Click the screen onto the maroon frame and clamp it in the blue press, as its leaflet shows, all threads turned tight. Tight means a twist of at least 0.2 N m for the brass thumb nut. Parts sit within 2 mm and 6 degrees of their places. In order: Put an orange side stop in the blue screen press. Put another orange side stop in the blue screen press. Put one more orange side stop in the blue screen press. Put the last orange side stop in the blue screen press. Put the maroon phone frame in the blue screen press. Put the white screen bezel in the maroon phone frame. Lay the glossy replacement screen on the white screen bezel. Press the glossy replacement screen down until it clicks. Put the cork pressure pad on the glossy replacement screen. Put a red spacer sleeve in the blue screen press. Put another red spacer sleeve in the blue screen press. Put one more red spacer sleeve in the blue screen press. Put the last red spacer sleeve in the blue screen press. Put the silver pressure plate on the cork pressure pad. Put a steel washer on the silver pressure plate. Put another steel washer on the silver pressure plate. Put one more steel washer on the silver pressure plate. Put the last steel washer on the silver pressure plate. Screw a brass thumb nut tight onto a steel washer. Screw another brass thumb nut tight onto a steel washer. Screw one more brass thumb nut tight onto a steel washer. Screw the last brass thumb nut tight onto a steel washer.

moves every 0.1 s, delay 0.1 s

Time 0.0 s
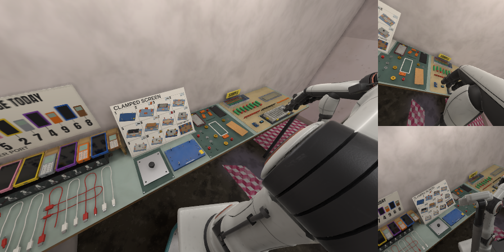C544 R612586345500600500491500600136t521485675i530648677m506649678r482650673l460647646e532533261

hold
B500496505
B500486516
R501500500 B501472532
B501459547
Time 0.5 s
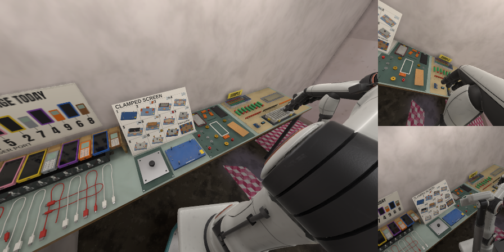C544 R613585345500600500491500600136t521484675i530648677m506649678r482650673l460647646e533533261

B502450558
B503444565
B503440570
B503440570
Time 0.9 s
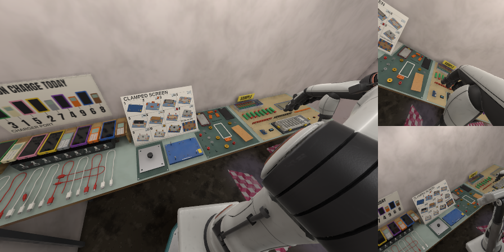C544 R612585345500600500491500600136t521484675i530648677m506649678r482650673l460647646e530533261

B503446564
B503454554
B502464543
B500477527
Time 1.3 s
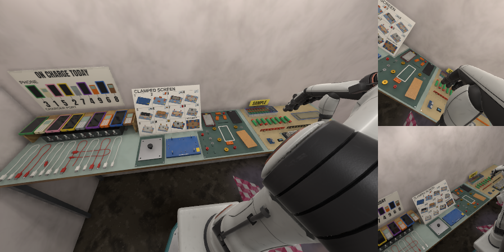C544 R612586345500600499491501600136t521484675i530648677m506649678r482650673l460647646e530533261

B500490512
hold
hold
hold
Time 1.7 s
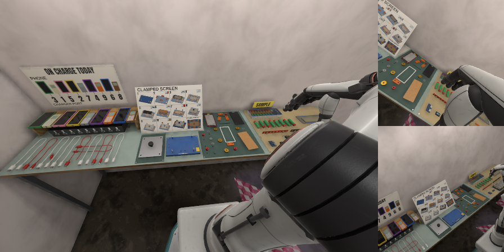C544 R612585345500600500491500600136t521484675i530648677m506649678r482650673l460647646e532533261

hold
Rm500498500
R499499500i497500500m500479499r500489502l500498501
Ri494500500m500443482r500447494l502472509
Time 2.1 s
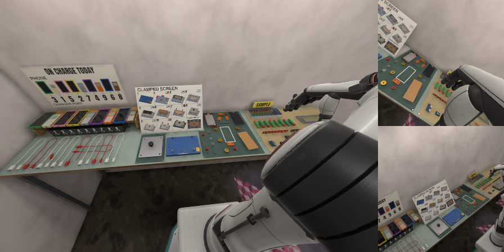C544 R612586345500600500491500600136t521485675i529649677m506642678r482647673l460646646e532533261

Ri493500499m502425449r502413457l508428497
Rm503443434r504429429l510415458
Rm503476453r502470435l506447433
Ri499500500r501496468l502485452
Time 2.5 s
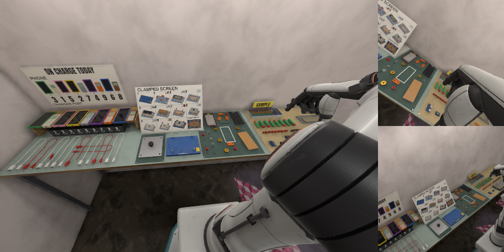C544 R612585345500600500491500600101t521484675i522648676m508564617r485557614l469558622e532533261

Rm500499494l500501479
Rr500500497l501501494
Rm500500499l501501496
hold
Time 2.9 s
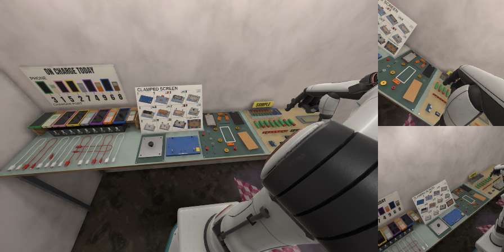C544 R612585345500600500491500600100t521484675i522648676m509562606r485557594l470555585e532533261

hold
R495494502500496500500t500502501i500492502
R488489506500490500500t500507502i500486502
R475491512500479500500t500512501i500483501
R464497518500469500500t500513501i500488500
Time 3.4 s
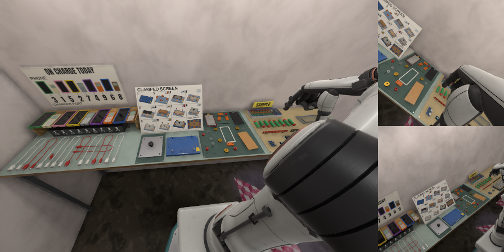C544 R607582348500600500475500597086t521490677i522633678m509562606r486557594l470555585e534533262

R457500522500463500500i500489500
R456501523499462501500i500488500
R455502523499461501500t500503498i500488500
R456504523500461501500t500508499i500488494
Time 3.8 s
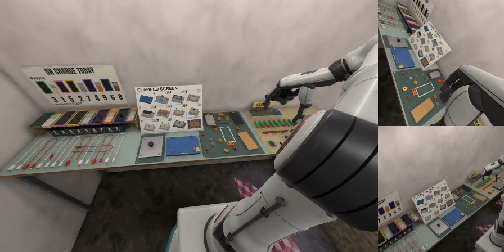C544 R591583356502600500432501573069t522500677i522619678m509562606r486557594l470555585e539533267

R457511522500463502500t500510500i500488486
R460520521499466502500t500512500i502488480
R466530518499471502500t500512500i501497491
R471538514499476502500t500510497i501498493
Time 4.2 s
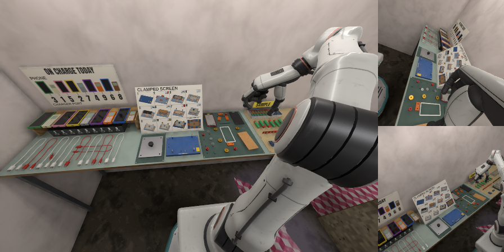C544 R573589366502600501404501528047t522514677i523602660m509562606r486557594l470555585e545535277

R478543510499481502500t500509492i500499497
R483546508500486501500t501511484
R487548506500490501500t501511484i500499499
R491547504500492501500t501511497i501494498m500500498r500501498l500500498
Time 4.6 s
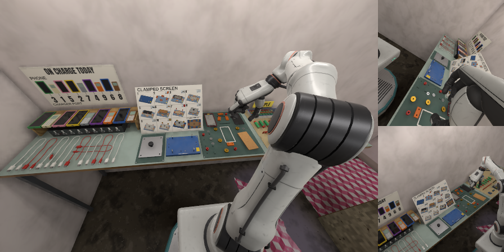C544 R564611370501600499400501500029t523531661i523601656m509562606r486557594l470555585e546538286

R494548502501494501500t499495505i500501500m500499500r500500499l500500499
R495548501501496500500t500498497i500502501m500500501
R497548501501498500500t500499490m500500501r500500501
R498546500t501502491
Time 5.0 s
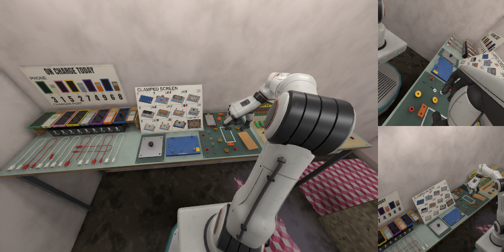C544 R561629372500600499400500493029t523531661i524601656m509562606r486557593l469555584e548539290

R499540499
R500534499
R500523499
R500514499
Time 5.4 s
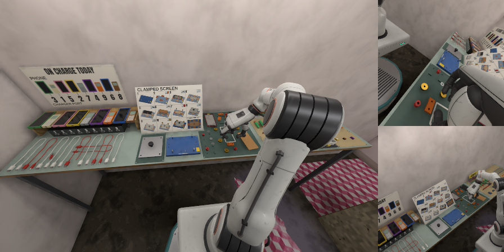C544 R561647372500600499400500493028t523532654i524601656m509562606r486557594l469555584e550542295

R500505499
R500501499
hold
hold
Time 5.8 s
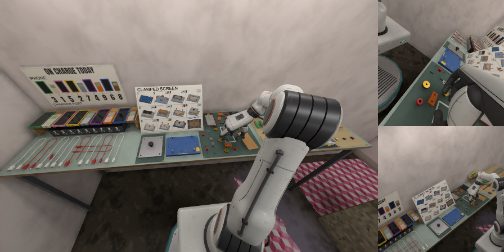C544 R561649372500600500400500493028t523532654i524601656m509562606r486557594l469555584e551542296

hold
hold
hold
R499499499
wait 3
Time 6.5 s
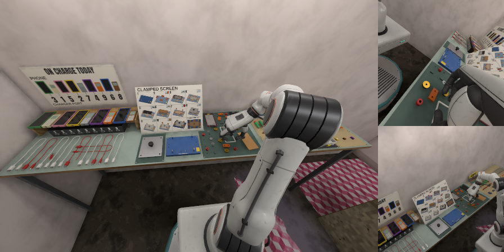C544 R561649372500600500400500493028t523532654i524601656m509562606r486557594l469555584e550542296

R497493497
R492489496500502500500
R485496493500504500500
R481507492500505500500
R486512494
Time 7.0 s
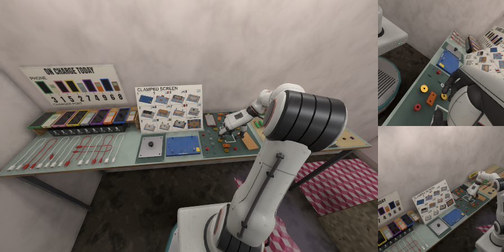C544 R558647370500600500400500496028t523532654i524601656m509562606r486557594l469555584e548540293

R495511497
R499507499
hold
hold
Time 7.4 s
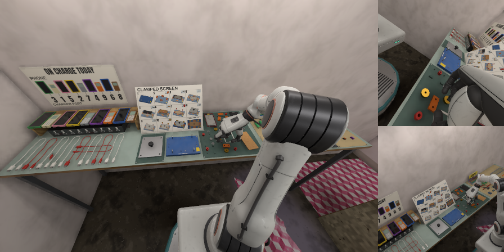C544 R554652369500600500400500499028t523532654i524601656m509562606r486557594l469555584e547540292

hold
R501504496t500502500i500498500
R501510492
R500512494i500499500
R500510497
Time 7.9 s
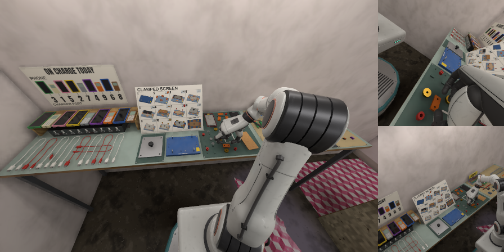C544 R554654367500600500400500499026t523534654i524599656m509562606r486557594l469555584e548540292

R500505499
hold
hold
R500500499t501506500i501494500
R500500499t501512500i501489500
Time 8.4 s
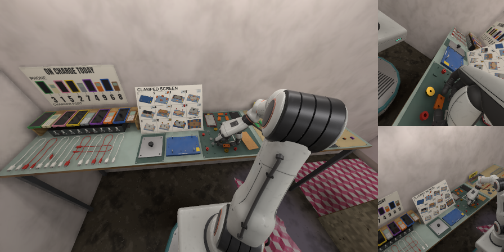C544 R554657367500600500400500499025t523534654i524599656m509562606r486557594l469555584e548540293

Rt501511500i501488500
Rt500500499i500499499m500500499
Rt500502497i501497497m500500496r500500497l501501498
Rt500505497i501494496m500499495r500500496l501501496
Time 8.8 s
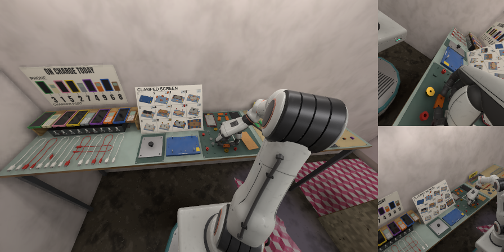C544 R554656367500600500400500498019t524538655i524594657m509562605r486557594l469555584e548540293

Rm500500495r500500496
Rt501508498i501493498m500500495r500500496l501501496
Rm500500496r500501496l501501497
Rm500500496r500501496l501501497
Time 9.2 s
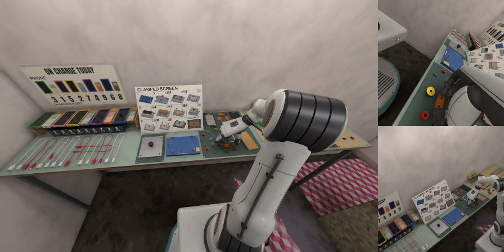C544 R554657367500600500400500499019t524538655i524594657m509562598r486557588l470557579e548540293

Rm500500496r500501496l500501497
R499494499501501500500m500500496r500501496l500501497
R498485499501502500500m500500496r500501496l500501497
R492478500500508500500
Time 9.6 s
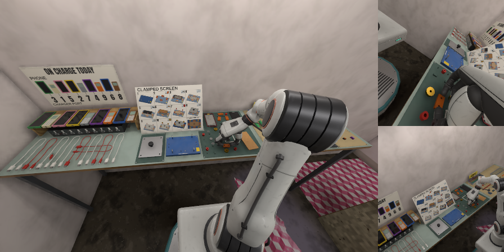C544 R554655367500600501400500500019t524538655i524595657m509562593r486558583l469558575e547539291

R480476501500519500500m500502498r499502498l500501498
R470482501500528500500
R465491500500533501500
R463497500500535501500m500501499r500501499
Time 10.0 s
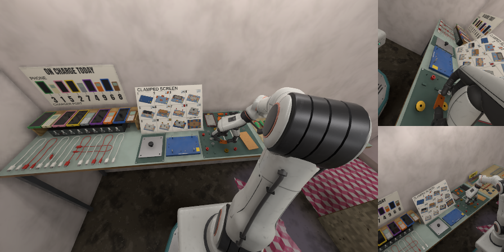C544 R545647368500600499405501530020t524538655i524595657m509563590r485560580l469560573e539535277

R463498500501535501500
R465498501502533501500
R469499500503529501500
R473499500502526500500
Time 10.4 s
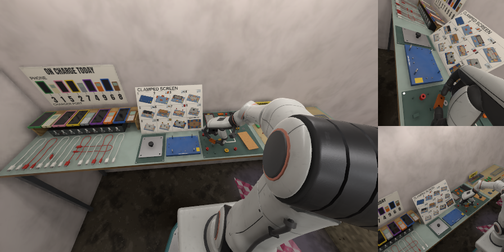C544 R529647369499600498432501573020t524538655i524595657m509564589r486561580l469560573e532533260

R477499500502522500500
R481499500502518500500
R484499500501515500500
R485499500501514500500
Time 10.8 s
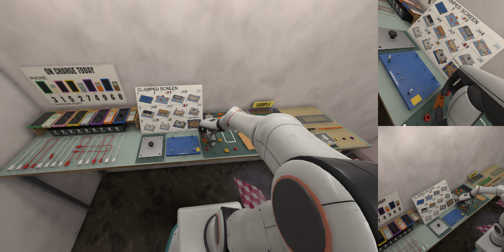C544 R520647369500600499458501591020t524538655i524595657m509564589r486561580l469560573e532533251

R485499500501513500500
R486500500501512500500
R488500501501511501500
R489501500501510501500
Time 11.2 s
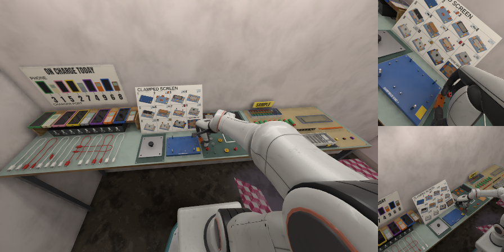C544 R514647369500600500476500597020t524538655i524595657m509564589r486561580l469560573e533534248

R489502500500510500500
R490504500500509500500
R493508501500506500500
R496509500500503500500
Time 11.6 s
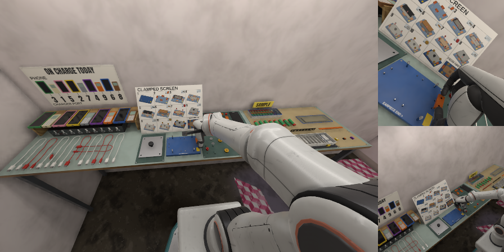C544 R510649369499600500490500599020t524538655i524595657m509564589r486561580l469560573e535534249

R499505500
hold
hold
R500499500501500501500
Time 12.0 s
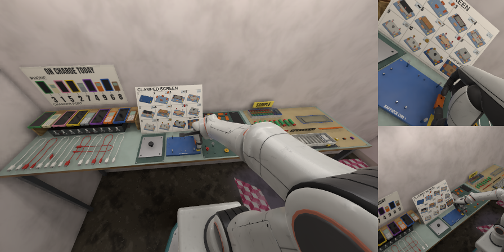C544 R509651369499600500491500600020t524538655i524595657m509564589r486561580l469560573e534533250

R501500499501500502500
R502501499501500503500
R502502499501500502500
R502503499
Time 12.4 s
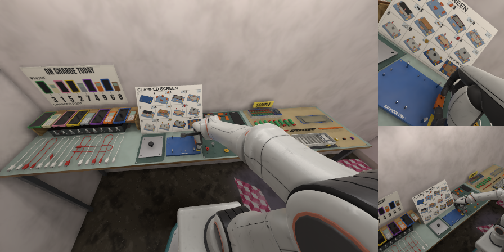C544 R509651369496600502491498600020t524538655i524595657m509564589r486561580l469560573e534533249

R501504500
R501504500
R501504500
R501504500
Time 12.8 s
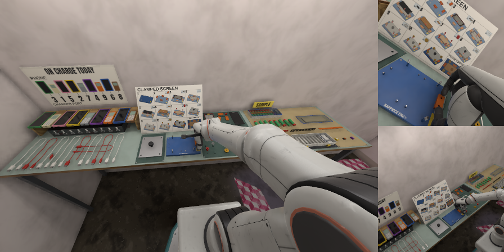C544 R510653369496600502491498600020t524538655i524595657m509564589r486561580l469560573e534533250

R501505500
R501505500
hold
hold
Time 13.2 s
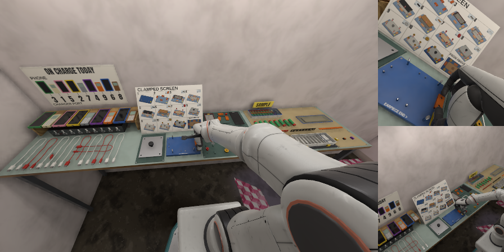C544 R510654369496600502491498600020t524538655i524594657m509564589r486561580l469560573e534533251

R500500500
hold
hold
R501500500
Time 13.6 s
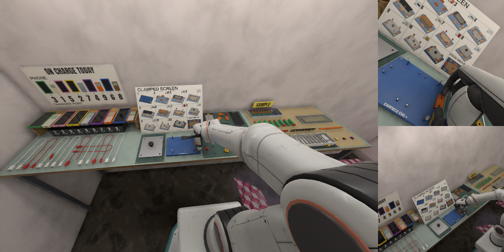C544 R510654369496600502491498600020t524538655i524594657m509564589r486561580l469560573e534533251

R500500500
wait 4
Rt500504499i501496499
Rt500501500i500499500
Rt500499500i500501500
Rt500498500i500502500r501500500l499500500
Rt500497500i500503500
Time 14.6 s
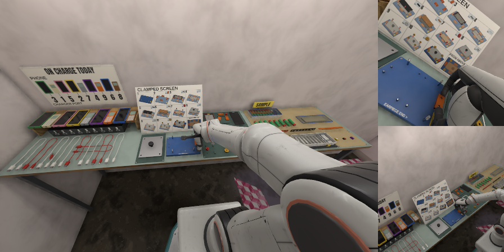C544 R510654369496600502491498600022t524537655i524595657m509564589r486561580l468560573e534533251

Rt499496500i499505500m500499503r500499502l500499502
Rm500499508l501499503
Rm500499508r499498508l502497507
Rm500500509r500498506l501498504
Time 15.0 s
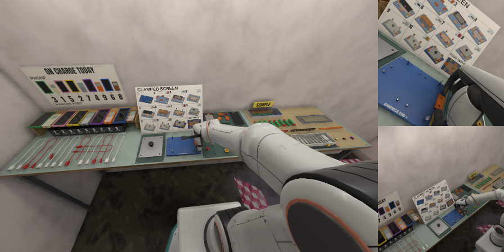C544 R510655369496600502491498600027t523533655i523600657m509563596r486559584l469558576e534533251

Rm500499508r500499504l502497505
R501495500t501508500i501494500m500499507r500499507l501499506
R501486499t501507500
R504475502500498500500i501494499
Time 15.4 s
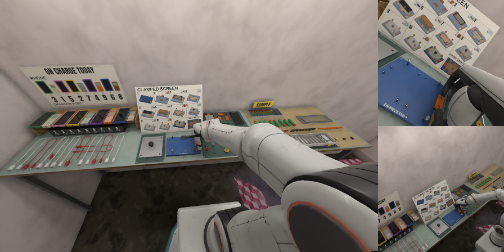C544 R510653369496600502491498600021t524537655i524597657m509562605r486557592l470555583e534533251

R508465508500494499500t500502499
R512463513500491498500t500497499i500499499
R516473517500488498500t500499499i500497499m500500499r500500499l500500499
R519484519500487498500t500501500i499500500m500501500r499500500l501500500
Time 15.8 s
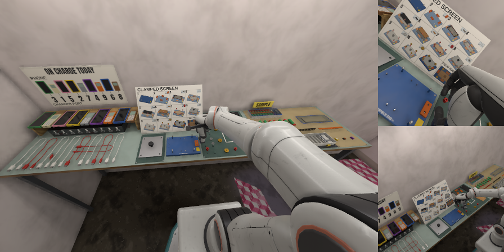C544 R515638374498600502479498598018t524538654i525593656m509562605r486557594l470555584e533534247

R520490521500487498500t500503500i500498500m500500499r500500499l500500499
R522493523501485497500i500501501m500500501r500500501l500500501
R525496525502483496500
R528499527502481496500
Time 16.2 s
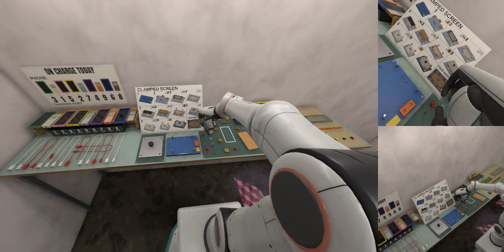C544 R523635383502600503460498592015t524541654i525592656m509562605r486557594l470555585e532533256

R532500532502478496500
R536500536502476496500
R538500537503475496500
R538500537504475496500
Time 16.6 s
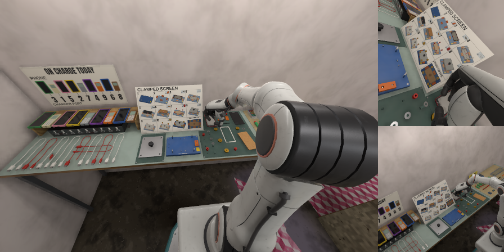C544 R537635397506600507432499573015t524541654i525593657m509562606r486557594l470555585e536534275

R538500536504475497500
R538500536504475497500
R537500535505475497500
R537501535505476497500
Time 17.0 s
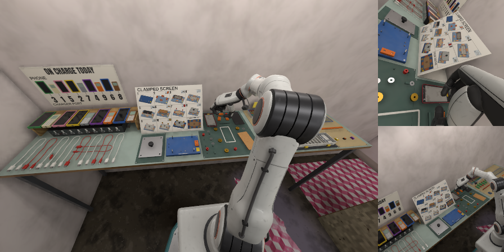C544 R553635414506599515409499541015t524541654i525593657m509562606r486557594l470555585e546542298

R533508531504478498500
R530515529504480498500
R523522523503485499500
R515529515502490499500
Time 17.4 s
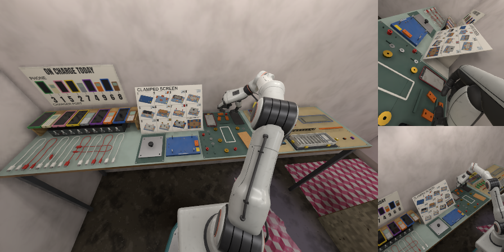C544 R568640428501597523400499508015t524541654i525593657m509562606r486557594l469555585e559564322

R507530507502495499500
R502522502
R500511499
R499504499
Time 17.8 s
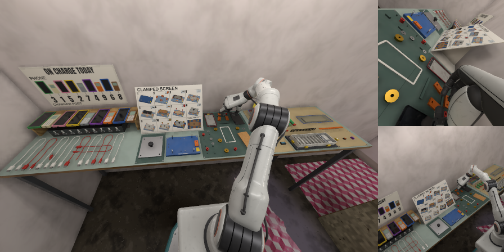C544 R570650431500597524400499503015t524541654i525593657m509562606r486557594l470555585e561569326

R499500499
hold
hold
R499505498t500499500
R499512497499500500500t500502500i500497499m500500498r500500498l501500498
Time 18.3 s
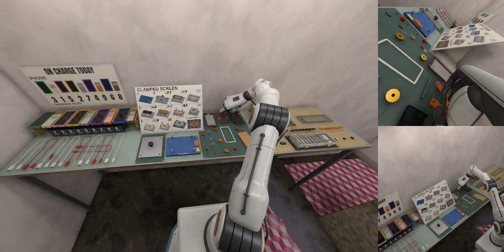C544 R570652430501597525400500504015t524541654i525593657m509562606r486557594l470555585e561569326

R499513498t500501501i500498500m499500500r500500499l501500500
R499510499t500501500i500499499
R499505499t500503499i500497499m500500498r500500498l500500498
Rt500499500i500499500m500501500r500500501l500500499
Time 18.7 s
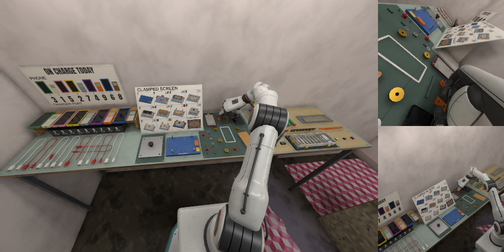C544 R569657430500597524400500504013t524542654i525591656m508561605r486557593l470555585e562570327

R500499499t500501500i500498500m500500499r500501500
Rt501503499i501496499m500500496r500501496l501501497
Rt500501500i500498500m500500502r500500501l500500501
Rt500504501i500496501
Rt500503501i500496501
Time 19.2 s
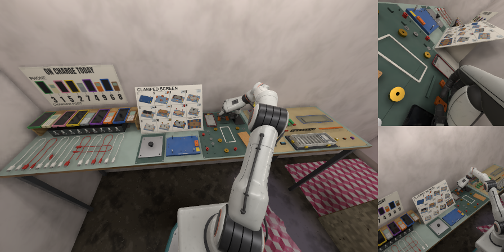C544 R570657430500597524400500504009t524544654i525588656m509561603r486557592l470556583e562570327

Rt500503500i500495500
Rt500503500i501495500
Rt500499500i500498500
Rt500501499i500497498m500501499r500500499
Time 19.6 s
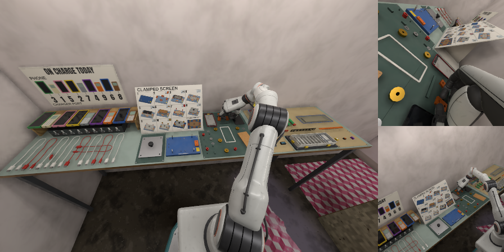C544 R570657430500597524400500504005t524547655i525584658m509561605r486557594l469555585e562570327

Rt501504498i501495497m500500496r500500496l501501497
Rt501507497i501494497m500500495l501501496
Rm500500495r500500496
Rt501508497i501493497m500500495r500500496l501501496
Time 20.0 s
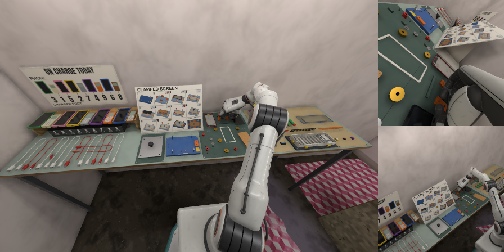C544 R570657430501597524400500504005t524547655i525584657m509562601r486557590l470556581e562570327

Rm500500496r500500496
Rm500500496r500501496l501501497
Rm500500496r500501496l500501497
R500497499m500500496r499501496l500501497
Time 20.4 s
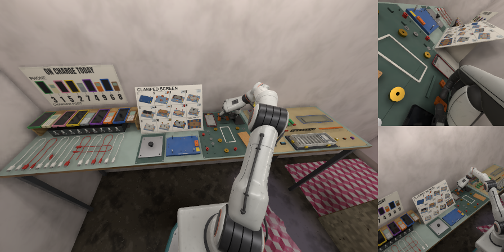C544 R570657430501597524400500504005t524547655i525584657m509562596r486557586l470557578e562570327

R500489498m500500496r499501496l500501497
R500478496
R500469485m500502498r500502498l500501498
R501466473
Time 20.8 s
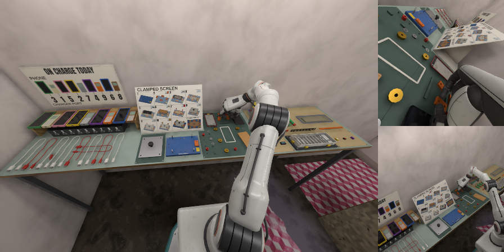C544 R570651429501597524400500503005t525547655i525584657m509562590r486559581l469559574e561566323

R498476462500502500500
R493490455500505500500m500501499r499502499
R480499459499511500500
R466499467499516500500
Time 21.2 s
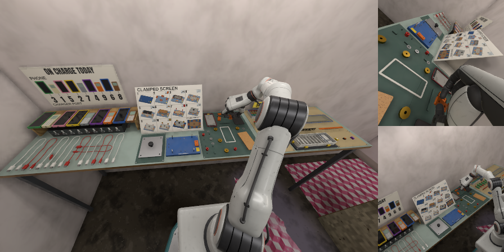C544 R569643415502597525400500507006t525547655i525584657m509564589r486560580l469560573e557553312

R455499473499521500500
R450498477499523500500
R448498480500524500500
R447499481500525500500
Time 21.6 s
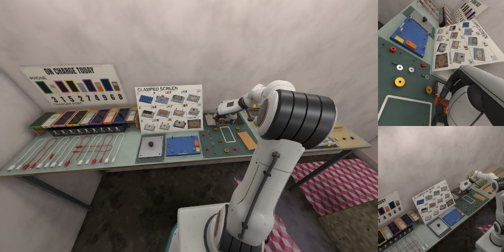C544 R549643402510597521409501541006t525547655i525584657m509565589r485561580l469560572e541537288

R451499482501523501500
R457498484501520501500
R462498485501518500500
R468499488501515500500
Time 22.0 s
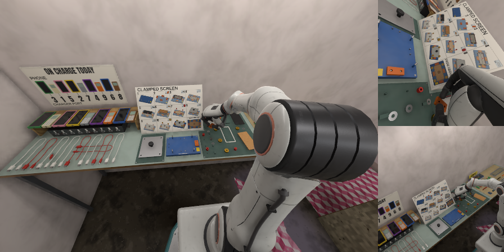C544 R530643395517597516427501569006t525547655i525584657m509565589r485561580l469560572e534533272

R474499491501512500500
R478498492500510500500
R478498492500510500500
R478499492500510500500
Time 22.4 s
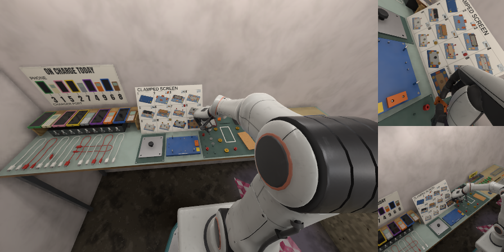C544 R519643391521597513442502581006t525547655i525584657m509565589r485561580l469560572e532533266

R479500492500510501500
R480499493501509501500
R480499493500509500500
R480499493500509500500
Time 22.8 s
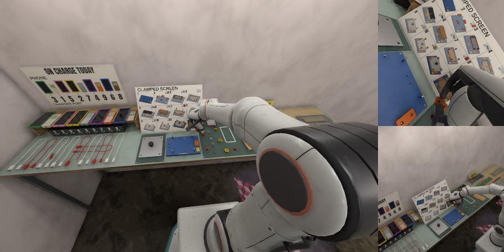C544 R511643388522597511453501588006t525547655i525584657m509565589r485561580l469560572e532533263

R480499493500509500500
R478500492500511500500
R475500491500513500500
R473499490500513500500
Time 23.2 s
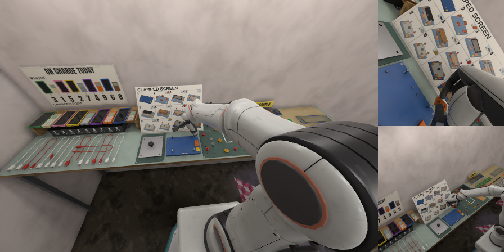C544 R502643385524597507466501594006t525547655i525584657m509565589r485561580l469560572e532533263

R473501490500513500500
R473510491500514500500
R475517492500513500500
R486518495500507500500
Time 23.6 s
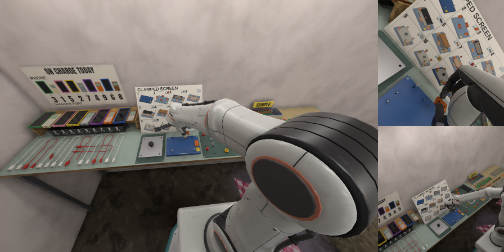C544 R490645381525597503486501599006t525547655i525584657m509565589r485561580l469560572e529533267

R496515497
R501508499
hold
hold
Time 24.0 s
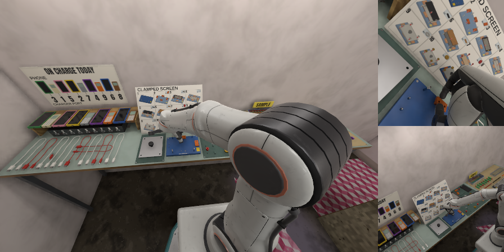C544 R486651379525597501493501600006t525547655i525584657m509565589r485561580l469560572e525534272

R501499499
hold
hold
R502499499
hold
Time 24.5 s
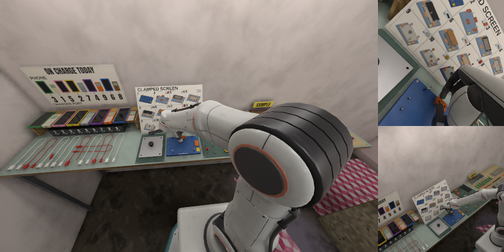C544 R486651379525597501492501600006t525547655i525584657m509565589r485561580l469560572e526534272

R502500500500501500500
R501500500
hold
hold
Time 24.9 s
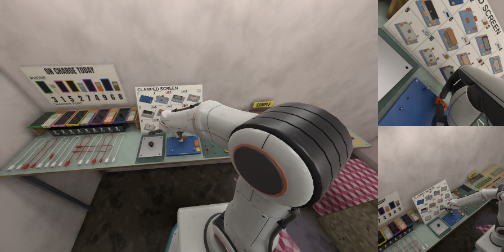C544 R487651379525597501493501600006t525547655i525584657m509565589r485561580l469560572e526534272

R500499500
R499500501499501500500
R500502501
R501504500
R501505500
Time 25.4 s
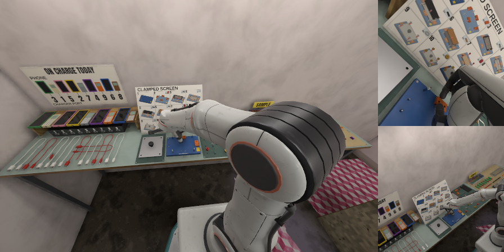C544 R486652380525597500494502600006t525547655i525584657m509565589r485561580l469560572e525534273

R501505500
R501504500
R501503500
R501502500
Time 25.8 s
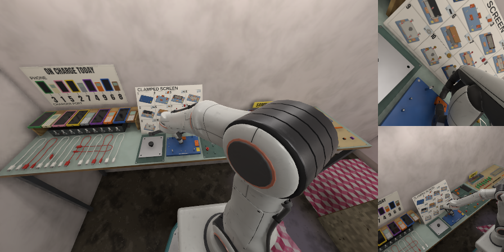C544 R486654380525597500494502600006t524546655i525584657m509565589r485561580l469560572e524534274

hold
hold
R501499500
hold
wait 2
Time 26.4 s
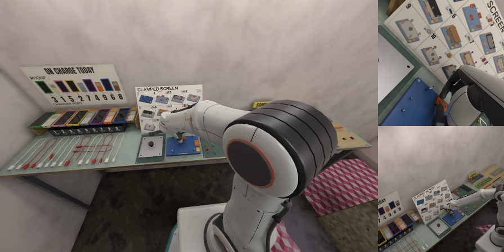C544 R486654380525597500494502600006t524546655i525583657m509565589r485561580l469560572e524534274

hold
Rt500505498i500497499
Rt500501500i500499500
Rt500499500i500501500
Rt500498500i500502500
Rt500497500i500503500
Rt500495500i499506500m500499504r501499502l499499502
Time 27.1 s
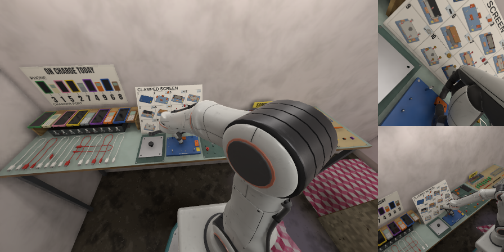C544 R486654380525597500494502600008t524545655i525584657m509565589r485561580l469560572e524534274

Ri499507500m500499508r501500505l500497507
Rm500499508r501497508l500498505
Rm500500508r500499504l501498507
Rm500499507r500496506l502499505
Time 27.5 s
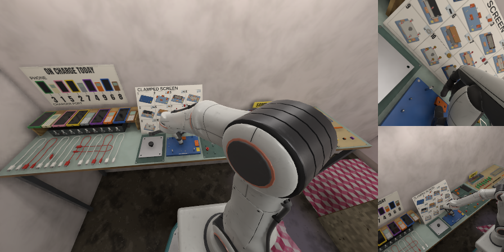C544 R486654380525597500494502600016t524541655i524592657m509563596r487560585l468557578e524534274

Rt500500499m500499506l502498504
Rm500500503r500498504l501500502
R501496499m500500502r499500502l500500502
R502488500500499500500r499501502
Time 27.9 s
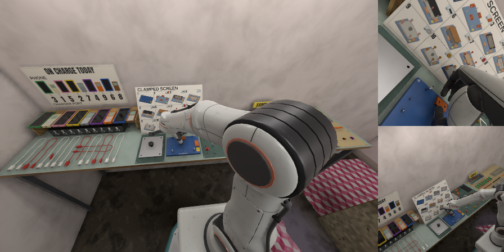C544 R486654380525597500494502600016t524540654i524592657m509562604r487556592l470556584e524534274

R509481502501496500500
R523478506501489500500m500500501r500501501
R532483508500484500500
R532491508499485500500
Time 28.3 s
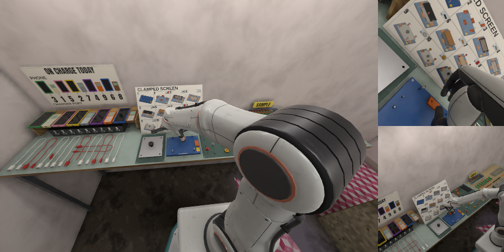C544 R492647382525597503483501599016t524540654i524592657m509562605r486557593l470556585e530533267

R528497507500487501500
R526500506500488501500
R525499506500489500500
R522499505501490500500
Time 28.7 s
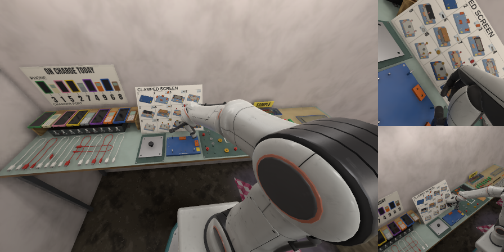C544 R504646385523597507464502593016t524540654i524592657m509562605r486557593l470556585e532533264

R520499505501491500500
R520499505500491500500
R519500505500491500500
R519500504500491500500
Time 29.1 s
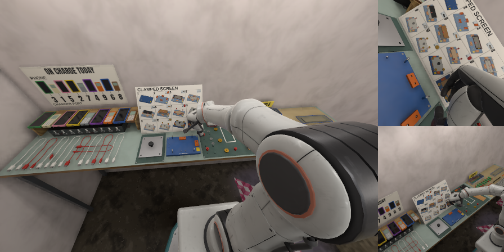C544 R512645388522597511451501587016t524540654i524592657m509562605r486557593l470556585e532533264

R521499505500490500500
R522499506500490500500
R522499506500489500500
R522500506500489500500
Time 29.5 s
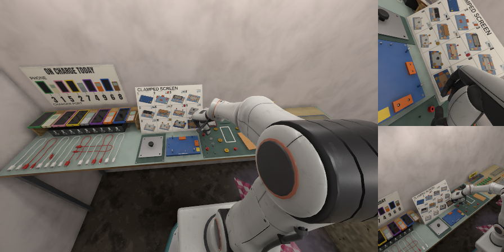C544 R520645390520597514440501580016t524540654i524592657m509562605r486557593l470556585e532533266

R527500507500487500500
R536500509500483501500
R543499512500480501500
R547500514500478500500
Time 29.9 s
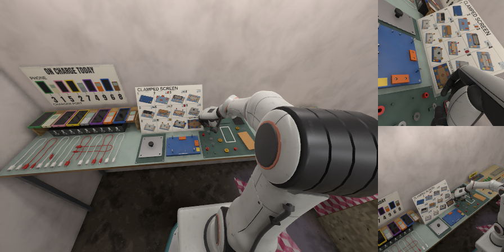C544 R531645393516597518425500566016t524540654i524592657m509562605r486557593l470556585e535534274

R549501515499477500500
R546501521499478500500
R540501530499481500500
R525501540499488499500
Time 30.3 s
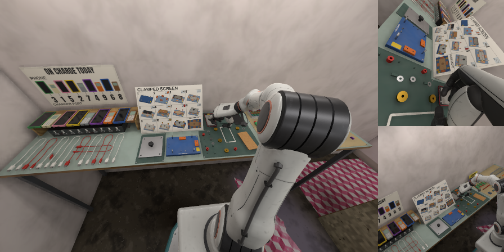C544 R552645402507597524406499534016t524540654i524592657m509562605r486557593l470556585e547541296

R510501547499494499500
R500500550
R497502548
R495506540
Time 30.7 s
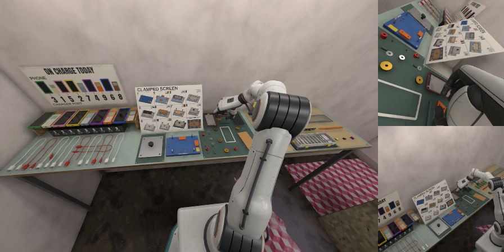C544 R557645420505597522403499525016t524540654i524592657m509562605r486557593l470556585e552551311

R496511529501500499500
R497513516
R499512505
R500506500
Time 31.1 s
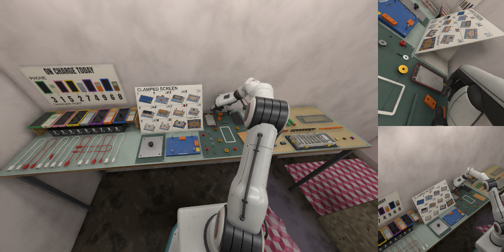C544 R556650433505598522403500525016t524540654i524592657m509562605r486557593l470556585e553561321

hold
hold
hold
hold
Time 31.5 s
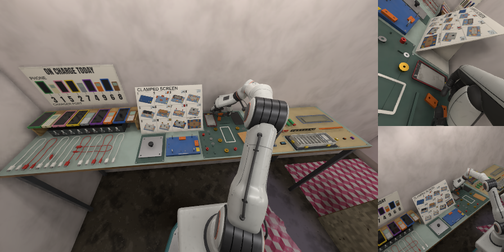C544 R556651434506597523403500525016t524540654i524592657m509562605r486557593l470556585e553560321

R499499499
R498499499
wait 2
R500500499i500499499
R500505498t500501500i500498499
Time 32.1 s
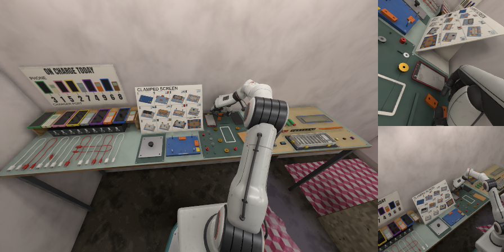C544 R556651434506597523403500525016t524540654i524592657m509562605r486557593l470556585e553560321

R499511497t500503499i500496498m500500498r500500499l501500498
R499512497t500501500i500499500m499500500r500500501l501500500
R500509498t500502500i500498500m500500499r500500499l500500499
R500505499t500501501i500500501m500500501r500500501l500500501
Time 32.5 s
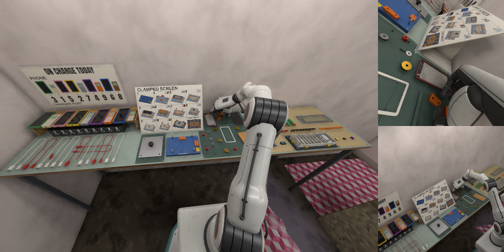C544 R555656433506597523403500525013t524542654i525590656m509562604r486557593l470556584e553561322

Rt500501500i500499500
Rt500503499i500496499m500500498r500501498l500500498
Rt500504499m500500495r500500496l501500496
Rt501505498i501494498r500500496l501501496
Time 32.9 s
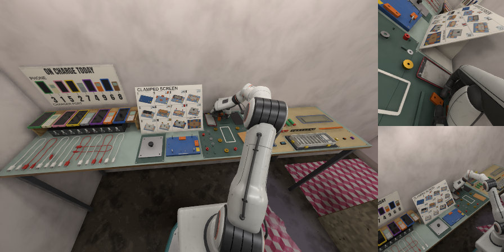C544 R555657433506597523403500525010t524544654i525589656m509562604r486557593l470556584e553561322

Rt501505498i501495498m500500495r500500496l501501496
Ri501496499m500500496r500500496l501501496
Rt500504499i501496499m500500496r500501496
Rm500500496r500501496l500501497
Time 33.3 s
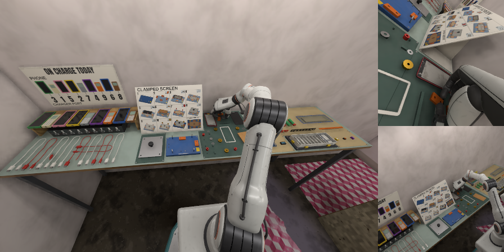C544 R555657433506597523403500525004t525548653i526585655m509562597r486557586l470557578e553561322

Rt500505499i501495499m500500496r500501496l500501497
Rm500500496r499501496l500501497
Ri501494498m500501497r499501497l500501497
Rt500506498m500502498r499502498
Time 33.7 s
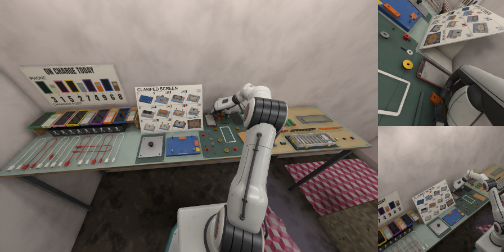C544 R555656433506597523403500525004t525548654i526584656m509562591r486558582l470558574e553561322

hold
R500499499
R500491499m500501499r500502499
R500481496
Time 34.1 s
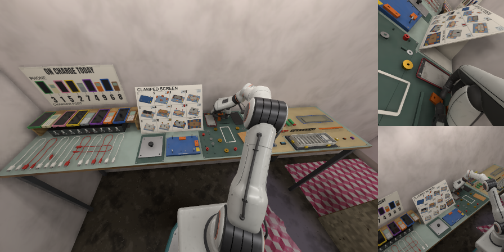C544 R555655433506597523403500525005t525548654i526584656m509564590r486560580l469559573e553561322

R501471484
R502470471
R500479459500502500500
R494493452500505500500
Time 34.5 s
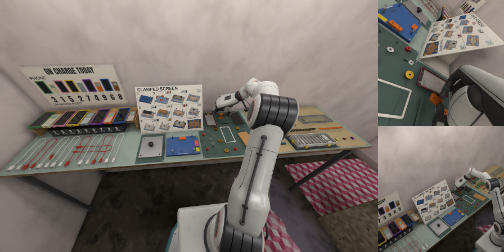C544 R556645425506597524403500526005t524548654i526584656m509564589r486561580l469559572e552554315

R483499452499510500500
R473499456499515500500
R464499460499519500500
R461499463499520500500
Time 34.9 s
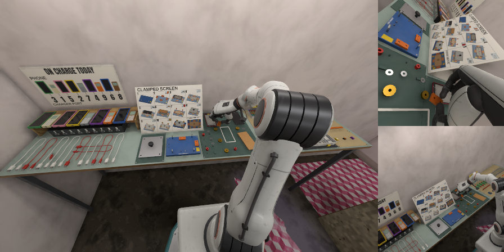C544 R547645405510597522410500543004t525549654i526584656m509564589r486561580l469559572e544540295

R460499465499521500500t500504499i500496499l500501500
R461499466500521500500
R471499474500515500500t499500503i499500503m500497517r500496514l501496512
R487499488500506500500t499501503i499499503
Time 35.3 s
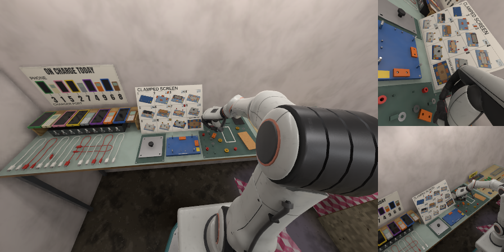C544 R531645391517597517427500569000t525555652i527577654m509564590r486561580l469559573e535533273

R498499498t500502502i500498502
Rt500504500i501495500
R501499499500500500500t500501500i500499500
R507499500497495503500t500497500i500503500
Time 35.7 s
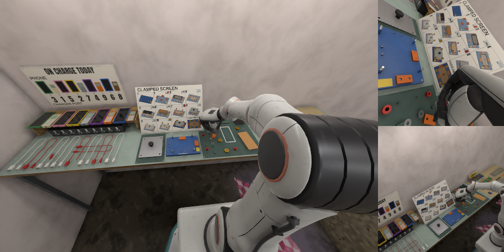C544 R530645389518597517429500571000t524557655i527576657m509561606r486557593l470555584e533533268

R515497501493488506500t500501500i500502500
R523503503489483509500t500501499i500498499m500501500
R526512503486481510500t500504498i500495498m500500498r500500499l501501499
R522518503487485508500t501505497i501494497m500499495r500500496l501501496
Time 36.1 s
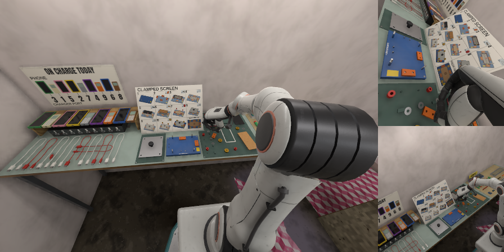C544 R537647389504600506415500553000t524557654i526576656m509562605r486557593l470555584e539536284

R511517501493493504500t501506497i501494497m500499495r500500496
R503512499t500501500i500499500m500500495r500500496l501501496
Rm500500495r500500496l500501497
R500500499500500500500t500499500m500500496r500501496l500501497
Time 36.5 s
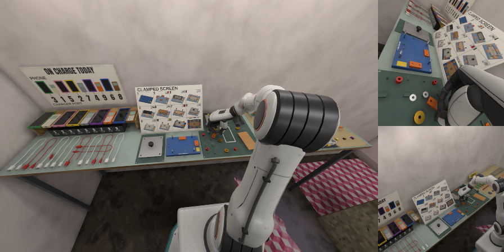C544 R539652389500600500412500547000t525557654i526575656m509561598r486557588l470557579e543539292

Rt500501500m500501497
Rm500501499r500501499
R500496500
R500489500m500500501l500500501
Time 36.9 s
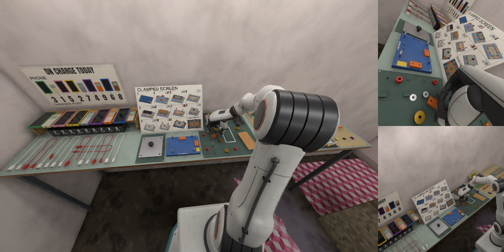C544 R539651389500600500412500547000t524557654i526575656m510562596r486558585l470557577e542539292

R500482499
R500478499
R500485499
R500498499
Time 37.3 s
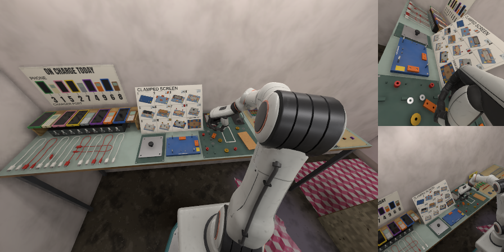C544 R539644389500600500412500547000t524557654i526575656m510562596r486558586l469557578e542538289

R500505499499499500500
hold
hold
R500501499
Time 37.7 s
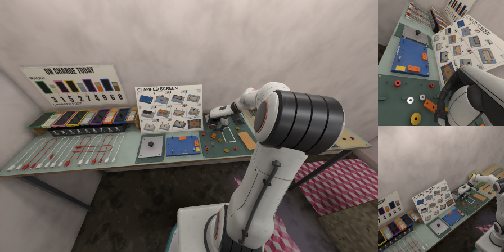C544 R539645389500600499412500547000t524557654i526575656m510562596r486558586l469557578e542538289

R499507497t500500499i500500499m499500501r500500501l501499501
R498514495t500494500i499506500m499500503r500500503l501499503
R497519494t500489500i498512500m499502505r499501505l501498504
R498520496500499500500t500488501i498513501m500502505r499501505l501498504
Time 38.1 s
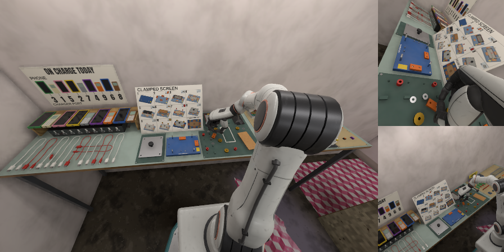C544 R538651388500600499412500547000t524551654i526582656m509562600r486558589l470556581e542538291

R499518497m500500503r500500503l500500503
R500513499m500500502r500499502l500500502
R501507499m500499502
Rr500499502
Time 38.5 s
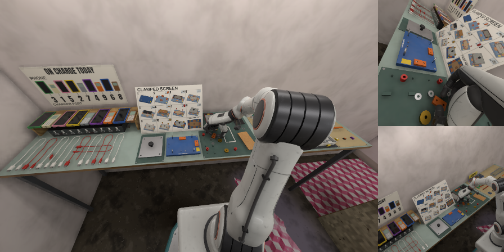C544 R538657387500600499411500546012t524543655i525590657m509563603r486558592l470555584e543539293

Rm500499502
R500500499t500504500i500497500
Rt500505500i501495500
Ri501495500
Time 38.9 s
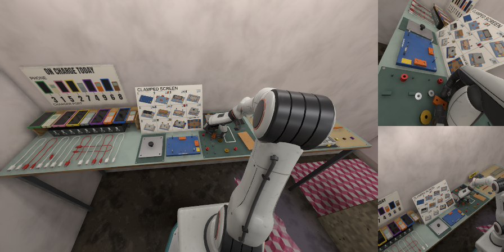C544 R538657387500600499411500546007t524547655i525588657m509562605r486557594l470555584e543539293

Rt500503500i501495500
Rt500498500i500498500
Rt500500499i500498499m500500499r500500499
Rt500502498i500497498m500500496r500500496l501501497
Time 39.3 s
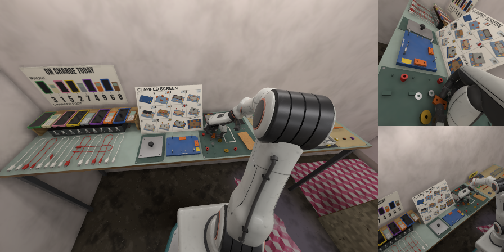C544 R538657387500600499411500546005t524547655i526585657m509562605r486557594l470555584e543539293

Rm500500495l501501496
Rt501505498i501495498m500500495r500500496
Rm500500495r500500496l500501496
Rt501506498i501494498m500500496r500500496
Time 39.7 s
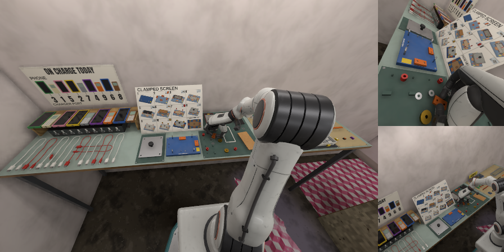C544 R538657387500600499411500546005t524547654i526584657m509562598r486557588l470556579e543539293

R500498499m500500496r500501496l501501497
R500490499t501507497i501493497m500500496r500501496l501501497
R498480499t501508497m500500496r500501496l500501497
R489471497501498500500m500501496r500501496l500501497
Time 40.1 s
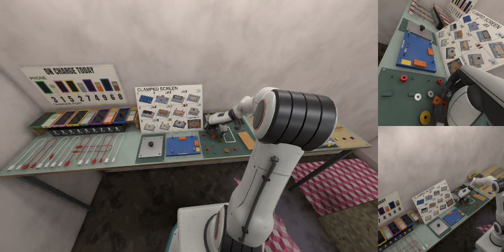C544 R538653387500600499411500546005t524547655i526584657m509562593r486558583l470558575e542539291

R478469493500495500500
R467477489500493500500m500502498r499502498l500501498
R458489486499491500500
R453497485499490500500
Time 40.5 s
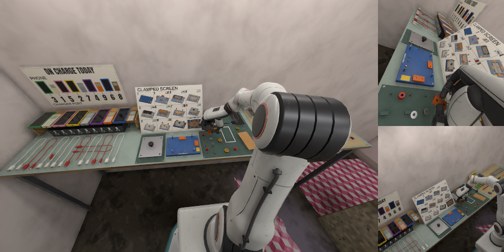C544 R527644384500600500408500539006t524547655i526584657m509564590r486560580l469559573e539536286

R451499485499490500500
R451499485500490501500
R453500485500490501500
R452500484499490501500
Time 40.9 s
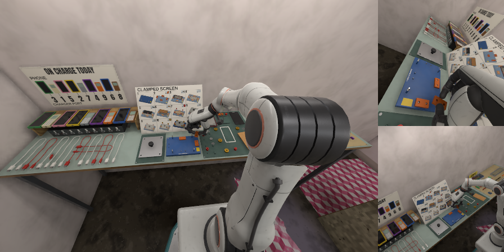C544 R506644378501600500403501524006t524547655i526584657m509564590r486560580l469559572e534535282

R452500485499490501500
R452500485500490501500
R453500485500490502500
R453500485500490502500
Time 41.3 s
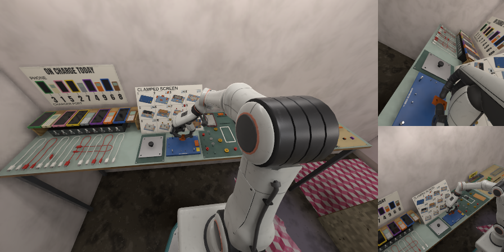C544 R486644372502600499400502509006t524547655i526584657m509564590r486560580l469559572e530535282

R456502486500491501500
R465510489500493501500
R476517492500495502500
R488518496
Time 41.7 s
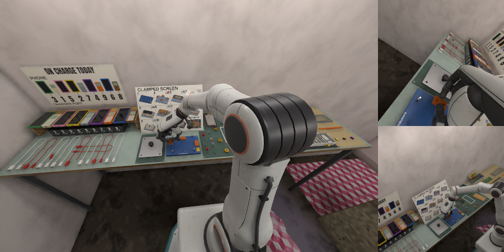C544 R467648366502600499400502496006t524547655i526584657m509564590r486560580l469559572e525536285

R497514498
R501508499
hold
hold
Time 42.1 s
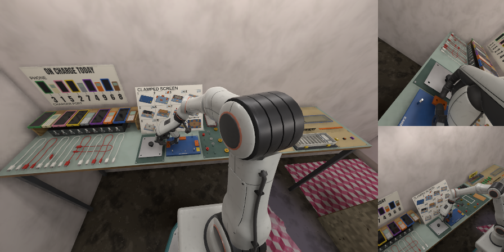C544 R466652366501600499400501496006t524547655i526584657m509564590r486560580l469559572e525537287

hold
hold
R501499500
R502499500
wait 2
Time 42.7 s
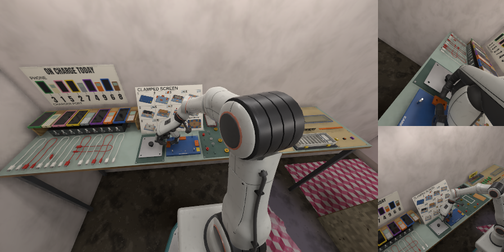C544 R467652366501600499400501496006t524547655i526584657m509564590r486560580l469559572e525537287

hold
R501499499500500499500
hold
R501501500500501499500
R501503500
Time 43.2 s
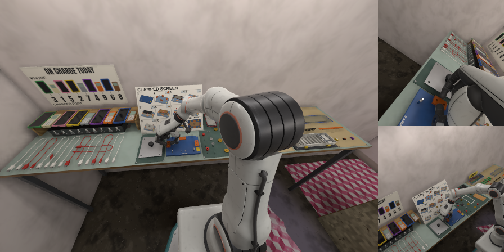C544 R467652366502600499400502496006t524547655i526584657m509564590r486560580l469559572e525537287

R500504499
R500504499
R500504499
R500504499
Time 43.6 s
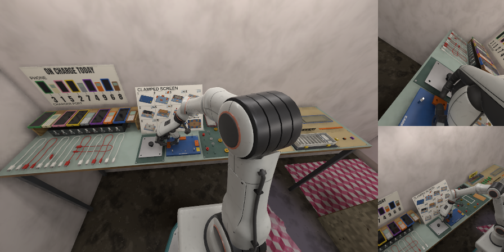C544 R467654366502600499400502497006t524547655i526584657m509564590r486560580l469559572e524537288

R500503499
hold
hold
R501499500
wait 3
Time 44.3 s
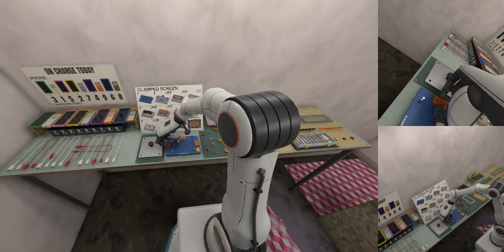C544 R467654366502600499400502497007t524546655i525584657m509564590r486560580l469559572e524537288

Rt500505498i500496498r500501499
Rt500501500i500499500r500500499
Rt500499500i500501500r500499500
Rt500498500i500502500r500500501
R500500499t500497500i500503500
Rt500495500i499506500m500499505r500499503l501498503
Ri499507500m500499508r500498506l500498505
Rm500500508r500499504l501496506
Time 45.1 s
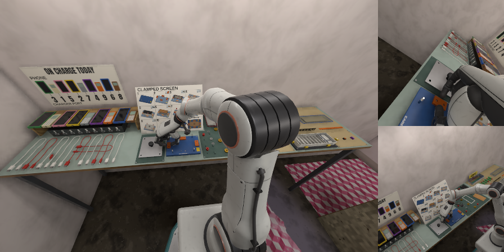C544 R466655366502600499400502497013t524542655i525589657m509563593r486559582l469558574e524537288

Rm500500508r500499508l500498507
Rm500499507l501499505
Rm500499505r500499506l501501504
Rl501500503
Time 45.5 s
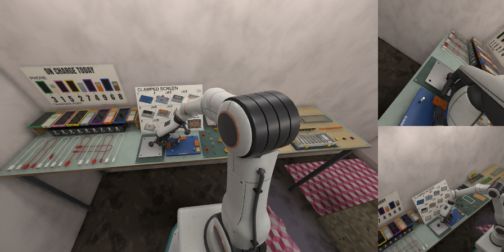C544 R466655366502600499400502497016t524541655i524593657m509562603r486557591l469555582e524537288

R501496499m500500502r500500502
R501489499
R501479500
R501468500
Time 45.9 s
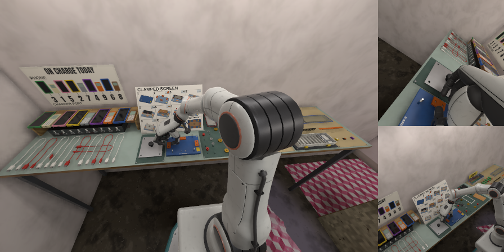C544 R466652366502600499400502496016t524541655i524593657m509562605r486557594l470555584e525537287

R501461499
R501462499
R500471500
R500489499
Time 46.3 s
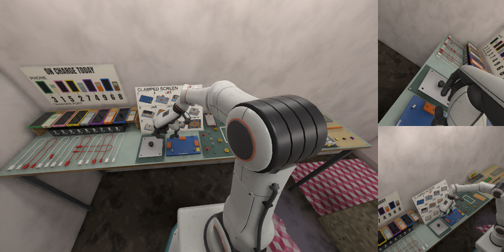C544 R466635366502600500400502497016t524541655i524593657m509562606r486557594l470555584e527535280

R501500499
R501503499
hold
hold
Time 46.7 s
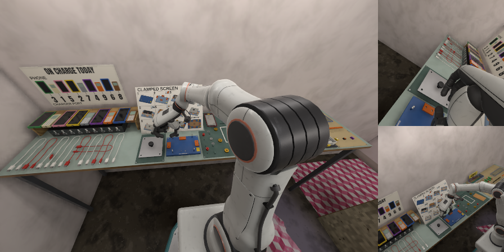C544 R466636366502600499400502497016t524541655i524593657m509562606r486557594l470555584e527535280

hold
B500501498
B500503496
B500503496
hold
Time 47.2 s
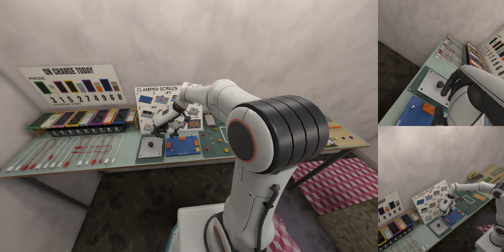C544 R466636366502600499400502497016t524541655i524593657m509562606r486557594l470555584e527535280

hold
R501497499
R502489500500501500500t499494500i499505500
R505479502500504500500
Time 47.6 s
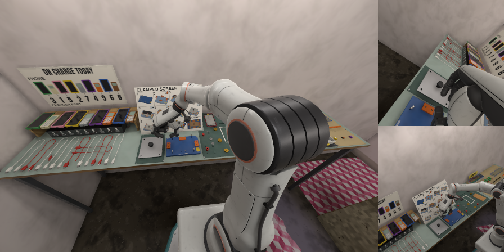C544 R466635366502600499400502497016t524540655i524593657m509562606r486557594l470555584e527535280

R517474510499513500500
R531475518497524501500
R542485524496533501500
R547495527497538501500
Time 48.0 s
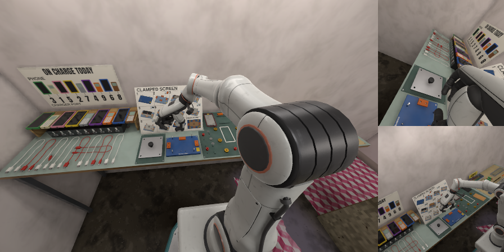C544 R478625373500600495405502530024t523535655i524598657m509562606r486557594l470555584e530534274

R548499528497539502500
R549499528498539502500
R549500528498539502500
R548500527499539502500
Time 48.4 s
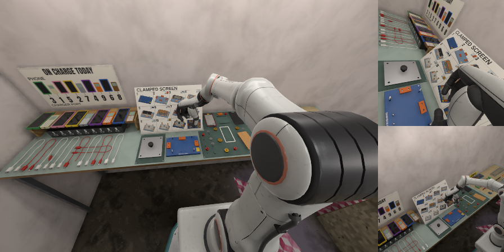C544 R496625383493599491431502573024t523535655i524598657m509562606r486557594l470555584e532533270

R549501527499540502500
R548500526500539501500
R544499524501536501500
R540499522502532501500
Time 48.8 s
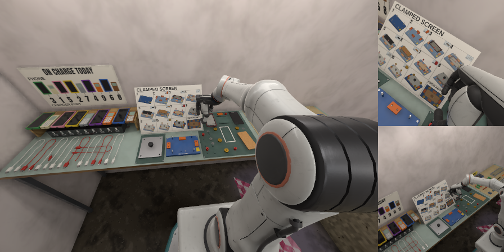C544 R518625396482598496489503599024t523535655i524598657m509562606r486557594l470555584e533533268

R538500521502531501500
R535500519501529501500
R534500518501529501500
R533500519502528500500
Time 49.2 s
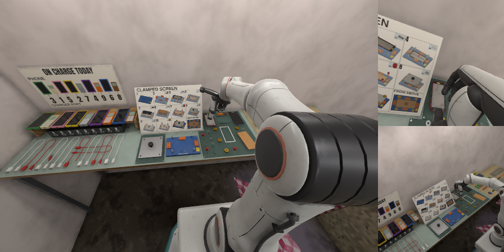C544 R532625404479598504529503596024t523535655i524598657m509562606r486557594l470555584e533533269

R533500518502528500500
R533500519502528500500
R535501520502530500500
R537500523503533500500
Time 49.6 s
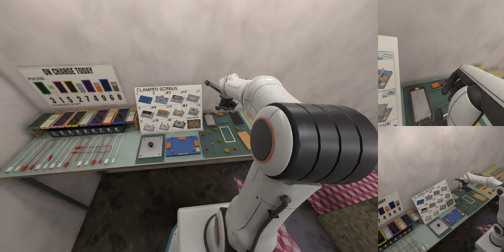C544 R546625413480597515566502575024t523535655i524598657m509562606r486557594l470555584e533534275

R534500530503531499500
R528500539503527499500
R517506545502519499500
R505515547501509498500
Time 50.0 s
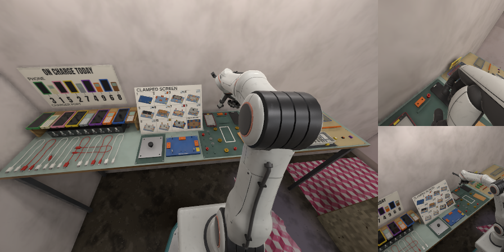C544 R561625430487596526592502539024t523535655i524598657m509562606r486557594l470555584e534540296

R498529537
R497543524
R498547512
R498544504501500500500
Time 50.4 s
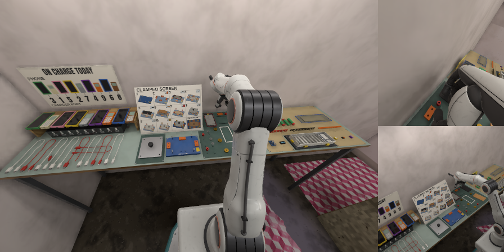C544 R561639442489596526593500537024t523535655i524598657m509562606r486557594l470555584e534547308

R498535500
R499524499
R499513499
hold
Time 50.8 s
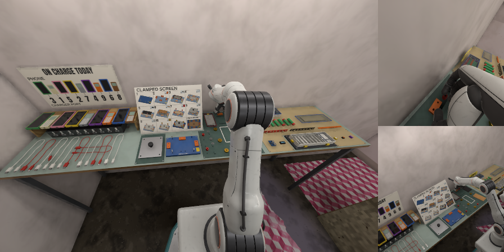C544 R561652443489596526593500537024t523535655i524598657m509562606r486557594l470555584e535551314

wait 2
R500500499
hold
R499500499
hold
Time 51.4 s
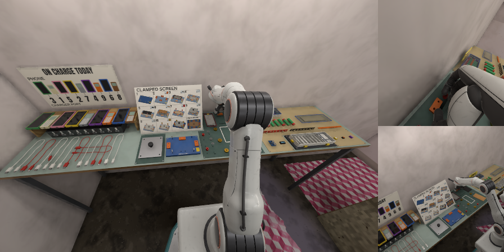C544 R561653443489596526593500537024t523535655i524598657m509562606r486557594l470555584e534551314

hold
R500500500
R498503503
R496507506
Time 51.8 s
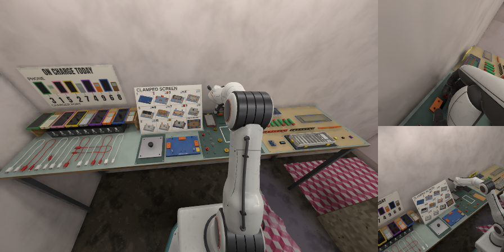C544 R560653443489596526593500537024t523535655i524598657m509562606r486557594l470555584e534551315

R496510505
R498509502
R500505500
hold
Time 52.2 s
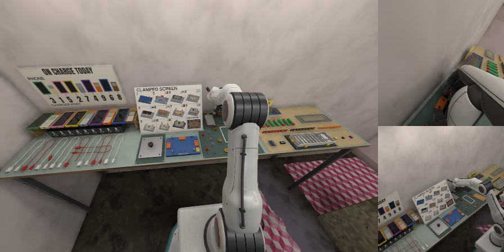C544 R559657445489596526593500537024t523535655i524598657m509562606r486557594l470555584e534553317

hold
Rt501507500i500497500
Rt501509500i501491500
Ri502489500
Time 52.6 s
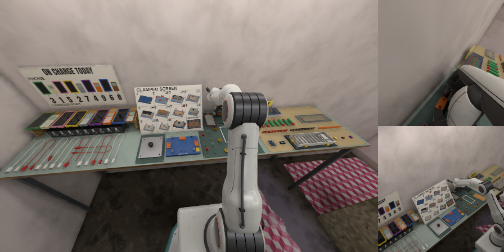C544 R559657445489596526593500537020t524538655i524596657m509562606r486557594l470555584e534553317

Rt500502498i500498498m500500499
Rt501505497i501497497m500500496r500500497l500501497
R499501499500500499500t501508496i501495496m500499495r500500496l501501496
Rm500500495r500500496
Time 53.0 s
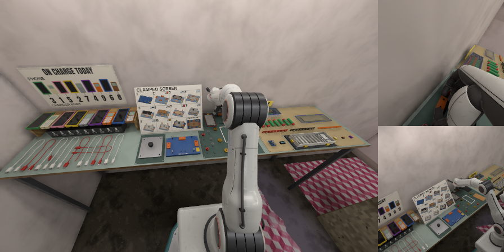C544 R559657445489596527593500537020t524538655i524595656m509562604r486557593l470555584e534553317

Rm500500495r500500496l501501496
Rm500500496r500500496
Rm500500496r500501496l501501497
Rm500500496r500501496l500501497
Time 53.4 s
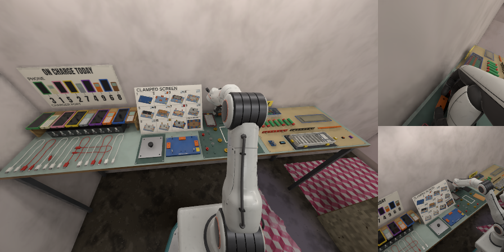C544 R559657445490596526593500537019t524538655i524595656m509562597r486557587l470557578e534553317

R501498499m500500496r499501496l500501497
R501489499m500500496r499501496l500501497
R500479497
R501469487m500501497r500502497l500501498
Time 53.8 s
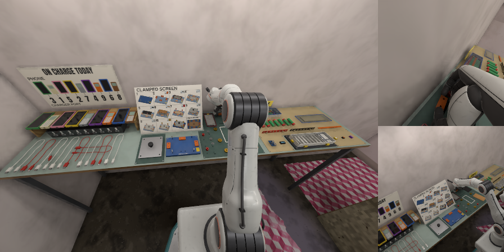C544 R559655445490596527593500537019t524538655i524595656m509562591r486558582l470558574e534552316

R502466475
R501475462
R497489452500501501500
R486498451
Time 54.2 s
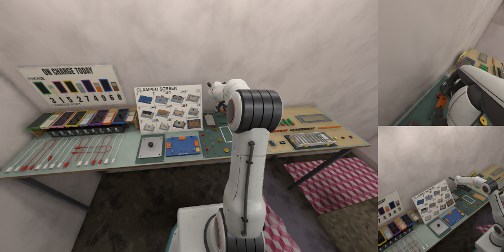C544 R559643433490596527593499536020t524538655i524595656m509563589r486560580l469559572e533542301

R475500455499502500500
R466501459498502500500
R461500463498502501500
R459500465498503501500
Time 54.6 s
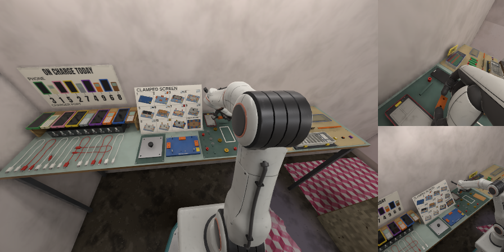C544 R548643414491596528594499534020t524538655i524595656m509563589r486560580l469559572e530537287

R458501465499503501500
R458501466499502501500
R459500466498502501500
R459500466498502501500
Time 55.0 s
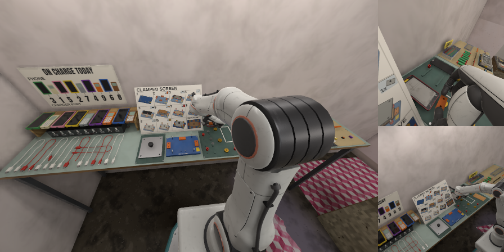C544 R530643400492595529596499530020t524538655i524595656m509563589r486560580l469559572e528534278

R459501466498502501500
R459501466498502501500
R458500466499502502500
R459500466499502502500
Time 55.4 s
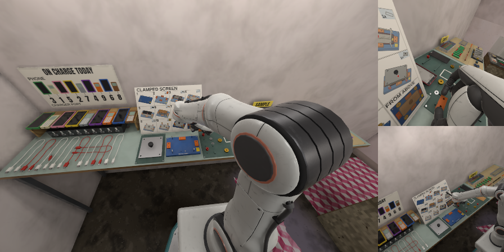C544 R513643385493596529597499526020t524538655i524595656m509563589r486560580l469559572e526534272

R460501466498502501500
R460503466498502501500
R461507468498502502500
R471517476
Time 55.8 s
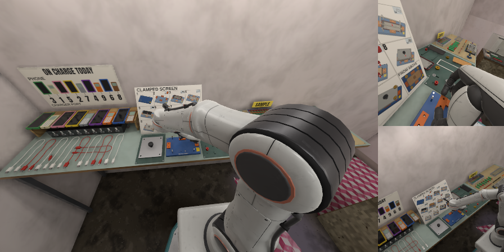C544 R497644373494595529597500522020t524538655i524595656m509563589r486560580l469559572e525533270

R482525485
R492524493499500501500
R497516498
R500508499499500501500
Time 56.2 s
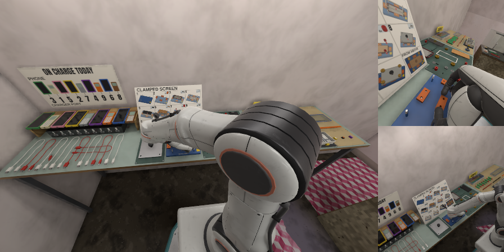C544 R488653365494596529598500521020t524538655i524595656m509563589r486560580l469559572e520535274

hold
hold
Rt501504499i500497500
Rt500501500i500499500
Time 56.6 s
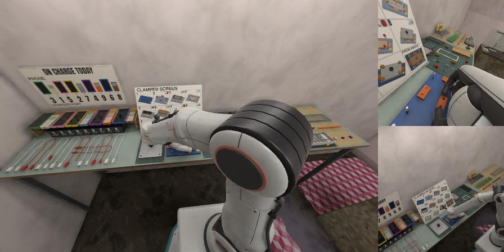C544 R488654365493596528598501521020t524538655i524595656m509563589r486560580l469559572e520535274

Rt500499500i500501500
Rt500498500i500502500
Rt500497500i500503500
R501500500t499496500i499503500m500499503r500499502l500499502
Rm500499508r500499505l501497504
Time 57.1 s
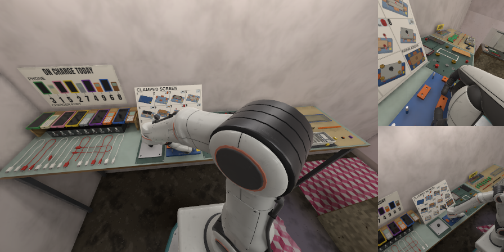C544 R488654365493596528598501521022t524536655i524597656m509563589r486560580l469559572e520535274

Rm500499508r500499505l501497508
Ri500501500m500500509r500498509l500499505
Rm500500508l500500502
R501495499500502500500t501507499i500495500m499500507r500499507l501499505
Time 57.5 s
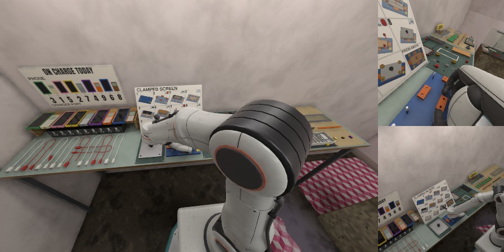C544 R488655365493596528598501521026t523533655i524599656m509562600r486557589l469556580e520535275

R500488499499506500500i500495500
R498484500497516500500t501505500i500495501
R497487501494530500500i500497500
R496493501492539500500t500497500i500499500
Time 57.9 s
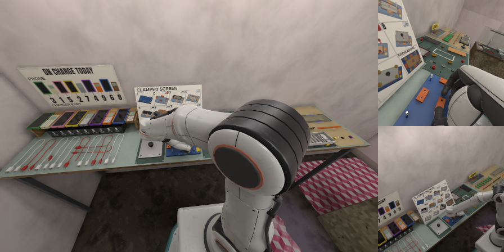C544 R488650365497596526600502503017t524540655i524595657m508561605r486557594l470555584e515536280

R496497501492543501500t500500499i501496498m500500498r500500498l500501499
R497498500492544502500t500499500i500499500m500501500r499500500l500500501
R498499500492544504500t500502499i500497499m500501500r500500499l501500500
R498500501493544505500t501502500i500500501m500500501r500500501l500500501
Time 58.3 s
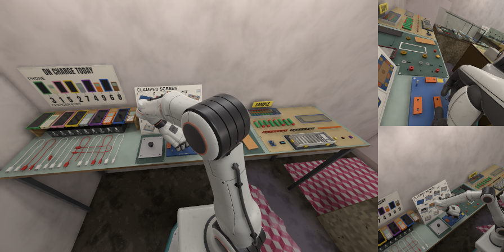C544 R486648364508599513582500442017t524539654i524593656m508562604r486557593l470555584e507544297

R499500501494544506500t500502500i500498500r500501500l500500499
R500500500496541507500i500500501m500500501r500500501l500500501
R501500499497535507500i500500499
R501501499498527506500i500501500
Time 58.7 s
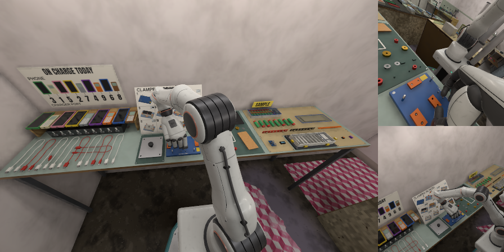C544 R485648364505600501532499405015t524541654i524592657m509561605r486557594l470555585e511549307

R501502499499517504500
R501502499500509503500l500500499
R501500499501504502500i500499500
hold
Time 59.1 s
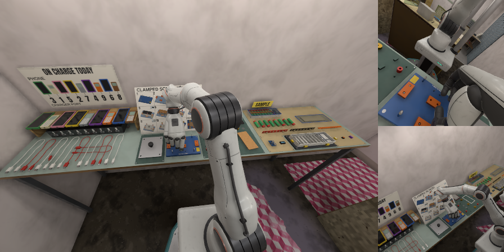C544 R485649363501600499510499401015t524541654i525593657m509562605r486557594l470555585e513549308

R501499499500500500500
hold
hold
R506504499500499500500
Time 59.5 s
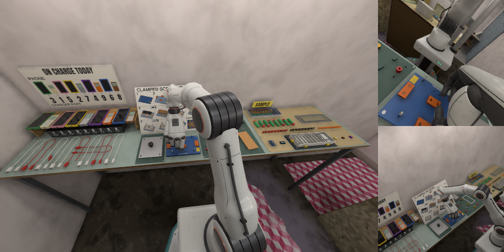C544 R485649364500600499509499400015t524541654i525593657m509562605r486557594l469555584e513548308

R509509498t500502500i500497499m500500499r500501498l501500499
R507512499500499500500i500497500m500501500r500500499l501500500
R503511499t500501500i500498499m500501500
R502506499t501503499i501496498m500500498r500500498l500501498
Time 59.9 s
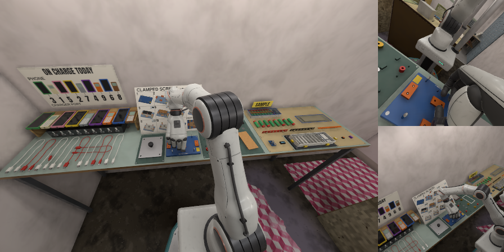C544 R487653363500600499510499401013t524542654i525591656m509562605r486557593l470555584e514549308

Rt500499500i500499500m500500501r500500501l500500501
Rt500501500i500497500m500500499r500500499l500500499
Rt500500501i500499501m500500502r500500501l500500501
Rt500504500i500496500l500500501
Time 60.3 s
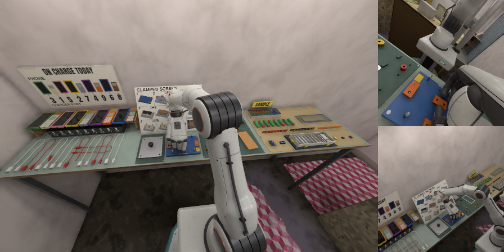C544 R487655363500600499511499401011t524543654i525589656m509562604r486557593l470556583e513549309

Rt500505500i500496500
Ri500495500
Rt500503500i501495500
Rt500499499i500499499
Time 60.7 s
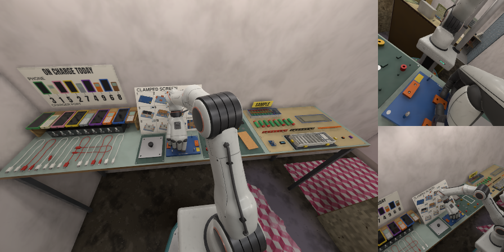C544 R487655363500600499511499401005t524547655i525585657m509561605r486557593l469555585e513549309

Rt500502499i500497498m500500497r500500498l501500498
Rm500500496r500500496l501501496
Rt501504499i501496499m500500495r500500496
Rm500500495r500500496l500500496
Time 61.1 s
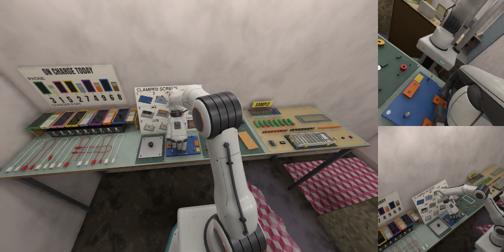C544 R487655363500600499511499401005t524547654i525584656m509562602r486557590l470556582e513549309

Rt501505498i501495498m500500495r500500496l500501497
Rt501506498m500500496r500501496l500501497
Rt501507498i501494498m500500496r500501496l501501497
R501499499i501493497m500500496r500501496l500501497
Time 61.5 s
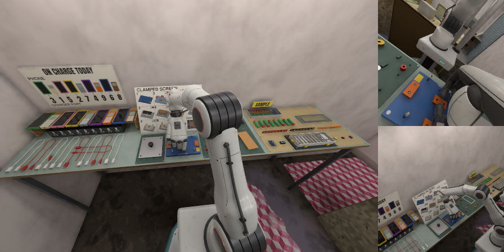C544 R487654363500600499511499401005t525547654i526584657m509562595r486558585l470557577e513549309

R501492497
R501486494500501501500t501507497m500501497r499501497l500501497
R502487484501502501500
R504494476501503500500m500502498r499502498l500501498
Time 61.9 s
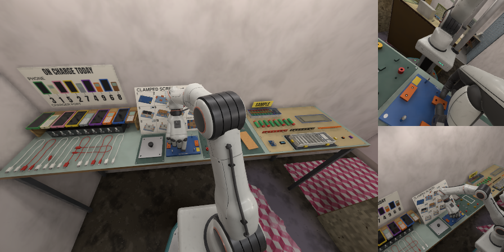C544 R487651362499600499510499400005t525547655i526584657m509562591r486558581l469559574e514548307

R503500480500503500500
R502504490
R501504496i501494497m500500499r500502499
hold
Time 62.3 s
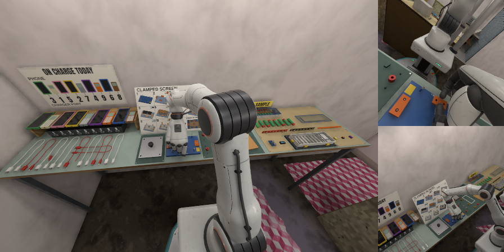C544 R488652355500600500507500400006t525547655i525584657m509564590r486560580l469559573e516544301

hold
hold
hold
hold
R502499500
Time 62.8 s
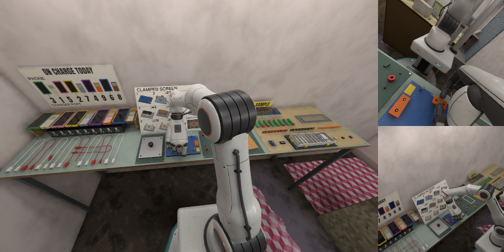C544 R488652355500600499507499400006t525547655i525584657m509564589r486561580l469559572e516544301

hold
hold
hold
R500499499501501499500
R500499499501503496500
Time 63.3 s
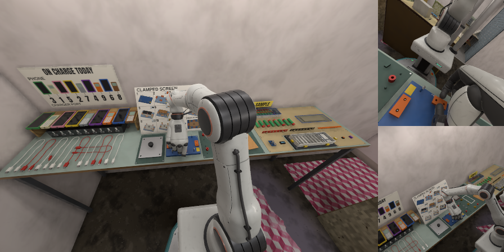C544 R488652355500600500506500400006t525547655i525584657m509564589r486561580l469559572e516544301

R500500498501503496500
R500503499
R501504499
R501504498
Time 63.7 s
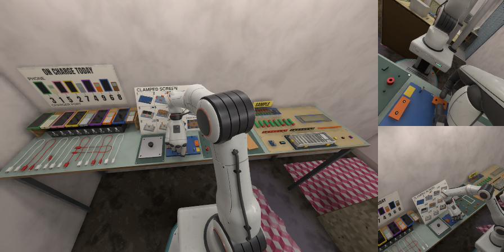C544 R488653355504600501503500400006t525547655i525584657m509564589r486561580l469559572e515544301

R501504498
R501505498
hold
R501502499
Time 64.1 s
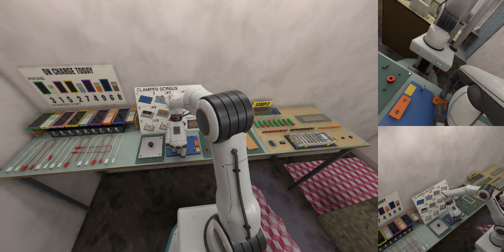C544 R488654355504600501503501400006t525546655i526584656m509564589r486561580l469559572e515545302

hold
hold
R501499499
hold
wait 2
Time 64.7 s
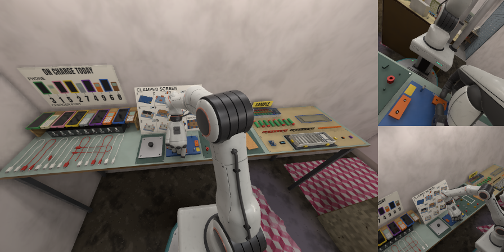C544 R488654355504600501503501400006t525546655i526584656m509564589r486561580l469559572e515545302

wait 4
Rt501506498i501496499
Rt500502500i500499500
Rt500499500i500501500
Rt500498500i500502500
Rt500497500i500503500
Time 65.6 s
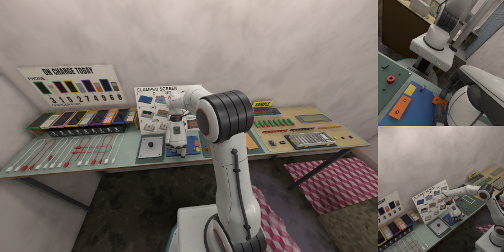C544 R488654355504600501503500400007t524546655i526584657m509564589r486561580l469559572e515545302

Rt500497500i499503500
Rt500495500i499507500m500499505r500499502l500499502
Rt500497500m500498510r500500505l500497507
Rm500498511r501498506l500498505
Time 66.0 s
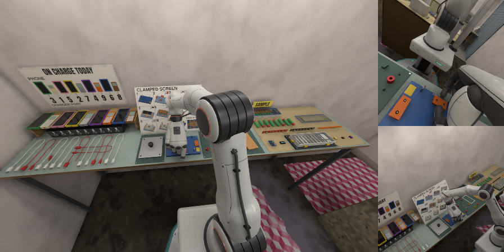C544 R488654354504600501503500400015t524541655i525592657m509562595r486560582l468558575e515545302

Rm500500509r500495506l501498507
R501497499m500500506r500497506l502499506
R501491499r500498505l502498504
R501482499m500500502r500500503l501500502
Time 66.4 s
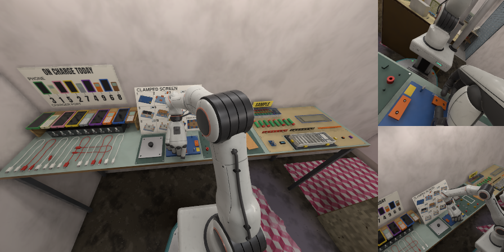C544 R488654354504600501503500400015t524541655i525593657m509561604r486557590l470556583e515544302

R501470499r500500503l500500501
R501462499
R501462500l500500501
R501470500
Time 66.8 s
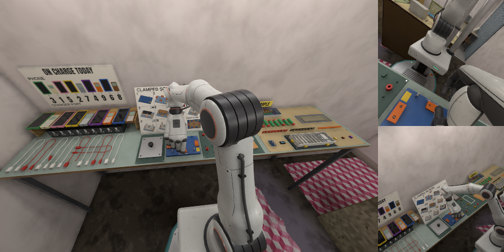C544 R488638354503600501503501400015t524541655i525593657m509562605r486556593l470555584e518541296

hold
R500499499
hold
R501501499
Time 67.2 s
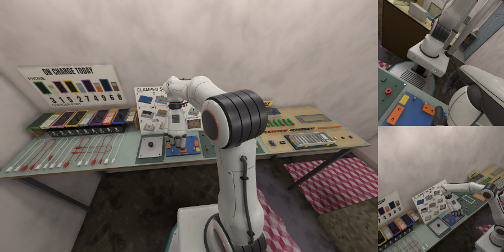C544 R488635354504600501503501400015t524541655i525593657m509562605r486556593l470555585e518541296

hold
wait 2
Rt500495506i498507509
Rt500479518i496525519
Rt499460521i497543518
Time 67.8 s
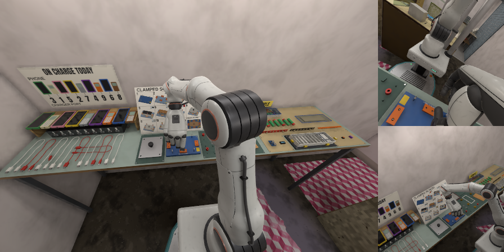C544 R488636354504600501503500400029t524532664i522604669m509562605r486556593l470555585e518541296

Rt498454512i500542508
Rt498468502i501523501
Ri501510498
Rt499495499
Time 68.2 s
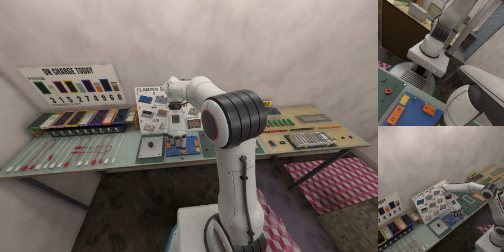C544 R488636354504600501503500400096t522486676i522646677m509562605r486556593l470555585e518541296

hold
hold
hold
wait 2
R503493502500493500500t500509502i500488502
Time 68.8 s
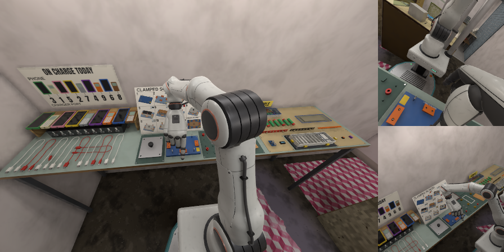C544 R488636354504600501503501400100t522484675i522648676m509562605r486556593l470555585e518541296

R507489506500484500500t500515502i500483502
R511491510500472500500i500485501
R515497514500461500500i500489500
R517500517500455499500i500489500
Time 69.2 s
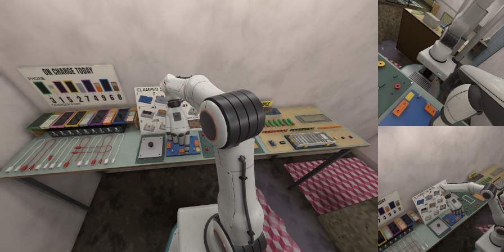C544 R492632358502600502534501406076t522498677i522630678m509562605r486556593l470555585e516542296

R518500518500453499500t500498498i500489500
R518499518500453499500t499487498i499489500
R519499518501452499500i499489500
R519499518501451499500t500493499i500489500
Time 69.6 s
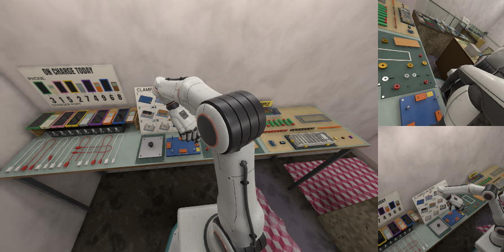C544 R498633365500600502582501442073t521495677i521617678m509562605r486556593l470555585e516540292

R519498518501452499500t500506501i501500500r500501500l500500499
R519498519501452499500t500502500i500498500l501500500
R519498519501452499500t500506500i500497500
R519498518502453499500t500509500
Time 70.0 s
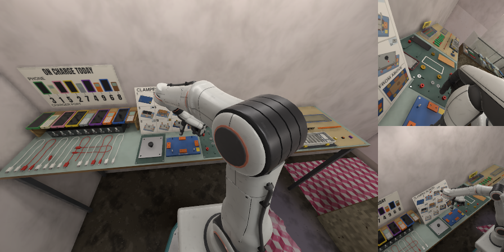C544 R506633373499600501599501511072t521493677i522611678m509562605r486557593l470555584e522535279

R518498517502454500500t500510500
R517499516502456500500t500510500
R516499516502458500500t500509500
R514498514502464500500t500509500
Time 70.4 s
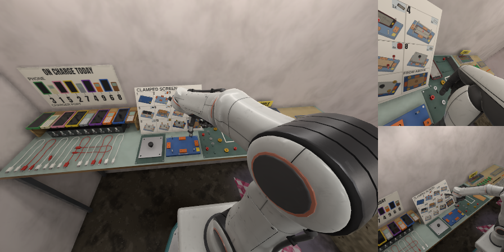C544 R514633382499600498564502577057t521505677i522607678m509562605r486557593l470555585e532533262

R511498511502472501500t500510500
R509498508502478501500t500510500
R509498508502480500500t500510500
R509499508502480500500t500511500
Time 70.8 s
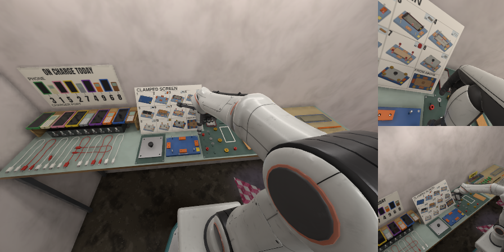C544 R518633387499600498527503596045t521518677i522607678m509562605r486557593l470555585e533533260

R508499507502481501500t500502499i500495499m500500499l500500499
R508499507501482501500t500501500i500499500m499500500l499500500
R508499507501482501500t500502500i500499500l499500500
R508499508501482501500i500502500m500500501l500500501
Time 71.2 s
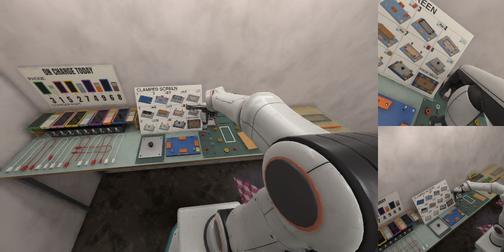C544 R521633390499600498498502600038t521523677i522605678m509562605r486557593l469555584e532533262

R507499507501483501500l501500500
R507499507501482501500
R508499508501480501500
R509499509501479501500
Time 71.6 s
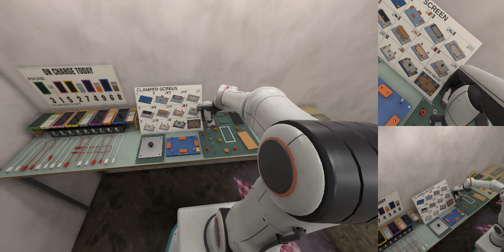C544 R524633393499600499471501596036t521526677i522606678m509562606r486557593l470555585e533533268

R508499509500479501500
R508500509500478501500
R510500511500473500500
R513500513500468500500
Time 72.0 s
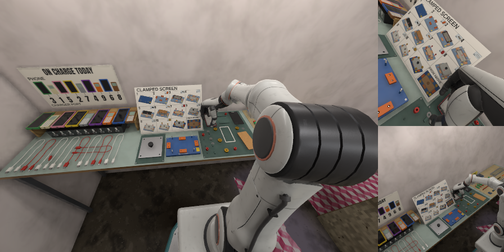C544 R527633398500600499440501580036t521526677i522606678m509562606r486557593l470555585e536535281

R514500515500464501500
R515500517500460501500
R515500519499460500500
R513500520499465500500
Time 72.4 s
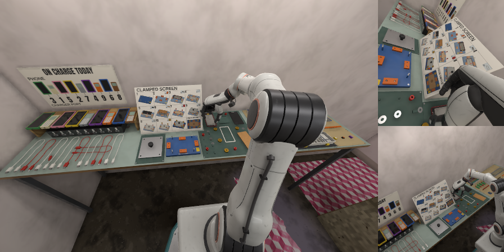C544 R533632405500600501407500536036t521526677i522606678m509562606r486557593l470555585e543544303

R512501521498469500500
R510503521498473500500
R504513521498484500500
R500522519
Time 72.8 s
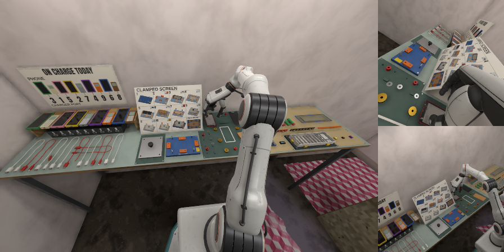C544 R537633413499600501400499496036t521526677i522606678m509562606r486557593l470555585e546556319

R499522511
R499515503
R500507499
R500502499501500500500
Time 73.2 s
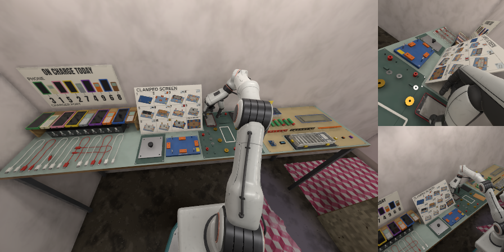C544 R537642418499600499400499491036t521526677i522606678m509562606r486557593l470555585e547565327

R500499499
hold
R500501499
R500509499
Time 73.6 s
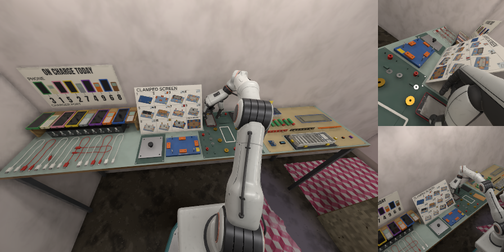C544 R537642418499600499400499491036t521526677i522606678m509562606r486557593l470555585e547564327

R499516499500500499500
R499518499
R499515499
R500508499
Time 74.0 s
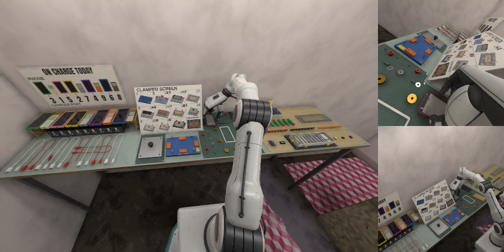C544 R537649418500600499400500491036t521526677i522606678m509562606r486557593l470555585e547566328

hold
hold
Rt500504499i500497500
Rt500510500i500492500
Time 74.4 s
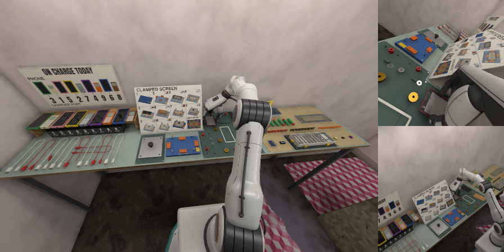C544 R537650418500600499400500491036t521527677i522606678m509562606r486557593l470555585e547566328

Rt500512500i500489500
Rt500511500i500488500
Rt500503499i500497499m500500499
Rt501510497i501490497m500500496r499500496l500501497
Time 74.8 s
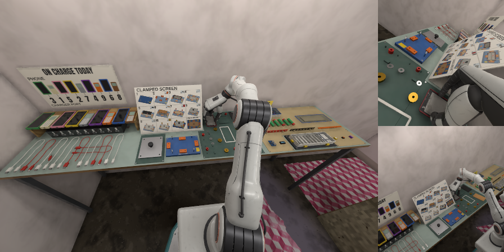C544 R537650418500600499400500491027t521533678i521600679m509561605r486557593l470555585e547565328

Rt501516495i502484495m500499495l501500496
Rt501517496m500500495r500500496l501501496
Rm500500495r500500496l501501496
Rm500500496r500501496
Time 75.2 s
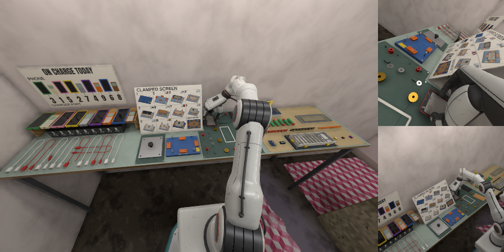C544 R537650418500600499400500491027t521532677i522601678m509561599r486557588l470557579e547566328

Rm500500496r500501496l500501497
Rm500500496r500501496l500501497
Rm500500496r500501496l500501497
R501497499m500501496r500501496l500501497
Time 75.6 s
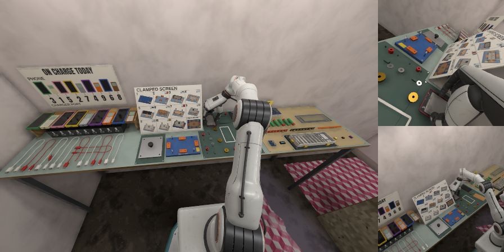C544 R537650418500600499400500491027t521532677i522601678m509561593r486558583l469558575e547566328

R501488499
R500476498m500502498r499502498l500501498
R500462493
R501455485
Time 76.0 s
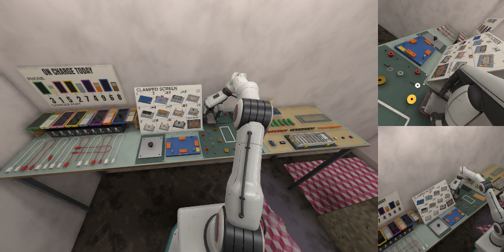C544 R537643418500600499400500491028t521532677i522601678m509563590r486560580l469559573e547564327

R503457472
R503469460
R504482451
R501493447499503500500
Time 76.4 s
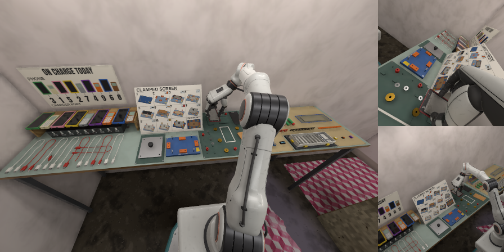C544 R538627402500600501400500491029t521532677i522601678m509564590r486560580l469559572e545549310

R491499450499511500500
R478499455499519501500
R465499464498527501500
R456499474499532500500
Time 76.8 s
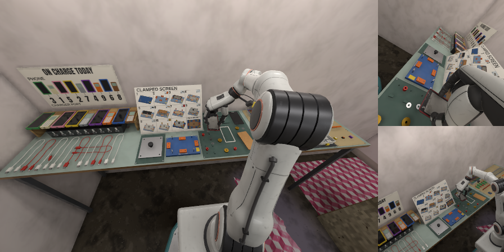C544 R530627383500600500402500518029t521532677i522601678m509564590r486560580l469559572e539537286

R454499481500533500500
R457498484501532501500
R462499486501529501500
R467499488501525500500
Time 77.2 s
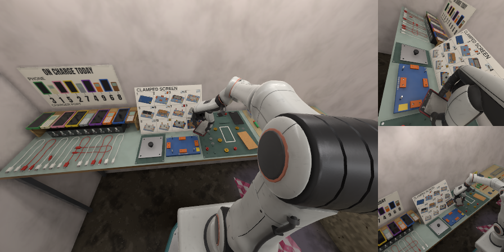C544 R511628377501600498421502561029t521532677i522601678m509564590r486560580l469559572e533533263

R470499489501523500500
R473499490502521501500
R476499492502518501500
R479499493501515500500
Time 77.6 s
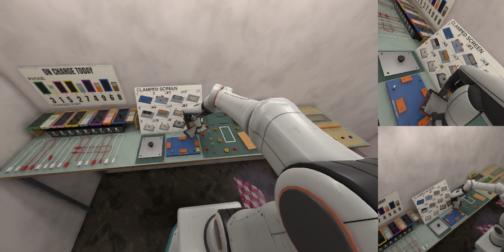C544 R500628373500600498444501583029t521532677i522601678m509564590r486560580l469559572e533533251

R480500493501515500500
R480500493501515500500
R480502493501514500500
R481507494500514500500
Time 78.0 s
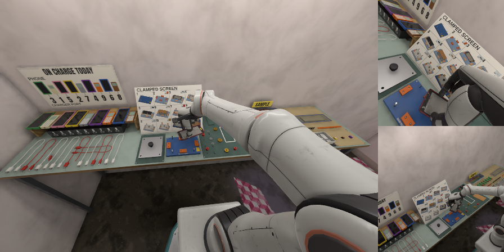C544 R491628370501600499464501593029t521532677i522601678m509564590r486560580l469559572e537534247

R482511493500514500500
R481513493500514501500
R482515494501513501500
R487525496501510500500
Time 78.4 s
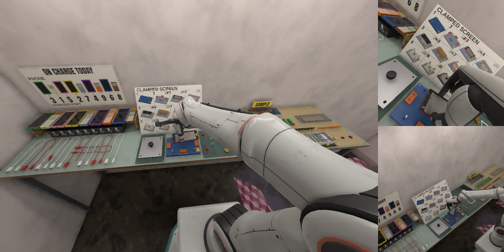C544 R484633368500600499482501598029t521532677i522601678m509564590r486560580l469559572e538534249

R491531497500507500500
R496526499
R500516499
R501507499
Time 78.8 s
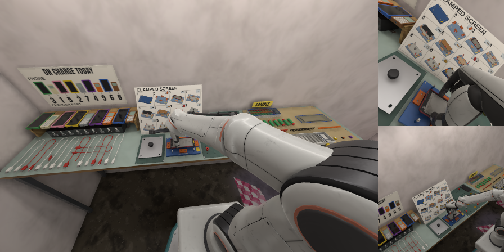C544 R480645367500600499490501600029t521532677i522601678m509564590r486560580l469559572e536533256

hold
R501499500
hold
R501499500500501500500
hold
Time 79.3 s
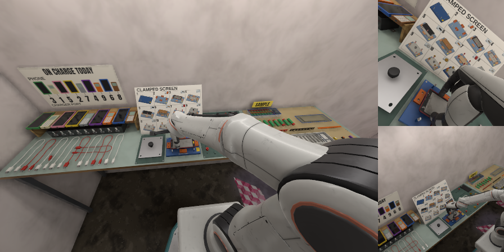C544 R481645367500600499491501600029t521532677i522601678m509564590r486560580l469559572e535533256

R500500501500501499500
R501502501
R501504500
R501504500
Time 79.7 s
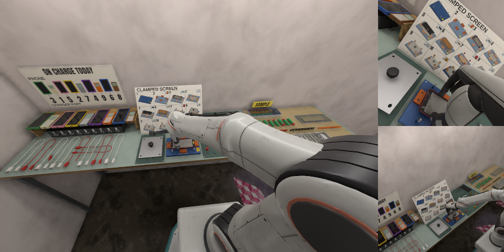C544 R481647367501600499492501600029t521532677i522601678m509564590r486560580l469559572e535533257

R501504500
R501504500
R501504500
R501504499
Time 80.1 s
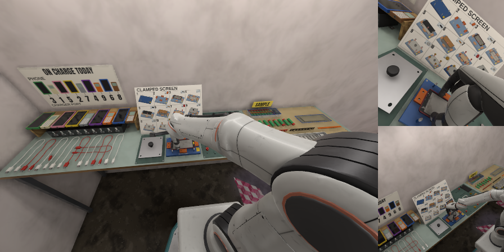C544 R480648367501600499492501600029t521532677i522600678m509564590r486560580l469559572e534533258

R501499499
hold
hold
hold
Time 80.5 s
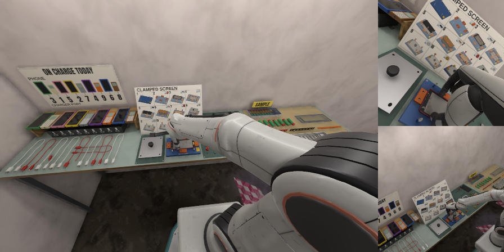C544 R481648367501600499492501600029t521532677i522600678m509564590r486560580l469559572e534533258

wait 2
Rm500500499r500501499
Rt501512498i501489498m500499503r500499502l501499502
Rt500502499i500498499m500498510r500499505l501498503
Rt500496500i500505500m500500511r500499509l501497510
Rt500494500i500506500m500500509r500498506
Rm500500503r500499503
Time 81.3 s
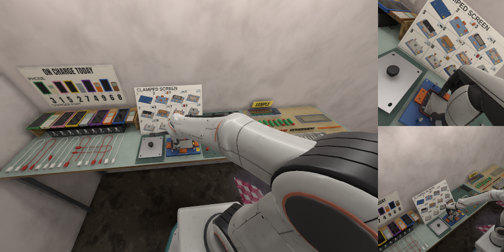C544 R481648367501600499492501600031t521531676i522603678m509562600r486559587l469556580e534533258

Rt500498500m500499504r500500503l500500503
Rr500500503
R501498500t500501500i500498500r500499505l501499502
R502490500t500505500r500499503l501500500
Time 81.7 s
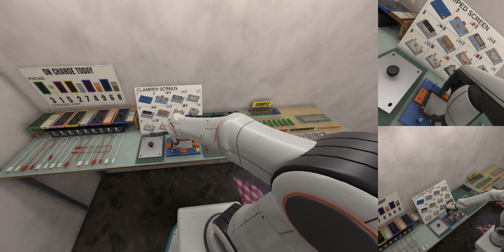C544 R481648367501600499492501600036t521527676i522606678m509561605r486558591l469556584e534533258

R506481501500503501500t500501500i500499500l501500500
R520479508500511500500
R536485515500519500500
R545493519500524500500
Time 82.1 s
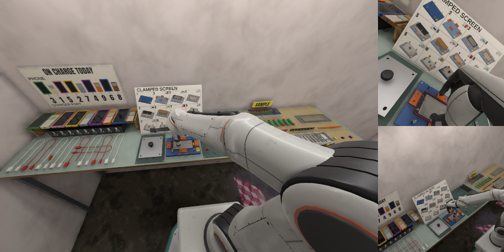C544 R484642368501600499499501600033t521529677i522605678m509561605r486557594l470556585e536533255

R549498520500527500500
R550500521500528499500
R551500521500528498500
R550500520500527498500
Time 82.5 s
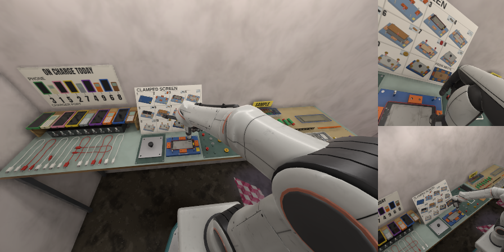C544 R507640378499600499542502591034t521528677i522605678m509561605r486557594l470556585e533533260

R550500520500527498500
R551501521500528498500
R551501521501528498500
R551500521501528498500
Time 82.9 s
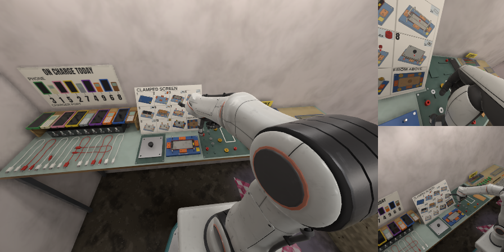C544 R526640385498600498571502571034t521528677i522605678m509561605r486557594l470556585e531533268

R550500520500527498500
R551500521500527498500
R549502520500527498500
R541508517500523498500
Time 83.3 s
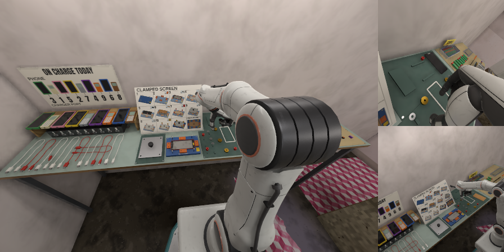C544 R550640395498600499595502532034t521528676i522605678m509561605r486557594l470556585e530537287

R531515513500517498500
R517517507500509498500
R507514502
R501508499501501499500
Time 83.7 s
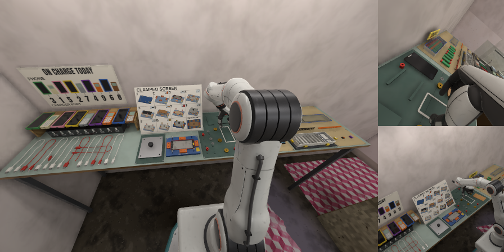C544 R561646400499600499599501511034t521528676i522605678m509561605r486557594l470556585e531540297

hold
hold
hold
R500505499t500501500i499499500
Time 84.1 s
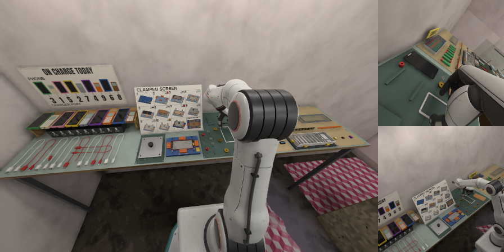C544 R561647400500600500599500510034t521528676i522605678m509561605r486557594l470556585e531540297

R500510499500499499500t500503500i500498500
R500511499t500501500i500499500
R500508499t500503500i500498500
R501505499t500499500i500500501
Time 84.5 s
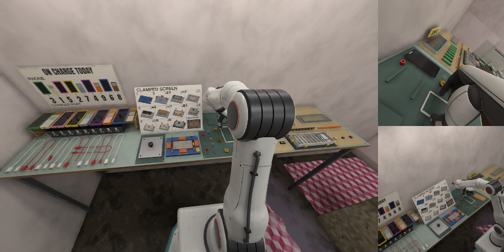C544 R561651400501600500599500511031t521530677i521604678m509561605r486557594l470556585e531541299

hold
hold
Rt501503500i500496499
Rt501509500i500490499
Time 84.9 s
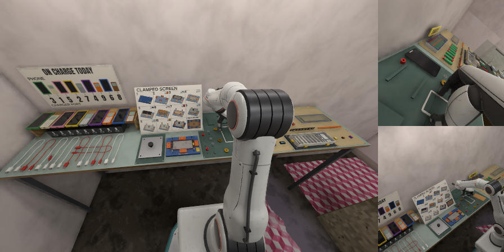C544 R561652400501600500599500511031t521530677i522603678m509561605r486557594l470556585e531541299

Rt500503500i500495500
Rt500503499i500496499m500500499r500500499l500500499
Rt500507498i501492498m500500496r500500496l500500496
Rt500511498i501488498m500500495l501500496
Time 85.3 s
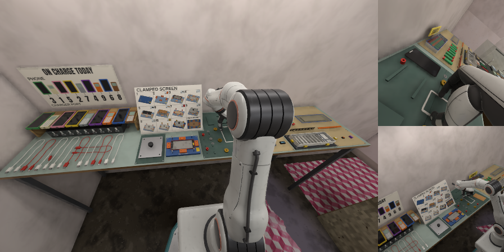C544 R561652400500600500599500511025t522534676i522598678m509561604r486557593l470556584e531541299

Rm500500495r500500496l501501496
Rm500500495r500500496l501501496
Rm500500496r500501496
Rm500500496r500501496l500501497
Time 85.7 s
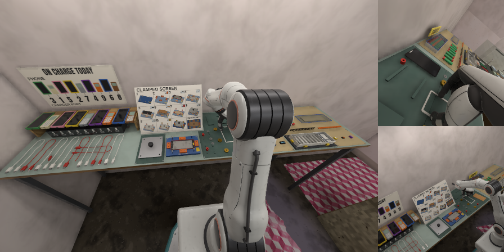C544 R561652400501600500599499511024t521534676i522597678m509562597r486557587l470557578e531541299

Rm500500496r500501496l500501497
R500498499m500500496r500501496l500501497
R500491499m500501496r499501497l500501497
R499480499500501500500
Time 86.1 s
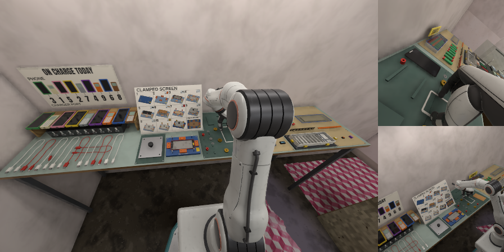C544 R561651400501600500599499511025t521534676i521597678m509562591r486558582l469558574e531541298

R494469496500505500500m500502498r499502498l500501498
R487465492500510500500
R474475485500518500500
R461489480499527500500
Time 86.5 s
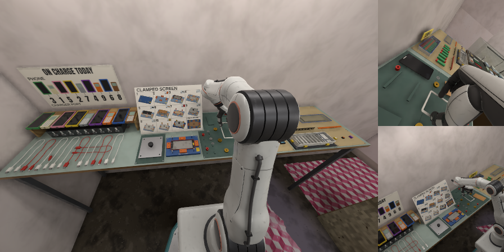C544 R557639398501600500600499500025t521534676i521597678m509564589r485560580l469559572e530540295

R455498477499531500500
R455500477499531501500
R455501476499532501500
R455501476498532501500
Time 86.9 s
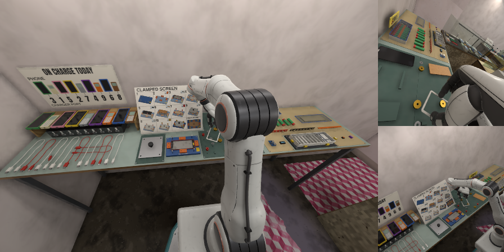C544 R536638387501600501587499451025t521534676i521597678m509564589r485560580l469559572e524543301

R455501476498532501500
R455500476499532502500
R455500476499532502500
R456501476499532502500
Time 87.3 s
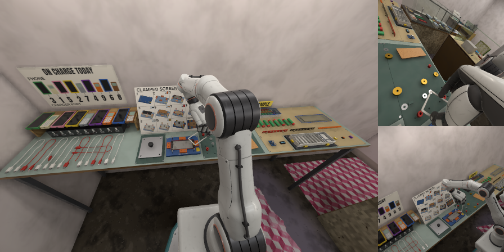C544 R516638377502600501555500416025t521534676i521597678m509564589r485560580l469559572e520546306

R457501477499531502500
R458503477499530502500
R468510482499523502500
R479518487499515502500
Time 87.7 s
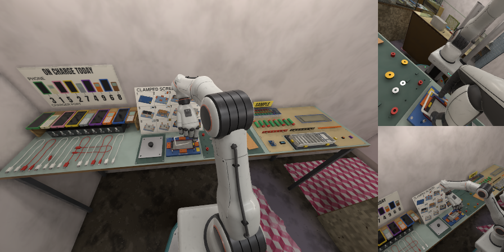C544 R499640369502600500516500401025t521534676i521597678m509564589r485560580l469559572e518547306

R491520493499508502500
R498514497500503502500
R501507499
hold
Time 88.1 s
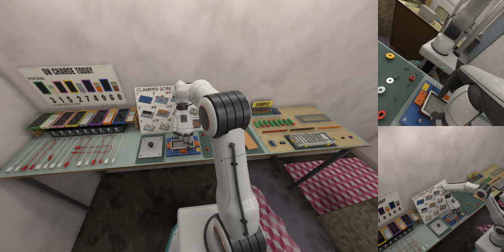C544 R496646367501600499509499400025t521534676i521597678m509564589r485560580l469559572e517548308

hold
hold
R501501499
R501503498501500499500
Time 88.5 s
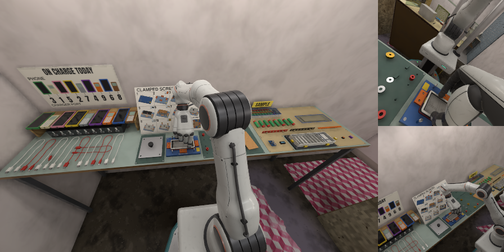C544 R496647367500600500509499400025t521534676i521597678m509564589r485560580l469559572e517548308

R501503498
R501502499r500501499
Rt501508499i501493498m500499503r500500502l501499502
Rt500502499i500500499m500499508r500499505l501498504
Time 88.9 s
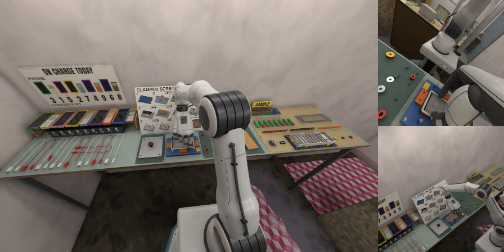C544 R496648367501600500509500400025t521534677i521597678m509564590r486560580l469559572e517548308

Rt500497500i500505500m499498514r500497512l501497510
Ri500505500m499499512l501498506
Rt500496500i500505500l500499503
Rt500498500i500501500r500500503l500500502
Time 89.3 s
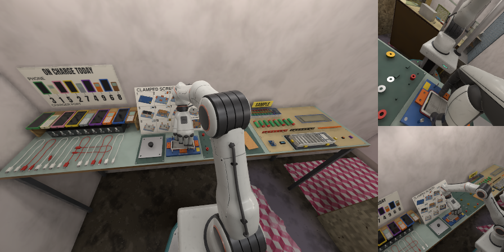C544 R496648367501600500509500400029t521532676i522602678m509561604r486557591l470556581e517548308

R501496499
R500494499t500503500i499498500l501500503
R495495499t500505500i499495500
R489498498i500495500
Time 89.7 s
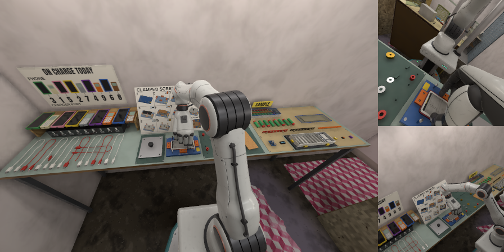C544 R495647367501600500509500400028t521533676i521602678m509561605r486557594l470556584e517547307

R486499498500500501500t500504500i500495500
R486500498t500503500i500495500
R487500498t500503500i500495500
R488501498499500501500i500496499
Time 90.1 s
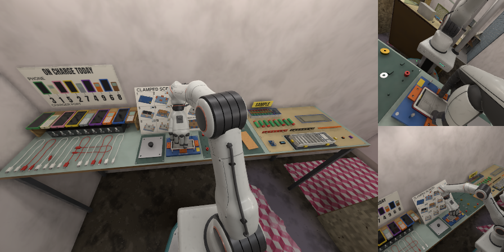C544 R489647367501600500509500400021t521537676i522596678m509561605r486557594l470556584e515548308

R493500498t500501500i500498500
Rt500501500i500497500
Rt500505499i500493499m500500498r500500497l500500498
Rt500501500i500498500m500500501r500499500l500500501
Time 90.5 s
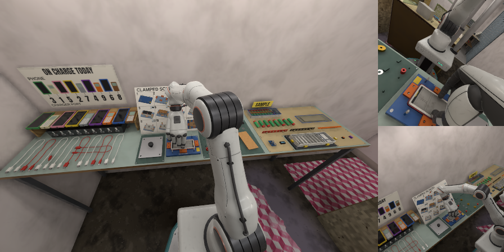C544 R487647366500600499509499400018t521538676i522594678m509561605r486557593l470556584e514549309

Ri499502500r500500501
R501501499t500498501
R500502499i500502500
R500502499
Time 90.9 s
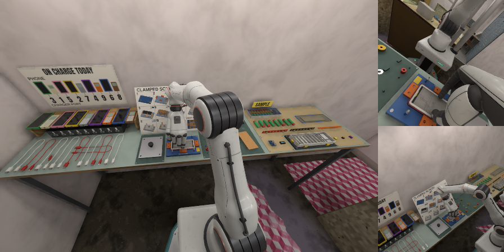C544 R487648366500600499509499400017t521539677i522594678m509561606r486557594l469556585e514549309

R501502499
R504502500m499500500
R505501500t499499500
R503501501
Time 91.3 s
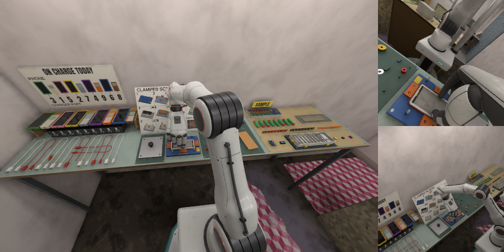C544 R488648367500600500509500400018t521539677i522594678m508562606r486557594l469556585e514549309

R499500502t500499500
R497500502
R496500500
R496501497t500499500
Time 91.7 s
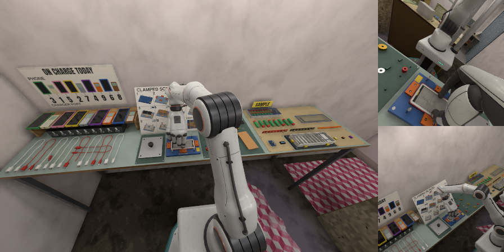C544 R487648367500600499509499400017t522539677i522594678m508562606r486557594l469556585e514550310

R498501495i501500500
R501501493t499499500m499500500
R503501494t499499500i500501500
R505501496
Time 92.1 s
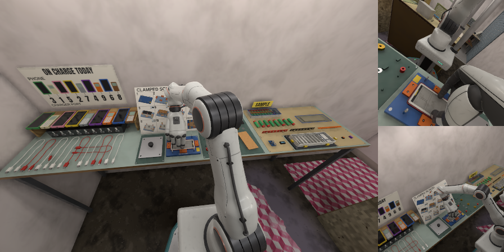C544 R486648366500600500509500400019t522537677i524592678m507562606r486557594l469556585e514549309

R507501498i499503501m499500500
R506501501t501504499i499500500m500500499l501500499
R504501503500500500500t501508499i500496499m501500496r500500497l501500497
R500501503t501510498i500492498m501499495r500500496l501500496
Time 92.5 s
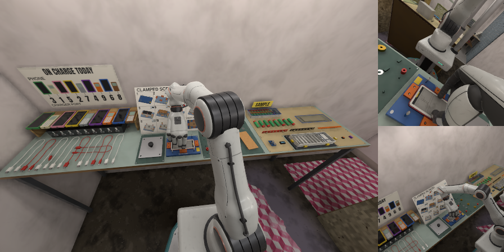C544 R488648366500600499509499400015t521541676i523592678m508562604r486557593l470556584e514549309

R496501501t500498501i499502501m500500501r500500501l500500501
R496499499m500500503
hold
Rt500495501i498504501m501500501
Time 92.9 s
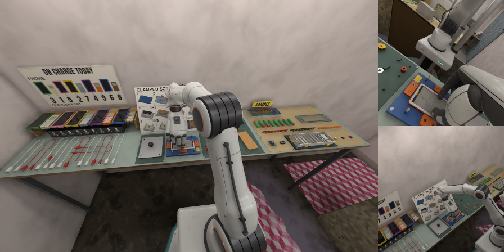C544 R487648367500600500509500400013t522542676i523591678m508561605r486557594l470556585e514549309

Rt500495500i498504500
R501498499t500493501i498505500
R501490497t499487501i498512500
R503482495t500483500i499516500
R512483490500496499500t500490500i500511500m499500500
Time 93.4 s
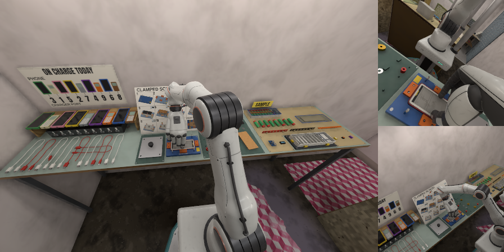C544 R487646366500600500509500400028t521532677i521600678m509561605r486557594l470556585e515548307

R524490488500490498500
R535495502500485498500i501500500
R541498520501482497500t500501500i500499500
R544501529501481496500m501500500
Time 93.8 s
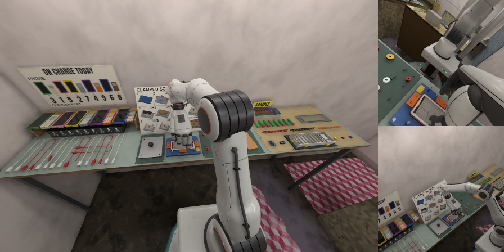C544 R498641366501600501526501403039t521525677i522608678m508561605r486557594l470556585e517545304

R545501530501480496500
R545500530501480496500
R544500530502481495500
R544500530503481496500
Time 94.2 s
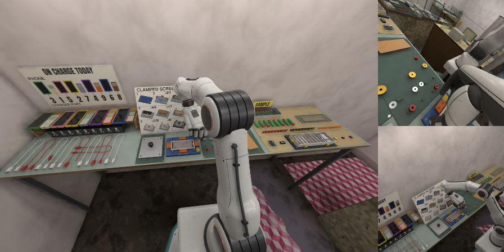C544 R517642378504600503552500415038t521525677i521607678m509561605r486557594l470556585e519547308

R544499530503480496500
R544499530503480496500
R545499530504480496500
R545499530504480497500
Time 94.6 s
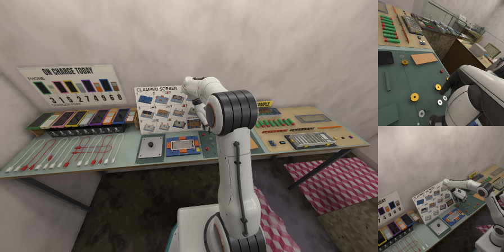C544 R535642392507599507575500434038t521525677i521607678m509561605r486557594l470556585e523547309

R545499529504480497500
R545499530504480497500
R545499529504480498500
R545499529504480498500
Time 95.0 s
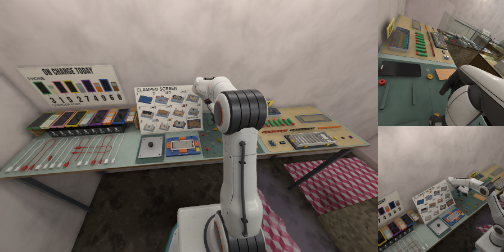C544 R552642403506599513589500455038t521525677i521607678m509561605r486557594l470556585e527547308

R545499529505480498500
R545499530505480499500
R545499530505481499500
R544499532505481499500
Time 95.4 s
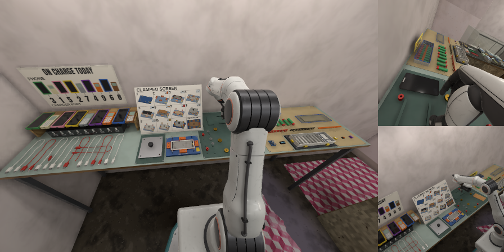C544 R571642417502598518599501483038t521525677i521607678m509561605r486557594l470556585e533546308

R539500533505482499500
R526501534504488499500
R512503532503494499500
R504507522
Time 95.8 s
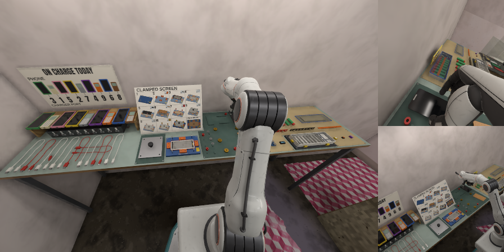C544 R586643431497598522600501508038t521525677i521607678m509561605r486557594l470556585e540550312

R501510509
R500507501
hold
hold
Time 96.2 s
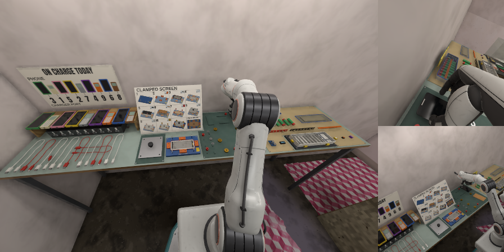C544 R587646437497597523600500510038t521525677i521607678m509561605r486557594l470556585e541553317

R499504502
R499509504501500500500
R499511503
R500508500
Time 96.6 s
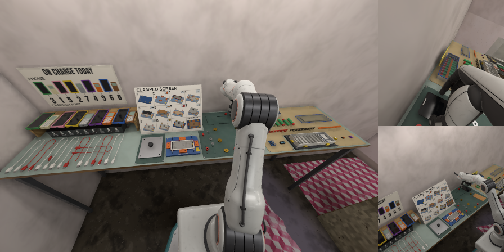C544 R587648438497597524600500510038t521525677i521607678m509561605r486557594l470556585e541554318

R500504499
R500501499
hold
Rt500504500i500497500
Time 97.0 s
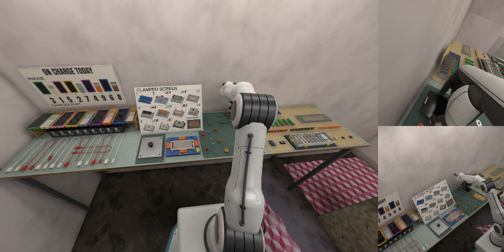C544 R587651439497597524600500510038t521526677i521607678m509561605r486557594l470556585e541555318

Rt500509500i500492500
Rt500502500i500499500
Rt501508499i501493499m500500498r500500498l500500498
Rt501515497i502486497m500499495r500500496l501500496
Rt501518496i502482497r500500496
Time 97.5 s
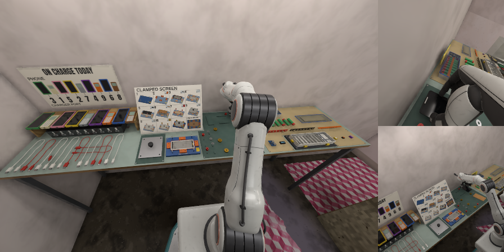C544 R587651439497597524600500510028t522533677i522601678m509561604r486557593l469556583e541555318

Rm500500495r500500496l501501496
Rm500500495r500500496l501501496
Rm500500495r500501496
Rm500500496r500501496l500501497
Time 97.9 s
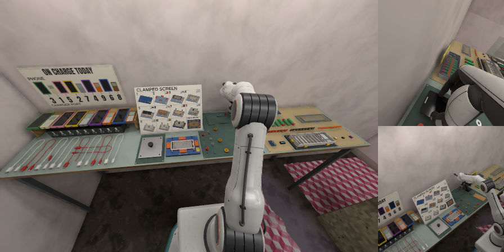C544 R587651439498597524600500510026t522534676i522601678m509561598r486557588l470557579e541555318

Rm500500496r500501496l500501497
R500498499m500501496r500501496l500501497
R500490499m500501497r499501497l500501497
R499479499
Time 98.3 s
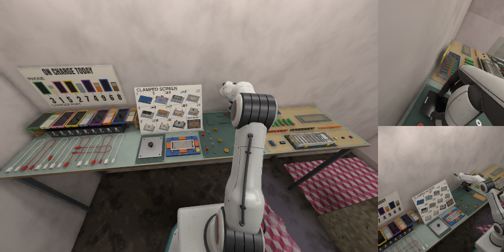C544 R587651438498597524600500509026t522534676i522601678m509562591r486558582l470558574e541554318

R494466495500502500500m500502498r499502498l500501498
R487460489500506500500
R476465480500512500500
R466476474500516500500r500502499
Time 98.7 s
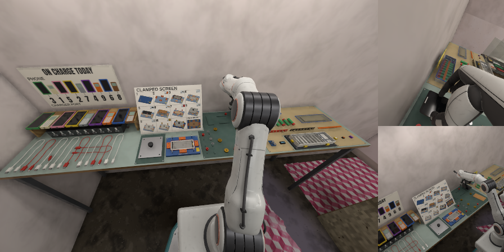C544 R583636436499597525600500503027t522534676i522601678m509564589r485560580l469560572e538550313

R459488470499519499500
R458496468498520500500
R458500468499520500500
R457501467499520500500
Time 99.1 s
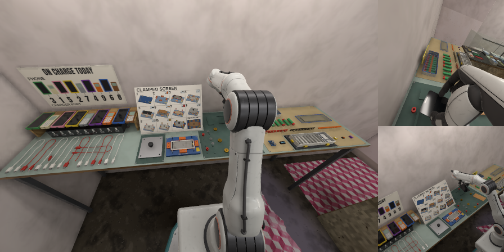C544 R569632425506597525598500479027t522534676i522601678m509564589r486561579l469560572e532548310

R457501467498520500500
R458500467498521501500
R458500468498521501500
R458501468498520501500
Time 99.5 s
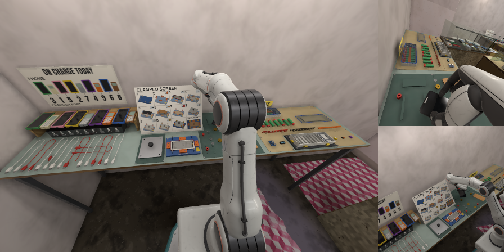C544 R548632409514596522585500447027t522534676i522601678m509564589r486561579l469560572e524547309

R459501468498520500500
R459501467499521500500
R458501467499521501500
R459501468498520501500
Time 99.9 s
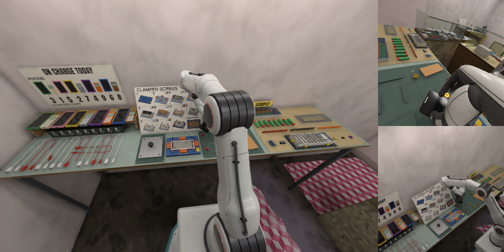C544 R533632397520596518568499427027t522534676i522601678m509564589r486561579l469560572e520548309

R459501468498520501500
R459501468499521501500
R460500468499521501500
R460501468498520501500
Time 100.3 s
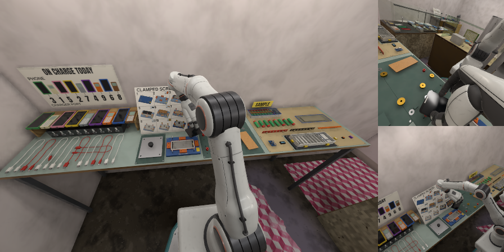C544 R513632382525596510539499408026t522534676i522600678m509564589r486561579l469560572e514549309

R461507469499520501500
R465515472499518501500
R476524480499513502500
R487529488499507502500
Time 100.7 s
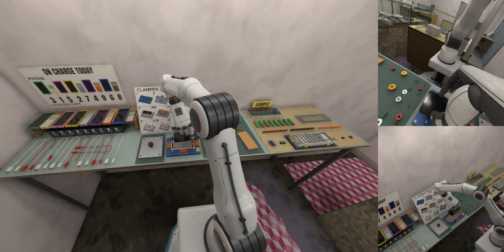C544 R497636369527596502513499401026t522535676i522600678m509564589r486561579l469560572e511550309

R495525494499503502500
R499516497
R501507499
hold
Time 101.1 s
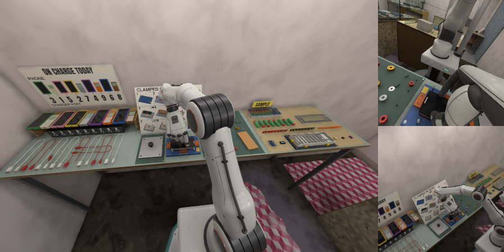C544 R495646367526596500509498400026t522535676i522600678m509564589r486561579l469560572e510552311

hold
hold
R501500499
R501501499500500499500
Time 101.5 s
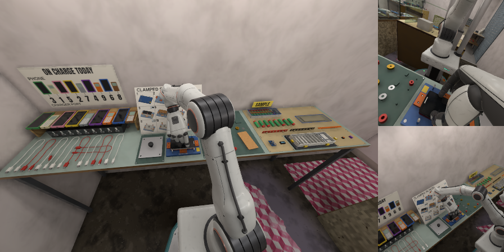C544 R495646367526597500509498400025t522535676i522600678m509564589r486561579l469560572e510552311

R501502499
R501503499
R501503499
R501503499
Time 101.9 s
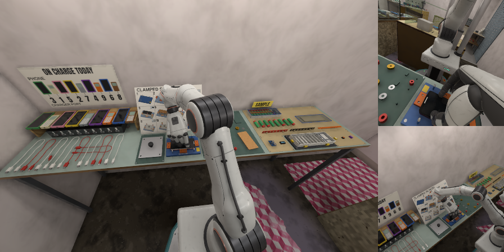C544 R495648367527596500509498400025t522535676i522599678m509564589r486561579l469560572e510552311

R501502499
R501499499
hold
R501499499
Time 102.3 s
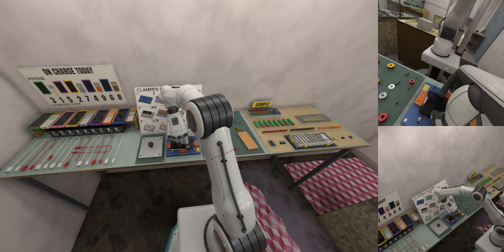C544 R495648367526596500509498400025t523536676i522599678m509564589r486561579l469560572e510552311

hold
hold
hold
hold
hold
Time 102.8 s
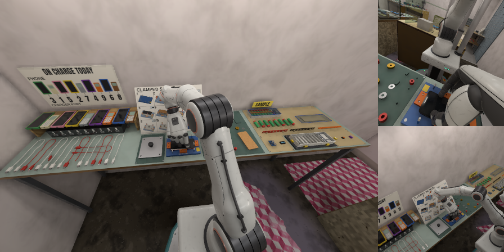C544 R495648367526596500509498400025t522536676i522599678m509564589r486561579l469560572e510552311

hold
hold
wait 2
Ri501487496l500500501
Rt500506499i501493498m500499505r500498503l501499502
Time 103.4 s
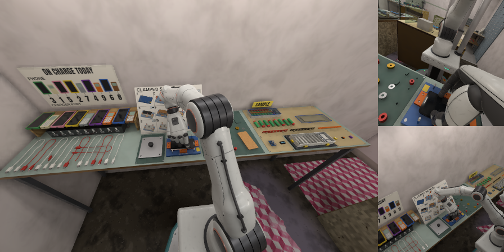C544 R495648367526596500509498400024t522536676i522599678m509564589r486561579l469560572e510552311

Rt499497500i500502499m500499508r500498505l501497508
Rt499492501i500507501m500497512r500497512
Rt499491501i499507501m500499511r500498510
Rt499491501l500500502
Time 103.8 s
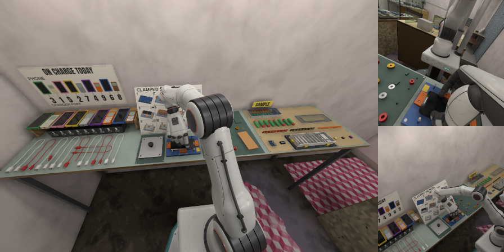C544 R495648367526596500509498400029t522532676i522604678m509561600r486558589l469557580e510552311

Rt499493501i500501500r500500503l500500502
Rl500500502
R500500499500500501500t499505500i500495500l501499504
R499497499500500503500t499513500i500490500
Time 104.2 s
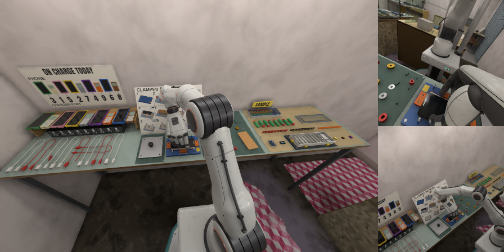C544 R495647367526596501509498400037t522526677i521606678m509562605r486557594l469556582e510552311

R497495498499500506500t499514500i500487500
R495495498499500509500t500501499i500499499l501500500
R493498498500500510500t501505498i501493498m500500497r500500497l501500497
R493499498500500511500t501513496i502487496m500499495r500500496l501500496
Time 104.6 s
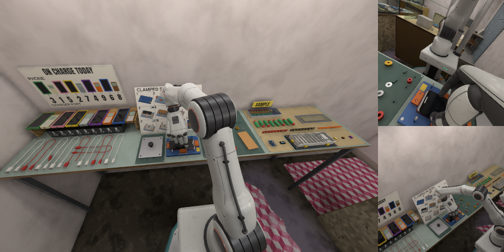C544 R492646367517599500509498400028t521532677i521600678m509562605r486557594l470556584e512550310

R493498498500500511500t501516496i502485496r500500496
R494498498500500510500m500500495r500500496l501501496
R495499498500500507500m500500495r500500496
R498499499500500504500m500500496r500501496l501501497
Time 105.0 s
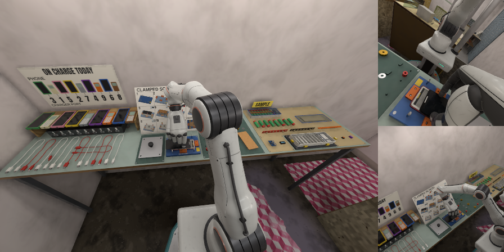C544 R488646367502600500509500400028t521532676i522600678m509561598r486557588l470556579e514549308

Rm500500496r500501496l500501497
Rm500500496r500501496l500501497
hold
R502498499500500499500m500501497r499501497l500501497
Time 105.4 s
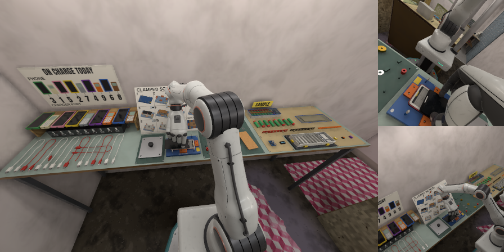C544 R487646367500600500509500400028t522532676i522600678m509561593r486558584l470558576e514549308

R505496500499500496500
R509496501498500493500m500502498r499502498l500501498
R512498501498500494500
R514499501499500496500
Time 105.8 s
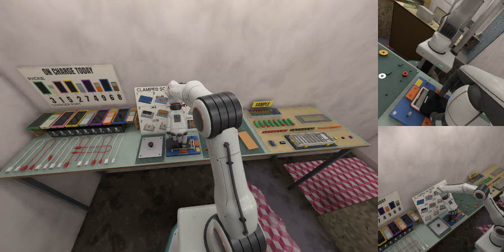C544 R490645367507600498509497400029t522532676i522600678m509563590r486560580l469559573e514550310

R514499501m500501499r500502499
R511499500500501498500
R507500500
hold
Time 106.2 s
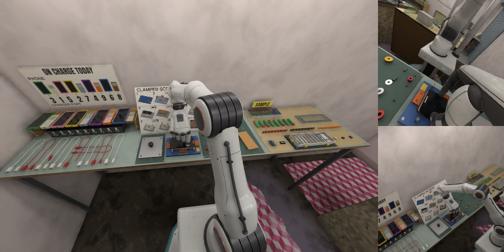C544 R495645367509600497509496400029t522532676i522600678m509564589r486561580l469559572e514550310

R501499499
hold
hold
hold
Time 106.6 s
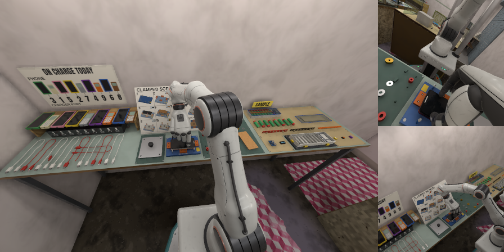C544 R495645367510599497508496400029t521532676i522600678m509564589r486561580l469559572e515550310

hold
R501500499500499500500
R501501499
R501502499
R501503499
R501503499
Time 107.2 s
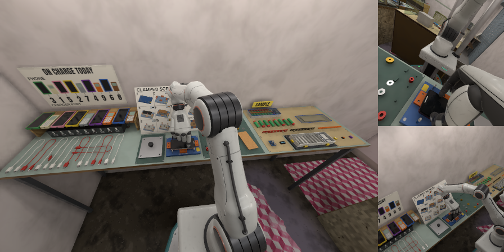C544 R495646368510599497509496400029t521532676i522600678m509564589r486561580l469559572e514550311

R501502499
R501502498
R501502498
R501499499
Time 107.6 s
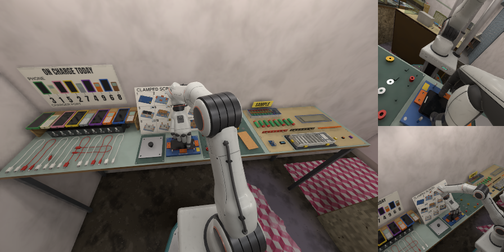C544 R495648367510599497509497400029t521532676i522600678m509564589r486561580l469559572e514550311

hold
hold
hold
hold
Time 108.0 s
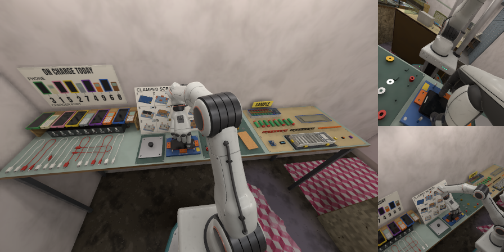C544 R495647368510599497509496400029t521532676i522600678m509564589r486561580l469559572e514550311

hold
Rt501515497m500500501
Rt501509498i501492498m500499505r500498503l501499502
Rt500499500i500501500m500497511r500495506l501497508
Rt500494500i500507500m499499509r500497512l501498507
Rt500493501i500508501m499500509l501498509
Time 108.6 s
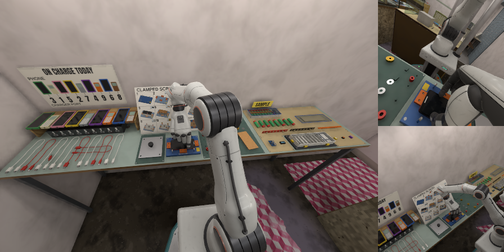C544 R495647367510599497509496400030t521531676i522602678m509562599r486557587l470556579e514550311

Rt500493501i500505501m500500507r500500506
Rt500495500r500500503l500500503
Rm500500502l500500501
R500498499t500500499
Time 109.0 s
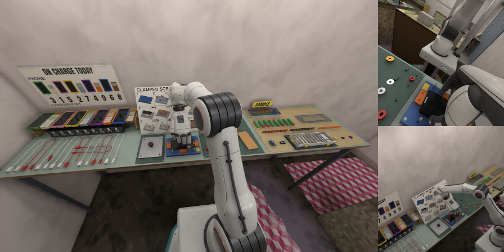C544 R495647367510599497509496400040t521524677i522608679m509562605r486557594l470556584e514550311

R500494499t500502500
R500492499500500501500
R498494498500500502500
R495498498501500503500t500504500i500495499
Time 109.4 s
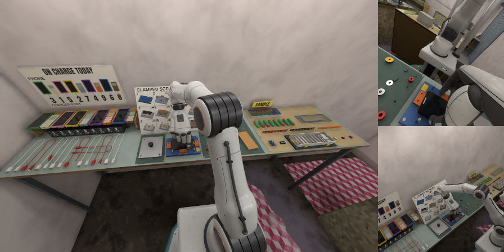C544 R495645367509600497509496400038t522525677i522608679m509562605r486557594l470555584e514550310

R491500497501500504500t500509500i500489499
R489500497501500504500t500512500i500488500
R490500497501500504500t500511500i500490500
R491501497501500504500t500502500i500498500
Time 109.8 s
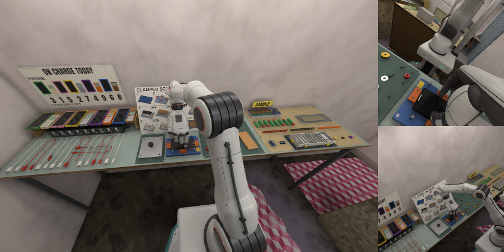C544 R490646367504600498509498400023t522535677i522596678m509562605r486557594l470555584e514549309

R493501498501500504500i499499500
R495500498501500503500t500503500i499498500
Rt500506499i500494499m500500499r500500499l500500499
Rt500501500i500499500l501500500
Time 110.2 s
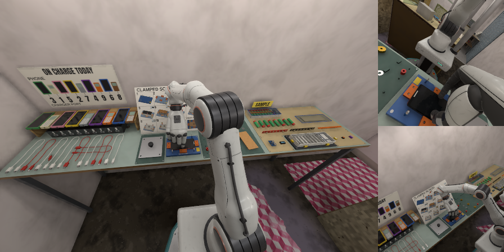C544 R487646366500600500509500400016t522540676i522592678m509562605r486557594l470555584e514549308

Rt500501500i500499500m500500501r499500500
Rt500506499i500494499m500500498r500500498l500500499
Rt500501500i499500500m500500501r500500501l500500501
Rr500500501l500500501
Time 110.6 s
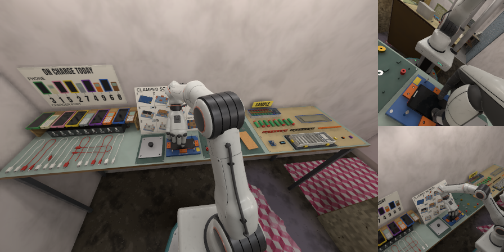C544 R487646366500600500509500400010t522544676i522589677m509561604r486557593l470555584e514548308

R501500500
R501502501i501501500m499500500
R501504501
R501505500
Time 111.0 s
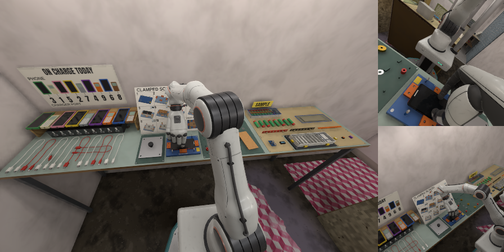C544 R487647367500600500509500400014t521541676i522592678m509562606r486557594l470555585e514549308

R502506500
R502508500
R502510500t500502500i500499500l500500499
R502512499t500506499i500495499m500500497r500500497l500501497
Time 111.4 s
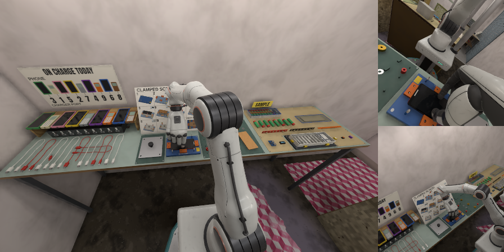C544 R487648367500600499509500400014t522541676i522592678m508562606r486557594l470555585e514549309

R501500500500500500500t501510498i501491498m501499495r500500496l501501496
Rt501512497i501489497m501500495r500500496l501501496
Rm500500495r500500496l501501496
Ri500496499m500500495r500500496l501501497
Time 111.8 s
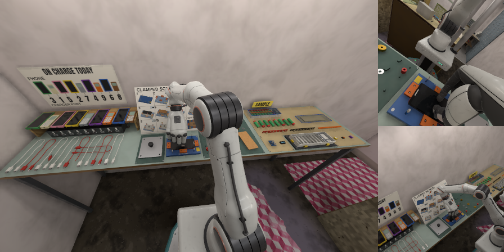C544 R487648367500600499509499400000t522551674i523582675m509561600r486557589l470557580e514549309

Rm500500496r500501496l501501497
Rm500500496r500501496l500501497
R501498499t499488503i498512503m500500503r500500503l501499503
R502491499t499483503i498518503l500499504
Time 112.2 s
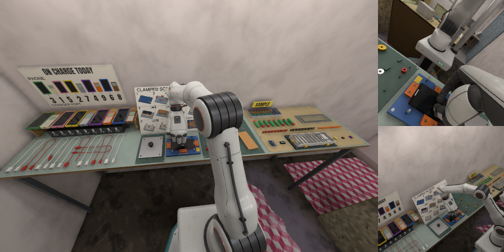C544 R487648367500600499509499400000t522553673i524580675m509562595r486558585l470558576e514549309

R504481499501499500500t499480502i498520502
R516476500501493500500t500485501i499514501m500500503r500500503l500499502
R532477502500485500500m500500503r500500503l500500502
R546485505499479500500m500500503r500500503l500500502
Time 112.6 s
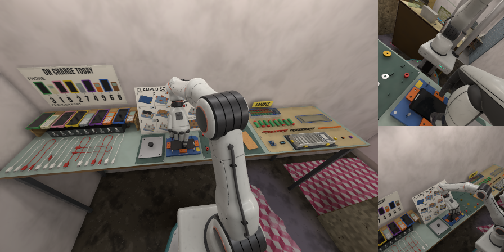C544 R492640367500600501516501401031t521530677i521603678m509561600r486557591l470556581e516547306

R553494506500475499500i500501500m500500503r500500503l500500503
R555499506500474498500m499500503
R556500505500474498500m499501503
R557500506500473498500l501499501
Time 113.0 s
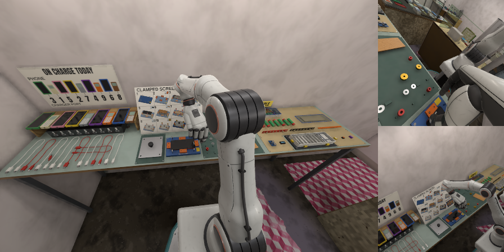C544 R517637370498600500555501416034t521528677i521605678m509561605r486557594l469556584e522542300

R557500506500473497500
R557499506500474497500
R556499506500474498500
R555499505501474498500
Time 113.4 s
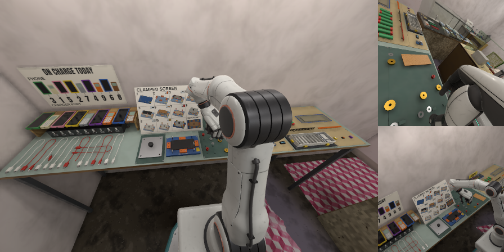C544 R541637373499600500583501444035t522528677i521606678m508562605r486557594l470555585e527538291

R555500505501474498500
R556499506501474498500
R556499506501474498500
R556499505501473498500
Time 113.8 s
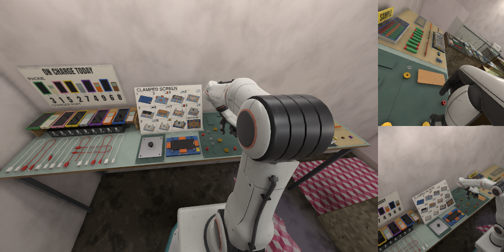C544 R565638376499600499598501481035t522528677i521606678m508562605r486557594l470555585e532535281

R555499505502474498500
R551500505502476498500
R543502504502480498500
R529506503502486498500
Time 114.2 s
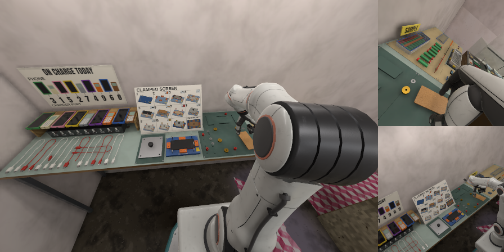C544 R584638378498600499599502513035t522528677i521606678m508562605r486557594l470555585e534534275

R515511501501493498500
R504510500
R501504500501500499500
R500500499
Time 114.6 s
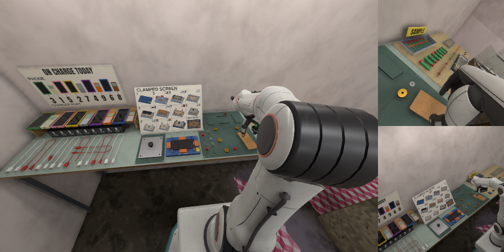C544 R590642378499600500597501523035t522528677i521606678m508562605r486557594l470555585e536534275

hold
hold
hold
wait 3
R499505500
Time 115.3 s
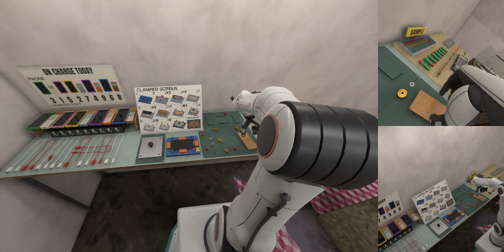C544 R590642378500600500597500522035t522528677i521606678m508562605r486557594l470555585e536534275

R498511500
R499515500
R500515500
R500513500
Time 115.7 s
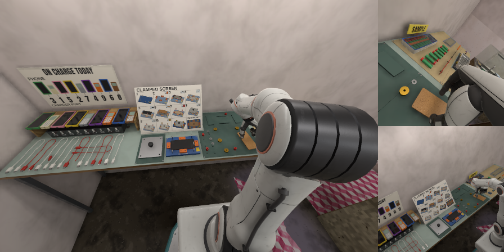C544 R589647379500600500597500522035t522528677i521606678m508562605r486557594l470555585e536534277

R500510499
hold
R500501499
hold
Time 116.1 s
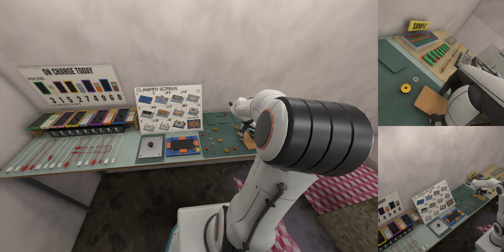C544 R589650379500600500597500522035t522528677i521606678m508562605r486557594l470555585e537535279

Rt500506500i500494500
Rt500512500i500488500
Rt500501500i500499500
Rt500507499i500493499m500500499r500500498l500500498
Rt501509498i501490498m501500495r500500496l501500496
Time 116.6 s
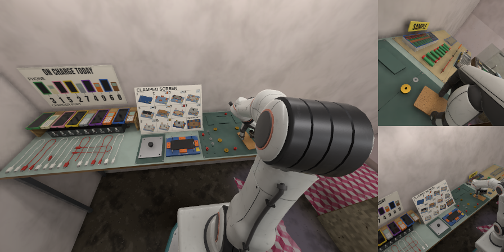C544 R589650379500600500597500522026t522534677i522600678m508562605r486557594l470555585e537535279

Rt501511498i501489498r500500496
Ri501490498m500500495r500500496l501501496
Rt501512498i501489498m500500496r500500496l501501496
Ri501488497m500500496r500500496
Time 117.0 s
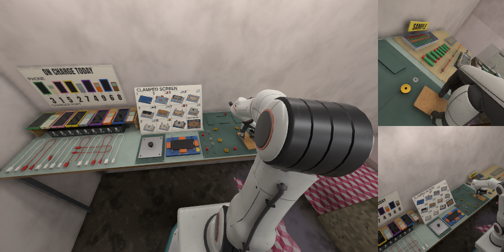C544 R589650379500600500597500522024t522535677i522598678m509562599r486557589l470556580e537535279

Rt501513497i502487497m500500496r500501496l500501497
Rm500500496r499501496l500501497
R500496499i501487497m500500496r499501496l500501497
R499487499m500500496r499501497l500501497
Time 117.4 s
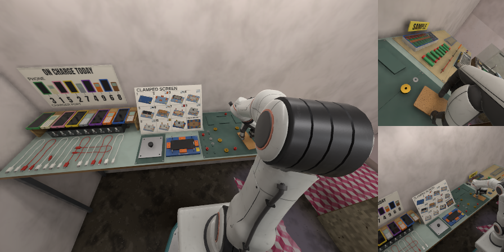C544 R589650379500600500597500522023t522536677i522598678m509562594r486557584l470557575e537535279

R493476499500503500500
R482469497500509500500m500501497r500502498l500501498
R468473496499515500500
R457485494499521500500
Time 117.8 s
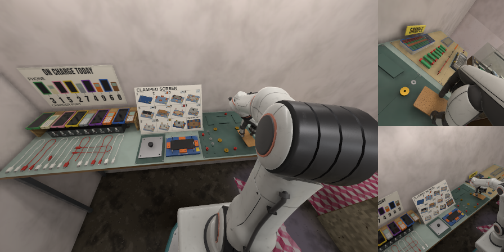C544 R584640378500600501599500513024t522535677i521598678m509563589r486559581l469559573e534534275

R450496494499524501500m500501500r499502499
R448500494499525501500
R449501493499525501500
R449501493499525502500
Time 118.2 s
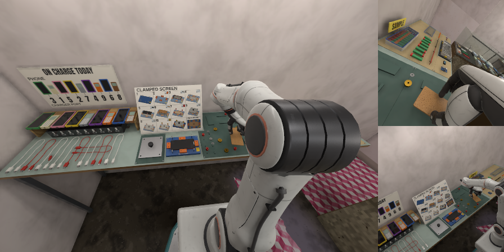C544 R563637375501600502597499478024t522535677i521598678m509564589r485561580l469559572e531535282

R448501493499525502500
R448500494498525502500
R448501493498525502500
R449501493499525502500
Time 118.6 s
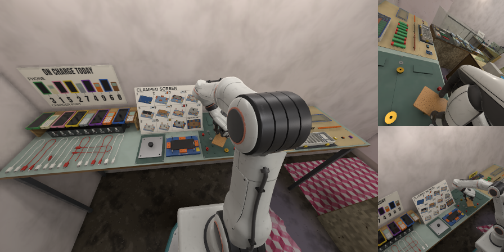C544 R544637373502600501585499447024t522535677i521598678m509564589r485561580l469559572e528538290

R448501493500525502500
R449500493500525502500
R449500493499525502500
R450500493499525502500
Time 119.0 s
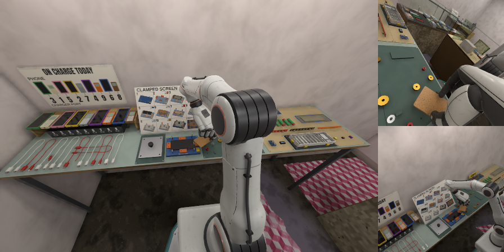C544 R519637370502600501556500417024t522535677i521598678m509564589r485561580l469559572e521543300

R449500493500526502500
R450500493500525502500
R456505493500522503500
R467514495500516503500
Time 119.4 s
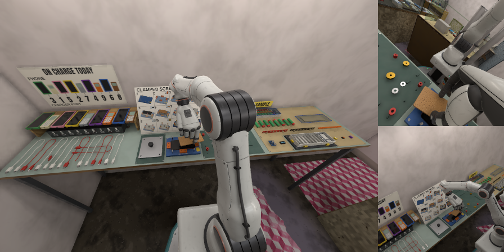C544 R497638368503600500521500402024t522535677i521598678m509564589r485561580l469559572e516546306

R481518496500510502500
R492516498
R499510499501501502500
hold
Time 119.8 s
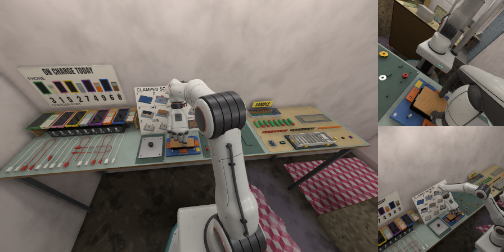C544 R490644367502600500509500400024t522535677i521598678m509564589r485561580l469559572e515548308

R502500499
hold
hold
hold
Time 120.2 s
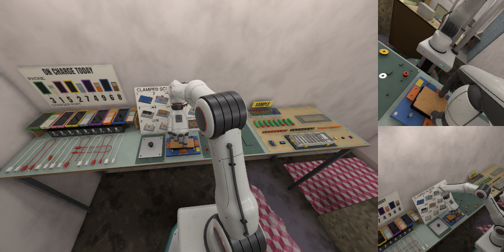C544 R490645367501600501509501400024t522535677i521598678m509564589r485561580l469559572e515548307

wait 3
R502499499
hold
R501500499500500499500
R501502499
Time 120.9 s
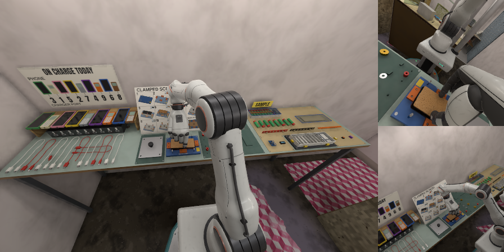C544 R490645367502600501509500400024t522535677i521598678m509564589r485561580l469559572e515548307

R501503499
R501503499
R501502499
R501499499
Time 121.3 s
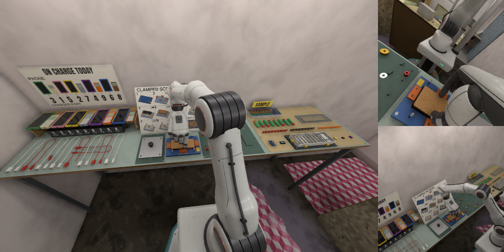C544 R490647367502600500509500400025t522535677i521598678m509564589r485561580l469559572e515548308

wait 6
Rt501511498i502489498m500500501r500500501l500500501
Rt500504499i501496499m500499507r500500504l501499502
Rt499497500i500503500m500498514r500497510l501498507
Rt500495500i500505500r500497511l501497511
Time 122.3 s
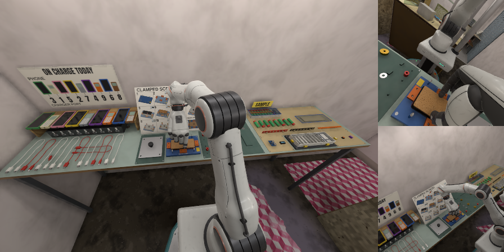C544 R490647367502600500509500400024t522535677i522598678m509562597r486559585l469558576e515548308

Rt500494500i500506500m500498506r500498508
Rm499500503r500499504
Rt500499500i500501500m499500503
Ri500499500r500500501
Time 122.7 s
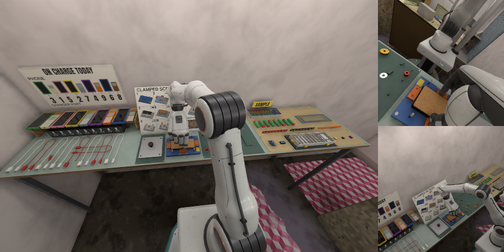C544 R490647367502600501509500400032t522529677i522604678m509561605r486557593l469556584e515548308

R500493499
R500484499
R501475499
R501469499
R501476499
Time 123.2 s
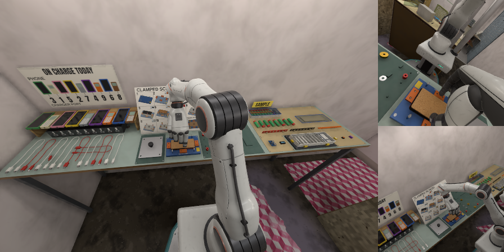C544 R490641367502600501509501400031t522530677i522604678m508561606r486557594l469556584e516547306

R501492499
hold
hold
R501500499
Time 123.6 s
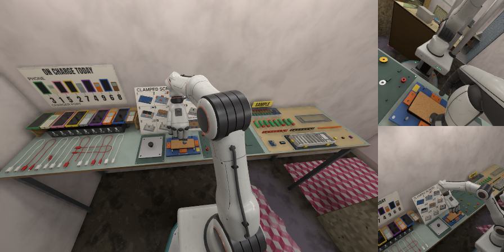C544 R490635367502600501509500400031t522530677i522604678m508561606r486557594l469556584e516546305

hold
hold
Rt500498501i500502501
Rt500488502i499514502
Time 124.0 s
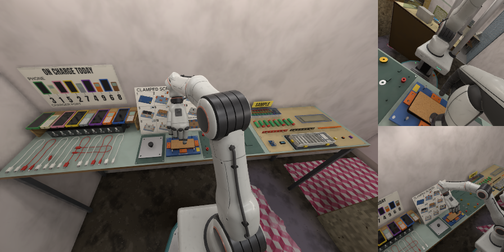C544 R490635367502600501509500400032t521529677i522604678m508561606r486557594l469556584e516546305

Rt499472502i499525502
Rt501467500i500536498
Rt501469496i501527497
Ri501516496
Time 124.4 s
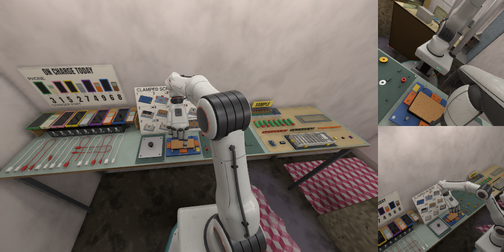C544 R490635367502600501509500400082t522497678i521639679m508561606r486557594l469556584e516546305

hold
hold
hold
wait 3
R501496499500499500500t499510502i499498500
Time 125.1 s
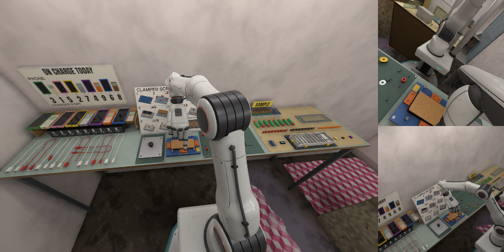C544 R490635367502600501509500400096t522485675i522642678m508561606r486557594l469556584e516546305

R502493500500498500500t499516502i499492500
R505492501501496500500t500515501i500493499
R507493503500492500500t500510500i500494499
R510495505500488500500t500509499i500493499
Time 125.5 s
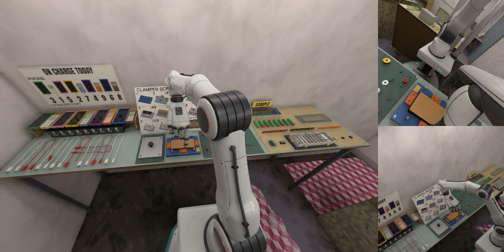C544 R491633367502600501514501401075t522501677i521633678m508561606r486557594l469556584e516546305

R513498507500486500500t500511500i500489500
R515500508500483500500t500511500i500489500
R516500509500481499500t500511500i500488500
R517499509500480499500t500509496i500489495
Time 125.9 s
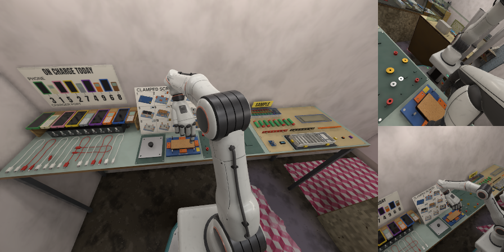C544 R498632371501600501540501408053t522516677i521618678m508561606r486557594l469556584e515546305

R517499509500480499500t500508492i500488487
R517499509500480499500t500509485i502488480
R517499509500480499500t500507487i502490485
R517500509501480499500t501504491i502490493
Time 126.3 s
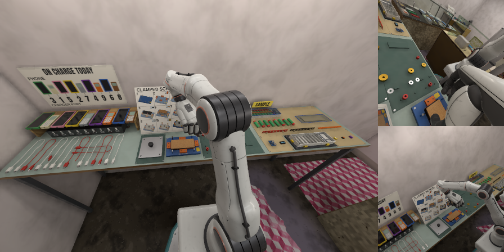C544 R505632376500600500566500424031t522529662i523600658m508561606r486557594l469556584e516545303

R517501509501480499500t502507492i501492498
R517501509500480499500t502512495
R517502509500480500500t500501499i500499499m500501499
R517505509501480500500t499496499i500498500m500501500
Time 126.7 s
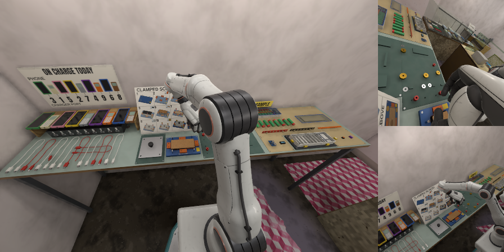C544 R512633380500600500585500448019t524538656i524593656m508561605r486557594l469556584e517543300

R517508509501481499500t500500499
R515511508501482499500t501502499i500499500
R514515507501484500500t501506499i501497499m500500499r500500499l501500499
R511516505501488500500t500503500i500499500m500500501r500500501l501500500
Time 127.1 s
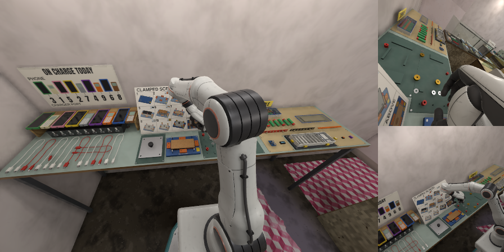C544 R518638384500600500595500470020t524536655i524593657m508562605r486557594l469556584e519542297

R509517504501491500500i500499500m500500501r500500501
R505517503501494500500t500503499i500496499m500500498r500500498l500500499
R503516501500497500500t501500500i500499500m500501500r500500499l500500501
R502514500t500502499i500498499m500500499r500500499l500500499
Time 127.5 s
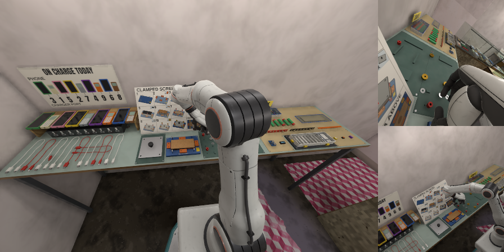C544 R521646386500600500598500483014t524540654i525590656m509562604r486557593l470556584e519541297

R502512499501499500500t500501501i499502501m500500502r500500501l500500501
R501509499i500501500
R500506499
R500505499
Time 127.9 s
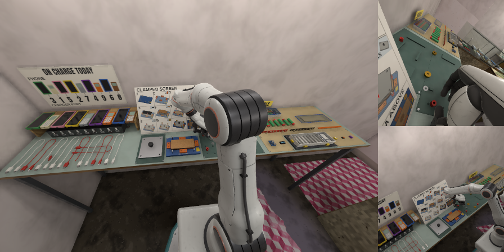C544 R521651386500600500599500484014t524541655i525592656m509561605r486557593l469556585e519542298

R501503499
R501501499
hold
hold
R501505503t500503500i500497500
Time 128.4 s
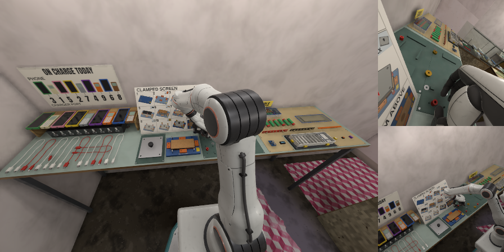C544 R521652386500600501599500484014t524541655i525592656m509561605r486557593l469556585e519542298

R502510506500501499500t500502499i500499499
R502513504t500504498i500496498m500500497r500500498l501500498
R501510501500500500500t500499500i499500500m500501500r500500501l501500500
R500505499t500501500i500498500m500500499r500500499l501500499
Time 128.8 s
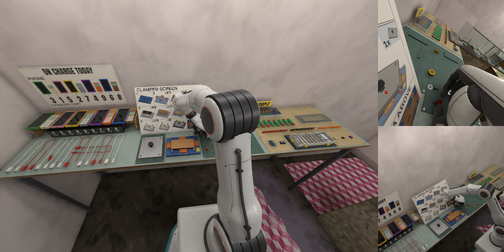C544 R522656387501600500599499483009t524545654i525589655m509562604r486557593l470556584e518544301

Rt501504499i501495499m500500496r500501496l500501497
Rt501500500i500500501m500500501r500500501l500500501
R501499499t500502500i500498500m500500501r500500501l501500500
Rt500500501i500499501m500500504r500500503l500499502
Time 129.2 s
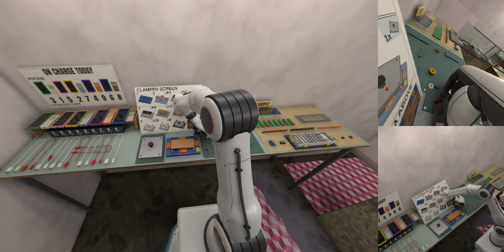C544 R521657387501600500599499483008t525546654i525588656m509561603r486557592l470556583e518544302

Rt499503501i500496501
Rt499504501i500496501l500500501
Rt500504500i501495500
Rt500504500i501494500
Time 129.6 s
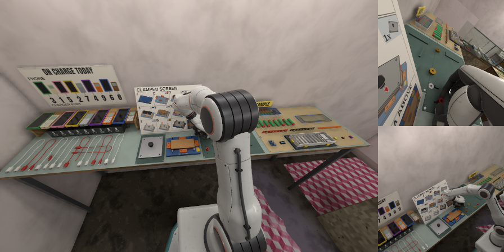C544 R521657387501600500599499483002t524549655i525584657m509561605r486557594l470555584e518544302

Rt500500499i500498499
Rt501503498i501496497m500501497r500500497l500500498
Rt501506496i501494495m500499495r500500496l501500496
Rt501507496i501493496m500500495r500500496l501501496
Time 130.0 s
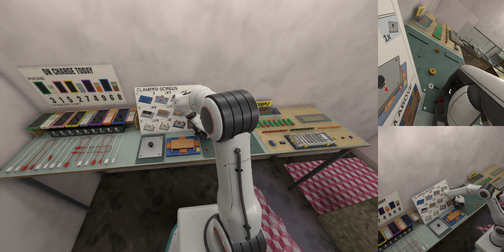C544 R521657387501600500599499483000t524550654i526582656m509562602r486557591l470556582e518544302

Rt501508497i501493497m500500495r500500496l501501496
Rm500500495r500500496l501501496
Rm500500496r500501496
Rm500500496r500501496l500501497
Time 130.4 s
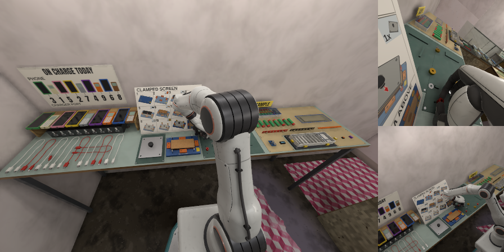C544 R521657387501600500599499483000t524551654i526582656m509561596r486557586l470557577e518544302

Rm500500496r500501496l500501497
R501497500m500500496r500501496l500501497
R500489499
R498478498m500502498r499502498l500501498
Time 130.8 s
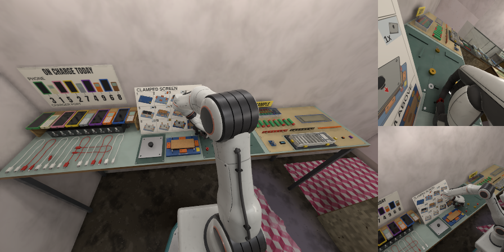C544 R521655387501600500599499483000t524551654i526582656m509562591r486558582l470558574e518544301

R488468496500499500500
R476465494500498500500
R462474492500497500500m500501499r500502498
R452487489500497500500
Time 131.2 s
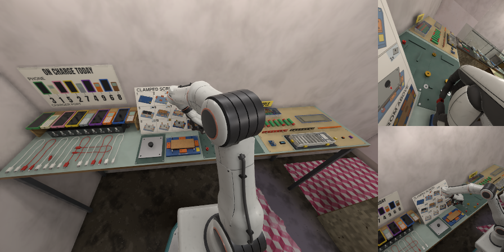C544 R511643386500600501599500486001t524551654i526582656m509564590r486560580l469559573e516542296

R448497488499496500500
R447500488499496500500
R446500489500496501500
R447500489500496501500
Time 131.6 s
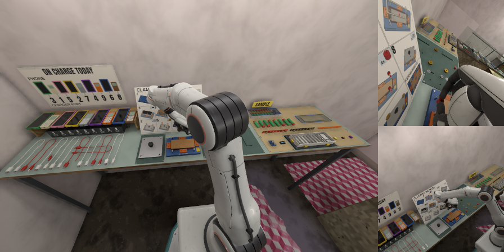C544 R489642381502600501600499491001t524551654i526582656m509564589r486561579l469559572e508544297

R453502489499496501500
R462505491499497501500
R477509494
R491511497500499502500
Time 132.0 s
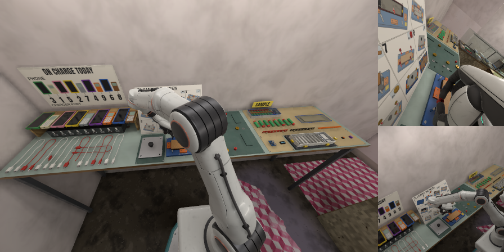C544 R473643378502600500600498495001t524551654i526582656m509564589r486561579l469559572e502547298

R499508499
hold
hold
hold
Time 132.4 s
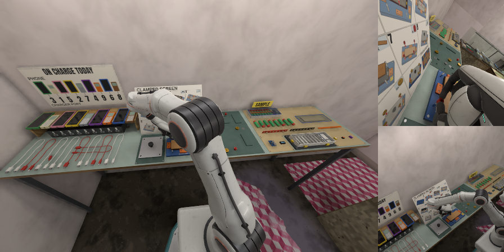C544 R472646378501600500600500496001t524551654i526582656m509564589r486561579l469559572e501548299

hold
hold
R501501499
R501503499
R501504499
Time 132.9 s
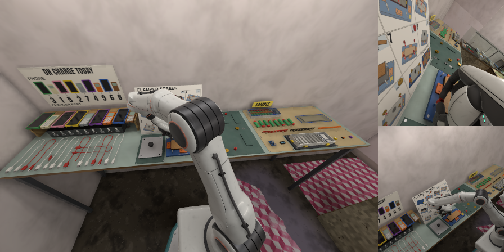C544 R472646378500600500600500496001t524551654i526582656m509564589r486561579l469559572e501548299

R501504499
R501504499
R501504500
R501504500
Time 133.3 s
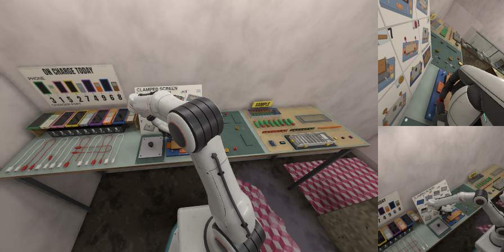C544 R472649378500600500600500496001t524551654i526582656m509564589r486561579l469559572e500548300

R501504499
R501504499
R501504499
R501505499
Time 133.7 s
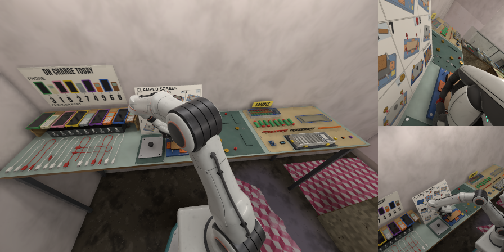C544 R472651378500600500600500496001t524551654i526582656m509564589r486561579l469559572e500549300

R501504499
R501504500
R501504499
R501505499
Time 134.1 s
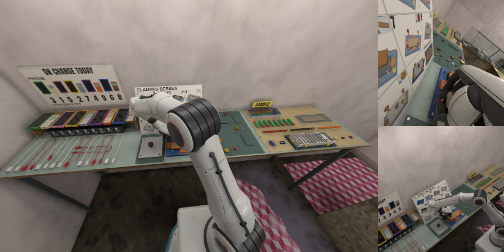C544 R472654378500600500600500496001t524551654i526582656m509564589r486561579l469559572e499549301

R501504499
R501503499t503507497
hold
hold
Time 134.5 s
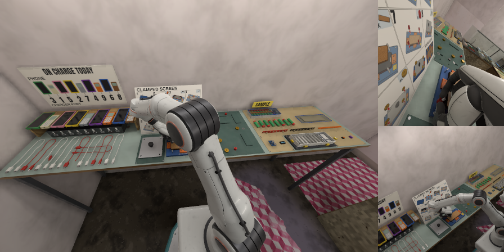C544 R472655378500600500600500496001t525551654i526581656m509564589r486561579l469559572e499550301

Rt500504499i500497499
Rt499500500i500500501
Rt499499500i500501500
Rt500499500i500502500
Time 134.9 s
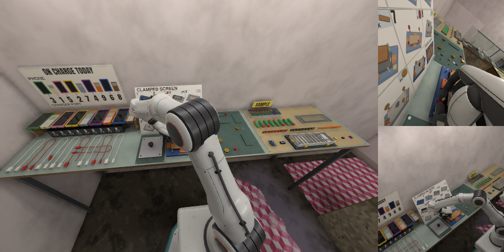C544 R472655378501600500600499496002t525549654i526582657m509564589r486561579l469559572e499550301

Rt500498500i500503500
Rt500497500i500503500
Rt500494500i499507500m500498506r500498505l500498504
Rt500496500i498508500m500499508
Ri498508501m500500508r500497509l501497505
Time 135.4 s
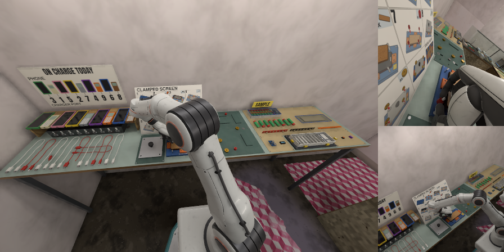C544 R471655378501600500600499496007t524546654i526585655m509563591r486561581l469558573e499550301

Ri499505501m500500508r500499506l501499507
R501495499m500499507r500500505l501499505
R502486499i499503502m500499505r500500503l501500505
R509479497500497500500t500498501i500501501r500500503
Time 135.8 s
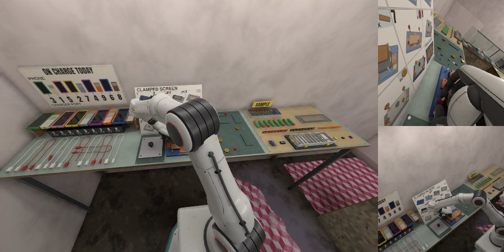C544 R472654378501600500600499496013t524543654i524593657m509562603r486558590l470556582e500549300

R522477492500491500500i500499500m500500502
R536482487500486500500i500498499r500499502l500500501
R545491484500483500500
R549497482500481500500
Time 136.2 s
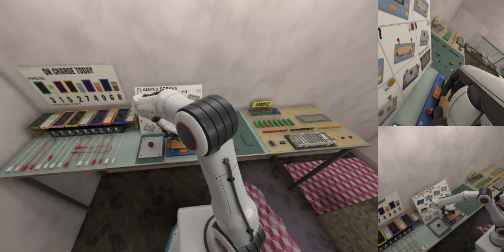C544 R480646375500600500600500508016t524541655i524593657m509562605r486558593l470556584e507542292

R549499482500481499500i500499500
R549499482500480499500
R550499482501480499500
R550498482501481499500
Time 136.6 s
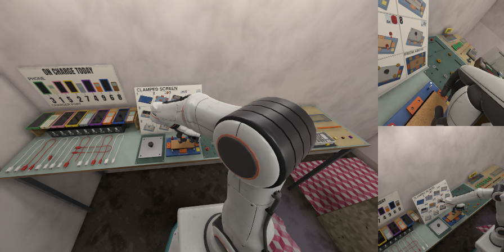C544 R503646367499600500591501540015t524541655i524592657m509562605r486557594l470555585e527533269

R550499482500481498500
R544503485500483498500
R536508487501486499500
R524512491501491499500
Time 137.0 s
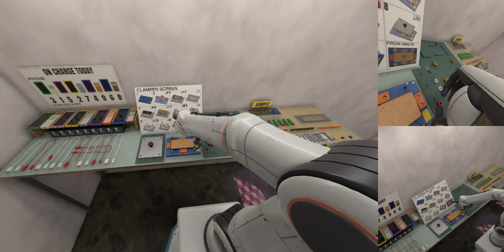C544 R522647360499600499577501564015t524541655i524592657m509562605r486557594l470555585e537534250

R511513496
R503510500
hold
R500501500
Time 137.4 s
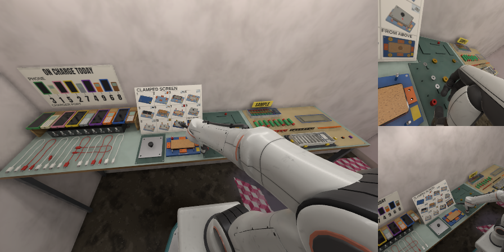C544 R527652358500600500573500568015t524541655i524592657m509562605r486557594l470555585e537534249

hold
hold
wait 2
R501499501
hold
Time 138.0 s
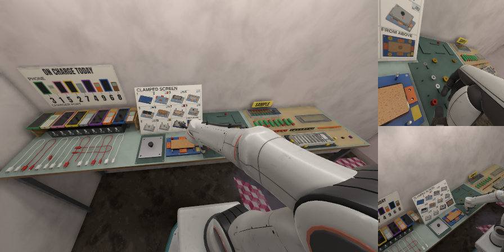C544 R527652358500600500574500568015t524541655i524592657m509562605r486557594l470555585e537534249

hold
R500500500
hold
R500501501t500503500i500497500
R498505503t500501499i500498499
R496510504t501504498i501496498m500500498r500500498l500500498
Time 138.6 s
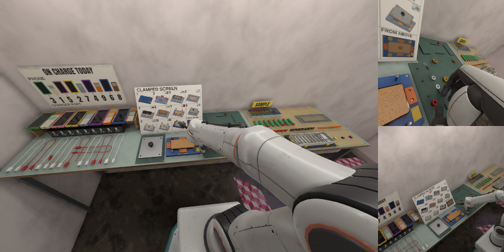C544 R527652359500600500574500568012t524543655i524591657m509562605r486557594l470555585e536533251

R497512503t500499500i500499500m499500500r499500500l501500500
R499511501t500501500i500497500m500500499r500500499l500500499
R500507500t500504499i501495499m500500496r500501496l500501497
Rt499500500i500499500m500500501r500500501l500500501
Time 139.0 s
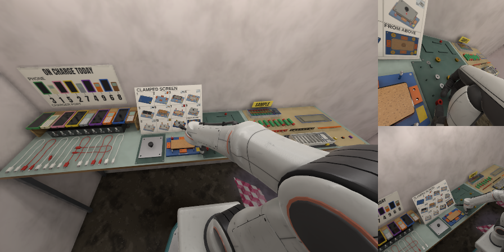C544 R526657360501600500574500568010t525544654i525588656m509561604r486557592l470556583e535533255

Rt500503499i500498499m500500501r500500501l501500501
Rt500501501i500499501m500501503r500500503l501499502
Rt500504501i500496501
Rt500504501i500496501l500500501
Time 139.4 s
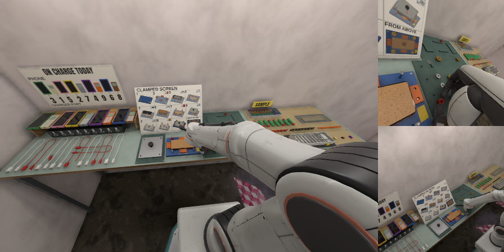C544 R526658360500600500574500568006t524547654i525586656m509562604r486557593l470555584e535533255

Rt500504500i500495500
Rt500499500i500499500
Rt501501498i501497498m500500499r500500499l500500499
Rt501505497i501494496m500500495r500500496l501500496
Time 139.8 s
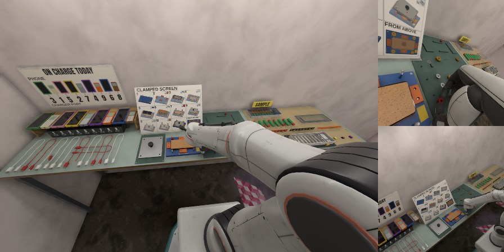C544 R526657360500600500574500568003t524548655i525583657m509562605r486557594l470555585e535533255

Rt501508497i502493496l501501496
Ri501494497m500500495r500500496l501501496
Ri501493498m500500496r500500496l501501496
Rm500500496r500500496
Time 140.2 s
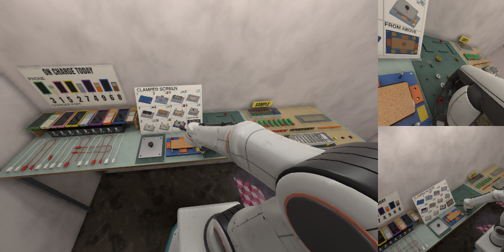C544 R526657360500600500574500568000t525550654i526582656m509562599r486557589l470556580e535533255

Rt500507497i501493497m500500496r500501496l500501497
Ri501492496m500500496r500501496l500501497
R500498499m500500496r499501496l500501497
R500489499m500500496r499501496l500501497
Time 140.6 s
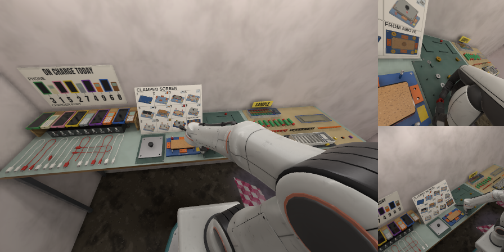C544 R526657360500600500574500568000t525550654i526581656m509562593r486558583l470558575e535533255

R497478499
R487467498500503500500m500502498r500502498l500501498
R475465496499508500500
R461475494499512500500
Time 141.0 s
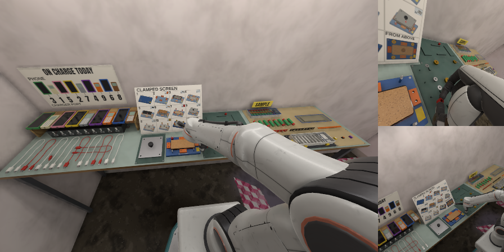C544 R522647359501600501576499565001t525550654i526581656m509564589r486560580l469559572e537533251

R451489492499514500500
R445497491499515501500
R444501491498516501500
R445502491498516501500
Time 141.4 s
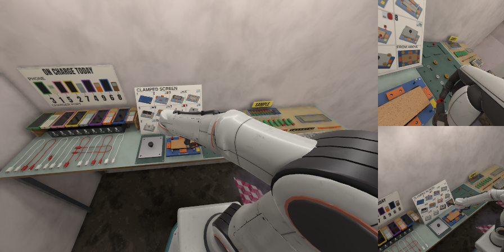C544 R504641356501600502587498550001t525550654i526581656m509564589r486560580l469559572e533533260

R447502491499515501500
R452502492499514502500
R460504493499512502500
R475509496498507502500
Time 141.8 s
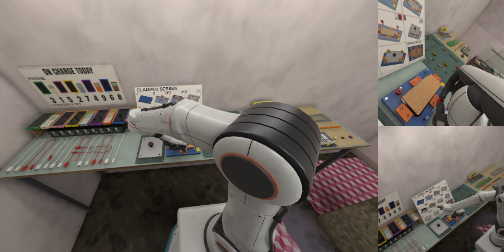C544 R479642352502600502596498526001t525550654i526581656m509564589r486560580l469559572e516536276

R490512498
R499509500499501501500
R501503500500500501500
hold
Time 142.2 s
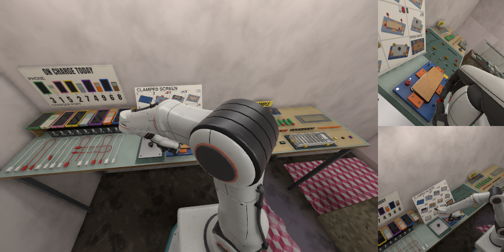C544 R474646352501600500598499522001t525550654i526581656m509564589r486560580l469559572e513537278

hold
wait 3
R501500499
R502501499
R502503499
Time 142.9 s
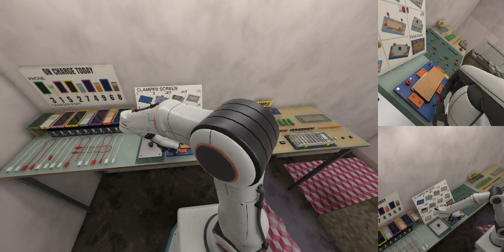C544 R474646352501600500597499522001t525550654i526581656m509564589r486560580l469559572e513537278

R501504500
R501505500
R501505500
R501505500
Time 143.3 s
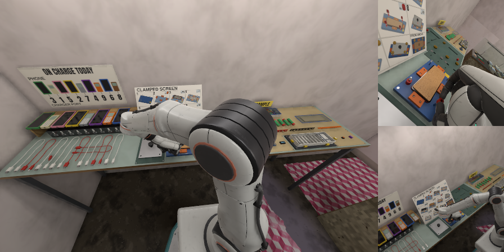C544 R474648352501600500597499522001t525550654i526581656m509564589r486560580l469559572e512537279

R501505499
R501505499
R501504500
R501505500
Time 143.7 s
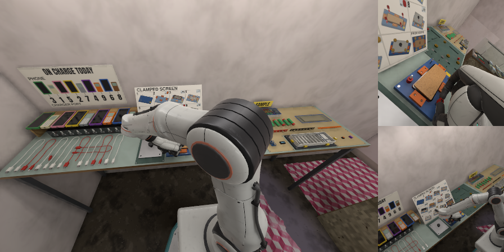C544 R474650352501600500597499522001t525550653i526581656m509564589r486560580l469559572e511537279

R501499499
hold
hold
R501500500
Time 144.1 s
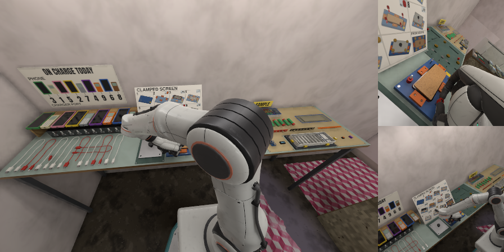C544 R474650352501600500597499522001t524550653i526581656m509564589r486560580l469559572e512537279

hold
hold
hold
R501502499
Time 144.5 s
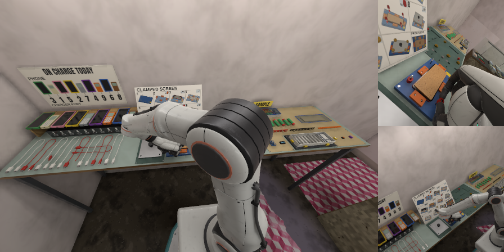C544 R474650352501600500597499522001t524550653i526581656m509564589r486560580l469559572e512537279

R501504499
R501505500
R501499500
hold
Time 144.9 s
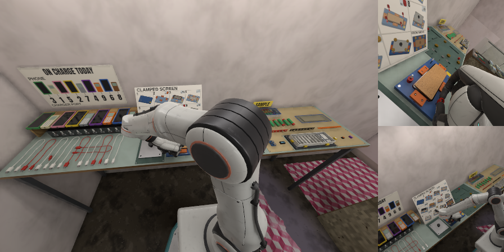C544 R474651352500600501597499522001t524550653i526581656m509564589r486560580l469559572e511537280

hold
hold
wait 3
R501502499
R501503499
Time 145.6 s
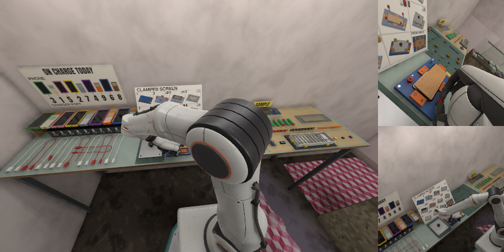C544 R474651352500600500597499522001t524550653i526581656m509564589r486560580l469559572e511537279

R501505499
R501506500
R501507500
R501504500
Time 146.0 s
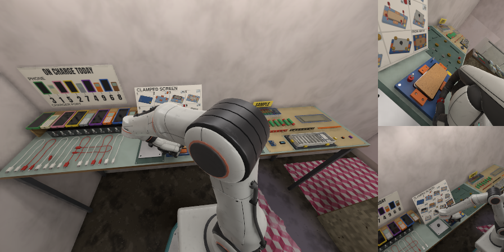C544 R474653352501600500597499522001t524550653i526581656m509564589r486560580l469559572e511538280

R501503499
R501504499
R501504500
R501504500
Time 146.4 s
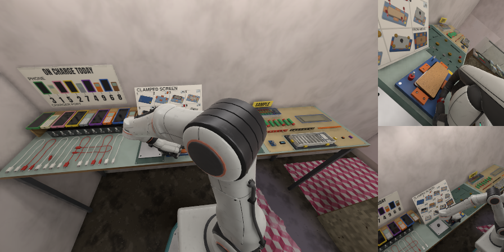C544 R474654352501600500597499522001t524550653i526581656m509564589r486560580l469559572e510538280

hold
hold
R501499500
hold
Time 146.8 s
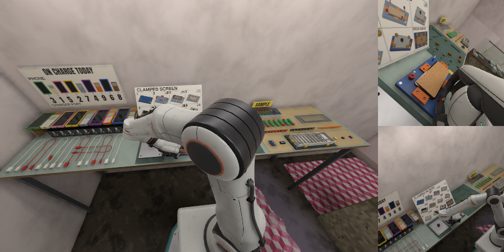C544 R474655352501600500597499522001t524550653i526581656m509564589r486560580l469559572e510538281

hold
hold
Rt501506499i501494497r499501499
Rt500502500i500498499r500501500
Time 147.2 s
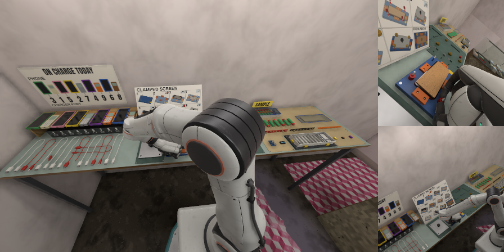C544 R474655352501600500597499522001t524550653i526581656m509564589r486560580l469559572e510538281

Rt500500499i500501500r500499500
Rt500499499i500501500r500499500
Rt500498500i500502500
Rt500498500i500502500
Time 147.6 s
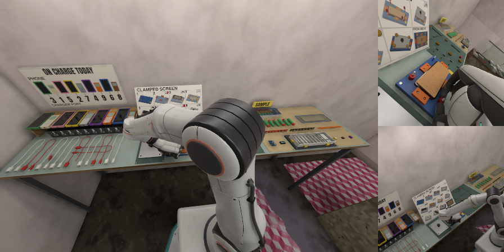C544 R474655352501600500597499522004t524549654i526583656m509564589r486560580l469559572e510538281

Rt500495500i499506500m500499502r500500501l500499501
Rt500495500i499508500m500499507r500497504l501498505
Rt500497500i499507500m500499508r500498508l500498504
Rt500499501i499502500m500500509l501498508
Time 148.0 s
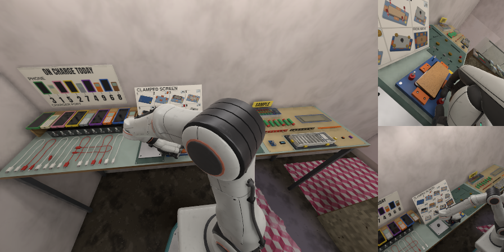C544 R474655352501600500597499522012t524543654i525590656m509563596r486557584l469557576e510538281

R501499499m499499508r500500504l500499505
R501492499i500500501m499499506r500500503l500500504
R503483499500501500500t501498500i500502501m500500503r500500503l501500502
R514475500500503500500i500501500m500500502r500500503l501500502
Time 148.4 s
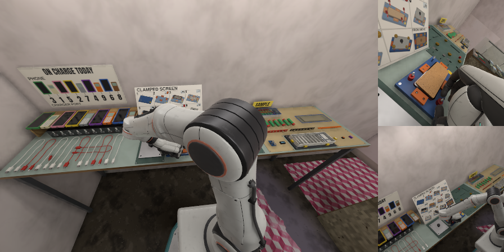C544 R475653352501600500597499522012t524543655i525591657m509562604r486557589l469556581e510538280

R527473501500505500500t500499500r500500503l501500502
R540482502500506500500r500500503
R549493503500507500500l500499501
R553499503500509500500
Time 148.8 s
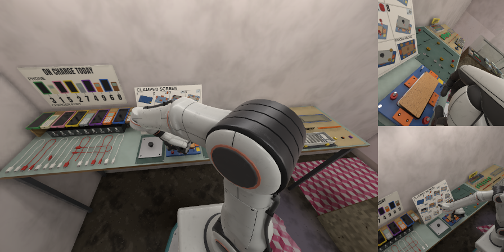C544 R487644352500600500599500515014t524541655i525592657m509562605r486557593l470556584e518535275

R553500503500509499500
R553500503500509498500
R554500503500509498500
R553499503500509499500
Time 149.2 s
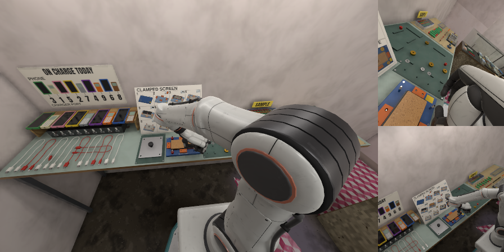C544 R513644354499600500600501500014t524542655i525592657m509562605r486557594l469555584e527533269

R553500503500509499500
R553500503500509498500
R554500504500509498500
R553500504500508498500
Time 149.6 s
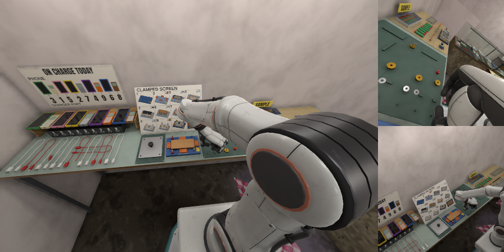C544 R532644355499600500599501489014t524542655i525592657m509562605r486557594l469555584e530533267

R554500503500509498500
R552500503501509498500
R552502503501509498500
R542510502500507498500
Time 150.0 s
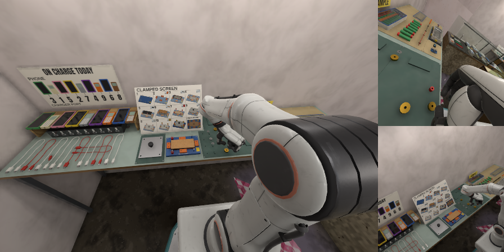C544 R558644356498600500597502474014t524542655i525592657m509562605r486557594l469555584e532533268

R531518502500505498500
R516520501
R506516500
R501509500
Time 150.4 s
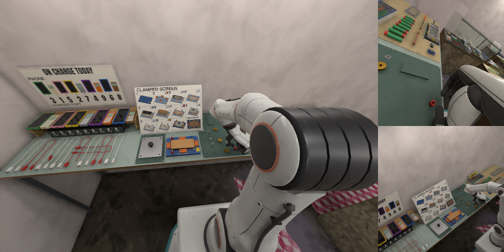C544 R566651357499600499595501470014t524542655i525592657m509562605r486557594l469555584e532533273

hold
hold
hold
R500504504i500499500
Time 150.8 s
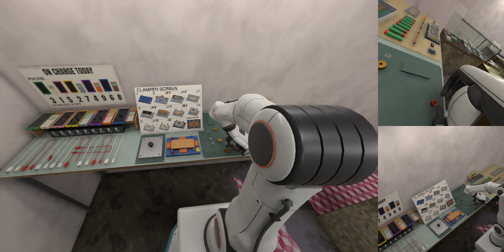C544 R566652357500600500595500470014t524542655i525592657m509562605r486557594l469555584e532534274

R500509508t500502499i500497499r500500499
R501512506t500502500i500498500r499500500
R501510502i500498499l501500500
R500506499t501504499i501496499m500500497r500500498l501501498
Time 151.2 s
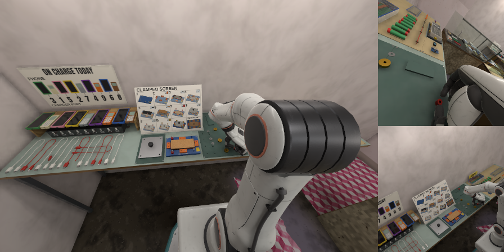C544 R566657359500600499595500470011t524543654i525591656m509562605r485557593l469555584e532535279

Rt500499500i500499500m500500501r500500501l501500500
Rt500501499i500497499m500501500r500500499
Rt500500501i500499501m500500502r500500501
Rt500504501i500496501
Rt500504501i501496501m500500501r500500501
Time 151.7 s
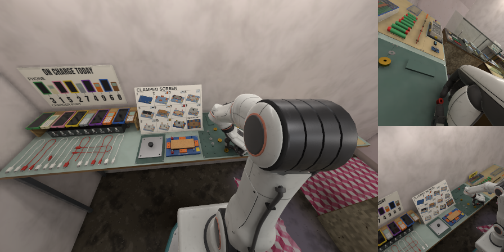C544 R566657359500600500595500470009t525545654i525588657m509561605r486557593l470555584e532535279

Rt500504500i501495500
Rt500503500i501494500
Rt500503500i500494500
Rt500500499i500498499
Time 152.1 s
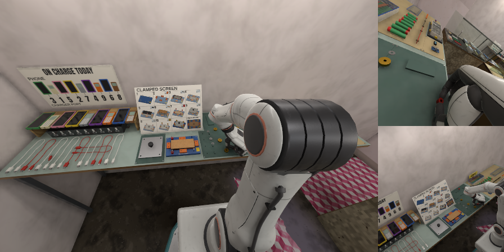C544 R566657359500600500595500470002t525549655i526582658m509561605r486557594l470555584e532535279

Rt500503497i500497497m500500497r500501497l500501498
R500500500t501507496i501494495m500500495r500500496l501500496
Rr500500496l501501496
Rt501508497i501493497m500500495r500500496l501501496
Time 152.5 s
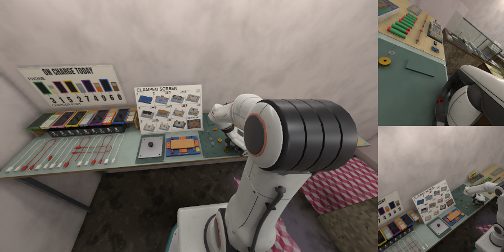C544 R566657359500600500595500470001t524549654i526581656m509562601r486557590l470556581e532535279

Rm500500496r500500496l501501496
Rm500500496r500501496l500501497
Rm500500496r500501496l500501497
Rm500500496r500501496l500501497
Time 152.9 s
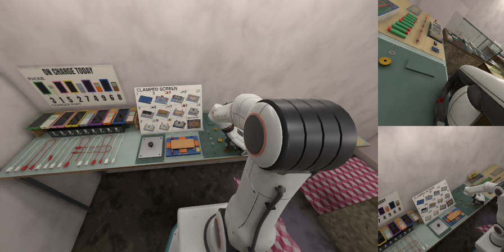C544 R566657359500600500595500470000t524550654i526581656m509562596r486558585l470557577e532535279

R500498499m500500496r500501496l500501497
R500490499m500501496l500501497
R498480500r499502498l500501498
R491470503500499500500m500502498
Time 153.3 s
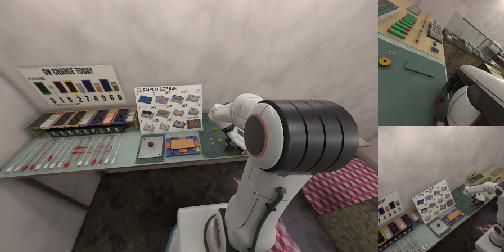C544 R566654359500600500595500470000t524550654i526581656m509562590r486559581l469559573e532534276

R481466506500498500500
R468473510500496500500r500502499
R458486514500495500500
R453495515499495500500
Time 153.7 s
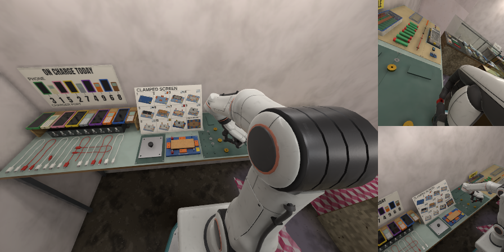C544 R556642363501600501597500474001t524550654i526581656m509564589r486561580l469559572e531534274

R451499516499494500500
R451501516500494501500
R451501515500494501500
R452500515500494502500
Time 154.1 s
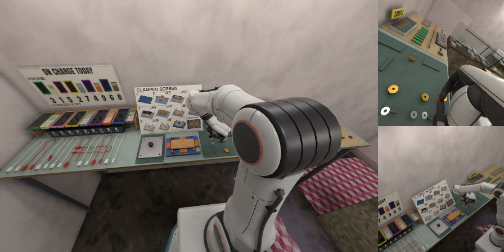C544 R535642370502600500598498482001t524550654i526581656m509564589r486561580l469559572e526535281

R452500516500494502500
R453501516500494501500
R453501515500494501500
R459503513500495502500
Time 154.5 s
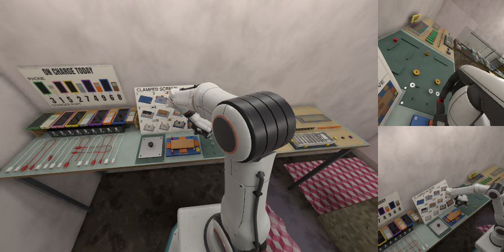C544 R517642376502600500599498490001t524550654i526581656m509564589r486561580l469559572e521538287

R467505511501496502500
R481509506
R493510502
R499507500
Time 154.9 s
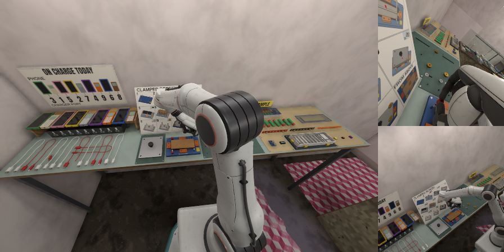C544 R503644380502600500600498495001t524550654i526581656m509564589r486561580l469559572e515541293

hold
hold
hold
hold
hold
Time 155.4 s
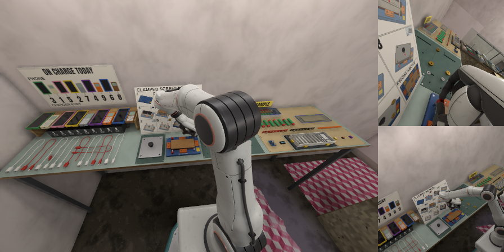C544 R502646381501600500600499495001t524550654i526581656m509564589r486561580l469559572e514541294

R502499499
hold
hold
hold
R501499499500499500500
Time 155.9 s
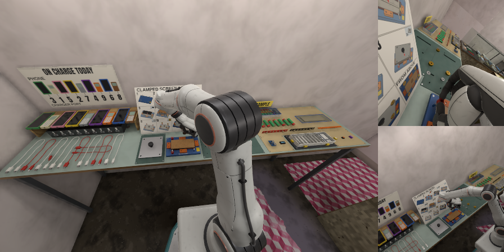C544 R502646381501600500600499495001t524550654i526581656m509564589r486561580l469559572e514541294

R501500499
R501501499
R501503499
R501504499
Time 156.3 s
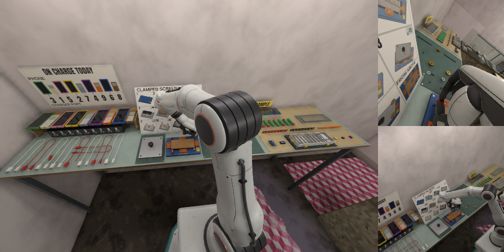C544 R502647380501600500600499496001t524550654i526581656m509564589r486561580l469559572e514541294

R501505500
R501504500
R501504499
R501504499
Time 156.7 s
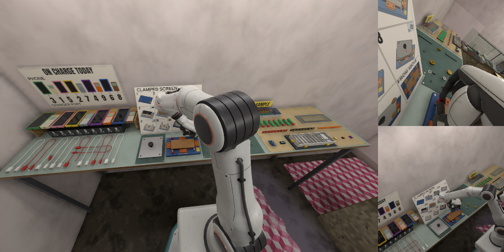C544 R503649381501600500600499496001t524550654i526581656m509564589r486561580l469559572e514541294

R500505499t502507498
R501505499
R501504499
R501504499
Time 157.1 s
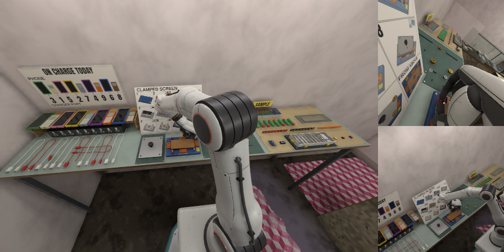C544 R503651380501600500600499496001t524550654i526581656m509564589r486561580l469559572e514542295

R501504499
R501505499
R501504499
R501504500
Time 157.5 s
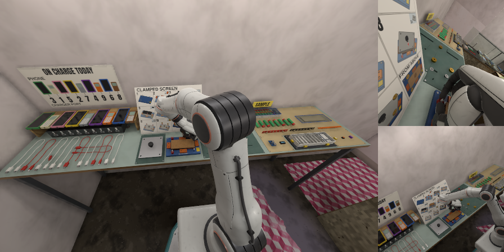C544 R503654380501600500600499496001t525550654i526581656m509564589r486561580l469559572e513542296

R500504500
R500504499
R501501499
R501499499
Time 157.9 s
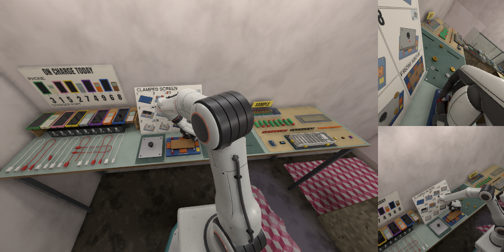C544 R502655381501600500600499496001t525550654i526581656m509564589r486561580l469559572e513543297

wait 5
Rt501506498i501494498
Rt501503499i501497499
Rt500499500i500500499
Rt500499500i500501500
Rt500498500i499502500
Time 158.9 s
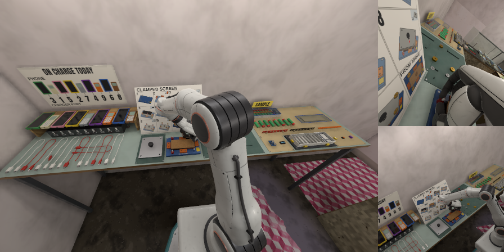C544 R502655381501600500600499496002t525549654i526582656m509564589r486561580l469559572e513543297

Rt500498500i499502500
Rt500496500i499505500m500500501r500500501l500500501
Rt500494500i499506500m500499507r500500504l500499502
Rm500497510r500497508l501497508
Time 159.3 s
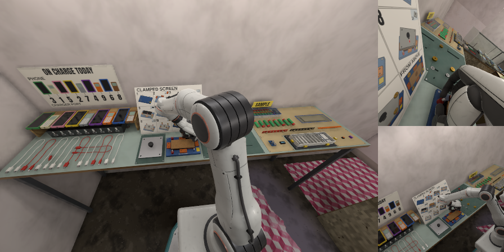C544 R502655381501600500600499496008t524546654i525586656m509564590r486561580l469559573e513543297

Rt500495501m500498511r500498505l501498505
R501499499m500500508r500498507l502497505
R501491499m500500503r500498507l501498504
R502481500t500497501i500502500m499500503r500498505
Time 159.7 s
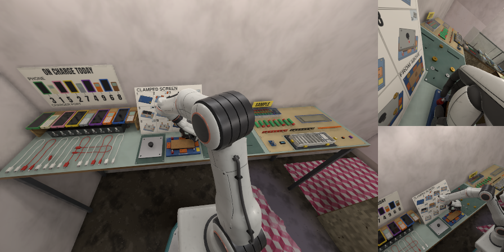C544 R503655380501600500600499496014t524541654i525590656m509562603r486558589l470555580e513542296

R513477507502499500500t500499500r500500503l500500502
R528480514503497500500t500501500r500500501l500501502
R541487520504496500500t500502500
R547494523506495500500
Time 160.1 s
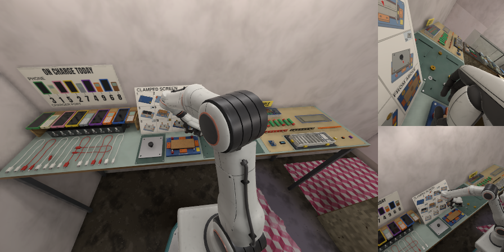C544 R513646386500600504600500500015t524540655i525592656m508561605r486557594l470555584e518540293

R548499524507495500500
R548499525507495500500
R548499525507496500500
R549499525507496499500
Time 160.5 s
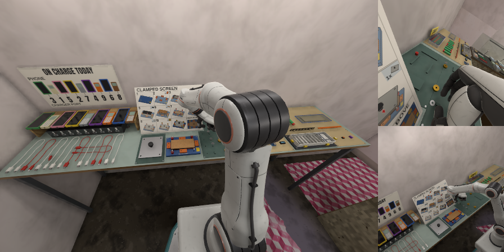C544 R533646398498599512600501508014t524541655i525592656m508561605r486557594l470555584e525538291

R549499525507495499500
R549499525508495500500
R549499524508495500500
R548499524507495500500
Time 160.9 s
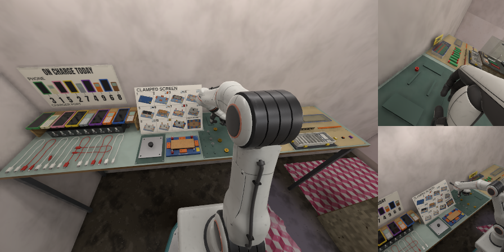C544 R554646409496598521599501515014t524541655i525592656m508561605r486557594l470555584e530539293

R545500528507496500500
R542500532507496500500
R529499540506497500500
R515499547504499500500
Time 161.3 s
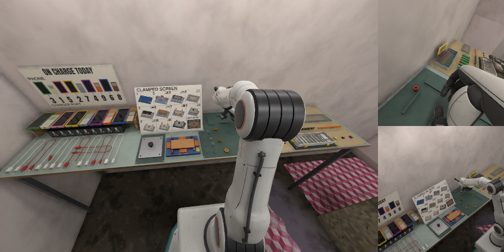C544 R571646424493596528598501522014t524541655i525592656m508561605r486557594l470555584e536542300

R504506545
R499514536
R498516521
R498514508
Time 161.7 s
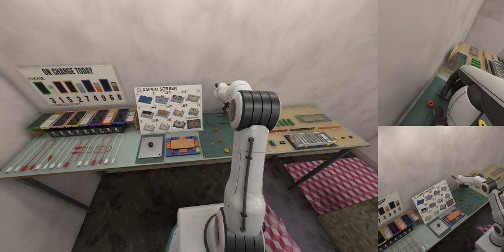C544 R572650438493596528598501522014t524541655i525592656m508561605r486557594l470555584e537549312

R499509501
hold
hold
hold
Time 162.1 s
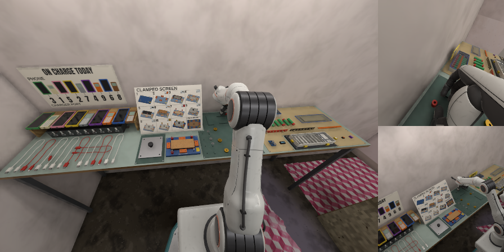C544 R572653440493595530598500522014t524541655i525592656m508561605r486557594l470555584e537551315

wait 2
R499499499
hold
R499499499
hold
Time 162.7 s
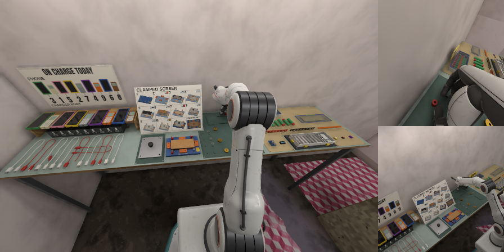C544 R571653440493595530598500522014t524541655i525592656m508561605r486557594l470555584e537551314

hold
R498502505t500501500i500498500
R497505511501499500500i500499500
R497509509t500503499i500497499m500500499r500500498l501500499
R499510503t500503500i500497500m500501501r499500500l500500501
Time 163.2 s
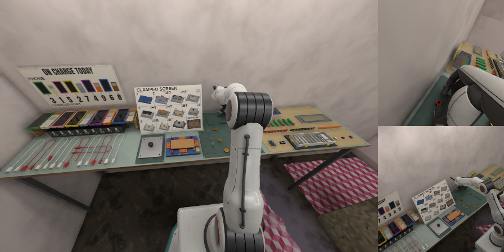C544 R570656443493595530597500522012t524542655i525591656m508561605r486557593l470555584e536553317

R500506500t500502499i500497499m500501500r500500499l501500500
R500501499t500501500i500499500m500501501r500500501l500500501
Ri500498499
R500499499t500503499i500496499m500500496r500501497l500501497
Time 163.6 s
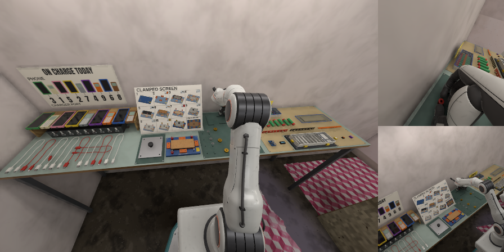C544 R570657443493595530597500523009t525545654i525589656m509562605r486557593l470555584e536554318

Rt500503500i501496500m500500501r499500500l501500500
Rt500504501i501496501r500500501
Rt500503501i500496501l500500502
Rt500503500i500495500
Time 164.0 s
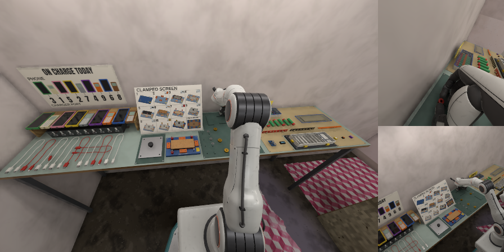C544 R570657443493595530597500523003t525549655i526584657m509562605r486557594l470555584e536554318

Rt500503500i500495500
Rt500501499i500498499
Rt501504497i501496497m500500496r500500496l501500497
Rt501507496i502493495l501501496
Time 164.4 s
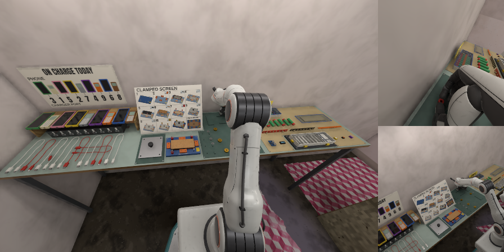C544 R570657443493595530597500523001t524549655i526582657m509562605r486557594l469556584e536554318

Rm500500495r500500496
Rt501507497i501493497m500500495r500500496l501501496
Rr500500496
Rm500500496r500501496l500501497
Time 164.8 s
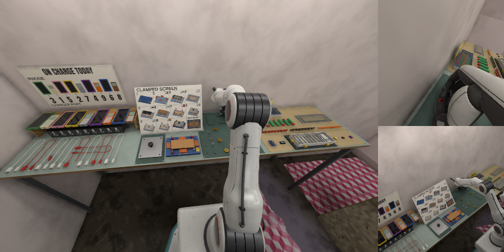C544 R570657443493595530597500523000t525550654i526581656m509562598r486557588l470557579e536554318

Rm500500496r500501496l500501497
hold
R500497499m500500496r499501496l500501497
R500488499
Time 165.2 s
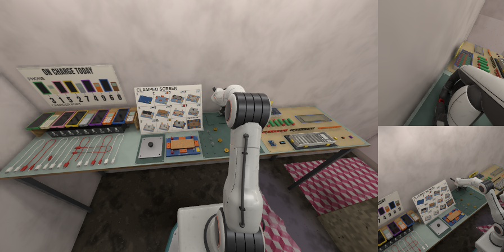C544 R570657443493595530597500523000t525550654i526581656m509562593r486558583l470558575e536554318

R498478497m500501497r499501497l500501497
R492468489
R485464478m500502498r500502499
R477473467
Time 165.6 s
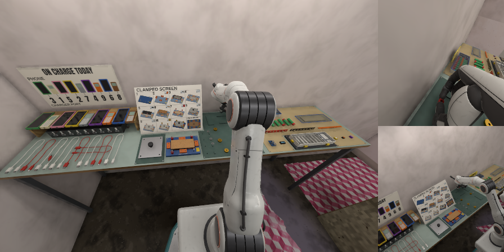C544 R568647440493595531597500522000t525550654i526581656m509563590r486559580l469559572e536550314

R472488460
R468497456
R468499456
R467500455
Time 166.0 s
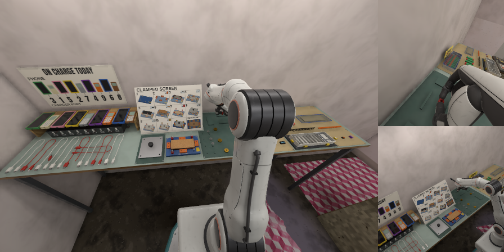C544 R554642421494595532597499522001t525550654i526581656m509564589r486560580l469559572e531539295

R468501455
R467501454
R468501454
R468501454
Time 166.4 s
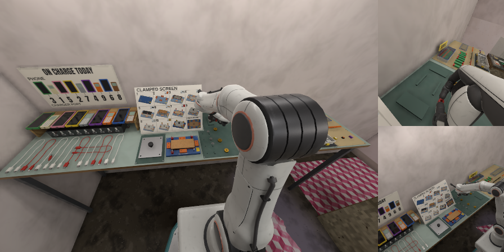C544 R540642402494595532597499522001t525550654i526581656m509564589r486560580l469559572e529535280

R468501456498500501500
R467501455
R468501455
R468501455
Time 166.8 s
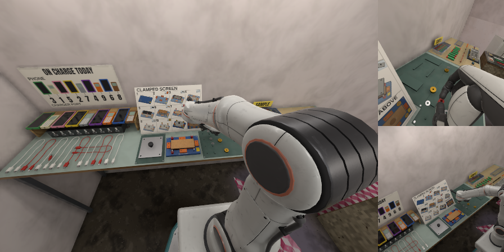C544 R527642386494595532598499522001t525550654i526581656m509564589r486560580l469559572e530533270

R468501456498500501500
R468501456
R469501457
R472503461
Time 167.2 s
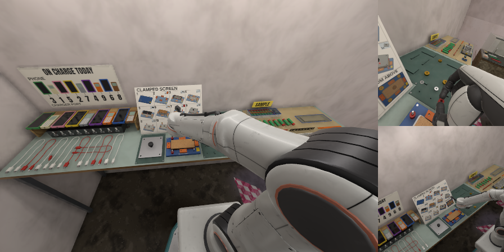C544 R512642365495595532598498522001t525550654i526581656m509564589r486560580l469559572e535533258

R477505468
R486509480
R494512492
R499510498
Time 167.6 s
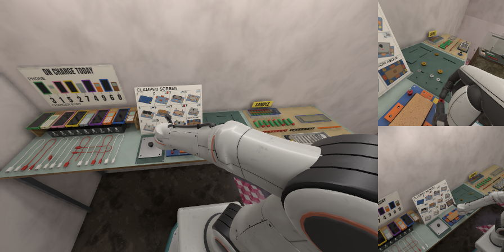C544 R505645356494595531598499522001t525550654i526581656m509564589r486560580l469559572e536533258

hold
hold
hold
hold
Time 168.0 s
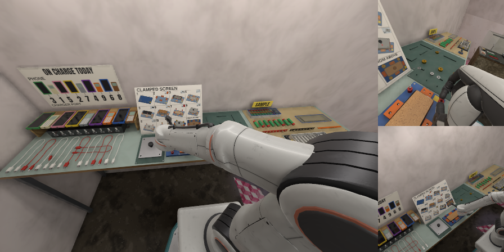C544 R505646355494595530598500522001t525550654i526581656m509564589r486560580l469559572e535533258

hold
hold
R501500501
hold
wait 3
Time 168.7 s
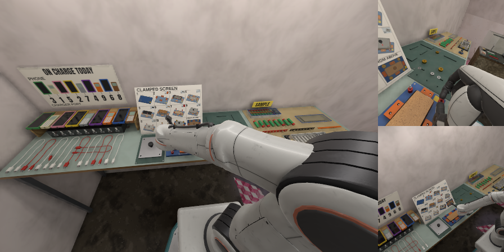C544 R505646356494595530598500522001t525550654i526581656m509564589r486560580l469559572e535533258

hold
R501501499
R501503499
R500505500
R500505500
R501505500
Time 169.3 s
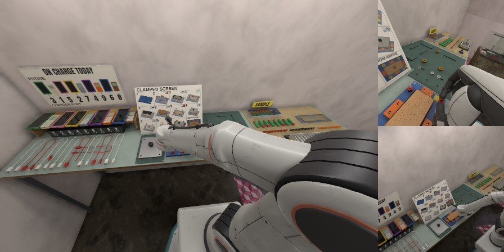C544 R505648356494595530598500522001t525550654i526581656m509564589r486560580l469559572e534533259

R501505500
R501505500
R501505500
R501505500
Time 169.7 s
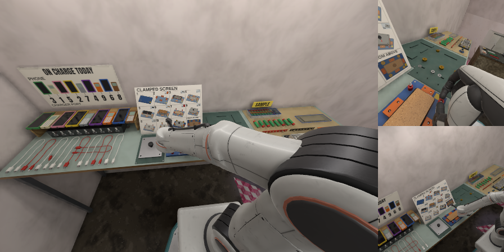C544 R505650356494595530598500522001t525550654i526581656m509564589r486560580l469559572e533533260

R501505500
R501505499
R501505499
R500505500
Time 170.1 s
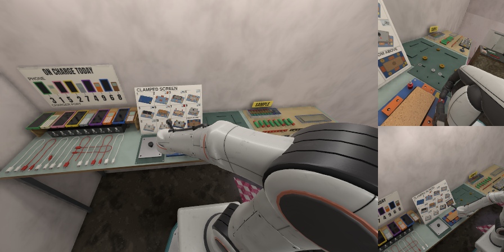C544 R505653356494595530598500522001t525550654i526581656m509564589r486560580l469559572e532533261

R500505500
R501504500
R501504500
R501503500
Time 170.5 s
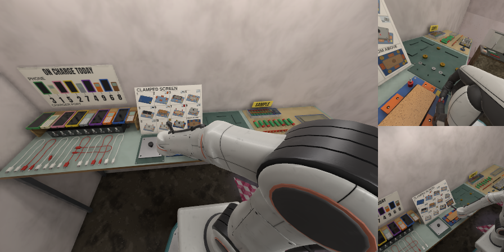C544 R505655356494595530598499522001t525550654i526581656m509564589r486560580l469559572e531533262

R501500500
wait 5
Rt501506499r500501499
Rt500503499i500496498
Rt500500499i500500501r500499500
R500500500t500499500i500501500r500499500
Rt500498500i500502500
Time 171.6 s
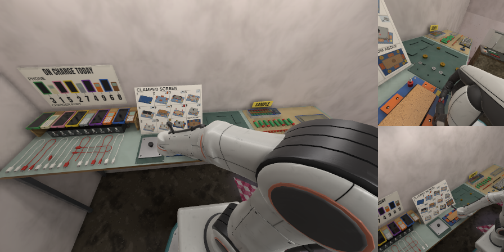C544 R505655356494595530598500522003t525549654i526583656m509564589r486560580l469559572e531533262

Rt500498500i500502499
Rt500497500i500503500
Rt500495500i499506500m500498507r500500505l500499502
Rt500497501m500499508r500498505l501497507
Rt500498501m500500508r500498510l500498505
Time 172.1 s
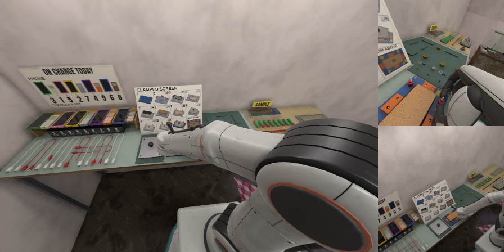C544 R505655356494595530598500522009t525545654i525588656m509563593r486559582l469558573e531533262

Rm500500508l501498507
R501494499m500500503r500499506l501499506
R501486499m500500503l501499505
R501474500m500500503r500500503
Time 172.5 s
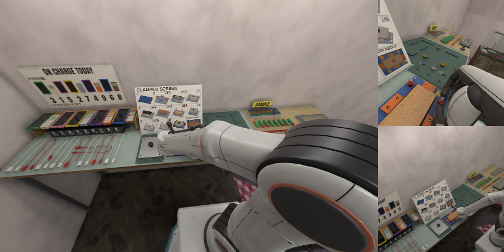C544 R505653355494595530598500522012t524543655i525590656m509563601r486557592l470555583e533533260

R500464500m500499504l500500501
R500461500l500500501
R500465500
R501479500m500500501
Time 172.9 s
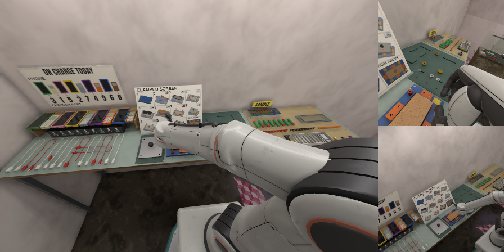C544 R505639356493595530598500522011t524543655i525590656m509562605r486557594l470555584e539533254

R501494500
R501502500
hold
hold
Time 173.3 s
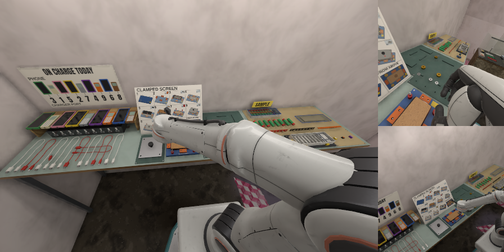C544 R505636356494595530598500522011t524543655i525590656m509561605r486557594l470555585e539533253

hold
Rt500499502i499503504
Rt500489512i497516515
Rt500470521i496537521
Rt500453518i498548513
R500500500t500459508i501532504
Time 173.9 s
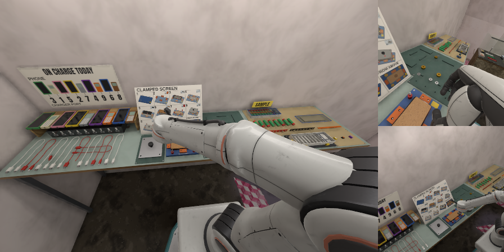C544 R505636356494595530598500522036t525529669i521611674m509562605r486557594l470555585e539533253

Rt497474499i501514499
Rt497489498i500507499
hold
Rt499498499
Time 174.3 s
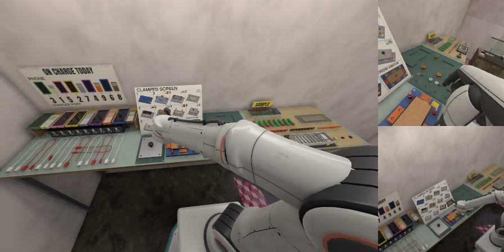C544 R505636356494595530598500522097t522486676i521647677m509562605r486557594l470555585e539533253

hold
hold
hold
R499495500t500510502i500489502
R496491501t500516502i500484502
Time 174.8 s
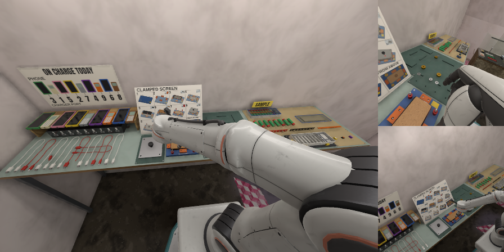C544 R505635355494595530598500522095t521487676i521645677m509562605r486557594l470555585e539533253

R488492502498499500500t500516501i500484501
R480496503497499499500t500511500i500488500
R473498505496498499500t500511500i500488500
R469499505496498499500t500513500i500488500
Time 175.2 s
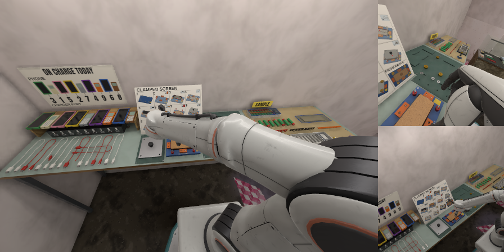C544 R498633356494596527597499523069t521504677i521627678m509562605r486557594l470555585e537533256

R467499506495498499500t500512500i500488500
R466500506495498499500t500510500i500488500
R466500506495498500500t500509500i500488500
R466500505496497500500t500509500i500488500
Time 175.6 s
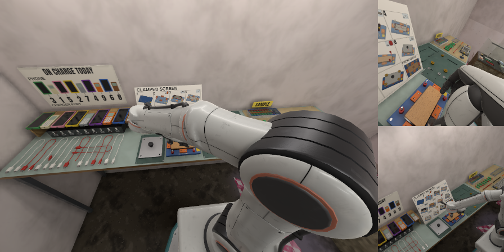C544 R482633359496598519597499526043t521521677i521608678m509562605r486557594l470555585e524533268

R467499505496497500500t500509500i500494500
R467499505495497500500t500510500i500495500
R467499506495498499500t500500499
R467500506496498499500t500503499i500491499m500500498r500500498l501500498
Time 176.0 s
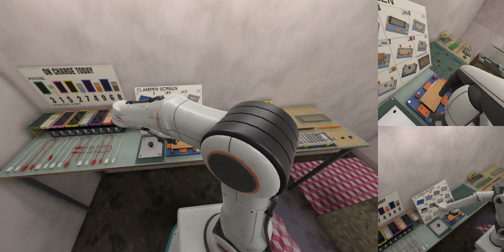C544 R467633361498599512596498529029t521531677i522600678m509562605r486557594l470555585e513536277

R467500505496497500500t500504500i500498500m500501500r499500500l501500500
R467499505496497500500t500504500m500500501
R467499505496498500500t500503500r500500501l500500501
R468500506496498500500t500503499i500495499m500500499r500500499l500500499
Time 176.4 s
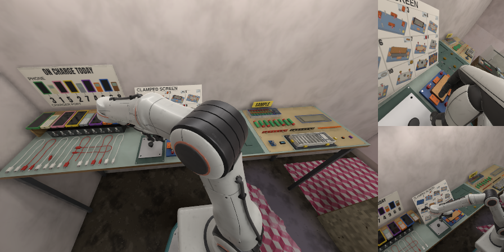C544 R454633363500600507595498532025t522534676i522598678m509562605r486557594l470555584e505540282

R472503505496498500500t500501500i499500500m499500500r501500500l500500501
R477507503497498500500t500502500i500497499r500500499l501500500
R485512502498499500500t500499501i500502500m500500501r500500501l500500501
R493513501
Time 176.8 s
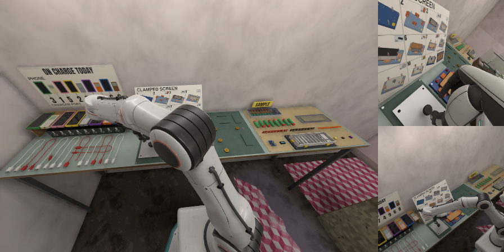C544 R442636365502600501594498534022t522536676i522596677m509561605r486557593l470555585e493547289

R499510500
R501506500
R501503500
hold
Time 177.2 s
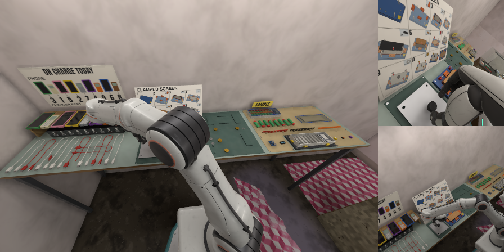C544 R441639365501600500594499534024t522534677i522597678m509562606r486557594l469555585e492548290

hold
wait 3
R502499499
hold
hold
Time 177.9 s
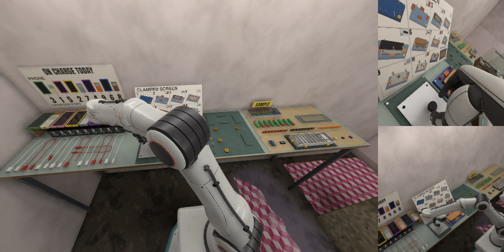C544 R441640365501600501594499534024t522534677i522597678m509562606r486557594l469555585e492548290

hold
R502507499t500505500i500497500
R502516500500499500500
R502520500i499497500
R501515500t500504499i500497499m500500499r500500499l501500499
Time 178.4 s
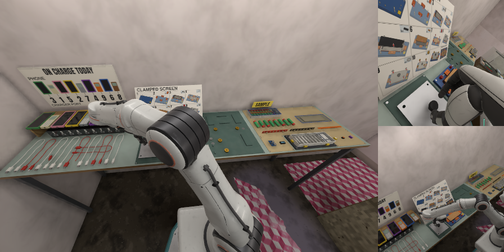C544 R441644365501600500594499535018t522539677i522595678m509562605r486557594l469555585e491549291

R501508499t500511497i501490498m500500496r500500496l501501497
Rt500501500i500499500m500501500r499500500l501500500
Rt500506499i500495499m500500499r500500499l500500499
Rt501513497i501489497m500500496r500501496l500500497
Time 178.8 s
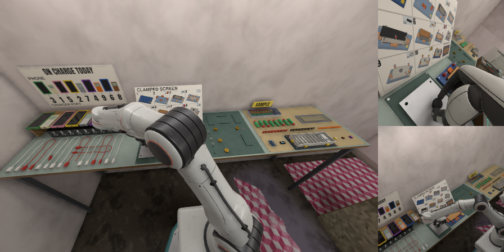C544 R441648365501600501594499535013t522542676i522591677m509562604r486557593l470555584e491549291

Rt502526491i503477492r500500496l501500496
Rt503535486i505469487m500500495r500500496l501501496
Rt504535486m500500496r500501496l501501496
Rt504536486i506467487m500500496r500501496
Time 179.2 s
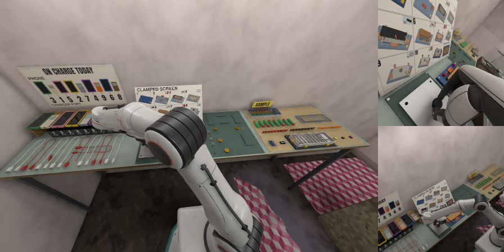C544 R441648365501600501594499535008t522545675i522588676m509562599r486557588l470556580e491549291

Rm500500496r500501496l500501497
Rm500500496r500501496l500501497
R501497500m500500496r499501496l500501497
R501490500
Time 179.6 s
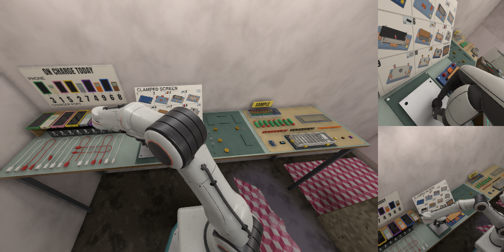C544 R441648365501600501594499535008t522545675i522587677m510562593r486558583l470558575e491549291

R502479500500502500500m500502498r499502498l500501498
R508466499500508501500
R516459500500514501500
R526465501500523500500
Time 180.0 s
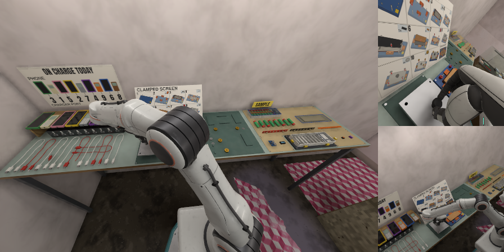C544 R444638365500600501596500527009t522546675i522588677m510564590r485560580l469559572e494547290

R533477501499531500500
R535488501499534500500
R536494501499534499500
R536498501499534499500
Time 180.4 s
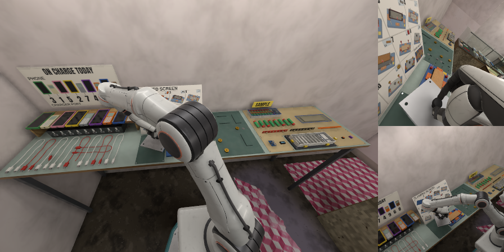C544 R455629365499600501599501489009t522546675i522588677m510564590r485560580l469559572e497547294

R537499501499535499500
R537499501499535499500
R537499501499534500500
R537499501500534500500
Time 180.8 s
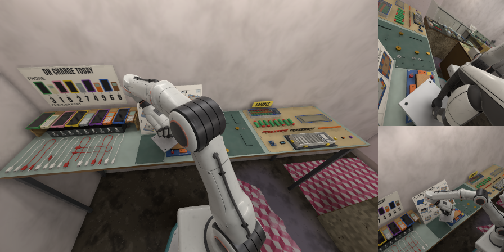C544 R472629366500600500577500437009t522546675i522588677m510564590r485560580l469559572e504548301

R535500501499533499500
R530505500499528499500
R524510500500521500500
R514511499500512500500
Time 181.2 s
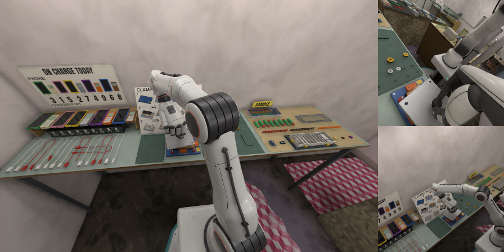C544 R485631367501600500542499409009t522546675i522588677m510564590r485560580l469559572e512547304

R505509499
R500506499
R501501499
hold
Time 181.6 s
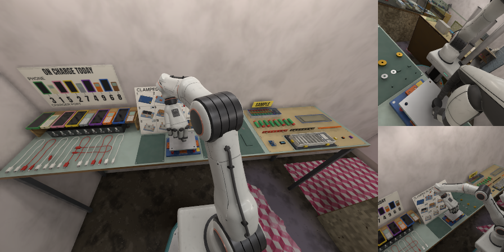C544 R487636367501600499535499406009t522546675i522588677m510564590r485560580l469559572e512547305

hold
hold
R500498499500501500500
R500499499499501499500
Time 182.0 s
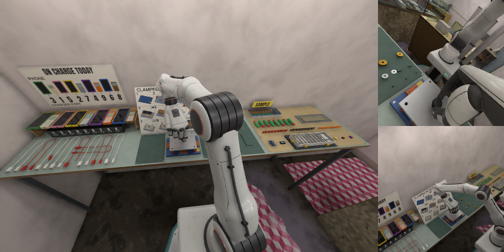C544 R487635367501600499535499406009t522546675i522588677m510564590r485560580l469559572e512547305

R501500499
R501502499
R501503499
R501503499
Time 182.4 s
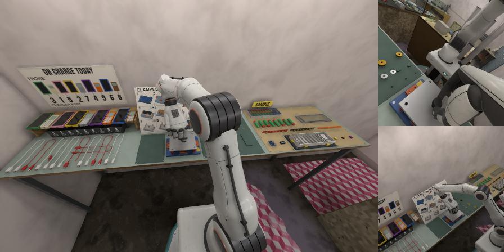C544 R487637367502600498535498406009t522546675i522588677m510564590r485560580l469559572e512548306

R501503499
R501503499
R501503499
R501502499
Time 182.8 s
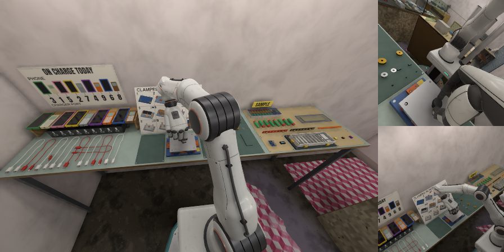C544 R487639367502600498535498406009t522546675i522588677m510564590r485560580l469559572e511548306

R501502499
R501503499
R501503499
R501502499
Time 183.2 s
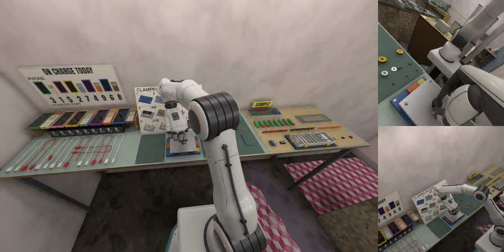C544 R487641367502600498535498406009t522546675i522588677m510564590r485560580l469559572e511549307

R501500499
R501498499
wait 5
Rt504533488i505468487m500500499r500501499
R501499499t502517495i502484495
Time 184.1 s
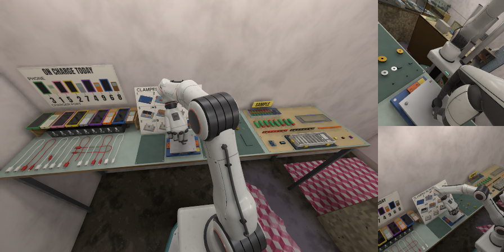C544 R487641367502600498535498406009t522546675i522588677m510564589r485561580l469559572e511549307

Rt501500500i501500500m500500501r500499500
Rt500499500i500501500m500500501r500499500
Rt500499500i500501500
Rt500499500i500501500
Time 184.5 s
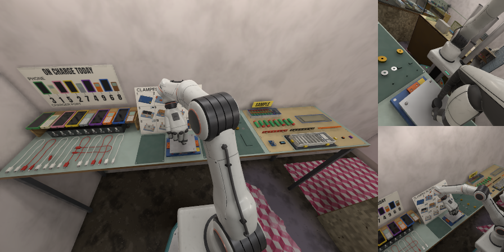C544 R487641367502600499535498406013t522543676i522590677m510564590r486560580l469559572e511549307

Rt500497500i500503500
Rt500493500i500506500m500499506r500500504l500499502
Ri500506500m499500506r500499505l501497508
Ri499503501m499500508r500498510l501498505
Rt500499501m499500504l501499503
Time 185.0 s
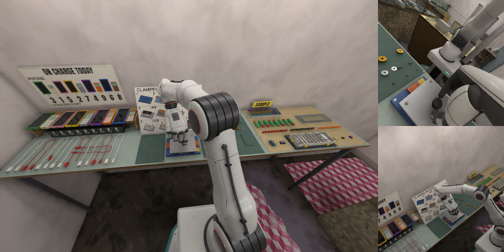C544 R487641367502600499535498406022t521537676i522597677m509563596r486559584l469556577e511549307

R501495499m500500503r500499507l501500502
R501489499m500500503r500500503
R501483499m500500503r500500503l500500502
R501479499m500500503l500500502
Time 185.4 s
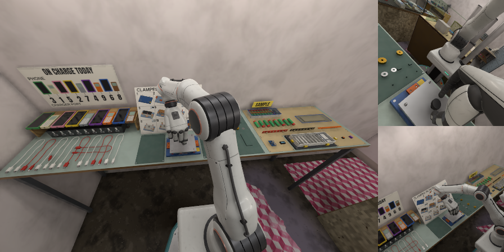C544 R487638367502600499535498406023t521536677i521597678m509563600r486557592l470556580e511548306

R501486499m500500503l500500502
R501498499m500500503l500500503
R501505500m500500503
Rl501500502
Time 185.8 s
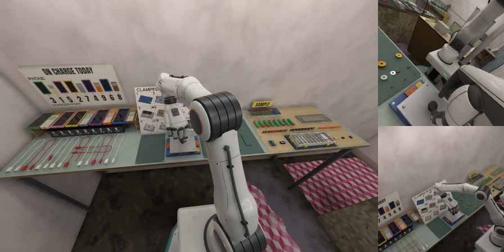C544 R487635367502600499535498406023t521536677i521597678m509562604r486557594l469556584e512548306

R501500499m500500501
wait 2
Rt500498500i500503500
Rt500486502i499517502
Rt499468502i499530502
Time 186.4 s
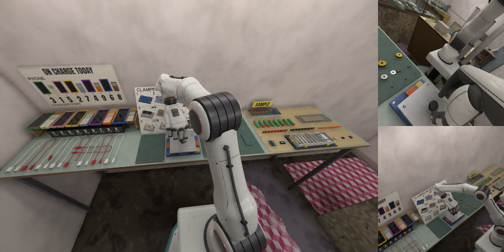C544 R487635367502600499535498406030t521532678i521603679m509562605r486557594l470556584e512548306

Rt501463500i500541498
Rt500464496i501530497
Ri501518496
hold
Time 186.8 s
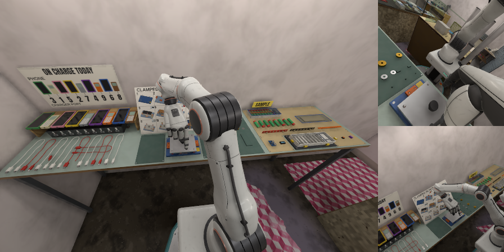C544 R487635367502600499535498406096t521487676i521645677m509562605r486557594l470556584e512548306

hold
hold
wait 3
R501496499t501505501i500488502
R502493499t501511501i500482502
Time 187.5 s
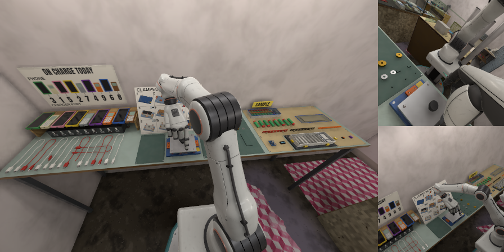C544 R487635367502600498535498406099t521484675i521647676m509562605r486557594l470556585e512548306

R506492499500497500500t500514501i500484501
R510493499500495500500t500513500i500488500
R515495500500493500500t500513500i500488500
R519498500500490500500t500513500i500487500
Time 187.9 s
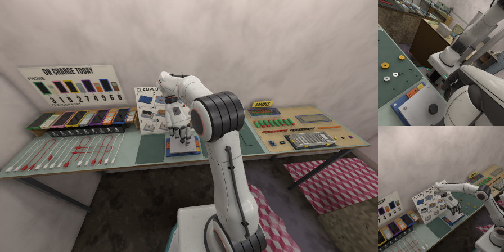C544 R490632367502600499539498408071t521502676i521625678m509562605r486557594l470556585e512547305

R522499500500488500500t500513500i500488496
R523499500500488500500t500512500i500488488
R524499501500488499500t500510497i502488480
R525499501500487499500t500509491i502489484
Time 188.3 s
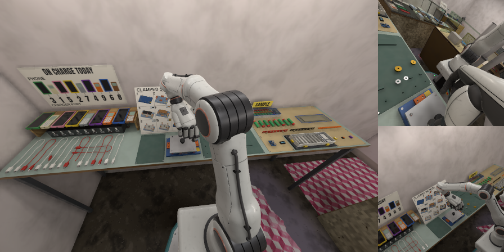C544 R500632367501600499557498418042t522520676i522604664m509562605r486557594l470556585e516544300

R524499500500487500500t501510482i502490492
R524499500501487500500t500506486i501490498
R524499501501487499500t501504489i501495500
R525499501500487499500t501508494i500496500
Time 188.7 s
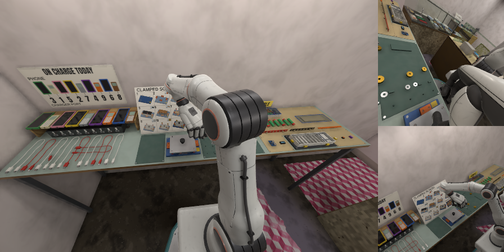C544 R510632368501600500572499431026t523530658i524592656m509562605r486557594l470556585e519541295

R524500500500488499500t502511497
R524500500500488500500t501510499
R524501500500487500500t501504500
R524504501500488499500t500502500i500499500
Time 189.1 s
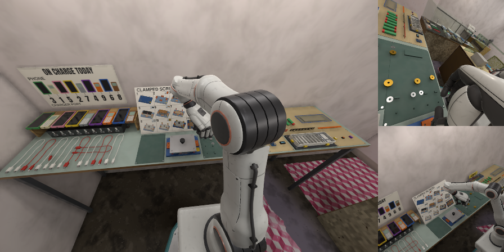C544 R521633368500600499584499446014t524541655i524591657m509562605r486557594l470556585e522538289

R522507501501488499500t500502500
R521509500501489500500t500499499i500498499
R519512500501490500500t500504498i501494498m500500497r500500497l500500498
R517515500500491500500t500501500i500499500m500500501r500500499l500499500
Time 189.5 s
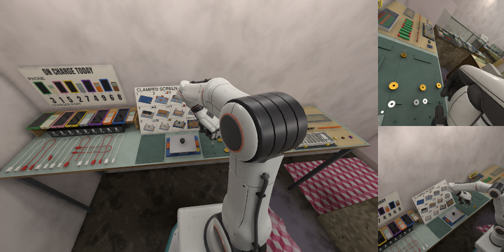C544 R530637369500600500592500461012t524543654i525588656m509562604r486557593l470556584e525536285

R514517500500493499500t500504499i500497499m500500499r500500498l500500498
R510518500501495499500t500499501i499503501m500500502r500500502l500500501
R506518500501497500500i500502501
R504517499500498500500
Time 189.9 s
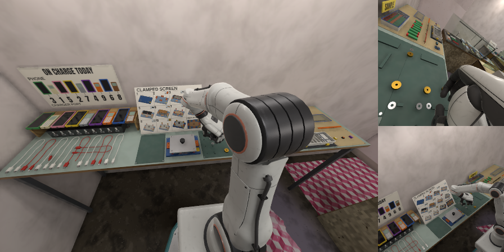C544 R534644369500600500595500469010t524544654i525589656m509562605r486557593l469556584e526536284

R502514499
R501512499
R501509499
R501508500
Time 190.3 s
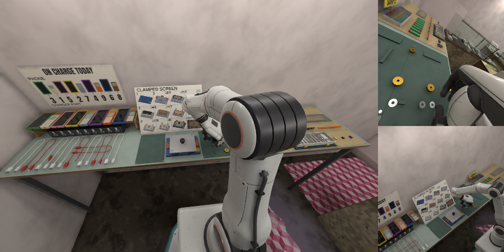C544 R535651369500600499596499470011t524543655i525590657m509562605r486557594l469556584e525537287

R500505500
R500503499
R500501499
hold
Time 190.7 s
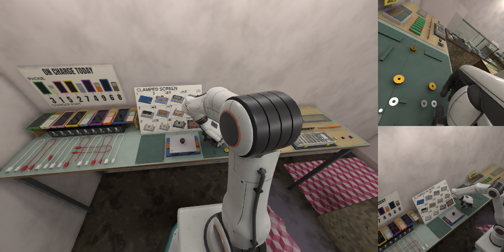C544 R535653369500600499595499470011t524543655i525590657m509562605r486557594l469556584e525537288

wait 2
R501500500t500501500i500499500
R502501502
R502503503501500500500
R501503504
R501504502
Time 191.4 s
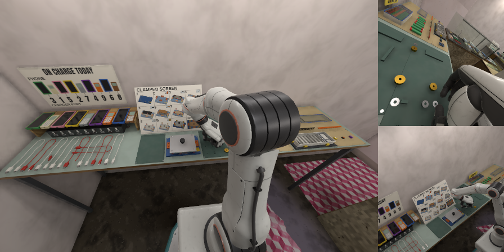C544 R535654370500600500596500470010t524544655i525589657m509562605r486557594l469556584e525538289

R501504502
R501505501
R501505500
R501505499
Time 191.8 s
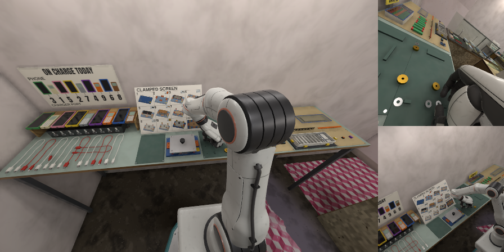C544 R535656371500600500595500470010t524544655i525589657m509562605r486557594l469556584e524538291

R501504499
R501504499
R500504499
R500499499
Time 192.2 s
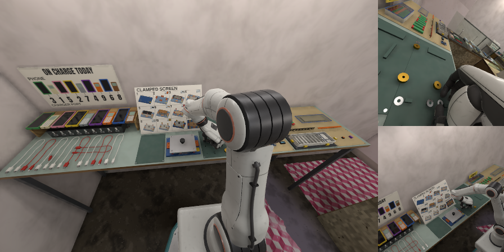C544 R535658371501600500595500470010t524544655i525588656m509562605r486557594l469556584e524539292

hold
hold
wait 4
R501501500i499500500
R501503500
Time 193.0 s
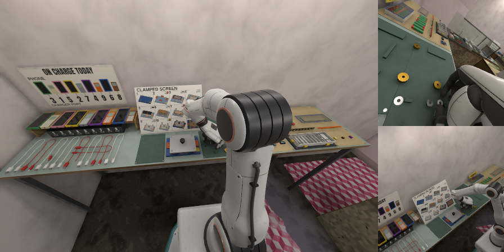C544 R535658371500600500595500470010t524544655i525589657m509562605r486557594l469556584e524539292

R500503500
Rt500501500i500499501
Rt500505500i500496501
hold
Rt500504500i500496501
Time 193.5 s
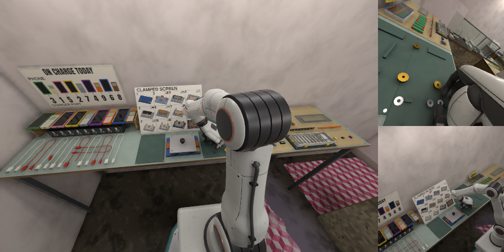C544 R535658371501600500595499470008t524546655i525588656m509562605r486557594l469556584e524539292

Rt500503500i501495500
hold
Rt500502500i501496501
Rt500503500i500496501
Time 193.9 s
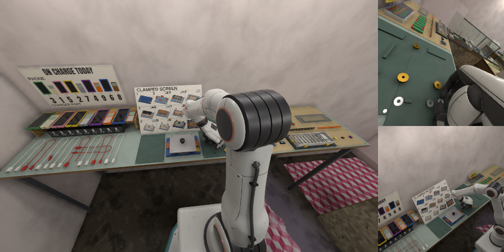C544 R535658371501600500595499470001t524551655i526584656m509562605r486557594l469556584e524539292

Rt500499500i499500501
R500502500t500502498i500498499m500500498r500500498l501500499
Rt501505497i501495498m500499495r500500496l501501496
Rt501507497i501493497r500500496
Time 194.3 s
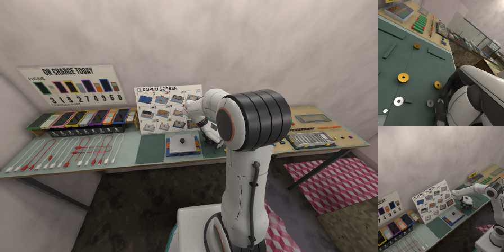C544 R536658371501600500595500470000t524551654i526583656m509562604r486557593l470556584e524539292

Rm500500495r500500496l501501496
Rm500500495r500500496l501501497
Rm500500496r500500496l501501497
Rm500500496r500501496l500501497
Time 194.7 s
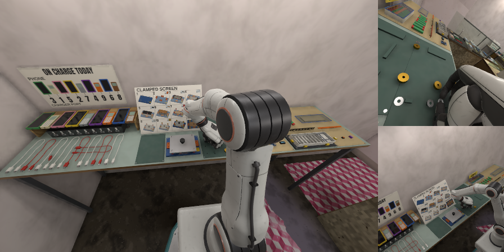C544 R536658371501600500595500470000t524551655i526583656m509561597r486557587l470557578e524539292

Rm500500496r500501496l500501497
R500499500i501493498m500500496r499501496l500501497
R500493499t501506497i501494498m500501496r499501496l500501497
R499485499t501505498i501495498l500501497
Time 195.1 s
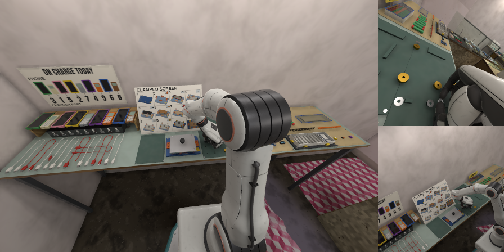C544 R535658371500600500595500470000t524551655i525583656m509562592r486558582l470559574e524538291

R493474500t500503499i500497499m500502498r500502498l500500499
R485466501t500502499i500498499m500501502r500502501l501499501
R472470502m500500504r500501503l501499503
R460480504t501503499i501497499
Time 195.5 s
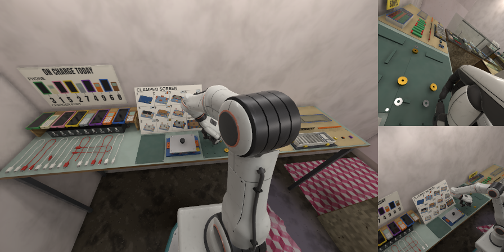C544 R531646372500600501595500470001t524551655i525583657m509563591r486560581l469559574e524537287

R453491504t501504498i501496498
R451497504m500500499r500500499
R451500504i500495498m500500498r500500498l500500498
R451501504t500505498m500501497r500501497
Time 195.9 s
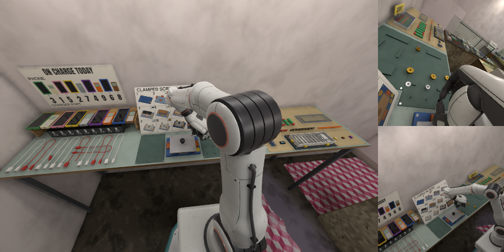C544 R513642374501600501595499470001t524551655i526583657m509563593r486560583l469558575e519539291

R450500505i501495498l500501498
R450500505m500501498r499501498
R451500504
R452500504499499502500
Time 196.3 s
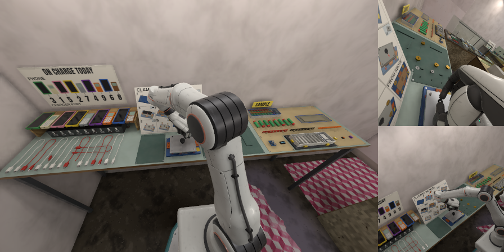C544 R490642376502600500595498470001t524551655i526583657m510564590r486561580l469559573e507546300

R458502503
R466505503
R478508502
R491510500
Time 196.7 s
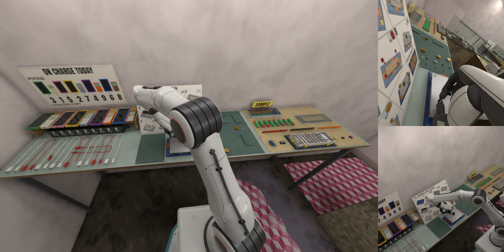C544 R473644378501600499596498471002t524551655i526583657m510564589r485561580l469559573e499552305

R498508499
Rt501504499i501496498
Rt501503499
Rt501502499i500497498m500499502r500499502l501499501
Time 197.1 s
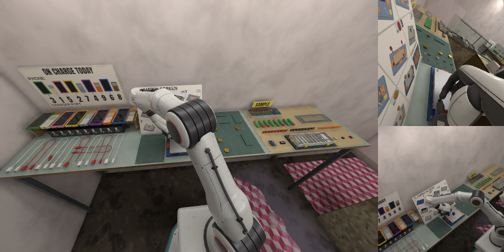C544 R471647378500600499596499471001t524551655i526583657m510564589r485561580l469559573e498553305

Rm500499504r500499503l501498503
R502499500501500501500i500498499m500499505r500499504l501498503
R503500500501501500500r500499503l501499503
R502501499m500499503
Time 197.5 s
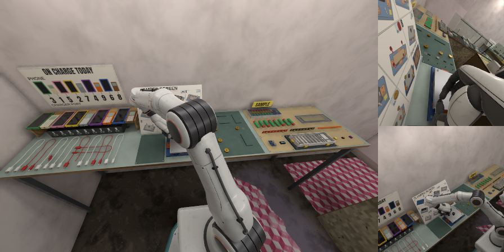C544 R471647378500600500596500471001t525550655i526582656m510563594r486559584l469557576e499552305

R501502499
R501503499
R501504499
R501504499
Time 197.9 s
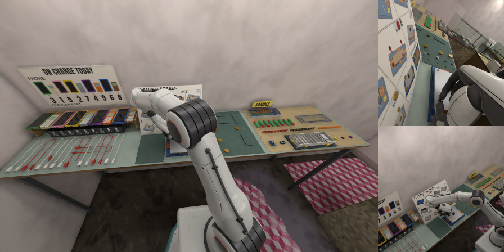C544 R472648378500600500595500470001t525550655i526582656m510562596r486559585l469557577e498553305

R501503500
R501503500
R501503499
R501502499
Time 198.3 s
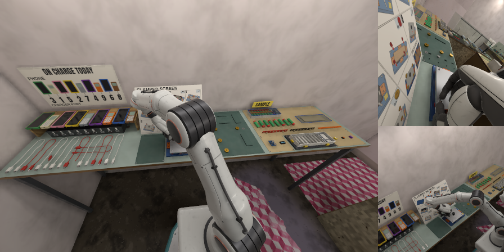C544 R472650379500600500595500470001t525550655i526582656m510562596r486559585l469557577e498553306

R501499499t500503499r500500501l501500501
hold
Rl501500500
hold
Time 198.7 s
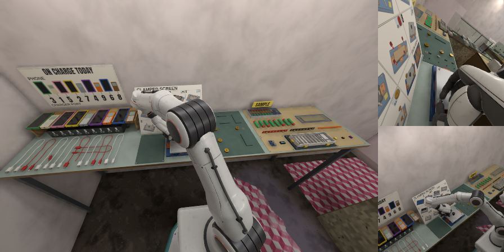C544 R472650379500600500595500470001t524550655i526582656m510562596r486559586l470557578e498553306

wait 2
Rt500502499
Rt500501500i500499500
Rt500499500i500501500
Rt500498500i500502500
Rt500497500i500503500
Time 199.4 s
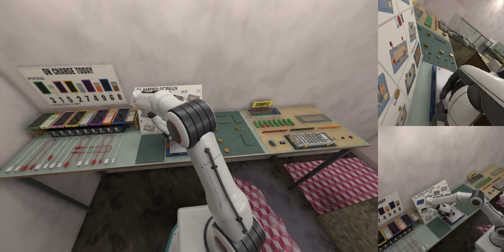C544 R472650379500600500595500470002t524549655i526583656m510562596r486559586l470557578e498553306

Rt500497500i499503500
Rt500494500i499506500m500500503r500499502l500499502
Ri499507501m500499505r500500503
Rt500497500m499500506r500500503l500500504
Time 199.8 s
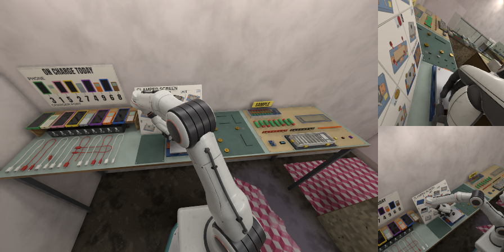C544 R472650379500600500595500470010t524544655i525589656m510562599r486558588l469556579e498553306

Ri499504501m499500505r500500503l501500502
R502496499r500500503l501500502
R503487499m500500502r500500503l500500502
R511482499500497501500i500499500l500500502
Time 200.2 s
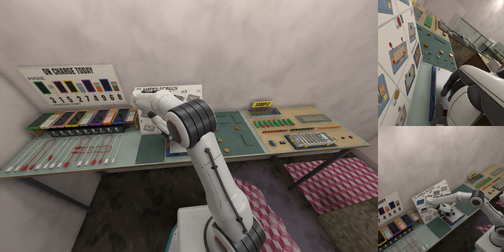C544 R472649378500600500595500470013t524543655i524593657m509561604r486558591l470556582e498553305

R529485499500493500500i500497500m500500501r500499502l501500502
R544492498500490500500
R551496498500488500500r500499501
R553498498501487500500m500501501
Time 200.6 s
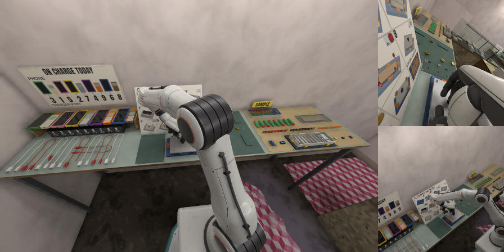C544 R488644378499600500599501484012t524543655i524591657m509561605r486557593l470556584e508544297

R554499499501487499500
R554499498500488499500
R554499498500488499500
R554499498500488498500
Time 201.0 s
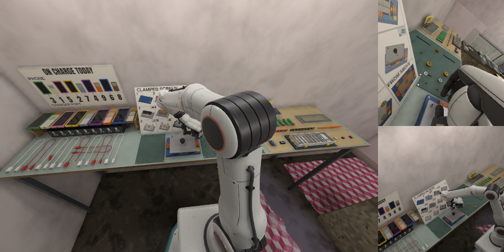C544 R511644378498600500600502503012t524543655i524591657m509562605r486557594l470556584e520537286

R553500498501488498500
R549503499501489499500
R539511499501491499500
R527517499501494498500
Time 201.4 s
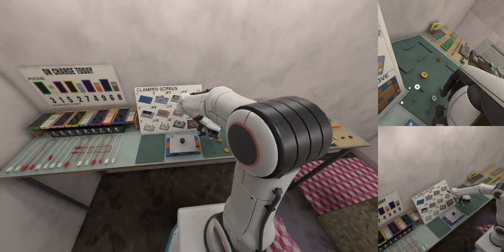C544 R530646377498600500598502520012t524543655i524591657m509562605r486557594l470556584e527534278

R513517499501497498500
R504512500
R500506500
hold
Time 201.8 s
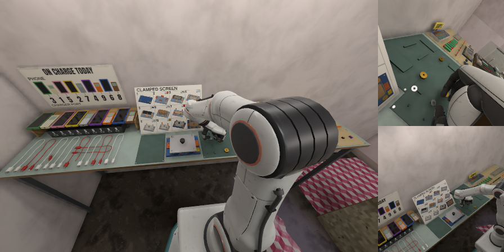C544 R534652377500600500597500522012t524543655i524591657m509562605r486557594l470556584e527535279

hold
R499504503t500501500i500498500
R499510506t500501499i500497499m500500499
R499512505t501504498i501495498m500500496r500500496l500500497
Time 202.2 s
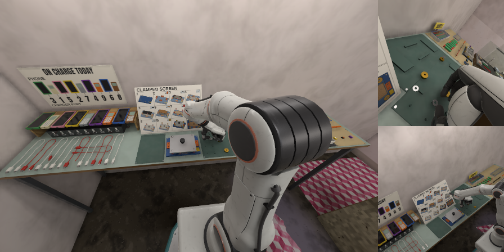C544 R533654378500600500597500522011t524544655i525589657m509562605r486557594l470556584e526535282

R500510501t500501500i500499500m500500501r500500501l500499500
R500505499500500500500i500501500m500500502r500500501
Rr500500502l500500502
R501499500
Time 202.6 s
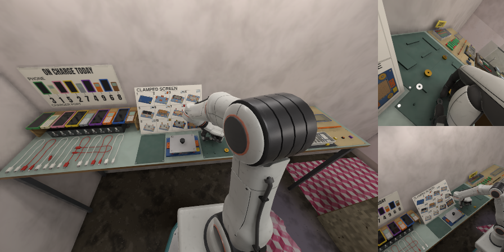C544 R533657379500600500598500522009t524545655i525589656m509562605r486557594l470555585e526536284

Rt500502500i500497500
Rt500505500i500495500
Rt500505500
Ri501495500
Rt500502500i501495500
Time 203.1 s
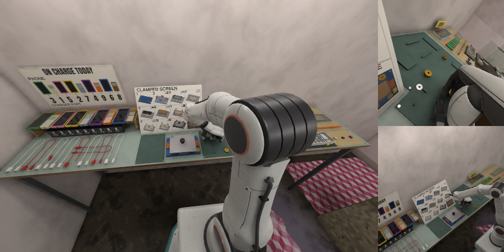C544 R533657379500600500598500522003t524549655i525585657m509562605r486557594l469555585e526536284

Rt500502500i501495500
Rt500499500i500499500
Rt500501498i500498498m500500498r500500498l501500498
Rt500502498i500497497m500499495r500500496l501501496
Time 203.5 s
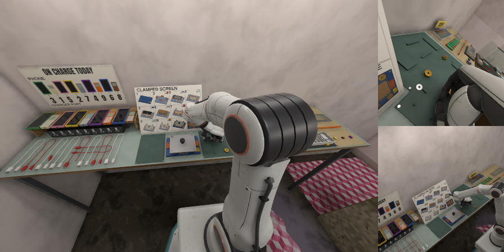C544 R533657379500600500598500522000t524550655i526582657m509562605r486557594l469556585e526536284

Rt500503499i500496499r500500496
Rm500500495r500500496l501501496
Rm500500495r500500496l500501497
Rm500500496r500501496l500501497
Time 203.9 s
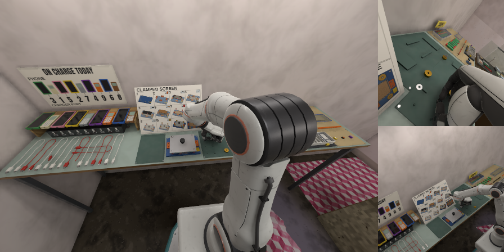C544 R533657379500600500598500522000t524550654i526580657m509561600r486557589l470557580e526536284

R500499499m500501496r500501496l500501497
R500491499
R498480499t501505498i501496498r499502498l500500498
R492469496
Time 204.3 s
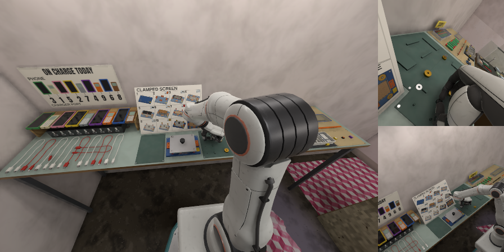C544 R533654379500600500598500522000t524550654i526580657m509562594r486558584l469558576e526535281

R484465491
R472472486
R461483481
R456493478
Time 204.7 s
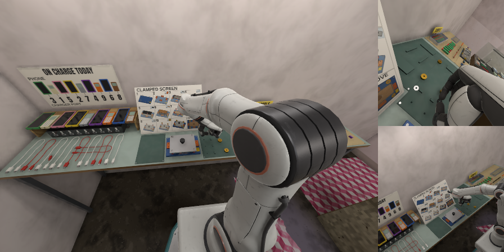C544 R524642375500600501598500522000t525551654i526580657m509562594r485560583l469558575e527534274

R455498477
R455501478
R454501478
R454500478
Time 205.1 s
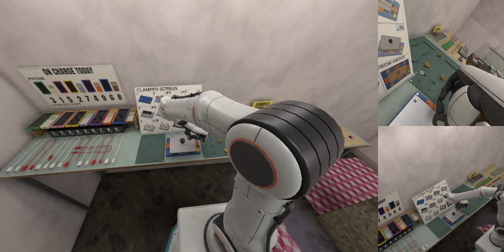C544 R507641367501600501598499522000t525551654i526580657m509562594r485560583l469558575e524534274

R455500478
R455501478
R456502479
R464507482
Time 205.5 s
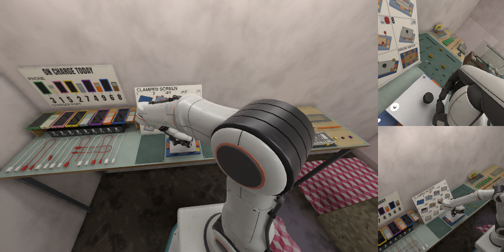C544 R484641356501600501598498522000t525551654i526580657m509562594r485560583l469558575e517535276

R474512486
R485514492
R495512497499500501500
R501507499
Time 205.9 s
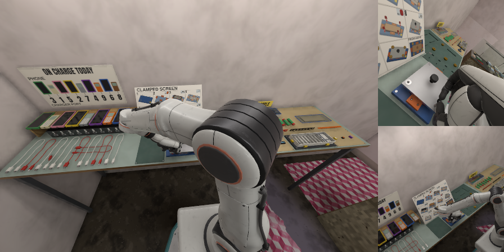C544 R475645352501600501598498522000t525551654i526580657m509562594r485560583l469558575e513537278

R501502500
hold
hold
hold
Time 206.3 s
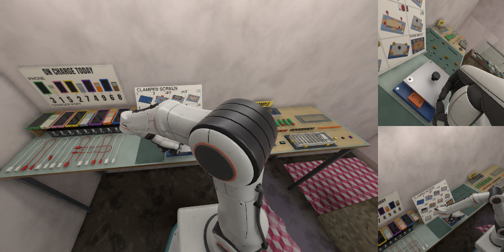C544 R474647352501600500598499522000t525551654i526580657m509562594r485560583l469558575e513537278

R501500500t500504499m500501499
hold
R501502500
R501503500
R501504500
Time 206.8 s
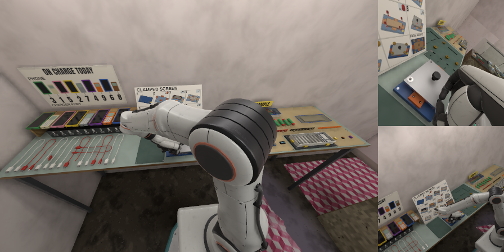C544 R474647352501600500598499522000t525551655i526580657m509563593r485560583l469558575e512537279

R501504500
R501504500
R501504500
R501504499
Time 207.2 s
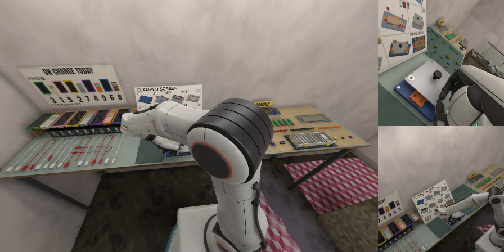C544 R474649352501600500598499522000t524551655i526580657m509563593r485560583l469558575e511537279

R501504499
R501499500
hold
hold
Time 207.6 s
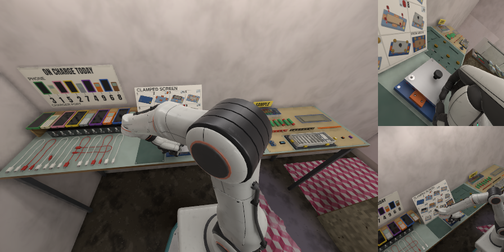C544 R474650352501600500598499522000t524551655i526580657m509563593r485560583l469558575e511537279

R501499499
hold
hold
Rt500502499i500498499
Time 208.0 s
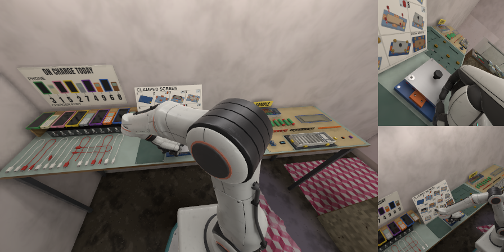C544 R474650352501600500598499522000t524551655i526580657m509563593r485560583l469558575e512537279

Rt500500499i500499500
Rt500499500i500501500
Rt500498500i500502500
Rt500497500i500503500
Rt500496500i499505500m500500501r500500501l500500501
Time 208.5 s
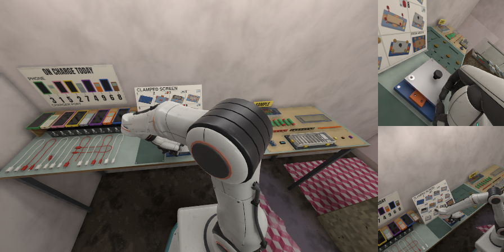C544 R474650352501600500598499522001t524550655i526581657m509563593r485560583l469558575e512537279

Rt500494500i499508500m500499506r500499503l500499502
Rt500496500m500499508r500501505
Rm499500508r500501505l500500502
Rm499500506r500500503l501500502
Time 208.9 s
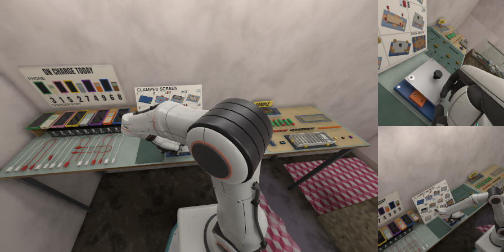C544 R474650352501600500598499522011t524544655i525589657m509562600r486560587l469557577e512537279

Rr500500503l501500502
Ri499500500m500500502r500499502l501500502
R501494500r500499502l500500502
R502484500m500500501r500499502l500500502
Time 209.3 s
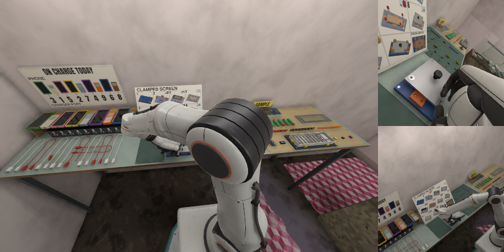C544 R475650352501600500598499522012t524543655i525590657m509562604r486559591l469557580e512537279

R510476506500497500500r500499502l500500502
R524476517500492500500l501500502
R535483526500489500500r500499501
R542492532500487500500r500499501l501499502
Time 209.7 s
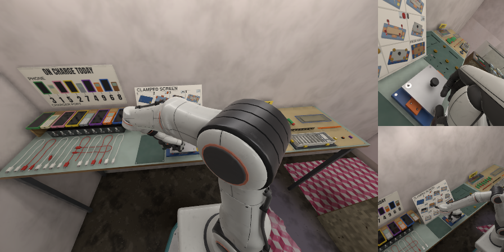C544 R479642355501600500596500527012t524543655i525590657m509562605r486558593l469557582e517535276

R544498533500486500500
R544499533501486500500
R544499533502486499500
R546499534502486499500
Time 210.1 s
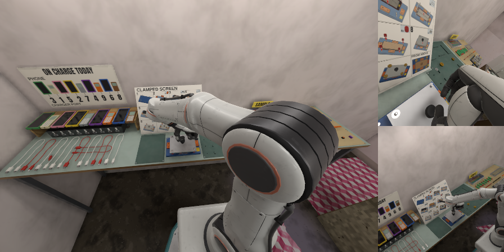C544 R497640369499600498589501546011t524543655i525590657m509562605r486557594l470556584e525534272

R545500533502487499500
R545499533502486499500
R544502533502486500500
R544506533502486500500
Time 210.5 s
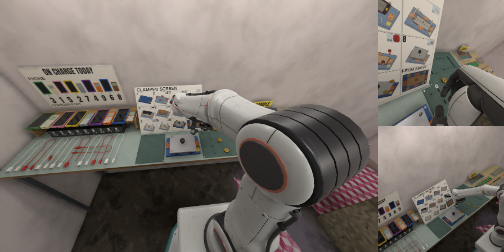C544 R518640385500600498575502566011t524543655i525590657m509562605r486557594l470556584e529533272

R536516527502489499500
R524526518502493499500
R513530510502496499500
R505523504
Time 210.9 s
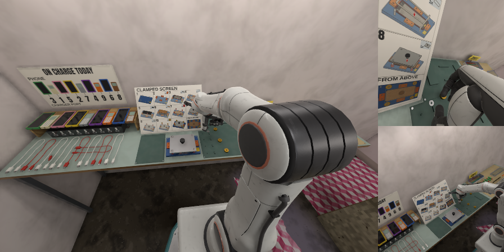C544 R532648395499600498564502576011t524543655i525590657m509562605r486557594l470556584e529535279

R501513500
hold
R500501499
R500499500501500500500
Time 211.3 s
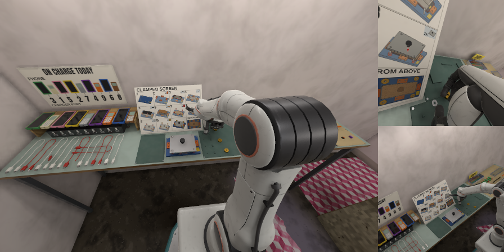C544 R532653396500600499564501577011t524543655i525590657m509562605r486557594l470556584e529535281

hold
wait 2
R500500499
R499501500t501502499i501497499m500500499r500500498l500500499
R498502501t500501500i500498500m500500501r500500499l500500501
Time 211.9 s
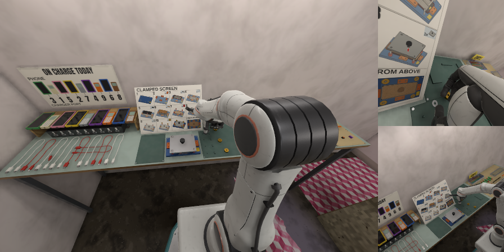C544 R532654396500600500564500577011t524543655i525590657m509562605r486557594l470556584e529535281

R498503502t500502499i500498499m500501500l501500500
R498503502t500500501i499500500m500501501r500500501l501500501
R499504501
R499504500m500500501
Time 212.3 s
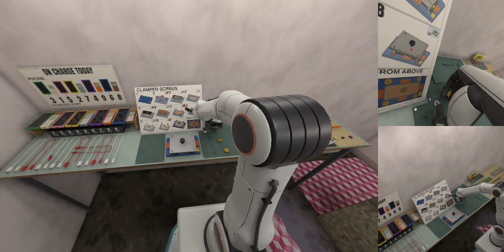C544 R531655397500600500564500577010t524545655i525589656m509562605r486557594l470556585e529536283

R500505499
R500505500i500499500
R500504500
R500504499
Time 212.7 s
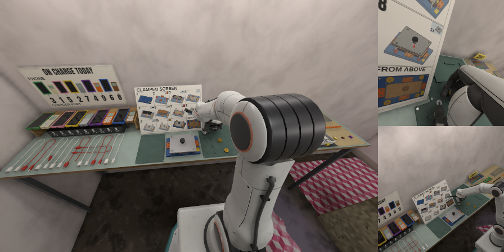C544 R531658397500600499564500577010t524544655i525589657m509562605r486557594l470556585e528536284

R500504499
R500504499t500500499
R500499499
hold
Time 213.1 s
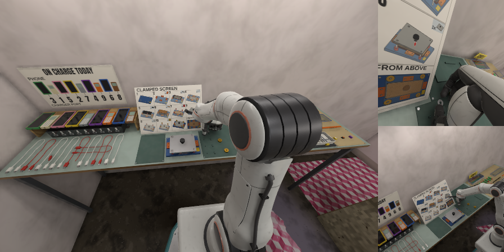C544 R531658398500600500564500577010t524544655i525589656m509562605r486557594l470556585e528536285

hold
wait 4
R501502499
R501503499
hold
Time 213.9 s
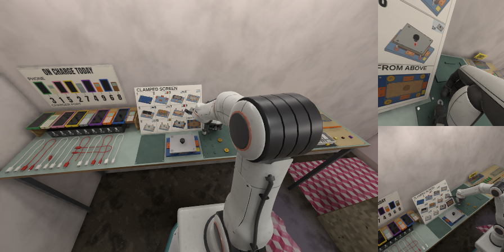C544 R531658398500600500564500577010t524544654i525588656m509562605r486557594l470556585e528536285

R500502499t500505501i500496501
Rt500505500
Rt500504500i500496501
Rt500503500i501495500
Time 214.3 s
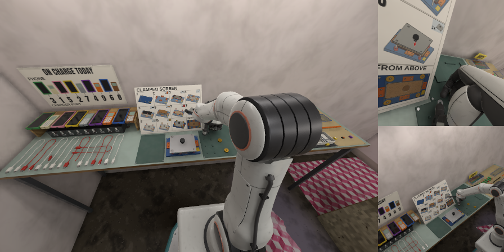C544 R531658398500600500564500577005t524548655i525587656m509562605r486557594l470556585e528536285

Ri501495500
Rt500503500i500495500
Rt500503500i500496501
Rt500500499i500499500r500500499l500500499
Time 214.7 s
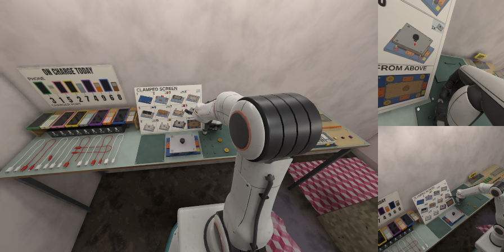C544 R531658398500600500564500577001t524551655i526583656m509562605r486557594l470556585e528536285

Rt501503497i501496498m500500496r500501497l500500497
Rt501506496i501493496r500500496l501500496
Rm500500495r500500496l501501496
Rt501507497m500500495r500500496l501501496
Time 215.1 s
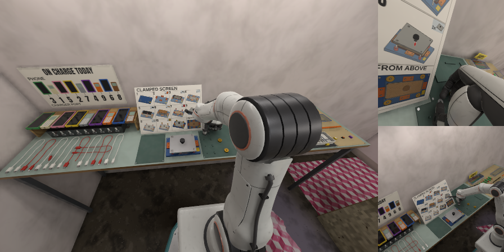C544 R531658398500600500564500577001t525550654i526583656m509562602r486557590l470556581e528536285

Rr500500496l501501497
Rm500500496r500501496l500501497
Rm500500496r500501496l500501497
R500495499t500506497i501494498m500500496r500501496l500501497
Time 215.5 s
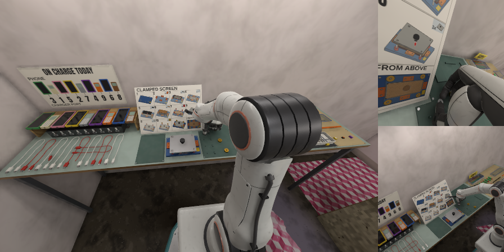C544 R531659398500600500564500577001t525550654i526583656m509562596r486558585l470557577e528536285

R500488498m500500496r499501496l500501497
R496477496500501500500t500504498i501496498m500501496l500501497
R489467493500503500500t500502499i500498499r499502498l500501499
R478467487500506500500m500501501r500501501l501500501
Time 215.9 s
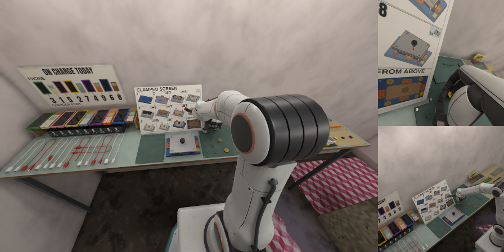C544 R530652397500600500565500576001t524550654i526583656m509563590r486559581l469559573e529535279

R468477480500509500500m500500503r500501502l501499502
R460488477499510500500t500503499i501497499
R457496475499511500500t500504499i501496499m500500501
R460500477499510500500i501496498m500500499r500501499l500500499
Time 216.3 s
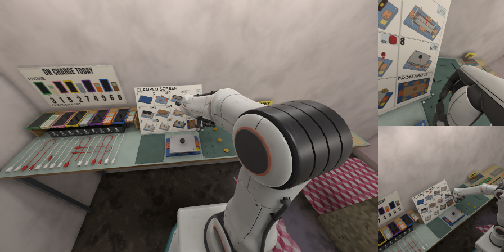C544 R515643389501600501574499567001t524550655i526583657m509563593r486560583l469558575e526534275

R467503480498509500500t500505498i500495498m500501498r500501498
R477507486498506501500m500501497r500501497l500501498
R489510493i501495498
R497509497499501501500
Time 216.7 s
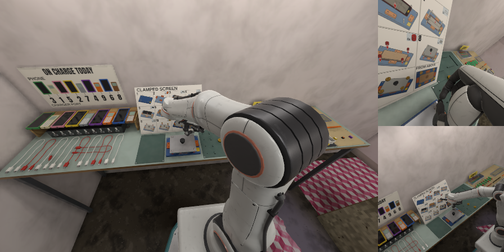C544 R503645382501600501582499558002t524550655i525583657m509564590r486561580l469559573e523535277

Rt501504498i501496498
Rt500503499i500497499m500499501r500500501l501500501
Rm500499504r500499503l501499503
Rm500499505r500498504l501498504
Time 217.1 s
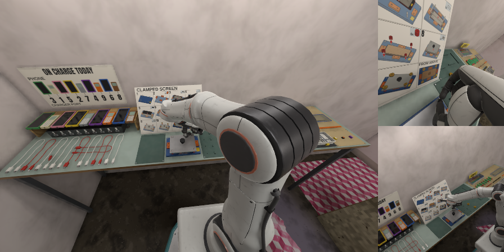C544 R502647381501600500582499557002t524550655i525583657m509563590r486561581l469559573e523535278

Rr500499503
R501500500
R501501500i501497498m500500502r500500501l501500501
R501503500
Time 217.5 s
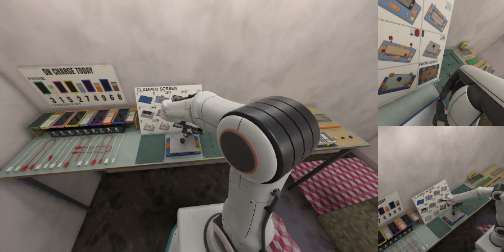C544 R502647381501600500582499557001t524550655i525583657m509562595r486559584l469557577e523535278

R501504499
R501504499
R500503500
R500503500
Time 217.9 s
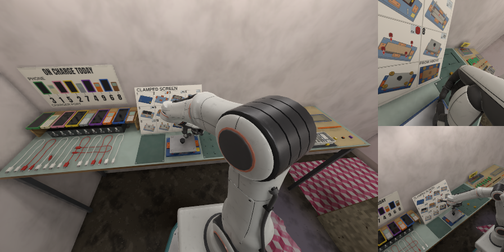C544 R502649381501600500582500557001t524550655i526583657m509562596r486559585l470557577e522535279

R501503499
R501504499
R501503499
R501499499
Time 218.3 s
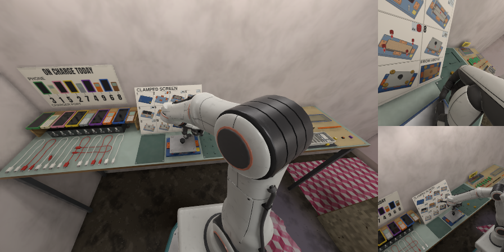C544 R502650382501600500582499557001t524550655i526583656m509562596r486559585l470557577e522535280

hold
hold
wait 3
Rt501502499i500498499
Rt500501500i500499500
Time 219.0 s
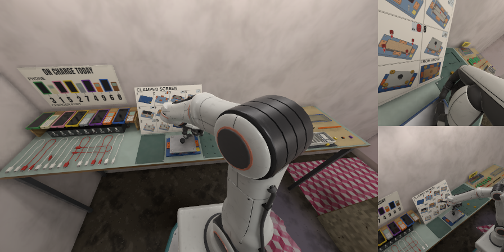C544 R502650381501600500582499557001t524550655i526583656m509562596r486559585l470557577e522535279

Rt500499500i500501500
Rt500498500i500502500
Rt500497500i500503500
Rt500494500i499506500m500500503r500500503l500499502
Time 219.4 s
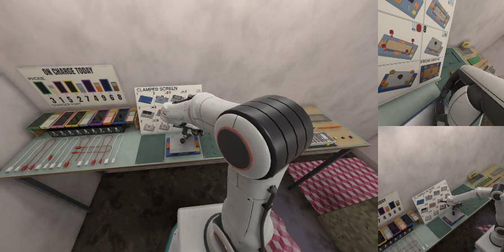C544 R502650381501600500582499557003t524549655i526584656m509562596r486559585l470557577e522535279

Rm500499506r500497505l500500504
Rm500499507r500497505l500500504
Rr500499504l500500502
Rm500500503r500500503l500500502
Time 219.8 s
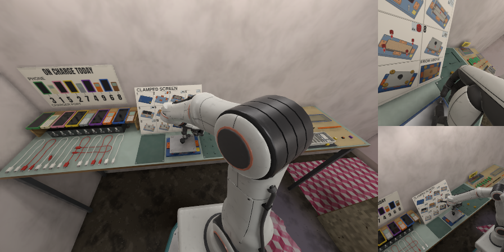C544 R502650381501600500582499557011t524544655i525590657m509561603r486556590l469557581e522535279

R501498500l500500502
R502490500r500500502
R506482501499499500500l501499501
R522483505499498500500t501500499l501499501
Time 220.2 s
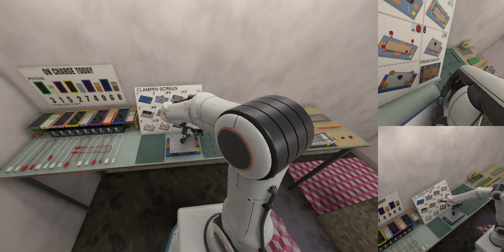C544 R503647382501600500582500557011t524543655i525590657m509561605r486557593l469557583e523535278

R539491509500497500500
R549496511500496501500
R551498511501496500500
R551499511501496500500
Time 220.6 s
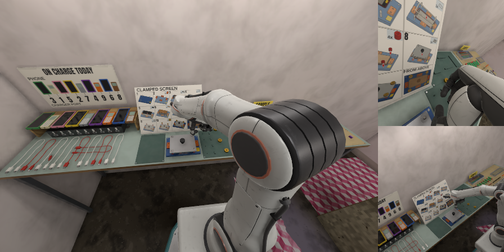C544 R516644385500600499579501561011t525543654i525590657m509561605r486557594l470556584e527534275

R551500512501496499500
R551500512501496499500
R552499512501496499500
R552499512501496499500
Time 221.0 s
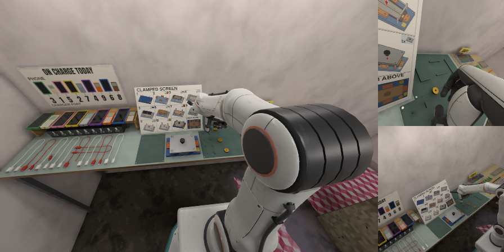C544 R541644391499600498574502567011t525543654i525590657m509561605r486557594l470556584e531534274

R551499512501496499500
R552500512501496499500
R552499512502497499500
R551499512502497499500
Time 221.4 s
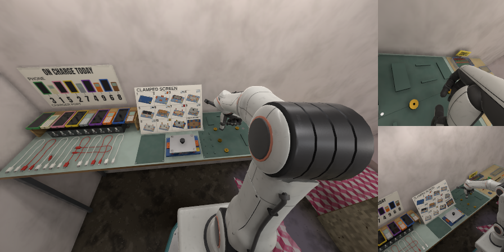C544 R563644396499600498570502571011t525543654i525590657m509561605r486557594l470556584e535534278

R551500512501496499500
R551501512501496499500
R549503511501496499500
R539512509
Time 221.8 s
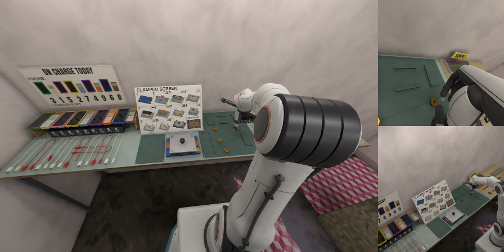C544 R582645401498600498566502575011t525543654i525590657m509561605r486557594l470556584e539536283

R526520506501499499500
R512521502501499499500
R504515500
R500508499
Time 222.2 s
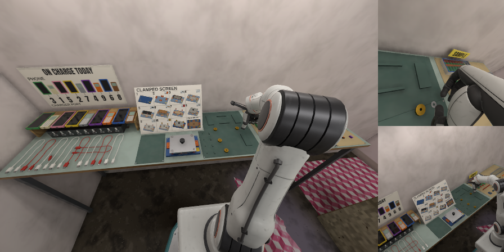C544 R594652403498600498564502577011t525543654i525590657m509561605r486557594l470556584e544539290

R499502499501500499500
hold
hold
hold
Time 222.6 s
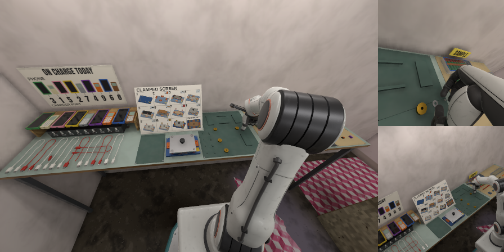C544 R594654404499600499564501577011t525543654i525590657m509561605r486557594l470556584e544539291

hold
hold
R499499500
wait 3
R500501499t500501500i500499500
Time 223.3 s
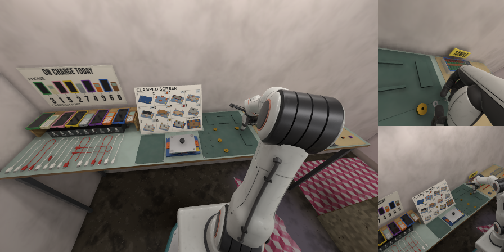C544 R594654404500600499564501577011t525543654i525590657m509561605r486557594l470556584e544539291

R498503500t500503499i500496499m500501497r500501497l500500498
R497504501t500501500i500499500m499501500r500501500l500500501
R498504501l500500501
R499504500m500500502
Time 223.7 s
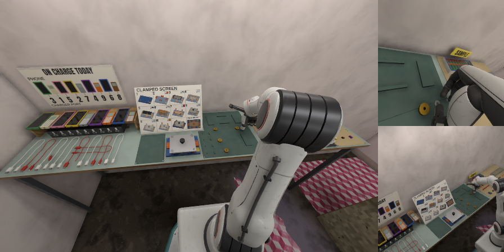C544 R593655404500600499564501577009t525545654i525588656m509562604r486557593l470556584e544539292

R499504500501501499500
R499504500m500500501
R499505499500500500500
R500505499
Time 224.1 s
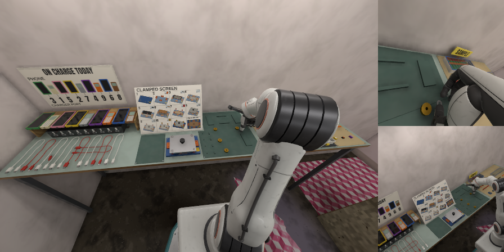C544 R593657405500600500564500577010t525544654i525589657m509562605r486558594l470556585e544540293

R500505499
R500504499
R500499499
hold
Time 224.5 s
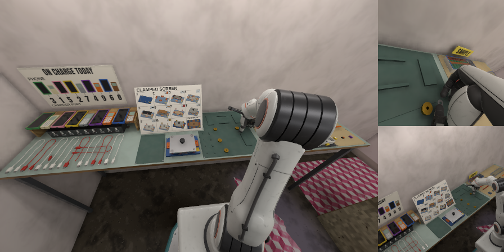C544 R593659405500600500564500577009t525544654i525588656m509562605r486558594l470556585e545540294

Ri499501501
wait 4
R500501498
R500503498
hold
Rt500503501i500497501
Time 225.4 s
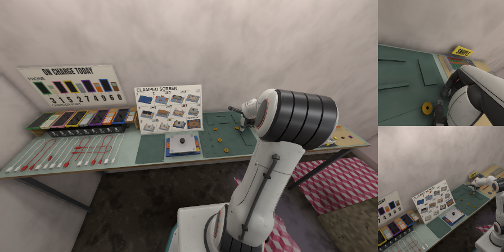C544 R593659405500600500564500577010t525544654i525589656m509562605r486558594l470556585e545540294

Rt500505500i501496501
hold
R499503498t500503500i501495500
Rt500502500i500495500
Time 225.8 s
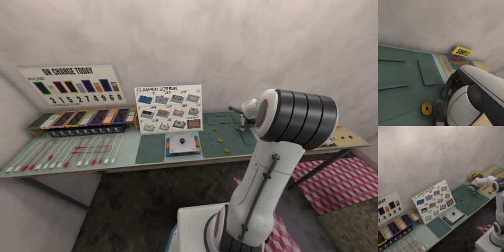C544 R593658405500600500564500577005t525548654i526586656m509562605r486558594l470556585e545540294

Rt500502500
Rt500503500i500496501
Rt500503500i500496501
Rt500500499i500499500
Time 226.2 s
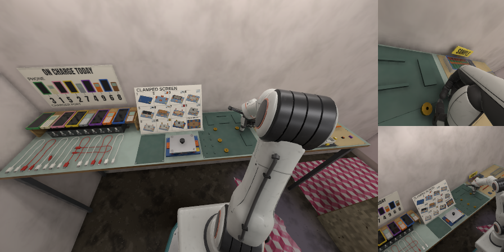C544 R593658405500600500564500577000t525551655i526583657m509562605r486558594l470556585e545540294

Rt500502498i500497498m500500498r499500498l501500498
Rt501505497i501495497m500499495r499500496l501500496
Rt501507497i501493497r500500496
Rm500500495r500500496l501501496
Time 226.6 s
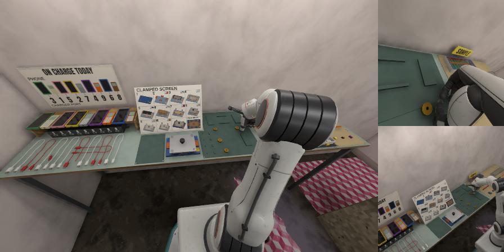C544 R593659405500600500564500577000t525550654i526583656m509561602r486557591l470556582e545540294

Rm500500495r500500496l501501496
Rm500500496r500501496
Rm500500496r500501496l500501497
Rm500500496r500501496l500501497
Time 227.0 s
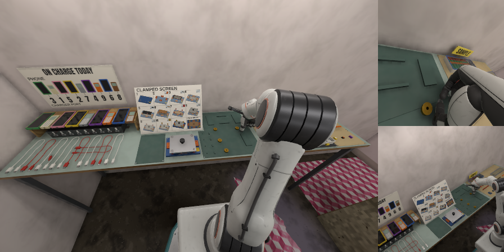C544 R593659405500600500564500577000t525550654i526583656m509561596r486558586l470557577e545540294

R500497499500500500500i501494498m500500496r500501496l500501497
R499490498t501506497m500501496r499501496l500501497
R497481497i501495498r499501497
R490469493t500505498m500502498r499502498l500501498
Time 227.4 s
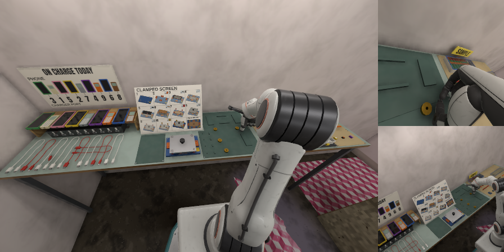C544 R593656404500600500564500577001t525551654i526583656m509562591r486559581l469559573e544539291

R481464489
R469472482t500504498r500502499
R460484477i501496498
R456494474
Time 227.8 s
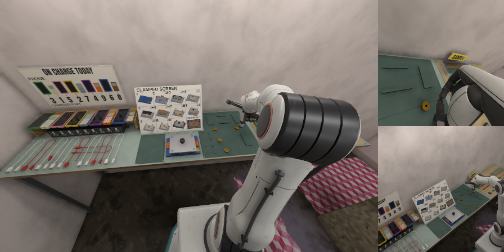C544 R583644399501600501564499577001t524550654i526582656m509564589r486561579l469559572e537535279

R455498474
R454500473
R454500474
R454501474
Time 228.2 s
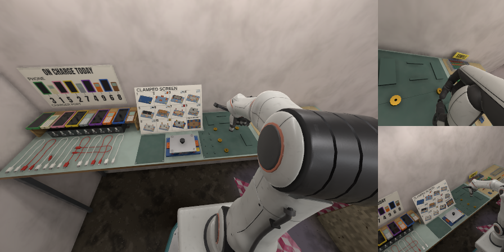C544 R564643388501600501564498577001t524551654i526583656m509564589r486561579l469559572e533533265

R455501474
R455500473
R455500473
R454501474
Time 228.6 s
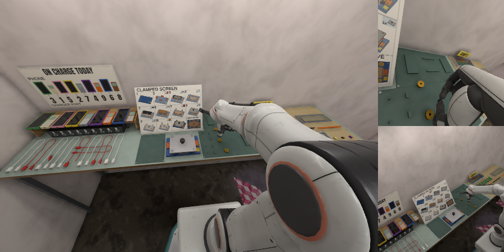C544 R547643378502600501564498577001t524551654i526583656m509564589r486561579l469559572e532533257

R454501474
R455501474
R455501474
R455501474
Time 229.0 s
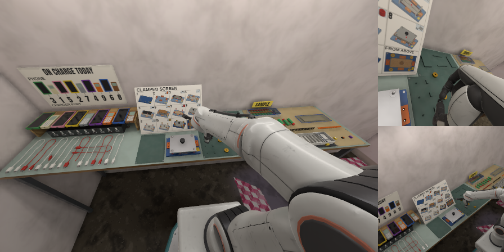C544 R528643368502600502564498577001t524551654i526583656m509564589r486561579l469559572e536534249

R457501476
R462503479
R471506483
R483509490
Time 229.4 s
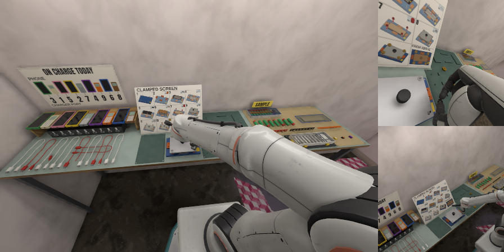C544 R508643357502600502564497577001t524551654i526583656m509564589r486561579l469559572e540534250

R493511496
R499508499
hold
hold
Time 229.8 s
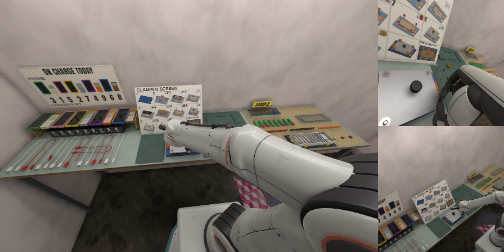C544 R505647355501600501564499577001t524551654i526583656m509564589r486561579l469559572e539533252

R500499500
R500499501
R501499502499500501500
R501500502
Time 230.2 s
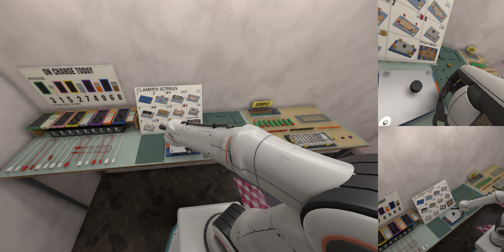C544 R505647355500600500564500577001t524551654i526583656m509564589r486561579l469559572e539533252

R501502501
R501504500
R501504499
R500504499
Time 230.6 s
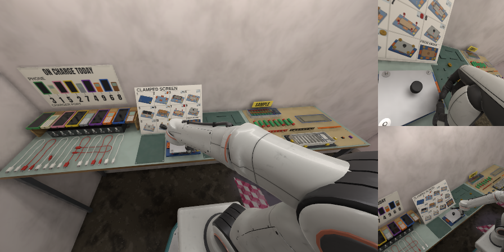C544 R505648355500600499564501577001t524551654i526583656m509564589r486561579l469559572e538533252

R500504500
R501504500t501504499
R501503500
R500502500
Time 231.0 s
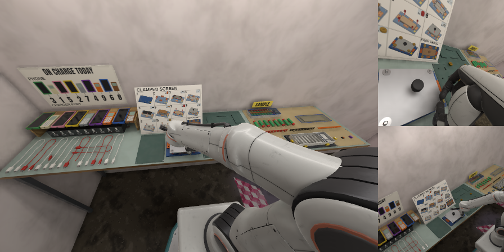C544 R505650355500600499564501577001t525550655i526582656m509564589r486561579l469559572e538533253

hold
R501500500
hold
hold
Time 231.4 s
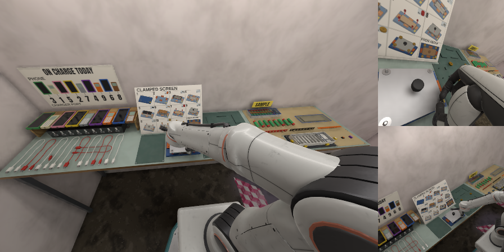C544 R505650355500600499564501577001t525550655i526582656m509564589r486561579l469559572e538533253

hold
R500500500
hold
Rt501503499i500497499
Rt500501500i500499500
Rt500499500i500501500
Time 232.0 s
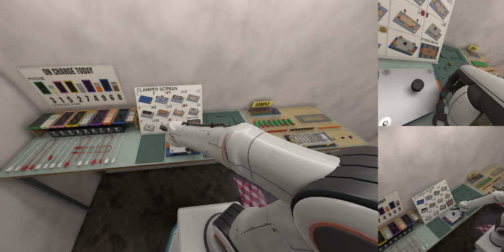C544 R505650355500600499564501577002t525550655i526582656m509564589r486561579l469559572e538533253

Rt500498500i500502500
Rt500497500i500503500
Rt500496500i500504500
Rt500494500i499506500m500499505r500498503l501498503
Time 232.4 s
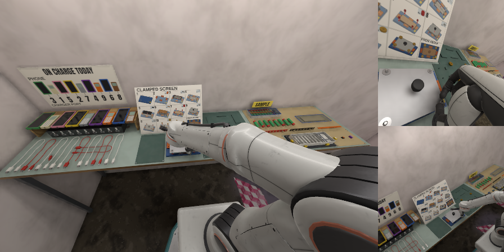C544 R505650355500600499564501577006t525548655i526585656m509564589r486561579l469559572e538533253

Rt500494500i499506501m500498510r500499505l500498504
Rt500495500i499505501m500498510r500496507l501497508
Rt500499500i499504501m500500508r500498509l500499506
R501496500t500498500i498507501m500500506l501500503
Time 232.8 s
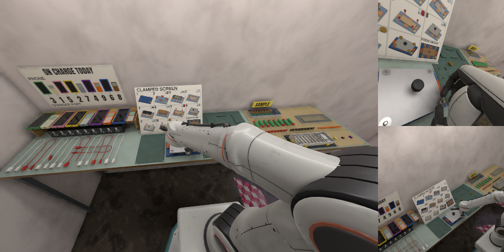C544 R505650355500600499564501577013t525542655i525590656m509561600r486557586l469556578e538533253

R502488500t499495500i497511501r500501505l501500502
R509483503i499506500m500500502r500500503l501500502
R525485510i500500499l500500502
R538492517m500500501l500500502
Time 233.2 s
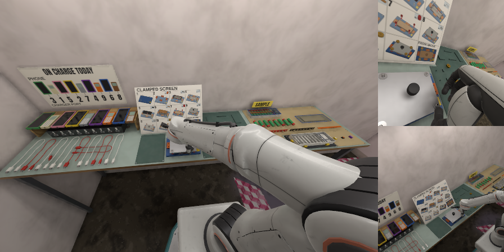C544 R508645357500600499564501577022t524537655i523600657m509561605r486557593l470556582e539534251

R545497519i500498500r500500501l500500502
R548499520501500499500
R548499520l501499501
R547500520
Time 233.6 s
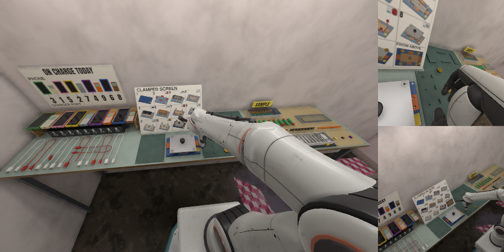C544 R529644366499600499563502577022t524536655i524597656m509561605r486557594l469556584e536534248

R548501520502501498500
R543505518
R532515513
R520521508
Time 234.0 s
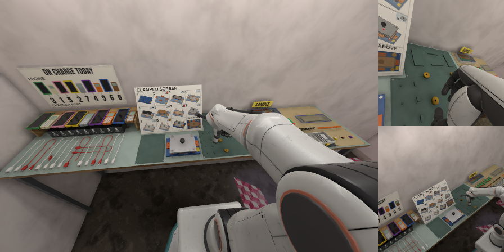C544 R546647373499600499564501577022t524537655i524597656m509561605r486557594l470555584e532533254

R509519503
R502513500
R500506499
hold
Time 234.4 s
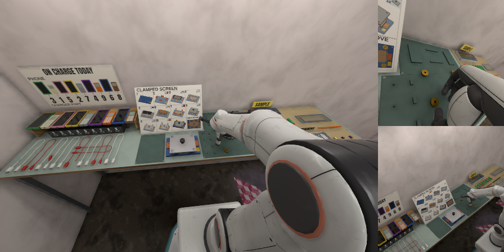C544 R549653374500600500564500577022t524537655i524597656m509561605r486557594l470555584e532533259

hold
R497505503t501504500i501495500
R495511505t500502499i500498499m500500499r500500499
R496513504t500501500i500498500m500501500r499500500
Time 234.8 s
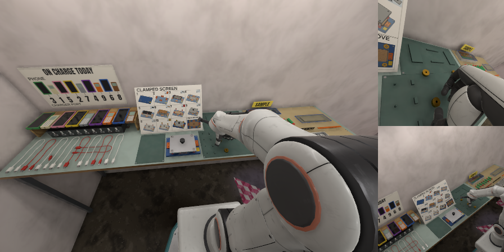C544 R548655375500600500564500577018t524539654i524594656m509561605r486557594l470555584e532533261

R498511501t500499500i500499500
Rt500501499i500496499m500500499r500500498l500500499
R500501499t500499500i500499500m500500501r501500500l500500501
Rt500502500i500498500m500500499r500500499l501500500
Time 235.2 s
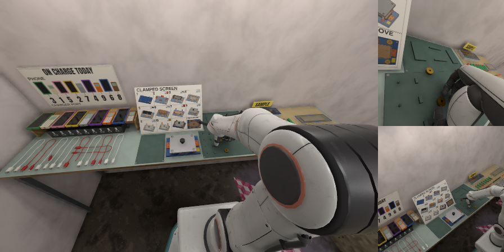C544 R547658376501600500564500577017t524539654i524592656m509562605r486557593l470555584e532533264

Rt500504499i500497499m500500496r500501496l501501497
Rt501506498i501495498r500500496
Rt501505499i501495499m500500495r500500496l501501496
Rt500499502i500500502m500500504r500500504l500499503
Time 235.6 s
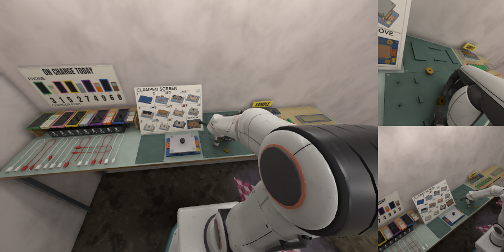C544 R547658376500600500564500577010t525544653i525588655m509562600r486557589l470556581e532533264

Rt500497501i500502501
Rt500500499i500499500m500500503r500501502l500500502
Rt501506498i501494498m500500496r500500496l501501496
Rr500500496l501501496
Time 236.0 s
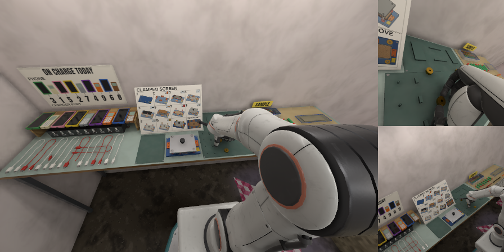C544 R547658376500600500564500577011t525543653i525588656m509562604r486557592l470556583e532533264

Rt500500502i500501501m499500503r500500502l500499502
Rt500501500i500499500m500500503r500500503l500499503
Rt500504499i500497499m500501498r499501498l500500499
Rt500505498i500495498m500500495r500500496l501501496
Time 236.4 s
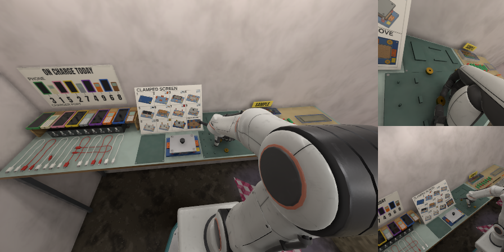C544 R547658376500600500564500577009t525545654i525587656m509562602r486557591l470556583e532533264

Rm500500495r500500496
Rt500506499i501495498m500500496r500501496l501501497
Rm500500496r500501496l501501497
Ri501495498m500500496r500501496l500501497
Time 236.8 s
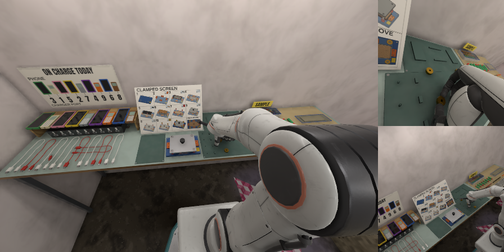C544 R547658376501600500564500577008t525546654i525587656m509562596r486558586l470557578e532533264

Rm500500496r499501496l500501497
Rt500505498m500500496r499501496l500501497
hold
R501501500m500501497r500502498l500501498
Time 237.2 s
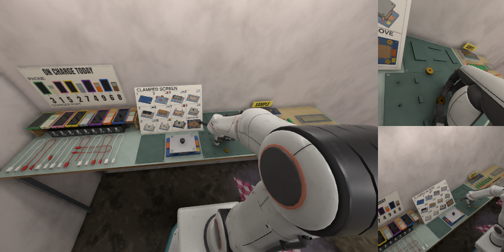C544 R547658376501600500564500577007t525546654i525587656m509562591r486559582l469558574e532533264

hold
hold
R501491500m500501500r499501499
R499480500
R492468500500498500500
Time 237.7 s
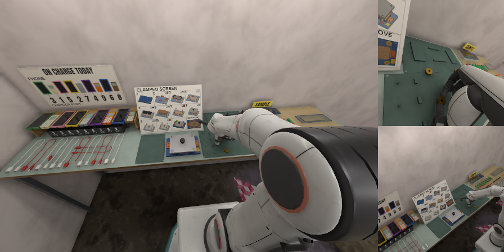C544 R547655376500600500564499577008t525546654i525587656m509564589r485561580l469559573e532533261

R483463500500496500500
R471469500499494500500
R459478501499492500500
R451490502499490500500
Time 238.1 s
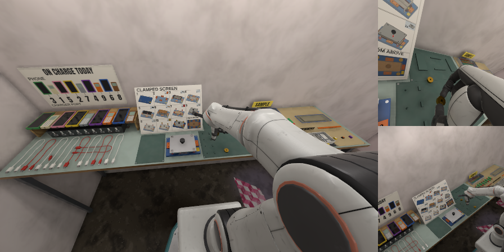C544 R535642376501600500558499582008t525546654i525587656m509564589r485561580l469559573e533533254

R449496502499490500500
R449500502499489501500
R449500502500489502500
R449501501500489502500
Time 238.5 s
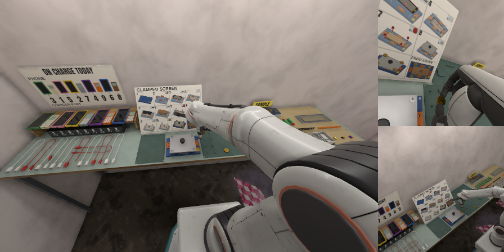C544 R514641377502600500545499590008t525546654i525587656m509564589r485561580l469559573e534533257

R449501501499490501500
R449500502499489501500
R449500502500489501500
R450500501500490502500
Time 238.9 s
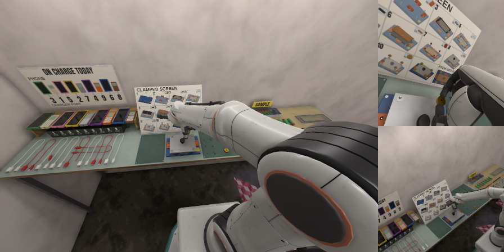C544 R495641378503600500532499595008t525546654i525587656m509564589r485561580l469559573e532533262

R452501501500490502500
R460506501500491502500
R469512501500493501500
R483514500
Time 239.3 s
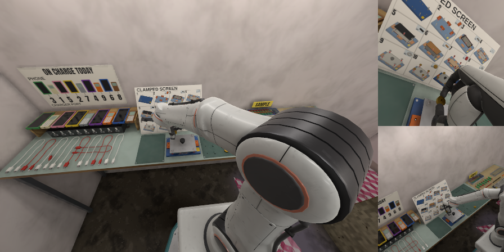C544 R474644379502600500518499598008t525546654i525587656m509564589r485561580l469559573e526533270

R494512499
R500507499500499502500
hold
hold
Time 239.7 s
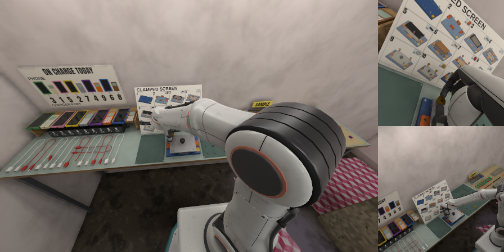C544 R473647379501600500517500599008t525546654i525587656m509564589r485561580l469559573e525534272

hold
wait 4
R501500499
R501502499
R501504500
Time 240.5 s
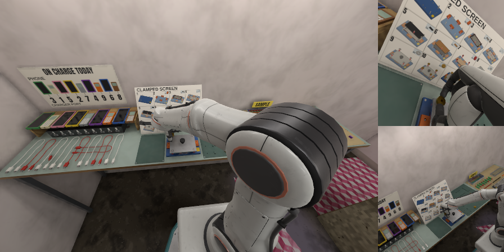C544 R473648379501600500517500599008t525546654i525587656m509564589r485561580l469559573e525534272

R501505500
hold
R501501499
hold
hold
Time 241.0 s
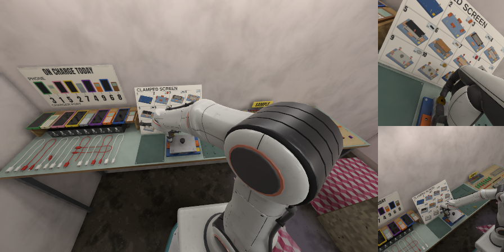C544 R472649379501600500517499599008t525546654i525586656m509564589r485561580l469559573e524534272

R501500499500520500500t501507497
R501499498500540501500i501494498
R500498498500548500500
R499499499499549499500t500507497r500501499
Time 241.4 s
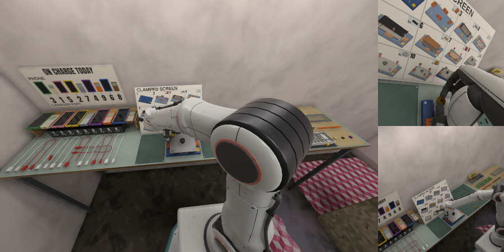C544 R472648379500600501552500585008t525546654i525587656m509564589r485561580l469559573e520535276

R499499499499550499500
R499499499499553500500
R499499499499554500500
R499499500499555500500
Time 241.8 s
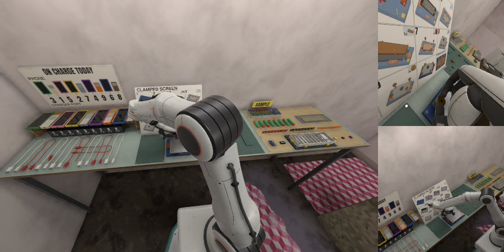C544 R472648378500600501599500515008t524546654i525587656m509564589r485561579l469559572e503545295

R499499500499557500500
R499499500499557501500
R499500500499557501500
R500499501499558502500
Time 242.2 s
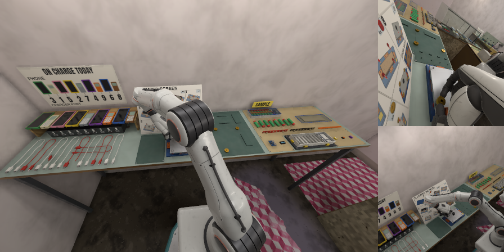C544 R471648378501600501576500435008t524546654i525587656m509564589r485561579l469559572e498558312

R500499501499556502500t501505498i501496498
R500499501499552502500t500501500i500499500
R500499501499546502500t500499500i500501500
R501499500500516502500t500498500i500501500
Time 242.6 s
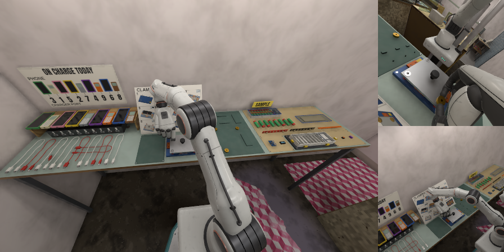C544 R470649379502600500517500402009t524546654i525588656m509564589r485561579l469559572e502562319

R502500498500478502500t500498500i500502500
R500500496500455501500t500497500i500502500
R501499497500447500500
R502498498500444499500
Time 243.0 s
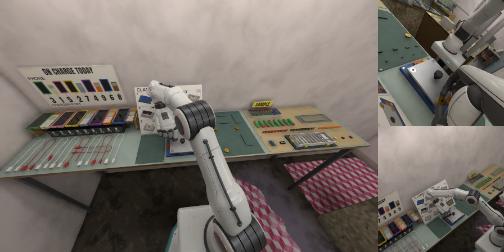C544 R471649378499600500549500413013t524543654i525590657m509564589r485561579l469559572e501561318

R503498498500442499500i499501500m500499505r500499502l500499502
R503498498501443498500m500499508r500497509l500499505
R503497499501443498500t500500501m500500508r500498506l501498505
R502497499501443499500m500500508r501496506l502496505
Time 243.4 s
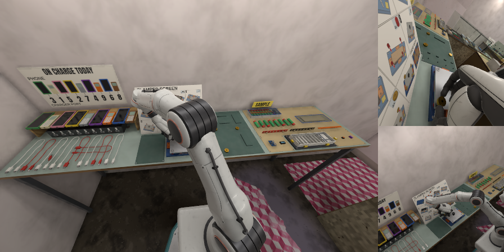C544 R472649378500600500599500490014t524541654i524591657m509563597r486558586l469558577e500549301

R503498500501444499500m500499507r500498505l501497505
R503498500501446499500t501505500i501495500m500499506r500500507l501499506
R502498500501448500500t501502500
R502498499501450500500t500500499i500495500
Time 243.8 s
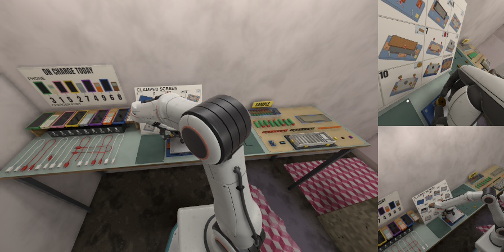C544 R472649379501600499576500565011t525543655i525588657m509562605r486557593l470555584e512538285

R502499500501451501500i500495500
R502500500501453501500t499503499i500498499m500500499r500500499
R502499499501477501500t500506498i501496497m500500496r500500496l500501497
R501499498502516501500t501508498i501495497m500500495l501501496
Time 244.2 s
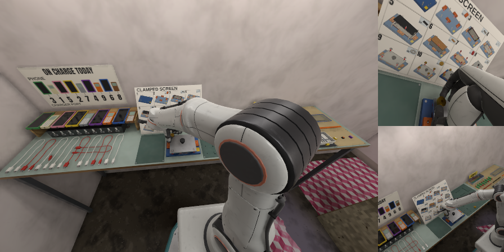C544 R473649379502600499527501596009t525543654i525585656m509562603r486558592l470555583e522534274

R500499498502540501500m500500495r500500496l501501496
R500499498501548500500t501507498i501493497m500500495r500500496l501501496
R499499499500550500500t501507498m500500496r500500496
R499499499499552500500t501508497m500500496r500501496l500501497
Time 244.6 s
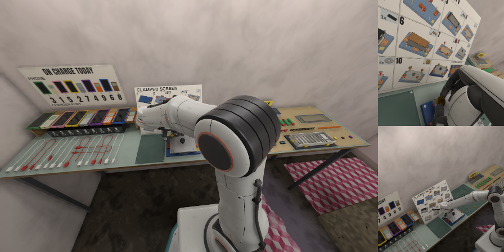C544 R473649378500600501580499560008t524544654i525585656m509562597r486558587l470557578e511539285

R499499499499554500500m500500496r500501496l500501497
R499499499499556500500t502508497m500500496r500501496l500501497
R499499500499557500500m500501496r499501496l500501497
R499499500498557500500
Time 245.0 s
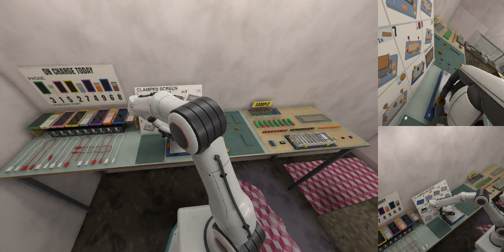C544 R472649378501600501598500481008t524545655i525585656m509562591r486559582l469558574e499550302

R499499500499557501500m500502498r499502498l500501498
R499500501499557501500
R499499501499556502500t502506498i501494498
R500499502499554502500t501503499i501497499m500499500r500499500
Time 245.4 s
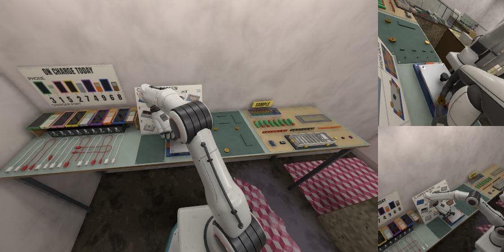C544 R471649378502600501559499419008t524545654i525585656m509564589r485560580l469559572e498559314

R501499501500550502500t500499500i500500499m500499501l500500501
R501499501500530502500i500501500
R502498500500492502500t500498500i500502500
R502499498500463502500t500498500i500502500
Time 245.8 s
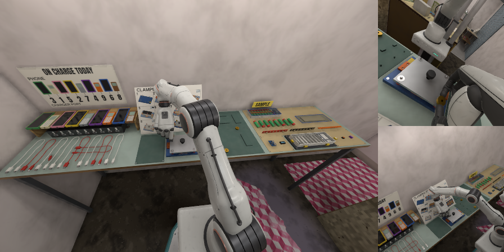C544 R470649378502600500509500400010t524544655i525587657m509563590r486559580l468559573e504562320

R501498497500450501500t499496500i499503500
R502497498500444500500i499503500
R503497499500442499500t500499500m500500501r500500502l501499501
R503498499500442498500t501501500i500501500m500499507r500499506l500499502
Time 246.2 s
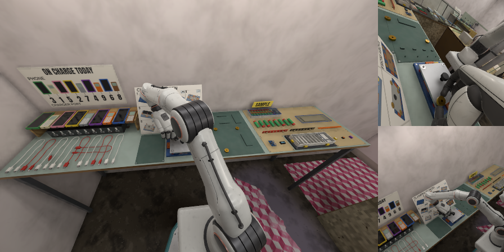C544 R471649378499600500582501442016t523540654i524591657m509563591r486559581l468559573e498557311

R503498499501442498500i500501500m500500508r500499504l501497505
R503498499501443499500m500500509r500498509l502496506
R503498499501444499500m499500508l501498507
R502498500501446499500t500502500i500498500m499499506r500500507l501500506
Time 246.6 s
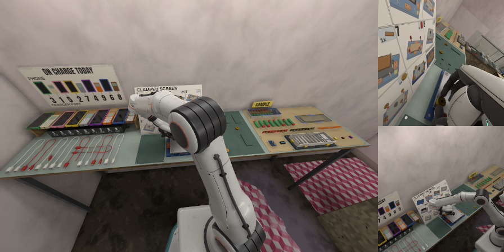C544 R472649378500600499597500524015t524541654i524592657m509562602r486557591l470555581e504544294

R502498500501448500500t500505500i500495500
R502498500501449500500t500500501
R502499500501451500500t500499500i501495500
R502500500501452501500i501494500
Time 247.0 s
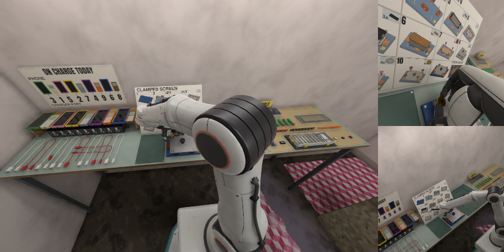C544 R473649379502600499561500579011t525542655i525588657m509561605r486557594l470556584e514537282

R501500500502464501500t500501499i500498499
R501499499502500502500t500505499i500497498m500501499r500500498l500500499
R500499498501532501500t501508498i501495497m500500496r500500496l501500496
R500499498501547500500t501508497i501493496m500500495r500500496
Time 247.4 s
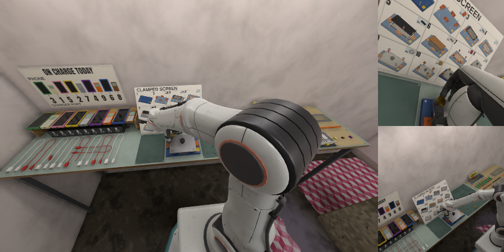C544 R473649379500600500547500588009t524543655i525585656m509562603r486557592l470556583e519535277

R499499498500550500500t501508497i501493497m500500495r500500496l501501496
R499499499500551500500m500500496r500500496l501501496
R499499499499553500500m500500496r500501496
R499499499499555500500i501493497m500500496r500501496l500501497
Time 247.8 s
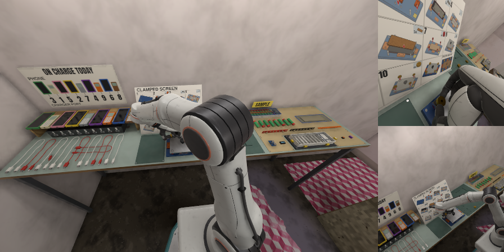C544 R472649378500600501595500531008t523545655i525585656m509562597r486558587l470557577e505543292

R499499499499556500500t502507497m500500496r500501496l500501497
R499500500499557500500m500500496r500501496l500501497
R499500500499557501500m500501496r500501496l500501497
R499499500499556501500
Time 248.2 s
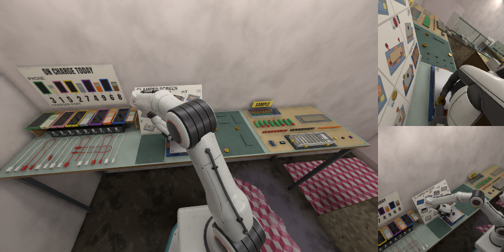C544 R472649378501600501591499458007t524545654i525585656m509562592r486559582l470558574e498553305

R499499501499557502500m500502498r499502498l500501499
R500499502499556502500t501504499i501496499m500501500r500501500
R500499501499551502500t500501500i500499500m500499501r500499501l500500501
R500499501500545502500t500499500i500501500
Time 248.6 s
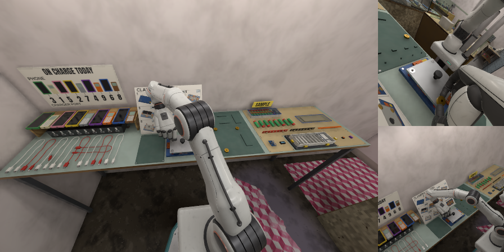C544 R470649378502600500522500402009t524544655i525586657m509563590r486559581l469559573e503562320

R501498501500528502500t500498500i500502500
Rt500498500i500502500
Rt500497500i500502500
Ri499503499
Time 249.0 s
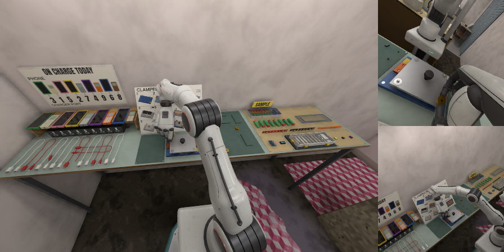C544 R470649378501600500497500400012t524542655i525588657m509562591r486558581l469559573e506561320

Rt500499500i499503500m500500502r500500501l501499501
Rm500499507r500498504l501497504
Rt501501500i500501500m500500509r500499508l500499503
Rm500500509l501499508
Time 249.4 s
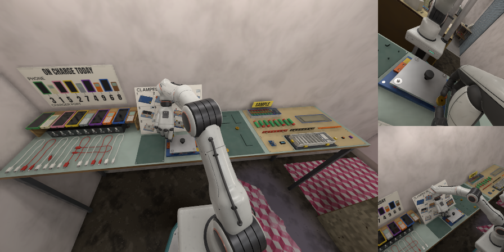C544 R470649379501600500498500400014t523541655i524591657m509561596r486557584l469556576e506561320

Rm500500507r500499504
Rm500500503r500500503l501499506
Rm500500503r500500503
hold
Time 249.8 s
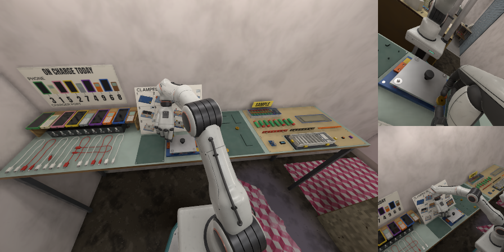C544 R470649379500600500498500400014t524542655i525592657m509561604r486557591l470556584e506561320

R502499498500490500500r499500502
R502499497500471500500
R501499497500456500500
R501499497500448499500
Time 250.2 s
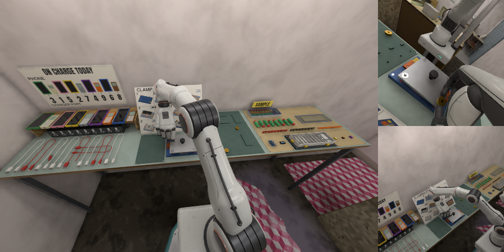C544 R471649378499600500534500406014t524542655i525592657m509561605r486557593l470556585e502561318

R502498497500444499500
R502497498500443498500
R503498499501443498500
R503499499501443498500
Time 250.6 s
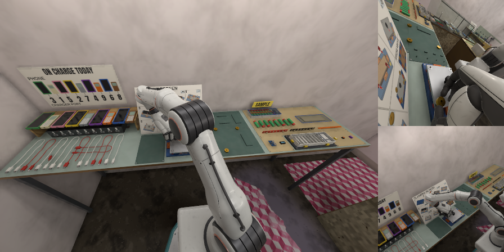C544 R472649378499600499588500453014t524541655i525592657m509561605r486557593l470556585e498556310

R503498499501443499500
R502498499501443499500
R502498500501445499500t500503500i500497500
R501498500501447500500t500501500i501495500
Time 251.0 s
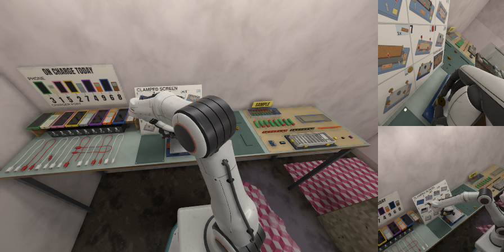C544 R473649378500600499594500535014t525541655i525592657m509561605r486557593l470556585e504544294

R502498499501450500500i501495500
R502499499501451501500i501495500
R501500500501451501500i500498500
R501499500502468501500t500503499i500498499m500501499r500501499l500500499
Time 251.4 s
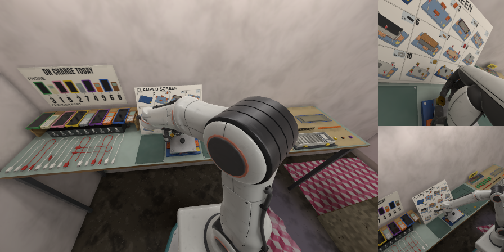C544 R473649379501600498535501594011t525542655i526587657m509561605r486557594l470556585e521535276

R501499498502505501500t500506498i500495497m500500496r500501496l500500497
R500499497501535501500t500508497i501493496m500500495l501501496
R499499498501547500500t501506498m500500495r500500496l501501496
R499499499500549500500t501507498i501492497m500500495r500500496l501501496
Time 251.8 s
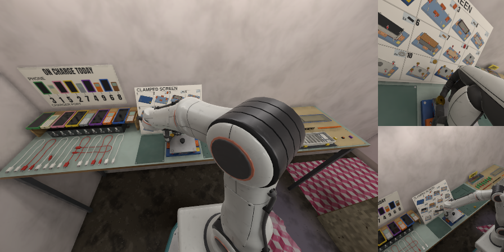C544 R473649378500600500556500583008t524544654i525586656m509562601r486557590l470556581e519535277

R498499499500551500500t502507498m500500496r500501496
R498499499499553500500m500500496r500501496l501501497
R499499499499555500500m500500496r500501496l500501497
R499499500499557500500m500500496r500501496l500501497
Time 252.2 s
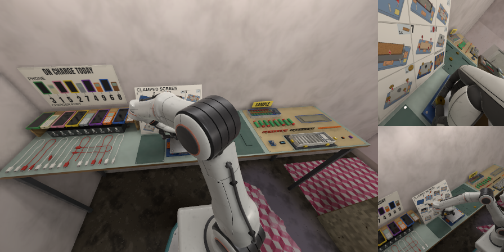C544 R472649377500600501600500509008t523544655i525585656m509562594r486558584l470558576e502546296

R499499501498557500500i501494497m500500496r500501496l500501497
R499500501498557501500
R500500501499557501500m500502498r499502498l500501498
R500499502499557501500
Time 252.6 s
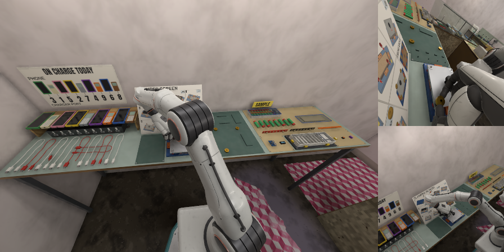C544 R471649377501600501579500439008t523544655i525585656m509562591r486559580l469559573e498556309

R501499502499555501500t501504499i500497499m500501500r500501500
R502499502499552502500t500500501i500499500m500498501r501499501l500499501
R502499501500540502500t500499500i500501500
R503499499500504502500t501498500i500502500
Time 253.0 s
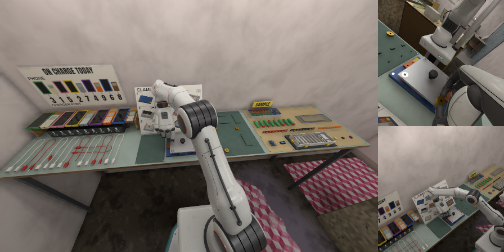C544 R470649378502600500512500401010t522543655i525586657m509562591r486559580l469559573e503562320

R502498498500470502500t501498499l501500500
R501498498500451501500t500497499i499502499
R501497498500445500500t500497499i500503499
R502498498500443499500t500499500i500504500m500500502r500499501l500500501
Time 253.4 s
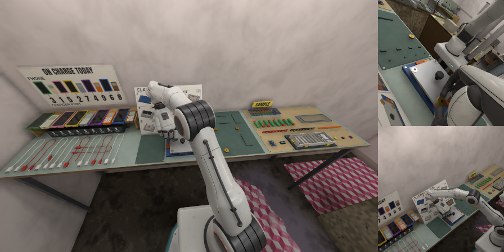C544 R471649378499600500563501422015t523540654i525589656m509562591r487559581l469559573e499559315

R503498498501443498500t501501500m500500507r500497504l500499502
R503498499501443498500t501502500m500500509r499498509l501497508
R503498499501443499500m500500509l500499505
R502498500500443499500m500500507r500500504l500499503
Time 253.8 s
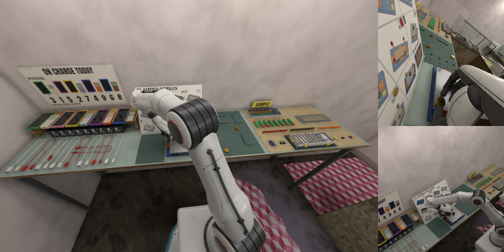C544 R472649378500600500600500496015t524541654i525592657m509561600r486557589l469556580e501548299

R502498500501444499500i499499500m500501505r500500505l501499505
R502498500501447499500t500506500i500495500
R502498499501450500500t500500501r500501503
R502498500501451501500t500499500i501495500
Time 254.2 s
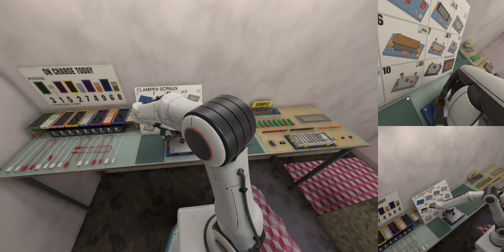C544 R473649379501600499572500569011t524543655i525588657m509562605r486557594l470555584e513538283

R502499500501451501500i501495500
R501500500502456501500t500502499i500498499r500500499
R500500498502488501500t501506498i501496497m500500496r500500496l500501497
R501499497501526501500t501508497i501494496l501501496
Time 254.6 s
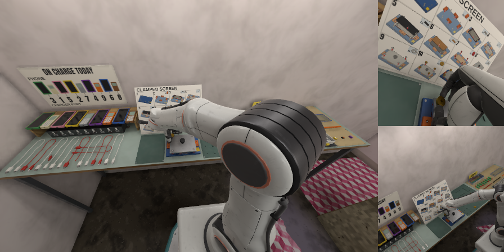C544 R473649379501600499529500596010t524543654i525586657m509562604r486557592l470556584e522534274

R499499498501545501500t501506498m500500495r500500496
R499499498501549500500t501506498i501492497m500500495r500500496l501501496
R499499498500550500500r500500496
R499499498499553500500t501507498m500500496r500501496l500501497
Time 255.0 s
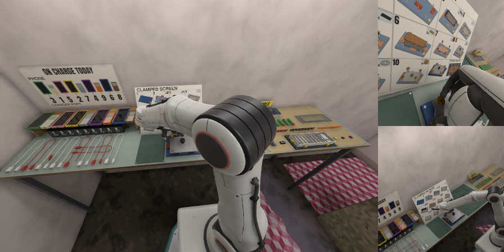C544 R473649378500600501578500563008t524544654i525585656m509562598r486557588l470557579e514537282

R499499499499555500500m500500496r499501496l500501497
R499499500499556500500
R499499500499557500500m500500496r500501496l500501497
R499499500498557500500
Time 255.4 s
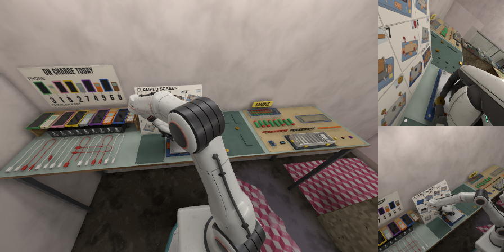C544 R472649378500600502597500475008t524544654i525585657m509562593r486558583l469558575e499551303

R499500500498558501500m500501497r500501497l500501497
R499500501499558501500m500502498r499502498
R500499501499556501500t501505499i501495498m500501499r499501499l500500499
R501499501499553502500t500501500i500498500m500499501r500500501l500500501
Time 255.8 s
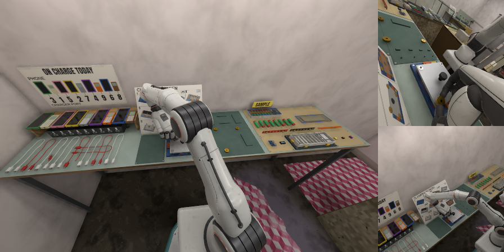C544 R471649378502600500544500410009t524544654i525585657m509564590r486560580l469559572e500561318

R501499501500547502500t500499500i500501500r501499501
R502499500500520502500i500501500
R502499499500481502500t501498500i500502500
R501498498500457502500t501498500i500502500
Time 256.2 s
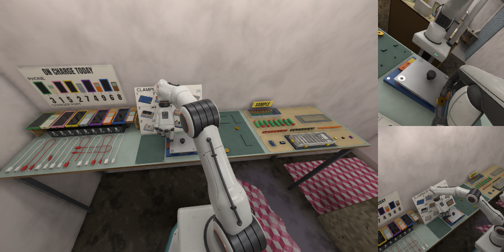C544 R471649378501600500521500402011t524542655i525587657m509563591r487559581l469559573e503562319

R501497497500448500500t500496500i499503500
R503497498500444499500t500498500i499504499m500499504r499499503l500499502
R503498498500442498500t500501500m500500508r499499505l501497507
R503499499501442498500m500500509l501498504
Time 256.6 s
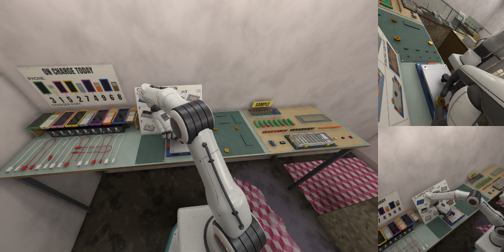C544 R471649378499600500579501439016t524540654i524591657m509562593r486558583l469558575e499558313

R502499499501442499500m499500509r500499508l502497505
R503498500501443499500l501498504
R503498500501445499500r500500506
R502498500501447499500t500504500i500496500m500500502l500501504
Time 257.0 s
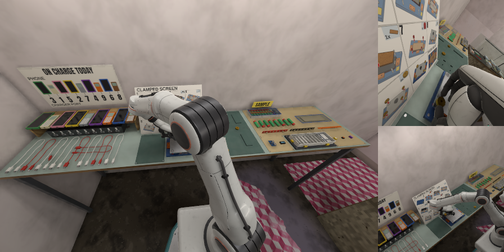C544 R472649378500600499598500520015t524541655i524592656m509561604r486557591l470555582e502546297

R501498500501449500500t501500500i501492500r500500502
R502498500501449501500t500501500i500499500l500501501
R502499500501451501500t500503498i500500498m500501498r500500498l501500498
R501500500502453501500t500506497i500498497m500500495r500500496l501500496
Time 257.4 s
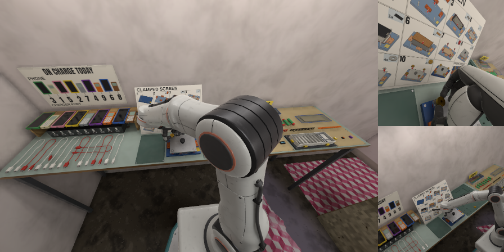C544 R473649379501600498556501583012t525542655i525589657m509561605r486557594l470556584e515537281

R501499500502464501500t501509497i501494497r500500496l501501496
R502498499501483502500i501495499m500500495r500500496l501501496
R502498500501495502500t500506499m500500496r500500496l501501497
Ri501495499m500500496r500501496l500501497
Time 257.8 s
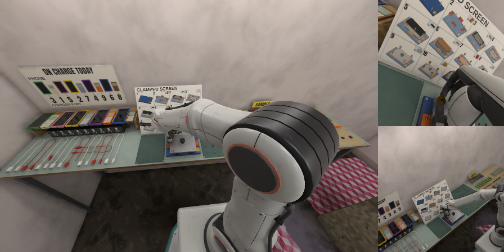C544 R473649379501600499517500599007t525546653i525587655m509562598r486557588l470557579e524534273

Rt500506498m500500496r500501496l500501497
R501500499500512501500m500500496r500501496l500501497
R501500499500530501500m500500496r499501496l500501497
R501499499500543500500t500507498i501494498m500501496l500501497
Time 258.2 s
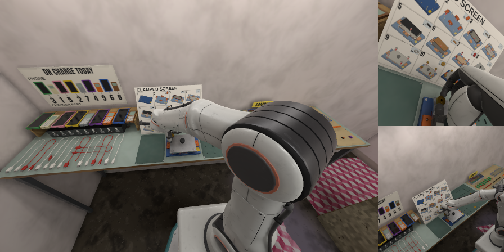C544 R473649379500600500529500596007t525546654i526587655m509562593r486558583l470558575e523534273

R501499499500548499500r499502498
R500500499499550500500m500502498r500502498
R500500499499552500500
R501500499499553500500t501508497r500502499
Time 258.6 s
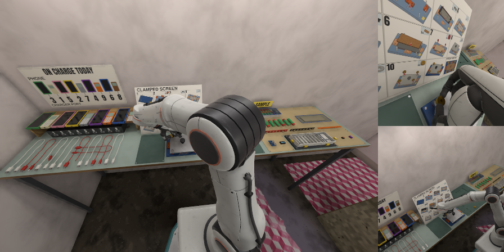C544 R472649378500600501585500553008t524546655i526586656m509563589r486560580l469559573e511539284

R500500499499555500500
R500500499498557500500
R500500499498557500500
R500500500499557501500
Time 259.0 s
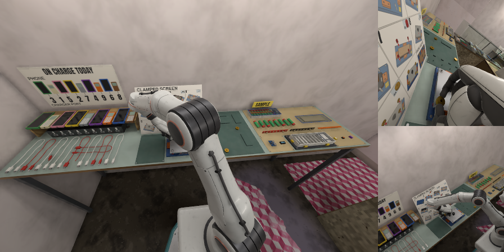C544 R472649378501600501593499463008t524545655i526586656m509564589r486561580l469559573e498553306

R500500500499557502500
R500500500499557502500t501507497i500496498
R501500500499555502500t501503499i500498499
R501499500499551502500t500499500i500501500
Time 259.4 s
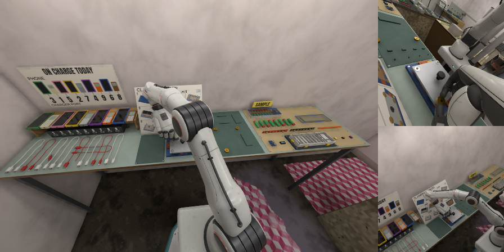C544 R471649378502600500534500406009t524545655i525586655m509564589r486561580l469559573e501562318

R501499500500534502500
R502499499500497502500t500499500i500502500
R502499498500465502500t501498500i500502500
R501499497500449501500t501497500i500503500
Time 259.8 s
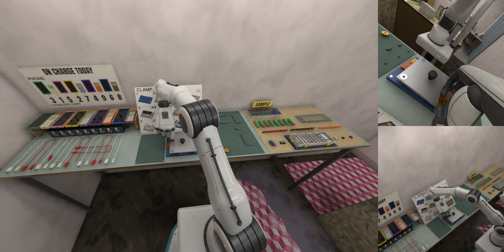C544 R471649378500600500530500405012t524542655i526588656m509564589r486561580l469559573e502562319

R502498498500444500500
R502497498500443499500
R503498499501443499500i500501500m500499503r500499502l500499502
R503498499501443499500t499501500i499501501m500499508r500500505l500498505
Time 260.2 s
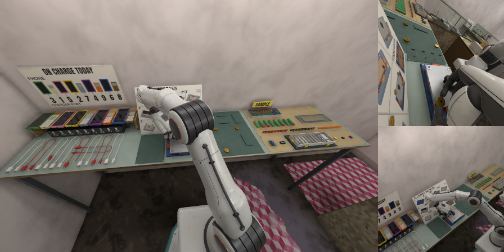C544 R472649378499600500591501459015t525540655i526590656m509564590r486561580l469559573e499554307

R503498500501443498500t500501500m500497510r500498505
R502498500501443499500i499501500m500499510r500495506l502497505
R502498500501445499500t500503500i500498500m500500509r500497510l501498508
R502498500501447500500t500506500i500495500r500499508
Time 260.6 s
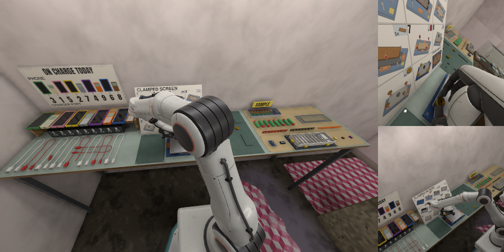C544 R473649378501600499591500541014t525541655i525591656m509561603r486556590l470555581e507542290

R501498500501449500500t500501499
R502499500501450501500i501495500
R502500500501452501500i500499500
R501500500502462501500t500503499i500498499m500500499r500500499l501501499
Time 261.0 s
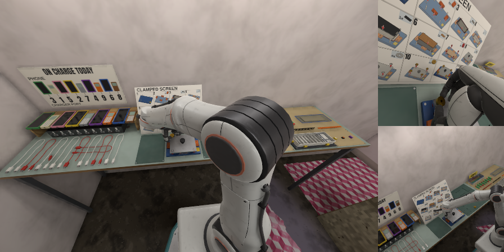C544 R473649379501600498547501588010t525542654i525586657m509562605r486557594l469555585e517536279

R501499499502496501500t500506498i500495497m500499495r500500496l501501496
R501499498501530502500t500508498i501493497
R499499498501546501500i501494497m500500495r500500496l501501496
R499499498500550500500t501508498i501493497m500500495r500500496l501501496
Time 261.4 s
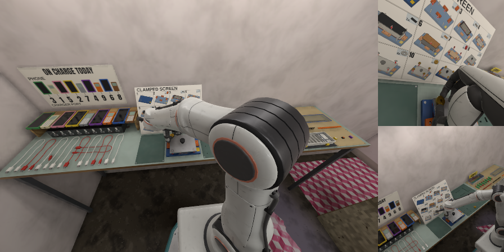C544 R473649378500600500561500579008t523544654i525585656m509561600r486557590l470556581e516536280

R499499499500551500500r500500496
R499499499499552500500t502508497m500500496r500501496l500501497
R499499499499554500500m500500496r500501496l500501497
R499500500499556500500m500500496r500501496l500501497
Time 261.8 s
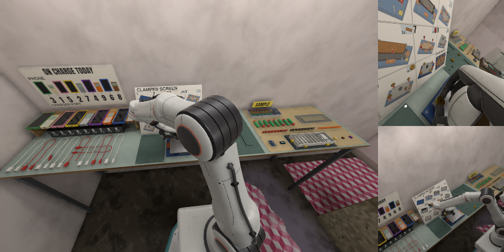C544 R472649378500600501597500523008t523544655i525585656m509561595r486557585l470558577e506542291

R499500500498557500500m500501496r499501496l500501497
R499499501498557501500
R500499501499556501500t503508497m500502498r499502498l500501498
R500499501500557501500
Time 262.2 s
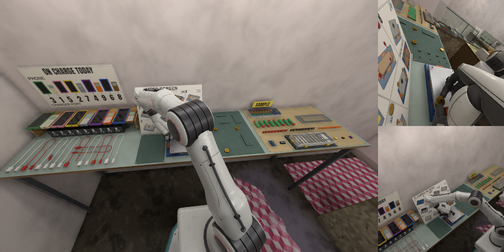C544 R471649377501600501575499434008t523544655i525585656m509563590r486559580l469559573e498558312

R500499501499556502500t502505498i501496498
R501499501499552502500t500501500i500499500m500499501r500499501l500499501
R502499501500545502500t500499500i500501500
R502499500500513502500t500499500i500502500
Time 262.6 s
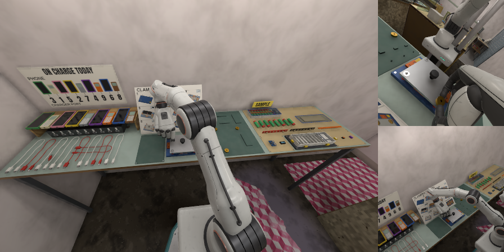C544 R470649378502600500509500400010t523543655i525586656m509562590r486558581l469559573e504562320

R502498499500476503500t500498500i499503500l501500500
R501498498500454502500t500498500i500503500
R502497498500446500500t500497500i500503500
R502498498500443499500i500502500
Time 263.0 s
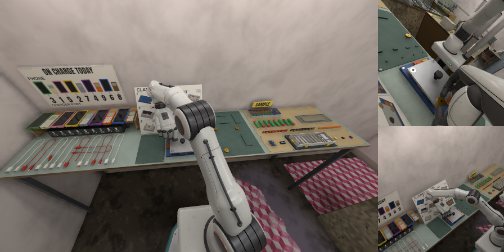C544 R471649378499600500550500413013t523541655i525589656m509562591r486558581l469559573e501561318

R503498499501442499500t500499500i499502500m500499504r500499503l500499502
R503498499501442499500t501501500m500499508r500500505l501497504
R503498499501442499500t501502500i500501500m500500509r500499504l501498508
R503499500501444499500m500501509r500501506l501499506
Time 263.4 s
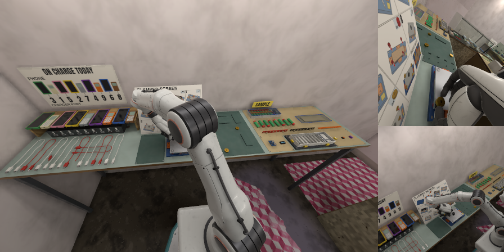C544 R472649378499600500598501481015t523540655i524591657m509561597r486558585l469556577e499552305

R503498500501444499500r500500505l501500505
R502498500501446499500t500505500i500495500m500500504r500500507l501499504
R501498500501448500500t500500499
R502499500501450500500i500495500
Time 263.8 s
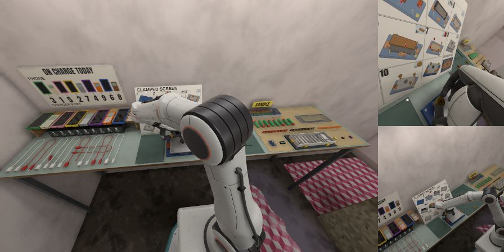C544 R473649379501600499575500567011t524543655i525588657m509561605r486557593l470555585e512538284

R502499500501451501500t500499500i500495500
R501500500501453502500t500502500i500498499r500500499l500500499
R501499499502481501500t501505499i501496498m500500497r500500497l500501497
R501499498502519501500t501508497i501494496m500500495r500500496l501500496
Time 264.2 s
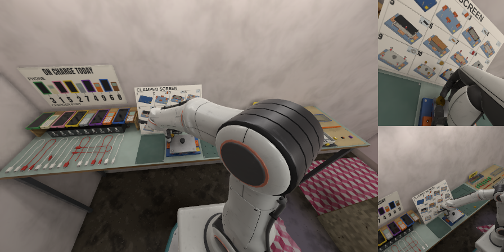C544 R473649379501600499527500596010t524543654i525586657m509561604r486557592l470555583e522534274

R499499498501542501500r500500496l501501496
R499499498501549501500t501507498i501492497m500500495r500500496l501501496
R499499499500550500500m500500496r500500496l501501496
R498499499499552500500m500500496r500501496l500501497
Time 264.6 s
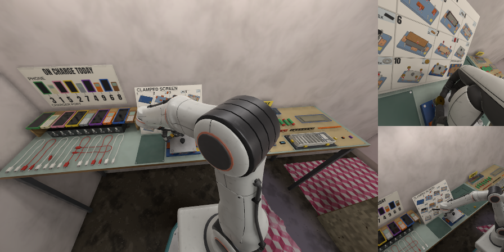C544 R473649378500600501576500565008t523544654i525585656m509562598r486557588l470557579e514537282

R498499500499554500500i501494497m500500496r500501496l500501497
R499499500499555500500m500500496r500501496l500501497
R499500500499556500500m500500496r499501496l500501497
R499500501499557500500
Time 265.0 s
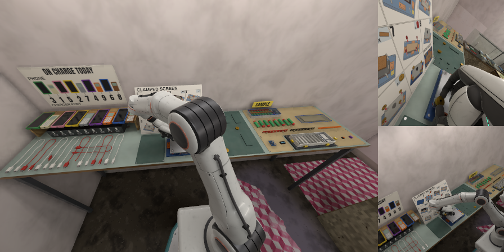C544 R472649377501600501598500479008t523544655i525585657m509562592r486558582l470558574e499550302

R499499501499557501500m500501497r499502498l500501498
R500499501499557502500
R501499502499557502500t502506498i501495498m500501499
R501499502499554502500t501502499i500498499m500500501r500499500l500500501
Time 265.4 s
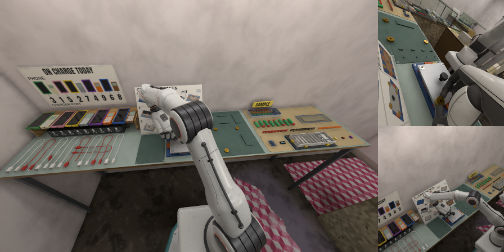C544 R471649378501600501558500418009t523544655i525585657m509563589r485560580l469559572e499559314

R502499502499550502500t500499500i500501500m500499501r500499501
R502499501500537502500t500499500i500501500m500499501
R502498500500518502500t501499500i500502500
Rt500498500i499502500
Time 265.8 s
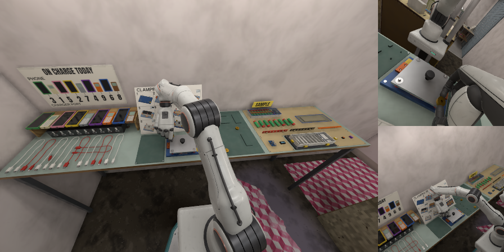C544 R470649378502600499497499400011t523542655i525586657m509562591r486559581l468559573e506561320

R501499500t500496500i499504500
hold
Rt501499500i500503500m500500506r500499503l501499502
R501499499500497501500t501502500m500500509r500499505l502496505
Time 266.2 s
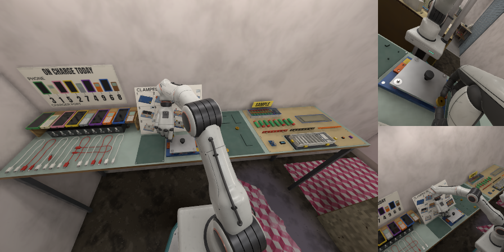C544 R470649378501600500497500400016t523539655i524591657m509562592r486559582l469559574e506561320

R502499498500481501500m499500509l501498504
R502499498501463500500t501502500m499500508r500500503l501497505
R501499498501451499500r500500503l501498504
R501497498501446499500m500500503r500500503l501499504
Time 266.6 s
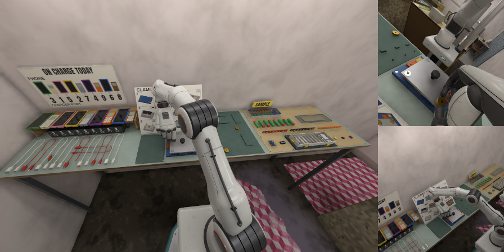C544 R471649378499600500543501410014t524541655i525592657m509561604r486558588l470554580e501561317

R502497498500444498500r500500503
R503498498500443498500m500501501r500500503l501501502
R502499499501442498500r500500503l500501502
R502498499501443498500r500500503
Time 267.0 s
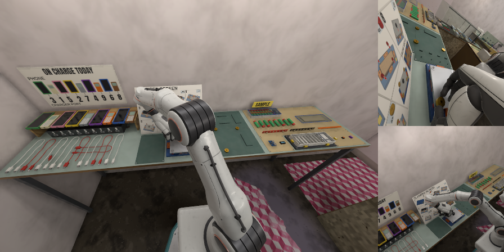C544 R472649378499600499593501463014t524541655i525592657m509562605r486558591l470555583e499555308

R502498499501443499500r500499502
R503498500501444499500
R503498500502446500500t500505500i500494500m500500501
R501498500502449500500t500501500
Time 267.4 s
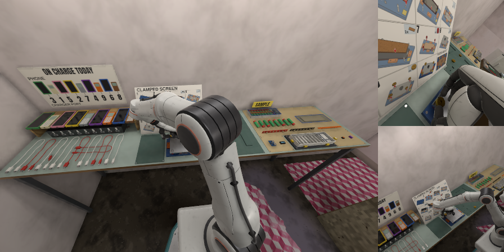C544 R473649378500600499590500545015t525541655i525592657m509562605r486557594l469555584e506543291

R501498500501450500500i501494500
R502499500501451500500t500500499i500499499
R502500500501455501500t500503498i500497498m500500499r500500499l501500499
R501499499502485502500t500506498i501495497m500499495r500500496l501501496
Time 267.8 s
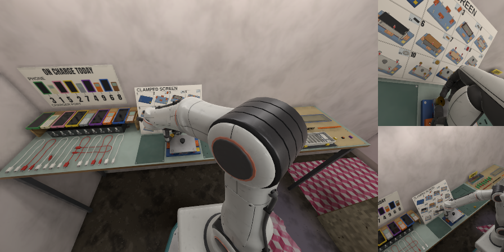C544 R473649379502600499528501596010t525543654i525587657m509562605r486557593l470555584e522534275

R500498498502522502500t500507498i501493497r500500496
R499499498501543501500m500500495r500500496l501501496
R498499498500549500500t502507498i501492497m500500495r500500496l501501497
R498499499500551500500r500501496l501501497
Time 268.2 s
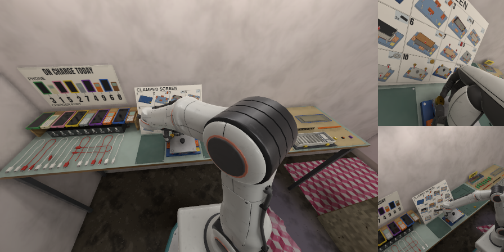C544 R473649378500600500570500571008t523544654i525585656m509561598r486557588l470557579e514537282

R498499499500553500500m500500496r500501496l500501497
R498499500499554500500m500500496r500501496l500501497
R498499500498555500500m500500496r500501496l500501497
R499500501498556500500m500501496r500501496l500501497
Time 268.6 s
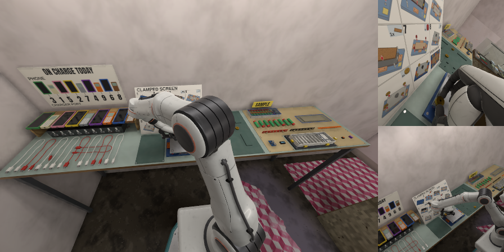C544 R472649377500600501600500498007t523544655i525585657m509561593r486558583l470558575e501547298

R499500501499557500500
R499499502499558501500m500502498r499502498
R500499502499557501500
R501499502499556501500t502506498i501495498m500501499
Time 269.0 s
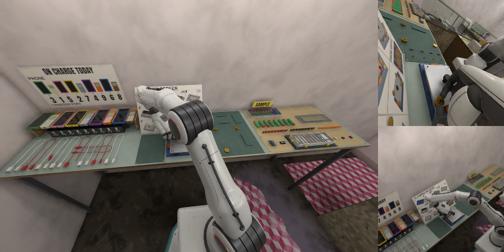C544 R471649377501600501572500430008t523544655i525585657m509563590r486559580l469559573e498557311

R501499502499553502500t501502499i500498499m500499500r500499500
R502499502499550502500t500499500i500501500m500499501
R503499501500524502500t500499500i500501500r501499500
R503499499500485502500t501498500i500502500
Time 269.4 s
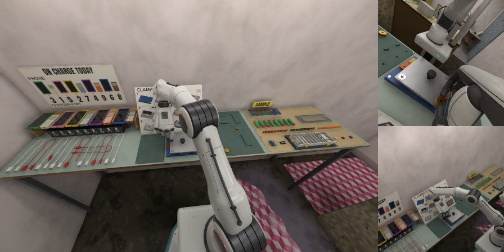C544 R470649378501600500507500400011t523543655i525587657m509562590r486559580l469559573e505562320

R502498497500458502500t501498500i500502500
R501498498500448500500t500496500i499503500
R502497498501444499500t500497500
R502498498501443499500t501500500i500503499m500499506r500498503l501497503
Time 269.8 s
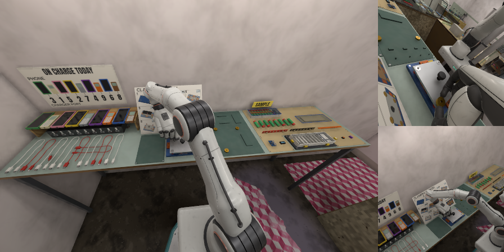C544 R471649378499600500562501422015t523540655i525590657m509562590r487559580l469559573e500560316

R503498499501442498500t501502500m500500509r499499508l501497508
R503498500501443498500m500500509r499499507l500499506
R503498499501443498500m500500508l500499504
R502498499501445499500r500500503l500500502
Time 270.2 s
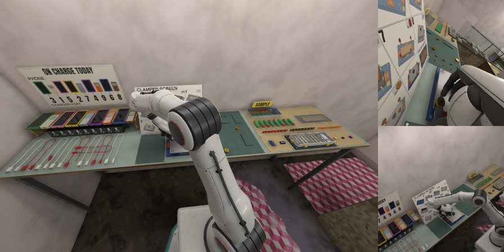C544 R472649378500600499600500508015t524541655i525592656m509562602r486557588l469556580e502546297

R502498500501447500500i500497500m500500504r500500506l501499505
R502498501501448500500i501491501l501500504
R501498500502450500500t500502500i500499500
R501499500502451501500t500501500i500499500
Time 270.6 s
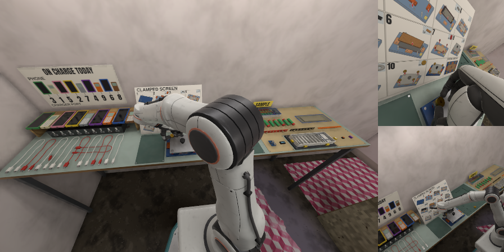C544 R473649379501600499572500570012t524541655i525587657m509561605r486557593l470555584e511539285

R501500500501452501500i500496500
R501499500501471501500t500502499i500495499m500500499r500500499
R501498499502509501500t501505498i501494497m500500496r500500496l500501497
R500499498502537501500t501507497i502493496m500499495r500500496l501500496
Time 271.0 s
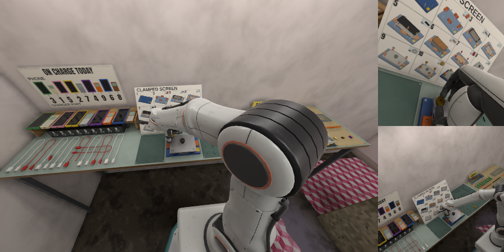C544 R473649379501600499529501596010t524543654i525586657m509562605r486557593l470555584e522534274

R499499497501548501500i501493497m500500495r500500496l501501496
R499499498500550500500t501506498i501492497m500500495r500500496l501501496
R499499498500551500500t501506498m500500496r500500496
R498499499499553500500t501507498m500500496r500501496l500501497
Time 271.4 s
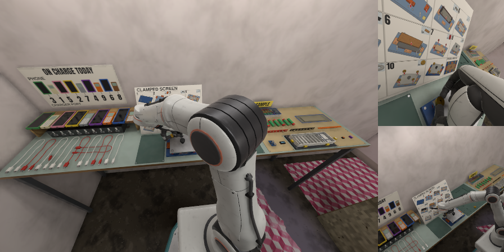C544 R473649378500600501584500555008t524544654i525584657m509561598r486557587l470557579e512538284

R498500499499556500500m500500496r500501496l500501497
R498500499499557500500m500500496r500501496l500501497
R499499500499557500500m500501496r499501496l500501497
R499500501499558501500
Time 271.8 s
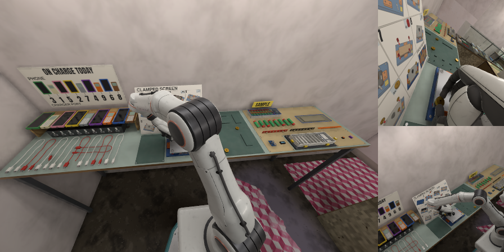C544 R472649377500600501597500475008t524544654i525584657m509561592r486558582l470558575e500549301

R499500501499557501500m500502498r499502498l500501498
R499499501499557501500m500502498
R500499502499555502500t501503499i501496499m500500499r500501500
R501499502499551502500t500499500i500500501m500499501r500499501l500499501
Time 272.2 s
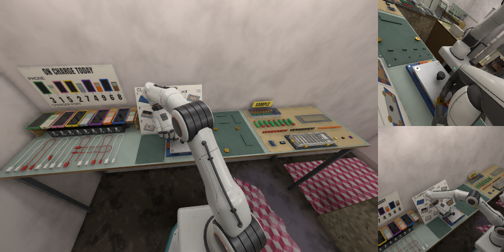C544 R471649378501600501545500411009t524544654i525585657m509564589r486560580l469559572e499560316

R501499501499537502500i500501500
R502499500500501502500t501498500i500502499
R502499498500468501500t501498500i500502499l501500500
R501498497500451500500t500497500i499502499
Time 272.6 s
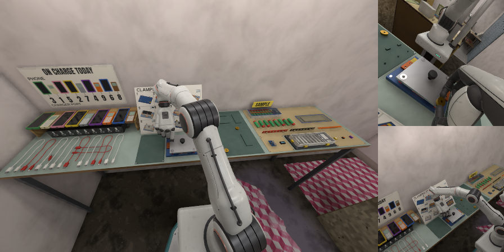C544 R471649378500600500529500404012t524542654i525587657m509563590r486558581l469558573e502561319

R502498498500445500500t500497500i499503500
R502498499501443499500t500499500i499504500m500499506r500499503l500499502
R503498499501443498500t501501500m500500508r500501506l502496504
R503498499501443498500m500500509r500499508l501498507
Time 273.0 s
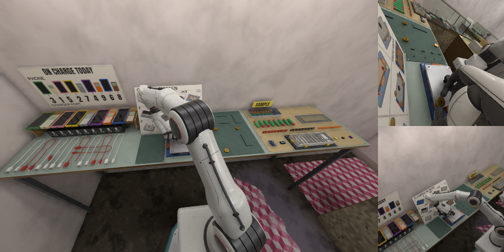C544 R472649378499600500591501458016t524540654i524592657m509562596r486558584l469557576e499554307

R503498499501444499500m500500508r500499504
R502498499501444499500t500501500m500499506r500500503l500500503
R502497500501445499500m500500503r500500503l500500502
R502498500501447499500l501500503
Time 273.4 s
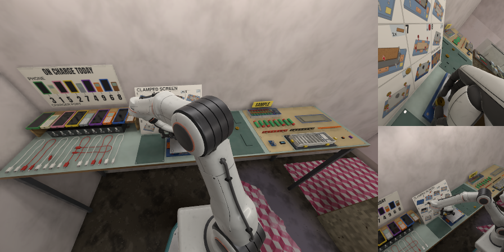C544 R473649378500600499596500530015t524541654i524592657m509561604r486558590l469556581e504545295

R501498500502449500500m500500501r500500503
R501499500502451501500r500500502l501500502
R501499500501452501500l500500501
R501500500501456501500
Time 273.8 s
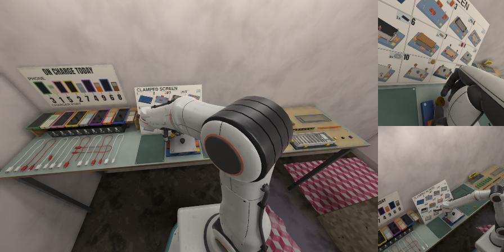C544 R473649379501600499541501591015t524541654i524592657m509561605r486557593l470556584e520535277

R501499500502472501500
hold
R500498499501499501500
hold
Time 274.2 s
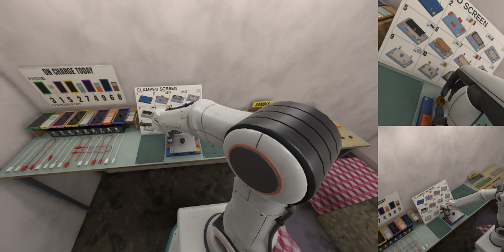C544 R473649379501600500517500599015t524541654i524592657m509561605r486557593l470556584e524534273

R501499500r500500501
Rt500502500i500497500
R501500500t500505500i501495500
R501501499i501495500
Rt500498500i501495500
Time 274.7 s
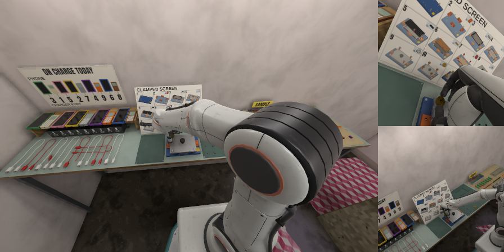C544 R473649379501600500517500599010t524544654i525589657m509561605r486557594l470556584e524534272

R501500500500501500500t500498500i500499499
R501500500500508500500t501506497i501492496m500500498r500500498l501500499
R500500499500515501500t502515494i503486492m500500496r500500496l501500496
R500499499500517500500t502515494i503485493m500500495r500500496
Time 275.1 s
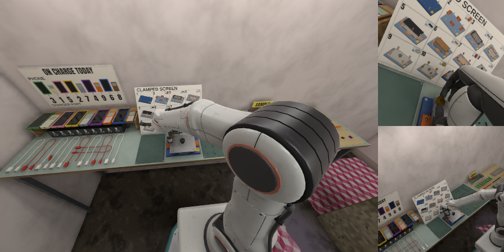C544 R473650379500600500525500597008t524544654i525586656m509561604r486557593l470556584e523534274

R500499499500518500500t502516493i502484492m500500495r500500496l501501496
R500498499500518500500t503518492i502483491m500500495r500500496l501501496
R501498499500518500500t504519492i504482491m500500496r500500496
R501499499500518500500m500500496r500501496l500501497
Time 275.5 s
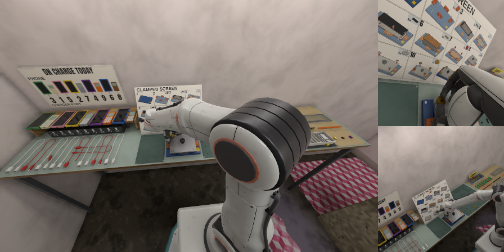C544 R473650379500600501550500587006t523546653i525585655m509561597r486557587l470557578e518536278

R500499499499519500500m500500496r500501496l500501497
R500498499499519500500m500500496r500501496l500501497
R500499499499518499500m500501497r499501496l500501497
R500499499500518499500
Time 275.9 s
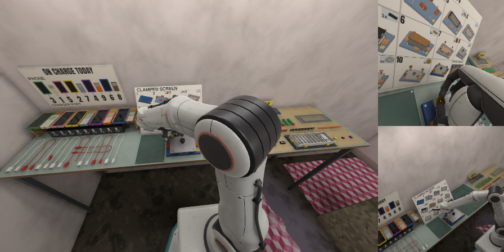C544 R473650378500600500572500570005t521546653i529584655m509562592r486558582l470558574e513538283

R500499499500518500500t507518492m500502498r499502498l500501499
R500499499499518500500
R500499500499519500500
R500499500500519500500r500502499
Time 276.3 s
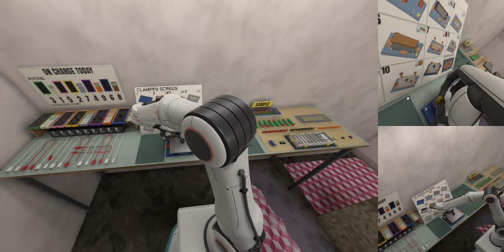C544 R472650378501600500588499548006t522546653i529584655m509564589r486560580l469559573e507541289

R500499500500518500500
R500499500499518501500
R500499500499519501500
R501499500499519500500t509518491
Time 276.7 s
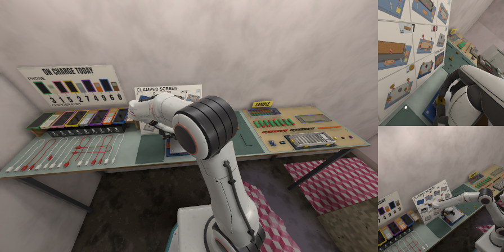C544 R472650378500600501598500522006t521546653i529584655m509564589r486561579l469559573e503545295

R501498500499518500500
R500498500500518500500
R501499500500519500500
R501499500500519501500
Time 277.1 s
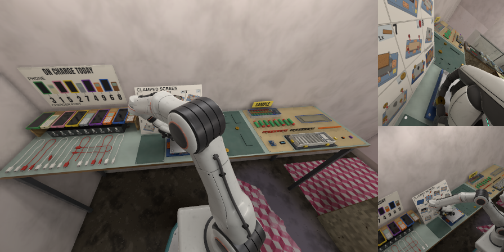C544 R472650378501600500600499499006t522546653i529584656m509564589r486561579l469559573e500548299

R501498500499518501500
R501498500499514501500
R501499500500510500500t510519491
R501499500500507500500
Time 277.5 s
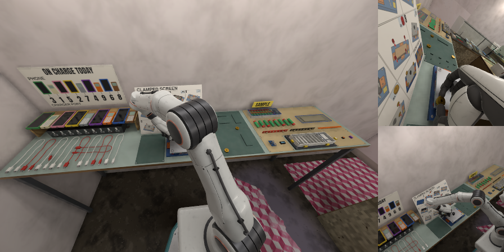C544 R472650378500600500597500474007t522546653i529584656m509564589r486561579l469559573e499552304

R501499499500500500500
hold
hold
hold
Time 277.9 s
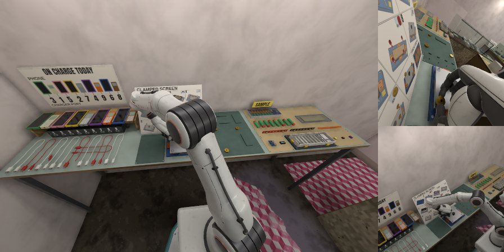C544 R471650378501600500596499472007t522546653i530584656m509564589r486561579l469559573e498552305

hold
Rt510518492
Rt505509497i499491496
Rt499500500i500499500
Rt500499500i500501500
Rt501499500i501501500
Rt501498499i500502499
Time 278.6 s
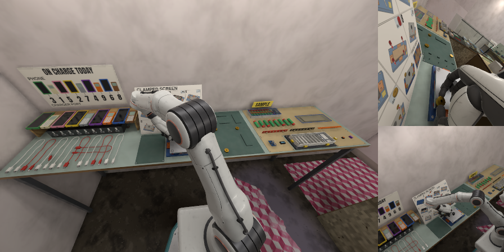C544 R472649378501600500596499472010t522544654i530586656m509564589r486561579l469559573e498552305

Rt501497500i500503500
Rt501492500i499509500m500498506r500499502l500500503
Rt501494501i496508500m500497510r500497509l500499505
Rt501498501m500498510r500498506l502496506
Rt501501501i496501501m499500509r500496506l501497507
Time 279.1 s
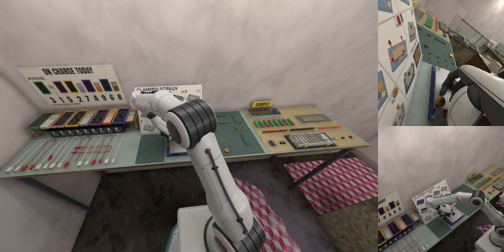C544 R472650378501600500596499472020t523537654i527595656m509561597r486559585l469558577e498552305

R502493499t501500500i498501500r500498505l500500504
R503482499i499501500m500501504r500498504l500500504
R514477495t500499500r500500503
R530481490500499500500r500501502
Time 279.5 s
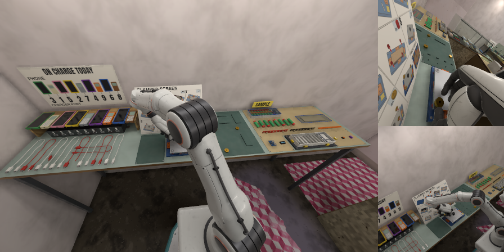C544 R473645377501600501596500472021t524537654i524596656m509562605r486556591l469556583e501550302

R544488486500498500500r500501502l501500501
R550494485500498500500
R553498484500498500500
R553499484499498499500
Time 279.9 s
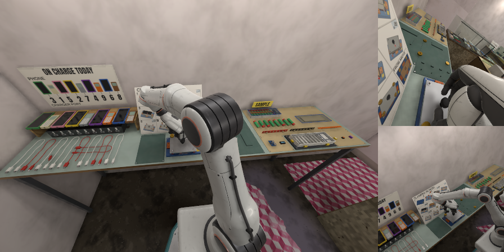C544 R488641373500600501597500474022t524536654i524597656m509562605r486557593l470556584e510543295

R553499484
R554500484500499499500
R554500483500498499500
R552499483
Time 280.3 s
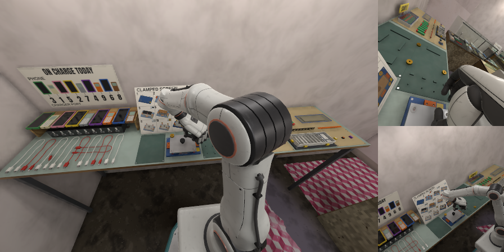C544 R511641366499600501597501476022t524536654i524597656m509562605r486557593l470556584e521536283

R553499484499498498500
R553500485
R552502484500498498500
R552504484
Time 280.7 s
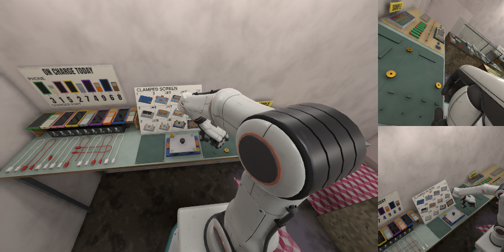C544 R536641358499600500598501480022t524536654i524597656m509562605r486557593l470556584e530533268

R543513487500499498500
R529524491
R516526495
R506521498500500499500
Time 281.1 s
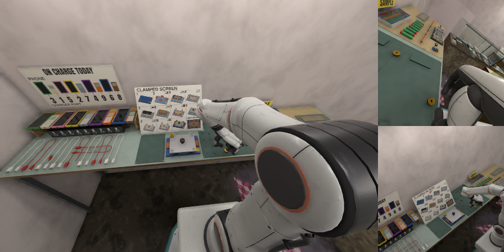C544 R551647353499600500598501482022t524536654i524597656m509562605r486557593l470556584e532533265

R501512500
hold
hold
hold
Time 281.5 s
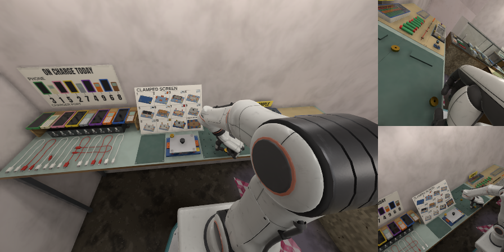C544 R552653353499600500598500482022t524536654i524597656m509562605r486557593l470556584e531533268

hold
R500500500
hold
R500500500
R500500500
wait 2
R501504505500499499500t501504500i500497500
R501509509t500502500i500499500
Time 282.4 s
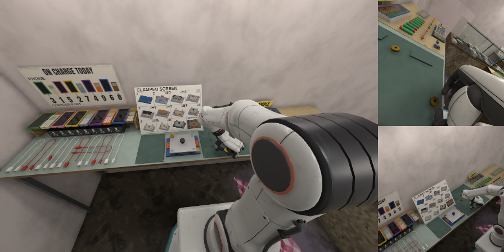C544 R552653353500600500598500482021t524537654i524597656m509562605r486557593l470556584e531533269

R501512507500499499500t500504499i500497499m500500497r500501498l500500498
R501511502t500499500i500500501m499500500r500501500l500500501
Rt500501500i500498500m499500500l500499500
R500501500t500500501m500500502l500500501
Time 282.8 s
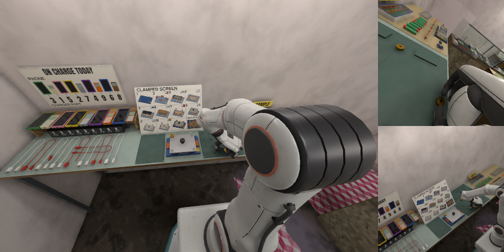C544 R553658356501600499599499483018t524539654i524594656m509562604r486557593l470556584e530534274

R500500500m500500501
Rt500503499i500496499m500500498r500500498l500501498
Rt501505498i501494498m500500495r500500496l501501496
Rt501505498r500500496
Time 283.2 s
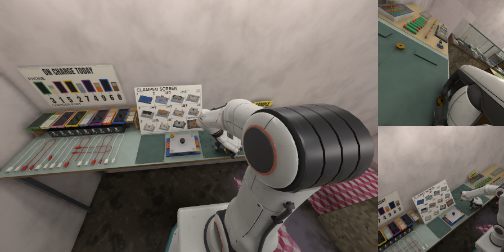C544 R553658356501600500599499483013t524542654i525591655m509562602r486558591l470556582e530534274

Rt501504499i501496499m500500495r500500496l501501496
Ri500497500m500500496r500500496l501501497
Rt500503500i500497500m500500496r500501496l501501497
Rt500504500i500496500m500500496r499501496l500501497
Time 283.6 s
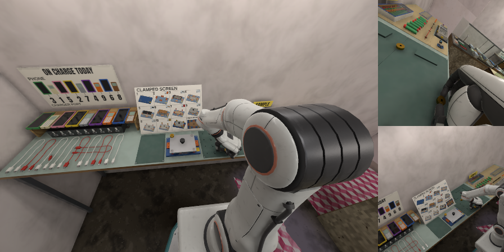C544 R553658356501600500599499483008t525545653i525588655m509562596r486558586l470558578e530534274

Rt500504499m500500496r499501496l500500497
Rt501505499i501496499m500500496r499501496l500501497
Ri501495498m500501497r500501497l500501497
Rm500501497r500502498
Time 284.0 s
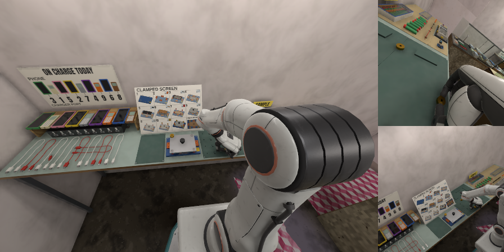C544 R553658356501600500599499483007t525546654i525587656m509562592r486559582l469559574e530534274

R500499500t500505498m500502498r500502498
R500490500
R498480499500498501500
R490469499500493501500
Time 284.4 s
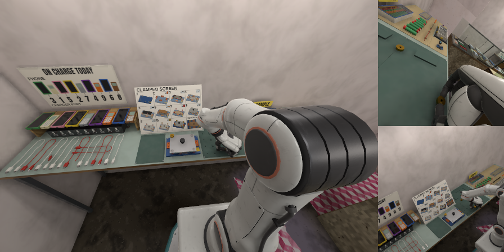C544 R552655356501600500599499484008t524546654i525587655m509564589r486560580l469559573e531533273

R479464499500486500500
R465473498500478499500
R454486497500471500500
R449495497499468500500
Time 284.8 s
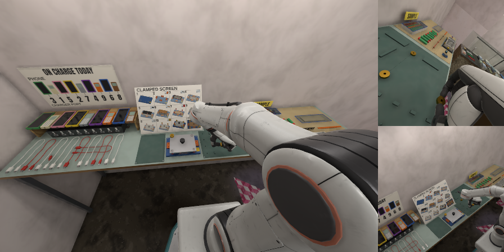C544 R541643356501600500600499509008t524546654i525587655m509564589r486561580l469559573e532533260

R449499498499467501500
R448501498500467501500
R449500498500468502500
R455502497499471502500
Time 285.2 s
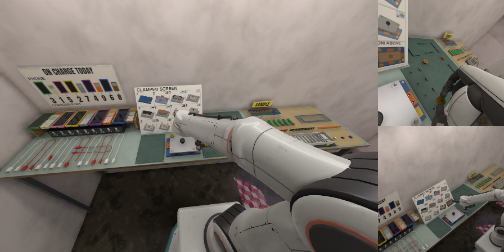C544 R516642355503600500580498560008t524546654i525587655m509564589r486561580l469559573e538533251

R464505498499476502500
R478509499500485502500
R491510500500494502500
R499508499500498502500
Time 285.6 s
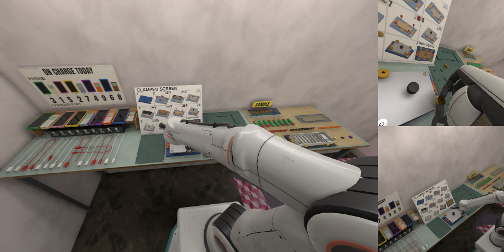C544 R505646355502600500564499577008t524546654i525587655m509564589r486560580l469559573e539533251

R501503499
hold
hold
hold
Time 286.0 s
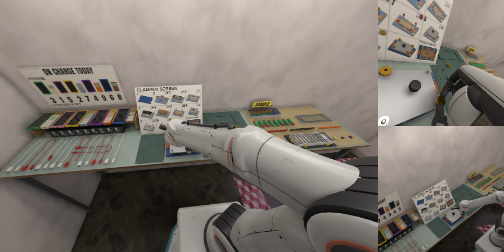C544 R505647354501600500564499577008t524546654i525587655m509564589r486560580l469559573e539534251

R500500501
R500501501500501501500
R500502501
R501504500
R501505500
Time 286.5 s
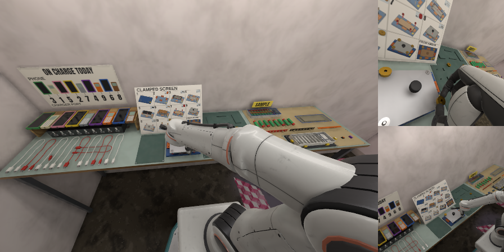C544 R505648355500600500564500576008t524546654i525587655m509564589r486560580l469559573e539533252

R501505500
hold
R500501499
Rt502505498
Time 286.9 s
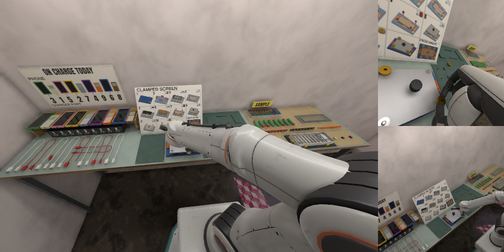C544 R505649355500600500564500577008t524546654i525587655m509564589r486560580l469559573e538533252

hold
R500501499500503500500t502506499i501495499
R500499499500521500500t502506498i501494498
R499498499500540500500
R498499500499549500500t501507497i501493498
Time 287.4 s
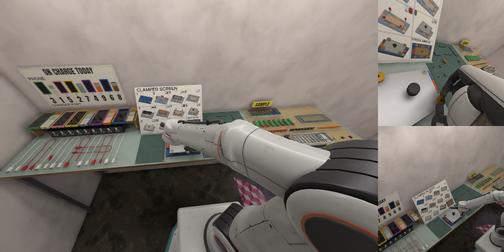C544 R505648355500600501584500554008t525546654i525587656m509564589r486560580l469559573e533533260

R498499500499550500500
R498500500499550500500
R498500500499551500500
R498500501498551501500
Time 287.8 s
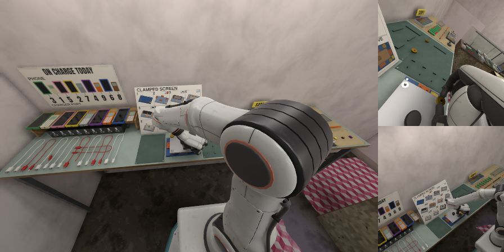C544 R505648354500600502600500491008t525546654i526587656m509564589r486560580l469559573e523534274

R499500501498551501500
R499499501499551501500
R499499502499551501500
R500500502499551501500
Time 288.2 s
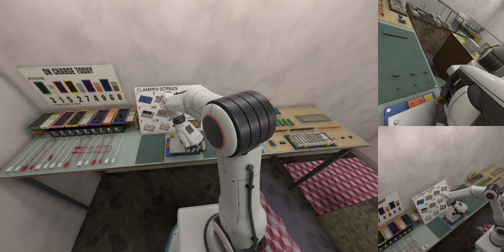C544 R504648355501600501558500418008t525546654i526587656m509564589r486560580l469559573e518540293

R500500502499550501500t501505498i500495498
R501499502500550501500t500502499i500498499
R501499501500543502500t500499500i500501500
R501500499500506502500t500498500
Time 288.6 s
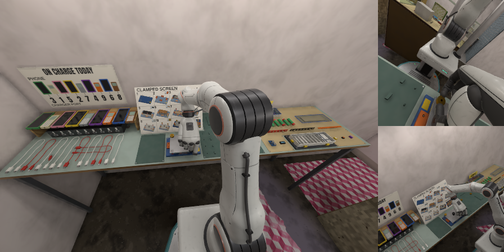C544 R503648355501600499490500401009t524546654i525588656m509564589r486561580l469559573e523541298

R501502497501466501500t500498500i500502500
R500501496501446500500t500498500i500502500
R501498497500442500500t500497500i500503500
R502498498500442499500i500502500
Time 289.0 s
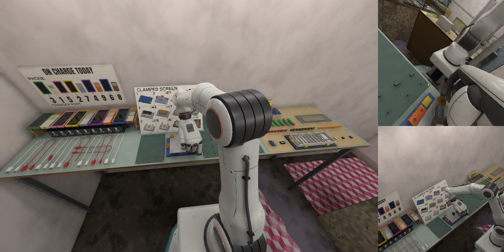C544 R504649355499600500543501410013t525543654i525590656m509564589r486560580l469559573e520541296

R502498498501442499500t500499500m500499502r500499501l500499501
R502499498501442498500m500499508r500500505l501497504
R502498499501443498500m500499508r500498505l501496505
R502498500500443499500m500500509r500498510l501498507
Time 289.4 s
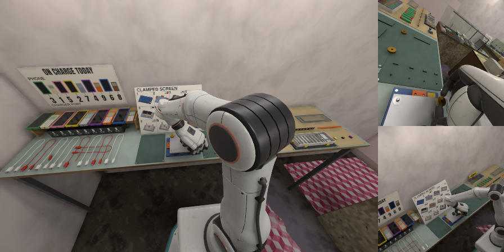C544 R505649354499600500599501484014t525541654i525591656m509563596r486559584l469556576e521535278

R503498500501443499500t500503500i500498500m500499509r500498510l501499508
R503499500501443499500t500505500i500495500
R502499500501443500500t500500501
R502499501501447500500i500495500
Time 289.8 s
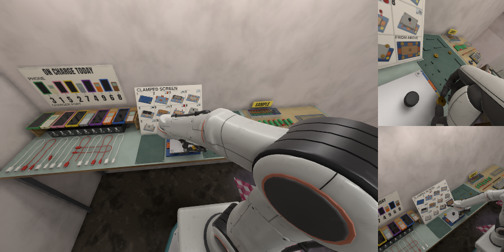C544 R506649355500600499576501565010t525543655i525588656m509561605r486557594l470555584e535533258

R502500500502451500500i500495500
R501500499502477501500t500502499i500499499
R500499498502516501500t500506498i501497498m500501497r500500497l500501498
R499500499501542500500t500508497i501494496m500500495r500500496l501500496
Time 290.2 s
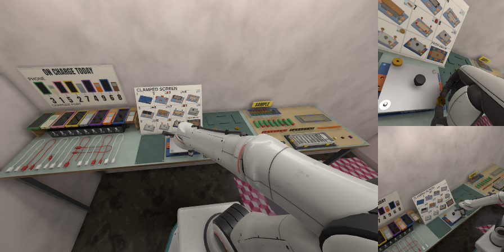C544 R506649355500600499554500584010t524543655i525587657m509562604r486557593l470555584e540534249

R498500499500552500500i501493497r500500496l501501496
R498500499500556500500t502508497i501493497m500500495r500500496l501501496
R498500500499558500500m500500496r500500496l501501496
R498500500499558500500m500500496r500500496
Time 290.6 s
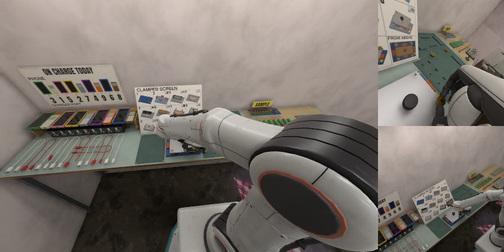C544 R505649354500600501598500518008t523544654i525585656m509562597r486557587l470556578e526533270

R498500500498557500500m500500496r500501496l500501497
R499500501498557501500m500500496r499501496l500501497
R499500501498557501500i501493498m500500496r499501496l500501497
R499499501499556501500m500501497r499501497l500501498
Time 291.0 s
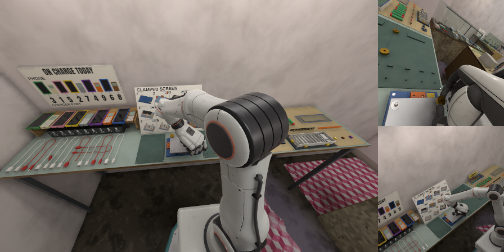C544 R504649354500600501577500437008t523544654i525585656m509562592r486558582l470558574e518538289

R500500502499556501500
R500500502499557502500t502505498i501496498r500501499
R501499502500558502500t500501500i500499500m500499501r500500501
R501499501500543502500t500499500i500501500l500499501
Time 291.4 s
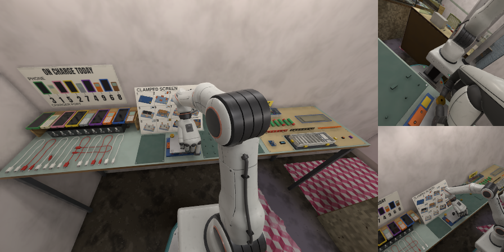C544 R503649355501600500514500401009t524544654i525586656m509563590r486559581l469558573e520541297

R502499499500500502500t500499500i500501500
R502499498500461501500t500498500i500502500
R500498498500445500500t500497500i500502500l501500500
R501498498500442500500t500497499i500502499
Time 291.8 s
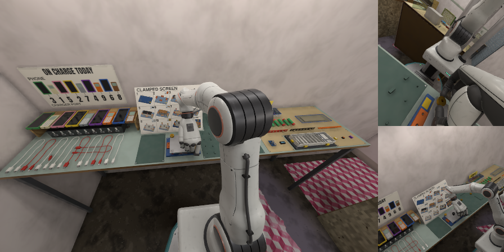C544 R504649355500600500537500407012t523542655i525589657m509562591r486559582l469558574e519541296

R502498498500443499500t500499500i499503500m500500502r500499501l501500501
R503498498501443499500m500500507r500498504l500500504
R502499499501443499500t500501500m500500509r500497504l500499504
R502499499501442499500t500501500m500500507r500498504l500500504
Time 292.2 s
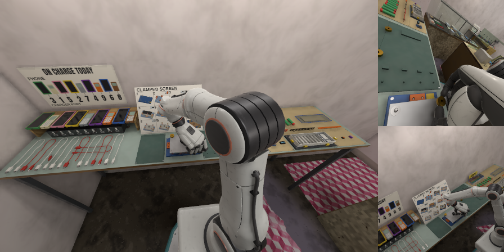C544 R505649354499600500594501467015t524541654i524591657m509561598r486556586l469557577e520536282

R502499500501442499500m500500505r500500503l500500504
R503498500501442499500t501504501i501496500m500501505r500502507l501499506
R502498500501443499500t501505501i501495500
R502499501501445500500t501501500i501495500r500501504l501499503
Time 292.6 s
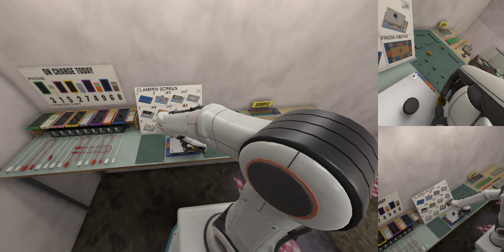C544 R505649355500600499586500550010t525544655i525588657m509562605r486557593l470556584e532533262

R502500501501447500500t500498500i500495500
R502500500502453500500t499501499i500498499
R501500499502484500500t499505498i500497498m500500497r500500497l500500497
R500500498502523501500t500509496i501494496m500499495r500500496l501500496
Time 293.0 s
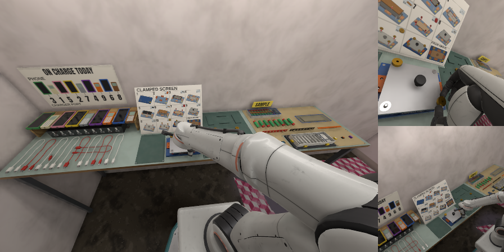C544 R506649356501600499543500590011t525543655i525587657m509562605r486557594l470556585e540534247

R499500499501545501500r500500496l501501496
R499499499500553500500t501508498i501492497m500500495r500500496l501501496
R499499499499556500500m500500495r500500496
R498499499499557500500m500500496r500501496l501501497
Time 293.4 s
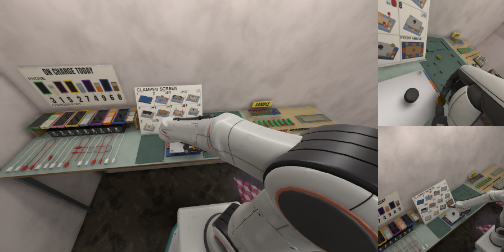C544 R505649354500600501594500535008t524544655i525586657m509562597r486557587l470557579e529533266

R498500500499558500500t502508497m500500496r500501496l500501497
R498500500498557500500m500500496r500501496l500501497
R499500500498556501500m500500496r499501496l500501497
R499500501499557501500m500501497l500501497
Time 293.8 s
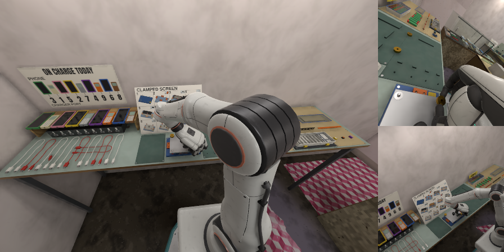C544 R504649354500600501588500452008t524545655i525586657m509562592r486558582l470558575e518537286

R499500501499557501500m500501497r499502498
R499499501499557501500
R500499502499557502500t501504498i501496498m500501500r500501499
R501499502500557502500t500501500i500499500m500500501r500499501l500500501
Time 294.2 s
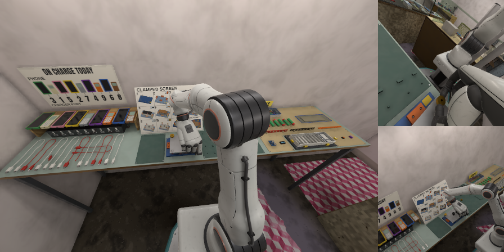C544 R503649354502600500531500405009t524545655i525586657m509563589r486560580l469559573e519541295

R501499501500546502500t500499500i500501500
R501499500500524502500t500498500i500501500m500499501
R501499499501507502500t500498500i500502500
Rt500498500i499503500
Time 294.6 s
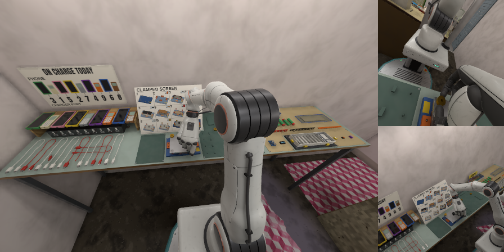C544 R503649355501600500478500402012t524542655i525588657m509562591r486559582l469559574e525541298

Rt500497500i499503500
hold
R500499500500497500500t501500500i500502500m500499504r500499503l501498503
R501499499500479500500m500500509r500499506l501498505
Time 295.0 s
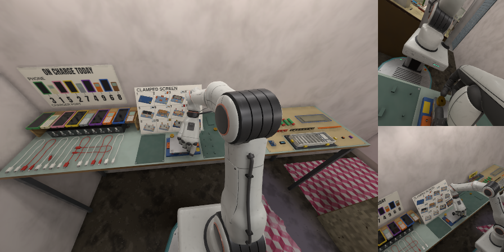C544 R503649355500600500480500402016t524540655i524591657m509562592r486558582l469558575e524541297

R501499498500457500500t500502500m500500509r500499504l500500505
R501499498500445500500t500501500m499500508r500500503l500500504
R501498498500443499500m499500505r500500503
R502498498501443498500i500499499m500500504l500500502
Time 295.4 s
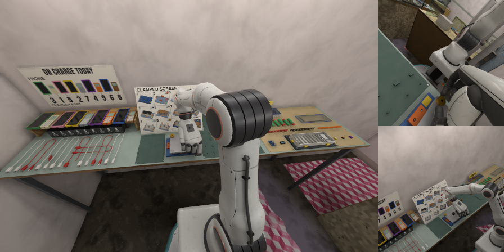C544 R504649354498600500551501414015t524541655i524593657m509561603r486557588l469557580e519540294

R502498498501443498500i500499499r500500503l501500502
R503499498500443498500r500500503l501500502
R503499499501442498500r500500503
R503499500501442499500r500500503l500499501
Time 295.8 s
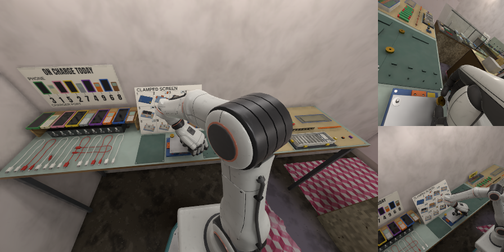C544 R505649354499600499596500472014t525541655i524592656m509561605r486557592l469557583e519537284

R502498500501444499500t500502500i500498500l501498502
R502499501501443499500t500505500i501495500
R502499501501444500500
R502500500501447500500t500499500i501495500
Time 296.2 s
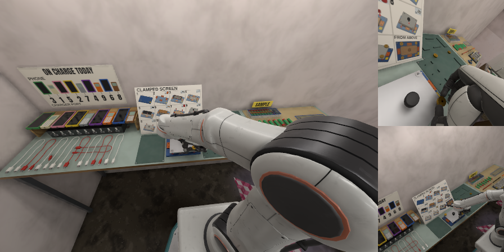C544 R505649355500600499584500554010t525544655i525589657m509561605r486557594l470555585e530533264

R502500499501450500500i500495500
R502500499502474501500t500501499i500499500
R501499499502512501500t500504498i500497498m500500497r500500497l500501498
R500500499501539501500t500507497i501494496m500499495r500500496l501500496
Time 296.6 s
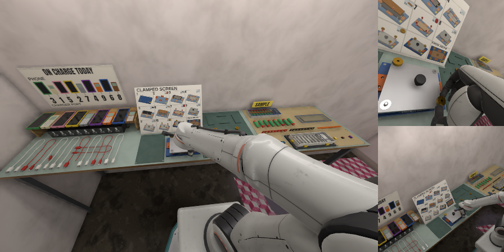C544 R506649355500600499553501585009t525544654i525587657m509561604r486557593l470556584e540534249

R499500499501551500500r500500496l501501496
R499500499500556500500t501507498i501493497m500500495r500500496l501501496
R498500499499558500500m500500495r500500496l501501496
R498499499498558500500t501508498m500500496r500501496
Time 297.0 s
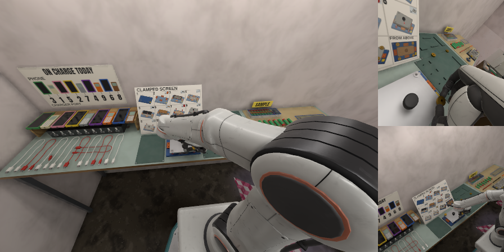C544 R505649354499600501598500520007t524545654i525585656m509561597r486557588l470557579e526533269

R498500500498557500500i501493497m500500496r500501496l500501497
R499500500499557500500m500500496r500501496l500500497
R499500500499557501500m500501496r499501496l500501497
R499500501499557501500
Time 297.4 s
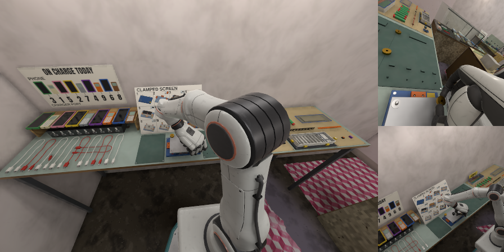C544 R504649354501600501580500439007t524545655i525586656m509561592r486558583l470558575e518538288

R499500501499557501500m500502498r499501497l500501498
R499500501499557502500t501505498i501495498m500501499r500501499
R500499501499557502500t500501500i500498500m500499500r500500501l500500501
R501499501499546502500t500499500i500501500m500499501
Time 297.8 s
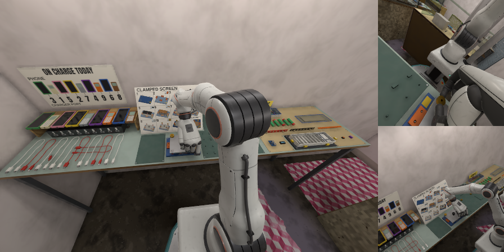C544 R503649355501600500516500401008t525545654i525586657m509563590r486559581l469559573e520541297

R501499499500505502500t500499500i500501500m500499501
R501499498501464502500t500498500i500502500
R500498497501445500500t500498500i500502500
R502498498500443499500t500497500i500503500
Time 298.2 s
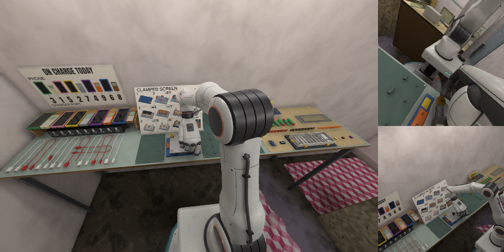C544 R504649354499600500535501406011t524542655i525589657m509561591r486558582l469558574e520541296

R502498498500442499500t500497500
R503499499500443499500t500499500i500502500m500500504r500499503l501499502
R503499499501442499500m500500508r500500505l500500504
R503499500501443499500m500500508r500500505l500499502
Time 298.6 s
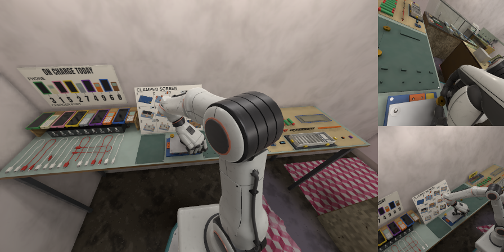C544 R505649354499600500594501466015t524540655i525591657m509561596r486558585l469558577e519536283

R502498499501443499500t500501500m500500507r500501505l500499502
R502499500501442499500t500505500i500496500m499501507r500499507l501498507
R502499500502443499500t500506500i500494500l501498507
R502499501502445500500
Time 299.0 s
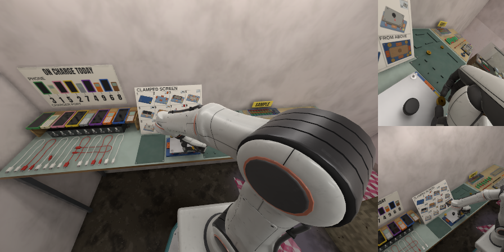C544 R505649355500600499587500549010t525544655i525588657m509562605r486557593l469556584e531533263

R502500500501448500500t499499499
R502500500501452500500t500501498i501497498m500500499r500500499l501500499
R502500500502480501500t500504498i501495497m500500496r500500496l501501496
R501499499502519501500t501507497i501493496m500500495
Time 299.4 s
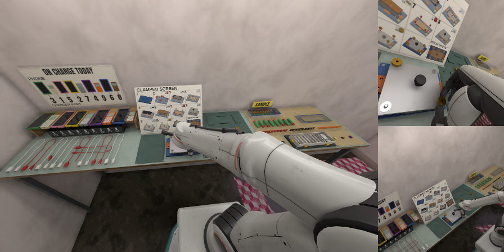C544 R505650355500600499545501589009t525544654i525586657m509562604r486557592l470556583e541534247

R499499499501543500500t500506498m500500495r500500496l501501496
R499499499500553500500t501507498i501493498m500500496r500500496l501501496
R499499499500557500500m500500496r500500496
R498500499499557500500t501508497i501493497m500500496r500501496l500501497
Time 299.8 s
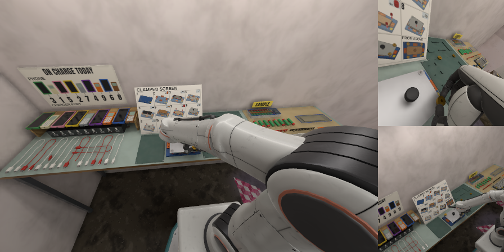C544 R506649355500600501589500546008t524545654i525585657m509562598r486557587l470557578e533533260

R498500499498557500500m500500496r500501496l500501497
R499500500498557501500m501500496r500501496l500501497
R499500500499558501500m501500496r500501496l500501497
R499499500499556501500
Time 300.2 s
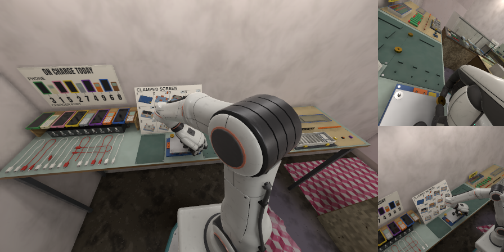C544 R504649354500600501588500453007t524545654i525585657m509562592r486558582l470558574e518537285

R499499501499556501500t502508497m500501497r499502498l500501498
R499500501499557502500
R499499501499558502500t501505498i501495498m500501500
R500499501499557502500t500501500i500499500m500499501r501499501l500499501
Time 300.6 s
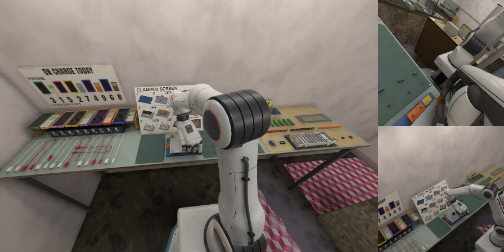C544 R503649355501600500522500403008t524545654i525585656m510563589r486560580l469559572e520541297

R501499501500539502500t500499500i500501500
R501499499500496502500t500499500i500502500m500499501
R501499498501459502500t500498500i500502500
R501498498501444501500t500497500i500502500
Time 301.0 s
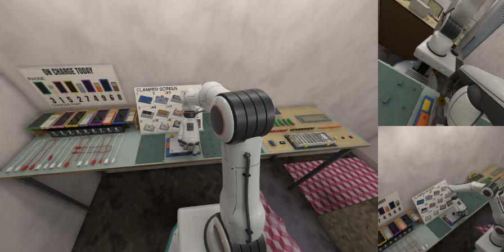C544 R503649355499600500518500402011t524543655i525588657m510562591r487558581l469558573e521541297

R502497498500442499500t499496500i499503500
R502498498500442499500t499498500
R502499499501442499500t500501500i500503500m500500506r500498504l501499502
R502499499501443499500m500500509r500497504l500499502
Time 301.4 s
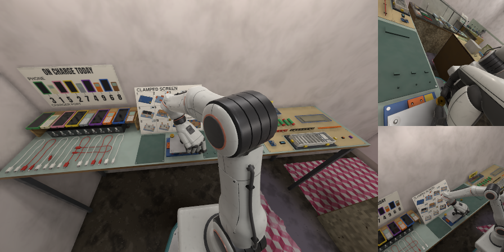C544 R504649354499600500587501450015t524540655i524591657m510561593r487558582l469558574e519537286

R503499500501443498500m499500509r499499508l501498507
R503499500501443499500m499500507r499501505
R503499500501442499500t500505500i500495500m499500506r499501508l501499508
R502498500501443499500
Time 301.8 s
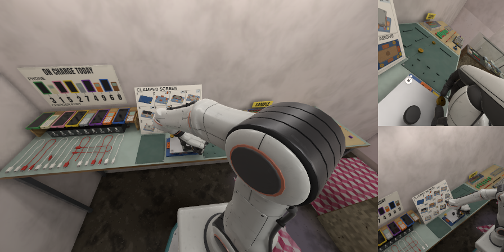C544 R505649355500600499598501522014t524542655i525592657m509561603r486557589l470556580e525534272

R502499501501444500500t500499500i500494500r500500503
R502500501501448501500i500494500m500501501
R502501500501453501500t500501499i500498499m500501500
R501499500502470500500t501505498i501496497m500501497r500501497l500500497
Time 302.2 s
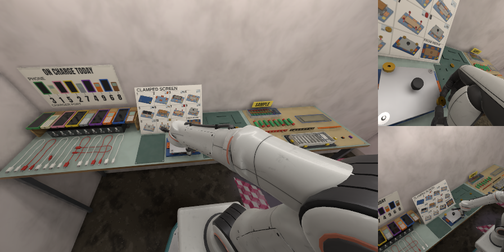C544 R505650355500600498552501586011t524542655i525587658m509561605r486557594l470556584e539533251

R500499499502488500500t501508497i501494496m500500495r500500496l501500496
R500499500i501493496r500500496l501501496
Rt500507498i501491496m500500495r500500496l501501496
R500499500501503501500m500500496r500500496
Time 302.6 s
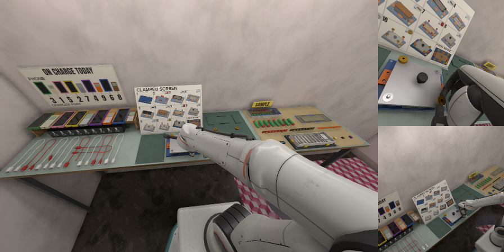C544 R506650355501600500535500594008t525544654i525587656m509561600r486557589l470556580e542535244

R500499499500518501500t500504499i501494498m500500496r500501496l500501497
R499499499500536500500t501505498m500500496r500501496l500501497
R499499499500548500500t501506498i501493497m500500496r500501496l500501497
R499499499500554500500t501507498i501492497m500500496r499501496l500501497
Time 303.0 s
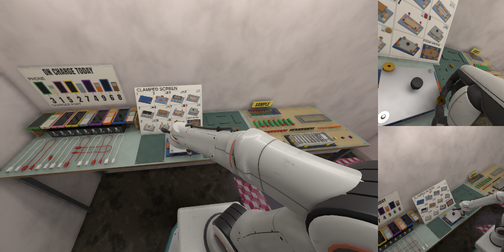C544 R506649355499600501573500568008t524544655i525586657m509562593r486558583l470558575e537533255

R499500499499556500500m500501496r499501497l500501497
R498500500498557500500t502507497r499502498l500501498
R498500500498557500500m500502498r500502498
R498500500498557500500
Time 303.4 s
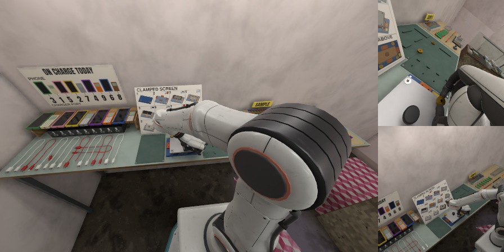C544 R505649354500600502600500490009t523544655i525585657m509563589r486560580l469559573e522535276

R498500501498557501500
R499500501498558501500
R499499501498557501500
R499499501499557502500
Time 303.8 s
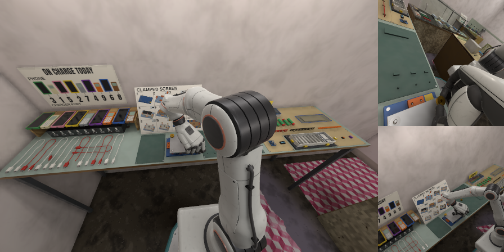C544 R504649354501600501566500425009t524544655i525585657m509564589r486560580l469559572e518539290

R500499501500557502500t501504499i501497499
R501499502500557502500t499500500i500500501
R501499501499532502500t500499500i500501500
R502499499500486502500t500498500i499502500
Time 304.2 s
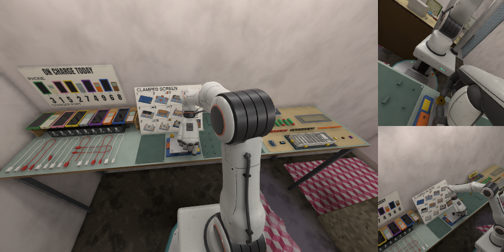C544 R503649355501600500490500400011t523543655i525587658m509564589r486560580l469559572e523541298

R501499497500454501500t501498500i500502499
R501498497500443500500t500497499i500502499
R502498498500443499500t500497500i500503500
R502498499501443499500t500499500i499503500m500498506r500500504l501498504
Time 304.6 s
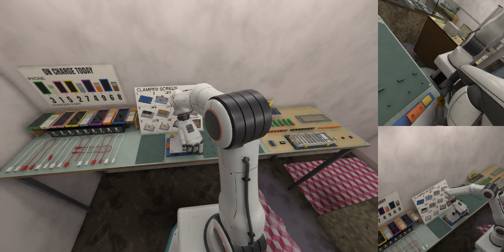C544 R504649354499600500561500421016t523540654i525590657m509564589r486560580l469559572e518540292

R502499499501442499500t501501500m500497510r500498505l500498504
R502499499500443499500m500498510r500499504
R503499499500443498500m500500507r500499503l500499502
R503499500501443499500m500501505r500500503l501500502
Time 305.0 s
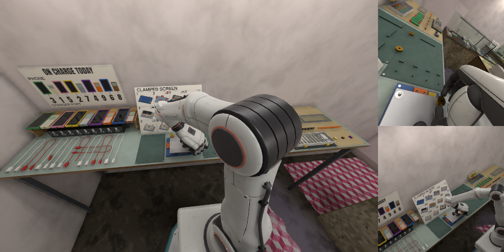C544 R505649354499600499599501484014t524541654i524592657m509561600r486559585l469557576e520536281

R502499500501443500500t500505500i501495500m500501505r500498509l501498508
R502499500501443500500
R502499500502445500500i501494500m500500502
R502500500502449500500t500498500i500495500
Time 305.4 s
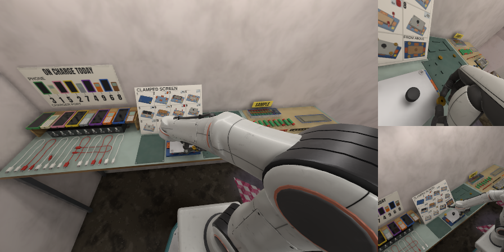C544 R505649355500600499576501564009t525544655i525588657m509562605r486557593l469555584e533533261

R502500500501461500500t500500499i500498498r500500499
R501500499501496501500t500504498i501496497m500500496r500500496l501501497
R500500498501531501500t500507497i501494496l501501496
R499500499501548500500m500500495r500500496
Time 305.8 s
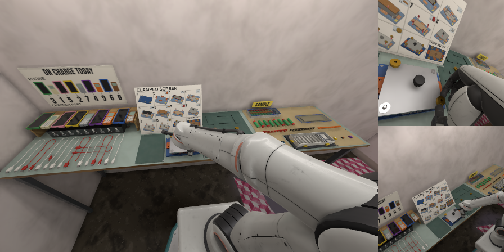C544 R505649355500600499554501584009t524544654i525586656m509562603r486557591l470556583e540534248

R499500499500555500500t501506498i501493498m500500495r500500496l501501496
R499500499500557500500r500500496
R498500499499558500500t501507498i501493498m500500496r500501496l501501497
R498500499498558500500m500500496r500501496l500501497
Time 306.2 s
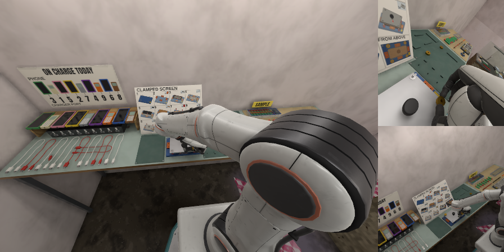C544 R505649354500600502598500519008t524545654i525585656m509562597r486557586l470557578e528533267

R498500500498558500500m500500496r500501496l500501497
R499500500499557501500m500500496r499501496l500501497
R499500500499557501500
R499500501499557501500m500501497r499502498l500501498
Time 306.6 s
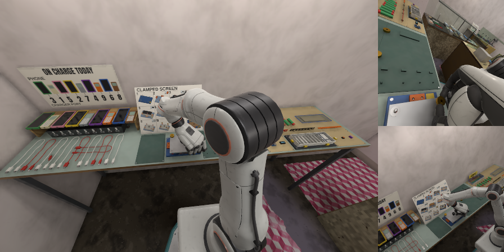C544 R504649354501600501571500430007t524545654i525585657m509562591r486558581l470558574e518539290

R499500501499558502500
R500500501499558502500t501503499i501497499m500501500r500501500
R500500501499556502500t500499500i500501500m500499502r500499501l500499501
R500499500500523502500t500499500
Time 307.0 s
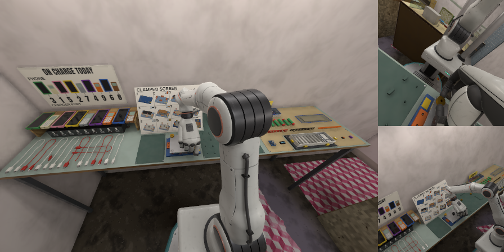C544 R503649355501600500494500400009t524544654i525586657m509563591r486559581l469559573e523541298

R501499498500477502500t500498500i499502500
R501499497501450501500t500498500i500502500
R501498498501443500500t500496500i500504500l501500500
R502498498500443499500
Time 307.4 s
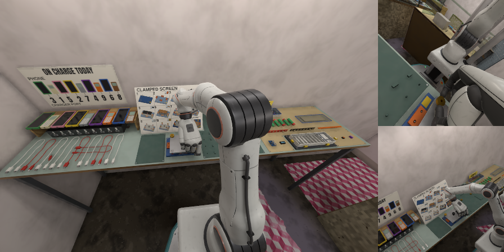C544 R504649354499600500547501412013t524541654i525589657m509562592r486558581l469558574e519540294

R502499499500443498500t500499500i499503500m500500504r500499503l501500502
R503499499501443498500t500501500m500500508r500497504l500499504
R502499499501443499500m500500508r500498504l500500504
R503499499501443499500t500501500m500500506r500500503l500500504
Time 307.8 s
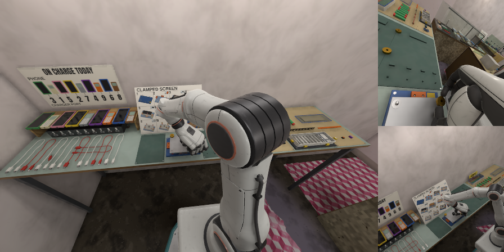C544 R505649354499600500597501478015t524540654i524592657m509562599r486556585l469557577e520536280

R503499500501443499500t500502500i500498499m500500506r500501508l501498507
R502498501501443499500t501505500i501494499
R502499501501442499500i501495500r500501505
R502500500501446500500t500499500i500495500
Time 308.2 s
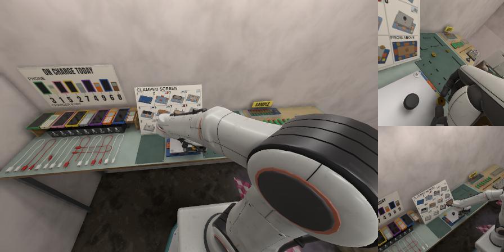C544 R505649355501600499580500560010t525544655i525588656m509561605r486557593l469556584e534533259

R502500500501451501500i500495500
R501500500502468501500t500500499i500498499
R501500499502503501500t500504499i501496498m500500497r500500497l501500498
R500500498501535501500t500507497i501494496m500500495r500500496l501501496
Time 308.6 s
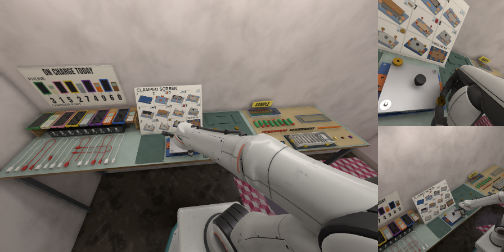C544 R506649355500600500550500587010t524543654i525586657m509561604r486557593l470556584e540534248

R499500499500551500500r500500496
R498500499500555500500t501507498i501493497m500500495r500500496l501501496
R498500499499557500500m500500496r500500496l501501497
R498499499499558500500m500500496r500501496l501501497
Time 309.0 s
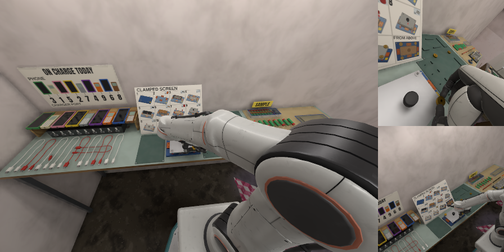C544 R505649354499600501597500525007t523545654i525585656m509562597r486557587l470557579e527533268

R498500499498558500500m500500496r500501496l500501497
R498500500498558500500m500500496r500501496l500501497
R498500500499557501500m500500496r500501496l500501497
R499500501499558501500
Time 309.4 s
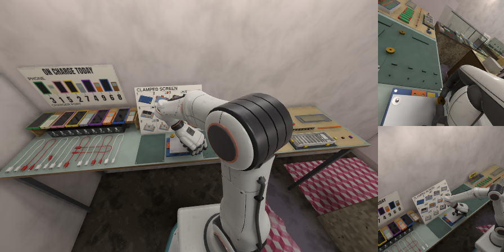C544 R504649354500600501582500443007t524545654i525585656m509562592r486558582l470558575e518538287

R499500501499558501500t502506498m500501497r499502498l500501498
R499500501499557501500t501505498i501494498m500501499r499501499
R500499501500558502500t500502499i500498499l500499500
R501499501500555502500t499500500i500501500m500499502r501499501l500499501
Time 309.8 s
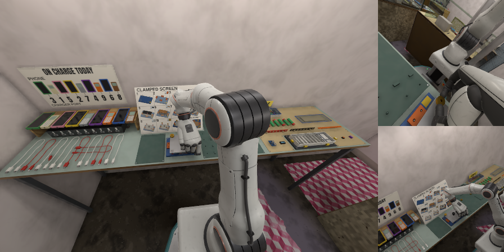C544 R503649355501600500510500401008t524544654i525585656m509563590r486559580l469559573e521541297

R501499501500536502500t500499500
Rt501498500i500502500
R500499499500502502500t501497500i500502500
Rt500497500i499503500l501500500
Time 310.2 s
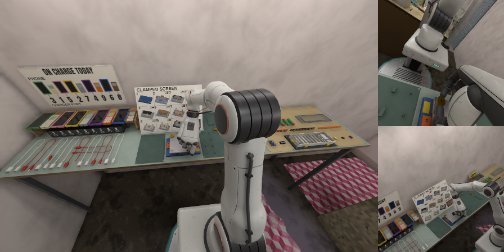C544 R503649355500600500479500402011t524543654i525587656m509561592r487558582l469558574e524541298

Ri499504500m500500501r500500501l501500501
R501499499500497500500t500500501m500500507r500498504l500500504
R501499498501479500500m500500509r499499508l500499505
R501500498501457500500t501501500m499500509
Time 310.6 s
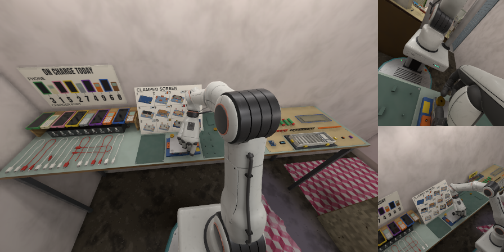C544 R503649355499600500491500400014t524541655i524592656m509561598r487557586l469558578e523541297

R501499498500445499500m499501506r499499504l500499502
R502498498500443499500m500500503r500500503l500500502
R502498498500443498500m500501502r500500503l500500502
R502498498501443498500m500500502r500500503l500500502
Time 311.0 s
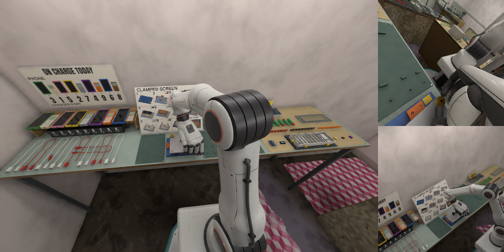C544 R504649354498600500559501420014t525541655i524592656m509561604r486557591l469557580e519540294

R502499499501442498500r500500502l500500502
R503499500501443499500m500500501
R503499500501443499500l501499501
R503498500501443499500t500502500i500498500l501498502
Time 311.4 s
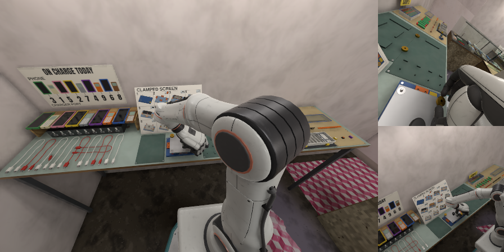C544 R505649354499600500600501504014t525541654i524592656m509561605r486557594l469557583e524534274

R502498500501444499500t500505500i501495500
R502499500501444500500
R502500500501447500500t500498500i501495500
R502500500502450500500i500495500
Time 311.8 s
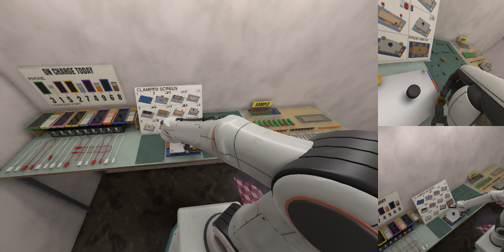C544 R505649355500600498565501576010t525544655i525588657m509561605r486557594l469555584e538533253

R501500500502473501500t500500499i500499499
R500499499502512501500t500504499i500497498m500500498r500501498l501500498
R499500499501540500500t500507498i501494497m500499495r500500496l501501496
R499500499501552500500t500507498i501493497r500500496
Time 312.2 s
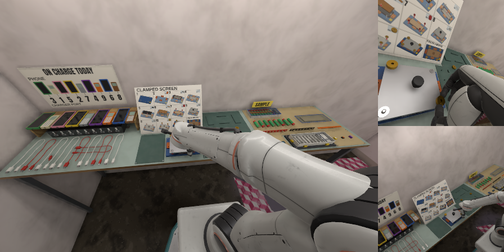C544 R506649355500600500567500574009t524544654i525586656m509561603r486557592l470556582e538533253

R498500499500556500500t501508497i501493497m500500495r500500496l501501496
R498500499499557500500t502508498m500500495r500500496l501501497
R498500500499558500500m500500496r500501496l501501497
R498500500498557500500m500500496r500501496l500501497
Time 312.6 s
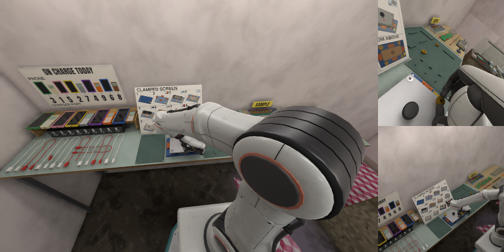C544 R505649354500600502600500499007t523545654i525586656m509561596r486557586l470557578e523534274

R499500500498557501500m500500496r500501496l500501497
R499500501499558501500t502507497m500500496r499501496l500501497
R499500501499558501500m500501497r499501497l500501497
R500500501499558501500
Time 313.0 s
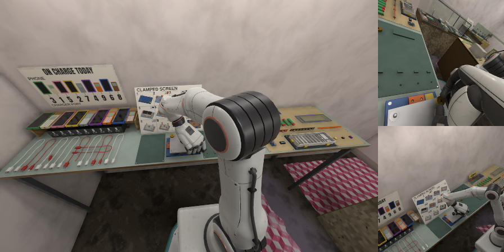C544 R504649354500600501564500424007t524545654i525586656m509561591r486558582l469559574e518540292

R500500501499557501500t502505498i501495498r500501499
R500500501499557502500t500502500i500499500m500499501r500500501l500500501
R501499501500546502500t500499500i500501500
R502499499500505502500t500499500i500502500
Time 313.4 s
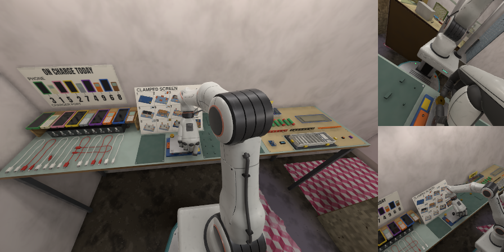C544 R503649355501600500497500400008t523544654i525586656m509561591r486559581l469559573e522542298

R502499497500464501500t501498500i500502500
R501498497500445500500t500498500i500502500
R501498497500442500500t499497500i499502500
R502498498501443499500
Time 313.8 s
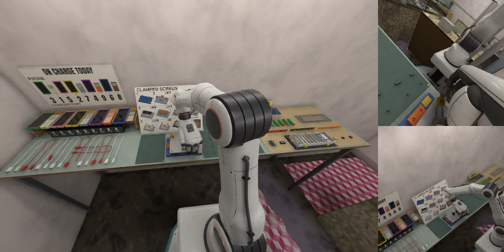C544 R504649354499600500555500416013t524541655i525589656m509561592r486558582l469559574e519540293

R502499499501443498500t500499500i500502500m500500505r500499503l500499502
R502499499501442498500t501501500i500502500m500500509r500499506l501497507
R503499500501443499500m500500509r500499506
R503498500501443499500m500501507r500500506l500501504
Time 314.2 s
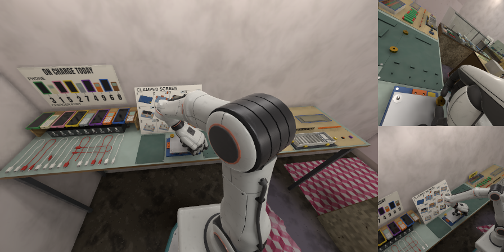C544 R505649354499600500599501487014t524541655i525591656m509561600r486557588l469556580e521535278

R503498500501444499500t500504500i500497500m500501505r500500506l501499505
R502499500501444500500t500505500i500495500
R502499500501444500500
R502500500502448500500t500498500i501495500
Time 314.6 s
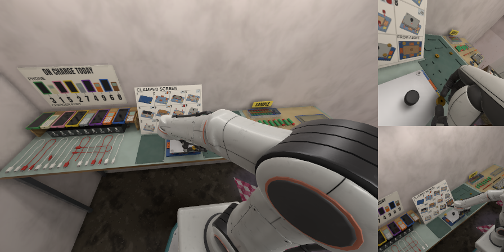C544 R505649355500600499582501558009t525544655i525588657m509561605r486557594l470555584e531533263

R501500501502452500500i501495500
R501500500502480501500t500501499i500498499
R500500498501519501500t500505498i500496497m500500497r500501497l500501497
R499500498501544500500t501508497i501494496m500499495r500500496l501500496
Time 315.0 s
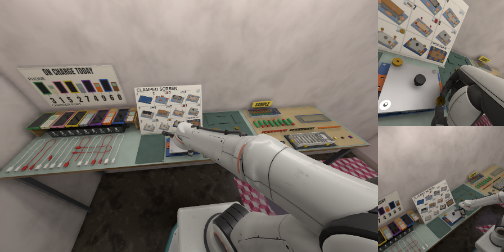C544 R506649355500600499556501583009t524544654i525586656m509561604r486557593l470556584e540534250

R499500499501553500500r500500496l501501496
R499500499500556500500t501506498i501493497m500500495r500500496l501501496
R498500499499558500500m500500495r500500496l501501496
R498500499498558500500t501507498m500500496r500501496l500501497
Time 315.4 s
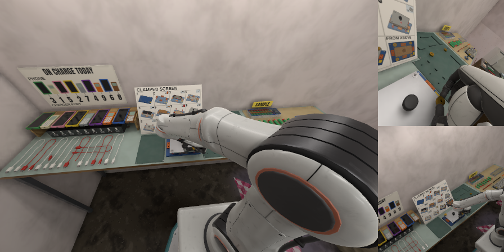C544 R505649354500600501599500516007t524545654i525586656m509561597r486557587l470557578e526533270

R499500500498557501500i501493497m500500496r499501496l500501497
R499500500499558501500m500500496r499501496l500501497
R499500500499558500500
R499500500499557501500m500501497r500501497l500501497
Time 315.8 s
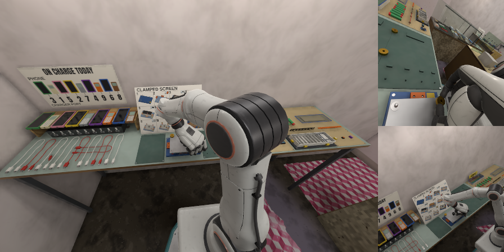C544 R504649354501600501577500436007t524545654i525585656m509561592r486558582l470558575e518539289

R499500501499558501500
R500499501499557502500t501504499i501496499m500501499r500501499l500500499
R500499501499558502500t500501500i500499500m500499501r500500501l500499501
R501499500500540502500t500499500i500501500m500499502r500499502l500499502
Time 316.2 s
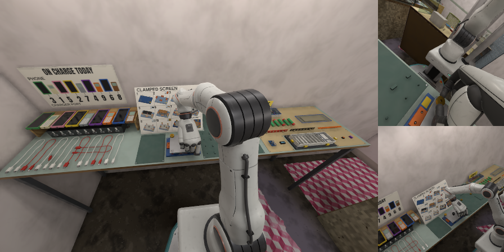C544 R503649355501600500501500400008t524545654i525586656m509562591r486559581l469558573e522541298

R501499499500495501500t500499500i500502500
R501499497500459501500t501498500i500502500
R501499497500445500500t500498500i499502500
R502498498501443500500t499497499i499502499
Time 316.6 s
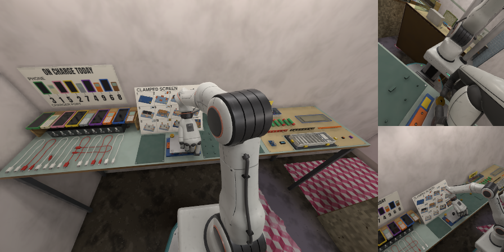C544 R504649354499600500538500408012t525542655i525588657m509561592r486558583l469558575e519541295

R502498498501442499500
R502498498501442498500t500499500i500502500m500500504r500499503l501500502
R502499499501443498500t500501501m500500507r500500505l502498504
R503499500500443499500m500500508r500500505l501497504
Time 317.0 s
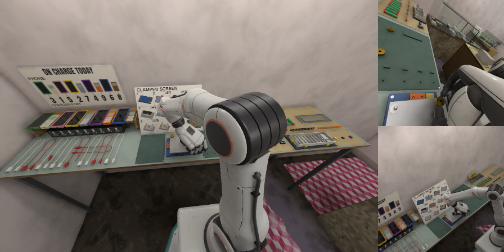C544 R505649354499600500595501470014t524540654i525591656m509561597r486557586l469557577e520536281

R503499501501444499500i500501500m500501507r500500506l501498504
R503498501501444499500m500501505r500500506
R502498500501443500500r500500503l501500503
R502499500501444500500m499500502r500500502
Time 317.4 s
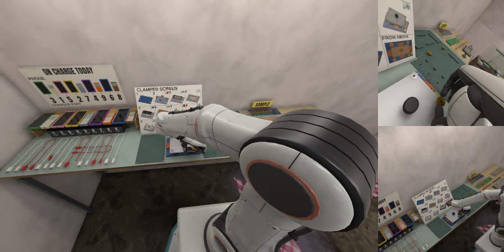C544 R505649355500600499591500542014t524541655i525592656m509562604r486557592l470555581e528533267

R502500500502448500500l500500502
R501500501502454501500m500500501l500500502
R500499500502471501500
R501499500502489501500l500501501
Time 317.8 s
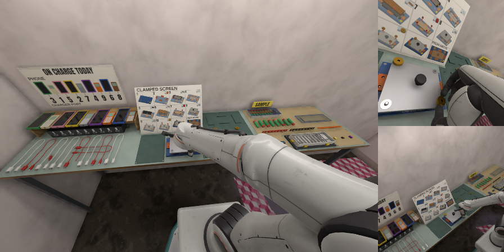C544 R505650355501600499536501593014t524541655i525592656m509561605r486557593l470555584e542535244

hold
hold
Rt500502500i500498500
R500500500t500505500i500495500
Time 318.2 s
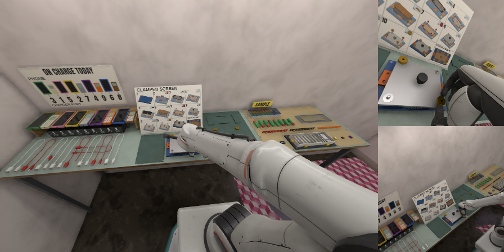C544 R506650355500600500535500594013t524542655i525591656m509561605r486557593l470556584e542535243

R500501500500500500500
Rt500499500i500495500
R501500500500501500500t501501499i501497499
R501500500500507500500t502510495i502490495m500500497r499501497l501500498
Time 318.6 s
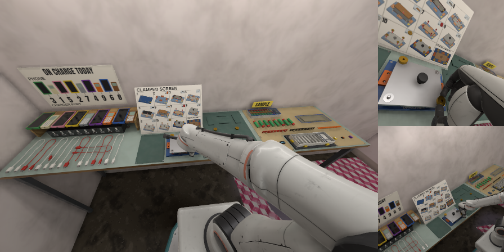C544 R505650355500600500535500594010t524544655i525588657m509561605r486557593l470556584e542535243

R500500499500514500500t502519492i503484491m500499495r500500496l501501496
R500500499500518500500t502519492i503483491r500500496
R500499500500519500500t502519492i503482491m500500495r500500496l501501496
R500499500499519500500m500500495r500500496l501501497
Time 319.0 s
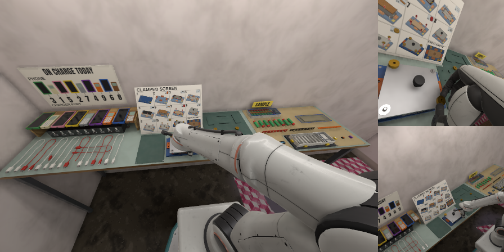C544 R506650355500600501557499582006t525547654i525586655m509561599r486557588l470557580e540534250

R500499500499518500500t502520491i504480490m500500496r500501496l500501497
R500499500499518500500m500500496r500501496l500501497
R500499500500519500500m500500496r499501496l500501497
R500500500500518500500
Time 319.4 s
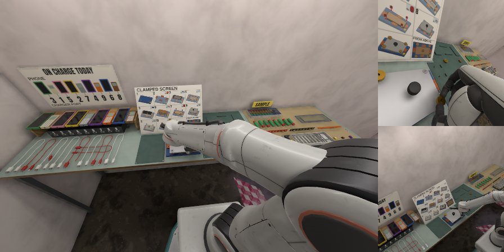C544 R505650355500600501578499563006t524547654i526586656m509561593r486558583l470558575e535533258

R500500500499518500500m500501497r499501497l500501497
R500499500499519500500
R500499500499519500500m500502498r500502498
R500500500499518500500
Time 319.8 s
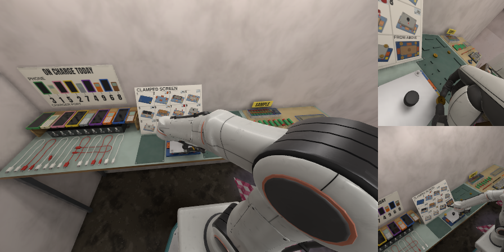C544 R505650354500600501592499539006t524547654i526586656m509562590r486559580l469559573e529533265

R500500500499518501500
R500499500499519501500
R501499500499519500500
R500500500500518500500
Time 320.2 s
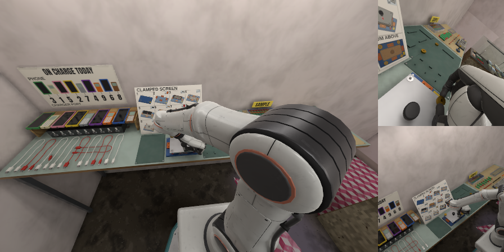C544 R505650354500600500599500512007t524547654i526586656m509563590r486560580l469559572e524534272

R500500500500518500500
R501499499499519500500
R501499499499519501500
R500499500500519501500t503517492i502484492m500501499r499502499l500500499
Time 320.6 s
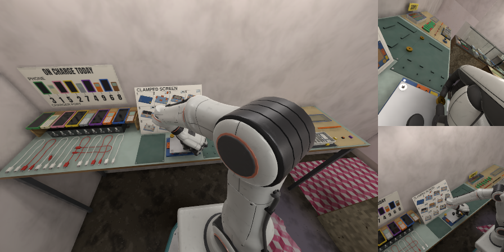C544 R505650354501600500599499487007t524547654i526586656m509563590r486560580l469559572e521535277

R500499500500519500500t503516493i502485493
R501499499499518500500t503513494i502488494m500501498r500501499
R500500499500518501500t503511495i502489495
R500500500500519501500t503513495i502488495
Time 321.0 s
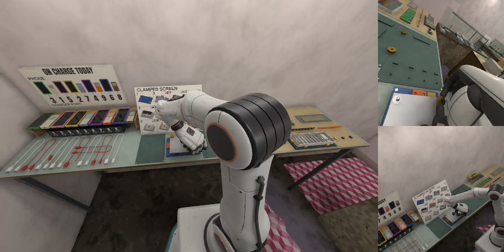C544 R504650354500600500590500457008t523546654i525586656m509564588r486562579l468559572e518537285

R500499500500519501500i502488494m500500501
R501499500500519500500t504516493i502486493
R501500500500519500500
R501500500500518501500
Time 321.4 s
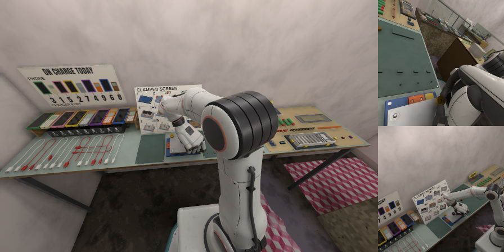C544 R504649354501600500577500436008t522546654i525585656m509564589r486561579l468559571e518539289

R501499500500518501500t506518493i503485493
R502499501500519501500t506520491i503483492l501500501
R502499501499519501500t507521490i504482491
R502499501499519501500
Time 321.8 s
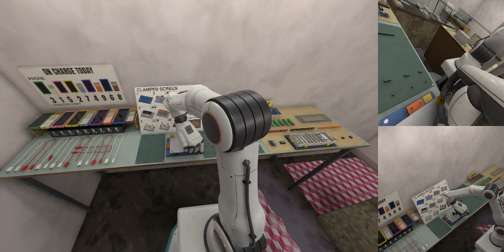C544 R503650354500600500553500415007t521546654i526585655m509564589r486562579l469559572e518540294

R502499501500518501500i503482491
R502499501501518501500
R502499500500519501500
R502499500500519501500
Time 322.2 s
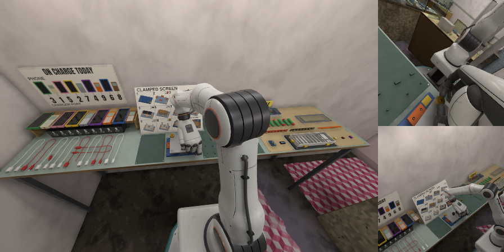C544 R503650355500600500528500404007t521547654i527585655m509564589r486562579l469559572e520541297

R502499500500519501500
R502499500500519501500
R502499500500518501500
R502499500501512500500t509521490
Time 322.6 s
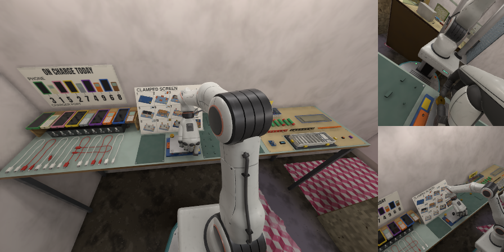C544 R503650355500600499501499400007t520547654i527585655m509564589r486562579l469559572e522542298

hold
hold
Rt508517493i501486493
R501499499500501501500t503507498i500494498
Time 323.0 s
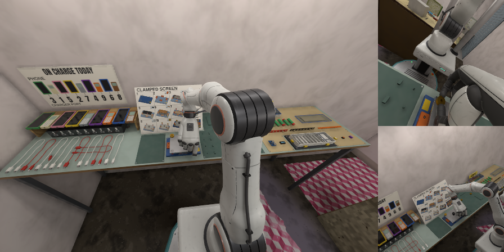C544 R503650355501600500498500400007t520547654i527585655m509564589r486562579l469559572e523541298

Rt500499500i501500500
Ri501501500
Rt501499500i500501500
Rt501498500i500502500
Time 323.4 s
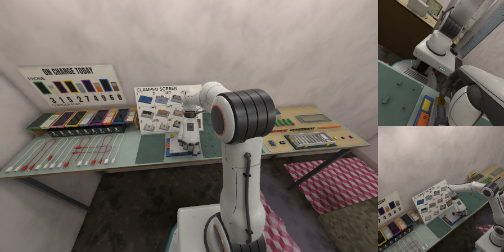C544 R503649355500600500497500400010t519545654i527587656m509564589r486562579l469559572e523541298

Rt501495501i499505500m500499502r500499501l500499501
Rt502492502i498509500m500499507r500498506l501498505
Rt503495500i498507500m500497511r500498505
Rm500498511r500498508l501498507
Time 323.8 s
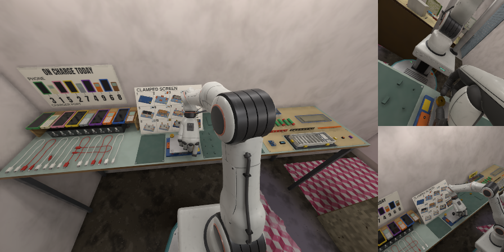C544 R503650355500600500497500400019t521538656i525594656m509563594r486560583l469558575e523541298

Ri499500500m500500508r500500505l500499505
Rt501500500m500501505r500501505l500500504
R501498499t500499500i499501500r500500503l501500502
R502491500500499500500l501500502
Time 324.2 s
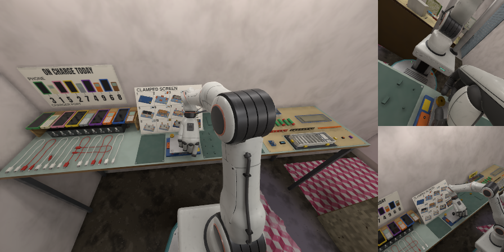C544 R503649355500600500497500400021t523537655i524596656m509562605r486559590l469556582e523541298

R503483502500498500500t500499500r500499502l501500502
R513483513500490500500l500499502
R524488526500480500500r500499502
R531495534500474499500
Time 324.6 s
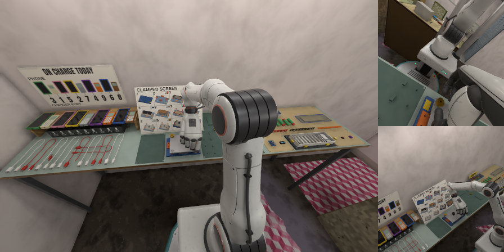C544 R509643361499600500512500401022t523536655i524597656m509562605r486558593l469555584e523542299

R533499537500471499500r500499501
R534500538501470499500
R535500538501470499500
R535500537501471498500
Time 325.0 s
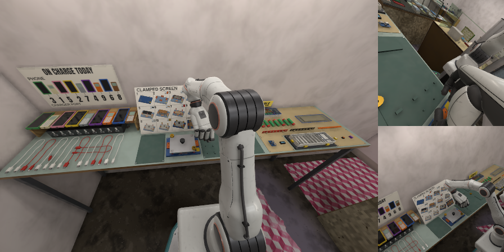C544 R521643375498600499548500413022t523536655i524597656m509562605r486557594l469555584e523545305

R535500538502471498500
R535501538502470498500
R534504536502471499500
R526513528502477499500
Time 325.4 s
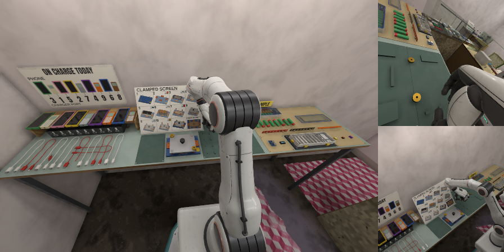C544 R536643391499600499581500441022t523536655i524597656m509562605r486557594l469555584e524548309

R517521518502485499500
R508521509502492499500
R502515503
R500508500
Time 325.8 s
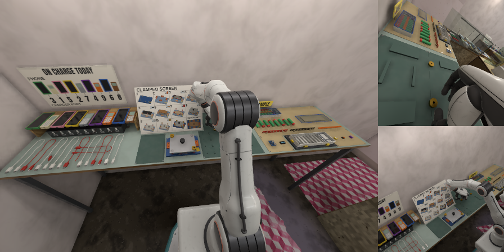C544 R542651398499600499591501458022t523536655i524597656m509562605r486557594l469555584e525549312

hold
hold
hold
R502505502500500499500t501505500i501496500
R503510505t500503500i500498500r500500499l501500500
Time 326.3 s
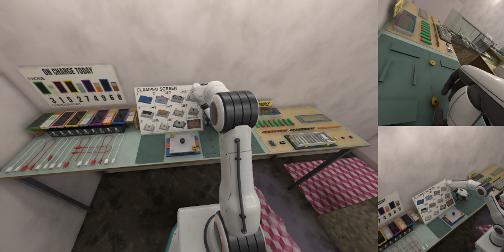C544 R542653398499600500591501458022t523536655i524597656m509562605r486557594l469555584e524550313

R503512505t501501500r499500500
R502509501t500499500i500499500
R501505499t500501499i500497499m500500498r500500499l500500499
R500501499t500499500i500500501m500500501r501500500l500500501
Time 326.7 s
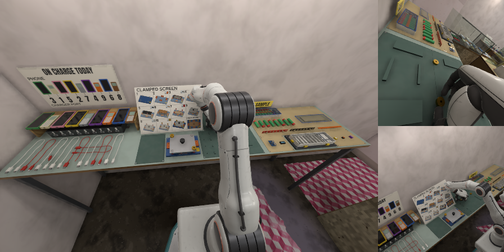C544 R543658400500600500591500458018t524539655i524594656m509562605r485557594l470555584e524552315

Rt500502500i500498500m499500500l501500500
Ri500499501m499500501r500500501l500500501
Rt500505500i500495500m500500501
hold
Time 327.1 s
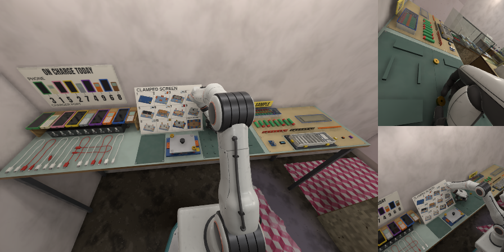C544 R543658400500600500591500458016t524541654i524592657m508562605r486557594l470555585e524552315

Rt500503500i500495500
Rt500502500i500495500l501500500
Rt500502500i500495500
Rt500498500i500499500
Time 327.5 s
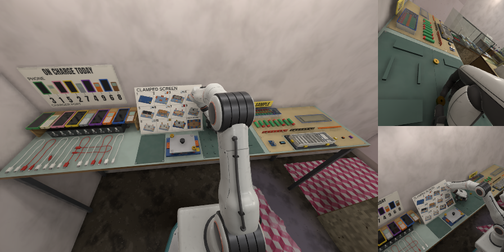C544 R543658400500600500591500458009t524544655i525587657m509562605r486557594l470555585e524552315

Rt501501499i501498498m500500499r500500498l500500498
Rt501504498i501496497m500499495r500500496l501500496
Rt501505498i501495498r500500496
Rm500500495r500500496l501501496
Rt500505498i500494498m500500495r500500496l501501496
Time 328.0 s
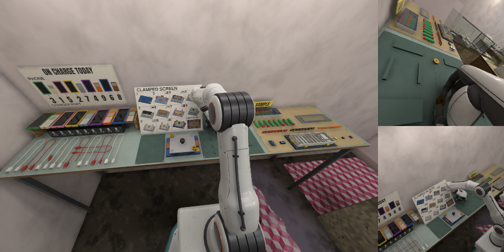C544 R543658400500600500591500458008t525544654i525586656m509561601r486557590l470555582e524552315

Ri501494498r500500496
Rt500506499m500500496r500501496l500501497
Rm500500496r500501496l500501497
hold
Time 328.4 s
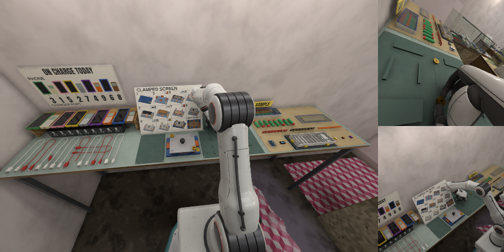C544 R543658400500600500591500458008t525545654i525585656m509561596r486557585l470557577e524552315

Rm500501496r499501497l500501497
R501494499
R501485499m500501497r499502498l500501498
R497472497500497500500m500502498r500502498l500501499
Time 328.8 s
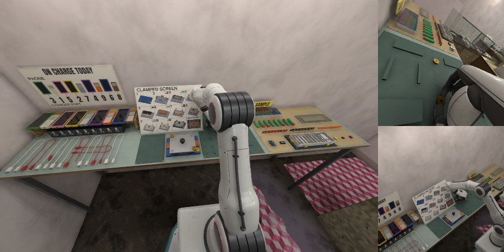C544 R543657400500600500591500458008t525545654i526586657m509562591r486558581l469558574e524552315

R491462492500492500500
R481461485500484500500r500502499
R471469478500474500500
R464482474500468500500
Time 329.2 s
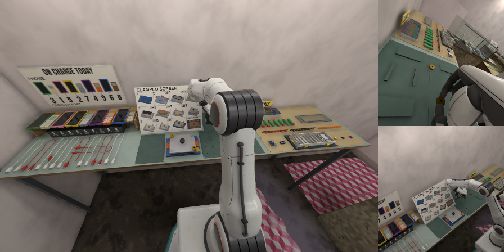C544 R537642395500600500597500475009t525545654i526586657m509564589r486561580l469559572e523542300

R461492472500466499500
R461497472500466499500
R461498471500466500500
R461499471499465501500
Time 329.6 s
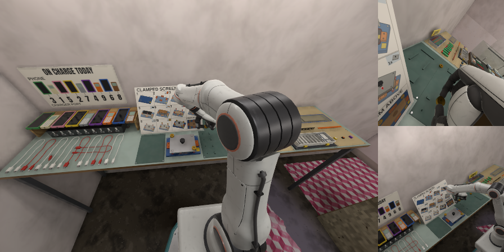C544 R522639386501600500598499520009t525545654i526586657m509564589r486561580l469559572e524536284

R462499472499466501500
R461499472500466501500
R461499471500465502500
R461499472500465502500
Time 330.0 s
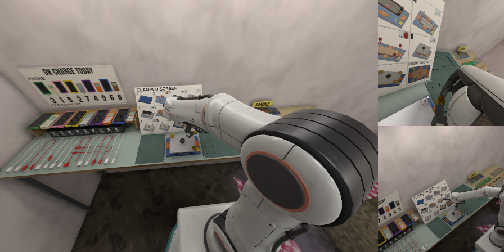C544 R503639372502600500570498572009t525545654i526586657m509564589r486561580l469559572e532533262

R461499472499465502500
R461499473499465501500
R462499473499465502500
R466504476499469502500
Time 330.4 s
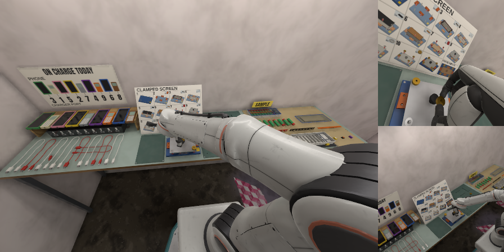C544 R486639360503600500523499597009t525545654i526586657m509564589r486561580l469559572e541534251

R473512482499476502500
R482518488499485502500
R493516495499493503500
R499511499
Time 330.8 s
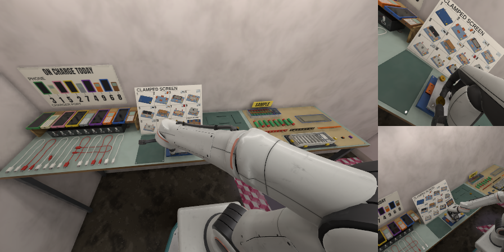C544 R475645353503600500492500600009t525545654i526586657m509564589r486561580l469559572e542534250

hold
R501501501500501501500
hold
hold
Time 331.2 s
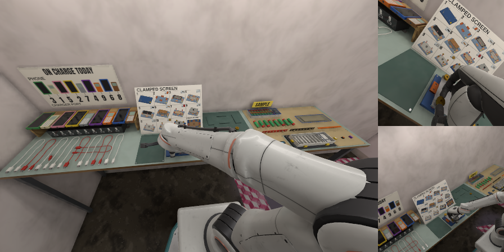C544 R475647353501600500491500600009t525545654i526586657m509564589r486561580l469559572e541534251

hold
R501500501
R501501501
R501502501
R501502500
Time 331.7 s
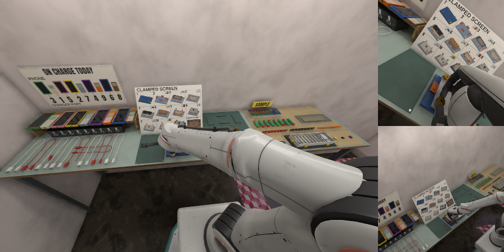C544 R475648353500600500491500600009t525545654i526586657m509564589r486561580l469559572e541534251

R501503500
R501503500
R501503500t501506498
R501502500
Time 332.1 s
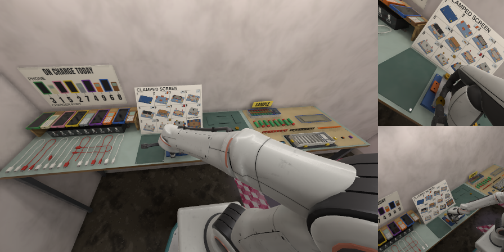C544 R475649353500600500491500600009t525545655i526585656m509564589r486561580l469559572e540534252

R501502500
hold
R501499500
hold
hold
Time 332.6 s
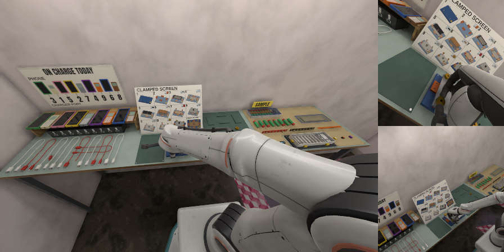C544 R475649353500600500491500600009t525545654i526585656m509564589r486561580l469559572e540534252

hold
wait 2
R501501499500516500500t501507497
R501500499500532500500i501494497
R500500499500539500500
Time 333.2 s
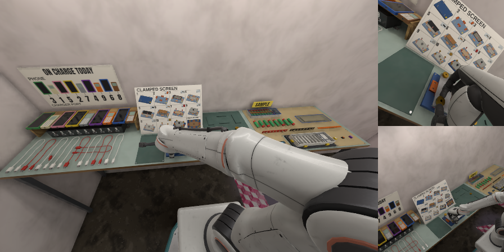C544 R475649353500600500507500600009t525545654i526585656m509564589r486561580l469559572e540533253

R500500499500544500500
R500500499500548499500
R499500499499551499500
R499500499499552499500
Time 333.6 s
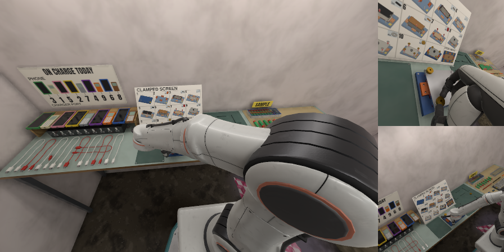C544 R475648352500600501575499567009t525544654i526585656m509564589r486561580l469559572e524533269

R499500499499553500500
R499500500498553500500
R498500500498553500500
R498500500499553500500
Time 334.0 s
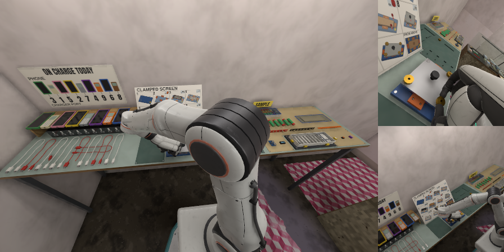C544 R474648352501600501600499494009t525545654i526585656m509564589r486561580l469559572e508539284

R498500500499553501500
R498500501499553501500
R499500502499553501500
R499500502499552502500t501505498i501495498
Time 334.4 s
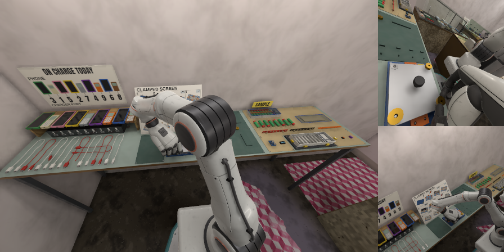C544 R473649352502600501572500431009t525545654i526586656m509564589r486561580l469559572e504544294

R499500502500552502500t500501500i500498500
R500500502500542502500t500499500i500501500
R501501500499502502500t500498500
R502501499499463502500t500497500i500501500
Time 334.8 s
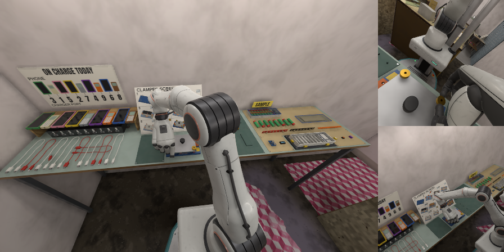C544 R473649352501600500523500403011t525544654i525588657m509564589r486561580l469559572e508546301

R502500498500446501500t500497500i500502500
R502498499500442500500i500503500
R503497499500441499500
R503498499501442499500i499502499m500499504r500499502l500499502
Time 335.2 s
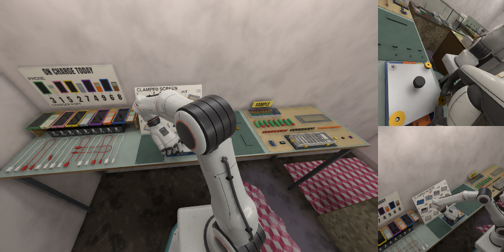C544 R474649352499600500582500442015t525541654i525590657m509564589r486561580l469559572e505545296

R503499499501442499500i499501500m500499508r500500505l500499504
R502499500501442499500m500499508r500498505l500498504
R502498501501443499500t500500501m500500509r500497509l501498507
R502498501501443499500t499504501i500497500m500499509r500497510l501498508
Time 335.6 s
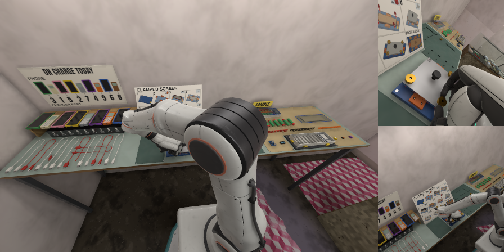C544 R475649352500600500597500525015t525541654i524592656m509563597r486559585l469557577e511538281

R502498500501444499500t500505501i501495500
R501498500501445500500t499500500i501495500
R502500500501449500500t500499499i501495500l501500501
R502501500501452501500t500500499i499500500
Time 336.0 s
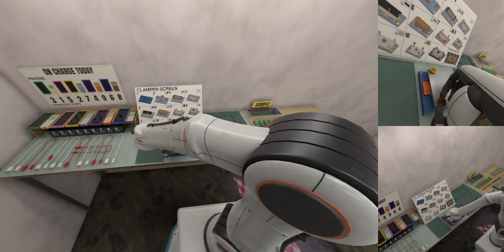C544 R475649353502600499539500592012t525541655i526586657m509562605r486557594l470556584e532533262

R502500500501477501500t500504499i500498499m500500499r500500498l501500499
R502498499501516501500t500506498i500496497m500500496r500500496l500500496
R500499499501541501500t500507497i501494497m500500495r500500496l501500496
R499499499501551500500m500500495r500500496l501501496
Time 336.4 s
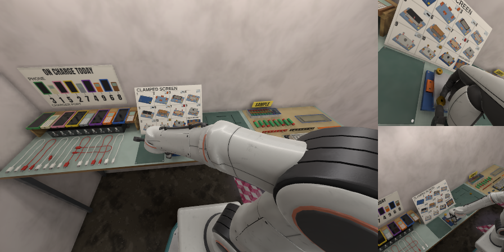C544 R475650353500600500546500589009t524543654i525585656m509562601r486557591l470556581e531533262

R499499499500554500500m500500495r500500496l501501496
R498499499500555500500m500500496r500500496
R498499499499556500500t502508498i501494498m500500496r500501496l500501497
R498499500498557500500t502508498m500500496r500501496l500501497
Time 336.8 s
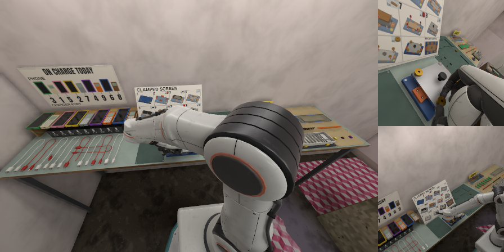C544 R475649352500600502593499536008t523544654i525585656m509562596r486557586l470557577e517535274

R498499501498557500500i501493498m500500496r499501496l500501497
R498500501499557500500t502508497m500501496r499501497l500501497
R498500501499557501500i501492497r499501497
R499500502499557502500m500502498r500502498l500501498
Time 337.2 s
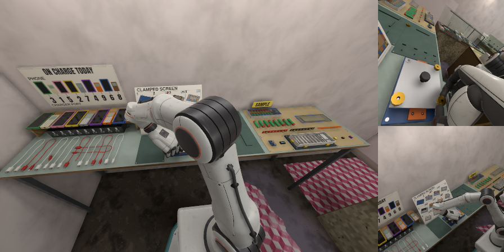C544 R474649352501600502588499453008t524545655i525585657m509563591r486558581l469558573e505542290

R499500502499556502500t501505498i501494498m500501499r500501499l500501499
R500499502499556502500t500501499i500498499m500499500r500500501l500500501
R500499502499546502500t500499500i500501500m500499501r500499501
R501499501500505502500t500499500i500501500r500499501
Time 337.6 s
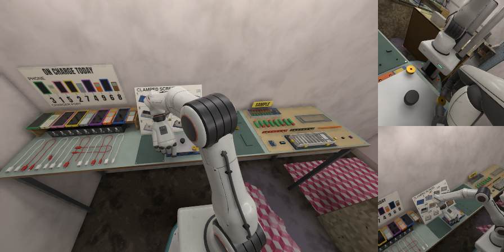C544 R473649352502600500518499402009t524544655i525586657m509563590r486558581l469559573e509546301

R502499500500464502500t500498500i500502500
R502498498500446501500t500497500i500502500
R502498498500442500500t500496500i500503500
R502498499500442499500t500498500i499503499
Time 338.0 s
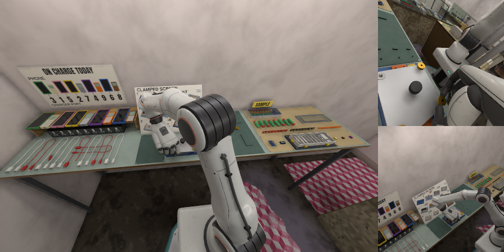C544 R474649352499600500575501434014t524541655i525590657m509563590r486558581l469559573e505544295

R503498500500442499500m500499504r500499503l500499502
R503498500501443499500t501501500m500499508r500499506l500500504
R503499500501443499500m500500509r500498505l501498507
R502499500501442499500m499500509r499501506l501499505
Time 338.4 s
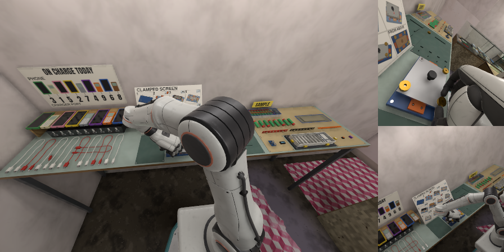C544 R475649352500600500599500514015t524541655i524592656m509562598r486556587l469558578e511538281

R502498501501443499500t500504500i500497500m499500507r500501507l501498507
R502498501501445500500t500505500i501495500
R502499500501445500500t500499500m500500502r500500503
R502500500501449500500i500495500
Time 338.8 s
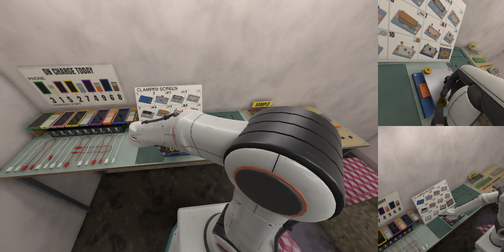C544 R475649353501600499564500577011t525543655i525589656m509562605r486557593l470556585e523534269

R502501500501451501500i500495500
R502500500501476501500t500501500i500500499
R502498499501515501500t500505499i501498499m500500499r500500499l501500499
R500499499501541501500t500508498i501495498m500500496r500500496l501500496
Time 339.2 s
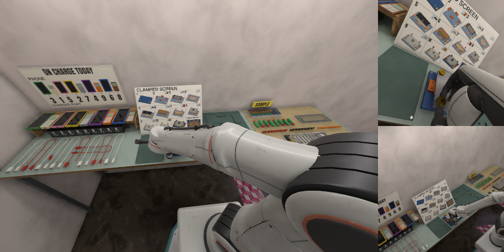C544 R475650353501600499529500596010t525542655i526586656m509562605r486557594l470556585e534533259

R499500499501551500500t500509497i501493497m500500495
R499500499500554500500t501508497m500500495r500500496l501501496
R499500499499555500500t502509497i501494497m500500495r500500496l501501496
R498500499499556500500m500500496r500501496
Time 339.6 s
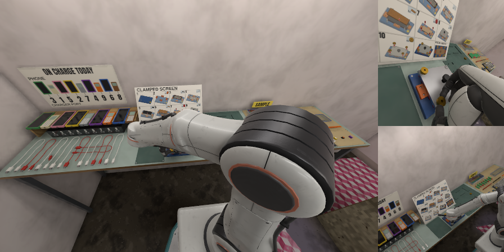C544 R475649352500600501589500546008t523544655i526584656m509562598r486557588l470557579e518535274

R498500500499557500500m500500496r500501496l500501497
R498500500498557500500m500500496r500501496l500501497
R498500501498557500500t502507497m500500496r500501496l500501497
R499500501499557501500i501493497m500501496r499501496l500501497
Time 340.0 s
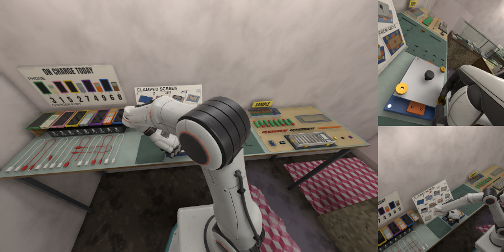C544 R474649352501600501593499463008t524545654i526585656m509562593r486558583l470558575e505542290

R499500502499557501500
R499500502499557502500t501505498i500495498r500501499
R500500502499557502500t500501500i500499500m500499501r500500501l500500501
R500499503500552502500t499499500i500501500m500499502
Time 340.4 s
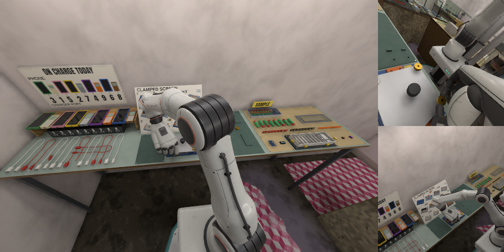C544 R473650352502600501533500406008t524545654i525586656m509562590r486559581l469559574e507546301

R500499502500531502500t500499500i500501500
R501499501500510503500t500498500i500501500r500500501
Rt500497500i500502500
R501499500500500501500t500497500i500503500
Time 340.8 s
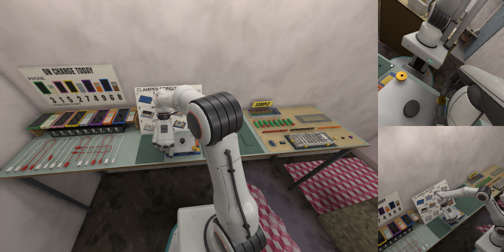C544 R473650352501600500506500400011t524543654i525588656m509562592r486558582l469559574e510546302

hold
hold
Rt501500500i500501500m500500505r500499503l500499502
Rm500500509r500499506l501497507
Ri499501500m500500509r500498505
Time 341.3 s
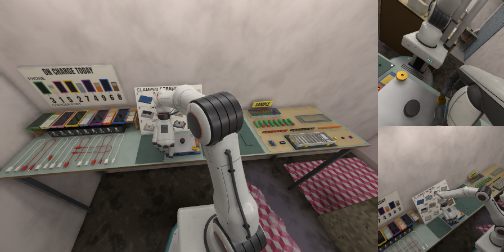C544 R473650352501600500506500400015t524541654i525591656m509562594r486558583l469558575e510546302

R502499498t500501500m500500507r500500503l500501504
Rr500500503l500500503
Rm500501503r500500503
Rr500500503l501498503
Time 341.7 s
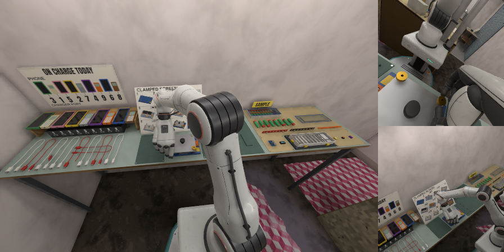C544 R473649352501600500506500400014t524541654i524592656m509561604r486557590l469556583e511545301

Rr500500503l501499501
R501499499500485501500r500501502l501500501
R501498498500462501500
R501497498500448500500
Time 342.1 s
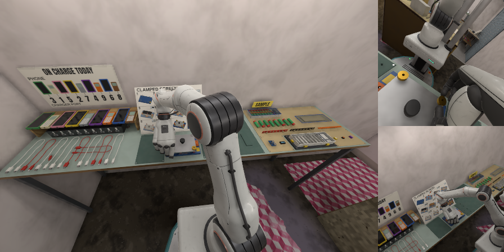C544 R473649352500600500515500401014t524541654i524592656m509562605r486557593l470555584e510546301

R502497498501443499500
R503498498501442498500
R503498499501443498500
R503499500501443498500
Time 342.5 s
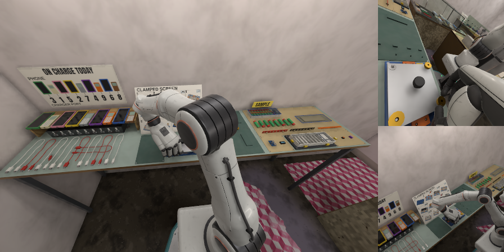C544 R474649352499600500588501452014t524541654i524592656m509562605r486557593l470556585e506542290

R503499500501443499500
R502499500501443499500
R502498500501443499500
R502498500501444499500t500505500i501495500
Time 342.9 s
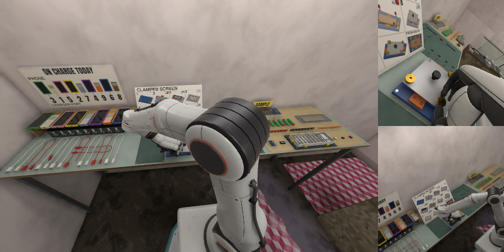C544 R475649352500600499593501535014t524541654i524592656m509562605r486557593l470556585e517535275

R502498501501445500500
R502499501501446501500t500499500i501495500
R503501500502450501500i500495500
R502501500502461501500i500495500
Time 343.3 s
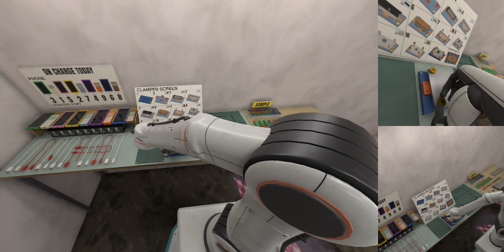C544 R475649353501600498539501592011t525542655i525587657m509562605r486557593l470556585e534533260

R501499499501496501500t500503499i500499499m500500499l500500499
R501499498501530501500t500506498i501497497m500500496r500500496l500500496
R500500498501548500500t500508497i501494496m500499495l501500496
R500500499500553500500t501506498m500500495r500500496l501501496
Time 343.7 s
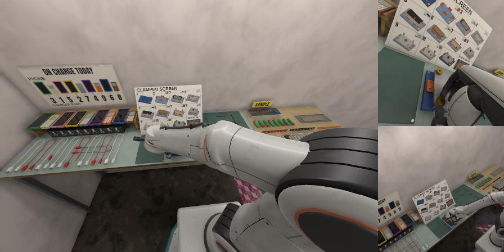C544 R475649353500600500545500589009t524544654i526585656m509562602r486557591l470556582e530533264

R499500499500555500500t502507498i501494498m500500495r500500496l501501496
R499500499499557500500m500500496r499500496
R498500499499558499500t502508498i501494498m500500496r499501496l500501497
R498500500498558500500m500500496r500501496l500501497
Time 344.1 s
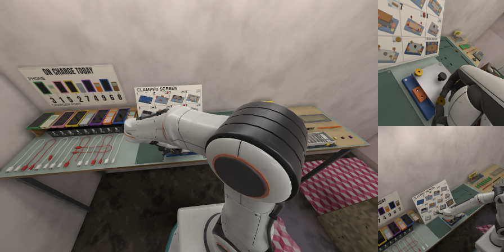C544 R475649352499600501596500526008t524544654i526584656m509562596r486557586l470557578e512537280

R498500500498557500500i501493498m500500496r500501496l500501497
R499500501498556500500m500500496r500501496l500501497
R499501501499557501500
R499501502499558501500m500501498r500501499l500501498
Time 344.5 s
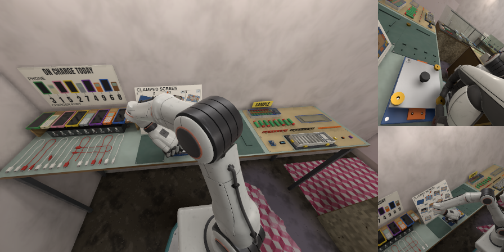C544 R474649351501600501583500445007t524545654i525585657m509562591r486558581l469559574e505544295

R500500502499557501500t501503499i501496499m500501500l500501500
R500500502499557502500t500499500i500500501m500500501r500500501l500499501
R501500501499527502500i500501500
R502500500499482502500t500498500i499502500m500499501
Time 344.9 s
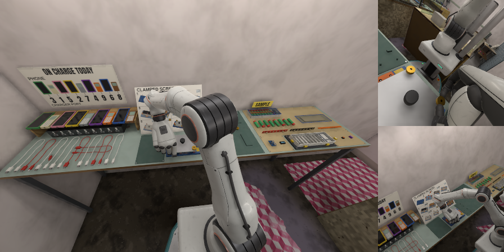C544 R473649352501600500518500402009t524544655i525586657m509563591r486559581l469558574e509546301

R502499498500452501500t500498500i500502499
R502498498501444500500t500496500i500502499
R503498499501443499500t500496500i500503499
R503498499501442499500t500499500
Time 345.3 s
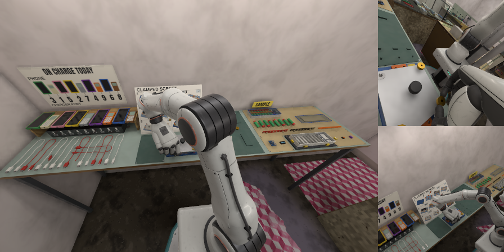C544 R473649352499600500575501434014t524541654i525589656m509562592r486558581l469558574e505544294

R503498499501443499500i499502500m500500505r500499503l501498503
R503498499501443499500m500500509l502497504
R503499500501443499500t501501500m500500509r500499508l501499507
R503499501501443499500t501502500m499500509l500500506
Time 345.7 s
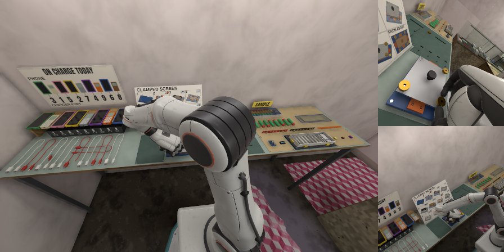C544 R475649352499600499599501515015t524540654i524592656m509561599r486557585l470555577e513537278

R502498501502444499500t501505500i501495500r499500508l500500506
R502498501502445500500t500501500
R502499500501447501500t499500500m500501501
R502500500501450501500i500495500
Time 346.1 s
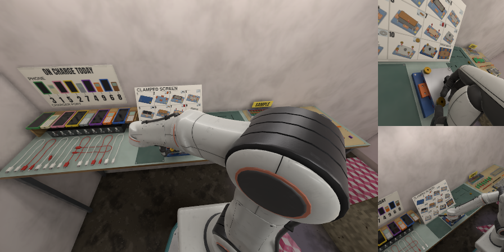C544 R475649353501600499555501583011t525542655i525588656m508561605r486557594l470555584e531533263

R501500500502461501500i500498500
R501500499502497501500t500503499i500498499m500500499r500500499l501500499
R501500499501531501500t501506498i501496498m500500496r500500496l501501496
R500500499501548501500t501508497i501494496m500500495
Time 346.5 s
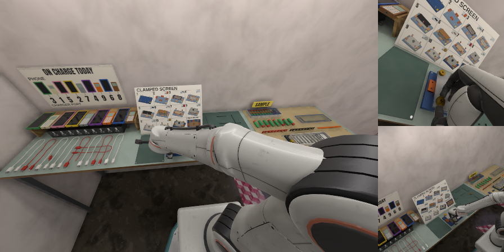C544 R475649353500600500529500596010t524542655i525586657m509562605r486557593l470555584e533533260

R499499499500552500500m500500495r500500496l501501496
R499500499499555500500t502508498i501494498m500500495r500500496l501501496
R499500499499556500500m500500496r500501496
R499499499499557499500m500500496r500501496l500501497
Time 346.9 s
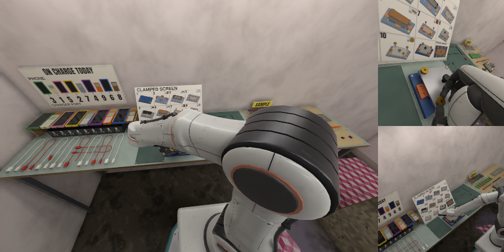C544 R475649352499600501583500556008t523544654i526585655m509562599r486557588l470557579e520534271

R498500500498558499500t502508497m500500496r500501496l500501497
R498500501498558500500m500500496r500501496l500501497
R499500501499557501500i501493497m500500496r500501496l500501497
R499500501499557501500
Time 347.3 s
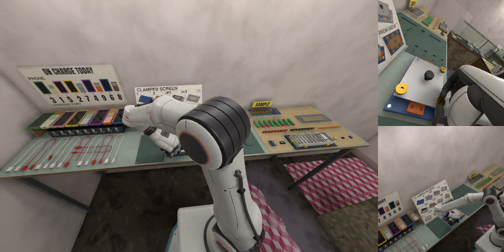C544 R474649351500600501593500464008t523545654i526585656m509562592r486558582l470558574e505543291

R499500502499558501500m500501498r500501498l500501498
R500500502499557501500t501503499i500497499m500501500r500501500l501500500
R500500502499557502500t500499500i500499500m500500501r500500501l500499501
R501499501499527502500t500499500i500501500
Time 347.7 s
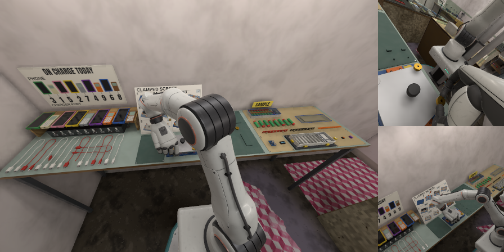C544 R473649352501600501543500410008t523545654i526585656m509563590r486559580l469559573e507546300

R502499500499482502500t500498500i500501500m500499501l500500501
R502499498500452501500t500498500i500502500
R502498498501444500500t500496500i500503499
R503498499501442499500t500496500i500503499
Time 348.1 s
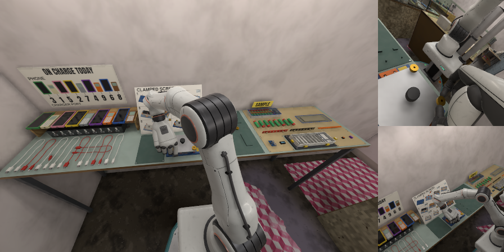C544 R473649352499600500559500420012t523542654i525588657m509562592r486559582l469559574e506545297

R503498499501442499500t500499500i500503500m500500502r500499502l501499502
R503498499501443499500t501501500m500500507r500499506l501497504
R503498500501444499500i499501500m500500509r500499505l500499503
R503499500501443499500m500500509l501497504
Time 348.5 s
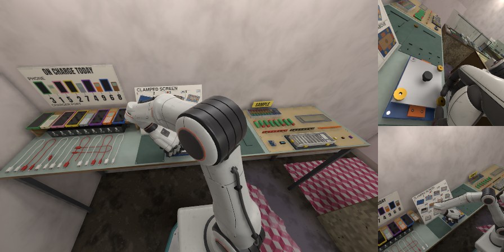C544 R474649352499600499600501493015t524540654i525592656m509561597r486557586l469557577e510538283

R503499500501443499500t500501500m500500507r499500507l501499507
R502499501502444500500t500505500i500495500
R502499501502445500500
R502499500501447500500t500499500
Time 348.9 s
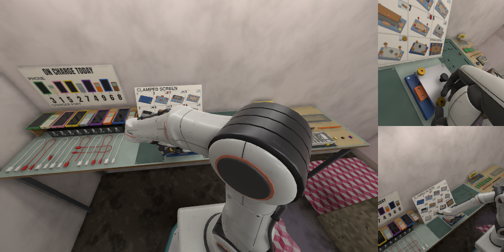C544 R475649353500600499571501570012t524542655i525590656m509561605r486557593l470555584e526533267

R502500501501450501500t500498500i501495500
R502500501501456502500
R502499500502475502500t500501500i500500499
R501499499502492501500t500505498i500498498m500501498r500500499l500500499
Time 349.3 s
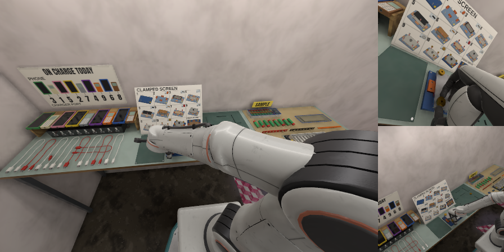C544 R475649353501600499515501599012t524541655i525586657m509561605r486557593l470555584e537533257

Rt501507497i501495497m500499495r500500496l501500496
Rt501507497i501494497m500500495
R501499500500505501500t501507498i501493497m500500495r500500496l501501496
R500499499500522501500m500500495r500501496l501501496
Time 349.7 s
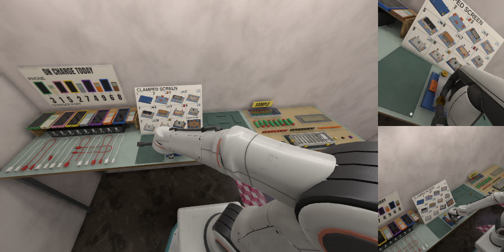C544 R475650353501600500508500600008t524544654i525586656m509561601r486557590l470556581e539533255

R500499499500539501500m500500496r500501496
R500499499500549500500i501493498m500500496r500501496l500501497
R499499499499553499500m500500496r500501496l500501497
R499499499499554499500m500500496r500501496l500501497
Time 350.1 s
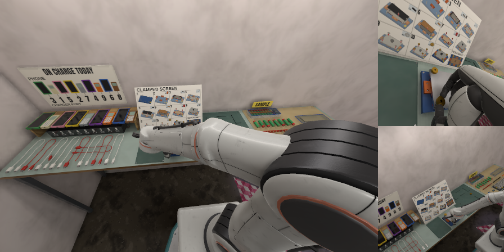C544 R475649353499600501563500578008t524544654i525585656m509562594r486558585l470557576e525533267

R499499499498556500500t501508497m500501497r500501496l500501497
R498499499498557500500
R498500500498557500500m500502498r499502498l500501498
R498500500498557500500
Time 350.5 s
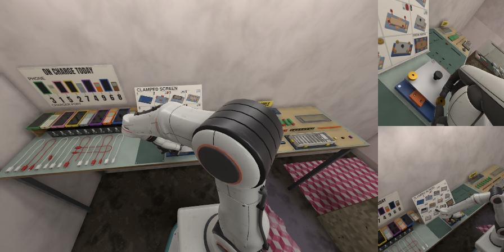C544 R474649352500600501600500505009t524544655i525585657m509563591r486559580l469559573e508539284

R499499501498557501500
R499499501499557501500
R499499502499558501500t501506497
R499499502499557502500t501503499i501497498
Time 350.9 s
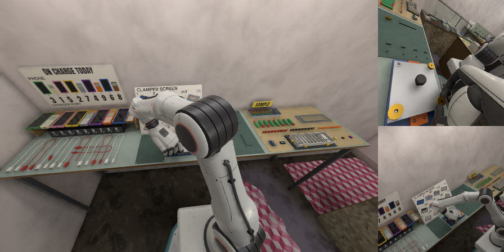C544 R474649352501600501577500436009t524544655i525585657m509564589r485560580l469559572e505544295

R500499502499556502500t500499500i500499500
R501498501499527502500i500501500
R502499500499482502500t500498500i500501500
R501499498500452502500t500498500i500501500
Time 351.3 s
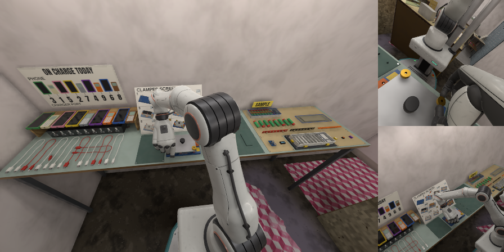C544 R473649352501600500523500403011t524543655i525587657m509564589r485560580l469559572e508546301

R502498498501444500500t500496500i500503500
R503497499501443499500t500498500i499503500
R503498499500442499500
R503499499501442499500t500501500i499502499m500498506r501497504l500499502
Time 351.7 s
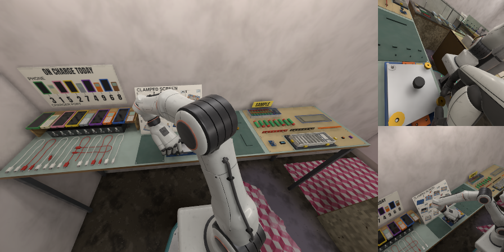C544 R474649352499600500588501452016t524540655i524590657m509564589r485560580l469559572e506542290

R503499500501443499500i500501499m500497510r501497509l500497507
R502498500501443499500m500498511r501497509l500498505
R502498501501443499500t500501500m500500510r500499510l501498507
R502499500502443500500t500505500i500495500r499500506l502499507
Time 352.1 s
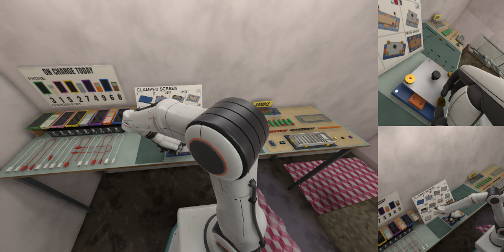C544 R475649352500600499594501535014t524541655i524592656m509561601r487557589l469556578e517535275

R502499500502445500500
R502499500501447500500t500499500
R502500501501450501500i501495500l500500501
R503501501501461501500
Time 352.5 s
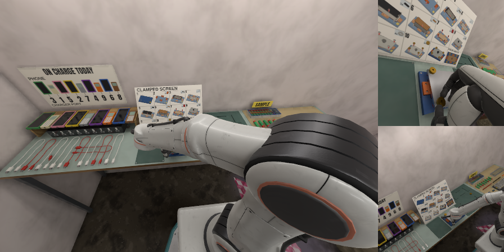C544 R475649353501600499539501592011t524542655i525587656m509561605r486557594l470555584e534533260

R502500499501497501500t500503499i500499499
R501499498501531501500t500506498i500498498m500501497r500501497l500501497
R500500498501548501500t501508498i501495497m500499495r500500496l501501496
R500500499500553500500i501494497m500500495r500500496
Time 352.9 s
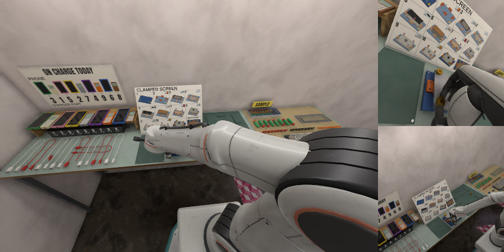C544 R475649353500600500537500593010t524543654i525586656m509562604r486557593l470556584e533533260

R499500499499555500500t501508497i501493497m500500495r500500496l501501496
R499500499499557500500t501508497m500500495r500500496
R499500499499557500500m500500496r500501496l501501497
R499500500498558500500m500500496r500501496l500501497
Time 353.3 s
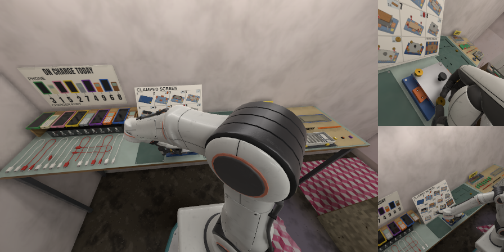C544 R475649352499600501593500537008t524544654i525585656m509562597r486557587l470557578e516535275

R499500500498558500500i501493497m500500496r500501496l500501497
R498500501498557500500m500500496r500501496l500501497
R499499501499557501500
R499499501499558501500m500501498r500501498l500501498
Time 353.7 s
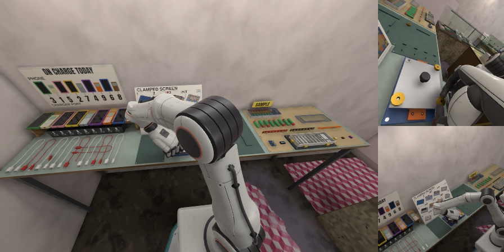C544 R474649352501600501589500454008t524544654i525585656m509562592r486558583l469559575e505543292

R499499502499557502500t501503499i501496499m500501500r500500499l500500499
R500499502499556502500t500499500i500499500m500500501r500500501l500499501
R501499501499527502500i500501500
R502499500499482502500t500498500i500501500
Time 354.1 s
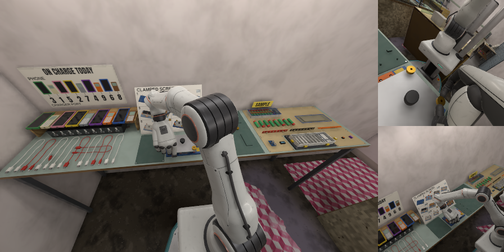C544 R473649352501600500518500402010t524543654i525587657m509562591r486559582l469558574e509546301

R502499498500452501500t500498500i500502499
R502498498501443500500t500497500i500503499
R502498499501442500500t500498500
R503498499501444499500m500500501r500500501l501500501
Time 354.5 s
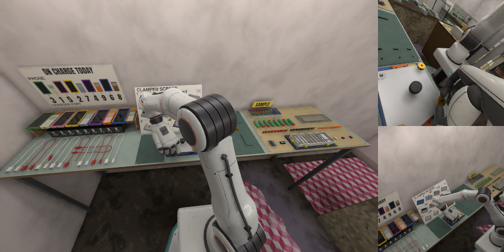C544 R474649352499600500576501435014t524541654i525590656m509562591r486559582l469558574e505544294

R503498499501443498500i499502500m500499507r500498504l500499502
R503498500501443498500t500501500m500500509r500497505
R503499500501443499500t501501500m500500509r500497505l501496505
R503499500501443500500t501502500m499501508r499501508l501498508
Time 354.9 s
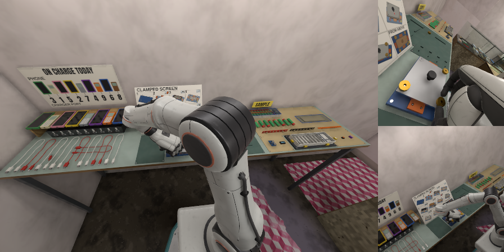C544 R475649352500600499599500515015t524541654i524592656m509561599r486556587l469557577e513537278

R502499500501444500500t501505500i501494500
R502499501502446500500i501490500
R502499501502448501500t500501500i500500499m500500499
R502500500501450501500t500503498i500501498m500500496r500500497l501501498
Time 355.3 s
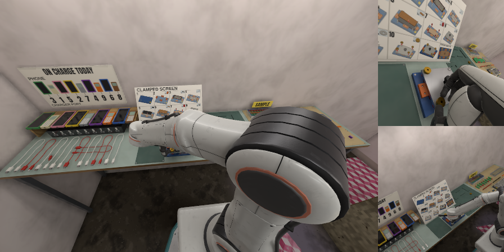C544 R475649353501600499555500583010t525543655i525586657m509562605r485557594l469555584e531533263

R502501500501461501500t500506497i501499497m500500495r500500496l501501496
R502500500501497501500i500497499m500500495r500500496
R502499500501531501500t499507498i500496499m500500496r500500496l501501496
R500500500501548501500i500496500m500500496r500501496
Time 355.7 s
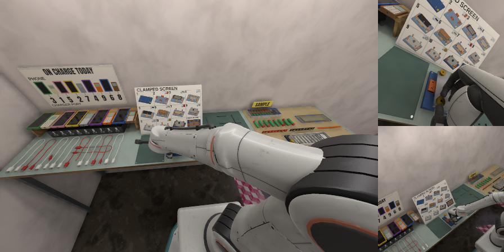C544 R475649353501600499529500596008t525545653i525587654m509562599r486557590l470556580e533533260

R500500499500553501500t501507498m500500496r500501496l501501497
R500500499499555500500t502508498i500496499m500500496r500501496l500501497
R500501500499557500500t503509498i501496499m500500496r500501496l500501497
R499501500499558500500m500500496r500501496l500501497
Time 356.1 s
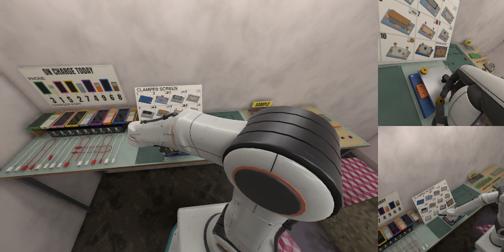C544 R475649352499600501588500547007t524545654i525586655m509562594r486558584l470558576e516535275

R499501500498558500500m500501496r500501496l500501497
R500501501498558500500r500501497
R500501501498557501500i500495498m500502498r499502498
R500501501498557501500
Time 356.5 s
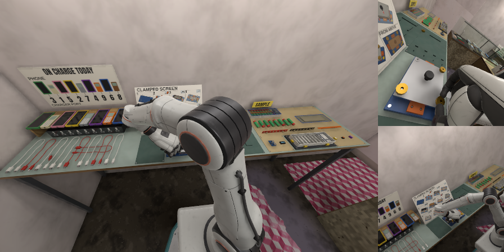C544 R474648352500600501593500464007t524546655i526586656m509563589r486559580l469559572e505543291

R500501502498558501500
R501501502499558501500t501504499i501498499
R501501502499558502500t500499500i501500500m500499501r500499500
R501500501499542502500i500501500
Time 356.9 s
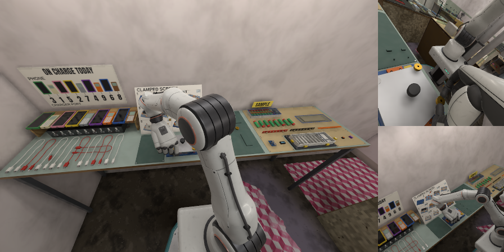C544 R473649352501600500533500406008t524546654i525587656m509564589r485560580l469559572e509546301

R502500500500520502500t500498500i499501500
Rt500498500i499502500
Rt501497500i500502500
Rt501497500i500502500
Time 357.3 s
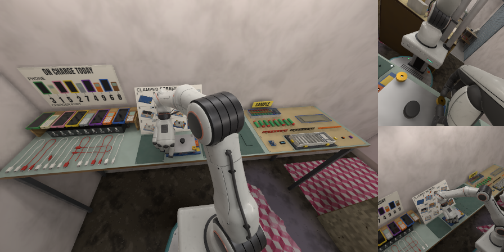C544 R473649352500600500506500400012t524543655i525589656m509563590r486559580l469559572e511545301

R501499499500485501500t500498500m500499503r500499503l500499502
R501499498500462500500i500501500m500499508r500499506l501498505
R501499498500447500500i500501501m500500508r501499505l501496506
R502498498501443499500m500500509r501499508l500498507
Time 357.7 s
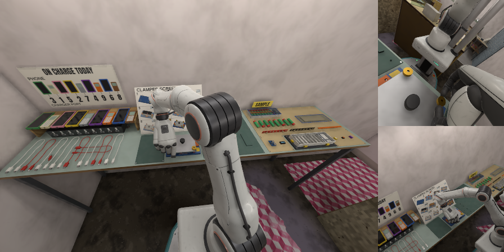C544 R473649352499600500532500405014t524541655i525591656m509562593r486558583l469558575e508546300

R503498498501443498500m500500508r500499506l500500505
R503498498501443498500r499500506l501500505
R503498499501443498500r499500503
R503498500501444499500i499500500m500500501r500500502
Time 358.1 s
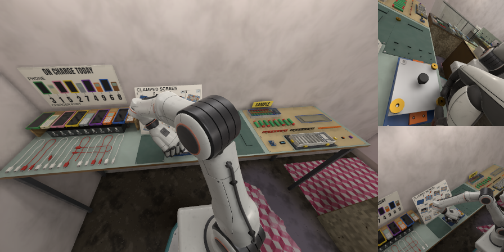C544 R474649352499600499593501462015t524541655i525591657m509562604r486557592l469556583e506542290

R502499501501443499500
R502499501502443499500t500501500i500499500m500500501
R502498500502443500500t500505500i500495500
R502498501501444500500
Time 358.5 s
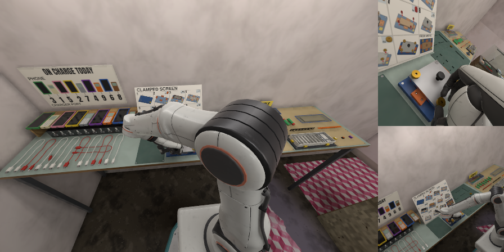C544 R475649353500600499584500554014t524541655i525591657m509562605r486557593l470555584e522534270

R502499501501447500500t500499500i501495500
R502500501502450501500t500499500i501494500
R502500500502461502500t500501499i500498499m500500499
R502499499501496501500t500506498i500497498m500500496r500500497l500501497
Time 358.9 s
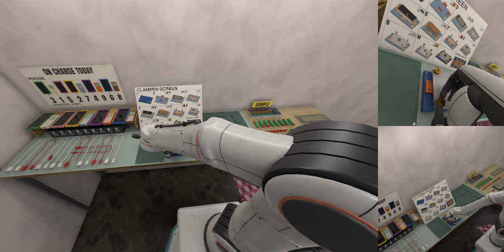C544 R475649353501600499530501595011t524541655i525586657m509562605r486557593l470555584e534533259

R501500498501531501500t500508497i501494496m500499495r500500496l501501496
R499500499501548501500m500500495r500500496
R499499499500552500500t502508497i501493497m500500495r500500496l501501496
R499499499499554499500m500500496r500500496
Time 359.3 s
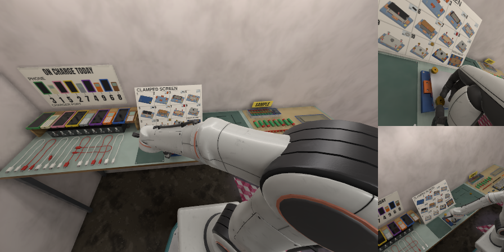C544 R475649352499600500562500578008t523543654i525584656m509562599r486557589l470556580e525533267

R498499500499557499500m500500496r500501496l500501497
R498500500499558500500m500500496r500501496l500501497
R498500500499557500500m500500496r500501496l500501497
R499499501498558500500m500500496r499501496l500501497
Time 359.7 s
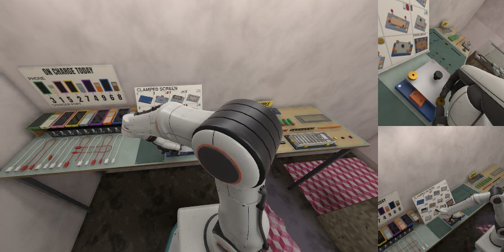C544 R475649352499600501599500516008t523544654i525585656m509562594r486558584l470558576e512537279

R499500501498557500500
R499500501499557501500m500502498r499502498l500501498
R499499502499557501500t502507498
R500499502499558501500t501503499i501497499m500501500r500501500
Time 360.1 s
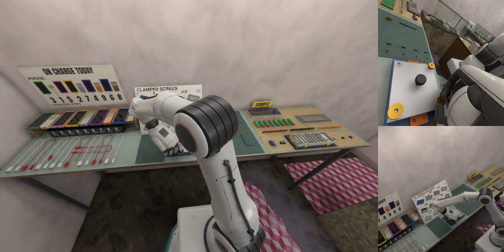C544 R474649351500600501577500436008t523545654i525585656m509562590r486559581l469559573e505544295

R500499502499557502500t500499500i500499500m500498501r500499501l500499501
R501499501499527502500i500501500
R502499500499481502500t500498500i500501500
R502499498500452501500t500497500i500501499
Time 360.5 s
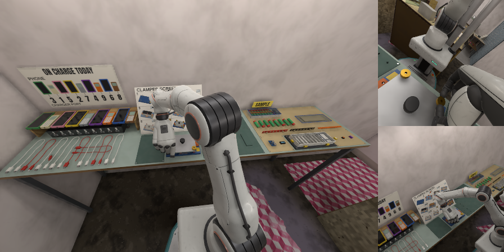C544 R473649352501600500518500402009t523544654i525587657m509562591r486559581l468559573e509546301

R502498498501444500500t500496500i500502499
R503498499501443499500i500502499
R503498499501443499500t500499500
R503498500501443499500t500501500i499503500m500500506r500498504l502498503
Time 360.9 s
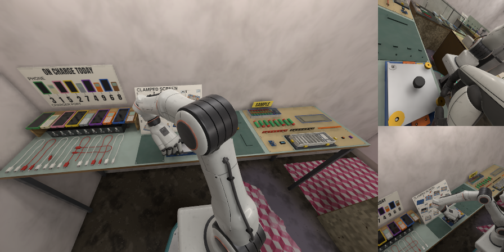C544 R474649352499600500582501443014t523540654i525589656m509561591r486559581l468559573e505544294

R503498500501443499500m500500509r501496505l502497505
R503499500502443499500t501501501m500500509r500499508l502497505
R502499500502443499500t501501501m500501509r500500506l500499506
R502498501502444500500t501505500i501495500r500501507l500500506
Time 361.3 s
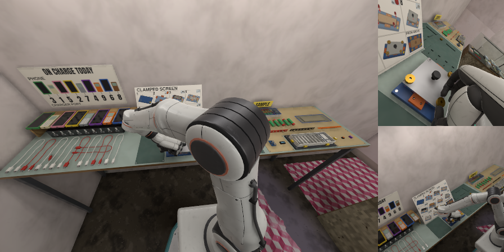C544 R475649352499600499597501525015t524541654i524592656m509561599r486556587l470555578e513537278

R502498501501446500500t500505500i501490501
R502499501501447500500t500501499i500500499r500501502
R502500501502451501500t500502498i500502498m500500498r500501498l501501499
R502501500502462502500t500505498i500500498m500499495r500500496l501501496
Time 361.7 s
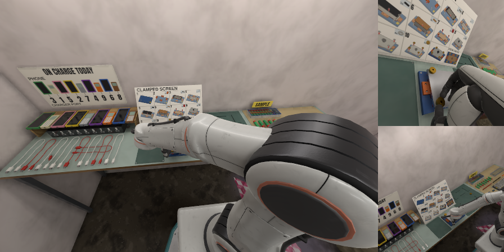C544 R475649353501600499538501592011t525542655i525588656m509562605r486557594l470555584e534533259

R502500499501496502500t500507498i501496499r500500496
R502499499501530501500t500507498i501495499m500500495r500500496l501501496
R500499500501548500500t500507498i501495499m500500495r500500496l501501497
R499500500500554500500t501507498m500500496r499500496l500501497
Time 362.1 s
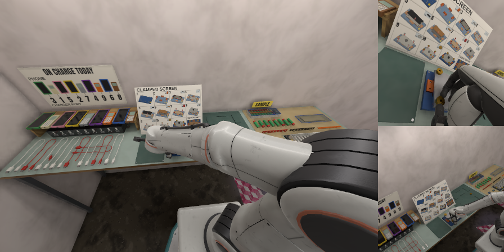C544 R475649353500600500536500593008t525545654i526586655m509561600r486557589l470557580e534533260

R499500500499556500500t501508498m500500496r499501496l500500497
R499500500499556500500m500500496r500501496l500501497
R500501500499557500500t502508497m500500496r500501496l500501497
R499501500498559500500m500501496r500501497l500501497
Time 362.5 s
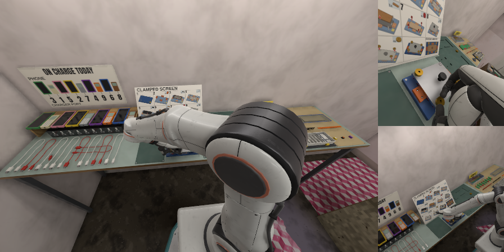C544 R475649352499600501596500527007t523546655i526586655m509562593r486558583l470558575e512537279

R500501501498558500500i500496498r499502498l500501498
R500501501498558500500t503507497m500502498r499502498
R500500501499558501500t503508497i501494498
R500500502499557501500i501495498r500501499
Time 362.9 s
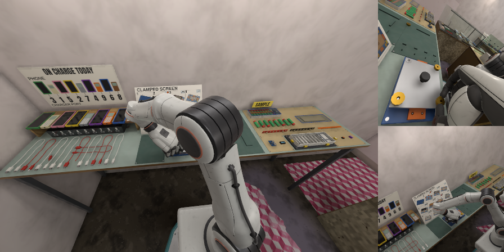C544 R474649352500600501583500444008t524546654i525586655m509563589r486560580l469559573e505544295

R501500502499557501500t501504499i501497499
R501500502499556502500t499500500i500500499m500499501r500499500
R502500501499528502500t500499500i500501500r500499500
R503500499499483502500t500498500i499501500
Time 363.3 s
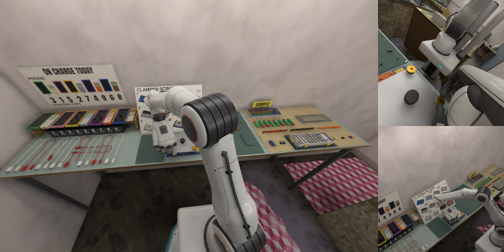C544 R473649352501600500518500402009t523546654i525587655m509563590r486559580l469559573e509546301

R502499498500452501500t501497500i500502500
R502497498501444500500t500497500i500502500
R502497498501443499500t500497500i500502500
R503498499501442499500t500499500r500500501l500500501
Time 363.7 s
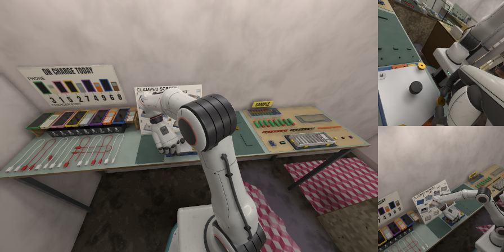C544 R474649352499600500575501434013t524542654i525590656m509563590r486559580l469559573e505544294

R503499499501443499500m500499507r500499506l500499502
R503499500501443499500i499501500m500498510r500499505l501497507
R503499500502444499500m500499510r500499509l501498504
R503498501502444500500i500501501m499500506
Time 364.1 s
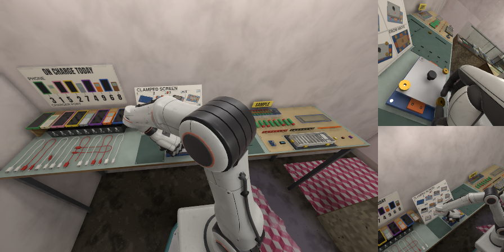C544 R475649352499600499599501515014t524541654i525591656m509561599r486558586l469557578e513537278

R502498501502444500500r500500503l500500502
R502499501502445500500r500500502
R502500500501448500500l500500502
R501500500501451501500l501500502
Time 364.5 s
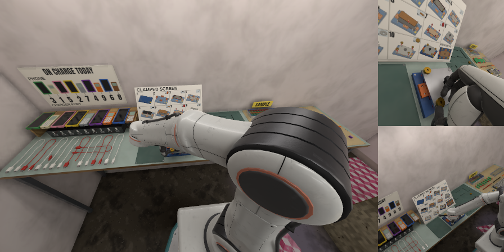C544 R475649353501600499555501584014t524541654i525592657m508561602r486557591l469557580e530533263

R501500501502457502500l501500502
R501499500502475502500
Rl500499501
hold
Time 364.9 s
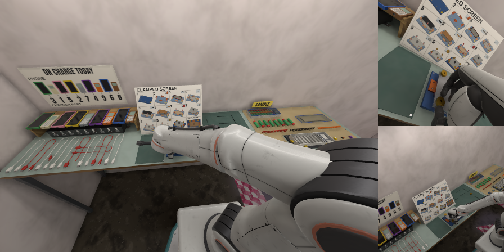C544 R475649353501600500507500600014t524541654i525592657m508561603r486557592l470556582e538533255

Rm500501501l500499501
Rm500501502r500500501
Rl501500501
R501500501500500500500
hold
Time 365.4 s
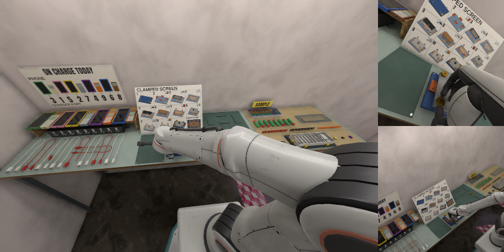C544 R475649353500600500508500600015t524541654i525592657m509562604r486557593l470555583e539533254

hold
Ri500499500m500500501r500500501l500500501
Ri500495500
R500501500m500500501
Ri500495500
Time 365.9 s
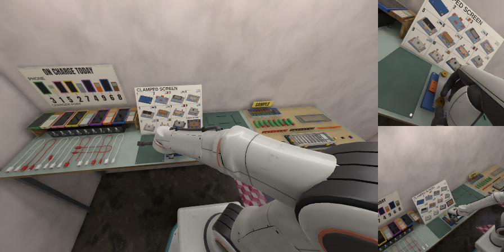C544 R475649353500600500508500600013t524541654i525589657m509562605r486557594l470555584e538533255

Ri501494499
R501500500500505500500
R501500499500513500500i500499499
R501500499500518500500t501510497i501492496m500500498r500500498l500500498
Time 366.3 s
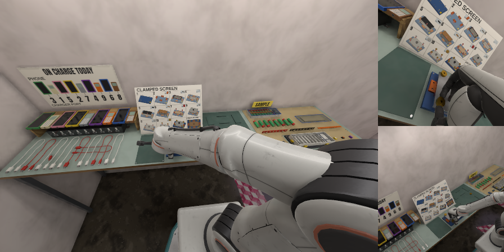C544 R475650353500600500513500599011t524541654i525585657m509562605r486557594l470555584e538533255

R501499499500519500500t503518493i503485492m500500495r500500496l501500496
R500499500500515500500t503522490i504480489r500500496l501501496
R500499500500510500500t503521491m500500495r500500496l501501496
R500499500499507500500t504522491i504480490m500500496r500500496l501501496
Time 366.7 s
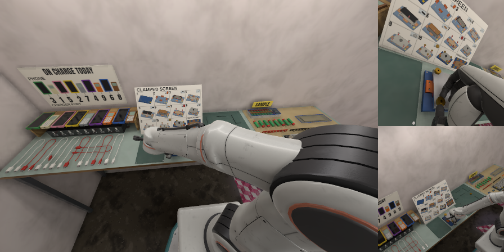C544 R475650353500600501539499592007t523544653i526583655m509562599r486557589l470556580e533533260

R500499500499506500500m500500496r500500496
R499499501500506500500m500500496r500501496l500501497
R498498501500506500500t510520491m500500496r499501496l500501497
R498498501500506500500m500500496r499501496l500501497
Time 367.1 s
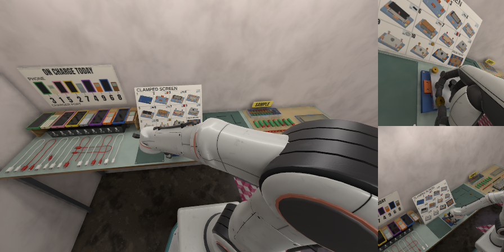C544 R475650353500600501546500589002t518547653i539579655m509562594r486558585l470557576e532533262

R498499501499506500500t512520491i490484489m500501496r500501497
R499499501499506500500i490483489r500502497l500501498
R499499502500506499500t513520491i491482488m500502498
R499499501500507499500
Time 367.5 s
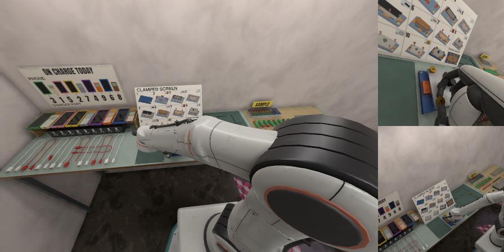C544 R475650353500600501555499583006t521545654i531582656m509563590r486560580l469559572e529533264

R499499501499507500500t511522490i498481489r499502499l500501500
R499499501499509500500
R499499501500514500500
R498499501500515500500i496480487
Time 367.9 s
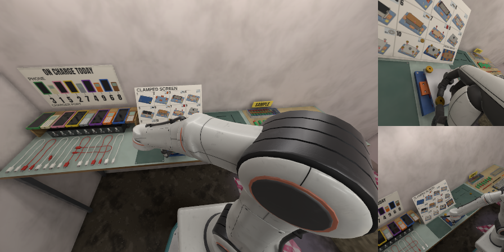C544 R475650352500600501568499573007t524545654i535582656m509564589r485561580l469560572e525533267

R498499502499510500500
R499499502499507500500
R499499501500506500500t507523490i503483491
R499499501500506500500
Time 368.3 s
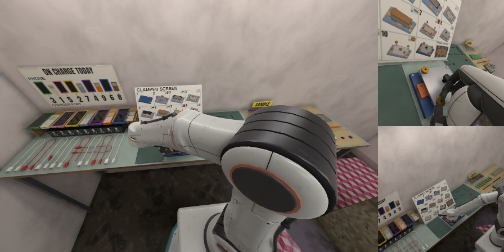C544 R475650352500600500576500565008t528544654i526583656m509564589r485561580l469560572e522534270

R499499501499506500500
R499499501499510500500
R499499501500515500500t502521490
R499499501500518500500
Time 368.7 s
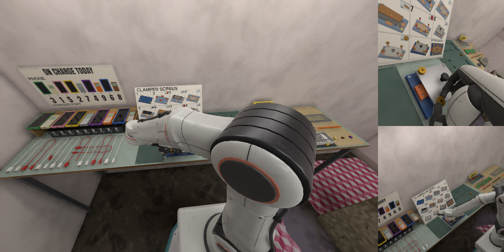C544 R475650352501600500584499554007t530545654i525584656m509564589r485561580l469560572e519534272

R500499501499519501500
R500499502499519501500
R500499501499519500500
R500499501499519500500
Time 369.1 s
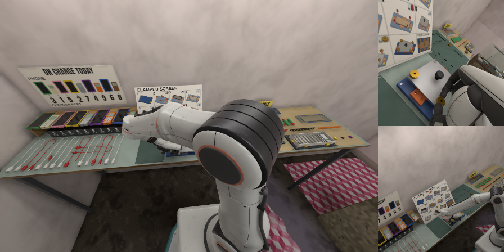C544 R475650352500600500596500528007t529545654i525584656m509564589r485561580l469560572e514536277

R500499502500519501500t502521490i504481490
R500499502500519501500
R500499502499519500500
R500499502499519500500
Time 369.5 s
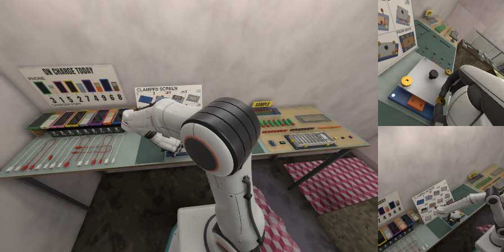C544 R474650352500600501600500500007t527546654i528584657m509564589r485561580l469560572e509539283

R500499502499519501500i502480489
R500499502500519501500
R501499502500519501500
R501499503499519501500i497479487
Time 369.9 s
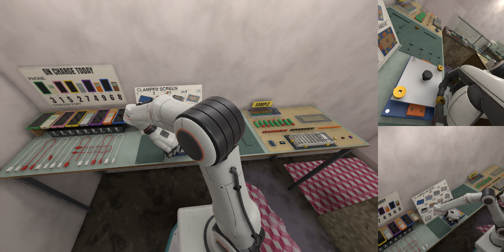C544 R474650351501600501595499468007t525546654i534583657m509564589r485561580l469560572e505542290

R501499503499519501500
R501499502500519501500
R500499501500519501500t505521490i504481490
R500499501500519501500
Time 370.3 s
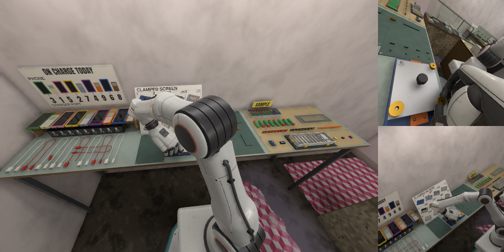C544 R474650352501600500582499442007t527546654i525584656m509564589r485561580l469560572e504544294

R500499502500519501500
R501499502500515501500
hold
hold
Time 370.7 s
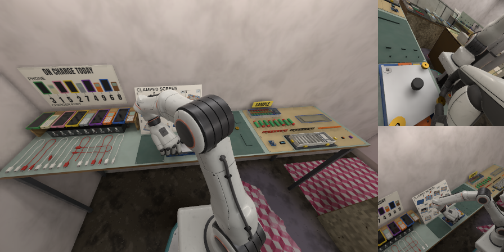C544 R474650352501600500568499427007t526546654i527584657m509564589r485561580l469560572e505545297

R501499501500502501500
R501499501500509501500
R501499501500514501500
R501499502500513501500
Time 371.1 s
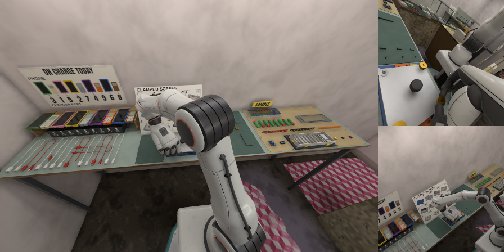C544 R473650352501600500560499420007t526546654i527584657m509564589r485561580l469560572e505546298

R501498501500509501500
R501498501500507501500
R501499501500506501500
R501499501500506501500
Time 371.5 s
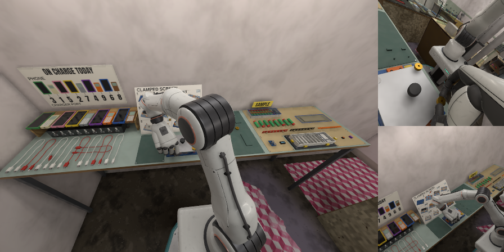C544 R473650352501600499551499414007t526546654i527584657m509564589r485561580l469560572e506546300

R501499501500508501500
R501499501500513501500
R501499501501515501500
R501499501501513501500
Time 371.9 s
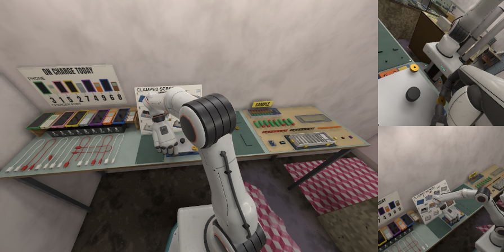C544 R473650352501600499539499408007t525546654i527584657m509564589r485561580l469560572e507546301

R501498501500509501500
R501498501500507501500
R501499501500507501500
R501499501500507501500
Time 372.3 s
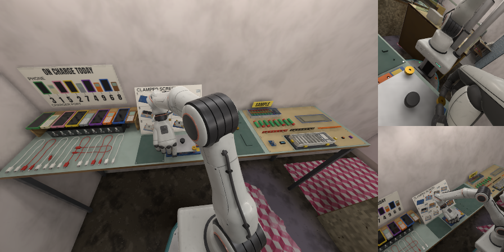C544 R473650352501600499527499404007t525546654i527584657m509564589r485561580l469560572e508546301

R501499501500507501500
R501499501501507501500
R501498501501507501500
R501498501500507501500
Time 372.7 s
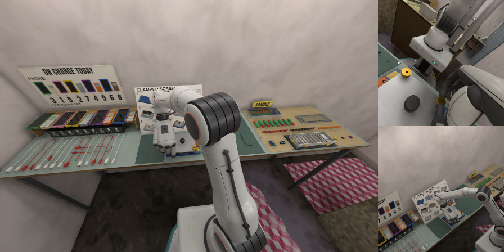C544 R473650352500600499518499402007t524546654i527584657m509564589r485561580l469560572e509546302

R501499501500507501500
R501499499500498500500
hold
Rt508521490i502480489
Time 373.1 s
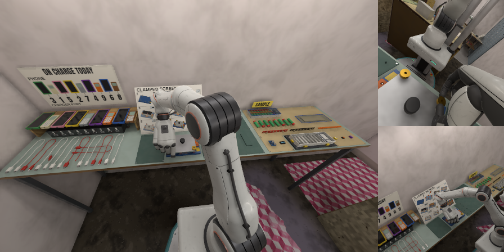C544 R473650352500600499517499401007t525546654i527584657m509564589r485561580l469560572e510546302

hold
R501499500
Rt504511496i502490496
Rt499500500i501500500
Rt500499500i501500500
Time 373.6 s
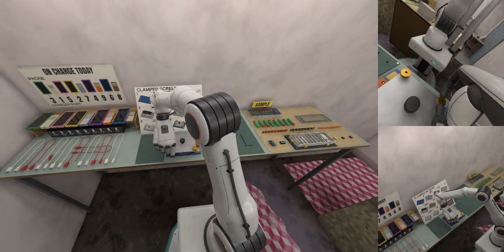C544 R473650352500600499517499401007t525546654i525584657m509564589r485561580l469560572e509546302

Rt500499500i500501500
Rt501498500i500501500
Rt501498499i500502499
Rt500491501i498510499m500498506r500497504l501497503
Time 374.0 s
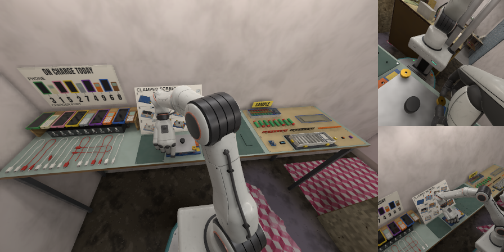C544 R473650352500600499516499401012t525543654i526588657m509564589r485561580l469560572e509546302

Rt500494500i498511499m500499508r501496505l500498504
Rt499497501i498506500m500500508r500498509l501497508
Rt500501500m500500508r500499507l501499505
R502494499t499500500m500499507r500500503
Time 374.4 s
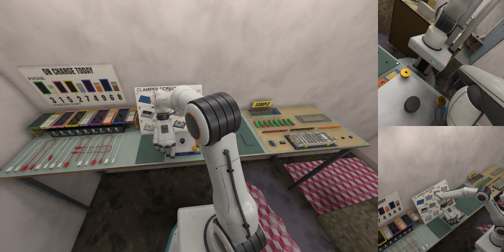C544 R473650352500600499516499401022t524537655i524597656m509563599r486557589l469556580e509546302

R502484499t500499500m500499506r500500503l500500502
R511478504501498500500r500500503l500500502
R527479511501495500500r500500503l500500502
R540486517500493500500r500500502l501500502
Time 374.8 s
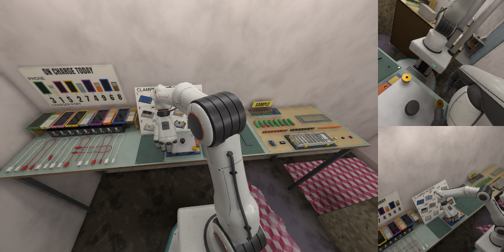C544 R479642354500600500520500402022t524536655i524597656m509562605r486557592l469556582e512544300

R546494520500492500500
R549499521500491499500r500500501l501499502
R550500522500490498500
R550500522500490498500
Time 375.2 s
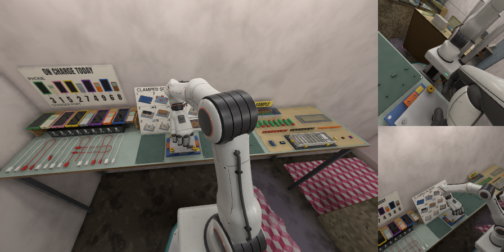C544 R498640363499600500532500405022t524536655i524597656m509562605r486557594l470555584e518544301

R550500522500491498500
R550500521501491498500
R550500522501491498500
R550500522501491499500
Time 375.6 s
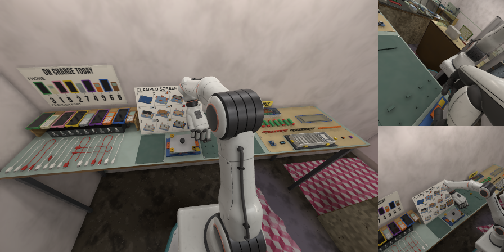C544 R517641371499600500544500410022t524536655i524597656m509562605r486557594l470555585e521544303

R550500522501491499500
R550500521501490498500
R550499521501490498500
R550499522501491499500
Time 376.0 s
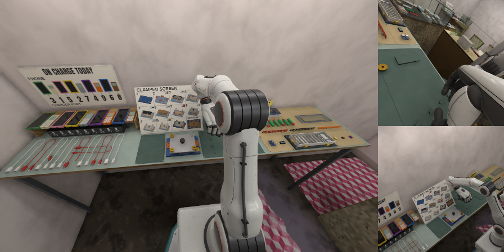C544 R540641382499600500557501418022t524536655i524597656m509562605r486557594l470555585e528546308

R550500522501491499500
R550500522501490498500
R550499521501490498500
R549501521501491499500
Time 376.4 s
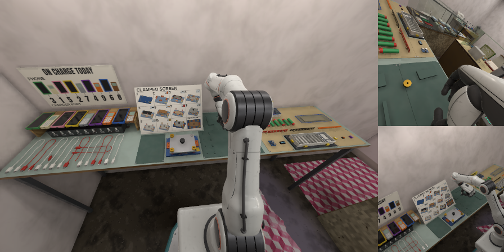C544 R562641391499600500568500427022t524536655i524597656m509562605r486557594l470555585e534550313

R548505521501491499500
R542513518501492499500
R528523512501495499500
R515525507502497499500
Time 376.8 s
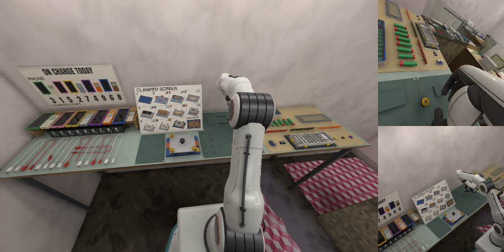C544 R578646399498600499575501434022t524536655i524597656m509562605r486557594l470555585e539554319

R506521503
R502512500
R500505499
hold
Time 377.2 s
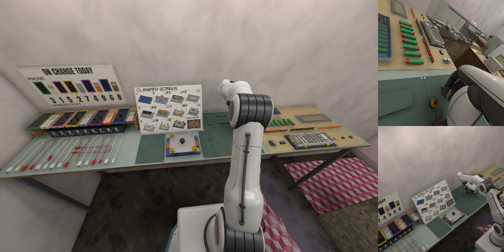C544 R580653400499600500576501435022t524536655i524597656m509562605r486557594l470555585e540556320

hold
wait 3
R499499499
hold
hold
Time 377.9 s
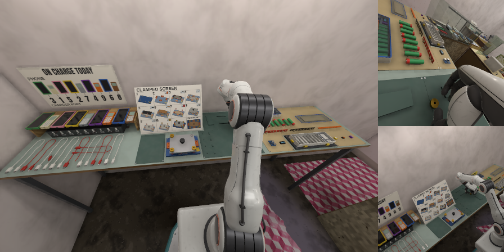C544 R580653400499600501576501435022t524536655i524597656m509562605r486557594l470555585e540556320

hold
R502504503499499499500t500501500
R503510506t500503499i500497499m500500499r500500499l500500499
R502513505t500503500i500498500m500500501r500499500l500501500
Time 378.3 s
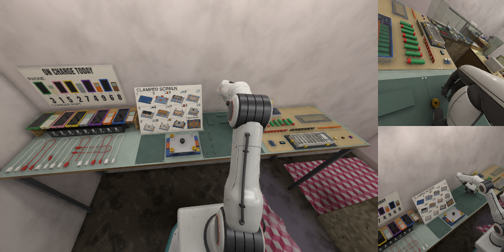C544 R580655401500600499577500436020t524537655i524596656m509562605r486557594l470555584e540557322

R501511501t500501500i500499500m500500501r499500500
R500506499t500503499i500497499m500500498r500500498l500500499
Rt500499500i500499500m500501500r500501500l501500500
Rt500501500i500498500m500500499r501500500l501500500
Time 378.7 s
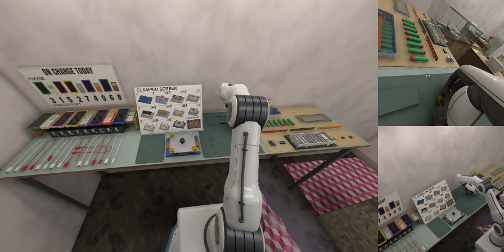C544 R581658402500600500576500436017t524540654i524594656m509562604r486557593l469556584e540559323

Rt500502499i500496499m500500496r500501496l501501497
Rt501505499i501495499r500500496
Rt501505499i501495499m500500495r500500496l501500496
Rt500504499i500496499m500500496r500500496l501501497
Rt500503499i500497499m500500496r500500496l500501497
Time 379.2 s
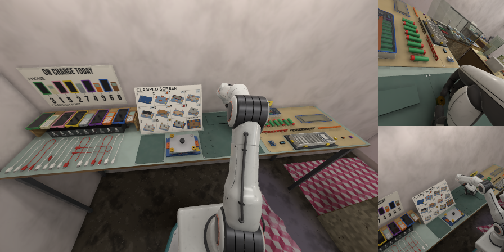C544 R581658402500600500577500436010t525544653i525589655m509562599r486557589l470556580e540559323

Rt500503499i500497499m500500496r500501496l500501497
Rt500504499i500496499m500500496r499501496l500501497
Rm500500496r499501496l500501497
Ri501495499m500501496r499501496l500501497
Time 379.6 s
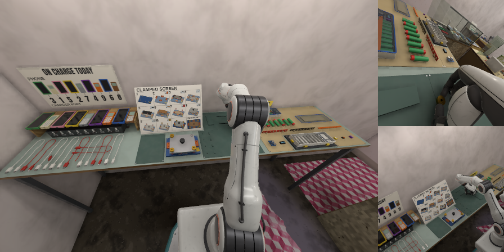C544 R581658402500600500577500436009t524545653i525588655m509562593r486558583l470558576e540559323

Rt501505499l500501497
Rm500502498r500502498
R500497500r500502499
R500489499500499500500r500502499
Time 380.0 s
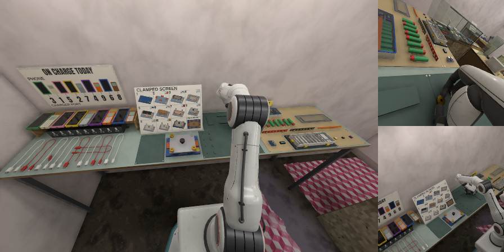C544 R581658402500600500577500436009t524545653i525587656m509564590r486559580l469560572e540559323

R498480498500498500500
R490469496500493500500
R479464494500486500500
R466472490500478499500
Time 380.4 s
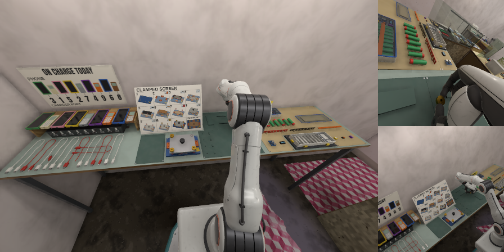C544 R578648401500600500582500442009t525545654i525587656m509564589r486561579l469560572e537552316

R456486486500471499500
R451495485499467500500
R450497485500467500500
R450499485500467500500
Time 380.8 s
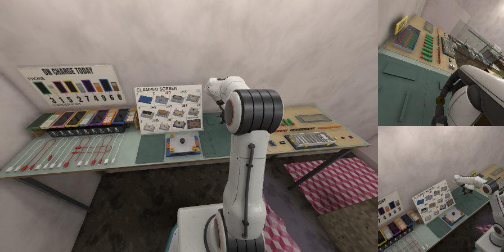C544 R559643396501600499598499483009t525545654i525587656m509564589r486561579l469560572e529541298

R450499484500466501500
R450499485500466501500
R451499485500467501500
R451499485500467501500
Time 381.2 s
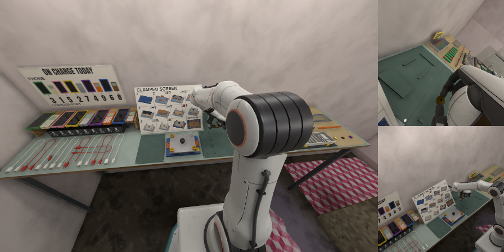C544 R540643391502600500596498527009t525545654i525587656m509564589r486561579l469560572e527536285

R451499485500467502500
R451498485500467502500
R453499486500467502500
R459501489500471502500
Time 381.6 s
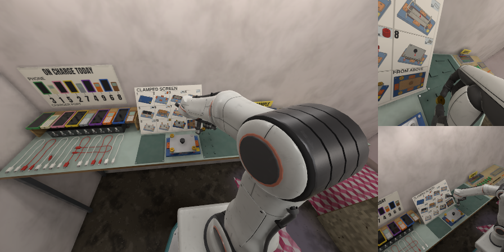C544 R516643384502600500566499575009t525545654i525587656m509564589r486561579l469560572e530533268

R466504491500477502500
R480507494500487502500
R493509497500494502500
R500507500
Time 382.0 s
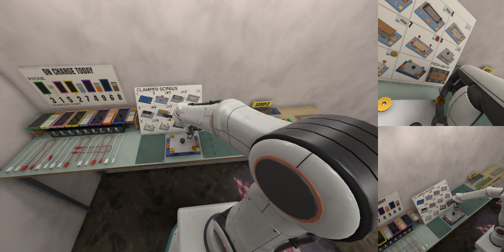C544 R503646380502600500542499591009t525545654i525587656m509564589r486561579l469560572e530533265

hold
hold
hold
hold
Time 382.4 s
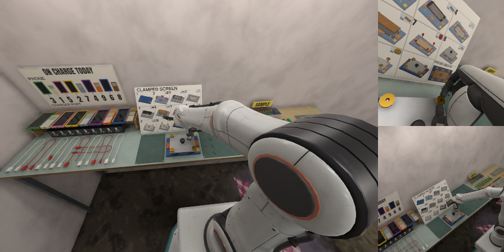C544 R503647381501600500541500591009t525545654i525587656m509564589r486561579l469560572e530533266

hold
R501499501
hold
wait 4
R501501500500501500500
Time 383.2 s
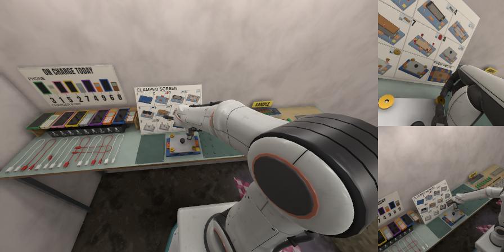C544 R503647381501600500542500591009t525545654i525587656m509564589r486561579l469560572e530533266

R501503500
R501504499
R501505499
hold
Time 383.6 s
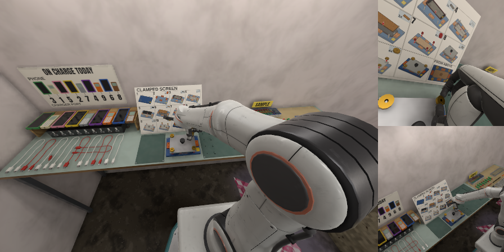C544 R504649381501600500542500591009t525545654i525587656m509564589r486561579l469560572e530533267

hold
R501501499
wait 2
R500500499499519500500t501506499i501493498
R500499498500539500500
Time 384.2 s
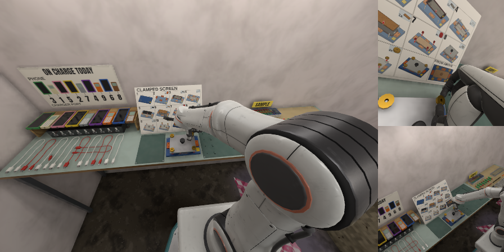C544 R504649381501600500545500589009t525545654i525587655m509564589r486561579l469560572e528533269

R498499499500547500500t501507498
R498499499500550500500
R498499499499553500500
R498500500498555500500
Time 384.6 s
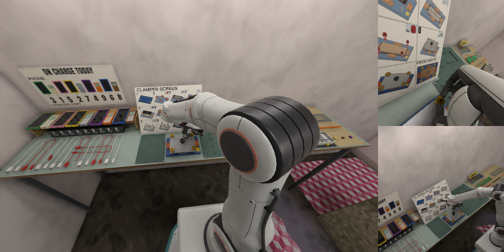C544 R503648380500600501593500537009t524545654i525586656m509564589r486561579l469560572e518537286

R498500500498555500500
R498500501499556500500
R498500501499557500500
R499500502499557501500
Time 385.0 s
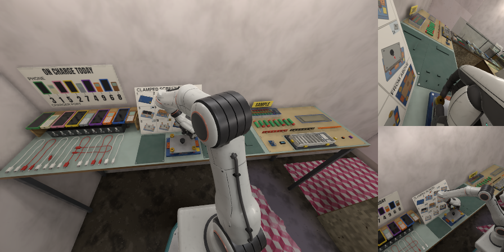C544 R502648380501600501590500456009t524545654i525586656m509564589r486561579l469560572e511548306

R500500502499556501500
R500500502499557501500
R501500502499556502500t501504499i500497499
R502499502500553502500t500501500i500499500
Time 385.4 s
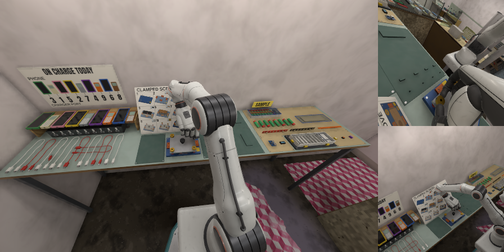C544 R501648381502600500536500407008t524545654i525586656m509564589r486561579l469560572e514554316

R502499501500539502500t500499500i500501500
R502500499500500502500t500498500i500501500
R502501497500464502500t501498500i500502500
R501500496500448501500t500497500i500502500
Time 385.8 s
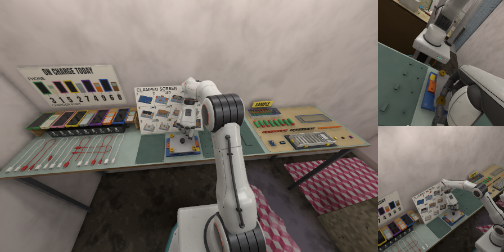C544 R501649381501600499500499400011t524544654i525588656m509564589r486561579l469560572e517556318

R502498497500444500500t500497500i500502500
R502497498500443499500
R502498498500442499500t501500500i499501500m500499506r500500504l501498504
R502498498500443499500m500499508r500498505l500498504
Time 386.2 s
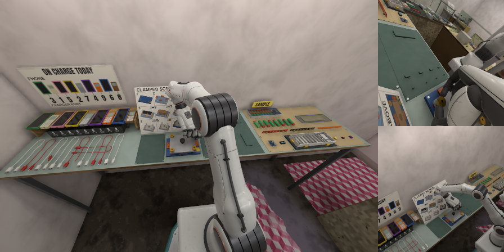C544 R502649381499600500574500433016t524540654i525591656m509564590r486561579l469560572e512549307

R502498499501443499500t500501500i500501500m500500508r500496506l501497508
R502498499501443499500m500499507r500497505
R502498499501444499500t500503500i500497500m500499508r500499509l501499507
R502498500501445499500t500501500i500495500m500499506
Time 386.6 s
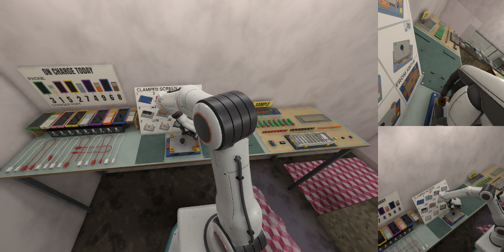C544 R503649381500600499599500512015t524541654i525592656m509562601r486557588l470556581e517539288

R502498500501447500500
R502499499501449501500i501495500
R501500499501452501500i500499500
R501500499502470500500t500503499i500498499m500500499r500500499l500500499
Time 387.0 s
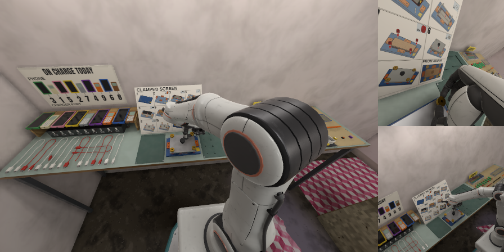C544 R503649381501600498569501572011t524542655i525587657m509562605r486557594l470556584e525534275

R500499499502507501500t501506498i501495497m500500496r500500496l500500496
R500499498501537501500t500507498i501493497m500500495l501501496
R499499499501549500500t501506498m500500495r500500496l501501496
R498499499500552499500t501507498i501493497m500500495r500500496l501501497
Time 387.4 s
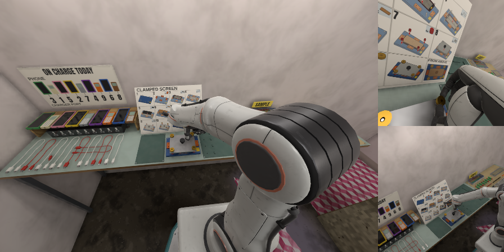C544 R504649381500600500575500566009t524544654i525586656m509562600r486557590l470557581e523535278

R498499499500554499500i501493497m500500496r500501496l501501497
R498499500499556500500t501508497m500500496r500501496l500501497
R498499500499557500500t502508497m500500496r500501496l500501497
R499499500499558500500m500500496r499501496l500501497
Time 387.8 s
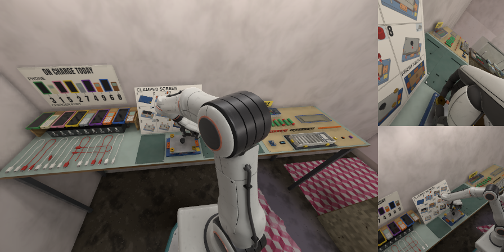C544 R503649380501600501600500491008t523544654i525585657m509562595r486558585l470558576e513543298

R499499501499558501500m500501496r499501496l500501497
R499499501499557501500
R500499502499557501500m500502498r500502498
R500499502500557502500t502506498i501494497l500500499
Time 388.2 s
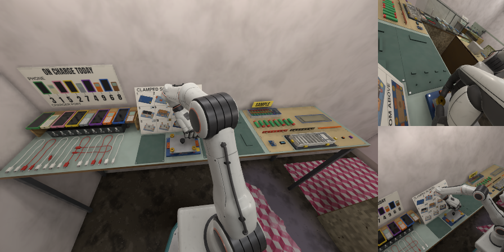C544 R501649380502600500558499418009t524544654i525586657m509563590r486559580l469559573e513554315

R501499502500555502500t501503499i501497499m500499500r500501500
R502499501500553502500t500499500i500501500m500499501r500499501l500500501
R502499501500525502500t500499500
R503498499500484502500t500498500i499502500
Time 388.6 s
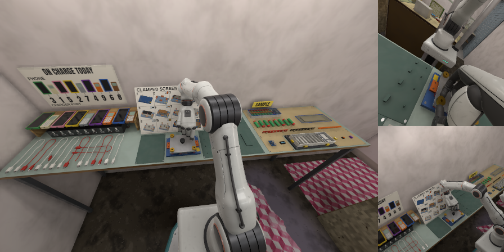C544 R501649381502600499485500401011t523543654i525587657m509563590r486559580l469559573e520555319

R501499497500455502500t500498500
R500498497500446501500t500496500i500503500
R501497498500443499500t500498500i499504500m500499504r500499503l501499502
R502498498500443499500t501500500m500499508l500499502
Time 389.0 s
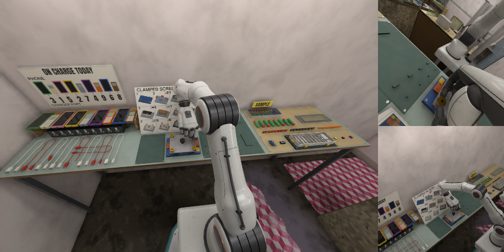C544 R501649381499600500547500412015t523540654i525590657m509563591r486559581l469559574e513552313

R502499498500443499500m500499510r500499508l501497505
R503498499501443499500i500500499m500500509l501499504
R503498500501442499500m500500506r500500503l502497505
R503498500501443499500t500501500r500500503l501498504
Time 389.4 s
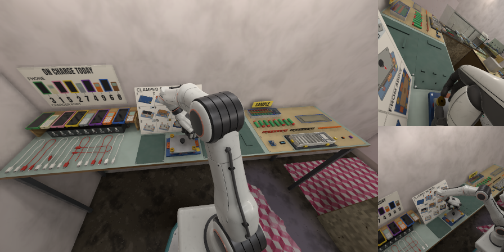C544 R503649381499600499597501478015t524541654i524592656m509561603r486557589l469557579e514542296

R502498500501444499500t500505500i500495500m499500502r500500505l500499505
R502498499501447500500t500510500
R502498499501449500500t500499500i500495500
R502499500501451500500i501495500m500501501
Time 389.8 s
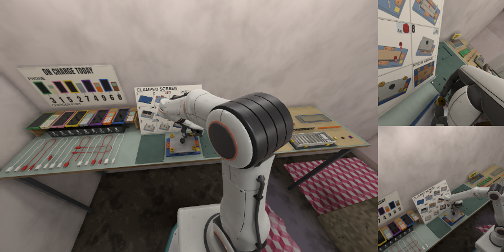C544 R503649381501600498587500549010t524544655i525589657m509561605r486557593l469555584e521536282

R502501500501454501500i501495500
R502500499502484501500t500502499i500499499m500501500
R501499498502523501500t501506498i501497497m500500497r500500497l501501497
R499499498502544501500t501508497i501494496m500500495r500500496l501501496
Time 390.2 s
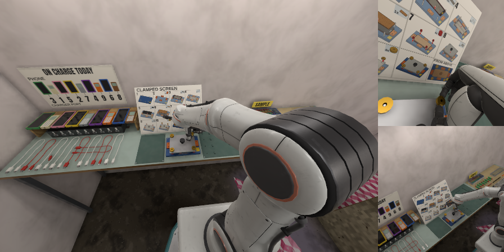C544 R504649381501600499554500584011t524543654i525587657m509562605r486557594l469555585e527534272

R498500499501551500500t501507498r500500496
R498499499500552500500t502507498i501493498m500500495r500500496l501501496
R498499500499555500500m500500496r500500496
R498500500499557500500t502508498m500500496r500500496l501501497
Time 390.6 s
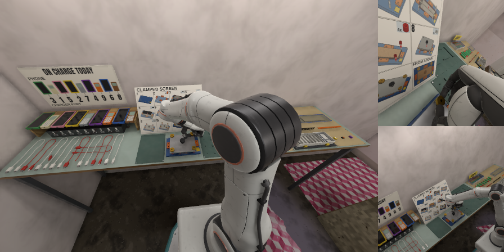C544 R503649380500600501597500525008t523544654i526585656m509562598r486558588l470557579e516539289

R498500501499558500500m500500496r500501496l500501497
R499500501499557500500m500500496r499501496l500501497
R499500502499557501500m500500496r499501496l500501497
R500500502499557502500m500501496r499501496l500501497
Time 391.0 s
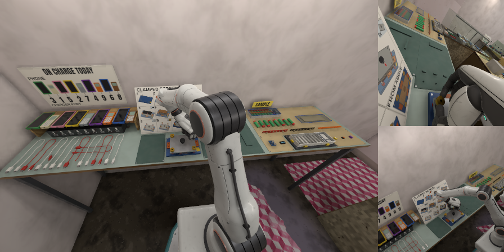C544 R502649380502600501582499443008t523544655i526585657m509562593r486558583l470558575e512550309

R501500502499558502500
R501500502499557501500t502505498i500496498r500501499
R502500502500555501500t500501500i500499500m500499501r500500501l500500501
R502499501500549502500t500499500i500501500m500499502r500499502
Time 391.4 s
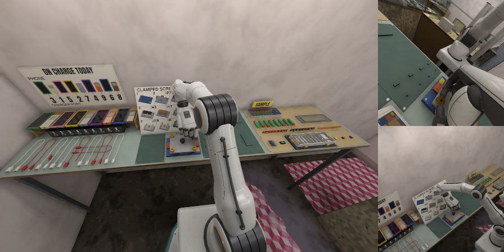C544 R501649381502600500521499402008t523545655i525585657m509563590r486559580l469559573e516555317

R502499500500530503500t500499500i500501500
Rt501498500i500502500
R502499500501502502500t501498500i500503500
Rt501497500i500504500
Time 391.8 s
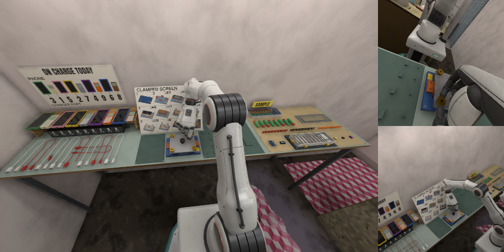C544 R501649381501600499475499403012t522542655i525588657m509562592r486558582l469559574e522555318

R501499499i500504500m500500502r500500502l501499502
R500500499500496500500t501500500i499502500m500499507r500500505l501498505
R501500498500478500500m500500509r500499505l500500505
R500499497501459500500t501502500m500500509l501498506
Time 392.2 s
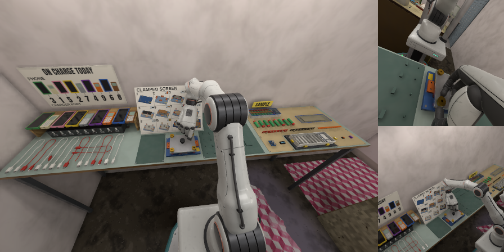C544 R501649381500600499476499403016t523540655i525592657m509561595r486558585l469558576e522555318

R500498498501448500500m500501506r500500503
R501497498500445499500r500500503l501498504
R502498498500443498500m500500502r500500503
R502498498500443498500r500500503l500500502
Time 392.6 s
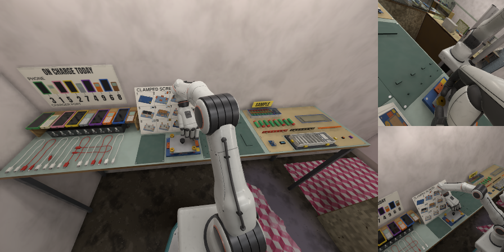C544 R501649381499600500554501416014t524541655i524592657m509562604r486557590l470555583e513551311

R502498499500442498500m500500501r500500503
R503498499501443498500
R503498499501444499500
R503498500501443499500t500501500i500498500
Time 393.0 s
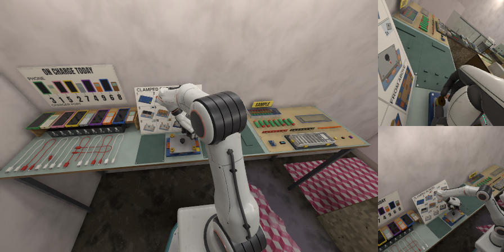C544 R503649380500600499599500487014t524542655i524592657m509561605r486557593l469555585e514541294

R502498500501445499500t500505500i500495500
R502498500501447500500i501494500
R502499500501450500500t500499500i501494500
R502500500502452501500t500499499i500499499
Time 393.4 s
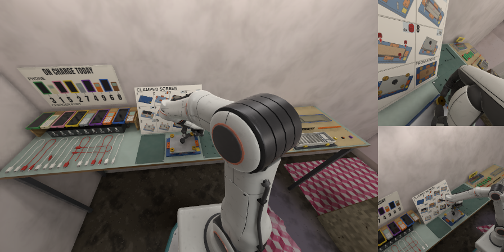C544 R503649381501600498583500556010t525544655i525588657m509561605r486557593l469555585e522535280

R501500499502464501500t500503498i500498498m500500499r500500499l501500499
R501499498502500501500t501507497i501495497m500500496r500500496l501501496
R500499499501533501500t500508498i501493497m500500495
R498499499501547500500m500500495r500500496l501501496
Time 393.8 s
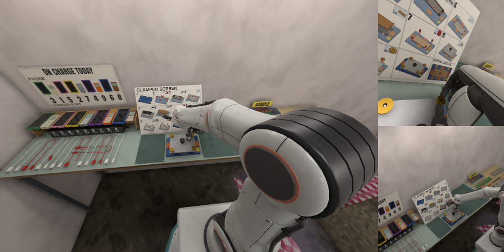C544 R503649381501600499553500585009t525544654i525587656m509562604r486557592l470556583e528533270

R498499499501551500500t501507498i501493498m500500495r500500496l501501497
R498499500500554500500m500500496r500501496l501501497
R499500500499556500500t502508497i501493497m500500496r500501496l500501497
R499500500499557500500m500500496r500501496l500500497
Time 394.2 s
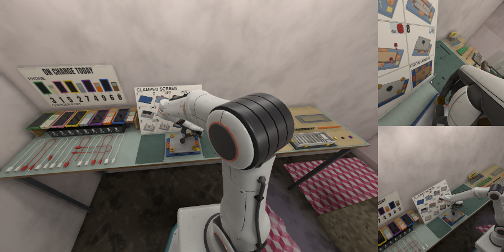C544 R503649380500600501599500516008t523544655i525586657m509562596r486557586l470558578e515540292

R499500500499558500500t503508497m500500496r499501496l500501497
R499500501499558501500m500501496r499501497l500501497
R499500501499558501500
R500499501499557501500m500502498r500502498l500501498
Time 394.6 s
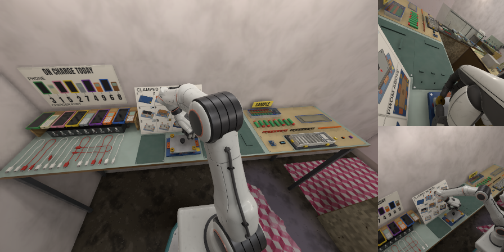C544 R502649380501600501583500444008t524545655i525585657m509562592r486558582l469559574e512548306

R501499502499557502500t502507497
R501499502500556502500t501504499i501497499m500500499r500501500
R502499501500554502500t499500500i500500501m500499501r500499501l500499501
R502499500500533502500t500499500i500501500
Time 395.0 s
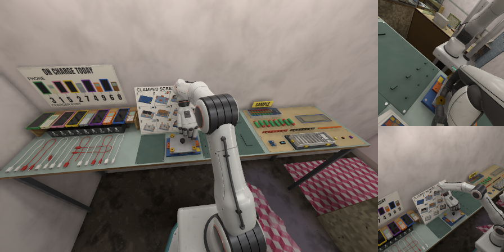C544 R501649381502600500513500401009t524544655i525585657m509564589r486560580l469560572e517555318

R502499499500492502500t501499500i500502500
R502499498500460502500t501498500i499502500
R501498498500447501500t500497500i499503500
R501497498501443499500l501500500
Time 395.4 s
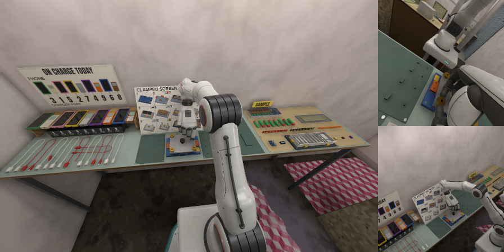C544 R501649381499600500523500403013t524542655i525588657m509563591r486559581l468559574e515554316

R502498498501443498500t500499500i499503499m500499505r500499503l501498503
R502498498500443498500t501501500m500500508r500499506l501497504
R503498499500443499500i500501500m500499510r500499504l501497505
R503498499501443499500m500500508r499501506l501499507
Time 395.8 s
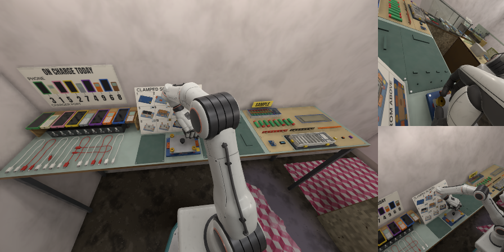C544 R502649380499600499589500454015t524540655i524592656m509562597r486557585l469556577e512546302

R503498499501443499500m500500506r500501505
R502498500501444499500t500504500i500496500m500500504r500500506l500500505
R502498500501446499500t500505500i501495500r500499504
R502498500501448500500i501494500
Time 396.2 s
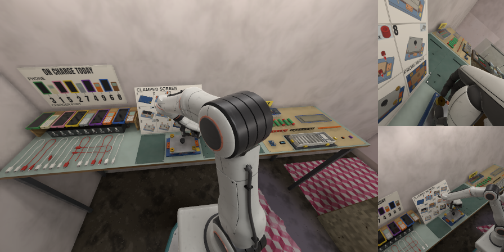C544 R503649381500600498593500537012t524543655i525590657m509562605r486558592l469555584e520536282

R502499500501451501500t500498500i501494500
R502500500502452501500t500500499i500499499
R501500499502477501500t500504498i500497498m500500497r500500497l501501497
R500500498502516501500t501508497i501495497m500499495r500500496l501501496
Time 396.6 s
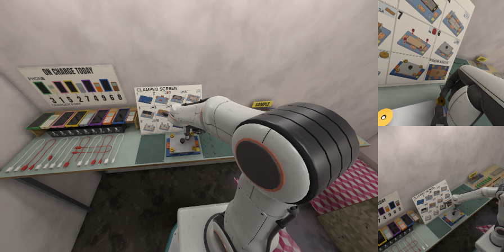C544 R503649381501600499547501588010t525543655i525586657m509561605r486557594l469555585e528533269

R499499499501541501500t500507497i501494497r500500496
R499499499501550500500t501507498i501492497m500500495r500500496l501501496
R499499499500552500500m500500495r500500496
R499499499499555500500m500500496r500501496l501501497
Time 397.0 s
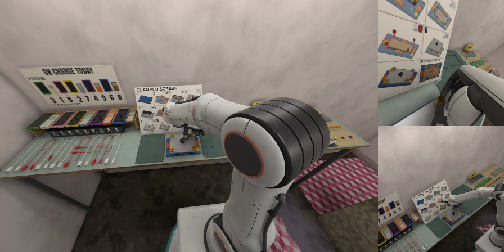C544 R503649381500600500583500555007t524545654i525585656m509561600r486557589l470556580e523535279

R499500499499557500500m500500496r500501496l500501497
R499500500499556500500t501508497m500500496r500501496l500501497
R499500500499556500500m500500496r500501496l500501497
R499500500499557501500m500501497r500501497l500501497
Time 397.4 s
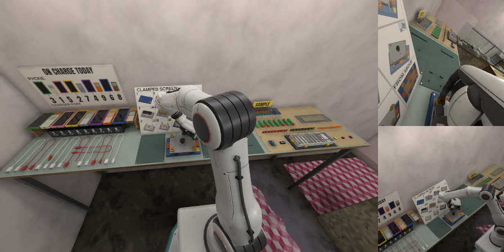C544 R502649380500600501597500476007t524545655i525585657m509561594r486558584l470558576e513544299

R499500501499557501500
R500500501499558502500t502507497m500502498r499502498l500501498
R500499501499558502500t502506498i501495498r499501499l500500499
R501499501500555502500t500502499i500498499m500499500r500500501l500500501
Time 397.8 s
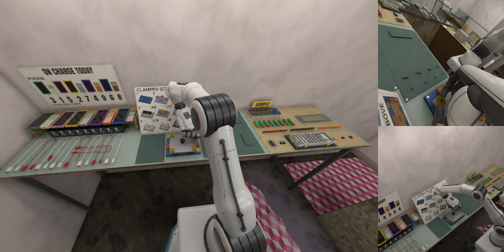C544 R501649381501600501545500411008t524545654i525585656m509562590r486559580l469559573e514554315

R501499501500550502500t500499500i500501500m500499501r501499501
R501499500500517502500t500499500i500501500m500499501
R502499499500476502500t501499500i500502500
R501499497501452501500t500498500i500502500
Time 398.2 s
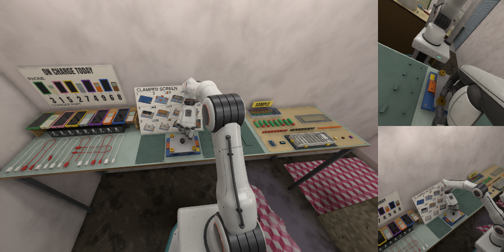C544 R501649381501600499493499400010t524543655i525587657m509562591r487559581l469559573e518555318

R501497497500445500500t499496500i499504500
R501497498500443499500
R502498499500443499500t500498500i500503500m500500502r500499501l501499501
R503499499500443499500t501501500m500499508r499499503l501497504
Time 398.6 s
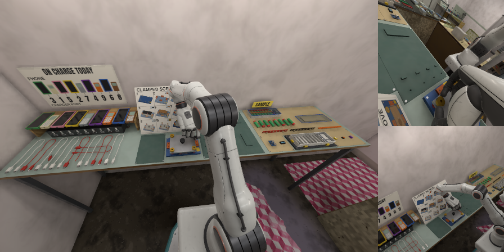C544 R501649380499600500568501427016t523539655i524591657m509562591r487559581l469559574e512550309

R503498499501443499500t501502500i500501500m500500509r499499509l500499503
R503498500501443499500m499500509l501497505
R503498500501442499500i500499500m499501508r500500508l501499506
R503498500501444499500t500506500i500495500r500500505l501499507
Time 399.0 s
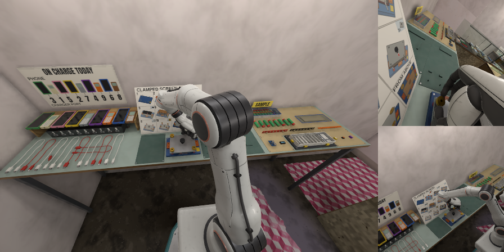C544 R503649381500600499600500503015t524541655i525592657m509561602r486557590l470555579e516539290

R502498500501447500500t500510500
R502499500501449500500t500499500i500494500
R502500500502450500500i501494499
R502500500502456501500t500500499i500498499
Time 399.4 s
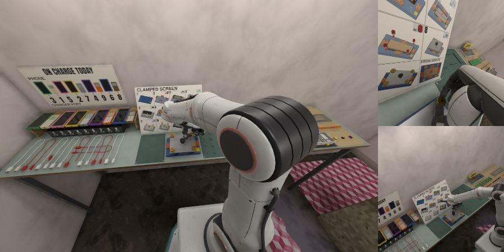C544 R503649381501600498568501574010t524543655i525587657m509561605r486557594l470555585e527534273

R501499500502472501500t501505498i501496497m500500497r500500497l500501497
Rt501508497i501494496m500499495r500500496l501500496
Rm500500495r500500496l501501496
Rt500507498i501492497m500500495r500500496l501501496
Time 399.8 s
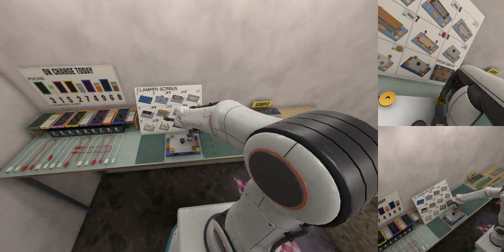C544 R503650381501600499539500592009t525544654i525586656m509561602r486557591l470556582e530533267

R500498499500503500500m500500495r500500496
R500498499500519500500m500500496r500501496l500501497
R500498499500537501500t501506498i501493497m500500496r500501496l500501497
R499499499500547500500t501507497m500500496r500501496l500501497
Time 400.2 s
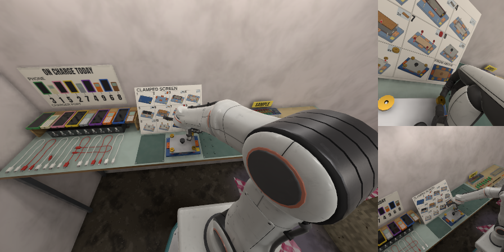C544 R503649381500600500556500583008t524545655i525586656m509561595r486558586l470557577e527534272

R499499499500551500500t502507497m500500496r499501496l500501497
R499499499499553500500m500501497r499501496l500501497
R499499499498555500500m500502498l500501498
R499499499498556500500m500502498r500502498
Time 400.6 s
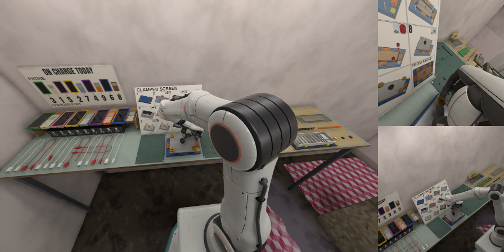C544 R503649381500600501598500520008t524545655i525585656m509562591r486559581l469559573e516539291

R499499500499557500500t502508497i501492497
R499499500499557500500
R499499500498558501500
R499499500499557502500
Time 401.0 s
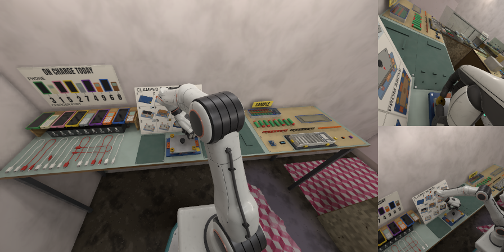C544 R502649380501600501585500448009t524545655i525585657m509564589r486560580l469559572e512548305

R499499501499557502500
R500499501499556502500t501505498i501496498
R500499501500554502500t500501500i500499500
R501499501500540502500t500499500i500501500
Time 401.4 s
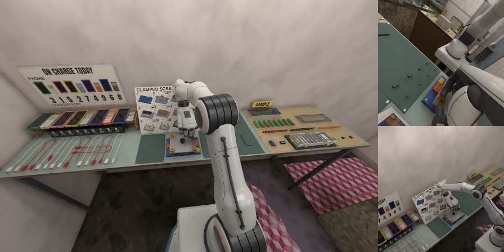C544 R501649381502600500507500400009t524544655i525585657m509564589r486560580l469559572e519555318

R501498499500500502500t500498500i500502500
R501499498500464502500t500498500i500502500
R500498497500448501500t500497500i500502500
R501498498500444500500t500496500i499504500
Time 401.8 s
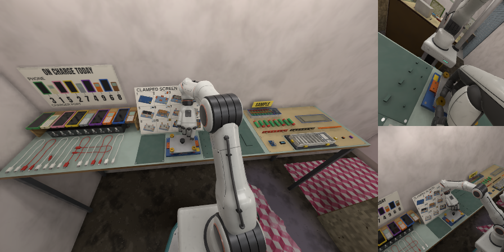C544 R501649381500600500519500402013t524542655i525588657m509564589r486560580l469559572e516554316

R502498498500442499500t500498499m500500502r500499501l500499501
R503499498500442498500t500501499m500499508r500500505l501497504
R503499499501443498500i500501499m500499508r500498505l501497508
R502498499501443499500t501502500m500500509r500498509l500499506
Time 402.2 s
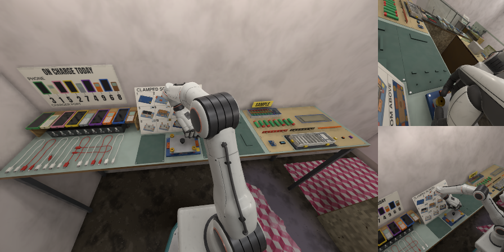C544 R502649380499600500587500450016t524540654i524592657m509563595r486560583l469557575e512546303

R502498499500443499500m500499508r500498507l500500503
R503498499501443499500t500503500i500497500m500499507r500499507l501499505
R502499500501445499500t500508500i500495500
R502498500501447500500t500501500i501495500
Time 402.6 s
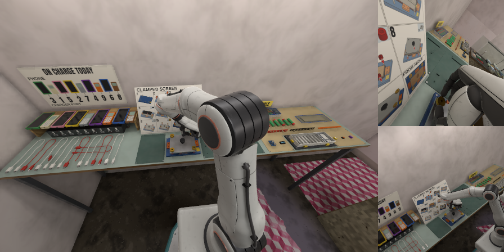C544 R503649381500600499597500522014t524542654i524592656m509561604r486557591l469556581e517538288

R502499500501449500500t500497500i501495500
R503500499501452501500i501495500
R502500499502471501500t500501499i500499499
R501500498502508501500t500505499i500497498m500500498r500500498l500501499
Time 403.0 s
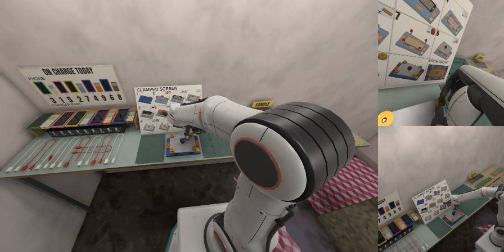C544 R503649382501600498549501587012t524541655i525586657m509561605r486557594l470555584e529533269

R499500498501537500500t501507498i501495497m500500495r500500496l501501496
R499500498500549500500t501507498i501493497r500500496
R499500498500551500500t501507498i501492497m500500495r500500496l501501496
R498500499499554500500m500500496r500500496l501501497
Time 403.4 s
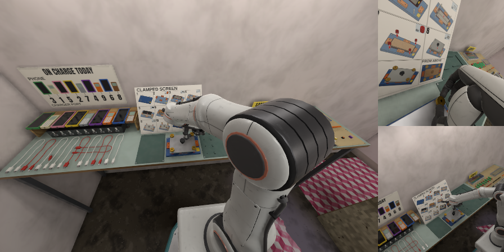C544 R503649381499600501586500550009t524544654i525586656m509562600r486557590l470556581e520536282

R498500499499556500500t501508497m500500496r500501496l501501497
R498500500498557500500t502508497m500500496r500501496l500501497
R499500500498557500500m500500496r499501496l500501497
R499500500498557500500m500500496r499501496l500501497
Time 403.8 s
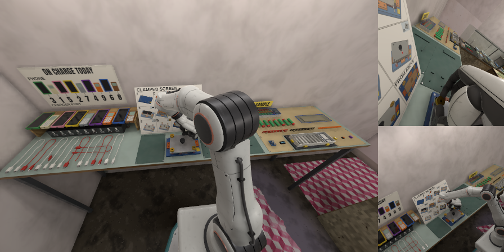C544 R502649380500600501598500480008t523544654i525586657m509562595r486558585l470558577e513543298

R499500501499557501500m500501496r499501497l500501497
R499500501499558501500
R500500501499557502500t502506498i501494497r500501499
R501500501500555502500t501503499i501497499m500500501
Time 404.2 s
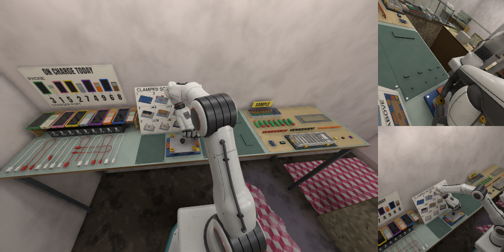C544 R501649381502600500539500408008t524545654i525586656m509563590r486559581l469559573e515555317

R502499501500552502500t499500500i500501500m500499501r500500501l500500501
R502499500500526502500t500499500m500499501
R502499499500484502500t500499500i499502500
R501499497500455502500t501498500i500502500
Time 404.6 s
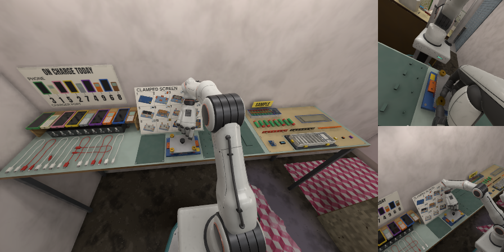C544 R501649381501600500489500401011t523543655i525587657m509562591r486559582l469559574e519555318

R501498497500445501500t500497500i500503500
R501498498500443499500
R502498498500442498500t500499500i499503500m500500505r500499503l500499502
R502499499500442499500t501501500m500500509r500497505l502496505
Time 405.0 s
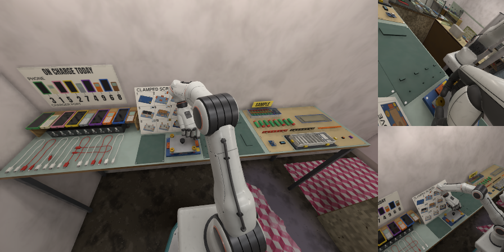C544 R501649380499600500564500423015t523540655i525591657m509562591r486559582l469559574e512550310

R503499499501443499500i500501500m500500509r500499508l501497505
R503499499501443499500m500500508r500500506l500500503
R503498499501443499500r500501505l500500502
R503498500501444499500t500505500i500495500m500501504r500500504l501499505
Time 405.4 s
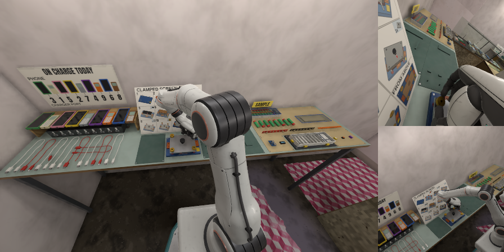C544 R503649381499600499600501499015t524541655i525592657m509561603r486557590l469556580e516540291

R502498500501446500500t500507500r500500503l501499505
R502499500501448500500t500504500i500495500
R502500500502451500500t500497500i501494500
R502500500502455501500t500499499i501498499
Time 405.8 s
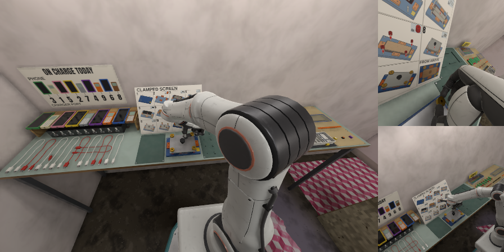C544 R503649381501600498570501572009t525544655i525587657m509562606r486557594l470555585e526534273

R502500499501485501500t500503498i501496497m500500497r500501497l500501498
R501500498501523501500t501508497i501495496m500499495r500500496l501501496
R499500498501544500500i501494497r500500496
R499499498501550500500t501507498i501493498m500500495r500500496l501501496
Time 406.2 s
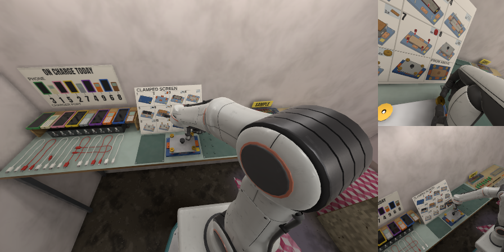C544 R503649381500600499561501580008t524544654i526586656m509562603r486557591l470556582e527534272

R499499499500553500500m500500495r500500496l501501497
R499500499499556500500t501508498m500500496r500501496l501501497
R498500499499557500500i501493497m500500496r500501496l500501497
R498500500499557500500m500500496r500501496l500501497
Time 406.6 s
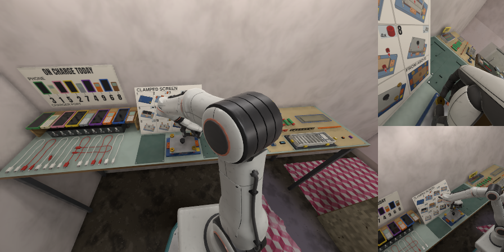C544 R503649381500600501599500514007t524545654i526585657m509561597r486557586l470557578e516539289

R499500500498557501500m500500496r499501496l500501497
R499501500498558501500m500501496r499501496l500501497
R499501500499557501500
R499500501499558501500t502508497m500502498r500502498
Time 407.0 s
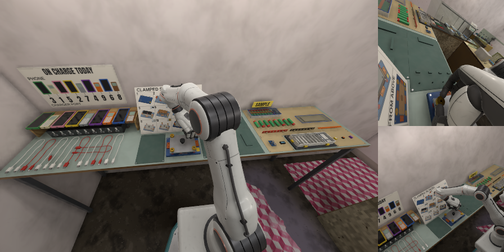C544 R501649381501600501568500426007t524545655i525585657m509562591r486559581l469559573e512552312

R500500501499556502500t501505498i500495498m500501499r500501499
R501500501500554502500t500501500i500499500m500499501r500500501
R501499501500549502500t500499500i500501500r500499501l500500501
R501499500500531502500t500499500i500502500
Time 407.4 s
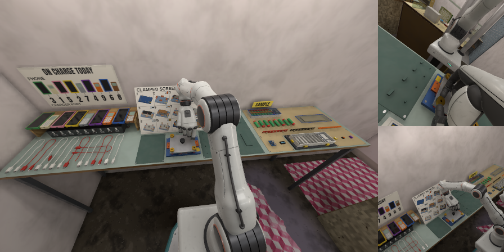C544 R501649381502600500492500400009t524544655i525586657m509563590r486559580l469559573e520555318

Rt500498500i500502500
R500499499501502502500t500498500i500502500
Rt500496500i500503500
Ri500503500
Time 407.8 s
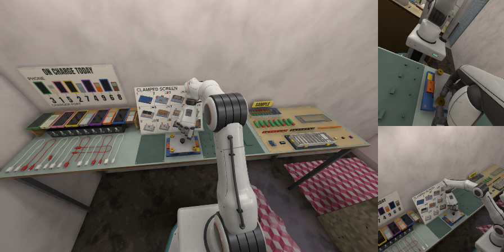C544 R501649381500600500474500403012t523542655i525588657m509562591r486559581l469559574e522554318

Rt501500500i499503500m500500505r500499503l500499502
R501499499500496500500m500500509r500499506l502496505
R502500498500478500500m500500509r500499504l501497505
R501500498500459500500m499500508r500499508l500499503
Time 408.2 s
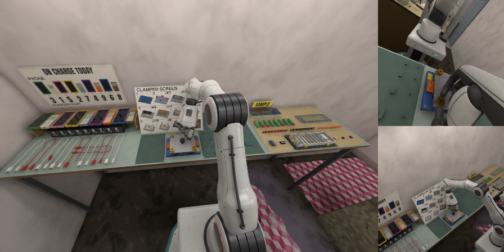C544 R501649381500600500476500403015t524540655i524592657m509562596r486558584l469557576e522554318

R501499498500448499500m499500505l500500502
R501498498500444499500r500501505l501500502
R501498498500443498500m500500502r500500502l501500502
R502498498501443498500r500500502l500500502
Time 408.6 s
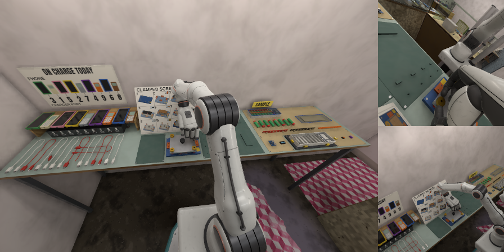C544 R501649381498600500545501411015t524541655i524592657m508561604r486557592l469556580e514553314

R503498498501443498500l500500503
R503498499501442498500
R502498500500442499500l501500502
R502498500501443499500t500502500i500497500
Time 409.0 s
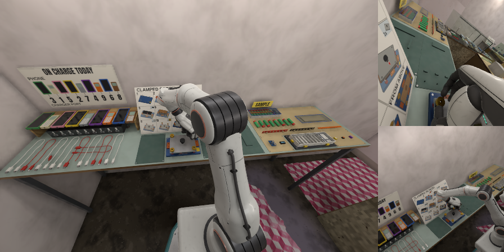C544 R502649381499600499599501487015t524541655i524593657m509561605r486557594l469556584e514541294

R502498500501445499500t500505500i501494500
R502498499501448500500
R502499500501449500500t500499499i501494499
R502500500502451501500t500498499i500498499
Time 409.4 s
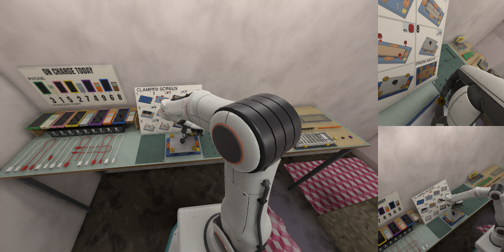C544 R503649381500600498577501563009t525544655i525588657m509561605r486557594l470556584e525534275

R502500500502465501500t500502498i500497498m500501499r500500498l500500499
R501499498502500501500t500506498i501495497m500500495r500500496l500500496
R500499498501533501500t500507498i501493497r500500496l501500496
R498499499501548500500t500507498i501492497m500500495r500500496l501501496
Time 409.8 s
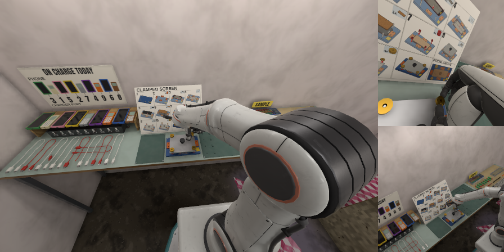C544 R503649381500600499559501581009t524544654i525586656m509562601r486557591l470556582e526534273

R498499499500552499500t501507498m500500496r500500496l501501496
R498499499500553500500m500500496r500500496
R498500499499556500500m500500496r499501496l500501497
R499500500499557500500t503508497m500500496r499501496l500501497
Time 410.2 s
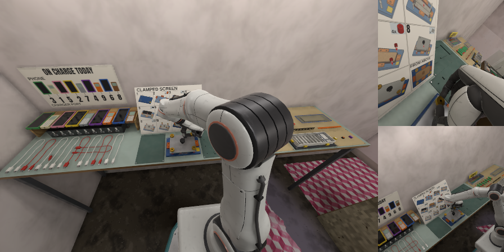C544 R503649380500600501599500516008t523544654i525585656m509562596r487557586l470557577e515540291

R499500500498558500500m500500496r500501496l500501497
R499500500498558501500m500501496r500501497l500501497
R499500501499557501500
R500499501499557501500m500502498r499502498
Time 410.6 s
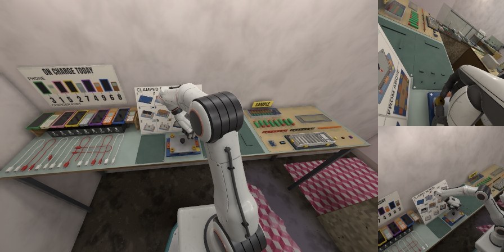C544 R502649380500600501583500444008t524544654i525585656m509562591r486558582l469558574e512548306

R500499501499557501500t502507498l500501499
R501499502499556501500t501503499i501497499m500501500r500501500
R501499501500554502500t499500500i500501500m500499501r501499501l500500501
R502499500500533502500t500499500
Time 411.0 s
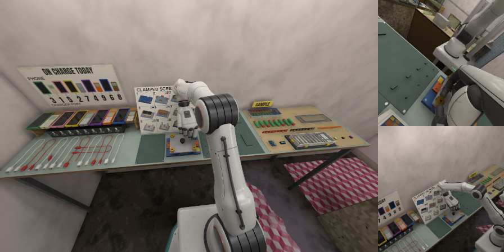C544 R501649381502600500503500400010t524544654i525586657m509564589r486559580l469560572e519555318

R502499499500490502500t501498500i500502500
R501499498501458502500t501498500i500502500
R501498497501445501500t500497500i499503500
R502497497500443499500
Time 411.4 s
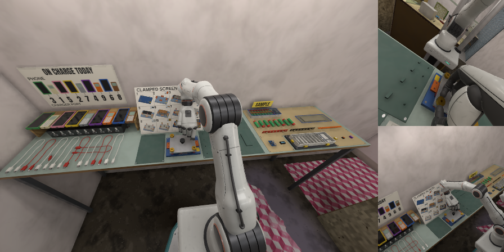C544 R501649381499600500515500401012t524542654i525588657m509563590r487558581l469559573e517555317

R502498498500442498500t500499500i499503500m500499504r499499503l501498503
R502498499500442498500t501501500m500499508r500497504l500499504
R502498499501443498500m500500509r500499507l501497507
R503498500501444499500m500500509r500500505l500499505
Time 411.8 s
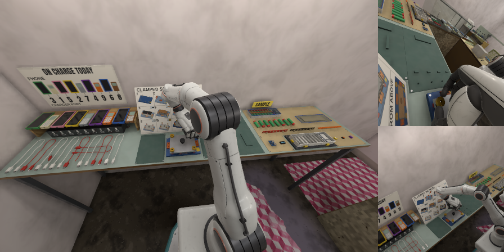C544 R502649380499600499590501456015t524540654i524592657m509562597r486556585l469558577e512545301

R503498500501443499500m500500507r500500504l500500504
R503498500501444499500t500505500i501495500m500500505r499501505l501499504
R501498499501446500500
R502499500502448500500t500499500i501494500
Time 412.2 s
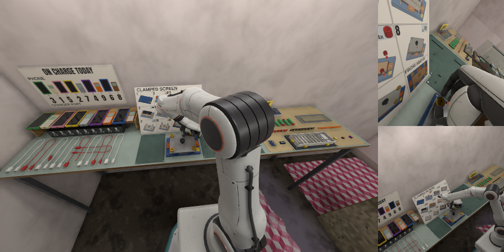C544 R503649381500600498592500538011t525543655i525589657m509562605r486557592l470556584e521536282

R502499500502450500500i500495500r500500501
R502500499501453501500t500501499i500498499
R501500499501481501500t500505498i501496497m500500496r500500497l500501497
R500499498502519501500t500508498i501493496m500499495r500500496l501501496
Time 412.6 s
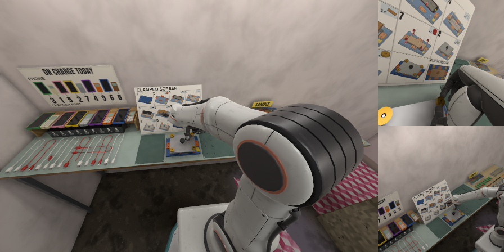C544 R503649381501600498547501588010t525543654i525587657m509562605r486557593l470555584e528533269

R498499499502543500500m500500495r500500496
R498499499501550500500t501507498i501492497m500500495r500500496l501501496
R498499499500553500500m500500495r500500496
R498499499499555500500m500500496r500501496l501501497
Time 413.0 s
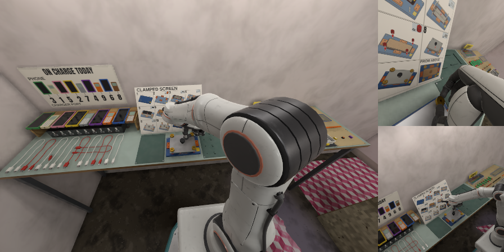C544 R503649381500600501589500545008t523545654i525586657m509562598r486557588l470557579e519537284

R498500500499556500500m500500496r500501496l500501497
R498500500499557500500m500500496r500501496l500501497
R499499500499558500500m500500496r500501496l500501497
R499499501498557501500
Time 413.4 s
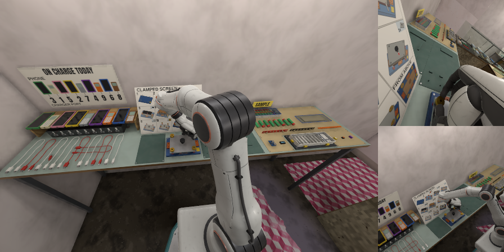C544 R502649380500600501596500473008t524545654i525586657m509562593r486558583l470558575e513544299

R499500501499557501500m500502498r499502498l500501498
R500500502499558501500
R500499502499557501500t502505498i501494497m500501499
R501499501500554502500t500501500i500498500m500499501r500499500l500500501
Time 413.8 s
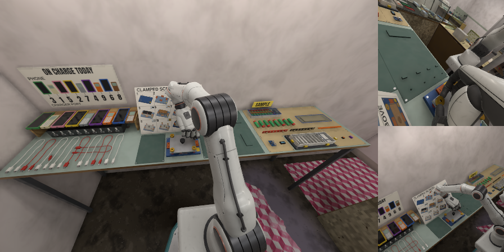C544 R501649381501600500543500410008t524545654i525586657m509563590r486560580l469559573e514554315

R502499501500548502500t500499500i500501500m500498501r501499501l500499501
R502498500500512502500t500499500i500502500
R502499498500471502500t501499500i500502500
R501499497501450501500t501498500i500502500l501500500
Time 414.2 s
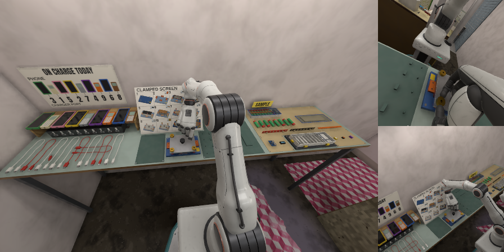C544 R501649381500600500496500400011t523543654i525588657m509561591r487559581l469558574e518555318

R501498498500444500500t500496500i500503500
R501497498500442499500
R502498498501442498500t500499500i499502499m500500506r500498503l501498503
R503498498501443498500t500502500m500500509r499498508l501497505
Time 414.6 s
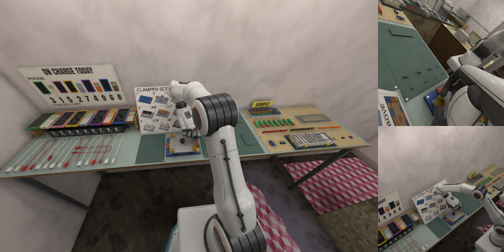C544 R502649380499600500571501430016t524539654i525591657m509561591r487559581l469558574e512549308

R503498499501443498500m500500509l501498507
R503498500501443499500t501501500m500501508r500499505l500499505
R502498500501443499500r500500503l500500505
R502498500501444499500r500500503l500500503
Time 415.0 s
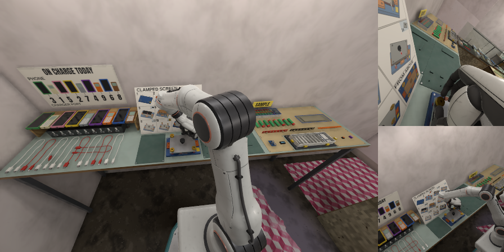C544 R503649381500600499600501508014t524541654i524592657m509562603r486556590l470555581e517539289

R502498500501447500500m500500502l501500502
R502499500501450500500r500501502
R502500500502451501500r500501502
R501500500502458501500
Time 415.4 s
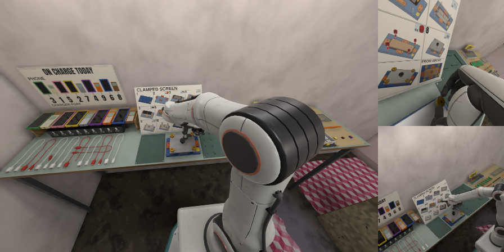C544 R503649381501600498571501570015t525541654i524592657m509562605r486557592l470555584e525534275

R501499499502477501500
hold
hold
hold
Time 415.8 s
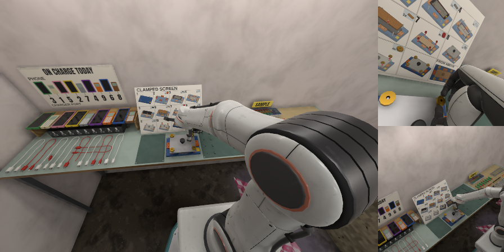C544 R503649381501600500539500592015t525541654i524592657m509562605r486557594l470555584e530533267

Rt500504500i501496500
R500500500t500505500i501495500
R500501500i501495500
Rt500498500i500495500
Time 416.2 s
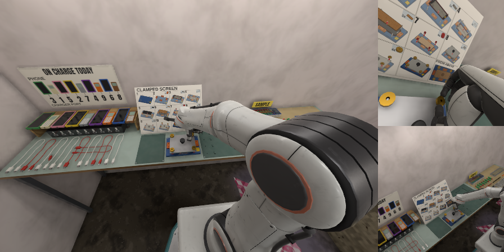C544 R503649381500600500539500592009t524544655i525588657m509562605r486557594l470555584e530533267

R501500500500502500500t500503498i500495498m500500499r500500499
R501500500500509500500t501512495i502488494m500500496r500500496l500501497
R500500499500515500500t502519492i503483490m500499495l501500496
R500499499500518500500t502519492m500500495r500500496l501501496
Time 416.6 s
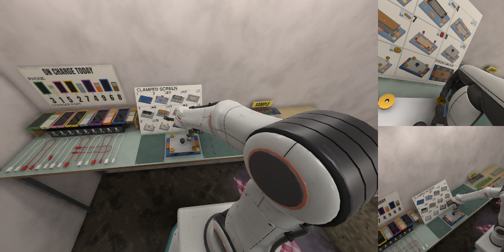C544 R503650382500600500544500590008t524545654i525585656m509562604r486557592l470556583e529533268

R500499499500519500500t503519492i503483491m500500495r500500496l501501496
R500499499500519500500m500500495r500500496
R500499499499518500500t504521491i504481490m500500496r500501496l500501497
R500499499499518500500m500500496r499501496l500501497
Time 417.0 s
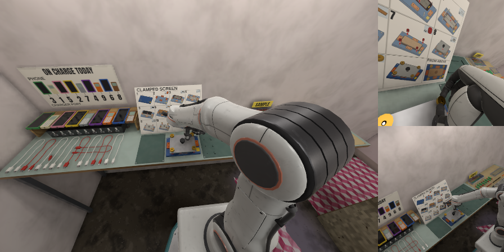C544 R503650381500600501570499571006t524546653i525585655m509561596r486557586l470557578e525534275

R500499499499518500500m500500496r499501496l500501497
R500499499500518500500m500501496r499501496l500501497
R500499500500518500500
R500499500499518500500i502480490m500502498r500502498l500501498
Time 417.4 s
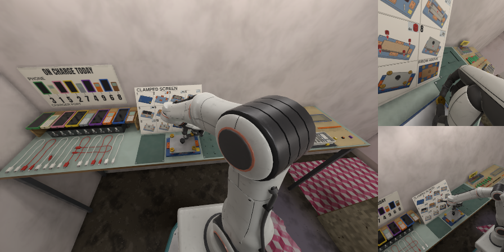C544 R503650381500600501587500550006t523547654i527585656m509562591r486558581l469559574e521536281

R500499499499518500500
R500499499499518500500
R500499499499519500500r499502499
R500499499499518500500
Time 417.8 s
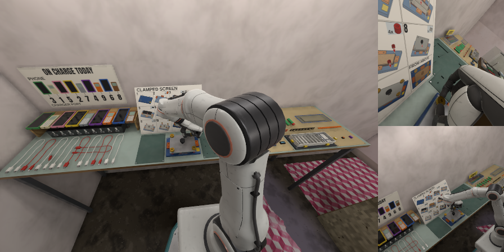C544 R503649381500600500596500527007t523547654i526585656m509564590r486560580l469559572e518538287

R500499499500518500500
R500499499500518500500
R501499499500518500500
R501499500499518501500
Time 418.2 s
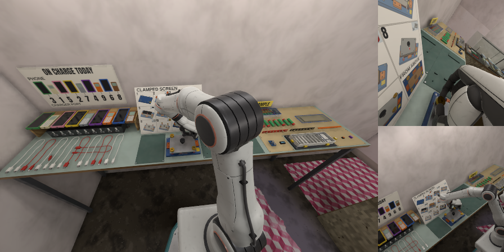C544 R502649381501600500600499496007t524546654i526585656m509564589r485561579l469560572e514542295

R500499500499519501500
R500499499500518500500
R500499499500518500500
R500499499500518501500
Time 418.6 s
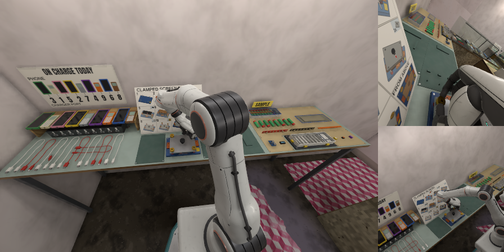C544 R502649380501600500595499469007t523546654i526585656m509564589r485561579l469560572e512546302

R500499499500518501500
R500499499500518500500
R500499499499518500500
R500499499500518501500
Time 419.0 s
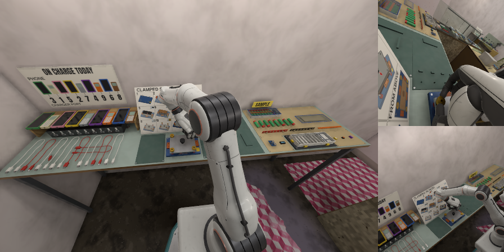C544 R502649381501600500583499444007t523546654i526585656m509564589r485561579l469560572e511549308

R501499499500518501500t505521490
R501499499500519501500
R500499500500518500500
R500499500500518500500
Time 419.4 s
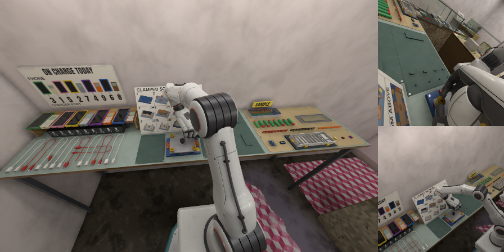C544 R502649381500600500566500425007t524546654i526585656m509564589r485561579l469560572e512551311

R500499500500518501500
R501499500500518501500
R501499499500519501500
R500499499500519501500
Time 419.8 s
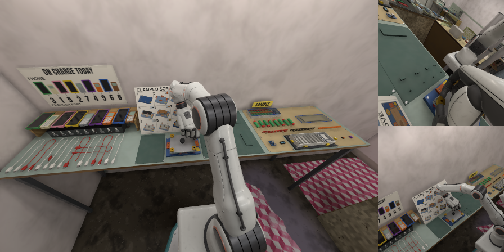C544 R501649381500600500541499409007t523546654i526585656m509564589r485561579l469560572e514555316

R500499499500516501500
R500499499500509500500
hold
hold
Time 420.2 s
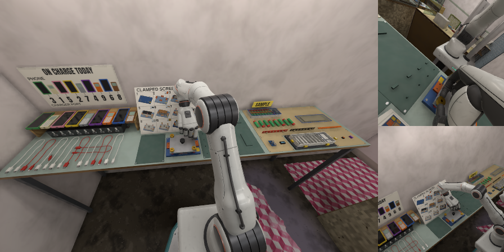C544 R501649381501600499523499403006t522546654i526585656m509564589r485561579l469560572e516555318

R500499499501507501500t507521490i503481490
R500499499501513501500
R501499499500515500500
R501499500500514500500
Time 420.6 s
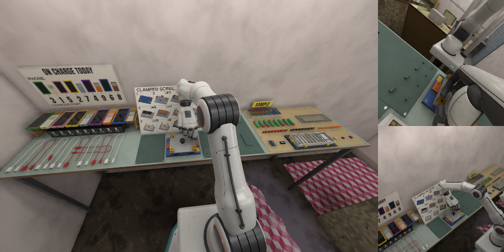C544 R501649381500600500514500401007t523546654i525584656m509564589r485561579l469560572e517555318

R501499499500510501500
hold
R500499499
hold
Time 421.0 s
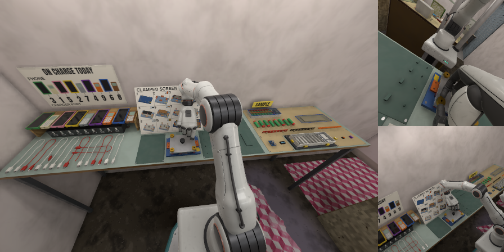C544 R501650381500600499501499400007t522546654i525584656m509564589r485561579l469560572e519556319

Rt507516493i503486493
Rt502506498i501495498
Rt500499500i499500500
Rt500499500i499501500
Rt501499500i500501500
Rt501498500i500502500
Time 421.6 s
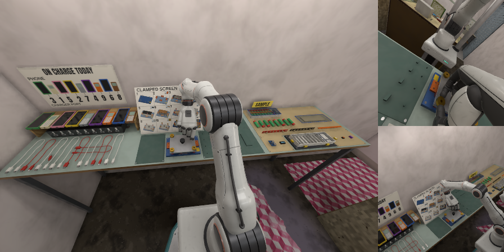C544 R501649381500600499501499400010t521544654i525586656m509564589r485561579l469560572e519555319

Rt500495500i499506500m500499502r500499502l500499502
Rt501492500i499510499m500499508
Rt501495501i499507500m500499508r500497508l501497507
Rt502499500m499500509r500498505l501498504
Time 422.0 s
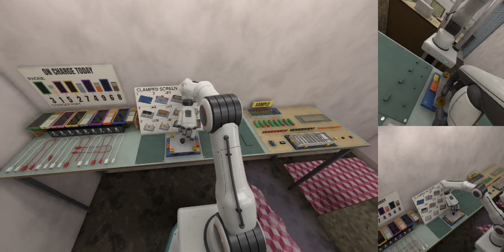C544 R501649381500600499500499400020t522537654i524595656m509562595r485560582l468558574e519555318

R501498499501499500500t501501500m499499508r501496506l501498507
R501491499501496500500i500499500r501498505l501499506
R501482498500491500500m500500503
R499472493500484500500r500500503
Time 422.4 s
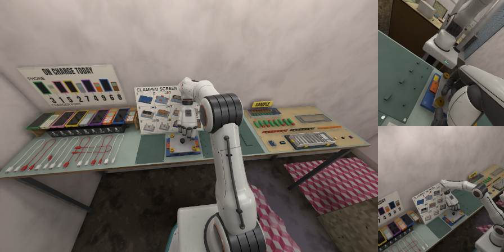C544 R501647381499600500505500400020t524538654i524596656m509561604r486556590l470555583e519555318

R498467485500478499500t500497500i500503500r499501502l500500501
R496468473500474499500t498492505i498508505m500500501
R494472465500473499500t495488514i497513515r500501502
R494474461499472498500t495490515
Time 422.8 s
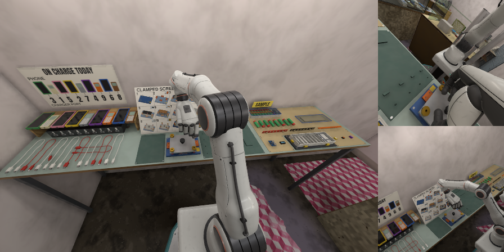C544 R499633371499600501542502409033t522529661i522605665m509562605r486557593l469555584e516545304

R495475462499473498500t499495509
R495479467499477499500t498499502l501500500
R496482472499481499500t500500499
R498488480498486498500t501500500
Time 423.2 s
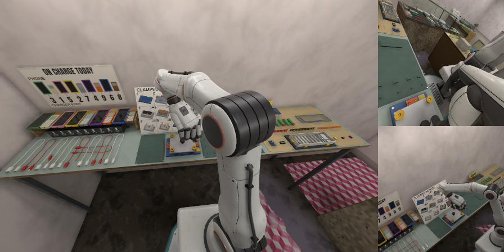C544 R497624359499600502569502428040t519525670i521609671m509562605r486557594l470555584e518539290

R499492487498491499500t503499500
R500497494
Rt501499500
hold
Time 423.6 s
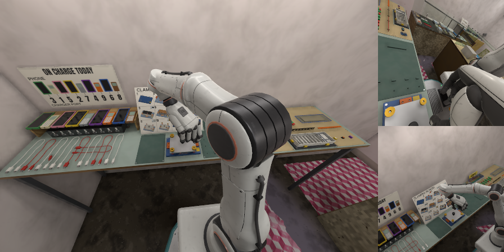C544 R496622354500600500577500436041t522524670i521609671m509562605r486557594l470556584e519537284

R501499499500500500500
R501499499
hold
hold
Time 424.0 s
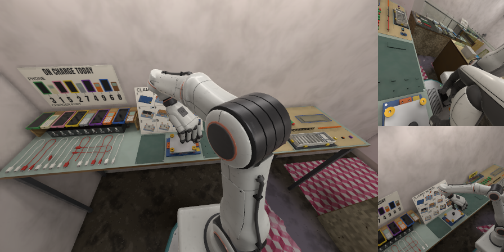C544 R496621354500600500577500436041t522523670i521609671m509562605r486557594l470556584e519537284

hold
hold
hold
hold
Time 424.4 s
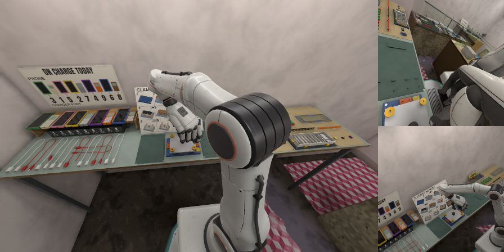C544 R496622354500600500577500436041t522523670i521609671m509562605r486557594l470556584e519537284

hold
hold
hold
hold
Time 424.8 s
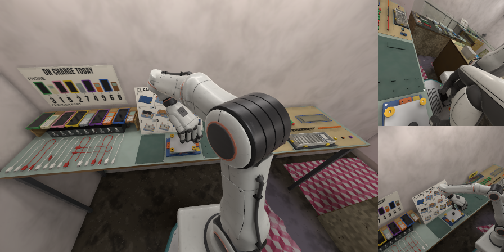C544 R496622354500600500577500436041t522523670i521609671m509562605r486557594l470556584e519537284

done
